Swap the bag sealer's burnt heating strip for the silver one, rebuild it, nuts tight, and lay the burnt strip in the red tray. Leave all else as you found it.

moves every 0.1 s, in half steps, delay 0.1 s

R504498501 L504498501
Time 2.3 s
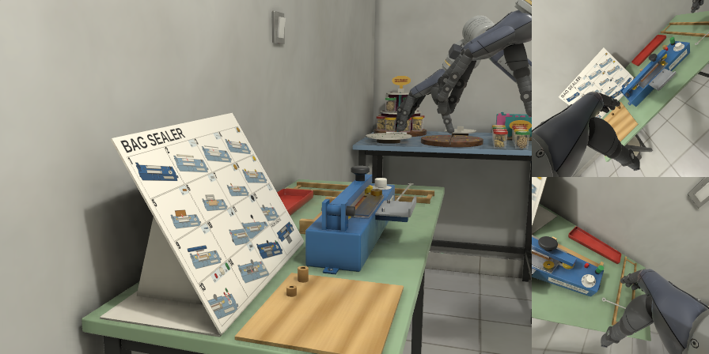C511 R595535575500600500417500555096t515488623i521606624m504606625r487607622l472604602e676528588 L583515457500600500583500445096t515512623i521394624m504394625r487393622l472396602e636517395

B503500502
B511501507
B522502513
R495504503 L495502503 B532503519
B541504524
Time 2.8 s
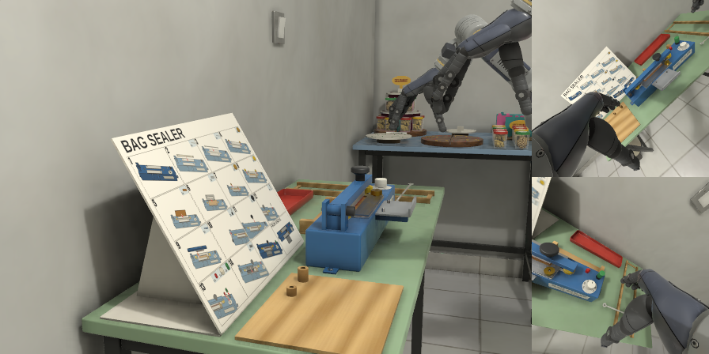C511 R587535575500600500415500553096t515488623i521606624m504606625r487607622l472604602e670527590 L579515456500600500585500447096t515512623i521394624m504394625r487393622l472396602e634517395

B548505528
B552506530
B553506531
B553506531
B550505530
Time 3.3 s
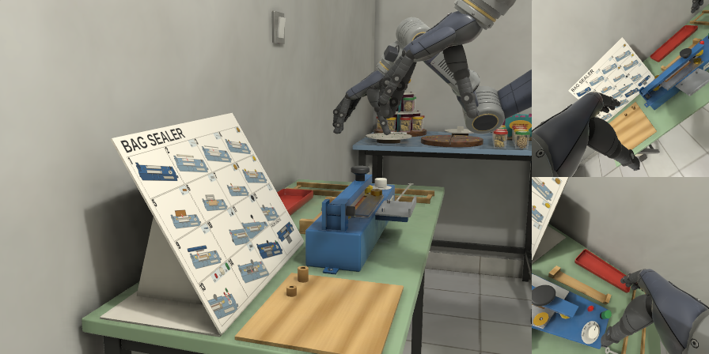C511 R550536572500600500409500542096t515488623i521606624m504606625r487607622l472604602e629527596 L556515453500600500591500458096t515512623i521394624m504394625r487393622l472396602e618517399

B545505527
B538504523
B529503518
B519502511
B509501505
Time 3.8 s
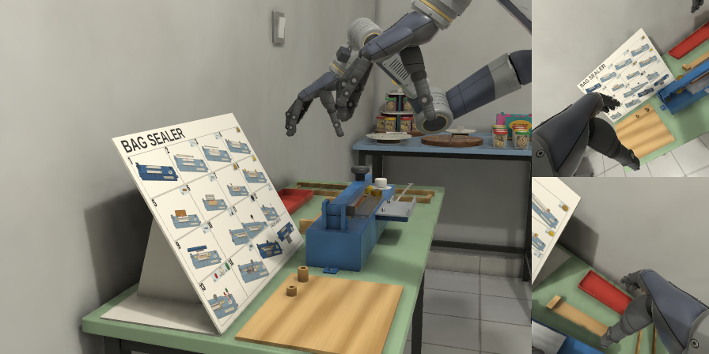C511 R527536567501600500406501535096t515488623i521606624m504606625r487607622l472604602e604528598 L542516449501600500594500465096t515512623i521394624m504394625r487393622l472396602e609517400

hold
hold
hold
hold
hold
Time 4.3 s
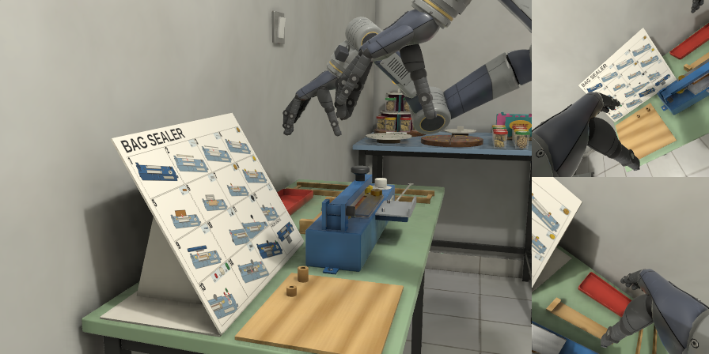C511 R527535567500600500406500535096t515488623i521606624m504606625r487607622l472604602e604528598 L543515448500600500594500465096t515512623i521394624m504394625r487393622l472396602e609517400

hold
hold
hold
hold
hold
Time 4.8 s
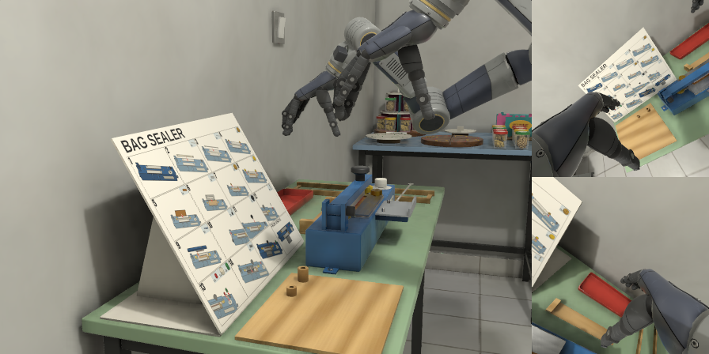C511 R527535567500600500406500535096t515488623i521606624m504606625r487607622l472604602e604527598 L543515448500600500594500465096t515512623i521394624m504394625r487393622l472396602e608517400

Rr500499500
Ri501500500m501500500r500482501l500495503
Ri502500500r501452490l503467506
Ri502500500m502500500r502438461l507440489
Rr502456449l507443460
Rl502471455
Rr501498481
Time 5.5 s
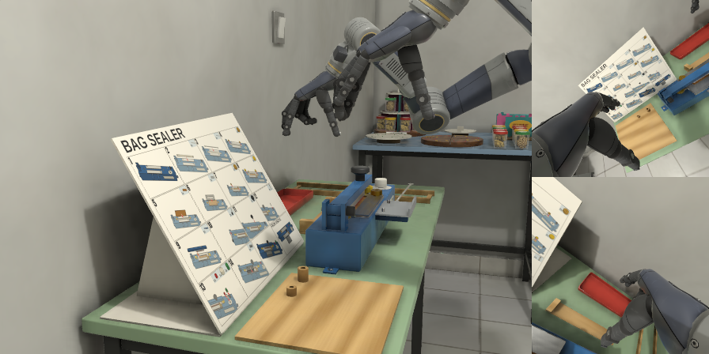C511 R527535567500600500406500535096t515488623i523606624m506606625r489542587l478544591e604527598 L543515448500600500594500465096t515512623i521394624m504394625r487393622l472396602e608517400

Rl501501489
Rr500500495l501500495
Li499500500m500505500r500501500
Li497500500m500529496r500518501l500505503
Li496500500m501553477r501548490l503533506
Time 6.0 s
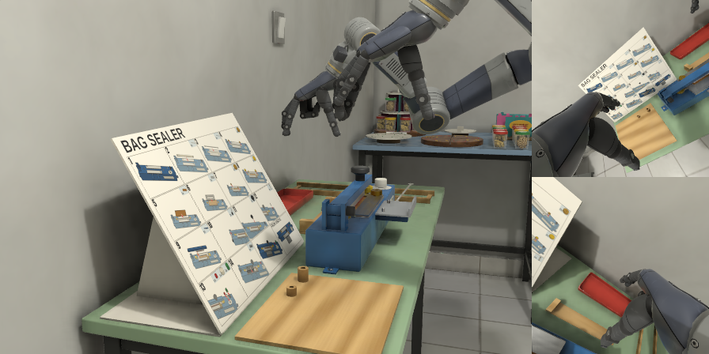C511 R527535567500600500406500535096t515488623i523606624m506606625r490540566l479539560e604527598 L543515448500600500594500465096t515512623i521394624m504395625r487393622l472396602e608517400

Li495500500m502552460r502563461l507560489
Lm502531456r502544449l507557460
Lm501511471r501517458l502530455
Ll501505469
Lr501500494
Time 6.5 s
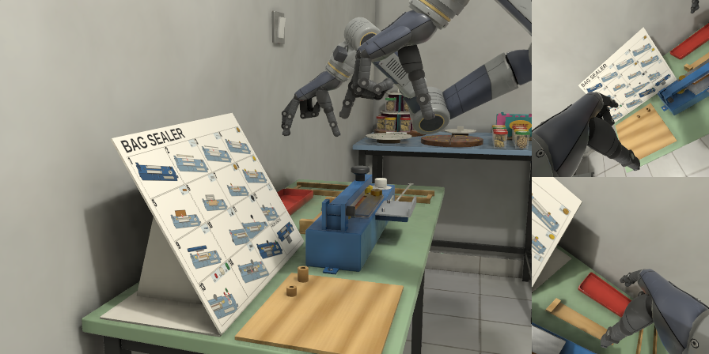C511 R527535567500600500406500535096t515488623i523606624m506606625r490540566l479539559e604527598 L543515448500600500594500465072t515512623i515395624m506456578r490460573l478463571e608517400

Ll501500496
R505500495t500505501i501491501m500494500 L503500503500502500500t500495502i500511502r500500498
R513502478t500512501i501485501m500488500 L504504509499508504500t500488502i500517502l500500499
R522508456t500511501i500486500m500488500 L505510515497518505500t500489501i500516501
R532512433t500513500i500489500m500488500 L506516520496526507500t500488500i500511500
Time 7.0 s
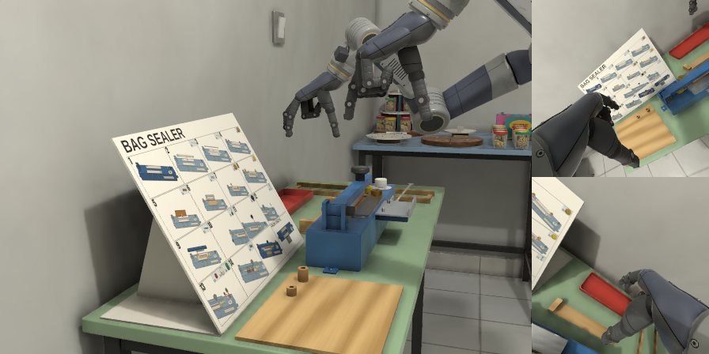C511 R528536565500600500406500535090t515493624i524596626m506600625r490540566l479539559e603528597 L543516449499600500593501463061t515507624i515405626m506457574r490460566l479461560e608518400

R537514418t500512500i500488500m500488500 L507520524496530509500t500491500i500511500
R539516412t500512500i500487500m500488500 L506520528495534511500t500489500i500512500
R541516411500502500500t500512500i500495500m500488500 L506520528495534511500t500489500i500511500
R543516409t500504500i500496500m500495500 L508522528495534511500t500490500i500505500
R541520413t500503500m500495500e490504453 L508522528495534511500t500490500i500506500e506526512
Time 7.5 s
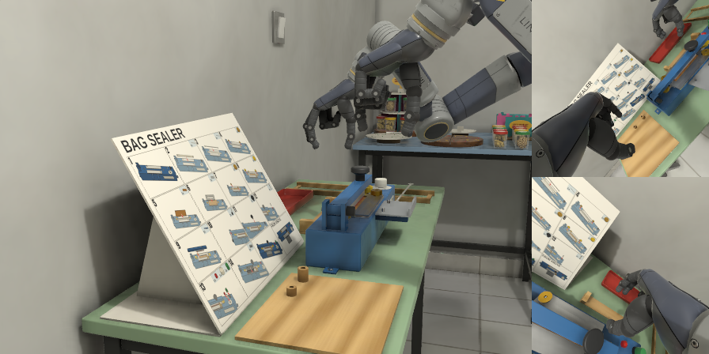C511 R538540541500600500407500536050t515514624i524579625m506580625r490540566l479539559e601532583 L543522456489599497576506436032t515488625i515425626m506457574r490460566l478461560e609527404

R536532422t500503500e497508460 L506522526495534511500t500491500e506522512
R528542439t500506499i500497499m500496499 L506520526495534511500t500495499i500509498
R518546467t499500500i500499500m500499500 L506522528496534509500t500500499i500502500
R507540489t500501500 L506522528496534509500t500495499i500506499
R504522501t500499500 L506520528495534511500t501481496i502517496m500500497r500500498l501500498
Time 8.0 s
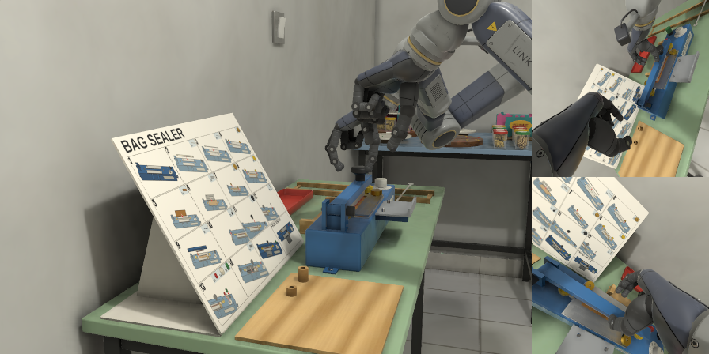C511 R545551524500600500407500536043t515517624i524575625m506576625r490540566l479539559e602536577 L544528463479598498551509414020t515479624i515431625m506457574r490460566l478461560e610534408

Ri500501500 L506520526495534511500t500498500i500498500m500499500r501500500l501500500
R502498500 L506522526495534511500m500500501r500500501
L506522526495534511500t499509502r500500501l500500501
L506522526496534509500e498512510
L506522526496534509500e496508507
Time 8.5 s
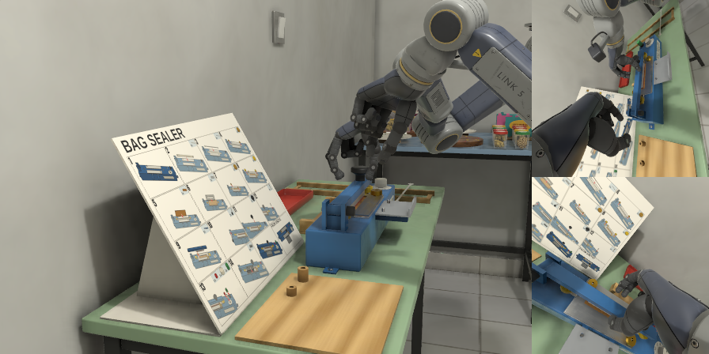C511 R545552524500600500407500536044t515517624i524576625m506576625r490540566l479539559e602537577 L545534470469595502523509403017t515476624i516431625m506457574r490460566l479461559e609538411

L506522526495534511500
L506522526495534511500
L506522526496534509500
L505520524495534511500
L505520524495534511500
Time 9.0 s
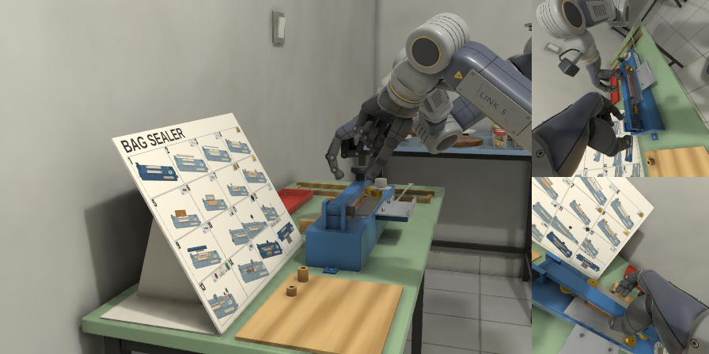C511 R545552524500600500407500536044t515517624i524577625m506576625r490540566l479539559e602537577 L545540477462592509490506401019t515477624i516430625m506457575r490460566l479461560e608541414

L503526523496532509500
L495538523496524507500
L485548521497516505500e497512512
L482548514
L486540509
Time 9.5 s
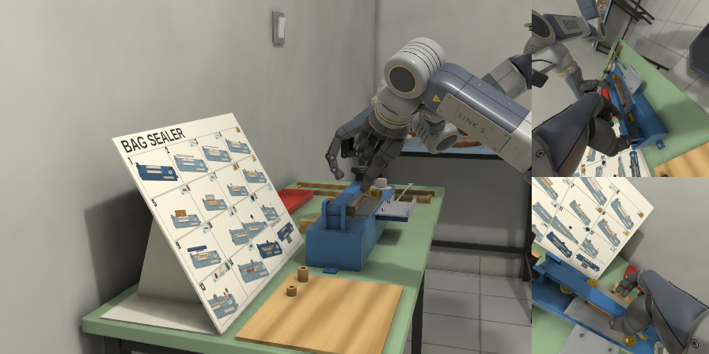C511 R545552524500600500407500536044t515517624i524577625m506576625r490540566l479539559e602537577 L543550483458589516465500406019t515477624i516430625m506457575r490460566l479461560e606544417

L493520505
hold
hold
hold
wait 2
R505498503 L503496503
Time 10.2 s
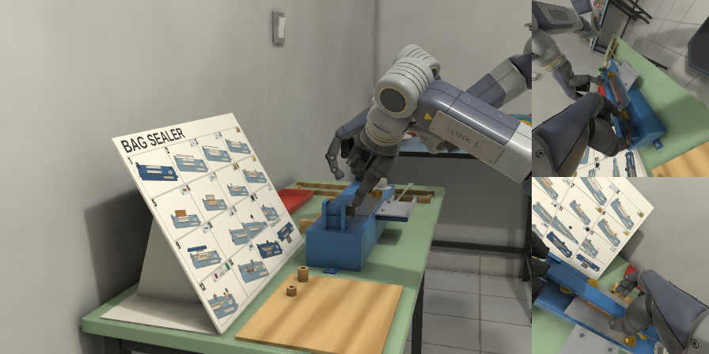C511 R545552524500600500407500536044t515517624i524577625m506576625r490540566l479539559e603537577 L541555484458589516464500407019t515477624i516430625m506457575r490460566l479461560e606546419

hold
hold
hold
R502514500 L496510501
R502530500 L489520504
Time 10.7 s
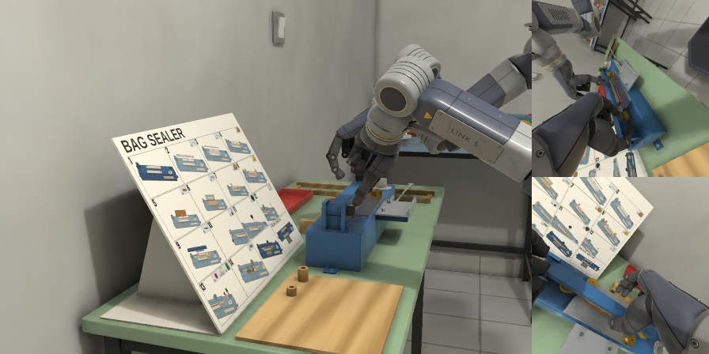C511 R545553525500600500407500536044t515517624i524577625m506576625r490540566l479539559e603537577 L541556484458589516464500407019t515477624i516430625m506457575r490460566l479461560e606546419

R502538502 L486524507
R500534502500500502500 L488522506
R502518502 L495514503
R504504501
hold
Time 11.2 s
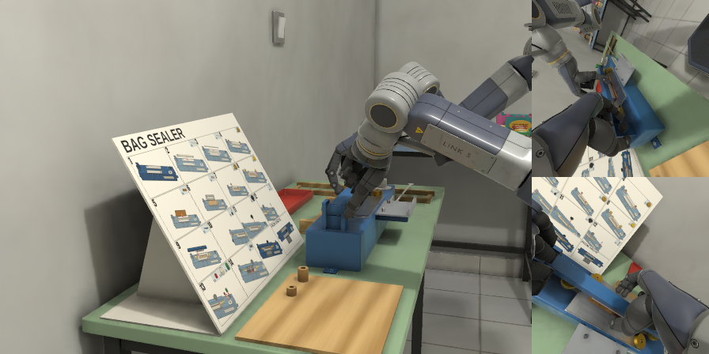C511 R545560525500600500407500536044t515517624i524577625m506576625r490540566l479539559e606541578 L538560485458589516464500407019t515477624i516430625m506457575r490460566l479461560e606547421

Rt500504500i500496500m500496500 Lt500496500i499503500
Rt500503500i500498500m500498500 Lt500495500i499504500
Rt501508499i499496499m500496499r500500498l500500498
Rt500500501i500499500m500499500r500500501l501500500 Lt500496500i500505500
Rt500505500i500497500m500497500r500500499l500500499 Lt500496500i500505500
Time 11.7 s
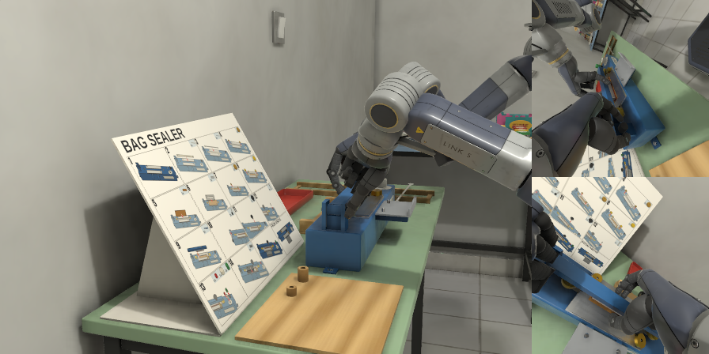C511 R545560525500600500407500536036t515522624i523573625m506573625r490540565l479539558e606541578 L538560485458589516464500407012t515472624i515433625m506457574r490460566l479461560e606547421

Rt499499501i500500501m500500501r500500501l500500501 Li501505500
Lt500496500i501505500
R502500500t500498500m500501500 Li501505500
Lt500501500i500501500
Lt500495498i500505498m500500499r500500499
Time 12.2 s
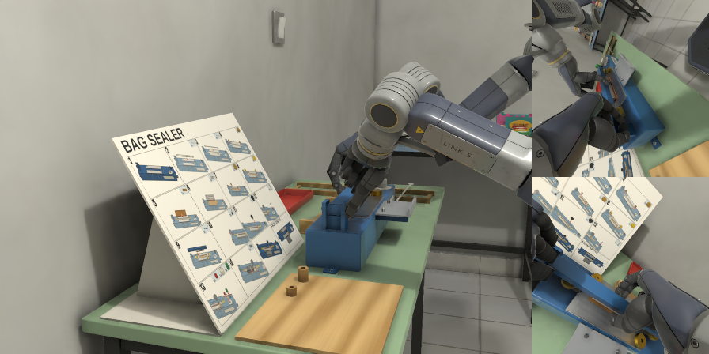C511 R545560525500600500407500536036t515522624i523573626m506572625r490540566l478539559e606541578 L538560485458589516464500407006t515469625i516439626m506457574r490460566l479461560e606547421

Lt501489496i501510496m500500497r500500497l500500498
Lt501485495i502513495l501500497
Lt501487496m500500497r500500497
Lm500500497r500500497l501499497
Lm500500497r500500497
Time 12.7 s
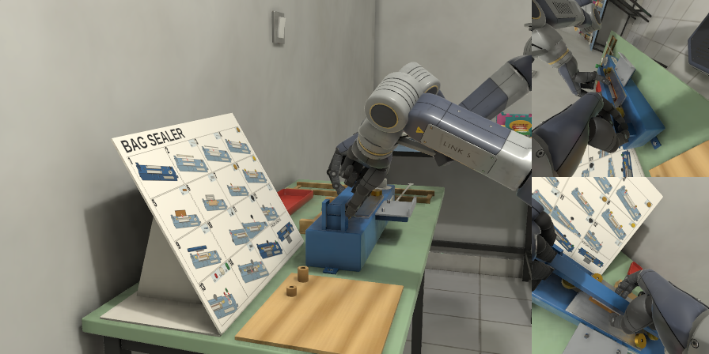C511 R545560525500600500407500536036t515521624i523573626m506572625r490540566l478539559e606541578 L538560485458589516464500407004t515467624i516440625m506457571r490460563l479461557e606547421

Lm500500497r500500497l500500498
Lm500500497r500500497l500500498
L504498501
L517498496m500500497r500499497l500499498
L535498490
L544498486m500500497l500499498
L547498484e541510499
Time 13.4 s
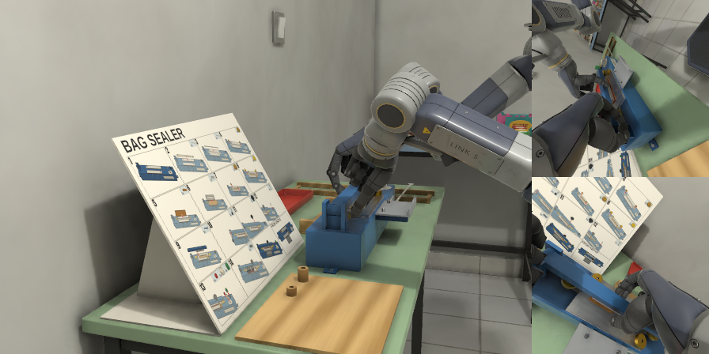C511 R545560525500600500407500536036t515521624i523573626m506572625r490540566l478539559e606541578 L541560484458589516464500407004t515468624i516440625m506456565r490459557l479460552e609549421

L544500486500502500500m500499498r499499499l500499499e539508499
L538500488
L522498495
L509498498r500498499
hold
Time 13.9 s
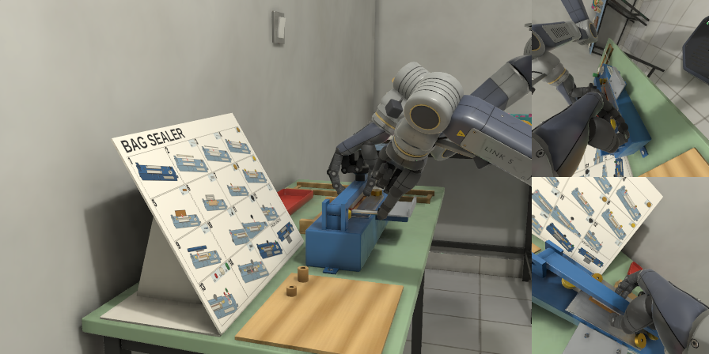C511 R545560525500600500407500536036t515521624i523573626m506572625r490540566l478539559e606541578 L551560480457589517464500407005t515468624i516440625m506455563r490458556l478458551e619552422

hold
Rt500504500i500495500m500496500
Rt500505500i500494500m500495500
Rt500505500i500494500m500495500
Rt500504500i500494500m500495500
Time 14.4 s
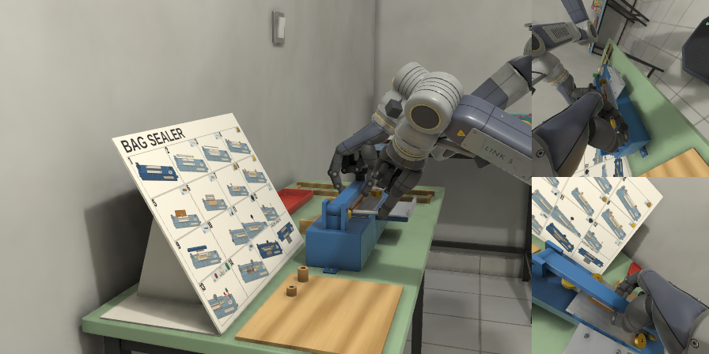C511 R545560525500600500407500536028t515525624i523568626m506568625r490540566l478539559e606541578 L551560480458589516464500407005t515468624i516440625m506455563r490457555l478458551e619551422

Rt500504500i500498500m500495500
Rt500504500m501500500
Rt500504499i500495499m500498499
Rt501514496i499490497m500493497r500501498l501500498
Rt502522492i498485495m499488495r500500497
Rt502524491i498485495m499487495l501500497
Rt502524491i498485495r500500497
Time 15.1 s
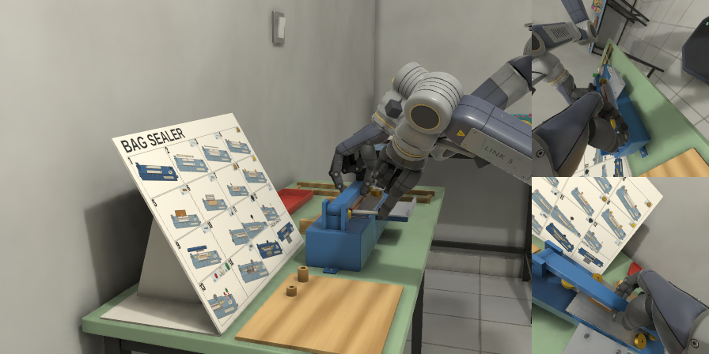C511 R545561525500600500407500536021t515529624i524565626m506565625r490540564l479539558e606541578 L551560480458589516464500407005t515468624i516440625m506455563r490457555l478458551e619551422

Rr500500497l501500498
R502494500r500500497l500500498
R502480500r500500497l500500498
R502464500
R504456501m500488495r500501497l500501498
R503458503e484476500
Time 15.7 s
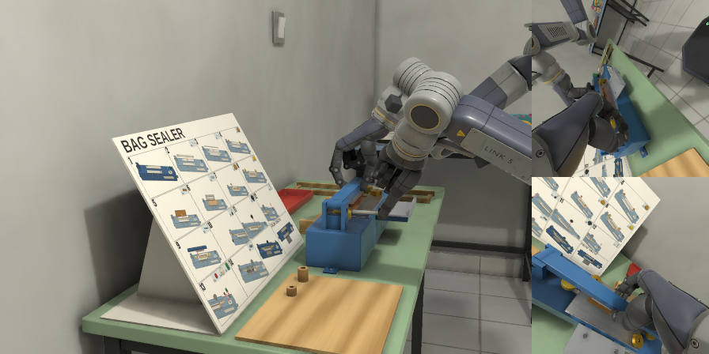C511 R545557524500600500407500536020t515529624i524564626m506565625r490540559l479539554e605539577 L551560480458589516464500407005t515468624i516440625m506455563r490457555l478458551e619551422

R502472502
Rr500501499l500501498
hold
hold
R499494524r499501499 L497498477
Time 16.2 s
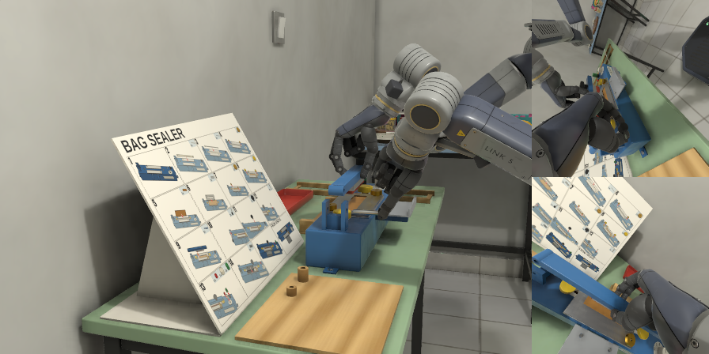C511 R545552525500600500407500536020t515529624i524564625m506565625r490541557l478541551e602536577 L551560480458589516464500407005t515468624i516440625m506455563r490457555l478458551e619551422

R490492551 L491500449
R484492578 L487500423
R480492594 L482504408
R478490604 L480514399498500498500t502487496e506478473
R478492604 L480528399497500495500e500474473
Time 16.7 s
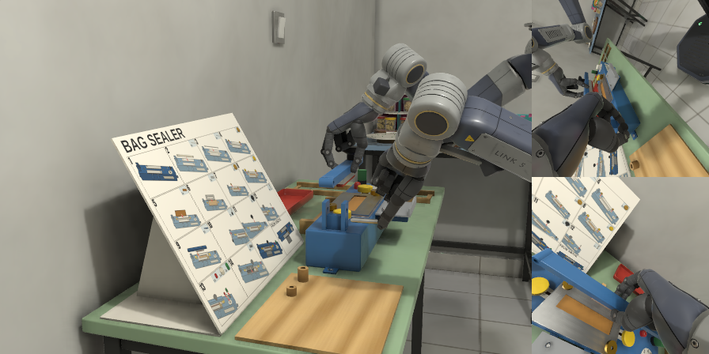C511 R541551540500600500407500536020t515529624i524564625m506565625r490542556l478541551e606538586 L547561465457589517464500407005t515468624i516440625m506455563r490457555l478458551e622549419

R473508599502502500500 L482544410495498487500e487474476
R472532586504502501500 L483558424492498480500e476476480
R476562558504502501500 L486556445490500481500
R485580529502502500500e531528509 L492544465493500486500
R496574509e526524502 L500522484495498493500
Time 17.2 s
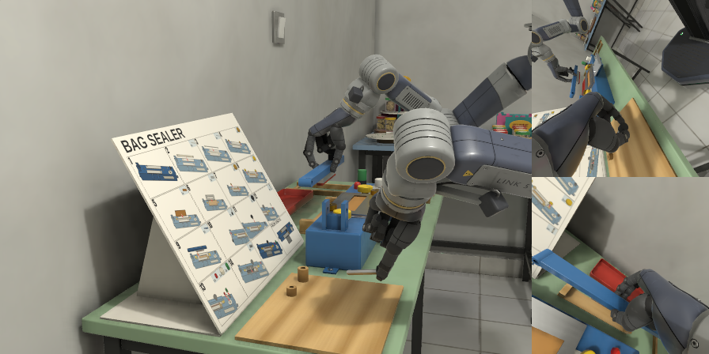C511 R533560564500600502407499537020t515529624i524564625m506565625r490542556l478541551e615543597 L542575441470595512464500407005t516468624i516440625m506455563r490457555l478458551e617542413

R503554503 L503506497
R504528499
Rt504524491r500501500
R502496500
L502498500
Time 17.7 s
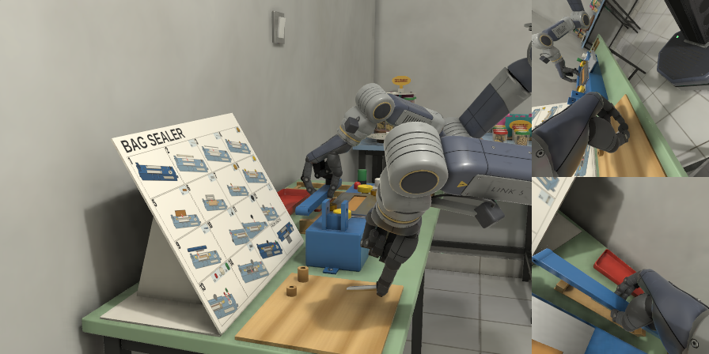C511 R533571565500600502407499537020t515529624i524564625m506565625r490542556l478541551e619546597 L542577440472596510465500406005t516468624i516440625m506455563r490457555l478458551e617542413

hold
hold
R502508502 L502508500
R500518502 L502518500
R500524502 L503524503
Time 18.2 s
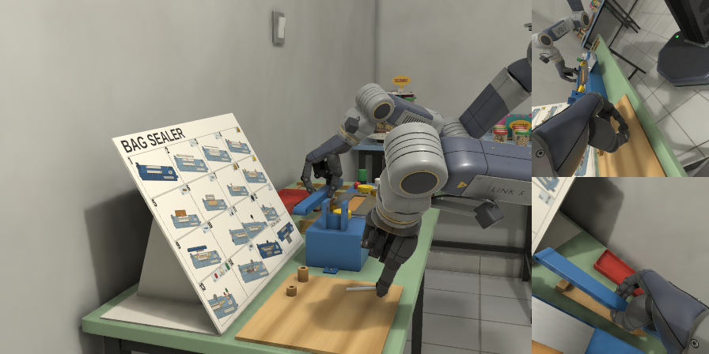C511 R533572565500600502407499537020t516529624i524564625m506564625r490543556l478541551e619547597 L542578440472596510465500406005t516468624i516440625m506455563r490457555l478458551e617543413

R500524500t502519494i498489497m500491497 L503522503t501490497i501509497
R502514500t500506498i499496499m500497499 L504512501t500497499i500503499
Rt500499500i500501500m500501500 Lt500501500i500499500
Rt500498500i500502500m500502500 L502500500t500502500i500498500
Rt500497500i500503500m500503500 Lt500503500i500497500
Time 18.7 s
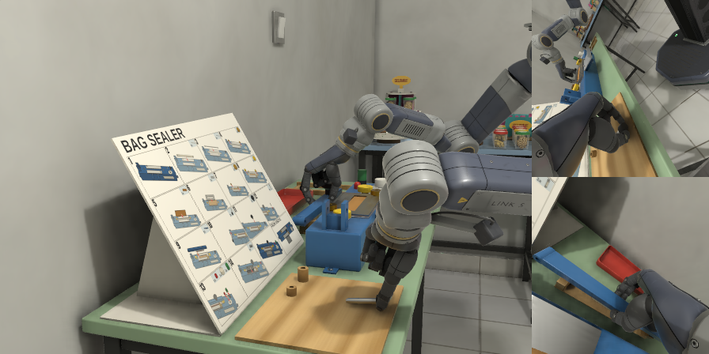C511 R532577565500600502407499537024t516527624i524566626m506566626r490543556l478541551e620548596 L542582440472596510465500406007t515469624i516439625m506455563r490457555l478458551e618544414

Rt500497500i500504500m500504500 Lt500504500i500496500
Rt500491500i500510500m500509500r500499502l500500503 Lt500505500i500494500m500501505r500502504l500502504
Rm500508500r500498506l500499503 Lm500501504l500501503
Rr500499505l501498506 Lm500502508r500502507l501502506
Ri500501500l501499504 Li499498500m500500506r500500504
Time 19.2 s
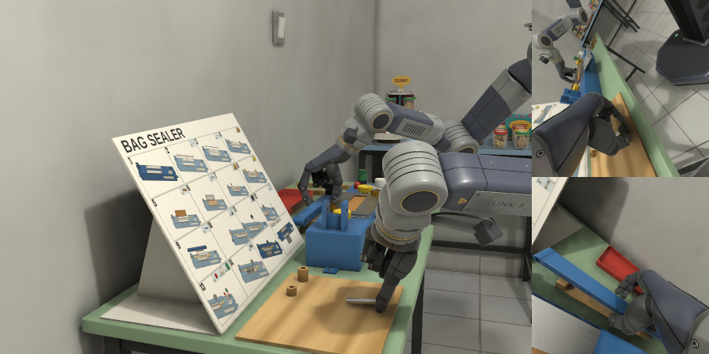C511 R532576565500600502407499537040t516519624i524575626m506574626r490542559l478541553e620548596 L542583440472596510465500406015t515474624i516433625m506456566r490459559l478460554e618544414

Rr500500502l500500503 Lm500500506r500500502l500500503
Rr500500502l500500502 Lt500501501m500500502r500500502l500500502
Rr500500502 Lm500500502r500500502
Rr500500502 Lm500499501
Rl501500501 Lr500500502l501500501
R502496500 L502494500
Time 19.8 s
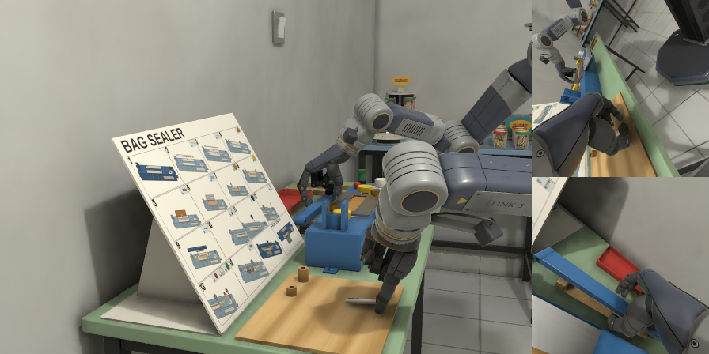C511 R532576565500600502407499537044t516517624i524576626m506576626r490541564l478540558e620548596 L542582440472596510465500406017t515476625i515430625m506457574r490459564l478461559e618544414

R502484500r500499501 L502474500
R502468500 L503454503r500501501
R504454501500500500500r500499501 L503448503
R504446501 L502452500e491480484
R502452500 L502470500
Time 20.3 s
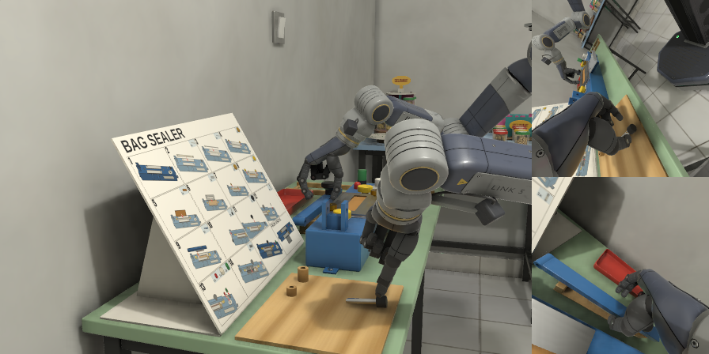C511 R533571565500600502407499537044t516517624i524576626m506576626r490540566l479540559e618546597 L542575440472595510465500406018t515476625i515430625m506456574r490460566l479461559e617542413

R502464500
R502480500 L502498500
L502498500
hold
R502498502
hold
Lt500504501i500495502m500500505
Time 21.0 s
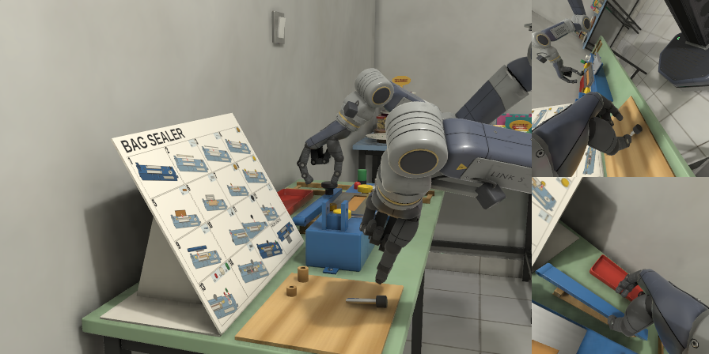C511 R532563565500600502407499537044t516517624i524576626m506576626r490540566l479540559e615544597 L542571440472596510465500406018t515476625i515430625m506456574r490460566l479461559e616540411

Lt500515502i502485503m499498521
Lt500527500i504473501m498477542
Lt500530497i508471497m498448544
Lt500522496i506480496m501442528
Li505490497m502463508
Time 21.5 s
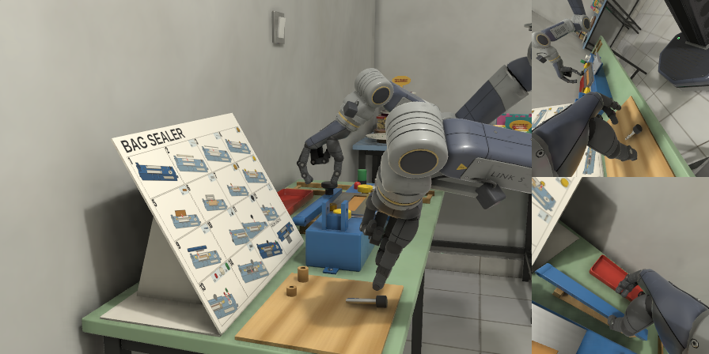C511 R532563565500600502407499537044t516517624i524576626m506576626r490540566l479540559e615543597 L542571440472596510465500406088t515507624i522398625m504411625r490460566l479461559e616540411

Lt500505499m502482500
Li501499500
hold
R506492499500496500500e498492508 L502488502500496498500t500485502i500514502m500511500
R511478496500488500500 L503468507501490496500t500483501i500516501
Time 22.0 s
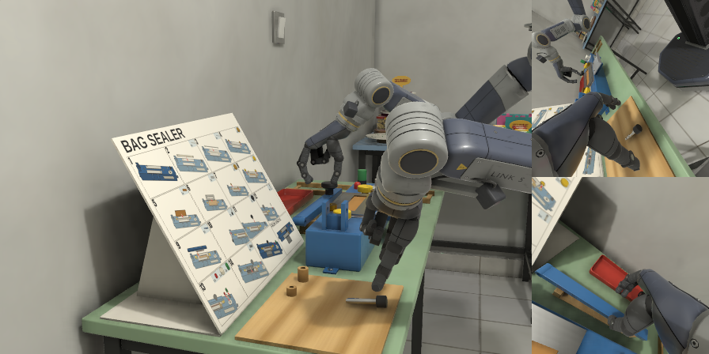C511 R533562565500600502407499536044t516517624i524576626m506576626r490540566l479540559e615543598 L542570440473596510466500406096t515509624i524397625m506396625r490460566l479461559e616540411

R524472493500480500500 L499456520501482494500t500486501i500513500m500512500
R540476487498472500500 L496456542502474492500t500490500i500510500m500512500
R552486481498466500500 L496460563502468492500t500487500i500512500m500512500
R557492476498464500500 L495462577500466490500t500488500i500512500m500512500
R561498475498464500500 L493464583500466490500t500500499i500499500m500501500e478500505
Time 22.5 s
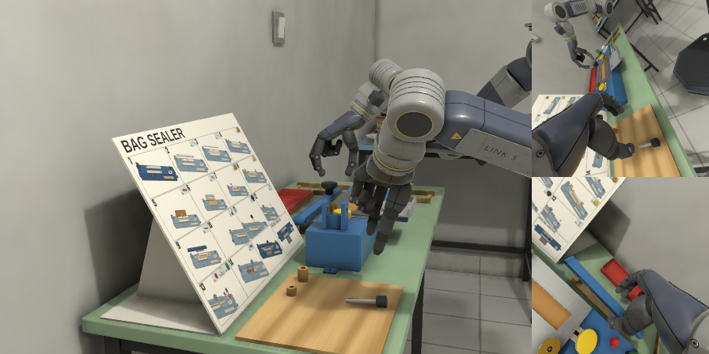C511 R543557560499600501401499510044t516517624i524576626m506576626r490540566l479540559e621546601 L541560452478598505490503401053t515486625i524420625m506417625r490460566l479461559e614541412

R564504474498464500500 L491464582502464490500t500496500i500501500m500503500r500500499l500500499e474498504
R557506476498468500500 L493466583504464491500t500499500i500503500m500504500r500499500l500500501e470498507
R543506483498476500500 L493470583504466491500t500496500i500505500
R529506490498486498500 L493480585502466490500t500499500i500501500m500501500l500500501
R513504497500494498500 L490488590502464490500t500493499i500503499m500503499r500500499l500500499
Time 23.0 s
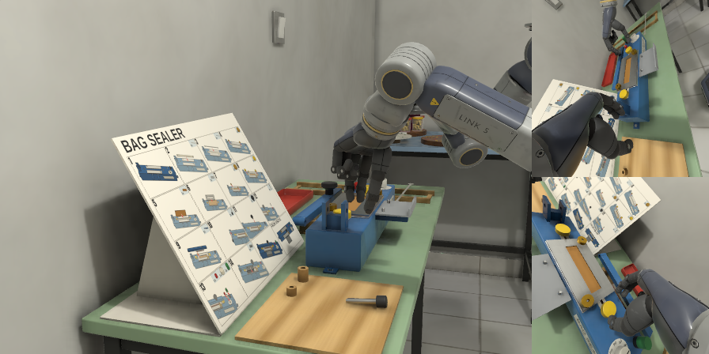C511 R555559555499600500401499486044t516517624i524576626m506576626r490540566l479540559e629551603 L539552472486599501520504402047t515484624i524423626m506422625r490459566l479461560e607540413

R504500501 L491492592502464490500t500499500i500501500m500502500r500501500l500500499
L492496590502464490500t500496500i500503500m500503500r500500499
L493504583502466490500t500502500i500499500m500500501r500500501e451496526
L494516569502468492500e461500526
L497526551502470492500i500499500
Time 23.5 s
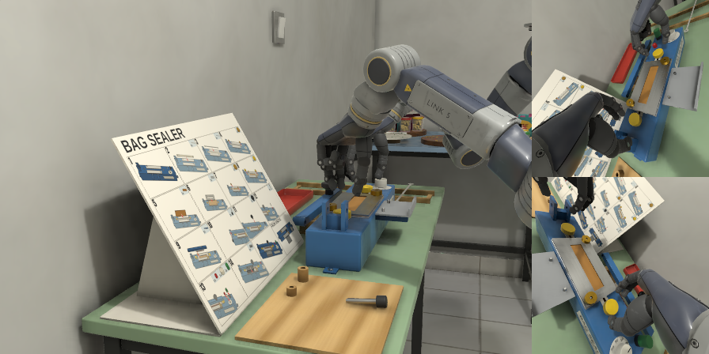C511 R556559555500600501401500484044t516517624i524576626m506576626r490540566l479540559e630551603 L536552496496600499551501414042t515481624i524424625m506424626r490460566l479461559e593539420

L499534531503476495500
L501530515503486497500m500500499
hold
hold
hold
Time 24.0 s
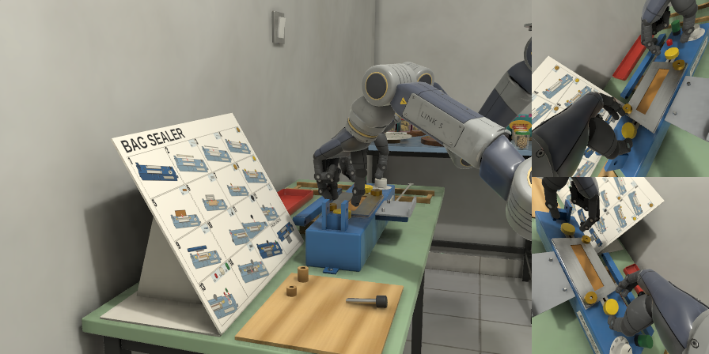C511 R556559554500600500401500484044t516517624i524576626m506576626r490540566l479540559e630551603 L536559501500600500563500422044t515482624i524424625m506424625r490460567l479461559e591543425

R502512500 L502512500
R502522498 L502524500498500502500
R502526498 L502528498
R502524500e516508500 L500524498
R504514501e512504503 L502514500
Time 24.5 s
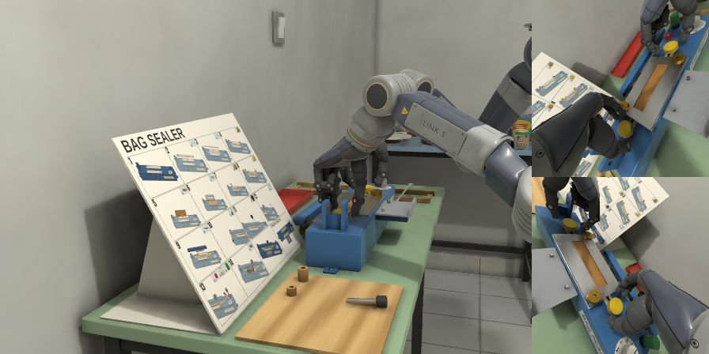C511 R556564554500600500401500484044t516517624i524576626m506576626r490540566l479540559e632553602 L536564501500600499563500422044t515482624i524424625m506423625r490460567l479461559e594545425

L502504500
R502500500
Rt499504501i500495500m500495500 Lt500496500i500504500m500503500
Ri500494500 Lm500504500
Rt500505500i500493500m500494500 Lt500496500i500505500m500504500
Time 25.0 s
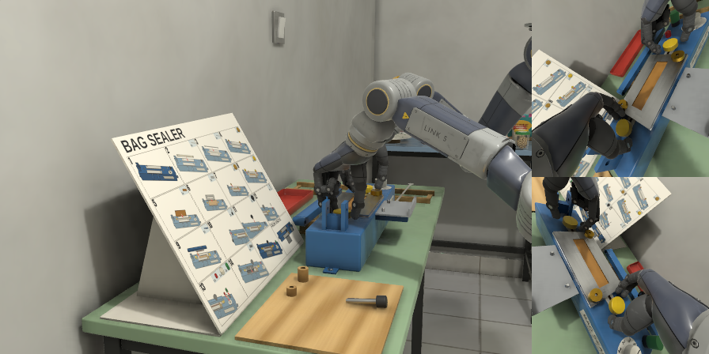C511 R556565554500600500401500484040t515519625i524574626m506574626r490540566l479540559e633553602 L536565501499600500563500422040t515481624i523426625m506425625r490460567l479461559e595546425

Rt500506500i500493500m500494500 Lt500497500i500505500m500504500
Rt500506500i500493500m500494500 Lt500497500i500504500m500504500
Rt500505500i500493500m500494500 Lt500497500i500505500m500504500
Rt500502499i500498499m500498499 Lt500497500i500505500m500504500
Rt501507498i499497498m500497498r500500499 Lt500501500i500505500m500504500
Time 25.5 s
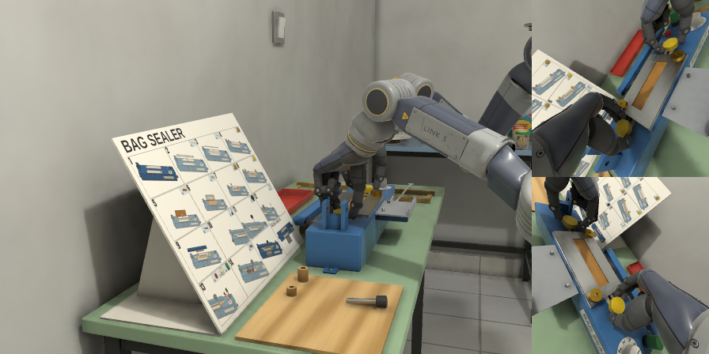C511 R556565554500600500401500484028t515523625i524565626m506567626r490540566l479540559e633553602 L536565501500600499563500422030t515477624i524433626m506431625r490460567l479461559e595546425

Rt501512497i499495498m500496498r500500497l500500498 Li500499500m500501500
Rt501514497m500494498 Lt500495499i500502499r500500499
Ri499494499r500500497l501500497 Lt501490498i499504499m500502499r500500497l500500498
Rr500500497 Lt501489498i499505499m500503499l501500497
R502496500l501501498 L502496500i499505499m500504499r500500497
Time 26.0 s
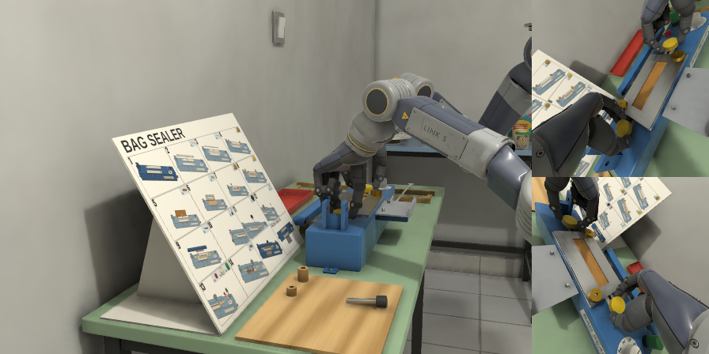C511 R556565554500600500401500484027t515524624i524565626m507567625r490540562l479540556e633553602 L536565501500600499563500422028t515475624i524434626m506432625r490460564l479461557e595546425

R502486500r500500497l500500498 L502486500i499506498m500505498r500500497l501499498
R502476500 L502476500r500500497l501500498
R502472500r500501497l500500498 L502472500r500500497l500500498
R502474500 L502472500
R502484500 L502482500i500505499m500504499r500500497l500500498
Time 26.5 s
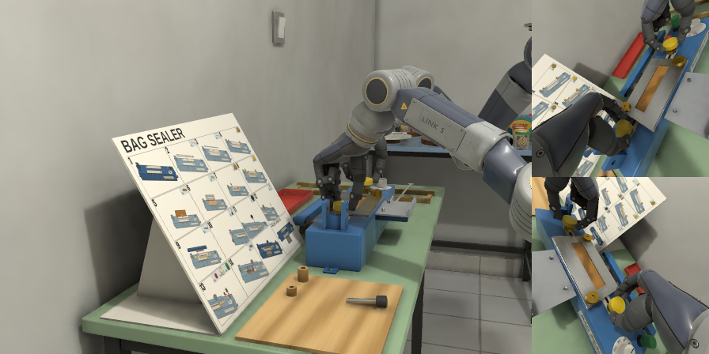C511 R556560554500600500401500484027t515524624i524565626m507567625r490540559l479540553e631552603 L536560501500600499563500422027t515476624i523434625m506433625r490460561l479460554e593544425

Rr500501498l500501498
hold
Lt501493499i499504499m500503499r500499498l500499499
Rr499501499l500501499
R502498500 Ll500499499
Lr499499499l500499499
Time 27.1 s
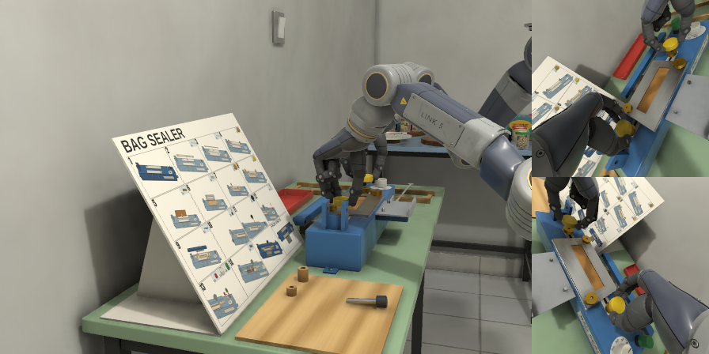C511 R556559554500600500401500484027t515524624i524565626m507567625r490542556l478541551e630551603 L536559501500600499563500422028t515476624i524434625m506433625r491459557l479460552e592543425

L502500500
hold
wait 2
R509488523 L502478492
R516476547 L497458477e488474483
R522474573 L490460446e505476470
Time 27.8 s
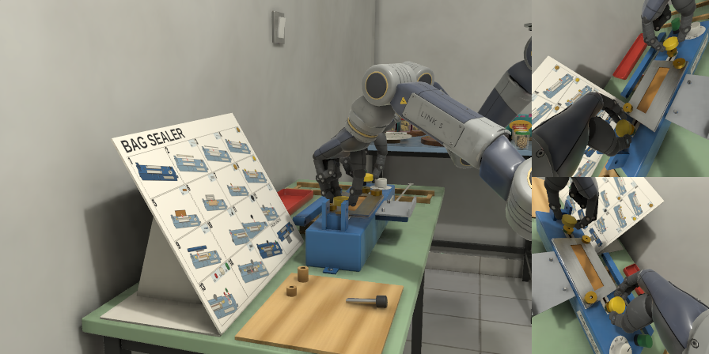C511 R556558556500600501401500484027t515524624i524565626m507567625r489542556l478542551e630551604 L535557500500600499563500422028t515476624i524434625m506433625r490458556l478459551e591542424

R528478593498500500500 L484474416e526486467
R532488602 L480490399e542496469
R533502604 L477504394e545500473
R531530597 L479518395e544504479
R525556586 L481528397e540506485
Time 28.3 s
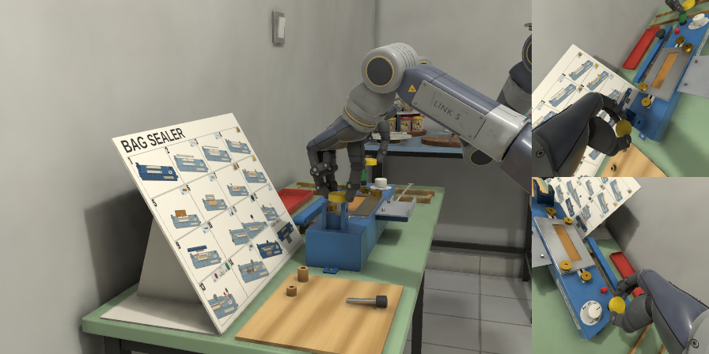C511 R564554580500600499401500484027t515524624i524565626m507567625r489542556l478542551e644553610 L530552478499600500563500422028t515476624i524434625m506433625r490458556l478459551e598539417

R520578566 L480536399e535506490
R515588549 L480540401500498500500e528504492
R510584527 L480540401t500491498r500499500e520500492
R504572509 L480540401t500490498i500505499m500504499e512496492
R502556500 L479544403t500491498i500504499m500503499e503494495
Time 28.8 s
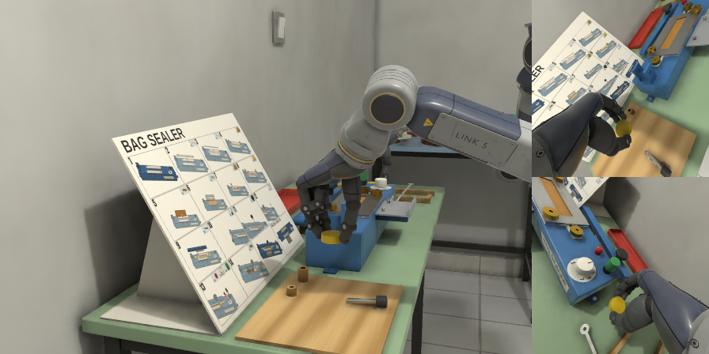C511 R568576597500600499401500484027t515524624i524565626m507567625r489542556l478542551e661563597 L524563448500600500563500423028t515476624i524434625m506432625r490458556l478459551e608540413

R502544500 L481548412t501491498i499505499m500504499r500499499e499496496
R502524500 L490556444t501489498e502504502
L499560479i499506499m500505499
L501554496t502489498
Rt501509499i500495499m499496499r500501500 L502542500t501493499i500504499m500504499
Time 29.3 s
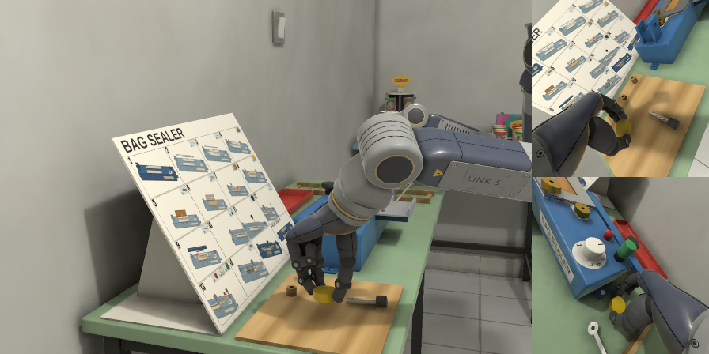C511 R568584596500600500401500484027t515524624i524565626m507567625r489542556l478542551e663564594 L520577432500600500563500423027t515475624i524434626m506432625r490457556l478459551e609541414

R502500500t500503500i500498500m500498500 L502524502t500498499i500501499m500501499
Rt500499500i500501500m500501500r500499500 Lt500501500i500499500m500499500
Rt500498500i499502500m501502500r500499500 Lt500502500i499497500m500497500
Rt500497500i500504500m500504500 Lt500503500i499496500m500496500
Rt500496500i500505500m500504500 L502500500t500504500i500495500m500495500
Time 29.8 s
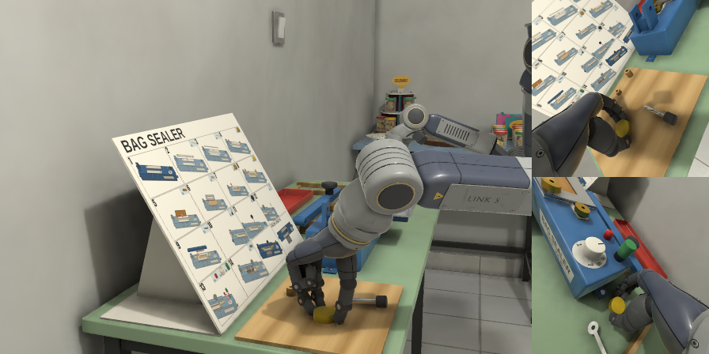C511 R568584596500600500401500484031t515522625i523567626m507569626r490542556l478542551e663564594 L520583432500600500563500423031t515477624i524433625m507430625r490457556l478459551e609543415

Rt500494500i500509500m500507500r500499502l500498504 Lt500507500i500490500m500494500r500502504l500500503
Rt500496500r500499506l500499503 Lt500508500i500489500r500501504l500501503
Rl501498506 Lt500507500i500490500r500502507l501502506
Rl501499502 Lt500502500i500494500
Rr500500502l500500502 Lt500499500m500498500r500500503l500500503
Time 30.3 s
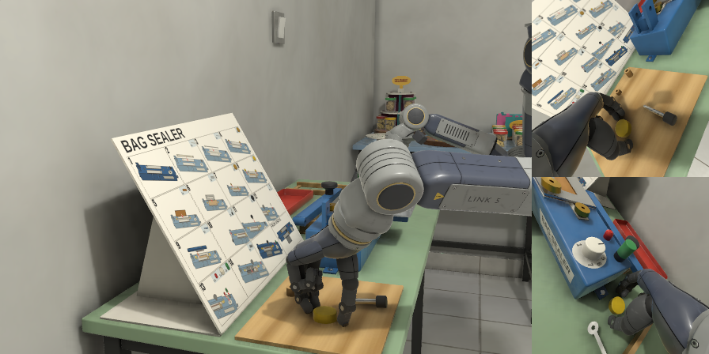C511 R568584596500600500401500484045t515517625i524577626m507576626r490541561l478540555e663564594 L520583432500600500563500423048t515486624i524421625m507425625r490459562l479460556e610543416

Rr500500502l500500502 Lt500497500i500501500m500499500r500500503l500500503
Rt500501500 Lt501495500m500501500
Rr500500502 Lt501491499i500504500m500504499r500501500l501500500
Rr500500502l501500502 Lt501488499i500506500m500506499r500500497l501500497
Rr500500502 Lt501489499
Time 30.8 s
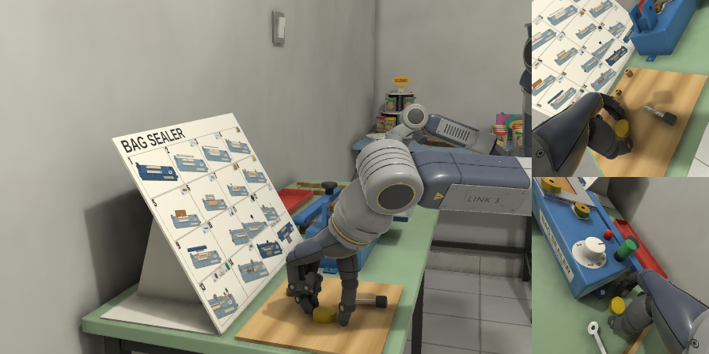C511 R568584596500600500401500484045t515517625i524577626m507576626r490541564l478539558e663564594 L520583432500600500563500423044t515482624i524421625m507425625r490460565l479461559e610543416

Lt499505501i500501500m500496501r500500502l500500502
Lt499509501r500500502l500500502
Lt499510501m500495501r500500502
R502496500 L502496500m500499500r500500501l500500501
R502474500 L502478500t500505500
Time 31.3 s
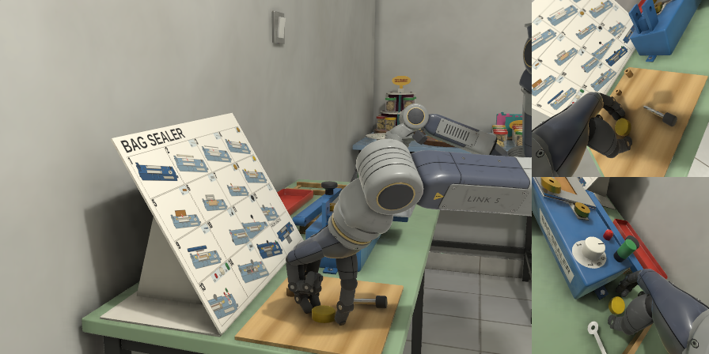C511 R568584596500600500401500484044t515517625i524577626m507576626r490541566l479539559e663564594 L520583432500600500563500423043t515482624i524424625m507424625r490460565l479461559e609543415

R502450500 L502454502500504500500t500501500
R501426496500514500500 L505436507500514500500t500499500
R501412488500528500500t500505500i500494500m499495500e465478543 L504434517500526500500t500495500i500504500m500504500
R497410469500534500500t500506500m499494500e451474542 L505448532500534500500t500494500m500505500
R493416451500538500500t500502499i500497499m500497499e434470536 L508466545500536500500t500495500i500504500
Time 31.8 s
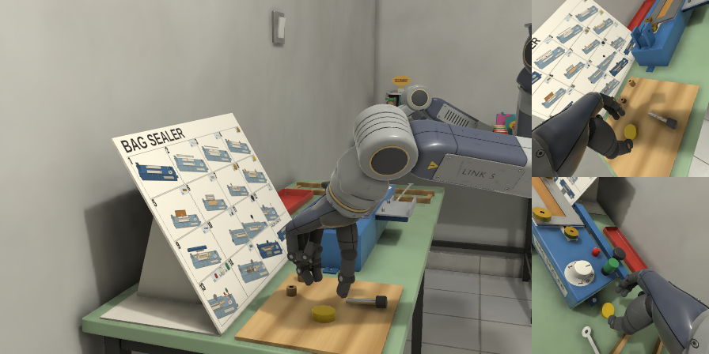C511 R568567594500600500400500498039t515520625i524574626m506574626r490541566l479539559e655559603 L520570435499600499552500415042t515482624i524426625m507426625r490460566l479461560e604537412

R491434434500538500500t500506499i500496499m500497499e421470523 L510474556502536500500t500495500i500504500m500503500
R491452424500538500500t500500499i500498500m500499500 L510474562502536500500t500497499i500501500
R490474411500538500500t500504500i500497500m500497500 L512472564500536500500t500498500i500502500e465480502
R488490403500538500500t501507499i500496499m500496499r500500497l500500498 L512472564500536500500t500497500m500501500
R486502400500538500500t501511498i500495499m500495498 L512472564500536500500t500500501
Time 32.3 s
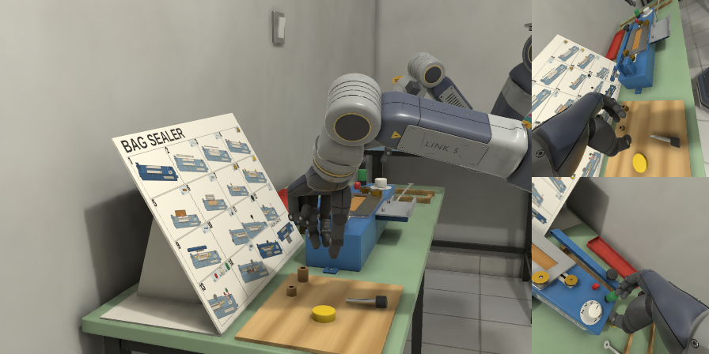C511 R565554574500600500406500533030t515525624i523569625m506569625r490541566l479539559e632553603 L523562451499600500520500402032t515476624i524430625m507430625r490460566l479461560e596533413

R488508403500536502500t500498500i500502500m500501500r500499501l500500501e422480447 L510472562500536498500t500497500i500501500m500502500l500500499
R490510418498528502500t499494501m500503501r500500502l500500501e429460478 L508476553500530500500t500501500m500500501l500501500
R492512437498522500500r500500502e421416523 L509482543500522500500
R495514450498520500500r500500501l500500501e421400529 L508484537500520500500m500499500
R496514454500520500500e433414505 L508482539500522500500i500499500
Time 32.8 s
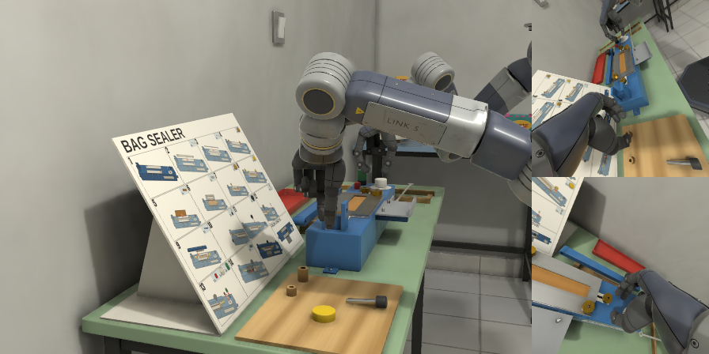C511 R561556552500600501418499558030t515525624i523570625m506570625r490540566l478539559e611537600 L525557465500600500493500400030t515476624i524431625m507430626r490460566l478462560e587529416

R495512452498520500500e443432481 L510480547500528500500l500499500
R495510458498516500500e459452474 L511480558502532500500
Re481476485 L511482566500536500500
R503500497 L512486573500536500500
L514492573500536500500
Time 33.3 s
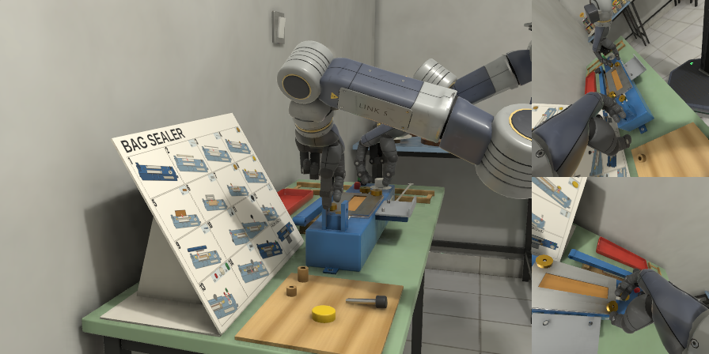C511 R560559542500600501427500568031t515524624i523570625m506570625r490540566l478539560e602526596 L527552479499600500464500407031t515476624i524430625m507430625r490460566l478461560e576525424

L512496571500536500500
L511498568500536500500
L511502566500536500500e460484548
L512508564500536500500e461474544
L512516562500534500500e463470543
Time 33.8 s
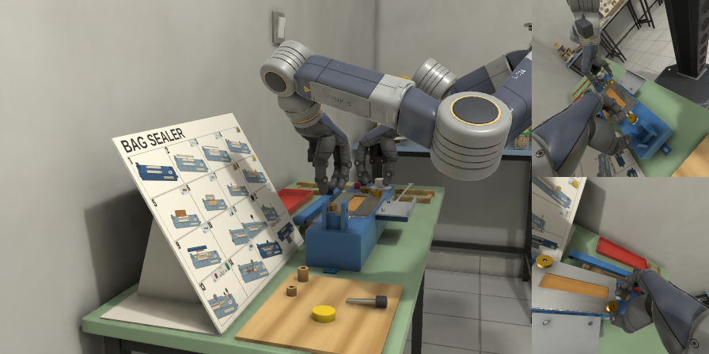C511 R560559542500600500426500568031t515524624i523570625m506570625r490540566l478539560e602526596 L529552496500600500437500422031t515476624i524430625m507430625r490460566l478461560e567522434

L511524560500534500500e470482551
L510528554502532500500e475494554
L509524543502524500500
L506516528500516500500
L506506512
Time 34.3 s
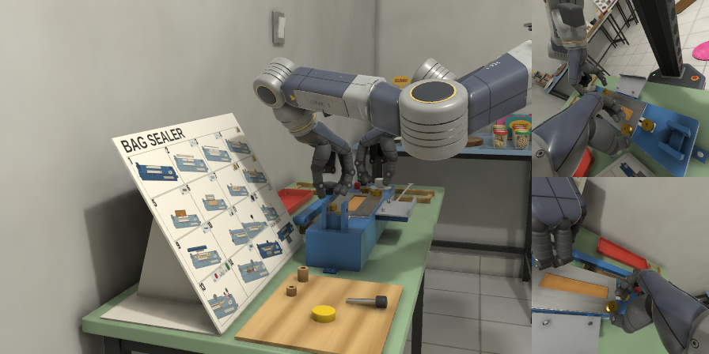C511 R560559542500600500426500568031t515524624i523570625m506570625r490540566l478539560e602526596 L531558511500600501417500444031t515476624i524430625m507430625r490460566l478461560e560518446

hold
hold
L502500500
hold
hold
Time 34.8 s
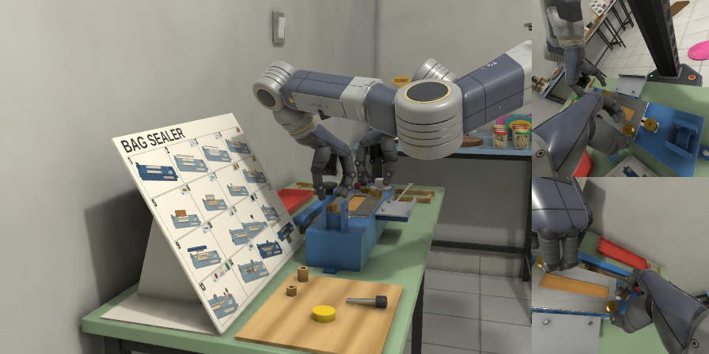C511 R560559542500600500426500568031t515524624i523570625m506570625r490540566l478539560e602526596 L532559513500600500415500447031t515476624i524430625m507430625r490460566l478461560e559518448

R502510502 L502508500
R502520500 L502518500
R502524500 L502522502500500502500
R502522502 L502520502
R502512502 L502512500
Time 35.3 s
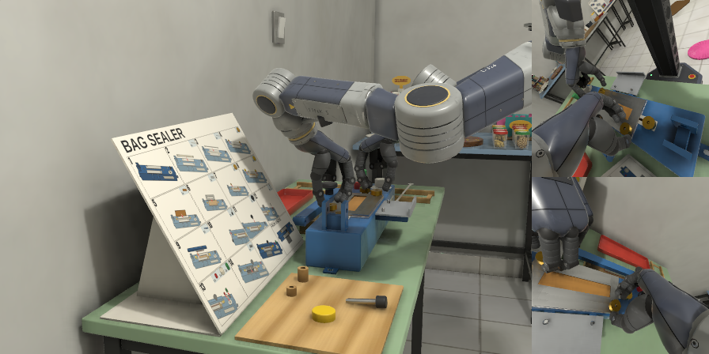C511 R560563542500600500426500568031t515524624i523570625m506570625r490540566l478539560e603528596 L532563513500600500415500447031t515476624i524430625m507430625r490460566l478461560e560520448

hold
R502500500
Rt500504500i500497500m500496500 Lt500495500i500503500m500504500
Rt500505500i500496500 Li500504500m500505500
Rm500495500 Lt500495500i500504500m500505500
Rt500504500i500496500m500495500 Lt500495500i500504500m500505500
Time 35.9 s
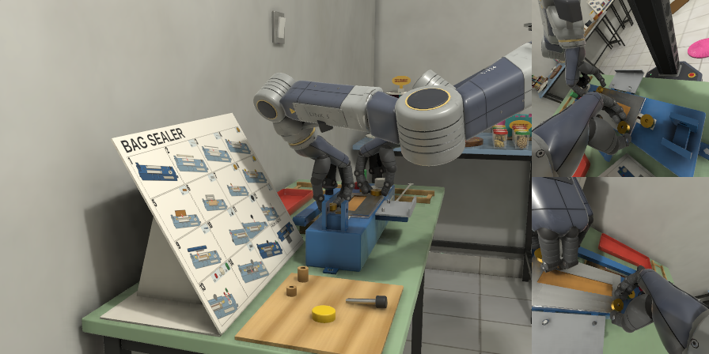C511 R559564542500600500426500568025t515527624i523567625m506567625r490540566l478539560e604529596 L532564513499600500415500447025t515473624i524432625m507433625r490460566l478461560e560520448

Rt500501500i500496500m500495500 Li500504500m500505500
Rt500499500i500496500m501500500 Lt500501500i500504500m500503500
Ri500496500m500501500 Li500504500m500500499
Ri500496500 Li500504500
Ri500496500 L502500500i500505500
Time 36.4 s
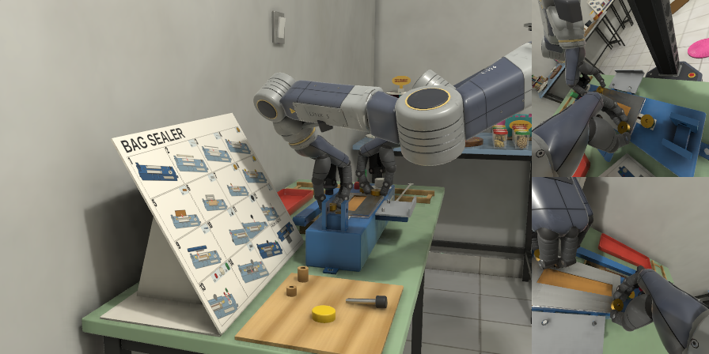C511 R559564542500600500426500568021t515527624i524562625m507565626r490540566l478539560e604529596 L532564513499600500415500447020t515472625i524438625m507436626r490460566l478461560e560520449

Rt500503499i500500499m500498499 Lt500494498i500501499m500503499
Rt501507499i499498499m500496499r500500498l501500498 Lt500491498i499502499m499505499r500500497l501500497
Rr500500497 Lt500493499
Rm500497499l501500497 Lt500493499i499503499r500500497
Rt500506498i500497499m500496498r500500497 Lt500492498i499504498m500505498r500500497l501500498
Rt500508498i500496499r500500497l501500498 Lt501491497l501500498
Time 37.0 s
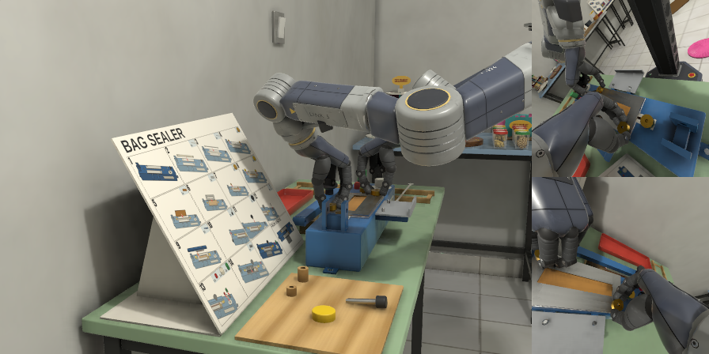C511 R560564542500600500426500568018t515529624i524561625m506564625r490540563l479539557e604529596 L532564513499600500415500447017t515470624i523439625m506437625r490460562l479461556e560520448

Rr500500497l501500498 Lr500500497l500500498
Rt501509498i499496499m500495499r500500497l500500498 Lt500492498i500504499r500500497l500500498
R502498500500494500500i499496499l500500498 L502498502500494500500l500500498
R502498500500460500500r500501497l500500498e513488540 L503498503500458500500
R504500501500422500500t501509498i499495499m499494498l500501498 L503498503500420500500r500499498l500499498
R504500501500402500500t500511498r500501498l500501498e548478593 L503498503500402500500e551538430
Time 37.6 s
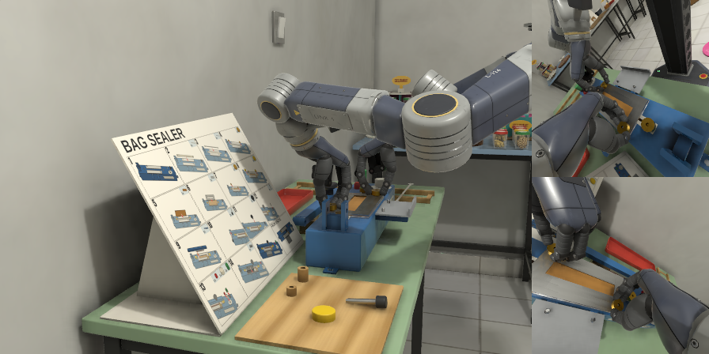C511 R559564542500600500410500543016t516530624i523560625m506562625r490540558l479540553e607527604 L532564513500600500435500424017t515470624i524439625m506437625r490460558l479460553e564525442

R504500501500398500500t499512497i499495498r500501498 L502498502500400500500
R506500501498398500500m500495498l500501499e559474581 L502500502500400500500t501491498r499499499l500499499
R503500503498400500500r500501499l500501499 L502500502500402500500t501490497m500506498
R503500503498408500500r499502499e539464552 L502498502500408500500t501488497i499504499r499499499l500499499
R503500503498416500500e520450537 L500498502500414500500t501487497m500507498r500498499
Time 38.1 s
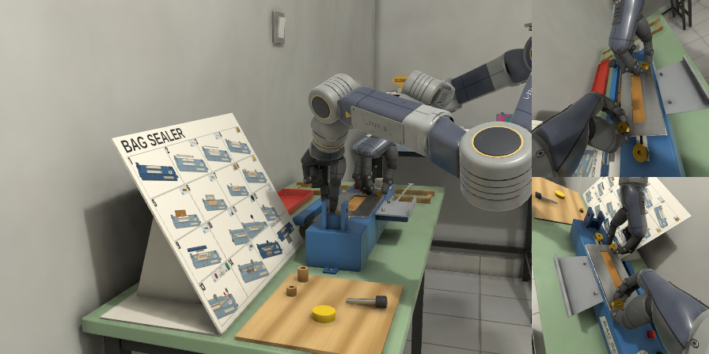C511 R560565542501600501408501462016t516531624i523560625m506563625r490542556l478541551e618521621 L532564513500600499513499401017t515470624i524439625m506437625r490459556l478459551e576533430

R503500503498418502500 L500498502500418500500
R502500502498420502500t498511496m500494497 L500500502500420500500
R502498502498418500500 L500500502500420500500t501487496i499504499m499507497
R502500502498414500500 L500500500500416500500
R500500502498410500500t497510497 L500500500498410500500
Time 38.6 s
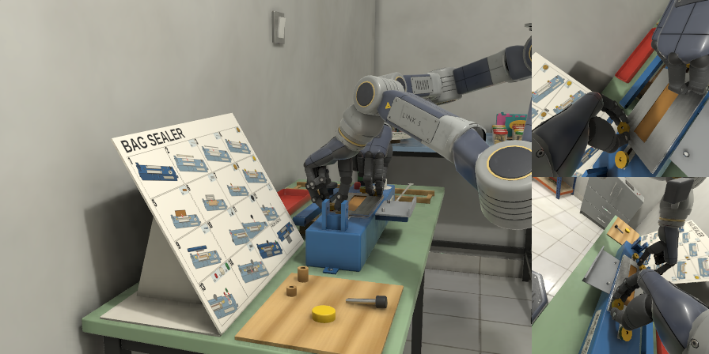C511 R560565542500600500468500405016t516531624i523560625m506563625r490543556l478542551e619515624 L532564514501600500583500444016t515470624i524440625m506438625r490457556l478458551e582540431

R500498502500406500500e448502451 L500500500498404500500e467514564
R500498502500404500500t498509498i500495499m500494499 L500500500498404502500t501489497m500506498
R500498500498432500500t499504499i500498499m500498499 L500500500498432502500t501495499i500501500m500503499
Rt501500500i500501500m500500499 Lt500501500i500499500m500499500
R502500498500530500500t500498500i499502500m500502500e516498518 L502500498498530498500t501501500i500498500m500498500e506492475
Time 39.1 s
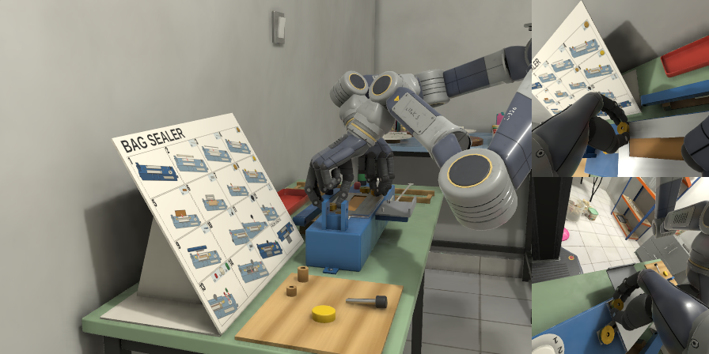C511 R560564543500600499531499405017t516530624i524561625m506564625r490543556l478542551e608515614 L531564514500600500600500506018t514471624i524440625m506437625r490457556l478458551e576544445

R502500498502578500500t500497500i499503500m500503500 L504500499498580498500t501502500i500496500m500497500
R502498498500596500500t499497500i500503500m500503500 L504500499498598500500t500503500i500495500m500496500e529482427
R500498498500594500500 L504498499500594500500t499503500
R500498498500588500500t500499500i500501500 L502498498500588500500t500502500i500497500r500501502l500501501
R502498498498582500500i500503500m500501500r500498504l500499501 L500500498502584500500i500498500m500499500r500502504l500501504
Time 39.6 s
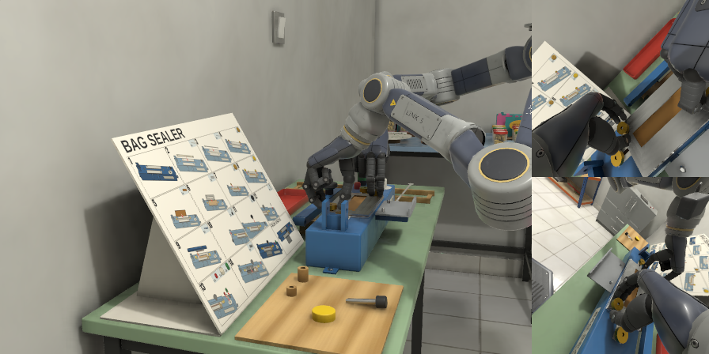C511 R560565542500600501454501411025t516526624i524565625m506567625r490543556l478542551e620514625 L532564514500600499574499433027t515475625i524434625m506433625r490457556l478459551e582539429

R502498498498578500500t499499500i500503500r500499504l501498505e510498509 L500500498502580500500t500499500i500498500m500499500r500503505l500501503
R502500498500578500500r500498507l500499504 L502498498500578500500r500501506l501501505
R502500498502580500500l500499503 L502498498500580500500
R500500500500584502500i500501500r500500503l500500502 L502500498500584498500r500500504l500500503
R498498500500594502500r500500502 L502498498500594498500l500500502
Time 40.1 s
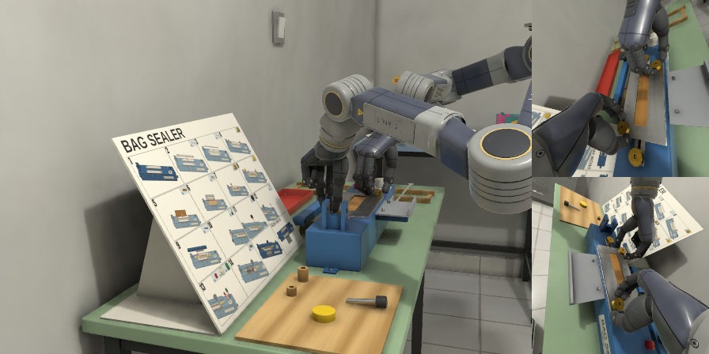C511 R560565542500600499406500466027t515526624i524568625m506568625r490540563l478540556e618517623 L532565513500600499508499400028t515474625i524432625m506432625r490459564l478460557e576532429

R498498502502604500500r500500502l501500502e441530427 L502498498502604500500r500500502e440460548
R500500502502610500500r500500502 L502498498502608500500
R500500500502612500500r500500502l500500502e435524399 L500498498500610500500r500500501l501500501
R502500500502606498500l500500502 L502498500500604500500
R503500503502598498500e452494415 L502498500500596500500l500501501
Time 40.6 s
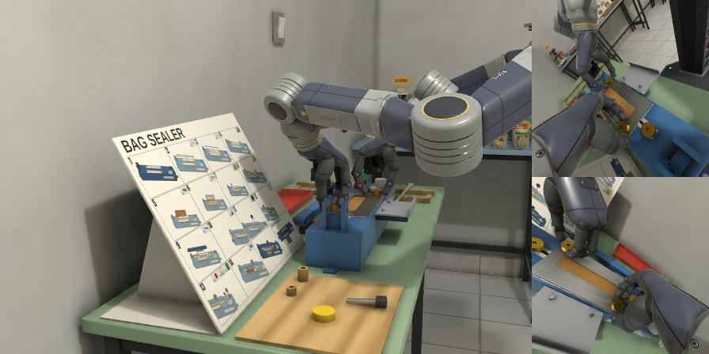C511 R559564542499600499415500552028t515526624i524568625m506568625r490541566l478540558e606524606 L532564513499600500427500432028t515474625i524432625m506432625r490460566l479460559e564523441

R506502501501596496500e440426433 L502498500500596500500e461450581
R503500503500602498500e437378436 L502498500500604500500e463426580
R503496505502590500500t500504500i500496500m500496500e455396445 L500498500500588502500t500494500i500504500m500505500e472428567
R503494503502550498500e480444469 L500498500500546502500
R504496501500516498500i500496500m500496500 Lt500494500m500505500
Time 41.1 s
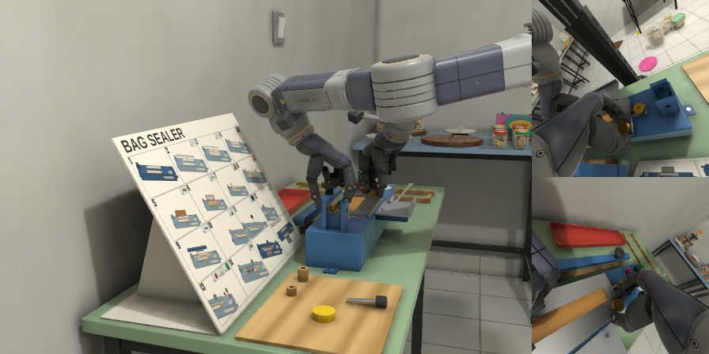C511 R559565543499600500482499598024t515527624i524566625m506566625r490540566l478540560e592506587 L531564513500600501400500509023t515472625i524434625m506434625r490460566l478461560e554508461

Rt500499500i500496500m500496500 Lt500500499i500504501m500505500
Ri500496500m500496500 Lm500500499
R502500500i500496500m500501500 Li500505500m500499499
Ri500496500 Li500505499
R502500498500478500500i500495500e500476510 L502498500500480500500t501495499m500504499
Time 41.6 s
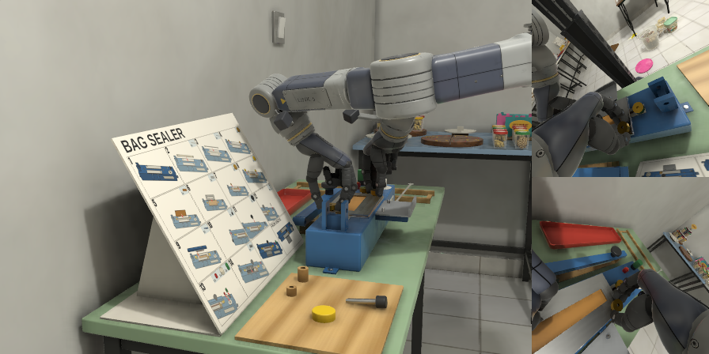C511 R559564543500600501485499599021t515527624i524561625m506564625r490540566l478540560e592504586 L531564513500600501401500510020t515472624i524439626m506436625r490460566l478461560e553507462

R502498498500436500500t500503500i500499500m500498500 L504498501500436500500t501492498i499504498m500506499r500500497l501499498e508512455
R502498498500404500500t501507499i499498499m500495499r500500498l501500498e515454561 L504500501500402500500t501494499m500504500
R504498499500392500500t501512497i499496498m500493498r500500497 L504500501500392500500t501493499m500504499r500500497l501499497
R504498501500390500500t500512497i499494498l501500497e536462586 L504498501500390500500t501492499i499504499m500504499r500500497e541530403
R504500501498390500500t500512497i499492498m500493498r500500497 L502498502500390500500t502491498i499505499m500505498r500500497l500500498
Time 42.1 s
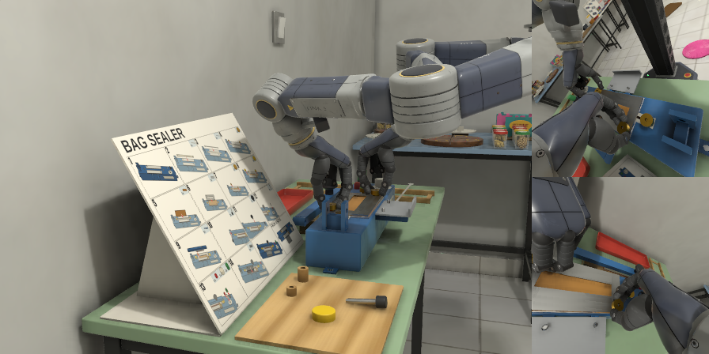C511 R559565542500600500417500555017t516530624i524560625m506562625r490540564l479540557e596493601 L532564513500600500425499434017t514470624i524440625m506437625r490460562l479460556e560513442

R504498501498390500500t499511497r500500497l501500498e559466594 L502500502500388500500t502490498m500506498r500500497l500500498e554518410
R505498503500390500500l501500498e564462587 L502500502500388502500t502489497i499506498m499507497r500500497l500500498
R505500503500398500500r500500497l500500498 L502498502502398502500t501488497i499507498l500499498
R503500503498416500500e544466541 L502498502502416500500r500499497l500499498
R503500503498428500500i498493497m499493497r500501497l500500498 L502498502502428500500i499506498l500499498
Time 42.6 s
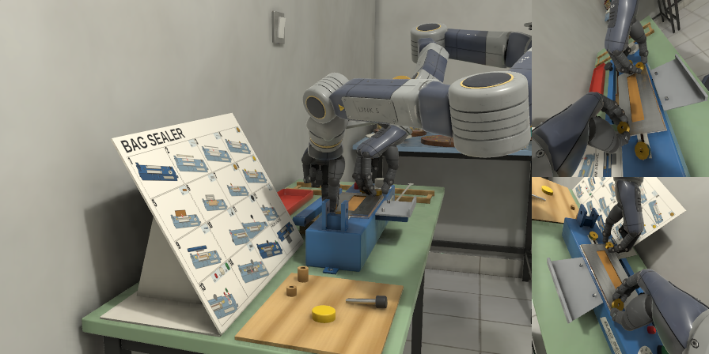C511 R560564542500600501405501470016t516530624i524560626m507563626r490540560l479540554e609486618 L532564513500600499504499400016t515470624i524440625m506438625r490460559l479459554e571515424

R503500503498434500500 L502498500500434500500l500499498e519504482
R503500505498444500500r500501498l500501498 L502500500500442500500t501492498i499504499m500504499r499499499e517528496
R501500504498452500500 L502500500500450500500t501491497m500505498e515546507
R499500504500456500500i499493498r500501498e512544521 L502498500500452500500t501490497r500499499e511550515
R499498504500456500500e514588530 L502500502500452500500t501489497i499506498m500506498r500498499
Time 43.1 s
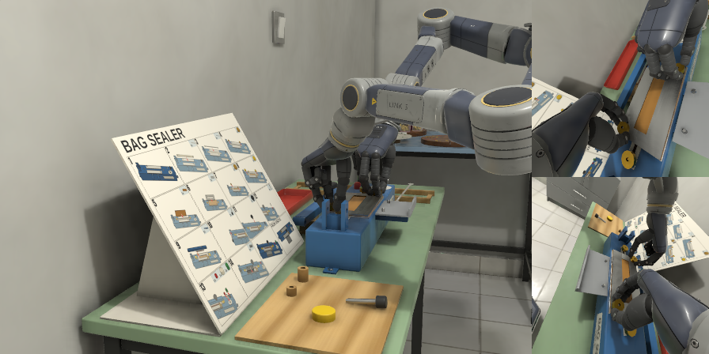C511 R560564542500600500434500425016t515530624i523560625m506562625r490541557l478541552e613477621 L532564513500600500555500417017t515470624i524440626m506437625r490458557l478458551e576519420

R499498504498448500500r500501499l500501499e515614526 L502500502498448500500
R499498504498432500500e508632508 L500500502498434500500
R499498504498422500500e490614481 L500500502500422500500m500507497e481530547
R499500504500410498500 L500500500500410502500t502488497
R500500502500400498500t498510497i499494498m500494498r500501499 L500500500498400500500t502489497i499504499
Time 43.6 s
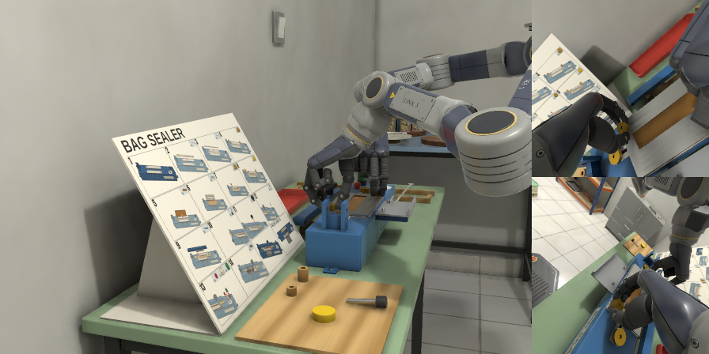C511 R561564542500600500489500401016t516530624i524560626m506562625r490542556l478542551e615504624 L532564514501600500593499464016t514470624i524441625m506438625r490457556l478458551e575527427

R500498502498424498500t499504499i500497499m500497499e453508446 L500500500498424500500t501495499i499502499m500503499e463514572
Rt500499500i500501500m500501500r500499500 L502498500498466502500t500501500i500499500m500499500
R500500500502524500500t500498500i500502500m500502500r500499501 L502498500500524500500t500502500i500498500m500498500
R500500500502576500500t500497500i499503500m500503500e543494547 L504500501500576500500t500503500i500497500m500497500e530482433
R502498498500594500500t499496500i499504500m500504500 L504500499500594500500t500503500i500496500m500496500
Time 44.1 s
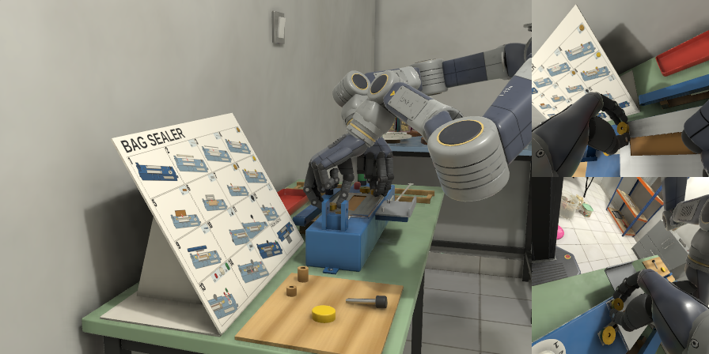C511 R560565543500600500516501401020t516528624i524562626m506564625r490542556l478542551e609508617 L531564514501600500599499489020t514473624i524439625m506436625r490457556l478458551e570531437

R502496498498588500500t500498500e536456541 L504498499500588500500t500503500i500496500
R500498500498580500500i500503500m500502500 L502498498500582500500t500501500i500497500e516456448
R500500500500570500500t499500500i500504500m500501500r500499504l500499501 L502498498502572500500i500496500m500499500r500500503l500500503e502432457
R502500498500562500500m500501500l501498505 L500498498502562500500r500502506l501502505e491420469
R502498498498556500500i500502500r500499507l500499504e489432487 L500498498502556500500t501499500r500504505l500501503e487430485
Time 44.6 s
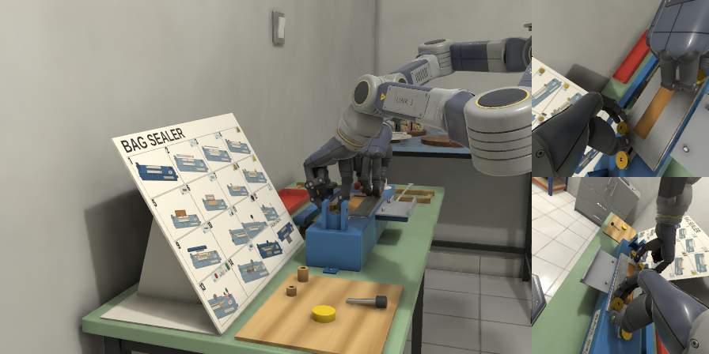C511 R560565542500600501444501417027t516525624i523567626m506568625r490541559l478541552e617495626 L532564514500600499565499424028t514475624i524433625m506432625r490457557l478458553e575520421

R502498498498556500500l500499503 L502498498502556498500r500502505l501502504
R502498498500560500500r500500504l501498503 L502498500502560498500r500499503
R502500498500564500500l501499503 L502498500502564500500r500499503l501501503
R500500500500568502500r500500502 L502498500502566500500r500500502l500500502
R498498500500580502500e464538467 L502498500500578500500e470510540
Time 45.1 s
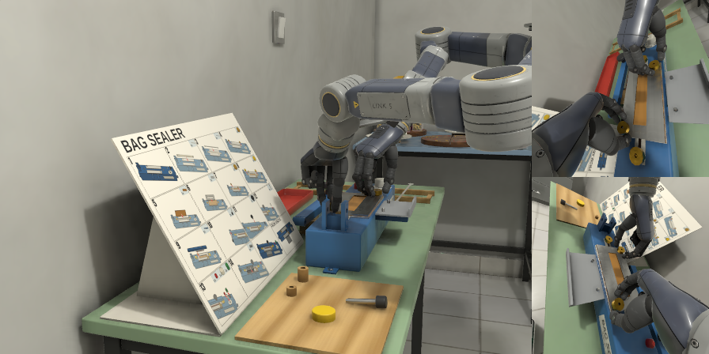C511 R560565542501600500408501460028t515525624i523569626m506568625r490541565l479538558e613488623 L532564513500600499515499401028t515475624i524432625m506432625r490459564l479461558e573512420

R498498502500596500500l500500501 L502498498500596500500r500501501l500500501
R498498500500606500500l500500501e436534422 L500498498500606500500e445492578
R500500500502612500500l500500501 L500500500500610500500r500500501
R502500502502612500500e444534403 L500498500500610502500e442466600
R503500503502610498500e454520405 L502500500500610502500
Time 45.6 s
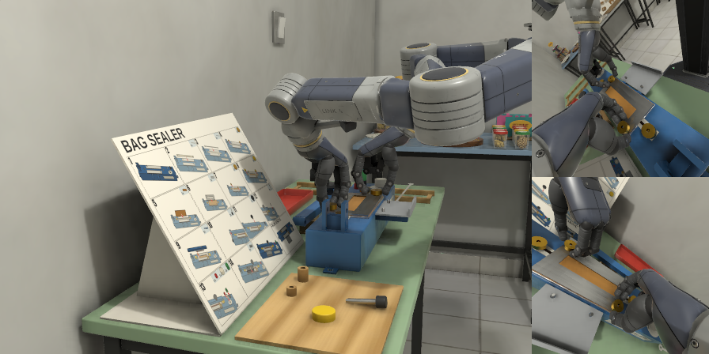C511 R559564542499600499419500558028t515525624i523569626m506568625r490541566l479539559e597500602 L532565513500600500423500437028t515474624i524432625m506432625r490460566l479461559e559511442

R505500503502610498500e460480407 L502498500500610502500
R506500501500610498500i500498500m500499500e467454410 L502498498498610500500t500499500i500501500
R504496501500584498500t500504500i500494500m500495500 L500498498498582500500t500495500i500505500m500505500
R502496498500540498500e492470465 L500498500498538502500e496494536
R504500501i500494500m500495500 L502500500498510502500t500496500i500505500m500505500
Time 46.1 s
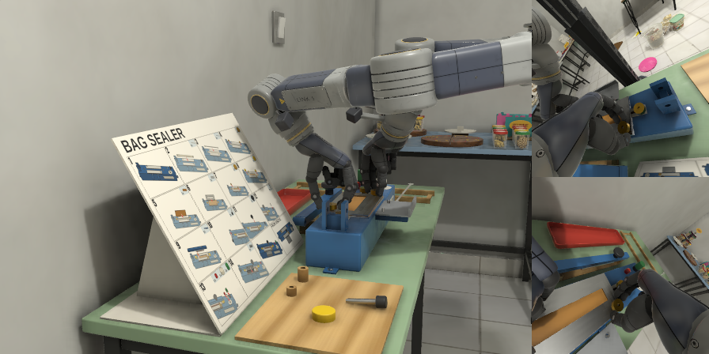C511 R559565543500600500483500599023t515527624i524565626m506566625r490541566l479539559e591495586 L531564513501600501400500509023t515472624i524435625m506435625r490460566l479461559e553505461

R502498500500502500500t500504500i500494500m500495500 Lt500501500i500505500m500505500
Rt500499500i500494500m500499500 Li500505500m500499500
Rt500501500i500498499m500498499 Lm500499500
Rt500506498i499497498m500496498r500500499 Lt500493499i499501499m500503499r500500499
R502500498500470500500t501512497i499495498m500494498r500500497l501500498 L502500500500472502500t500489497i499504498m500506498r500500497l500500497e502500482
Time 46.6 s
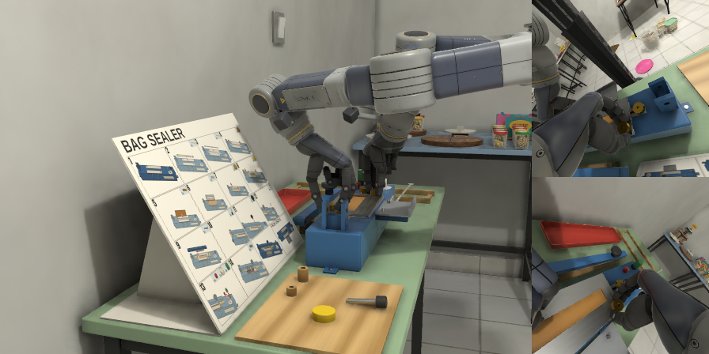C511 R559564543500600500485500599018t515528624i524560626m506563626r490541566l479539559e590492584 L531564513500600500401500510019t515472624i524439626m506437625r490460566l479461559e553505463

R502498498500426500500t500509497i499496498m500495498e510468535 L504500501500428502500t500493499i499503499m500504499l501500497
R502498498500400500500t500508498i499495498r500500497l501501497 L504498499500398500500t500494499i499504499r500500497
R504498499500392500500r499500497l501500497e527460570 L504498501502390500500t501493498i499504499m500505498r500500497l501499498e534528399
R504498501500390500500t500510498i499495499m500495498 L502500500500390500500t502490498l501500498
R504498501500390500500t500511498i499494499m500494498r500500497l500500498e546464586 L502500500500390500500t502489497i499505498m499506497r500500497l500500498e547518404
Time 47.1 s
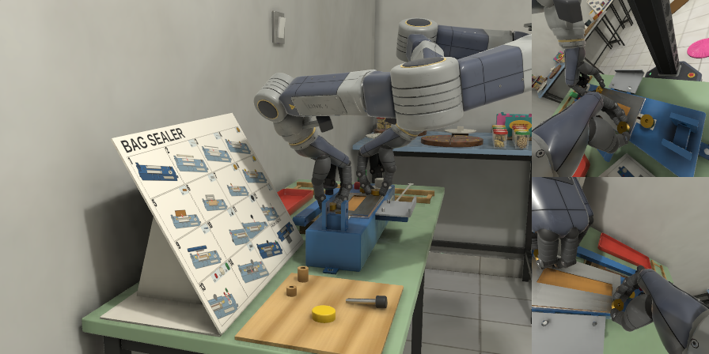C511 R559565542500600500420500560017t516530624i523560625m506562625r490540562l480539556e594485594 L532564513499600500421499438017t514470624i524440625m507437625r490460562l479460556e557509446

R504498501498390500500t500512497l500500498e556464587 L502500502500390500500t502488497m499507497r500500497l500500498
R504498501498392500500r500501497l500500498e560466579 L502500502500390502500i499506498l500500498
R503500503498404502500l500501498 L502498500502402502500r500499497l500499498
R503500503498420500500i499493498r500501498e538464531 L502498500502420500500t502489497i499505499m500506498l500499498
R503500503498432500500e522448501 L500500500502432500500t502488497m500507498
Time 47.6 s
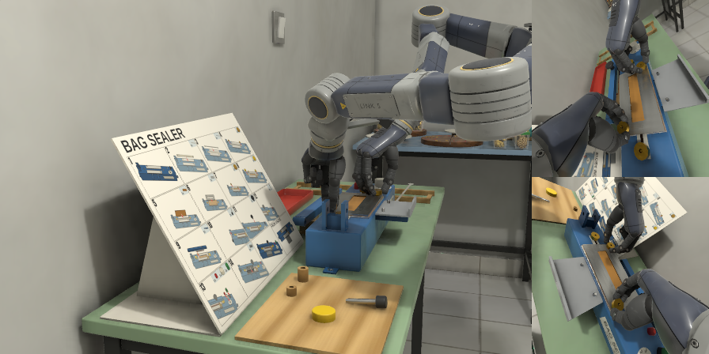C511 R560564542500600500405500468016t516530624i523560626m506563626r490541558l479540552e608476615 L532564513500600499506499400016t515470624i524440625m506437625r490459558l479460553e570510423

R504500501498440500500t500510497i499493497m500493497r500501498l500501499e511442480 L500500500500438500500t502489497m500506498r499499499l500499499e512490484
R502500502498452500500e504462482 L502500500500450500500t501491498i499504499m500505499e510512494
R500500502500464500500e503502505 L502500500500462500500t501490497i499505498m500506498r499499499e508526500
R500500502500468500500 L502500500500466500500t501489497r500498499e507532504
R502500502500468500500e515580553 L502500500498466500500t501492498i499504499e506538508
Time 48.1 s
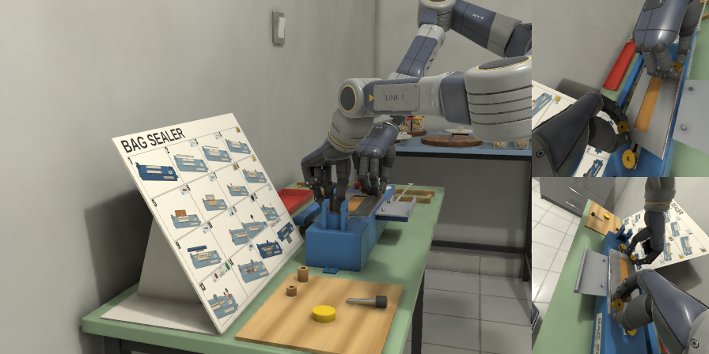C511 R560565542500600500430500428016t516530624i524560625m507562625r490542556l478541551e611466614 L532564513500600500551500414017t515470624i524439625m507437626r490458556l478459551e574510418

R502498502500468500500 L502500502498466500500m499505498e503542513
R502498502500466500500e516594539 L502500502500466500500e505544515
R502500500500452500500e512618529 L500500500500454500500t501491498m499505498
R502498500500432500500e506636512 L500500500498434502500t502489497i499504498m500506497e486534534
R502498502500418500500 L500500500498418502500t501491498m500505498
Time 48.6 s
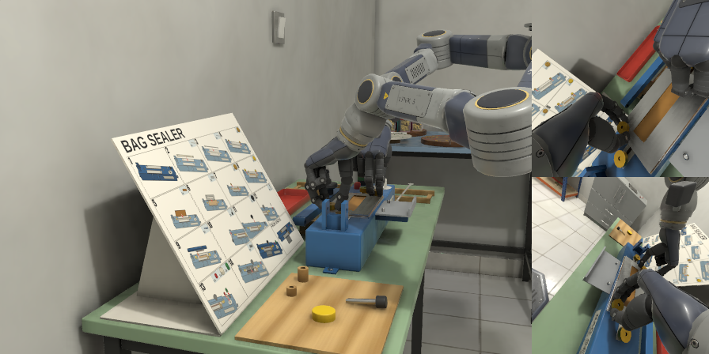C511 R560564542500600500462500407016t516530624i524560625m507562625r490542556l478541551e615490625 L532564513501600500580499440017t515470624i524439625m506438625r490457556l478459551e575520421

R502500502500404500500 L500500500500404500500t501490497m500506498
R502500502500402500500t499509498i499496499m499495498r499501500l500501500 L500500498500402500500t501491497i499503499m500504498e458524585
R502498500500434500500t500503499i500498499m500498499r500501500l500501500 L500500498500436502500t500497499i500501500m500502499
R502498500500482500500t500499500i500501500m500501500r501500500l500499500 L500500500498482502500t500501500i500499500m500499500
R502500500502540500500t500498500i500502500m501502500r500499500l500499500e522490528 L502500498498540500500t500502500i500498500m500498500
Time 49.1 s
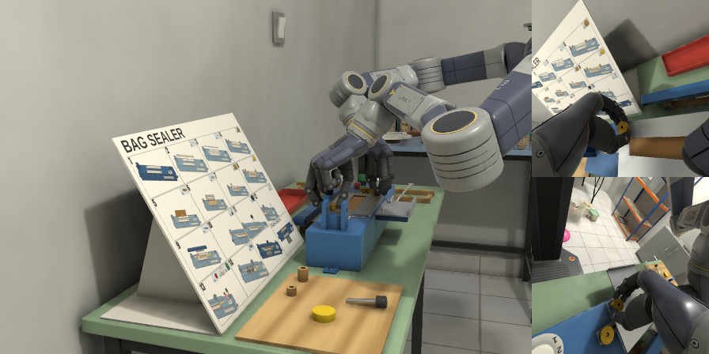C511 R560564542501600499531499405017t516529624i524560625m506562625r490543556l478542551e607506616 L531565514500600500600500506018t515471624i524440625m506438625r490457556l478459551e568528438

R500500500502584500500t500497500i500503500m500503500 L504500499500586500500t500503500i500496500m500496500
R500498498502594502500t500496500i500504500m500504500e546464552 L504498499500594500500t500503500i500496500m500496500e536468424
R500498498500586502500t500498500e529436535 L504498501500586500500i500497500e524456440
R502500500500578500500i500504500r500500501l501500501 L504498501502580500500t500501500i500498500e509430453
R502500500500566500500t499500500m500501500r500500503l500500503 L502498500502570498500i500497500m500499500r500501502l501502502e495414466
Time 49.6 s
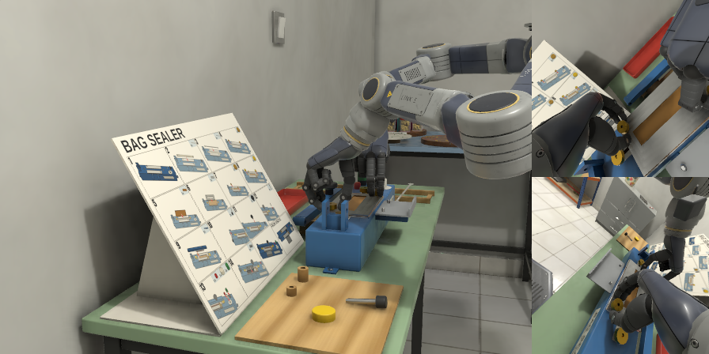C511 R560565542500600500462500408026t516525624i524565625m507567625r490542556l478541551e615498625 L532565513500600498580499440027t515475624i524434625m506433625r490457556l478459551e574521424

R502498498500558502500r500499503l501499503e494434490 L502498498502558498500e493424478
R504498499500554500500i500501500r500499507l501499506e494468490 L504498499502554500500e494446492
R504498499498554500500 L504498499502556500500r500500502l500500501
R502498498500560500500 L502498500502560500500i500501500l500500501
R500500500500566500500r500500502l500500502 L502498502502564500500r500500502l500500503e487522520
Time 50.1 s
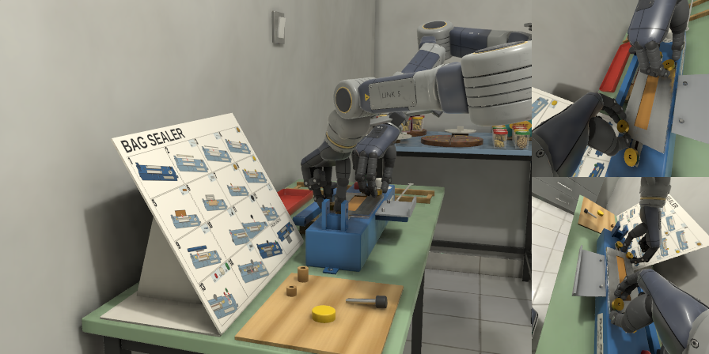C511 R560565542501600500420501440028t515525624i524568625m507568625r490540564l479539558e614484624 L532565513500600499536499407028t515475624i524432625m506432625r490458559l479460553e573505419

R498498500500568502500r500500502 L502498500502568500500r500500503l500500503
R498498500500582502500 L502498500500582500500r500500502l500500504
R500498500500600500500e445542438 L502498498500598500500t500499500r500500502l501500504e454514565
R500500500502608500500 L502500498500608500500i500499500r500500502l501501502
R500500502502610500500e438534406 L500500498500610500500l500500501e443488596
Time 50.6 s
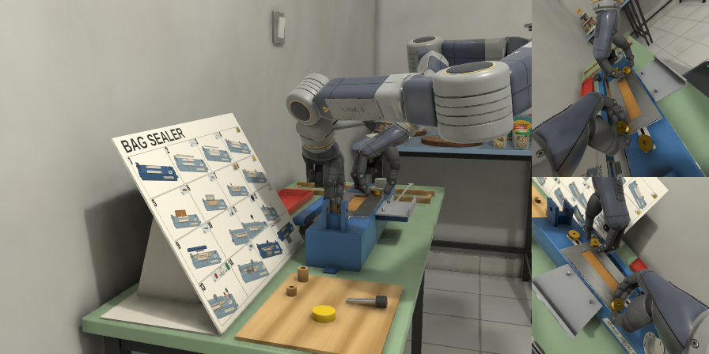C511 R560564542500600499401500514028t515525624i524568625m507568625r490541566l479539559e606494616 L532565513500600500461500408028t515475624i524432625m506432625r490458562l479461559e567511428

R502500502502612500500 L502500500500612500500r500500502l500500501
R503500503502612498500e455514403 L500498500500612502500e454474609
R506502501500610498500e460470405 L502498500498610502500r500501501
R504498501502608498500t500502500i500498500m500497500e469448413 L500498500498606502500t499498500i500501500m500502500r500502502e475472601
R504496501502574498500t500504500i500495500m500495500e483458439 L500498500498574502500t499496500i500504500m500504500
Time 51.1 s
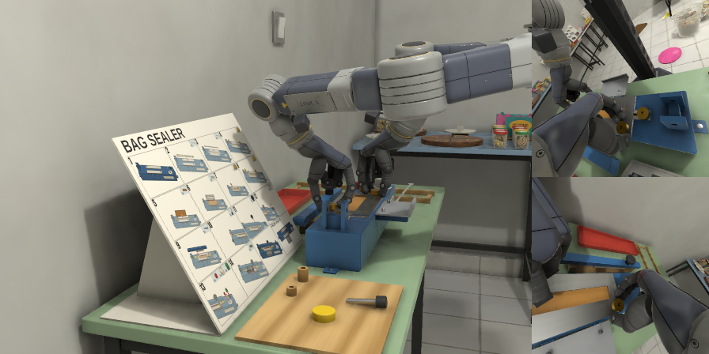C511 R559565543499600500461500592028t515525624i524568625m507568625r490541566l479539559e592497592 L532565513500600501401500487028t516474624i524431625m506432625r490458565l479461560e555507454

R502496500500532500500m500495500e495472476 L500498500498532502500t500496500m500504500
Rt500504500i500495500m500495500 Lt500496500i500504500m500504500
Rt500501500i500495500m500497500 Lt500501500i500504500m500504500
Rt500499500i500495500m500500499 Lm500499500
Ri500495500 Li500504501m500499500
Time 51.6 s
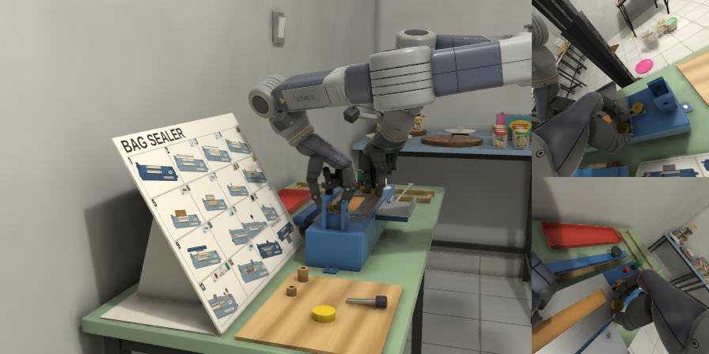C511 R559564543499600500484500599019t515528624i524561625m507563626r490541566l479539559e590491584 L531565513500600501401500511020t515472625i524437625m506437626r490460566l479461560e553504462

Rt500503500i499499500m500497499 Li500504500
Rt501508499i499498499m499495499r500500499l500500499 Lt500497500i499500500m500501500
R504500499t501511497i499496498m499494498r500500497l500500497 Lt501493499i499502499m500504499r500500499l500500499
R505500497l501500497 Lr500500497l501500497
Rt500509498i499494498m500493498r500500497 Lt500494499i500503499
Rt500510498m500492498r500500497l501501498 Lt500493498i500504498m500504498r500500497
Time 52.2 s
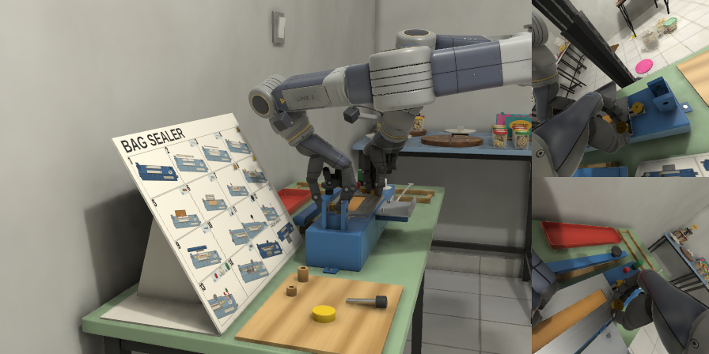C511 R559564542499600500484500599016t515530624i524560625m506563625r490540564l479539557e590491584 L531565513500600500401500510019t515471624i523438626m506436625r490460565l479461559e553504462

Rt500511497i498493498m500491497l500500498 Lt500492498r500500497l501500497
Rt500512497r500500497l500500498 Lt500491497i499505498m500506498
R504500499500484500500r500500497l500500498 L504498499500484500500t500491498r500500497
R502500498500440500500l500501498e508476528 L504498499500442502500i499506499r500500497l500500498e508512457
R502500498498404500500r500501497l500501498 L504498501500406502500l500500498
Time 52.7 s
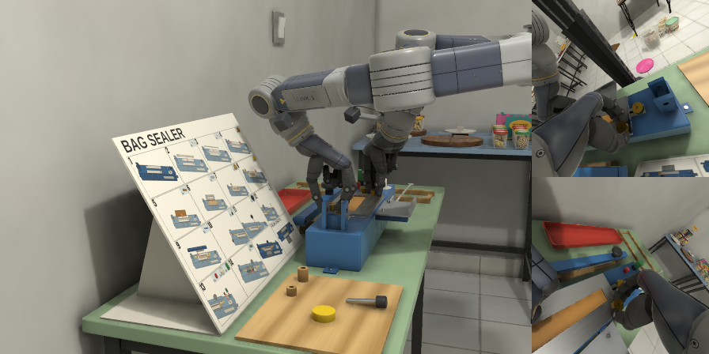C511 R559564542499600501474499597016t515530624i523559625m506562626r490540559l479540553e591489586 L531565513500600500400500500017t515470624i524439625m507437625r490460560l479461555e554505458

R505500497500392500500e524460567 L504498501502390500500t502490497m499506498r500499498e528524404
R505500497500390500500 L503498503502388500500t502488497m499507498l500499498
R504500499500390500500r499501499l500501499e543462582 L502498502500390500500m499507497r499499499e545518404
R504500499498390500500 L502498502500390500500i499505498r499499499
R506500499498390500500e557468581 L502498502502390500500l500499499e552502416
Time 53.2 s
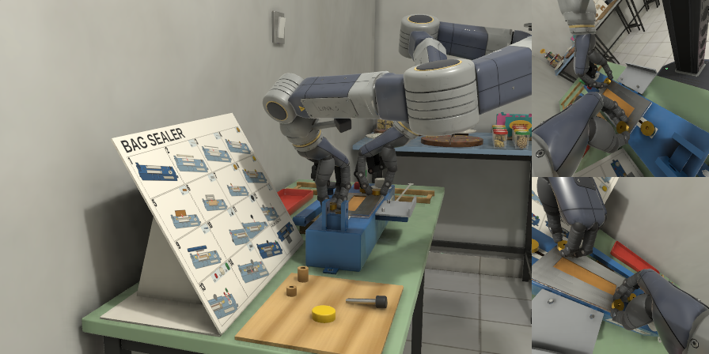C511 R560564542500600500404500529016t515530624i523559625m506562625r490542557l478541551e601479606 L532565513500600499447499415016t515469624i524439625m506437625r490459557l479460552e564511431

R506500501500398500500r500501499 L500498502502396500500
R506502501500414500500e541464536 L500498500502412500500r500499499
R506502501498428500500 L500498500500426502500
R506502501498434498500 L500498500500434502500e506458485
R503502503498448498500e503448476 L500498500500448500500e504478493
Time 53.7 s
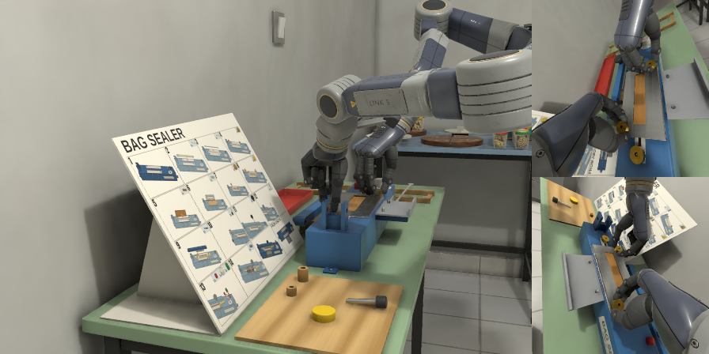C511 R560564542500600500415500448016t515530624i523559625m506562626r490543556l478542551e610467613 L532565513500600499528499404016t515470624i524439625m506437625r490458556l478459551e572504419

R502500502498464500500 L500498500502462500500e505510497
R502500502500470502500 L500498500500468500500e504524501
R502502502500470500500 L500498500500468500500e506532501
R502502500500468500500e516596557 L500498500500468500500e506540508
R502500500500468500500t499512496i500494498 L500498500498468500500e502540511
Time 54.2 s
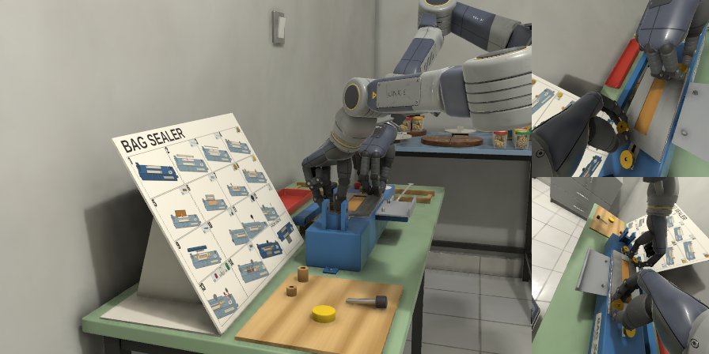C511 R560564542500600500438500422016t515530625i523559625m506562625r490543556l478542551e613476620 L532565513500600500559500420016t515470624i524439625m506437625r490458556l478459551e574510419

R502500500500462500500e513600534 L500498500498462500500e503550515
R502500500500444500500e509630523 L500498500498444500500e495554530
R502500502500426500500e498630500 L500498500500426502500
R502500502500410500500 L498498500500410502500
R502500502502398500500 L498498498500398500500e456528582
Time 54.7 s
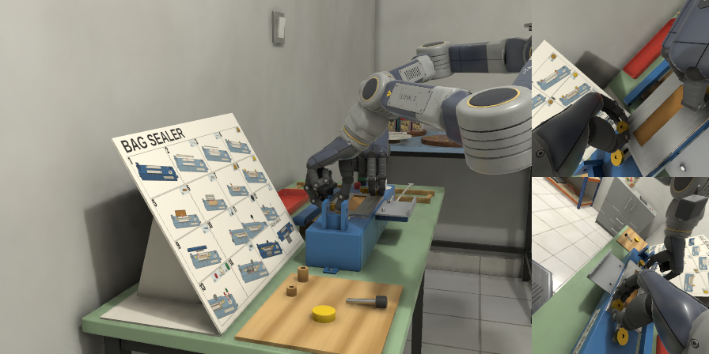C511 R560564542500600500476500403016t515529624i524558625m506561625r490543556l478542551e615500624 L532565514501600500588499452016t515470624i524439625m506437625r490458556l478459551e573521424

R502500500500416500500t499507498i499498499m500496498 L498498498498416500500t500494498i499503499m500503499
R500500500500456500500t500499500i500499500m500499500 L500498498498458502500t500499500i500499500m500500501
R500500500502512500500t500499500i500502500m500502500 L502498498498512502500t500501500i500498500m500498500
R500500498502568500500t500497500i500503500m500503500e535486543 L502498498500566500500t500502500i500497500m500497500e526480440
R500500498502592500500t500497500i500504500m500504500 L502498498500592500500t500503499i500496500m500496499
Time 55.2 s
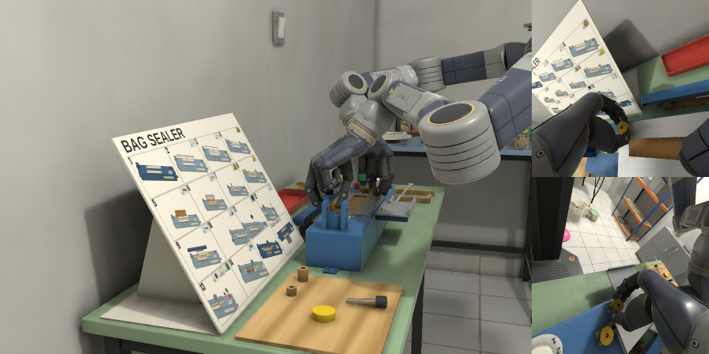C511 R560565542500600500519500402019t515527624i524560625m506563626r490543556l478542551e610505620 L531564514501600499600499493020t515472625i524438625m506436625r490458556l478459551e569524432

R502498498500588500500t500496500i500508500m500505500r500499502l500499501e536452541 L504498499500590500500i500496500m500497500
R502500500500580502500t500498500r500497503l500500503e521428525 L504500501500582500500t500502500i500496500m500498500e518446447
R502500502500570502500t500501500r500498506l500499503 L504500501502572500500r500502503l501502502e503418460
R502498500500560500500t500501500r500499504l501498506 L502498498502562498500m500499500r500502506l500502505e496412472
R502498498500554500500i499500500r500500503e491440486 L502496498502556498500t500499500r500501505l500501504e495434487
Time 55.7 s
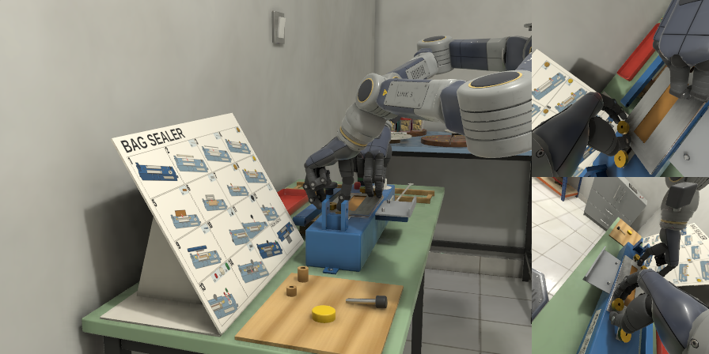C511 R560565542500600500451500413029t515524624i524568625m507568625r490540559l478541553e616491625 L532565513500600498572499431028t515475624i524433625m506433625r490459557l479459551e573512420

R503498497498552500500r500500502l500500503e494478490 L502496498502554500500t500499500r500500503l500500503e497458495
R502500498498556500500r500500502l500500502 L502498500502554500500r500500502l500499503
R502500500500562500500r500500502 L502498500502560500500i500499500r500500502
R500498500500566502500r500500502 L504498501502566498500r500500502l500500503
R498498500500572502500r500500502 L502498500502572500500r500500502e481530530
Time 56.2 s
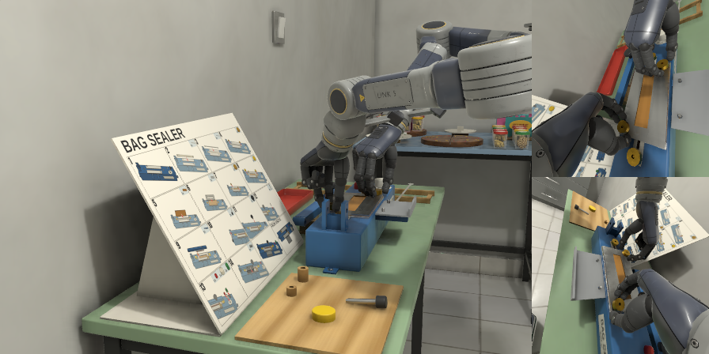C511 R560565542501600500414501449029t515525624i523568625m507568625r490540564l478539559e613485623 L532564513500600499527499404028t515475624i524432625m506432625r490460563l478460557e572504419

R498498500500588500500 L502500500500586500500r500500502
R500498500502602500500e438536430 L502500498500602500500r500500502l501500501e453514569
R500500500502610500500e434528413 L502500498500610500500
R500500502502612500500 L500498498500610500500
R502500500502610500500e452540407 L500498500500610502500e449480607
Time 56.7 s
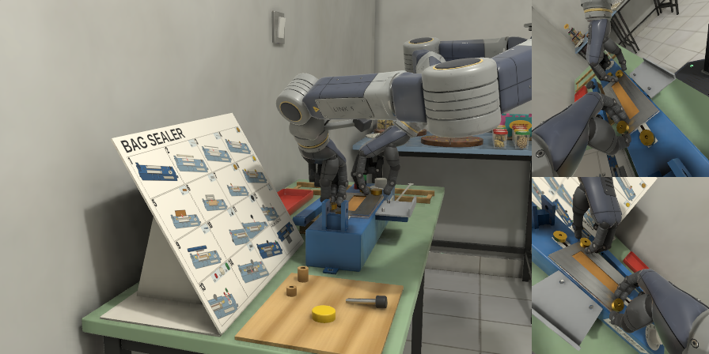C511 R559565542499600499408500540029t515525624i523568625m506569625r490540566l478539559e598498604 L532565513500600500437500422028t515475624i524431625m506432625r490460566l479461560e560509439

R504500501502610498500e460518407 L502498500500612502500
R505500503500610498500e465474410 L502498500498612502500
R506498501500600498500t500505500i500495500m500495500e474452424 L500498500498600502500t500495500i500504500m500504500
R504496501500562498500e487460450 L500498500498560502500
R502498500500524500500i500495500m500495500 L502498498498522502500t500495500m500504500
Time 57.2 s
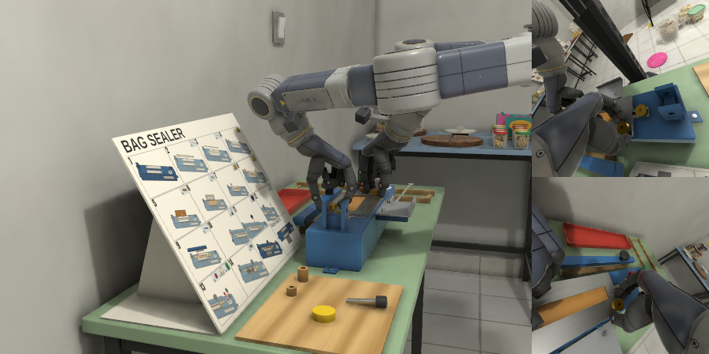C511 R560565542499600500474500597027t515526624i523567625m506568625r490540566l478539559e591495586 L532564513500600502400500501026t515474624i524432625m506433625r490460566l479461560e553504460

R502500500500504500500t500504500i500495500m500499500 Lt500501500i500504500m500504500
Rt500499500i500495500 Lm500504500
Ri500497500 L502498500i500504500m500502500
Rt500504499i500498499m500496499 Li500504501m500499500
R504498499500490500500t501510498i499496498m500494498r500501498l501500498 L502498500500490502500i500504501
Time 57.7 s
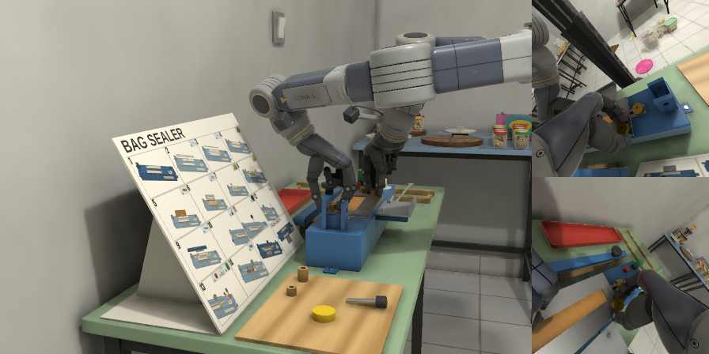C511 R559565542500600500484500599020t515528624i524561626m507565626r490540566l478539559e590493584 L532564513500600501401500511021t515473625i524438625m506438625r490460566l479461560e553503462

R502498498500450500500t500509498r500500497e507476524 L502500500500450502500t500497499i499500499m500502499
R502498498500410500500l501500497 L502500500500410500500t500492498i499502498m500504498r500500499l500500499e517524428
R502498498500392500500t500508498m499495498r500500497 L504498501500392500500t501489497i499504498m500506498r500500497l500500497e525520407
R502498498500390500500t500509498i499495499m499494498r500500497l501500498 L502498502500388500500t501489498m500507498
R504498501500392500500t500510497i499495498l500500498e540466583 L502498502502388500500t501489497i499505498m500508497r500500497e546522398
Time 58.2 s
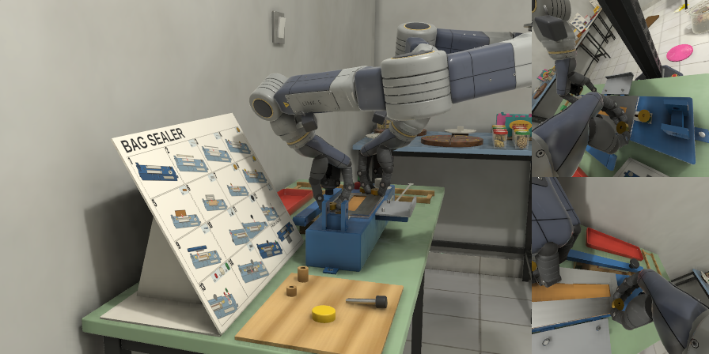C511 R559565542500600500434500575017t516531624i523561625m506564625r490540562l479539556e593486592 L532565513499600499410499456017t515470624i524440625m506436625r490460565l479461559e556507448

R504500501498392500500t500511496i499495498m500494497r500500497l500500498e552466588 L502498502502390502500r500500497l501499498
R504500501498390500500l500500498e560468588 L502498502500390502500l501499498
R504498501498394502500t499511497m500494498r500501497l500501498e558466569 L500498502502392500500r500500497l501499498
R504498501498410502500 L500496502502408500500i499505499r500500497l500500498e533464448
R504500501500426500500 L500498500502424502500
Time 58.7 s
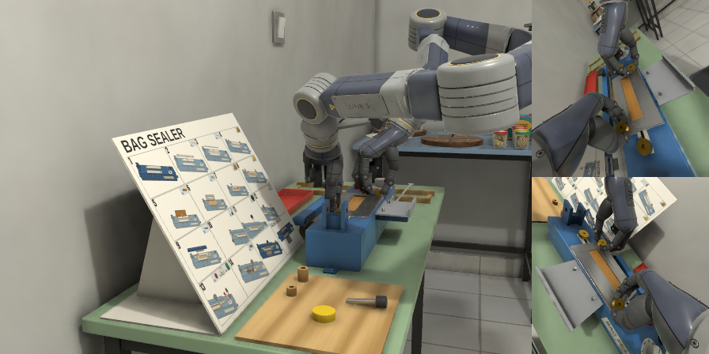C511 R560565542500600500403500474016t516531624i523561625m506563625r490540558l479540553e609474615 L532565513500600499499499400016t516469624i524440625m507437625r490460560l479459555e570505422

R504500501498434498500t499510497r500501499l500501499 L498498500500432502500r500499497l500500498e506442483
R502500500498446498500 L500498498500446500500
R500498500498462502500e501474486 L500498498502460500500
R498498500500470502500m500492497r499501499l500501499 L500498498500466500500t499489497r499499499l500499498e500504502
R500500500500470500500 L500498500498468500500e500524502
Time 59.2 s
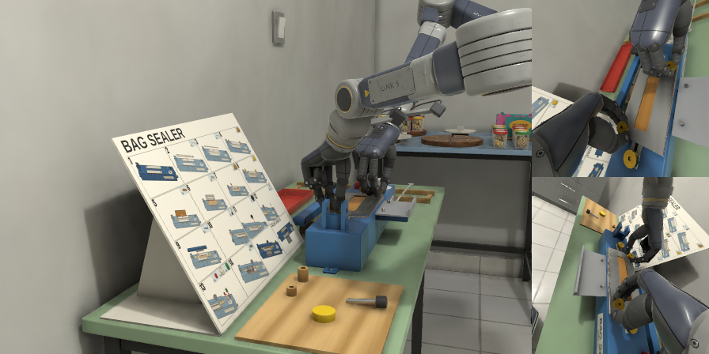C511 R561565542500600500426500433016t515531624i523560625m506563625r490541557l478541552e611464612 L532564513500600500546500411016t516469624i524440625m507437625r490459557l479459552e571496419

R500500500500468500500 L500498500500468500500t499491498i499504499r500499499e502534502
R500498500500468500500i500496499m500495498r500501500e515594551 L500498498500468500500t499493498i499503499m499506498r500498499e501536504
R500498500500466500500 L500500498500468502500e503544505
R500500500500450500500e512620527 L500500500498452502500e500574518
R500498498500428500500t498512497e505644507 L498498498498430500500m500506498e493588537
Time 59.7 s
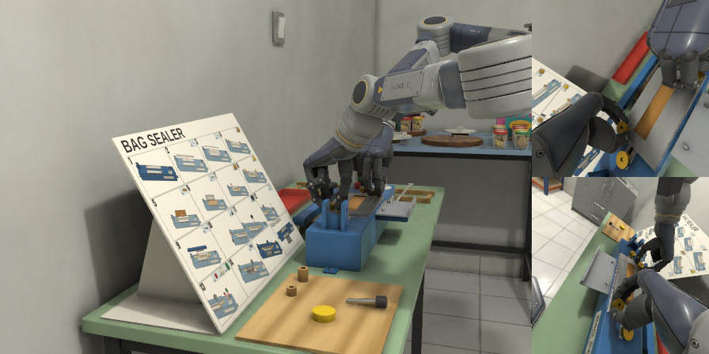C511 R560564542500600500453500412016t516530624i524560625m506563625r490543556l478542551e615490625 L532564514500600500573500432017t515470624i523440625m506437625r490457556l478458551e572510420

R502498500498414500500 L498498498500414500500
R502500500500402500500 L498500498500402500500e460538577
R500500498500406500500t498507498i499497500m500496499 L498498498498406502500t500495499i500502500m500504499
R500498498500444500500t500501500i500499500m500499500 L501498496498444502500t500499500i500501500m500501500
R501498496500494500500t500499500i500501500m500501500 L503498497498494500500t500501500i500498500m500498500
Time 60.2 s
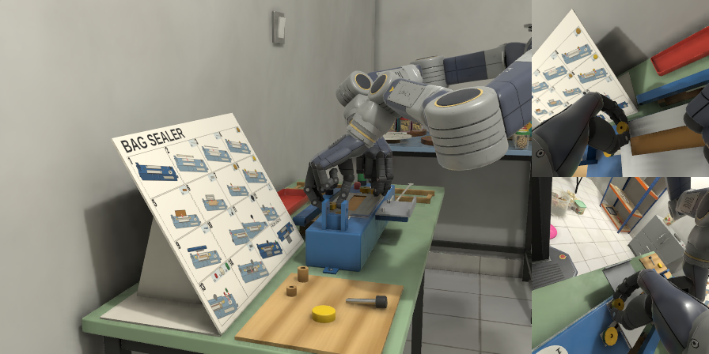C511 R560565543500600499524499403016t516531624i524560625m506563625r490543556l478542551e608506617 L531564514501600500600499498017t515471624i523440625m506437625r490457556l478458551e566521435

R501500496502550500500t499498500i500502500m500503500 L503500497498552500500t500501500i500497500m500497500e519478453
R502500498502588500500t499497500i500504500m500504500 L505500497500588500500t500503500i500496500m500496500
R502498498502592500500t500497500m500504500e541462546 L505498497500594500500i500496500m500496500
R502500498500584500500e524434530 L504498501502588500500e527452445
R500500500500574500500 L504500501502578500500t500500499e509420461
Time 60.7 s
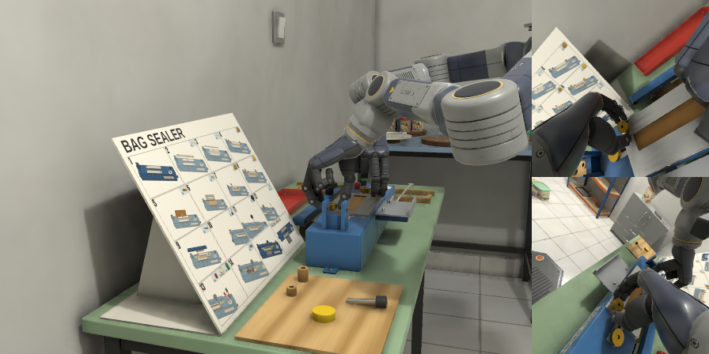C511 R560564542500600500480500402024t516526625i524564625m506567626r490543556l478542551e615503624 L532564513500600499590499457025t516474624i524436625m506433626r490457556l478458551e571516425

R502500500500562500500t499500500i500502500r500499502l500499502 L504498501502564500500i500497500r500501501l500501501e500414475
R502498500500554502500i500503500r500497504 L502498498502554498500r500501502e496430491
R502498498498552500500i500503500r500498506l501498506e486434478 L502498498502552498500t499500501l501503503e497452497
R504498499498552500500r500499504l500499503 L500496498502552500500r500501506l501501505
R502500498500558500500l501498504 L500498500502558500500r500501505
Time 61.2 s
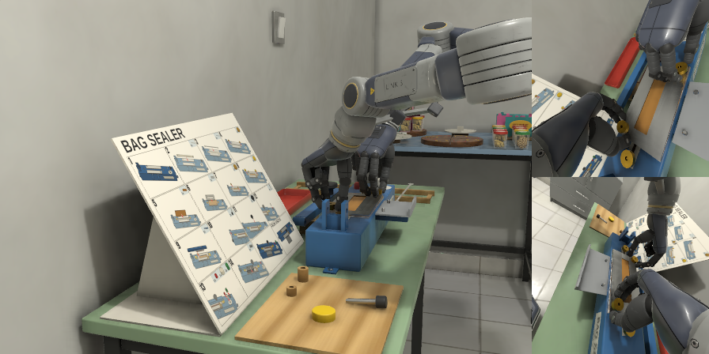C511 R560565542500600500430500429027t515525625i524567625m506568625r490540560l478541554e614483623 L532565513500600499550499413027t516474624i524432625m506432626r490458557l478460552e571498419

R500500498500564500500r500500502l501499503 L502498500500562500500l500500503
R498498500500566502500r500500502l501499503 L504498501502566500500r500500502l500500502e487536522
R500498502500580502500r500500502e463540465 L504498501500580500500r500500502
R500498500500598500500r500500502l500500501e446534442 L502500498500596500500r500500502l500500502
R500498500500608500500r500500502 L502500498500608500500r500500502
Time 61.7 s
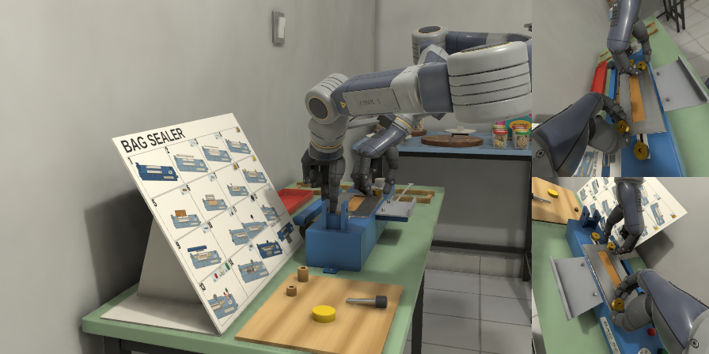C511 R560565542500600500401500483028t515525625i524568625m506568625r490540564l479539559e609488619 L532564513500600499491499400027t515474625i524432625m506432626r490459563l478461557e569506424

R500500500502610500500l500500501e439538408 L500500498500610500500l500500502e445502596
R502500500502610498500 L502500500500610500500r500501501l501500501
R503500503502612498500e458530408 L502498500500610502500r500501501e454482609
R505502503500612498500e464492408 L502498500500612502500
R506500501500610498500t500502500i500499500m500498500 L500498500498610502500t500497500i500501500m500502500
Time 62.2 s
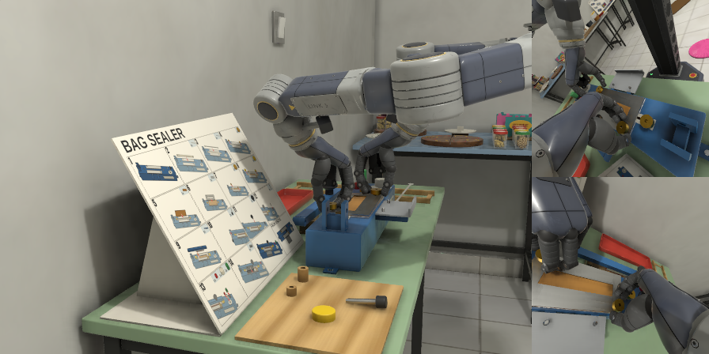C511 R559565542499600500434500575028t515525625i524568625m506568625r490540566l479539560e594498596 L532565513500600501411500455027t515474625i524432625m506432626r490460566l479461559e556506448

R504498501502578498500t500506500i500495500m500495500 L500498500498578502500t500494500i500505500m500506500
R504500501500534498500e491444461 L500498500498534502500e497496532
R502498500500508500500t500505500i500495500m500495500 Lt500500499i500505500m500506500e497492514
Rt500502500i500495500m500500499 Li500505500m500501499
Rt500500499i500495500 Li500505500
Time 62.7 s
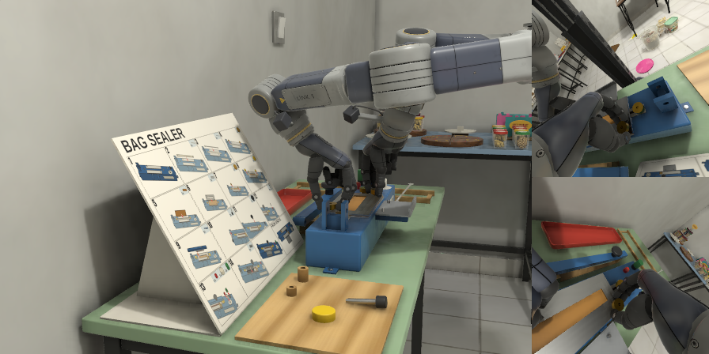C511 R559564542499600500484500599020t515529625i524563625m506564626r490540566l479539560e590490583 L531564513500600501401500510020t515471625i524437625m506437626r490460566l479461559e553503462

Rt500503499i500499500m500497499 Li500505500
Rt500508498i499499499m500494499r500500499l500500499 Lt500498500i500501500m500502500
Ri499499499m500495499r500500497l501500497 Lt500494499i499503499m500504499r500500499l500500499
Rt500509498i499497499e500524508 Lt501490498i499505498m500506498r500500497l500500497
Rt500509498i499496499m500495498r500500497l501501497e502536511
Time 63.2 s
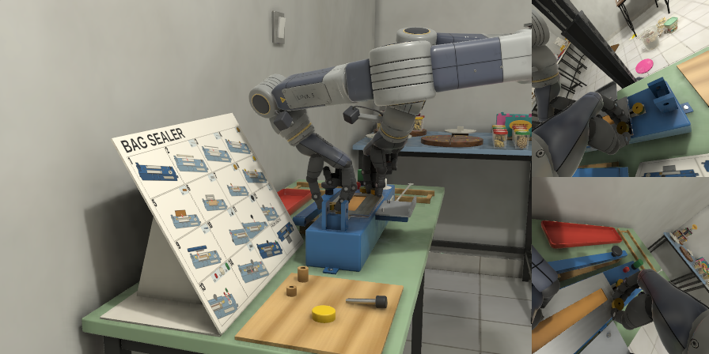C511 R559565542500600500484500599017t515531624i524562625m506564626r490540564l479539558e590490583 L531564513500600501401500510018t515471624i524440626m506437625r490460565l479461559e553502462

R502498500500472500500t501510498m500494498r500500497l501500497 L502498500500472502500m500506498r500500497
R502498500500428500500t501510497l501500498e509474539 L504498501500428502500t500492498i499505498r500500497l501499498e509514445
R502498498500400502500t500512497i499495499m500493498r500500497l500500498 L504500501500400500500t500491498i499506498m499507498l501499498
R504500499500390502500t499510497i500496498m500495498l500500498 L502498500500390500500t501489497m499508497r500500497l501499498e531520402
R502500500500390500500t499511497i500495498m500494498r500501497l500500498 L502498500500388500500t502488497r500500497l500500498
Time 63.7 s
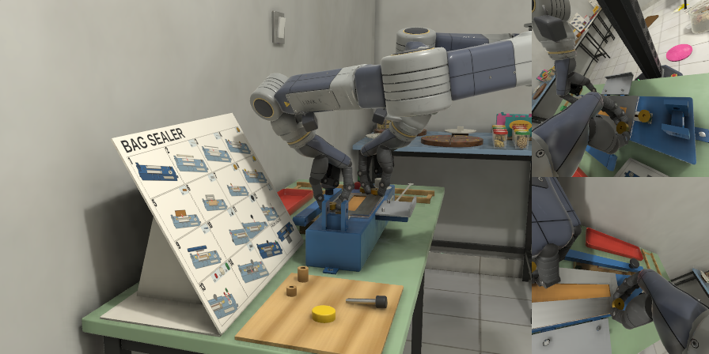C511 R560565542499600500427500568016t516531624i523561625m506564626r490540560l479539554e594488596 L532564513499600499415499448016t514470624i524441625m506437625r490460560l479460555e557506446

R502498500500390500500t499512496m500493497l500501498 L502500500502388500500l500500498e548512398
R502498500500390500500t500514496i499495499r500501498 L500498502502388500500t502489497r500499498l500500498
R504500501498392500500e561472582 L500498500502388500500l500499498e552490418
R502500500498402500500t500513496r499501499l500501499 L500498500502400500500
R502500500498420500500t499513496e537464533 L500498500502418502500i498506498r499499499e522448460
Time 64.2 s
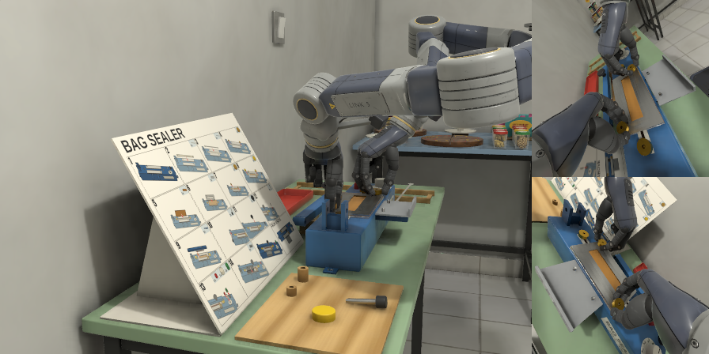C511 R560565542500600501403500475016t516531624i524560625m506563625r490541557l479540552e608480617 L532564513500600499498499400016t515470624i524441625m506438625r491459557l479459552e569505423

R502500500498432500500 L498500500500430502500
R504500501498438500500t499512497r500501499l500501499 L500498498500438500500t501490497r499499499l500499499
R502500500500450500500 L500498498500448500500t501489497r500499499
R500500500500458502500t500512496m500492497r500501499e505502505 L500500498500456500500e498478502
R500500500500460502500t500513496e511554533 L500500498500460502500t500489497r500499499e500510500
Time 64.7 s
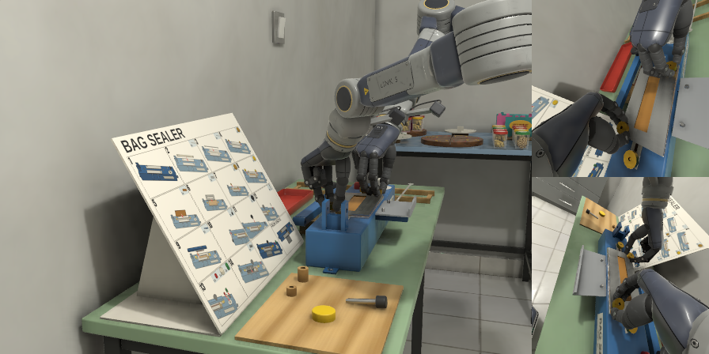C511 R560565542500600500429500429016t516531625i524560625m506563625r490542556l478542551e612471617 L532564514501600499550499413016t516470624i524440625m506438625r490458556l478458551e570492420

R500500500500460500500e514588544 L500500498500460502500e502534498
R500500498500460500500e516600539 L500500498500460500500t500490497i499506498e502546502
R500500498500450500500e513618525 L500500498498450500500t500493499i499504499m500506498e500574508
R500498498500432500500e505634505 L500500498498432500500t500493498e496602528
R502498498500420500500e488618479 L500500498500420500500t500491498i499505499e486588544
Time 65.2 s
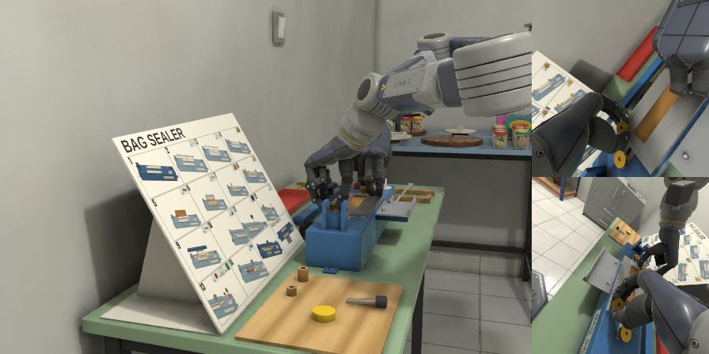C511 R560564542500600500461500408016t516531625i524560625m507563625r490543556l478542550e615491625 L532564514500600499579499439017t515470624i524440626m506438626r490457556l478458551e571503420

R502500500500406500500 L498500498500408500500t501490497i499506498m499508497
R502500500500400500500t498511497i499497499m500495498 L500500498498402502500t501491498i499505499m499506498
R502498498500430498500t499504499i500499499m500498499e458506451 L501500496498430502500t500497499i500502499m500502499
R503500497500476498500t500499500i500501500m500501500 L503500497498476500500t500501500i500499500m501499500
R503500497502534500500t500498500i500502500m500502500 L503500497500536500500t500502500i500497500m501497500e513484468
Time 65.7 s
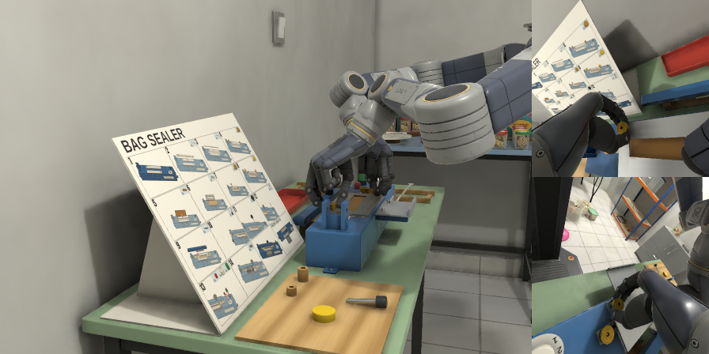C511 R560564543500600499531499405017t517530625i524561625m507563625r490543556l478542550e608508616 L531564514500600500600500506017t515471624i524441626m506438625r490457556l478458551e564519436

R503500497502582500500t499497500i500503500m500503500e546490552 L505500497500582500500t500503500i500496500m500496500
R502498498500594500500t500497500i500504500m500504500 L505498497500594500500t499503500i500495500m500495500
R502498498500586500500t500497499i500505500r500498503l500499501e532452538 L504498501500588500500t499503500e528446441
R502500500500578500500t499498499i500504500m500502500r500498506l501498505 L504498501502582500500t499500500i499498500e511410460
R502500500500568500500t499500499i500503500r500499505l500498504 L502496500502570500500t500499500i500496500m500499500r500501502l500501501e501400476
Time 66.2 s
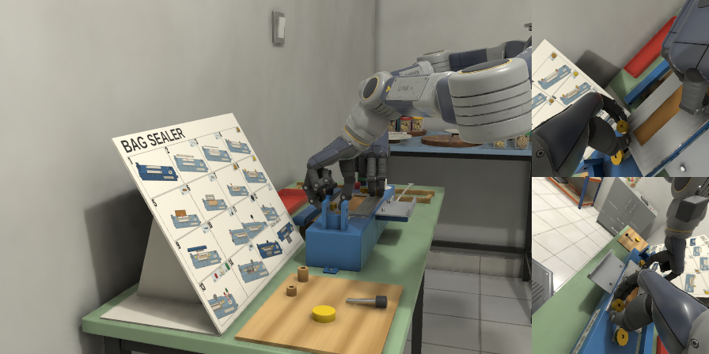C511 R560564542500600500463500407027t516525624i524566625m507567625r490541557l478541551e616502625 L532565513500600498581499441027t515475624i524434626m507432626r490457556l478458551e571510423

R502498500500560500500t499500500r500500503l501499506e495432497 L502496498502560500500r500502504l500502504e496422491
R502498498500554500500r500500502e485432484 L502496500502556500500e496458499
R502498498500556500500r500500502l501499504 L502498498502556500500l500500502
R502498498500560500500t500501500r500500502l500500502 L502498498502560498500i500503499r500500501l501500501
R500500498500566502500r500500502 L502498500502564498500r500500502l501500502
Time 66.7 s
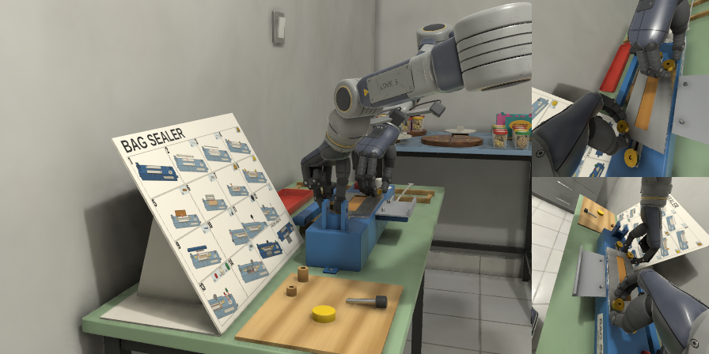C511 R561565542501600500416501445028t515525624i524568625m507568625r490541563l479539559e614487624 L532564513500600499531499405028t515474624i524431626m507431626r490459560l478459554e571498420

R498500500500570502500r500500502l500500501 L502498502502568500500i500501500r500500504
R498498502500582502500r500500502e460536462 L502500500500582502500r500501504e472536541
R500498502500598500500 L502500498500600502500l500500502
R500498500500608500500e435534417 L502498498500608500500r500500502e448514582
R500500500502612500500 L502498498500610500500r500500502l500500502
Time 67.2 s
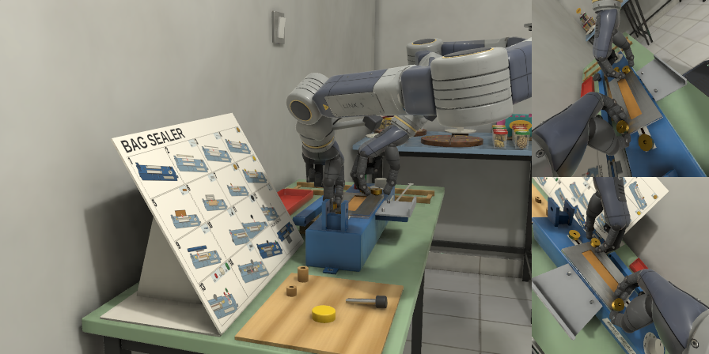C511 R560564542500600499401500514028t515525624i524568625m507568625r490541566l478539560e606495616 L532565513499600500461500408028t515474624i524432626m507431626r490460564l478460557e566506427

R502500500502612500500e447536402 L500498500500612500500e449486605
R503500503502612498500e456514406 L502500500498612500500
R505500503500610498500e462476407 L502498500498610502500l500501501
R506500501500608498500t500501500i500498500m500498500e469448413 L500498500500606502500t500498500i500503500m500503500
R504498501502574498500t500504500i500496500m500496500e482456443 L500496500498574502500t500496500i500506500m500506500
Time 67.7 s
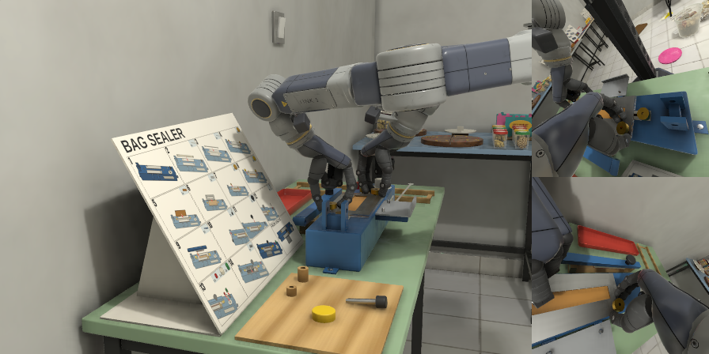C511 R559565542499600499461500592028t515525624i524568625m507568625r490541566l478539560e593499592 L532565513500600501401501487028t515474624i524432626m507431626r490460566l478460559e554504454

R502496500500532498500m500496500e494474472 L500498498498532502500t500496500l501500501
Rt500504500i500496500m500495500 Lt500501500i500506500m500506500
Rt499503500i500496500m499500500 Li500506500m500503500
R502498498500500500500t499498500i500496500m500501500 Li500506500m500501500
Ri500496500 Lt500499500i500502500m499503499
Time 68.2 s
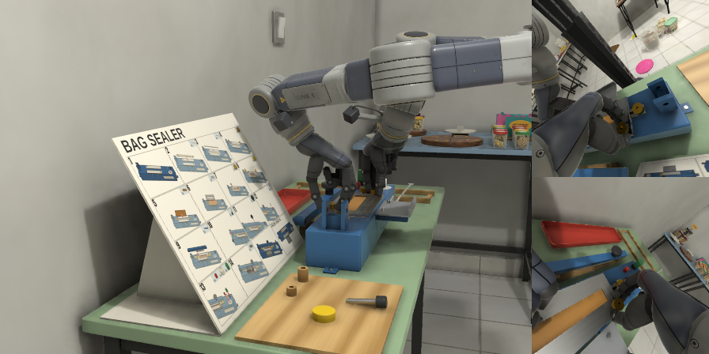C511 R559564542500600500484500599020t515529624i524562625m506565626r490541566l478539560e590492584 L532564512501600501401500510020t515474624i524440626m507437626r490460566l479461560e553502462

R504500501500496500500t500501500i499500500m500499500 L502500500500498502500t501493499i499503498m499505498r500500499l500500499
R502500500500462500500t501507499i499498499m500496499l501500499 L502500500500464502500t501488497i499505497m499507497r500500497l500500497
R502498498500420500500t501512497i499496498m499494498r500500497l501500497e511468542 L502500502500418502500t501487496i499507497m500508496e512514437
R502498498500396500500t501513496i499494498m500494497 L502498500500394500500t501488497m500508497r500500497l501500497
R504498499500392500500r500500497l501500497e529458572 L502498500500390500500t501490497r500500497l501499498e533516401
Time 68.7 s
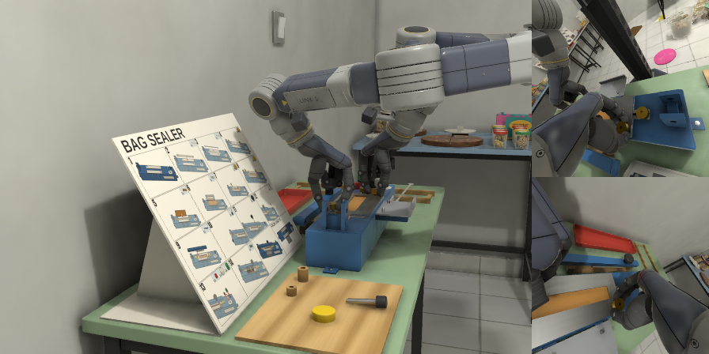C511 R559565542500600500447500585017t516531624i524561625m506564625r490541564l479539558e591489588 L532565513499600500404499472016t515470624i524441625m506438626r490460563l479461557e554504455

R504498501500392500500t500511497m500494498r500500497l501500497e538460583 L502498502500390500500i498506498l501499498
R502498500500390500500i499494498e548464587 L502498502500388500500r500500497l500500498
R502498500498390500500t499510497r500500497l500500498e556466585 L500498500502388500500l500500498
R504498501498392500500t499511497r500501497l500500498 L500498500502390502500r500499497l500500498
R503498503498406502500e551466555 L500498500500402502500e534460442
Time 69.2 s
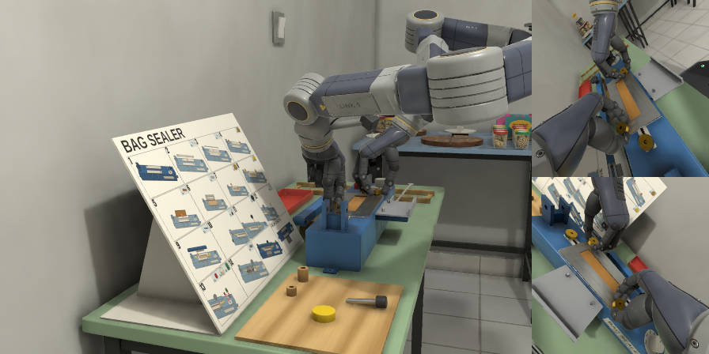C511 R560565542501600500400501498016t516531624i523561625m506563625r490540560l479539554e602479608 L532565513500600499475499403016t515470624i524441625m506438626r490460559l479460554e565506429

R502500502498422500500i500495499r500501497l500501498 L498498500500420500500r500499498l500499498e518438467
R502500500498430500500 L498498498500430500500
R502500500498442500500e510450484 L498498498500440502500
R500498502500456500500r499501499l500501499e504476491 L500498498502452502500r499499499l500499499
R498498502500464502500 L501498496500462502500e500478502
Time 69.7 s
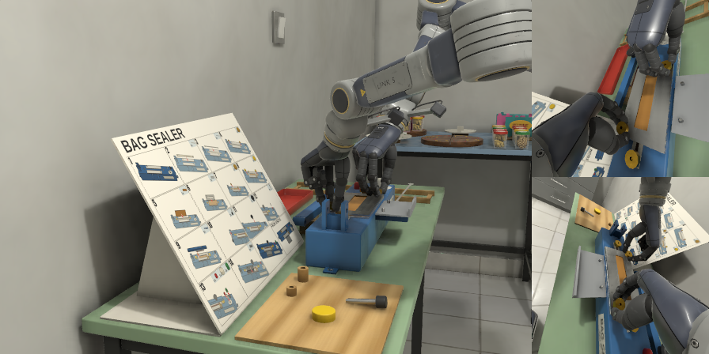C511 R561565542501600500423501436016t515531624i524560625m506564625r490542557l479540552e611466613 L532564514500600499541499409016t515471624i524441625m506438626r490459557l478459552e570492421

R498500500500466502500 L500498498500466500500e500504498
R500500500500466500500e513584550 L500498498500466500500m499509496r500498499e498524498
R500498500500466500500e515598549 L500498498498466502500e498536498
R500498500500462500500e514602536 L500500498498462502500t501494499i499504499m500507497e500550500
R500498500500446500500e509624523 L500500498498446500500t501492499i499505499e498580510
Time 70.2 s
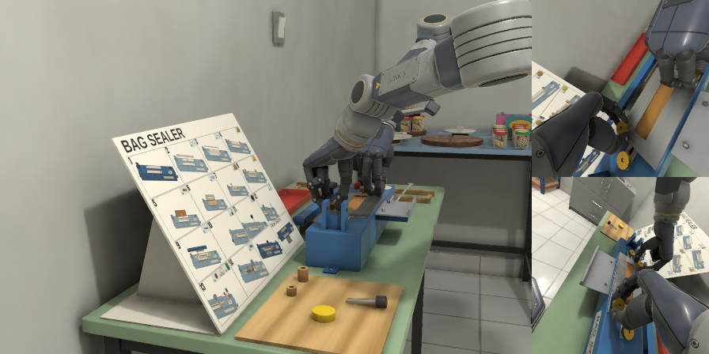C511 R560565542500600500450500413016t516531624i524560625m506563625r490542556l478541551e614485624 L532564514500600500571500430016t515471624i524441625m506438626r490457556l478458551e570497420

R500498500500428500500e500630500 L501498496500428500500t501493499i499504499e494600527
R500500500500416500500 L501498496500416500500t500491498i499505498
R500500500500402500500 L500500498498402500500t500490497i499506498m499508496
R500498498500410500500t499507498i499497499m500497499e448522441 L500500498498410502500t500494498i499504499m499505498
R500498498498448500500t500501500i500499500m500499500 L501498496498448502500t500499500i500501500m500501500
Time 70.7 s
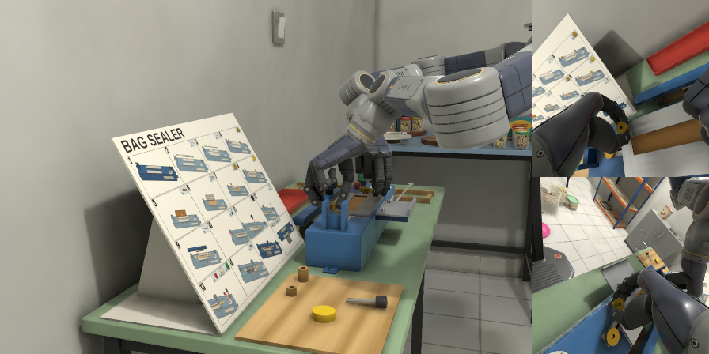C511 R560565543500600500525500403016t517530624i524560625m506563625r490542556l478541551e608506617 L531564514500600500600500500017t515471624i524441625m506438625r490457556l478458551e564515435

R500498498500498500500t500499500i500501500m500501500 L503498497498500500500t501501500i500498500m501498500
R501500496502556498500t499498500i500503500m500503500e529494533 L505500497498558500500t501502500i500497500m501497500e522474450
R503500497502590498500t499497500i500504500m500504500 L505500497500590500500t500503500i500496500m500496500
R502498498500590500500t499497500i500504500m500504500e541458546 L504498499500592500500t499504500i500493500m500494500r500501501l500501501e538464431
R502498500500580502500e524432528 L506498501500584500500t499502500i500493500m500496500r500501502l500500503e521432452
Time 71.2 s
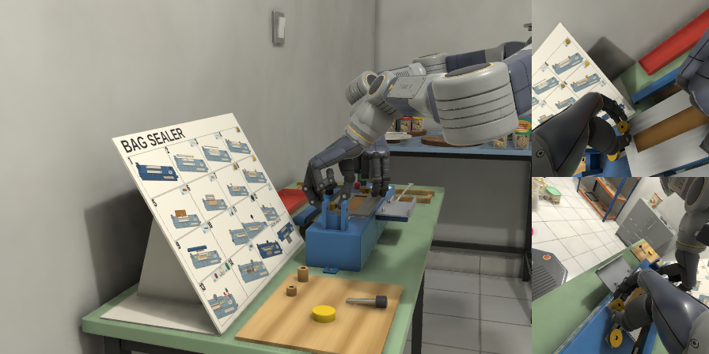C511 R560565542501600500487500401024t516526625i524564625m506566625r490542556l478541551e612504622 L531564513500600499593499463024t516474624i524436626m507434626r490457556l478458551e567512427

R500500500500572502500t500499499 L504500501502576500500t499500500m500498500r500502506l500501504e509404469
R500500500500564500500t499500500i500502500r500499502l500499502 L502498498502564498500i500499500r500501504l501503504e501408486
R502498498500556500500i500502500r500498506l501498505e492442488 L500496498502556498500r500503504l501502505e499432496
R504498499498554500500i500502500e495480493 L500496500502554500500r500501505l500500503e502470500
R502498498498556500500 L504498501502556500500i500503499l500500503
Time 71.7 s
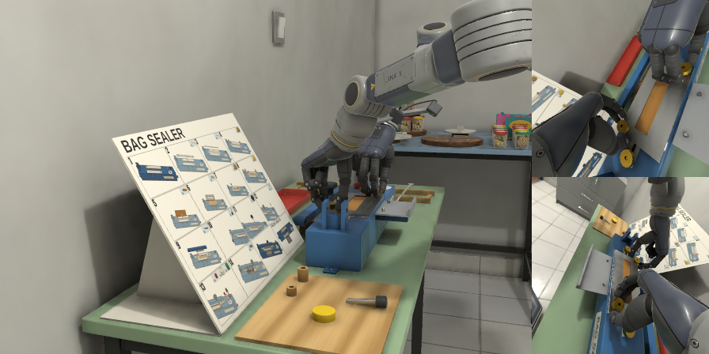C511 R560565542501600500429501430027t515525624i524567625m506568625r490540561l479539555e615485624 L532565513500600498549498413029t515475624i524430626m507431626r490461563l478461558e570491421

R502498500500562502500r500500502l500500502 L502498500502562500500r500499503
R500498498500566502500r500500502 L502498500502566500500
R498498498500570500500l500500502 L502498500502570500500e487548520
R498500500500586500500r500500502 L502498498500586500500
R500500502502602500500r500500502l501500502e442542433 L502500498500602500500e456532568
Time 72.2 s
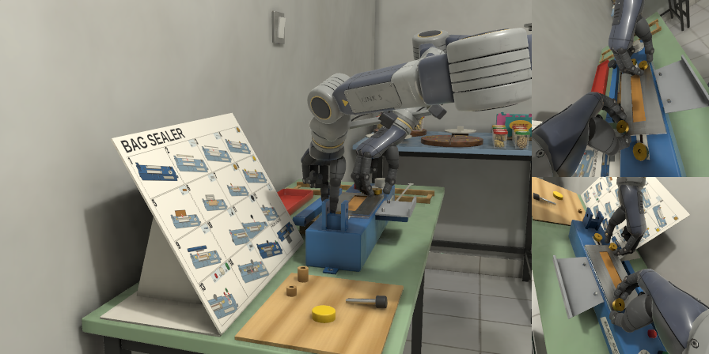C511 R560565542500600499401500488028t515525625i524568625m506568625r490540564l478539558e608493619 L532564513500600499486499401029t515475624i524432625m507431626r490460566l478461559e568503424

R500498502502610500500r500500502e435534415 L502500500500608500500
R500498502502612500500 L502498500500610500500
R502500500502612500500e450538404 L502498500500612500500e451490608
R506502501502610498500e456504404 L502500500500612502500
R506502501500610498500e464468408 L500498500498610502500
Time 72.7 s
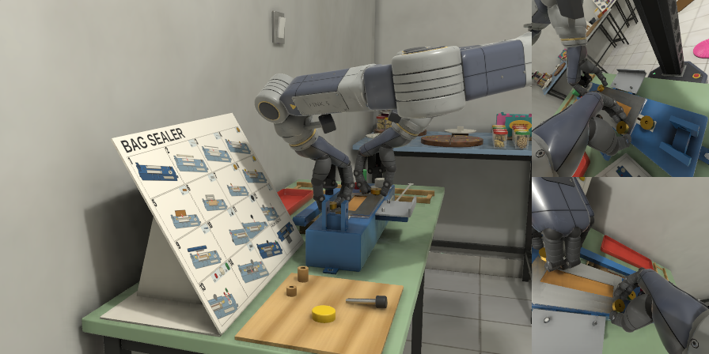C511 R559564542499600499431500572028t515525625i524568625m506568625r490540566l479539559e596501600 L532564513500600501412501452029t515475624i524432625m507431626r490460566l478461559e557505444

R504498501500604498500t500505500i499496500m500496500e472450418 L500498498498602502500t500496500i500503501m500505500
R504498501500566498500t500506500 L500498500498566502500t500495500m500506499
R504498501500524498500i500495500m500495500e495478478 Lt500495500i500505500m500506499e496496528
R504498501t500505500i500495500m500501500 Lt500501500i500507500m500506500
R502498500500500500500t499500500m500501500 L504498501500502502500i500507500m499500500
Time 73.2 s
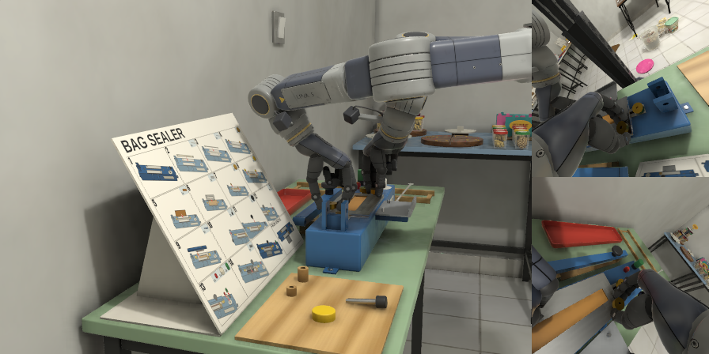C511 R559565542500600500484500599019t515530625i524563625m506565626r490540566l479539559e590492584 L531564513501600501400500510021t515472625i524436626m507436625r490460566l478461559e553501462

Li500506500
Rt500506498m500496499 Lt500496499i500502499m500503499
R502500500500500500500t501511497i499496498m500494498r500500497l500500498 L500500500t500491498i499504498m500505498r500500499l501500499
Rt501509498i499497499m500495499l501500497 Lt500492499i499503498m500505499r500500497l501500497
R504498501500476500500t501510498i499496499r500500497 L502500500500474502500t500492498i499505498m500505498
R502498500500432500500m500495499r500500497l501501497e510474537 L504500501500430502500t500491498i499506498m500506498r500500497
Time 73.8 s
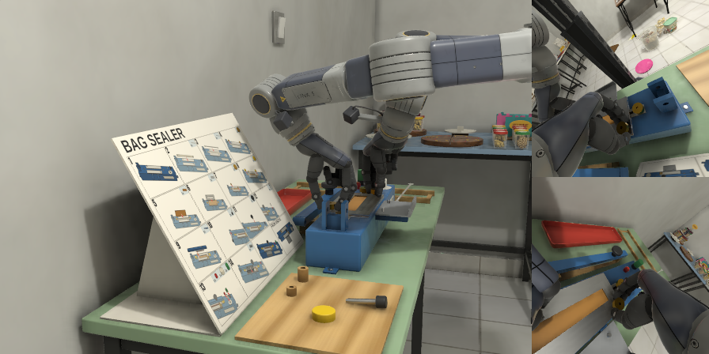C511 R559565542500600500484500599017t515531624i523562625m506564625r490540564l479539558e590492583 L532564513500600501401500511018t515472624i524440626m506438625r490460565l479461558e553501462

R502498500500402500500e518458555 L504500501500400500500t501490497r500500497l501499498
R502498500500392500500t500510497i500495498r500500497l500500498 L502498500500392500500t502489497i498506498m499508497l501499498
R502500500500390500500t500512496m500495498r500501497l500500498e535462578 L502498500500390500500t503488497r500500497l500499498e537514400
R502500500500390502500t500513496i499494498l500500498 L502500502500388500500r500500497l500500498
R502498500498390502500t500514496i499495499r500501497l500501498e554468586 L500500502500388500500l500500498e550502407
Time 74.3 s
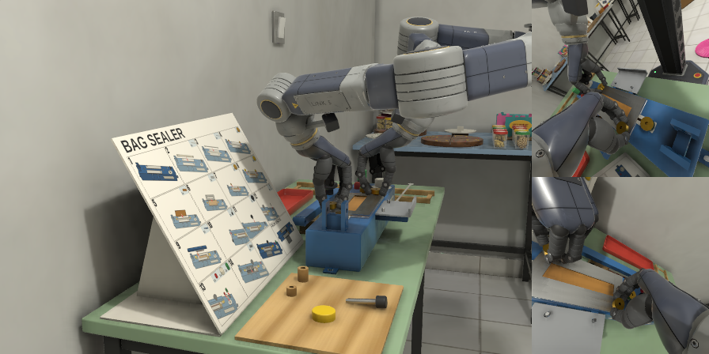C511 R560565542500600500415500553016t516531625i524561625m506563625r490540560l479539554e596483598 L532564513499600499426499433017t514471624i524441625m506438625r490460560l479460554e559505440

R502498500498390500500l500501498 L500500500502388500500i499507498r500499498l500499498
R502500500500400500500r500501498e552466559 L500498500502398500500e541466436
R502500500498418500500 L498498500502416502500e524436460
R502500500498430500500i499495498m500494498r500501499l500501499 L498500498500428502500r499499499l500499499
R502500500498438500500 L498500498500436500500e502426500
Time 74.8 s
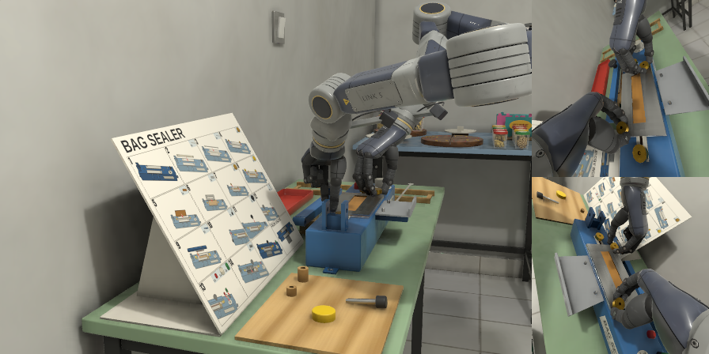C511 R560565542501600501407501463016t516532624i524561625m506564625r490542557l478541551e609473615 L532564513500600499511499401016t516471624i524440625m506438625r490459557l479459552e569498421

R500500500498450500500e503458478 L500500498500450500500
R498498498500462502500 L501500496500462502500t500488497i499506498r500499499
R500498498500468502500 L500500498500466502500e496474509
R500500498500468502500e514582557 L500500498500466500500e497502503
R500500498500466500500 L500500498500466500500t501489497r500499499e498524498
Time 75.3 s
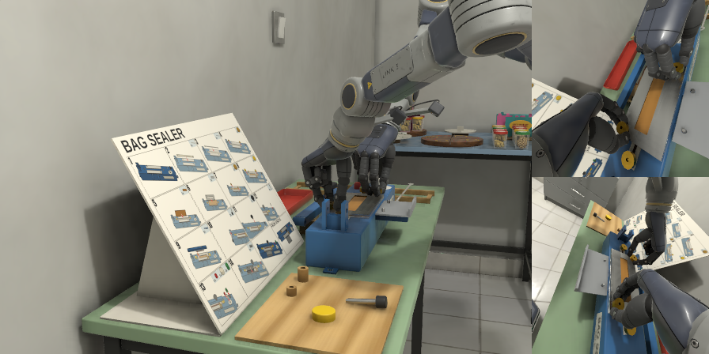C511 R560565542500600500432500427016t516531625i524561625m507563625r490542556l478542551e611467615 L532564514500600500553500415016t515471624i524441625m506438625r490458556l478458551e569483423

R500498498500466500500e515598542 L500500498498468500500t501492498i499504499m500506498e497540497
R500500498500454500500e511616531 L501502496498456500500e495566497
R500500498500434500500t498513496r499501500e505638513 L500502498498436500500e491592510
R500498498498418500500 L500500498500418502500t501491498i499505498m500507497
R500500498500406498500 L501500496500404502500t501490497i499506498m499508497
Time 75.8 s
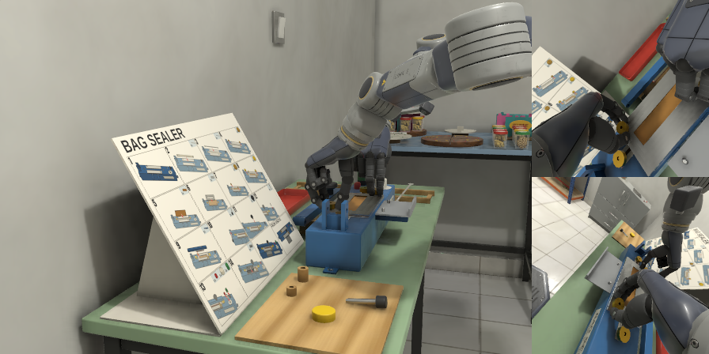C511 R560565542500600500468500405016t517531625i524561625m507563625r490542556l478542551e615496625 L532564514501600499583499444017t515471624i524440626m506438626r490457556l478458551e568498423

R500500498500400500500t498511497i500496499m499496498 L501502496500400500500t501491498i499505499m499507498e454536584
R503498497498430500500t499504499i500499500m500499500 L501500496498432500500t500497499i499502500m500503499
R503498497500476500500t500499500i500501500m500501500 L503500497498478500500t500501500i500499500m501499500
R503500497502534498500t500498500i499502500m500502500 L503502497498536500500t500502500i500497500m500497500
R503500497502582498500t499497500i500503500m500504500e542488549 L505500497498582500500t500502500i500496500m500496500e536474432
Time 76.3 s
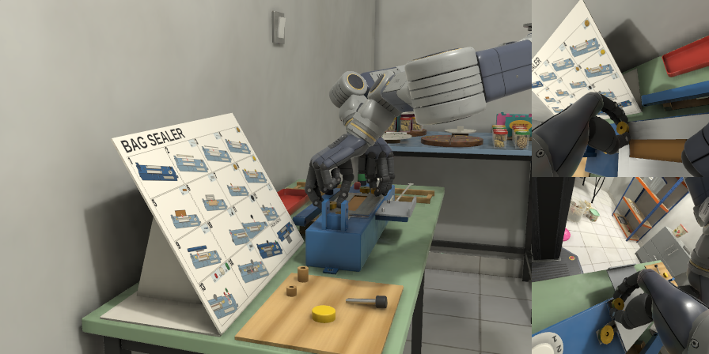C511 R560564542500600500527500404019t517529625i524562625m506564625r489543556l478542551e609506618 L531564514501600500600499502019t515472624i524439626m507437626r490457556l478458551e562506433

R503498497500592500500t499497500i500504500m500505500e546468552 L504498499500592500500t499503500i500496500m500495500
R502498498500584502500t499497499i500504500m500503500r500500503l500499501e529442535 L506498501502586500500i500493499m500495500r500501502l500500502e535458446
R502500500500576500500i500504500r501498506l501498505 L504500501502578500500t500501500m500497500r500502506l501502505
R500498500500564500500r500499504l500499504e503426503 L502498500502566500500i500497500m500499500r500501505l500502503e506408491
R500498500498554502500t499500500r500498505l500499503 L500498498502556500500r500503504l501502505e495394513
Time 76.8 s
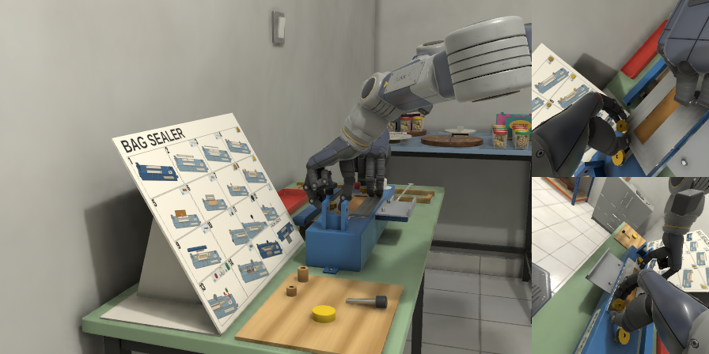C511 R560565542500600501458501409028t516525624i524567625m506568625r490542559l478540552e615494625 L532565513500600499577499436029t515475624i524432625m506431625r490458558l478459553e569498421

R502500500500550502500r500499505l500500502e487420476 L498498498502550500500t499500500r500502504l500500503
R504500499500548500500r500498504e484432470 L502498500502548500500i499503500e500496500
R505498497500550500500r500500502l501500502 L504498499502550500500l500500502
R502498498500556500500r500500501 L506498499500556500500i500505499r500499502e499558494
R500498498498562500500l500500502 L508498502500562498500i501507498
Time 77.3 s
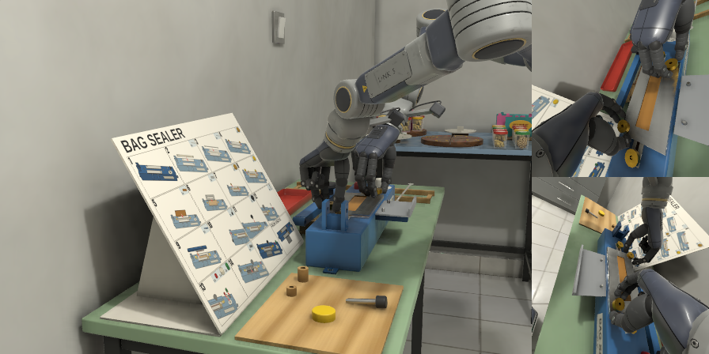C511 R560565542500600501421501439028t515525624i524568625m506568625r490540565l478540557e613477620 L531565513499600499539499408031t515475624i523427626m506431625r490461564l478460558e569487422

R500498500500566502500l500500502e475540482 L514498503500568498500i501509498e490564516
R502498500500582502500 L518498502500586498500i502511498e475556535
R502496498500600500500e445538438 L523498499499604496500i503512498l500501501e462546559
R504496499500608500500e437536418 L527498498497614495500i505514497e451528581
R506498499502610500500 L534498494497620493500i506515497e446514600
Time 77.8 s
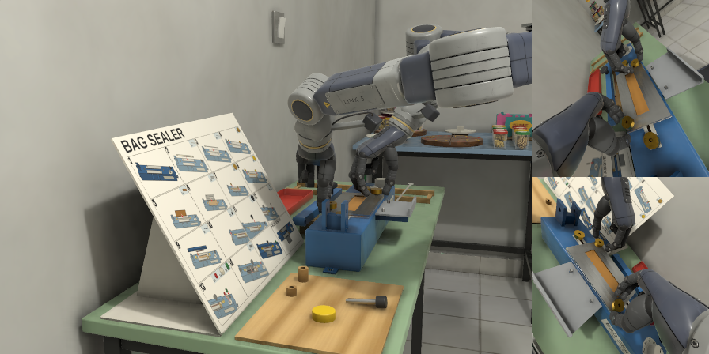C511 R559565542500600499400500506028t515525624i524568625m506568625r490540566l478539559e604487613 L528565514496600500472499404032t515475624i518425626m506431625r490460566l478461559e565501428

R509496498502612500500t501502500 L540500489495622493500i507515497e450502610
R507498497502612498500e459536411 L510496492498616500500i502506498e457494617
R500504502503610497500e469504413 L498500500496614499500i501499500e463490623
R499504506500606498500t500503500i500498500e476468417 L495502505496608499500t500498500i500498502m500504500
R500500502500570500500t500505500i500496500e487470448 L499498504498570500500t500495500i499499502m500505500
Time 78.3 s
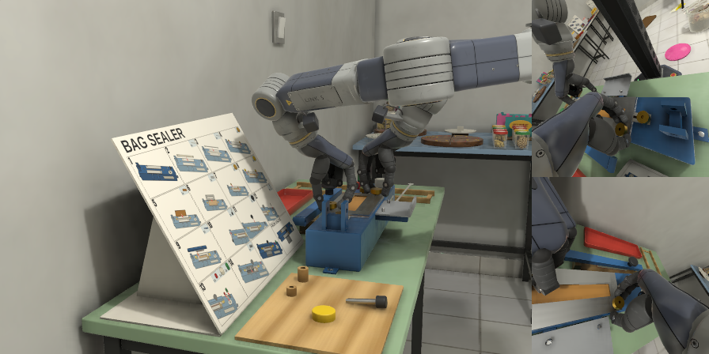C511 R560565542500600500454500589028t515525624i524568625m506568625r490540566l478539559e592494590 L532565512499600501402499478024t515475624i525440623m506432625r490460566l478461560e554502454

R504496499500528500500 L504496501498528500500m500505500
Rt500505500i500496500 Lt500495500i499498501m500505500
Rt500504500i500496500 Lt500499500i499499500m500501500
Rt500500499i500496500 L502498500t501494499i499502500m500502499l501500499
Rt500503499i500499500m500499500 Lt501489497i499505499m500504498r500500497l501500497
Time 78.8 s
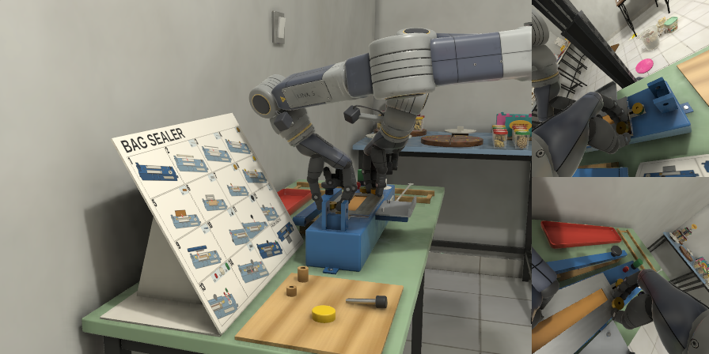C511 R560564542500600500485500599020t515531625i524564625m506568625r490540566l478539559e590491583 L532565513500600501401500510021t515473625i524437625m506437626r490460566l478461560e553500462

Rt501508498i499498499m500497499r500500498l501500499 Lt501492498i500503499m500503498
R502500500t501512497i499497498m500495498r500500497l501500497 Lt501494498r500500497l501500497
Rt501512497i499496499 Lt501493498r500500497l501499497
Ri499495499m500496499r500500497 Lt501491498i500503499m500504499
Rt501508498i499496499m500497500r500500497l501500498 Lr500500497l500500498
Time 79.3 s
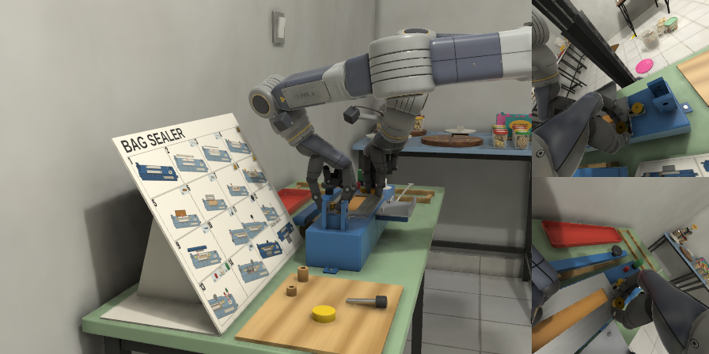C511 R560565542500600500484500599017t515532624i524563625m506566624r490540563l479540556e590491583 L531565513500600501401500510018t515471624i524439625m507437625r490460561l479461555e552500462

Rt501510497i499495498m500497499l501501498 Lm500505499r500500497l500500498
Rt501509498i500496499r500500497l500501498 Li499503499l500500498
Rt501508498i500497499m500498499l500500498 Lt500490497i499504499m499505498r500499498l500499498
Rr500501497l500500498
Rl500501498 Lr499499499l500499499e502512500
Lt501489497m500505498r499499499l500499499e502522502
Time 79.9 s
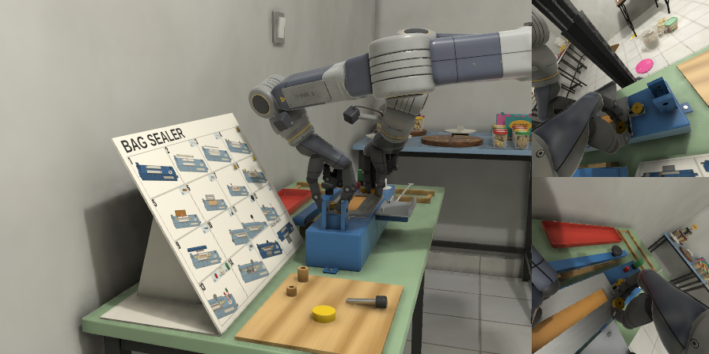C511 R559565542500600500484500599017t515532624i524562625m506566624r490540558l479540553e590491583 L531565512500600501401500510018t515470624i524439625m506437625r491459558l479460552e553501462

Rt501509497r500501498l500501499 Le504526501
Rt501508498l500501499e501512506 Lr500499499l500499499
Rr500501499e501524506 Lr500499499
R502500502500496500500r499501499e504534511 L504498501500496502500r500498499e497502503
R502498502500458500500r499502499e507520530 L506496501500460502500e503502470
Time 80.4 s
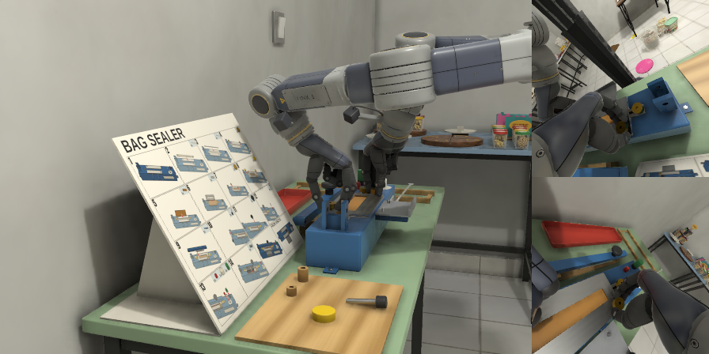C511 R560565542500600500484500599017t515532624i524562625m506566624r490542556l478542551e590495584 L531565512500600501400500510017t515471624i524439625m506437625r490458556l478458551e553504462

R502498502500416500500t501510497i499496499 L506498501500416500500
R504498501500394500500t500509497e521468568 L504496501500394500500t500491498i499502499m500504498e523520411
R504498501500390500500t499511497 L504496501500390500500t501490497i499503499m500505498
R503496503500390502500t499511497i500496499m500497499e541460588 L503496503500390500500t502490497
R503496503500388502500t499512496e553458592 L502494502502388500500t502489497i500504499m500508497
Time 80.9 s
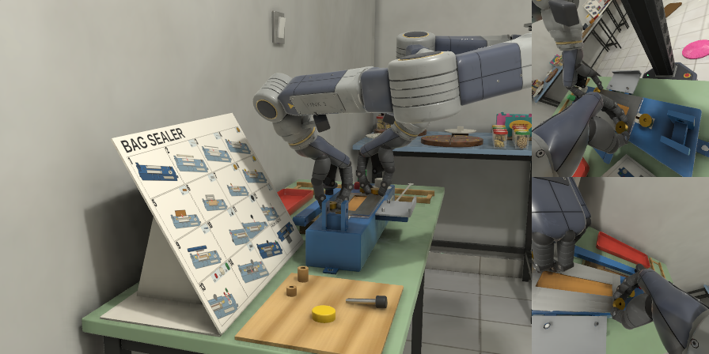C511 R560565542501600500423500564017t516532624i523562625m506565624r490543556l478542551e595491598 L532565512500600499419499442017t514470624i523439625m506436625r490457556l478458551e558508444

R503496503500388500500e561462590 L502496502502388502500
R503496505500390500500i499496499e564464578 L502496502500392502500
R501496504498406502500 L502496502502408500500
R501498504498424502500e536458529 L500498502502424502500
R502498502498432500500t500511497m499496499 L500500500500432502500e513474480
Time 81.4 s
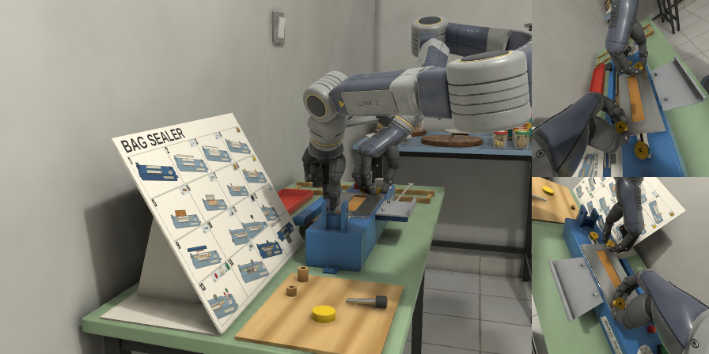C511 R561564542500600501404501471016t515533624i524562625m507566624r490543556l478542551e609481618 L532564513500600499503499400016t515469624i524439625m507436625r490457556l478458551e570507422

R500498502498440500500e512452494 L500498500500440500500
R498496502498450502500 L500498500502448500500e508508494
R498496502500456502500e510526519 L502498500500454500500e509534498
R496496501500456502500 L502498500500456500500
R498498500498456500500e514598538 L500498500500458502500
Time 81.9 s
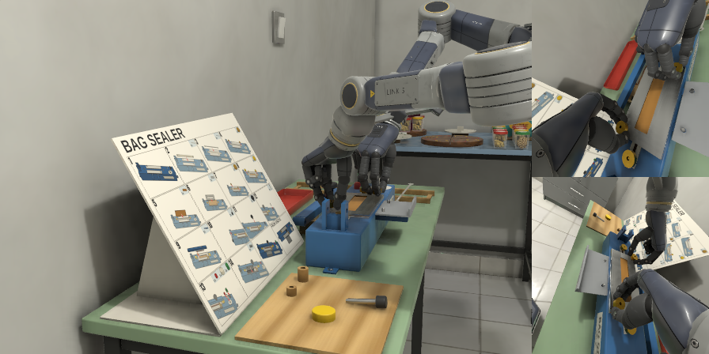C511 R561564542500600501432501426016t515533624i524562625m506565625r490543556l478542551e613475620 L532564513500600500554499416016t515469624i524439625m507436625r490457556l478458551e573506418

R498498500498450500500e512620529 L500500500500450502500
R498496500498434500500e508634510 L500500500498434500500
R498496500498422500500 L500498500500422500500
R498498500498410500500 L498498500500410500500
R498498498500400500500 L498498498500400500500e454532586
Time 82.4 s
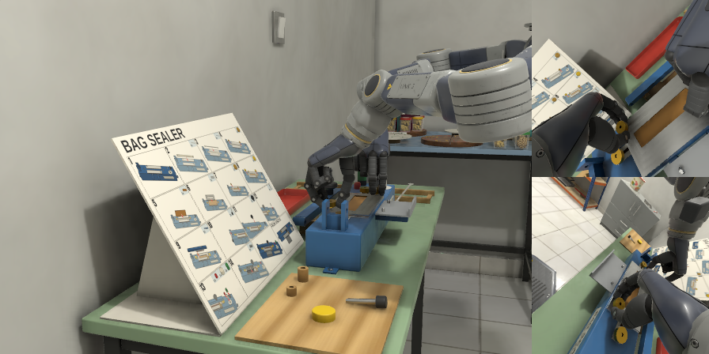C511 R561564543501600500481500402016t516533624i524562625m506565625r490543556l478542551e615503624 L532564514500600499590499456016t515469624i524439625m507437625r490457556l478458551e570512424

R500492498498424500500 L500494498500424502500
R501482496498466500500 L500484498498466502500
R501472494t498512496i499495498m500495498 L502474498498492500500
R503466497 L504468499
R504474499t500508498i500496499m501495498 L504474499
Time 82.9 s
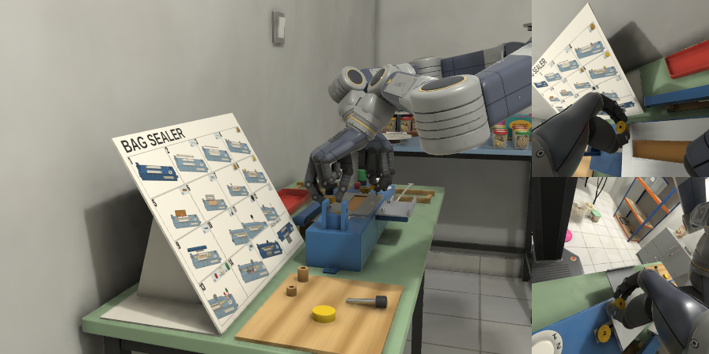C511 R560560542500600500532500405015t514533624i523561625m506566625r490543556l478542551e607505615 L531560513500600500600500507016t515469624i524439625m507437625r490457556l478458551e563515437

R502488500t501507499i500497500m501495499
L502498502
Rt502508498
Rm499495498
hold
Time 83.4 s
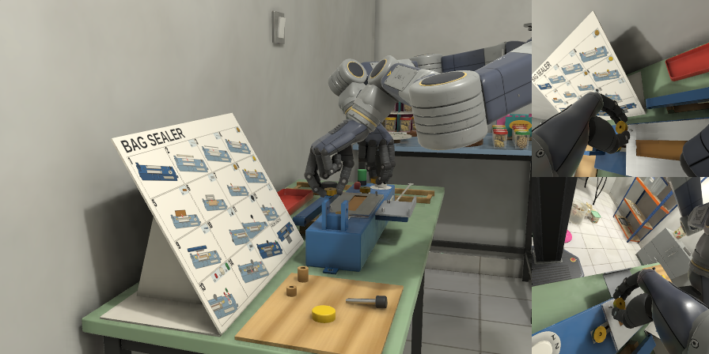C511 R560558542500600500532500405016t514533624i524561625m507566625r490543556l478542551e606504615 L531558513501600499600499507016t515469624i524439625m507437625r490457556l478458551e562514437

R505498503500502500500 L505496495500502500500
R511496513500508500500 L509488478500510500500e513488468
R521492523500518500500 L513478454500518500500e531482437
R534488532500526502500 L519472426500526500500e558484407
R540486540500532502500e561490557 L525472411500532500500e584488392
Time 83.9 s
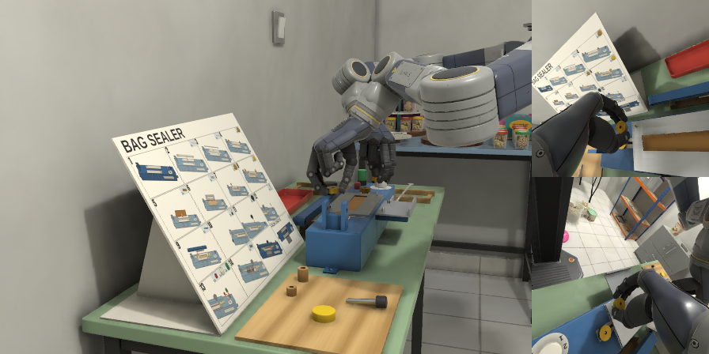C511 R562557545501600500526500403016t514533624i524561625m506566625r490543556l478542551e610504619 L533555508501600499600499500016t515469624i524439625m507437625r490457556l478458551e566512430

R543486543500534500500e567488556 L525478411502534500500e604492395
R543488545500536498500t502509497i499496498m500495498e570490551 L524488413502536500500e618492406
R541490546500536500500t502511497i499495498m500494498e576490546 L523498411500538500500e627492420
R541492546500536500500e578490543 L523506407500538500500
R543496547500534500500e582492537 L523516409500536500500
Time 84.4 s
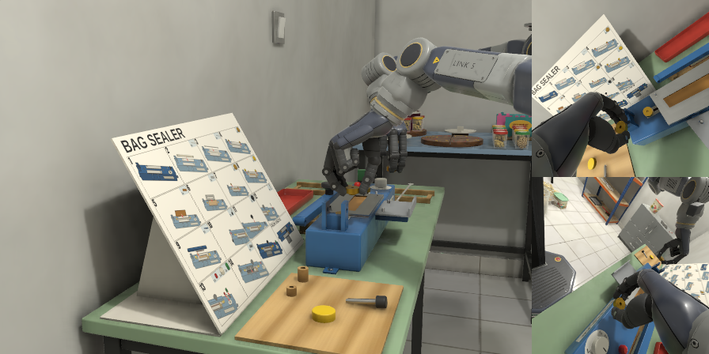C511 R573554557500600500494500400016t515533624i524561625m506566625r490543556l478542551e629501634 L538551484500600500595500468016t515469624i524439625m507437625r490457556l478458551e595509403

R543498545500534500500e581486531 L522532415500536500500
R541498546500536500500 L519550424500538500500
R541500546500536498500 L518566432500538500500
R541500544500536498500 L515572442500536502500e551520503
R540504542500534500500 L513574454498534502500e523496499
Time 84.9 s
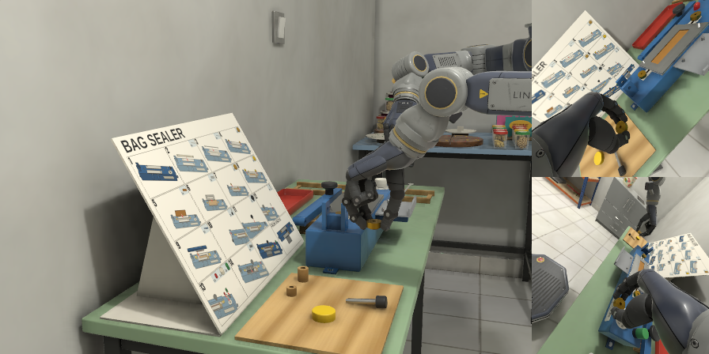C511 R584554569500600500461500408015t515533624i524561625m506566625r490543556l478542551e652498642 L544562462501600500578500438016t515469624i524439625m507437625r490457556l478458551e624512396

R534514539500534500500 L508570473498528500500e498498500
R528526531500536500500 L504562491500520500500e493518505
R521540523500536500500t501508498i499497499m500495498 L502552500
R518550519502536500500t501507498m500496498 L502538500
R515554514502536500500t501508498 L502518500
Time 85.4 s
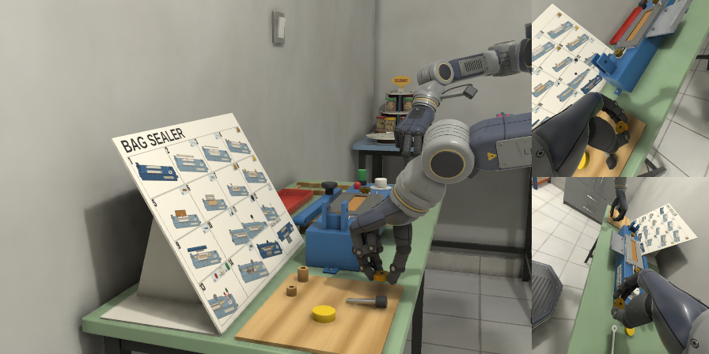C511 R592559578500600500432500426016t515533624i524561625m506566625r490543556l478542551e671496642 L545580456500600500563500423016t515469624i524439625m507437625r490457556l478458551e626516397

R512554509500534500500t501509497i499496499m500495498e521518499 L502504498
R509556506500534500500t501511497i499495499
R505558505500532500500m500494498
R502550500500526502500
R502542500502518502500
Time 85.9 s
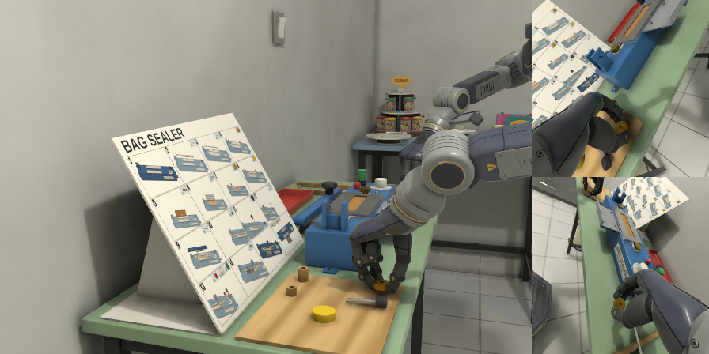C511 R595576581501600499411500454016t515533624i524561625m506565624r490543556l478542551e678509640 L545583456500600500563500423016t515469624i524439625m507437625r490457556l478458551e626517398

R502538500502508500500i499495498
R502534500t500507498i499497499m500496499 Lt500493498i499503499m500505498
R500520500t500502500i500499500m500499500 Lt500498500i500501500m500501500
Rt500499500i500501500m500501500 Lt500501500i500499500m500499500
Rt500498500i500502500m500502500 Lt500502500i500497500m500497500
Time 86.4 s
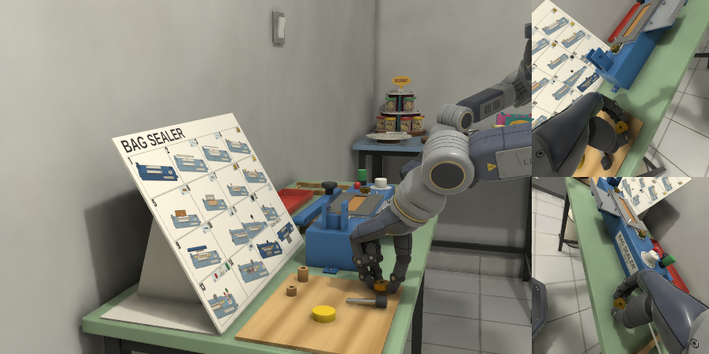C511 R595584581500600500409500459017t515532624i523562625m506566625r490543556l478542551e679516638 L545583456500600500563500423017t515470624i524439625m507437625r490457556l478458551e626517398

Rt500496500i500504500m500503500 Lt500503500i500496500m500496500
Rt500492500i500506500m500505500r500499501l500500501 Lt500505500i500493500m500494500r500501501l500500501
Rt500490500i500508500m500506500r500498504l501498503 Lt500507500m500494500r500502504l500502504
Rt500490500i500508500m500503500r500499503l501497504 L502500500t500507500i500495500m500495500r500501503l500501503
Rt500492500i500506500m500499500r500499506l500499503 Lt500506500m499496500r500501506l501502505
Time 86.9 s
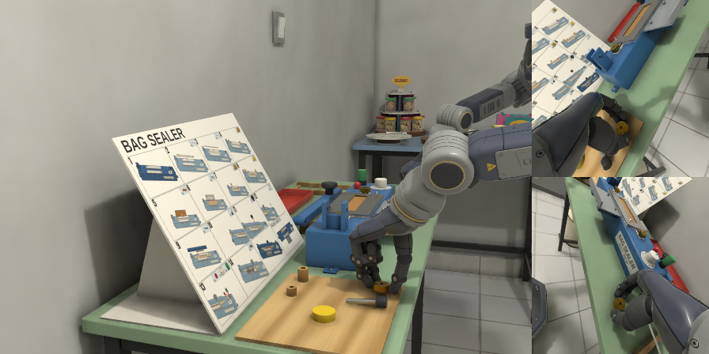C511 R595584581500600500409500459028t515527624i523568625m506572625r490542557l478542552e679516638 L545583456500600500563500423028t515474624i524432625m507431625r490458557l478459552e626517398

Rt500494500m500497500l500499502 Lt500504501l501500503
Rt500501500i500501500m500499500r500499506l501499505 Lr500502505l501501505
Rt500509499i500497500m500499499r500499503l501499503 Lt500497500m500501500r500501504
Rt501515498i500494499m500497499r500500498l501501499 Lt500491499i499503500m500504500r500500501l500500501
Rt501515497m500496499r500500497l501500497 Lt501486497i499505499m500506498r500500497l500500497
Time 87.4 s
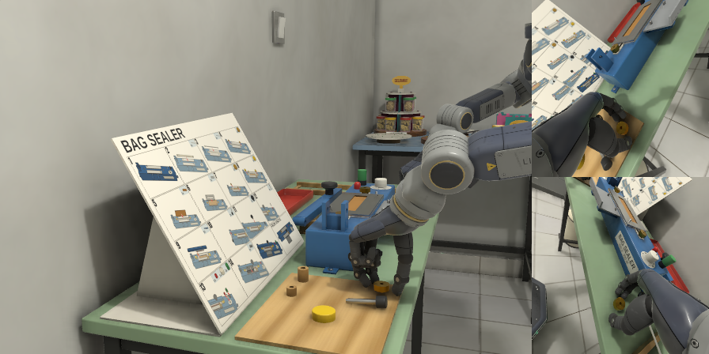C511 R595584581500600500409500459031t515525624i523571625m506571624r490540565l479539558e679516638 L545583456500600500563500423035t515479624i524430625m506428625r490460565l479461559e626517398

Rt500495501i500500501m500500501r501500500l501500500 Lt501487497i499506499m500506498r500500497l501500497
R502492500r500500502l500499503 L502492500t500505501i500497501m500499501r500500502l500500501
R504470501t499489502i500504501m500502501r500500502l500500502 L502472500r500500502l500500502
R502446500500506500500t500496501r500500502l500500502 L502454500500506500500t499510502r500500502
R500426498500520500500e501484504 L500448498500518500500t500504501r500500501l500500501
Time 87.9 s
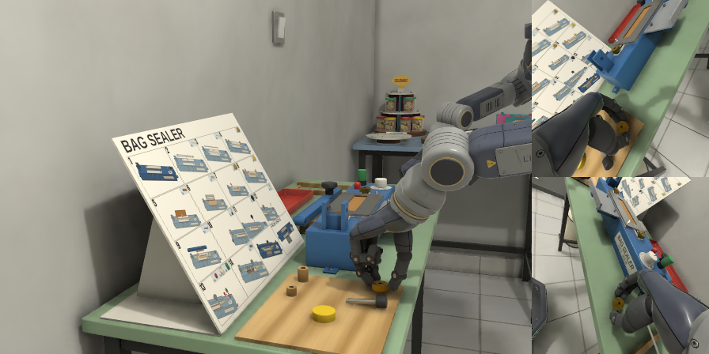C511 R595582581500600500409500459031t515524624i524570626m506570625r490540564l479539558e680514638 L545581456500600500563500423028t515474624i523431625m506431625r490460565l479461558e626516398

R497418495500530500500t500501500i500499500r500500501 L502450502500528500500t500501500i501500500
R490420491500536500500m500499500 L500454508500534500500t500499500e472480496
R479426485500538500500 L496458516500536500500e462480497
R468434478500538500500 L495462523500536500500e455482500
R458448470500538500500 L496464528500536500500
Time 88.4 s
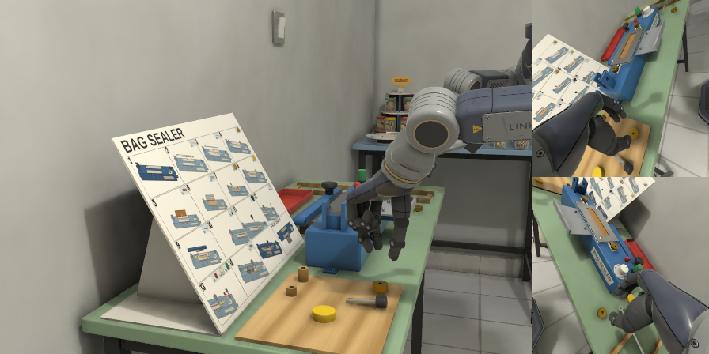C511 R591559579500600500401500489031t515523624i523570625m506570625r490540566l479539559e668515640 L545567458500600500538500408032t515477624i524430626m506430625r490460566l478461559e618510396

R449470464502538500500 L495464530500536500500
R444486458502538500500 L495462530500536500500
R437494455500538500500e357504455 L495462530500536500500
R435498454500538500500e367500443 L495464530500534500500
R439502455502538500500e383502436 L497466532500534500500
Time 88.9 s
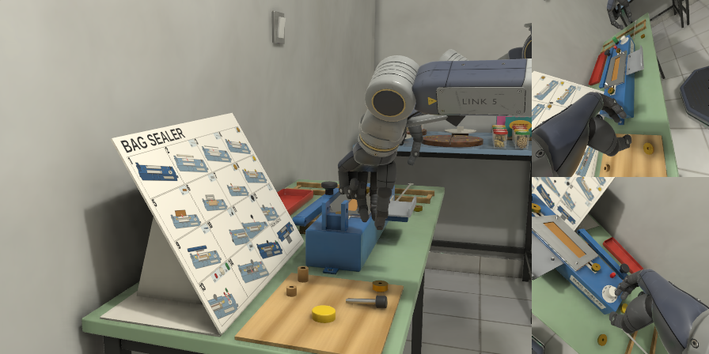C511 R577554569500600500402500521031t515523624i523570625m506569625r490540566l479539559e637517634 L543558465500600500508500400032t515477624i524430626m506430625r490460566l478461559e607507398

R442508456500538500500e403506432 L496472534500536500500
R440518456500536502500e417508425 L495480538500536500500
R440528457500532502500e431510427 L494488542500536500500
R452526466500526502500 L492494545500536500500
R472518479500518500500 L491496547500534500500
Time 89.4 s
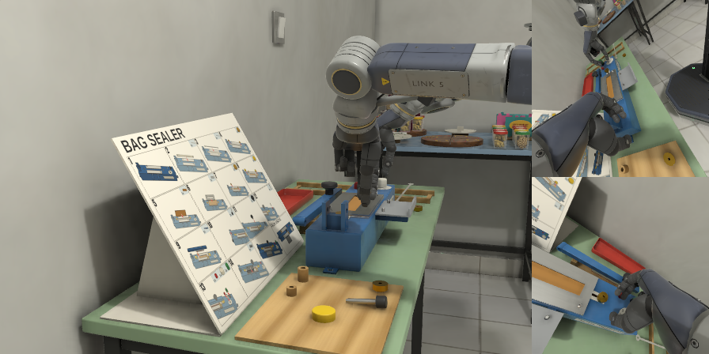C511 R560557557501600500415500553031t515523624i523570625m506569625r490540566l479539559e611519615 L541551475500600500475500403032t515477624i524430626m506430625r490460566l478461559e591504404

R490508491500510500500 L493498548500534500500e442494540
L495498548500536500500e440492546
L495498548500536500500e444498549
L494500546500536500500e445498553
R502500500 L492500545500536500500e449492554
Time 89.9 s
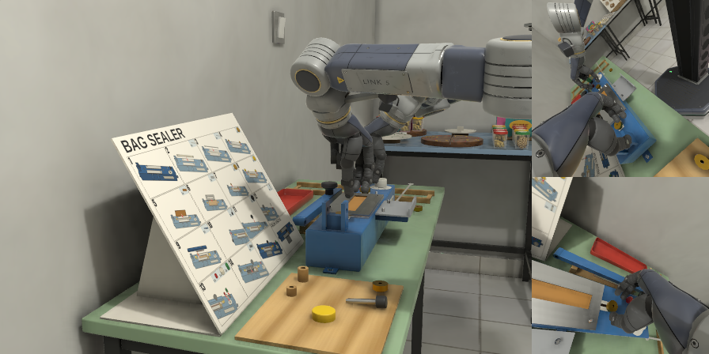C511 R556560554501600500420501560031t515523624i523570625m506569625r490540566l479539559e607520610 L539551488500600500444500417032t515477624i524430626m506430625r490460566l478461559e575503415

L492502543500534500500
L495506538500534500500
L497514530500536500500
L499526522500534502500
L501534515500532502500
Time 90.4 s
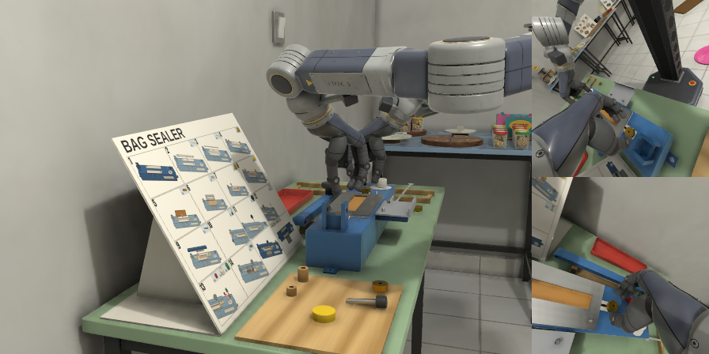C511 R556560554501600500420501560031t515523624i523570625m506569625r490540566l479539559e607520610 L536553498501600500420501441032t515477624i524430626m506430625r490460566l478461559e564503430

L500530508500526500500
L501522504500516500500e489502522
L504510501500508500500
hold
L502498500
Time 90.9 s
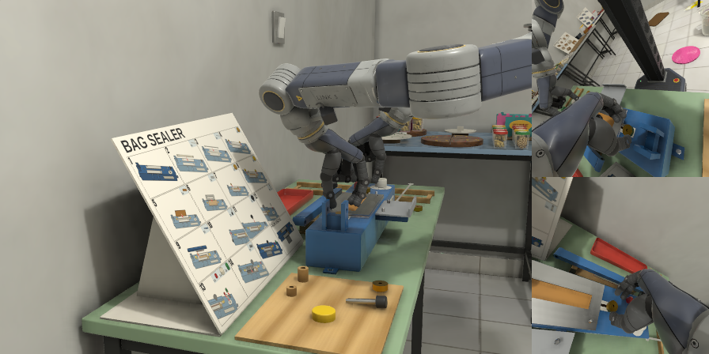C511 R556560554501600500420501560031t515523624i523570625m506569625r490540566l479539559e607520610 L536560500500600500409500458032t515477624i524430626m506430625r490460566l478461559e560505437

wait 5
R502498502
hold
hold
R502510500 L502510500
R502520500 L502520502500500502500
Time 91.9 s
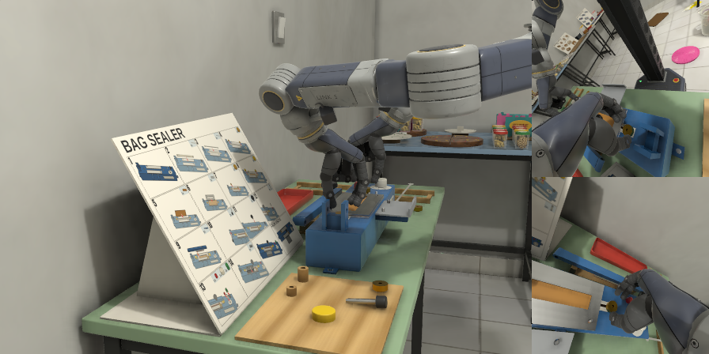C511 R556560555501600500420500560031t515523624i523570625m506569625r490540566l479539559e607520610 L536560500500600500409500458032t515477624i524430626m506430625r490460566l478461559e560505437

R502524502502500502500 L502524502
R500520502 L502520502
R502512500 L502512502
hold
hold
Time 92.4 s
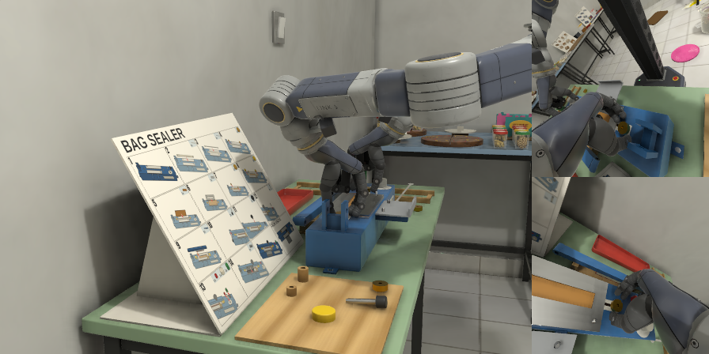C511 R556565555500600501420499560031t515523624i523570625m506569625r490540566l479539559e608522610 L536565501500600500409500458032t515477624i524430626m506430625r490460566l478461559e560507437

R502500500t500504500i500496500m500496500 Lt500496500i499505500m500504500
Rt500505500i500495500m500495500 Lt500495500i499506500m500505500
Ri500495500m500495500 Lt500495500i500506500
Rt500504500i500495500m500495500 Lt500495500i500506500m500505500
Rt500499500i500495500m500495500 Lt499500500i500506500m500505500
Ri500495500m500495500 L502498500t500501500i500506500m500505500
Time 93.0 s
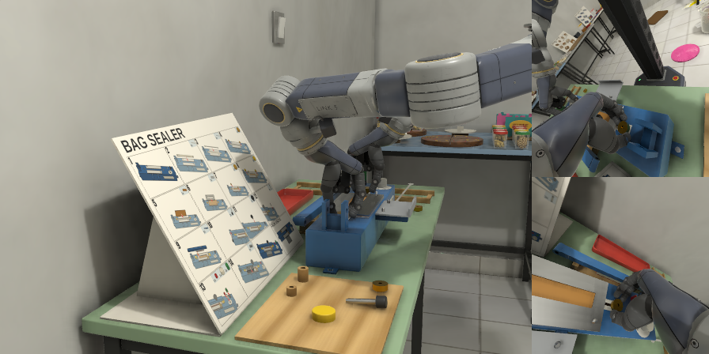C511 R556565555500600501420499560021t515527624i523564625m506564625r490540566l479539559e608523610 L535565501500600500409500458021t515472625i524437626m506436625r490460566l478461559e560508437

Ri500495500m500500499 Lt500496499i500502499m500501499
Ri500495500m500501499 Lt501490497i499503498m500502498r500500499l501500499
Rt500504499i500498499m500497499 Lt501485496i499505497m500504497r500500497l501500497
Rt500509498i499497498m500494499r500500498l500501498 Lt501486496i499507498m500505498
Rt500507498m500495499r500500497l500500497 Li499508498m500506498r500500497
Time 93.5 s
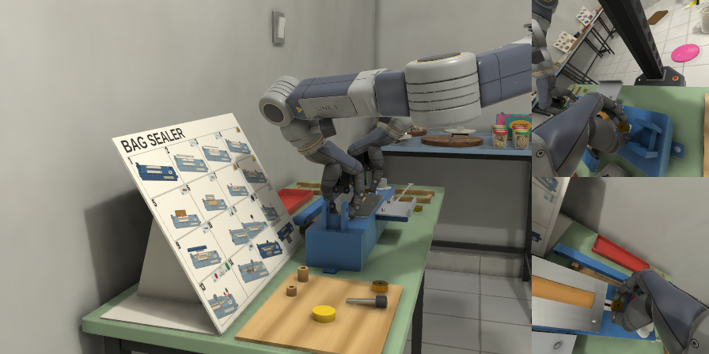C511 R555565555500600501420499560019t515526624i524559626m506562625r490540566l479539559e608522610 L535565501500600500409500458018t516470624i524438625m506437625r490460565l479461558e560508437

Rt500507499 Lt500488497r500500497l501500498
Rt501508499i499496499m500495498r500500497l501500498 Ll501499498
Rt501508498r500500497l501501498 Lr500500497l500500498
Rl501501498 Lr500500497l500500498
R502498500498492500500m499494498r500500497l500500498 L502498500500492500500
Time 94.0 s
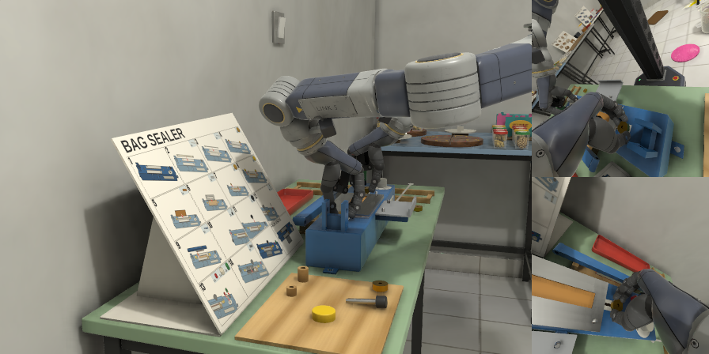C511 R555565555500600501420499560017t515528624i523559625m507562625r490540562l479539556e608522610 L535565501500600500409500458017t516470624i524439626m506438625r490460560l479460554e560508437

R502498500498458500500l500500498e524486538 L504498501500458502500r500499498l500499498e520506468
R504500501500420500500 L504498501500420502500
R504500499500402500500t499508498r500501498l500501498e564472576 L504498501500402500500e553514422
R504498499500398500500t498510498 L502498502500400500500t502488497r499499499l500499499
R506500501498404500500t498511497i500495498m500494497r499501498e555464556 L502498502500404500500e556502435
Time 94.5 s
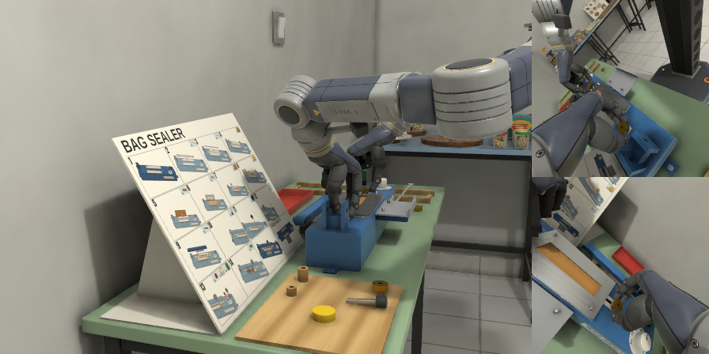C511 R556565554500600501400500505017t517528624i523559625m506560625r491541558l479540552e620517625 L536565501500600499449499414017t514470624i524440625m506437625r490459557l479459552e571510422

R506500501498412500500t498512497i499494498r499501499l500501499e537448543 L502498502502410500500
R505500503498418500500m500493497 L502498500502418500500t503487497i498506498r500498499
R503500503498424500500t498510497i499494498m500492497r500501499 L502498500500424502500
R503498503498426502500r500501499 L500498500500426502500e520462476
R501498504498426502500 L502498500500428500500e511472486
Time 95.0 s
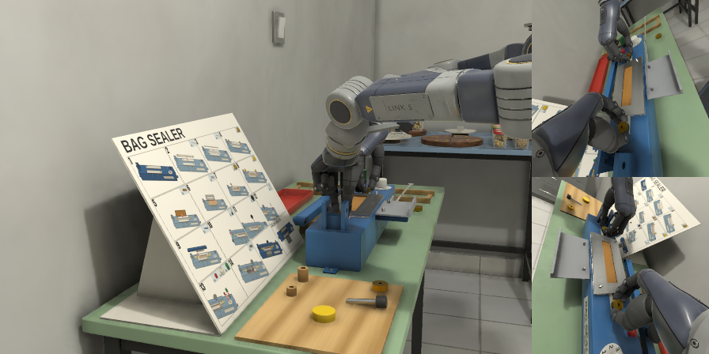C511 R556565554500600501422501438016t516529624i523559625m506561625r490542557l478542551e626508631 L536565501500600499518499402017t515470624i524439626m506437625r490457556l478459551e581507412

R501500504498428500500 L502500500500428500500e513524495
R502500502500426500500 L502500502500426500500e517580506
R501500504500416500500 L502498502500416500500e514620530
R501498504500412498500t499508498i499495498m500493497 L500498500500410500500t502491497i499506498m500505498e497604547
R501498504500438498500t499503499i500498499m500498499 L500498500500436500500t501496499i500502499m500502499
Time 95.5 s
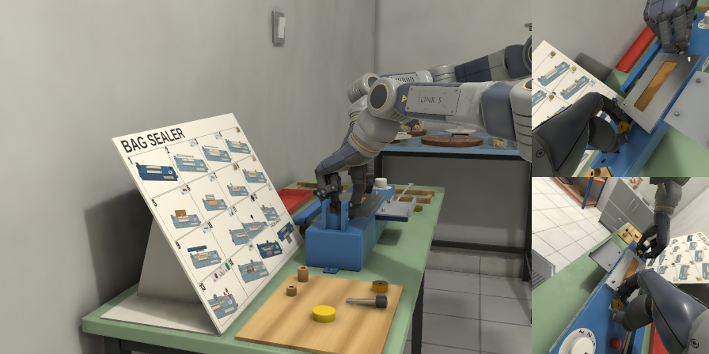C511 R556565554499600500481500402016t516529624i524559625m506561625r490542556l478542551e620512626 L536565501500600499577499437017t515469624i524439626m506437625r490457556l478459551e585519412

R502498502500478500500t500499500i500501500m500501500 L500498500498478500500t500501500i500499500m500499500
R502498502500530500500t499498500i500502500m500502500 L502498500498530500500t500501500i500497500m500498500e504476484
R502498502500570500500t499497500i500503500m500503500 L504498501498570500500t500502500i500496500m500496500e508444465
R502498500500584500500t500496500i500504500m500503500 L504498499500584500500t500503500i500496500m500495500
R502496500500580500500t500499500m500503500 L502496498502580500500t500503500i500495500r500502504l500501503
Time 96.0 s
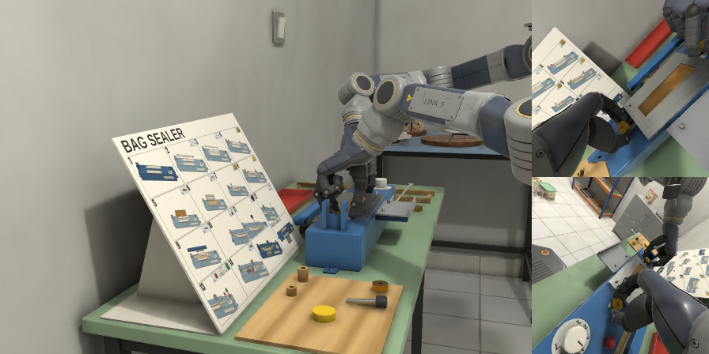C511 R556565555500600500483500401021t516527624i524562625m506564626r490542556l478542551e620512626 L536565501501600499579498439022t515472625i524436626m506435625r490457556l478459551e585520413

R502496500500574500500m500502500 L500496498502576500500m500499500r500501504
R502498498500572500500i500503500m500502500r500498503l501498502e513480513 L500496500502574500500i500498500r500503504l501502504
R502500498500572500500r500498506l500498505 L502498500502572500500r500501505l501501504
R502500498500572500500i499503500r500498506l500499504 L504498501502570500500l501501504
R500498498500574500500t499499501r500500503l500499503 L504498501500574500500r500499503l500500504
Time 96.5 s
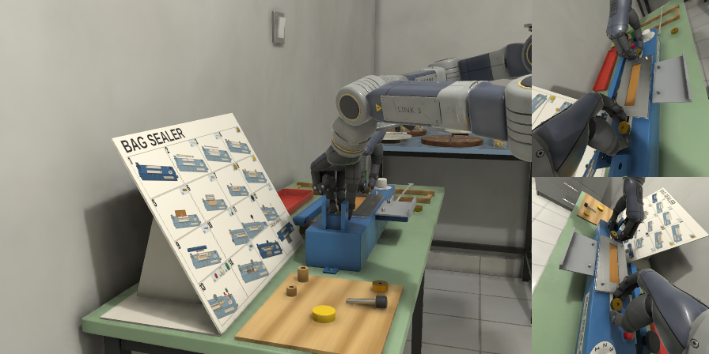C511 R556565555500600500423500436027t516526624i524567625m506568626r490541559l479540553e626507631 L536565501500600499520499402028t515475625i524432626m506432625r490460561l479461556e583515412

R500498498500582500500r500500502l500500502 L502500498500582500500r500500502l500500502e448494546
R498498500500588502500r500500502 L500500498500588500500r500500502
R498498502500596502500r500500502l501500502 L500498500500596500500
R500500502500606500500r500500502l501500502e431532427 L502500500500604500500e431470578
R502502502502612498500r500500502 L502500500500608500500
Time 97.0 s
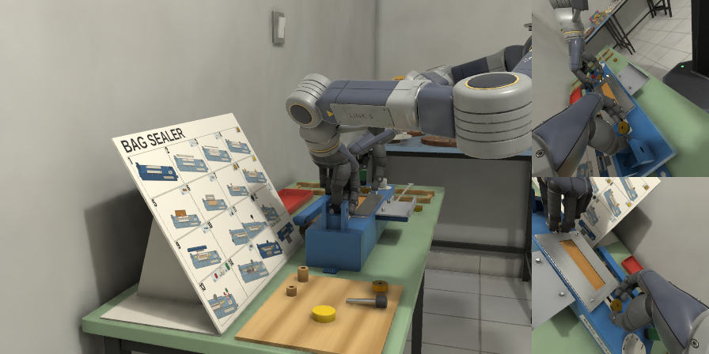C511 R556565554500600499402500519029t515525625i523568625m506568626r490540564l479539558e614515620 L536565501500600500436500423028t515475625i524432626m506432625r490460566l479461559e566512429

R502502500502612498500l500500502e430528402 L500500498500610502500e442466591
R504502501502610498500r500500501e437504408 L500502498500610502500e451464589
R504502501502606498500t500505500i500497500m500496500e441470419 L500500500498604502500t500496500i500504500m500503500e460446583
R504500501502570498500t500507500i500495500m500494500e460462450 L502500500498568500500t500494500i500506500m500505500e475454556
R504498501502528498500 L502498500500528500500t500494500
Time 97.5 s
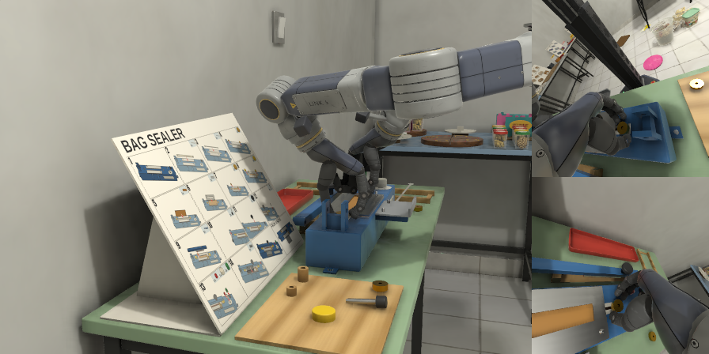C511 R555566555499600500462500592025t515527625i523567625m506566626r490540566l479539560e598513599 L535565501500600500400499510025t515473625i524434626m506433625r490460566l479461559e555501449

Rt500501499i500495500m500494499e495488497 Lt500495500i500506500m500505500
R503498503500502500500i500495500m500499499 Lt500500499i500506500m500500499
Ri500495500 Li500506500m500499500
R502498500i500495500 Lt500495499i500502499m500502499
R502498498500494500500t500505499i500499499m500498499 L502500500500494502500t501489498i499503498m500505499r500500499l500500499
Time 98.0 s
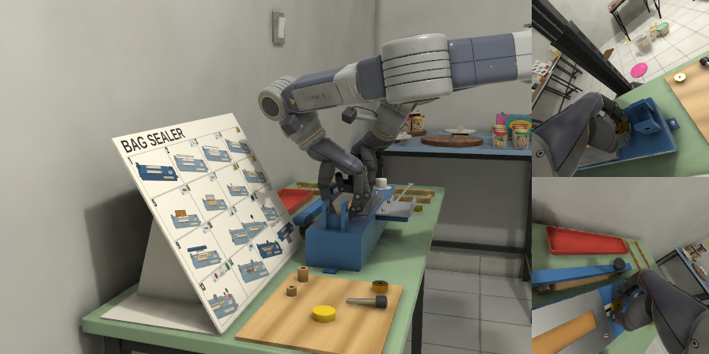C511 R555565555500600501468499595020t515526625i524560626m506563625r490540566l479539560e597512598 L535565500500600501401500516019t515472624i524441626m506435625r490460566l479461559e555501450

R502498498500458500500t501510498i499497499m500496499r500500498l500500498e505460530 L504500501500458502500t501490499r500500497l500500497
R502500500498416500500t501511498i499496498m500495499r500500497l501500497e522442565 L504500501500416500500t501490498i499504499l501500497
R504500501498394500500 L504498501500396500500m500505499r500500497e532520425
R504498501500390500500t500511497i499496498r500500497l501501497e559480590 L504498501500390500500t501489497i499505499m500506498r500500497l501499498e542518415
R504498501500390500500t499512497i499495498m500495498r500500497 L503500503500390500500t502487496i499506498m499507497l500500498
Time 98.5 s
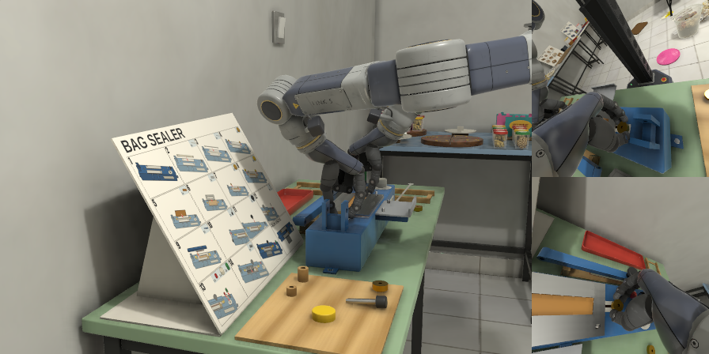C511 R555565555500600500425500566018t516528625i524560625m506562625r490540563l479539557e602503610 L535565500499600500406499465017t514470625i524440626m507436626r490460563l479461556e559503439

R504500501500390500500t499513496i499494498l500500498e574476581 L503500503502392500500t503486496m499508497r500500497l500500498e559510415
R504500501500398502500m500494497r500500497l500500498 L503500503502400500500i498507498l500500498
R504500501498408500500l500500498e553462545 L502498502502408500500r500499497l500499498e553494438
R503500503498418500500t498512497r500501497l500501498 L502498502500418500500t502486496l500499498
R503500503498430500500 L502498500500430500500r500499498
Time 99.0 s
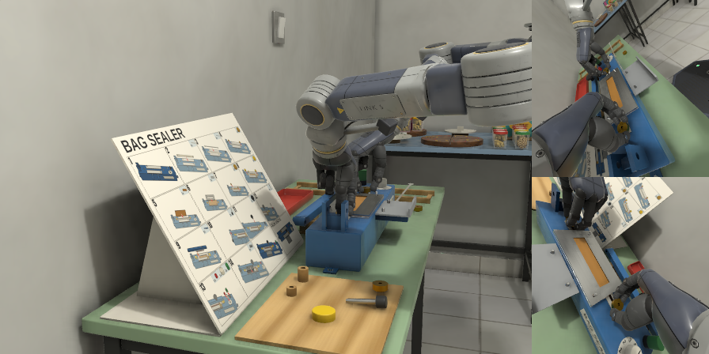C511 R556566554501600501405501468017t516530624i524560625m506562625r490540559l479540553e620494629 L536565501500600499483499401016t515469625i524440626m506437625r490459558l479460553e576504415

R502500502498438500500 L500498500502440500500e522456474
R501500504498442502500i499493498r500501499l500501498 L500500500500442502500t501486496i499507497r499499499l500499499
R501498504500444502500 L500500500498442502500t501488497i499506498m500506498
R500498502500444500500e504562501 L500500500500442500500t500487496i499507497m500507497r500499499e497434505
R500500502498444500500t499511497r499501499e501586494 L500500500500444500500r500499499e494452507
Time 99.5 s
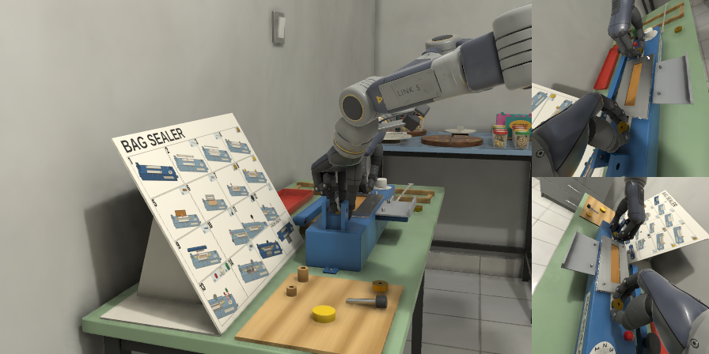C511 R556565554500600500433500426017t516530624i524561625m507562625r490541557l478542551e623494631 L536565501500600499534499406016t515469625i524440626m506436625r490458557l478459551e579493411

R502498502498442500500e497590485 L502500500500444500500e498502502
R502498502500436500500e495554487 L502500500500436500500e503568495
R502500502500424500500e461536462 L500500500500424500500e502618502
R500500502500422498500t499508497i499495498m499495498 L498500500500422500500t502490498i499505499m500506498e489608520
R502498500500450498500t500503499i499498499m500498499 L498498500500448502500t501497499i499502499m500502499
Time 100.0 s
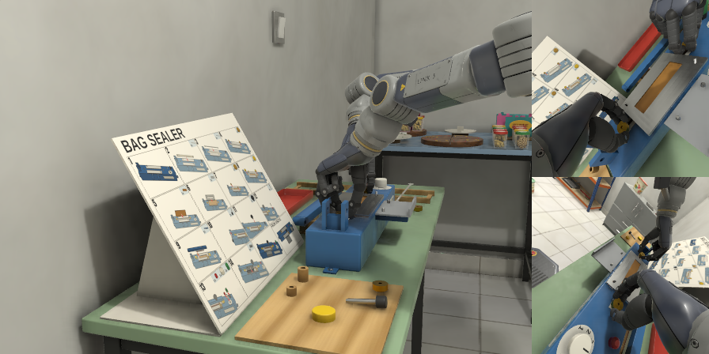C511 R556565555500600500494500400017t516530624i524561625m507562625r490542556l478542551e616511624 L536565501501600500585499447016t514469624i524440625m506436625r490457556l478458551e579505413

R502498502500486500500t500499500i500501500m500501500 L500498500498486502500t500501500i500499500m500499500
R502498502500532500500t500498500i500502500m501503500 L502500498498532500500t499501500i500498500m500497500
R502498500500570500500t500497500i500503500m500503500e543494537 L504500499498570500500t499502500i500496500m500496500e511418480
R502498498500578500500t500496500i500503500m500504500e540474538 L504496499500580500500t500504500i500496500m500495500e500386492
R502496500500568500500t500498500i500503500 L502494500502568500500i500494500m500498500r500500503l500501504e495408505
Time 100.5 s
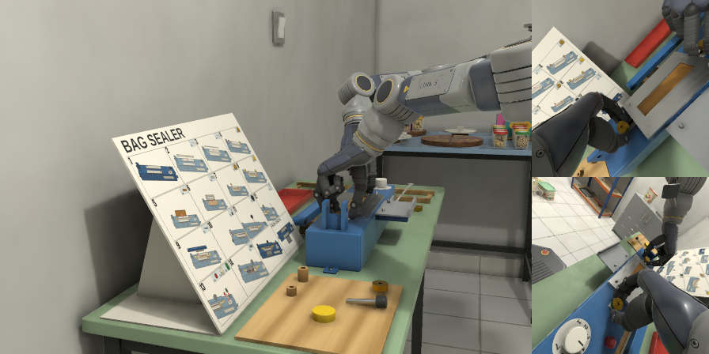C511 R556565555500600500482500402022t516527624i525563625m507565625r490542556l478542551e620511626 L536566501501600498579498438021t514471625i525437625m506433625r490457556l478458551e579500411

R502498500500560500500t499499500i500504500r500500503l500498504e516462518 L498494500504558501500i499494500r500501504l500501503
R500498498500556500500r500499504l500499503 L498496500502556500500i499497500r500502507l501502506
R500498498500558500500i499502500r500498507l501498506e499444506 L500496500502558500500t501500500r500501504l500501503
R502498498500560500500l501499504 L502498500502562500500r500499503l500500503
R504498499500562502500r500499505l500500503 L502498500502564500500r500500502l500500502
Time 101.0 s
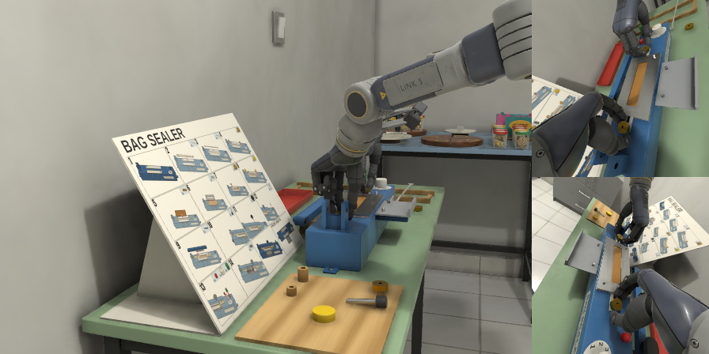C511 R556565555500600501431501428028t515525624i524568625m507568625r490541561l478540555e624499631 L536565501500600499532499405029t514475625i524431625m506431625r490459562l478461557e579493411

R502500498500566500500r500500502l500500502 L504498501500566500500r500500502e473538527
R500500500498574500500r500500502 L502498500500574500500
R500498500500580502500e465532473 L500500500500580500500r500500501l501500501e453520551
R500498502500590502500l501500501 L502500500500588500500r500501501
R498498502500602500500e433532435 L502500498500600502500e439500578
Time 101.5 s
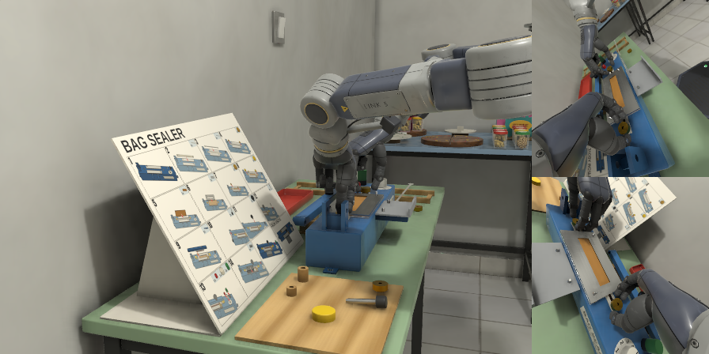C511 R556565554500600500401500484028t515525624i524568625m507568625r490540566l478539558e619499628 L536565501500600500467500406029t515475625i523431625m506431625r490459565l478461559e572504419

R500500500500610500500 L502500498500608502500r500501501
R500500500502612500500e427532407 L500500498498610502500e443486596
R504502501502610498500e437526408 L500502498498610500500
R504502501503610497500e443498409 L500500500498610502500
R506502501500588498500t500504500i500495500m500496500e457476429 L502500500498586502500t500494500i500505500m500505500
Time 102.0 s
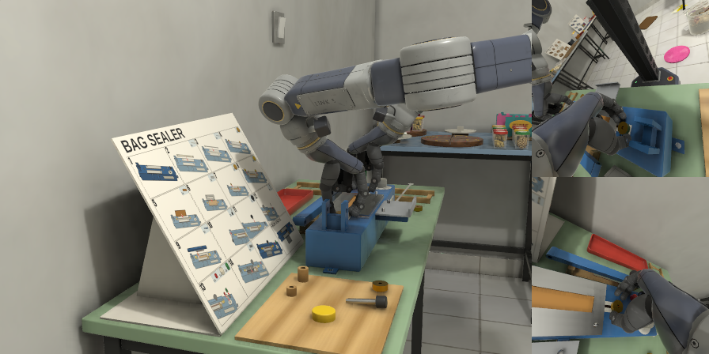C511 R555565555499600499433500574028t515525624i524568625m507568625r490540566l479539559e602508608 L536565501500600501403500476029t515475625i523431625m506431625r490460566l479461559e558502441

R504500501502544498500e477472464 L500498498498544502500
R504498501500512498500t500504500i500495500m500496500 Lt500494500i500505500m500505500
Rt500499500i500495500m500495500 Lt500500499i500505500m500505500
R504500501500500500500i500495500 Li500505500m500502500
Ri500495500m499500500 Li500505500m500499500
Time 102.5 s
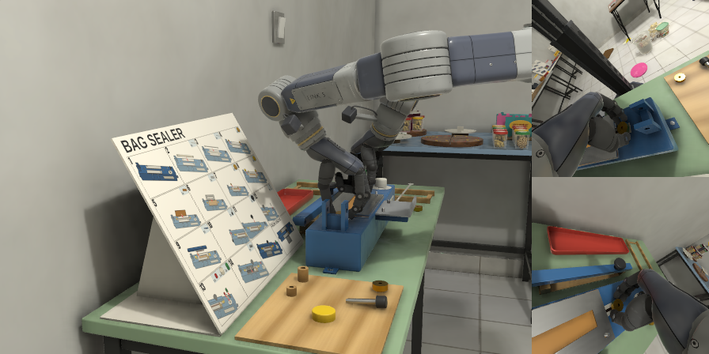C511 R555565555500600500467500594020t515528624i524562625m507564625r490540566l479539559e596503599 L535565500500600501401499516020t515472625i524437625m506436626r490460566l479461559e555500450

R502500500i500495500m500501500 L502500500t501494499i500501499m500502499
Rt500503500i500499500m500498500 Lt501489498i499502498m500504498r500499498l500500499
Rt500507499i499497499m500495499r500500498l500500499 Li499502499r500500497l500500497
Rt500506499m500496499r500500497l500500497 L502500502i499504499m500504499
Rt500506498i499497498m500496498 Lt500490498m500505499r500500497
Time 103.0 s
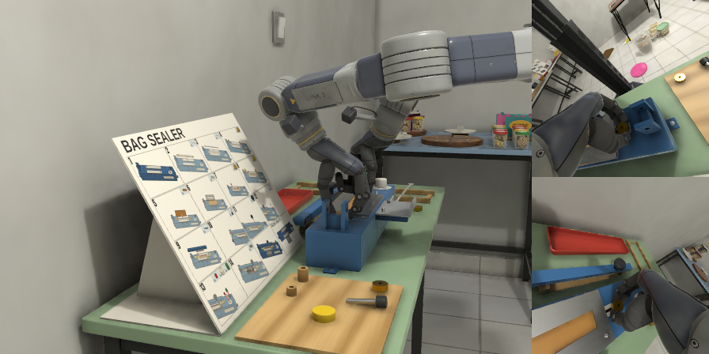C511 R555565555500600500467500594018t515527624i524559626m506562626r490540566l479539559e596504599 L535565500499600500401499515018t515471624i524438625m506437625r490460564l479460558e555500450

Rt501507498i499496498r500500497l501500497 L502500500t500491498r500500497l501499498
Rt501508498m500495498r500500497 Lt500490497i499506498l501499498
Rl501501498 Lt501488497m499506497r500500497l501499498
R502498498500492500500m499495498r500500497l500501498e500488502 L502500500500492500500t501487497i499507498m499507497l500500498
R502498498500454500500t500508498l500500498e508456527 L504500501500454500500r500499497l500500498
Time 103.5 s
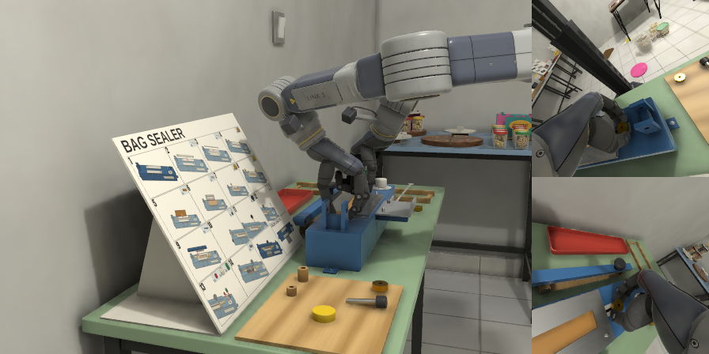C511 R555566555500600500467500594017t515528624i523559625m507562625r490540561l479540555e596504599 L535565500499600500401499515018t515470624i524439625m506437626r490460560l479459555e555500450

R502498498500414500500r500501497l500500498e525444559 L504500501500414500500l500500498
R504498501500396500500t500509498i500495498l500501498 L503500503500394500500l500499498
R504498501500392500500t500510498m500494498r500501498 L503500503500390500500i499506498r499499499e545516410
R504498501498390500500t500511497i499494498r500501499 L503500503500390502500
R504498501498392500500t499511497r500501499l500501499e574474581 L502500502500390502500e559510415
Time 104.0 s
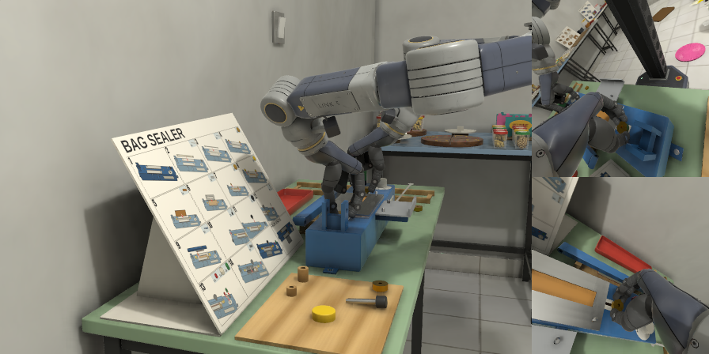C511 R555566554500600501412500547016t516529624i524558625m506561625r490541557l478541552e604493613 L536565500500600499417499445017t514470624i524439625m506437625r490459557l479459552e562503434

R503498503498400502500t499510497r500501499 L502500502502400500500r500499499e558500425
R505500503500410500500r500501499 L502500502502410500500
R503500503500422500500e532454520 L500500502502422500500e543480455
R503498505498438500500 L500500502502436500500
R501498504498448500500 L500500502500446502500
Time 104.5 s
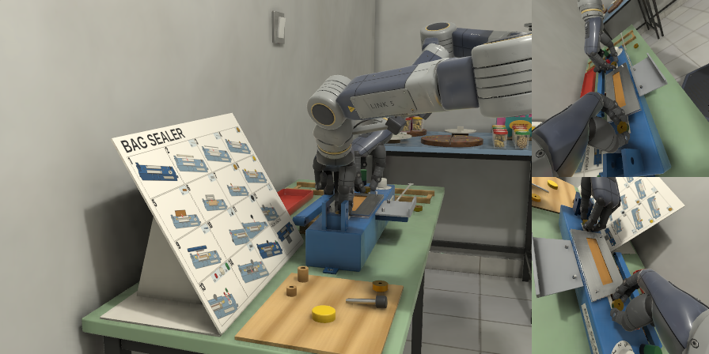C511 R556565554500600501408501460016t516530624i524559625m506562626r490542556l478542551e618484627 L536565501500600499491499400017t514470624i524439625m506437625r490458556l478459551e576502415

R501500504498452500500t499509498m500492497r499501500 L500500502500450502500e509450488
R501498504498454500500e512546517 L500500502500452502500
R499498504498452500500e519586525 L498500502500450500500
R501498504500450500500e515604516 L498500500500450500500e499468506
R501498504500448500500 L500500500500450500500e490452518
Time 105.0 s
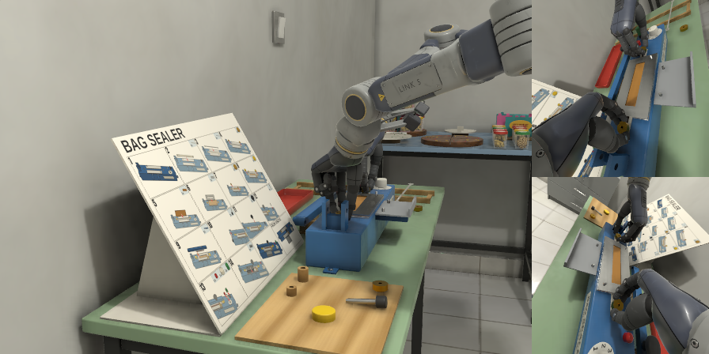C511 R556565554500600500436500423016t516529624i524559625m506561625r490543556l478542551e621489630 L536565501500600499538499408017t515470625i524439625m506438625r490458556l478459551e578488412

R499498504498448498500e496576491 L500502500500450500500e492478508
R499498504498442498500e485578478 L502502500498442500500e498554491
R501498504500430500500t497510497m500493497e488546481 L500502500498428500500e502620492
R501498504500424500500t498508498i499495499m500494498 L498500500500422502500t502490497i499504499m500506498
R500498502500448498500t499503499i500498499m500498499 L498500500500446502500t501496499i500501499m500502499
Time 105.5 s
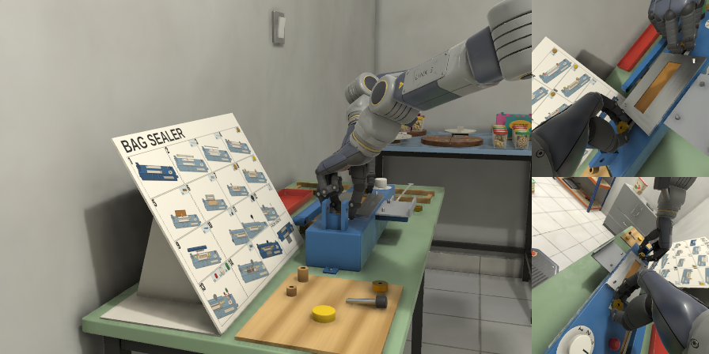C511 R557565554499600499486499401016t516530624i524559625m506562626r489543556l478542551e619508627 L536565502501600499580499440016t514470624i524440625m506437625r490458556l478459551e578495412

R500498502500484498500t501499500i500501500m499500500 L498500500t500501500i500499500m500499500
R500498502500524498500t500498500i500502500m500502500 L500500498498522500500t500501500i500498500m500498500
R500498502500558498500t500497500i500503500m500503500 L504500499498558500500t500502500i500496500m500496500e514452483
R502496500500572500500t499496500i500504500m500504500e541486536 L504498499500572500500t500503500i500495500m500495500
R502496500500568500500t500498500e532456532 L502496498502570500500m500497500
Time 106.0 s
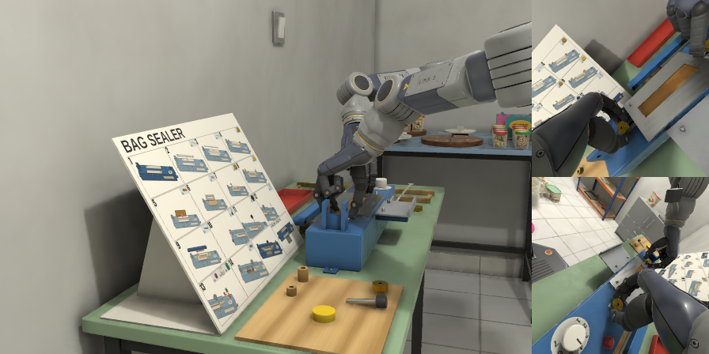C511 R556565555500600500480500402022t517527624i524563626m506565626r489543556l478542551e621508628 L536566501501600498577498437023t514473625i524436625m506434625r490458556l478459551e579494412

R502496500500562500500i499502500e512418519 L500494498502564500500i500497500r500501502l500501502
R502500498500560500500t499500500i500504500m500502500r500499502l500499503 L500496500500560500500r500503503l500501504
R500498498498556502500i500503500m500501499r500498506e485374484 L500496500502556500500i500498501r500501506l500501503e498530502
R502498498498548502500r500499505l501498506e472360461 L504498501502548500500t501500500m500499500r500501504l501501505
R500496500500542500500l500499503e473382449 L502498500502540500500r500500503
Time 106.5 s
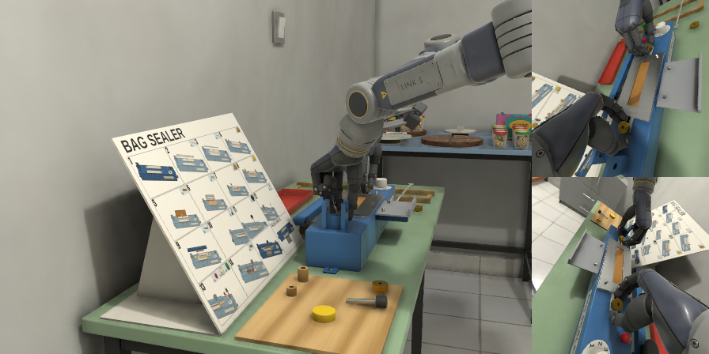C511 R556565555500600500435500424028t516525624i524567626m506568626r490542559l478541553e621487629 L535565501500600499536499407028t514475625i524433625m506432625r490460560l478460554e579492411

R502498498498538500500r500500502l500500503 L504498501500538500500r500500502l501501503
R502498500498536500500r500500502l500500502 L504498501500536500500r500500502
R504500499500536500500e489488485 L502498502500536500500r500500502l500500501
R504500501500546500500r500500502 L502500500500544500500r500500502e476520525
R500500500500566500500l501500501 L502500500500564500500l500500501
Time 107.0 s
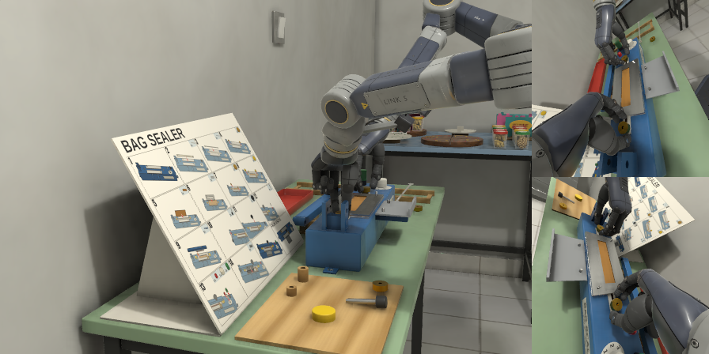C511 R556565555500600500412500452028t515525624i524568626m506568625r490541563l478540558e616468619 L536565501500600500501500400029t515475625i524432626m506431625r490460564l479461558e577501413

R498498500500582502500e469552491 L502500500500582500500e453516553
R498498500500594502500r500499501 L502500500500594500500
R498498500500606500500l500499501e438534441 L500498498500604502500e438498584
R500500500500610500500r500499501 L500500498498608502500
R502500500502610500500e437534418 L500500498498610502500e443482598
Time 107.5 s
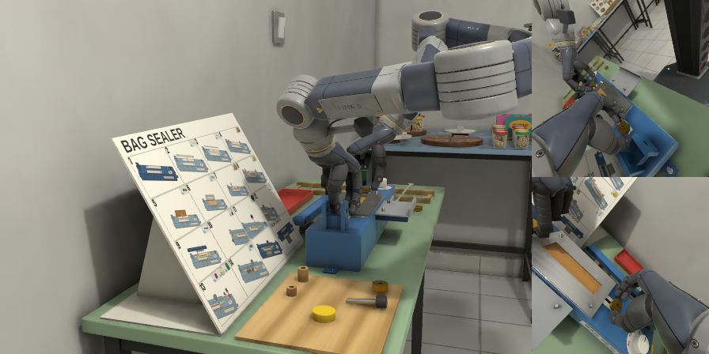C511 R556565555500600499404500528028t515525624i524568626m506568625r490540565l479540559e606479614 L536565501499600501430500428029t515475625i524432626m506431625r490460565l479461559e565504428

R504502501502610498500 L502500500498610500500
R504502501500608498500t500502500i500497500m500498500e458538425 L500500500498606500500t500496500i500504500m500502500r500500501e465482590
R506502501500574498500t500505500i500494500m500496500 L500500500500574502500t500494500i500506500m500505500
R504500499500532498500m500496500 L502498500500532502500t500494500i500507500
Rt500499500i500494500m500496500 Lt500495500i500507500m500505500
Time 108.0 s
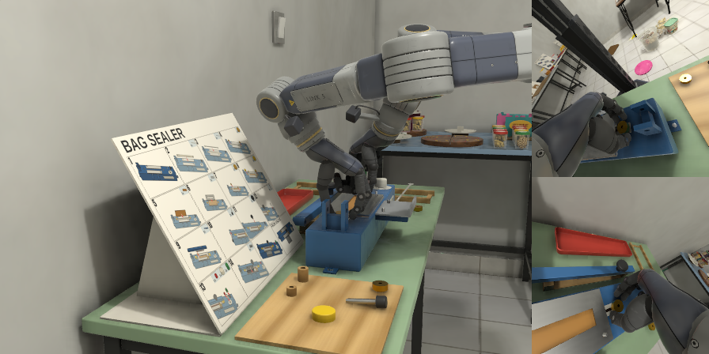C511 R555565555499600500464500593025t515526624i524565626m506566625r490540566l478539559e594488596 L535565501500600501401500512023t515472625i524435626m506433625r490460566l479461559e555500450

Rt500498500i500494500m500496500 Lt500499500i500507500m500505500
Ri500494500m500495500 L502500500t500497499i499502499m500501500
Rt500502500i499498499m501500500 Lt501492497i499503498m500502498r500500499
R502500500500496500500t500507499i499497498m500499499r500500499l501500499 L500500500500496500500t501486496i498505497m500504497r500500497l500500497
R502500498500462500500t501512498i499495498m500497498r500500497l501500497 L502500500500462500500t501485496i499508498m500506498l501500497
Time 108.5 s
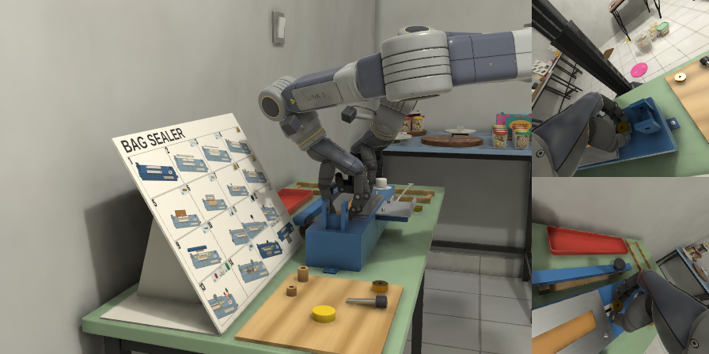C511 R555565555500600500467500594020t515525625i524559626m506562626r490540566l478539559e594489596 L535565501500600501401499516018t515471625i524439626m506436625r490460566l479461559e555500450

R502498498500420500500t501513497i499493498m499494498e524470549 L504498501500420502500m500506498r500500497e519512443
R504498501500396500500t500510497i499494498m500495498r500500497l501501497 L506498501500396502500r500500497l501499498
R504498501500392502500r500500497l501501497e550464577 L504498501500390500500r500500497l501500498e543518411
R504498501500390502500t499511497i499494498m500495498e560464577 L503500503500390500500t503486496r500500497l500500498e551512413
R504498501500390500500t499512497m500494498r500500497l500500498 L502500502500392500500r500500497l500500498
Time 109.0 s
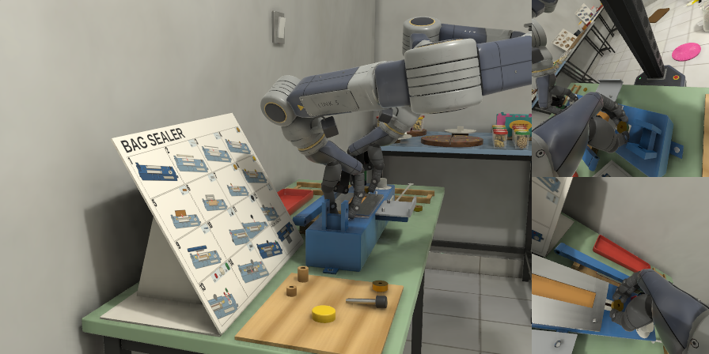C511 R555565554500600500414500551017t516528624i524558625m506561625r490540562l479540555e602482609 L535565501499600500415499447016t514469624i525440626m506436625r490460561l479460555e561503434

R505498503500398500500t499513497r500501497l500500498e562468559 L502498502502398500500e559500423
R505500503498406500500l500500498 L502498502502406500500i498507497r500499498l500499498
R503500503498418500500t499512497i498493498r500501498l500501498e529448507 L502498500500420500500e544482453
R503500503498442500500m500493497r500501498 L502498502500442500500
R501500504498460500500 L502498502502458500500r499499498l500499499
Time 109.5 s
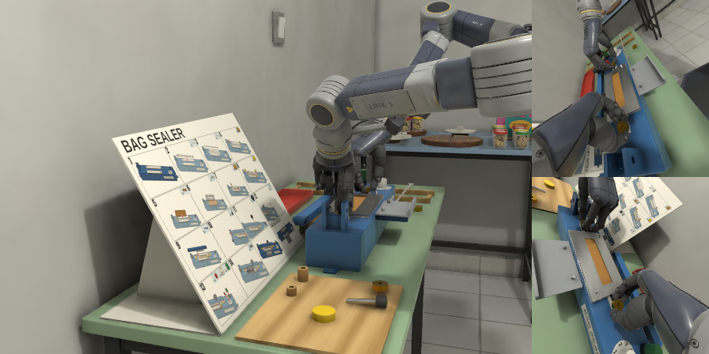C511 R556565554500600501407501462016t516529624i525559625m506562625r490541558l479540552e615471620 L536565501500600499489499401016t514469624i524440626m506436625r490460558l479460552e575502415

R501500504500466500500e500480490 L500498502502464500500e511474488
R499500504500468502500r500501499l500501499 L502498502500466502500e504456493
R499500504498468502500 L500498500498466502500t503487496m500506498r500498499l500499499
R501500504498466500500e522594554 L500500502500466500500e500456500
R501500504500460498500e524610549 L500500500500460500500
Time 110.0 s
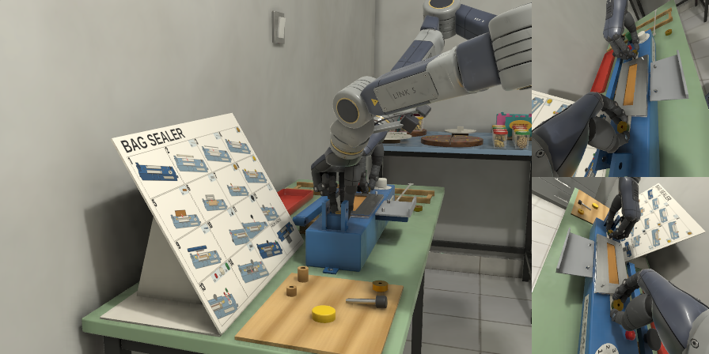C511 R556565554499600500426499433016t516529624i524558626m506562625r490542556l478542551e617471622 L536565501500600499524499403016t515469624i524440625m506436625r490458556l478458551e578493412

R501500504500454500500e519616533 L500500500500454500500
R501500504500450500500e512612517 L502500500500450500500e493452515
R499498504500450500500e500600500 L502500500500450500500e495498505
R499500504500444498500 L504500501498444500500e500560490
R501500504500432498500e485530484 L502500500498430500500e503614488
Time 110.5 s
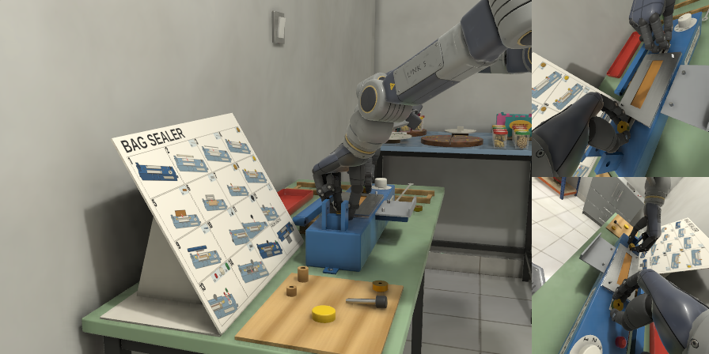C511 R556565554499600500465500406016t516529624i524559626m506562625r490542556l478542551e620502629 L536566501500600499565499424016t516469624i524440625m506437625r490457556l478458551e578487413

R502500502500424500500t499510498i498493498m500494498r500501500e456534459 L500500500500422500500t502489497i498507498m500505498e492614506
R500500502500444498500t499504499i499497499m500497499 L498498500502442502500t501495499i499503499m500502499
Rt500499500i500501500m500501500r500499500 Lt500501500i500499500m500499500
R500498502500520500500t500498500i500502500m500502500r500499500 L502500500498520500500t500501500i500498500m500498500
R500498502500556500500t500497500i500503500m500503500e534490530 L504500499498556498500t500502500i500496500m500496500e510446484
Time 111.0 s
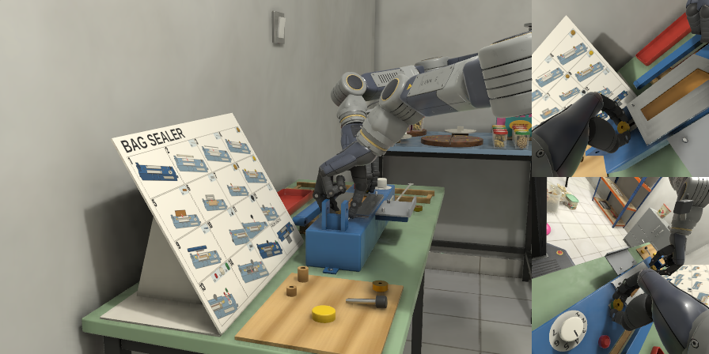C511 R556565555500600500507500400019t516528624i524561626m506563625r490542556l478542551e615506624 L535565501500600500591500459019t515471625i524439626m506436625r490457556l478458551e577501413

R502498500500572500500t500496500i500504500m500504500 L504498499500572500500t500503500i500496500m500495500
R502498500500570500500i499508499m500504500r500500503l500499503e525446526 L502494498502570500500i500496500
R502498498500562500500t499500500r500499503e509410514 L500494500502562500500m500499500e502470500
R502498498500558500500i499504500r500499507l501498506e495386495 L498496500502558500500i500497500r500501502l500501501
R502498498500556500500i499500500l501499503e488384479 L500496500502556500500r500502506l500502503e494518499
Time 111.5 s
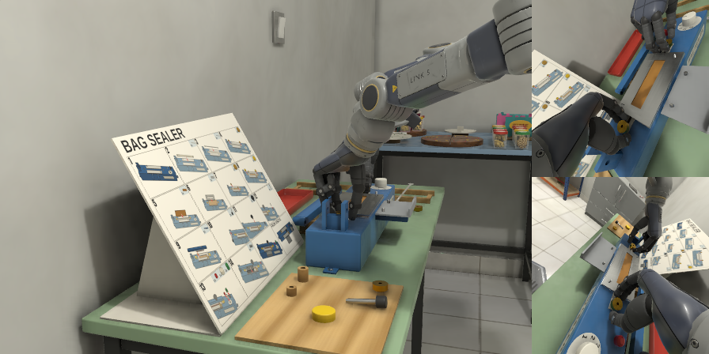C511 R556565555500600500449500414029t516524624i524569625m506568625r490541559l478541553e621488629 L536565501500600499552499414027t516474625i524433626m506431625r490457556l478458551e580490411

R500498500500548500500i500499500l500500502 L502498500502548500500r500501505l500502505
R500496498498540502500r500500502l500500502e481416459 L502498500500540500500r500501503l501501503
R502498498498536502500r500500502e480430454 L504500501500536500500i499500500r500502503l501502503
R502498498500534500500 L504498501502536500500r500502503l501502503
R504500499500534500500r500500502l500500502 L504498501500536500500r500501503e487522513
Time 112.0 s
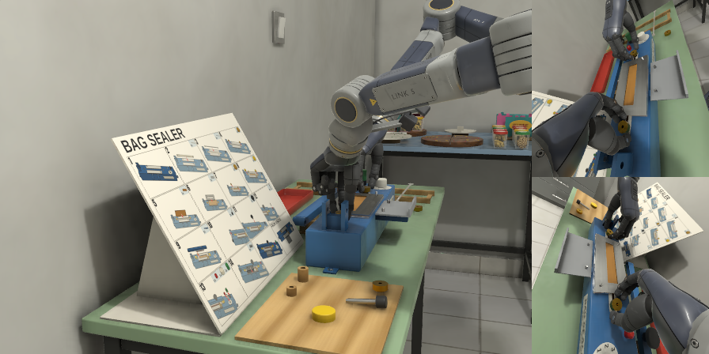C511 R556565555500600500421500439028t515525624i524569625m506568625r490541564l478540558e617468621 L536565501500600499517499401028t515474625i524432625m506432625r490460562l478460555e579497412

R502500500500536500500e495514503 L502498500500536502500
R502500502498554500500 L502498500500552502500r500499502l500499501
R500500500500576500500l501499501e479554503 L502500500500572500500e461520546
R498498500500590502500e460546478 L500500500498588500500t499501500l500499501
R498498500500600502500 L500500500498600500500l500500501
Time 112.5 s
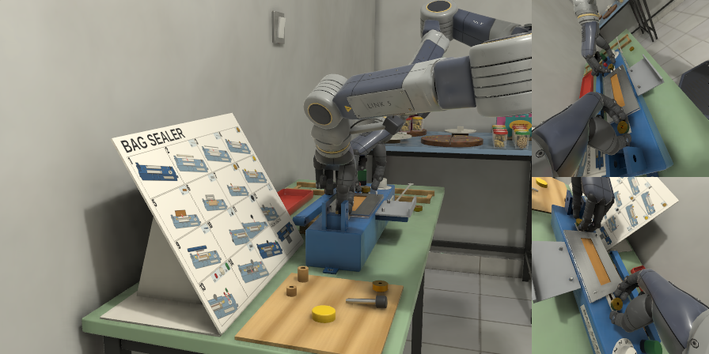C511 R556565555501600500402501481028t515525624i524568625m506568625r490541566l478539560e614473620 L536565501499600500470500404028t516474625i523432626m506432625r490460565l479461558e573503418

R500498500500608500500e436534432 L502500498500606500500e439500588
R502500500502610498500 L502500498500610500500
R502500500502610498500e441536417 L500500498500610502500e449484597
R504502501500612498500 L500502500498610502500
R504502501500594500500t500501500i500495500m500495500e465534437 L500500500498592502500t500494500i500505500m500504500e470482577
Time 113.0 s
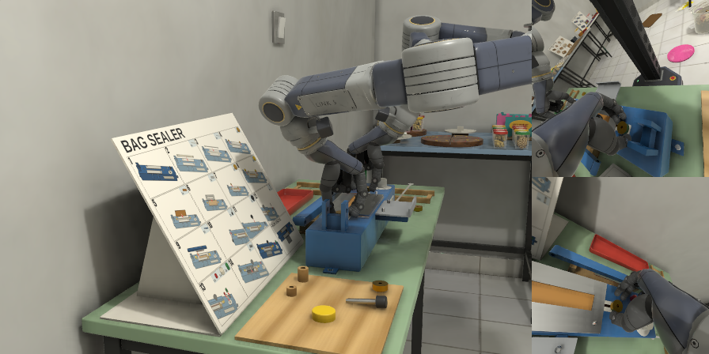C511 R555565555500600500430500571028t515525625i524568625m506568625r490541566l479539560e598483604 L535565500499600501404500472028t515475625i523432626m506432625r490460566l478461559e558502440

R506502499502552498500 L502498502498552500500
R504500499i500495500m500495500 L502498500t500494500i500506500m500504500
Ri500495500m500495500 Lt500500499i500506500m500504501
R504500501500500500500i500495500m500495500 Li500506499m500499500
Ri500495500m500500499 Lt501494498i500502499m500501499
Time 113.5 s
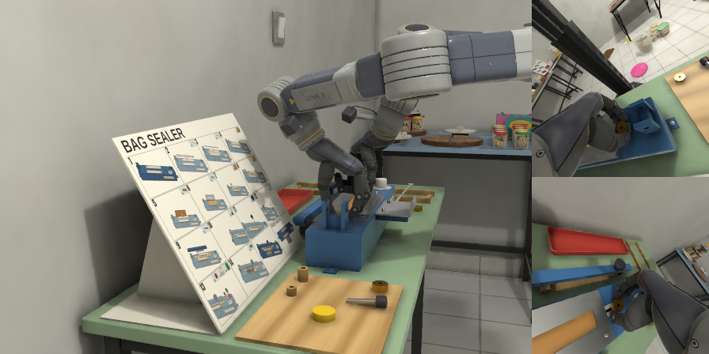C511 R555565555500600501467499594022t515526625i524563625m506563625r490541566l479539560e594488595 L535565500500600501401500515020t515471625i524438626m506436625r490460566l478461559e555500450

Ri500495500m500501499 Lt501488498i499502499m500502499r500500498l501499499
Ri500494500e501508504 Lm500503499r500500497l501499497
Rt500506499i499498499m500496500r500500499l500500499e503532513 Li499504499
Rt501510498i499497498m500494499r500500497l500500498e503550515 Lt501490497m500504498r500500497l501500497
Rt501512497i498495497m500493498l501500497e506558512 Lt502488497i499506498m500505498r500500497
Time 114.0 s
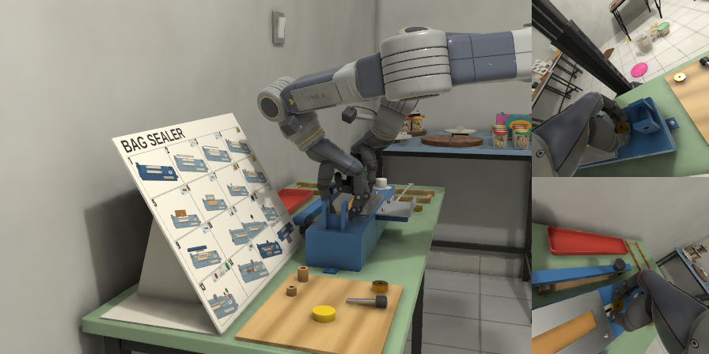C511 R555565555500600501467499594018t515527624i524558626m507562625r490540566l479539560e594493597 L535565500500600500401500515018t515470625i523438626m506436625r490460563l479460557e555500450

R504500499500492500500t501512497i499493497r500500497e509560514 L504498501500494500500t502487496l500500498
R504500501500454500500m499493497r500500497l501500497e519530535 L504500501500456502500t502486496i499506498m500505498r500500497l500500498
R502498498500414500500 L506498501500412502500t501489497i499505498l500500498
R502498498498394500500r499500497l500500497e545468582 L506498501500392500500t501488497i499506498r500499497l500499498e535520418
R504498499498390500500t499512497r499500497 L504498501502390500500t501491498i499504499m500504499l500499498e543512413
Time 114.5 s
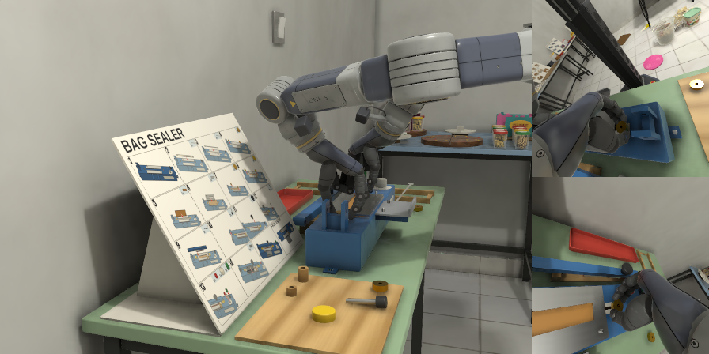C511 R555565555500600501438500579016t516529624i524558625m506561625r491540562l480539556e598500605 L535566500499600500402499482017t515469624i524438625m506436625r490460559l479460554e557502443

R506498501500390502500t499511497i499495498m500494498l500500498 L503498503502390500500t501489498i499505499
R506500501500392502500t499512497r500501497l500501498e572468578 L503498503500392500500t501490498r499499499l500499499e558510417
R506500501500400500500 L502498502500402500500t501491498i499505499l500499499e555496429
R505500503498410500500i498494498m500493497 L502498502502410500500r500499499
R505500503498420500500t499511497r500501499l500501499 L500498502502420500500r500499499e541478454
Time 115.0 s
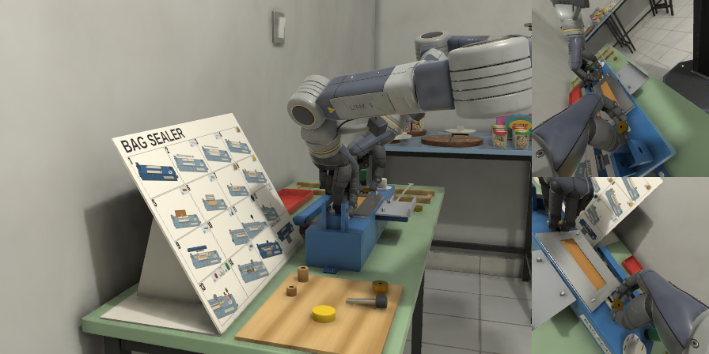C511 R556565554500600501400500490016t516529624i524558625m506561625r490541558l479540552e615490625 L536565500500600499462499408018t514470625i524438626m506436625r490459557l478459551e571503420

R503500505498436500500 L500498502502436500500
R503500505498446500500 L500498502500446500500e517460481
R501500504498450500500t499510497r500501499l500501499e504488501 L500500502500448502500t502489497i499506498m500505498r500499499e508444492
R501500504500452500500e511548515 L498500502500448502500t502488497
R501500504500452500500e517596522 L498498502500450500500t501486496i499507498m500506498
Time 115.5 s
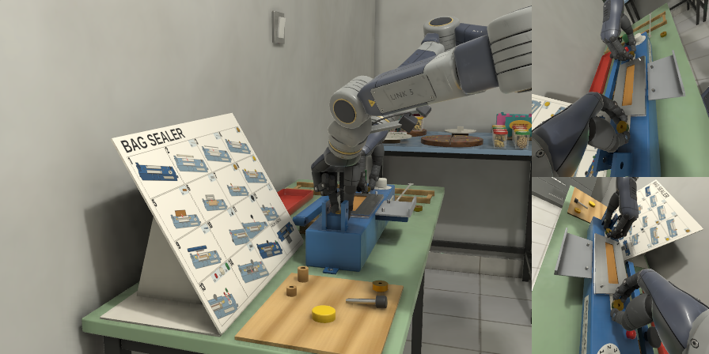C511 R556565554500600500427500431016t516529624i523559625m506561625r490542556l478541551e621485629 L536565501500600499526499403018t515470625i524438626m506436625r490457556l478458551e578490412

R501500506498450500500e515602514 L498500502500450500500
R501498504498450500500e504592499 L500500500500450500500t500487496e489450520
R501498504500452498500e497582487 L502498500500452500500e497498503
R499500504500444498500e483572474 L502500502500444500500e501564488
R501500504500430498500e488540481 L500500502500430500500e501616488
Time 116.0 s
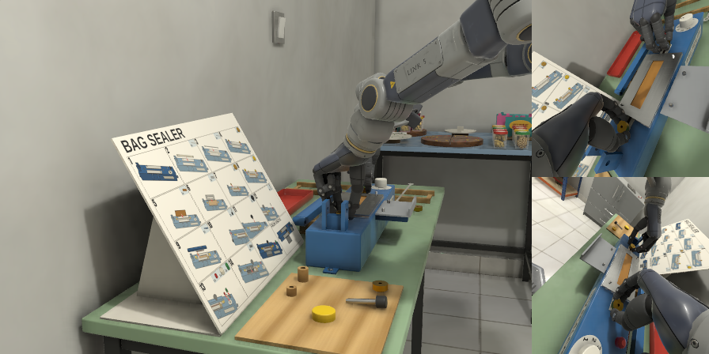C511 R556565554500600500466500406016t516529624i524559625m506561625r490542556l478542551e621509628 L536565501501600499566499425017t515469625i524438626m506436625r490457556l478458551e578486413

R501500504500424500500t498508498i499495499m500494498 L498498500500424502500t501490497i499505498m500505498e490610508
R499498504500448498500t499503499i500498499m500497499 L496498499500446502500t501496499i500502499m500502499
R499498504500482498500t500499500i500501500m500501500 L498498500498480502500t500501500i500499500m500499500
R500500502500524498500t500498500i500502500m500502500 L500498498498522500500t500501500i500497500m500497500
R500498500500556498500t500496500i499503500m500503500 L502498498498556500500t500502499i500496500m500496500e514454485
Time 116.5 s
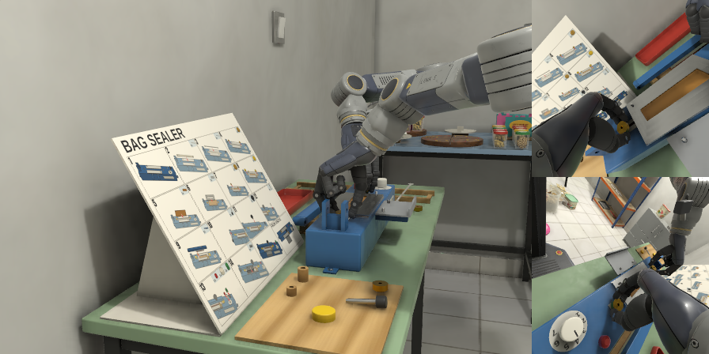C511 R556565555500600499508499400018t516529624i524560626m507563626r490542556l478542551e615511623 L536565501501600500592499460019t515471625i524438625m507436625r490457556l478458551e576501414

R502498500500570500500t500496500i500503500m500504500e524500520 L504498499500570500500t500503500i500496500m500495500e510426490
R502496500500566500500i500503500e532472530 L504496501502568500500i500495500m500498500r500501502l500501501
R504496501500560502500t499500500 L500496500502562500500t500502500r500502506l501502505
R504498501500558500500i500504500m500502500r500500503l500499503 L498496500502558500500i499498500r500501504l500501504
R502498498500558500500r500499504e504452509 L500496500502556500500r500501507l500501503e498530500
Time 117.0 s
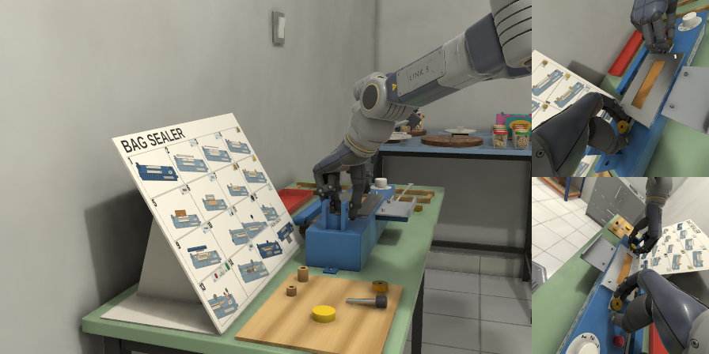C511 R556565555500600500454500411027t516525624i524565626m507567626r490542556l478542551e623506630 L536565501501600498556498417028t515474625i524431625m507431625r490458558l478459552e579487412

R500500500500560500500r500498507l501498506e493432503 L502498500500558500500i500501500l501502503
R502500498500560500500l501499503 L502498500500562500500r500501505l501502503
R502498498500562500500r500500504l500500502 L502498500502564500500
R502498498500568500500r500500502l500500502 L502498498502568500500l500500501e473542529
R500500500500578500500r500500502 L502498500500576500500l500499501
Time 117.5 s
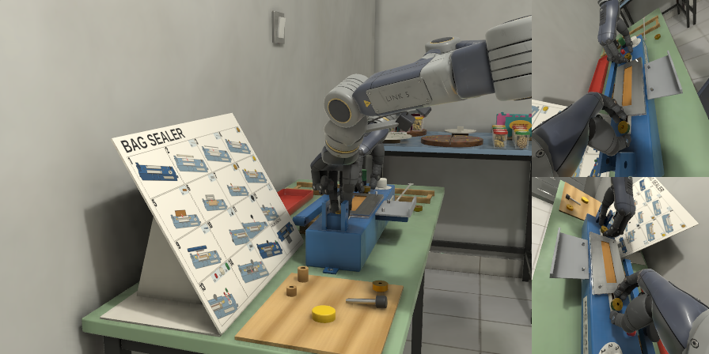C511 R556565555500600501414500449028t515525624i524568626m507569626r490540563l479540556e622494631 L536565501500600499504499400028t515475624i524432625m507431625r490460566l479462558e577499413

R500498502500586502500 L502500500500584502500e451516554
R500498500500596502500r500500501l500500502 L502500498500594502500l500499501
R498498500500604500500e430538430 L500500498500604500500e437496586
R500500500500610500500 L500500500500610500500
R502502502502612500500e433534409 L500500498498610502500e447488599
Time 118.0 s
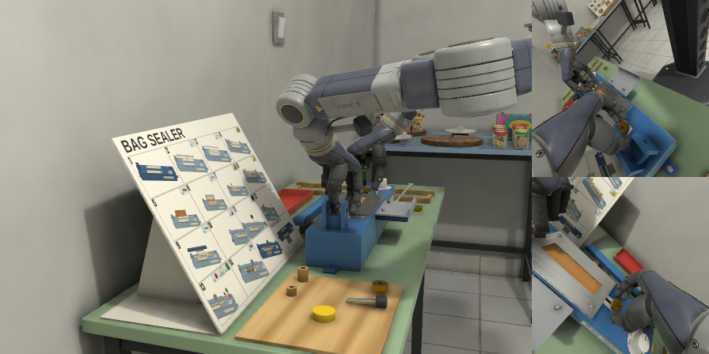C511 R556565554500600499404500529028t515525624i524568626m507569626r490540565l478539559e610503620 L536565501500600500429500430028t515475624i524432625m507431625r490460566l479461559e565503429

R503504503502610498500e441518408 L502502498498610502500
R504502501500606498500t500503501i500496500m500496500r500500501e446484412 L502500500498606502500t500497500i500504500m500503500
R504500499500570498500t500504501i500494500m500494500e465468445 L500498500498570502500t500495500i500505500m500504500
R504498501502528498500t500505500i500494500m500494500 L500498500498528502500i500506500m500505500
Rt500501500i500494500m500494500e495490493 L502500498t500496500i500506500m500505500
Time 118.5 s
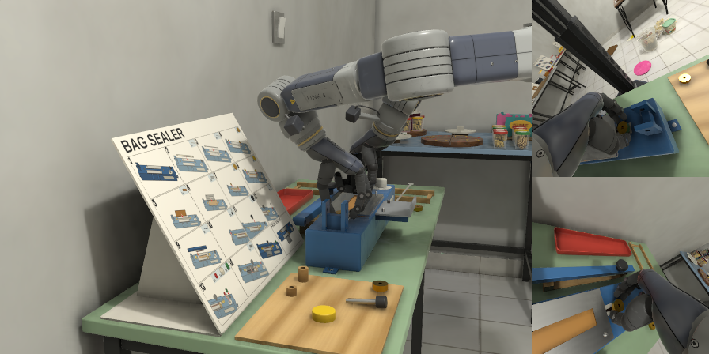C511 R555565555499600500466500594022t515527625i524564626m507564626r490540566l478539559e596503599 L535565501500600501401500515022t515472624i524436626m507435625r490460566l479461559e555499450

Rt500501499i500494499m500494499 Lt500501500i500506500m500505500
Ri500493499m500499499 Li500506500m500499500
Rt500507498i500498499m499497498 Lt501496499i499502499m500501499
R502500498498494500500t500512498i499497499m499495498r500500498l501500499 L500500500500494500500t501489497i499503498m499503498r500500498l500500499
R502498498498458500500t500513497i499496498r500500497l501500497e507462522 L502500500500458500500t501485496i498505497m499506498r500500497l501500497
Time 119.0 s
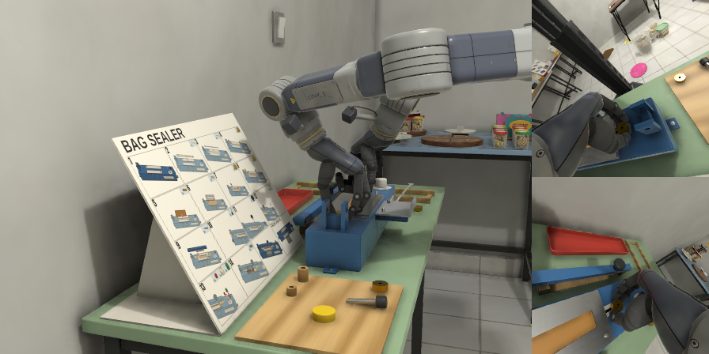C511 R555565555500600501467499594019t516526625i525559626m507562625r490540566l478539559e596503598 L535565500499600500401499516019t515472624i524441626m507436625r490460566l479461559e555499450

R502498500500416500500m500494498 L504500501500416500500t501491498i499505499m500505499
R504498501500396500500r500500497 L504498501500394500500i499505499r500500497l501499497e533514419
R504498501500392500500t500512497i499496499m500493498r500500497l500500498 L503498503500390500500m500505498r500500497
R504500501500390500500t500513496i498495498m500492497l500500498e567472585 L502500502500390502500t502490498i499505498m499506498l500500498e551512411
R504500501500390502500t499514496i498494498r500500497l501501498e572466580 L502500502502392502500t502488497i499506498m499507497r500500497l500500498
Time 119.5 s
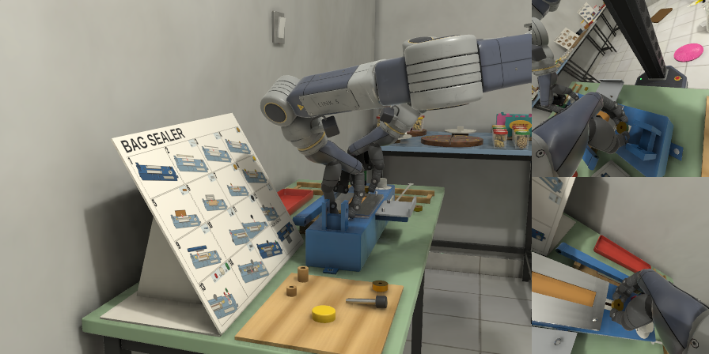C511 R556565554500600500413500549017t516529624i525559625m506562626r491540562l479540556e604494613 L536565500500600499416499446016t514470624i524440626m507437625r490460562l479460555e561503434

R503500503498398502500l501501498 L502498500502400500500l500500498
R503500503498408500500r499500497l500501498 L500498502502410500500r500499497l500499498e551490440
R503500503498420500500 L500500502500420500500l500499498
R503500503498436500500r500501498l500500498 L500498500500434502500
R501500504500446500500e506468499 L500498500500446502500t500488497r499499498l500499499e518464477
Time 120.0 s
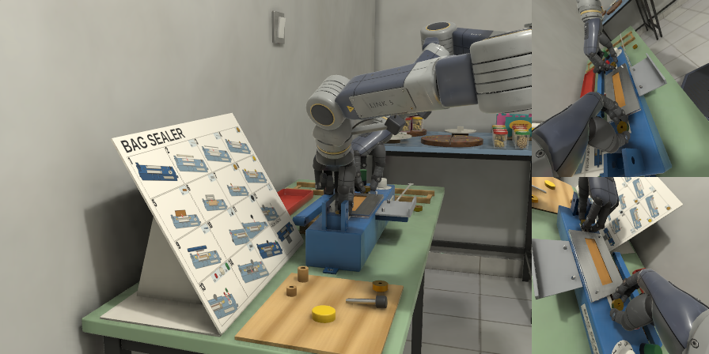C511 R556565554500600500408500462016t516529624i524559625m506562626r490540558l479541553e618484627 L536565501500600499490499401016t515470624i524440626m506437625r490459558l479459552e575501415

R501500504500450500500r500501499l500501498e502484498 L500500500500452500500e508446492
R501500504500452502500e511540515 L500500500500452500500
R501500504500454502500t498513497r499501499e517588524 L498500500500452502500r500498499
R501498504498454500500e516602520 L498500500498452502500e496464507
R500500502498452498500e507596506 L498500500498454500500e486432525
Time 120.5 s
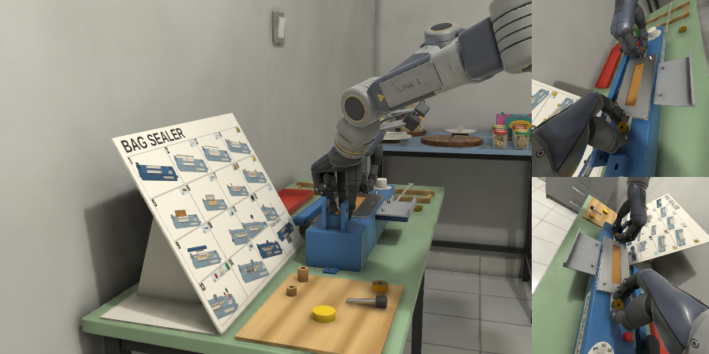C511 R556565554499600500435500424016t516529624i524560625m506562626r490541557l478542551e621488630 L536565501500600500537500407016t515469624i524440626m506437625r490458556l478458551e578487413

R500500502500452500500e499586494 L500500498500454500500e486448524
R502498502500450500500e491574484 L502500498500450500500e498518500
R502500502500438500500 L500502500500438500500e502592484
R500500502500426500500e480520479 L498500498498424502500e495622495
R500500502500434498500t499507498i499496499m500495498 L498498498500432502500t501493498i499503499m500504499
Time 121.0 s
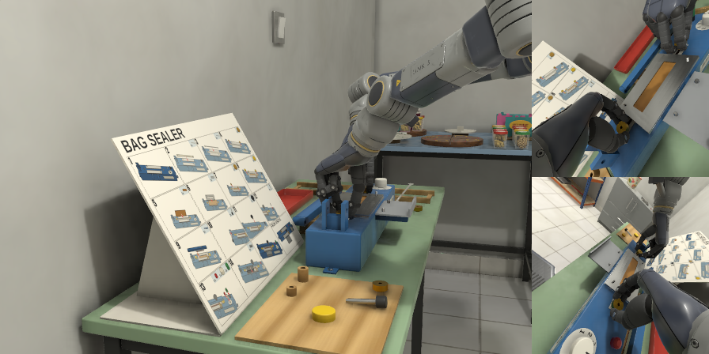C511 R556565555499600500478500402016t516530625i524560625m506562626r490542556l478542551e620508627 L536565502501600500575499434016t514469624i524441625m506437625r490457556l478458551e577488413

R500500502500464498500t500501500i500499500m500499500 L498500498500462502500t500499500i500501500m500501500
R500498502500502500500t500499500i500501500m500501500 L500500498498502502500t500501500i500499500m500499500
R502498500500540500500t499497500i500503500m500503500 L502500498498542500500t500502500i500497500m500497500
R502500500500564498500t500496500i500504500m500504500e521502517 L504500499498566498500t499503500i500496500m500496500e513434487
R500498500500570500500t500495500i500507500m500506500r500499502l500499501e532472530 L502498498500570500500t499504500i500492500m500495500r500501502l500501501
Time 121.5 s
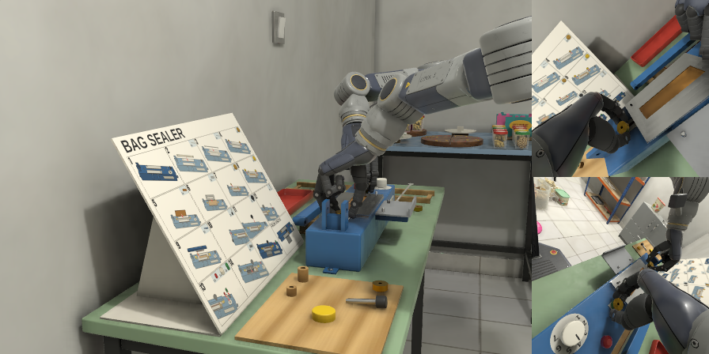C511 R556565555500600500495500400020t516528625i525562626m506564626r490542556l478542551e617509625 L536565501501600499586499449020t515472625i525438626m506435625r490457556l478458551e577497413

R502496500500564502500t500498500i499506500m500504500r500499504l500498504e522434528 L500496500502564500500t500503500i499493499m500498500r500502504
R504498501500558502500t499500499i499503499m500502499l500499503e505412513 L500494500502558500500t501501500i499496499r500503505l501502505
R502498498500554500500m500500499r500499506l501499505e494398499 L500494500502556500500r500501506l500501504e498510502
R502498498500552500500t499501500 L500496500502552500500i500501500l500501503
R500498500500550500500r500500504l500500503e485414478 L502498500502548500500r500500504l500500502
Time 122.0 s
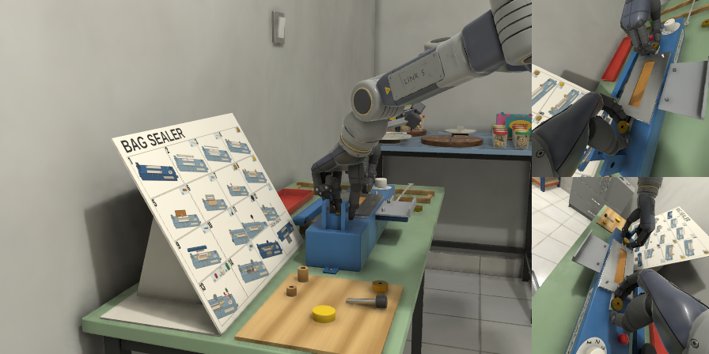C511 R556565555500600500441500419029t515525624i524568625m506569625r490541561l478540555e622491630 L536565501501600498543498410029t515475625i524431625m506432625r490460561l479460555e579487412

R502498500498546500500r500500502l500500502e479416464 L502500500502546500500r500500502
R502498498498544500500r500500502l500500502 L502498500500546502500r500500502l501500502
R502498498500546500500 L504498501500546502500e484530517
R502500498500554500500 L502498500500554500500l500500502
R502500500500568502500l501499501 L502500500500568500500e462522539
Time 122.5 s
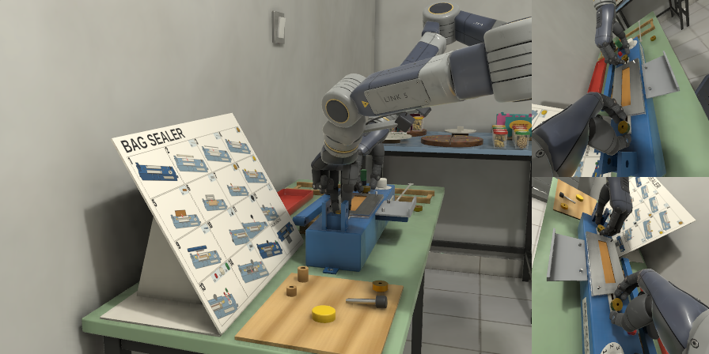C511 R556565554500600500410501456028t515525625i523568625m506569625r490540566l478540559e617475624 L536565501500600500496500400028t515475625i524432625m506432625r490459566l479461558e576500415

R500498502500580502500e469546485 L502500500500578500500
R498496500500592502500e448536457 L500500500500590500500
R498498500500604500500 L502500498500602500500
R500500500500610500500e432536423 L502500498500608502500e440498593
R502502502502610500500 L500500500498610502500
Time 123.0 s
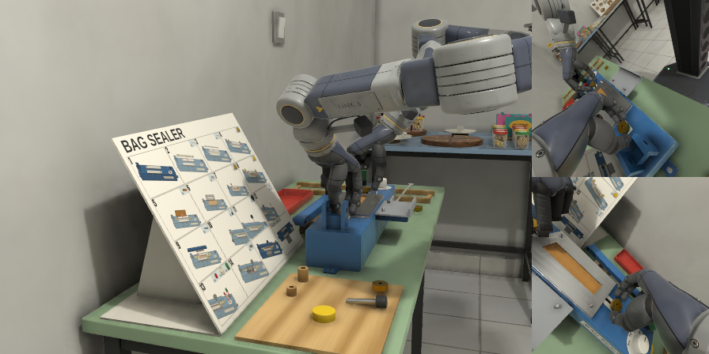C511 R556565555500600499404500528028t515525625i523568625m506569625r490540566l479539560e607485617 L536565501500600500430500428028t515475625i524432625m506432625r490459566l478460559e565503428

R502502502502610498500e446536416 L500502500498610502500e455484596
R504502501500608498500t500502500i500499501m500498500 L502502500498608500500t500497500i500501500m500502500
R506500499500574498500i500497500m500495500 L502498500498574502500t500494500i500504500m500505500
R506500499500532498500i500496500 L502498500498530502500
Ri500495500m500495500 Lt500495500i500504500m500505500
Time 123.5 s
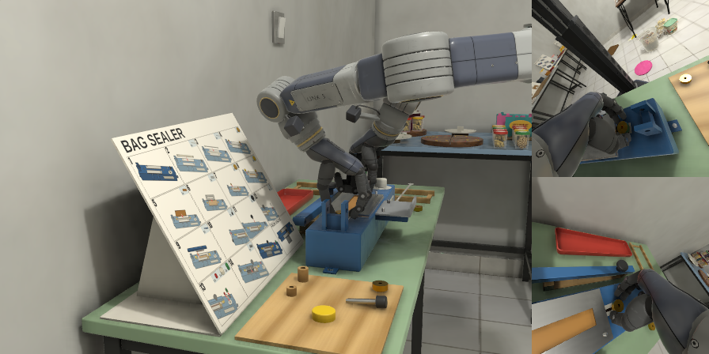C511 R555565555499600500464500593026t515526625i523567625m506567625r490540566l479539560e595494598 L535565501500600501401500513024t515472625i524433625m506434625r490459566l478460559e555500450

Ri500496500m500495500 Lt500500499i500504500m500501500
R502500500i500496500m500495500 L502500498500500500500i500504500
Ri500495500m500500499 Li500504500m500499499
Rm500501499 Li500504500
Ri500495500 Lt501496500i500501500m500502500
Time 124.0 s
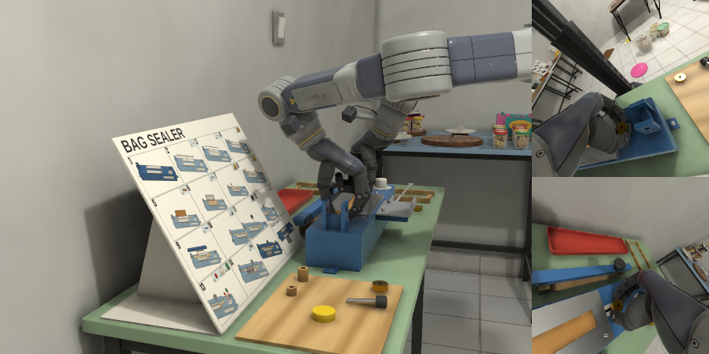C511 R555565555500600500467500594020t515527625i524560625m506562626r490540566l479539560e595494597 L535565500500600501401500516020t515472624i524439625m506436625r490459566l478460559e555500450

Rt500505499i500499499m500498500 Lt501492498i499502499m500505499r500500498l501500498
R502500500500482500500t500508498i499497498m500496499r500500498l500501498e503488507 L502498500500482502500t501494499i499501499r500500497e502496492
R502500500500440500500r500500497l500500497 L504498501500440502500t501493498i499502499l501500497
R502498500500406500500t500508498i499496499e533464561 L504498501500406500500t501493498i499503499m500505498r500500497e525514434
R504498499500394500500t500509498m500496499r500500497l501500497 L504498501500392500500t501491498i499504499r500500497l500500498
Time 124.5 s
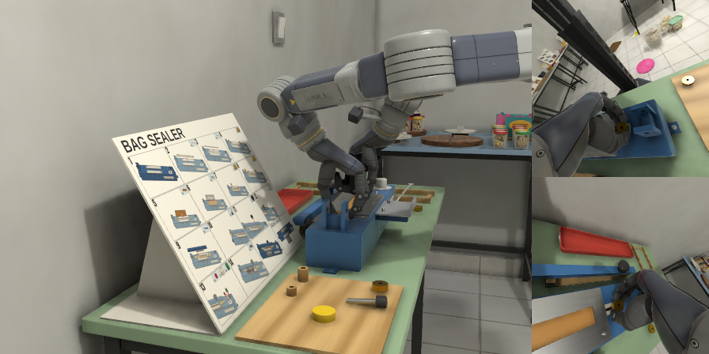C511 R555565555500600500441500581017t515528624i523559625m506562625r490540564l479539557e598490604 L535565500499600500401499486018t515470624i524439625m506436625r490459563l479460557e557501442

R504498501500390500500t500510498i499495499r500500497e557466581 L503498503500390500500t501490498m500506498l500500498e547512410
R504498501500390502500t500511497m500495498l501501498e566466579 L502498502502390500500t501489497i499505498r500500497l500499498
R506500501500394502500t500512497i499494498m499494498r500500497l500501498 L502498502502392500500m500507497l501499498
R505500503498404500500t500513497l500500498e558466552 L502498502500402500500r500499497l500499498e555494429
R505500503498412498500r500501497l500500498 L502498502500412500500l500499498
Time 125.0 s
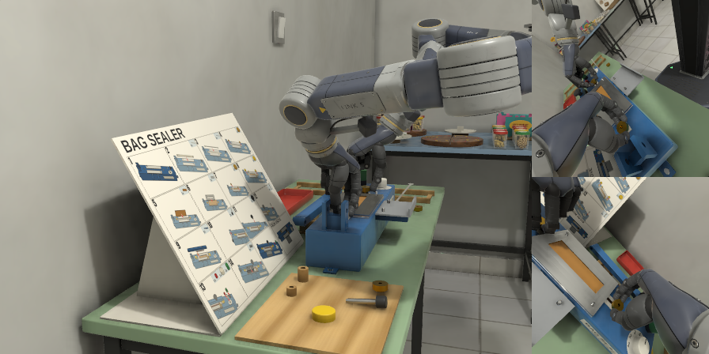C511 R556565554500600501400500503016t516529624i523559625m506562625r490540560l479540554e611483620 L536565501500600499450499413017t515470624i523439625m506436625r490459559l479460554e569503423

R503500503498428500500l500501498e521438499 L502498500502430502500e538476461
R503500505498448502500t499511497i499492498m500493497r500501498 L502498500502448502500t501489497r499499498l500499498
R501500504500460502500e498458481 L500498500502460500500
R499500504500464500500e500494498 L500498502500464500500e508462492
R499500504500466500500i499493497r500501499l500501499 L500498500500462500500
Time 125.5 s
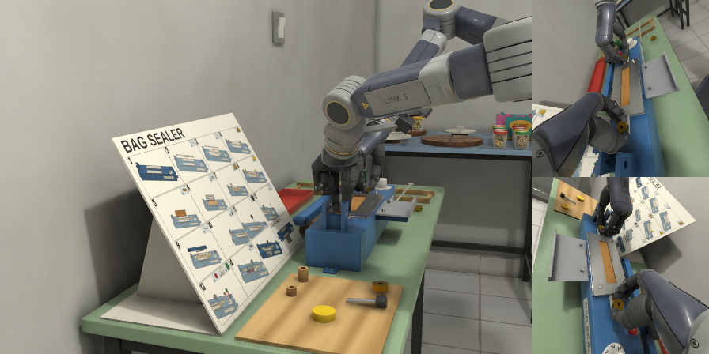C511 R556565554500600500417500445016t516530624i524559626m506562625r490541557l478541552e616469621 L536565501500600500509500400017t515470624i523439625m506437625r490458556l478458551e578497413

R501500504500464500500e522584546 L500498500498462502500e498448502
R501500504500458500500e526610549 L500498500498458502500
R501500504498454500500r499502499e521616534 L500498500500454500500
R501500504498452500500e513608515 L500500500500452500500e492454517
R499498504500452500500e502596498 L502500500500452500500e497494503
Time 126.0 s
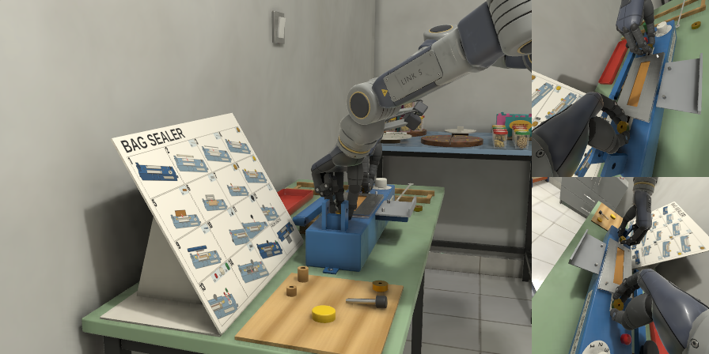C511 R556565554499600500446499416016t516530624i524559625m506562625r490543556l478542551e622495630 L536565501500600499550499413017t515470624i523439625m506437625r490458556l478458551e577480415

R499500504500446500500 L502500500500448500500t500493498i500503499m500505499r500499500e500546490
R501500504500434498500e472554471 L502500500500434500500e501600486
R499500504500424498500t498511496i498494498 L500500500500422500500
R500500502500440500500t499505499i499497499m500497499 L498498500500438502500t501496499i499502500m500503499
R500498502500472500500t500499500i501500500m500501500 L500498500498470502500t500501500i499500500m500500499r500501500
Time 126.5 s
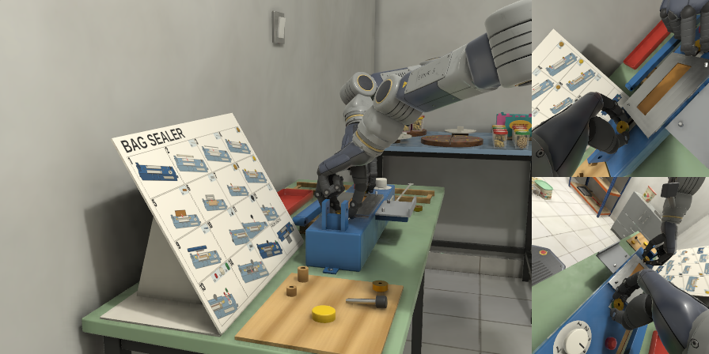C511 R556565555500600500496500400016t516530624i524559625m506562625r490543556l478542551e617507625 L536565501501600500586499449017t514470624i524439625m507436625r490457556l478458551e577495413

R500498502500510500500t500498500i501501500m500502500e503492505 L502498500498510500500t500501500i499498500m500498500
R500498502500546500500t500497500i500502500m500503500 L502500500498548500500t500502500i500497500m500497500
R502498500500568498500t499496500i499504500m500504500 L504498499500568500500t500502500i500497500m500497500e515432487
R502496500498568500500t499497500i500507500m500504500r500498502l500499502e532466530 L504496499502568500500
R502496500498560500500i499506500r500499504l500499503 L500494500502560500500i500497500r500501502l500501501
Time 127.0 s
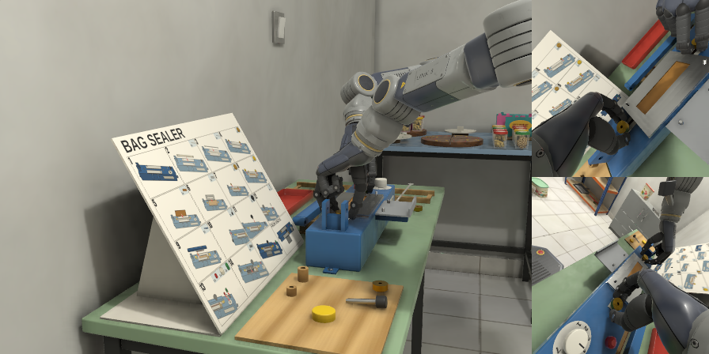C511 R556565555500600500473500404024t516526624i524564625m506566625r490543556l478542551e621503629 L536565501501600498572498431024t515473624i524436625m507433625r490458556l478458551e578486413

R502498500500556500500t499500500r500498507l501498506e511448513 L500496500502554500500t500501500m500499500
R502500498500554500500i499501500l500499504 L500498500502554500500i500497500r500501506l501502505
R502498498500554500500r500500504l500500502 L502498498500554500500r500501504l501501503e502548492
R502498498500552500500r500500502l500500502e484422482 L502498498500552500500t500501500l501501506
R502498498500550500500r500500502 L502498500502552500500r500500502
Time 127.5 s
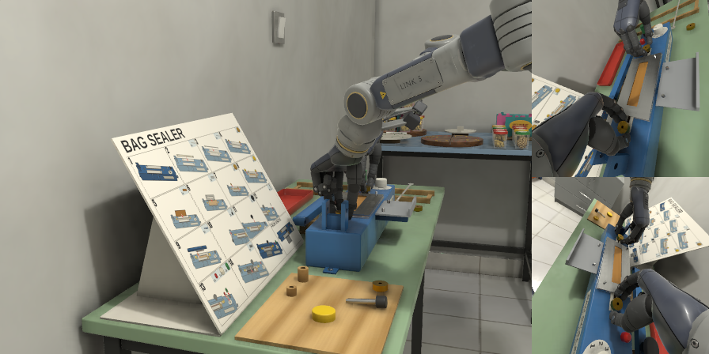C511 R556565555500600500429500430028t515525624i524569626m506568625r490541563l478540556e621486629 L536565501500600499529499404027t515474624i524432625m507432625r490460561l479460555e578492412

R502498498500552500500 L504498501502552500500r500500502l500501504
R502500498500556500500r500500502l501500501 L504498501500556500500r500500502l500500502e476530523
R502500500500566500500r500499501 L502498500498566500500r500500502
R500498502500578502500 L500500500500576502500r500500502
R498498502500588502500l500499501e453540464 L500500500500588500500r500500502e449518560
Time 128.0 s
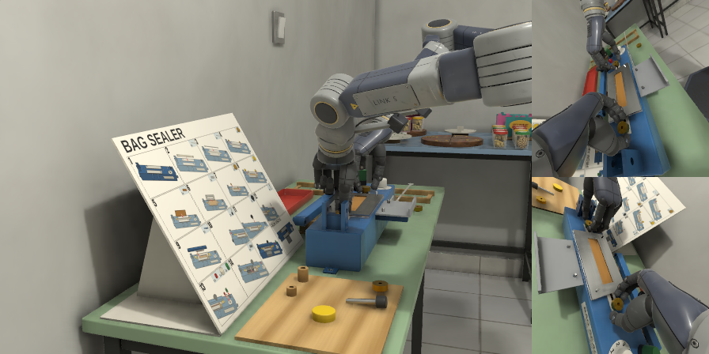C511 R556565554501600500405501470028t515525624i524568625m506568625r490541566l479540558e618484626 L536565501500600499481499402028t515474624i524432625m507432625r490460564l478461559e574500416

R498498500500600502500e436532440 L502500498500600500500e439500578
R500500500500608500500 L502500498500608500500
R502502500500612498500e431538414 L500500500498610502500e442492600
R502502500502612498500 L500500500498610502500e450482599
R503502503502610498500e450528413 L502500500498610502500
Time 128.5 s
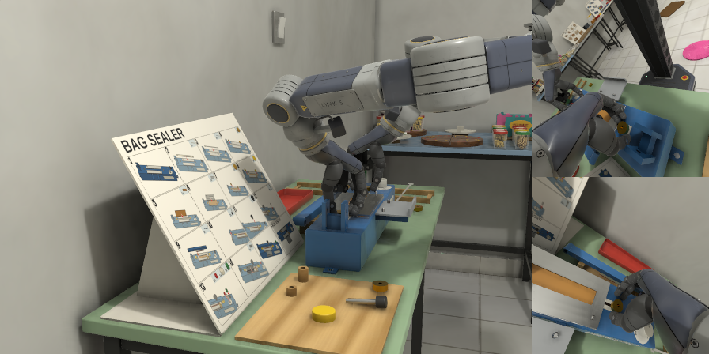C511 R555565555499600499426500567028t515525624i524568625m506568625r490540566l478539559e599496606 L535565501499600501406500466028t515474624i524432625m507432625r490460566l479461559e558501442

R506502501502586498500t500505500i500495500m500495500e465506430 L502500500498586500500t500496500i500504500m500505500
R506500499500544498500 L500500500498542500500
Rt500505500i500495500m500495500 Lm500505500
R502498502500502500500t500499500i500494500m500495500 L502498498500502502500t500502500i500504500m500505500
Ri500495500m500499500 L504498501m499500500
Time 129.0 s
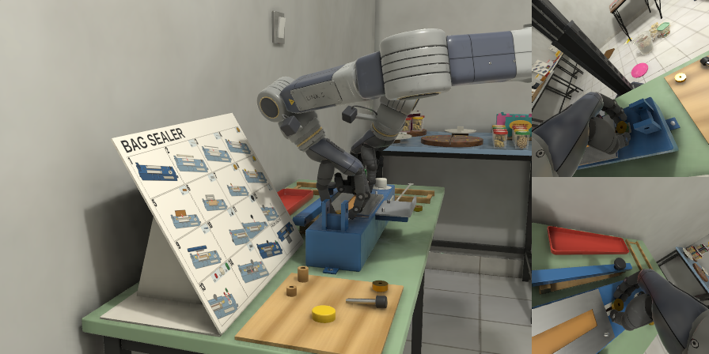C511 R555565555500600500467500594021t515528625i524563626m506564626r490540566l478539559e595497598 L535565500500600501401500515021t514472624i524436625m507436625r490460566l479461559e555499450

Ri500494500 Li500504500
Rt500504499i500499499m500498499 Li500504500
R502500498500474500500t501509498i499497499m500496499r500500499l501500499 L502498500500474502500i500500501m500501500
R502500498500432500500t501511498m500495499r500500497l501500497e521472544 L502500500500430502500t501495499i500501499m500503499e514512456
R504498499500402500500t501510498i499496499m500495498 L504500501500400500500t501490498i499504498m500505498r500500497l500500498
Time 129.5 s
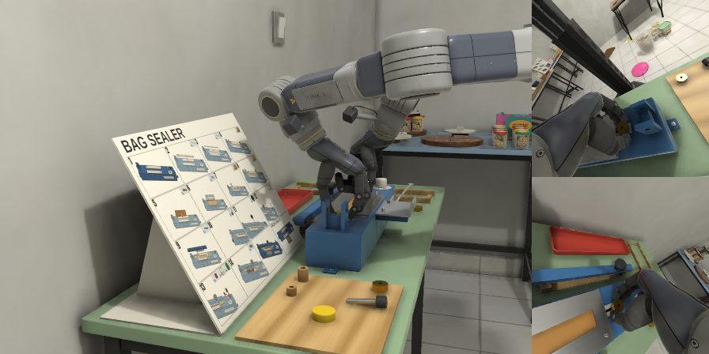C511 R555565555500600500460500592019t515527624i524559625m506562625r490540566l478539559e595497599 L535565501499600500400499509022t515474624i524439626m506436625r490460566l479461559e555500449

R504498499500392500500t500510498r500500497l501501497e550462579 L504498501500392500500t501487497i499506498m500507497l501500497e538512416
R504500501500390500500t499511497i499495498m500494497r500500497l501501498e561466584 L502498502500390500500r500500497
R504500501500390500500t499512497l501501498e566466577 L502498502502390500500m500508498r500500497l501499498
R504498501498396500500t499513496i499494498m500493497r500500497l500500498 L502498502502396500500r500500497l500500498
R506500501498406500500t498513496l500500498e557466548 L502498500502406500500l500500498e556494433
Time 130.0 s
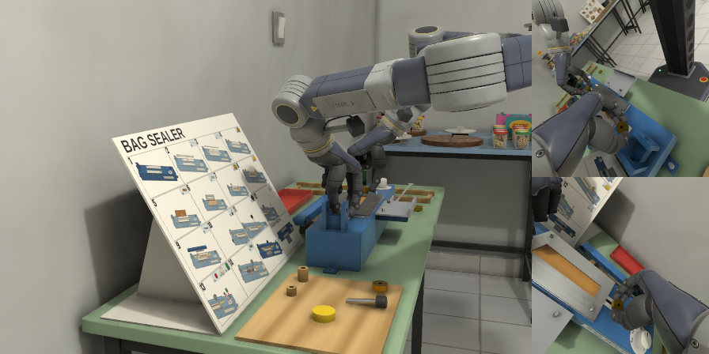C511 R556565554500600501402500518017t517529624i523559625m506561625r490540561l479540555e609487618 L536565501499600499438499422017t515470623i524440625m506437625r490460562l479460556e566502426

R505500503498414500500r500501497l500500498 L500498500500414500500r500500497l500500498
R503500503498432500500t498512497l500501498e518440500 L500498500500432502500
R502500502498450500500 L502498500502448502500r500499497l500499498
R502498502500458500500 L500498500502456502500e513472487
R501500504500460500500r500501499l500501499e509520514 L500498500500458502500t500492498m500506497l500499498e505452495
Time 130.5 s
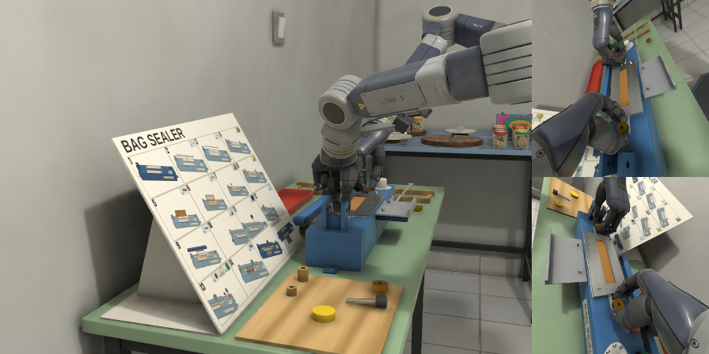C511 R556565554500600500416500445016t516530624i524559625m506562625r490541558l478541552e617473623 L536565501500600500509500400016t515470624i524440625m506437626r490460558l478459553e578497412

R499500504498460500500e517568535 L500500500498460502500t500490498m500507497r500499499e499438506
R501500504498458500500e522596538 L500500500498458500500l500499499
R502500502498456500500r500501499e520608529 L500500500498454500500m499507497r499498499
R500500502500454500500e511604513 L500500498500452502500t500490497e491440521
R500498502500452498500e502592498 L502500498500454500500e496480509
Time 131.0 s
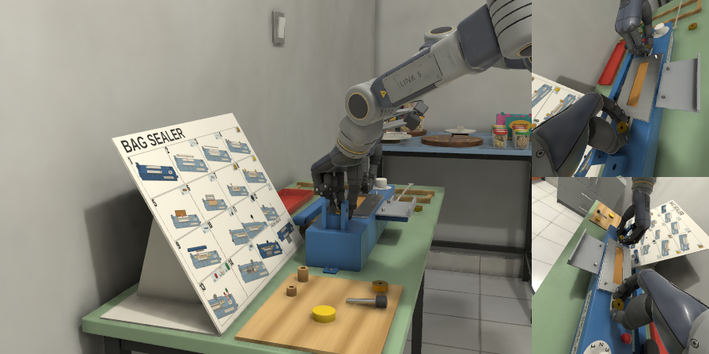C511 R556565554499600500441500419016t516530624i524559626m506562625r490542557l478542551e622490630 L536565501501600499544499410017t516470624i524440625m507437626r490459556l478458551e577482414

R502498502500450498500e493580486 L502500498500452500500t500491497r500499500e502530492
R502500502500438498500 L502502500500438500500t500495499i499503499m500506498e502588484
R502500502500426500500e480522479 L500500500500424500500t500494499e493608494
R500498502498432500500t498507498i499496498m500495498r500501500 L498498498500430500500t500496499i500502499m500504498
R500498502498460498500t500501500i500499500m500499500r500501500 L500498498498460502500t500499500i500501500m500501500
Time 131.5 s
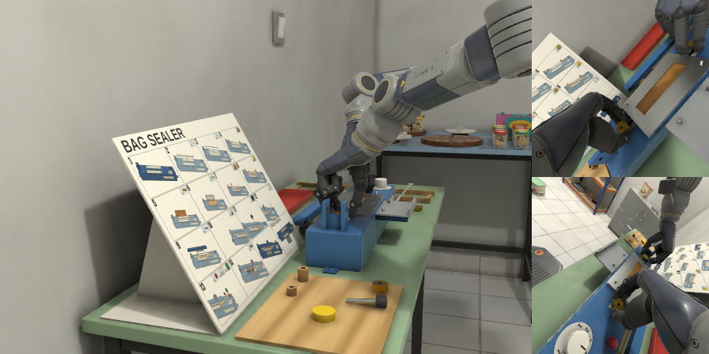C511 R556565555499600500492500400016t516530624i524560626m506562625r490542556l478542551e618507626 L536565501501600500584499445017t515470624i524440625m506437626r490457556l478458551e577493413

R500498502500498498500t500499500i500501500m500501500r500499500 L500500500498498502500t500501500i500499500m500499500
R502498500502538498500t500497500i500502500m500503500r500499500 L502500498500536500500t500502500i500497500m500497500
R502498500500564498500t500496500i499503500m500503500 L504500499500564498500t500503500i500496500m500496500e515438489
R500498500498570500500t500495500i499507500m500504500r500500501l500499501e537476533 L504498499500570500500i500497500m500496500
R500498498500562500500t499498500i499507500r500498503e523446526 L502494500500562500500t500500499i500498500
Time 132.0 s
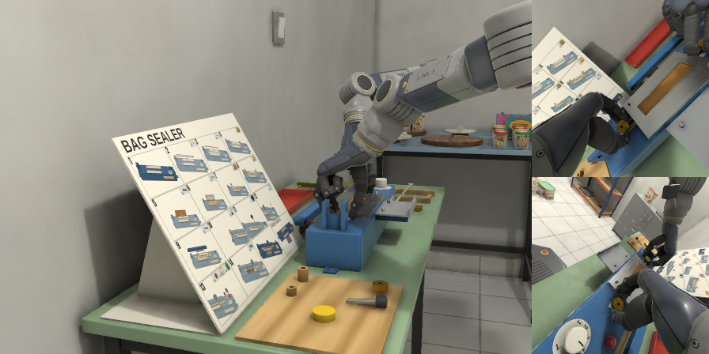C511 R556565555500600500483500401022t516527625i524563626m506565626r490542556l478542551e619507627 L536566501501600499579498439023t515473624i524437625m506434626r490457556l478458551e578491413

R502498498500556500500i500504500r500499506l501498505e507420514 L500494500502556500500
R502496498500554500500t499501500l501499504e496398499 L500496500502554500500t500499500i500499500r500501500e500508498
R502498498500552500500r500500503e491398488 L500498500502550500500t500501501i500497500r500500503l500500503
R502498498500546502500r500500502l500500502 L502498500502546500500r500502506l501502505
R502498498500542502500r500500502e479422464 L502498500502542500500r500501504l501503504e496548499
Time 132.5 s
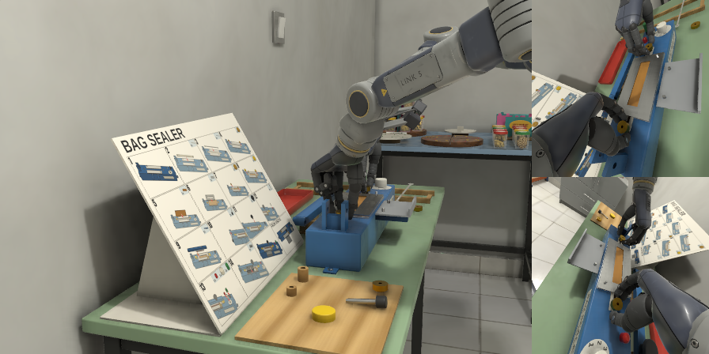C511 R556565555500600501432500427028t515525625i524568626m506568626r491540562l479540556e620480627 L536565501500600499533499406026t515474624i524433625m506432626r490458558l478458553e578490412

R502498500498540500500l500500502e476418453 L502498500500540500500t500501500r500503504l501502504
R502498500498538500500r500500502l500500502 L504498501500540500500r500502503l500501504
R502500498498538500500e489490485 L502498500500540502500r500501503l500500503
R502500498500550498500r500500502 L502498500500550502500
R502500500500570500500l500500501 L502500500500568500500r500499501e465526537
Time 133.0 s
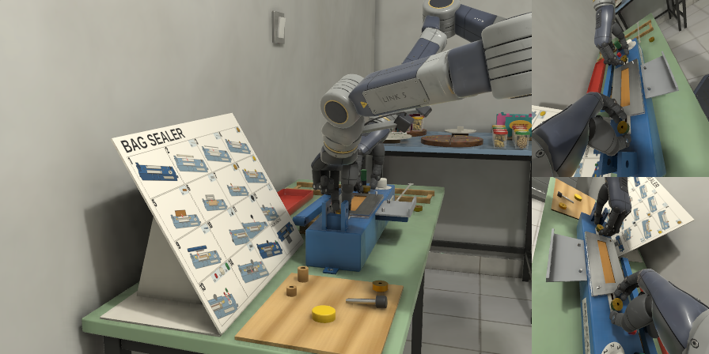C511 R556565554500600500412500452028t515525625i524568626m506568626r491540565l478540558e616469621 L536565501500600499500499400028t515475624i524432625m506432626r490461564l478461559e577498414

R500498502500584502500 L502500500500580500500r500499501
R498498500500594502500e449542462 L502500500500592500500r500499501e443510569
R498498500500604500500 L500500498500604500500r500500501
R500500500502610500500e432532421 L500500498500610500500e439494597
R502502500502612498500 L502500500498610502500
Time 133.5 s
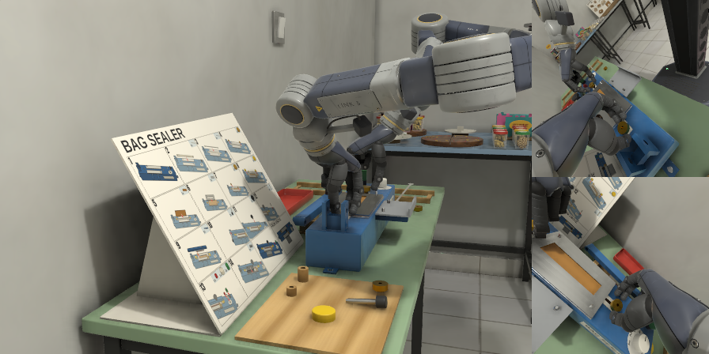C511 R555565555500600499404500529028t515525625i524569626m506568626r490540566l478540559e606481615 L536565501499600500429500430028t515475624i524432625m506432626r490460565l478461559e564502429

R504502501500610498500e447538418 L502500500498610502500e455484596
R506502501500606498500t500504500i500495500m500496500 L500500500498604502500t500497500i500503500m500504500
R506500501502570498500t500506500i500493500m500494500 L500498500498568502500t500495500i500505500m500506500
R504500499502528498500i500493500 L502500500498528502500
R504500501t500501500i500493500m500494500 L502500498t500496500i500505500m500506499
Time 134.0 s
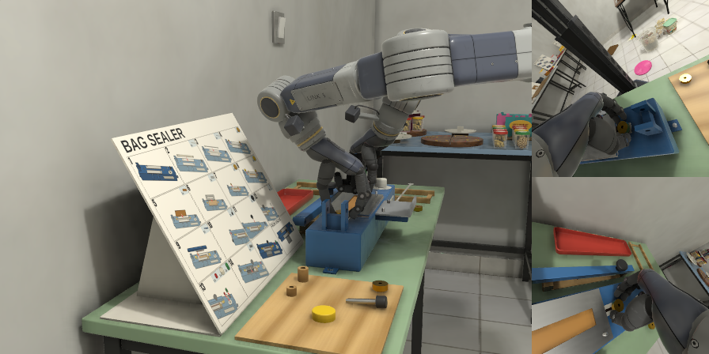C511 R555565555500600500465500594023t515527625i524565626m506565626r490540566l478540559e594490597 L535565501500600501401500513023t515473624i524434625m506435626r490460566l478461559e555500450

Ri500493499m500494499 Lt500501500i500505500m500501499
Ri500493499m500499499 Li500505500
Rt500507499i500497499m500498499 Lt501497499i499501499m500502499
R502500498t500513497i499497499m500496498r500500498l501500498 L502498500500500500500t501491498i499502499m500505499r500500499l500500499
Rt501516496i498496498m500494498r500500497 Lt501490498i499503499r500500497l501500497
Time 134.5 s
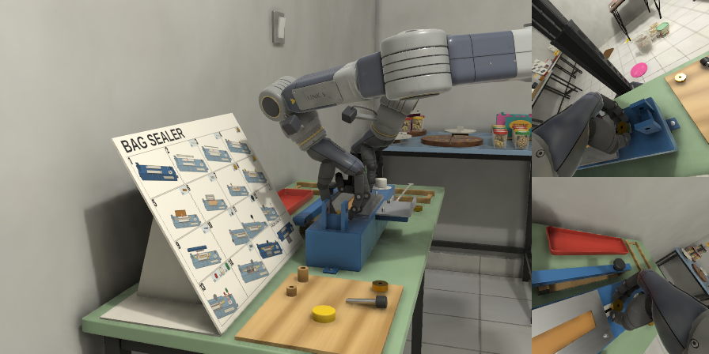C511 R555565555500600501467499594017t515528625i524559626m506561626r490540566l478540559e594491596 L535565501500600500401499515019t515472624i524438625m506437625r490460566l478461559e555499450

Rt500512497m500495498l501500497 L502498500t501490498i499505499m500505498e502520502
Rr499500497 Lr500500497e504530499
R502500500498472500500r499500497l500500498e509486516 L502498498500470500500i499505498m500506498r500500497l501499498e508520481
R502500500498428500500r500500497l500500498 L504500499500426502500l501500498
R504500501500398500500e538464566 L504500501500400502500r500500497l500500498e531518427
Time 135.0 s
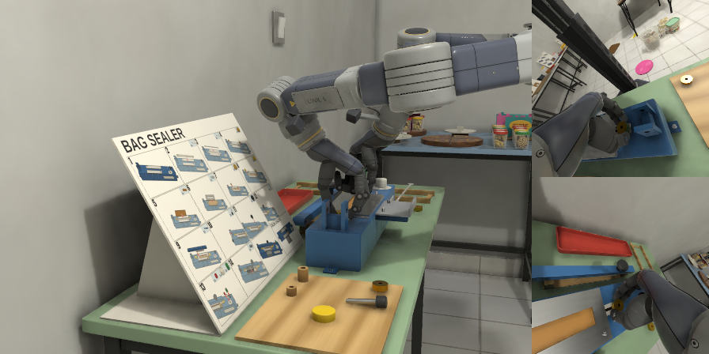C511 R555565555500600500445500583016t515529625i523559626m506561625r490540561l479540555e596488600 L535565501499600500401499490018t514471624i524439625m507438626r490460561l479460555e557505445

R504500501500390502500t501513496i500494498m500494498r500501497l500501498 L504498501500392500500t502489497m499507497r500500497l500500498
R504500501500390500500t500514496l500501498e559466581 L502498500500388500500t502487497i499505499l500500498
R504500501500390500500t500515496i499493498r500501497l500501498e565464574 L502500500500388500500r500499498l500499498
R504500501500396500500l500501498 L502498500502394500500i499506498
R505502503498404500500m500493497r500501498e552462541 L502498500502404500500m500508497l500499499
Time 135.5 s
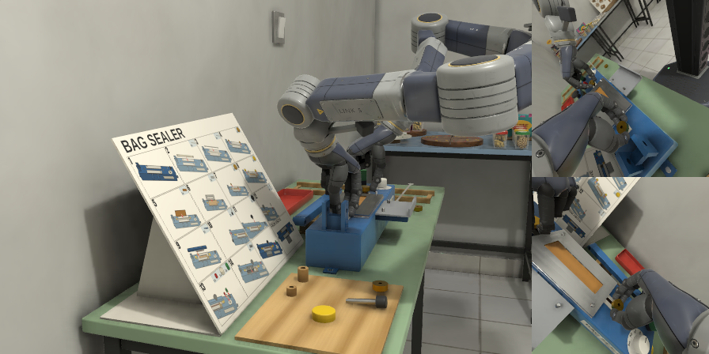C511 R556565554500600501400500497016t516530625i524559626m506562626r490541557l478541552e611479619 L536565501499600499455499411017t514470624i524439625m506438625r491460558l479460552e571510422

R505502503498414500500t500514496 L502500500502414500500r499499499l500499499
R503502503498436502500 L502498500502434500500
R502502502498454502500 L502498500502454500500
R501500504500462500500e500478490 L502498500500462500500r500498499
R501500504500466500500 L502498500500462500500t501492498i499504499m500506498
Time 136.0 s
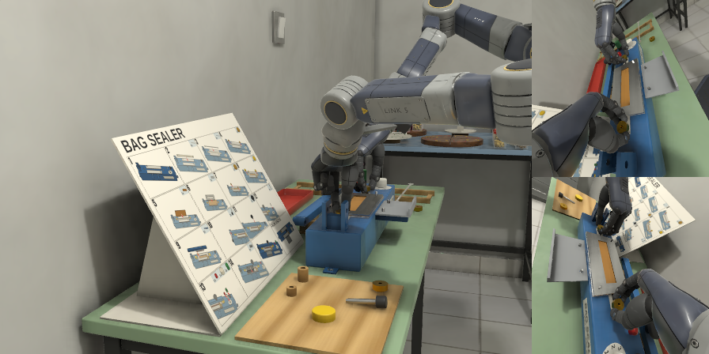C511 R556565554500600500416500446016t516530625i524559626m507562626r490542556l478542551e616469620 L536565501500600500508500400017t514470624i524439625m506438625r490459557l478459551e580510413

R502502502500466500500e517566541 L502500500500464502500i499505499e511478488
R502502502500460500500 L502500500498460502500t502490497m500507497
R501502504500450500500e524632547 L502500500498450500500t501492498e508490492
R502500502500438500500e518646529 L502500500500440500500t501490497e515530495
R502500502498432500500e503632503 L502500500500434500500t501492498m500506498e520568503
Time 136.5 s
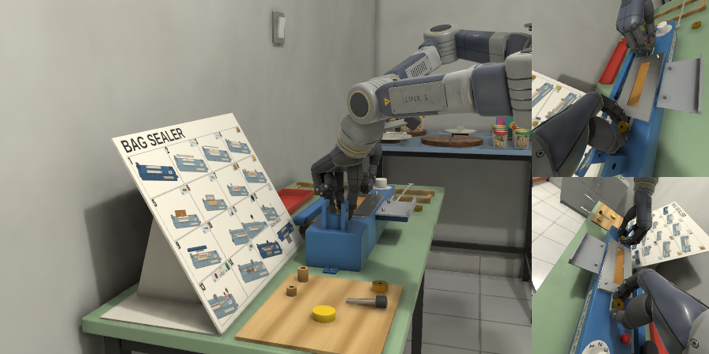C511 R556565554499600500450500414016t516530625i524559626m507562625r490542556l478542551e621494630 L536565501500600499552499415017t515470624i524439626m506438625r490457556l478459551e584508410

R501502504498422498500 L502500500500422500500t501491497m500507497e517606526
R501502504500410498500t499513496r499501499 L500500500500410500500t502490497e512632554
R502500502500426500500t499506499i499496499m500497499r500501500 L500500500500426500500t501495499i499503499m500504499e502598554
R500500502500464500500t500499500i500499500m500499500r500499500 L500498498498462500500t500500501i500499500m500499500
R500500502500516498500t500498500i500502500m500502500r500499500 L502498498498514500500t499501500i500498500m500498500
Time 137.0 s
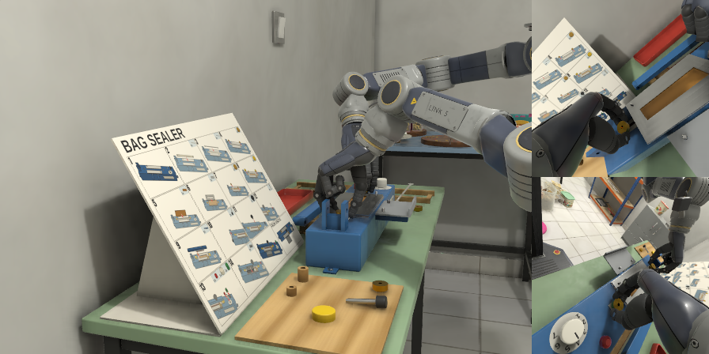C511 R556565555499600500508500400017t516529625i524560626m507562626r490543556l478542551e615506624 L535565501501600500591500460018t515471624i524439626m507438625r490457556l478459551e587531418

R500500502500562498500t500497500i500503500m500503500 L504500499498562500500t500502500i500497500m500497500
R502498500500584500500t500496500i500504500m500504500e546472541 L504500499500584500500t500503499i500496500m500496500
R502496498500580502500i500508499m500505499r500500502l500499502e528432529 L504496501500580500500m500496500
R502498498500570502500t499498500i499507499r500499506l501498503e505390507 L504496501502570500500m500497500
R500498500500564500500t499500500i499504500m499502500l501498505e487372485 L502496500502566500500i500497500r500501502l500500503e482472498
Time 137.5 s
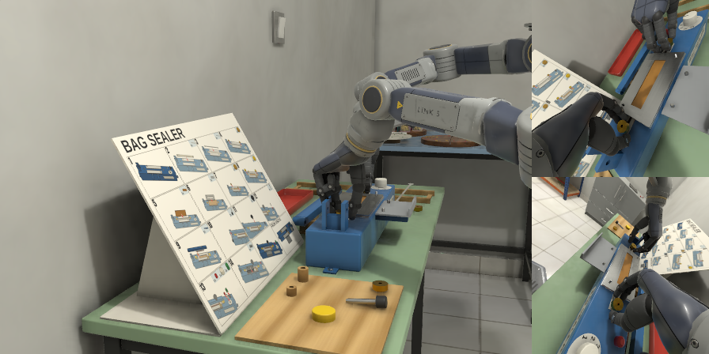C511 R556565555500600501452500412028t516525625i524567626m507568625r490541557l478541552e621498630 L536565501500600498556498417026t515475624i524434626m507433625r490457556l478459551e588524413

R500498500498554500500r500499503e482388469 L502496500502556500500r500502506l500501503
R500498498498544502500i500499500r500500502 L502496500502544500500i499499500r500502506l501503504
R502498498500540500500r500500502l500500502e480432461 L502498500502538500500r500501503l501502504
R504498499500538500500 L502500500500538500500r500500502l501501504
R504500499498538500500r500500502l500500502 L502500500500538500500r500500502
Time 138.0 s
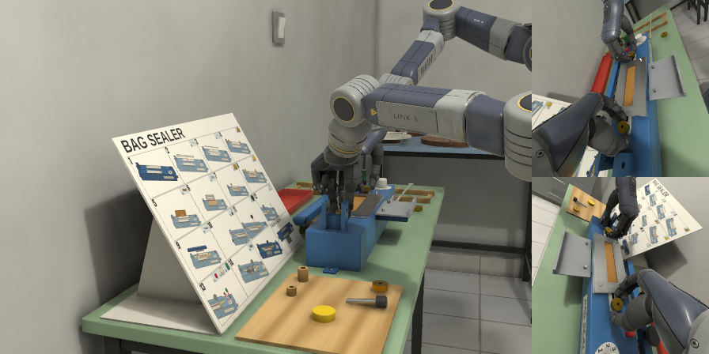C511 R556565555500600501419501442029t515525625i524568625m506569626r490540563l479539557e617470622 L536565501500600500513500401028t515475624i524432626m507432626r490459562l479461556e584520414

R502500500498542500500r500500502l500500502e493520503 L502498500500542500500r500501503
R500500500500560500500r500500502 L502500500500558500500r500500502l500500502
R498498500500578502500e475550494 L502500498500576500500t500500501r500500502l500500501e447482543
R498496500500590502500 L502500498500588500500
R498498500502600500500e440536447 L500498498500600500500e430466570
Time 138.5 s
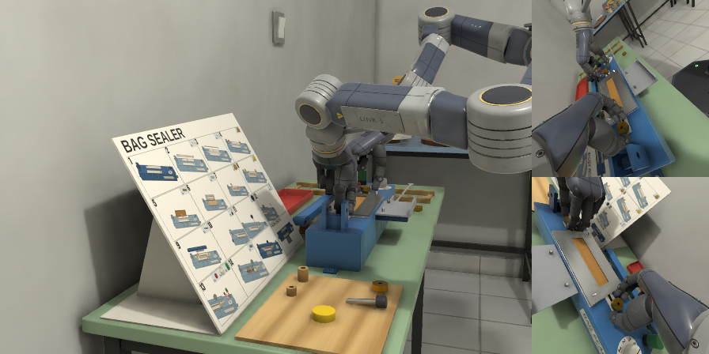C511 R556565555500600499400500493029t515525625i524568625m506569626r490540566l478539559e614476621 L536565501500600500459500409028t515475624i523432626m507432626r490460565l479461559e575519421

R500500500502608500500e433532427 L500498500500608500500e432460581
R502500500500612500500 L500500500500610502500e437460588
R504502501500612500500 L502502500500610502500e447456586
R504502501502610498500 L502502500498610500500e453436588
R506502501502586498500t500507500i500495500m500495500 L502500500498584500500t500494500i500506500m500506500e468442567
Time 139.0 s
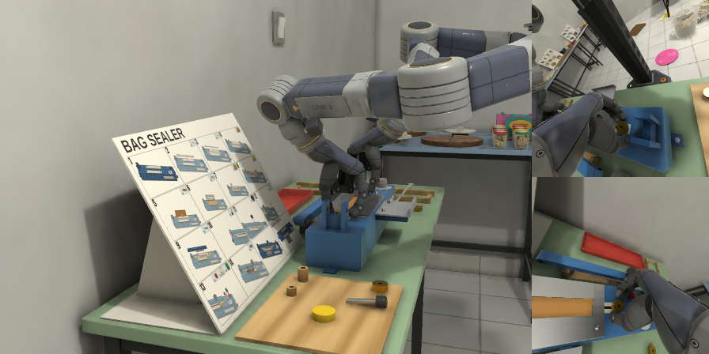C511 R555565555499600499441500581029t515525625i524568625m506569626r490540566l478539559e598486604 L535565500499600501401500487028t515474625i523432626m507432626r490460566l479461559e559509441

R506502499500544498500 L502498500500542500500
Rt500502500i500495500m500494500 Lt500494500i500506500m500506500
Rt500500499i500495500m500494500 Lt500499500i500506500
Ri500495500m500497500 Lt500499499i500506499m500501499
Ri500494500m500500499 Lt500496499i500503499m500502499
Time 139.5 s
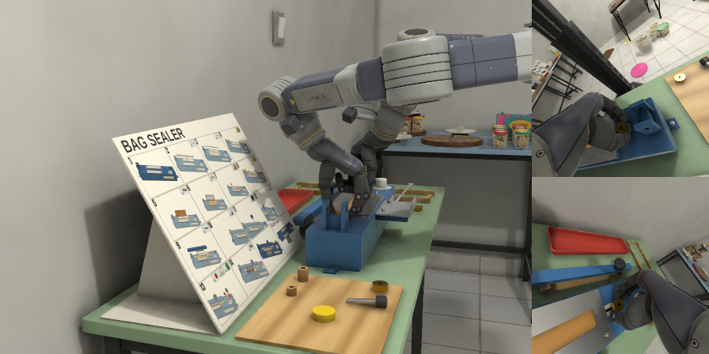C511 R555565555500600500467500594020t515527625i524562626m506563626r490540566l478539559e594490596 L535565500500600501401500516019t515472625i524439626m507437626r490460566l479461559e555501450

Rt500504499i500499499m500497498 Lt500490498m500504499
Rt500510498i499498499m500495498r500500499l501500499 Lt501485496i499504498m499506498r500500497l500500498
Rt501512497i499497498m500494498r500500497l501500497 L502498500t501487497l501500497
Li499505499r500500497
Rt501509498r500500497l501500497 Li499506499m500506498r500500497l501499497
R504498501t500509498i499496499m500494498r500500497l501500498 Lt500488497r500500497
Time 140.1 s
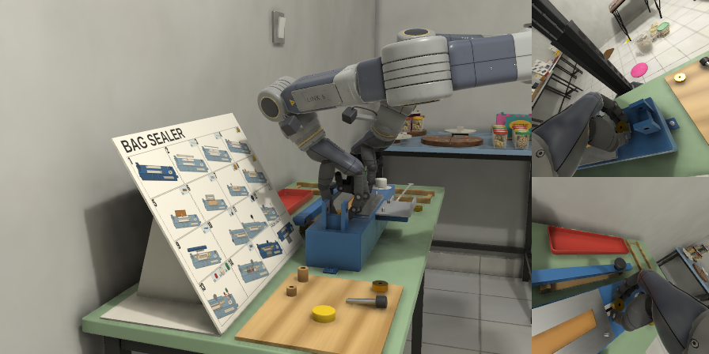C511 R555566555500600500467500594018t515529624i524560625m506562625r490540563l479539557e594490596 L535565500500600501401500515016t515470625i524440625m506437626r490460563l479461557e555502450

Rl500500498
Rr500500497l500500498 Li499506498r500500497l500500498
R504498501500494500500 L502498500500492502500t500487496m500507497l500500498
R504498501500454500500r500501497l500501498e513480525 L504498501500454502500r500499497l500500498
R502498498500412500500 L504498501500414500500l500499498e522516441
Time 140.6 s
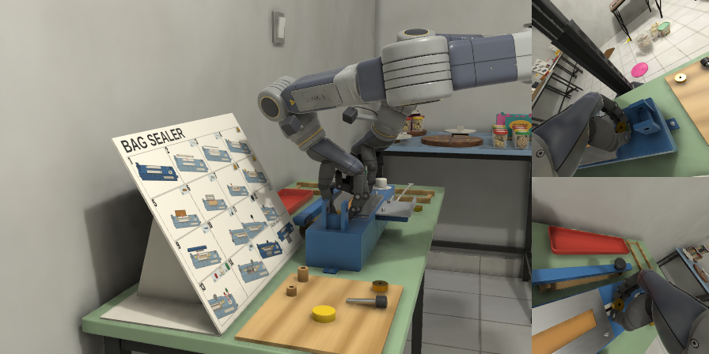C511 R556565555500600500465500594018t516529624i524561625m506562625r490540560l479539554e594490596 L535565500500600500401500513016t515470625i524440626m506437626r490460559l479460553e555502449

R502498498500394500500r500501498l500501498 L504498501500394500500t502487496
R504498499500392500500t500510497i499495498e553466580 L503496503500390500500t503486496i499506498m499508497r499499499e546520414
R504496501498390500500t500512497i499494498m500493498r499501499l500501499e562464580 L502496502500390500500t503485496m499509497l500499499e554512410
R504496501498392500500t499513497r499501499e567466573 L502496502502392502500i499507498r499499499
R504496501498402502500m500493497l500501499 L502494502502400502500r500498499
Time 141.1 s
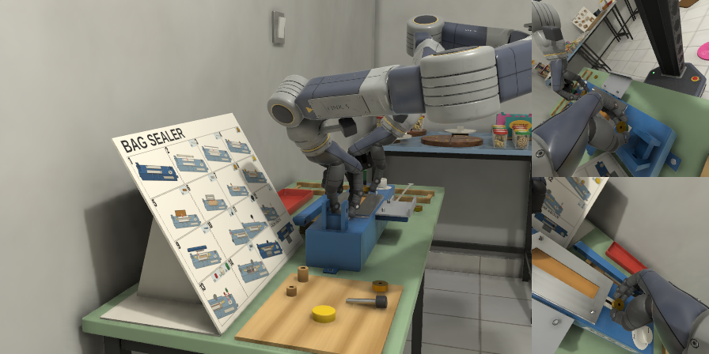C511 R556565554501600500404500528017t516529624i524560625m506562625r490541557l479541552e606481614 L536565500500600499430499428016t515469625i524440626m506437626r490458557l478459551e565506428

R506496501498410500500i499493498r500501499e544458531 L502494500502410500500i498508497e553494440
R504496501498422500500m500492497 L502496500500424500500
R502498500498444502500e509448486 L502498500500444500500
R502498502498460502500e504460484 L502498500502458500500
R500496502500464500500e503496503 L502498500502462502500e510470484
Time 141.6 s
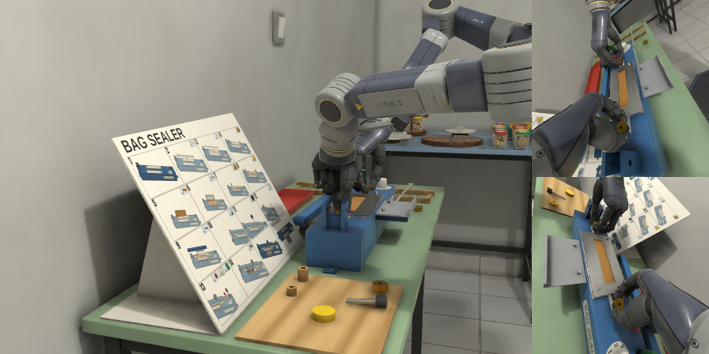C511 R556565554500600500412500452017t514530624i524560625m506563626r490543556l478542551e616469620 L536565501500600499500499400016t516469625i524440625m506437626r490457556l478458551e578504413

R500498502500464500500 L500498500500462502500e504456493
R502500502500464500500t501510497i499495498e521582550 L500500500498464500500
R502500500500458500500t501508498i499496499m500493497e523610551 L500500500498458500500
R502498500500448500500r500501500e520624537 L500500500500448500500
R502498500500442500500t501510498e512626517 L502500500500444500500t500486496e494464507
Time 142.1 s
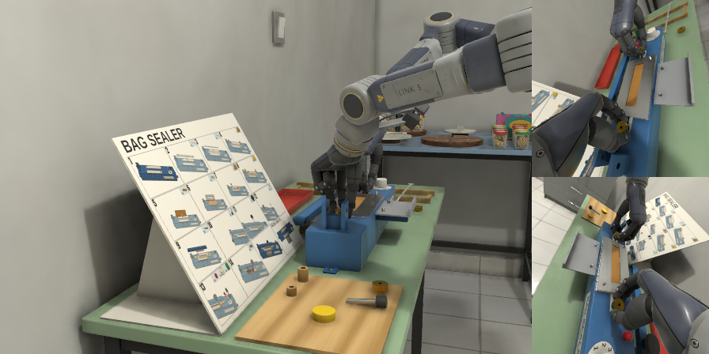C511 R556565554500600500438500422017t515528624i524560625m507562626r490543556l478542551e621489629 L536565501500600499541499409016t516469625i524440625m506438626r490457556l478458551e580490411

R502498500500438502500t501512497i499495498m499493497e501612496 L502500500500442500500e502518502
R502500502500430502500t501514496i499494498e499558494 L502500500500432500500e503584497
R502500500500420500500e458542461 L500498500500418500500e499622512
R502496500502426498500t501513496 L498494498500424502500
R502488500500458500500m500492497 L498486498500458502500
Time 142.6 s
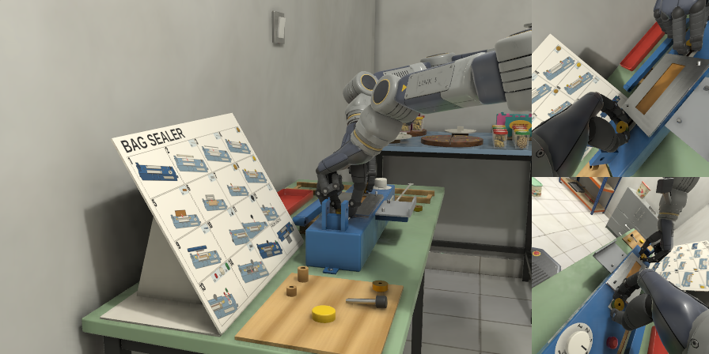C511 R556565555500600499490499400017t515529624i524560625m506562626r490543556l478542551e618505626 L536565501501600500583499444016t515469625i524440625m506437626r490457556l478458551e580504411

R502478500 L500478498
R504470501 L502468500498498500500
R504470499502500500500 L504470501
R502484500
L502496500
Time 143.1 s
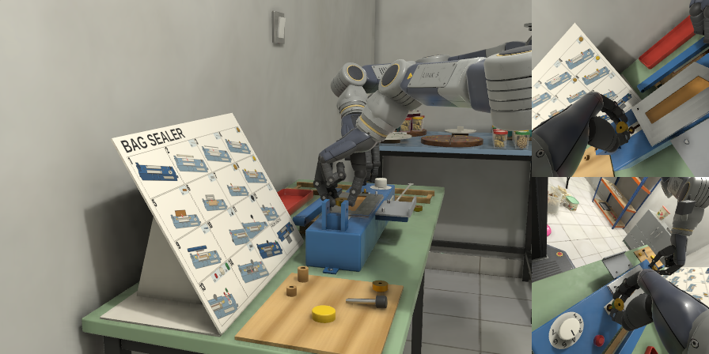C511 R557559555500600500509500400017t516529624i524560625m506562626r490543556l478542551e614504623 L535559501501600499592499461016t515469625i524440625m506438626r490457556l478458551e578505414

hold
hold
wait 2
L504496501
hold
hold
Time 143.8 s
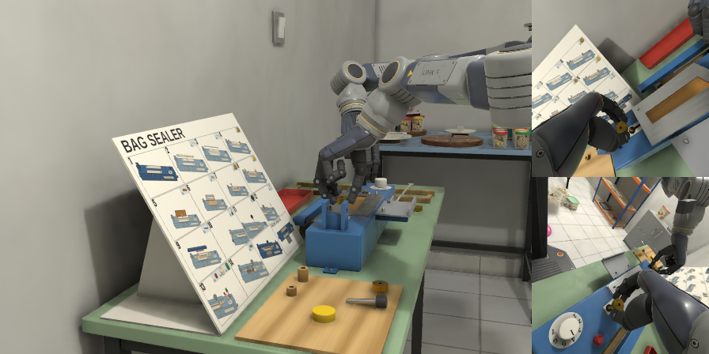C511 R556559555500600500509500400017t516529624i524560625m506562626r490543556l478542551e614504623 L535558501501600499592499461016t515469625i524440625m506438626r490457556l478458551e578505414

hold
R510492509500508500500 L500478490500506502500
R523486518500516500500e529484527 L500460475500512502500
R536478531500526500500 L496462446502518500500
R545476537500532500500 L494478419502524500500
R544480539500534500500 L490496399500526500500e595490446
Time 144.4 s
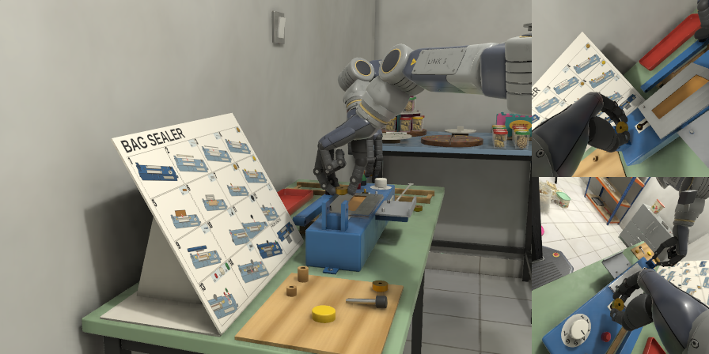C511 R560556558500600500498500400017t516529624i524560625m506562626r490543556l478542551e620502629 L535553495500600499589499454016t515469625i524440625m506438626r490457556l478458551e584501408

R543490537500534500500 L489512397500526500500e587500461
R542496539498536500500 L489538405502526500500e579520471
R546498541498536500500 L490562418502526500500
R548498542500536500500e582480527 L491576430500526502500
R548500542500536500500 L495582443500526502500
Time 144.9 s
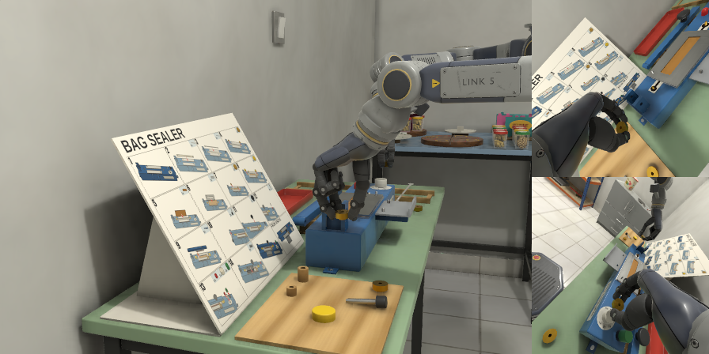C511 R572553569500600499465499406017t516529624i524560625m506562626r490543556l478542551e641499639 L531560469500600501575500434016t515469625i524440625m506438626r490457556l478458551e607505398

R548502542500536498500 L500580465498522502500
R546504541500534498500t500512497 L503570488498516500500t500486496m500509496e499536512
R544512541500534500500 L502556498e495526511
R542520539500536500500 L502542500500502502500e498520508
R541528536500536500500 L502524500
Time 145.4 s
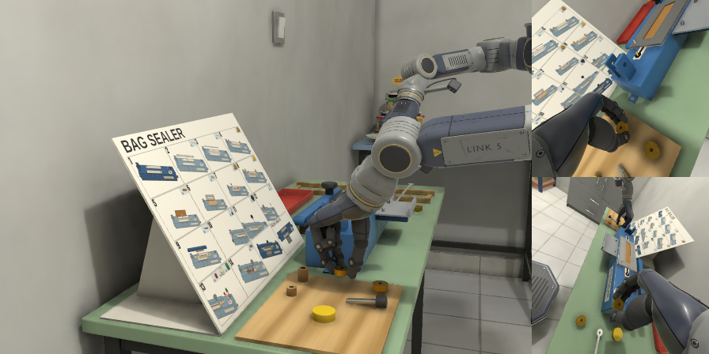C511 R585556581500600499433499426017t516529624i524560625m506562626r490543556l478542551e668493643 L530581461500600501563500422016t514470625i524441625m506438626r490457556l478458551e610518400

R539534534502536500500
R537538533502536500500
R536538533500534500500
R536536531500534500500
R533536526500536498500
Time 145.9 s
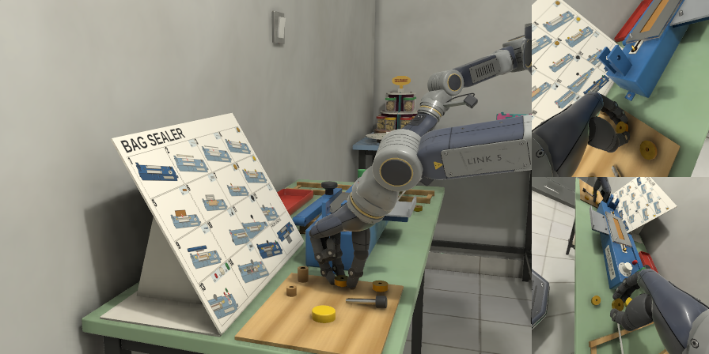C511 R595564589500600500414500449017t516529624i524559625m506562626r490543556l478542551e682493641 L530583461500600500563501422016t514470625i524441625m506438626r490457556l478458551e610519400

R524542520500536498500
R516550512500534500500
R507550506502526500500
R502542502502518500500
R502540500502510500500
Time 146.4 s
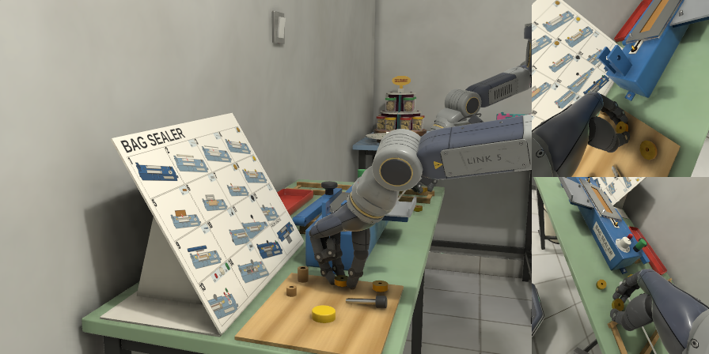C511 R600577594500600499402500478017t516529624i524559625m506562626r490543556l478542551e693506636 L530583461500600500563501422016t514470625i524441625m506438626r490457556l478458551e610519400

R502538500t500509497i499495498m500495498 Lt501489497i499505498m500506497
R502524500t500503499i500498499m500498499 Lt500496499i500502499m500502499
Rt500499500i500501500m500501500 Lt500501500i500499500m500499500
Rt500498500i500503500m500503500 Lt500502500i500498500m500498500
Rt500497500i500504500m500504500 Lt500503500i500497500m500497500
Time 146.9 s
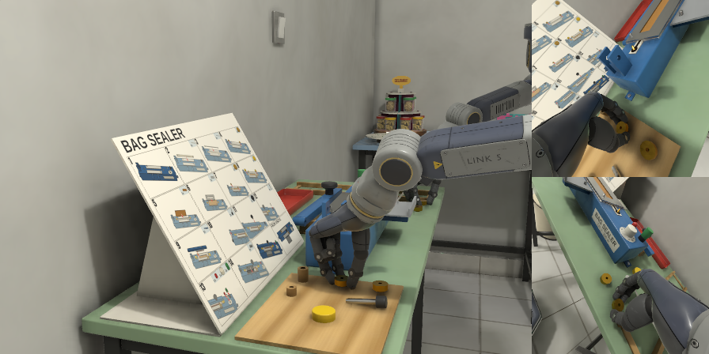C511 R600584594500600500402500482019t516527624i524560625m506562626r490543556l478542551e694515633 L530583461500600500563501422018t514471625i524439625m506436626r490457556l478458551e610519400

Rt500496500i500505500m500504500 Lt500505500i500496500m500496500
Rt500494500i500508500m500507500r500498503l500499504 Lt500508500i500491500m500493500r500502504l500501504
Rt500496500r500499503l500499503 Lt501508499i500493500m500495499r500501503l500501503
Rt500499500r500498506l501498506 Lr500502507l501502506
Rt500502500m500501500r500499503l500500503 Lt501503500m500500499r500501504l500500503
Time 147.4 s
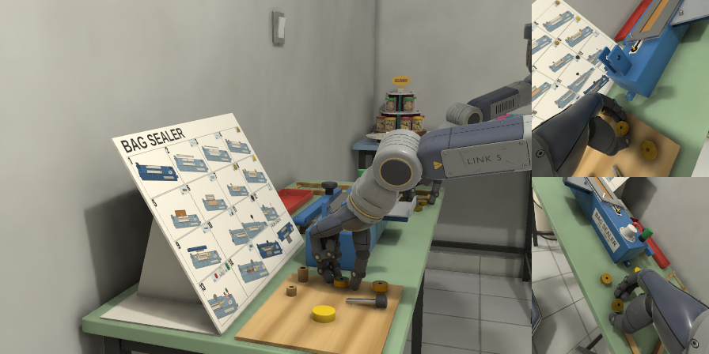C511 R600584594500600500402500482034t515521624i524569625m506570625r490542559l478541554e694515633 L530583461500600500563501422034t515479624i524431625m506429625r490458559l478459554e610519400

Ri499501500l500500503 Lt500498500m500501500r500500504l500500503
Rr500500502l500500502 Lr500500502l500500502
Lt500496500i500501500r500501503l501501503
Rr500500502 Lt500492499i499504499m500503499r500501500l501501500
Rr500500502l501500501 Lt501487498i499506499m500505499r500500497l501500498
Rr500500502 Lt500501500i500498500m500499500r500500501l500500501
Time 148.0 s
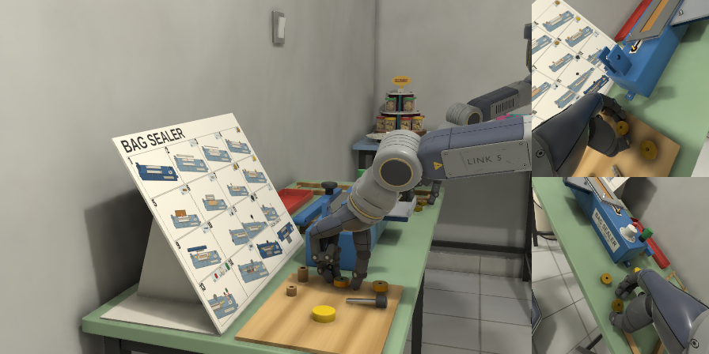C511 R600584594500600500402500482032t515523624i523571625m506571625r490541563l478540558e694515633 L530583461500600500563501422030t515476624i524431625m506430625r490460565l479461559e610519400

Lm500497501l500500502
Rr500499501l500499501 Lr500500502l500500502
Lr500500501
R500498500
hold
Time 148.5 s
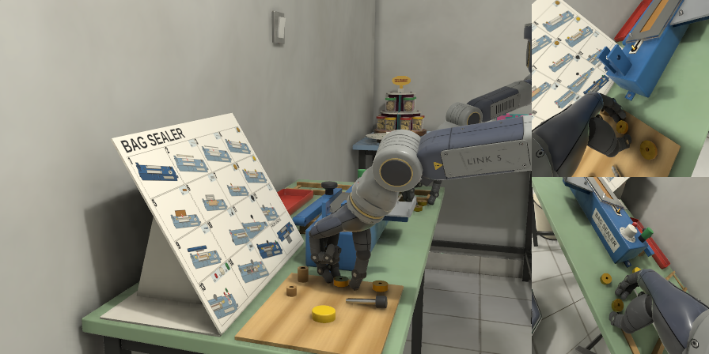C511 R600584594500600500402500482032t515523624i523571625m506571625r490540566l479539560e694515633 L530583461499600500563501422032t515476624i524430625m506430625r490460566l479461559e610519400

hold
hold
R502486498t500491500i500509500m500509500 L502486500
R502472498t500486500i500514500m500514500 L502470500
R502458500 L502458498
R502452502 L502452498
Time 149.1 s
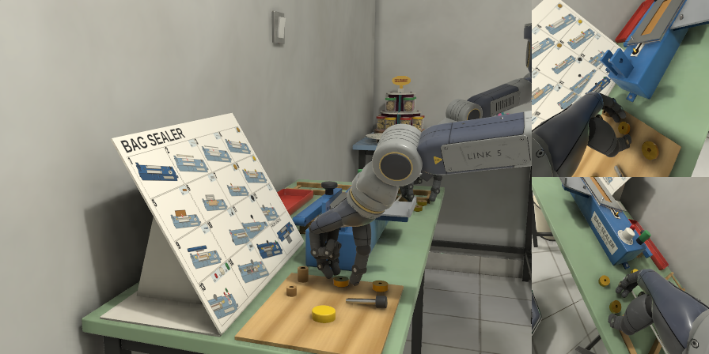C511 R600581594500600500402500482047t515516624i523578625m506578626r490540566l479539560e694513634 L530580461499600500563501422032t515477624i524430625m506430625r490460566l479461559e610517400

R502458500e496464509 L502456500
R502468498e496472507 L500466500
R502482498e497484503 L500482500
L502494500
hold
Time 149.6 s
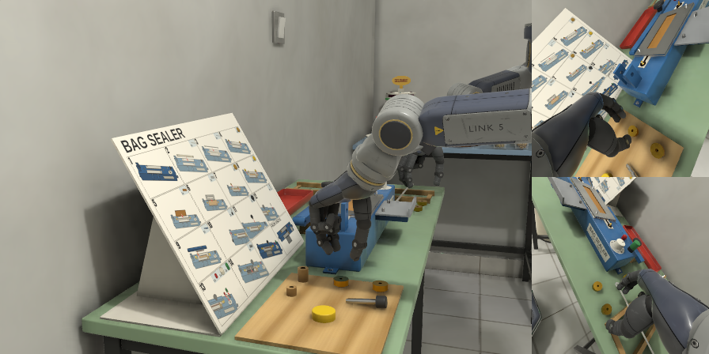C511 R600572594500600500402500482060t515510624i523584625m506585625r490540566l479539560e693505636 L530570461499600500563501422032t515477624i524430625m506430625r490460566l479461559e610513399

hold
hold
Lt500504502i500495502m500504498
Lt500513502i497487502m499517487
Lt500525501i496476501m499526468
Lt500528498i494474498m500520462
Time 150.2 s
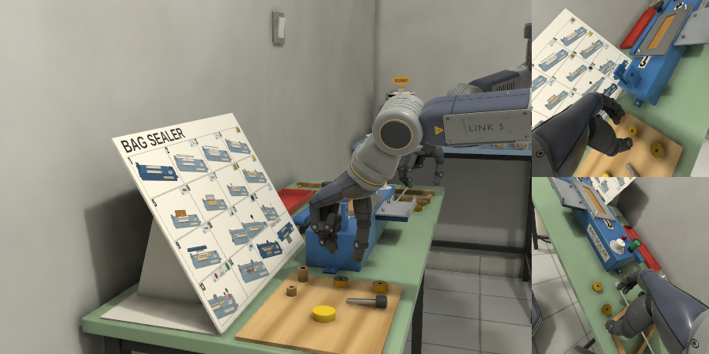C511 R600572594500600500402500482060t515510624i523584625m506585625r490540566l479539560e693505636 L530570461499600500563501422039t515485626i522420627m505441617r490460566l479461559e610513399

Li495482498m501509469
Lt500513497i495490497m501502481
Li497495498m500501490
Lm500500495
hold
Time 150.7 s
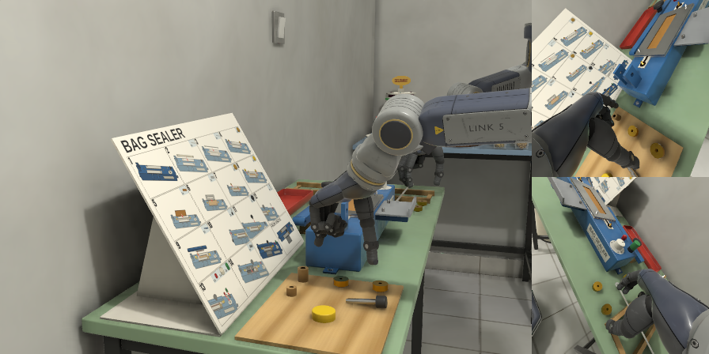C511 R600572594500600500402500482060t515510624i523584625m506585625r490540566l479539560e693505636 L530570461499600500563501422070t515512623i515396624m506457576r490460566l479461559e610513399

R500488498500502500500t500493500i500506500m500506500 L502494500500504500500t500487502i500513502
R497468495500506500500t500485500i500515500m500515500 L502486500500512500500t500483500i500518497
R486450482500510500500t500481499i500518500m500519500 L502478500498522498500t500484497i500516495
R468442460498514500500 L501470504498530498500t500489491i500513485
R452444440498516500500e385522529 L500468510500534498500t501488484i501511486e468484507
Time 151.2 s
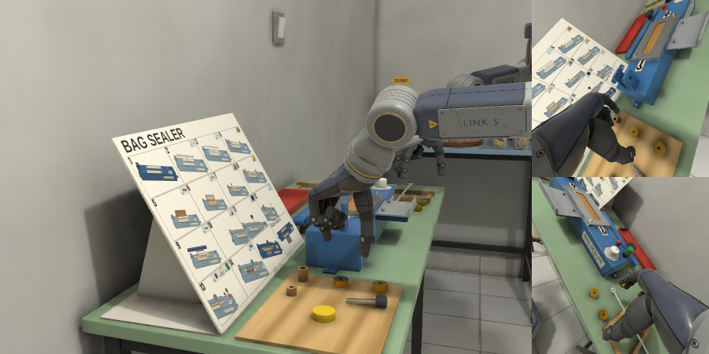C511 R598564591500600500401500488094t515493624i524602625m506601626r490540566l479539560e691504637 L531567461500600500554500416044t515494622i515414620m506456575r490460566l479461559e609512399

R442452429500518500500i500501500e349518525 L501472515500536498500t501490486i502510490
R437462424500518502500e332518507 L504476519498538498500t501489491i502510496
R436474420500520502500e323516484 L505478524498538498500t501490497i502510499
R435486417500518500500e326512464 L506478528500538498500t501488499i501511500
R435496415500518500500e340510447 L506478528500538498500i500505500
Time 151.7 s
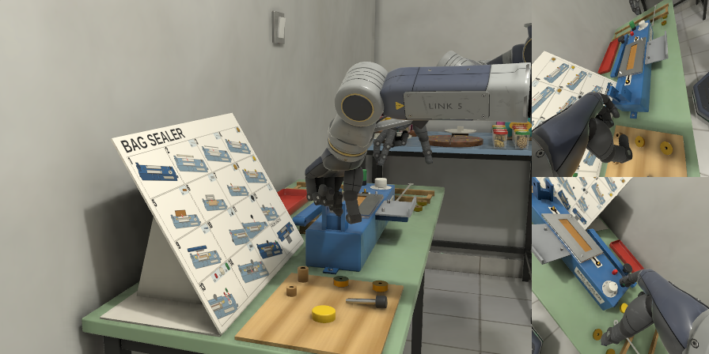C511 R579554569500600499400500507096t515489623i523603625m506605625r490540566l479539560e642510638 L531560468502600499518498402016t517476607i518433608m506456575r490460566l479461559e597508402

R435504415500518502500e360510433 L505478530498536498500t501494500i500504500
R435508415500518502500e378510425 L505478530498536498500t500496500
R435512417498518502500e395510414 L507482532498538498500t500505499i501504499m500500499
R437514418498516502500e410510410 L507486532500538498500t500503500i500501500
R438516420500516500500e422506410 L506490534500536498500t500501500i500501500
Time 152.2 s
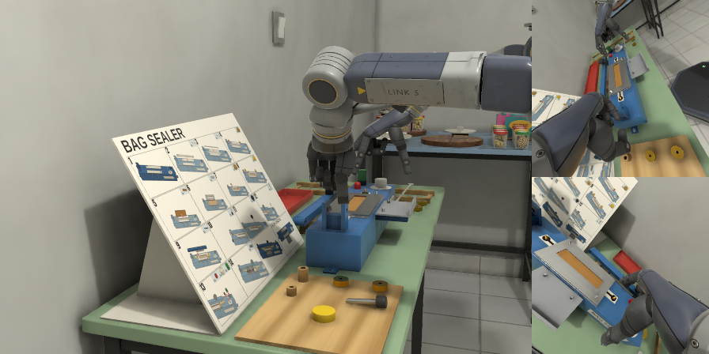C511 R562556549500600498402500522096t515489623i523603625m506605625r490540566l479539560e614512621 L532555475503600497485497401010t517472606i518438607m506457574r490460566l479461559e587506407

R440518423500516500500e433504407 L506496536498536498500t500496499i500503499m500500499r500500499l500500499
R446516430500514502500e449504417 L508498537498538498500t500496500i500499500m500500501r500500501l500500501
R459512447500512502500e466502435 L508498537498538498500t500498499i500502499m500500501r499500500l501500500
R475506467498508502500 L508498539498536498500t500499501i500498501r500500501l500500501
R491500488 L508498539498536498500
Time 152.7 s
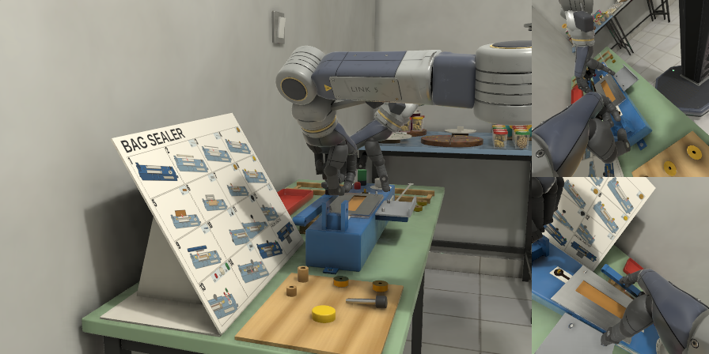C511 R547560530500600498406501535096t515489623i523603625m506605625r490540566l479539560e597513597 L533554485504600495449498414006t517469606i518439607m506457574r490460566l479461560e573504418

R500500498500500502500 L508498539498538498500
L508498539500538500500
L506498536500536500500e464494549
L506500534498536498500e466490552
L507502532498538498500e467490554
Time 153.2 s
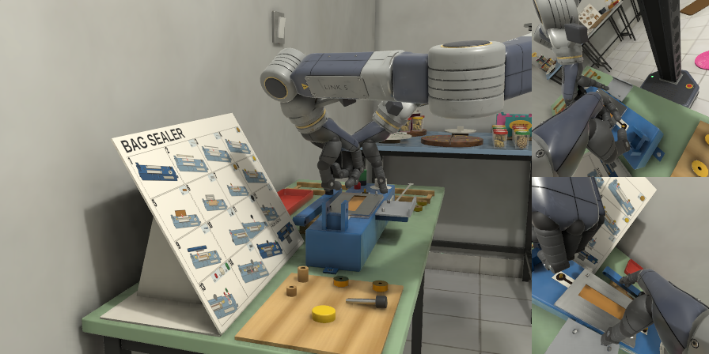C511 R546560530500600498406500535096t515489623i523603625m506605625r490540566l479539560e597513596 L534554494504600493425498434007t517469607i518437608m506457574r490460566l478461560e565504429

L507508530498538498500
L505516524498536498500
L505526515498536498500
L504530509500538500500
R502498500 L505532507500536500500
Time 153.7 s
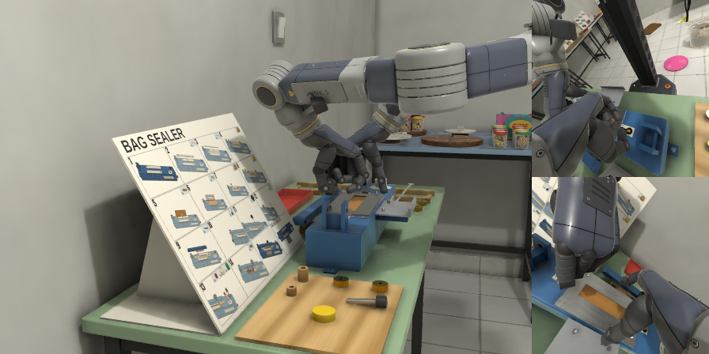C511 R546560530500600498406500535096t515489623i523603625m506605625r490540566l479539560e597513596 L535559500503600491406500465007t517469607i518437608m506457574r490460566l478461560e558504442

L505528507498532498500e489504539
L503522505498526498500e490500533
L503514505500516500500
hold
L502500500500502500500
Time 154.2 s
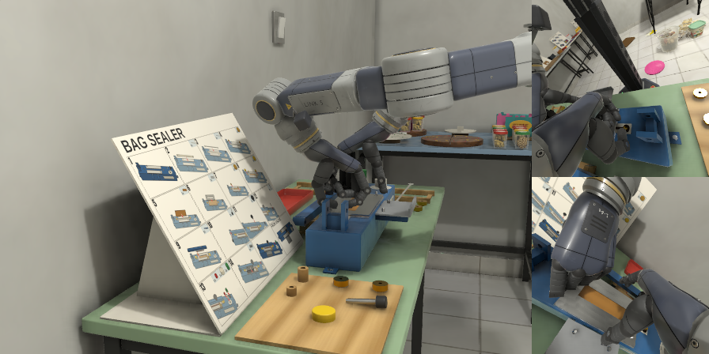C511 R546560530500600498406500535096t515489623i523603625m506605625r490540566l479539560e597513596 L535565501502599490401501487007t517469607i518437608m506457574r490460566l478461560e555505450

hold
hold
L504498501
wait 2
L502516502500500502500
L503530505499500504500
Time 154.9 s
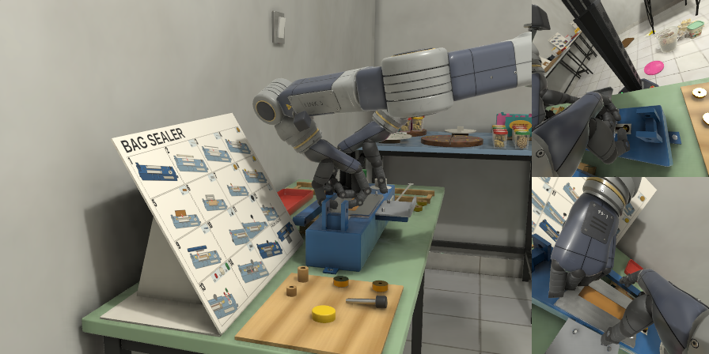C511 R546560530500600498406500535096t515489623i523603625m506605625r490540566l479539560e597513596 L535566501502599490401501488007t517469607i518437608m506457574r490460566l478461560e555505450

L503528503
L503518503
hold
L502502500
Lt500496500i500504500
Lt500495500i500505500
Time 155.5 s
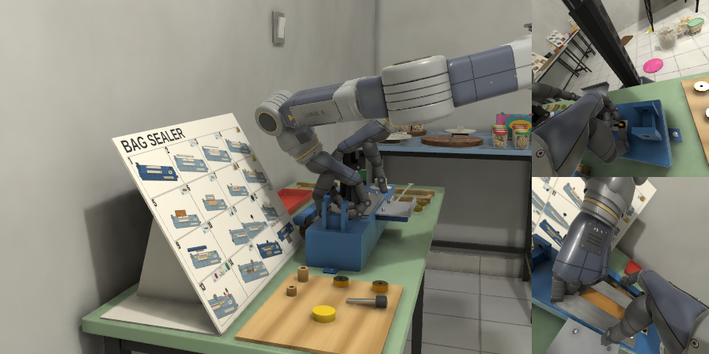C511 R546560530499600498406500535096t515489623i523603625m506605625r490540566l479539560e597513596 L535571502501599490401500488007t517469606i518437608m506457574r490460566l478461560e556508451

Li500505500
Li500499500
Lt500501499i500502499
Lt501497498i501505498m500500498r500500498l501500498
Lt501495497i502509496m500500497r500500497
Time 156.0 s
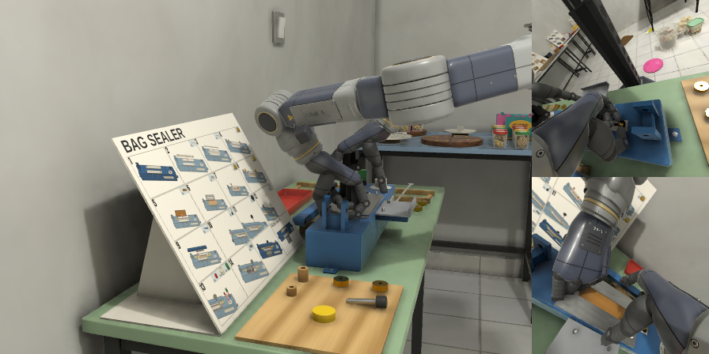C511 R546560530500600498406500535096t515489623i523603625m506605625r490540566l479539560e597513596 L535571502501599490401500488002t517465606i518440607m506457574r490460566l478461560e556508451

Lt501493496i502509496m500500497l501500497
L502500500t501492496m500500497r500500497
L502494498i501509496m500500497r500500497l501500497
L502488498m500500497r500500497
L502484500m500500497r500500497l500500498
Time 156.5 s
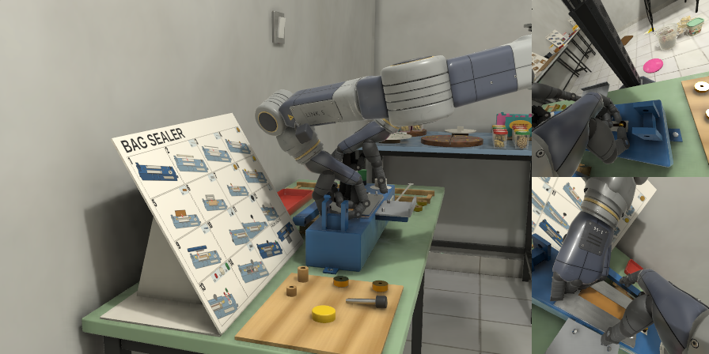C511 R546560530500600498406500535096t515489623i523603625m506605625r490540566l479539560e597513596 L535571502501599490401500488002t518466606i519441608m506456569r490460562l479461556e556508451

L502484500t501491496m500500497r500500497l500500498
Lt501493497i502508496m500500497l500500498
Lt500496498i501505497m500500497r500499497l500499498
L502498500t500497498i500504497
Li500505497m500499498l500499499
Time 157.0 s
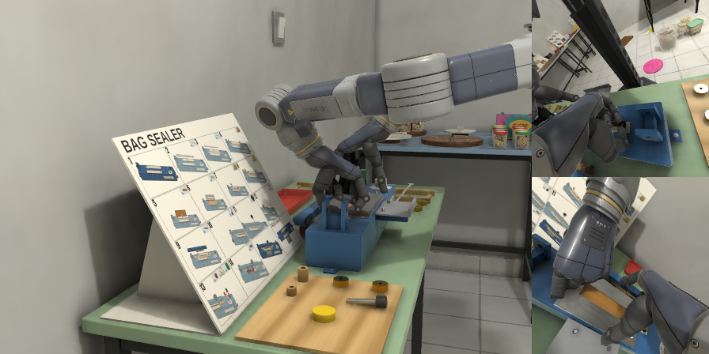C511 R546560530500600498406500535096t515489623i523603625m506605625r490540566l479539560e597513596 L535569502501599490401499488002t518466606i519441608m506456565r491460558l479460552e555507451

Lr499499499l500499499
Li501504498r499498499
hold
hold
R500510498t500501500m500499500
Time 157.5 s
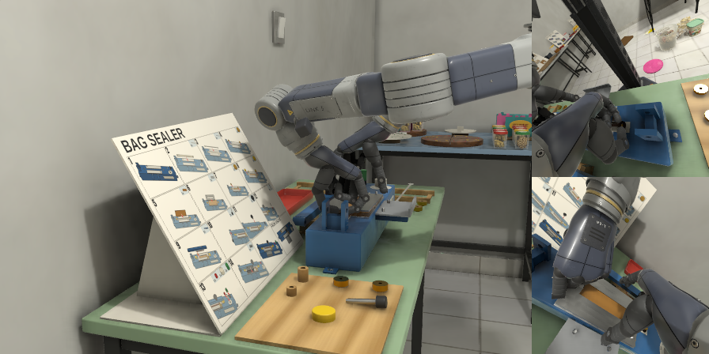C511 R546560530500600498406500535096t515489623i523603625m506605625r490540566l479539560e597513596 L535569502501599490401499488003t518466606i518441608m506455563r490458556l478459551e555507451

R501522496
R501528494
R499524494
R501514496
hold
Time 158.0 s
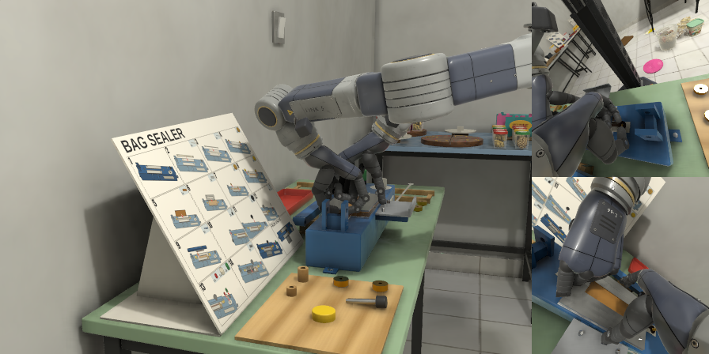C511 R546566528500600498406500535096t515490623i523603625m506604625r490540566l479539560e597516595 L535569502501599490401499488003t518466606i518441608m506455563r490458556l478459551e555507451

hold
Rt500505501i500497500m500496500
Ri500496500m500495500
Ri500497500
Rt499504501i500504499m501500500
Rt500509501i500503499m500499500r500501499l500500499
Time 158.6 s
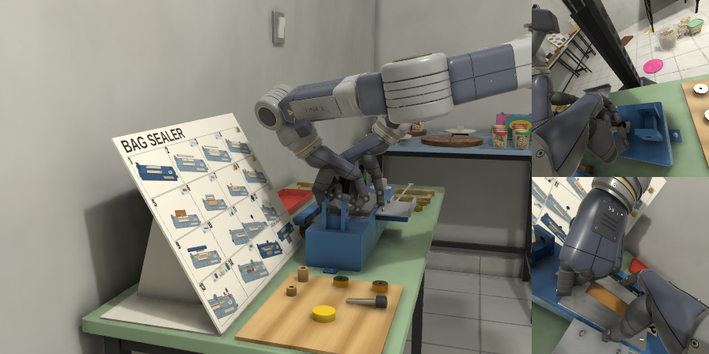C511 R546566528499600498406500535090t516494624i523598627m506599625r490540566l479539560e597516595 L535569502501599490401500488003t518466606i518441608m506455563r490458556l478459551e555507451

Rt500514502i500499500m500496500r500500497l501500497
Rt500513502
Rt500513501i500495501m500494500r500500497l501501497
Rr500500497l501501497
Rr500500497
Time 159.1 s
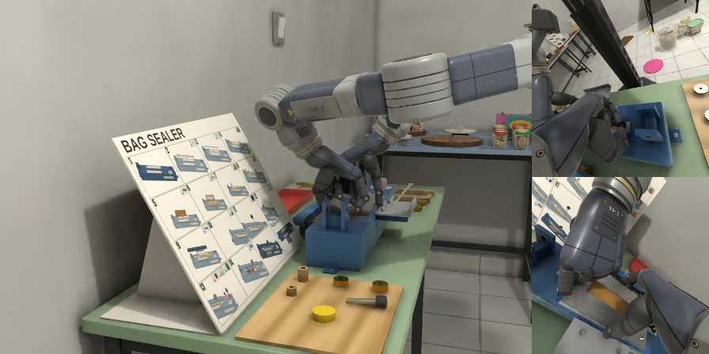C511 R546566528500600498406500535086t515498625i523600626m506599625r490540563l479539557e597516595 L535569502501599490401499488003t518466606i518441608m506455563r490458556l478459551e555507451

Rr500500497l500500498
Rr500500497l500500498
hold
Rr500501498l500501498
R502496502
R502494502
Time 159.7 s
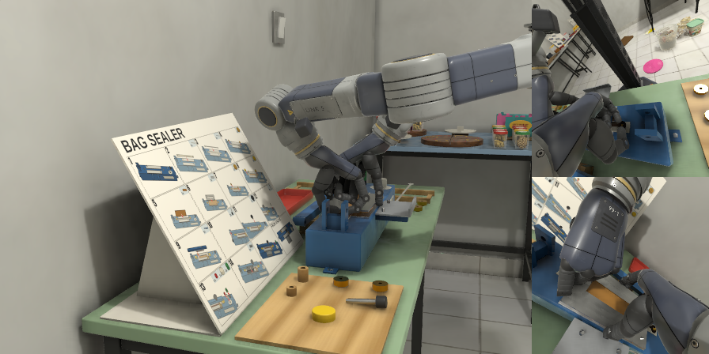C511 R546566528500600498406500535086t515498625i523599626m506599625r491541557l479540552e597516595 L535569502501599490401499488003t518466606i518441608m506455563r490458556l478459551e555507451

R502490500502500498500r499501499l500501499
R502486500504500499500
R502484500506500499500
R502484500506500499500r500502499
R506488510e499486506
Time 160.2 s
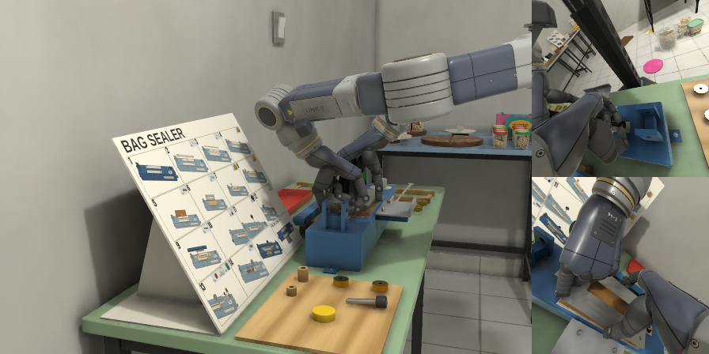C511 R546564529501600502407500536086t515498625i523600626m506599625r490542556l478542551e596515593 L535568502501599490401499488003t518466606i518441608m506455563r490458556l478459551e555507451

R511490523
R515488532 Li501505497
R517486535 Lt501497499
R515482532498500500500
R512482527
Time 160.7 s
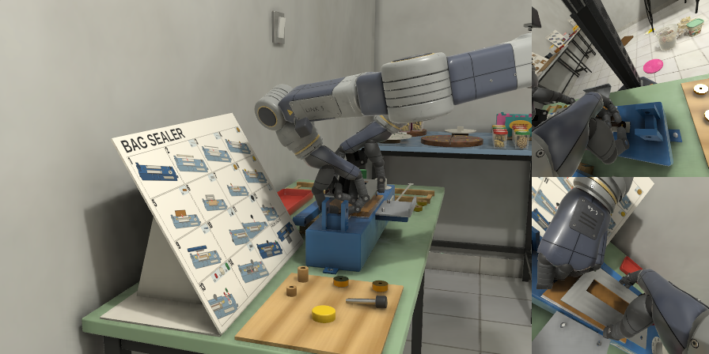C511 R549560536501600502406500535086t515498625i523600626m506599625r490543556l478542551e598513599 L535568502501599490401499488003t518466606i519441608m506455563r490458556l478459551e555507451

R507488516
hold
hold
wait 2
R504498501
hold
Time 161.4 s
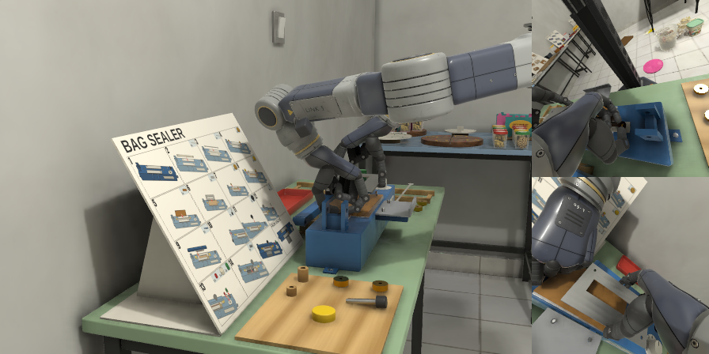C511 R550559538501600502406500535086t515499625i523600626m506599625r490543556l478542551e600512602 L535568502501599490401499488003t518466606i519441608m506455563r490458556l478459551e555507451

hold
R510490521
R516482547500502500500e523490544
R519476576e540488567 Lt501496498
R517476594498502500500e556490579 Lt501495498i501505497
R505482604e564496576 Lt501496498
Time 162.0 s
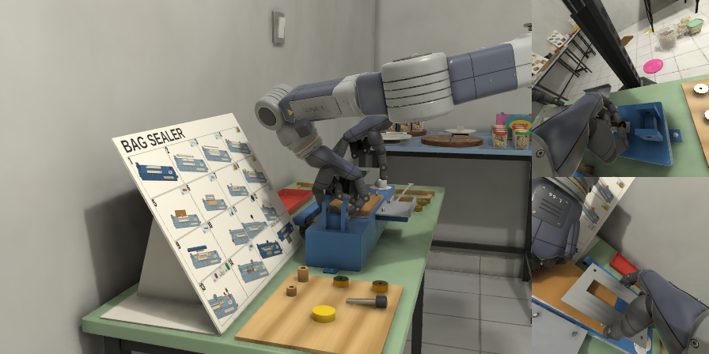C511 R552556548501600502407500536086t515499625i523600626m506599625r490543556l478542551e605511611 L535568502501599490401500488003t518466606i519441608m506455563r490458556l478459551e555507451

R494490607e568498569 Li500504498
R486496607500502500500e568496561
R481500609e566496552
R479502608e562498543 Li501504498
R480500606e556500533
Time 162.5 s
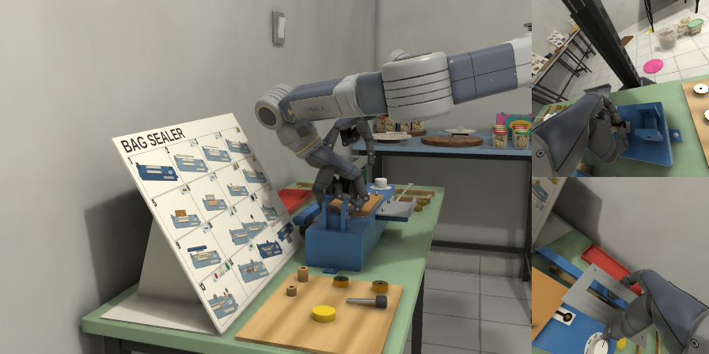C511 R549554580501600500407501538086t515499625i523600626m506599625r490543556l478542551e626510631 L535569502501599490401499488003t518466606i518441608m506455563r490458556l478459551e555507451

R480498606e551498528
R480498606e546498523
R477498608e537498517
R480500606500502502500e532498513
R484508605e528502511
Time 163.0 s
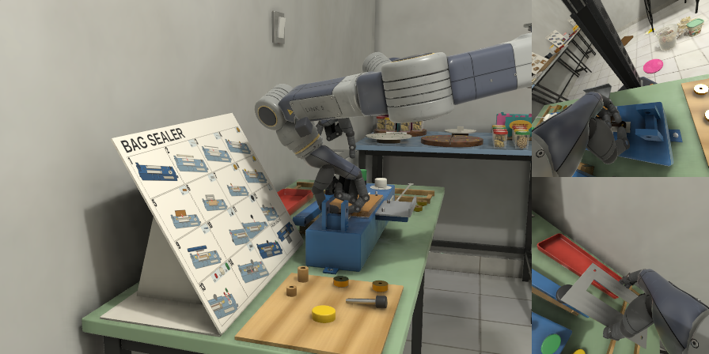C511 R544554606501600500407501537086t515499625i523600626m506599625r490543556l478542551e636509636 L535568502501599490401499488003t518466606i519441608m506455563r490458556l478459551e555507451

R488516606e521510505
R497530602500502500500e522516503
R505542595e524522501
R509558586500502502500t499511501m501493501e519528498
R508570572e510532494
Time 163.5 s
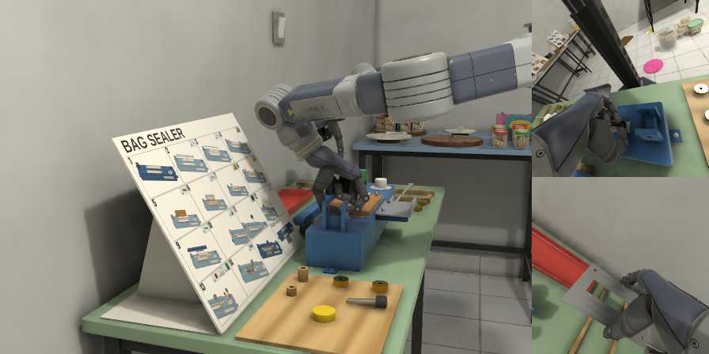C511 R541561635501600499408501539086t515499625i523600626m506599625r490543556l478542551e644512638 L535568502501599490401499488003t518466606i519441608m506455563r490458556l478459551e555507451

R507576541e500536490
R504574511e497536487
R500558498
R501538496t500509501i500497501m500495500
R503518497t500503500i500499500m500498500
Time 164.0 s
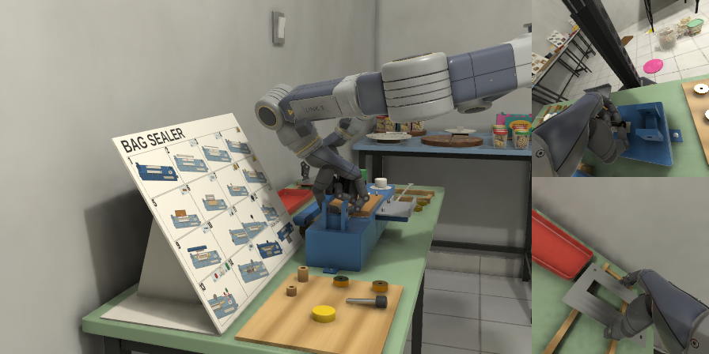C511 R542580645501600499408501539086t514499625i523600626m507599626r490543556l478542551e645521635 L535568502501599490401499488003t518466606i519441608m506455563r490458556l478459551e555507451

Rt500499500i500501500m500501500
R502498498t500498500i500502500m500502500
Rt500497500i500503499m500503500
Rt500497500m500503500
Rm500501500
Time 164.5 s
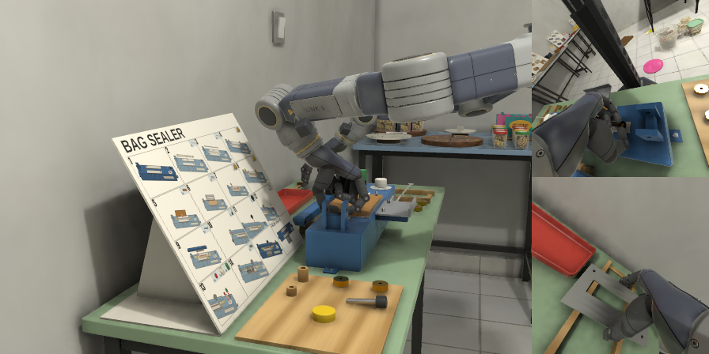C511 R543583645500600500408500539091t514495624i524601626m507602626r490543556l478542551e645522635 L535568502501599490401499488003t518466606i519441608m506455563r490458556l478459551e555507451

Ri500504499
hold
hold
Rt500498500i500501500r500498504l500500503
Rt501497500i500499501m499500500l500499503
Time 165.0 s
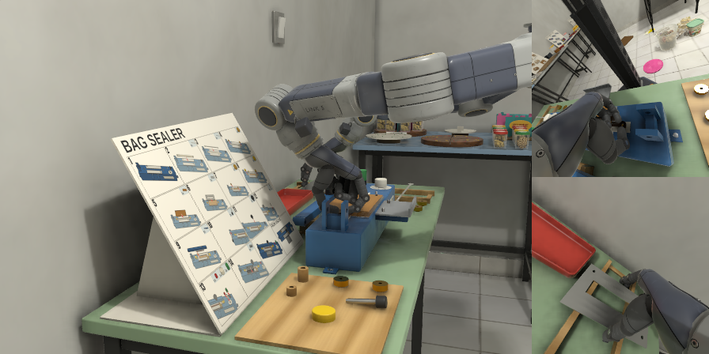C511 R543583645500600499408500539095t514493624i524604625m507603626r490543557l478542551e645522635 L535568502501599490401499488003t518466606i519441608m506455563r490458556l478459551e555507451

R500498498r500498507l501498506
Rr500500504l500499503
Ri500501500r500500504l500500503
Rl500500502
Rr500500502
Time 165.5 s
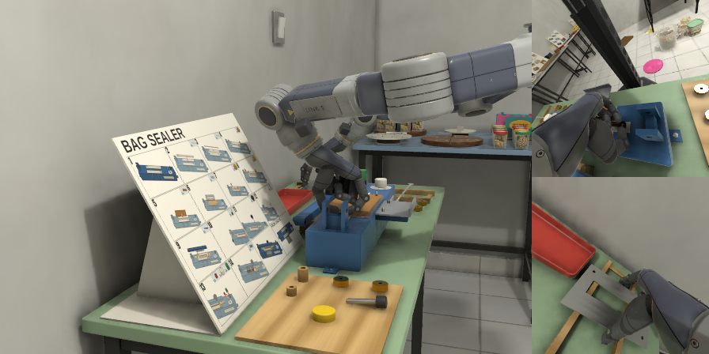C511 R542583645500600499408500539096t515491624i523602625m506603626r490541563l478540557e645522635 L535568502501599490401499488003t518466606i519441608m506455563r490458556l478459551e555507451

R502494498r500500502
R502480498l500500501
R502464498r500499501
R501442496
R502424490l501499501e497460514
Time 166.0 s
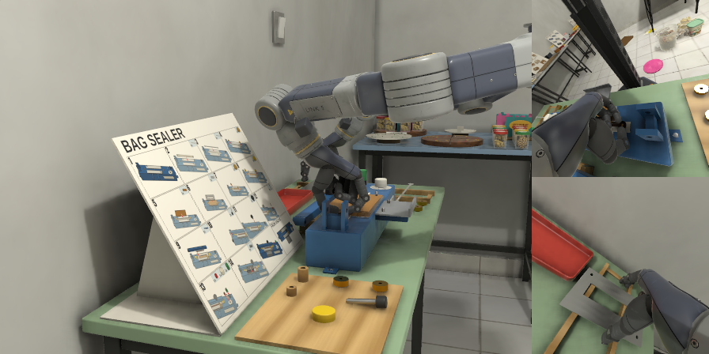C511 R543577645500600499408500539096t515491624i523603625m506603626r490541566l478540559e646521636 L535568502501599490401499488003t518466606i519441608m506455563r490458556l478459551e555507451

R502420464
R502428437t500499500i500501500m500502500
R503442415
R504456402t500499500m500501500e478480499
R505468397498500500500e474484496
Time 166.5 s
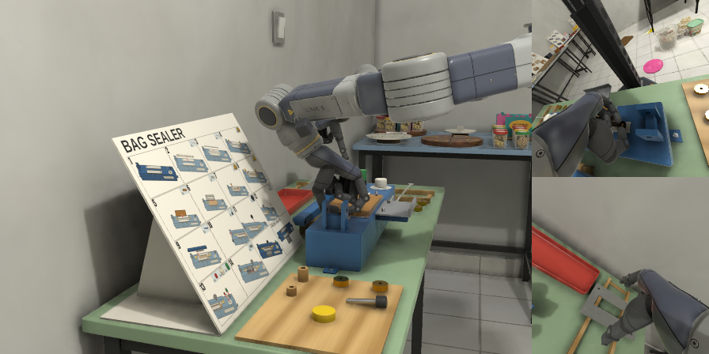C511 R543559630500600500408500540096t515490624i523603625m506604626r490540566l479539560e645513638 L535568502501599490401499488003t518466606i519441608m506455563r490458556l478459551e555507451

R510476396496500499500e471490493 Lt500497499m500500501
R512486394496498501500e470502489
R512494394493498503500e470510487
R512498394493498505500e467510484 Lt500496499i501505498
R514498394493498503500e461510481
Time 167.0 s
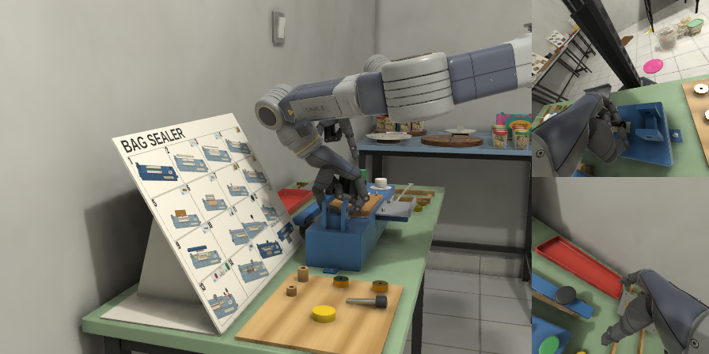C511 R545555601498600496408500539096t515490624i523603625m506604626r490540566l479539560e638511636 L535568502501599490401499488003t518467607i519442608m506455564r490458556l478459551e555507451

R514498393493498503500e456508478
R514498393493498503500
R514498394493498503500
R514498394493498503500
R514500394493498503500e444508458 L502492498
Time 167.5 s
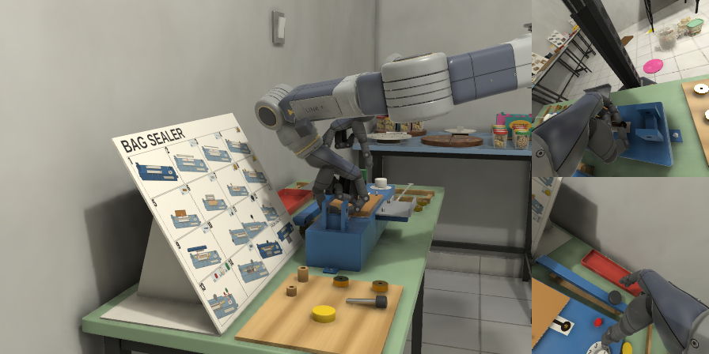C511 R548554572495599490407500537096t515490624i523603625m506604626r490540566l479539560e626514630 L535568502501599490401499488003t518467607i519442608m506455564r490458556l478459551e555507451

R514500394493498503500e441504452 L502486498
R510502396495498503500e441506445 L502482500
R504506394495498503500e443510438 L502484500
R495514398e444510432 L502490500
R487520407498500502500e448508424 L502496498
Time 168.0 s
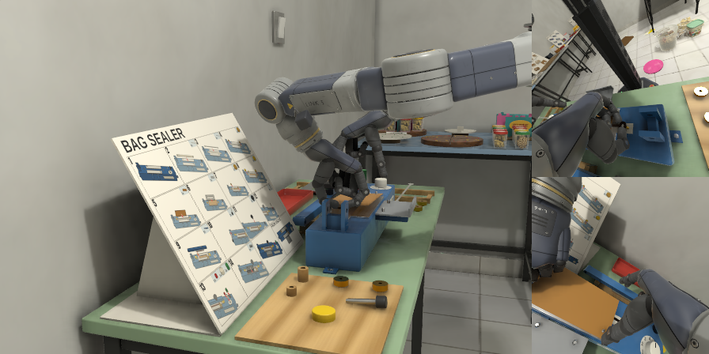C511 R549556543493599485407499536096t515490624i523603625m506604626r490540566l479539560e610516615 L535565502501599490401499488003t518466607i519442608m506455564r490458556l478459551e555506450

R486520425e461506438 L502498498
R490514446 Lt500495497
R496506474 Lt501494497i501506497m500500499
R499502494 Lt501493496i501507496
R502500500 Lt501492496i501508495
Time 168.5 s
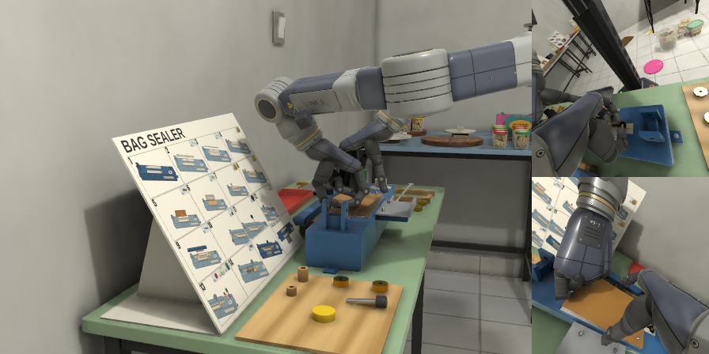C511 R546560528493598484407499536096t515490624i523603625m506604626r490540566l479539560e601518601 L535565502501599490401499488003t518466607i519442608m506455563r490458556l478459551e555506450

Ll500499500
hold
Lt501495497i501506497
R502498502 Li501505497
hold
R502498502 Lt501495498
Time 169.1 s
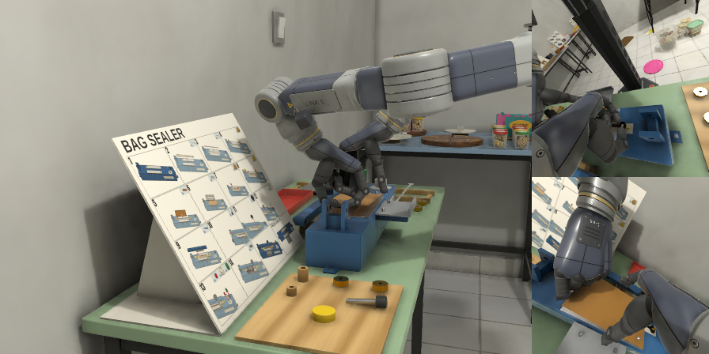C511 R546560528493598484407499536096t515490624i523603625m506604626r490540566l479539560e601518601 L535565502501599490401499488003t517466607i518442608m506455563r490457556l478458551e555506450

Ll501501500
hold
hold
hold
Rt500499500r500499505l500500501
Ri499502499m499501500r499501525l501498514
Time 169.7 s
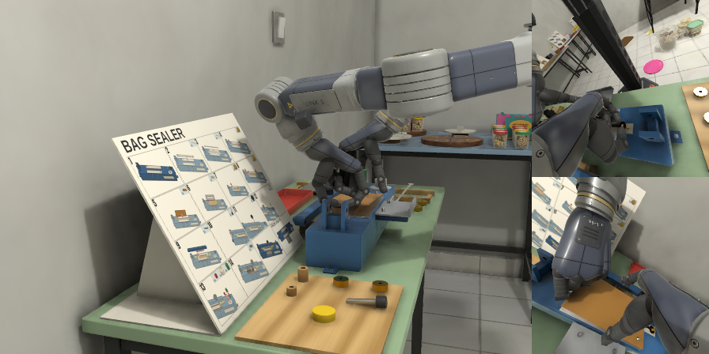C511 R546560529493598484407499536096t515490624i523603625m506604626r490540566l479539560e601518601 L535565502501599490401499488003t517466607i518442608m506455563r490457556l478459551e555506450

Rt500499500i498503499m498502500r496527550l499510538
Rt500499500i498503499r497558549l494542546
Rr498559529l491562528
Rr501536507l494551506
Rr501517498l499526494
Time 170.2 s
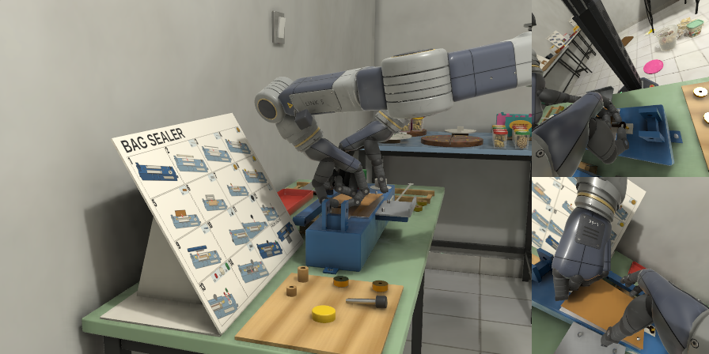C511 R546560529493598484407499536096t515488623i521605624m504606626r487595624l472587609e601518601 L535565502501599490401499488003t517466607i518442608m506455563r490457556l478459551e555506450

Rr500509498l501508496
R502506500t500502501i500498501m500498500r500504498l500504498
R502518500500500498500l500501500
R500528500499500496500
R500530498499500496500l500500501
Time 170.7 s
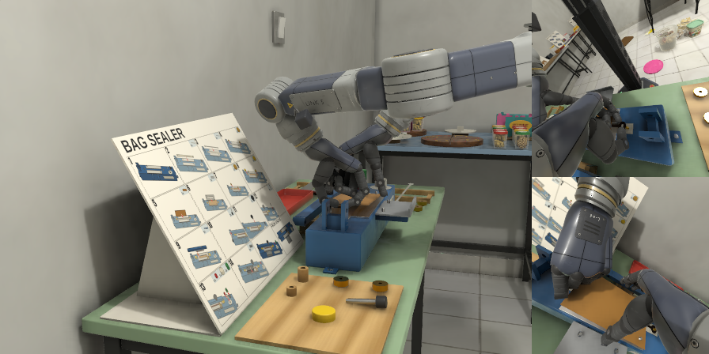C511 R546563529494598484407501536096t515490624i521604625m504604626r488604621l472602604e601520601 L535565502501599490401499488003t517466607i518442608m506455563r490457556l478459551e555506450

R500522500499500496500
R502508500
hold
Rt500505501i500495501m500497500r500495500l500498501
Rm500496500r500494500
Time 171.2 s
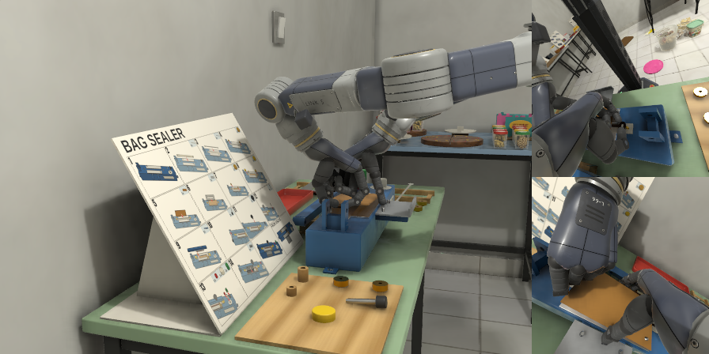C511 R546566528497599483407503536096t515491624i521602625m504604626r488603621l472600604e602521601 L535565502501599490401499488003t517466607i518442608m506455563r490457556l478459551e555506450

R502500500t500504500i500496500m500496500
Rt500501500i500501500m500501500r500496500l500499501
Rt500505501i500498501m499500500
Rt500510502i500496501m500499500
Rr500498501
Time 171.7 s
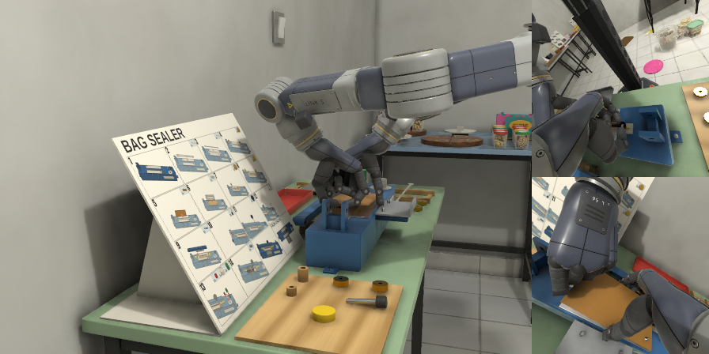C511 R546566528496599483407503536090t515496625i521600626m504601626r488598621l472597606e602521601 L535565502501599490401499488003t517466607i518442608m506455563r490457556l478459551e555506450

Ri500495500m500498500r500497501l500499500
Ri500494501l500499501
Rr500498500
Rt499508501m500499500
hold
Rr500497500
hold
R502496500
R502494498502500500500
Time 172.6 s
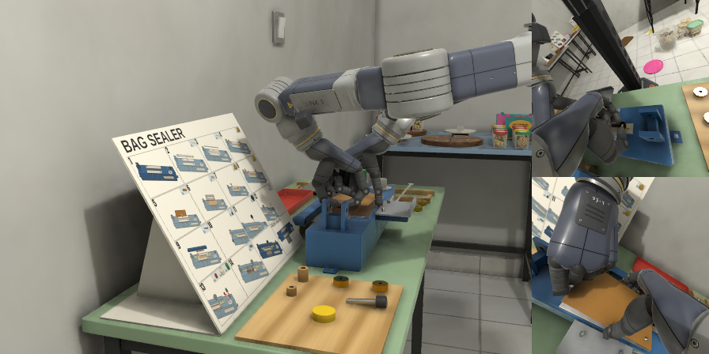C511 R546566528496599483407503536087t515497625i521599626m504599625r488598621l472596606e602521601 L535565502501599490401499488003t517466607i518442608m506455563r490457556l478459551e555506450

R502492498
R502492498504500501500
R502490500508500502500e490484491
R502490500508500502500
R502490498506500499500
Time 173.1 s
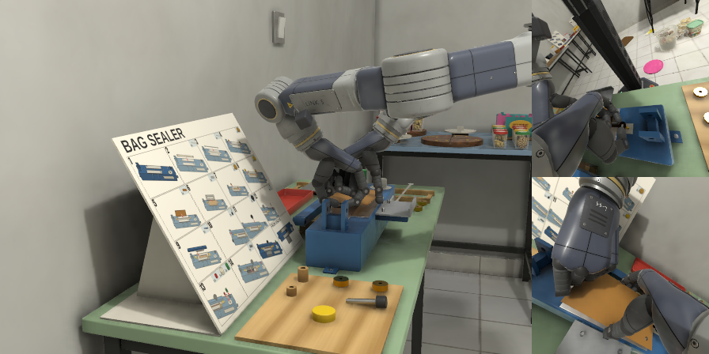C511 R546565528496599487407501536087t515497625i521599626m504599626r488598621l472596606e600519599 L535565502501599490401499488003t517466607i518442608m506455563r490457556l478459551e555506450

R502490498506500499500
R505490505506500501500
R510494519
R512492527 Lt502495497
R515486534500500498500 Lt502494496
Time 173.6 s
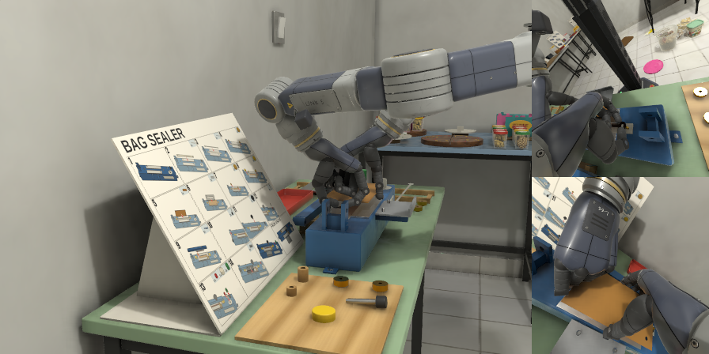C511 R547563531495600492407499536087t515497625i521599626m504599626r488598621l472596606e600517600 L535565502501599490401500488003t517466607i518442608m506455563r490457556l478459551e555506450

R515482534502500498500e510488527 Lt502495497i501504498
R514482530 Lt501495498
R510486521
R506492510t501508501i499494501r500497501
hold
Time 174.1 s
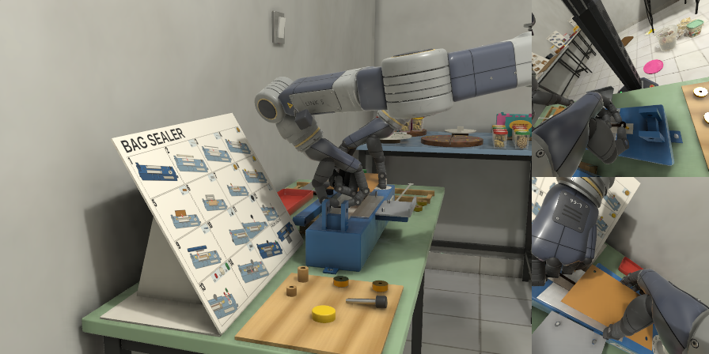C511 R549559538496600493407499536087t515497625i521599626m504599626r488598621l472596606e603516606 L535565502501599490401500488003t518466606i519441608m506455563r490457556l478459551e555506450

R502498500
hold
R504496511
R511490531
R520486556500498500500e535494553
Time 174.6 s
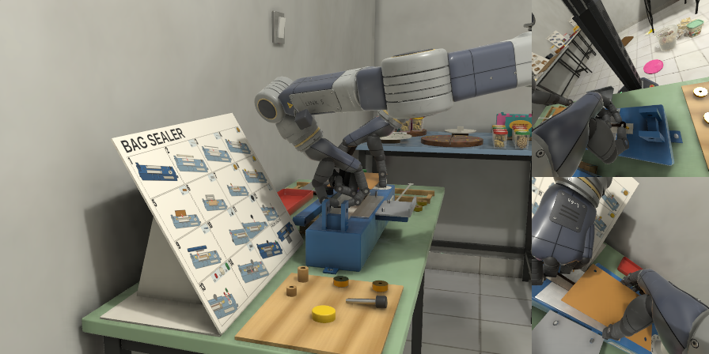C511 R550558539496600493407499536086t516497625i520598626m504599626r487597622l472596606e603516607 L535565502501599490401500488003t518466607i518441608m506455563r490457556l478459551e555506450

R527484580500496500500e555492572 Lt501495497i501506497
R527484598500496500500t499508501r500499500e572496578 Lt501496498i500505498
R525488604500496500500e585500577
R521494605500496500500e591496570
R520500607e597496561
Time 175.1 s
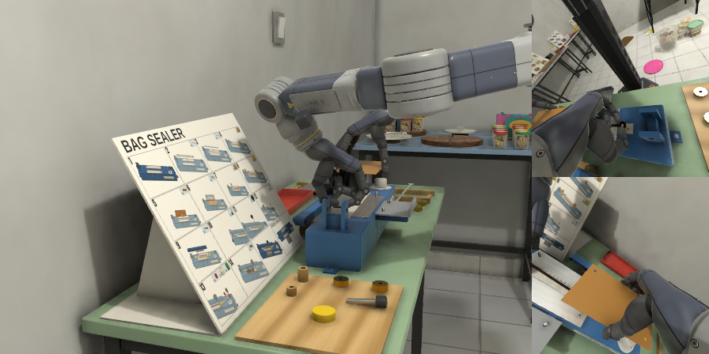C511 R556555561496600493406499533086t516497625i520598626m504599626r487597622l472596606e620515625 L535565502501599490401499488003t518466607i518442609m506455563r490457556l478459551e555506450

R520500607500498498500e597498551
R518500607e597496543
R518500607e593496532
R518502607500498500500e591498523
R519504605e587498516
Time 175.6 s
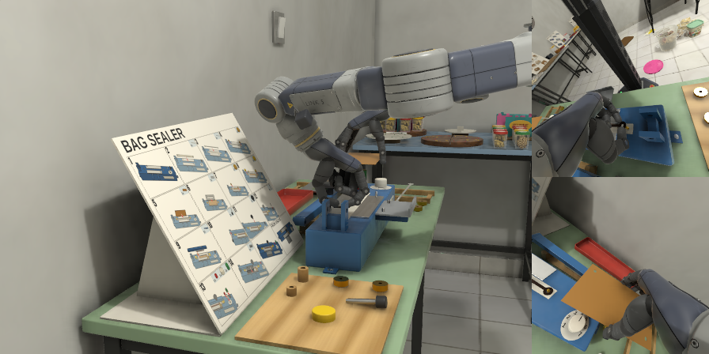C511 R561555590497600493405500531086t515497625i520599626m504599626r487598622l472596606e646514638 L535565502501599490401500488003t518466607i518442609m506455563r490457556l478459551e555506450

R519506605e578498510
R522516601500498500500e571500504
R527534597500496500500t498508501i501494501e566510497
R527552586500496500500e558522491
R527570572500496500500e546530486
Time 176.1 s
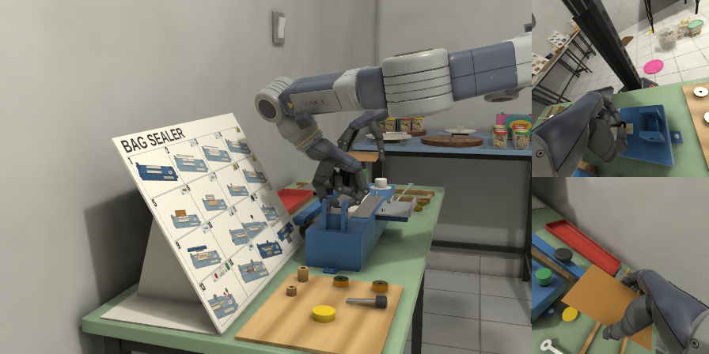C511 R566560618497600492404500529086t515497625i521598626m504599626r487598622l472596606e668514640 L535565502501599490401499488003t518466607i518442609m506455563r490457556l478459551e555506450

R521578550e530534484
R511578523e514538485
R503568505t501508501e501534488
R502552498502500500500
R502532498t501504501i500497501r500499500
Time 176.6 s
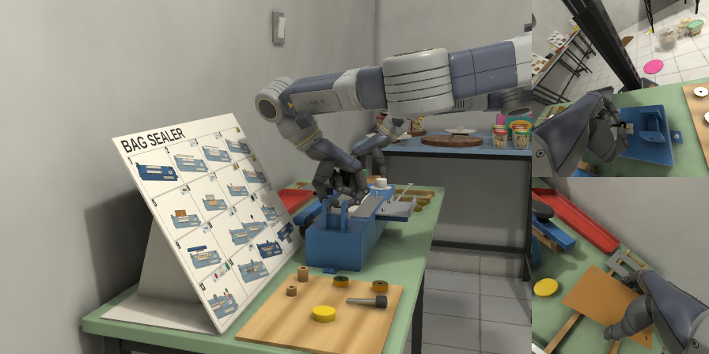C511 R570581630498600492404500527086t514497625i521598626m504599626r487598621l472596606e675524636 L535565502501599490401499488003t518466607i518442609m506455563r490457556l478459551e555506450

Rt499500500i500499500r500499500
Rt499499500i500501500m500502500r500501500l500501499
R500500498t499498500i500503500m500503500r500503500l500502499
R500500498t500498500i500504500m500504500r500504500l500503498
Rt500498500
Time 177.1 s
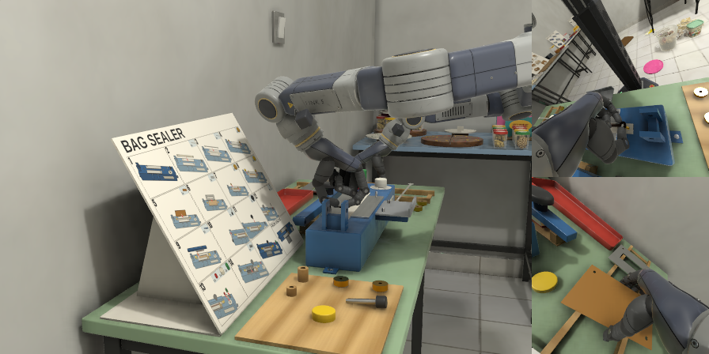C511 R570584630497600492404499527090t514495625i521601625m504600625r487599621l472597606e675525635 L535565502501599490401499488003t518466607i518442609m506455563r490457556l478459551e555506450

Rm500503500
Rl500500501
Rm500502500l500501500
hold
hold
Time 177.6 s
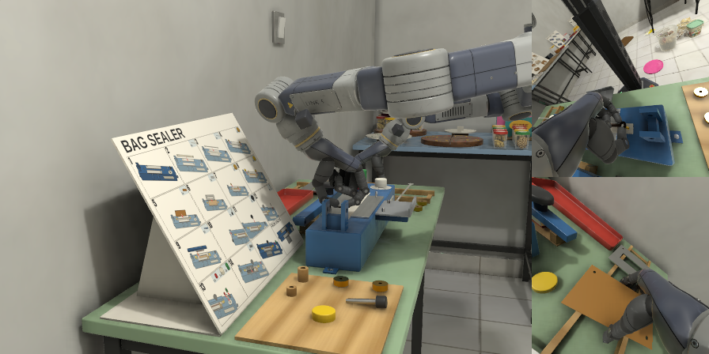C511 R570584630497600493404499527095t514493624i521602625m504604625r487602621l472600605e675525635 L535565502501599490401499488003t518466607i518442609m506455563r490457556l478459551e555506450

hold
Li501505496m500500501
R501500496
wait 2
Rm500499500
hold
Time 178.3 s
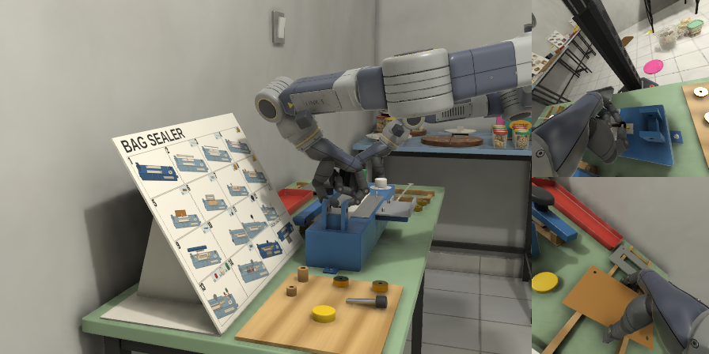C511 R570584630497600493404499527095t514493624i521602625m504604625r487602621l472600605e675526635 L535565502501599490401499488003t518467607i518442607m506455564r490457556l478459551e555506451

R502498498
R502486498
R502470498
R500454498t500499500r500502500l500501500
R499440496t501498500l500502499e495468513
R499430485e490460516
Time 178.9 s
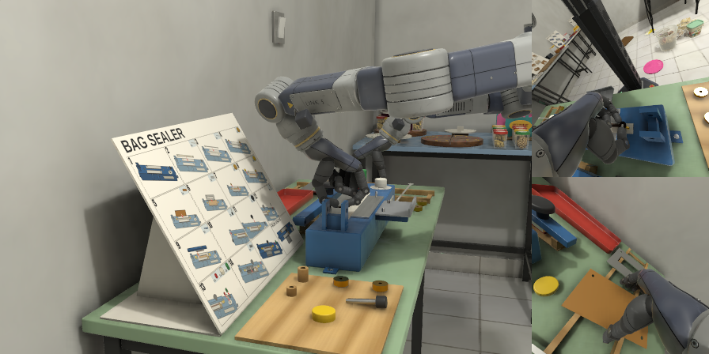C511 R570579630497600493404499527095t514493624i521602625m504603625r487602621l472600604e675523636 L535565502501599490401499488003t518467607i518442607m506455564r490457556l478459551e555506450

R498426475l500501499
R497440470t501499500
R496458472
R498478483
Rl499504498
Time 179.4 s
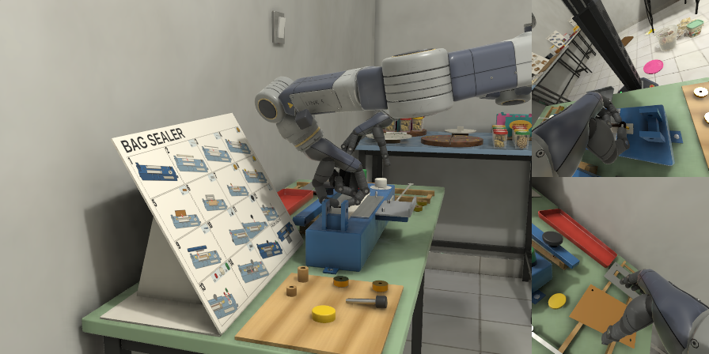C511 R569562624497600493404499527096t515491624i521602625m504603625r487604622l473599605e673515639 L535565502501599490401499488003t518467607i518442607m506455564r490457556l478459551e555506451

R502498498 Lt500495498i501504499
hold
hold
Rt500499500i499501500m500495500r500499500
Ri497502499m500476495r500483500l500494503
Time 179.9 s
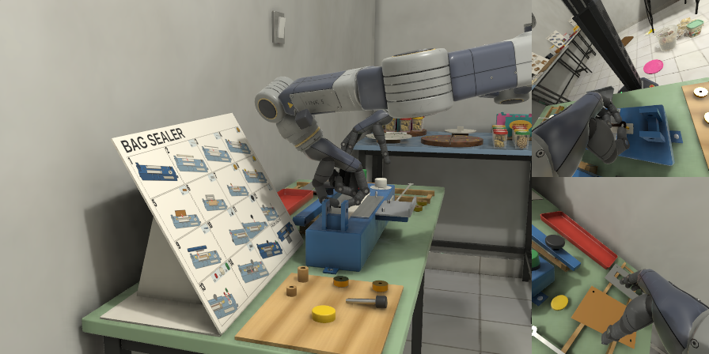C511 R569562623497600492404500527096t515491624i521602625m504603625r487604622l472602604e673515639 L535565502501599490401499488003t518466607i519442608m506455564r490457556l478459551e555506450

Rt500498500i495503499m501451477r501454488l502470505
Rt500498499i495503498m502449456r502440459l507442487
Rm502468460r503457450l507445459
Rt500499500r501484463l502470454
Rr501498485l501495469
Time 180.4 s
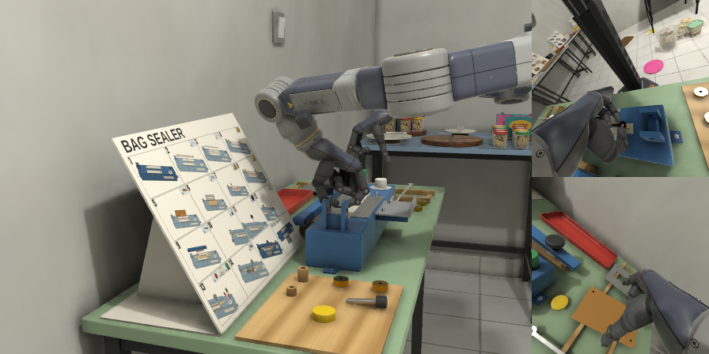C511 R569562623497600492404500527070t515488623i516602625m506545582r490540578l478538580e673515639 L535565502501599490401499488003t518466607i519442608m506455564r490457556l478459551e555506450

Rm500499494l501501492
Ri500504499r500500498l501500498
R498498489t500508501i500493500r500501496l500501498
R495494470498500502500t500511501i500488500m500500499
R488492444t500513501i500487499r500500497e470498503
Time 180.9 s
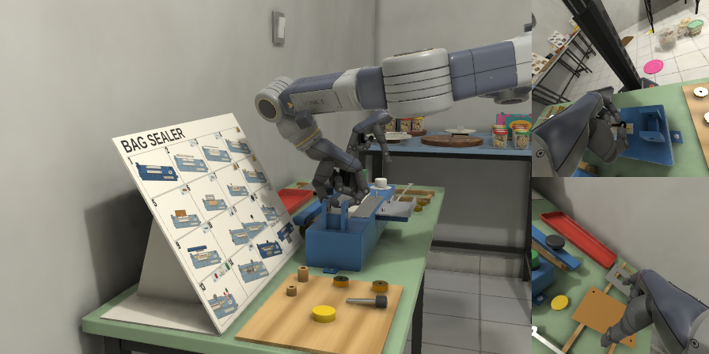C511 R569562623497600492404500527068t515490624i515602625m506543575r490540569l479538561e672515639 L535565502501599490401499488003t518466607i519442608m506455564r490457556l478459551e555506450

R483490422498502502500t500511497i500487488
R480488409496504501500t500511491i501487483
R477486402t501513483i501490485
R477488402496502501500t501510485i501491493e422504492 Lt500496498i500505497
R478490400496502501500t501511491i501490499e419504487
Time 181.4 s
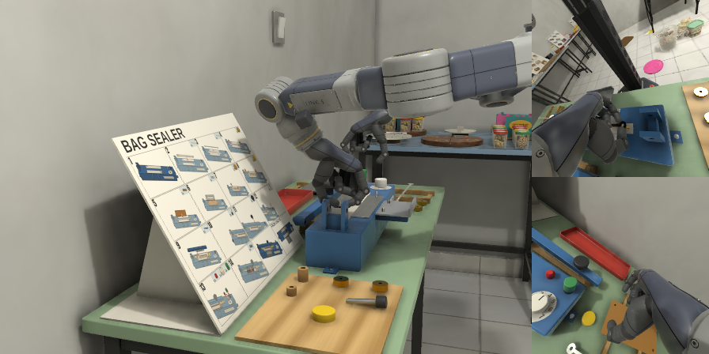C511 R563559600496599489404499529032t517513612i516577608m506543574r490540566l478539560e656517639 L535565502501599490401499488003t518466607i519441609m506455564r490457556l478459551e555506450

R478492400496502501500t500511497i501488500e414508480
R478494400496504501500t501511499i501489500e412510474
R478498400496504501500t501509500i501495500e410510465
R478500400495502503500t501506500i501496500e415510460
R478504400495502503500t500506500i500498500e417512452
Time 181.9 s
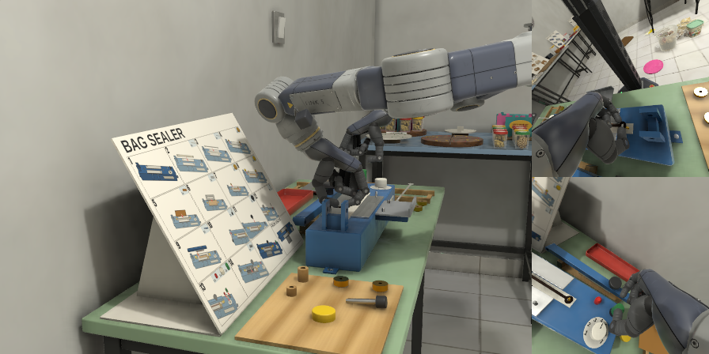C511 R557557575495599485405500532011t517527607i518563608m506543574r490540566l478539560e637519633 L535565502501599490401499488003t518466607i518442608m506455564r490457556l478459551e555506450

R477508402496502501500t499496499i500496499e418512444
R477512402496502501500t500498500i500499500e424512439
R477514402495504503500t500498499i500499499e429512432
R479514403t500503499i500498499m500500499r500500499l501500499e436510432
R480514407496502501500t500504500i500501500m500501500r500500501l501500500e444508430
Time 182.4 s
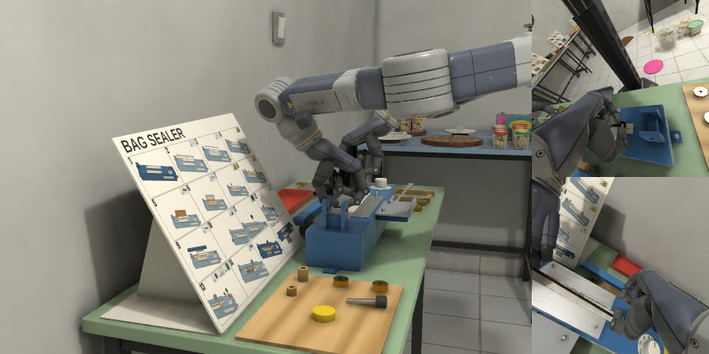C511 R550560548493598481406500534008t517528607i518560608m506543574r490540566l478539560e615522618 L535565502501599490401499488003t518466607i518442608m506455564r490457556l478459551e555506450

R482512418496502501500t500502500i500499500r500500499e455508436
R488510438t500502501i500501501m500500501r500500501e468506450
R493506459497502503500t500501500i500501500e481504467
Li501505497
Lt500494497i501506496m500500499
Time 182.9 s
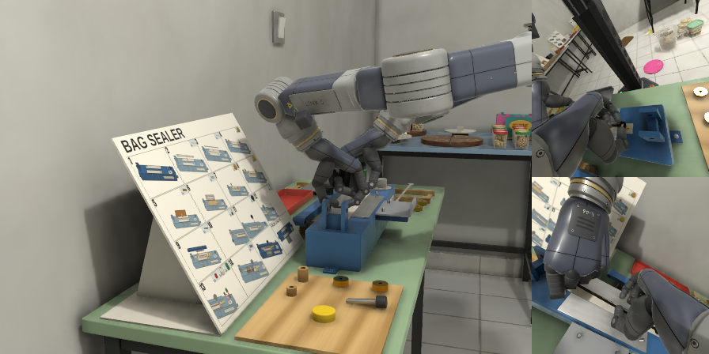C511 R545563529492597479407500536005t517532607i518561608m506543574r490540566l479539560e604523603 L535565502501599490401500488003t518466607i518442608m506455564r490457556l478459551e555506450

Lt501493497i502507496
R502498500 Lt500496498i501505497
hold
hold
hold
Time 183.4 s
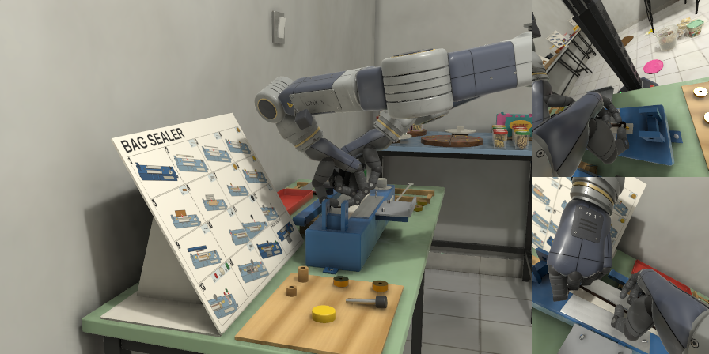C511 R545563528491597478407500536005t517533606i518561608m506543574r490540567l479539560e604523603 L535565502501599490401499488003t517466607i518442608m506455563r490457556l478459551e555506450

Lt501495498
Lt501496498
R503498503
hold
Lt501495498
Lt501496498
R502500498
R502510500
R502520500
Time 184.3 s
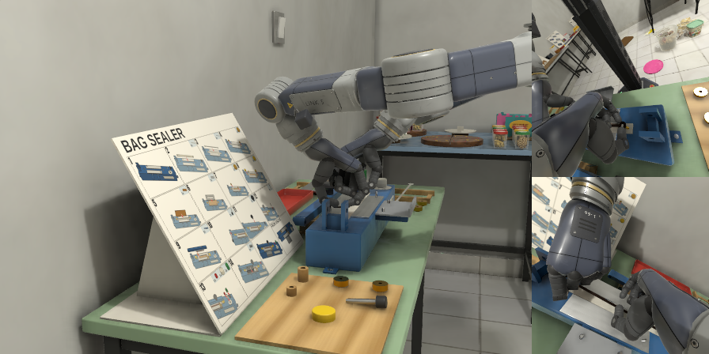C511 R545564528491597478407500536005t517533606i518561608m506543574r490540567l479539560e604523603 L535565502501599490401499488003t517466607i518442608m506455563r490457556l478459551e555506450

R502524500 Lt501495498
R502522500
R502514500
hold
hold
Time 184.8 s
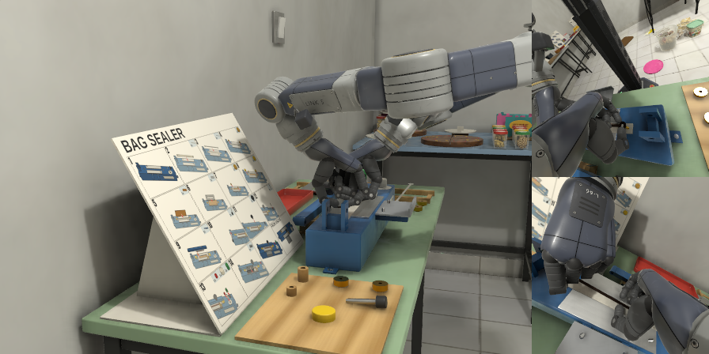C511 R545569529491597478407500536005t517533606i518561608m506543574r490540567l479539560e605526603 L535565502501599490401499488003t517466607i518442608m506455563r490457556l478459551e555506450

Rt500503500i500497500
Rt500505500i500495500
hold
Ri500495500
Rt500497500i500495500
Ri501495500
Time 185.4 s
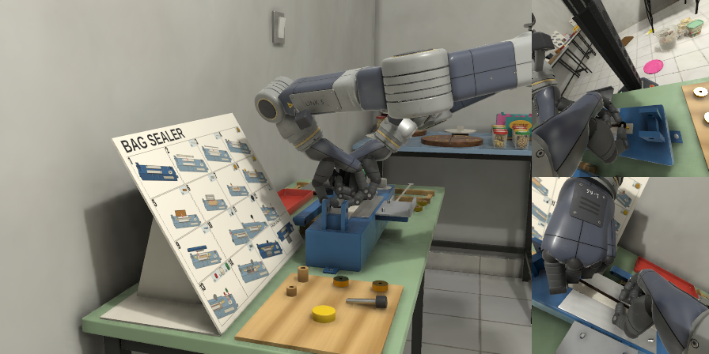C511 R545569529491597478407500536000t517537607i519556608m506543574r490540567l479539560e606526603 L535565502501599490401499488003t517466607i518442608m506455563r490457556l478459551e555506450

Rt500499499i500499499r500500499
R502500500500500498500t501504498i501498498m500500498r500500497l500500498
Rm500500497l500500497
Ri500498499m500500497r500500497
Rt500502500m500500497r500500497l501500497
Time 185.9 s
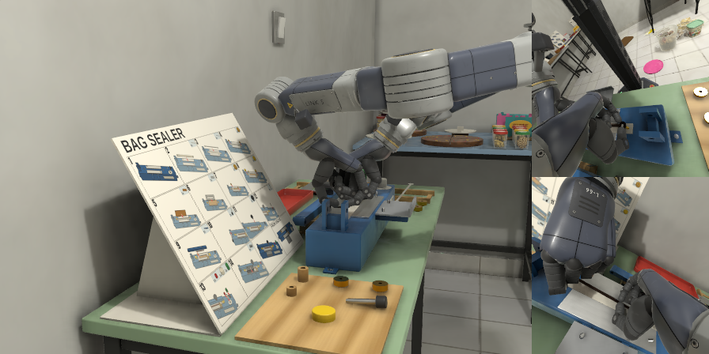C511 R545569529492597478407500536000t518537605i520553607m506543572r490540564l479539557e605526602 L535565502501599490401499488003t517466607i518442608m506455563r490457556l478459551e555506450

Rm500500497r500500497
R502498500m500500497l500501498
R502496500502500500500i500498499m500500497r500501498
R502494500504500499500t500502499l500501499
R502494498504500499500m500501498l500501499
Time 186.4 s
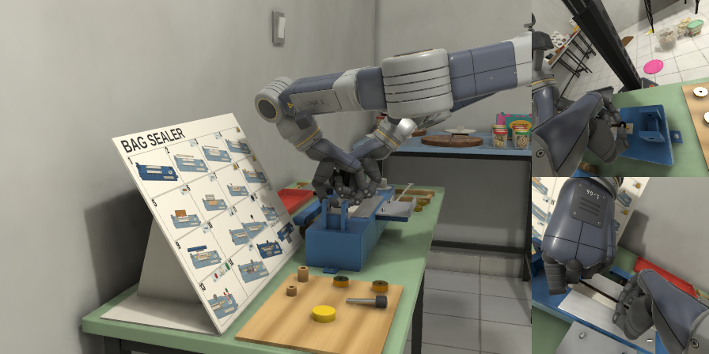C511 R545569529492598479407500536000t518537606i519552607m506543568r490540560l479540554e605526602 L535565502501599490401499488003t517466607i518442608m506455563r490457556l478459551e555506450

R502492498504500499500t500502499r500501499
R502492500504500499500
R502492500504500499500
R502492500505500497500
R502492500505500497500
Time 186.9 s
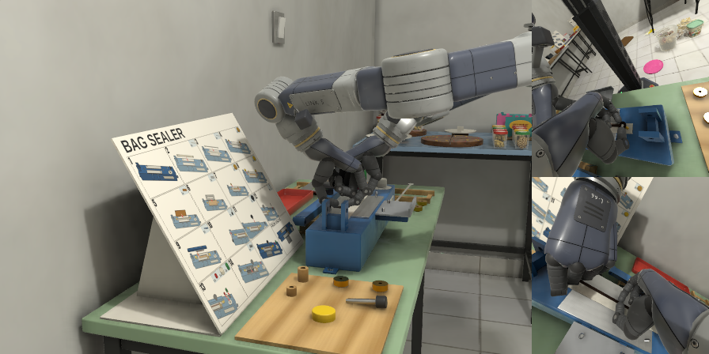C511 R545567529494599484407500536000t518537605i519552607m506544566r490541559l478541554e603524600 L535565502501599490401499488003t518467607i518442608m506455563r490457556l478459551e555506450

R502492500504500499500
R502492500504500499500
hold
R502498500502500500500
hold
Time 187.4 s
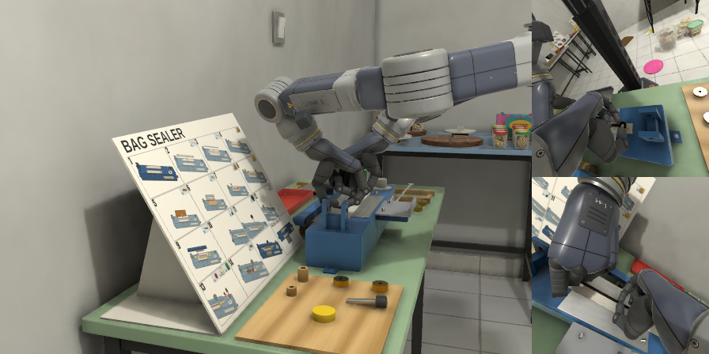C511 R545566529495599487407500536000t518537605i519552607m506544566r490541559l478541554e602522599 L535565502501599490401500488003t518467607i518442608m506455563r490457556l478459551e555506450

hold
Lt500496498i500503499
Lt500499499i500501499
Lt500501500i500499500
Lt500502500i500498500
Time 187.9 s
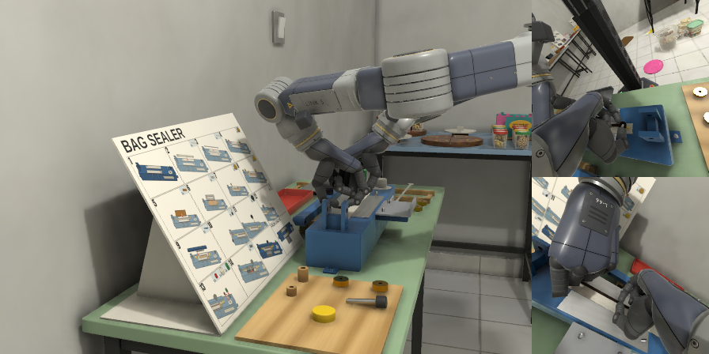C511 R545566529495599487407500536000t518537605i519552607m506544566r490541559l478541554e601522599 L535565502501599490401500488003t518467607i518442608m506455563r490457556l478459551e555506450

Lt500504501i499496500
Lt500505500i499494500m500501504r500502502l500501502
Li499495500m500501507r500501504l500501503
Lm500501507
L502496500m500500506r500501506l501501505
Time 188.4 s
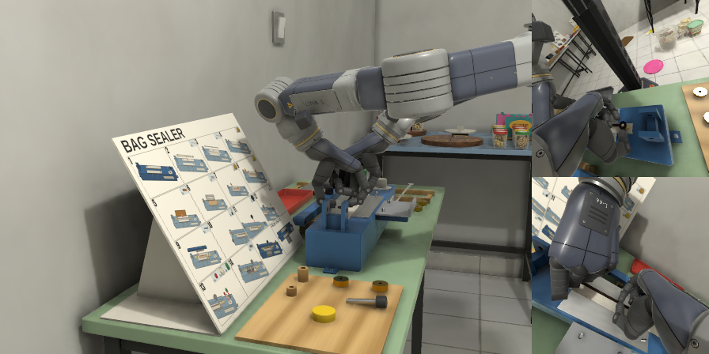C511 R545566529495599487407500536000t518537605i519552607m506544566r490541559l478541554e601522599 L535565502501599490401500488011t518472607i518435608m506457568r490459559l478460554e555506450

L502484500m500500504e495478505
R504496501 L504470499m500500503r500501505l501501504e497460497
R505482505e497486505 L509460490r500500502l500500502e499458487
R506466512 L511454478r500500502e503454480
R510462521 L513460472l500500501e506460475
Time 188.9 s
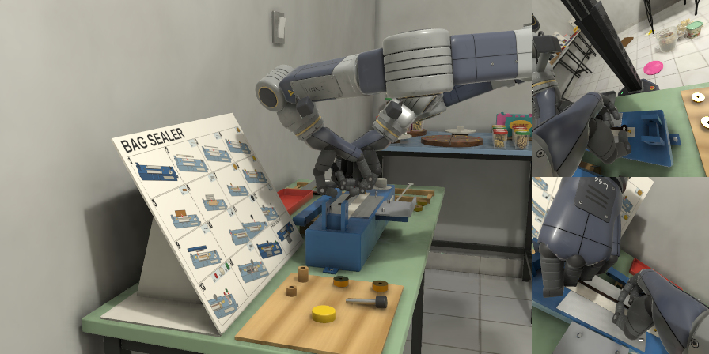C511 R545563529495599487407500536000t518537605i519552607m506544566r490541559l478541554e601521599 L536559500501599490401499488011t518472607i517435608m506457574r490460565l479461559e555499449

R513470525 L512472476
R510484519 L507486487
R504492509
L504498501
hold
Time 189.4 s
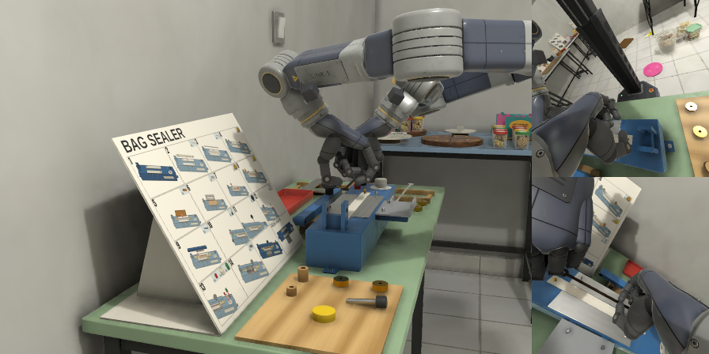C511 R547558534495599487407500536000t518537605i519552607m506544566r490541559l478541554e602519603 L537554496501599490401499488011t518472607i517435608m506457574r490460566l478461560e556493444

R502498502 L504498501500498500500
R499498520 L503494505500492500500
R496498546 L505490507500484502500
R491500574 L503488503500474502500
R487502593e547498564 L501488494502468502500e513496472
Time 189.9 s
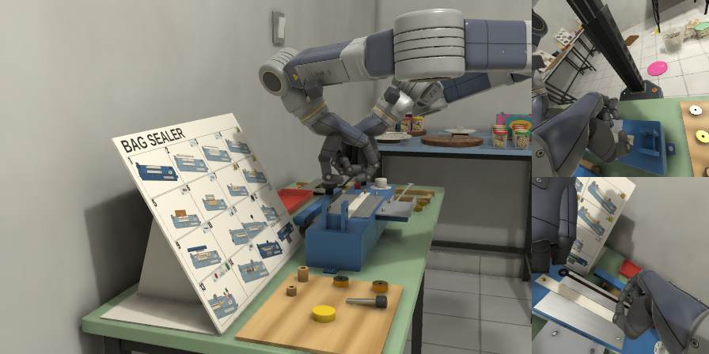C511 R546558540495599487407500536000t518537605i519552607m506544566r490541559l478541554e605519607 L538552497501599490402499479011t518472607i517435608m506457574r490460566l478461560e557493443

R477504599e550496561 L500492484502464502500e517496463
R463506598e545498547 L498496475502462502500e520500457
R448510591e532498532 L497500470502462502500e522502456
R436514584e515496516 L495500468502464502500
R429514578500502500500e503496505 L493498468502462502500
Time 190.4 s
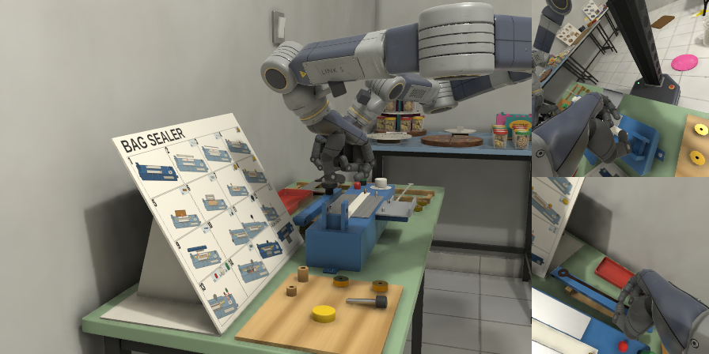C511 R536560566495599487407500536000t518537605i519552607m506544566r490541559l478541554e616519620 L537551491502600491415497447011t518472607i517435608m506457574r490460566l478461560e562493432

R427516576e493494496 L495498470502462502500
R428518574500502502500e488496491 L497500470502462502500
R430522572e485498486 L497498470502464502500
R437540559e481506477 L495498470500464502500
R448560548e478516470 L495498470500462502500
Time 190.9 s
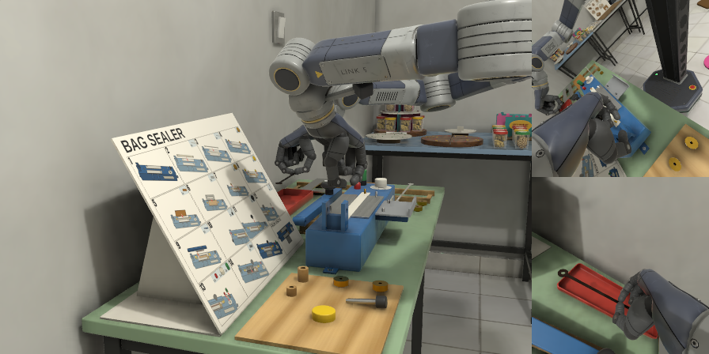C511 R516566586495599487407501537000t518537605i519552607m506544566r490541559l478541554e615517620 L535551483503600493439497421011t518472607i517435608m506457574r490460566l478461560e571493420

R467564527e484522472 L495500470502462502500
R485554511e490520479 L495498470502462502500
R496532501 L497500470502464502500
L498504471502464502500
L498510473502462502500
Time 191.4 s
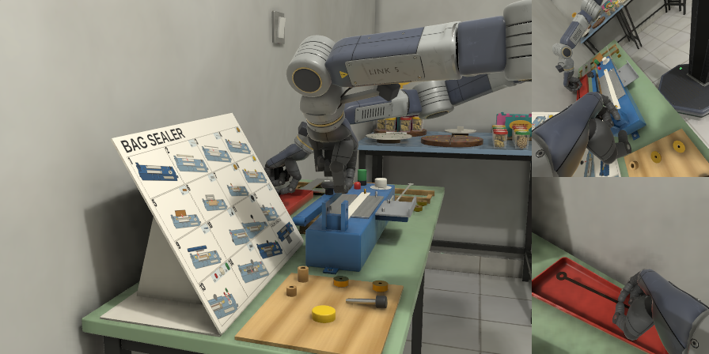C511 R509579592495599487407500537000t518537606i519552607m506544566r490541559l478541554e611521614 L533552475504600495470497405011t518472607i517435608m506457574r490460566l478461560e581493410

L498514475502462502500e536502477
L497516477500464502500
L497516477500464502500
L497516477502462502500
L498516475501462504500
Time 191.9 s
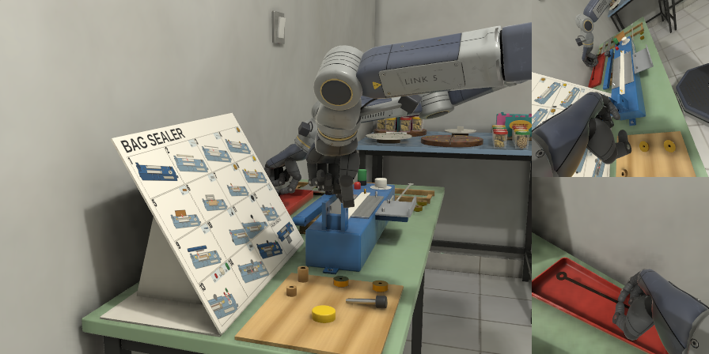C511 R509579591495599487407500537000t518537606i519552607m506544566r490541559l478541554e611521614 L531556468503600497505497400011t518472607i517435608m506457574r490460566l478461560e591494403

L498516475501462504500e532496485
L499516477502464502500
L498518481500464502500
L499520485500462502500
L500524492502462502500
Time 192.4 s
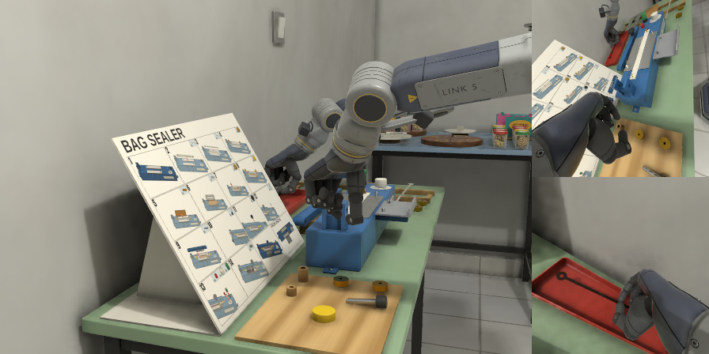C511 R509579591495599487407500537000t518537606i519552607m506544566r490541559l478541554e611521614 L530562461502600499543498410011t518472607i517435608m506457574r490460566l478461560e602494398

L503526497502464502500e511490496
L504522499500472502500e502482500
L502516500499480504500
R504500501 L502508502500488502500
hold
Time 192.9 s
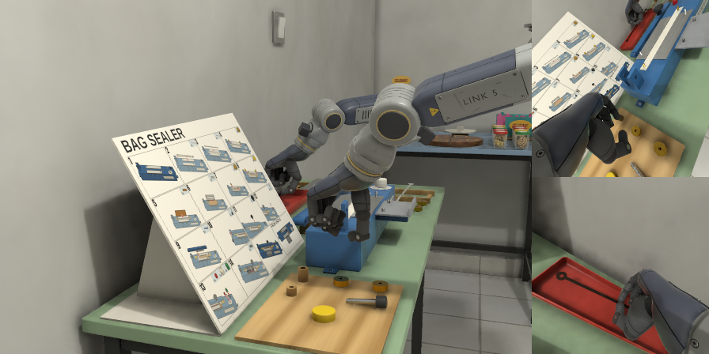C511 R509579591495599487407500537000t518537606i519552607m506544566r490541559l478541554e611522614 L530567461500600500563500422011t518472607i517435608m506457574r490460566l478461560e605491398

hold
R504504501498506502500
R504510501496510501500
R504518501
R504524499498504502500
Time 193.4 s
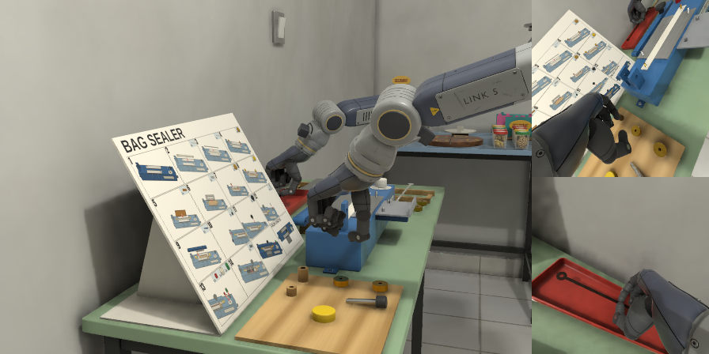C511 R509581591494599486409500541000t518537606i519552607m506544566r490541559l478541554e612522614 L530567461500600500563500423011t518472607i517435608m506457574r490460566l478461560e605491398

R504526501
R502524500500500500500t500502499i500499500
R502516500t500501500
Rt500499500i500501500
Rt500497500i500502500
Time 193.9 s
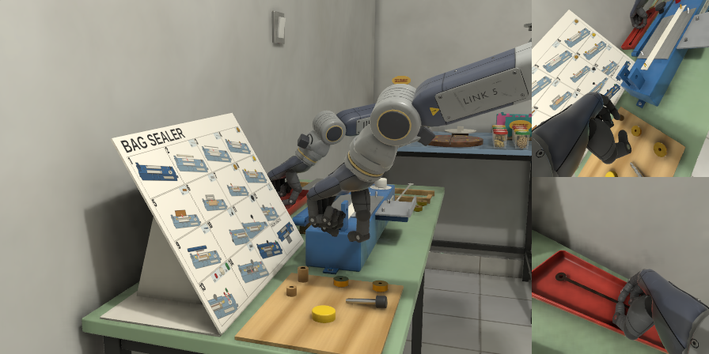C511 R509587591494599485409501542000t517537606i519552607m506544566r490541559l478541554e612525612 L530567461500600500563500423011t518472607i517435608m506457574r490460566l478461560e605491398

Rt500496501i499504500
Rt500496500i499505500
Rt500498500i499506500m500500502r500500502l500500502
hold
Rm500500502
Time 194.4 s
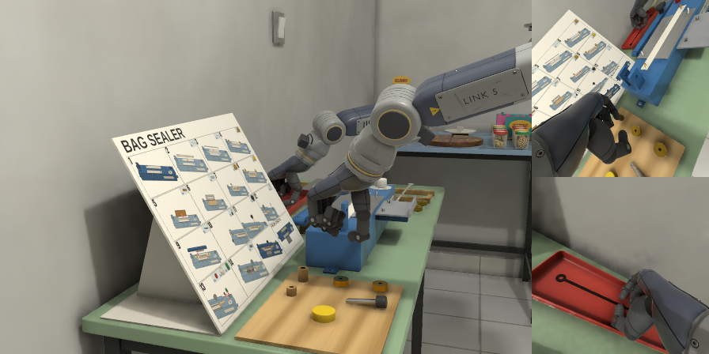C511 R509587591494599485409500542003t517533606i518559607m506544567r490541560l478541555e612525612 L530567461500600500563500423011t518472607i517435608m506457574r490460566l478461560e605491398

Rm500500502r500499502l500499501
Ri500502501
hold
Rt500499501
R502496500
R502476500
R506450501i499501500
R518430510m500499502r500500501l501500501e512472529
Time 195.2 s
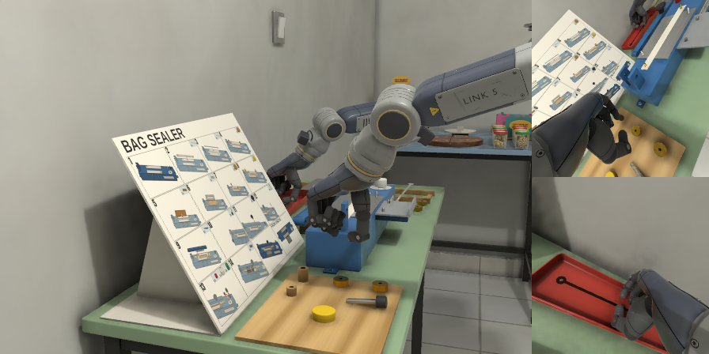C511 R509583591493599485409500542005t517533606i518561608m506544569r490540563l478540556e612525613 L530567461501600500563499423011t518472607i517435608m506457574r490460566l478461560e605491398

R536420523m500500502r500500502l501499502e525470543
R557424538m500500502l501499503e545478553
R574438546m500500502r500500502l500500502e561486557
R586452546m500500502l500500501e573494556
R593462542m500500502l500500501e581498551
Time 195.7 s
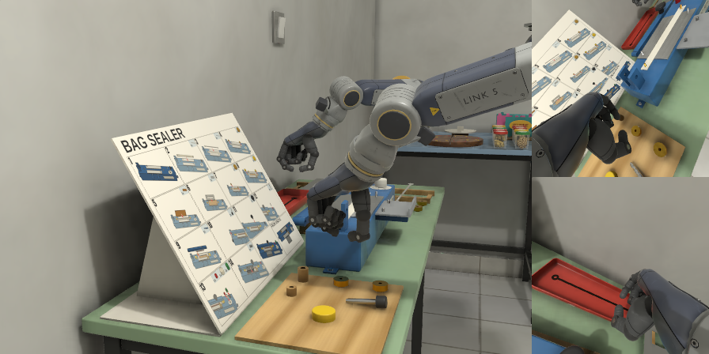C511 R525564601493599485409500542005t517533607i518561608m506544572r490540565l479539559e626519628 L530567461500600500563500423011t518472607i517435608m506457574r490460566l478461560e605491398

R601476535m500500502r500500501e587506543
R606488529500498498500e592510536
R608496523e595514526
R608500521500498498500e598514519
R608500521e602510511
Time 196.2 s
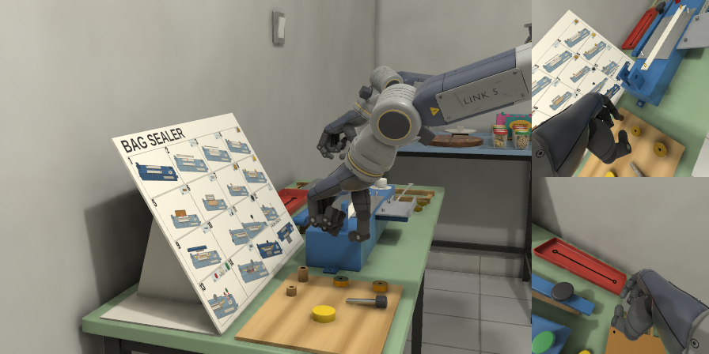C511 R550560607493599486409500542005t517533607i518561608m507543574r490540566l479539560e647521636 L530567461500600500563500423011t518472607i517435608m506457574r490460566l478461560e605491398

R608500521500498498500e606508504
R608502521502498498500e610510495
R606508520e612508485
R600528521500498498500e613512473
R591548523e607516461
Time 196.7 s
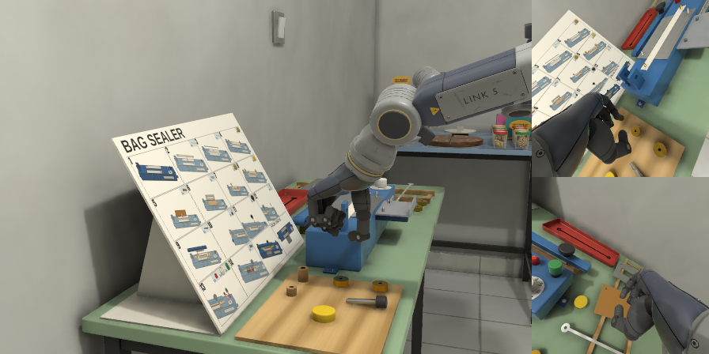C511 R578561613493599488409499541005t517533607i518561608m507543574r490540566l479539560e677524636 L530567461500600500563500423011t518472607i517435608m506457574r490460566l478461560e604491398

R571568522e586522454
R549580519e561524457
R531572515
R520552511
R511528505
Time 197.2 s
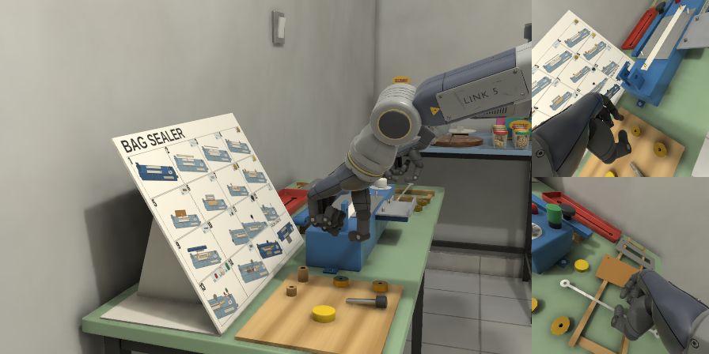C511 R593580618494599487408500540005t517533607i518561608m507543574r490540566l479539560e699530623 L530567461500600500563499423011t518472607i517435608m506457574r490460566l478461560e604491398

R506508501
hold
hold
hold
R502508500
R502518498
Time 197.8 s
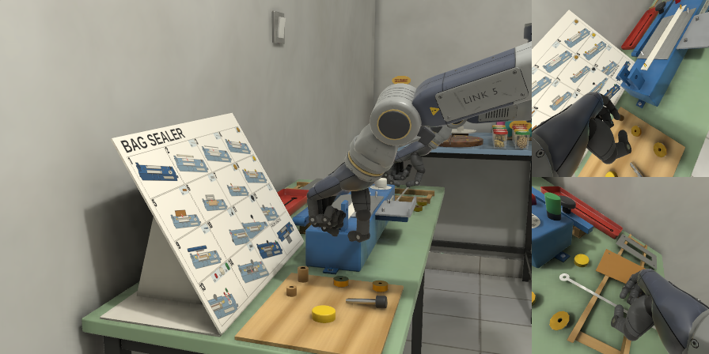C511 R594582618494599487408500540005t517533607i518561608m507543574r490540566l479539560e700530623 L530567461500600500563499423011t518472607i517435608m506457574r490460566l478461560e604491398

R502520498
R504518499
R504512501
hold
hold
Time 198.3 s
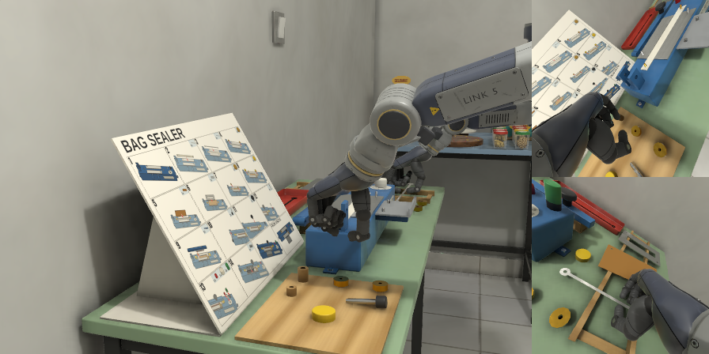C511 R594586618494599487408500540005t517533607i518561608m507543574r490540566l479539560e700532621 L530567461500600500563499423011t518472607i517435608m506457574r490460566l478461560e604491398

Rt500504500i500496500
Rt500505500
Ri501495500
Ri501495500
Ri501495500
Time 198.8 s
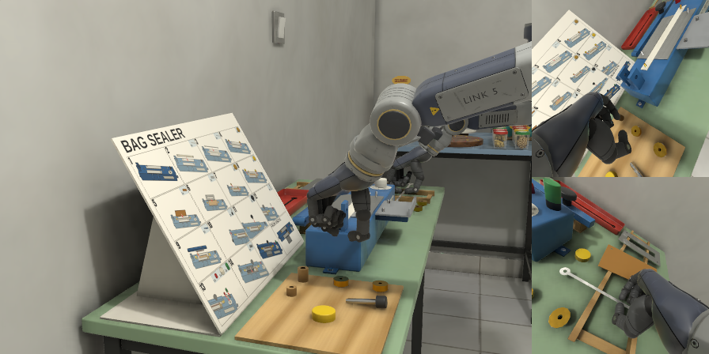C511 R594586618494599487408500540000t517537607i519557608m507543574r490540566l479539560e700532621 L530567461500600500563499423011t518472607i517435608m506457574r490460566l478461560e604491398

Rt500501500i500495500
Rt500498500i499500500
Rt500500498i500499498m500500499r500500499l500500499
Rt500501498i500498498m500500497r500500497l500500497
Rt501503499i501496499
Rm500500497r500500497l501500497
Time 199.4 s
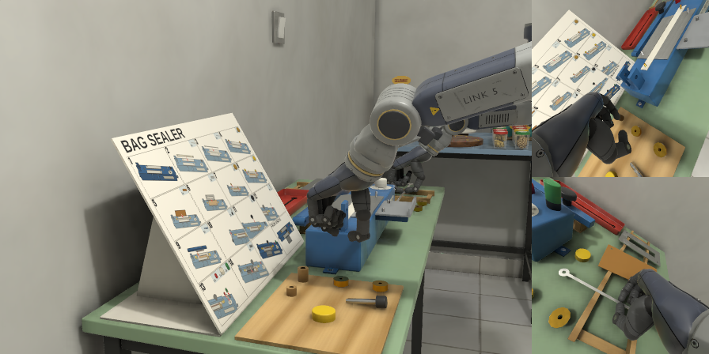C511 R594586618494599487408500540000t517537605i519553607m507544572r490540564l479539558e700532621 L530567461500600500563499423011t518472607i517435608m506457574r490460566l478461560e604491398

Rm500500497r500500497l501501498
R502500498m500500497l500501498
R500494498m500500497r500501498l500501498
R500488500m500500497r499501498
R502480500t500504498i500497498
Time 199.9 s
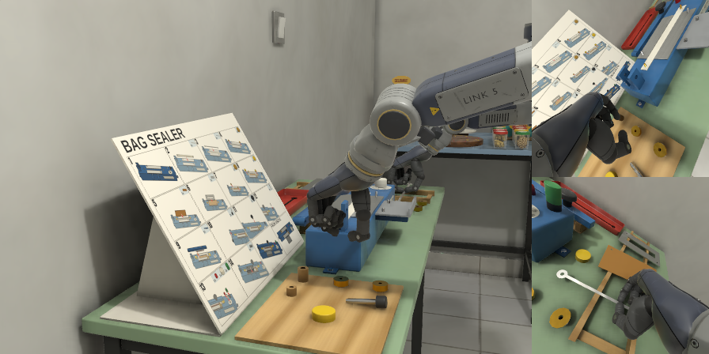C511 R594585618494599487408500540000t518537606i520552608m507544567r490541560l479540554e700532622 L530567461500600500563499423011t518472607i517435608m506457574r490460566l478461560e604491398

R502476500
R502472500
R502472498
R502482498
hold
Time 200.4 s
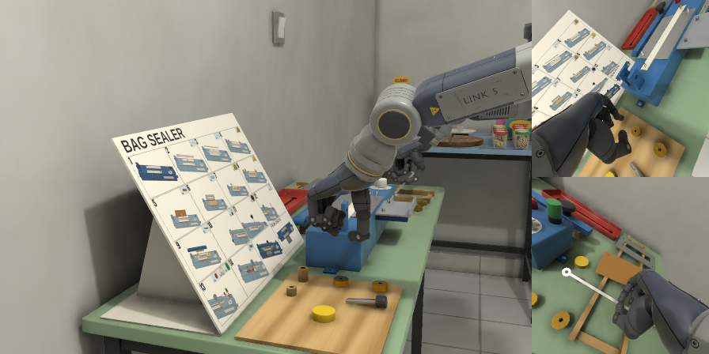C511 R594579618494599487408500540000t518537606i519551607m507544566r490541560l479540554e700530623 L530567461500600500563499423011t518472607i517435608m506457574r490460566l478461560e604491398

hold
hold
R500476500
R499448496
R495422487i500498500r500501499e481466530
R488412473e469462538
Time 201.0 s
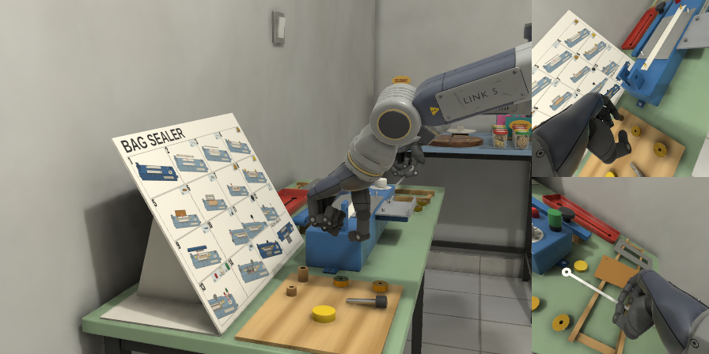C511 R594571618494599487408500540000t518537606i519551607m507544566r490541560l479540554e698525627 L530567461500600500563499423011t518472607i517435608m506457574r490460566l478461560e604491398

R473426447498496500500e442476540
R458448425498494502500e417492538
R448472412498492502500e400502532
R445486407496492501500e390508524
R446494403496492501500e384512514
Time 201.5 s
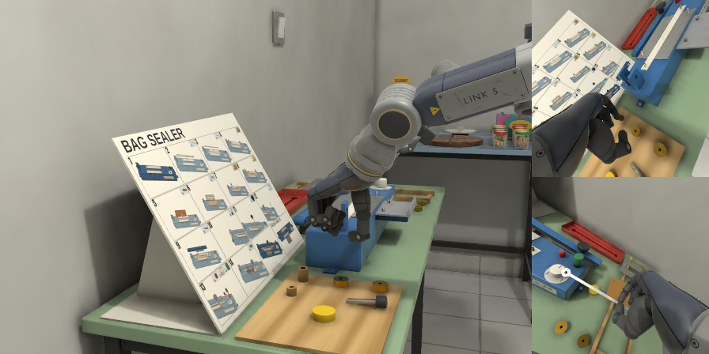C511 R583556600494599485407500536000t518537607i519551607m507544566r490542559l479540554e676523636 L530567461500600500563499423011t518472607i517435608m506457574r490460566l478461560e604491398

R448496404498492502500e381514501
R450498404e375512490
R451500402500498502500e373508479
R449502402e374506467
R451504402e379502454
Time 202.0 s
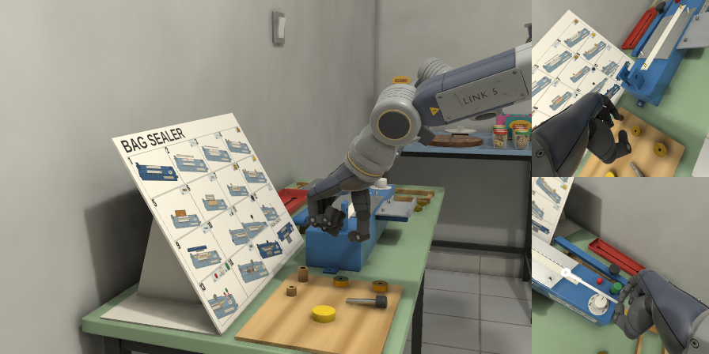C511 R570556576494598484405500532000t518537607i519551607m507544566r490542559l479540554e648525634 L530567461500600500563499423011t518472607i517435608m506457574r490460566l478461560e604491398

R451504402e385500445
R451504402e394498435
R453504403e404496429
R453506403e415494425
R456516406e429498424
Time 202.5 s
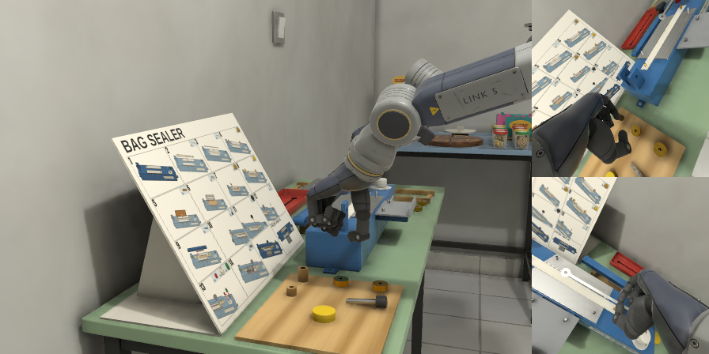C511 R555557549495599484405500532000t518537607i519551607m507544566r490542559l479540554e618525619 L530567461500600500563499423011t518472607i517435608m506457574r490460566l478461560e604491398

R460526415e445502426
R474534436e467510445
R487534460e484512463
R496522481
hold
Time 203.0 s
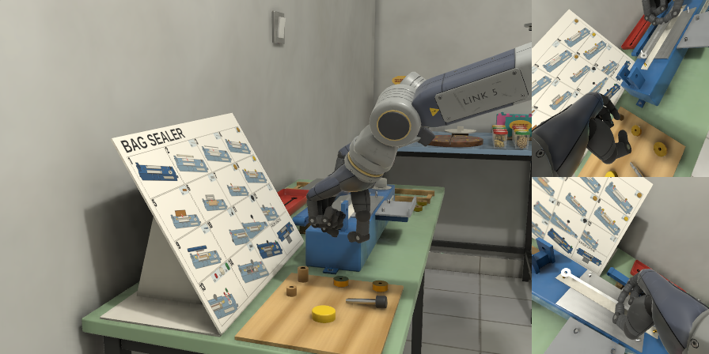C511 R546565529495599484405500532000t518537607i519551607m507544566r490542559l479540554e605526602 L530567461501600500563499423011t518472607i517435608m506457574r490460566l478461560e604491398

R502500502
hold
Ri500499500
hold
hold
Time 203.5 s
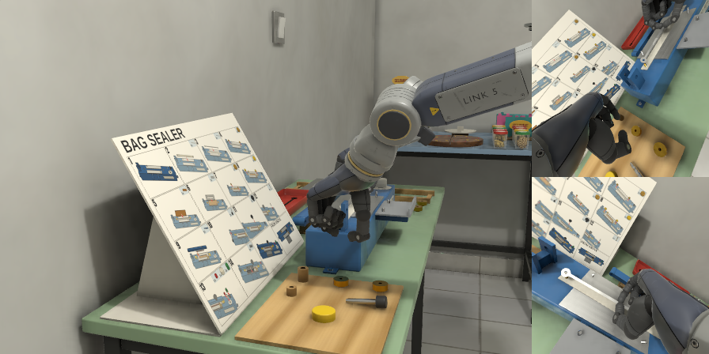C511 R545566529494598484405500531000t518537607i519551607m507544566r490542559l479540554e604526601 L530567461500600500563500423011t518472607i517435608m506457574r490460566l478461560e604491398

R502500500497500495500
R502500500496500491500
R500500502494500488500
R500500502494500488500
R500500502496500489500
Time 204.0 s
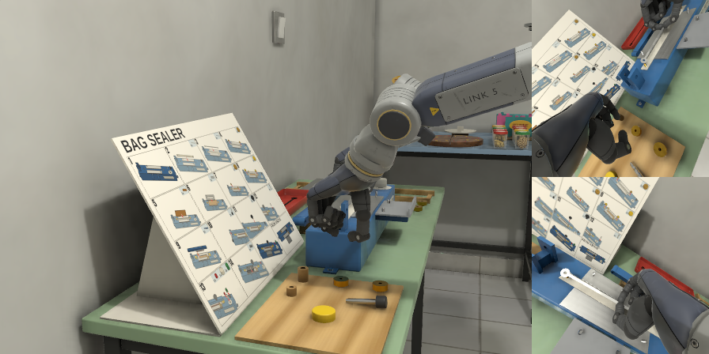C511 R545566529501598480405507531000t518537607i519551607m507544566r490542559l479540554e604526601 L530567461500600500563500423011t518472607i517435608m506457574r490460566l478461560e604491398

R502502500496500489500
R502502500494502488500
R500500500494502488500
R500500502496500489500
R502500502496500491500
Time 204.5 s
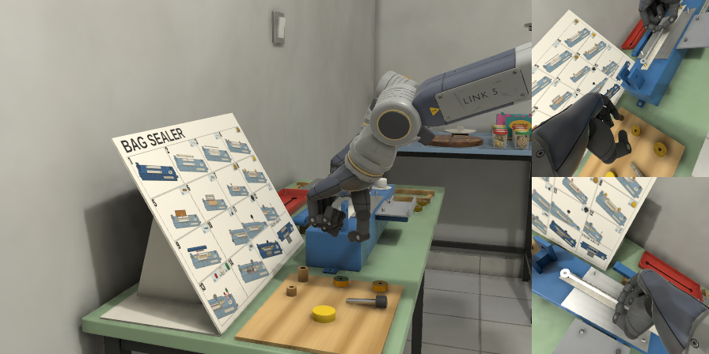C511 R545567528512596476407519532000t518537607i519551607m507544566r490542559l479540554e604526600 L530567461500600500563500423011t518472607i517435608m506457574r490460566l478461560e605491398

hold
hold
hold
R502500500
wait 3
R502502500500502500500
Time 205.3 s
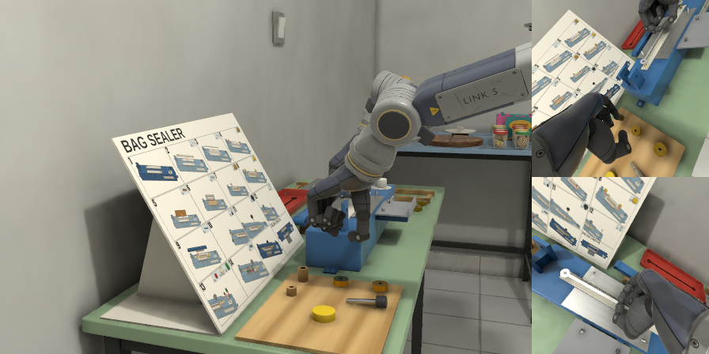C511 R545567528515596475408522531000t518537607i519551607m507544566r490542559l479540554e604526600 L530567461500600500563500423011t518472607i517435608m506457574r490460566l478461560e605491398

R502504500
R503508503
R503510503
R502510500500502500500e498498500
R502508500
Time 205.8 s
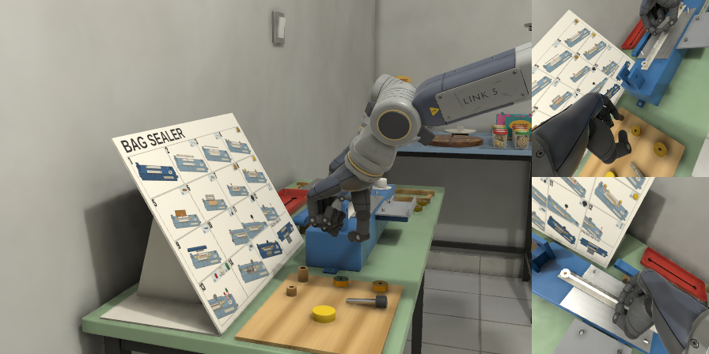C511 R545569529514596475408522532000t518537607i519551607m507544566r490542559l479540554e604527599 L530567461500600500563500423011t518472607i517435608m506457574r490460566l478461560e605491398

R502504500
hold
hold
hold
hold
R502500502
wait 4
R503502503498500502500
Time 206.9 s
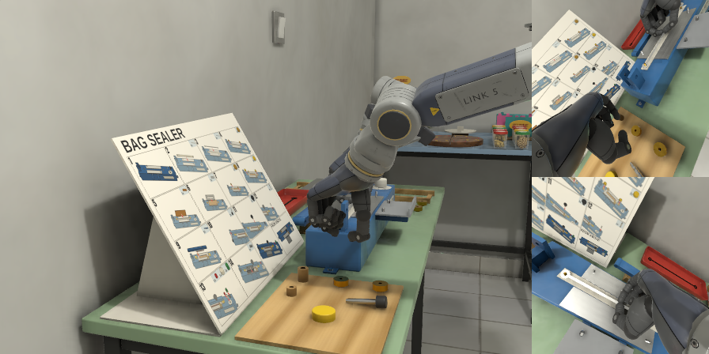C511 R545570528514596475408522533000t517537607i519551607m507544566r490542559l479540554e604527599 L530567461500600500563500423011t518472607i517435608m506457574r490460566l478461560e604491398

hold
hold
hold
R502502500
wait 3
R502500500
hold
hold
R502502500
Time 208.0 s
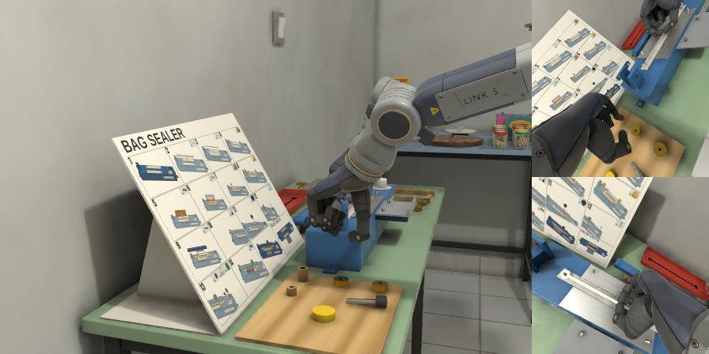C511 R545570529513596474408522533000t517537607i519551607m507544566r490542559l479540554e604527600 L530567461500600500563500423011t518472607i517435608m506457574r490460566l478461560e604491398

R502504500498500500500
hold
hold
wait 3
R504496501
R504488501
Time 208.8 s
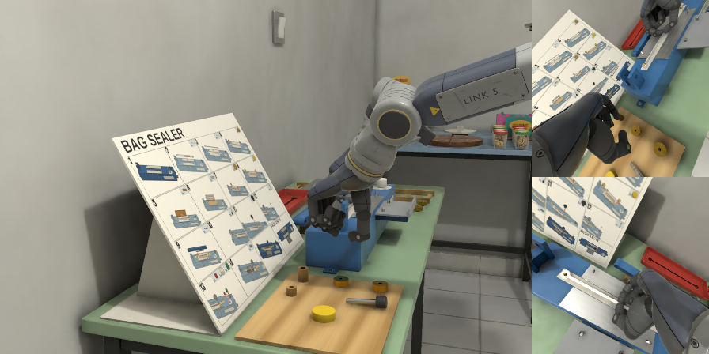C511 R545570529513596473408522533000t517537607i519551607m507544566r490542559l479540554e605527600 L530567461500600500563500423011t518472607i517435608m506457574r490460566l478461560e604491398

R502482500
R502482500
R504488501
hold
R502498500
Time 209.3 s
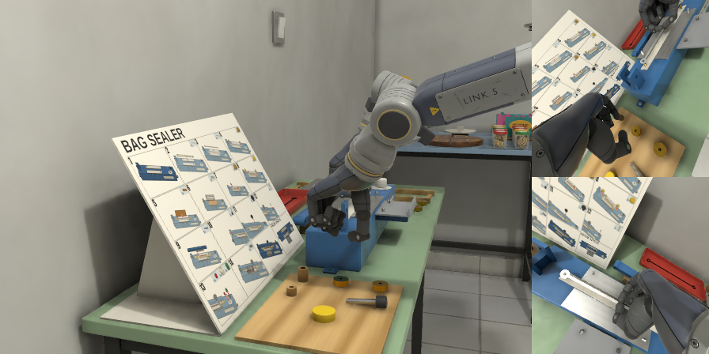C511 R546567529514595473408522533000t517537607i519551607m507544566r490542559l479540554e604526600 L530567461500600500563500423011t518472607i517435608m506457574r490460566l478461560e605491398

hold
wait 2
R502504500
R502510500
R504514501
R504514501
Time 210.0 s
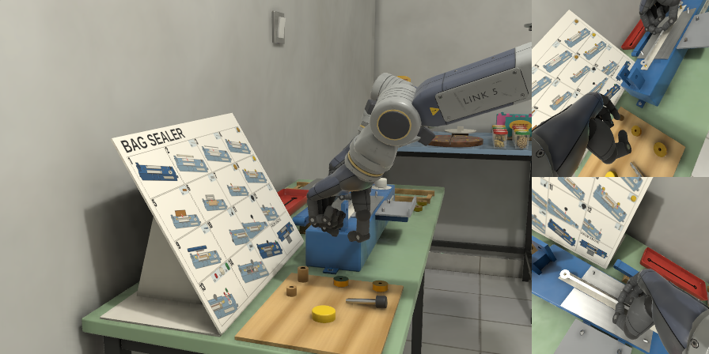C511 R545568528514595473408522533000t517537607i519551607m507544566r490542559l479540554e604527600 L530567461500600500563500423011t518472607i517435608m506457574r490460566l478461560e605491398

hold
R502502502
hold
hold
hold
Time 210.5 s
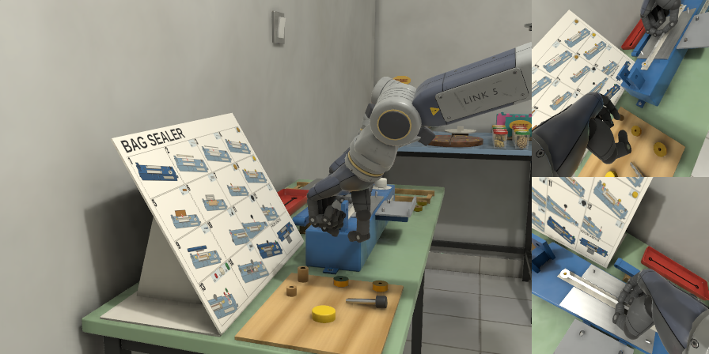C511 R545570528514595473408522533000t517537607i519551607m507544566r490542559l479540554e605528600 L530567461500600500563500423011t518472607i517435608m506457574r490460566l478461560e605491398

R502502500
hold
Rt500501499i500500501
Rt500499500i500501500
Rt500498500i500503500
Rt500496500i499504500
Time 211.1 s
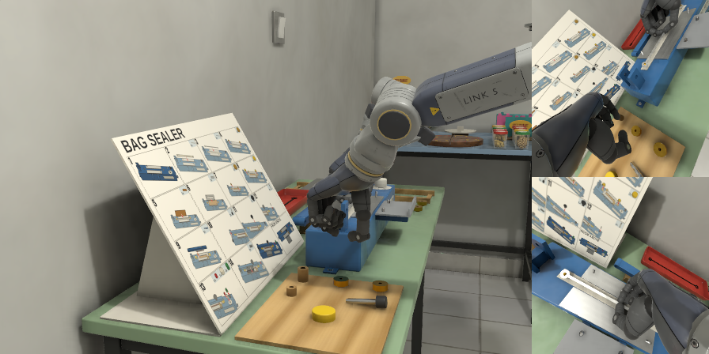C511 R545570529513595473408522533000t517536607i519550607m507544566r490542559l479540554e605528600 L530567461500600500563500423011t518472607i517435608m506457574r490460566l478461560e604491398

R502502500t500495500i499506501
Ri498512501m500500502r500499503l500500502
Rt500499500i498513502r500498503l500499504
Ri498513502m500500502r500498504l500499504
Ri498510503m500500502r500499503l501499503
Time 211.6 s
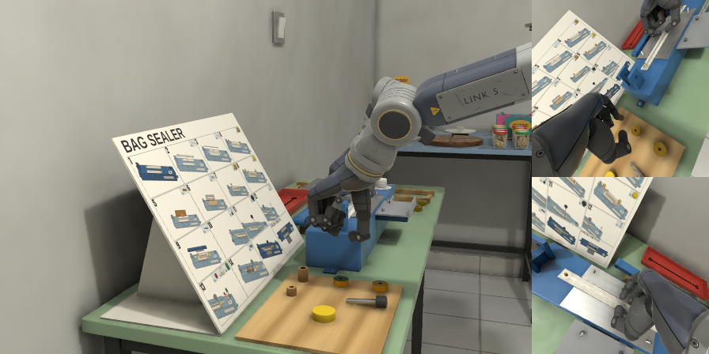C511 R545570528513595473408522533005t517532607i518560606m507544568r490540562l478540557e605528600 L530567461500600500563500423011t518472607i517435608m506457574r490460566l478461560e604491398

R502502502m499500506l500500502
R503494503500502500500r500500502
R503482503502502500500i499504502m500500504l500500501
R503470503509500504500i500500501r500501502e484474496
R507462504518500510500i501495500
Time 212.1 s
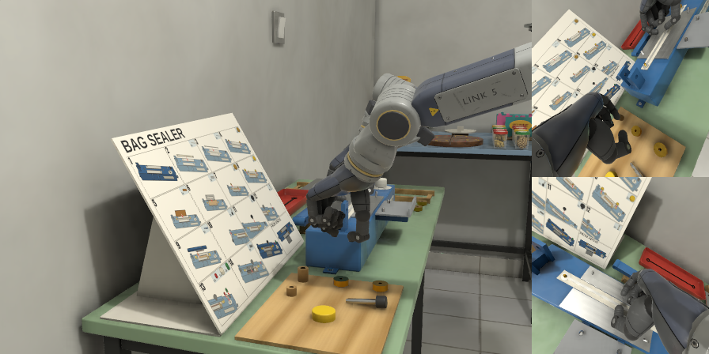C511 R545567529512596475408520534009t517532607i517568609m506543574r490540565l478539559e604527600 L529567461501600500563499423011t518472607i517435608m506457574r490460566l478461560e604491398

R509458504525500514500i501494499
R509454506529500515500
R507462506526500512500
R505472503519500508500
R505486503
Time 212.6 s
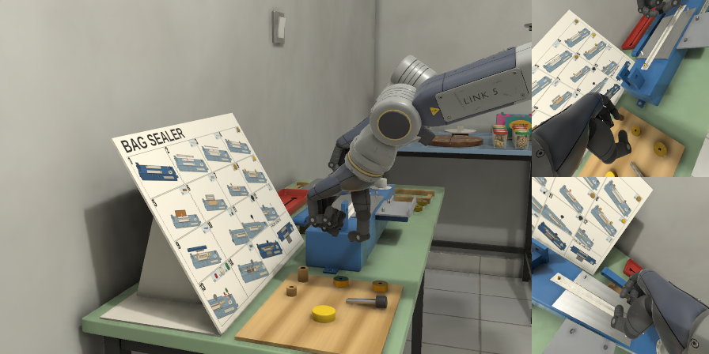C511 R546557531500600499407501536006t517532607i518562608m507543574r490540566l478539560e598517596 L530567461500600500563500423011t518472607i517435608m506457574r490460566l478461560e605491398

hold
hold
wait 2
R502498500 Lt500502504i500496506m500500505
R502498500 Lt500513513i498484515m499496522
Lt500526517i502470516m498473543
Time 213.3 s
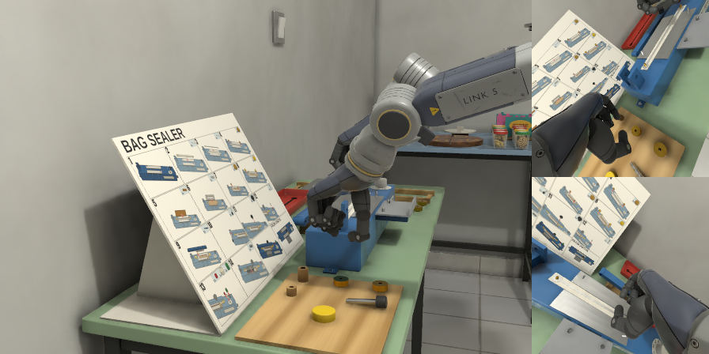C511 R547556531500600500407500536006t517532607i518562608m507543574r490540566l478539560e598517595 L530567461500600500563500423012t518473608i517434609m506457575r490460566l478461560e605491398

Lt499534512i505468509m500448544
Lt499527504i507478502m501447528
Lt497515499m502461508
Li503497499m501482500
hold
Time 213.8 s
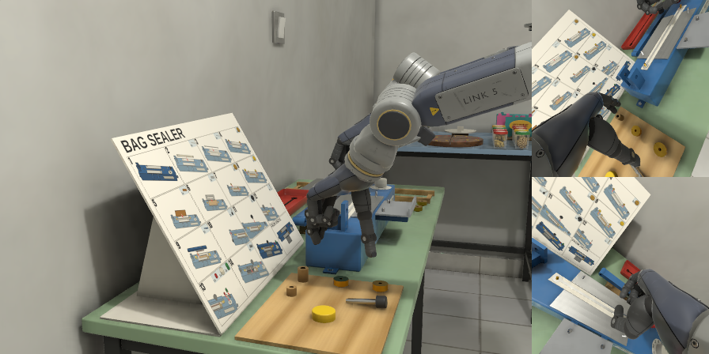C511 R547556531500600499407500536006t517532607i518562608m507543574r490540566l478539560e598517595 L530567461500600500563500423096t517510624i523395625m506401626r490460566l478461560e605491398

hold
Rt500497503i499504506m499500504 Li500499500
Rt500485514i499516515m499503520
Rt501469518i501531517m498523542
Rt500465513i503535509m498556545
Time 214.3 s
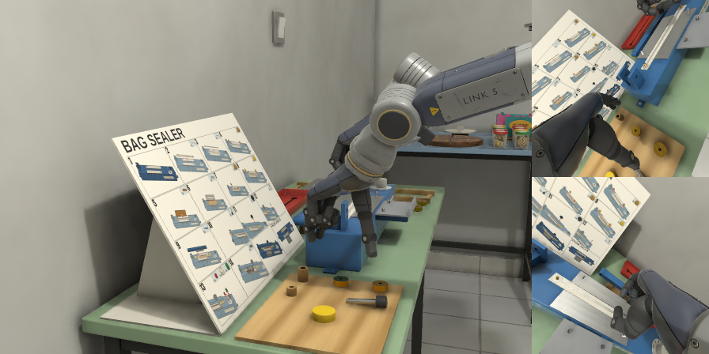C511 R547556531500600499407500536013t518528612i517568616m506543581r490540566l478539560e598517595 L530567461500600500563500423096t515512623i524394624m506394625r490460566l478461560e605491398

Rt499471503i505525501m501550530
Rt497484498i506512498m502539508
Rm502517499
hold
hold
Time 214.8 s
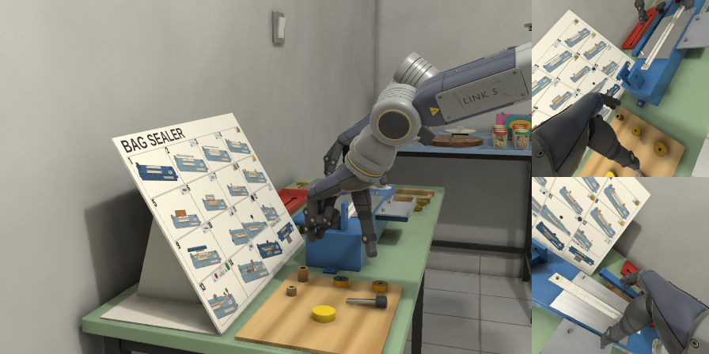C511 R547556531500600499407500536096t516489623i523605625m506602626r490540566l478539560e598517595 L530567461500600500563500423096t515512623i524394624m506394625r490460566l478461560e605491398

R518498521500494500500t500511501i500491501m500492500 L502508500500494500500t500489501i500506501m500507500
R536496541500488500500t500516501i500486501m500487500e525500553 L502520500500488500500t500484501i500512501m500512500
R553494564500484502500t500515500i500487500m500487500e544502578 L505530503500484500500t500485501i500514501m500512500
R566492577500480500500t500512500i500489500m500488500e561506590 L503534505500482502500t500488500i500511500m500512500
R573492585500478500500t500514500i500488500m500488500e579508594 L503530503500484502500t500486500i500511500m500512500
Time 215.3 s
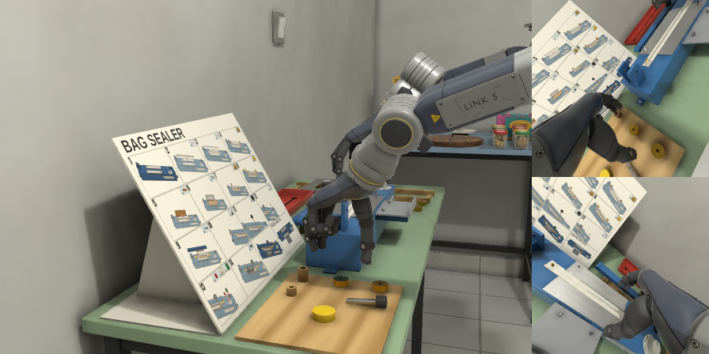C511 R553555539499600500404499529075t515503624i524592625m506594625r490540566l478539560e603517606 L530572461501600500569499428077t515497624i524406626m506405625r490460566l478461560e604490398

R573492585500478500500t500514500i500487500m500488500e593506595 L503522503500488500500t500486500i500511500m500512500
R573494585500476498500t500512500i500488500m500488500e608502591 L502512500t500487500i500511500m500512500
R573496585500476498500t500508500i500490500m500488500e625500582 L502502500500498500500i500512500m500512500
R572496586500478498500t500501500i500499500m500499500r500500499e643496574 Lt500498500i500505500m500507500
R572500586500478500500i500497500m500498500r500499500e660496555 Lt500498500i500506500m500505500
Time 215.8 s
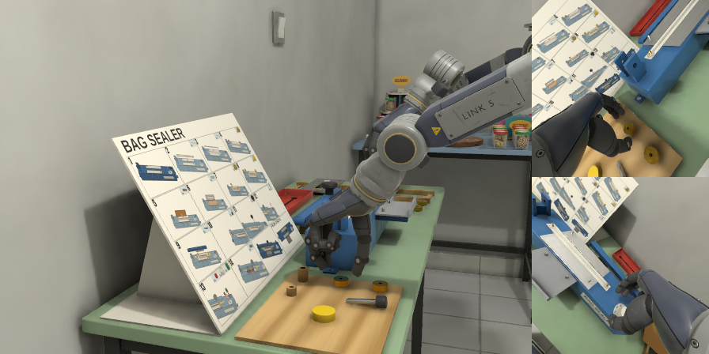C511 R572554562499600500400499507040t515520624i524574625m506575625r490540566l478539560e631518631 L530577461501600500576500434041t515479624i524423626m506423625r490460566l478461560e601489399

R571512584500478500500t500499500m500499500e674496536 Li500502500m500501500
R569526582500478500500t500504499i500495499m500495499r500500498l501500498e682492513 L502500500t501492499i500505499m500504499r500500498l500500498
R566542577500476498500t499500500i500499500m501500500r500501500l501500500 Lt500498499i500503499m500502499r500500499l501500500
R561558572500476498500t500504500i500498500m500499500r500501499l500500499 Lt500501500i500501500m500501500r500500501
R551570563500478500500t500501501i500501501m500499501r500500501l500500501 Lr500500501
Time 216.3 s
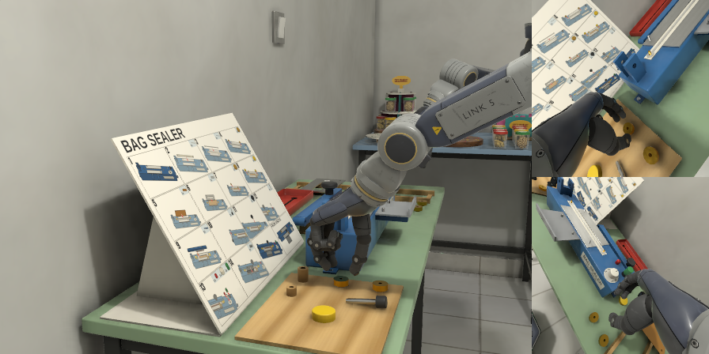C511 R593561585500600500401500483035t515521624i524571625m507572625r490540565l479539559e685516636 L530577461501600500576500434029t515474624i524431625m506430624r490460565l479461559e601489399

R541574553500478500500t500503500i500499500m500498500
R528568531500482500500t500499500i500501500m500500501
R513554513500486500500t500499500m500499500
R503530503t500499500
R502510500
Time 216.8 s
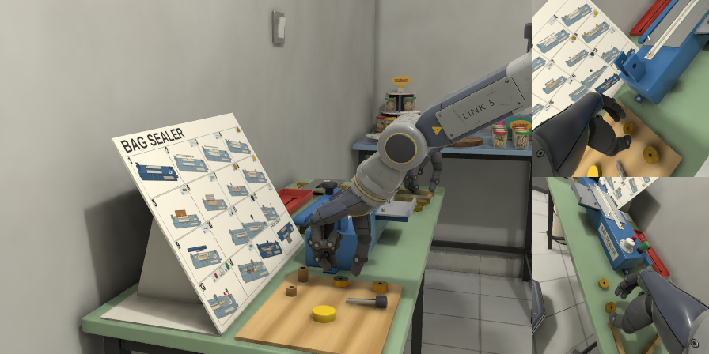C511 R601578594500600499405500468034t515522624i524571625m506571626r490540566l479539559e696514632 L530577461501600500576500434033t515477624i524430625m506429625r490460566l479461560e601489399

hold
R502498500
hold
Rm500501500
R502500500 L502500500
R502510500 L502510500
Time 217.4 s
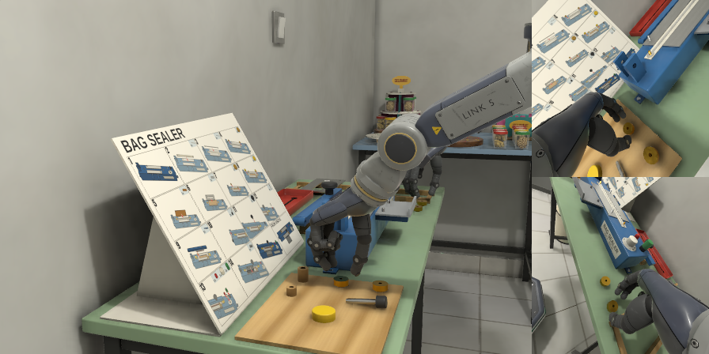C511 R601579594500600499405500467034t515522624i524571625m506571625r490540566l479539559e696515632 L530577461501600500576500434033t515477624i524430625m506429625r490460566l479461560e601489399

R502522500 L502522500
R502526500 L500526500
R502524500502500500500 L500524500500500502500
R502514500 L502514500
hold
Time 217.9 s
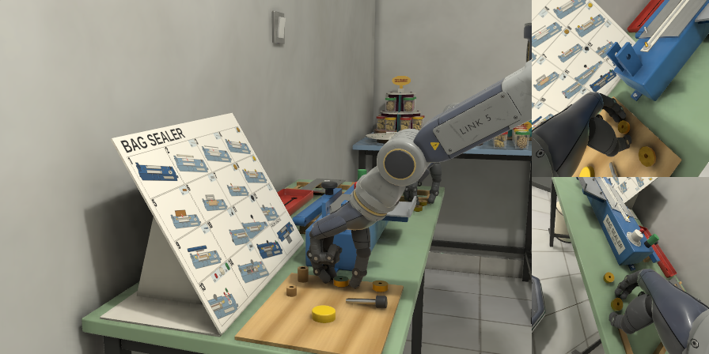C511 R601584595500600500405500468034t515522624i524571625m506571625r490540566l479539559e696518631 L530583461500600500576500434033t515477624i524430625m506429625r490460566l479461560e600493399

R502500500 Li500499500
Rt500504500i500495500m500495500 Lt500496500i500504500m500504500
Rt500505500 Lt500495500i500505500m500505500
Ri500494500m500495500 Li500505500
Rt500504500i500494500m500495500 Lt500495500i500506500m500505500
Rt500504500i500494500m500495500 Lt500496500i500505500m500505500
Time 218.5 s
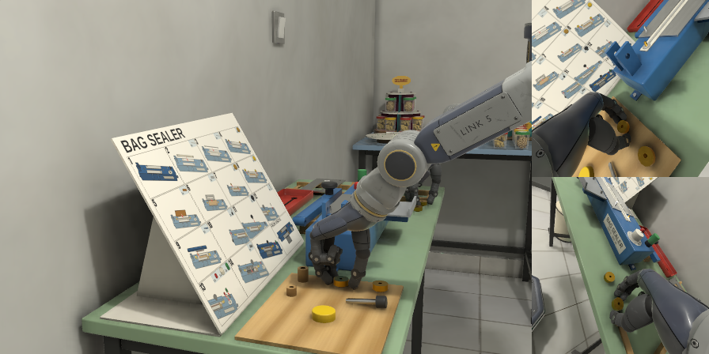C511 R601584595500600500405500468025t515526624i524567626m506566625r490540566l479539559e696518631 L530583461500600500576500434025t515474624i524434625m506433625r490460566l479461560e600493399

Rt500504500i500494500m500494500 Lt500495500i500506500m500505500
Rt500499500i500494500m500499500 Lt500500499i500506500m500501500
Rt500502499i499498499m500498499 Lt500497499i500502499m500501499
Rt500507498i499497498m500497498r500500499l500500499 Lt501492498i499503499m500503499r500500499l500500499
Rt501513497i499496498m500495498r500500497l500500497 Lt501486497i499504498m500505498r500500497l500500497
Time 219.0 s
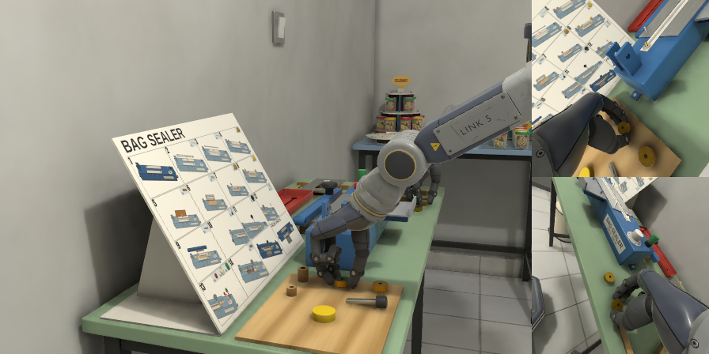C511 R600584595500600500405500468019t515527625i524560626m506563626r490540566l479539559e696518631 L530583461500600500576500434019t515472624i524440626m506437625r490460566l479461560e599493399

R502498500t501515496i499495498m500494497l501500497 L502498498t501490498i499504499m500504499
R500488500r500500497 L502488500i499505498m500505498r500500497l501500497e498486502
R500476498t501513497r500500497l501501498 L500476500r500500497l501499497
R502470498i499494499l501501498 L500470500
R502472498r500500497l500500498 L502472500r500500497l500500498
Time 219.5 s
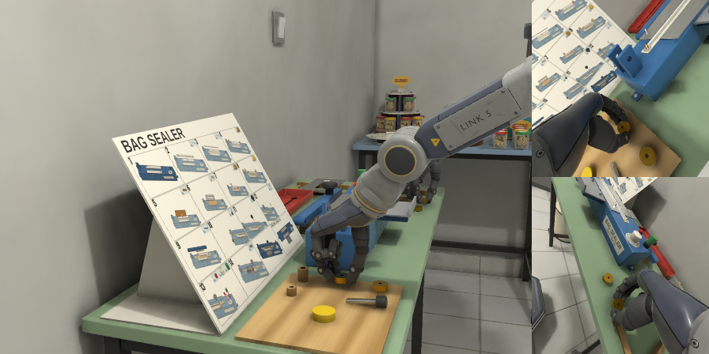C511 R600582595500600500405500468017t515530624i524560625m507562625r490540562l479539556e696517631 L530580461500600500575500434017t515470624i524439625m506437625r490460562l479461556e600490399

R502484500i499494498r500500497l500500498 Lr500499497l500500498
L502494500
Rm499493498r500501498l500501498
Li499504499r500499498l500499498
R502496498 L502496500
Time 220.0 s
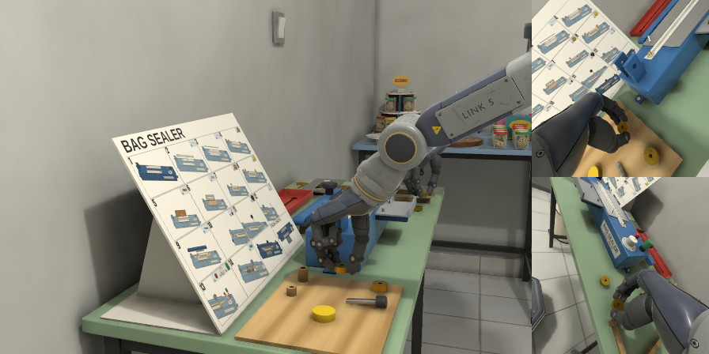C511 R601578595500600500405500468017t515530624i524560625m507562625r490540558l479540553e697515632 L530577461500600500576500434017t515470624i524439625m506437625r490459558l479460553e601489399

R500478498500494500500r499501498l500501499 L502478500500502500500
R497456497500488500500e481462518 L503458505500506500500r499499499l500499499
R483440484500482500500e463454528 L504438519500510500500e506470501
R468434470500476500500r500502499 L506426536500512500500e497460505
R455436457500474500500 L509424551500514500500e490456510
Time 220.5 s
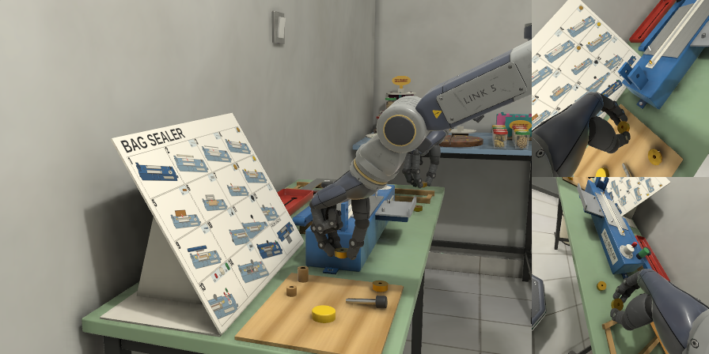C511 R599570593500600500408500460016t515530624i524560625m506562625r490541556l478541551e693508636 L530569463500600500573500431017t515470624i524439625m506437625r490458556l478458551e602485399

R444440448500474500500 L510430562500514500500e480458516
R437448442500474500500 L512444574500514500500e469468520
R434458438500472502500 L513460585500514500500e456496521
R431474433498472502500 L514478589500514500500e447502525
R429486432498474500500 L516496590502514500500e439512531
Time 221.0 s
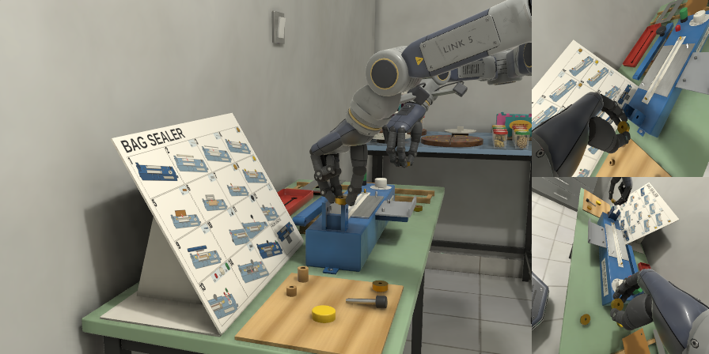C511 R581555577500600500423500436016t515530624i524560625m506562625r490543556l478542551e658502642 L533552484500600499562500422017t515470624i524439625m506437625r490458556l478458551e592477405

R429498432500472500500 L514522581502514500500e440532529
R431506435500472502500 L511542566502514500500
R436520438500474502500e406516464 L508548539500512500500
R443532444500478502500 L506540518500508500500t500490497r500499500
R457534457500482502500 L505522505t500489497i499506498m500506498
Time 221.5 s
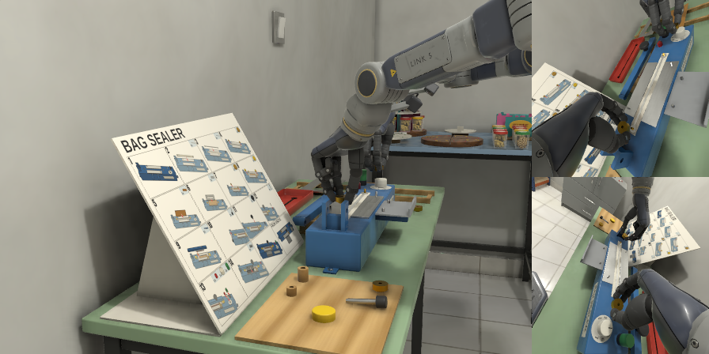C511 R563556561501600500440500420016t515530624i524560625m506562625r490543556l478542551e634504636 L535559500500600500553500415017t515470624i524439625m506437625r490458556l478458551e581483411

R472530471500488502500
R489516487500494502500t500512496 Lt501489497
R498504498 L502498500
hold
hold
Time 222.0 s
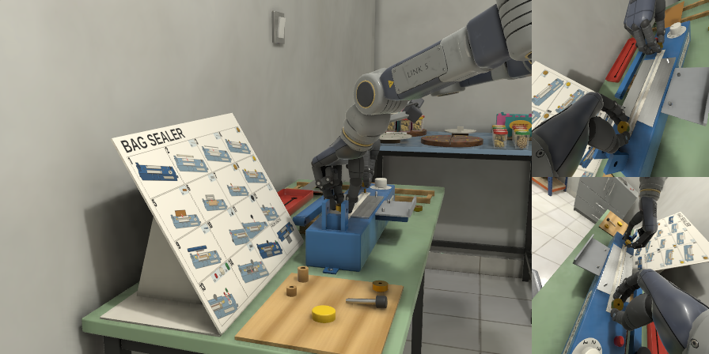C511 R556562554500600500448500414016t515530624i524560625m506562625r490543556l478542551e624508630 L535562501500600500552500414017t515470624i524439625m507437625r490457556l478458551e580485411

hold
R503506503 L502506500
R503512503 L502512500
R502514502 L502512500
R502510500 L502510500
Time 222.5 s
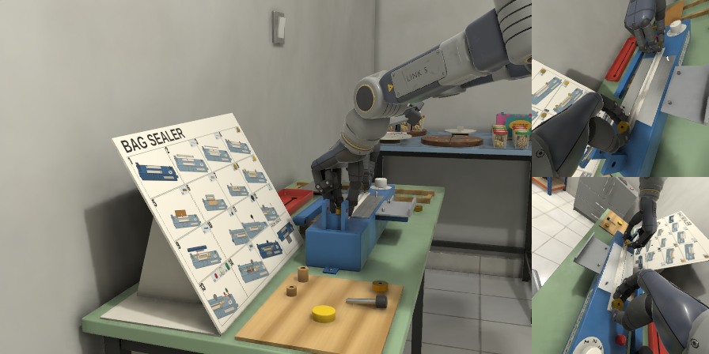C511 R556564555500600500448500414016t515530624i524560625m506562625r490543556l478542551e625509630 L535564501500600500552500414017t515470624i524439625m507437625r490457556l478458551e580486412

R502506500 L504506501
R502502500 L502502500
hold
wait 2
R502500500500524500500 L502500500500524500500e500528498
R502500500500548500500 L502500498500548500500
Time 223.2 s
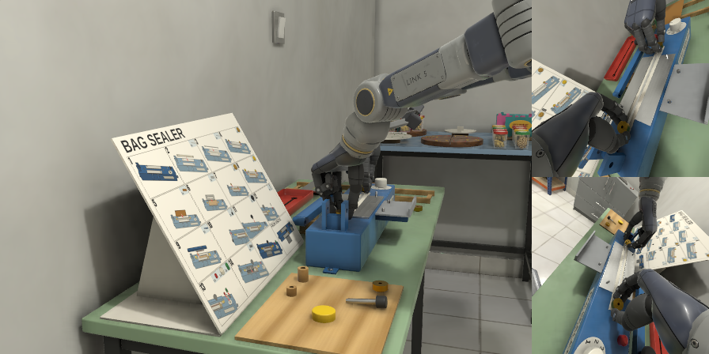C511 R556565555500600500448500414016t515530624i524560625m506562625r490543556l478542551e625510630 L535565501500600500552500414017t515470624i524439625m507437625r490457556l478458551e579487412

R502500500502556500500e503488505 L502500498500556500500t500488496m499506497
R502500500502560500500 L502500498500562500500
R502500500500568500500 L502500498500570500500
R500500500500574500500 L502500498500574500500t500489497
R500500500500584500500 L502500498500582502500e454522549
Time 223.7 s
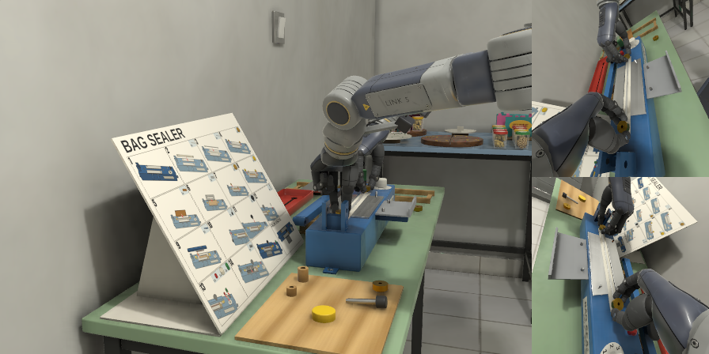C511 R556565554500600500412500452016t515530624i524561625m506562625r490543556l478542551e625508631 L535565501500600500501500400016t516469624i524439625m506437625r490457556l478458551e578502413

R500500500500594500500 L502500498500594502500
R500500500500600500500e438532439 L502500498500600500500e437500578
R500500500500602500500 L502502498498600500500t499491498m500506498
R500500500502602500500e435526417 L502502498498600502500t499489497e443488587
R500500500502600500500 L502500498500600500500
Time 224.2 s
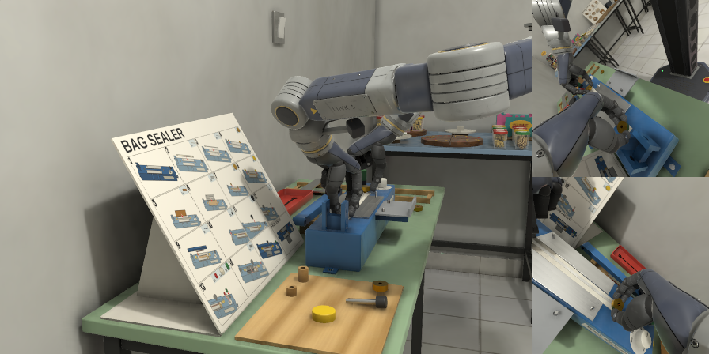C511 R556565555500600499411500545016t514529624i524560625m506561625r490543556l478542551e609519613 L535565501500600501419500442017t516470624i524439625m506438625r490457556l478458551e561504435

R502502500500600498500e445504418 L500502498500602500500e459482587
R502502500500598498500t502511497i499496499m500495498e445468428 L500502498498598502500t500490497i499504499m500505498
R502500500502568498500t501504499i499498499m500498499e459456454 L500502498498568502500t500496499i500502499m500502499
Rt500499500i500501500m500501500 Lt500501500i500499500m500499500
R502500500500470500500t500498500i500502500m500502500e505476524 L502502498498470502500t500502500i500498500m500498500
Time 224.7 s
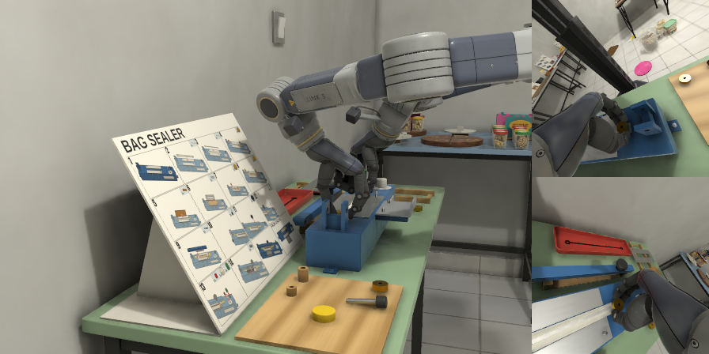C511 R556565555500600500465500594017t513529624i524560625m506562625r490543556l478542551e598515599 L535565501501600501401501513017t515470624i524439625m506437625r490457556l478458551e555500450

R502500498498420500500t500497500i500503500m500503500 L504502499498420502500t500503500i500497500m500497500
R502500498498396500500t500496500i500504500m500504500e540464583 L504500499500394502500t500503500i500497500m500497500e533522417
R504498499500390500500m500503500 L504498501500390502500
R506498499500388500500t501499500i500504500m500503500r500499502l500499502e566464589 L504496501500390500500i500496500r500501502l500501502e552514407
R506498499500388500500t501501500i500503500r500497503l500499504 L503496503502390500500m500499500r500503503l500501503
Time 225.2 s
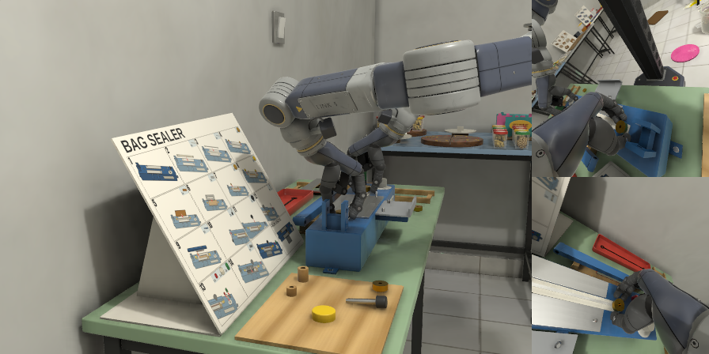C511 R555566554500600500414500552026t513524624i524564625m506566625r490543556l478542551e606507614 L535566500500600499414499449025t515474624i524435625m506433625r490457556l478458551e561504435

R504498501498396500500i500503500r500499505l500499503e568466569 L502498502502396500500r500503503e561504422
R502498500498406500500r500499503l501499505 L502498502502404500500r500502503
R502498500498414502500r500501505l501499504e540458532 L502498500502414502500l500500502e547482449
R502498502498426502500l501499504 L502498500502426502500r500499504l501502503
R500496502498436502500l500500502 L502500500500436500500r500499504l501502503e520448476
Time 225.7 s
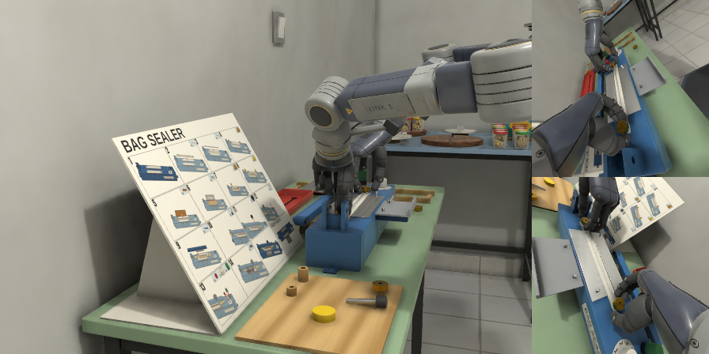C511 R557566554501600501408501462028t514525624i524568625m506568625r490541562l479540557e621497630 L536566501500600500490500401027t515474624i524432625m506432625r490461560l478459554e576503415

R500498500498440500500r500500502l500500501 L502500500500440500500l501501504
R500498502498444500500 L502498498500442502500r500500502
R500496500498446502500r500499501 L502498500500446502500m501499500r500500502e493428511
R502498500498446502500r500499501e501568494 L503498503500448500500l500500501e491442514
R504498501500448502500e497582485 L505500503500450500500e497492503
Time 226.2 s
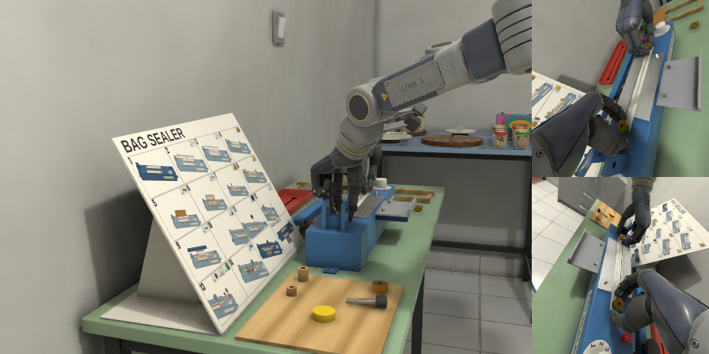C511 R556566555500600500441500419028t514525624i524568625m506568625r490541565l478539559e623498631 L535566501500600499545499411027t515474624i524432625m506432625r490460565l479461559e579487412

R504500501500442500500e485576474 L503500503500444500500e504556491
R502500500500430500500e488538481 L500498500500432500500e506612491
R502500498500424500500m501499500e453520456 L498498500500422500500t500499500i500501500m500501500e494616509
R500498500502442500500t501503500i500496500m501495500 L498498500502440502500t500496500i500504500m500504500
R502500500502474500500 L500498500500472502500
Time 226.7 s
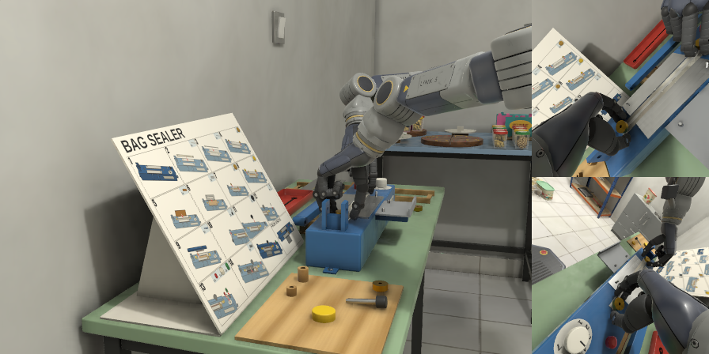C511 R556565555500600499497499400028t514525624i524568625m506568625r490540566l478539559e618513624 L536566501501600500586499450027t515474624i524432625m507431625r490460566l478461559e579502412

Rt501503500m500495500 Lt500496500i500504500m500504500
R504498501500500500500t500503500i500496500m500495500 L502498500t500502500i500504500m500504500
Rt500498501m499500500 Lt500502500i500504500m500504500
Ri500496500 Li500505500m500505500
R502500500t500498500i500496500 Lt500499500i499500500m499500500
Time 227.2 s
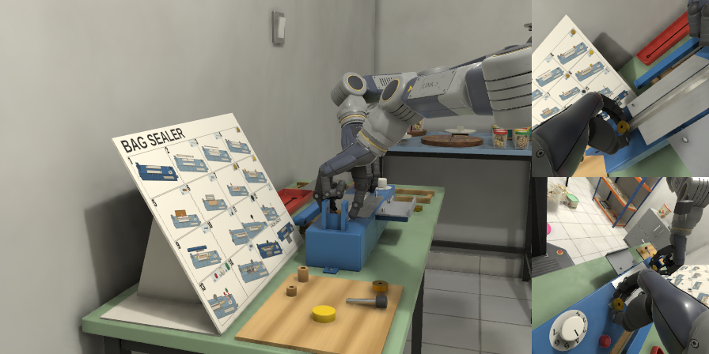C511 R556565555500600500509500400020t515527624i524562625m507563626r490540566l478539559e615513622 L535566501500600500592500461021t515474624i524438625m507437625r490460566l478461559e578505414

R502500500500522500500t500503499i499500500m500498499 L504500501500522500500t500493499i499502499m499501499r500500499
R502500500500554500500t501508498i499498499m500496498r500500499e533498528 L506500499500554500500t501488497i499504498m500503498r500500497l501500498e515452481
R502500500500570500500t501513497i499497498m500494498r500500497l501500497 L506500499500570500500t501487497i499506498m500505498e510424484
R502498500500570502500t501510498 L504498499500570500500i499507498r500500497l501499497
R502498500500564502500r500500497 L502498498500564500500i499508498m500507498r500500497
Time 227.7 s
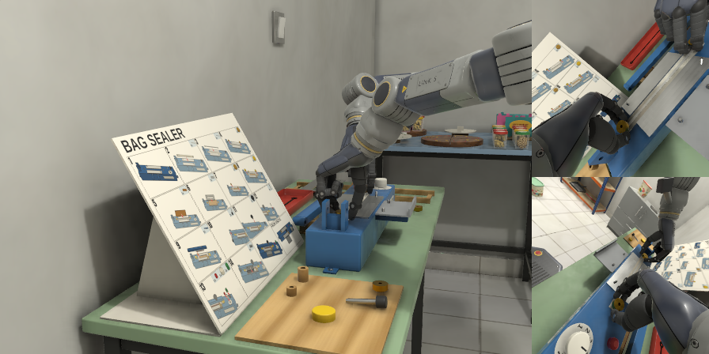C511 R556566554500600500476500403018t515529624i524561625m506562625r490540565l479539559e621512627 L536566501500600499574499433018t515470624i524438625m506438625r490460564l479461558e580496411

R502498500500560500500m500494498r500500497l501500498 L502498498502560500500l501500498
R502498500500560500500i499496499l500500498e512490511 L502498498502560500500i499509497r500500497l500500498
R502498500500566500500r500500497l500500498 L502498498500566500500t500490497l500500498e492546506
R502500500500572500500t501509497r500500497l500500498 L504498499500572498500
R502500500500576500500t501510497i499495499m500492497l500501498 L504498499500576498500t499490497r500499497l500499498
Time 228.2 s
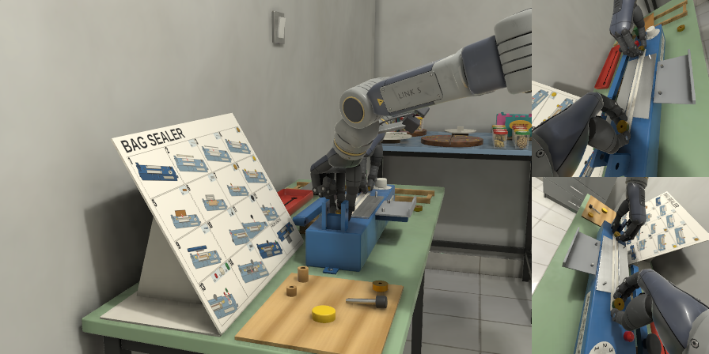C511 R556566554500600500422500438017t515530624i524561625m506563625r490540560l479539554e626508631 L535566501499600499518499402017t516470624i524438625m506438625r490460560l479460554e578499412

R502500500500582500500r500501498l500501498 L504498499500582500500e459538544
R500498500500588500500l500501498 L504498499500588500500e448518556
R500498500500598500500r499501498 L502498498500598500500t500491498i498507498r500499499l500499498
R500498500500606500500 L503498497500606500500t500494499i499506499m500504498e436500584
R500498500502610500500 L503498497500608500500r500499499
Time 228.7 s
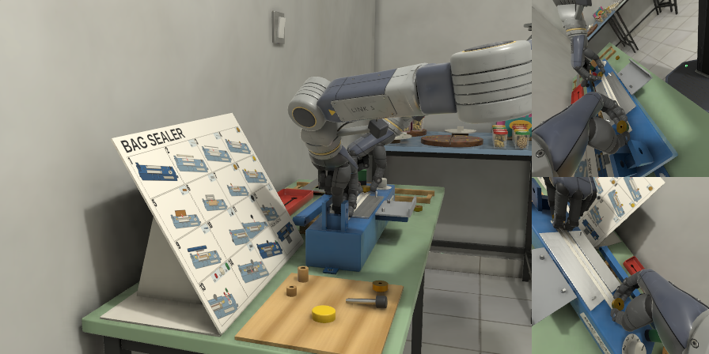C511 R556566554500600500400500506017t515530624i523561625m507562625r490541557l478541552e618514624 L535566501499600500447500415017t515470624i524438625m506438625r490459557l478459552e569505423

R500498502502612500500t500511497r500502499l500501499e432528404 L501498496498610500500t500492498r499499499e443484598
R502500500500612498500e437508408 L500498498498610500500t501493498r499499499
R504500501500610498500t501511498i500497499m499494498l500501500e437470416 L500498498498608500500i499505498
R504498501502578498500t501505499i500499500m500497499r500499500e455460445 L500498498498576500500t501497499i499502499m500502499
R502498500502532498500t500499500i500501500m501500500l500499501e479472477 L502498498500532500500t500501500i500499500m500499500r501500500
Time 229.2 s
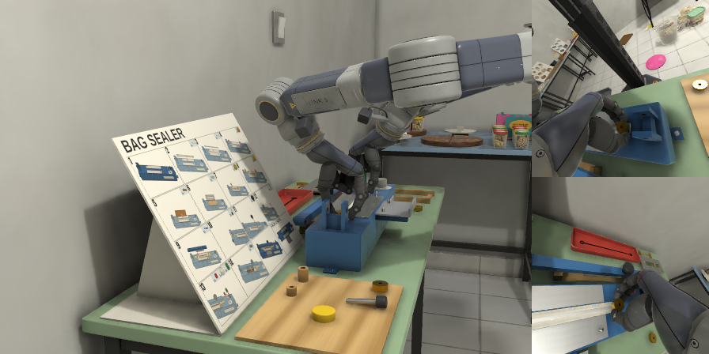C511 R556566555500600499453501588017t514529624i523560625m506562625r490543556l478542551e601517601 L535566501500600501400500501018t515471624i524439626m507438625r490457556l478459551e556501448

R502498498500476498500t500498500i500502500m500502500 L502498498500476502500t500502500i500498500m500498500
R502498498500424500500t500497500i500503500m500503500e521470558 L504498499500424502500t500503500i500497500m500497500e518512447
R502498498500398500500t500497500i500503500m500503500 L504498501500396500500t500504500i500496500m500497500
R504500499500390500500e553464590 L504498501500388500500t500502500m500497500e543518409
R504500499498388500500i500504500m500503500r500499502l501500501 L503498503502388500500
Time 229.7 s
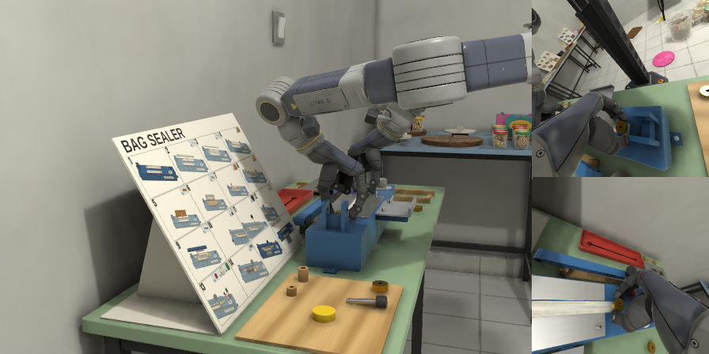C511 R555566554500600501428500569024t515526624i524563625m507565625r490542556l478541551e602510609 L535566500500600500405500470025t514474624i524435626m507434625r491458556l478459551e558503441

R506498501498390500500t500501500e573466585 L503498503502388500500e560512409
R506498501500396500500i500503500r500499506l501499505 L502498502502392500500
R504498501500404500500r500499504l500499504e556462552 L502498500502402500500i500499500r500501501l500500501e556494433
R502498498498412502500i500501500 L502498502502412500500i500498500r499501502l500500502
R502498502496426501500r500500502l500500502 L502498502502424500500l500501503e538474460
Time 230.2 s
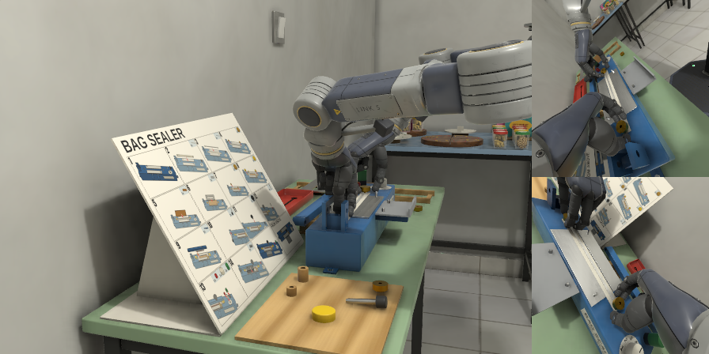C511 R557566554501600502402501478027t515526624i524567625m507568625r490540561l478540555e619500628 L536566501500600499472499404027t514475624i524433626m507432625r491458556l478459551e573504418

R500496502498436502500r500500502 L504498501502434500500r500502503e525454473
R500496500498438500500r500500502e502486502 L504498501502436502500t502501501r500502503e514434485
R502498498498442500500r500500502l500500502 L502498500502440502500t501500500r500500502l500500502
R505498497498446500500r500500502 L502498500502446500500r500500502e496430509
R510498494498448500500r500500502l501500501e501570494 L504498501502450500500r500499503e490438518
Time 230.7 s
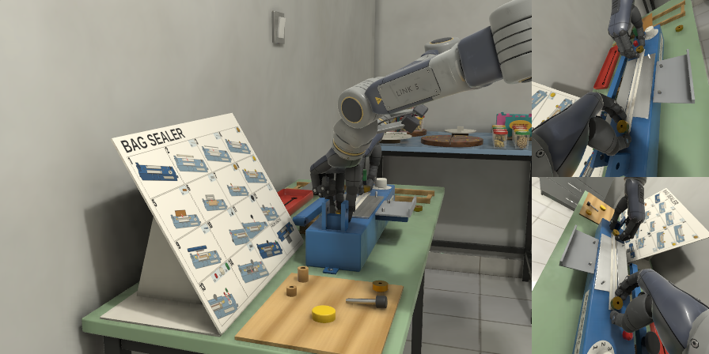C511 R555566555500600501433501426028t515526624i522570625m507568625r490540564l478540558e623495631 L535566501500600499535499406028t515475624i524431626m507432625r490460560l478460554e579491412

R512498492498448500500i502496500l501500501e499584487 L508498502500452500500r500499503l500500502e494480509
R516498491498442498500e489580477 L508498502500448500500r500499503e499542494
R518498492499430496500i503494500e471558465 L506498501500434500500r500500502e505606489
R518498492499420496500i502495499e455528457 L500496498500422502500r500500502l501500501e497624505
R504498501500436498500t501504500i500493500m500495500 L496496499500434502500t500496500i500506500m500505500r500501502l501502503
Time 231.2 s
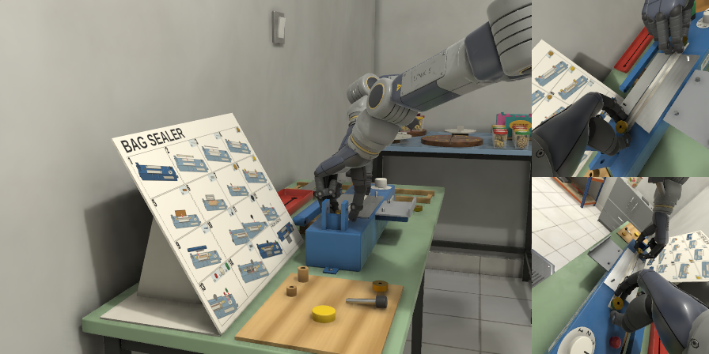C511 R556566555499600500479500402027t514526624i524567626m507568625r490540566l479540559e621512627 L536566501501600499576499435028t515475624i524431626m507432625r490459564l478459557e579493411

R500502502500466500500 L495498503500466502500
Rt500504500i500495500m500494500 Li500506500m500505500
Rt500499500i500498500m500494500 L504500501500498500500t500499501i500506500m500505500
Rt500503499i499497499m499498499 Lt500501500i500506500m500505500
Rt501508498i499495498m499497498r500501498l500500498 Lt500499499i499502499m500502499
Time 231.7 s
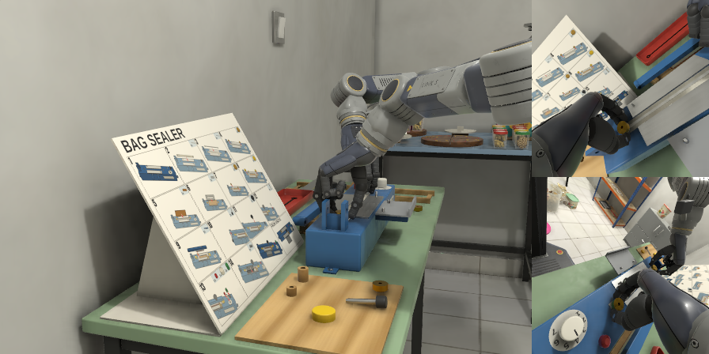C511 R556566555499600500509500400020t515528624i524562626m507563626r490540566l479540559e615513622 L535566501500600500592500461020t515472624i524438626m507437626r490460566l479461560e578504414

Rt501513497i499493498m499495497r500500497 Lt500494498i499503498m499503498r500500499l500499499
R502500500500516500500t501509498i499495498m500497498l501500497 L504500501498518500500t501488497i498505498m499505497r500500497l501499498
R502498500500546500500r500500497 L506500499498548500500i499506498l501499497
R502498500500568500500m500497499r500500497l501500498e539494534 L506500499500570500500m500506498r500500497e512430484
R502498500500572500500t501507498i499495499r500500497l500500498 L504498499500570500500i499506498r500500497l500500498
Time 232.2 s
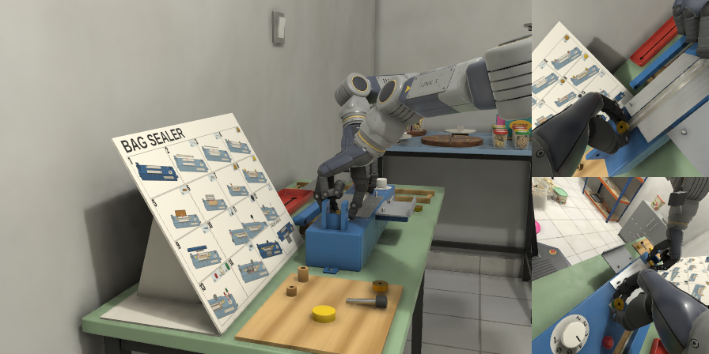C511 R556566555500600500493500400017t515530624i524561625m506563625r490540563l479540557e618514624 L535566501500600499584499446017t515470624i524439625m506438625r490460564l479460558e579501412

R502498500500564502500 L502498498500564500500t500490497i499507498m500508497r500500497l500500498
R502500500500560502500r500500497l500500498 L502498498502558500500r500500497l500500498
R502500500500558500500 L502498498502558500500r500500497l500499498e498522500
R502500500500562500500r500501497l500501498e506484508 L502498498500564498500m500507497l500499498e493542505
R502500500500570500500 L502498498500570498500r500499497l500499498
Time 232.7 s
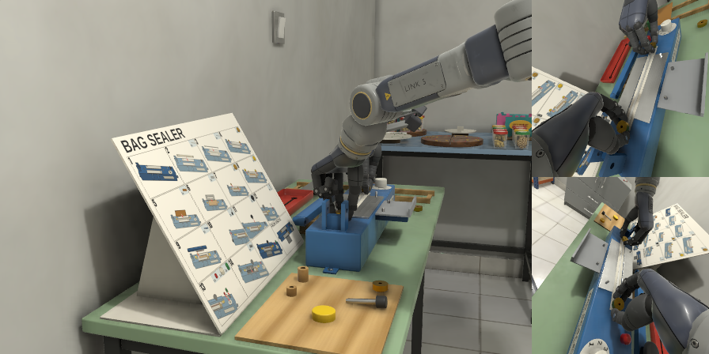C511 R556566555500600501433500425017t515530624i524561626m506563625r490540558l479540553e626508631 L535566501500600499534500406016t516470624i524439626m506438625r490460559l479460554e579495411

R502500500500574500500t501508498i499494498m500496498l500501498 L504498499502574500500e478554524
R502500500500580500500t501509498m500495498r499501499 L502498498500580500500
R500500500500588500500t502511498i498493498m500494498l500501499 L502498498500588500500r499499499l500499498e451526552
R500498500500596500500t502511497r499502499 L502498498500594500500
R500498500500604500500e435534434 L502498498500602500500e436500580
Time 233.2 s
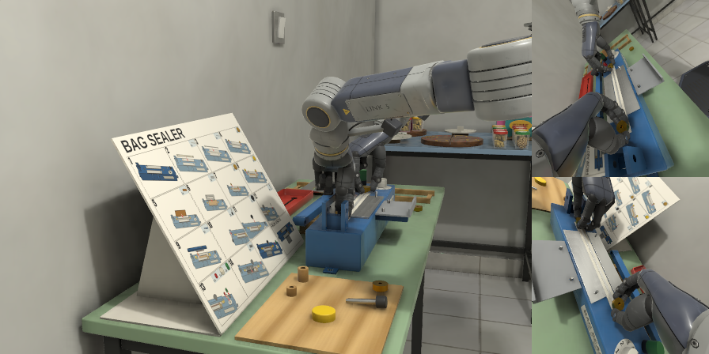C511 R556566554500600500402500482017t514530624i524561625m506563625r490541556l478541551e622512628 L535566501500600500469500405016t515470624i524439626m506438625r490459557l478459552e573504418

R500500500500608500500m500495498 L502498498498608500500r500498499
R500498502502610500500e431528408 L502498498498610502500e441486597
R502498502502610500500e436518405 L503498497500610500500
R502500500502610498500e436484411 L501498496500610500500
R502498500500592498500t501507498i500497499m500498499e449464435 L500498498498590500500t500494499i499503499m500504499
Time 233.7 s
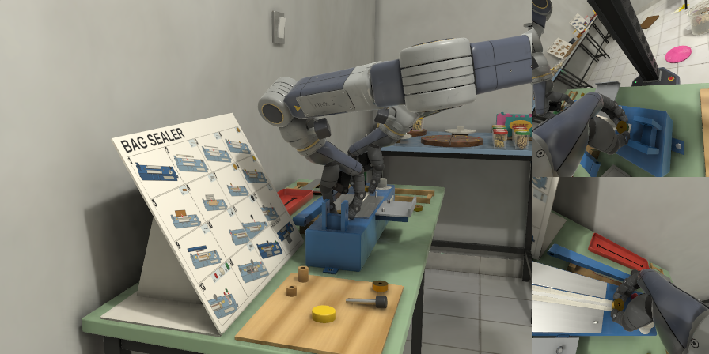C511 R556566555500600500431500573017t515529624i523560626m506562625r490543556l478542551e605520607 L535566501500600501403500475016t515470624i524440625m506438625r490457556l478458550e558502442

R502498500500548500500t500501500i500499500m500499500e472466469 L500498498498546502500t500499500i500499500m500501500
R502498500500494500500t500499500i500502500m500501500 L502498498500492502500t501501500i500498500m500499500
R502498498500438498500t501497500i499503500m500503500e514472544 L504498499500438500500t501503500i500497500m500498500e513510460
R502498498500404498500t501497500i500504500m500504500 L504500501500402500500t501504500i500496500m500497499
R504500499500392500500t500497500i500504500m500503500e548464587 L504498501500388500500e539518412
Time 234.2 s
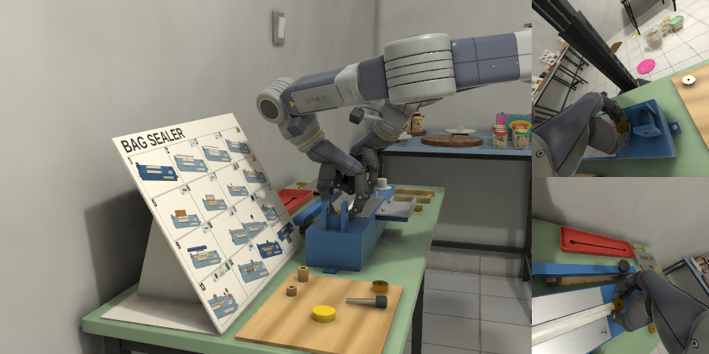C511 R555566555500600500448500585021t514527624i523562626m506564625r490543556l478542551e600512603 L535566500500600500400500496021t515472624i524438625m506436626r490457556l478458550e556501446

R506500499500390500500t500499500i500505500m500503500r500500503l501498502 L504498501500388500500t500501500i500497500m500497500r500500501
R506498499498390500500r500499504l501497503e570466588 L503498503502388500500i500496500r500501502l500501501e560514407
R504498501498394500500r500498507l500498505 L503498503502390500500i500497500l501503503e563502412
R504498501498402500500l500499504 L502498500502398500500r500501502
R502498498498410500500r500500504e546462539 L502498502502408500500e553488440
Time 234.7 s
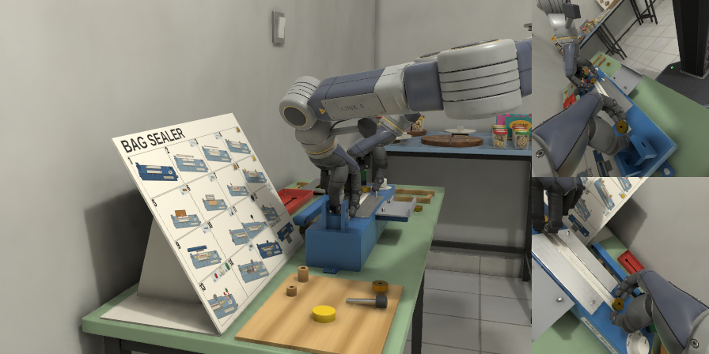C511 R556566555501600501400501492028t515525624i523568626m506568625r490541561l478539555e619501627 L536566501500600499459499409027t515474624i524432626m506432625r490458558l478460552e572504419

R500498500498422502500r500500502l501500502 L502498502502420500500r500500502l500500502
R500498502498432502500r500500502l501500502 L502498500502432500500r500500502l500500502e530462468
R502498502498438500500 L498498502503436503500i499499500e515440481
R500498500498442500500i501499499l500500502 L493498503502438502500r500500502l500500502
R503498497496446499500i502497499r500500501 L496498501502442500500r500501503
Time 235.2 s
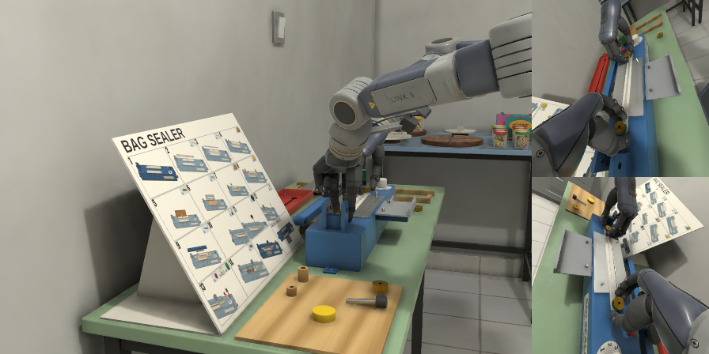C511 R556566555500600502427501432030t515525624i522571626m506568625r490541565l479539558e623495631 L536566501500600499526499403027t515474624i524432625m506432626r490458561l478461555e578491412

R507498495498448500500i502496499e501558496 L504498501502448500500l500500503
R512496492498448500500e498572489 L506496499500452500500r500501503l501500502e493454515
R516496491498448498500i502495499e492576482 L508496502500452500500e496508501
R518498492499436496500i502494499e479566468 L508498502500440500500r500500502l501500502e503578488
R521498490499422496500i503493499e460540458 L504498501500426502500m501500500e500626490
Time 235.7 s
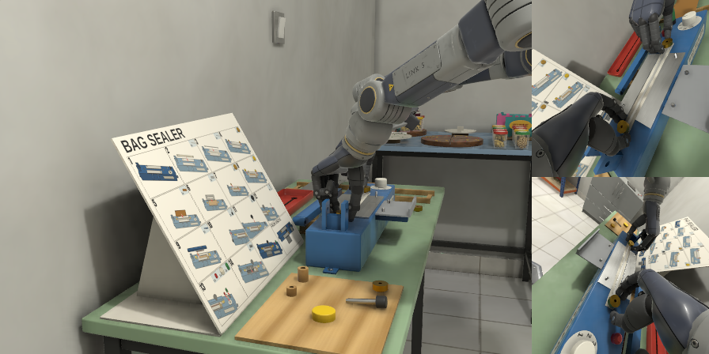C511 R554566556498600501461500408030t515525624i521572626m506568625r490541566l478539560e623508629 L535566501501600499564499423027t515474624i524432625m506432626r490460564l479461558e578483413

R513498495498424498500t500504500m500495500e453516456 L500494498499426504500t500496501i500505500m501506500r500500501
R504500499500454498500i500496500e466504470 L496496499500452502500
R500502502500482498500m500495500 Lt500496500i500505500m500506499e491522510
Rt500498500i500496500m500495500 Lt500495500i500505500m500499499
Rt500498500i500496500m500499500 Lt500499499i500505500
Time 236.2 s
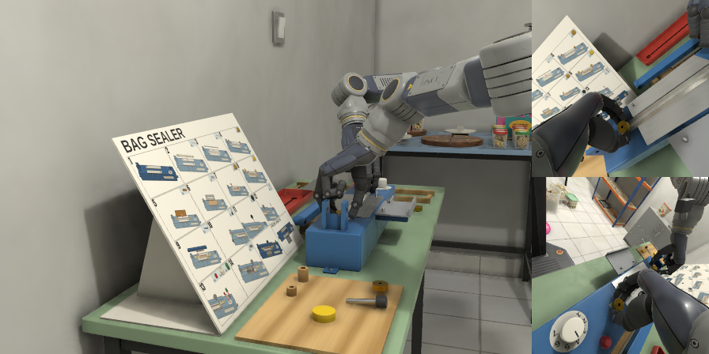C511 R556566555500600500509500400021t515528624i524563625m506563625r490541566l478539560e615513622 L535566501500600500592500461020t515472625i524437625m507437625r490459566l479461560e577503414

Li500505500
Ri500496500m500501499 L502500500t500494499i499502499m500503500
Rt500503500i499499500m500497499 Lt500489497i499504498m499506499r500500498l500499498
Rt501508499i499497499m500495499r500500498l501501498 Lt501484496i499506498m499508498r500500497l500500497
Rt501511497i499496498m500493498r500500497 Li499506498m499505498
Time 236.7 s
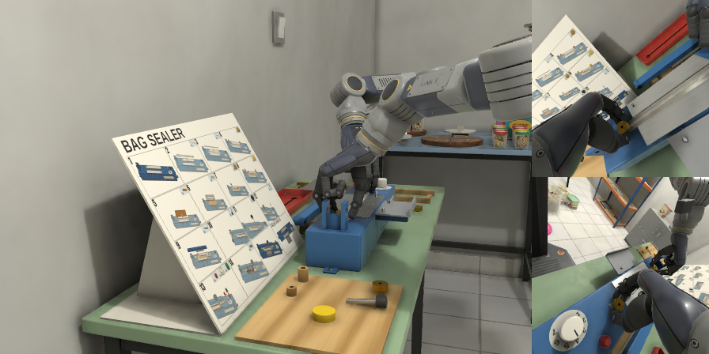C511 R556566555500600500509500400020t515527624i524561626m506563625r490541566l478539560e615513622 L535566501500600500592500460018t515471624i524439625m506437625r490459565l479461558e577503414

R502500500500520502500t501508498m500495498l501501497 L502500500500520500500m500505498r500500497l501500497
R502500500500550502500m500495498r500500497e534500528 L502500500500550500500r500500497e514460483
R502498500500570500500i499497499r500500497l501500498e522496519 L504500501500570500500i499506498l501499498e509424486
R502498500500570500500l500500498e536486531 L504500499500570500500r500500497l500500498
R502498502498562502500t501508498m499494498r500500497l500500498 L502498498502562500500
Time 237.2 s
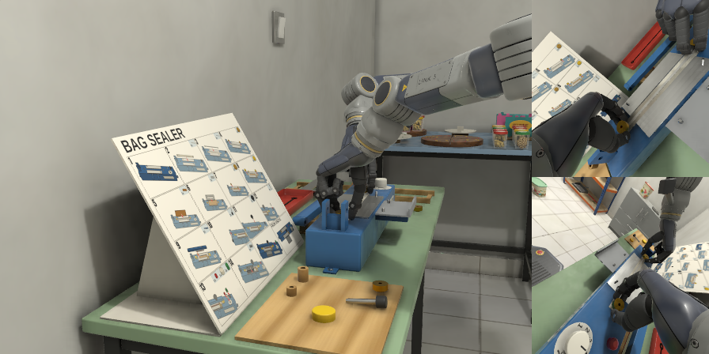C511 R556566554500600501478501402017t515529624i524560625m506562625r490541562l479540556e621513626 L536566501500600499575499434017t515470624i524439625m506437625r490460561l479460555e579494412

R502498502500558502500l500500498 L502498500502556500500m500506498r500499497l500500498
R502498500502558500500t501510498i499496499m500493497r500501497l500501498e514488511 L502500500500556500500e498522502
R502500500500562500500i499495499r500501497l500501498 L502500500500562500500
R502500500500568500500l500501498 L502498500500570500500t500487497r499499498l500499499
R502500500500572500500t501508498i499496499r500501498l500501498 L502498500502574500500e479556522
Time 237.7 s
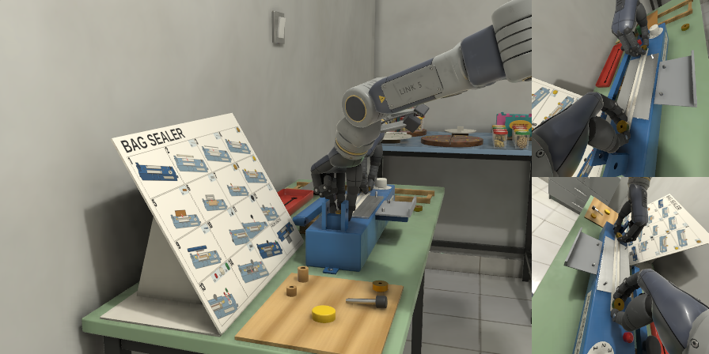C511 R556566554500600500428500430017t515529624i524560625m507562625r490541558l478541553e626509631 L536566501500600499529499404017t516469624i524438625m506437625r490459557l479460552e579494411

R502500500500580500500t501509497i499495498m499492497 L502500500500580500500t500489497m500505498l500499499
R502498502500588500500r500501499 L502498500500588500500t499491497i499506498m500504498r500499499l500499499e451526552
R500498502500596500500 L502500498500596500500t500489497m500505498
R500498502500604500500e433530433 L502500498500602500500t500488497i499507498m499506498e438504580
R502498502502608500500 L502498498500608500500
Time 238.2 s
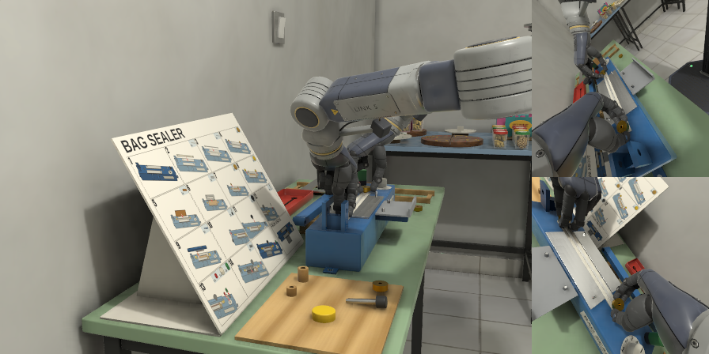C511 R556566554500600500400500510017t515529624i524560625m506562625r490542556l478542551e616516621 L535566501500600501444501417017t515470624i524439625m507437625r490457556l478459551e566504426

R502498502502610500500e429526408 L502498498498610502500t501489497i499506498m500505498e442486600
R502498502500612500500e436516405 L502500498498610502500t500491497i499505498
R504498501500610498500e438484414 L502498498498610500500m500504498
R504496501502590498500t501506499i500498500m500496499e449462435 L502498500500590500500t500495499i499502499m500502499
R504496501502548500500t500501500i500499500m500499500e473468467 L502498500500548500500t500499500i500500501m499500500
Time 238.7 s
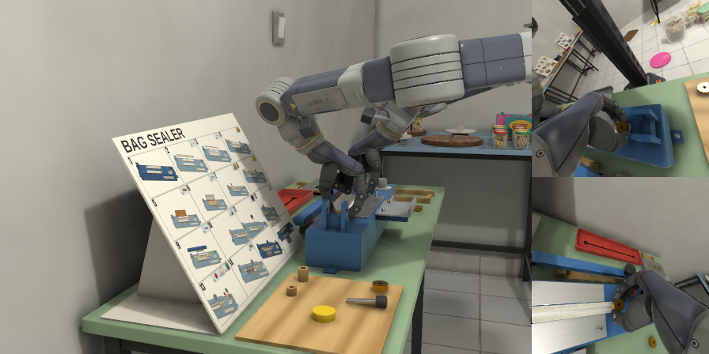C511 R555566555500600499448501586017t515528624i523559625m506561625r490543556l478542551e602519602 L535566501500600500400500495017t514470624i524439625m507437625r490457556l478458551e556501446

R504496499500494500500t500499500i500501500m500501500e496476507 L504498499500494502500t500501500i500499500m500499500
R504498499500438500500t500497500i500503500m500503500e515470549 L504498499498438502500t500502500i500498500m500497500
R502498498500402500500t500496500i500503500m500503500 L504500501500402500500t500503500i500496500m500496500
R502498498500390500500m500502500e549466589 L504498501500390500500t501504500i500494500m500495500r500501502l500501501e538518414
R504498501500390500500t500501500 L504498501500388500500m500498500r500501504l500501504
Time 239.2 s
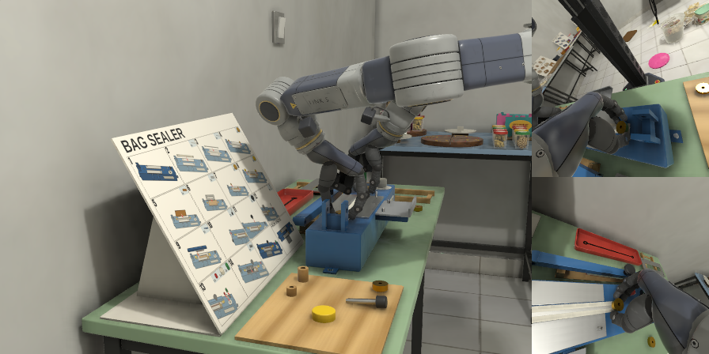C511 R556566555500600500432500573023t515525624i524563625m506564626r490543556l478542551e602510607 L535566500500600500403500475023t514472625i524436625m506434625r490457556l478458551e558502442

R506500501498390500500i500503500m500503499r500499502l500499501e572466588 L503498503502388500500t500501500r500502508l501502506e556508410
R504498501498394500500t500501500i500504500r500497503l501497503 L503498503502394500500r500501506
R504498501498402500500r500498506l500499504e561464557 L502498500502402500500l500500502e557494429
R504498501498410500500i500502500r500499504l500499503 L502498502502410500500r500500502l500500502
R502498502498422502500i500501500r500500503l500501504e531460526 L502498500502420500500r500500502
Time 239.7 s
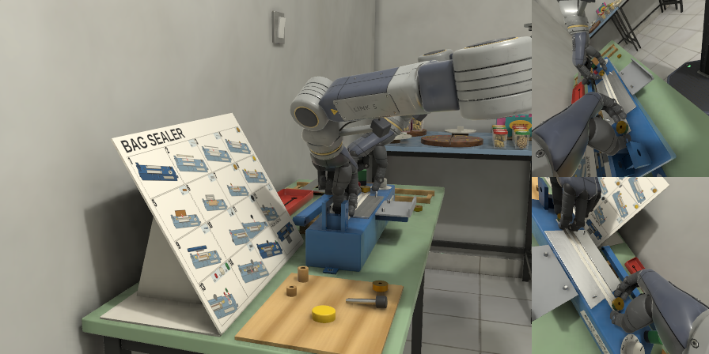C511 R557566554501600501403502475027t515526624i524567625m506568625r490540560l478540554e621499629 L536566501500600499476499403028t515475625i524432625m506432625r490459563l478460557e575502416

R500498502498432502500r500500502l501499504 L502498500502432500500t501500500r500500502
R500498502498438502500r500500502l501499504e505488503 L502498500500436502500l501500502e514436485
R500498502498442502500r500500502 L502498502500440502500r500500501e500412500
R500498502498446502500r500500502 L502498500500446502500
R502498500498450500500r500500502e501558496 L503498503500452500500
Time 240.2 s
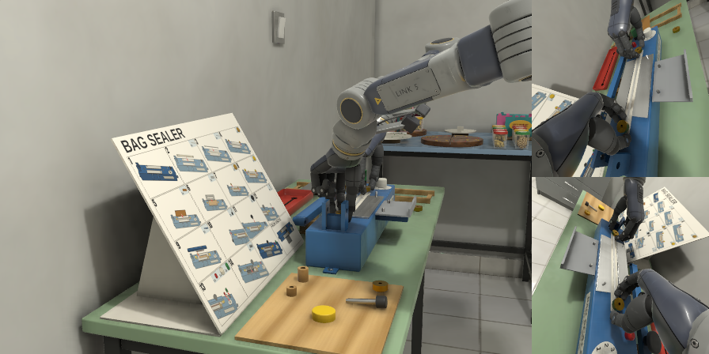C511 R556566554500600501431501427028t515525624i524568625m506568625r490540564l479539559e623495631 L535566501500600499533499405028t515475625i524432625m506432625r490459566l479461559e578489412

R502498500500452500500e498570489 L503498503500454500500e493460515
R502498498500452500500e494570482 L504500501502454498500e500512500
R502498498500442500500e480562471 L504500501502444498500e504576482
R502500500500430500500e485532478 L500500500500428500500e503624486
R502500500500426500500t500503500i500496500m500497500 L496496499500424502500t500495500i500504500m500504500
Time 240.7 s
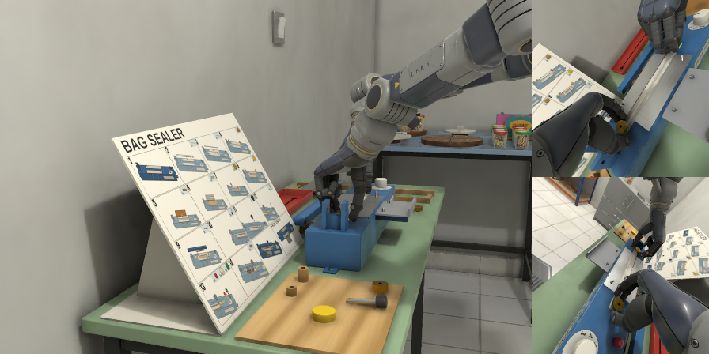C511 R556565555500600500473500404028t515525624i524568625m506568625r490540566l479539559e622512627 L536566501501600500571499430028t515475625i524432625m506432625r490459566l479461560e578487413

R500498500502450500500t500504500m500496500 L496496499500448502500t500494500e486560515
R502500500i500496500m500496500 Li500505500m500505500
Rt500498500i500495500m500496500 Lt500500499i500505500m500505500
R504500501500500500500m500496500 Lt500500499i500505500m500505500
Ri500495500m500501500 Li500503500m501500500
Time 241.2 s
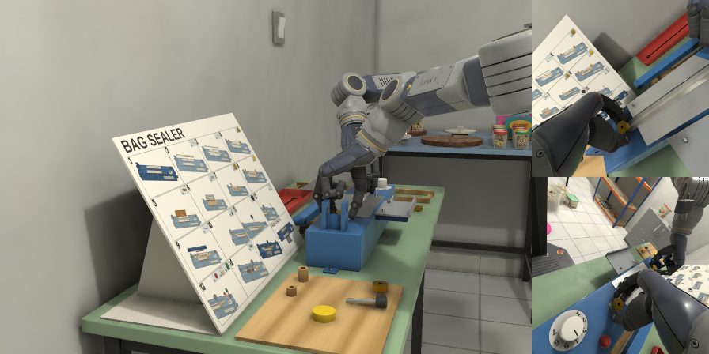C511 R556566555500600500509500400021t515528624i524563625m506564625r490540566l479539559e615513622 L535566501500600500592500461020t515472625i524437625m506437625r490459566l479461560e577501414

Ri500495500m500501500 Lt501493499i499501499m500501499
Rt500502500i500499500m500498500 Lt501487497i499502498m500502498r500500497l500500497
R502498502500512500500t501507499i499497499m500495499r500501499l500501499 L504498501500510500500m499503499
R502498502500540500500t501512498i498496498m500493498r500500497l501500497 L504500501500538500500t501490498i499504499r500500497
R502500500500564500500t501512497i498495497m500493497 L504500501500564500500m500504499r500500497l501500498e512438484
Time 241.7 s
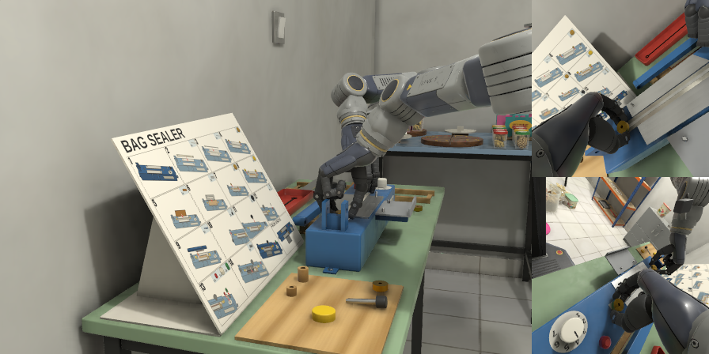C511 R556566554500600500506500400019t515527624i524560626m506563626r490540565l479539559e616513622 L535566501500600500591500458018t515470624i524437625m506438625r490459564l479461557e577501414

R502498500500568502500t501512497i499493498m500492497r500500497l501500497 L504498501500570500500t500491498i499505499l501499498
R502498502500562502500t501511497r500500497l500500497 L502498500500562500500t500490498i499506499m500505498r500500497l501499498
R502498502500558500500 L502498500500556500500t500489497i499507498m500506497r500500497l500500498
R502498500500556500500r500500497l500500498 L502500500500556500500l500500498e498506502
R502500500500558500500l500501498 L502500500502558500500r500499497l500500498
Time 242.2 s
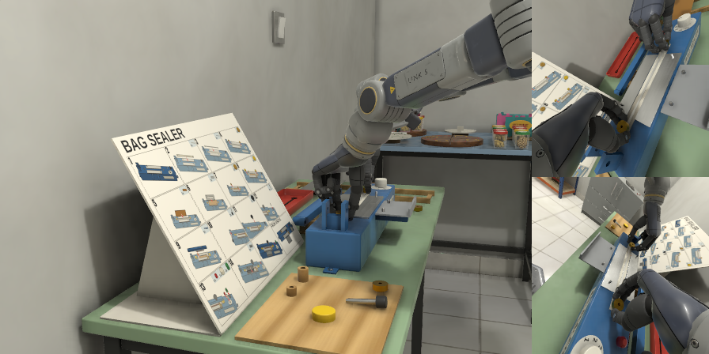C511 R556566554500600500450500413016t515529624i524559626m507563626r491540561l479539555e625511630 L536566501500600499553499415017t516469624i524438625m506438625r490460560l479460554e579487412

R502500502500564500500 L502498500502566500500t499488496m500505498l500499498e496562501
R502500502500570500500r499501498l500501498e497498497 L504498499502572500500
R502500500502576500500 L504498501500578500500
R502500500500584500500 L504498501500584500500t498491497i499506498r499499499l500499499
R502498502500592500500t502511498m499491497r500501499l500501499 L504498501500590500500t498493499i499505499m500504499e448522558
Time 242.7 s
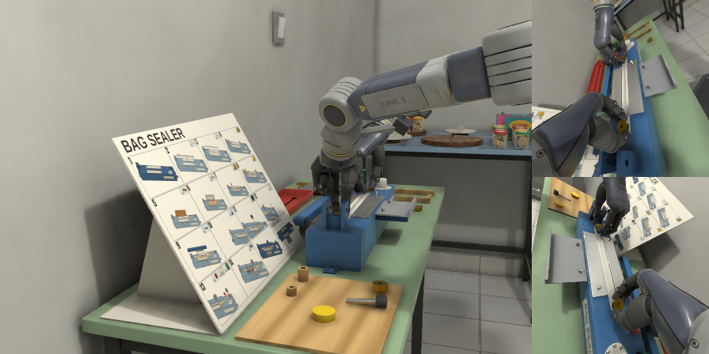C511 R556566554500600500409500458016t514529624i524559626m507563626r490541557l479540552e625510630 L535566501500600500494500400016t516469624i524438625m506438625r490459557l479459552e576500415

R502498502500600500500e441532443 L504498499500598500500t498492498
R502500502502606500500 L502498498500606502500t499491498r500499499
R502498502502610500500t502511497m500492497r500502499e426528411 L502500498500610502500t500490497i499505498m500505498e439494597
R502498500500612498500 L502498498498610500500t500489497m500506497
R504500501500610498500e437502408 L502498500498610500500i499506498e455482598
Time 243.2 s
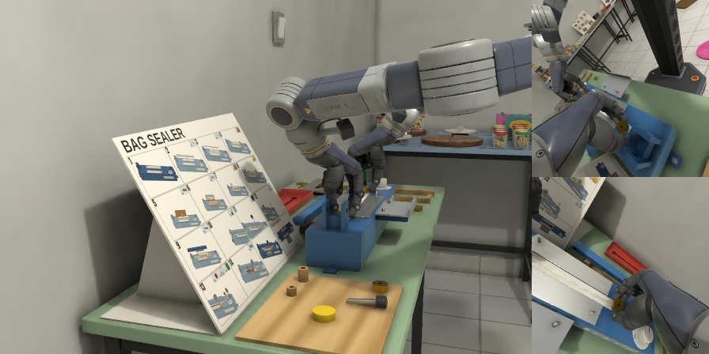C511 R556566555500600500413500549016t515529624i524559626m506562626r490542556l478541551e610519614 L535566501500600501416500446017t514470624i524438625m506437625r490457556l478458551e561503434

R504500501502604498500e440466423 L502498500500606500500
R504498499502570500500e460464450 L502498498500568502500t500488497e482498551
L504498499498526502500e495516521
Rt501511497i498495498m499493497 L504498499t500489497i499505498e500526508
R502498498500500498500t500505499i499497499m500497499 Lt500495498i499502499m500503499e501526506
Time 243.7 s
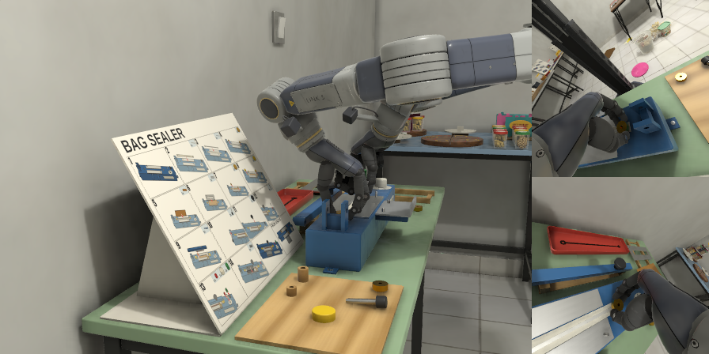C511 R556566555500600500467500594016t515529624i524559626m507562626r490543556l478541551e599516598 L535566501500600501401500515016t515470624i524439625m506438625r490457556l478458551e555502450

Rt500499500i500499500m501500500e496490499 L502498498500500500500t501500500i500499500m500499500
R502498498500472500500t500498500i500501500m500501500 L504498499500472500500t500501500i500498500m500498500
R502500498498428502500t500497500i500502500m500502500e521470558 L504498499500428502500t500502500i500497500m500497500e517516453
R502498498498400500500t500496500i500504500m500503500 L504498499500400500500t500503500i500496500m500496500
R504498501500392500500i500508499m500506499r500498502l500499501e551464590 L504498501500390500500m500497500e542524417
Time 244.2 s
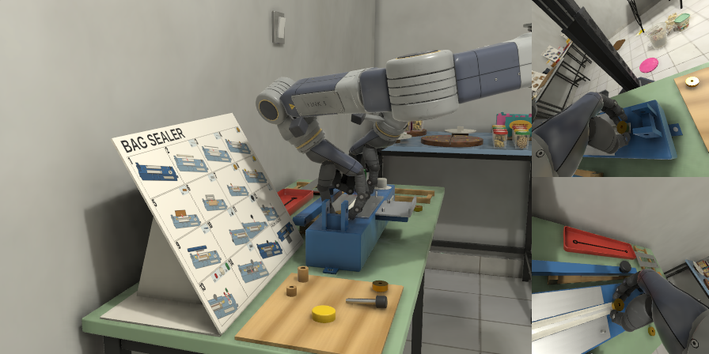C511 R555566555500600500445500583020t515527624i524561626m507564626r490543556l478541551e600512604 L535566501500600500400500491021t514472625i524437625m505436625r490457556l478458551e557507445

R504498501500390500500t500499500m500504499r500499504l500499503 L503500503500388500500i500497500r500501502l500501502
R506498501500390500500t500501500r500497504l501497504e572468586 L503498503502390500500r500501504l500501503e564520410
R504498501498396502500r500499506l501499505e570464571 L502498502502396500500m501499500r500503505l501502506
R504500501498404500500 L502498500500404500500r500501506
R503500503498412500500r500500504l500500502 L502498502502412502500l500500503
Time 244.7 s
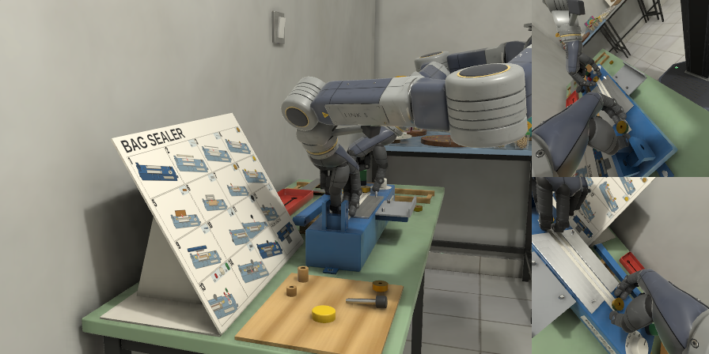C511 R556566554501600501400501497029t515525624i524568625m507569625r490540561l479539555e616502625 L536566501500600500455500411027t514474624i524432625m506433625r490459559l478460554e571512422

R502498502498424502500l500500502e528462523 L502498502502424502500r500499503l500500502e545494457
R500496502498434502500r500500502 L502498500502434500500t501501500r500500502l500500502
R500498502498438500500l500500502 L502498500500436500500r500500502l501501502
R500498502498438500500r500500501 L504500501500436500500
R500498502498436502500e503562497 L504500501500436500500r500500501e514504491
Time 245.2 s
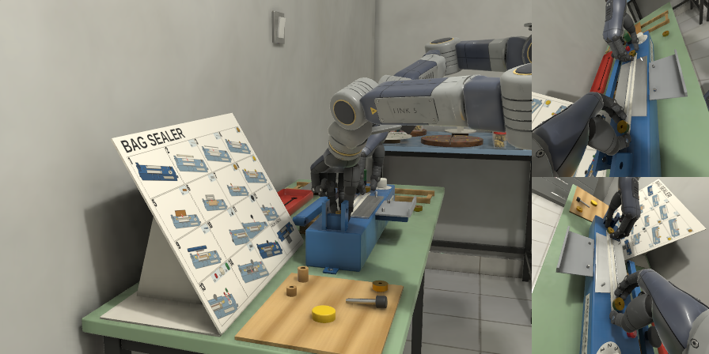C511 R556566554500600501430501429029t515525624i524569625m507569625r490540565l478539559e623496631 L535566501500600500530500405028t515475624i524432625m506432625r490460565l479461559e583509410

R502498500498432502500e499588487 L503500503500434500500e516544502
R502498500500426500500e486592472 L503498503500428500500e520590519
R504500501500414500500 L500498502500416500500e520628548
R504500501500414500500t500505500i500497500m499495500 L498498500500412502500t500495500i500503501m500504501e509620566
R502498500500446500500 L498498498500442502500
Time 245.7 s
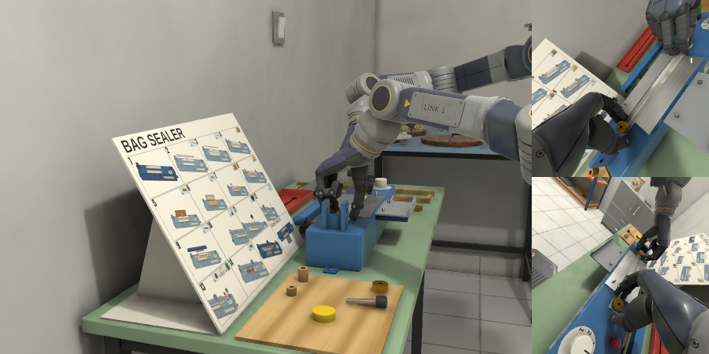C511 R557566555500600500484500401028t515525624i524569625m507569625r490540566l478539559e620513626 L536566501500600500579500439028t515475624i524432625m506432625r490460566l479461559e588527414

R502498500502480500500i500497500m500495500 Lt500495500i500504500m500505500
Rt500499500i500497501m500495500 Lt499500500i500506500m500506500
Ri500497501m500498500 L502500500498500500500i500506500m500506500
R500500500500500500500i500496500m500500499 L502500500i500506500m500501500
Ri500494500 Li499507500
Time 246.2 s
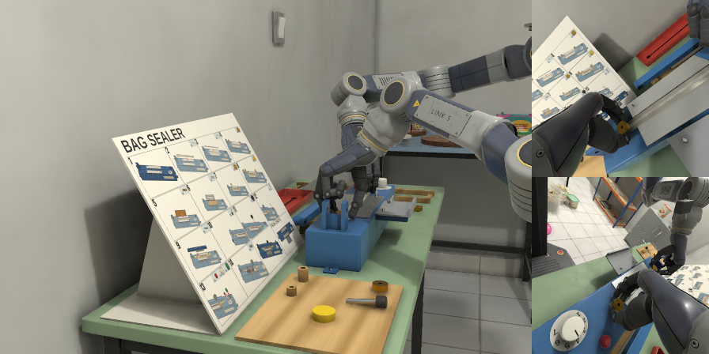C511 R557565555500600500509500400022t515527625i524564626m506563626r490540566l478539559e615512622 L535566501500600500592501461019t515472625i524439626m507437626r490460566l479461559e588535420

Ri500494500m500501500 Lt500495499i499502499m500504498
R504498501500510500500t500504499i499498499m500498500 L504500499500510500500t501490498i499504498m499507498r500500498l500500498
R502500500500546500500t500509498i498497498m500496499r500500498l501501498 L504500499500546500500t501485496i499506497m499509497r500500497
R502500500502580500500t500507498i499498498m500497499r500500497 L504500499498580498500i499507497m499509497l501500497
R502498500500588502500t501507499i499496499m500497499l501500497 L504500499500588500500r500500497
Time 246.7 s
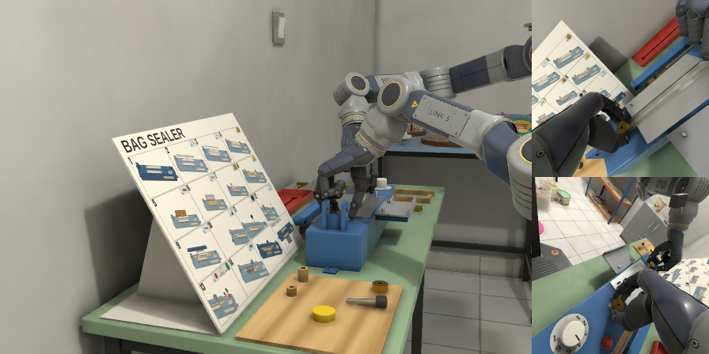C511 R556566555500600500494500400019t515528624i524561626m506563625r490540565l479539559e618513624 L535566501500600500585500448016t516471624i524440626m506439626r490460564l479461558e589533417

R502498500500582502500t502507499i499495499m500496499r500500497l500500498 L504500499502582500500r500500497l501499497
R502498500500578500500t501507499m500494498r500500497l500500498 L502498498502578500500i498507498e479464493
R500500500500574500500t501509498i499494498r500500497l500500498e508482510 L502498498502576500500t499488497r500500497l500500498
R500500500500574500500t501510497m499493497r500500497l501501498 L502498498502574500500l500500498
R502500500500576500500t502511497i499494498m499493497l501501498 L502498498500576500500r500499497l500500498
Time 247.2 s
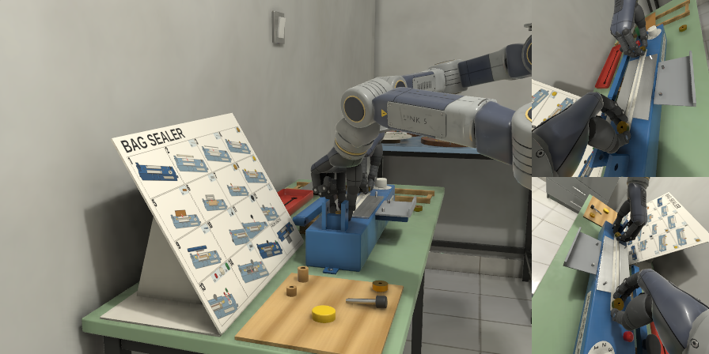C511 R556566554500600501427501432017t515530624i524561625m507563625r490540561l479540555e626509631 L536566501500600500526500403016t516470624i524440626m506439626r490460560l479460554e586523414

R502500500500582500500r500501497l500501498 L500500498500582500500
R500498500500588502500l500500498 L501500496500588500500t499489497l500499498e440478548
R500498502500596502500l500501498 L501500496500596500500t498488496r499499499
R500498502500604500500e432532431 L500500498498604500500e428458574
R500498502502610500500t501511497r499501499l500501499 L500500498498608500500r500499499l500499499
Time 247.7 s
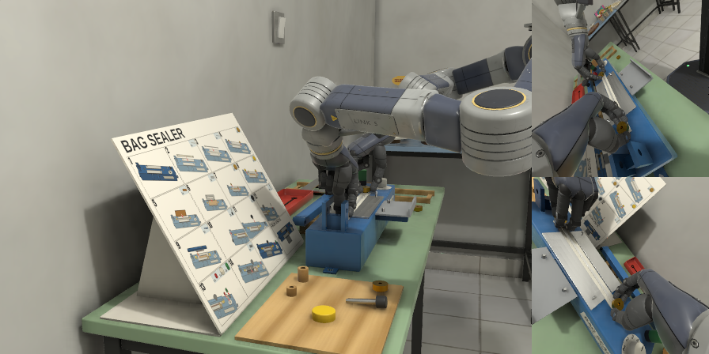C511 R556566554500600500400500504016t515530624i524561625m506563625r491541557l479541552e619515624 L536566501499600500449500414016t516470624i524440626m506439626r490459557l479459551e572519425

R500498502502612500500e429526406 L500500498500610500500r500499499e436460590
R502498502502612500500e437510408 L500498498500610500500e445450588
R502500502502610498500t501511497r500501500e439476416 L500498500498610500500t499488497e451428587
R502498502500582498500t500505499i500498499m500497499e453460444 L500498500498582500500t500494499i500503499m500504499e468438569
R504496501500538500500t501500500i500501500m500501500r500499500e477470476 L500498500500538502500t501500500i500499500m500500499
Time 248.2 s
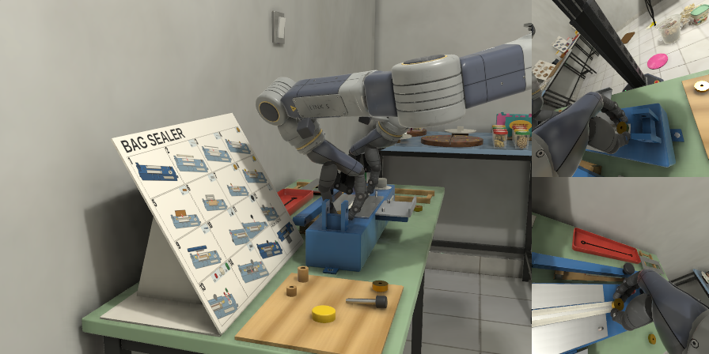C511 R556566555500600500459500591016t515530624i524560625m506562625r490542556l478542551e599516599 L535566500501600500400501507016t515471624i524441626m506439626r490458556l478458551e555503450

R504496501500482500500t501498500i500502500m500502500r500499500 L502498500500482502500t500502500i500498500m500499500e499480494
R502498500500428500500t501497500i500503500m500503500e520472554 L502500500500428502500t500503500i500497500m500498500
R502498500500398500500t500496500i500504500m500504500 L504500501500398500500t500504500i500496500m500497500
R504500499500390500500e551464590 L504500501500388500500i500492500m500495499r500502502l500501502
R504500499500388500500t499499500i500504500r500500501l500499501 L503498503500388500500t500501500i500494500r500501504l500501503
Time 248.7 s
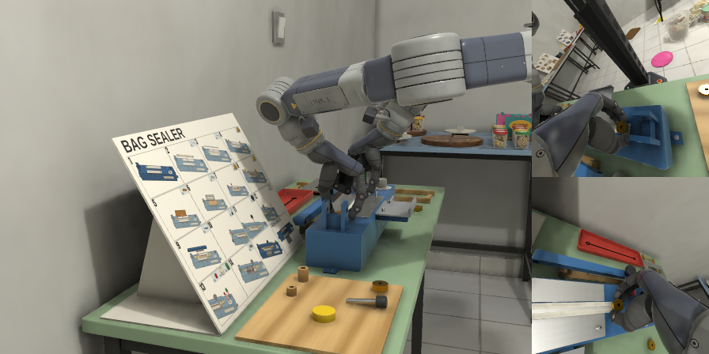C511 R556566555501600500423500563025t516525624i524564625m506567625r490541556l478542551e605508613 L536566500500600500407500462024t515474624i524436626m506435626r490458556l478458551e560503436

R506500499498388500500i500503500r500500504e572464586 L503498503502388500500i500497500m501497499l501502506
R504498499498394502500r500499504l500498505 L502498502502394500500m500501499r500501507l500500504
R504498501498404502500r500499506l500499504e559464555 L495498505502400502500m499504499r500501505l500500502e556496433
R502500502498410500500l501498504 L490498506502408502500m498506499r500501505l500500502
R499500504498422500500r500500504l501499503 L483498504503418505500m497505498r500500502
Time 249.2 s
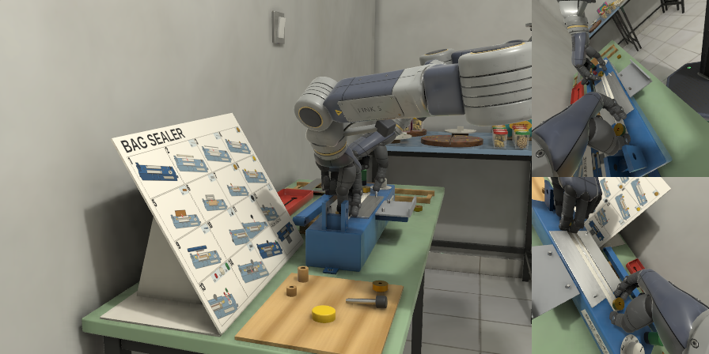C511 R557566554501600501402501481028t515525624i524568625m506568625r490540561l478540555e619501628 L538566500502600498469499405028t514473624i524432626m510428626r490460564l478460556e573505419

R496500501498432502500r500500502 L479498503503426507500m495506498e530470470
R496500501498436502500r500500502l500500502 L473500500501428506500m495505499r500500501l500500501e519450478
R498498502498440500500e505500505 L497500503502436502500m499500501l500500501e509440490
R504496501498442500500e502548498 L504498499502440502500m500498501
R507496497500442502500e502584492 L508496502502442502500e500460502
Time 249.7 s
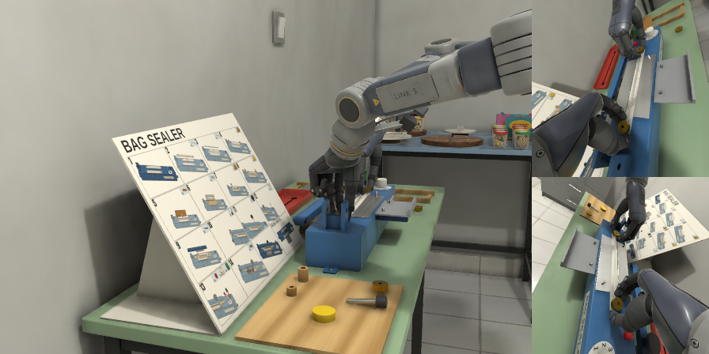C511 R556566555500600501437501422028t515525624i524568625m506568625r490540566l479539559e623499631 L535566501500600499539499408027t515475624i524433626m506434625r490460566l478460558e579491411

R504498499498442502500l500500501e496588483 L505498503500444500500l501500501e500514498
R502500500500436500500e480572469 L503500505500436500500e503580495
R502500500500424500500 L498498502500422500500l501501501e505624505
R502500500500424500500t500505500i500495500m500495500 L496496499500422502500t500495500i500506500m500505500
R502498500500452500500 L498498498500452502500
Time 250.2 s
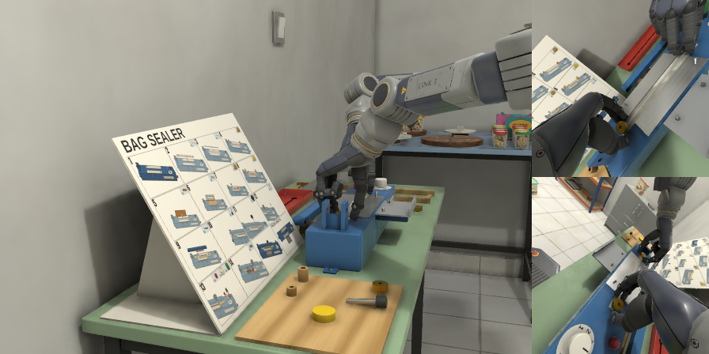C511 R556566555500600500487500401028t515525624i524568625m506568625r490540566l478539560e619513625 L536566501501600500581499442028t515475624i524432626m506432625r490460566l479460559e580504411

Rt500505500i500495500m500495500 L502498500500482502500t500495500i500507500m500505500
Rt500499500i500495500m500495500 Lt499500500i500507500m500505500
R502500500t500499500i500495500m501500500 Li500502500m500505500
Ri500495500 Lt500496499i499504499m500501499
Rt500503500i499499500m500498499 Lt501489497i499505498m500502498r500499498l500500498
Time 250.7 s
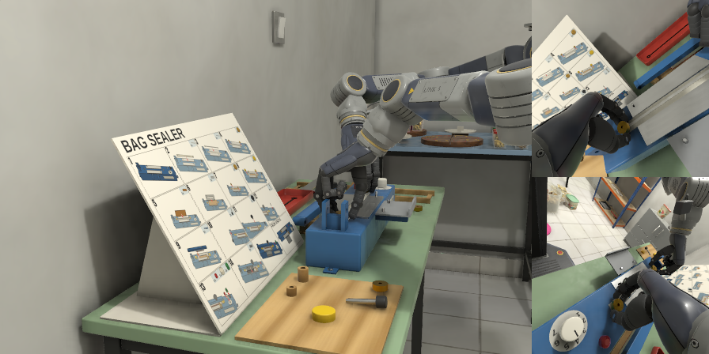C511 R556565554500600499509499400020t515527625i524561626m506563626r490540566l478539560e615513622 L535566501500600500592500461020t515473625i525439627m506438626r490460566l479461560e579510414

R502500502500508500500t500507499i499498499m499495499r500500499l501501499 L504500501500508500500t501485496i498507497m500504497r500500497l500500497
R502500500502540500500t500507498r500500497l501500497 L504500501500542500500t501485496i498508497m500506498r500500497
R502500500502572500500t501508498i499496498m500495498l501500497e545496537 L506500501498574498500r500500497l501500497e505412477
R502498500500578502500t501509498m500495498r500500497l501500497 L504498499500578500500r500500497e494384490
R502498502498568502500t501510498i499495499r500500497l501500497e523490518 L502498498502566500500t502487497r500500497l501499498e491412504
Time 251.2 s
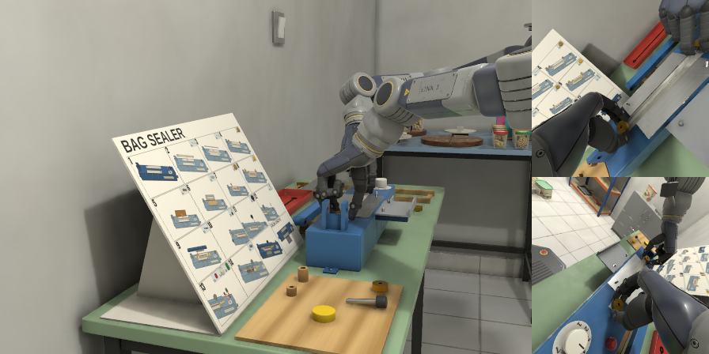C511 R556566554500600501480501402017t515529624i524560625m506562626r490540563l479539557e620513626 L536566501501600499577499436017t515470624i524438626m506438625r490460563l479461557e580501411

R502500500500560500500t501511497i499494498m500494497 L502498498502558500500i499509497r500500497l500500498
R502500500500558500500t501511497m500493497r500500497l500500498 L502498500500558500500
R502500500500562500500r500500497l500500498 L502498500500564500500m500506497r500499497l500500498
R502500500500570500500t502512496 L504498499502570500500
R502500500500574500500r500501498l500501498 L504498499502574500500e478552524
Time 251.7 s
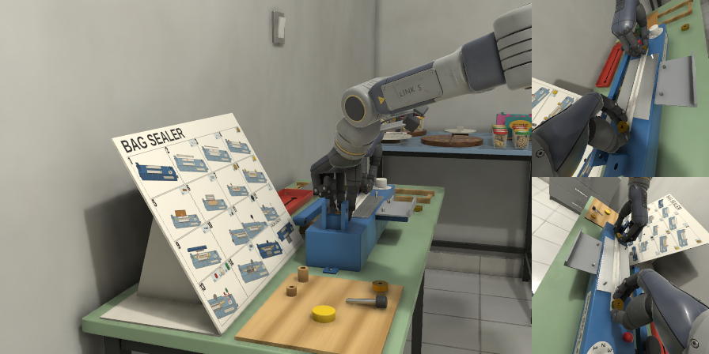C511 R556566554500600500429501430016t514530624i524560625m506562625r491540559l479539554e626509631 L535566501500600499528499404017t516470625i524438626m506438625r490460559l479461553e579496411

R502498500500580500500t502512497 L504498501500580500500r499499498l500499499
R502498500500588502500 L502498500500588500500e449520554
R500498500500594502500r499501499l500501499 L502498498500596500500
R500498500500602500500 L504498499500602502500t501487496r500498499l500499499e436500580
R500498502502610500500 L502498498500608502500
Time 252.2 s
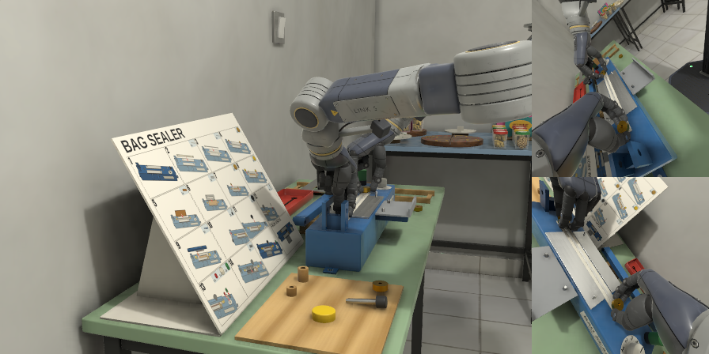C511 R556566554500600500400500500016t514530624i524560625m506562625r490541557l479540552e620515625 L535566501500600500452500412017t516470625i524438626m506438625r490459556l478460552e570505422

R500498502502612500500r500502499l500501500e429530406 L502498498498610500500e441486597
R502498500500612498500e436518405 L502498498498610500500
R504500501500610498500e438484414 L502498498498610500500
R504498501502590498500t502507498i499497499m500496498e449462435 L502498498500590500500t500493498i499505499m500503499
R502496500502548498500t500501500i500499500m500499500r500499500e471466467 L502496498500546500500t500499500i500501500m500501500
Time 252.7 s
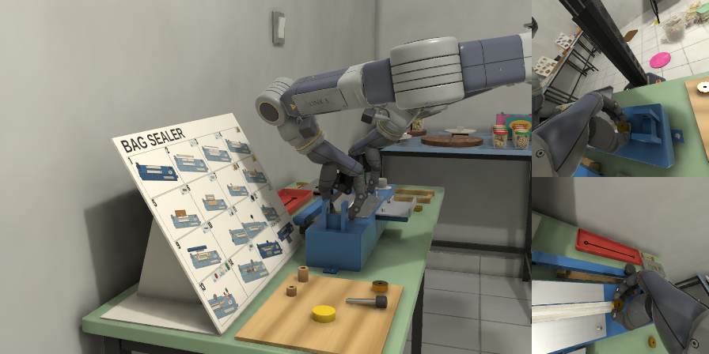C511 R556566555500600499448501585016t514529624i524559625m506562625r490543556l478542551e602519602 L535566501500600500400500495017t516470624i524439626m506438625r490457556l478459551e556502447

R502498498500494500500t500499500i500501500m500501500 L502498498498492502500t500501500i500499500m500498500
R502498498500438500500t500497500i500503500m500503500e516472547 L504498499498438502500t500502500i500497500m500497500e513512460
R502498498500404500500t500496500i500504500m500504500 L504498499500402500500t500503500i500496500m500496500
R504498499500392500500t500496500i500504500m500504500e547464589 L504498499502390500500t500504500i500496500m500496500e541520413
R504500499500390500500i500505500r500500501l500499501 L503500503502388500500t500502500i500496500r500501502l500501502
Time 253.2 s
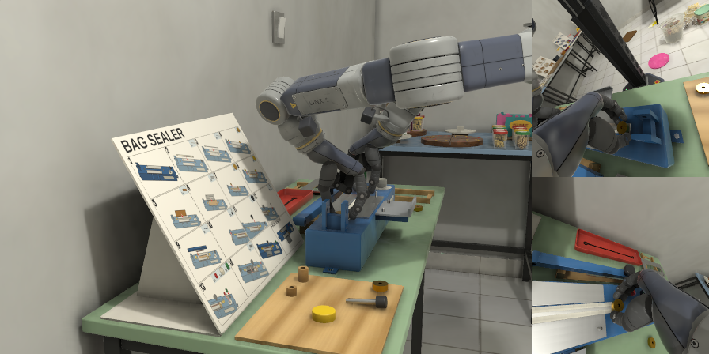C511 R555566555500600500432500574023t514526625i524562625m506565625r490542556l478542551e602511607 L535566500500600500403500476023t515473625i524435626m506435625r490457556l478459551e558503442

R506500501500388500500t501500500r500499504e570466588 L503498503500388500500r500502506l501502505e560510407
R504498501498392500500i500503500r500499503l501497503 L502498502500392500500
R504498501498402500500t501501500r500499507l501498505e561464557 L502498502502400500500r500501504e560498428
R504498501498410500500l500499503 L503498503504408501500i499500499r500501503l500500503
R502498500498422502500t500501500l500500502 L502496500502420500500r500501503e541476456
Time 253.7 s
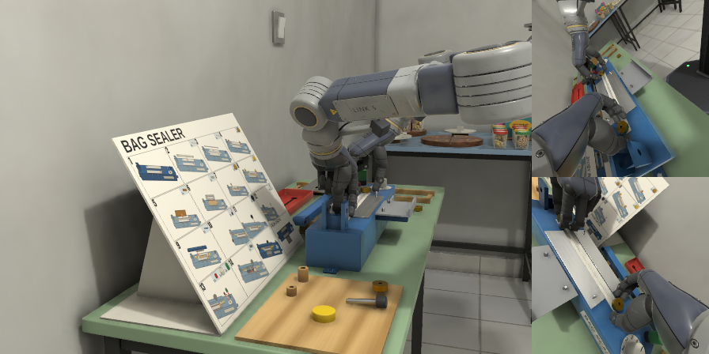C511 R556566554501600501401501483028t515524625i524568625m506568626r490540560l479539554e619501627 L536566501500600499467499405028t515475625i524432626m506432625r490459562l479461556e572505419

R500496502498432502500r500500502l500500502 L502498502502430500500r500500502e528454467
R500498502498436500500r500500502 L498498502502434502500r500500502l500500502e515436481
R500498502498440500500 L502498500500438500500
R500496500498444502500l501500502 L502498500500444500500
R502498500498448502500e499558494 L502498502502448500500r500500501
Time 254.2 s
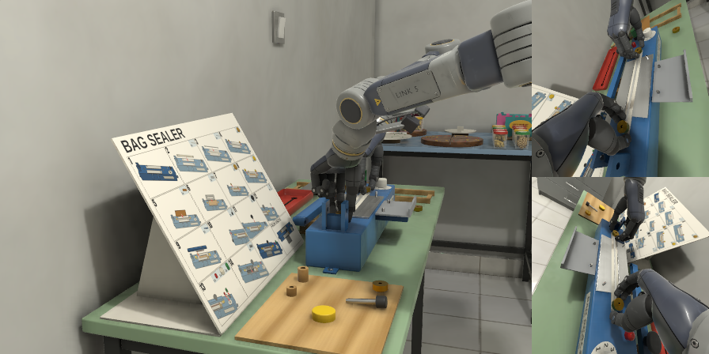C511 R556566554500600501436501423028t515525625i524568625m506568626r490540566l478539558e623499631 L535566501500600499538499407028t515475625i523432625m506432625r490460565l478461559e579488412

R502498500498448500500e497574487 L503498503502450500500e494474509
R502498500500446500500l500500501e489576477 L505500503500446500500e499538494
R502500500500434500500e490542481 L504500501500434500500m500499500e505602489
R502500500502424500500e456526459 L498498500500424502500e502622502
R502498498502434500500t500506500i500496500m500494500 L496496499500432502500t500494500i500503500m500504500
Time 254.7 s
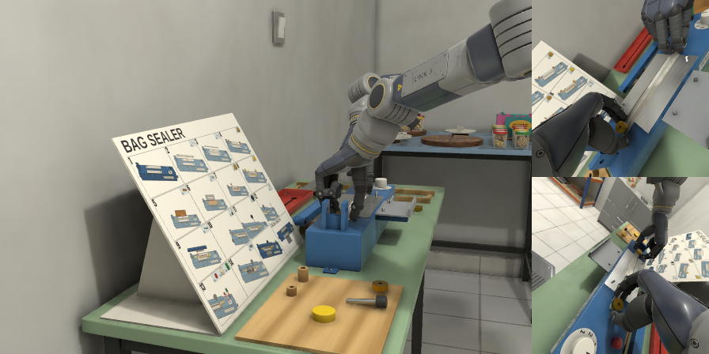C511 R557566555500600499478499402028t515525625i524568625m506568626r490540566l479539560e621512627 L536566502501600500575499434028t515475625i523432625m506432625r490460566l478461559e579494411

R502500500500464500500 L498498500500462502500
R502500502t500503500i499496501m500494500 L500498500t500494500i500504500m500504500
Rt500499499i499496500 Lt500500499i500504500m500505500
Ri500495500m500499499
Ri500494500 Li500504501m500499500
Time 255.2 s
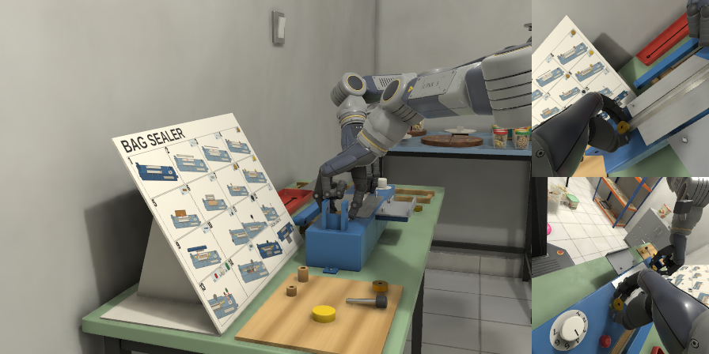C511 R557565555500600500509500400021t515528625i524563626m506563626r490540566l479539560e615514622 L535566501500600500592500461020t515471625i523436625m506436625r490460566l478461559e578505414

Ri500495500 Li500504500
R502498502500514500500t500505499i499499499m500497499l500500499 L504498501500514500500t500501500i500505500m500499500
R502498502500544500500t500510498i499497498m500494498r500500497l500501498e527498525 L504500501498544500500t500498500i500502499m500502499
R502500502500566500500t501514497i499495498m500493498l501500497 L504500499498568498500t500494499i499503499m500505499r500500498l501500499e510430484
R502498500500570502500i499494498r500500497l501501497 L505498497500570498500t501489498i499505498m500506498r500500497l501500497
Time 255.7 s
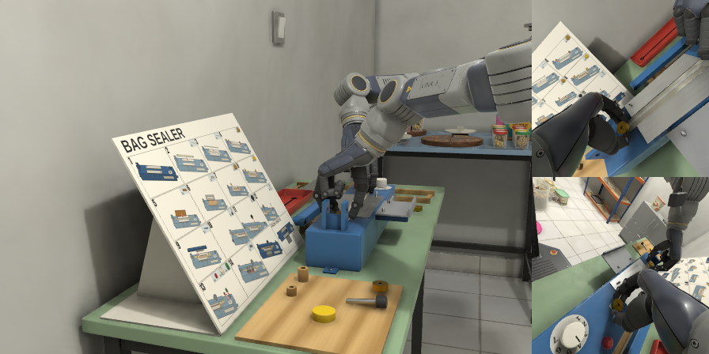C511 R556566554500600500494500400018t515528624i524560625m507562625r490540565l479539559e618514624 L535566501500600499585500447020t515473624i524440626m506436625r490460566l478461559e579502412

R502498500500566502500t502511497m499493497r500500497 L502498498502564500500t501489498i499507498m500506498
R502500500500562500500m499492497r500500497l500500498 L500498498502560500500t500490497i499508497m500507497r500500497l501500497
R502500500500560500500r500500497l500500498 L500498498502560500500r500500497l501500498e498512500
R502500500500564500500r500500497l500500498e506484508 L502498498502564500500l500500498
R502500500500570500500 L504498499500570500500t497491497i499508497m499505498r500500497l500500498
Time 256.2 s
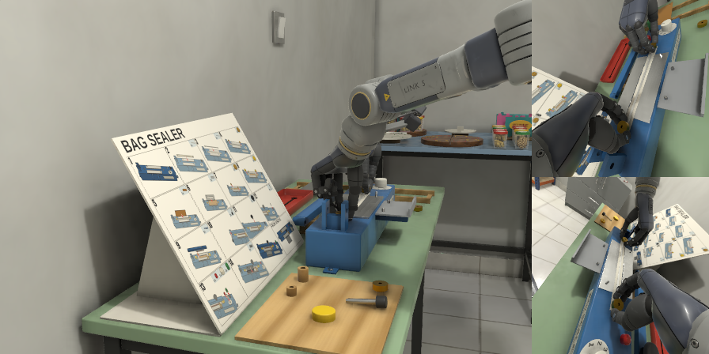C511 R556566554500600500438500422017t515530624i524560625m506562625r490540561l479540555e626510631 L535566501500600499540499408017t518470624i524438626m507438625r490460562l479461556e580493411

R502500500500574500500r500501497l500501498 L508498500500576500500t495491497l500500498e476550525
R502500500500580500500 L510498500500584498500t497489497i500510497r500499497l500499498e462536539
R502498500500588500500 L514498501499590496500e451526552
R502498502500596500500r499501499l500501499 L519498498497598495500t501491498i501513497m500502500l500499498e441518569
R502498502502604500500 L522500495497608497500t500491498r499499499e436506582
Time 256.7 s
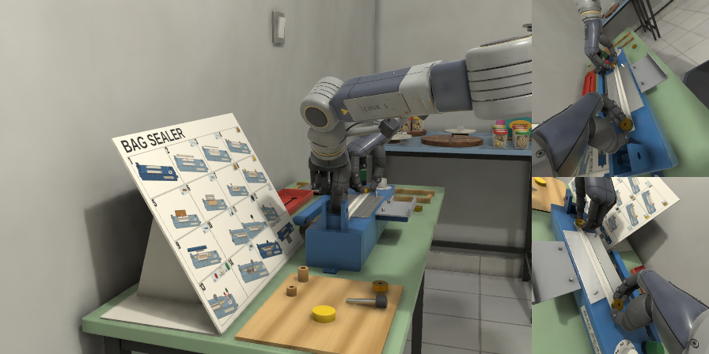C511 R556566554500600500402500482017t516529624i524560625m506561625r491541557l479541552e622512628 L533566501498600501471500404014t516468623i521434626m506443623r490459558l479460553e573504418

R502498500502608500500 L518500494497612497500t502492498l500499499e435494594
R502498500502610500500t500512497m500495498r500501499 L510500490497612497500t508491498r500499499e440488599
R502498500502610500500 L507500489496612499500t511491498r500499499e451486597
R504498501502608498500e446504414 L505500489496610499500t512491498e460482593
R504498501502590498500t500507498i499497499m500497498e453466438 L503498486494590499500t507494499i499505499e473482574
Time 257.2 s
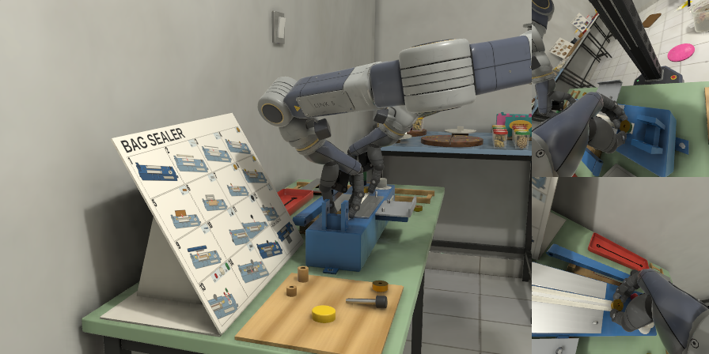C511 R555566555500600499432500573017t516528624i524559625m507561625r490542556l478542551e605520606 L535566502499600503404500474011t509467623i524438626m506443623r490458557l478459551e558503441

R502498498502548500500t500501500i500499500m500499500e470460470 L501498486494550501500t500499500i500501500
R502498498500498500500t500499500i500501500m500501500 L501500488496500501500t498501500i500499500m500498500r500501500
R502498498500442500500t501498500i500503500m500502500e514472546 L501500488496444501500t499502499i500498499m500497500e514512464
R502498498500406500500t501496500i500504500m500503500 L502500490496404501500t501503499i500497499m500496500e524516434
R502498498500392500500m500503500 L502500492498390500500t503505500i500494499m500493500r500500502l500501501e539518412
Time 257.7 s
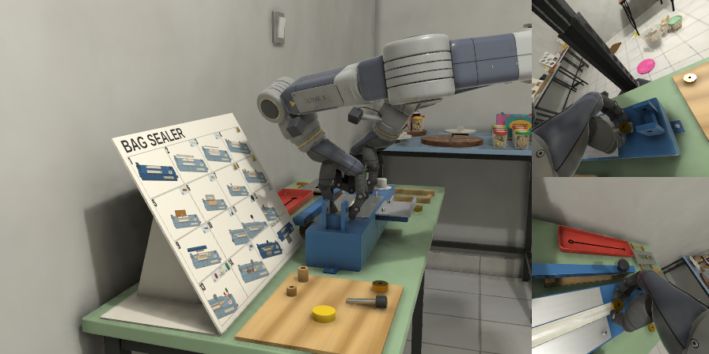C511 R556566555500600500450500586021t516527624i524562625m507563625r490542556l478542551e600513602 L536566501500600501400500497016t507469623i524436626m506441624r490459557l478459551e556501447

R505498497500390500500 L503500497498388500500t506505501i500496500m500492501r500501504e548516408
R506498499500390500500t500501500i500504500m500503500r500499502l500499502e570468588 L502500498498388500500t507505501m501492501l500502505
R504498501498392500500t499502500r500497503l500499504 L504498501500390500500t505501501m501495501r500501506l501501504
R504498501498400500500r500498506l500499503e564466560 L502500498500398500500m500499501e560502426
R504498499498408502500l501498503 L502500500502408500500i500501500r500500504l501500502
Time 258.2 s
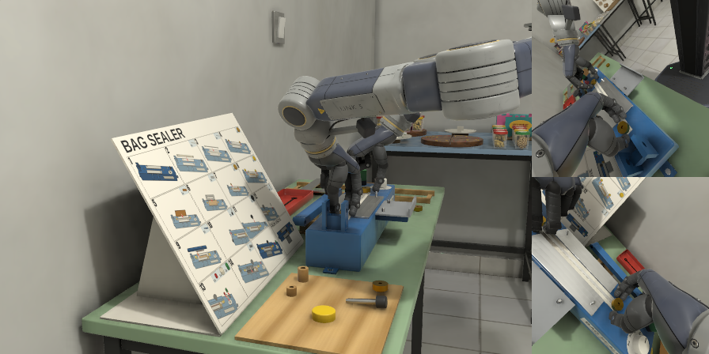C511 R556566554501600501400501503027t516525624i524567625m507567625r490541558l478541553e615504624 L536566501500600499450499414029t514475624i524431626m506430625r490460561l478461555e569504423

R502498500498420502500r500500503l501498503 L502498500502420500500l500500502e541476456
R500498502498432502500r500500502l501499504 L504498501502430500500m500501500r500500502
R500498502498438500500r500500502 L498498502500434502500i499499500l500500502e514442483
R500498502498440500500r500500502 L502500502500438500500e503424497
R500498502498444502500r500500502 L502498500500444500500
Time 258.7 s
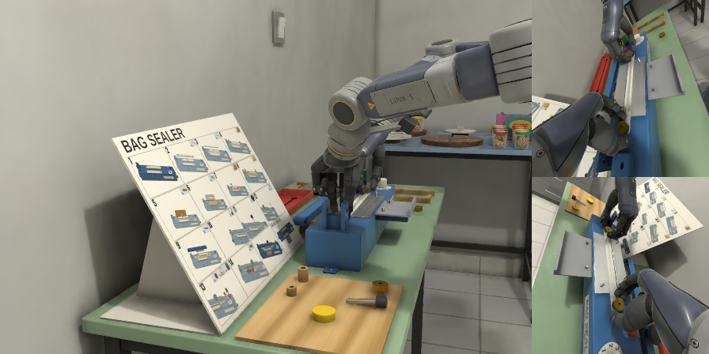C511 R557566554500600501423501436027t515526624i524568625m507568625r490540563l479539559e623495631 L536566501500600499521499402028t515474624i524432626m506431625r490460566l478461558e579496412

R502498500498448502500e503558497 L504498501500448500500l500500501
R504498501498448500500e496570489 L504498501500450500500e491466510
R504498499500448500500e490572479 L506500501502450500500e501528494
R502500498500438500500e477560468 L503500503502438500500e506592485
R502500500502426500500 L498498500500426500500e503626495
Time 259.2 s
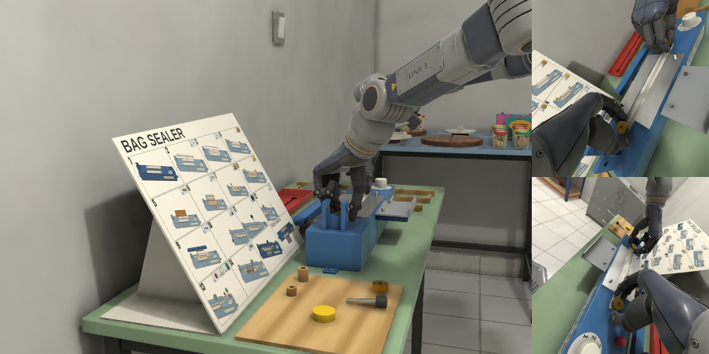C511 R557565555500600500469500405027t515526624i524568625m507568625r490540565l479539559e621512627 L536566501501600500568499427028t515474624i524432625m506432625r490460566l478461560e579491412

R502500500500430500500t500504500i500495500m500495500 L494496499500428502500t500496500i500505500m500505500
R502498500500458500500 L498498500500456502500
Rt500504500i500495500m500495500 L500498500498484502500i500506500m500505500
Rt500499500i500495500m500494500 L502498500t500501500i500506500m500505500
R502500500i500495500m500499499 Li500506500m500505500
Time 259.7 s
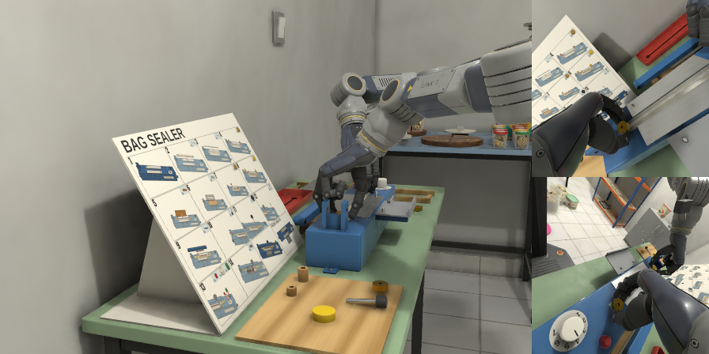C511 R556566555500600500508500400020t515528624i524563625m507564626r490540565l479539559e615513622 L535566501500600500592500461021t515472624i524436626m506436625r490460566l478461560e577504414

Ri500495500 L502500500500500500500i500504500m500501500
Rt500501500i500498500m499497499 Lt501494499i499502499m500502499r500500499
R502498502500508500500t500506499i499497499m499495499 L504500499500510500500t501488498i499503498m500503498r500500497l501500498
R502498502500536502500t500510498i499496498m499493498r500501498l500500498 L506500499500538500500t501488497i499504498m500504498
R502500502500564502500t501512497i499494497m500492497r500500497l501500497e541500534 L506500501498564498500t500491498r500500497l501500497e510440482
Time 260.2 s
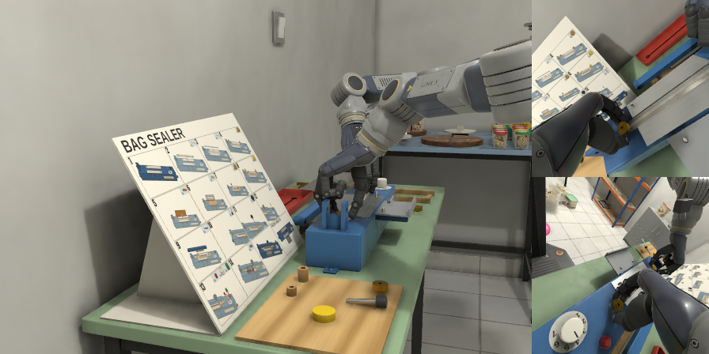C511 R556566554500600500506500400019t515528624i524560626m506563626r490540565l479539559e616513622 L535566501500600500591500458018t515472624i524439626m506438626r490460565l479461559e578504414

R502498500500572500500t501512497i499493498m500492497r500500497e526494522 L504500501500572498500t500491498i499506498m500505498r500500497e504422493
R502498500500566500500r500500497l501501497e531484528 L502500500502566500500t500491498i499507498m500507497r500500497l501500498
R502498502500562502500i498494498r500500497 L502498498502560500500t501489497r500500497l500500498
R502498502500558502500l500500498e519488515 L502498498500558500500r500500497l500500498
R502500502500562500500r500500497l500500498 L502500498500560500500l500500498e495538503
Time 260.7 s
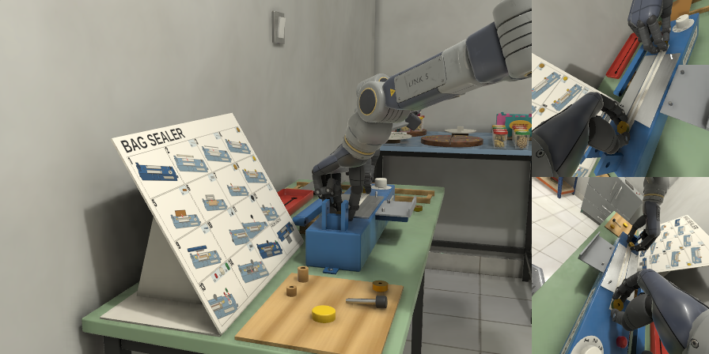C511 R556566554500600500445500417016t515529624i524559626m506562626r490540560l479540555e626510631 L536566501500600500547499412017t515471624i524439625m506438625r490460560l479461555e580492411

R502500500500568500500e503490505 L502498498500568500500r500499498l500499498
R502500500502572500500 L504498499502574500500
R502500500502576500500r500501498l500501498 L502498500502578500500e470542530
R502500502500584500500 L502498498500586500500t500491498m499506498r499499499l500499498
R502498502500594500500 L502498498500592502500t500493498i499505498m499505498
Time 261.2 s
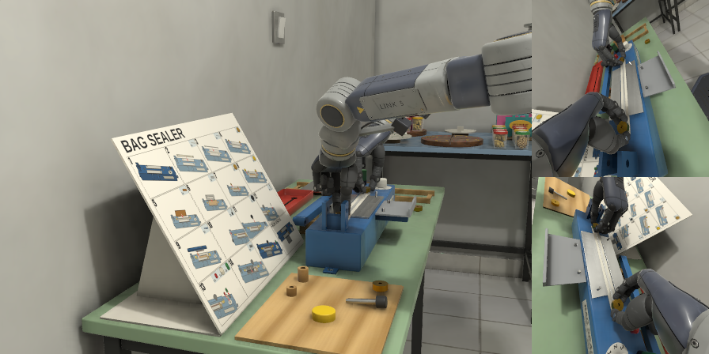C511 R556566554500600500405500468016t515529624i524559625m506562626r490540557l479540552e623512628 L536566501500600500483500402017t515470624i524439626m507438625r491460558l479460553e573503418

R502498502500602500500t502511497r499501499l500501499e438536439 L502498498500600502500e439506576
R502498500502608500500 L502498498500606500500m500505498r500499499l500499499
R502498500502610500500e428528410 L502498498498610500500i499505499e438486599
R502498500500610500500r500502500e436522405 L502498498498610502500
R502500500500608500500e442502413 L502498500500608502500r500498499
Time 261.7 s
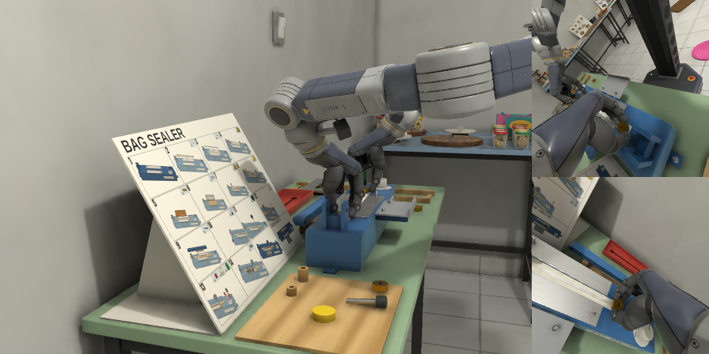C511 R556566555500600500421500561017t516529624i524559625m506562626r490541556l478542551e606521608 L535566501500600500409500459018t515471624i524439625m506438625r490458556l478458551e558502440

R504498501500598498500t501509498i499496499m500494498r500501500e445468428 L502498500500598500500t500494499i499504499m500503499r500499500
R502498500500562498500t500503499i500499499m500498499r500499500e462456458 L500498500498562500500t500498500i500501500m500501500
R502498498500516500500t500499500i500501500m500501500 L502498500498516500500t500501500i500499500m500499500r500501500
R502498498500458500500t500498500i500502500m500502500e507474530 L504498499500458502500t500502500i500498500m500498500r500501500
R502498498500414500500t500497500i500503500m500503500 L504500499500412502500t500503500i500497500m500497500
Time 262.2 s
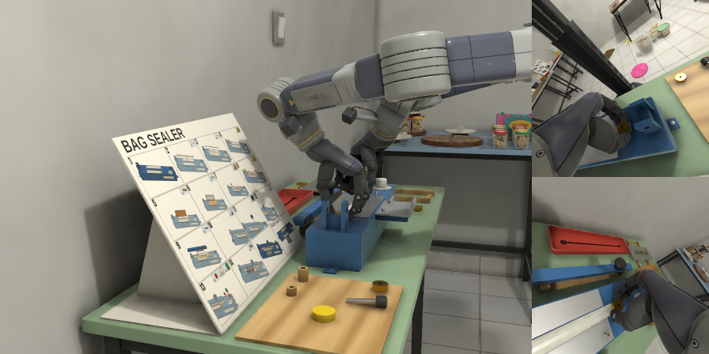C511 R556566555500600500465500594019t515528624i524560625m506563626r490542556l478541551e599515599 L535566501500600500401500514019t516472624i524438626m506437626r490457556l478458551e555500451

R504498499500394500500t500496500i500504500m500504500e542464586 L504500501500392500500t500503500i500496500m500496500e535518418
R504500499500390500500t500496500 L504498501500390500500t500501500
R504498501500390500500t500499500i500505500m500503500r500499502l500499501e568466589 L503496503502390500500i500496500m500498500r500501502l500501501e555510406
R504498501498390500500t500501500r500499504l500499503e573464583 L501498504502390500500l501502502
R504498501498398500500i500503500m500501499l501497504 L497498503502398500500m499502499
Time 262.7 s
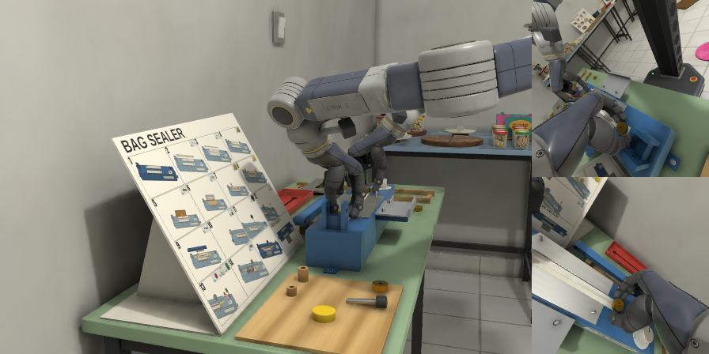C511 R556566554501600501404500529028t515524624i524565625m506568626r490542557l478541551e610506619 L536566500500600499429499429028t515474624i524433626m507430626r490458556l478458551e565504429

R502500502498406500500r500499506l501499506e553462547 L493498505502404502500r500500502e556490435
R499500504498416500500l500500504 L487498505501412504500m497504498l500500501
R497500503498428502500r500500504 L481498504503424507500i500499500m496504498e535468463
R495500503496436501500r500500502l500500502 L474498504503430507500m495505498e519446478
R495498503498440500500 L497502503500436502500m499501500r500500502l500500502e508426492
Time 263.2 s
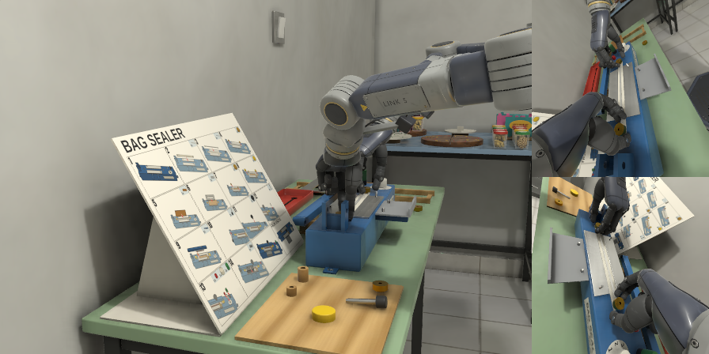C511 R557566554500600501418501443029t515525624i524568625m506569625r490540564l478540558e623495631 L536566501501600499510499401027t515474624i524432626m506432625r490459559l478460553e578496413

R502496500498444502500r500500501 L504498499500442502500m500499501r500500503
R506496499498448502500 L506498499502448502500r500500503
R504498501500452500500e498564491 L506498501502452500500l500500502
R500498500500452500500e493574484 L504498501500452500500r500500502e494486509
R500500500500446500500l501500501e485570474 L503500503500446500500r500500502e502556490
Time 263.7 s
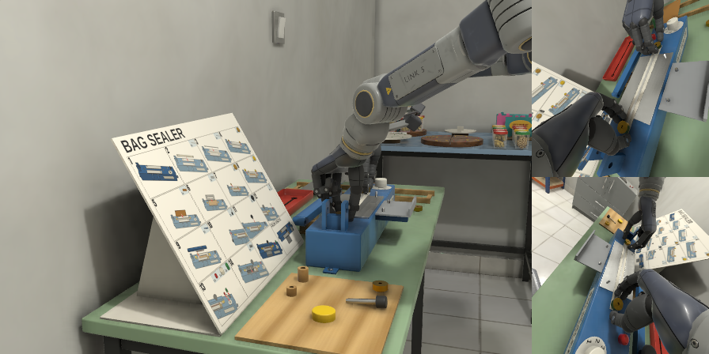C511 R556565555500600500451500413029t515525624i524568625m506569625r490540566l478539559e623504630 L536566501500600500553500416028t515474624i524431626m506432625r490459562l478460555e578481414

R502500500500432500500e488534481 L500500502500432500500l500500502e506616485
R504500499500424500500t500501500i500499500m500499500e454518459 L498498500500422500500t500499500i500503500m501502500r500501502l501501503e495622505
R500498498500442500500t500504500i500495500m500496500 L497496497500440502500t500495500i500506500m501505500
R502500500500474500500m500496500 L500498500500472502500i500506500m500505500
Rt499499500i500495500m500495500 Lt500496500i500506500m500505500
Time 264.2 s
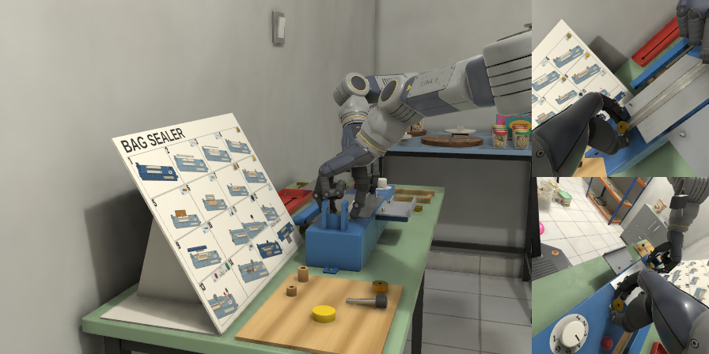C511 R556566554500600499506499400026t516526624i524567625m506568625r490540566l479539560e616514622 L535566501500600500591500458024t515473624i524434626m507434625r490460565l479461559e577502413

Ri500495500m500495500 Lt500501500i500506500m500505500
Ri500495500m500495500 Lt500499500i500503500m500501500
Rt500501500i500499500m500499500 L502500500t501494498i499503498m500503498
Rt501506499i499498499m500498499l500500499 Lt501488497i499504498m499505497r500500497l500500498
R502500502500502500500t501511498i499496498m500496498r500500497l500500497 L504498501500504500500t502486496i498506498m500506497
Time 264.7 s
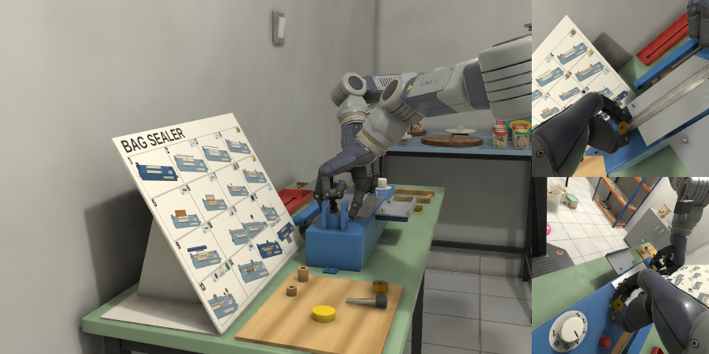C511 R556565554500600500509500400021t515525624i524561626m506562626r490540566l479539560e615514622 L535566501500600500592500461019t515472625i524439626m506437626r490460566l479461559e577503414

R502500500500528500500t501515496i499493497m499493497 L504498501500528500500t501489497i499505498m500505498r500500497l501500497
R502500500500558500500r500500497l501500497e536498531 L504500501498558500500i499506498r500500497l501499497e514448483
R502498500500572500500t501515496i499492498m500493497r500500497l501500498e526494522 L506500501500572500500e506420491
R500498500500568502500t501512497i499494499m500494498l501500498e534486528 L504498501502566500500t501489497m500506498r500500497l500500498
R502498500500560502500t501509498i499495499m500495498r500500497l500500498 L502498500502560500500t501488497i498507498m500508497r500500497l500500498
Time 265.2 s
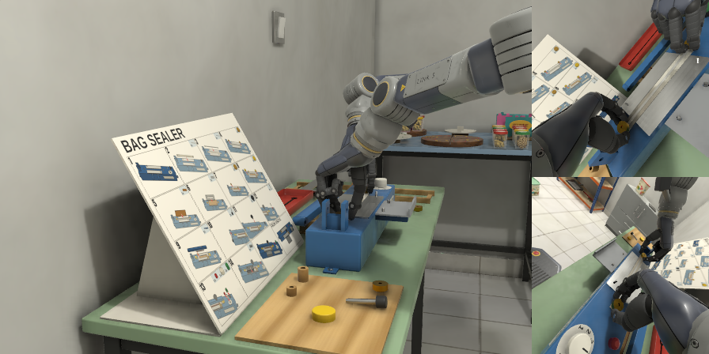C511 R556566554501600501474501403017t515529624i524560625m506562625r490540562l479539556e621513627 L536566501500600499572499431017t515470624i524439625m506437625r491460561l479460555e579493412

R502498500500556500500r500500497l500500498 L502498500500558500500t501486496l500500498
R502500502500558500500t502510498m500494498l500500498e514492511 L502498500500558500500t500490498i499505499m500506498r499499498l500499498e497534497
R502500502500566500500r500501498l500501498 L504498499500564500500l500499498
R502500500500570500500 L504498499500572500500t498490497i499506498r500499499
R502500500500574500500i498494498r499501499l500501499 L504498501500576500500t497491497r500499499l500499499e473550527
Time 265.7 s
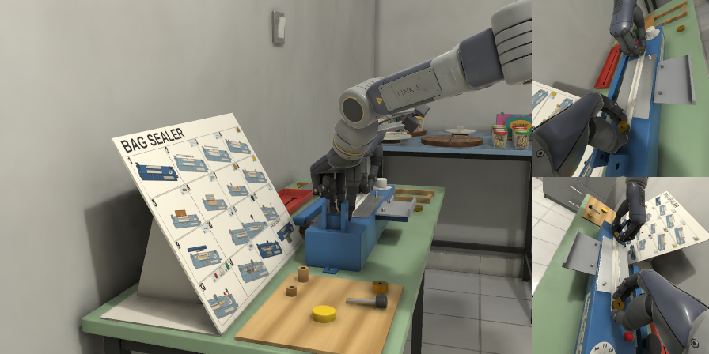C511 R556566554500600500426500433017t514529624i524560625m507562625r491540558l479540553e626509631 L535566501500600499525500403017t517469624i524438626m506437625r490460558l479459552e579495412

R502500502500582500500t502512497m499493497r499501499l500501499 L504498501500582500500
R500498502500590500500t503513496i498493497m499492496 L504498499500590500500e451524554
R500498502502598500500m499491496r500501499l500501499 L502500498500598500500t497490497r500499499
R500500502502606500500m500492497r500501499 L500500498500604500500t496488496i499506498m500506497e435500586
R500498502500610502500t501509498i499495499m500494498 L500498498500608500500t496487496i499507498m500507497r500499499
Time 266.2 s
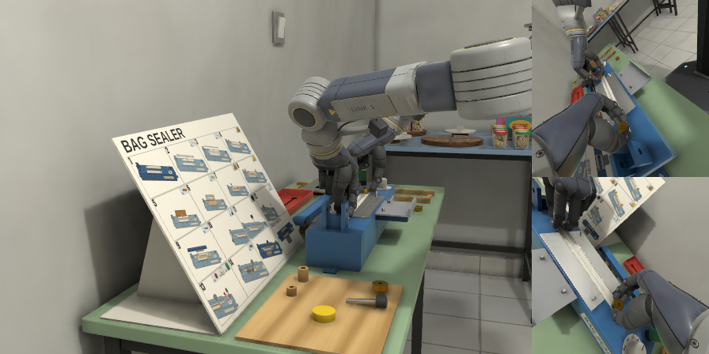C511 R556566554501600500401501516016t515530624i524560625m506562625r490542557l478542551e614517619 L536566501500600501439501420016t518469624i524439625m506438625r490458556l478458551e565504428

R502498502500610500500t502511497i499494499r500502499e435528407 L500498500500610502500t495486496r499499499e443484598
R503498503502610498500t502513496m499493497e438508412 L500498500498610502500t494486496
R503500503502606498500t503514496r500501500e441480419 L500498500498608502500t493487496
R505498503502578500500t501506499i499498499m500496499e457462447 L502498500498580502500t495494498i500503499m500503499
R505498503502536500500t500499500i500501500m501500500r500499500e478466479 L502498500498538502500t499501500i500499500m501500500r501500500
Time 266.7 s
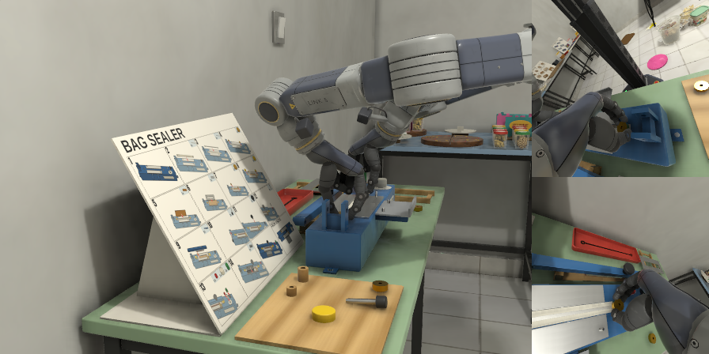C511 R555566554500600500459500591016t514530624i524559625m506563625r490543556l478542551e599517599 L535566501501600501400501506014t522468624i524440625m506438625r490457556l478458551e555500450

R506498501500482500500t501497500i500502500m500501500 L502498502500484502500t497503500i500497500m500499500
R504498501498430500500t501497500i500503500m500502499e520470556 L503498505499434504500t498504500i500495500m500498499
R504498501498400500500t500496500i500504500m500503500 L503500503497404503500t497505500i500495500m500497499e526516430
R504498501500392500500t500496500m500503500 L504500501498396502500m500497500
R504500499500392500500e562468588 L502498500500396500500i500497500r500500501e547514412
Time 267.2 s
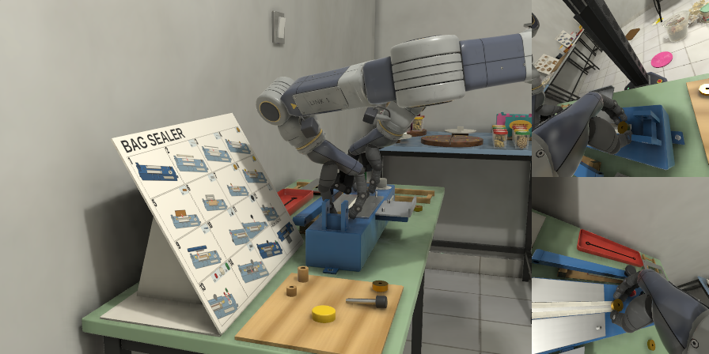C511 R556566555500600500423500564024t514525624i524563625m507566625r490542556l478542551e606509613 L536566501500600500407500464023t520473624i524436625m506434625r491457556l478458551e560503437

R504500499500392500500t500501500i500504500m500502500r500499502l500499502 L502498500502394500500t498500500i500497500m500498500r500503503l500500503e556506410
R504498499498396500500r500499503l500499503 L502498498500400500500t497500500m500499500r499502506l500501504
R504498501498402500500m500501500r500498507l501497504e561466557 L502498498500408500500t497501500m500499500r499501504l501502506e555496433
R502498500498410502500t501500501l501499505 L502500500500414502500t497501500r500500503
R500496502498422502500r500500504 L502500500500424502500r500500502l500500502e541480456
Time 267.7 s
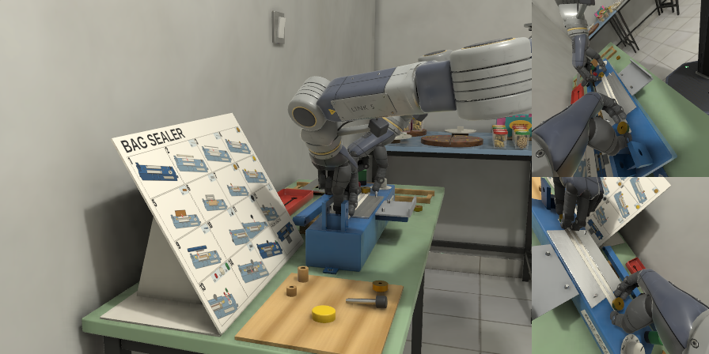C511 R557566554501600501402502482028t514525624i524567625m507568625r490541559l478540554e619501628 L536566501501600500465500406027t517474624i524432625m506432625r490460561l478460555e571503420

R500496502498432502500r500501503l500500503 L502498500502434502500r500500502l500500502e530472470
R502496500498438502500r500500502 L502498500502440502500r500500502e517446481
R502498500498444502500r500500502l500500502 L502500500500446500500r500500502
R500498502498448502500l500500501 L502500500500450500500r500500502l500501501e500432502
R502498502498450500500r500500501e499560494 L502500500500452500500r500500502
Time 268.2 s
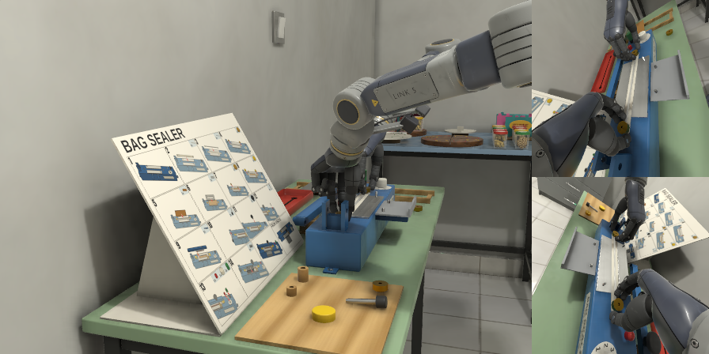C511 R556566554500600501432501427028t515525625i524568625m507568625r490541565l479539559e623496631 L536566501500600500526500403028t515475624i524432625m506432625r490460564l479460559e578492412

R502498500500452500500e497576487 L502498500500454500500
R504500499500458500500t500507500i500495500m500495500e495566485 L504498501500456500500e490460518
R504500499500476500500 L505498503500452500500e499520496
R502500498500492500500t500507500i500495500m500494500 L503500503500448500500e504576481
Rt500502500i500495500m500494500 L498498500500446500500
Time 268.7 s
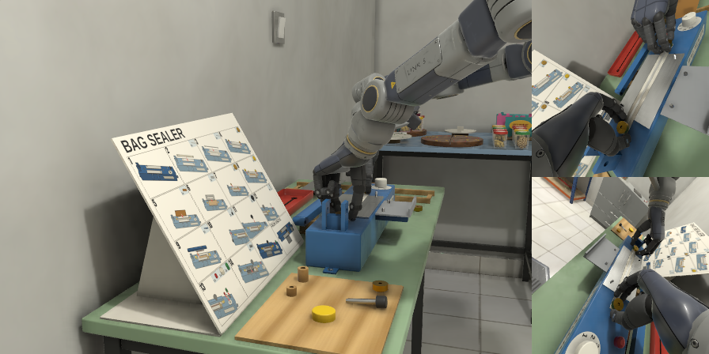C511 R556566555500600500464500407021t515529625i524564626m507565626r490541566l478539559e623510629 L536566501501600499564499424028t515475624i524432625m506432625r490460566l478461560e577481415

R502498500t500501499i500495500m500500499 L496496499500452502500t500496500i500504500m500504500
Ri500494500 L500498500500472502500
Rt500505499i500498500m500498499 L502498502i500504500m500504500
Rt500510498i499497499m499493499r500500499 Lt500502500i500504500m500504500
Rt501515496i498495497m499492498r500500497l501500497 Li500504500m500504500
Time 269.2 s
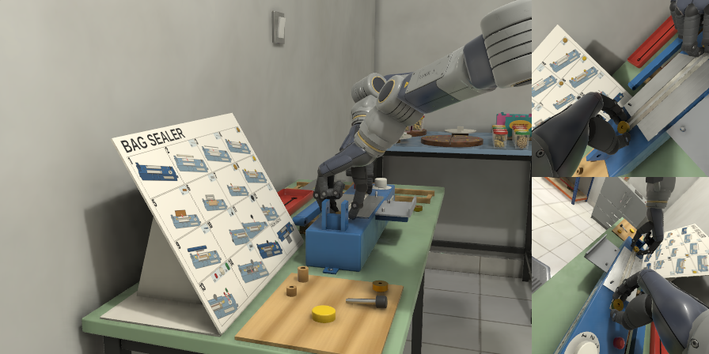C511 R556566554500600500464500407018t515529625i524560626m507563625r490541566l478539559e623510629 L536566501500600500586500448021t515472624i524436625m506436625r490460566l478461560e577493414

Rt501515496i499494497 Li500504500m500502500
Ri499494498m500493497r500500497 Li500502500m500499500
R500498500500508500500m500492497r500500497l501500498 L504500499500508500500t500495499m500502499
R500498500500532500500l501500498 L504500499500532500500t501490498i499503499m500505498r500500497l501499498
R500498500500554502500t501515496r500500497l500500498 L504500499500554500500t501488498i499504498m500506498e503436503
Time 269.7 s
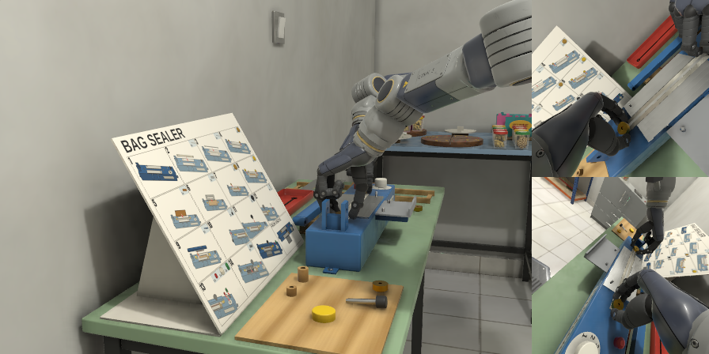C511 R556566554501600500459500409016t515530625i524559625m506563626r490540561l479539556e624510630 L536566501500600500582500443020t515473624i524439626m506437625r490460566l478461560e577491413

R500498500500560502500t502517495i499494498m499491497l500500498 L504500499500560500500t501489498i499506498m499507498r500500497l501499497
R500500502500556500500t504519495i499493498m499490496r499500497l500500498e507494506 L504498501500556500500t499489497i499507497m499508497r500500497
R500500502500552500500t505519494l500501498e507530497 L502498500502550500500i498508497r500500497l500500498e506524491
R500498500500554500500m500490496r500501498e506548491 L504498501502552500500t496490497r500500497l500500498e515588479
R500500500502564500500t507518494i497493497l500501499 L504498501500564500500m501506497r500500497l500500498e512626484
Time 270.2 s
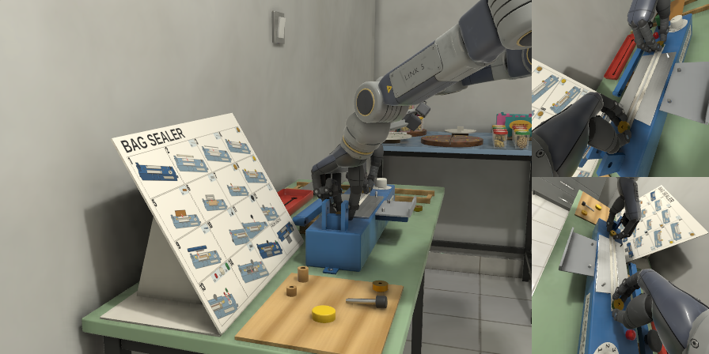C511 R556566554500600500423500437015t512531625i525558625m506563626r490540558l479540553e626509631 L535566501500600499549500413015t519469624i524439625m505439625r490460561l479460556e578484413

R500498502502568500500t506513497i498495498m500492497r500501499 L504498499500570500500t495492498i499505499m501505498
R500498502500546500500t502504499i499498499m500497499r499500500 L502498498502548500500t498497499i500501500m500502499r500500501l500500501
R500498502500520500500t501499500i501501500m499500500r500499501l500499501 L500498500500520500500t499501500i501499500m499500500
Rt502498500i500503500m500502500r500499501 Lt498503500i500497500m499498500
Rt502497500i500504500m500503500 Lt498504500i500496500m500497500
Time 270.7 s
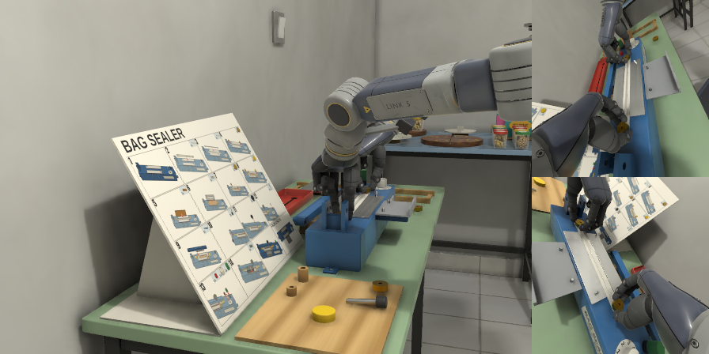C511 R556566554500600500403500475018t510529625i525559625m506564626r490540558l478540552e624515628 L536566501500600500507500400017t522470624i524438625m505438625r490460561l478460555e579503413

R502500502t501497500i500504500m500504500 L502500498t498505500i500495500m500496500
Rt502494500i500510500m500506500r500500502l500500503
Rt503496500i499509500m500504499r500501505 Lt498502500i500497500m500495500r500500501l500500501
Rt503498500i499505500 Lt497501500i500498500m501496500r500500502l500500502
Rr500499503l501500502 Li500498500
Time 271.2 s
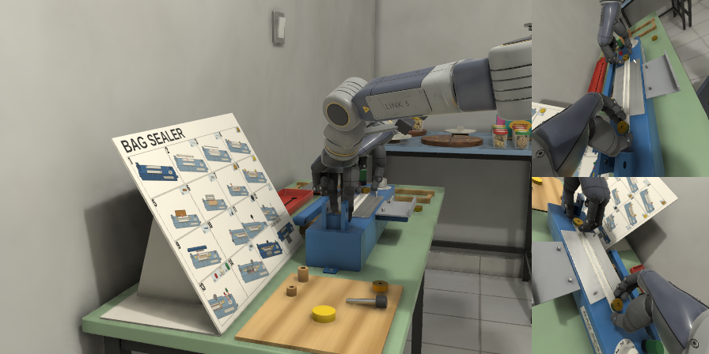C511 R556566554500600500403500476031t513523625i525569625m506570626r490540560l478540555e624515628 L536566501500600500507500400027t519475624i524433625m505434625r490460561l478460556e579503413

Rr500499503 Lt497501500r500500502l500500502
Rr500500502l500500502 Lr500500502
Rr500500502l500500502 Lr500500502
Lr500500502l501500501
Rr500500501l500500502
R504500499500482500500 Ll500501501
R504500499500450500500 Ll500501501
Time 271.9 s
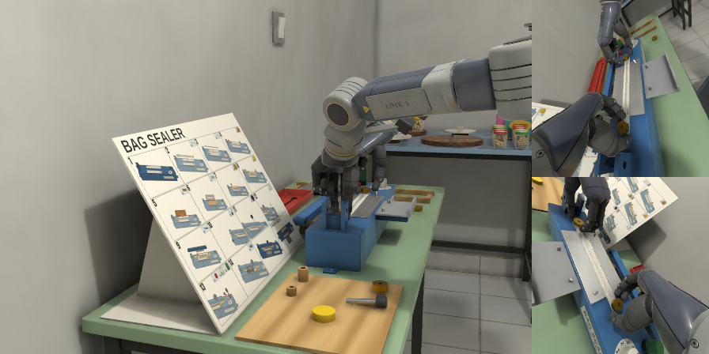C511 R556566554500600500403500476032t514523625i524570625m506570625r490540566l478539559e624515628 L536566501500600500507500400030t515476624i524431625m506431625r490460565l479460559e579503413

R504498501500428500500e514466520 Lt500500501
R502498502500422502500e505464513
R502498502498424502500
R502498502498424500500
R502498500498420500500
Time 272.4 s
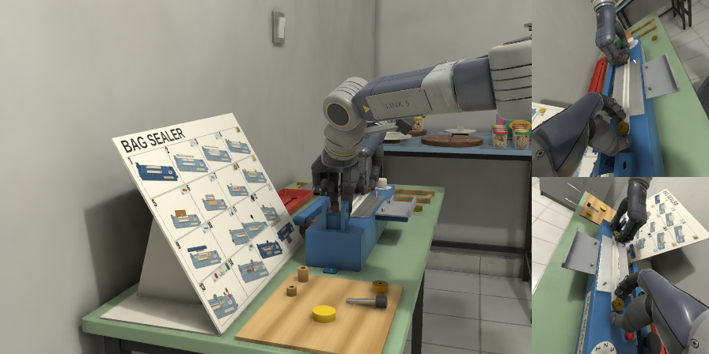C511 R556566555500600501434501425032t514523625i524570625m506570625r490540566l478540560e626509631 L536566501500600500507500400030t515476625i524431625m506431625r490460566l479461560e579503413

R502498498500416500500
R504500501500410500500e450510460
R504500501500424500500t501506500i499495500m500495500 L502498500
R502498500500460502500
R502498500500488502500t501506500i500495500m500495500
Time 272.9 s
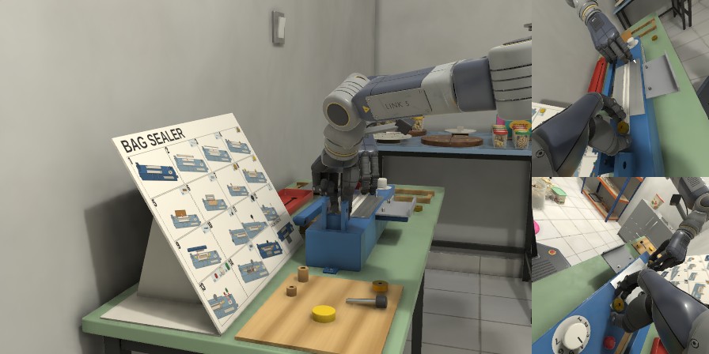C511 R557566555500600500503500400030t514524625i524569625m506569625r490540566l478540560e616513623 L536566501500600500507500400030t515476625i524431625m506431625r490460566l479461560e579503412

R504498501500498500500t500501500i500495500m500495500
Ri500495500m500495500
Rt500499500i500495500m500495500
Ri500495500m501500500
Ri500495500
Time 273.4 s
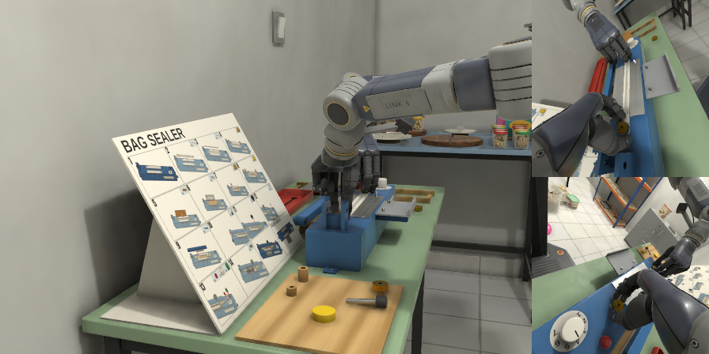C511 R557566554500600500509500400019t515527625i524560625m506562626r490540566l478540560e615513622 L536566501500600500507500400030t515476625i524431625m506431625r490460566l479461560e579503412

R502500502t500504499i500499500m500498499
R501500504t500510498i499498499m500495499r500500499l501500499
Ri499497498m499495498r500500497l501500497
Rt500510498i499495498m500494498
Rt500510497i499494497m499493497r500500497
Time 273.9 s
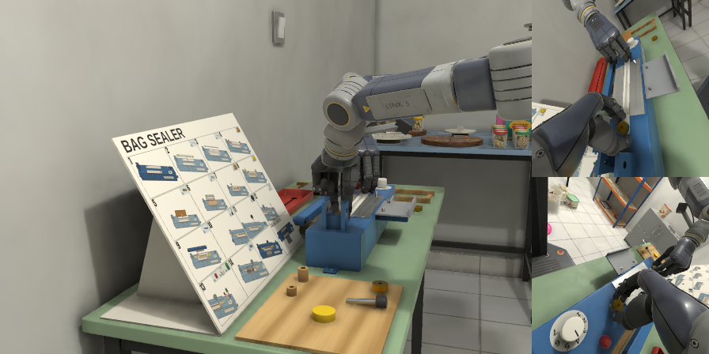C511 R557566555500600500509500400017t515529625i524560625m506562626r490540563l479540557e615513622 L536566501500600500507500400030t515476625i524431625m506431625r490460566l479461560e579503413

Rt501512497i499493498m500492497r500500497l501500498
R500500502500506500500t501514496i498492498m499491497l501500498
R500500502500540500500t501515495i498491497m500491496r500500497l500500498e526498522
R500500502500580500500r500500497l500500498
R500500502500594502500l500500498
R500500502500588502500t505515496i499494498m499489496r500501498l500501498e537472533
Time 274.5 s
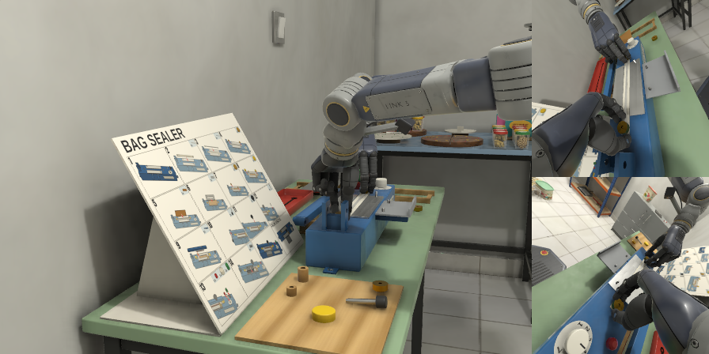C511 R557566554501600500471500404015t511530624i523557625m507563626r491540559l479540554e623513628 L536566501500600500507500400030t515476625i524431625m506431625r490460566l479461560e579503413

R497500503500582500500e524484520
R497500503500582500500t510515496i499496499m498487495r499501499l500501498e520532503
R498500502502582502500e516578483
R497498503502588502500t512515496r499501499l500501499e509606459
R497498505500600502500e488592444
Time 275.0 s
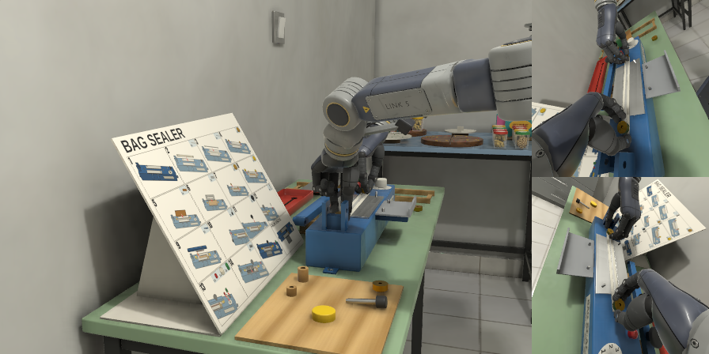C511 R557566554500600500413501450014t508531623i524556625m506564626r490541557l478541551e628524627 L536566501500600500507500400030t515476625i524431625m506431625r490460566l479461560e579503413

R496498507502610500500
R495498511504612501500t503512496r500502499
R498498516504588501500t498502499i500501500m500493497r500501500 Lt499501500
R503498515502546500500t496496501m499500500r500499500
Rt495495501i501503500m500502500
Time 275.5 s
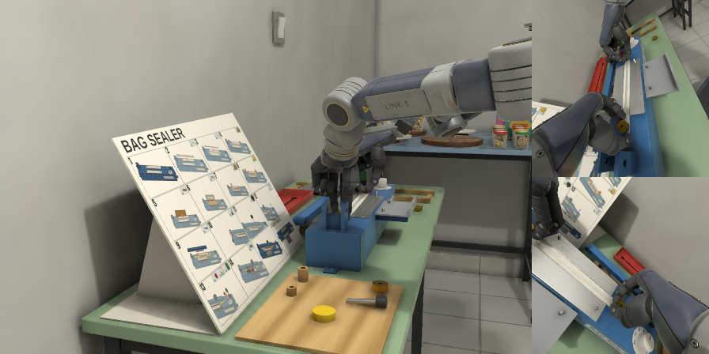C511 R555566553500600499405500533007t521536622i523553623m507564626r490542556l478542551e618534612 L535566501500600500507500400030t516475625i524431625m506431625r490460566l479461560e578503413

R506500512t495494501i500504501m500503500r500499500
Rt496494501i500505501m500504500
Rt497491500i501513501m500506499r500500502l500499501
Rt498494500i501516501m500504499r500500504l500500503
Ri500516501m500501500r500499503l500499503
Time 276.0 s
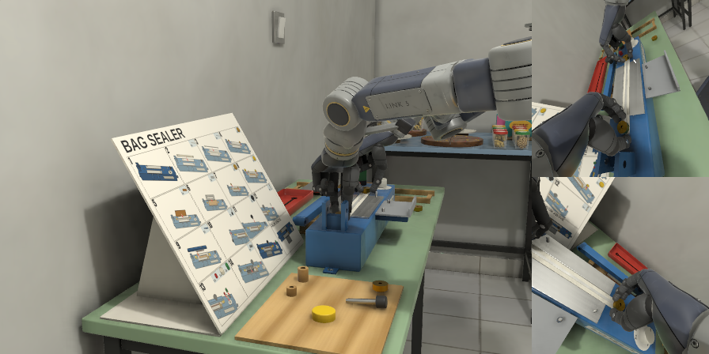C511 R556566553500600500406500535021t517528624i524559624m506569626r490541557l478541551e618534612 L536566501500600500507500400031t515476625i524431625m506431625r490460566l479461560e579503413

R504498501500496500500t499499501i499506501m500499500r500499506l501497504
R503498497500460500500i499500501l501498505e521486532
R503500497500418498500r500500504
R506500501500400500500i500498500r500500502l500501503e555472564
R505498503500400502500r500500502l500500502
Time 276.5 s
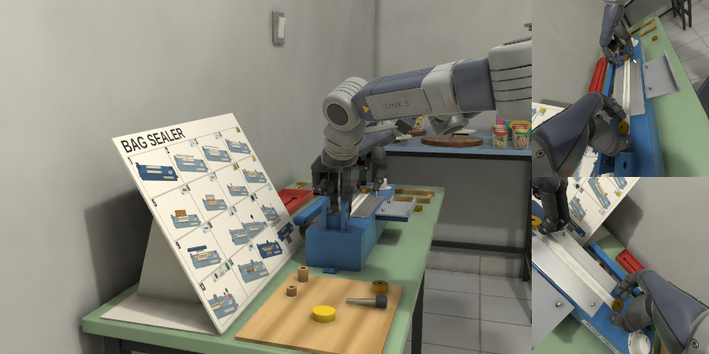C511 R556566554501600501400501497032t515524625i524571626m506570626r490540565l479539558e626530622 L536566501500600500507500400031t515476625i524431625m506431625r490460566l479461560e579503413

R503498503498404500500
R502498500498406500500
R502498500498408502500e494462515
R505498497498412502500
R510498494498412500500
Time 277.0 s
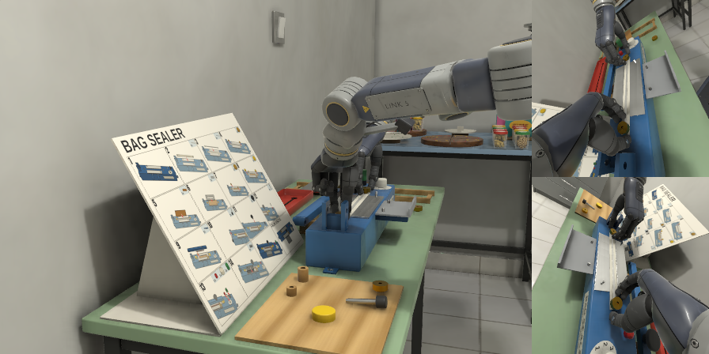C511 R556566555500600501432501427033t515524625i522573626m506570626r490540566l478539560e629522628 L536566501500600500507500400031t515476625i524431625m506431625r490460566l479461560e579503413

R514498493498402498500i502495499
R519498490499394496500t500503500i504495499m500497500e434488456
R525498487497422495500t500506500m500494500e450486466
R509496498498466500500i501495500e475492482
Rt500505500m500494500
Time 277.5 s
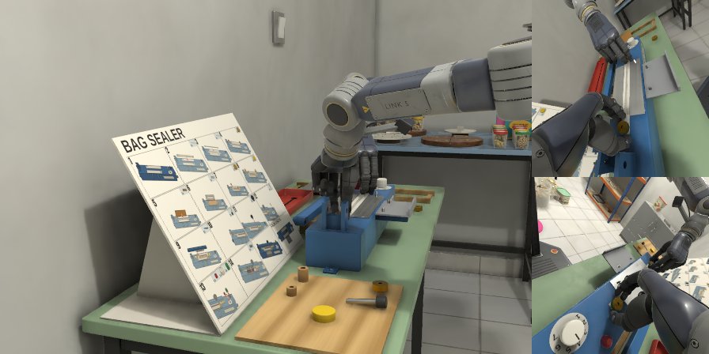C511 R557566554499600500505500400027t515526625i524569625m506567626r490540566l478539560e617519621 L536566501500600500507500400031t515476625i524431625m506431625r490460566l479461560e579503412

Rt500500499i500496500m500494499
Ri500495500m500499499
Ri500495500m500500499
R504498501500504500500i500495500
R504498501500536500500t500499500i500499500
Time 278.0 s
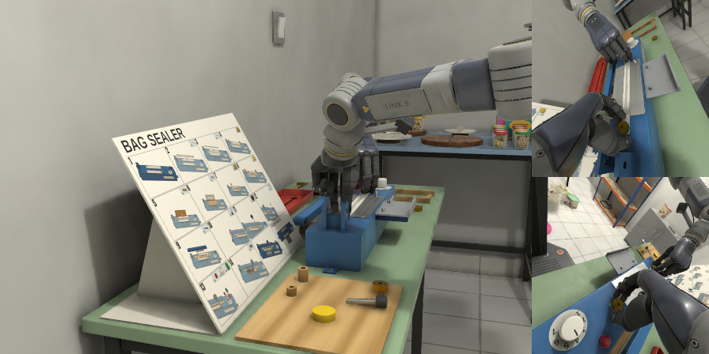C511 R556566555499600500509500400021t515527624i524563625m506564625r490540566l478539560e616519620 L536566501500600500507500400031t515476625i524431625m506431625r490460566l479461560e579503413

R502500502500578500500t500504499i499498499m500497499r500500499l501500499
R502500502500598500500t500507499i499497499m500496499r500500497l501500497e557506540
R504498501500596500500t500508499e549508530
R502498498500594502500t501508498i499496498m500495498r500500497l501500497e541548501
R500500500500596502500t502508498i499496498m499492497r500500497l501500497e531586470
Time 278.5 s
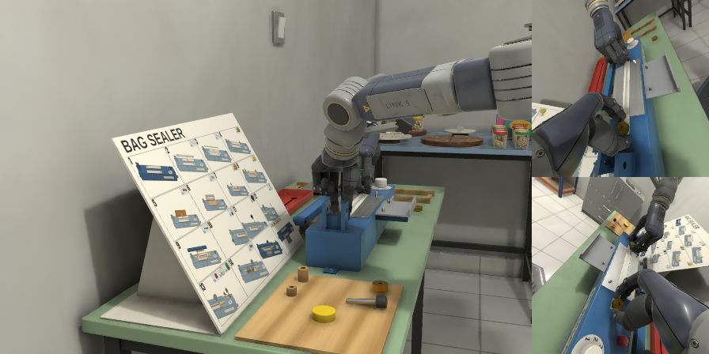C511 R557566554500600501447501415018t514530624i524561625m507565626r490540564l479539558e627521627 L536566501500600500507500400031t515476625i524431625m506431625r490460566l479461560e579503412

R498498502500600500500t504509498
R497498503500602500500t506511497i499496499m499491496r500500497l500500498
R497498505502604500500t503511497m500490496r500501497l500500498
R499498504502606500500l500500498
R499498504502596502500t502508498i499497499m500494498r500500499e442508439
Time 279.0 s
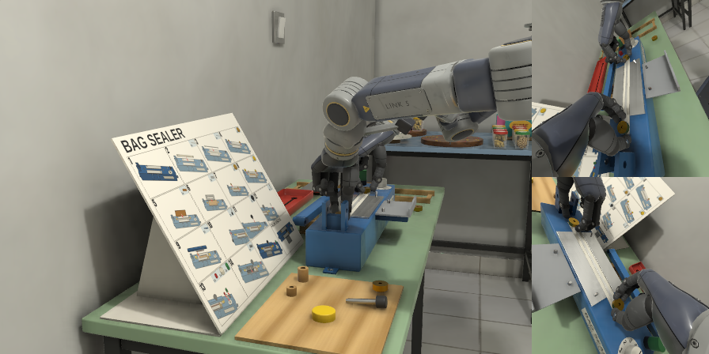C511 R556566554501600500400501491016t514531624i524559624m506564625r490540560l479539554e627537618 L536566501500600500507500400031t515476625i524431625m506431625r490460566l479461560e579503413

R499498504502558502500t503502500i499499500m499499500r500499501l500500501
Rt502499500i500502500m499501500
Rt501498500i500503500m500503500
Rt500497500i500504500m500504500r500500501
Rt500497500i500504500m500505500
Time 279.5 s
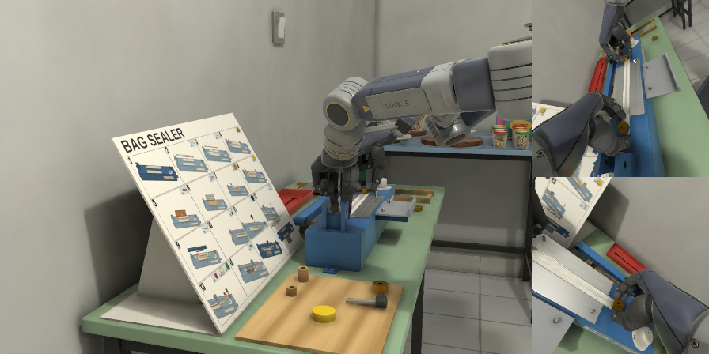C511 R556566555500600500407500536021t515528624i524562625m506566625r490539560l479539554e620538610 L536566501500600500507500400031t515476625i524431625m506431625r490460566l479461560e579503413

R502500498500500500500m500503500
Ri500503500
R504492501t500499500i500503500r500500502l500500502 L502492500t500501500i500498501m501498501
R505470503t500499500i500504501r500501504l500500504 L504474501
R505452515e489476512 L505452497500496500500i500499500m500499500
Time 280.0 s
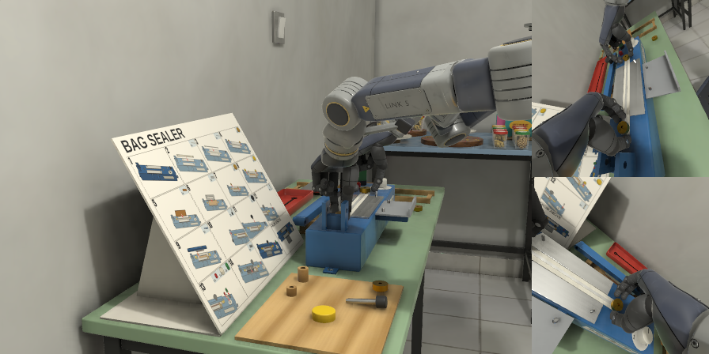C511 R556565555500600500407500536028t515525624i524566625m506569625r491539561l479539555e620538609 L536565501500600500507500400031t515476625i524430625m506430625r490460566l479461560e579503413

R510448547500498500500r500501503e511476533 L506434485500486500500
R517454580t500494500i500506500m500506500l500500502e540486550 L508434465500476500500
R523472598498498502500t500485501i500514500m500514500r500500502e567500556 L514458440500470500500
R523488604498496502500t500478501i500522500m500521500e582508554 L519486418500466500500
R521500603t500474500i500525500m500525500e590510547 L520500406500466500500
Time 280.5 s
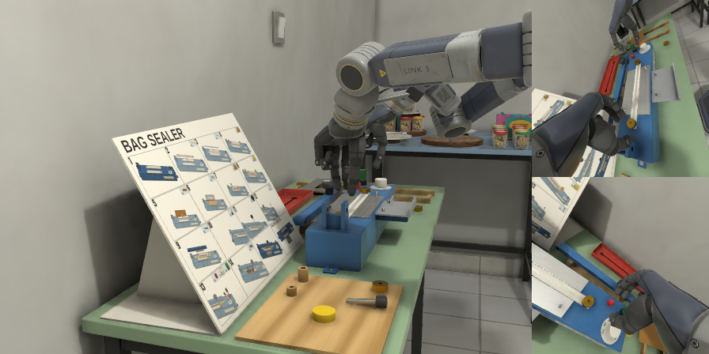C511 R559554569499600499406500535041t515519624i524575626m506576625r491540565l478539559e627535619 L537552493500600500523500403033t515477625i524429625m506429625r490460566l479461560e587494406

R521508603500496500500t501478499i500521500m500522500 L520508404500466500500
R521518603498496500500 L519524410498466500500e587500471
R521526603i500505499 L519540418498468500500e577504479
R520532601500498502500 L515556425500468500500e567510485
R518536599500496502500 L515566436500468500500
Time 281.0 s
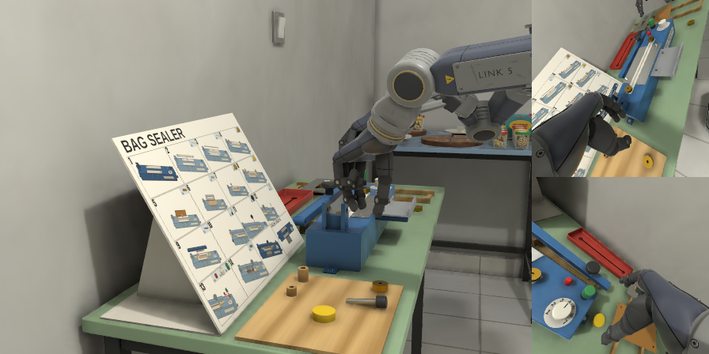C511 R564557598499600498405500532096t515490624i524603625m506604626r491540566l478539560e652538627 L542557468500600500552500415033t515477625i524429625m506429625r490460566l479461560e612494396

R521540597498496500500e569508495 L512570447498468500500
R519538597e561502494 L509564463500472500500
R518544590500498502500e549506491 L504556481500480502500
R515548575500496502500e537510490 L504542493498486502500
R512548546e524514487 L502520498498492500500
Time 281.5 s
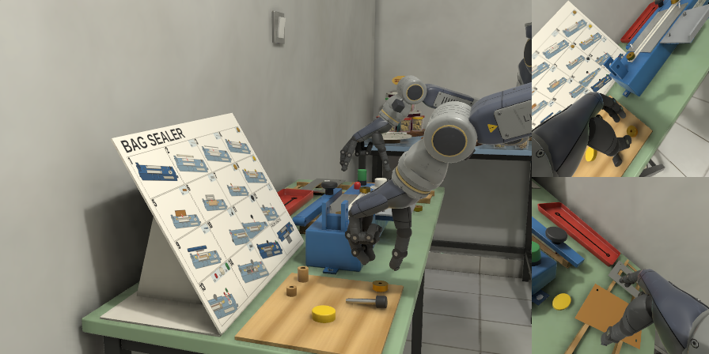C511 R569568624499600497404500528096t515490624i524604625m506605626r491540566l478539560e669541626 L544574456500600501573501432033t515477625i524429625m506429625r490460566l479461560e622499394

R506542518e511514486 L502504500500498500500
R503524503500500502500
hold
R502498498500500500500
R500498500
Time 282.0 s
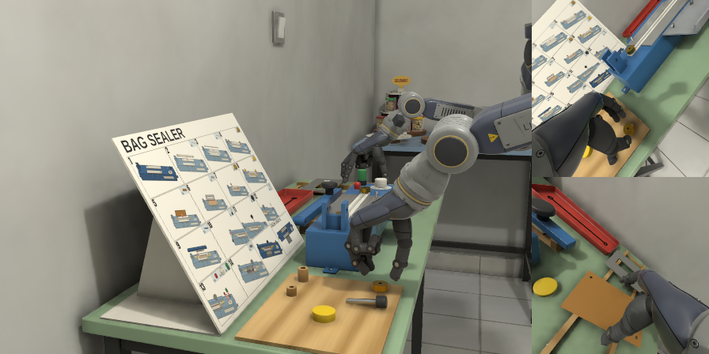C511 R571577630498600496404499527096t515490624i524604625m506605626r491540566l478539560e673544623 L544577456500600500575500434033t515477625i524429625m506429625r490460566l479461560e622499395

hold
L502500500
hold
R502498498
hold
R502498498
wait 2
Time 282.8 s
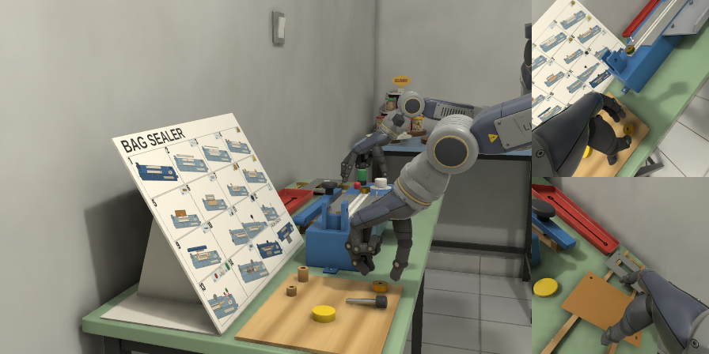C511 R570577630498600496404499527096t515490624i524604625m506605626r491540566l478539560e673544623 L544577456500600500575500434033t515477625i524429625m506429625r490460566l479461560e622499395

hold
Ri499500500
Rt500499500r499499508l501499502
Ri498501500m499501500r498505532l501499520
Rt500499500i498501500m498502500r496533552l498516542
Rt500499500r495557546l492550544
Rr495558523l491562523
Rr502532503l495543503
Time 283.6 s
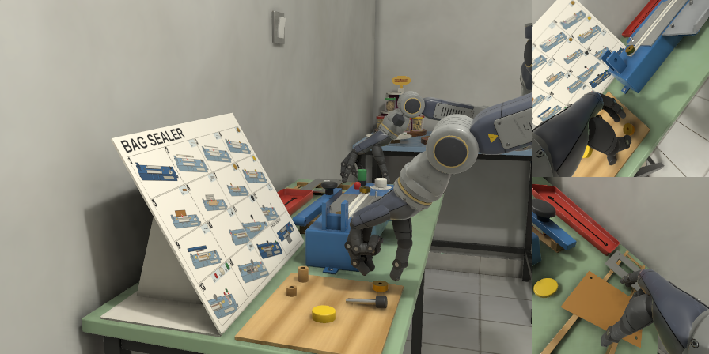C511 R570577630498600496404499527096t515488623i522605624m504606626r485581623l474569609e673544623 L544577456500600500575500434033t515477625i524429625m506429625r490460566l479461560e622499395

Rr503516497l501518495
Rl501509495
hold
Rr500502500
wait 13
R502512500t500502501i499498501m500498500r500497500l499502499
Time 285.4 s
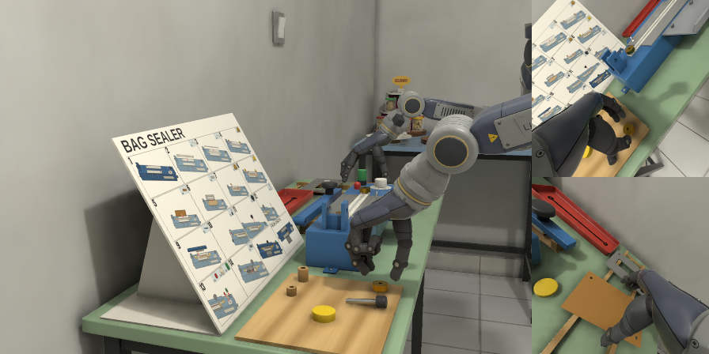C511 R570577630498600496404499527096t516488623i522605624m504606626r488607622l473601604e673544623 L544577456500600500575500434033t515477625i524429625m506429625r490460566l479461560e622499395

R502524502
R502530502500498500500r500498500
R502526502m500499500
R502516502
hold
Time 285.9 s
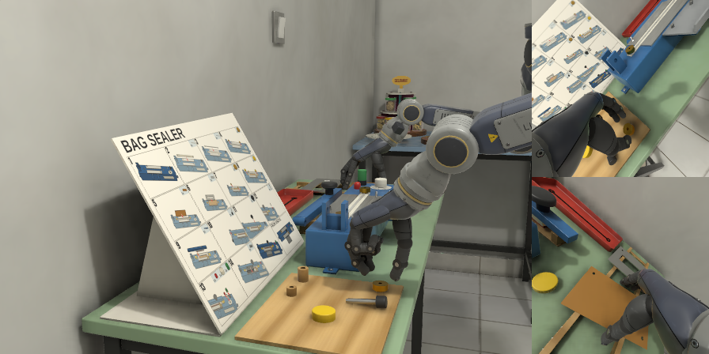C511 R570583630498600496403500526096t516490624i521602625m504604626r488604622l472602603e673546621 L544577456500600500575500434033t515477625i524429625m506429625r490460566l479461560e622499395

hold
Rt500505501i500498500m500497500r500496500l500497502
Ri500497500m500496500r500495500
Ri500498500m500496500
Ri501505499m500501500r500497500l500498501
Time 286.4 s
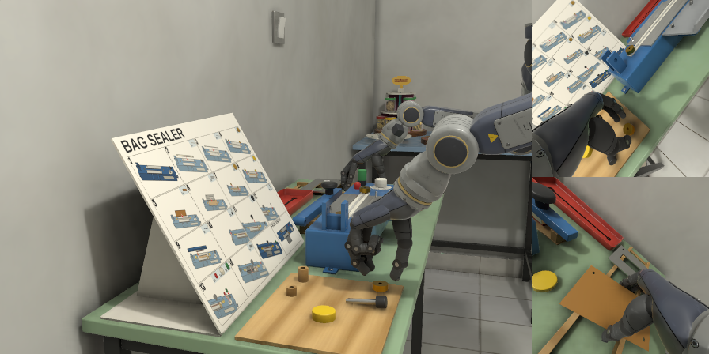C511 R570583630498600496403499526091t516493624i520597627m504601626r488600622l472599605e673546621 L544577456500600500575500434033t515477625i524429625m506429625r490460566l479461560e622499395

Rt500507501i500504499m500501500
Rt500511502i500501500m500499500
hold
Rt499508501i500496501m500497500r500498500
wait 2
R502496500t500508501i500496501r500497501l501499501
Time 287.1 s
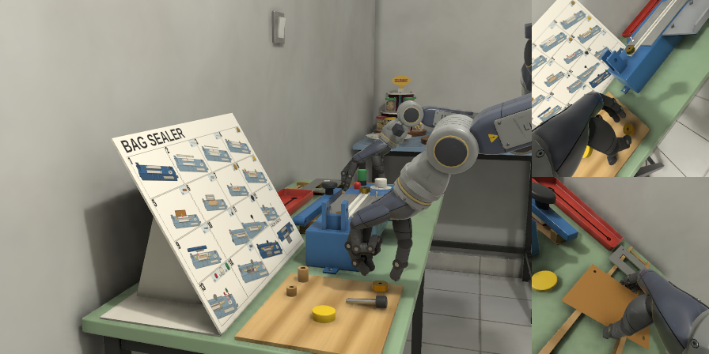C511 R570583630498600496404499526087t515498625i521600626m504600625r488599621l472598606e673546621 L544577456500600500575500434033t515477625i524429625m506429625r490460566l479461560e622499395

R502490500
R502482498
R502476498r500498500
R502482498
hold
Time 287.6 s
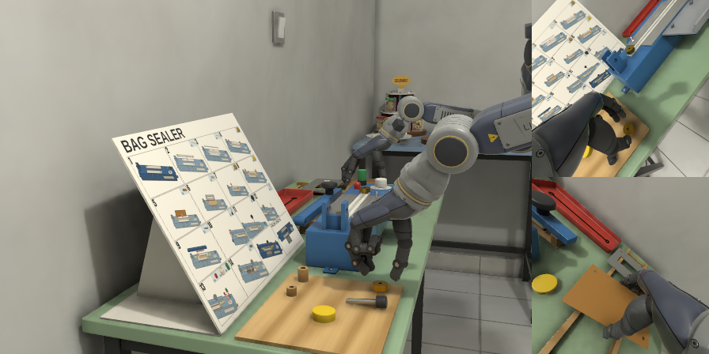C511 R571579630498600496404499526087t516498625i521600626m504600625r487599622l473595607e673545622 L544577456500600500575500434033t515477625i524429625m506429625r490460566l479461560e622499395

hold
hold
R500476500
R500448498e491476522
R499424487500502500500e485466529
R497412477498504500500e476464531
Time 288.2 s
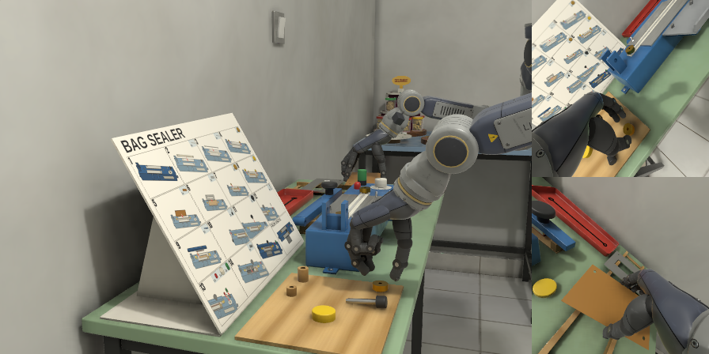C511 R570574630498600496403499526087t516498625i521600626m504600625r487599621l473595607e672542624 L544577456500600500575500434033t515477625i524429625m506429625r490460566l479461560e622499395

R493418451498504500500e467470527
R488436427e457478519
R486458409500502500500e448486511
R484474400500504500500e440492503
R483486396e433496497
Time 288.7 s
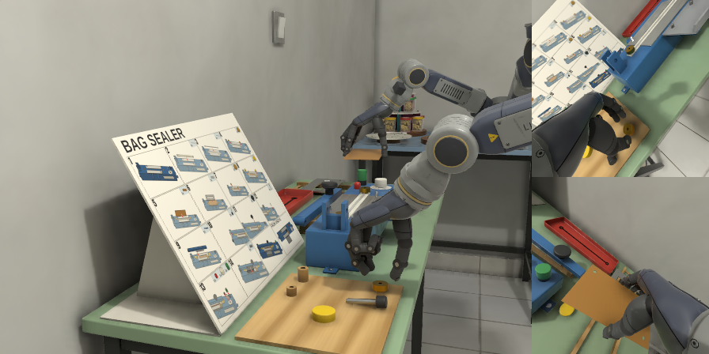C511 R567555612498600496404499530087t516498625i521600626m504600625r487599621l473595607e659535630 L544577456500600500575500434033t515477625i524429625m506429625r490460566l479461560e622499395

R481494395e426496491
R481498395e422498484
R481498395498502500500e417496477
R481500395t499508501r501497501e415494470
R481500397e412494463
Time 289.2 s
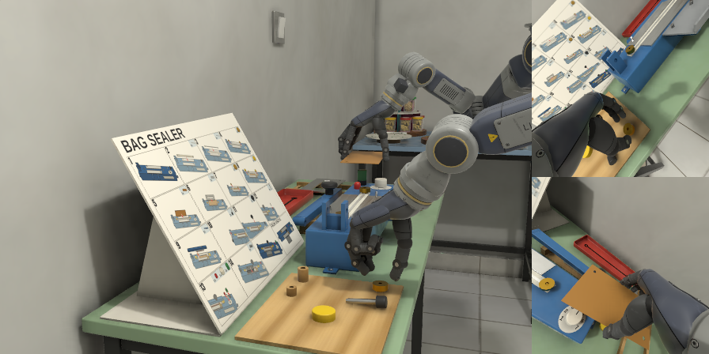C511 R562554586498600495405500531087t516498625i521600626m504600625r487599621l473595607e642535627 L544577456500600500575500434033t515477625i524429625m506429625r490460566l479461560e622499395

R481500397e412492455
R481500397e416490448
R481500397r500498500e418488438
R479502397500502500500e421488433
R474504398e427486426
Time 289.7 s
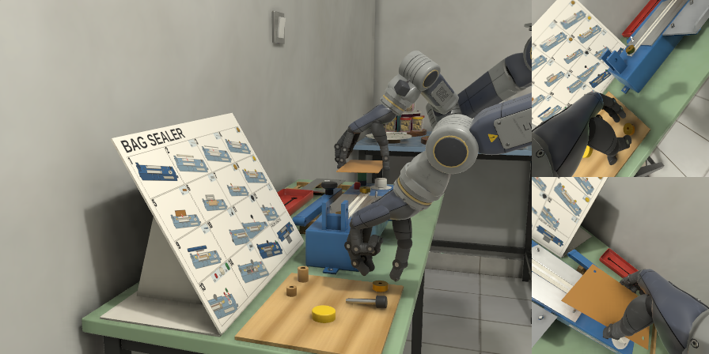C511 R556554557499600495405500531087t515498625i521600626m504600625r488599622l473595607e619532615 L544577456500600500575500434033t515477625i524429625m506429625r490460566l479461560e622499395

R472508399500502502500e436486422
R470514407498502502500e448490422
R472522418498502502500e461494429
R483532447
R495538476
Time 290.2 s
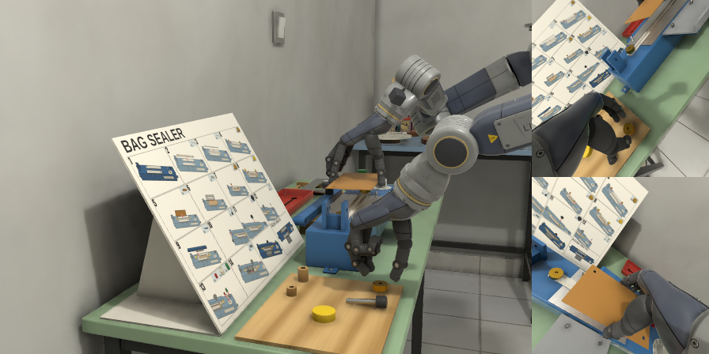C511 R547558531499600495406501534087t515498625i521600626m504600625r488599622l473595607e603529594 L544577456500600500575500434033t515477625i524429625m506429625r490460566l479461560e622499395

R501526496
hold
R502500502
hold
hold
Rt501508501m499498500
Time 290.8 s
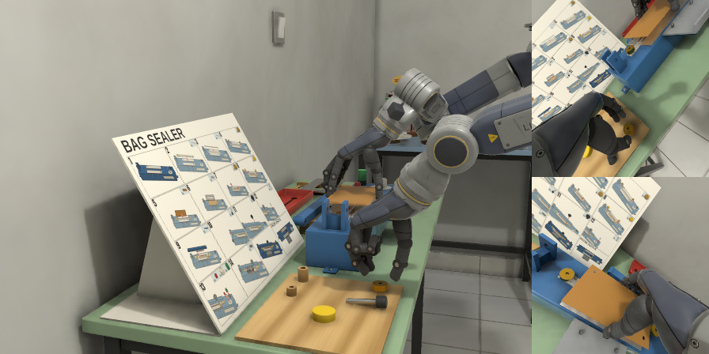C511 R546563528498600495406500534087t515498625i521600626m504600625r488599622l473595607e603531592 L544577456500600500575500434033t515477625i524429625m506429625r490460566l479461560e622499395

hold
hold
hold
hold
R503500503500502500500
Rt499507501i500496501m501498500
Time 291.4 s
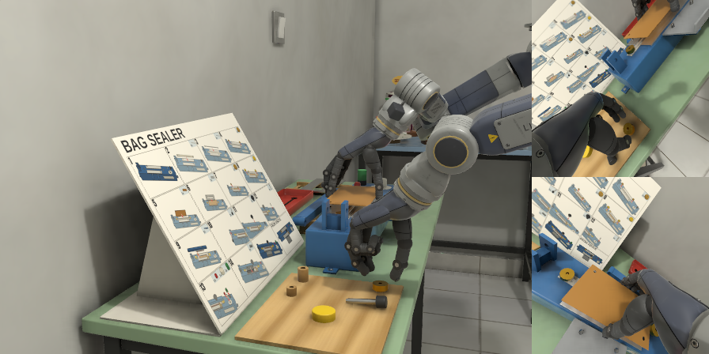C511 R546563528498600495406500534087t516498625i521600626m503600625r488599622l473595607e603531592 L544577456500600500575500434033t515477625i524429625m506429625r490460566l479461560e622499395

hold
hold
R502500502
R501504504502498500500
R501508504
R503508503
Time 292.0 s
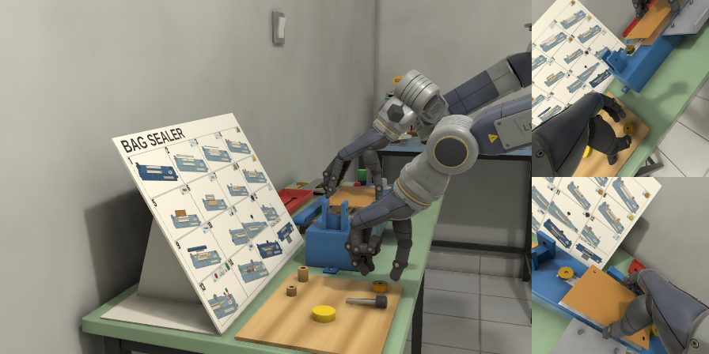C511 R546564528498600496406500534087t516498625i521600626m504599625r488599622l473595607e603531592 L544577456500600500575500434033t515477625i524429625m506429625r490460566l479461560e622499395

R504508501
R502508500
hold
hold
hold
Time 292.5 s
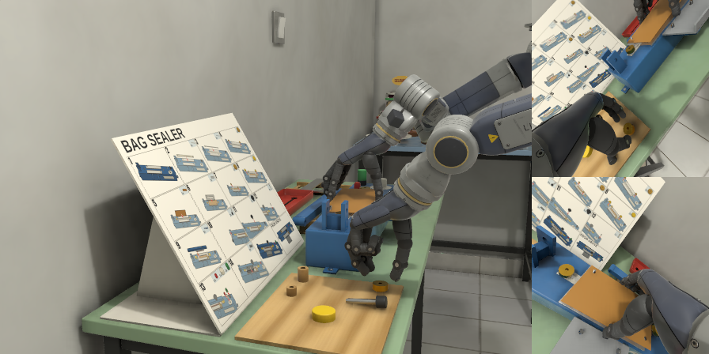C511 R546566528498600496406500534087t516498625i521600626m504599625r488599622l473595607e604533592 L544577456500600500575500434033t515477625i524429625m506429625r490460566l479461560e622499395

Rt499508501
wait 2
R504500501
R504500499
hold
R502498500498500502500r500497501
R502498500
R504500501497500503500
R504500501r500499500
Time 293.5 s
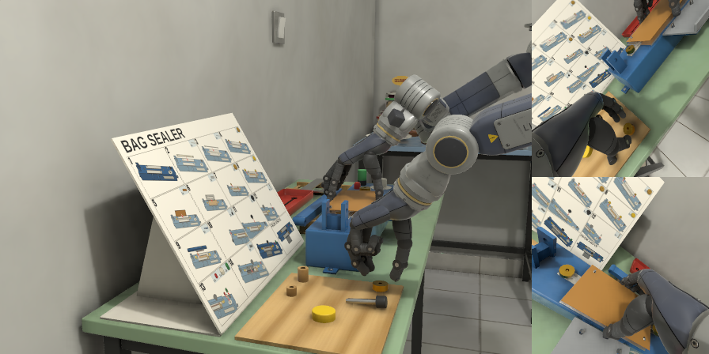C511 R546566528498600495406500534087t515498625i521600626m504599625r488599622l473595607e604533592 L544577456500600500575500434033t515477625i524429625m506429625r490460566l479461560e622499395

R504500501497500503500
hold
R504500501497500503500
hold
R502502502499500504500
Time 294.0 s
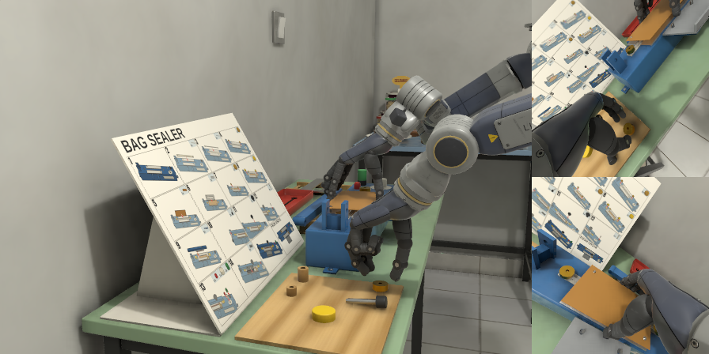C511 R546566528495600492406498534087t515498625i521600626m504599625r488599622l473595607e605534593 L544577456500600500575500434033t515477625i524429625m506429625r490460566l479461560e622499395

hold
hold
Rt501508501r500498500
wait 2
R502502500r500497500
R500502500
hold
R502502500502502500500
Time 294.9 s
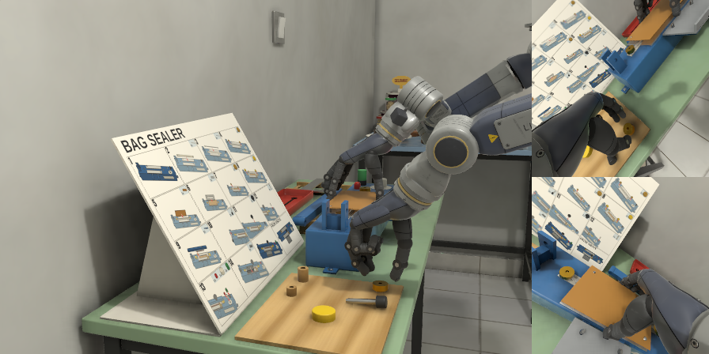C511 R546566528494599492406497534087t515497625i521600626m504599625r487598621l473595607e606534594 L544577456500600500575500434033t515477625i524429625m506429625r490460566l479461560e622499395

R502504500r500497501
R502504500502502500500
Rt502509501m499498501
R502504498502500500500r500498500
hold
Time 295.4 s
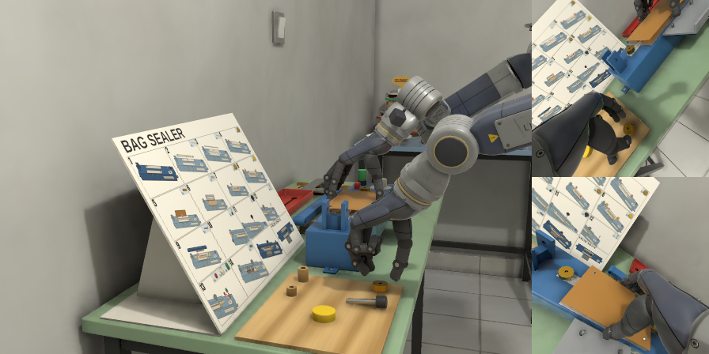C511 R546566528495600493406498535087t515497625i521599626m504599625r487598622l473595607e605534593 L544577456500600500575500434033t515477625i524429625m506429625r490460566l479461560e622499395

Rm500499500
hold
Rt503509501
hold
Rl499501500
R502498500500500500500m500498500
hold
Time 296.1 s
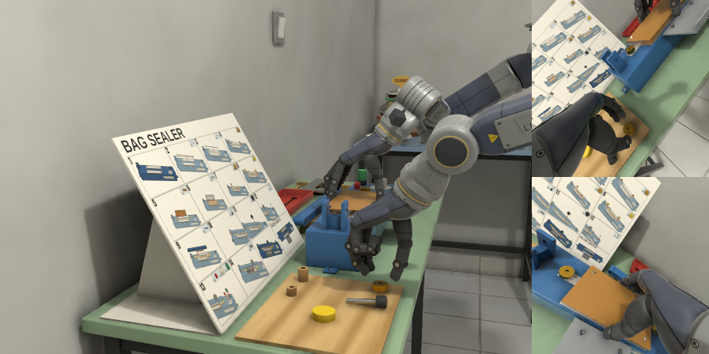C511 R546566528496600493406499534087t516498625i521600626m504599626r487598621l472596607e605534593 L544577456500600500575500434033t515477625i524429625m506429625r490460566l479461560e622499395

Rt501509501r500497501
Rt499509501
hold
Rt499506501i500497501r500499500
Rt500501500i500499500m500499500
Rt500499500i500501500m500501500r500501500l500501500
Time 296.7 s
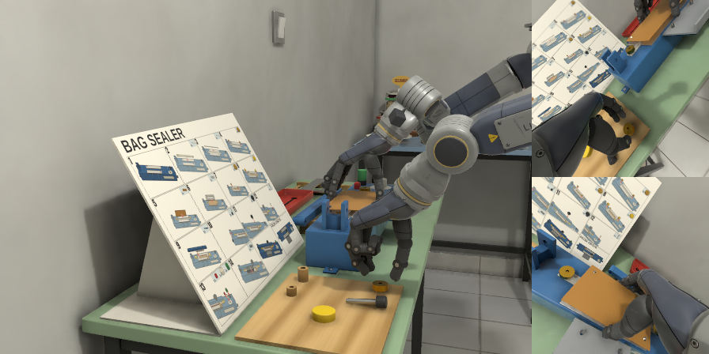C511 R546566528496600493406499535087t517497625i521600626m504599626r487598622l472596606e605534592 L544577456500600500575500434033t515477625i524429625m506429625r490460566l479461560e622499395

Rt500498500i500502499m500503500r500503500l500502499
Rt501497500i500504499m500504500r500504500l500503499
Ri500504499r500504500l500504498
Ri500503499
Rt499497500m500501500r500502500l500503498
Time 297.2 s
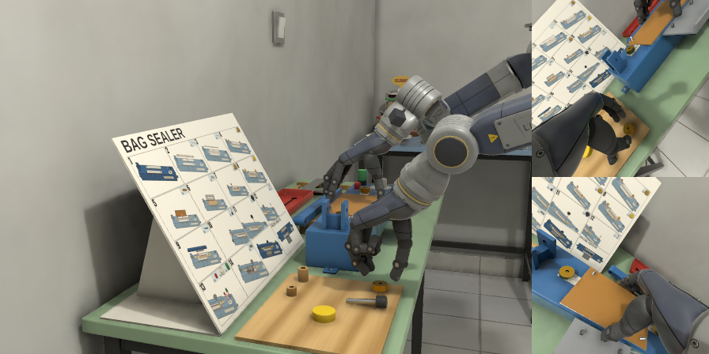C511 R546566528496600493406498535094t517493624i521602625m504603626r487603622l472600605e605534592 L544577456500600500575500434033t515477625i524429625m506429625r490460566l479461560e622499395

Rt498497500i500501500r500502500l500503499
Rt498497499m500501499
Ri500501500
Ri500501500
R502496500l500502499
R504484501500500502500
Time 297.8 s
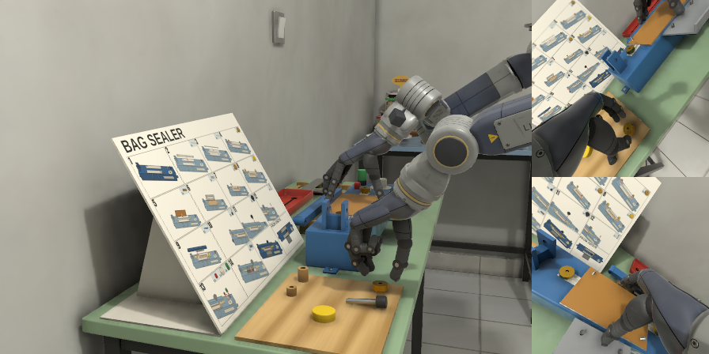C511 R546566528496600493406498535096t515489623i521603625m504604625r487605622l472601604e605534592 L544577456500600500575500434033t515477625i524429625m506429625r490460566l479461560e622499395

R504472501
R502466502
R502470500
R502482500
R502494500
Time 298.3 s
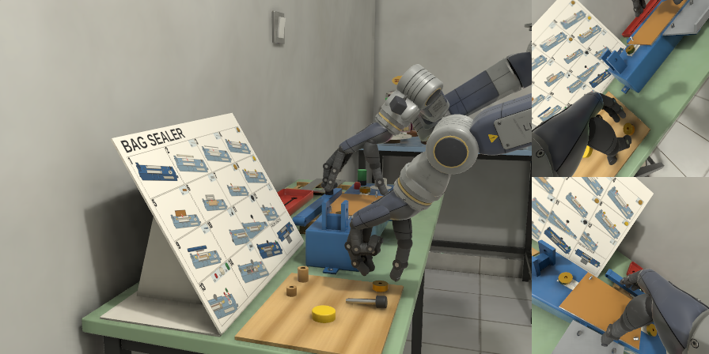C511 R546560528495600493406498535096t515489623i521602625m504604625r487605622l472603603e603532592 L544577456500600500575500434033t515477625i524429625m506429625r490460566l479461560e622499395

hold
hold
R503496523
R501494549502502500500
R499490576e525498553
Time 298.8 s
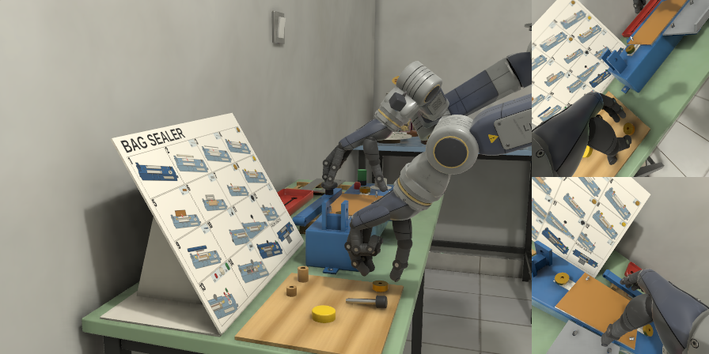C511 R546559531495600494406498535096t515489623i521602625m504604625r487605622l472603603e604532593 L544577456500600500575500434033t515477625i524429625m506429625r490460566l479461560e622499395

R497488592502502498500e532496565
R498484600e539498564
R499484602e544500559
R499486604502502498500e546498558
R499488604e546496552
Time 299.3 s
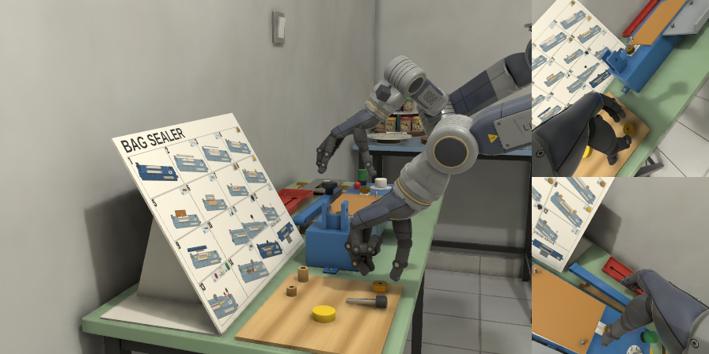C511 R545555557496600495407498536096t515489623i521602625m504604625r487605622l472603603e613531609 L544577456500600500575500434033t515477625i524429625m506429625r490460566l479461560e622499395

R497492604502502498500e548496548
R497494604e549498544
R498498606502500498500e549498538
R499500604502502498500e548498534
R497506604502502498500e545498529
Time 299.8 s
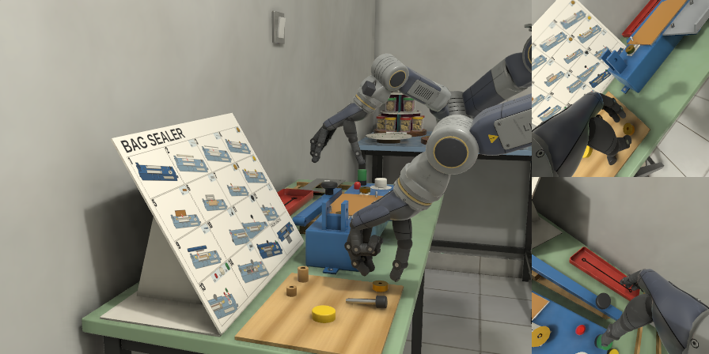C511 R544554585498600497407499537096t515489623i521602625m504604625r487605622l472603603e627531622 L544577456500600500575500434033t515477625i524429625m506429625r490460566l479461560e622499395

R497514604502502498500e544502524
R499522602e541504518
R499528600502502498500e538506513
R498532598e532504512
R498532598502502500500e526502510
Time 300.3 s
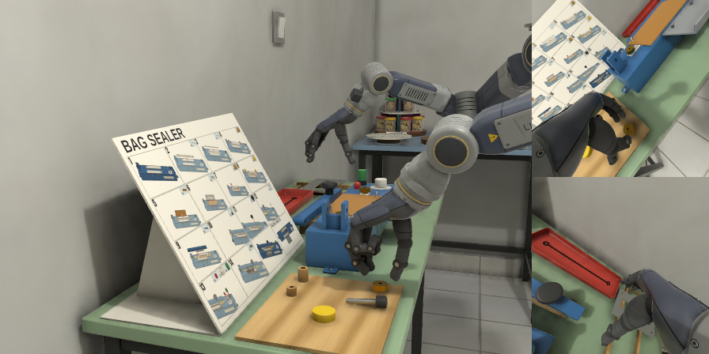C511 R543560613499600499408500539096t515489623i521602625m504604625r487605622l472603603e639531628 L544577456500600500575500434033t515477625i524429625m506429625r490460566l479461560e622499395

R498532598502502500500e521500507
R498532598502502498500e513498505
R499536594502502498500e507498504
R498538582502502500500e504500501
R500540553502502500500
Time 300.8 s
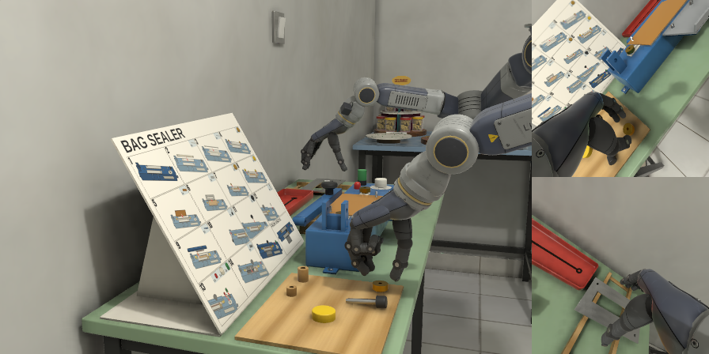C511 R542570639501600500408501540096t515489623i521602625m504604625r487605622l472603603e644531630 L544577456500600500575500434033t515477625i524429625m506429625r490460566l479461560e622499395

R501542523
R501526504502500500500
R502508498
hold
hold
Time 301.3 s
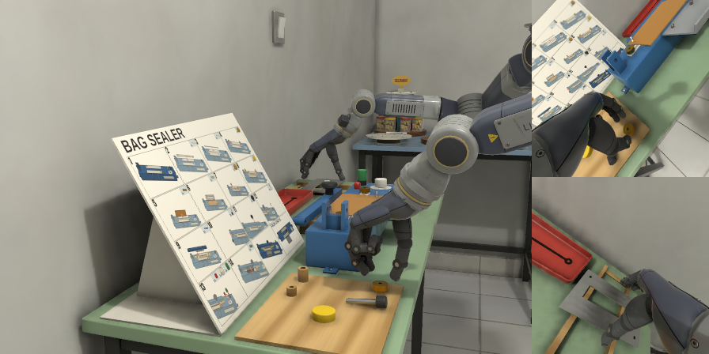C511 R542577644501600501409500540096t515489623i521602625m504604625r487605622l472603603e644533629 L544577456500600500575500434033t515477625i524429625m506429625r490460566l479461560e622499395

hold
Ri501502499m501501500r500498500
Rt500499500r500479500l501492504
Ri502503499m502502500r501448485l503464505
Ri502505498r502442460l507440486
Rt500499499m502502500r502460448l506447460
Rt500499500r502486461l505474455
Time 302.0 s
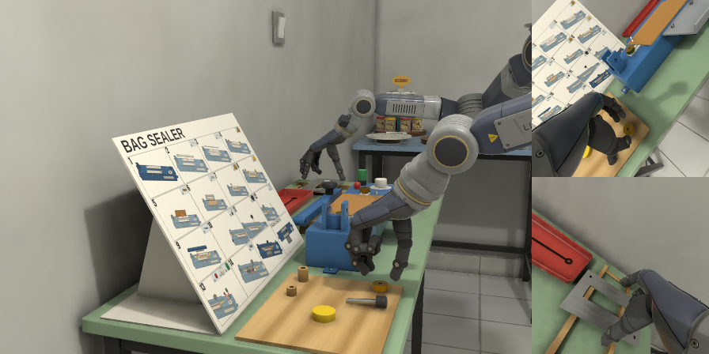C511 R542577644501600501409500540096t515489623i523602625m506606625r489546595l476551600e644533629 L544577456500600500575500434033t515477625i524429625m506429625r490460566l479461560e622499395

Ri501504499l501495473
hold
R502500500t500502501i501501500m500497500r500500498
R502510502l501500498
R503522503500498500500i500499500
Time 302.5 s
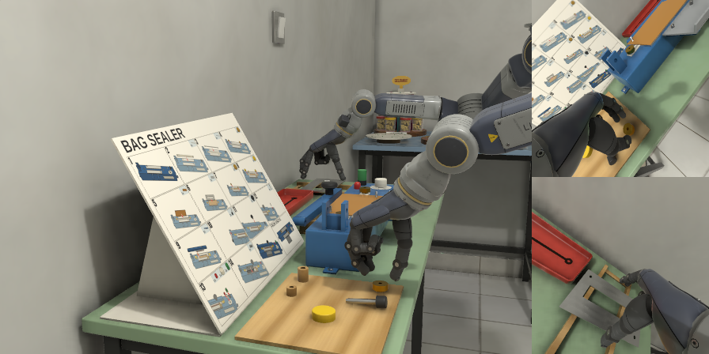C511 R542577644501600501409500540096t515489623i524604625m507605625r490540567l479538563e644533629 L544577456500600500575500434033t515477625i524429625m506429625r490460566l479461560e622499395

R503528503l500500498
R503526503502498500500
R502514500
Rl500501499
hold
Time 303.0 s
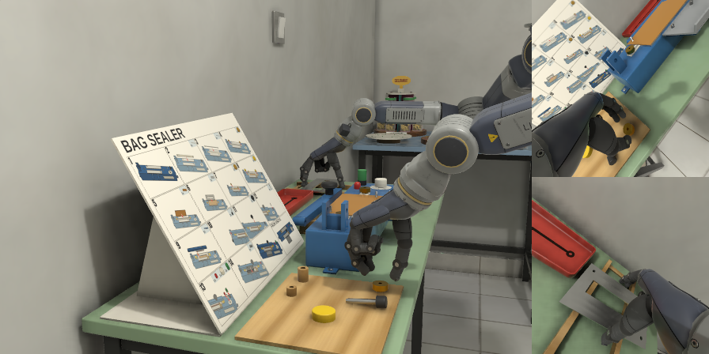C511 R542583645501600502408500539096t515490624i524603625m507604625r490540566l479538561e644535627 L544577456500600500575500434033t515477625i524429625m506429625r490460566l479461560e622499395

Rt500506501i500495501m500495501l500501499
Ri500496501m500498500
Rt500510502i500495501m500496500r500501498l500500498
Rt500501500i500500499m500500499r500501500l501500500
Rt500504501i500498500m500498500r500500499l501500499
Rt500509501i500495501m500496500r500500497l501500498
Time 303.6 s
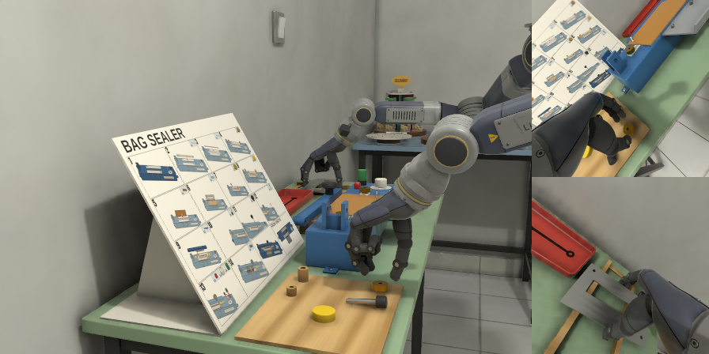C511 R542583645501600502408500539088t515496625i524599625m506600625r490541565l479539559e644535627 L544577456500600500575500434033t515477625i524429625m506429625r490460566l479461560e622499395

Rt500512502i500494502m500495501r500500497
Rr500500497l501500497
Rt500511501i499493501m500494500r500500497
R502500500m500494500l500500498
Rr500500497l500500498
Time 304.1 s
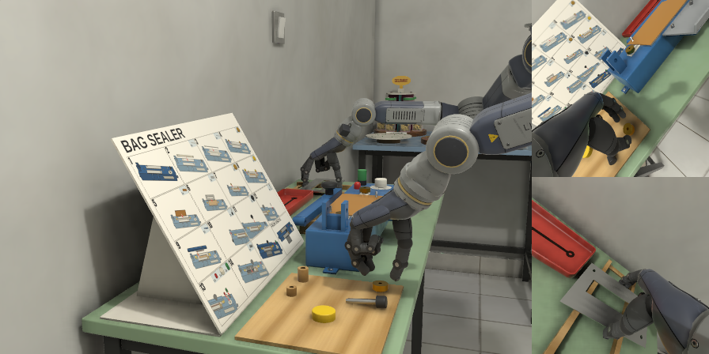C511 R542583645501600502408500539086t515498625i524598626m507599625r490540561l479539556e644535627 L544577456500600500575500434033t515477625i524429625m506429625r490460566l479461560e622499395

Rl500500498
Ri500494501r500501497l500501498
R502496500
R502494500
R502486500r499501499l500501498
R502476500
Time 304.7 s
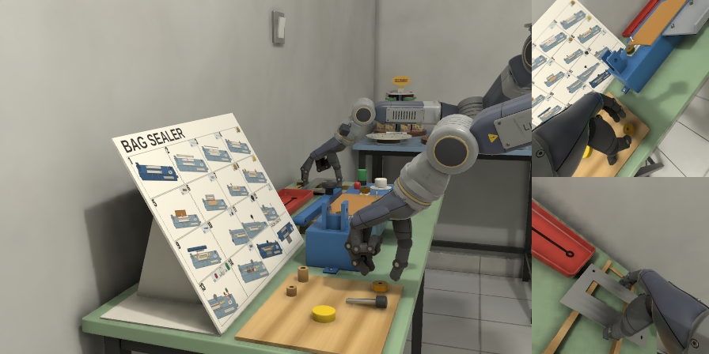C511 R542582645501600502408500539086t515497625i524598626m507598625r490541557l479540553e644535628 L544577456500600500575500434033t515477625i524429625m506429625r490460566l479461560e622499395

R502476500
R502486498t501512501r500501499l500501499
hold
R502498500
hold
R502486500
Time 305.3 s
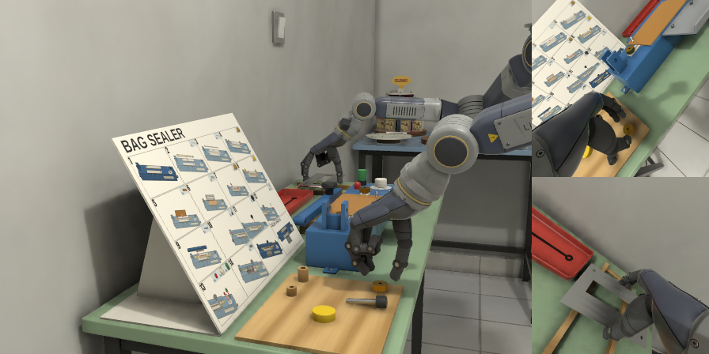C511 R542579645501600502408500539086t515497625i524598626m507598625r490542556l478542551e644534628 L544577456500600500575500434033t515477625i524429625m506429625r490460566l479461560e622499395

R500462498e497480512
R500436492e494470517
R502414482498498500500e492466517
R505414462e493470515
R509430432e492480508
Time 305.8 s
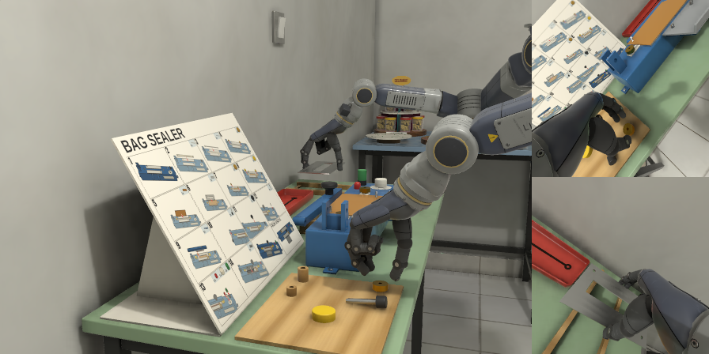C511 R542564642501600502408500538086t515498625i524598626m507598625r490542556l478542551e643527632 L544577456500600500575500434033t515477625i524429625m506429625r490460566l479461560e622499395

R514454411500500500500e492494500
R515470401e489502495
R516482395e482506490
R514488393e476506488
R514492393e471506485
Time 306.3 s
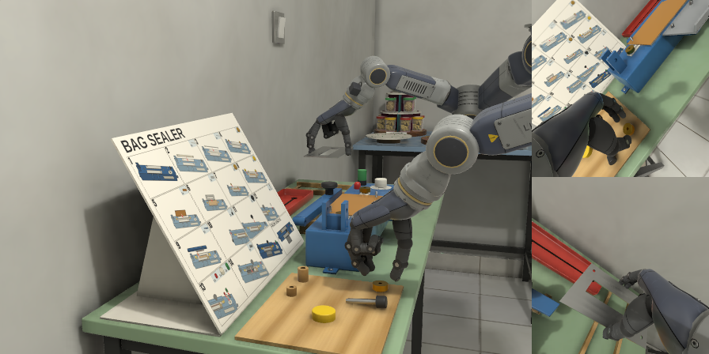C511 R545554620500600502408499538086t515498625i524598626m507598625r490542556l478542551e641527631 L544577456500600500575500434033t515477625i524429625m506429625r490460566l479461560e622499395

R516496393e465508482
R516498395500498500500e460506478
R514500394e454504475
R514500393e449502470
R516500393e445500463
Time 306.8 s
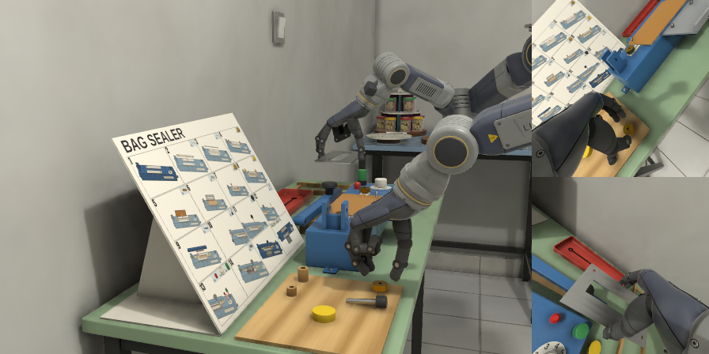C511 R548554591500600502407499538086t515498625i524598626m507598625r490542556l478542551e632529626 L544577456500600500575500434033t515477625i524429625m506429625r490460566l479461560e622499395

R516498395e442500458
R516500395e439500451
R514500394e439498445
R510500396e439496437
R501502396e440494429
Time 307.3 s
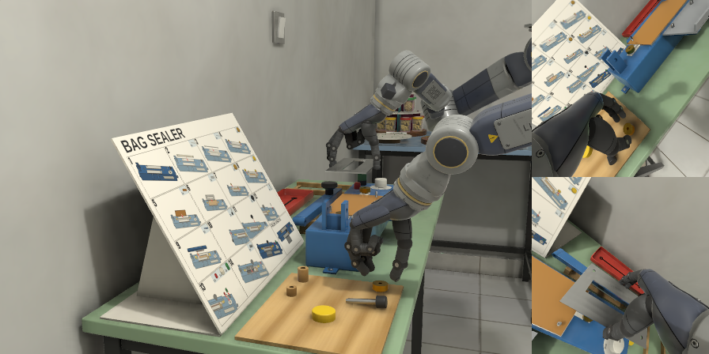C511 R552554558500600502407499538086t515498625i524598626m507598625r490542556l478542551e612529610 L544577456500600500575500434033t515477625i524429625m506429625r490460566l479461560e622499395

R491504395e443490425
R482510399e450490423
R474518406498498502500e458492423
R475528429
R488538464
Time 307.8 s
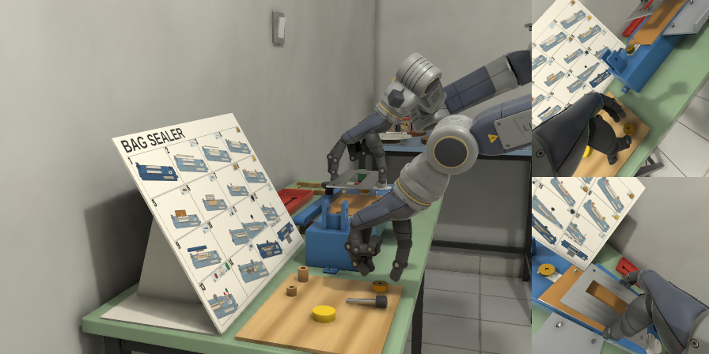C511 R548557533500600502407500537086t515498625i524598626m507598625r490542556l478542551e601527593 L544577456500600500575500434033t515477625i524429625m506429625r490460566l479461560e622499395

R498534489
R502516500
hold
hold
hold
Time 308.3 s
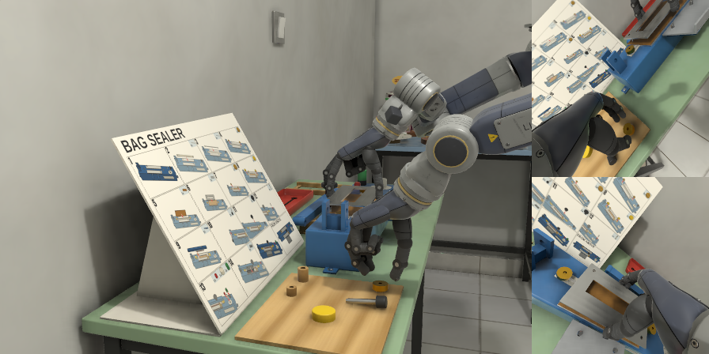C511 R546563528500600501407500537086t516498625i524598626m507598625r490542556l478542551e601529589 L544577456500600500575500434033t515477625i524429625m506429625r490460566l479461560e622499395

hold
hold
R503502503
R504508501
R502512500
R502512500502498500500
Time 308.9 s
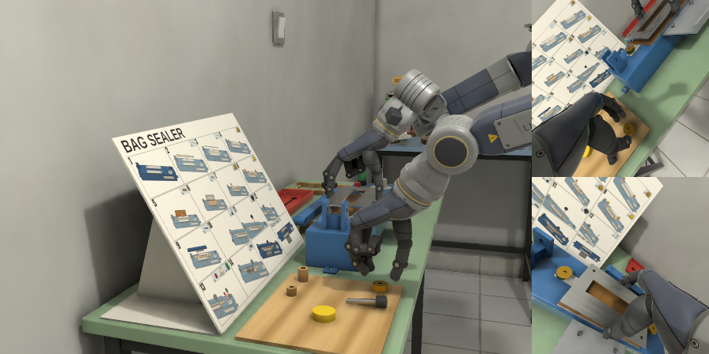C511 R546564528500600501407499537086t516498625i524598626m507598625r490542556l478542551e601530589 L544577456500600500575500434033t515477625i524429625m506429625r490460566l479461560e622499395

hold
R502500500500500500500
hold
hold
hold
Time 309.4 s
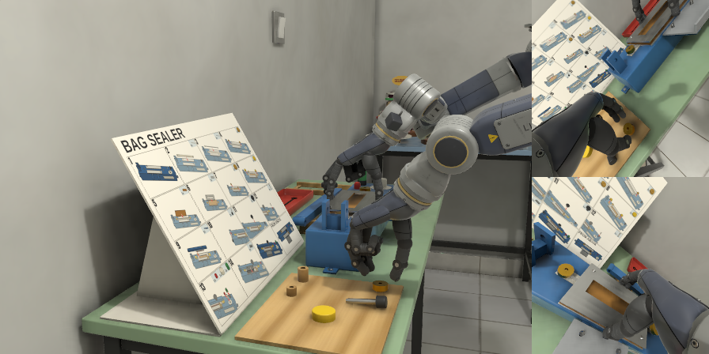C511 R546566528500600502407499536086t516498625i524598626m507598625r490542556l478542551e601530589 L544577456500600500575500434033t515477625i524429625m506429625r490460566l479461560e622499395

Rt500506501i500497501m500498500
Rt499500500i500499500m500499500
Rt500498500i500501500m500501500
Rt500497500i500503500m500503500
Rt500497500i500504500m500504500
R503500503t500496499i500503499m500505500r500499502l500499502
Rt500497499r500499504l500499503
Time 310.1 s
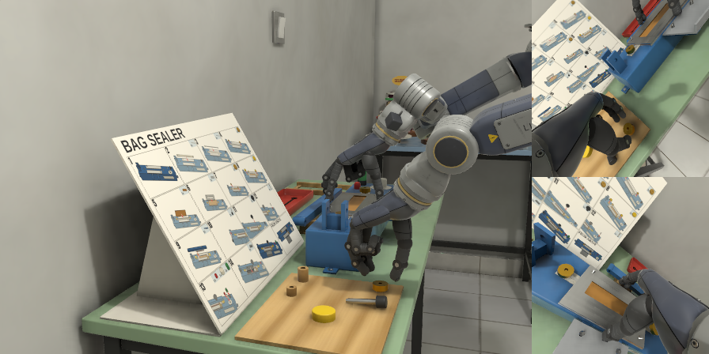C511 R546566528500600502407499536093t515494625i524602626m507601625r490542556l478542551e601530589 L544577456500600500575500434033t515477625i524429625m506429625r490460566l479461560e622499395

Rt500497499i500501499r500497505l501498506
R502490500r500499506l501499503
R502476500
R502466500r500501503l500500502
R502464500r500500502e490478500
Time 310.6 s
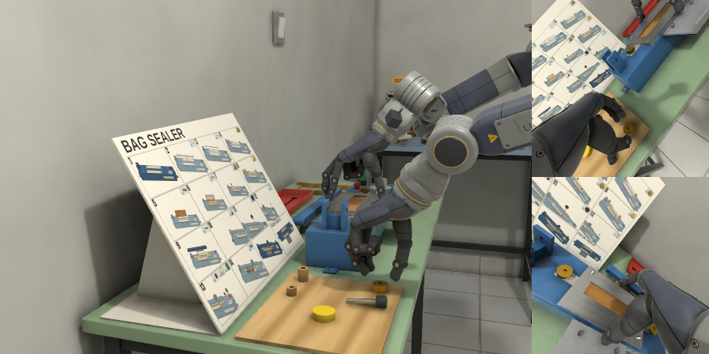C511 R546563528500600502407499536096t515490623i524599626m507604625r490540563l478540556e600529589 L544577456500600500575500434033t515477625i524429625m506429625r490460566l479461560e622499395

R504472501r500500502
Rl500500502
Rr500500501
Rl501500501
hold
R510498510500498500500t500512501i500497499m500492500l501499501
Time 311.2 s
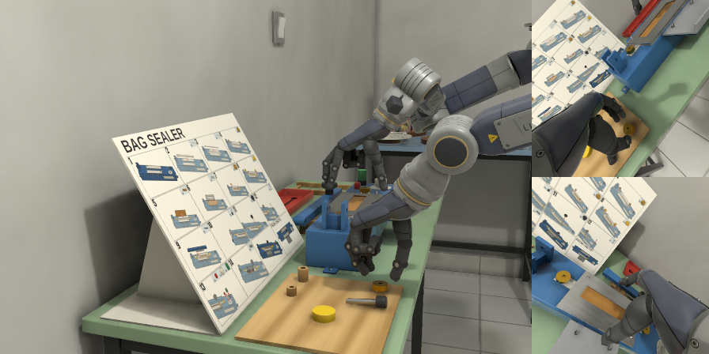C511 R546559528500600502407499536096t515490623i524599626m507604625r490540566l478540559e599527589 L544577456500600500575500434033t515477625i524429625m506429625r490460566l479461560e622499395

R525494526500492500500t500515501i500493499m500488500
R541490546500486500500t500514500m500488500
R557488562500482500500t500511500i500491499m500488500e542514575
R567486573498480500500t500513500i500489500m500488500e556514585
R570486578498478500500t500514500i500488500m500488500e571516586
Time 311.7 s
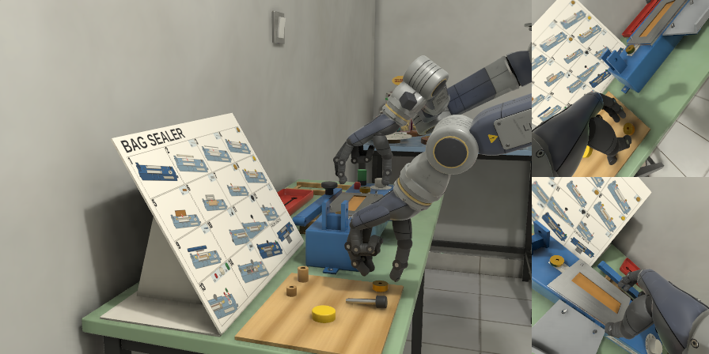C511 R556557539499600502403499526066t515508624i523589625m507588625r490540566l479539560e609530605 L544577456500600500575500434033t515477625i524429625m506429625r490460566l479461560e622499395

R572488578500476498500t500512500i500488500m500488500e581514584
R572488578500476498500t500508500i500488500m500488500e594510581
R572490578500476500500t500501500i500498500m500498500l500500499e608510574
R572494578500478500500t500499500i500498500m500498500l500501500e622510567
R572498580500478498500t500501500i500498500m500498500e637508554
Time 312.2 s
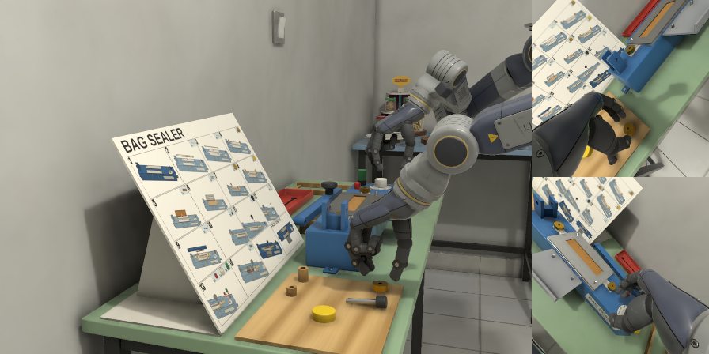C511 R573554558499600501400499506037t515522625i523573625m507573625r490540566l479539560e630533623 L544577456500600500575500434033t515477625i524429625m506429625r490460566l479461560e622499395

R570502580500476498500t500506499i500494499m500494499r500500498l500500499e655504540
R565522573498476498500t500501500i500499500m500499500r499500500l500499500e664508517
R556550560498476498500t500506499i500498500m500498499r500500499l500500499e661510494
R539574544500476500500t500499500i500500501m500501500r500500501l500500501e637508476
R524588528500476500500
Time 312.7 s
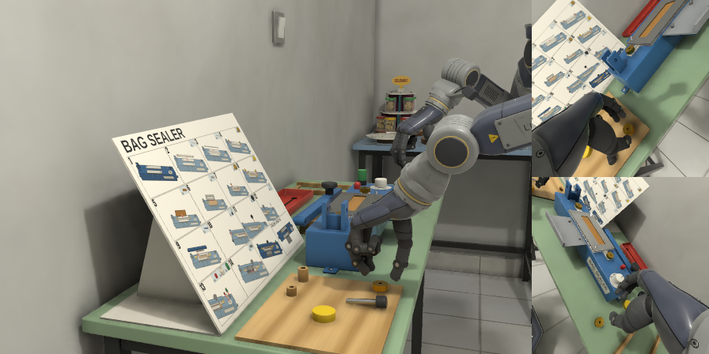C511 R591559577500600500401500483032t515524624i524571625m507571625r490540565l478539559e672535630 L544577456500600500575500434033t515477625i524429625m506429625r490460566l479461560e622499395

R515582516500480500500
R508566508500486500500
R503542503500492500500
R502516502
hold
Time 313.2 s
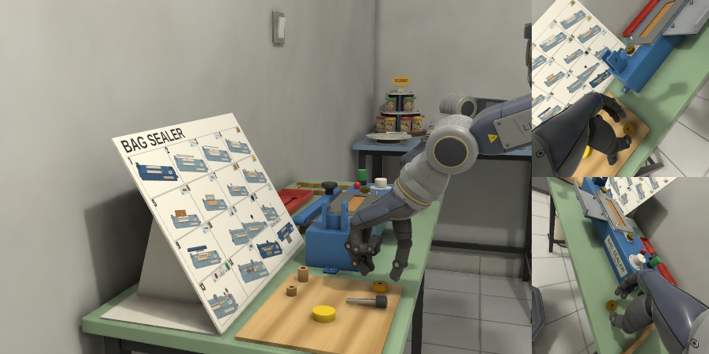C511 R594578581500600500405500468032t515523624i523571626m507571625r490540566l478539560e688536625 L544577456500600500575500434033t515477625i524429625m506429625r490460566l479461560e622499395

R502498500
hold
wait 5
R500512498 L502510500
R498524498 L502522498
R500528498 L500526498
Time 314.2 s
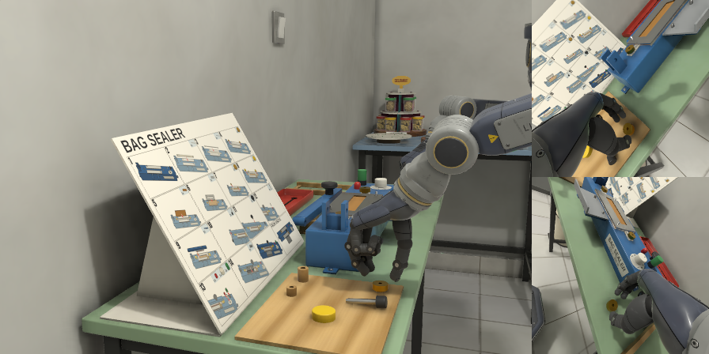C511 R594579581500600500405500468033t515523624i523571626m507571625r490540566l478539560e688536625 L544578456500600500575500434033t515477625i524429625m506429625r490460566l479461560e622500395

R500524500 L500522500
R502514500 L502514500
hold
hold
Rt500503500i500494499m500497500 Lt500495500i500503500m500504500
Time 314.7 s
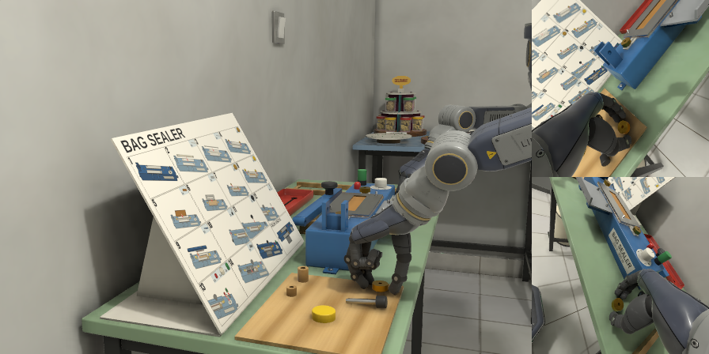C511 R594584581500600500405500468033t515523624i523571626m507571625r490540566l478539560e689538623 L544583456500600500575500434033t515477624i524429625m506429625r490460566l479461560e621503395

Rt500504500i500493499m500496500 Lt500494500i500504500m500505500
Rm500496500 Li500504500m500505500
R500500500t500503500i500496500m500496500 Lt500494499i500504500m500505500
Rt500503500i500496500m500496500 Lt500494500i500504500m500505500
Rt500503500i500496500m500496500 Li500504500m500505500
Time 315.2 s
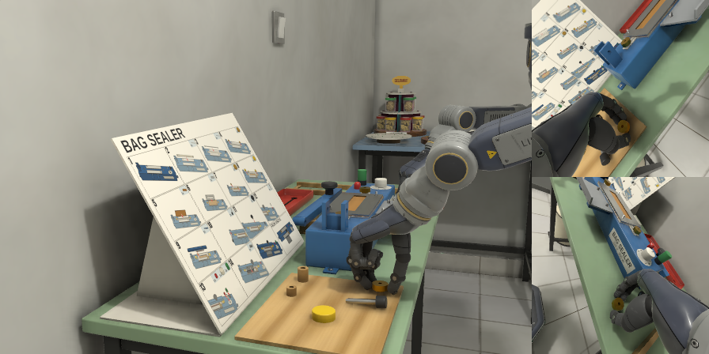C511 R594584581500600500405500468023t515527624i524563625m507566625r490540566l478539560e688538623 L544583456500600500575500434022t515472624i524435625m506436625r490460566l479461560e621503395

Rt500504500i500496500m500496500 L502500500t501500500i500504500m501500500
Rt500502500i500496500m500496500 Li500505500
Ri500499500m499500500 Lt501495499i500501500m500503499
Rt500507498i499498499m500498499r500500499l501500499 Lt501489498i499501499m499506498r500500499l500500499
Rt501513496i499496498m500496498r500500497l501500497 Lt501484496i499503498m499507498r500500497l501500497
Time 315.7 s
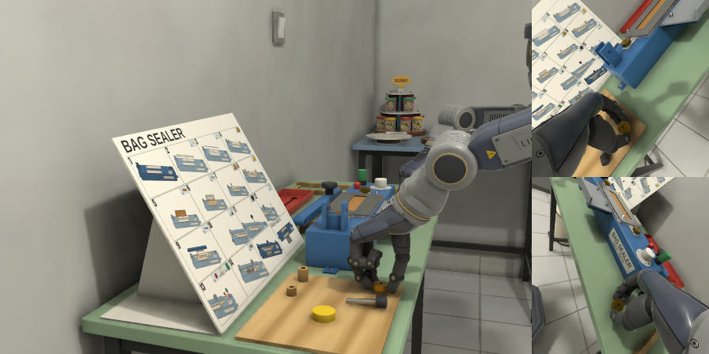C511 R594584581500600500405500468019t515528625i524560626m506563625r490540566l478539560e688538623 L544583456500600500575500434019t515472625i524438626m507437626r490460566l479461560e621503395

Rt501513496i499495498m500495498 Lt501483495i499505498m500507497
R502498500t501513497i499494498m499494498r500500497l501500497 L502498500i499506498r500500497l501499497
R502488500t501512497r500500497l501501497 L502488500t501486496r500500497l501500497
R502476500 L502476500
R502470500m500493497r500500497l500500498 L502470500m499508497r500500497l500500498
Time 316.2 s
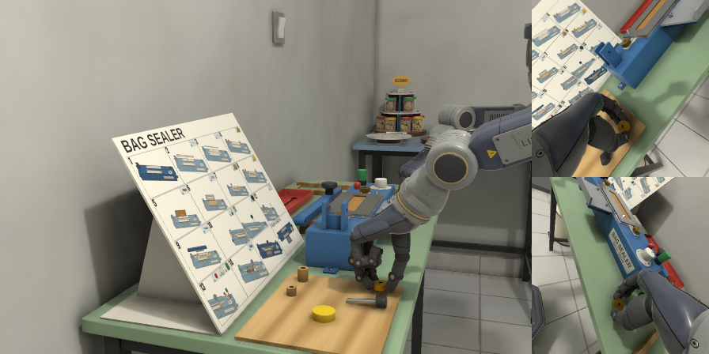C511 R594583581500600500405500468016t515530624i523560625m506563625r490540562l479539556e688538624 L544582456500600500575500434017t515469624i524437625m507437626r490460562l479460556e621502395

R502474498t500511497r500501497l500500498 L502472500
R502484498 L502484500r500499497l500500498
Rr500501498l500501498
Ll500499498
Rm500494498r500501498
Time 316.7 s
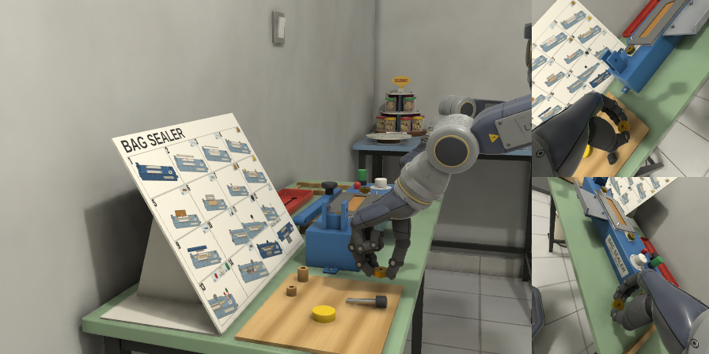C511 R594578581500600500405500468016t515530624i523560625m506562625r490541558l479540552e687536625 L544577456500600500575500434017t515469624i524437625m506437626r491459557l479461553e622500395

R502496500500498500500 L502494500t500486496r499499499
R500476500500494500500l500501499 L502476502500502500500e494482501
R498450498500490500500r499501499 L499456506500504500500
R495424493500484500500 L495438523500506500500t501487496r500498499l500499499
R487408485500480500500 L493426541500508500500
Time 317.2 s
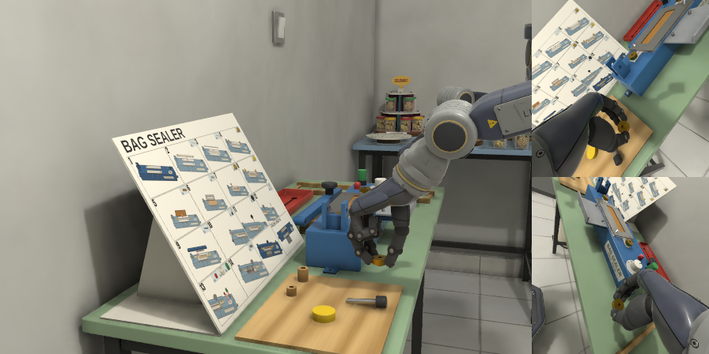C511 R593568580500600500408500461016t515530624i523560625m506563625r490542556l478542551e683532630 L544568458500600500573500432017t514469624i524438625m506437626r490458556l478459551e621495394

R471414465500476500500 L489424557500510500500e455452506
R455432445500474500500 L486430569500510500500
R442462429500476500500e369472517 L484446578500510500500
R434488419500476500500e367482498 L482462588500510500500
R433504417500476500500e375492480 L480478594500510500500
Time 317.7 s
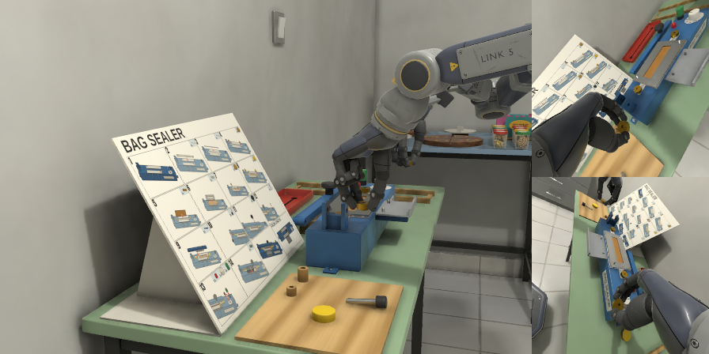C511 R582554567500600500418500443016t515530624i523560625m506563625r490542556l478542551e658524636 L540553475500600500567500426017t514469624i524438625m506437626r490457556l478459551e609486397

R433514417500478502500e389498466 L480490596502510500500
R434522421498478502500e403502459 L482504596502510500500
R441528427498480502500e416504456 L482514594500510502500
R452526442500484502500 L484528589500510502500
R466520459500488502500 L486536579502510500500
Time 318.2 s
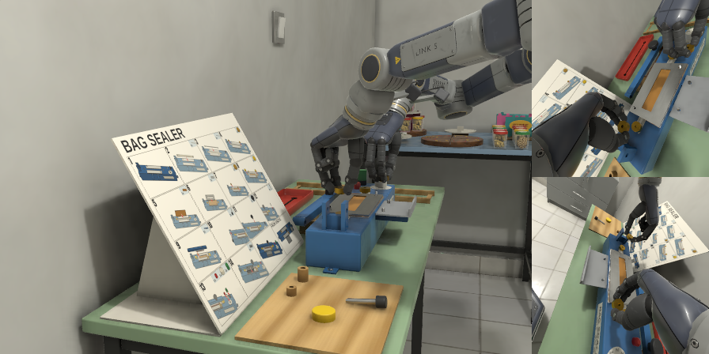C511 R564559546501600500432501427016t515530624i523560625m506563625r490542556l478542551e628523627 L534554501500600499560499420017t514469624i524438625m506437626r490457556l478459551e583483409

R484512480500494502500 L490534561502506500500e446524547
L494526542500504502500
L499514522
R504498501500500502500
R502498500
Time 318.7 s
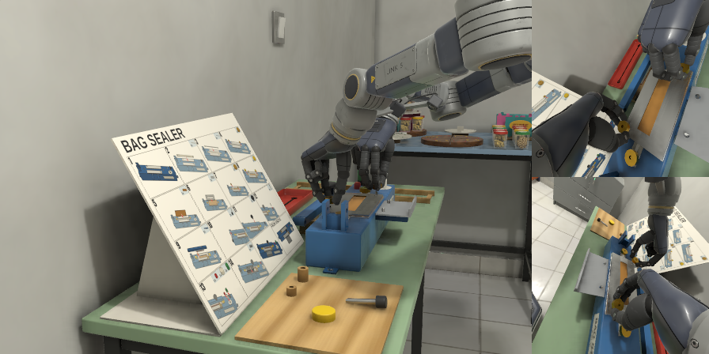C511 R560561542500600500434500424016t515530624i523560625m506563625r490542556l478542551e623523623 L531561513500600499556499417017t514469624i524438625m506437626r490457556l478459551e571488420

hold
hold
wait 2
R502506500 L502504500
R502512500 L502510500
R502514502m500493497r500501500 L502512500
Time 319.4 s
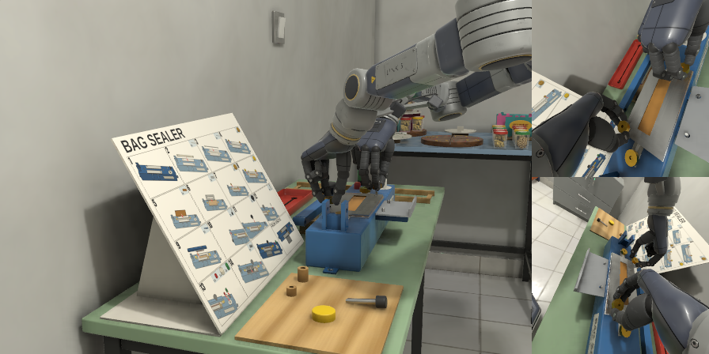C511 R560562542500600500435500424016t515530624i523560625m506563625r490542556l478542551e623524623 L531561513500600499556500417017t514469624i524438625m506437626r490457556l478459551e571489420

R502512502 L504510501
R502506500 L502506500t500487496m500509496
R502502500 L502502500
hold
hold
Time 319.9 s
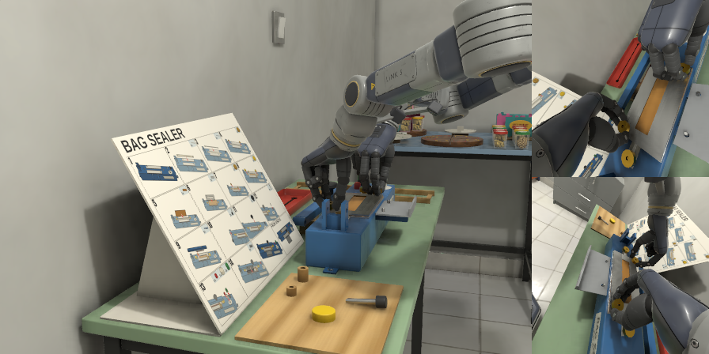C511 R560564542500600500435500424016t515530624i523560625m507562625r490543556l478542551e624525623 L532564513500600500556500417016t514469624i524437625m506438625r490457556l478459551e570491420

R502500500500524500500e505530487 L502500498500526500500
R500500500500550500500 L502500498500550500500
R500500500500562500500 L502500500500560500500e503560497
R500502500502570500500 L502500500500570500500
R500502500502580500500 L502500498500580498500
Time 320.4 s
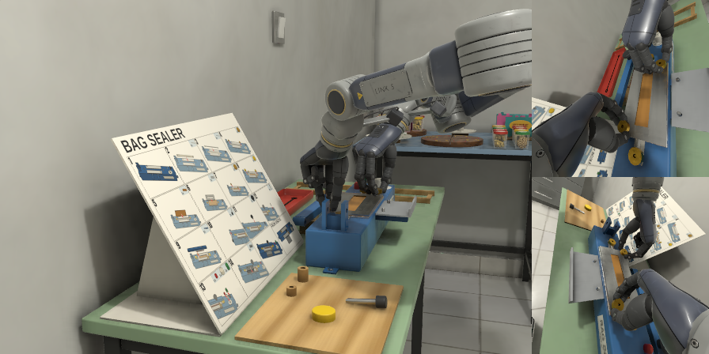C511 R560564542500600500412500453016t515530624i523560625m507562625r490543556l478542551e624531620 L531564513500600500523500403016t514469624i524437625m506438625r490457556l478459551e571497420

R500500502500588500500 L502500498500590500500
R502502502500594500500e451512437 L504502499500596500500e459524564
R502502502502600500500 L504502499500600500500
R502502502502602500500e442504413 L502502498500602500500e451494589
R502502500500594500500 L504500499500594500500
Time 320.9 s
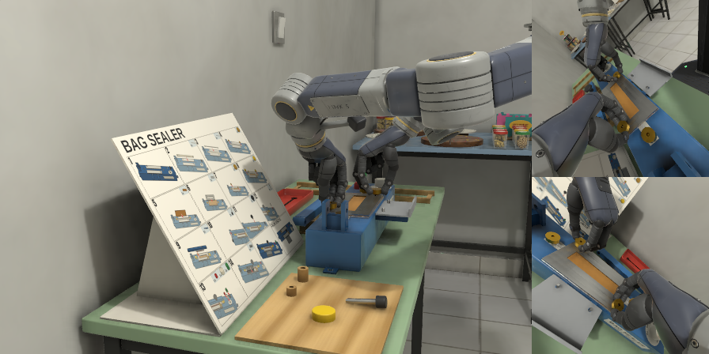C511 R560564542500600500407500536016t515529624i523559625m507562625r490543556l478542551e614536605 L531564513500600501441501419016t513469624i524438625m506438625r490457556l478459551e563507433

R502502498500576498500e441452452 L502500498498578502500
R504502499500564498500e426392481 L502502498498566502500
R504502501502564498500e431374480 L502502498498566502500t503487497i499506498
R503502503500580498500e442378458 L503502497498578502500t503488497m501507497
R503500503500586498500t502508498i500497499m499495498e458398451 L503502497498584502500t502491498i499504499m501505498
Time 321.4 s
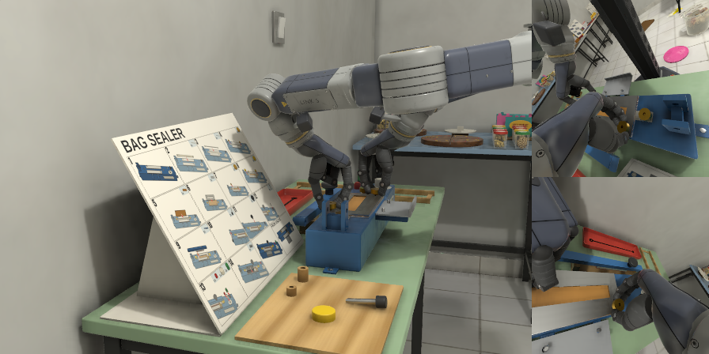C511 R559565542500600500452499588016t514530624i523559625m507563625r490543556l478542551e597519593 L531564513501600501402501478016t513470624i524439624m506438625r490457556l478459551e554504453

R504500501498556500500t500503500i500499500m500499500e479440468 L500502498498554502500t500497499i500501500m500501499
R502500498498510500500t499499500i500501500m500501500e492460492 L500502498498510502500t499500500i500498500m499499500
R502500498500452500500t499498500i500502500m500503500e499438520 L503502497498454502500t499502500i500497500m499498500
R502500498500408500500t500497500i500503500m500504500e508432547 L503502497498410502500t500503500i500496500m500497500
R504500499500392498500t500497500i500503500 L502500498500392502500i500496500m500496500e524518403
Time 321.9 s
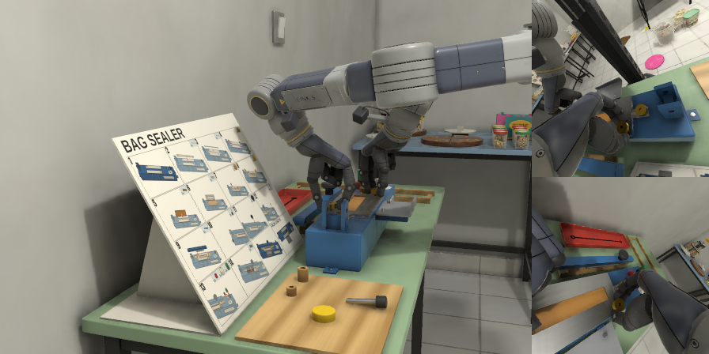C511 R559565542500600500460500592021t514527624i524561625m506565625r490543556l478542551e591499588 L532565513501600500401501486021t512472625i524436625m505436625r490457556l478459551e553503459

R504500499500390498500 L502498500500388502500t501502500i500499500
R504498501498390500500t500500499i500503500 L503498503500386502500i500499500r500501501l500501501e545514395
R504498501498390500500t501500500i500504500m500501500r500500503l500500502 L503498503502386500500t501501500r500501502l501503503
R504498501498390502500i500504500l500500503 L502498502502388500500i500499501m500499501r500502506l501502505e554496408
R504498501498394502500r500500503 L502498502502392500500t501500500i500499501r500500505
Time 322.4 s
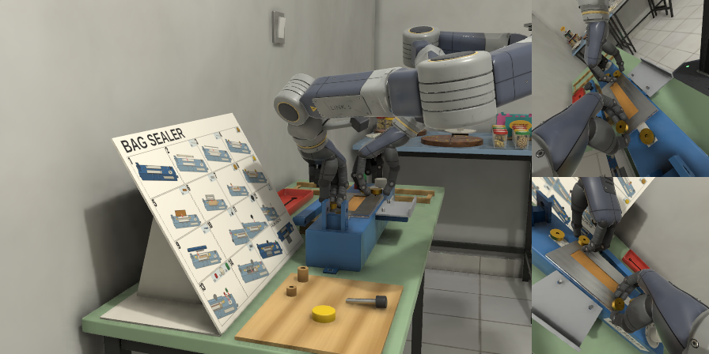C511 R560565542501600501401501513026t514526624i524566625m507568625r490543558l478542552e601488609 L532565513500600500461500408026t513474624i524434625m506433625r490458557l479461553e563507432

R504498501500410502500e548468550 L502496502502408502500t501500500r500501503l500500503e530452449
R502498500498424500500r500499501l500499501 L500498502502424502500i500499500m501499500r500500502
R500500500498432500500r500499501e518476510 L500500500500430500500r500500502l500500502e505430489
R500500500498442502500r500499502e511460498 L502498500500440500500r500500502
R500498502498450502500l501500501e505478497 L504498501502448500500i500499500r500500502l500500502e499466504
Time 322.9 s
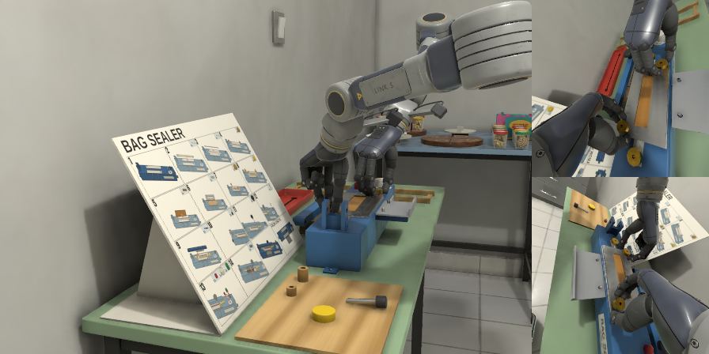C511 R561565542501600501420501440028t515525624i524568625m507568625r490542560l478541555e612480621 L531565513500600499537499407028t514474624i524433625m506432625r490459563l478461557e570494420

R498498502500454500500l501500501e510536519 L506500501502452500500e498508498
R500498500500454500500r500499501l501499502e515586534 L504498501500454500500r500500502l500500501e500538498
R502500500500448500500r500500502l501499503e516608530 L502498502500450500500r500501501e499564504
R502498500500436500500r500500502l500499503e509626512 L500500502500436500500r500501501e499598512
R504498501500424500500r500500502e498628489 L500500502500424502500l501500501e490602533
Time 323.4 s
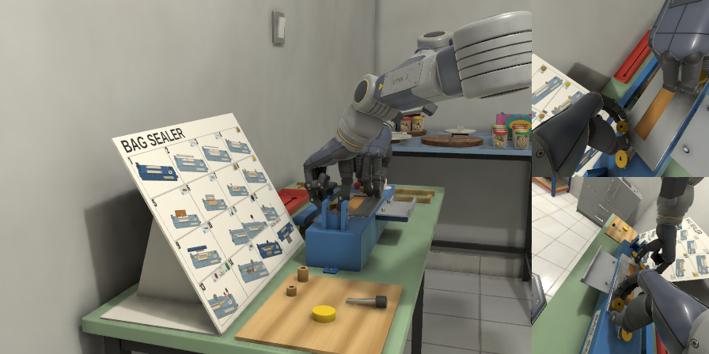C511 R560565542500600501455501410028t515525624i524568625m507568625r490541563l479540557e615490625 L532565513501600500575500433028t514474624i524432625m507431625r490459565l478461559e571497420

R503500503500414500500 L500498500500414502500
R502502502500400500500r500499501l501500501 L500498500498402500500
R502500500500412500500t500505500i500496500m500496500r500499502 L500500500498412500500t501495500i500505500m500505500
R502498498500452500500 L502500500498452502500
Rt500505500i500496500m500496500 L504498501498486502500t500495500i500505500m500505500
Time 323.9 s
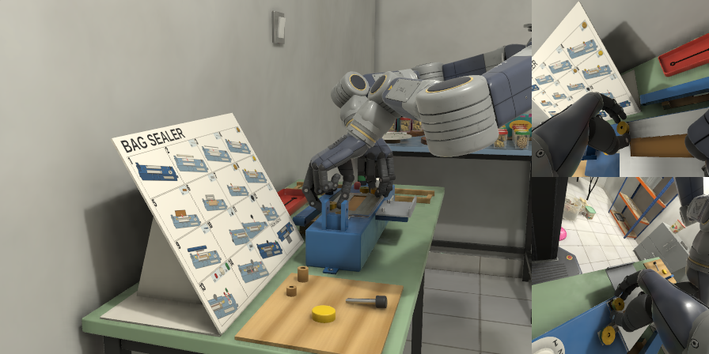C511 R560565542500600499530499405024t515527624i524566625m507566625r490540566l479539559e608510616 L531565513500600501600500504024t515473625i524434625m507434625r490460566l479461560e564516434

Rt500499500i500496500m500496500 Lt501500500i500505500m500505500
Ri500496500m500496500 L502500500i500505500m500505500
Ri500496500m500495500 Lt500497499i500500499m500501499
Ri500496500m500501500 Lt500491498i499501499m500502498l500500499
R502500502500520502500i500496500e511496515 L504500501500520500500t501486497i499503499m499503498r500500497l500500497
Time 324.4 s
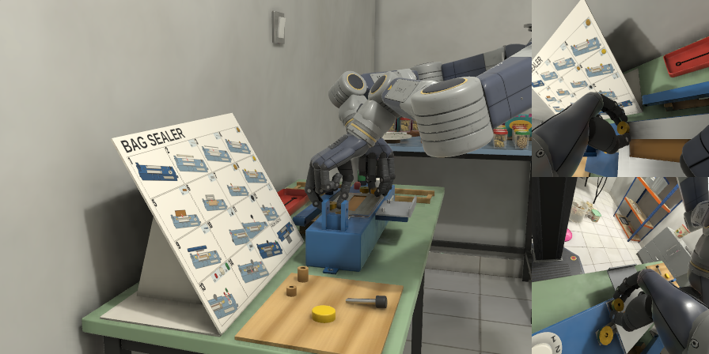C511 R560565542500600500532500405020t515526625i524560625m507561626r490540566l479539559e607510615 L531565513500600500600500506020t515473625i524438625m507438625r490460566l479461560e563516436

R502500502500564502500t500503499i499500500m500498499 L504500501500564500500t501484496i499506499m499506498e528478443
R502500502500592500500t500508498i499498499m500495499r500500499l500500499 L502498498500592500500t501486496r500500497l501500497
R500498500500590500500t501512497i499496498m499493498r500500497l500500497e541466546 L502498498500590500500r500500497l501499497e536458432
R498500500500582500500t501513497i499494498m499491497e523442532 L502500500500582500500e517420455
R500500502500576502500r500500497 L502500500500576498500t499488497i499506498m500507497r500500497l500500498e504394472
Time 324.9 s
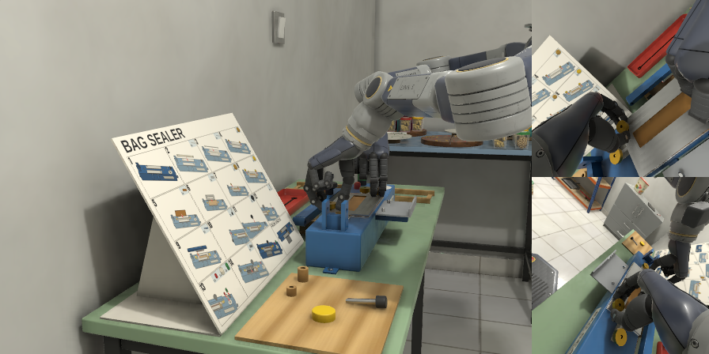C511 R560565542500600501471501404017t515529624i524559625m506562626r490540564l479539558e615506624 L532565513500600499584500446016t516469624i524439625m506437625r491460561l479460555e570510423

R500498502500568502500t500510498i499496499m500493498r500500497l501501498e501434506 L502500498502566498500r500500497l500500498e500410492
R502498502500562500500t500511497m500493497l501501498e491436494 L502500498502560500500e500442500
R502500502500560500500t500512497i499495498m500492497r500500497l500501498 L502498498502560500500
R502500500500562500500i499494498r500500497l500500498 L500498498500562500500r499499498l500499499
R502500500500566500500l500500498 L502498500500566500500
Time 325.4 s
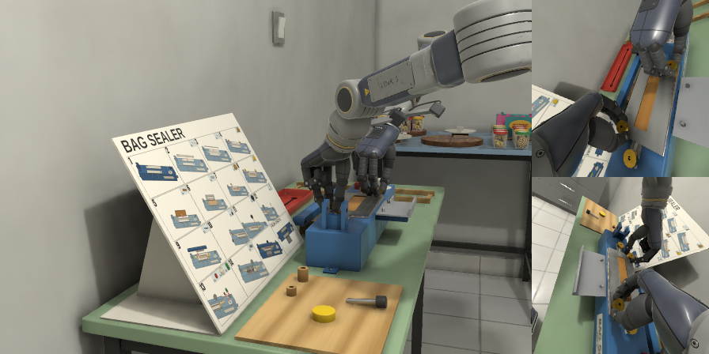C511 R560565542500600500421500439016t516530624i523559625m507563626r490540560l479541554e616490625 L532565513500600500539500408016t516469624i524439625m505437625r491460558l479460553e570492420

R502500502500568500500r500501497l500501498e474528478 L502498500502568500500
R500500502500578500500 L502498500500578498500t498488496r500498499l500499499e478548534
R500500502500596500500 L502498498500596500500e459534560
R500500502500608500500i499495498m499491496r500501499l500501499 L502500498500608500500
R502498502502610500500e437536408 L502498498500610500500e445502594
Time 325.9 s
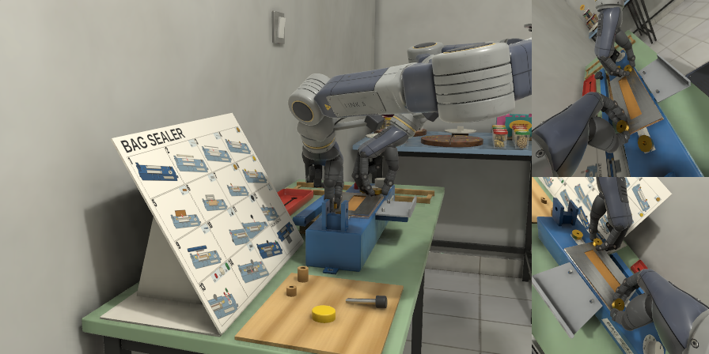C511 R560565542500600499401500510016t516530624i524559625m507562626r490541557l478542552e607498617 L532565513499600500464500407016t515469624i524438625m505437625r490458556l478459551e566505427

R502498502502610500500 L502498500498612500500
R502500502500612498500t500512497m499492497r499502499e454520405 L502498500498612500500e455488615
R503500503500612498500e459480409 L502498500498610500500
R505498503502610498500i499496499e466450416 L502498498498610500500t500490497
R504498501502580500500t500506499i500498500m500496499r500499500e479454440 L502498500500582500500t500495499i499503499m500503499
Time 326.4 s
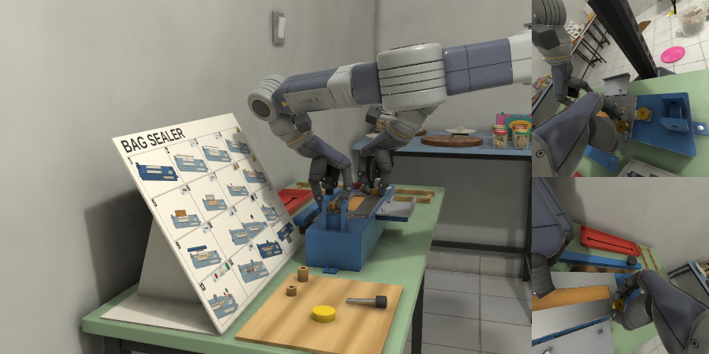C511 R559565542500600500458500591016t515529624i523559625m506562626r490543556l478542551e593502593 L531565513500600500401500483016t514469624i524439625m505437625r490458556l478458551e554504453

R504498499500538500500t500499500i500499500m501500500e491472469 L504498501500538500500t501500500i500499500m500499500
R504498499500482500500t500498500i500501500m500501500 L504498499498482502500t500501500i500498500m500498500
R502498498500428500500t500497500i500503499m500502499e509454533 L504498499498428502500t500502500i500497500m500497500e508512446
R502498498500396500500t500496500i500504499m500503499 L504498501500398500500t500503500i500496500m500496500
R504498499500390500500t500496500m500504500 L504498501502390500500t500503500i500496500e529520400
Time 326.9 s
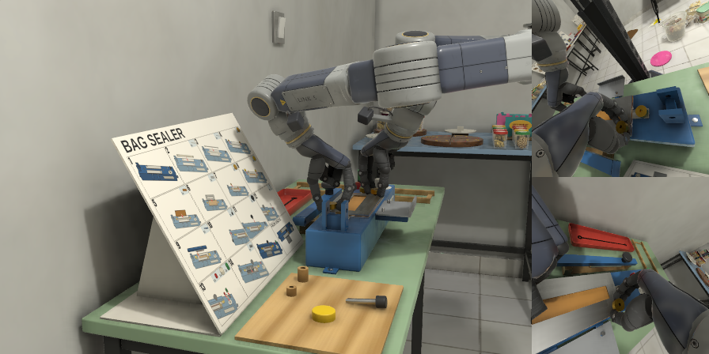C511 R559565542500600501442500582022t516526625i524562625m506565625r490542556l478542551e592489591 L531565512500600499406500466023t514472624i524436625m505433625r490458556l478458551e555504452

R504500501498390500500t500498500m500503500 L503498503502388500500t500502500i500496500r500501502l500501501
R504500501498390500500i500503501m500502500r500500502l500499501 L503498503500388500500e548510398
R504498501500390502500t500501500i500503501r500499504l501498504 L503498505502388500500t501501500i500499500r500500503l500501501e550498407
R504498501498390502500 L503498503502388500500r500500502l500500502
R504498501498400500500i500502500r500499504l501499503e555468564 L503498503502400500500e537466437
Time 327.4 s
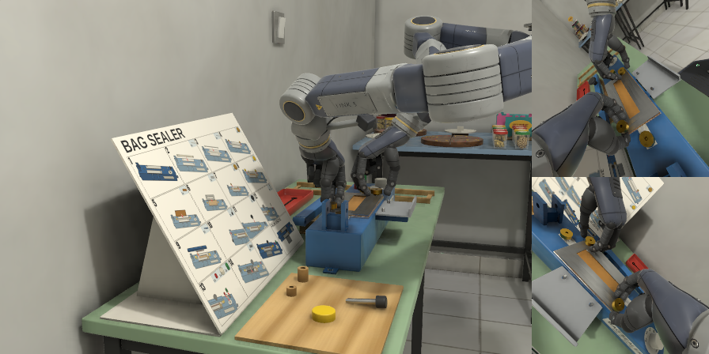C511 R560565542500600501400500503028t515524624i524566625m507568625r490541559l478541554e602482609 L532565513500600499471499404027t514474624i524432625m505432625r490458559l478460552e564505430

R504500501498418500500 L502498502502420500500m501500500r500501502e520440466
R502500500498432500500l500500501 L502498502502432500500r500501503l500500502
R502500502498438500500e512450492 L502498500502438502500r500502503l500500503
R500498502498450502500 L502498500502448502500r500501503l500500502
R500498502500460502500e506502508 L504498501500458500500l500500502
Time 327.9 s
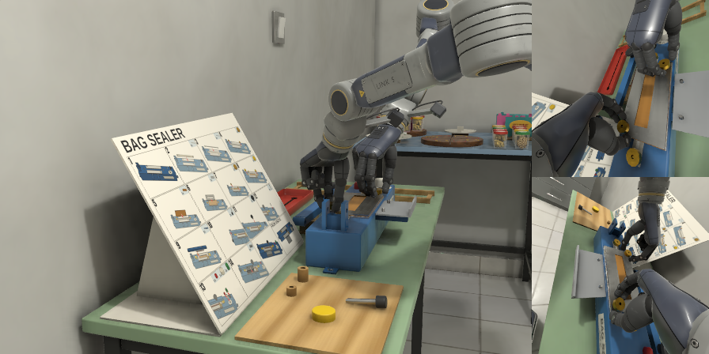C511 R560565542501600501422501437028t516525624i524568625m507568625r490540562l478540556e611471616 L531565513499600499539500408028t515475624i524432625m506432625r490460563l478459556e570490421

R500500500500462502500r500500502l500500501 L503500503500462498500r500499503l501501503e493482513
R502500500500462500500l500500502e516586547 L503498503500462500500e496516501
R504498501500462500500r500500502 L502498502500462500500r500500502l501500501e499542494
R504498501500452500500r500500502e517612533 L502500502500454500500l500501501e495564497
R502498500500436500500r500500502l500500501e509634516 L502500500500436500500l500501501e494594509
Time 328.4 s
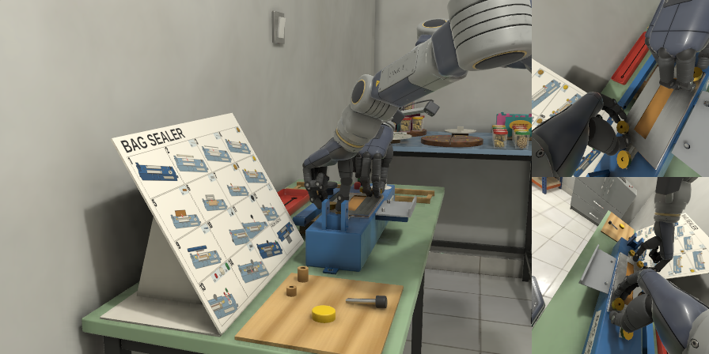C511 R560565542500600501449501414028t516525624i524568625m507568625r490540564l478540558e614483623 L532565513500600500570499428028t515475624i524432625m506432625r490460566l479460559e569488422

R502500502500422500500 L500498500500422502500
R502502502500410500500 L498498500500408502500
R502500500500400500500t499502500i500499500m500498500l501499501 L500498502500398500500t500498500i500501500m500502500e452542583
R504498501500422500500t499505500i500496500m500495500 L502500500500424500500t500495500i500504500m500505500
R502498498500464500500t500505500 L502500500498466502500i500505500m500505500
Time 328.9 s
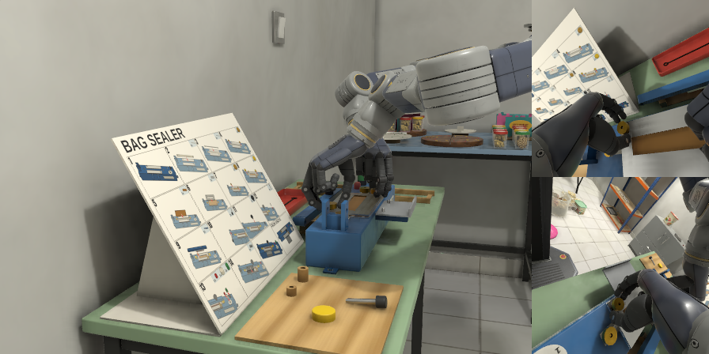C511 R560565542500600499525499403026t515526624i524567625m507567625r490540566l478540559e609506618 L531564514500600501600500499026t515474624i524432625m506433625r490460566l478461560e563506432

Rt500505500i500496500m500495500 Lt501500500i500505500m500505500
Rt500500499i500496500m500495500 Lt500501500i500505500m500505500
R502500500t500500499i500496500m500495500 Li500505500m500505500
Ri500495500m500500499 Lt500499500i500501500m500501500
Rt500501500i500495500m500501499 Lt501493498i499501499m500502498r500500499l500500499
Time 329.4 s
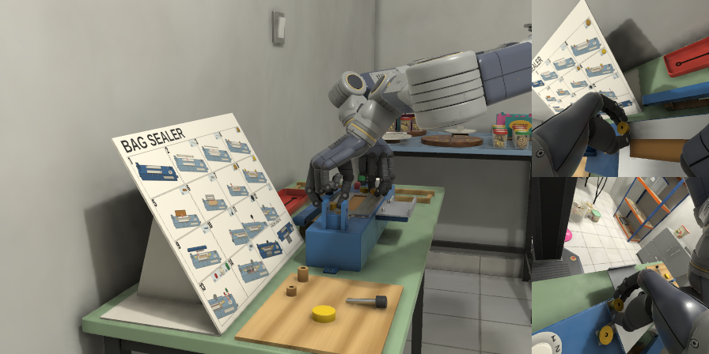C511 R560565542500600500532499405019t515527624i524561625m507562626r490540566l479539559e607507615 L531564513499600500600501507020t515474625i524439626m506439626r490460566l478461560e561508436

Ri499500500m500498499 Lt501488497i499503498m500504497r500500497l501500497
Rt501507499i499499499m499494499r500500499l500500499 Lt501487497i499505498m500506497
R503500505t501510497i499497498m499493498r500500497l500500497 L504500501i499506498r500500497l501499497
Rt501509498i499495498l501500497 Lr500500497l501499497
Rt501509498m500493498r500500497 Lr500500497
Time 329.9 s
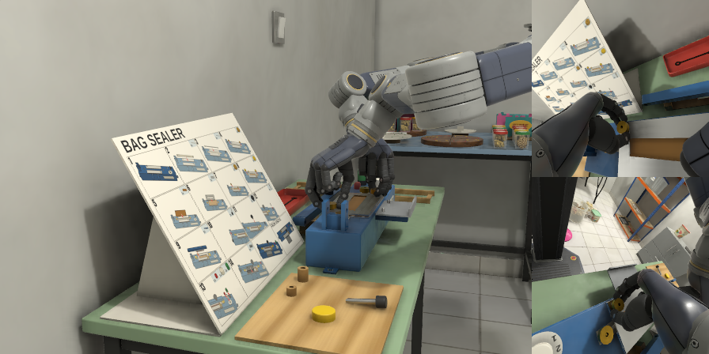C511 R560565542500600500532500405017t515529624i524560625m506562626r490540563l479539557e607507615 L531565513500600500600500506017t515471624i524439625m507439625r490460562l479460556e561508436

Rt501510498i499494499r500500497l501501498 Lt501489497m499507498r500500497l500500498
Rt501511497i499494498m500492497l500500498 Lr500500497l500500498
Rt501512497i499493498m500491497r500500497l500500498
R502500502502528500500r500500497l500500498 L504500501500528500500i499506498r500499498l500499498
R502500502502572500500l500501498e543492547 L504500501500572500500e531474435
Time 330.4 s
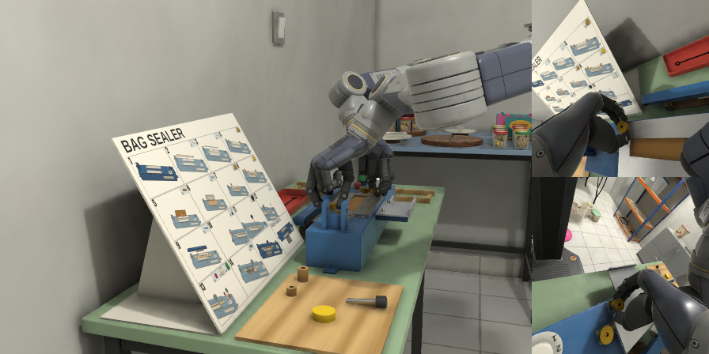C511 R560565542500600500530500405016t515529624i523559625m507561626r490540560l479540554e607507615 L531565513500600500600500504017t515471624i524439625m506439625r491460559l479460553e561508436

R502500502500594502500 L506500501500592500500
R502500502500590502500i499494498m499491496r500501498l500501498e539450544 L506500501500590500500t499489497r499499499l500499499e536460441
R501500504500582500500 L506500501500582498500e521428464
R501500504500572500500 L506500499500570498500e509408486
R501500504500560500500r500501499l500501499 L506500499502558500500r500499499e500410508
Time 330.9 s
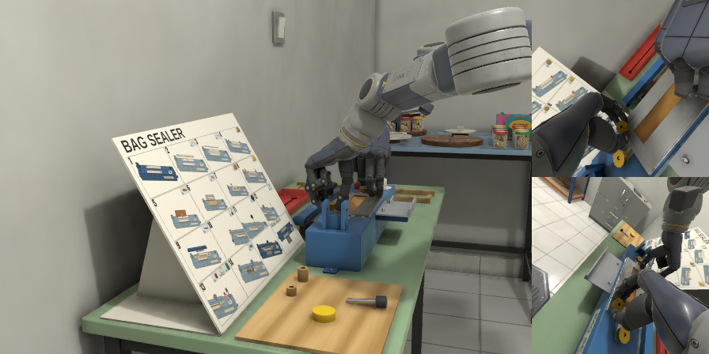C511 R560565542500600501450501413016t515529624i524559625m506561626r490541557l478541551e616493626 L532565513500600499570499429016t515470624i524439625m506439625r490459557l478458551e569491422

R503500505500554500500e489420483 L504500499502552500500
R503500503500552500500 L504500499500552500500e500494502
R503500503500554500500t500511497r499502499 L502500498500554500500e502534492
R503500503500560500500 L502500498500560500500
R503500503500566500500 L504498499500564498500
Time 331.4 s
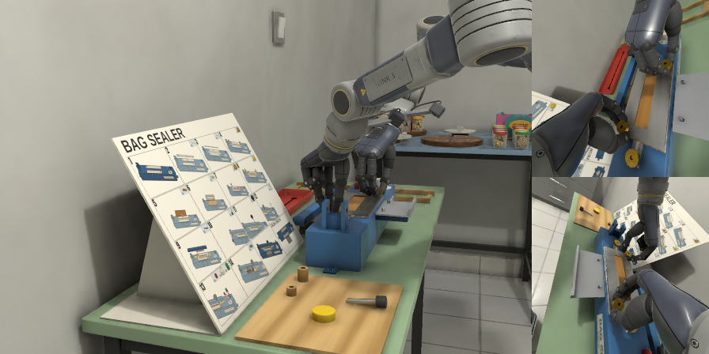C511 R560565542500600500417500444016t515529624i524560625m506562626r490543556l478542551e613481622 L532565513499600500532500405016t516470624i524439625m506439625r490458556l478458551e569487422

R502500502500572500500 L504498499500570498500e485564519
R502498502502586500500 L504500499498586500500
R502498502502602500500e442536433 L504500499498602500500e455540570
R502498502502610502500 L504500499500610500500t498490497r500499499e450520585
R502498502502612500500 L504500499500612500500
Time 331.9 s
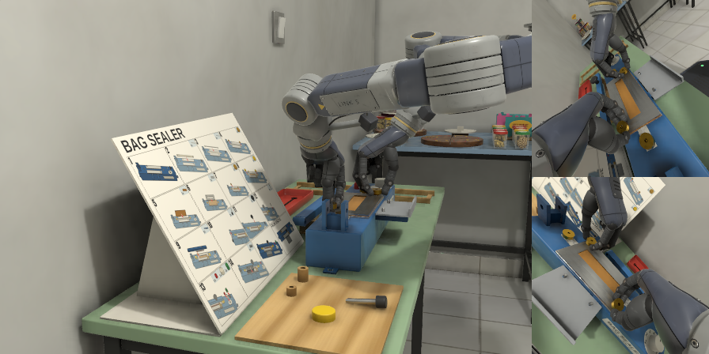C511 R559565542500600500405500531016t515529624i524559625m506561625r490543556l478542551e601493609 L532565513500600500446500416016t515470624i524439625m506439625r490458556l478458551e562503434

R502498502502610500500e453536409 L502500498500610500500e453494608
R503498503502610500500e461512411 L502498498498610500500
R505498503500610500500e467476412 L502498498498610502500
R503498503500600500500e477458423 L502498498498600500500
R504496501502560500500e488470454 L502498498498560500500e493506556
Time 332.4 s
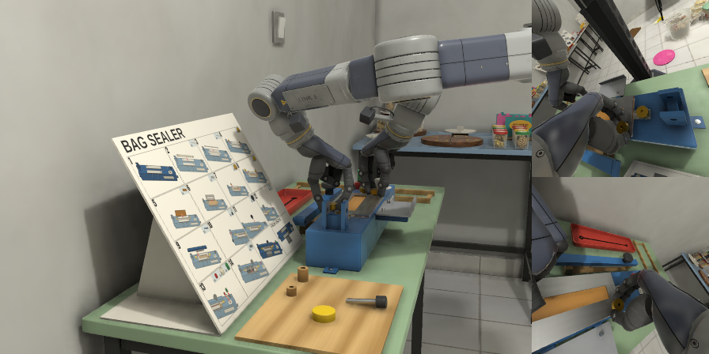C511 R559565543500600500467500594016t515528624i524559625m506561625r490543556l478542551e592495590 L532565513500600501400500493016t514470624i524439625m506439625r490457556l478458551e553501456

Le500522518
Rt500511497i499496499m500492497 L504498499500502502500t500490498i499504499m500506497e502524502
R502498500498500500500t500505499i500498500m500497499 Lt500495499i500502500m500503499e502516502
Rt500499500i500500499m500501500 Lt501500500i500499500m500499500
R502498500500468500500t500498500i500501500m500502500 L502498500500470500500t500501500i500498500m500498500e502498484
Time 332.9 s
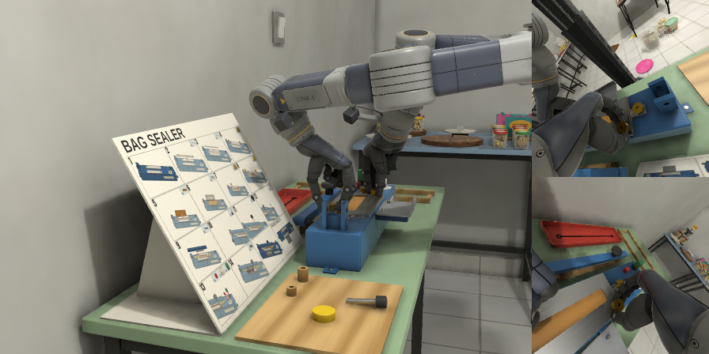C511 R559565543500600500484500599017t515528624i524559626m507561626r490543556l478542551e590491584 L532565513500600500400500510017t514471624i524440625m506439625r490457556l478458551e553504462

R502498498500422500500t500497500i500503500m500503500e512468538 L504500501500424500500t500502500i500496500m500497500
R502498498500398500500t500496500i500504500m500504500 L504500499500396500500t500503500i500496500m500496500
R504498499500392500500i500507500m500505500r500499502l500499501e529462572 L504500501500390500500
R504498499500390500500t500499500r500498506l501498505e537462580 L502498502500390500500t500501500
R504500501500390500500t500502500r500499504l500498504e546464585 L501498504502388502500m500498501
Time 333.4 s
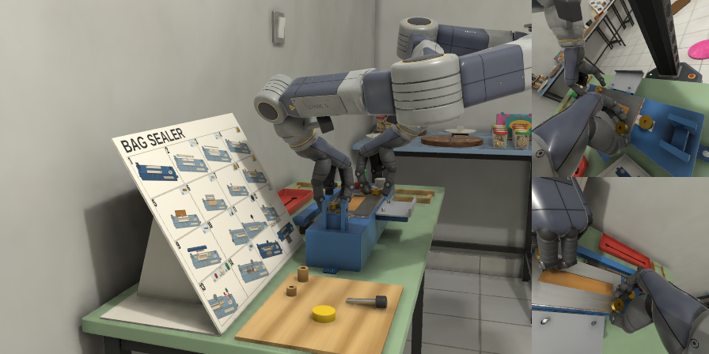C511 R560564542501600500419500559028t515523624i524566625m507567626r490542557l478541551e594484595 L532565512500600499422500438026t514475624i524435625m506434625r490457556l478458551e557508445

R504500501498390500500t500502500r500497504l501498504e556468587 L503500505502388502500
R504498501498390500500r500498504l501499504e562468580 L503500503502390500500e555512420
R504498501498404502500e552468557 L502498502502402500500
R502500502498422502500l500500503 L502498502502420500500
R502500502498432500500r500500502 L500500502500432500500
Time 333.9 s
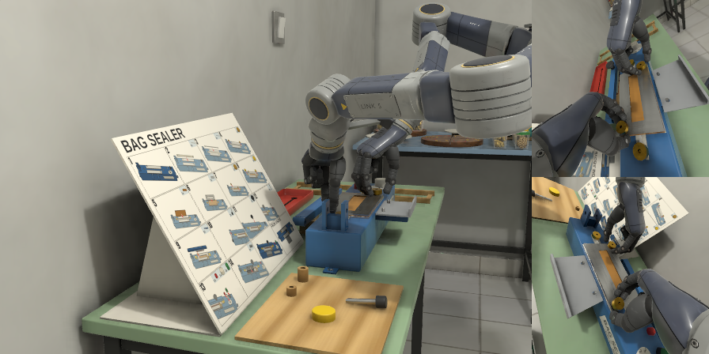C511 R561565542500600501406501467028t515525624i524568625m507568626r490539564l479539558e608475614 L532565513500600499507499400026t514475624i524434625m506433626r490457556l478458551e570509422

R502500502498440500500 L502500500500440500500
R500498502498454500500m500501500r500501501e503460480 L504500501502452500500e506492491
R498498500500464502500r500501501 L504498501502462500500i500499500m500498500r500501502l500501501e507518497
R500498498500466502500 L502498502500466500500t501500500r500502503l500502502e506530499
R502500500500466500500e516586557 L502498502500468500500i500499500r500502503l501502502e505536505
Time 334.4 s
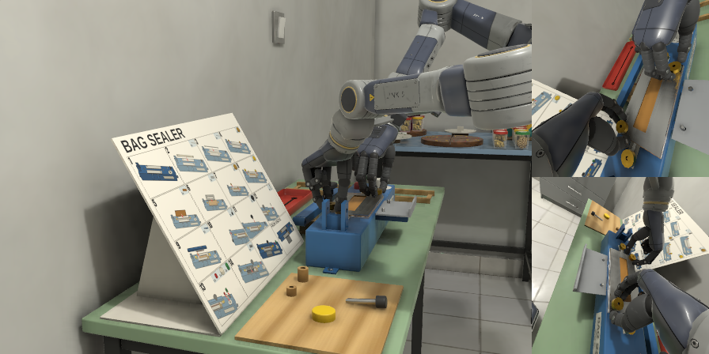C511 R560565542500600501431500428028t515525624i524568625m507569626r490540566l478539559e611466613 L532565513500600500552500414027t514475624i524434625m506432626r490458557l478459552e573506418

R503500503500466500500 L503498503500468500500l501501502e504540509
R504500501500466500500e515594540 L503500503498466500500t501499500r500500502
R502498498500452500500e512620529 L502500500498450500500l500500502
R502498500500430500500e504636509 L500500500500430502500i500499500r500500503l500500503
R503500503500416500500 L500500502500416502500
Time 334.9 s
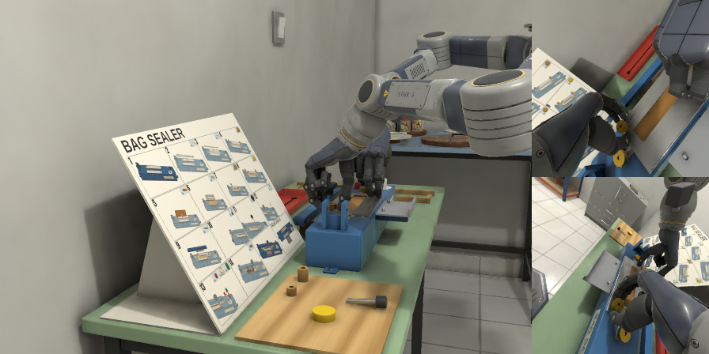C511 R560564542500600500463500407028t515525624i524568625m507569626r490540566l478539559e615491625 L532565513501600500581499441027t514474624i524433625m506431626r490459560l479461555e574514420

R503502503500404500500 L502500502500404500500t501500500
R502500502500404500500t500505500i500495500m500494500 L502500500500404500500t501495500i500503500m501506499r500500504l500500503
R502498500500438500500e461504456 L502498500498440500500
Rt500505500i500495500m500494500 L502500500498478500500m500506499
R504498501502496500500t500505500i500495500 Lt500501500i500503501m500500499
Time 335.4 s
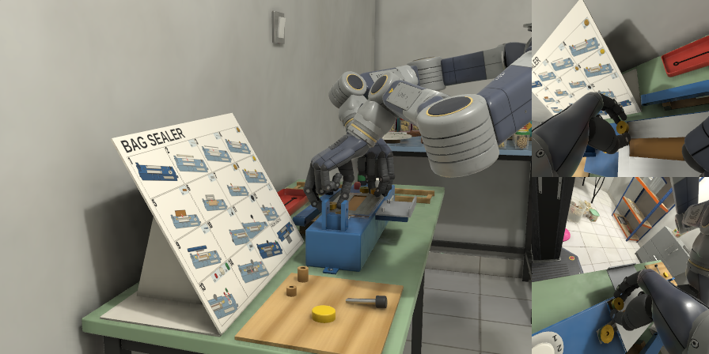C511 R560565543500600499532499405020t515529625i524564625m507564626r490540566l478539559e607506616 L531565514500600501600500506022t515472625i524435625m507436625r490460565l478461559e566523436

Rt499500500i500494500m500499499 Li500503501m500498500
Ri500496500 L502500500i500504500
R502500500t501507498i499498499m500496498 Li500507500
Rt501512497i499497498m500494498r500500497l501501498 Lt501496499i499503499m500501500
Rt501512497i499496498 Lt501492498i499504498m500503499r500500498l501500499
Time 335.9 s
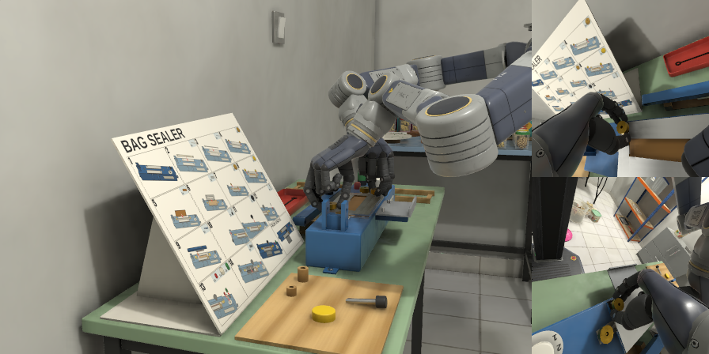C511 R560565543500600500533500405018t515529625i524561626m507563625r490540566l478539559e607506615 L531565513500600500600500507022t515473624i525439626m506434625r490459566l478461559e566523437

R502500500500528500500r500500497l501501497 L504498501500530500500t501489498i498505498m500504499r500500497l501500497
R502500500500572500500m499494498r500500497e542492549 L504498499500574500500e532478433
R502498498500592502500l500500498 L504498499500592502500t500493498r500500497
R502498498500588502500r500500497l500500498e536450541 L504498499500586500500t499492498i499506498r500500497l500500498e529454435
R500500500500580500500t502512497i499495499m500493498l500500498 L502500500502580500500t499492497i499508497m500504498l500500498e514422450
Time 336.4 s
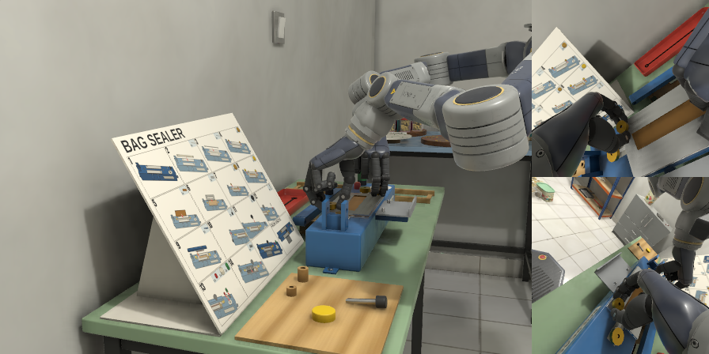C511 R560565543500600500482500402017t515530624i524561625m506563625r490540561l479540555e614503623 L532565513500600499590500457018t516470624i524438626m506436625r490460562l479461556e571519426

R500500502500568500500t502513496i499494498m500492497r500501497l500501498 L502498500502570500500t499490498i499509497m500505498r500500497l500499498e502406466
R500498502500556500500l500501498 L504498499502556498500t498490497m500503499l500499498e495412485
R500498502500550500500t501510497i499496498m500494498r500501497l500501498e486422478 L508498502502550498500t499488497i499510497r499499497l500499498e490426498
R502498502500548502500t500511497r500501498l500501498 L510498502500550498500l500499498e495458503
R502498500500550500500t500513497i498495499m499494498 L509498504500552498500l500499498e497500503
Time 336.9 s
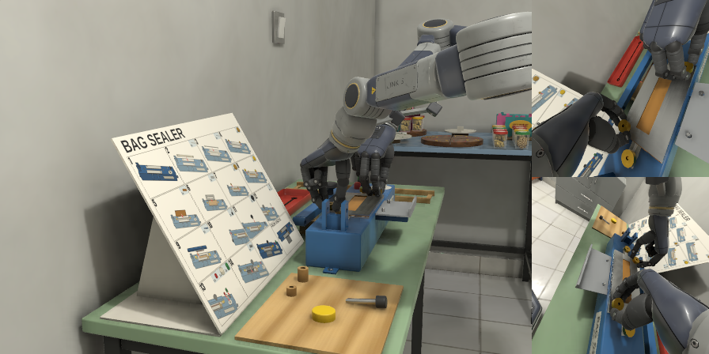C511 R560565542500600501432501426017t516530624i524561625m507563625r490541557l478541552e615483624 L531565513499600499554500416019t517469624i523433627m506439624r490459558l479459553e571497419

R502500500500556500500t500514496i498494498m499493497r500501499 L511500505500558498500r500499498e494522509
R502500502500560500500t501512497i499495499m499494498r500501499e484526490 L515500506500564498500e489534514
R502498502500564502500t501513496m500493498 L519498506501566496500t500491497r500499499e487542520
R502498502502578502500t501514496 L523500505499580496500r500499499e477548536
R502498502502570502500i499495498 L528500504499576496500t501492498i502516497m500502500e472534543
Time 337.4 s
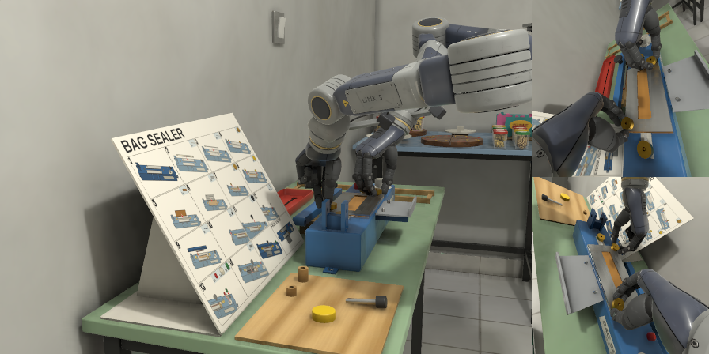C511 R560565542500600500402500481016t515530625i524560625m507562626r490542556l478542551e608485618 L528565513497600500496500400014t516464623i520431627m506440624r490458556l478459551e569504423

R506498501500492500500e503498503 L506496499500492500500i503516496r500499500e500498500
hold
Lt501496499i501512497m500502500
Lm500502499
Lt501497499i500512496
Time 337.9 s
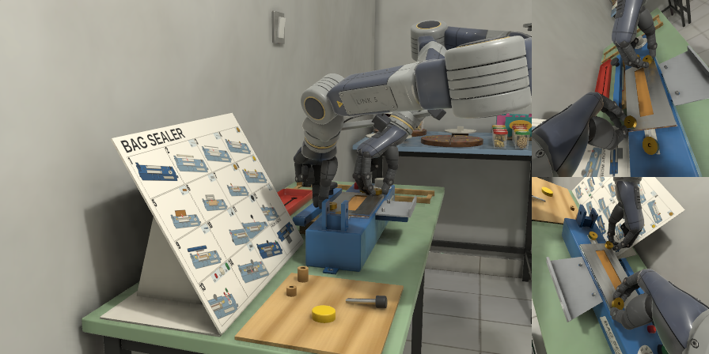C511 R560565542500600500403500478016t517531624i524562625m507563626r490542556l478542551e609484618 L527564513495600501501501400004t515459621i523437627m506442624r490457556l478459551e569503422

Rt498510497m500494497r499501500 Li500513496m500501499
R504498499500506500500t498509498i499495499m500495498 L517500498499508496500t501497499m500501500
R504498499500514502500 L521500499499514496500
R504498499500524502500 L525500498497522495500
R504498501500530500500 L530500497495530493500
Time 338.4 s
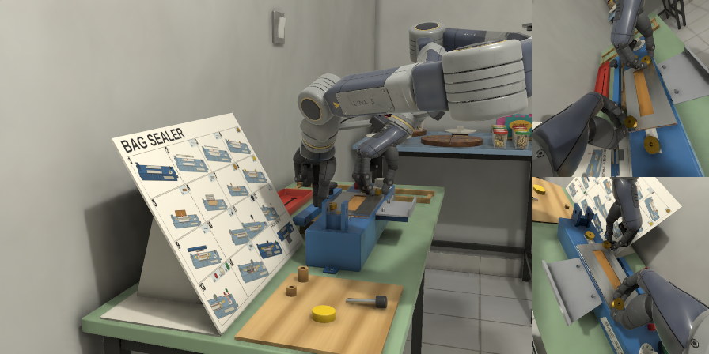C511 R560565542500600499401500485017t515530625i524561625m507563626r490543556l478542551e608485618 L527564513495600501496501400001t516457621i523438627m506444623r490457556l478459551e569504423

R504498501502532500500e479508475 L535500498496534491500
R504498501502534500500t501511497m499494498 L540502497496536491500
R504496501502530500500t501513496 L544502496496536491500e484504523
R504496501500522500500t501514496i499496499m499494498 L548502495494536488500e484498523
R504496501500512502500t501515496 L551502493494532488500
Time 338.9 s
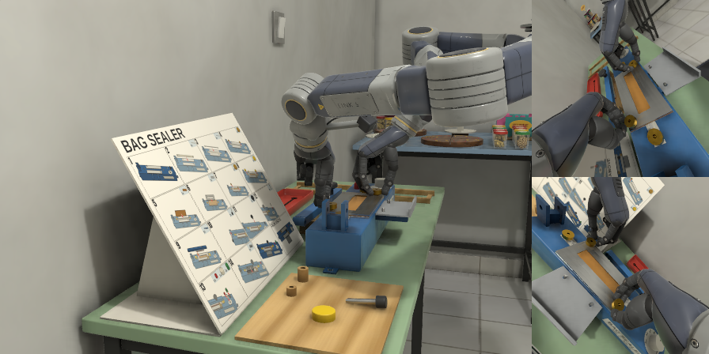C511 R560565542500600500401500513017t514529625i524560625m506562625r489543556l478542551e603488612 L527564514495600501471500404000t516456621i520439626m506444623r490457556l478459551e566506427

R506496501502508502500 L553502492494530488500t500498500
R504496501502538500500e479510468 L552502489492558488500
R504496501502580500500 L552502487491596488500
R504496501502604500500e455536418 L553502483491618488500i504510497m500501500e451496606
R504498501502610500500e462534417 L521502480495616497500t511498500i500511497e453482614
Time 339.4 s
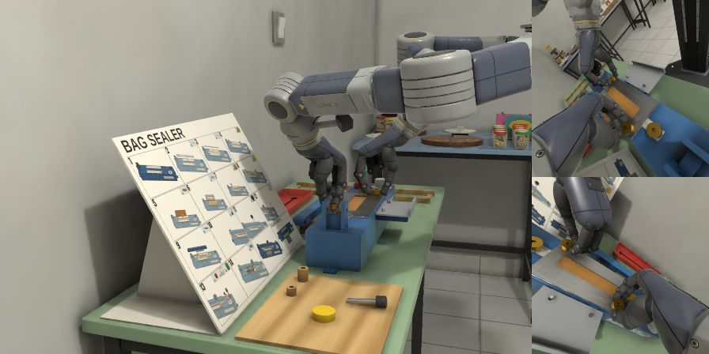C511 R560564542500600499415500553017t515530625i524561626m506563626r489543556l478542551e598491604 L532564515499600500427499432000t503455619i523443625m506443623r490457556l478459551e560506437

R502500502502610498500i499494498m500492497e470504417 L506506485495614497500m500503499e466482613
R502500502500608498500e476470418 L501506486494610499500t514498501m500503499e474482605
R504498501500574498500 L500506490494574499500
R504498499500530500500e497510487 L500506492494530499500
Rt499512496m499493497e501530504 Lt512498501e499502514
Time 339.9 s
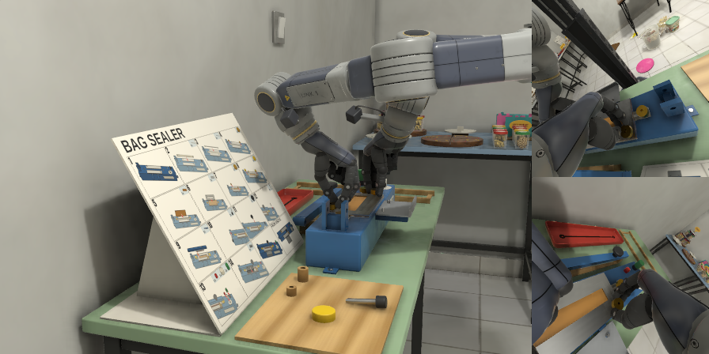C511 R560564542500600500483500599016t516531625i524561626m507563626r489543556l478542551e590491584 L534564513499600500401499511000t503455619i524447625m507444624r490457556l478459551e553501461

Rt500505499i499497499m500497499 L498506491t511501502i499503499m499501500r500500501l500500501
Rt500499500i500501500m500501500 Lt510510504i499495500m500495501r500503503
R502498498500468498500t500499500i500502500m500502500 L500506492498468502500t510518505i501488500m500490501r500503506l501502505
R502498498500422498500t500498500i500503500m500503500 L500506492498422502500t510520505i501486500m500489501r500501505l500502504
R502498498500396500500t499497500i500504500m500504500e520466566 L498506489498394500500t510523506i500490501m500493501r500500504l500501503e520524412
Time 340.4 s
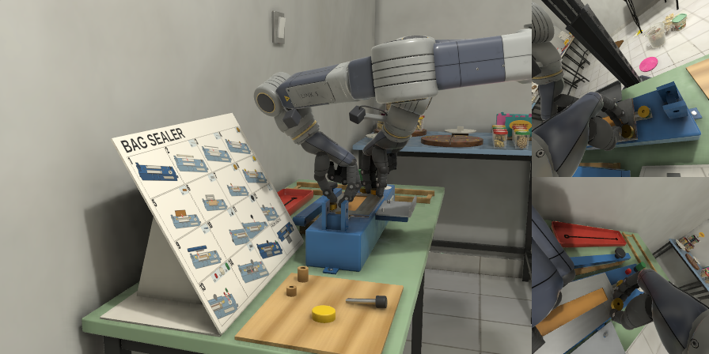C511 R560564543500600500459500591022t516528625i524563626m506565626r489543556l478542551e591493588 L534564514499600500401499486008t504459619i525436625m506435625r490460561l479460555e554503456

R501500496500388500500t499496500i500505500m500505500r500499502l500499501 L496508489496388499500t513523505r500500502l500500502e531520402
R501500496500388500500m500503500r500498506l501498505e538460583 L497510487496386499500t517523505r500500502e540518396
R503500497500388500500t499499500r500499504l500499503 L501514488498386498500t520520504r500500502l500500502e548514398
R505498497500388498500t500501499m500499499r501497504l501499505 L502516492501388496500t519517503r500500502e555510406
R506498499498390500500r501498504l501499504 L504500501502388498500t503499501r500500502l500500502e551490419
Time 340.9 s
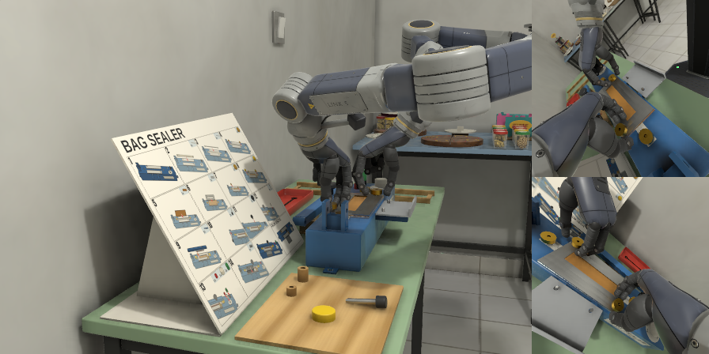C511 R560565542501600501401500511029t515525625i524568626m506569626r490541561l478540555e602483610 L533565512501600499462499408038t522485625i524432626m506432625r490460565l478460558e565506429

R506498501498402500500 L505498503500402500500t494491500l501500501
R506498501498420500500r500500502l500500502e539468536 L509498504500420498500t497489499l501500501e525452465
R506498499498430500500r500500502l500500501e524456512 L508500502502430500500t501489499e511436480
R504498501498438500500r499501501l500500501e514472503 L502500498502438500500t499495499e503432495
R500498502498450502500r500501501e508466494 L502500500502448500500t499499500
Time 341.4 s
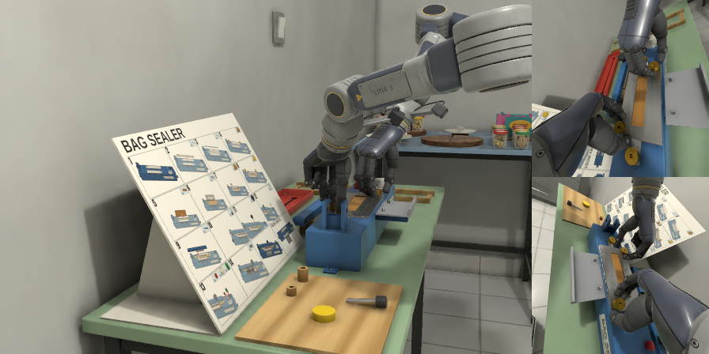C511 R561565542501600501417502445028t515526624i524568626m506568625r491539565l479539559e611475618 L533565513501600500530499405028t516474624i524432626m506431626r490460566l479460559e570495420

R498498502498458502500r500501501e507496506 L502500502500456500500e496462509
R498498500500460502500e511552531 L502500500500460500500e497494505
R502500498498458500500e516590545 L502500500500460500500t500501500e498522498
R504498501500458500500e516600537 L502500500500458500500m500501499e499546496
R504498501500446500500e511620523 L502500498498446500500m500502499e500582500
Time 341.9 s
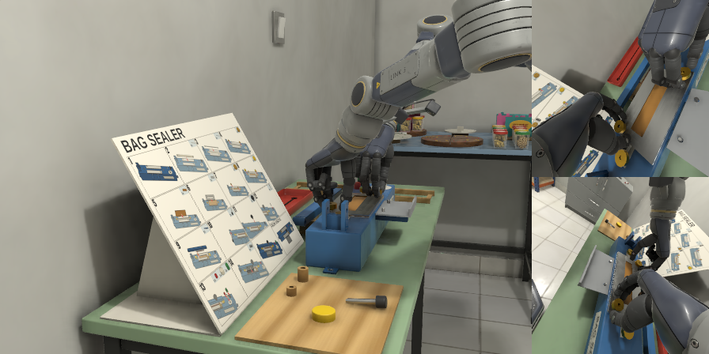C511 R560564542500600500445500417028t515526624i524568626m506568625r490540566l479539560e614481623 L534565513502600501565500424028t515474624i524432626m507430626r490460566l479460559e570489420

R502498498500428500500e502634500 L500500498498430500500e492594517
R502500500500416500500 L498500498500416500500
R503502503500404500500 L500500500500404500500m499504499
R504500501500404502500t500504500i500494500m500495500 L502498500498406502500t500495500i500506500m499501500e452536585
R502498498500440502500 L504498501498440502500i500502500
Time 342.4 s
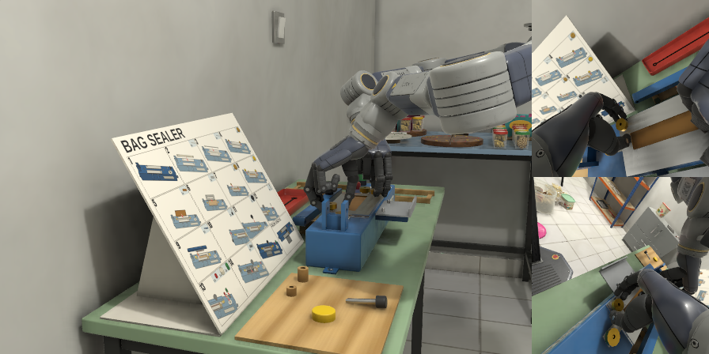C511 R561564542500600500515499401028t515526624i524568626m506568625r490540566l479539560e611507620 L533565513501600502599499487029t515475624i524432626m506430625r490460566l479460559e566508427

R502498500502478500500i500494500m500495500 L504498501498478500500t500495500m500499500
Rt499498500i500494500m500495500 Lt500496500
Rt499498500i500494500m500495500 L504500499500500500500t500496500
Ri500493500m500501500 Lt500496500
Rt500504499i499498499m500499499 Lt500496500
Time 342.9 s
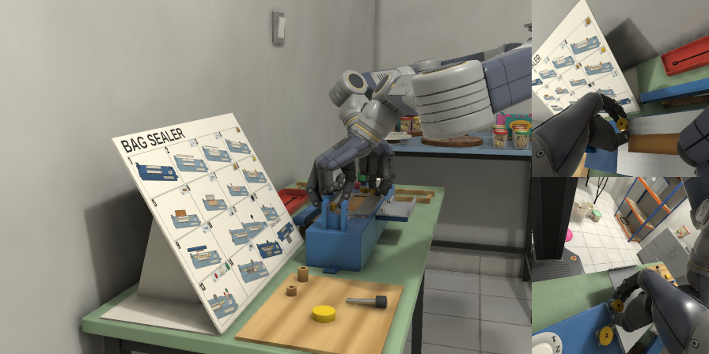C511 R561564542500600500533500406020t516525624i524559626m506561626r490540566l479539560e607508615 L533565513500600502600499505022t515467624i524432626m506430625r490460566l479460559e562511435

Rt500510498i499497498m500497498r500500498l500500499 Lt500496500
R502500502500526500500r500500497l501500497 L502498500500524500500t500499500i499505499m500501500e509486479
R500500500500568500500i499495498m500495498 L502498500500568500500t501495498i499507498m500503499r500500499l500500499
R500500498500592502500t501509498r500500497e551488555 L502498500500592500500t501490496i499509497m500505498r500500497l500500497e541464427
R500498498500590502500t501509498i498494498m499494498r500500497l500500498e542458549 L504500499500590500500t501488495i499508498m500506498
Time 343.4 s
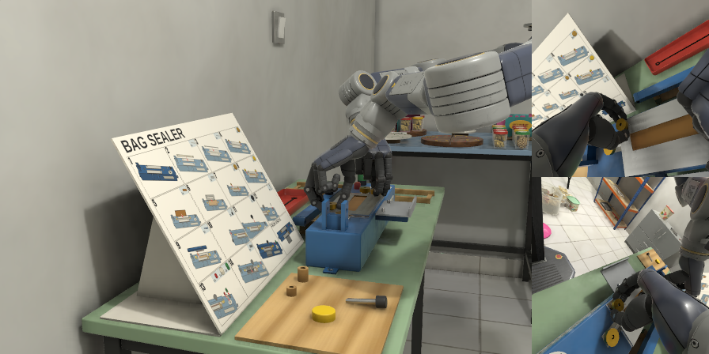C511 R561565542500600501492501400017t515528624i524559625m507562625r490540563l479539557e614507622 L533565513502600501594499465017t516465624i524434625m506431625r490460565l479460558e568506425

R500498500500582500500t502512497i498493498m499493498l500500498e524434530 L504500501500584500500t500489496r500500497e519432463
R500500502500572500500r500500497l500500498e508460510 L503498503502574500500r500500497l501499498e505410487
R502500502500562502500l500501498e502440502 L505498503502564498500l501499498e497408505
R502500502498558502500r499500497l500501498e490420490 L503498503502556498500r500500497l501499498
R503500503498556500500l500501498 L503498505502554500500r500500497l500500498e500500500
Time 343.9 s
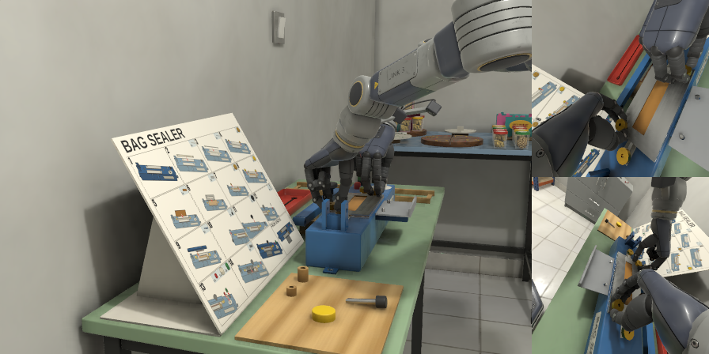C511 R560564542500600501437500422016t516529624i524559626m506561625r491540559l479540554e616494626 L533565512502600499557498418016t514464624i524435625m505431625r490460561l479459555e570489421

R503500503500560498500 L503498503500560500500
R502500502500564500500m500493497r500501498l500501498 L503498505500566500500i499504499r500499497l500500498
R502500502500568500500 L505498505502570500500e489560514
R502500502500580500500 L507498506500580500500
R502500502502596500500t502509498i499494498r500502499e446540442 L507498506498596500500m501504499r499499499l500499499e481528528
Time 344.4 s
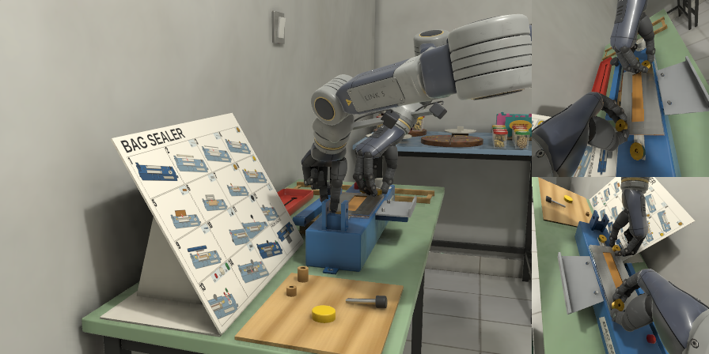C511 R560564542500600500405500470016t515529624i524559626m506562625r490541556l478541551e612490622 L532565512501600499502499400017t515466624i524436625m505432625r491459557l479459552e569498421

R502500502502608500500t502511497i499493498e436536422 L505498505500608498500e451530579
R502500502500612500500e437536409 L503498505498612498500t501487496i500501500m500503499r499499499
R503500503500612500500 L503498505498612498500t499488496r500499499
R505500503502610498500i499494498e454526405 L503498505498612500500t497488496e456490613
R505502503503610497500e458486404 L505498505498612500500
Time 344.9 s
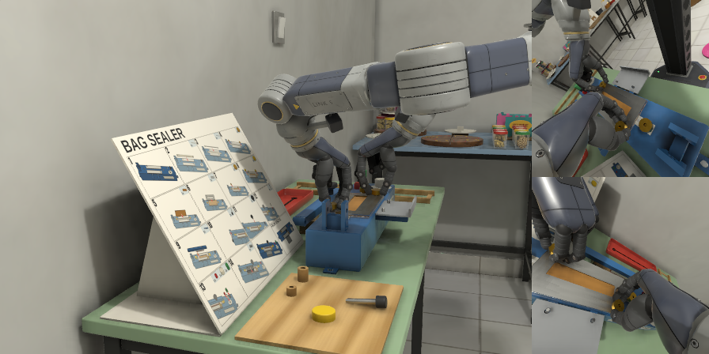C511 R559565542499600499424500564016t515529624i524558626m506561625r490543556l478541551e598500603 L532565512500600499417500444015t518466624i523438625m506434624r490458556l478458551e558504441

R505500503500612498500e464452406 L505498505498612500500t495488496r500499500
R506498501500586500500e477458431 L507496506498588500500
R506498499500542500500 L509496506498544500500t494488496e497510540
Le500526516
Rt502508498i499496498m500495498 Lt496492498m500501500
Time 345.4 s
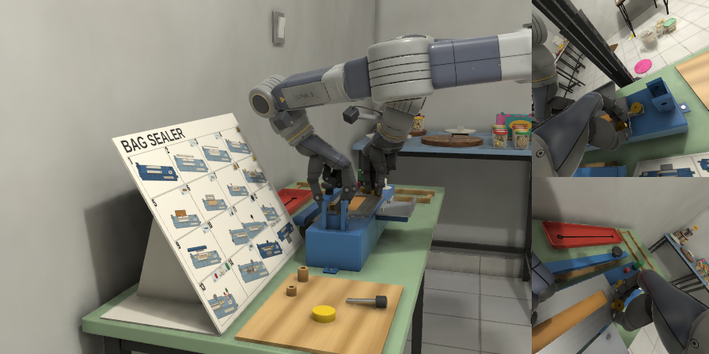C511 R559565543500600500484500599016t515529624i524558626m506561625r490543556l478541551e590494585 L531565512499600499401499511015t518466624i523438625m506434624r490457556l478458551e553501462

Rt500502500i500499500m500499500e501488496 L511498505498502500500t499497499
R504498499500490500500t500499500i500501500m500501500e499472494 L511498505498494500500t500501500i500499500m500499500
R504500499500450500500t500497500i500502500m500502500e506460518 L509498504500452500500t500501500i500497500m500497500
R502500498498410500500t500496500i499502500m500503500 L508498502500410500500t498501499i500496500m500495500
R504498501500392500500t499495500i499504500m500505500 L506498501498392500500t498500499m500498500e525524409
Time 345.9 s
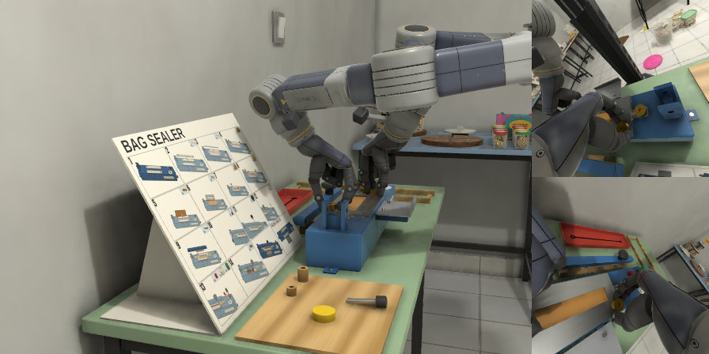C511 R559565542500600500460500592021t516527624i525561626m507564626r490543556l478541551e591489585 L532565513499600499401499487022t520471625i523436625m506432624r490457556l478458551e553504459

R504498501500390500500t499497500i499508499m500505499r500497503l501498503 L504500501498390500500i500498500m500502500
R504498501500390500500t500501500m500503499r500498506l501498505 L504500501498390500500
R504498501500390500500t500502500i500504500m500501500r500499505l500499504e551474590 L504498501500388500500t501497499m500503500
R504498501498390500500r500500503l500500502e559468583 L502498500500388500500
R504498501498396502500r500500502l500500502e558464569 L502498500500392500500
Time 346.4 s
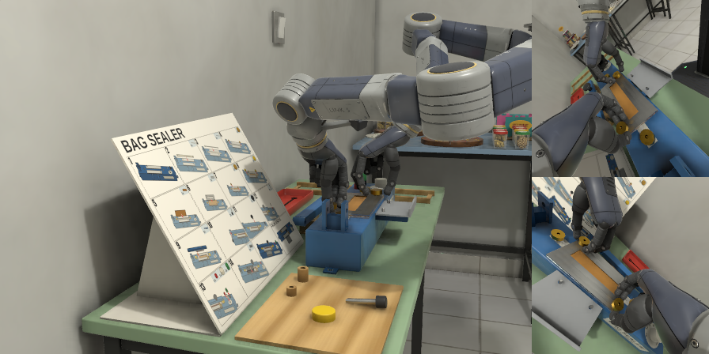C511 R560565542501600501401501512029t515525624i524569625m507569625r490541561l478540555e600480606 L532565513501600498460499408023t518471624i523434625m506434624r490457556l478458551e563511433

R502498502498412502500r500500502 L504498501502410500500
R502500502498428500500r500500502 L504498501502426502500t500499500
R502500502498434500500r500500502l500500502e516446493 L502498500500434502500t500501500
R502500502498446500500r500500502 L500498500500446500500e513504487
R500498502498460502500r500500502e502468482 L502500500500460500500e511528496
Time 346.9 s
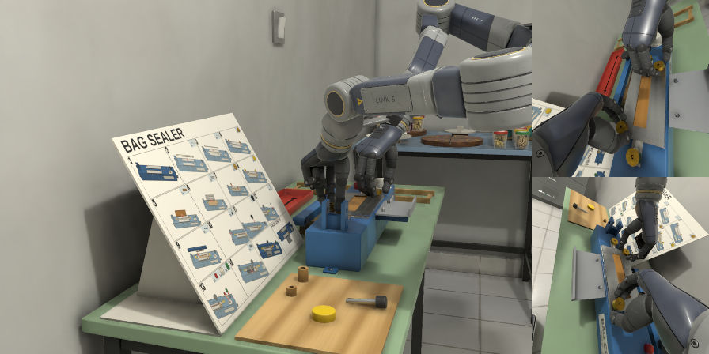C511 R561565542501600501419501441029t515525624i524569626m507569625r490540564l478539558e611469615 L532564513502600500534499406022t518470624i523434625m506434624r490457556l478458551e573507419

R498498500500468502500r500500502l501500501 L502500500500466500500e508532502
R500500500500468502500 L502498500500468500500e507530504
R504500501500468500500e516590557 L502498500500468500500e509534506
R503498503500468500500 L503498503500468500500e506538510
R502498502500466500500e514592536 L503500503500466500500e505542515
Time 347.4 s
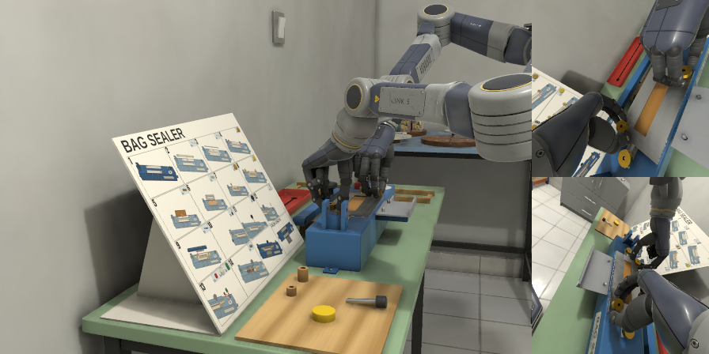C511 R560565542500600500441500419028t515525624i524569626m507569625r490540566l479539559e613475620 L532565513502600501562500421022t518471624i523434625m506434624r490457556l478458551e576515419

R502500498500450500500e511620525 L502500500498452500500t499502500r500501502l500501501e505564530
R502500500500428500500e503634507 L500498500498430500500t499503500i500499500m500499500r500502503l500500502
R503500503500414500500 L502500500500414502500l500500502e481544555
R503500503500402500500 L502500500498402502500l500500502
R502498500500406500500t500504500i500494500m500495500 L502500500498408500500t497497501i500503501m500503501r500501508l501502507
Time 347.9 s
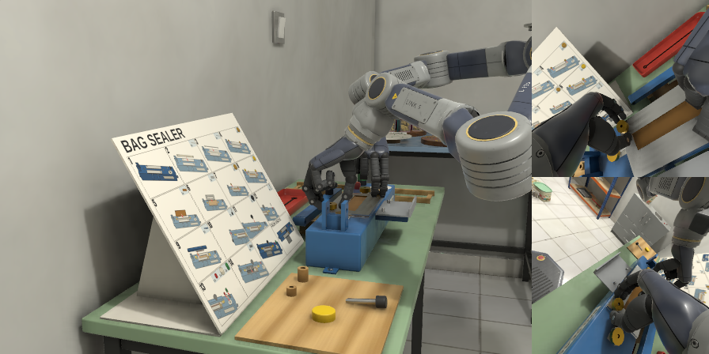C511 R560565543500600500498500400028t515525624i524569626m507569625r490540566l479539559e613502623 L532565513501600502596499471026t517474624i523433625m506433624r490459559l478459553e575529427

R502498498500444500500 L500498500500444502500r500501507
R502500498502480500500t500504500i500494500m500495500 Li500504500m500504500
Rt500499500i500494500m500495500 L504498501498498500500t499500500i500506500m500505500
Ri500494500m500495500 Li500506500m500505500
Rt500501500i500497500m500499500 Lt500496499i500501499m500501499
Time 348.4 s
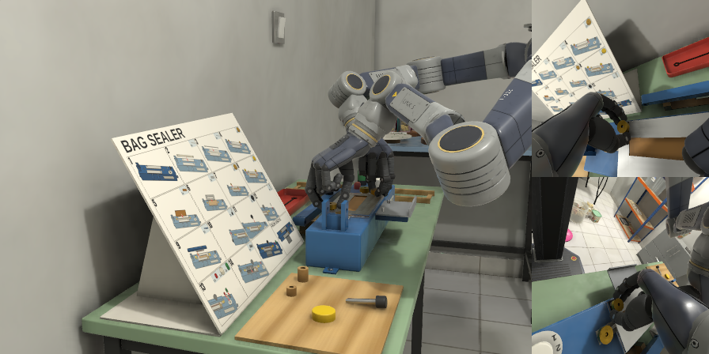C511 R560564542500600500533500406020t515527624i524561626m507563626r490540566l479539559e606506615 L532564513500600502600500506020t515472625i524437626m506437626r490460566l479461560e571533438

Rt500508499i499498499m499499499r500500499 Lt501491498i500502498m500502498r500500499l500500499
R502500502500514502500t501513497i499496498m499497498r500500497l500500498 L506500501500514500500t501486497i499504498m500504498r500500497l500500497
R502500502500556502500i499495498m500496498e532490538 L504500501500556500500t501486496i499506498m500506497l501500497e520482449
R502500500500588500500t501509498r500500497l501500497 L504500501500588500500t501488497m500506498r500500497
R502498498500590500500r500500497e541458546 L504498499500590500500t500492498i499505499m500505498r500500497l501499498
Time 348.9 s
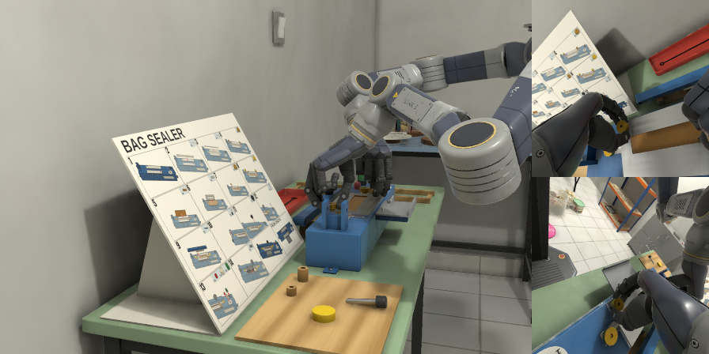C511 R560565542500600500497500400017t515529624i524560626m507563625r490540563l479539557e612504622 L532565513501600501595499470017t515469624i524437625m506437625r490460563l479461557e574530429

R500498500500582500500t502509498i498494498m499494498r500500497l501500498e524434528 L504500501500582500500t500491497m500506498l500500498e518458447
R500498500500574500500t502511497r500500497l500500498 L504500501502574498500t500490497i499507498r500500497l500500498e500428455
R500498500500564502500t502512497r500500497l500500498 L504500501502564498500t501488497r500500497l500500498e489418467
R502498502500556502500t501510497m500495498l500500498 L504500501500556500500m500507497l500499498e488434481
R502498500500552500500t501508498i499495498r500501497l500501498e494464490 L504498501500552500500r500499498l500499498
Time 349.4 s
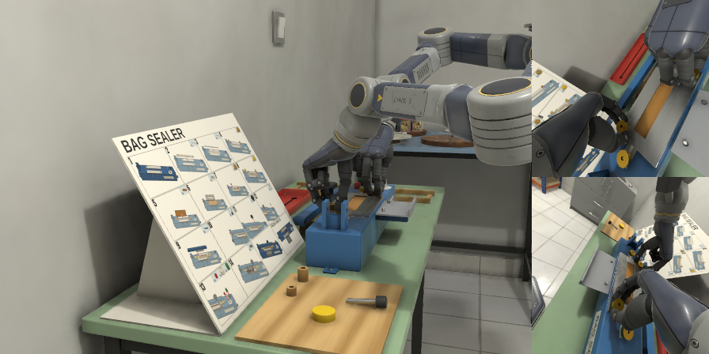C511 R560565542500600501441500419017t515529624i524560626m506562625r491540559l479539554e615488625 L532565513501600500561499421017t515469624i524438625m506436625r490460559l479460554e575516419

R502500500500554500500t501509498i499494498l500501498e493504494 L504500501500554498500r500499498l500499498
R502500500500560500500t501508498i499495498 L504498501502560498500
R502498502500566500500r499501499l500501499 L506498501502564500500t501490497i499505499m500506498r499499499l500499499
R502498502500568502500t502509498 L506500501500568500500t501492498i499504499m500505499l500499499e479512528
R500498502500582502500t502510497i499494498m500494497r499501499l500501499e460536460 L506500501500582500500r500499499
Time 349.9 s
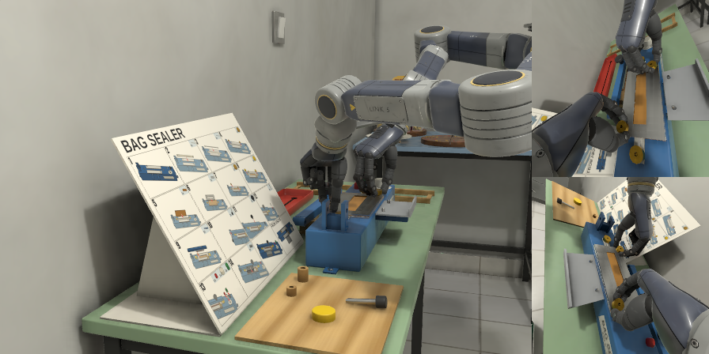C511 R560565542501600500407501462017t515530624i524560625m506563625r490541557l479541552e613487622 L532565513502600500511500401017t515469624i524438625m506437625r490459557l478459551e573514421

R500498502500600500500t502507498i499495499m500495498r500501499 L506500499500598500500t501490497i499505498m500506498r500498499
R500498502500608500500t501508498e437534418 L504500499500608500500t502488496e444490582
R502498502502610500500t501510497m500495498 L504500499498612500500m500506497
R502498502502612500500t501512497i499495498m500495498r500501500e448534406 L506500499498612500500e446464602
R503498503500612500500t502513497m499494498e458526406 L506500499498612500500m500506498
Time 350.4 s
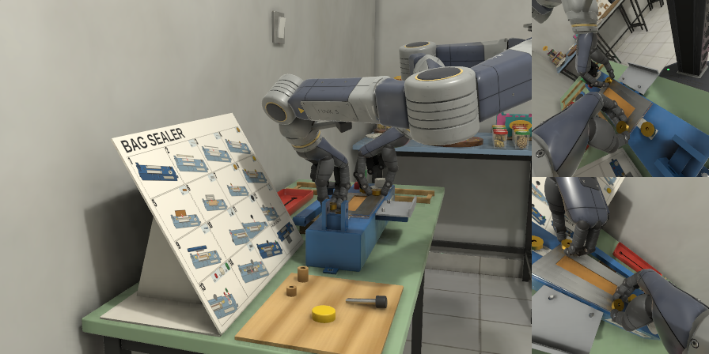C511 R559565542500600500415500553017t515529624i524559626m507562625r490542556l478542551e599497606 L532565513501600499426500433017t515470624i523439625m506438625r490457556l478458551e561513439

R503498503502610500500i499495498e465490412 L504498499498612502500
R503498503502606498500t502511497m500495498e470456415 L504498499498608502500t501488497i500503500m500504499
R504496501500574500500t500504499i500498499m500498499e482456445 L504498499498574500500t500495499i500501500m500501499
Rt499499500i500501500m501501500e495470476 L504498499498528500500t499500500i500499500m500499500e495496530
R504498501500470500500t500498500i500502500m500502500e503462507 L506500499498470502500t499501500i500498500m500497500
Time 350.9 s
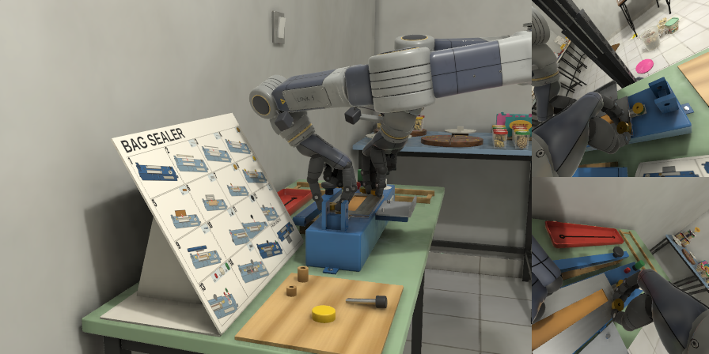C511 R559565542500600500483500599018t514529624i524560625m506563625r490543556l478542551e590494585 L532565513500600499401500511018t515472625i523439625m506438625r490457556l478458551e553504462

R502498498500420500500t500497500i500503500m500503500e512456538 L506500499498420502500t499502500i500497500m500496500
R502498498500396500500t500496500i500503500m500504500 L504500499498394502500i500496500
R504500499500390500500 L502500498498388502500e533530401
R504498501500390500500t500499500i500504500r500499501l500499501 L500498500500388502500t501500499m500499500e542524399
R504498501500390500500t500501500i500504500m500501500r500500503 L502498502500388500500e550518401
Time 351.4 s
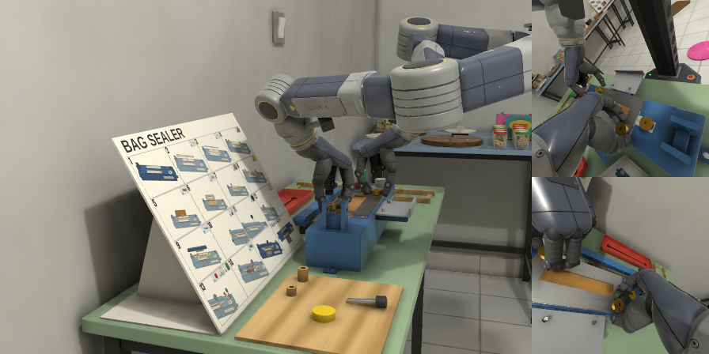C511 R560565542500600500418500557027t514524624i524564625m507567625r490543556l478542551e594484595 L532565513501600498422499437025t514475625i523435625m506434624r490457556l478458551e557509446

R504498501498390500500r500499505l501498505 L502500502500386500500m500499500r500501501l500500501
R504498501498390500500r500499503l501499504e561476582 L500500500500388502500i500499500r500502504l500502504e554502418
R504498501498404500500r500498506 L500498500502404502500m500498501
R504500501498424500500l500500502e534462528 L502498500502422502500i500498501r500501504
R502500500498434500500r500499504 L500498502502432500500l501500502
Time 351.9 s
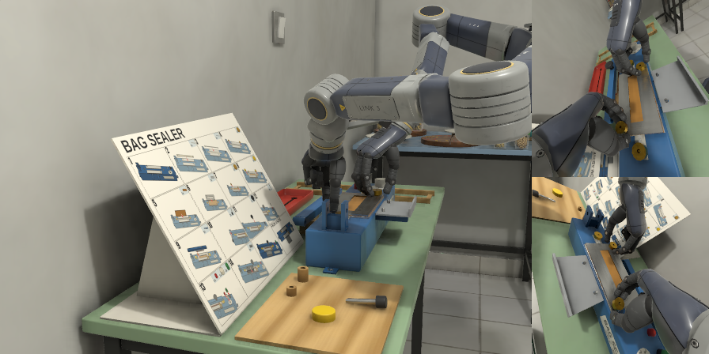C511 R561565542501600501406501465028t515525624i524568625m507568625r490541563l479540555e608476615 L532565513502600499507499400027t515475624i523434625m506433625r490459559l478460554e570511423

R502500502498442500500l500500502e509440479 L500500500502442500500e514494483
R500498502498456502500i499501500r500500501l500500502 L502500500500454500500r500500501e512516491
R498498502500466502500m500501500e503500503 L502500500500464500500e509526498
R498498500500468502500i500501500 L502500500500466500500t500500501e508530502
R502500500498466500500l500500501 L502500500498468502500i500500499e507534506
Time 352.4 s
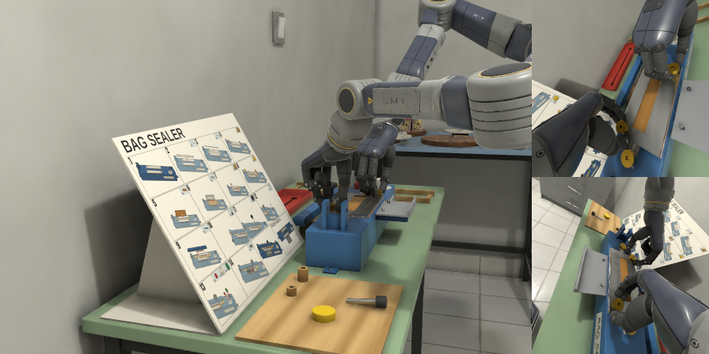C511 R560565542500600501433500426028t515525624i523568625m507568625r490540565l478540558e612469616 L532565513502600501553500415027t515475624i523433625m506432625r490459562l479460556e575513418

R504500501500466500500e515594553 L502500502498468502500e506538510
R504498501500466500500 L502500502500468500500e507542514
R502498500500454500500e512610527 L503500503500454500500e508562527
R502500498500434500500e506636512 L504500501500434500500i500500501e501568541
R503500503500418500500 L502500500500418500500
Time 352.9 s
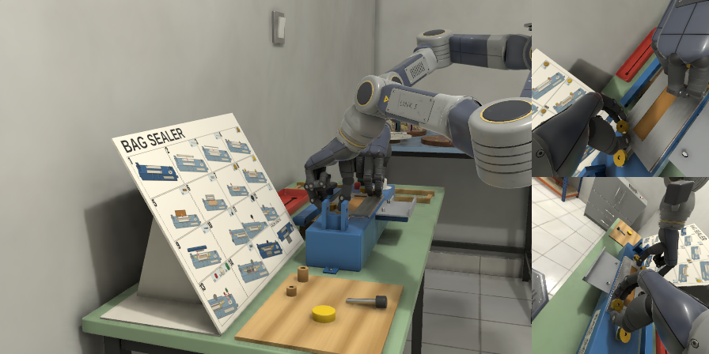C511 R560564542500600500462500407028t515525624i524569625m507569625r490540566l478540559e615489625 L532565513502600501579499439027t514475625i523433624m506432625r490459562l479460556e577523422

R503500503500404500500 L500500502498404500500
R502500500500402500500t500504500i500496500m500496500 L500500502498402500500t501495500i500503500m500504500r500501504l500501504e458524583
R502500500500434500500t500505500m500495500 L502500500500436502500t501494500i500505500m500505500
Ri500495500m500495500 L504500501498476502500t500494500i500505500m500505500
R504498499502494500500t500499500i500495500m500495500 Lt500499500i500505500m500501500
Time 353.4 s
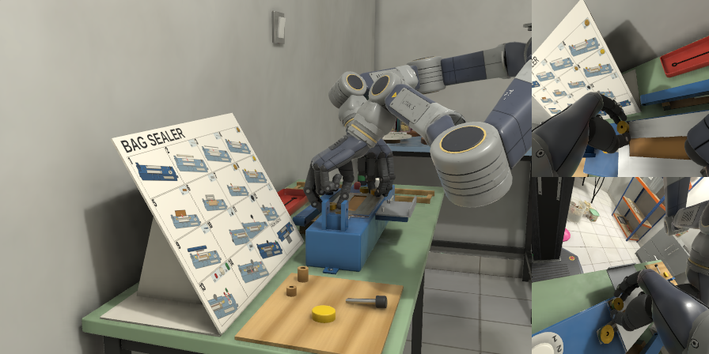C511 R560565543500600499532499405022t515528624i524565625m507565625r490540566l478540559e607506616 L531565513500600503600500505022t515472625i523437625m506434626r490460565l478461559e571533437

Ri500495500m500495500 L504500499498500500500m500501499
Ri500495500m500500499 Lt501494498i500503499m500504498l500500499
Ri500495500m500501500 Lt501488497i499504498m500506498r500499498l501500497
R502500502500508502500t501505499i499499499m500497499 L504500501500508500500t501488497i499505498m500506498r500500497
R502500500500546502500t501510498i499497499m500494499r500500498l501500499e527494533 L504500501500546500500t500491498m500504499r500500497
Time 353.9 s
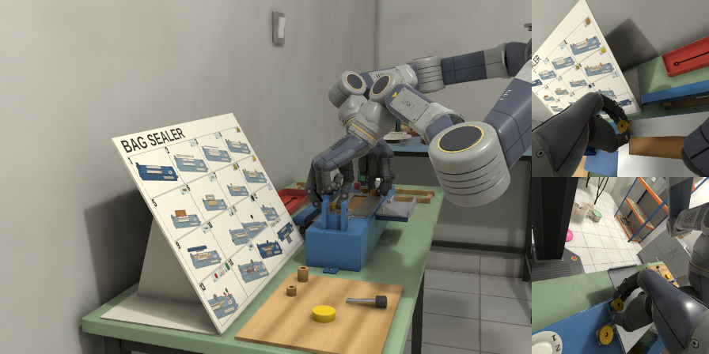C511 R560565542500600500533500405021t515526624i524560626m507563625r490540566l478540559e606506615 L532565513500600502600500505018t515469624i524437625m506436625r490459564l479461558e571533438

R502500500502586500500t501511497i499496498m499494498r500500497l501500497 L504500501500586500500r500500497l501500498
R502498500500594500500t501510498e544466549 L504500501500594500500t500490497i499506498m500505498r500500497l501500498e533470430
R500498500500584502500t501510497i499495498m499493497r500500497e531440536 L504500501500584500500t500489497i499507498l500500498
R500498500500576502500t502511497r500500497l501500498 L504500501500576498500t500488497i499508498m500506498r500500497l500500498e511464460
R500498502500566500500t502512497i499495498m500493497l501501498 L504500501502568498500l500500498e503458470
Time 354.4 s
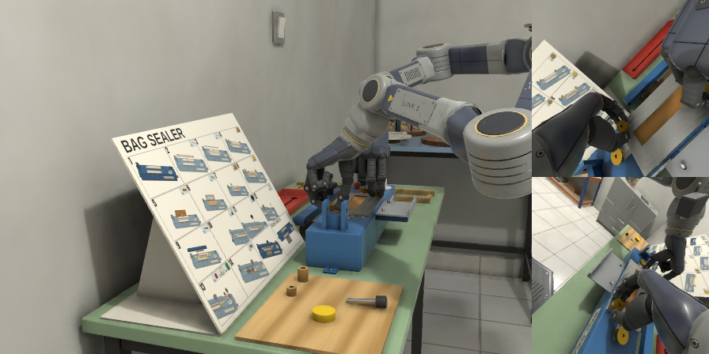C511 R560565542500600501463501407017t514529624i524560625m506562625r490540562l479540556e615498625 L532565513501600500579499439017t515468624i524438625m506436625r490460560l479461555e577527424

R502498502498558500500r500500497l500501498 L504500501502558500500i499507498r500499497l500499498
R502498500500554500500l500500498e494458490 L506500501502554500500l500499498
R504498501500554500500t500511497r500501497l500500498e494492492 L504500501500556500500
R502498500500560500500t500509498i499495499l500501498 L504500501500560500500r499499499l500499499
R502498500500566500500t501507498i499496499m500494498l500501498 L506500501500564500500
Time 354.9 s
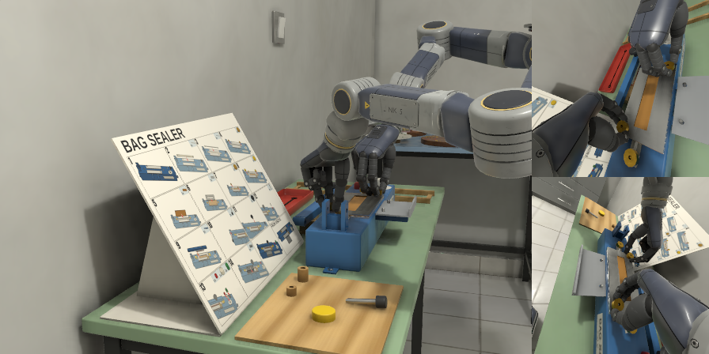C511 R560565542501600500417501444017t514530624i524560625m506562625r491541557l479541552e614485623 L532565513501600500530499405016t515468625i524438625m506436625r490459557l479459552e576520421

R502498500500568502500t501508498m500493498r499501499 L506500501500568500500
R502498502500580502500l500501499e464538467 L506500501500580498500t501488496r500499499l500499499
R500498502500598500500t502510498i499495499m499492497r499501499 L506500499500598498500
R500498502500608500500t501508498i499496499m499493497r500501499e434534419 L504500499500608500500e441476577
R502498502502610500500t501510497i499496498 L506500499500610500500e437460588
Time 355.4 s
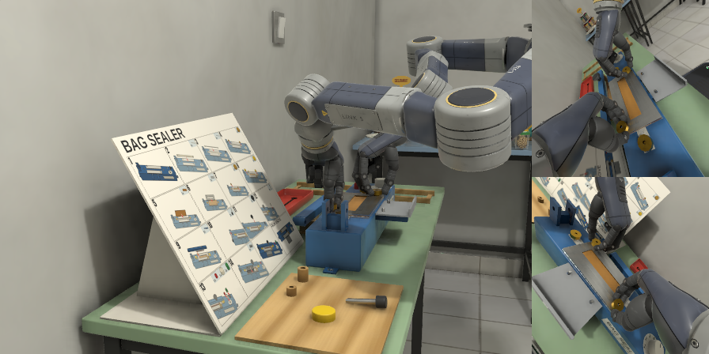C511 R559565542500600499402500522017t514528624i524559625m506561625r490542556l478542551e603495612 L532565513501600499452500412016t514469624i523439625m506436625r490458556l478458551e565518434

R502498502502612500500t501512497i499496498m500493497r500501500 L506500499498612500500
R503498503500612500500e458530408 L504500499498612500500e451460606
R503498503500610498500t502513497i499496499e463492409 L504498501498610500500t503486496i500503499r500499500
R504498501502608498500t502512497e469458413 L504498501498608502500t502487496
R504498501502578500500t501505499i500498500m500497499e481456438 L504498499498578500500t500494499i500501500m500502500e484472570
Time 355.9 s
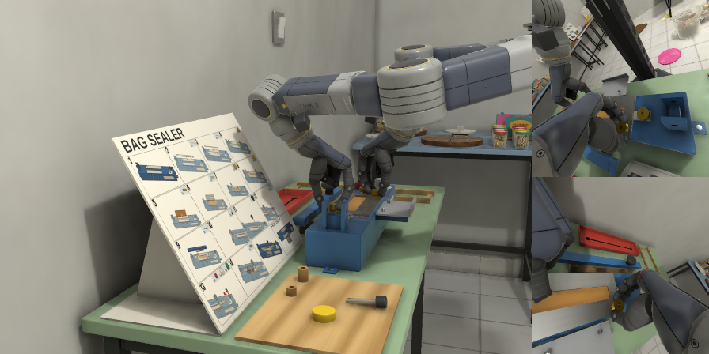C511 R559565543500600500460500591017t514529624i523559625m507561625r490543556l478542551e593499592 L532565513500600499401500486017t515470624i524440625m506438625r490457556l478458551e555509455

R504496501500534500500t500499500i500500499m499500500e494470474 L506498499498534500500t499500500i499500500m500499500r500501500
R504496499498476500500t500498500i500502500m500501500e503464507 L506498499498478502500t499501500i500498500m500498500
R502498498500424500500t500497500i500503500m500502500e511454533 L506500499500426502500t499502500i500497500m500496500
R504498499500396500500t500496500i500504500m500504500 L504500499500396502500t499502499i500495500m500495500
R504498499500390500500 L502498500500388500500t500502499e532528405
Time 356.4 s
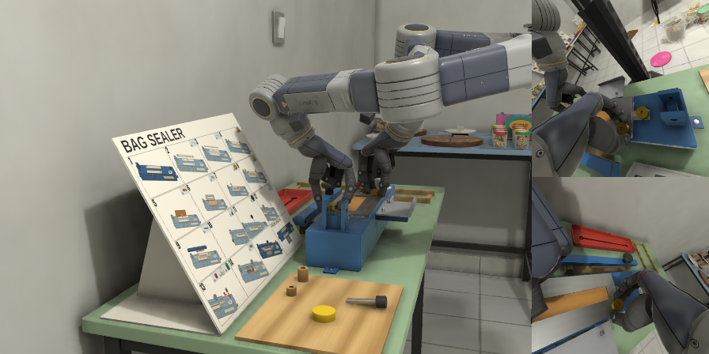C511 R559565542500600500449500586022t514526624i524562625m506564626r490543556l478542551e591488587 L532565513500600499403500476023t514474625i524438625m506435625r490458556l478458551e554508457

R502500500500390500500t500499500 L502500502500388500500
R502500500500390500500t500501500i500502500m500502499r500499502l500499502 L502500502500388500500i500498500r500500501l500501501e549522403
R504500501498390500500t501501500i500503500r500497504 L502498502500388502500t501500500i500498500r500501502
R504498501498392500500r500498507l501498505e561470582 L502498500500388500500l500501501e556508418
R503498503498404502500r500499505l500499504 L502498502502402500500r500501502l500500501
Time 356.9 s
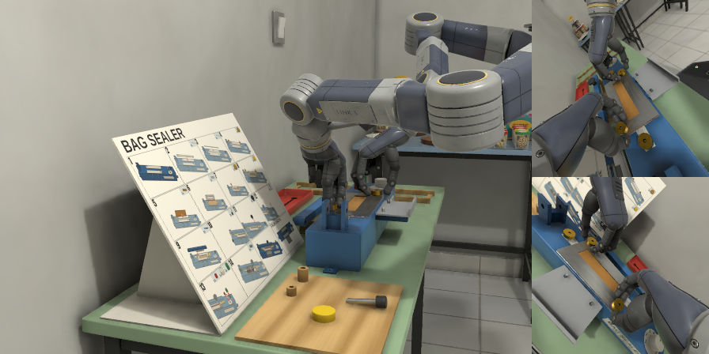C511 R560565542501600501400501500028t514525624i524567625m506568625r490541559l478541553e602480609 L532565513501600498471499404028t514476624i523433625m506432625r490459557l478459551e566514431

R503498503498422502500r500500504l501498505e536460529 L500498502502420502500l501500501
R502500500498432500500l500499504 L500498502502432502500r500501503l501502503
R502498500498440500500r500500502 L502498500500440500500
R500498502498454500500i500501501r500500502e503458478 L504500501500452500500t500499500i500499500l500501505e509502490
R498498502500466502500 L502500500500462500500r500500502l500500504e509520498
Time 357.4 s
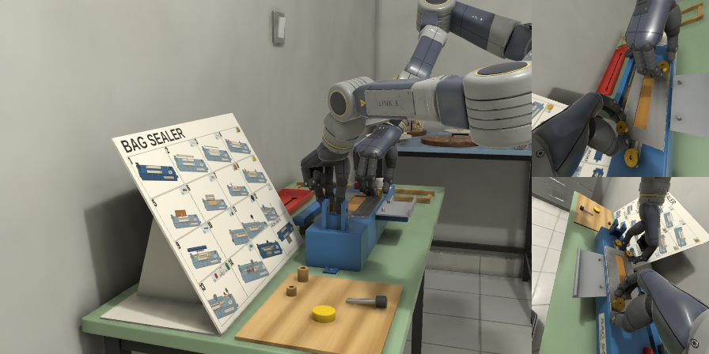C511 R561565542501600501425501434028t515525624i524568625m506568625r490540565l478539559e611465613 L532565513502600500542499409028t515475624i523433625m506432625r490460561l478461555e574512419

R498498500500468502500e508548535 L502498500500466500500r500500502e510532502
R502500500498466500500 L502498500500468500500t501498500r500500505l501500502e509536506
R503500503498466500500e517596553 L502500502500468500500t501493499i500502500m500502500r500499502l501500500e508542510
R504498501500464500500e514594538 L502500502500466500500t501500501i500500501m500499501e507544516
R502498500502450500500e511614525 L504500501498452500500r500500501l500500501e504554528
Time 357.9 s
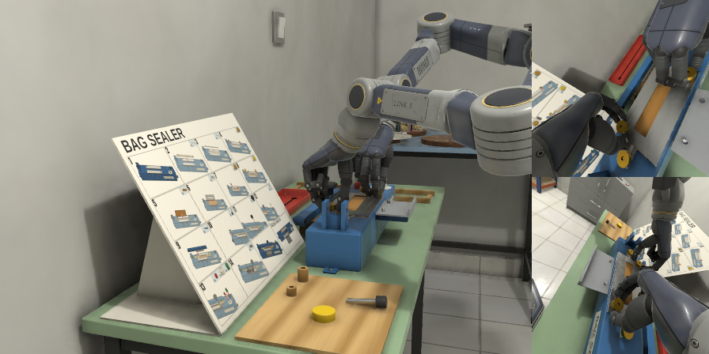C511 R560565542500600500448500414029t515525624i524569626m506568625r490540566l478539559e614484624 L532565513502600501568499427023t515471624i523433625m506433625r490459564l479461558e577522420

R502498500500430500500e503632507 L502500500498432500500
R503500503500416500500 L500500500500416502500t500502500
R503502503500404500500 L500500502500404502500t500502500
R502500500500404500500t500505500i500494499m500496500 L502500500500404500500t500494500i500506500m500506500
R502498498500438500500 L502500500498440500500
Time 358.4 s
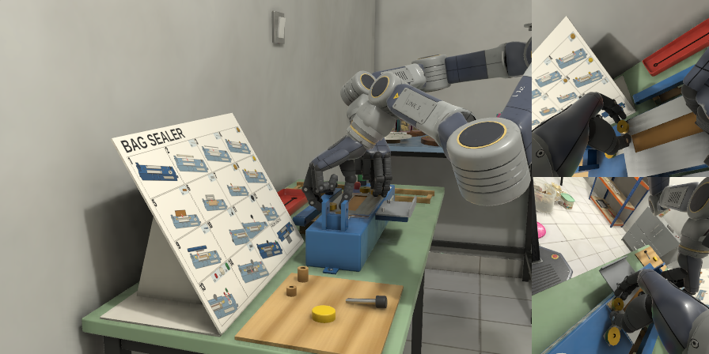C511 R560565543500600500515500401028t515525624i524568626m506568625r490540566l478539559e611505620 L532565513501600503599499487028t515475625i523432626m506431626r490460566l479461559e574531431

Ri500495500m500496500e484496482 L502500500498478500500i500507500m500506500
Rt500499500i500496500m500496500 Lt500498499i500507499m500501499
Ri500496500m500496500 Lt501496499i500503499m500504498
Ri500495500m500501500 Lt501491497i499504498m500506497r500500499l500500499
Rt500503500i499500500m500500499 Lt501487496i499506497m499509497r500500497l501500497
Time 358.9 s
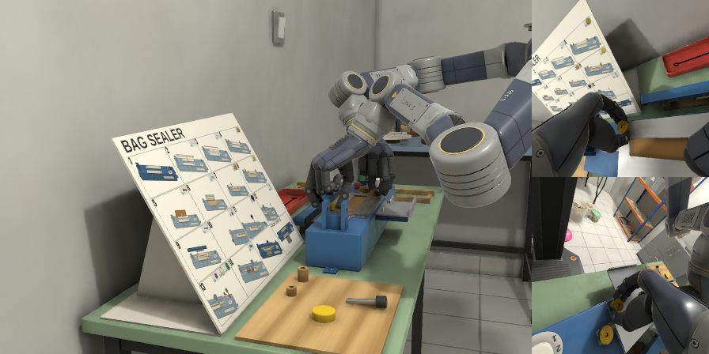C511 R560564542500600500532500405020t515526625i524561625m506562625r490540566l478539559e607506615 L532565513501600502600499506020t515471625i524438626m507434626r490460566l479461559e571533438

R502500502500510500500t501508498i499498499m500498499r500500499l501500499 L504500501498512500500t501485496i499508498
R502500500500550500500t501511498i499497499m500496499r500500497l501500497e529494533 L504500501498550500500m499510497r500500497l501499497e515482454
R502500500502586500500t500506499i500497499m500497500 L506500499500586500500i499507498r500500497l501500497
R502498498500590502500i500497499m500496499r500500497e544464549 L504500499502592500500
R500500498500582502500t501506498i499496498m500495498r500500497l501500498e526438531 L504500499502584500500i498508497m500507497r500500497l500500498
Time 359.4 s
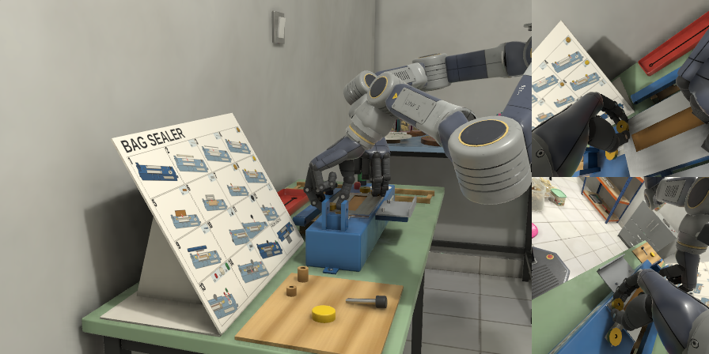C511 R560565542501600501490501400018t514529624i524561625m506563625r490540563l479539557e612504621 L532565513501600501593499464016t515468624i524438626m506436626r491460561l479461555e574530430

R500500500500574500500t502509498i499496499l501501498 L504500499500576500500e509462461
R502498502500562500500r500500497l501501498 L506500501500564500500t498488496i499510497r499499497l500499498e498458473
R502498502500554502500m499495498r500500497l500500498 L506500501500554498500
R502500500500550502500t501510497i499495498l500500498e485422474 L508500502500550498500t495488496m500505498l500499498
R502500500500548500500m499494498r500501498l500500498 L509500504502550498500t498487496m500506498r500499499
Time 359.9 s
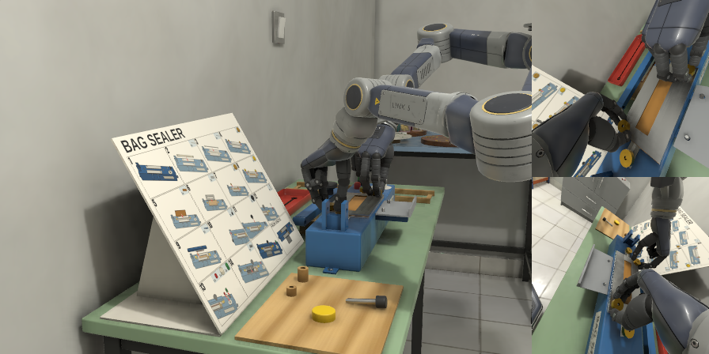C511 R560565542500600501432500427017t515529624i524560625m506562625r490540559l479540553e614481623 L531565513501600500553499415018t517469624i523432627m506439624r490460558l479460552e577521420

R502498500500552500500t501511497m500494498r500501498l500501498 L513500505502556498500
R504498501500558500500e486516491 L517500506500564498500
R502498502498562502500r499501499l500501499 L519500506499568496500r500499499l500499499
R502498502500568502500l500501499e473538482 L523500507499574496500
R502498500500586502500r500502499e455536457 L528500504497592495500r500499499
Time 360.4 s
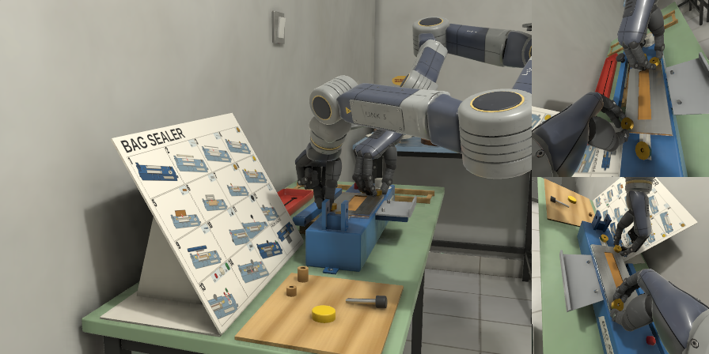C511 R560565542501600500404500473017t516529624i523560625m506561625r490541557l478541551e610484619 L528565513499600500503500400012t515464623i520430627m506443623r490458556l478458551e573520424

R502498500502578500500 L532500503497584493500r499499499
R506496499500470500500e515490514 L509496498502472500500
hold
R510496502t499514497i500498500m500497499 Lr500499500
Rt497510497i499494498m500494497 Lt502498500
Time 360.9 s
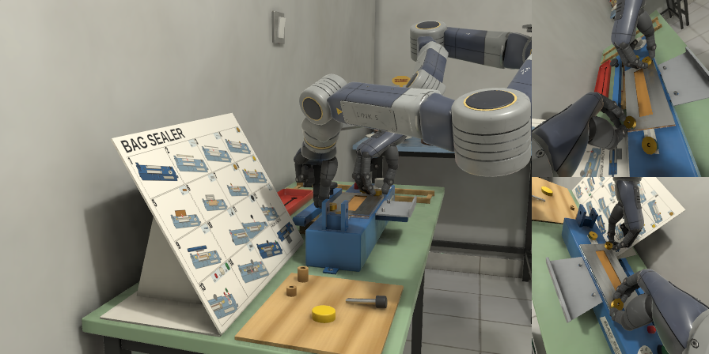C511 R560564542500600500403500478017t517531624i524562625m506563625r490543556l478542551e609484618 L528564513496600501500501400002t513456620i523436626m506444623r490457556l478458550e573520424

hold
R504498501500502500500t499505498i499495498m500494497 L511500498499506496500i499510497
R504498501500510500500i499496499 L513500499498512498500m500501500
R502498500500518500500t499507498 L517502498498522498500
R502498500500528500500t499508498m499494498 L519502498497532495500
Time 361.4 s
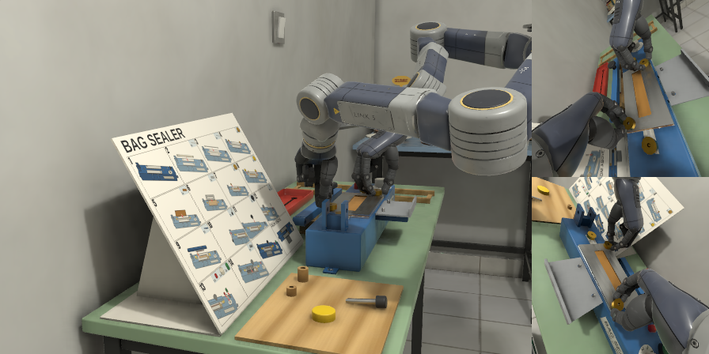C511 R560565542501600500402500482017t515530624i524561625m506563625r490543556l478542551e609485618 L528564513497600501494501400001t512455620i524436626m506443623r490457556l478458551e572520425

R502498500502532500500t499507498i500497499 L521504497497538495500
R502498500502534500500m500495498e479506477 L524504495497538495500
R502496500500532502500t500508498m500494498 L524504493495536495500
R502498500500526502500t500510498i499497499 L522506493495530495500t507500501i499511497m500502499
R502498500500534500500 L518508494497538495500
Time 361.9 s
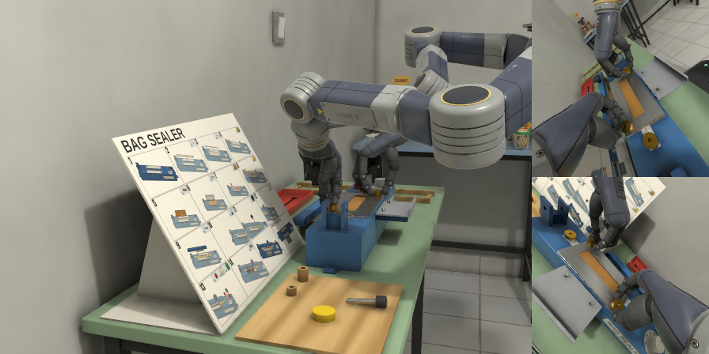C511 R560565542500600499401500511017t514529624i524560625m506562625r490543556l478542551e604488613 L530564514500600500464500407000t506453619i524438626m506443624r490457556l478458551e567519431

R502498500502568498500t501511497m500493497e464518444 L516508491497570497500e463482555
R500498500502596498500 L515508489497600497500e451468581
R500498500502608500500i499496499 L511508488497610497500e451466597
R502498502502610500500e467532419 L507508487496612499500e461468600
R504498501502610500500e473498420 L505508487496612499500e467458599
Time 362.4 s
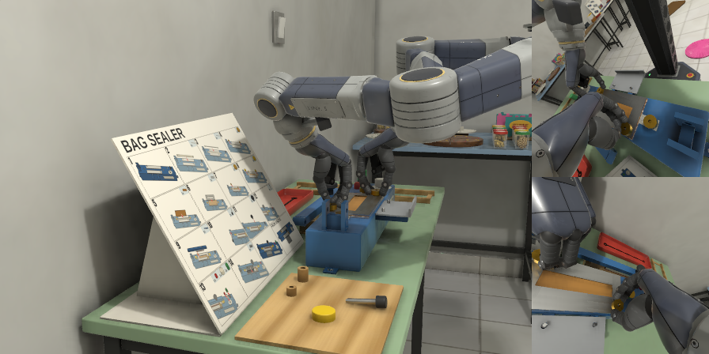C511 R559565542500600499436501577017t515529624i523559625m507562625r490543556l478542551e595494597 L532564514499600500409499458000t504454619i524441625m506444623r490457556l478458550e558513447

R504498501502592500500t500507498i500498499m499496498e481470432 L503506488496594499500l500500501e478458579
R502496498500550500500t500501500i500499500m500499500e491470461 L500506490496552499500t511506503i499501499m500497501r500501502
R502496498500498500500t500499500i500501500m500501500e500466492 L500506490496500499500t509515505i500494500m500491502r500502506l501502505
R500498498500442500500t500497500i500502500m500502500e508454518 L500508490496444499500t508519505i500491500m500488502l501502508
R501498496500406500500t499497500i500504500m500504500 L500508490496404499500t510521505i500491500r500501504l501502506
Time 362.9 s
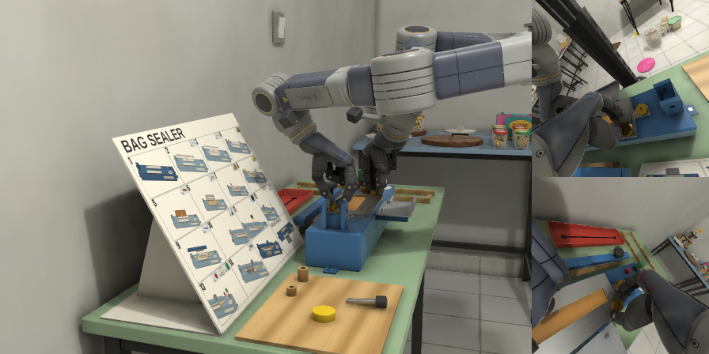C511 R560565543499600500473500596019t516528624i524561625m507563625r490543556l478542551e590489584 L533564514499600500400499502004t504457620i524438625m506438625r490458560l478460554e553505461

R501498496500392500500t499497500 L498510489496390499500t513521505i500495500r500500502l500501504e529530408
R501500496500390500500t499499500 L498512491498388500500t516520504r500500502e539528400
R502500498500390500500i500503500m500501500r500499502l500499501 L501512496498388500500t517516503r500500502e550532401
R504498499500390500500t500501500i500503500m500501500r500497503l500498505 L504502501500388498500t506503501r500500502e555524406
R506498501500390500500i500503500m500501500r500498506l500499504 L502500502500386500500t498495500r500500502
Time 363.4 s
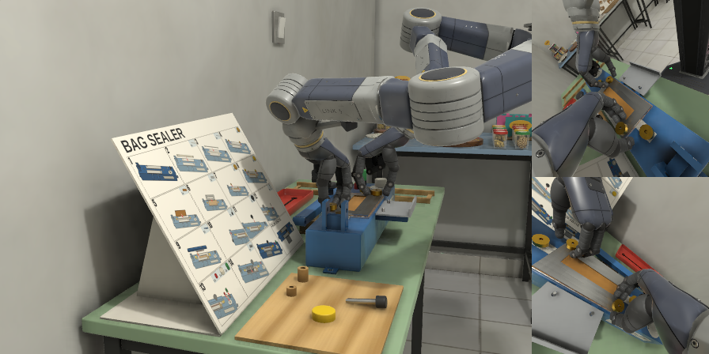C511 R559565542501600500404500529027t514525624i524566625m507567625r490542557l478541551e598479600 L533565512501600498445498416036t520483625i525431625m506432625r490459564l478461559e562513437

R503498503498396500500m500501500r500499504l500499503 L499500504502394500500t494492500e552502428
R502498502498414500500l501499504 L501500504502414500500r500501501
R502498500498430502500r500500502l501499504 L500500502502430500500m500499501
R502500500498438500500 L500500500502438500500
R500498500498448500500r500500502 L502500498500448500500
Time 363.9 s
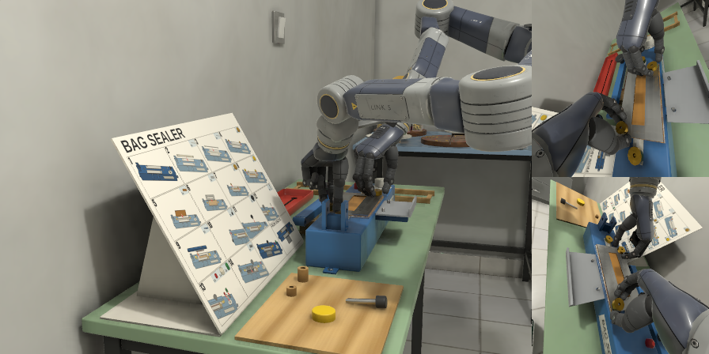C511 R561565542501600501414501449027t515526624i524568625m507568625r491540563l479539558e610471615 L532565513502600500525499403029t515475625i524432625m506432625r490460566l478461559e573513421

R498498502498460502500r500500502l500500501e503484495 L504500499500458500500e507508495
R498498502500466502500 L502500500498464500500e508528502
R502500500500468500500r500500502e512576554 L502500502498466500500e506538508
R504500501498466500500 L503500503500468500500t501499499e508540510
R504500501498466500500e516594545 L503500503500468500500e509544512
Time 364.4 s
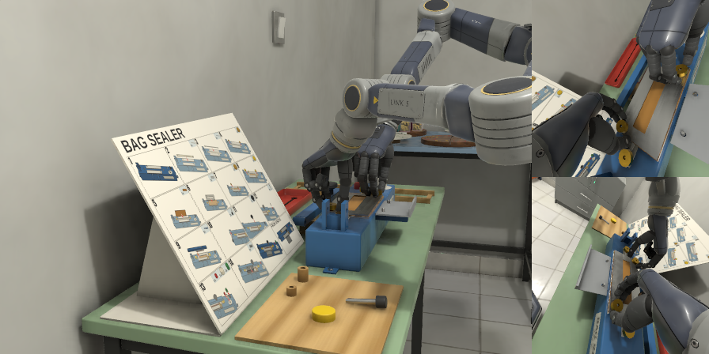C511 R560565542501600500438501422027t515526624i524568625m507568625r491540565l479539559e612472618 L532565513502600500559499419030t513476625i524432625m506431626r490460566l478461559e576516419

R504498501500460500500e511600531 L503500503500460500500t503498499e509556523
R502498500502440500500e506626518 L503500503500440500500t505497500i500500501e506566538
R502500502500422502500e495632493 L505500505500424500500t507497500
R503500503500410500500 L506500508500412500500t509497500
R503500503500402500500 L506500510500402498500t513497501
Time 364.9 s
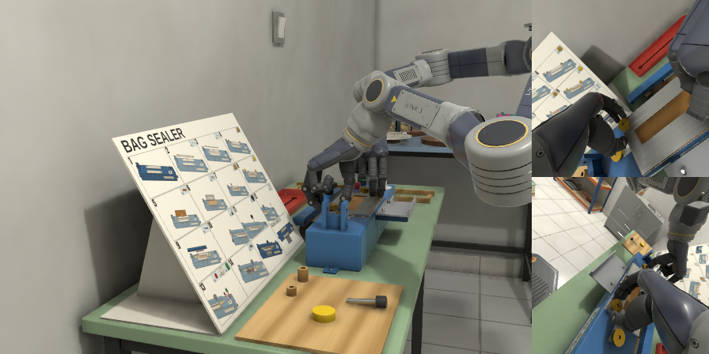C511 R560564542500600500487500401028t515525624i524568625m507568625r491540566l479539559e614501624 L531565512501600501592500461029t506475623i524432626m506431626r490460566l478461559e578530425

R503498503500420500500t500505500i500496500m500495500 L508498512500420498500t512494501i500507499m500506499e454508574
R503500503500458500500 L511498515500460500500t513496502e468492542
Rt500501500i500496500m500495500 L508500510498486500500t507496501i500506500m500506500
Rt500498500i500496500m500495500 Lt501501500i499500500m500506500
Ri500496500m499500500
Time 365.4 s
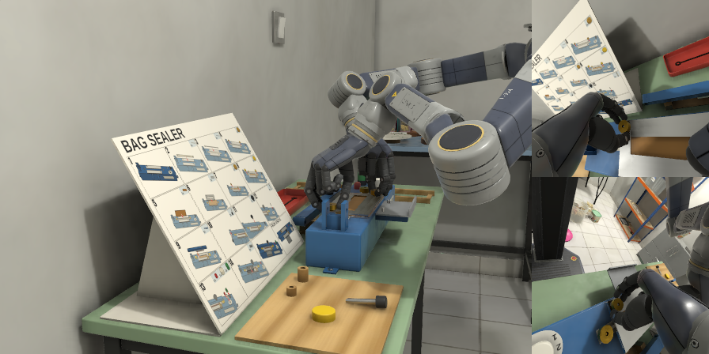C511 R560564542500600500533500406021t515527625i524563625m507563625r491540566l479539559e607507615 L532564513500600502600500507021t514471625i524436626m506434627r490460566l478461559e571533438

Ri500495500m500501500 Lm500508499
Ri500495500 Lm500509499
R502498502500524500500t500503500i500499500m500499500 L507500506500528500500m500509498
R502500500500568500500t500508499i499498499m500496499r499500499l500500499e539490546 L507502506500572498500m501510498
R504500501500592502500t501510498i499497498m500495498r500500497l501500497 L511502507500596498500m501510498
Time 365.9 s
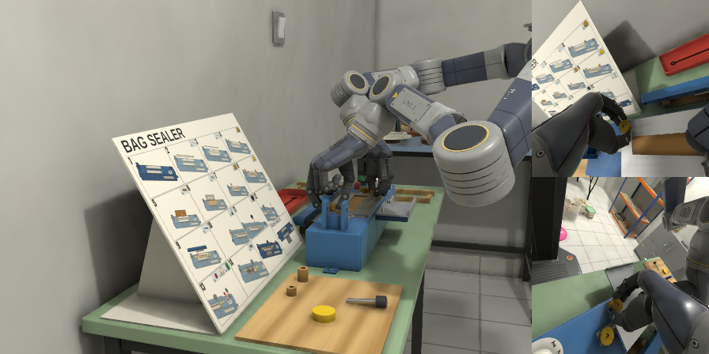C511 R560565542501600500519500402020t515526625i524560626m506563625r491540566l479539559e607507616 L531565512500600501600500493021t515473624i523435626m505438628r490460566l478461559e572532436

R504498501500590502500t501508498e541456546 L512500511502592498500m501509498e528470439
R502498500500582502500t502510497i499496498m500496498r500500497e522434528 L513500513502586498500t500499500i500502500m501505498e516466457
R502498500500572500500t502511497r500500497l501500497 L517500516503578497500t500493498i500505498m501506496r500500499e503458468
R504496501498560502500t502512497i499496499m499495499 L519500517503566497500t500488497i499508498m500507495r500500497l501500497e496464481
R504496501498554502500t503514496m499495498r500500497e489428485 L520498519505560497500t500485496i499510497m500508496e495478493
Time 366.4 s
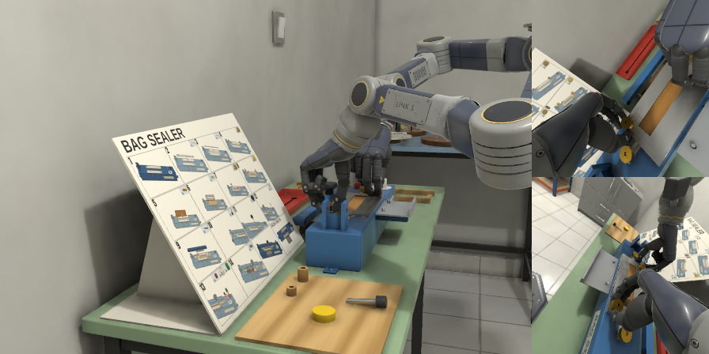C511 R560565542501600501446502416017t514528624i524559624m507561624r490540561l479539555e616494626 L530565511501600499568498427014t516468623i524434626m505446625r490460565l478461559e577523421

R504496501498554500500t503515496i499495499m499494498r500500497l500500498 L525496518505558497500t501490497m500505497r500500497
R506496501500556500500t502510498i499496499m500496499 L525494516505560497500i499510498m501504498r500500497l501499497
R506498501500560500500t502511497m500496498r499501498l500501498 L522496511502566498500t503491497
R504498499500564502500t503512497i499494498m500494497e479528485 L524498512501570496500r500500497
R504498501500570502500t503513497m500493497l500501499 L526498512501576496500t502491497r500499497l500500498
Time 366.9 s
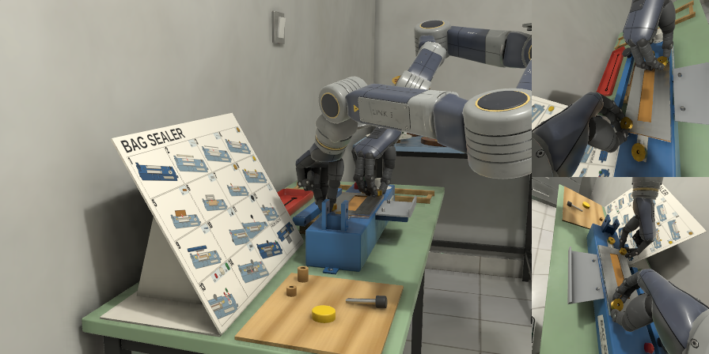C511 R560565542501600500409501459017t514529624i524559625m506561625r490540558l479540552e612485622 L529565512500600499516499401007t514464622i520432626m506452622r490460560l479460554e574520423

R502496500500588500500t503514496r500501499l500501499e453538454 L529498509499594494500l500500498e455494553
R502496500500604500500e438536430 L534498506499610494500t502491498i503513497m500502500r500499498e440480572
R502496500502612500500t504515496r500501499l500501499 L538500505497620493500r500499498l500499499e439476587
R504496501502614500500 L542498497496622491500t501494498i505512497l500499499e438466599
R506496501504612501500 L545498490494624490500t500494498i505510497m500502499r499499499l500499499e445460604
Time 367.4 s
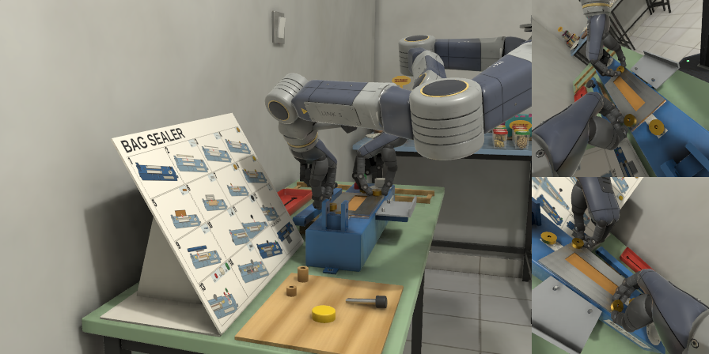C511 R559565543501600498408501539017t513527624i524557624m506560624r490541557l478541551e601493609 L527565516496600500441498420000t517458622i517440625m506455622r490459557l479460552e563517436

R506496499504612499500t506517495i499497499r500502499e459520409 L528500484497620495500r499499499l500499499e457464605
R504498501502612498500e467480410 L512500482497616495500t507489497i500508498e468468605
R502498500502602498500t504508498i499496499m500496499r500501500e477458421 L504500484497604497500m500502499r500499499e477464591
R502496498502562498500t501502500i499498500m500498500r500499500 L500500484498562500500t510496499i500502499m500496501r500500502l500501501e489474549
R502496498500514498500t500498501i500501500m500501500e498488489 L497500485498512500500t509506502i501496500m501485503r500502507l501502505
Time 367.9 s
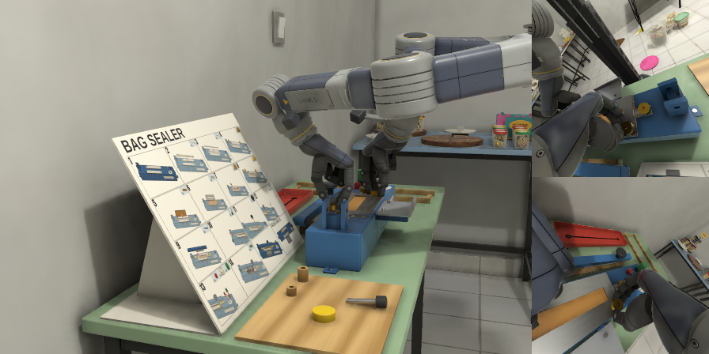C511 R560565543499600500480500598017t512529624i525559625m506562625r490543556l478541551e591492586 L533565515499600499400499508000t506462622i523441625m506454623r490458556l478458551e554507461

R502498498500460500500t500497500i500502499m500501499r500499500 L499500485498458500500t509512502i501492500m500481502r500502508l500501505
R501498496500420500500t501497500i500503499m500503499e513468542 L499500487498418500500t510513503i501492501m500480502r500501507l500501504e515518436
R501498494500402500500t501496500i500504500m500504500 L500500490500400498500t512510502i500493501m500489501r500500504e524520415
R503500497500400500500t500498500m500503500 L503500497502396498500t510504501m500494501l500500502e534526405
R504500499500402500500 L503500503502396500500t502500500i500496500l501500502
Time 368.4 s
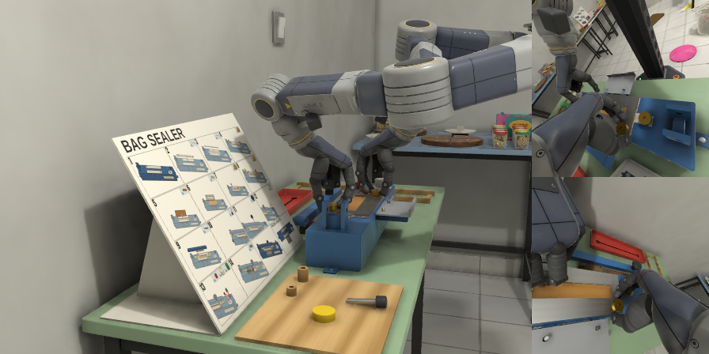C511 R559564542500600500431500572026t513524624i525564625m506566625r490542556l478541551e593486591 L532565512500600497412499452029t516476625i524433625m506431625r490460565l478461557e556509451

R504498501500402500500t500501500e542470577 L503500507502396500500t498498500i500497500e547526410
R503500503498400500500e550470577 L501500506502396500500i500499500l501500501
R504500501498402500500i500503500m500501500r500499502l500499501 L497500503502396502500i499502500l500500501
R502500502498408502500t501501500r500499504l500499503e550472559 L490500506502400502500e545498437
R499500504498414500500i499502500m500501500 L484500507503406503500i497501500e534482450
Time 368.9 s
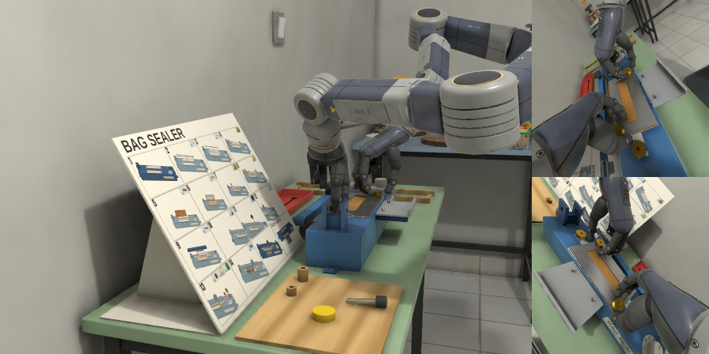C511 R561564541501600501401501488027t513525624i525566625m506567625r490541557l478541551e604478611 L535565513503600497487498401029t516475625i527433625m506430625r490460566l479460559e568514427

R497500503498432500500t501500500 L493502505502426500500i498500500m500501501e522480466
R500498500498454502500t501500500r500500502l500500502 L500500500502448502500
R502498498498464500500 L502500498502462502500e508500494
R502498500500466500500i500501500r500500502 L502500500500466500500m500501500e509520498
R500498500500468500500r500500502l500500502e503488495 L502500500500464500500i500498500m500501499e511534505
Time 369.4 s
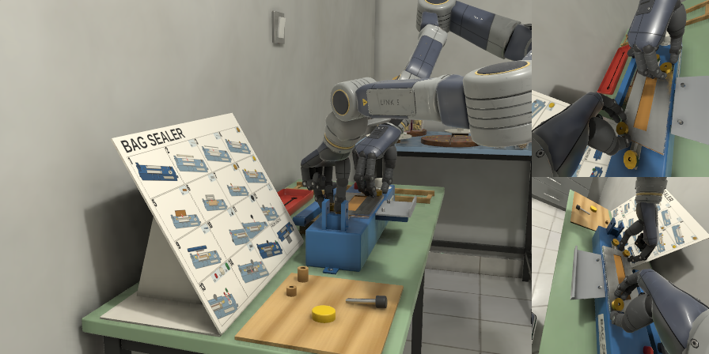C511 R560565542501600500420501440028t514525624i524568625m506568625r490541561l478540555e610467614 L532565514502600500541500409029t514476625i523433625m506431626r490460566l478460559e574511419

R500498502500468500500 L502500502500464500500e511542507
R502500502500462500500r500500502e517588561 L503500503500460500500t502498500e511552515
R504500501500454500500r500500502l501500502e521626570 L503500505500454500500e511564523
R506498501498450500500r500499503l501499503e521630552 L505500505500450500500t505497499e509564531
R504498501498450502500t501503500i500498500m500498500e512614527 L505498505500450500500t506494499i500500501m500502500
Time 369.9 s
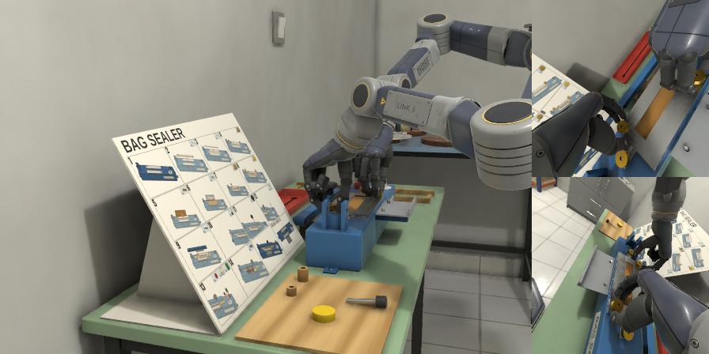C511 R560565542501600500446501416028t514525624i524569625m506568625r490541564l478540558e613480622 L532565513501600501573500431031t509477625i523431625m506432625r490460566l478460559e577524421

R504500501500466502500t501505500i500495500m500495500 L507498506500466500500t507492500i500504500m500504500
R503500503e498530498 L508498508500486500500t508494500i500505500m500504500
R502498502500496500500t500499500i500495500m500495500 Lt508493501i500506500m500504501
Ri500495500m500495500 L506498510500500498500t509492500i500501500m500504500
Ri500495500m500495500 Lm500501500
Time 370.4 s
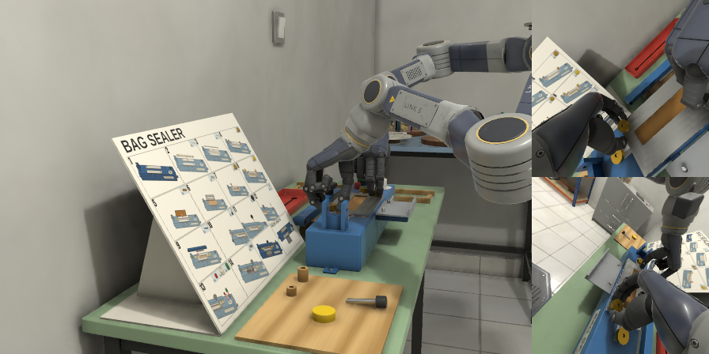C511 R560564542501600500465500406021t515526625i524563625m506563625r490540566l479539560e615496625 L532565513501600501585500448025t506475624i524435626m506436626r490460566l478460559e578529425

Ri500495500m500501500 Lt509490500
Ri500495500 L508498508m500499500
Rt500504499i500499499m500497499 Lt509489500
R503500503t501509498i499497498m500494498r500501498l500500499 Lt509488500
R503500503500506500500t501510498m500493498r500500497l501500497 L506500510502506500500t509487499
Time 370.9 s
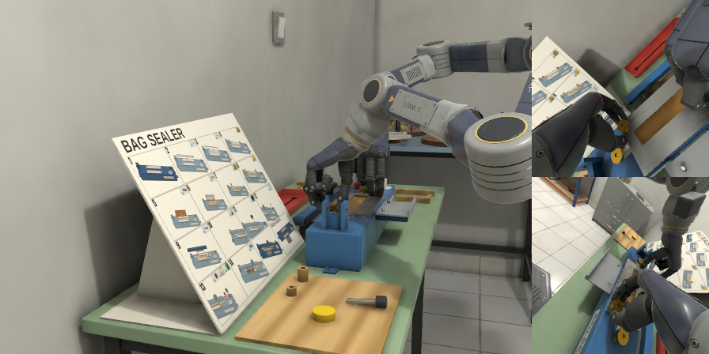C511 R560565542500600500465500406018t515527624i524559625m506561626r490540566l479539559e615496625 L532565513501600500585499448023t506472625i524434626m506435626r490460566l478460559e577529425

R503500503500526500500t501510498i499495499e500460500 L506498510502526500500t509486499
R503498503502546500500t501511498i499495499m499493498r500500497l501500497 L506498508502548498500t510488499m500502500
R502498502502554500500i499494498m499492497r500500497l500500498e488410479 L506498508502556498500t510486497i500504499m500504498r500500499
R502500502500554502500t504512497i498493497m499491496l500500498e487426475 L506498508502554500500t509482495i500507498m500507497r500500497l501500498
R503500503500550502500t506514496m500491496r500500497l500500498e493472486 L508498508502552500500t508478492i499511497m500508496
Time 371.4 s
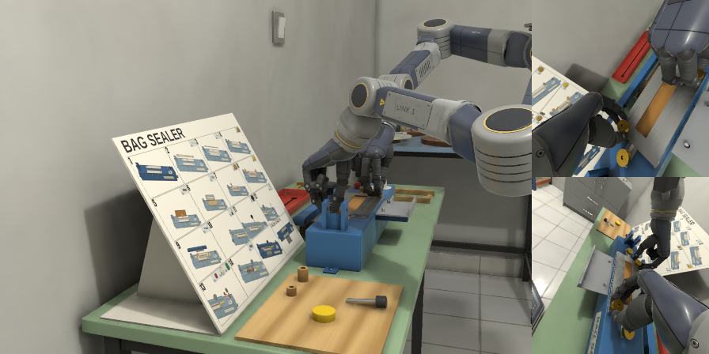C511 R560565542501600501436501423017t511528624i524558625m506561626r491540561l479539555e614483623 L531565513501600500564499423018t510467626i523432626m506436625r490460566l478460559e578526422

R503500503498548500500t507515496m500491496l500501498e497526503 L510498509500552498500r500500497l501499497
R503500503498558500500t508515496r499500497l500501498e497568512 L512498511500562498500t503479493m500505498r500500497
R503500505500574500500t506514496 L516498510500576498500t502480494i500513497l500500498e478500524
R501498506502564502500t502506498i500498499m499495498r500500499 L518498510501566496500t501491498i501506499m500501500r500500499l500501500e478504526
R501498506502532502500t499499500i500501500m499499500r501500501l500499501 L524498512501538494500t502503501i501501500m500497501r500500502l500500501
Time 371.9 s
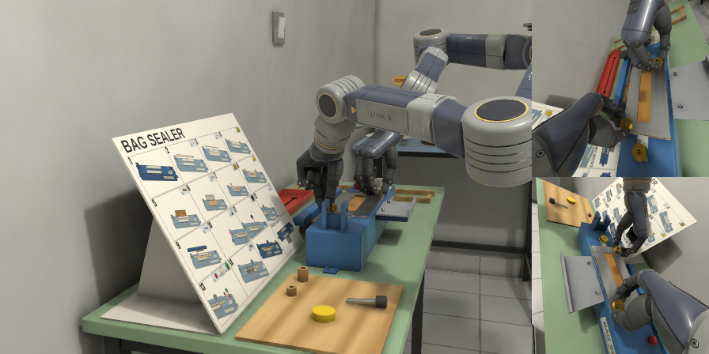C511 R560565541500600499404500471016t513528624i523556624m507562626r490540558l479540553e611491622 L529565512500600499513499401012t512463625i520429626m506442623r490460561l479460555e574523424

R505498505502510500500t500499500i500503501m500501500 L526498510t502506501i501499500m500495501r500500502
Rt500498500i500504500m500503500 Lt502506500i502497500m500494501l500500501
Rt500497500i500504500m500504500 Lt502505500i503498500m500494501
R503500503500500500500t501495500i500509500m500507499r500500502l501500502 Lt503511499i504497499m501491501r500500501l500500501
Rt502498500i500510500r499500502 Lt504509499i504499499m501494501r500500502l500500501
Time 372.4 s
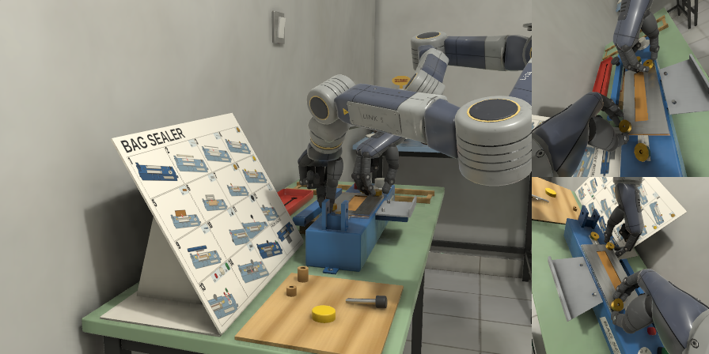C511 R560565542500600500403500476024t512525624i524562625m507566626r491540559l478539554e611491621 L531565513501600499508499400028t512472625i518422626m506435624r490460563l478460557e574523425

R504498501i499508500m500503499r499501504l500500502 Lt503506499i505502499r500500502l500500502
Ri500503500r499501504l500500502 L516498504500502498500t501500500i505505499r500500502
Ri500500501 L516498504500468498500t500498500i505506499
Rr500500502l500500502 L516498504500430498500i507508499l501501501e530540493
Ri500499500r500500502l500500502 L512498503500412498500i506508499e535566508
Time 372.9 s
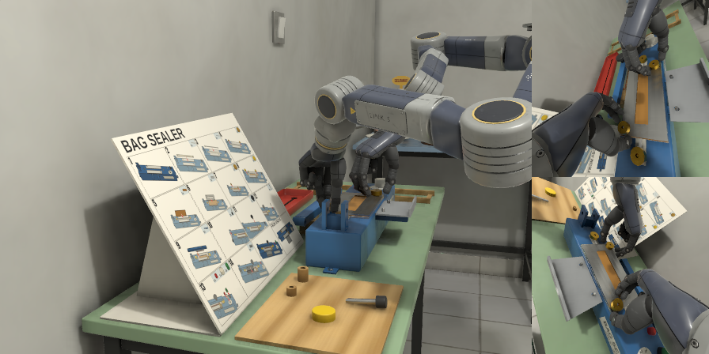C511 R560565542500600500403500475032t514523624i524571626m507570625r490540564l479539557e611491621 L532565514502600499534499406037t515477625i523420625m507431625r490460566l478460559e578527423

L506496501500406500500t500499500i504508499e522556521
Rl500500502 L502496502500404500500t501497500i500502500m500501500
L503498507500400500500t504490498i497500500m499504499r500500498l500500499
L501500504500396500500t502485496i497503500m499506498r500500497l500500497
L502498502500396500500t502485496i498505500m499508498r500500497l501500497e458514576
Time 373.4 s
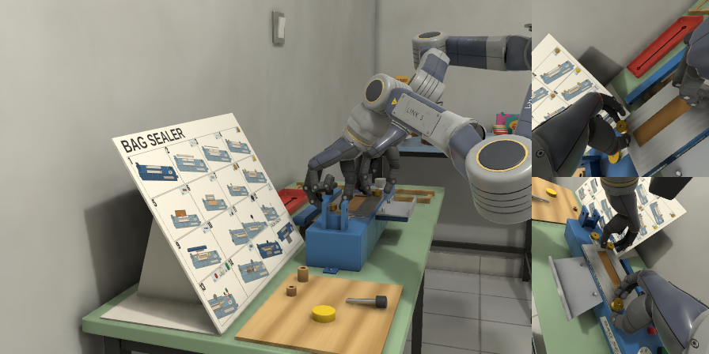C511 R560565542500600500403500475032t514523624i524570625m507570625r490540566l478539560e611491621 L532565514502600502596499471025t515469623i524426624m506433624r490460564l479461558e578539433

L502498500498422502500t501493498i499503500m500505499r500500497l501499497e458494558
L500498500498464502500t501493498i499502500m500506498r500500497l501499497
Lr500500497
Lt500495499m500505499r500500497l500500498
Lt499499501i501498501m500503500r500499497l500500498
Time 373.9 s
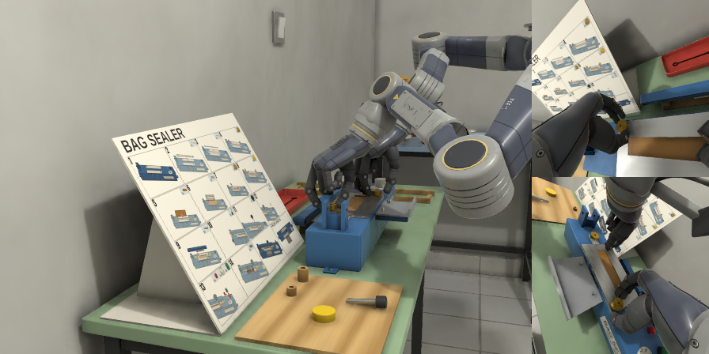C511 R560565542500600500403500475032t514523624i524570625m507570625r490540566l478539560e611491621 L532565514501600502600499506020t516467622i523430624m506435624r490460560l479460554e573538441

hold
Lt500497500i500499500m500504499l500499499
Lt500495499i500501500m500505499r499499499
Li500502500r499498499
L500500498
hold
Lt499495499m500505499
Lt499493498i500501499m500506498l500499499
Lt500491498i500502500
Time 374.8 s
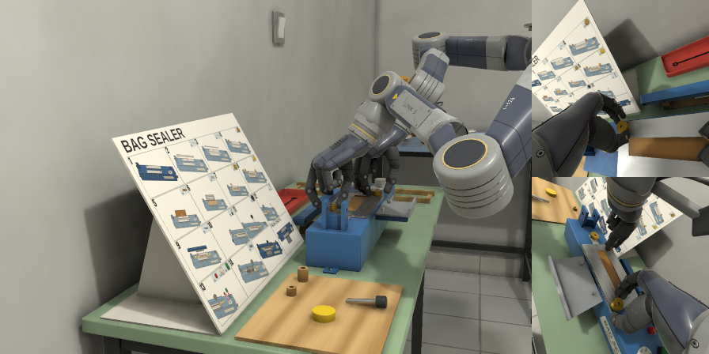C511 R560565542500600500403500475032t514523624i524570625m507570625r490540566l478539560e611491621 L532565514501600502600499505020t516469624i523431625m507436625r490457557l478459552e573538441

Lt500489497i500503499m499507497r500499499
L502500500500522500500t500487496i500503499m499508497
L502500500500566500500t500486496i499503499m499509497e523486444
L502500498500596500500r500500499
L502500498502604500500t499487496
L500500500502602500500t497488496
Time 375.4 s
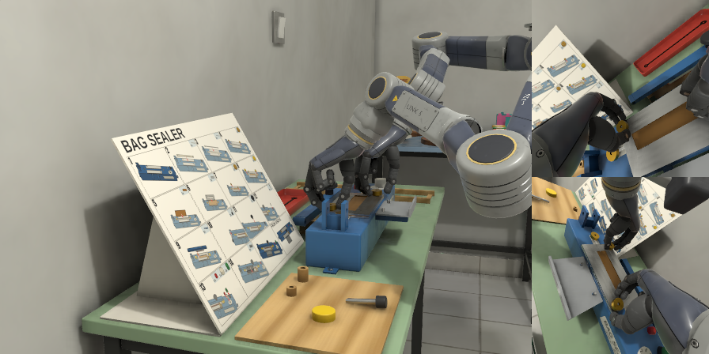C511 R560564542500600500403500475032t514523624i524570625m507570625r490540566l478539560e611491621 L532565513502600500590498456017t518467624i523435624m505436625r490457556l478458551e577535431

L500500500502598500500
L500500500502596500500
L502500500502596500500
L502500502502598500500
L502500502502602498500t494488496m501508497
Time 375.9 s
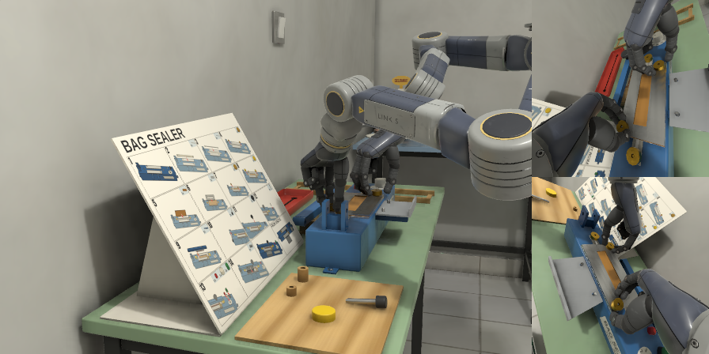C511 R560565542500600500403500475032t514523624i524570625m507570625r490540566l478539560e611491621 L532565513502600499520498402016t519467624i523435624m505437625r490457556l478458551e577528424

L502500502502602498500t495490497m501506498e442470554
L503498503502570500500t498496499m500503499
L505498503500530500500t500501500i500499500m499500500
Lt500502500i500498500m499498500
L503500503t499503500i500496500m500496500
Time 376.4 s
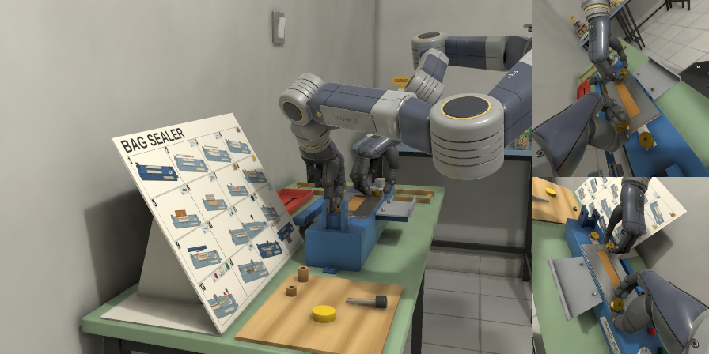C511 R560565542500600500403500475032t514523624i524570625m507570625r490540566l478539560e611491621 L532565513501600499462499408020t520469624i523434624m505436625r490457556l478458551e567523433

Li500498500
Li500501500
Li500504500
Li500503500m500498500
L502498500500482500500
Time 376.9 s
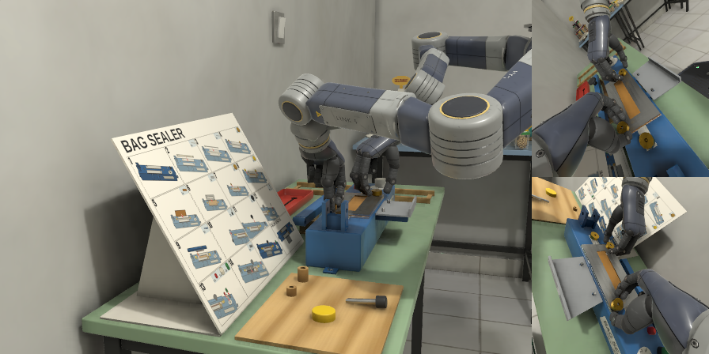C511 R560565542500600500403500475032t514523624i524570625m507570625r490540566l478539560e611491621 L532565513501600499462499408023t519471624i523434624m505433625r490457556l478458551e567523434

L502498500500446500500t499500499
L504500501500418500500
L504498501500408500500e543514457
L502498500500406500500m500500501
L502498502500406500500t500502500i500499500m500499500r500501501l500501501
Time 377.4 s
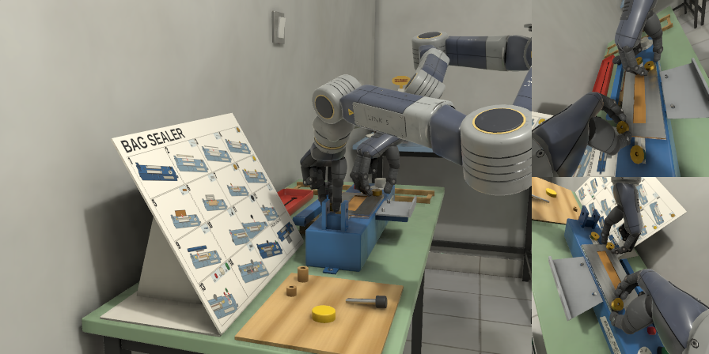C511 R560564542500600500403500475032t514523624i524570625m507570625r490540566l478539560e611491621 L532565513502600499522499402023t519471623i523435624m505431625r490457556l478458551e575526425

L502498502500406500500t499503501i500498501r500501502
L502498502500406500500t498503501i501498501r500500503l500500503
L500498502500424502500t497498501i501501501m501504500r500502509l501502508
L500498500500460502500
Lt498496500i500504500m501504500
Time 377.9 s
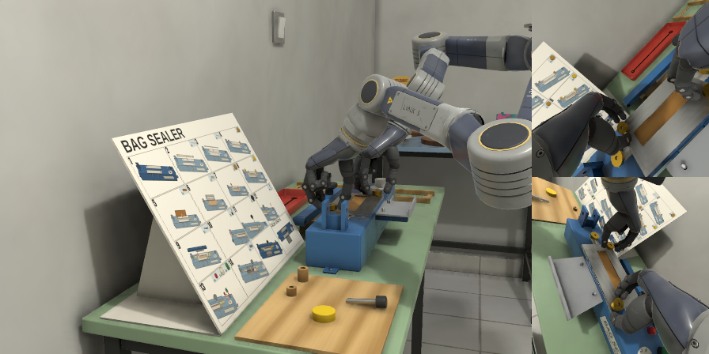C511 R560565542500600500403500475032t514523624i524570625m507570625r490540566l478539560e611491621 L532564514501600502585500447023t516472624i523434625m506434625r490460564l478461558e578531426

L502500500498498500500t499495500i500504500m500505500
Lt499500500i500504500
L502498500500500500500i500504500m500499500
Li500504500m500499500
L502500498500516500500t500497499i500501500m500502499
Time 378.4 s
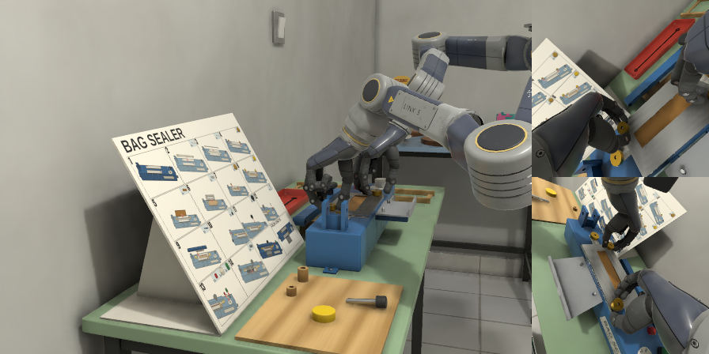C511 R560565542500600500403500475032t514523624i524570625m507570625r490540566l478539560e611491621 L532564514502600501585499447020t515472625i524439625m506435625r490460566l479461560e578531426

L504500499500550500500t501491498i500502499m500505499r500500499l500500499e503478478
L502500498500574500500t501489497i499503498m500506498r500500497l501500497
L502498498500582500500t500489497i499505498m500506498
L502498498500584500500t498489497i499507498m500506498r500500497l501499497
L502498500502586500500t496488497i499509498m500506498r500500497l501500497
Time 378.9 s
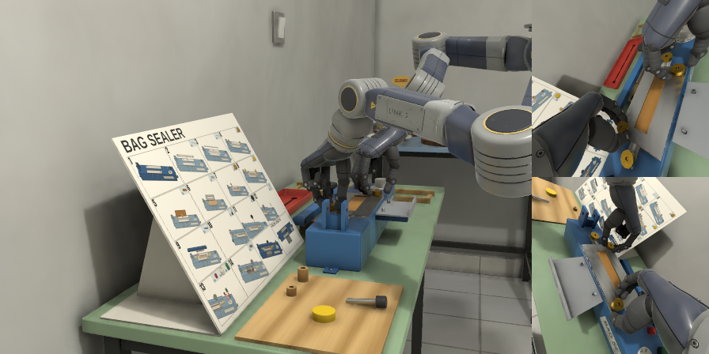C511 R560565542500600500403500475032t514523624i524570625m507570625r490540566l478539560e611491621 L532565513502600499545498411016t519469624i524438625m506437625r490460563l479461557e578526422

L504496501502572500500t497494499i499505499m500503499r500500499l500500499
L504498501502538500500t499499500i499500500m500499500r500500501l500501501
L502498500500512500500t499501500i500498500m500498500
Lt499502500i500496500m500497500
Lt499504500i500496500m500496500r500500501l500500501
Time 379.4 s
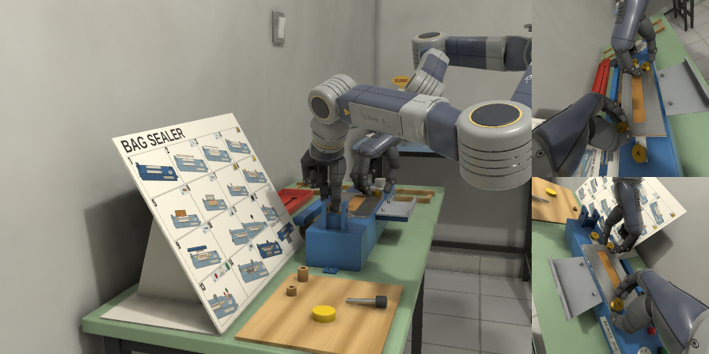C511 R560565542500600500403500475032t514523624i524570625m507570625r490540566l478539560e611491621 L532564513501600499506499400019t520470625i524437626m506436625r490460563l479461557e574525425

Lt498505500i500494500m500495500r500500501
Lt497505500r500500502l500500501
Lt497503500r500500502l500500502
Lm500499500
L504498501t498500500r500500501
hold
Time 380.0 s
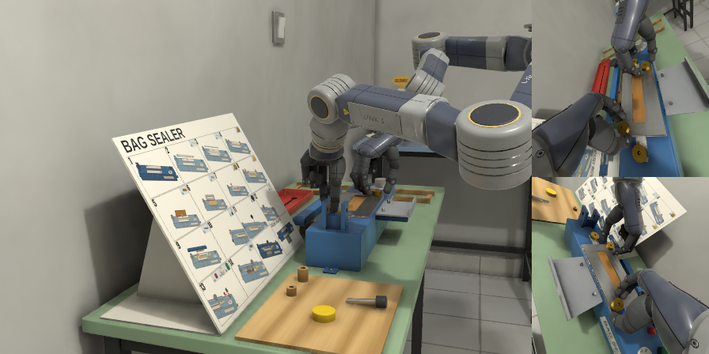C511 R560565542500600500403500475032t514523624i524570625m507570625r490540566l478539560e611491621 L532564513502600499506499400031t516476625i524431626m506431625r490460565l478461559e574525426

Lt499500500
Lr500500501
hold
L502498500500496500500
L502498500500464500500
L503500503500426500500e533538491
L504498501500406500500e539564509
L500498500500400500500i500499500
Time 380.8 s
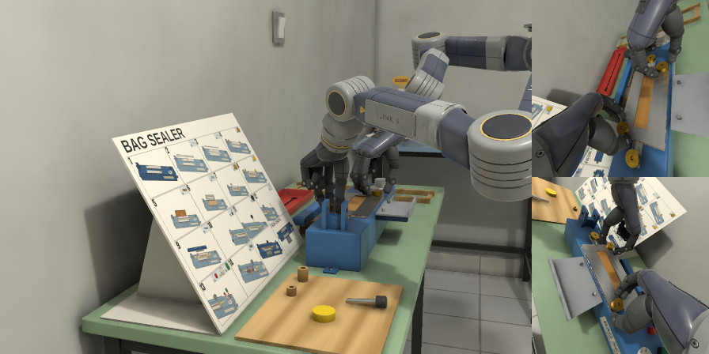C511 R560564542500600500403500475032t514523624i524570625m507570625r490540566l478539560e611491621 L532565513502600500549499413031t515476625i524431625m506430625r490460566l478461559e580532425

L500498502500398502500
L499498504500396502500
L500498502500396502500
L500498500498396500500t500498500i500502500m500502500e458512576
L502498500498426500500t500494500i500505500m500505500e458494556
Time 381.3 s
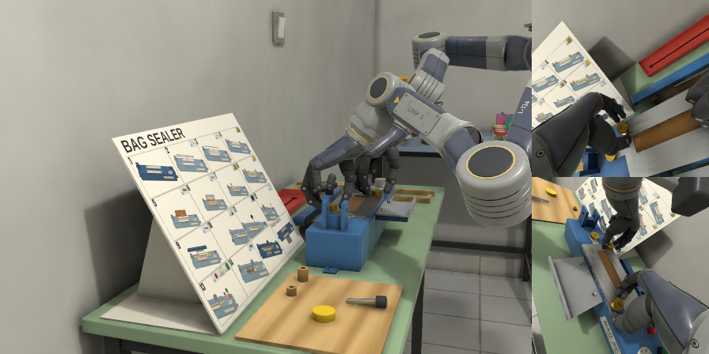C511 R560565542500600500403500475032t514523624i524570625m507570625r490540566l478539560e611491621 L532564514501600502598499481031t515476625i524430625m506430625r490460566l478461559e579539434

L502498500498466502500i500505500
Lt500495500i500505500m500505500
Lt500500499i500505500m500505500
Lt500501500i500505500m501500500
Li500506500
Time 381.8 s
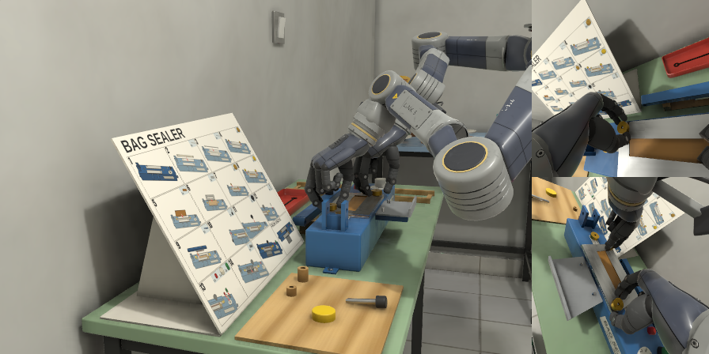C511 R560565542500600500403500475032t514523624i524570625m507570625r490540566l478539560e611491621 L531564514501600502600499506021t515472624i524438626m506436626r490460566l478461559e573539442

L502500500500502500500t500494499i500502499m500503499r500500499
L504500501500532500500t501488497i499504498m499506498r500500497l501499498
L504500501500576500500t500491498i499502498m499505498e527486436
L504500499500600500500i499503499m500505498r500500497l501499497
L504498499500604500500t499492498m500506498r500500497
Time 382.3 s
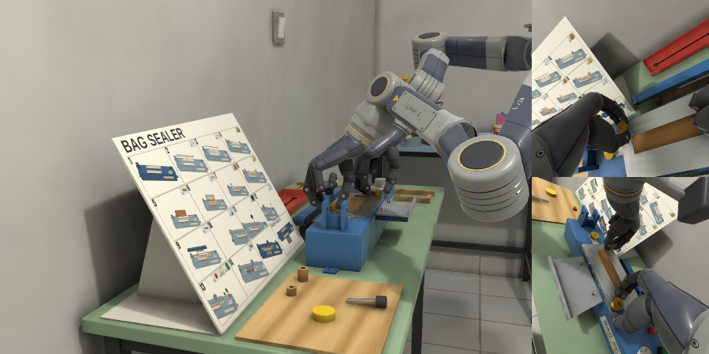C511 R560565542500600500403500475032t514523624i524570625m507570625r490540566l478539560e611491621 L532565514502600501592499460016t517469624i523439625m506437625r490460563l479460557e578536431

L502498498502602500500t497491498i499505499m500506498r500500497l500500498
L502498498502598498500t496490497i499507498m500507498r500500497l500500498
L502498498502598498500t494488496m500508497r500500497l500500498
L500498498502598500500l500499498
L500498498502600500500t492489496r500499497l500499498e459472527
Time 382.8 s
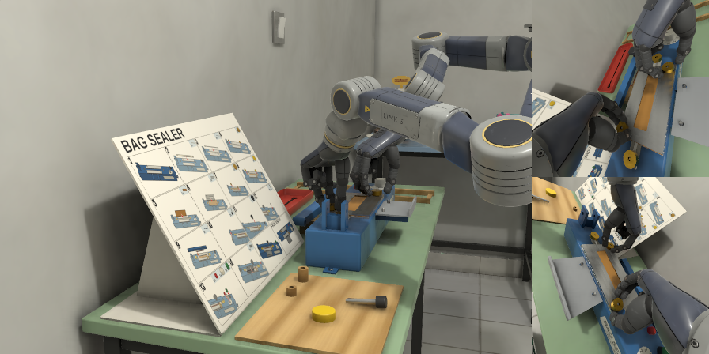C511 R560565542500600500403500475032t514523624i524570625m507570625r490540566l478539560e611491621 L532565513502600499524499403013t521467624i523440625m505438625r490460559l479460554e577529425

L502498500500604500500t490489496m501507497l500499498
L502498500500594500500t492493498i499504499m501505498r500500499
L496496499502556500500t498499500i500499500m500501500r500501501l500500501
Lt499503500i500497500m499499500
L496498501500504500500t498505500i500496500m499497500
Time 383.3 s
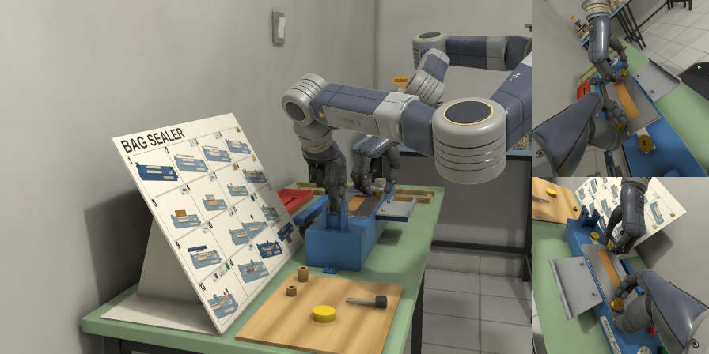C511 R560565542500600500403500475032t514523624i524570625m507570625r490540566l478539560e611491621 L533565513501600499462500407011t525465623i523441625m506438625r490460558l478459553e568524434

Lt496506501i500495501m499496500
Lt497506500i500493500m500494500r500500501l500501501
Lt494507500i500493500m501495500r500500503l501502503
Lt494505500r500500503
R502498500t501498500i500502500m500502500 L504498499t495502501l501501503
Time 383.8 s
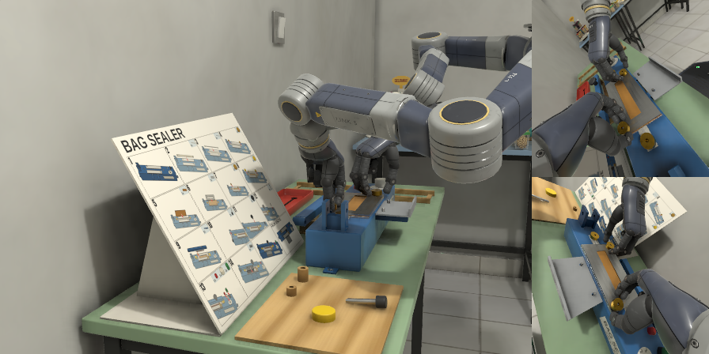C511 R560565542500600500403500475032t514523624i524570625m507570625r490540566l478539560e611491621 L532565513501600499462500408030t518476624i523431625m506431625r490461561l479461556e568524434

R502486502t501494500i500506500m500506500 L502484498t498507501i500493501m501493501r500500502l500500502
R503466505i500506500 L501462496t499506500m501493500r500500502l500500502
R508458528 L500448475500492500500t499505500r500500502l500500502e501474480
R512462562500502500500 L496446446500478500500m500498500r500500502e519476455
R515470588500504500500 L492456420500470500500l500500501e536486443
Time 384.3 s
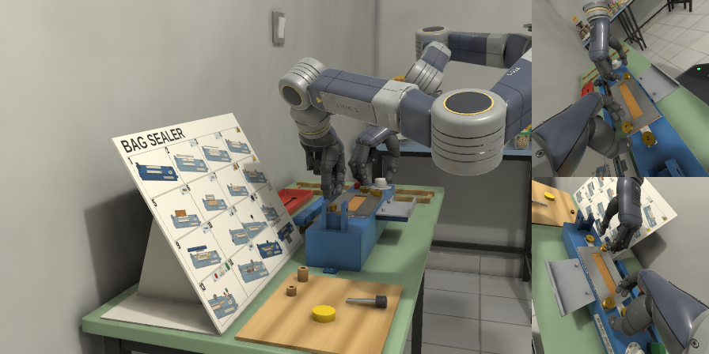C511 R561557549500600500403500476043t515518624i524576625m507576625r490540566l478539560e617485626 L531555507501600499469499405043t515482624i523425626m507424625r491461564l479461559e569520429

R517478596500504500500 L490472409500468500500r500500502l500500501e546496441
R516486600500504500500 L488486403500466500500r500499501e552502444
R515494602 L486496398500466500500e555506449
R516502600500504500500 L486506398498468500500e555510457
R516510600500504500500 L488514403498468500500e553512465
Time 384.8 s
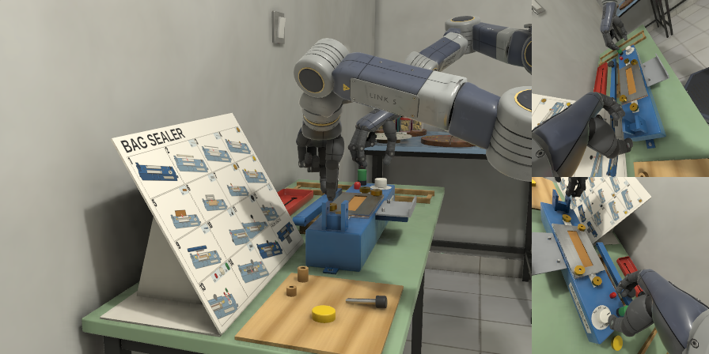C511 R565554576500600500402500480044t515518624i524576625m507576625r490540566l478539560e641479638 L527552481501600499499499400044t515483624i523424626m506423625r491460566l479461560e584521414

R516530592500504500500e572540525 L489522405500468500500e554516471
R513554579500504500500e557562521 L489530407500466500500e553516475
R510572562500504500500 L487536405498466500500e550516481
R508582545 L487540405498466500500e547516484
R506576526500502500500 L488540403500466500500e544516488
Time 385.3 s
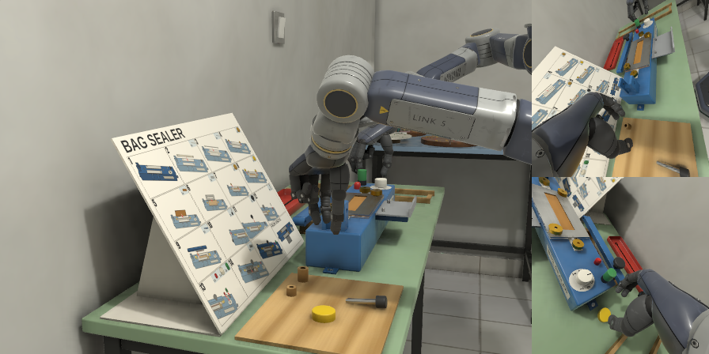C511 R568567594500600499402500483044t515518624i524576625m507576625r490540566l478539560e654489642 L524559457502600500528499404044t515483624i523424626m506423625r491460566l479461560e596524408

R504560511500504500500 L488538403500466500500e539514492
R503536503 L490538411500466500500e532514495
L492540428500468502500e527516498
R502502500 L495544452498474502500
L500544475498480500500
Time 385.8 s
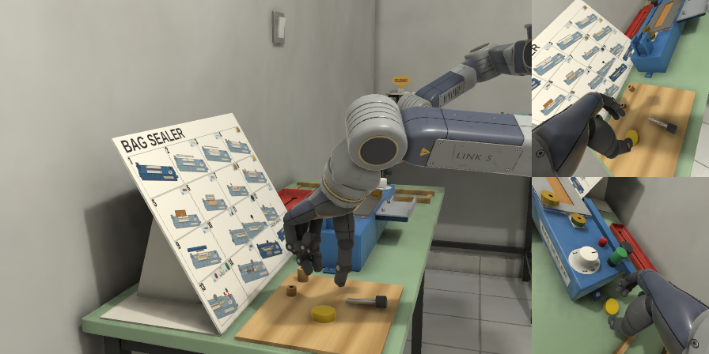C511 R568578597500600500401500484044t515518624i524576625m507576625r490540566l478539560e655498642 L520571434502600501556500417044t515483624i523424626m506423625r491460566l479461560e606529406

L502534492500488500500
L500514498
hold
R502498498
hold
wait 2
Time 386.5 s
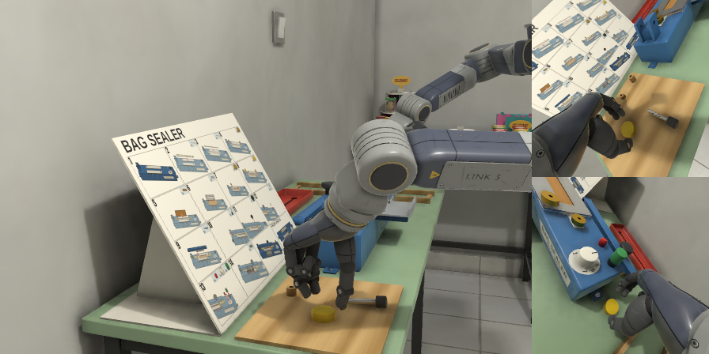C511 R568578597500600500401500484044t515518624i524576625m507576625r490540566l478539560e655499642 L520577432502600501562500421044t515483624i523424626m506423625r491460566l479461560e609532407

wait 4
R502510500 L500510500498500502500
R502522500 L500522502
R502528498 L501526504500500502500
R502524498 L502524502499500504500
R502514500 L500514500
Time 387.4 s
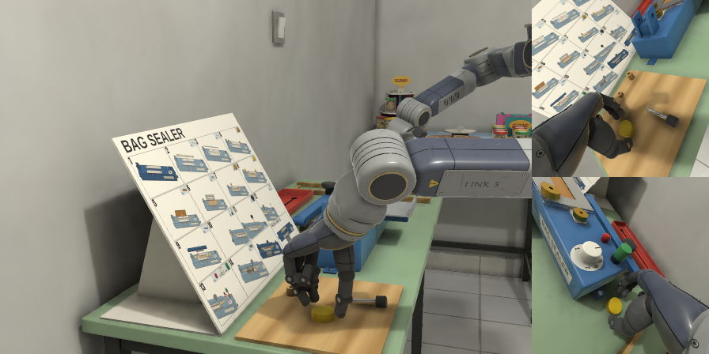C511 R568583597500600500401500484044t515518624i524576625m507576625r490540566l478539560e655503642 L519581433501600500562500421044t515483624i523424626m506423625r491460566l479461560e609535409

R502504500
hold
Rt500504500i500496500m500496500 Lt500496500i501505500m500505500
Rt500505500 Lt500495500i500506500
Ri500496500m500496500 Lt500495500i500506500m500505500
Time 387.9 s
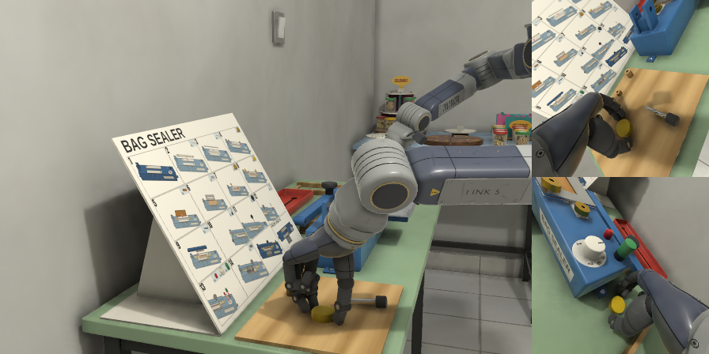C511 R568584597500600500401500484040t515519624i524574625m507574625r490540566l478539560e655504642 L519583433500600500562500422040t515481624i524427626m506426626r491460566l479461560e609535409

Rt500503500i500496500m500496500 Lt500496500i500507500m500505500
Rt500503500i500496500m500496500 Lt500496500i500506500m500505500
Ri500496500m500496500 Lt500496500i500507500m500505500
Rt500503500i500496500m500496500 Lt500501500i500502499m500506500
Rt500498500i500496500m500501500 Lt500497499i500504499m500501499
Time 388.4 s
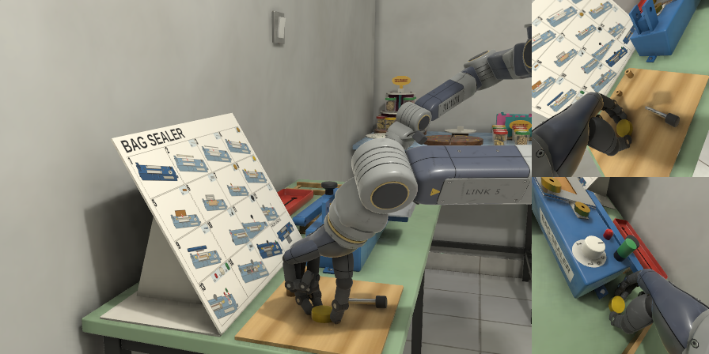C511 R568584597500600500401500484030t515523624i524568625m507568625r490540566l478539560e655504642 L519582433500600500562500422029t515478625i524434626m506434626r491460566l479461560e609535409

Ri500496500m500501500 Lt501492498i499505498m500502498l500500499
Rt500503500i499500500m500498500l501500499 Lt501486497i499506498m500502498r500500497l501500497
Rt501510499i499499500m500495499r500500498l501500498 Lt501486497i499507498m500504498
Rt501509499i500500499m500496499r500500497l501500497 Lm500504499l501499497
R502498500t500505499m500498499 L502496500r499500497l501500497
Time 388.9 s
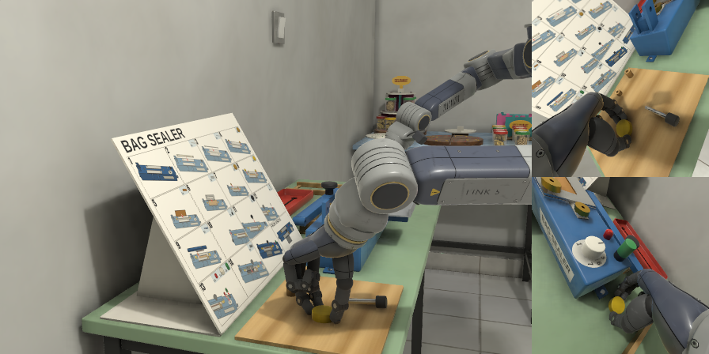C511 R568584597500600500401500484028t515524624i523567626m507568625r490540565l479539559e655504642 L519583433500600500562500422027t515476624i524435625m506434625r491460563l479461557e609535409

R502488500t500505499i500497499m499497499r500500497l500500497 L502486500l500500498
R502476500t500506499m499496499r500500497 L502476500m500505499r500500497l500500498
R502470500t500507499l500500498 L502472500
R502474500t500508499i499496500m500495499r500500497l501501498 L502472500r500499497l500499498e496482491
R502484500i499496499l501501498 L502482500
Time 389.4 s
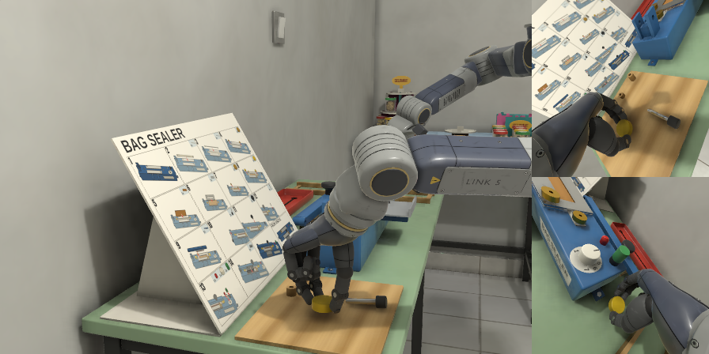C511 R568579597500600500401500484028t515524624i524567625m506568625r490540561l479539555e655501642 L519578433500600500562500422027t514476624i524435625m507434625r490460559l479461554e609534408

Rt500509498i499495499r500501497l500501498
Rm500495498l500500498 Lt502487497r500499498l500499499
Rl500501498
R502496498t501510498r499501499 L502496500
R502480498l500501499 L503478503m499505498r499499499l500499499
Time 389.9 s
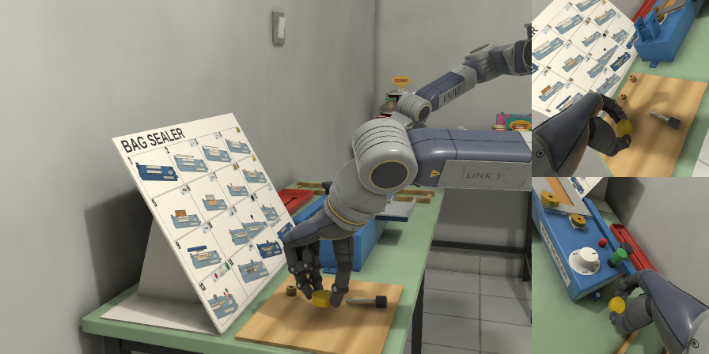C511 R568578597500600500401500484027t515524624i523566625m506567625r490541557l479541552e655499642 L519577433500600500562500421027t515476624i524435625m507434625r490458556l478459552e609532407

R501458496r500501499 L504458509
R499436487t500511498r500501499e490450500 L510448535e497492495
R496422474m500495499e482442496 L516450563e497488493
R489420457r500501499 L520454581e495488495
R484428443t501511497i500495499m500494498 L523458587e490492498
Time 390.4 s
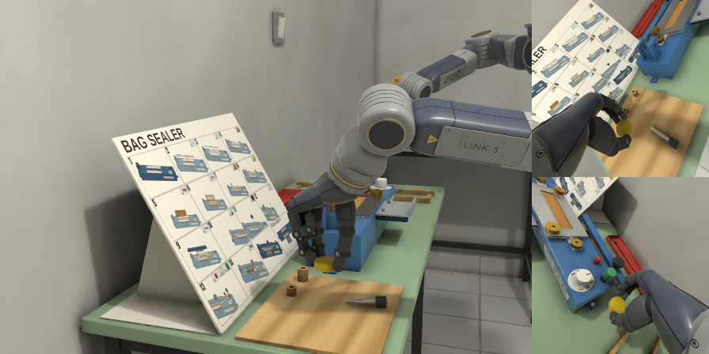C511 R567563592500600500401500484027t515525624i523566625m506567625r490542556l478542551e654490642 L521566442500600499562500422027t515476624i524435625m506434625r490458556l478458551e609530406

R480450426 L522460591e484492500
R479472415t501511497 L522460591
R476490410502500500500 L523462589500498498500
R476502408e408510464 L523464589
R477518413e411516459 L522470593
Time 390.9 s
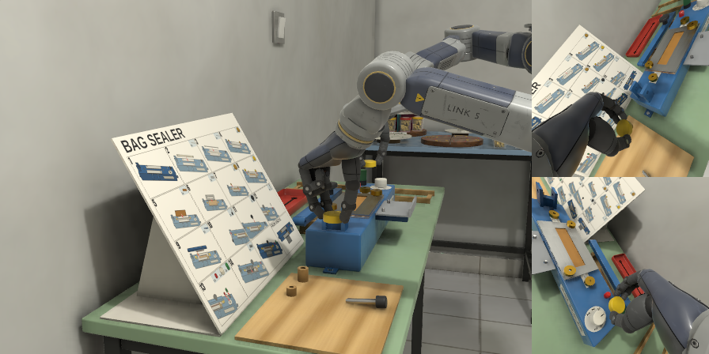C511 R561554571500600500401500484027t515525624i524566625m506567625r490543556l478542551e637486637 L527555467500600499563499422027t515476624i524435625m506434625r490458556l478458551e604528406

R481530424e422526457 L523478596
R487530442 L525488596
R492526463 L525498596e449496525
R498514483 L523516587e456504529
R501504494 L520534574e469518530
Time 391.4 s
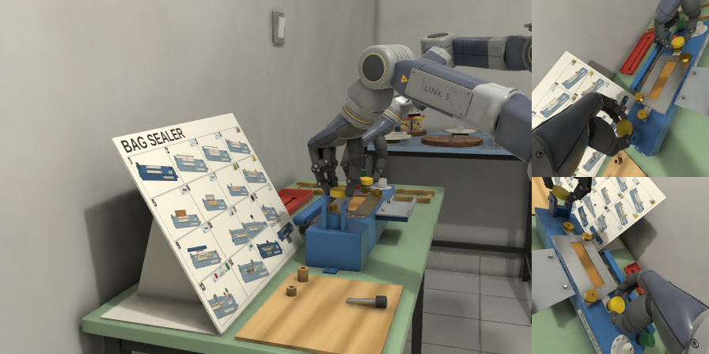C511 R556561554500600501401500484027t515525624i524566625m506567625r490543556l478542551e618491628 L533552492501600499563499422027t515476624i524435625m506434625r490458556l478458551e592525411

L514542546e489526522
L508540520e504524511
L505524507e505514505
L504508501e502506500
L502500500
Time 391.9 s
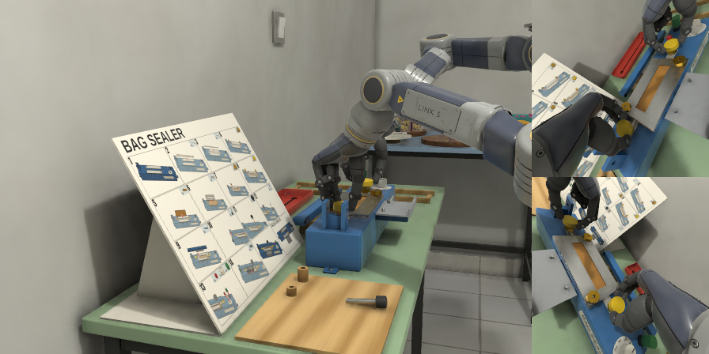C511 R556561554500600501401500484027t515525624i524566625m506567625r490543556l478542551e618492627 L535561501501600500563499422027t515476624i524435625m506434625r490458556l478458551e589530416

hold
hold
hold
R502504500 L502504500
R502510500 L502510500
R502512500 L502512500
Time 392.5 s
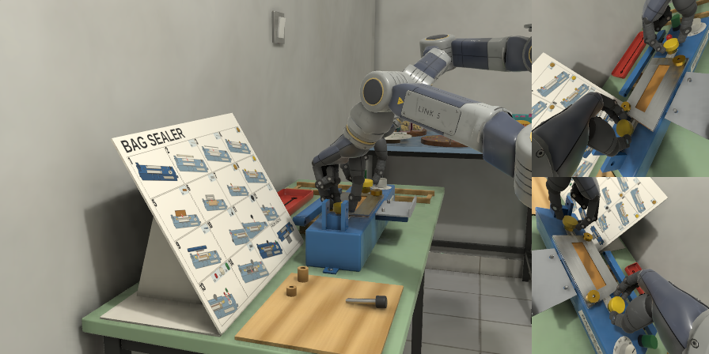C511 R556562554500600500401500484027t515525624i524566625m506567625r490543556l478542551e618492627 L535562501501600500563499422027t515476624i524435625m506434625r490458556l478458551e589530416

R502510500 L502510500
R502510500 L502510500
R502510500 L502508500
R502506500 L502504500
hold
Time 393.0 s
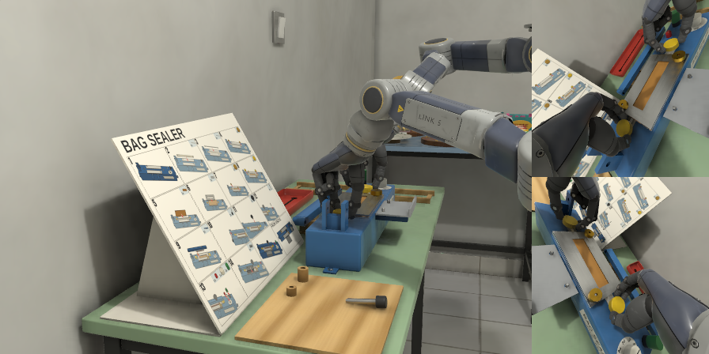C511 R556565554500600500401500484027t515525624i524566625m506567625r490543556l478542551e617495627 L535565501501600500563499422027t515476624i524435625m506434625r490458556l478458551e590532416

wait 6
Rt501506499i499497499m500497499 Lt501493499i499504499m500503499
Rt500501500i500499500m500499500 Lt500499500i500501500m500501500
Rt500499500i500501500m500501500 Lt500501500i500499500m500499500
Rt500498500i500503500m500503500 Lt500502500i500497500m500497500
Rt500497500i500504500m500504500 Lt500503500i500496500m500496500
Rt500493500i500509500m500508500r500499502l500499501 Lt500507500i500490500m500492500r500501502l500501501
Rt500495500r500498504l500499503 Lt500505500i500492500m500493500r500501504l501502503
Ri500507500l500499503 Lt500502500r500502507l501502506
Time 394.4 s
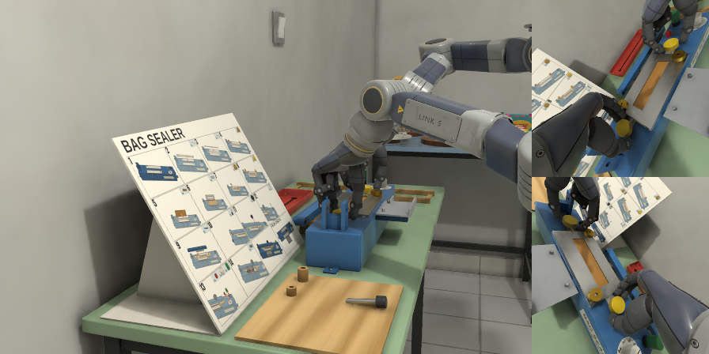C511 R556565554500600501401500484039t515519624i524571625m506574625r490542557l478541551e617495627 L535565501501600499563499422040t515482624i524427626m506427625r490458557l478459551e590532416

Ri500506500m500501500r500499506l501499506 Ll500500504
Ri500506500l500500504 Li500497500r500500504l500500502
R502494500r500500504l500500503 L502492500i500496500r500500502l500500502
R502480500l500500502 L502478500r500500502
R502464500i500499500r500500502 L504464499r500500502
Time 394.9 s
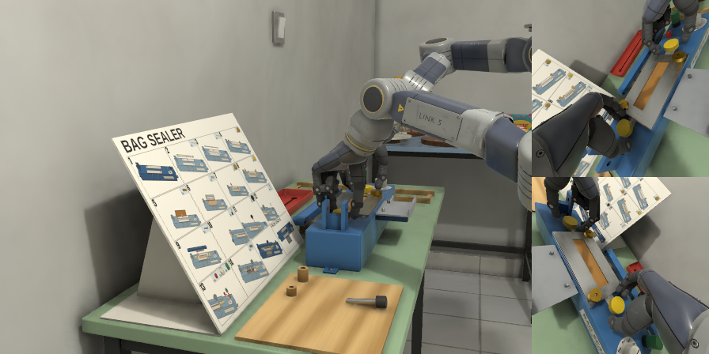C511 R556564554500600500401500484045t515517624i524578625m506576625r490541564l478540558e617495627 L535564501501600500563499422044t515482624i524423625m506424625r490460564l478460557e590532416

R503452503e504464501 L509452496i499500500l501500501
R503450503i500498500 L512450494i500501500r500500501
R503458503r500500501l501499501 L514460493l501500501
R503474503 L512474492l500501501
R503488503 L507488495
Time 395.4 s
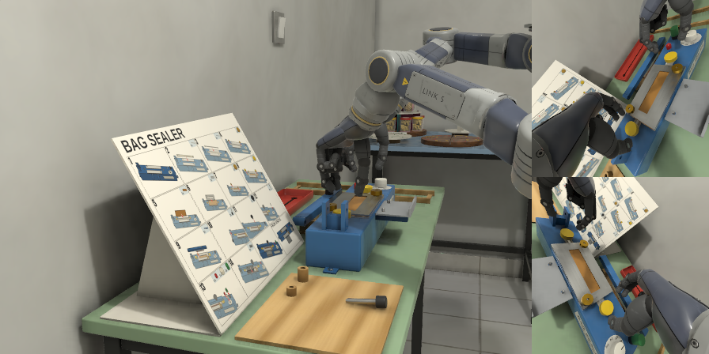C511 R556553555500600500401500484045t515517624i524577625m506576625r490541566l479539559e619487628 L537553500500600500563499422044t515482624i524423625m506424625r490460566l479460559e588527414

hold
hold
L502498500
hold
R502498498
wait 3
Lt500501500i499499500
Lt500506501i498493501m500509495
Lt500517501i495482501m499522482
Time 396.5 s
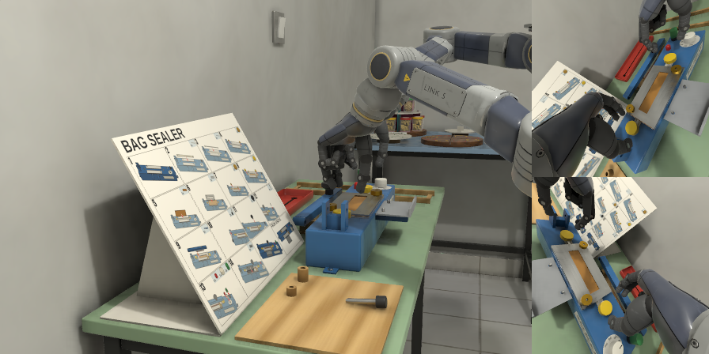C511 R556552555500600500401500484045t515517624i524577625m506576625r490540566l479539560e619486628 L538552499501600500563499422045t515483624i523423626m506424625r490460566l478461559e588526414

Lt500524499i494476499m500530463
Lt501523498i494480497m501522460
Li496489497m501510470
Lm501502489
Lm500500494
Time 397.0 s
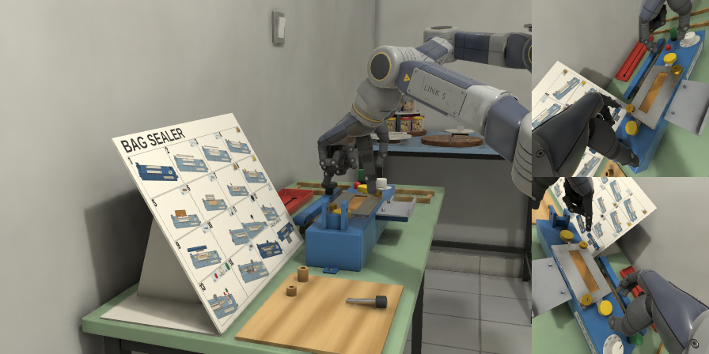C511 R556552555500600500401500484045t515517624i524577625m506576625r490540566l479539560e619486628 L538552499501600500563499422070t515511624i516396624m506456580r490460566l478461559e588526414

hold
R500500500 L502498498t500493501i500507502
R484500507500506500500 L503496486500506502500t500485501i500517502e511494488
R466502515500514500500 L507494469499514506500t500485501i500516501
R450506521500524500500e477504482 L509494445500522510500t499488500i499511500
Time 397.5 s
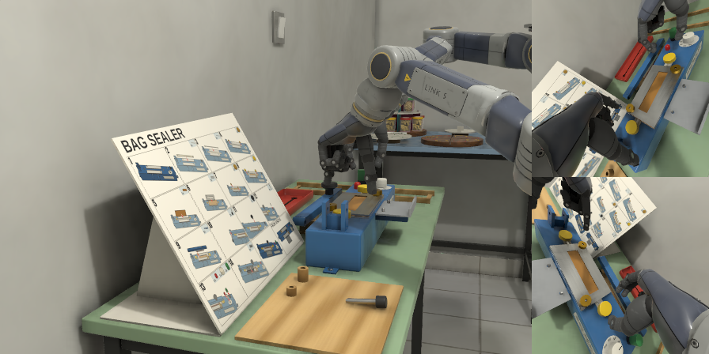C511 R555552555500600500401500486045t515517624i524577625m506576625r490540566l479539560e619487627 L538552498500600499561500421060t516505624i515402626m506456574r490460566l478461559e589526413

R439512525500530500500e467508472 L511498427500530510500t499488500i499510500
R435520524500534500500e466516472 L513500417497534512500t500486500i500512500
R437530524500536502500e463524467 L513500415497534512500t500488500i500511500
R449544523502536502500e468530470 L513506417499536512500t500490500i500510500
R463556518502534502500e468534468 L513516419499536512500t500493500i500505500
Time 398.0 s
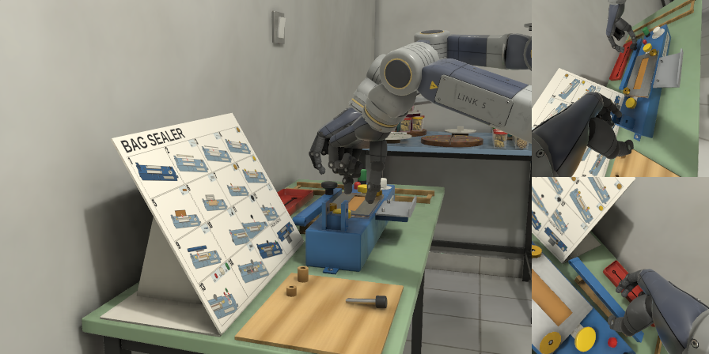C511 R538557562501600500401501514045t515517624i524577625m506576625r490540566l479539560e611490621 L540551479490599500538504408029t515484625i515423626m506456574r490460566l478461559e606527405

R479554510500526502500 L512526423497536512500t500498500i500504500
R491542504500520502500 L511532425497536514500t500501500i500503500
R500524502 L511538427497536514500t501496499i501507499m500500499r500500499l501500499
R502508502 L511540427497534512500t500498500i500501500m500500501r501500500l501500500e526506502
R504500501500500500500 L511542427495534511500t500499500m500500501e518500500
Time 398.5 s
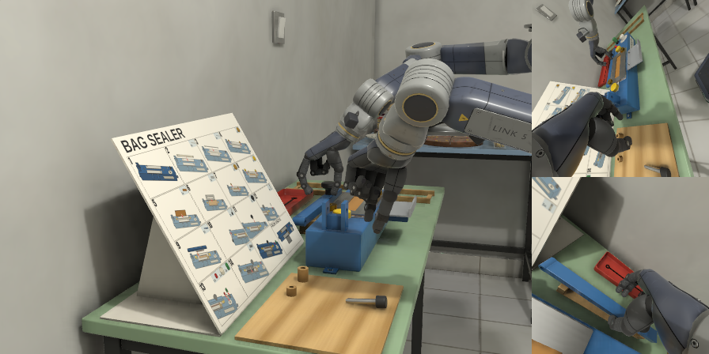C511 R532569564500600500406500535045t515517624i524577625m506576625r490540566l479539560e605498615 L542560455477597505502505400018t515477624i516432625m506457574r490460565l479461559e621533405

L511542427497536514500m500500501r500500501l500500501e513500499
L510544439497534514500
L509546453497532512500
L506546473498526510500
L503542488497520505500
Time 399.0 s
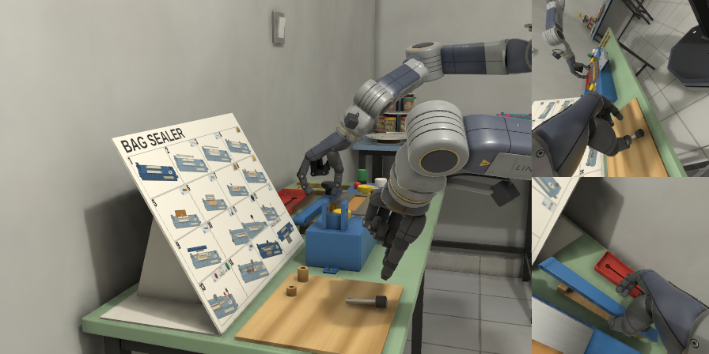C511 R533569564500600500406500535045t515517624i524577625m506576625r490540566l479539560e605498615 L544571440469594511473502404019t515477624i515429626m506457575r490460566l479461560e623534405

L503524497497512503500
L502506500
hold
hold
R502514500500502500500 L497510503
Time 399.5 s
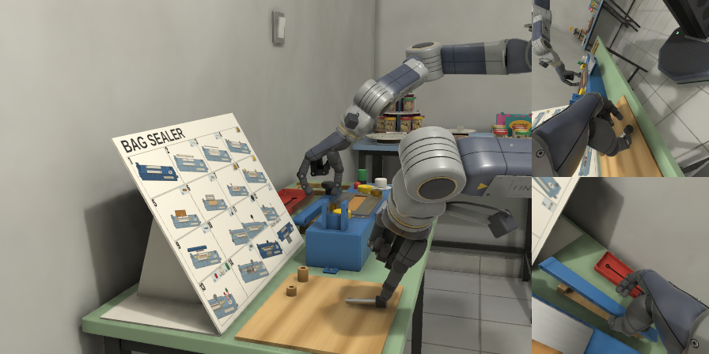C511 R533569564500600500406500535045t515517624i524577625m506576625r490540566l479539560e605498615 L544577438467594513464500407019t515477624i515429626m506457575r490460566l479461560e622535406

R502528502500504500500 L495520505
R502534502500504500500 L492524506
R502530502500504500500 L492520506
R502518500e495506493 L497512503
hold
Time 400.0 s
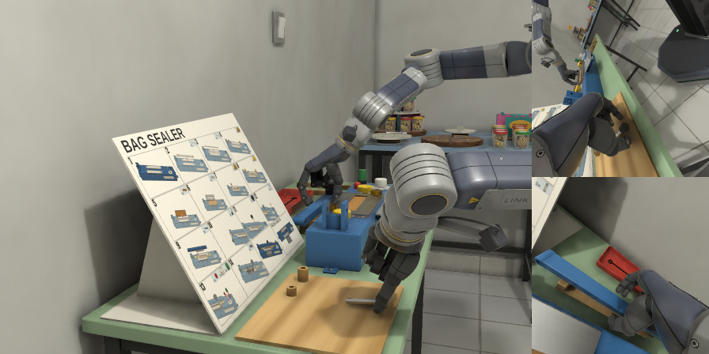C511 R532577564501600500408500538045t515517624i524577625m506576625r490540566l479539560e604502613 L541583439467594513464500407019t515477624i515429626m506457575r490460566l479461560e621537408

hold
Rt500504500i500497500m500496500 L504498501498500500500t500495500i500505500
Ri500496500 Li500506500
Rt500502500i500500501m500499500 Lt500495500i500507500
Rt500506499i500498500m500497499r500500499l500500499 Lt500495500i500507500
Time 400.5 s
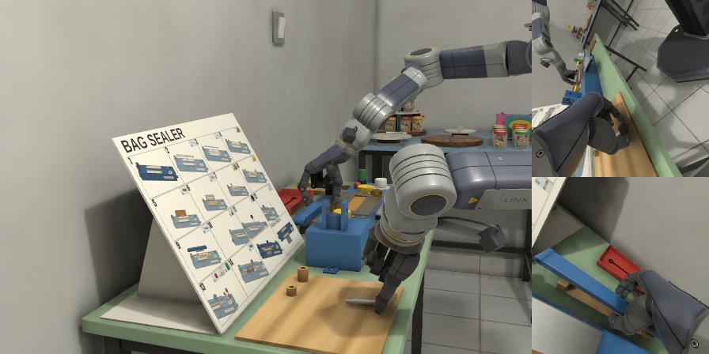C511 R532577564500600500408500538038t515520624i524574625m506573625r490540566l479539560e604502613 L542582439468594512464500407012t515473624i515434626m506457575r490460566l479461560e621537408

Rt500501500i500499500m500499500r499500500l500501500 Lt500496500i501507500
Rt500506499i500496499m500496499r500500499l500500499 Lt500496500i501507500
Rt500498500i500499500m500501500r500500501l500500501 Lt500495500i501508499
Rm500501500 Lt500498499i501506498
Rt500497501 Lt501492497i502510496m500500498r500500498l500500498
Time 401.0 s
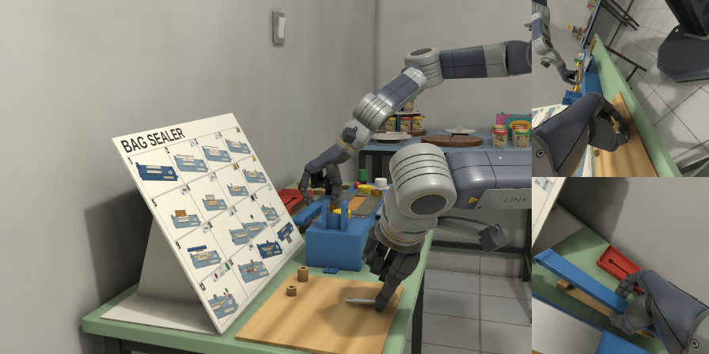C511 R532577564500600500408500538035t515523624i524572625m506572625r490540566l479539560e604502613 L542582439468594512464500407006t515470625i516441626m506457575r490460566l479461560e621537408

Lt501489496i502511496m500500497r500500497l501500497
Lt501492498i501506498m500500497
L502486502m500500497r500500497l501499497e497490493
L502474502m500500497r500500497
L502468500m500500497l500500498
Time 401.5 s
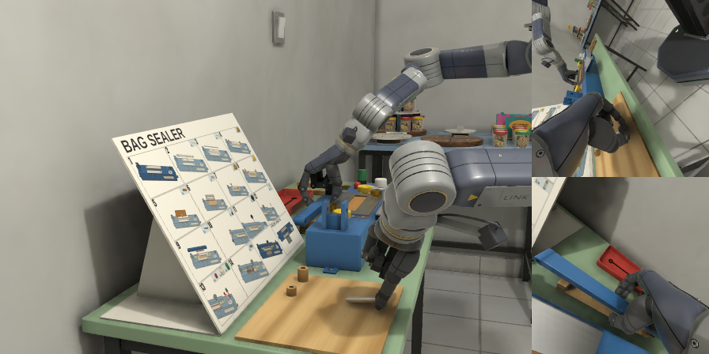C511 R532577564501600500408500538036t515521625i524572625m506572625r490540567l479539560e604502613 L542581439468594512464500407006t515469624i516441626m506456571r490460563l479460556e620536407

L502472500m500500497r500500497l500500498
L502482500
Lm500500497r500499498l500499499
hold
hold
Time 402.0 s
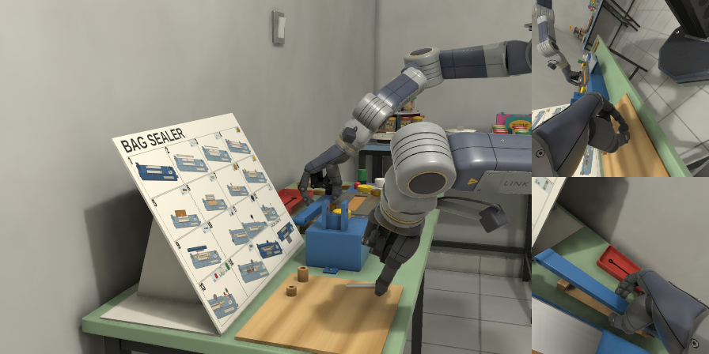C511 R532577564500600500408500538036t515521625i524572625m506572625r490540567l479539560e604502613 L542576439468594512464500407006t515469624i516441626m506456567r490460559l479460553e620534406

Rt500506500i500495500m500496500 Lr500499499l500499499
hold
Rt500506500i500495500m500496500
Rt500505500i500495500m500496500
Rt500505500i500495500m500496500
Rt500500499i500501500m500496500
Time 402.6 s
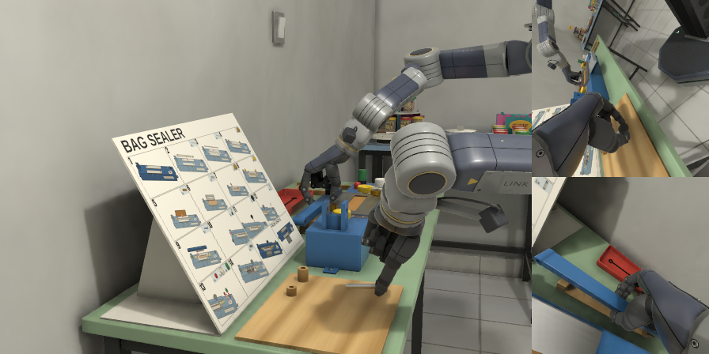C511 R532577564500600500408500538025t515528625i524567625m506567625r490540567l479539560e604502613 L542576439468594512464500407006t515469624i516441626m506456566r490459558l478459553e620534406

Rt500505498i500497499m500499499r500500499l500500499
Rt501515496i499493498m500495498r500500497l500500498
Rt502524492i498488496m500491496l501500497
Rt503526491i498487496m499489496r500500497
Rr500500497l501501497
Rr500500497
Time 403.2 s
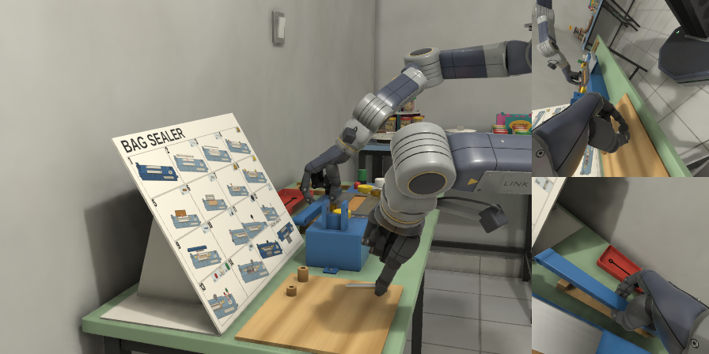C511 R532577564501600500408500538021t515530624i523566625m506566625r490540564l479539557e604502613 L542576439468594512464500407006t515469624i516441626m506456566r490459558l478459553e620534406

R502488502r500500497l500500498
R502468502r500500497l500500498
R502450500
R502444500i498487496m500489495r500501497l500501498 L504498501
R504458501e498476500
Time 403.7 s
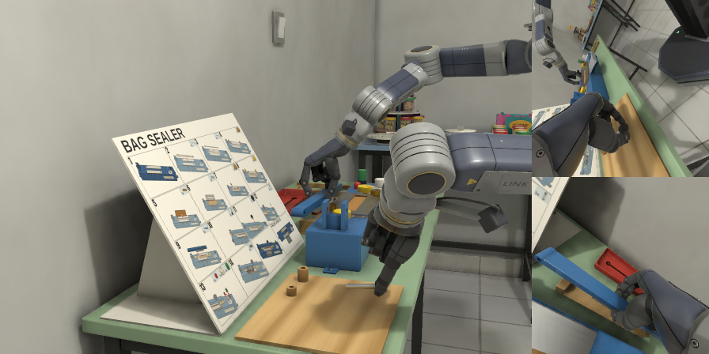C511 R532571564500600500408500538021t515530624i524566625m506566625r490540559l479540554e605499614 L541576439468594512464500407006t515469624i516441626m506456566r490459558l478459553e620534406

R502478500
Rt502524491r499501499l500501498
hold
hold
R506474499r500501499 L505478505t502492498r499499500
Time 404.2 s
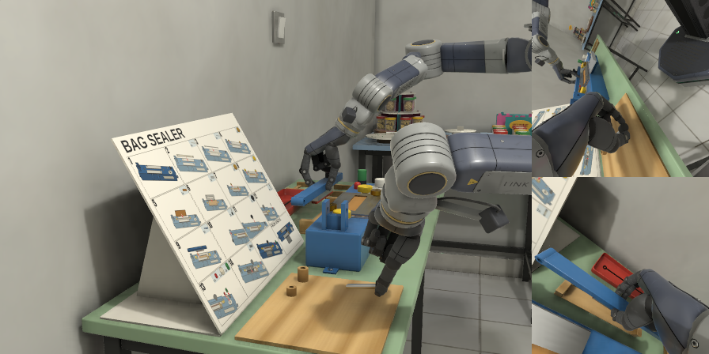C511 R532566564501600500408500538021t515530624i523566625m506565625r490542557l478541551e605496615 L542576439468594512464500407006t515469624i516441626m506456566r490459558l478459553e620534406

R510448494 L508456510
R516426477500498502500e497462495 L513438524e499480487
R518420457e489456483 L519432543502500502500e500482490
R520434429502496500500e474466461 L524448565503500507500e508500500
R521456408e464480444 L528470582504500509500e514518509
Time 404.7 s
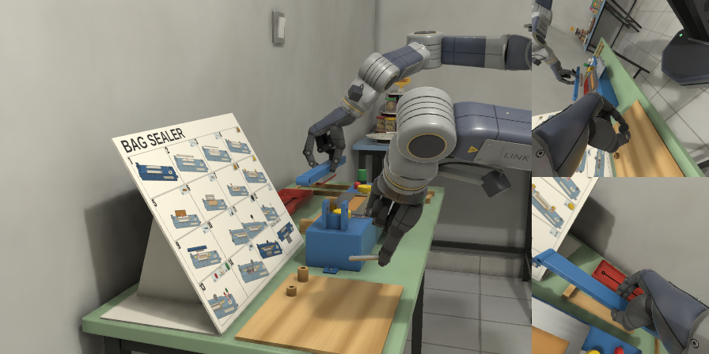C511 R535553559500600500407500537020t515530624i523566625m506566625r490542556l478542551e604489614 L544565445467594512464499407006t516469624i516441626m506456566r490458558l478459552e621531404

R525474399500498500500e461488436 L528486593506500510500t501491498i501507498m500499499r500500499e515528516
R531486400500498500500e464494432 L527492595506500510500t500492498i500506498e510530519
R536498406e469502431 L526494592504500509500e502526519
R536508414500498502500e472508434 L521496587503500507500t500493498e490522516
R526524440e480516452 L512500571e481516512
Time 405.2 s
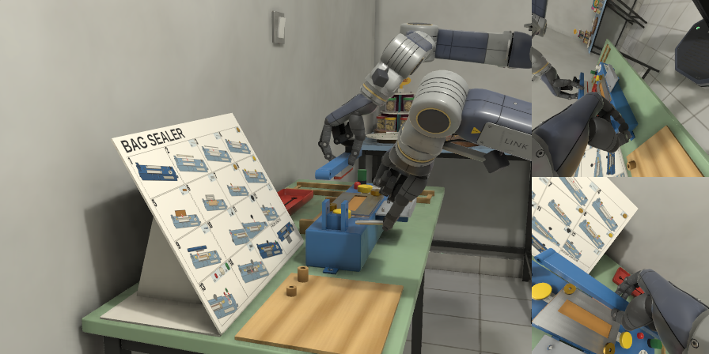C511 R541547533500600501406499535020t515530624i523566625m506566625r490542556l478542551e595486597 L550560469459590515464500407006t516469624i516441626m506455565r490458558l478459552e624537408

R513536470500498500500e490520473 L505500550502500502500e480508508
R502524492 L502500529
hold
R504496501
hold
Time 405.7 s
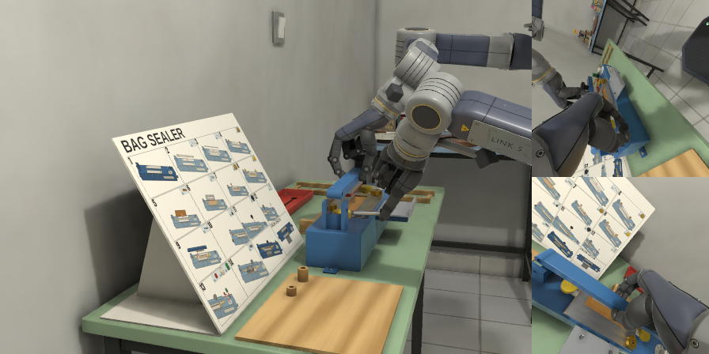C511 R544553524499600501406499534020t515530624i523566625m506566625r490542556l478542551e592489590 L551560480458589516464500407006t516469624i516441626m506455565r490458558l478459552e620539410

hold
hold
hold
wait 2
R503496503
hold
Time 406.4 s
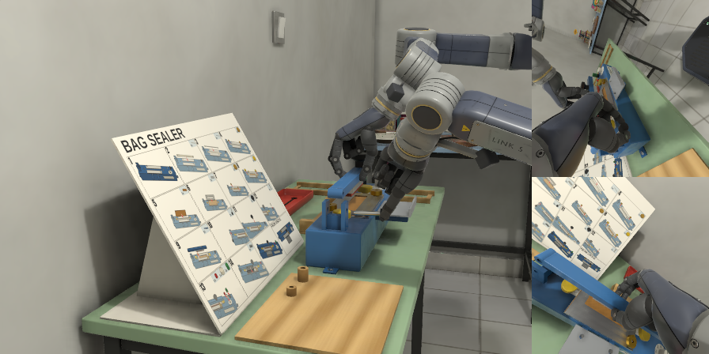C511 R544553524499600501406499534020t515530624i523566625m506566625r490542556l478542551e592489590 L551560480457589516464500407006t516469624i516441626m506455565r490458558l478459552e621539410

R502496502
hold
hold
R504498501500502500500
R504498501502502502500
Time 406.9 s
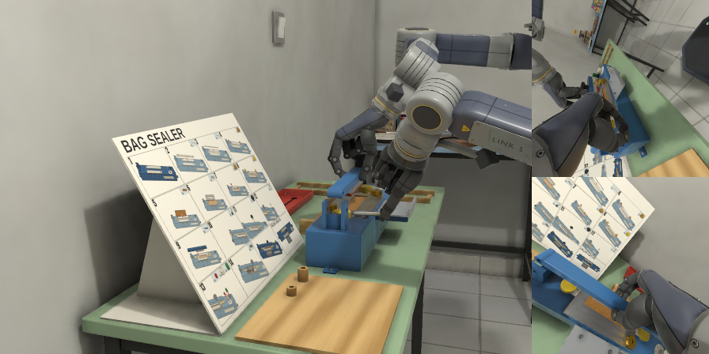C511 R544553524499600501406499534020t515530624i523566625m506566625r490542556l478542551e592489590 L551560480457589516464500407006t516469624i516441626m506455565r490458558l478459552e621539410

R502498498
Lt499493498
hold
hold
hold
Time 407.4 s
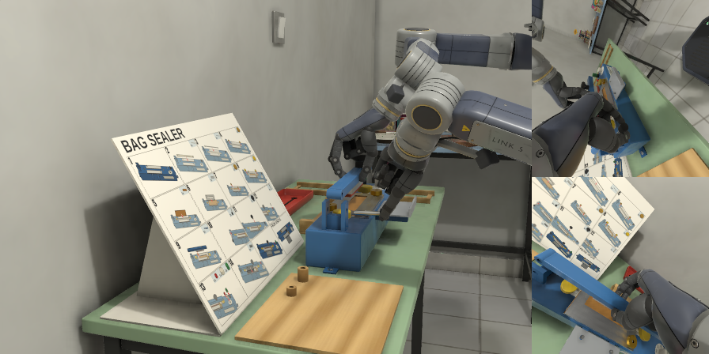C511 R544553524498600502406498535020t515530624i523566625m506566625r490542556l478542551e592489589 L551560480457589516464500407006t515469624i516441626m506455565r490458558l478459552e621539410

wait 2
R504500501
R506504501
R506506501
R504506501
R502508502
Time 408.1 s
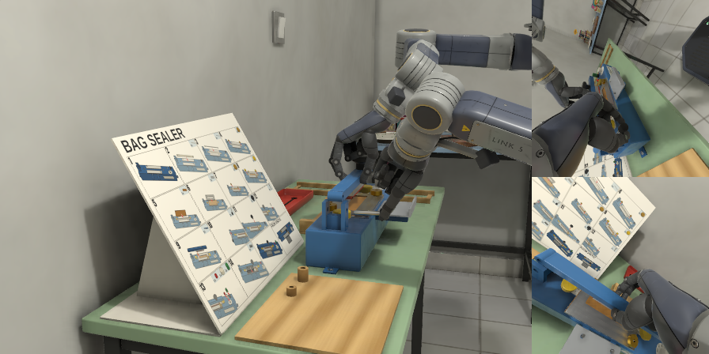C511 R545555524498600502406498535020t515530624i523566625m506566625r490542556l478542551e592490589 L551560480457589516464500407006t515469624i516441626m506455565r490458558l478459552e621539410

R502508502
R502504502
hold
hold
hold
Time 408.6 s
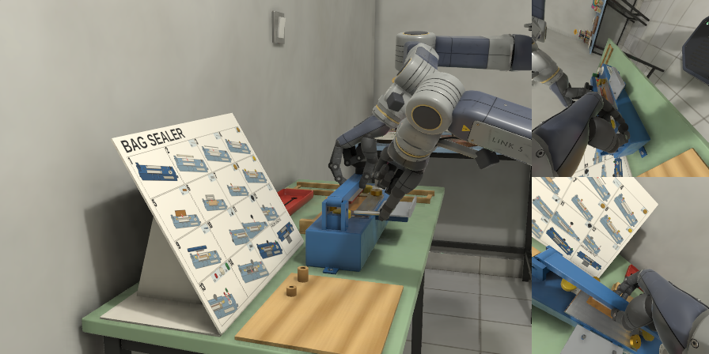C511 R544557524498600502406498535020t515530624i523566625m506566625r490542556l478542551e592492589 L551560480457589516464500407006t515469624i516441626m506455565r490458558l478459552e621539410

R502506500
R502514500
R504514501
R504510501
hold
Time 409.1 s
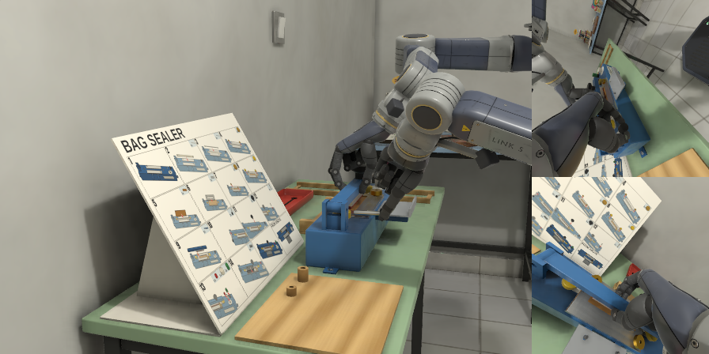C511 R544560524498600502406498535020t515530624i523566625m506566625r490542556l478542551e592493589 L551560480457589516464500407006t515469624i516441626m506455565r490458558l478459552e621539410

Rt502523492m500488495
hold
hold
R502500500t501519494i499489497m499491496
Rt500507498i500496499m500496499e499496496
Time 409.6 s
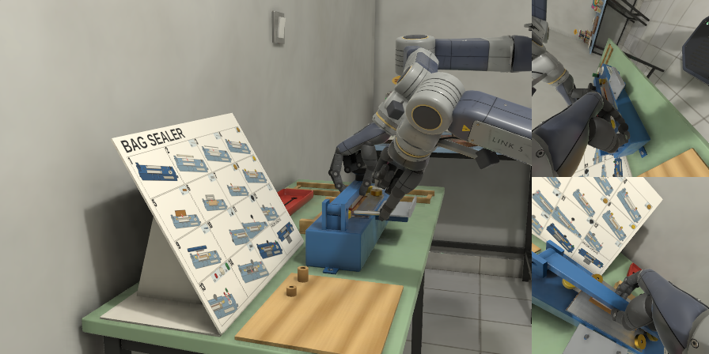C511 R545560524498600502406498535021t515530624i523565625m507565625r490542556l478542551e592494589 L551560480457589516464500407006t515469624i516441626m506455565r490458558l478459552e621539410

Rt500499500i500501500m500501500
Rt500498500i500502500m500502500
Rt500497500i500503500m500503500
Rt500496500i500504500m500504500
Rt500490500i500509500m500509500r500498503l500499501
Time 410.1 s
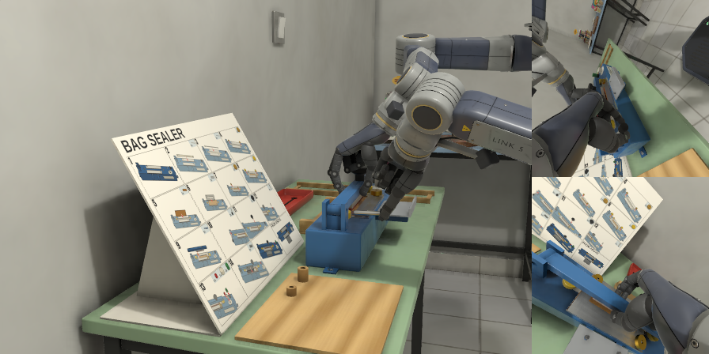C511 R544560524498600502406498535027t514527624i523568625m506568625r490542556l478542551e591493588 L551560480457589516464500407006t515469624i516441626m506455565r490458558l478459552e621539410

Ri500507500m500507500r500498506l500498505
Rr500498506l500499504
Rr500500503l500499503
R503496503t501499500r500500502l501498503
R503476503r500500502l501499503
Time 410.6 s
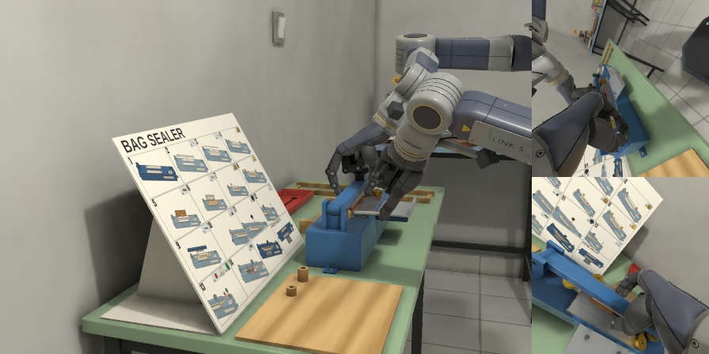C511 R545560524498600502406498535044t514518624i523576625m506576625r490540562l478540555e591493588 L551560480457589516464500407006t515469624i516441626m506455565r490458558l478459552e621539410

R504450501
R511432505500496500500r500500502l500500502e507464516
R524426512500490500500r500500502e512458527
R548444523498478498500l500500501e523466552
R566470534498468498500e533478571
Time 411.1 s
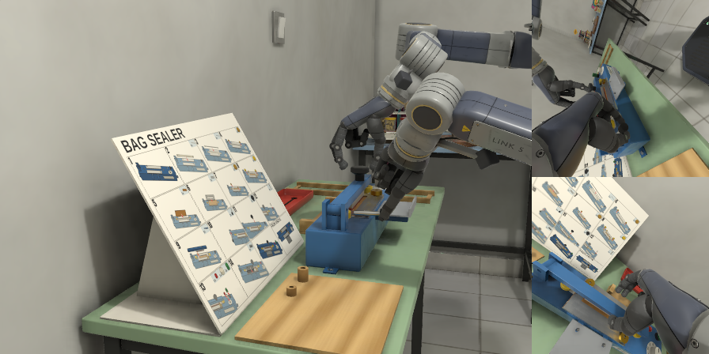C511 R548546526498600501404498529044t515517624i523576625m506576625r490540565l478538559e593486592 L551560480457589516464500407006t515469624i516441626m506455565r490458558l478459552e621539410

R573486539498462498500e541486579
R571492541498462498500e547496581
R560498544498462498500e555500580
R549506546500462498500e562502580
R542510549500462500500
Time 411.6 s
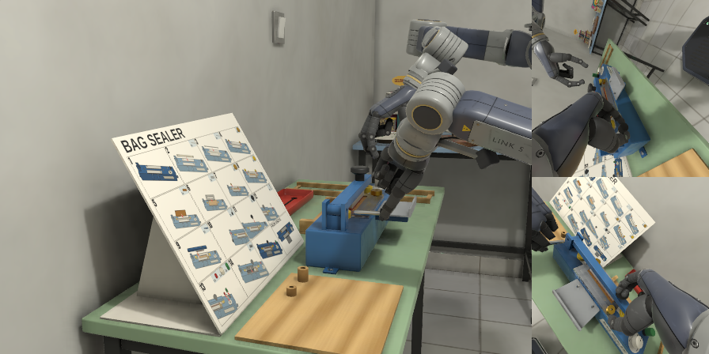C511 R567544538500600500400500491044t515517624i523576625m506576625r490540566l478539559e608483617 L551560480457589516464500407006t515469624i516441626m506455565r490458558l478459552e621540410

R540510548500464500500
R534508541500472500500
R526506529498480500500
R515504516498488498500
hold
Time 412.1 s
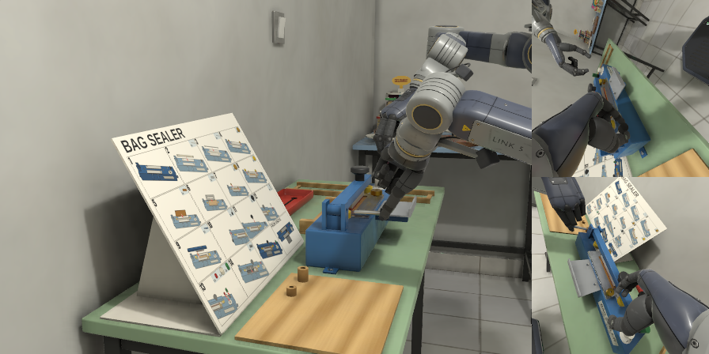C511 R574546547500600500405499469044t515517624i523576625m506576625r490540566l478539559e622485630 L552560480457589516464500407006t515469624i516441626m506455565r490458558l478459552e620540410

hold
hold
hold
L495496503
L488496506
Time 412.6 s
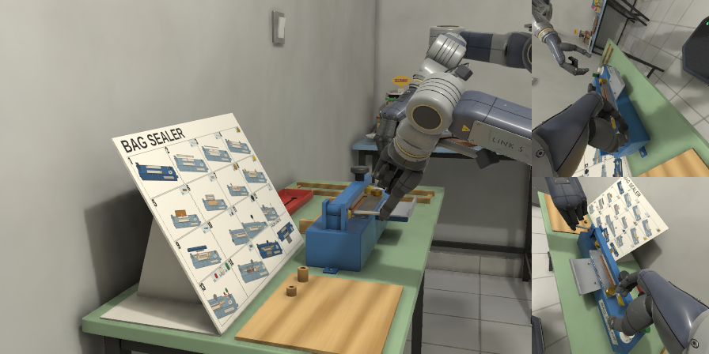C511 R574546547500600500405500468044t515517624i523576625m506576625r490540566l478539559e624486631 L551560480457589516464500407006t515469624i516441626m506455565r490458558l478459552e620540410

L486498507
L486498507
L488498506
L490498506
L495498503
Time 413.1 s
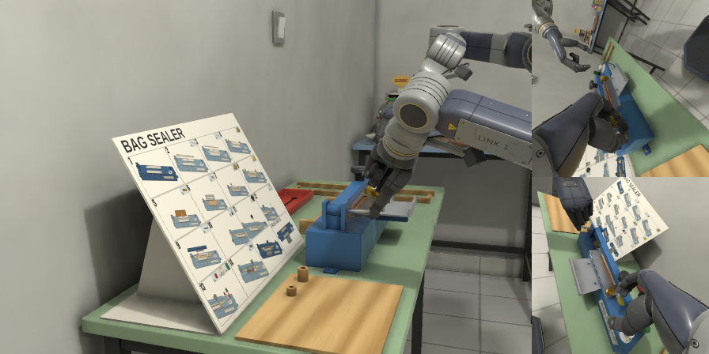C511 R574546547500600500405500468044t515517624i523576625m506576625r490540566l478539559e624485631 L547560482457589516464500407006t515469624i516441626m506455565r490458558l478459552e615539410

hold
hold
hold
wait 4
L497500503502496502500
L492502508501494504500
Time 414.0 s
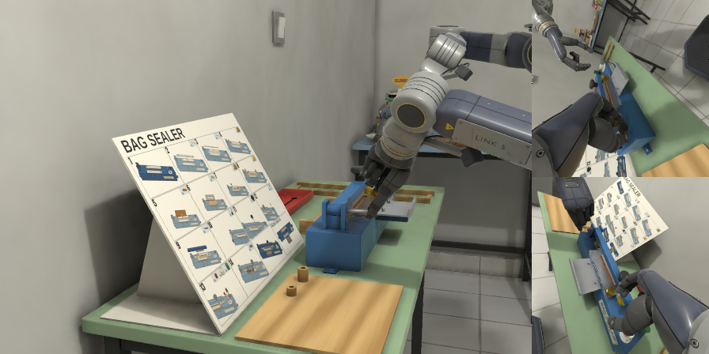C511 R574546547500600500405500468044t515517624i523576625m506576625r490540566l478539559e624485631 L546560482457589516465500406006t515469624i516441626m506455565r490458558l478459552e615539410

L488500509501496504500
L481500510502498502500
L477500511500498502500
L475498511
L479498510
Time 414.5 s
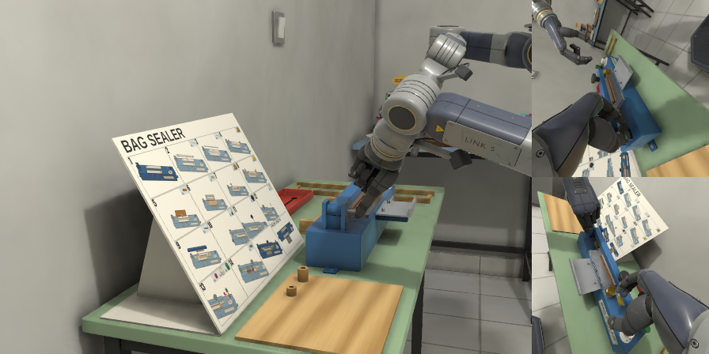C511 R574546547500600500405500468044t515517624i523576625m506576625r490540566l478539559e624485631 L540560485454588515468500405006t515469624i516441626m506455565r490458558l478459552e610539412

L484498509
hold
hold
hold
hold
hold
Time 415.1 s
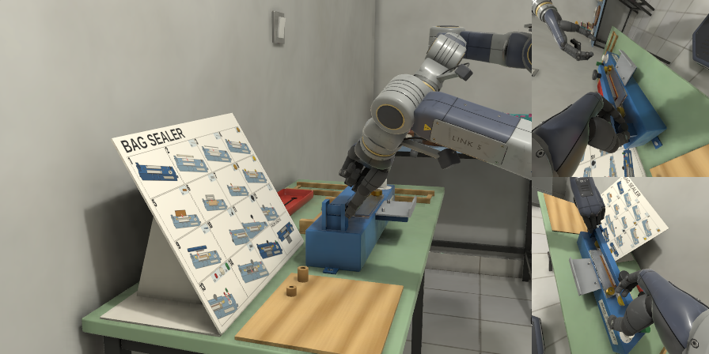C511 R574546547500600500405500468044t515517624i523576625m506576625r490540566l478539559e624485631 L538560486454588515468500405006t515469624i516441626m506455565r490458558l478459552e608539412

hold
L504500501
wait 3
Lt500496499i500503499
Lt500499500i500500501
Lt500502500i500498500
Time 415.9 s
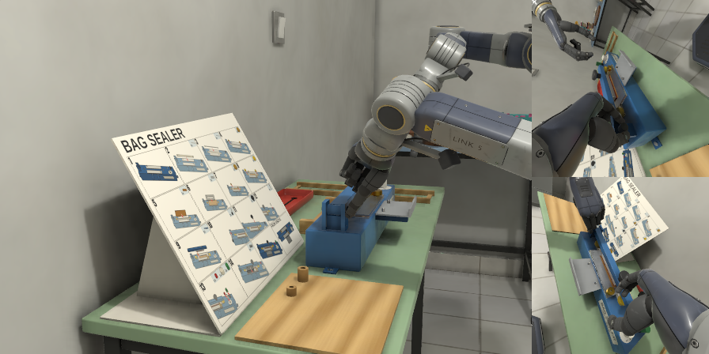C511 R574546547500600500405500468044t515517624i523576625m506576625r490540566l478539559e624485631 L538561486454588515468500405006t515469624i516441626m506455565r490458558l478459552e608539412

Lt500503500i500497500
Lt500504500i499496499
Lt500506500i499492500m500500502r500500502l500500502
Lt500504500r500500503
Lt500502500m500502505r500501504l501503503
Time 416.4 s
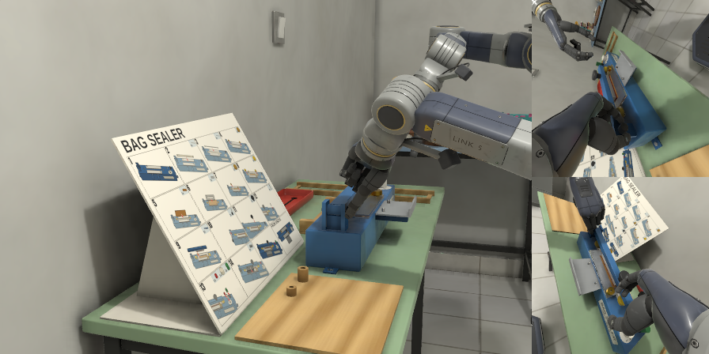C511 R574546547500600500405500468044t515517624i523576625m506576625r490540566l478539559e624485631 L538561486454588515468500405014t515474624i515435626m507455565r490458558l478459553e608539412

Lm500502505r500500504l501502503
Lm500500503l500500503
L506488499m500500502r500500502l500500503e499490494
L515470495m500500502r500500502e503484488
R512494503 L525456489500496498500m500500502e506482485
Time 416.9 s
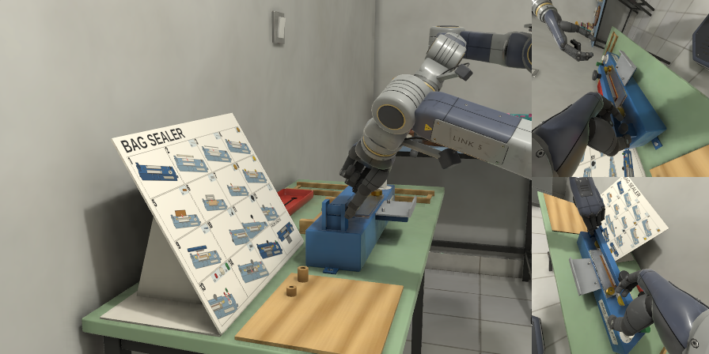C511 R574546547500600500405500468044t515517624i523576625m506576625r490540566l478539559e624485631 L538560486454588515468500405017t515476624i515431626m507457571r490458563l478460558e608538412

R525486508 L531450482501492494500m500500502r500500501l501500501e508480483
R534480512 L529456480500486490500m500500502r500501501
R538476515e530478511 L522470476499478485500m499499502
R538476515 L516480473500474482500r500501501
R538476513 L515484471503472480500
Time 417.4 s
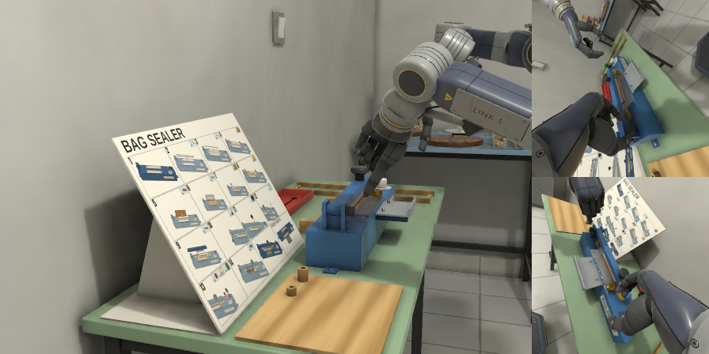C511 R580542549500600500405500468044t515517624i523576625m506576625r490540566l478539559e629482633 L545549481459591511478502402017t515476624i515431626m507457574r490459565l479461559e611533407

R540476513 L515484471503472480500
R540478513 L515484471501472480500
R538478513e530514513 L515484473501472480500
R534478512e525524514 L515484471501472480500
R526484510 L515484471501472480500
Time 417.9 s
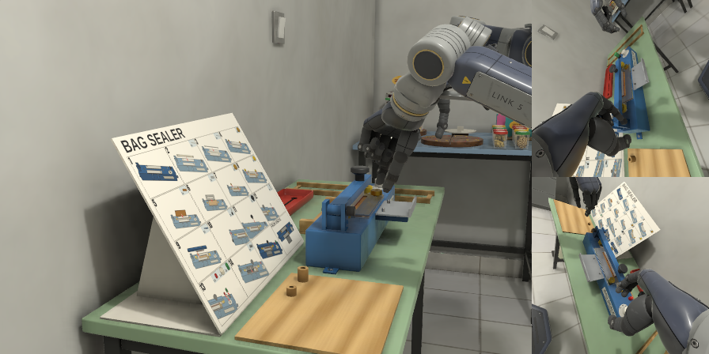C511 R590536553500600500405500468044t515517624i523576625m506576625r490540566l478539559e638481637 L549545473476597504505505400018t515476624i515431626m506456574r490460566l479461559e615530404

L515484471500472482500
L515484471500472482500e516476485
L515484471500472482500
L512488474500476484500
R502498500 L510490482501484488500
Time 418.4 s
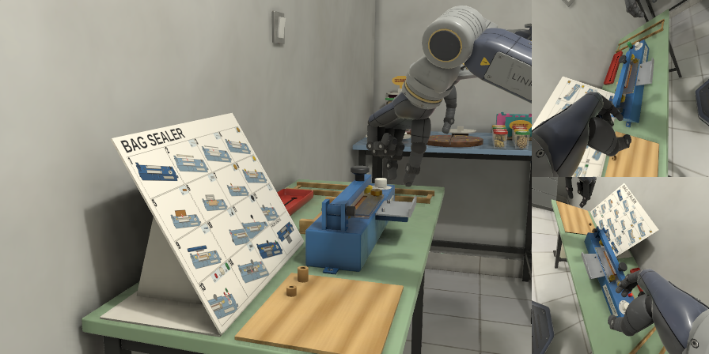C511 R593534554500600500405500468044t515517624i523576625m506576625r490540566l478539559e641482639 L554541463495600500534502406018t515476624i515431626m506456574r490460566l479461559e620524401

L509492490500490492500
hold
hold
L502500500500500500500
hold
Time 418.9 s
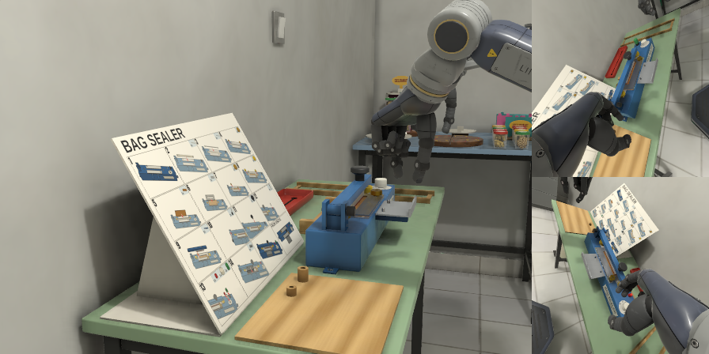C511 R593534554500600500405500468044t515517624i523576625m506576625r490540566l478539559e641482639 L555540461500600500540500409018t515476624i515431626m506456574r490460566l479461559e621523400

hold
hold
hold
hold
hold
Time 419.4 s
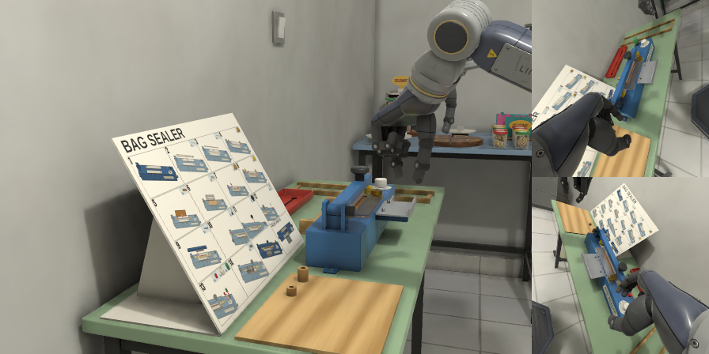C511 R593534554500600500405500468044t515517624i523576625m506576625r490540566l478539559e641482639 L555540461500600500541500409018t515476624i515431626m506456574r490460566l479461559e621523400

done
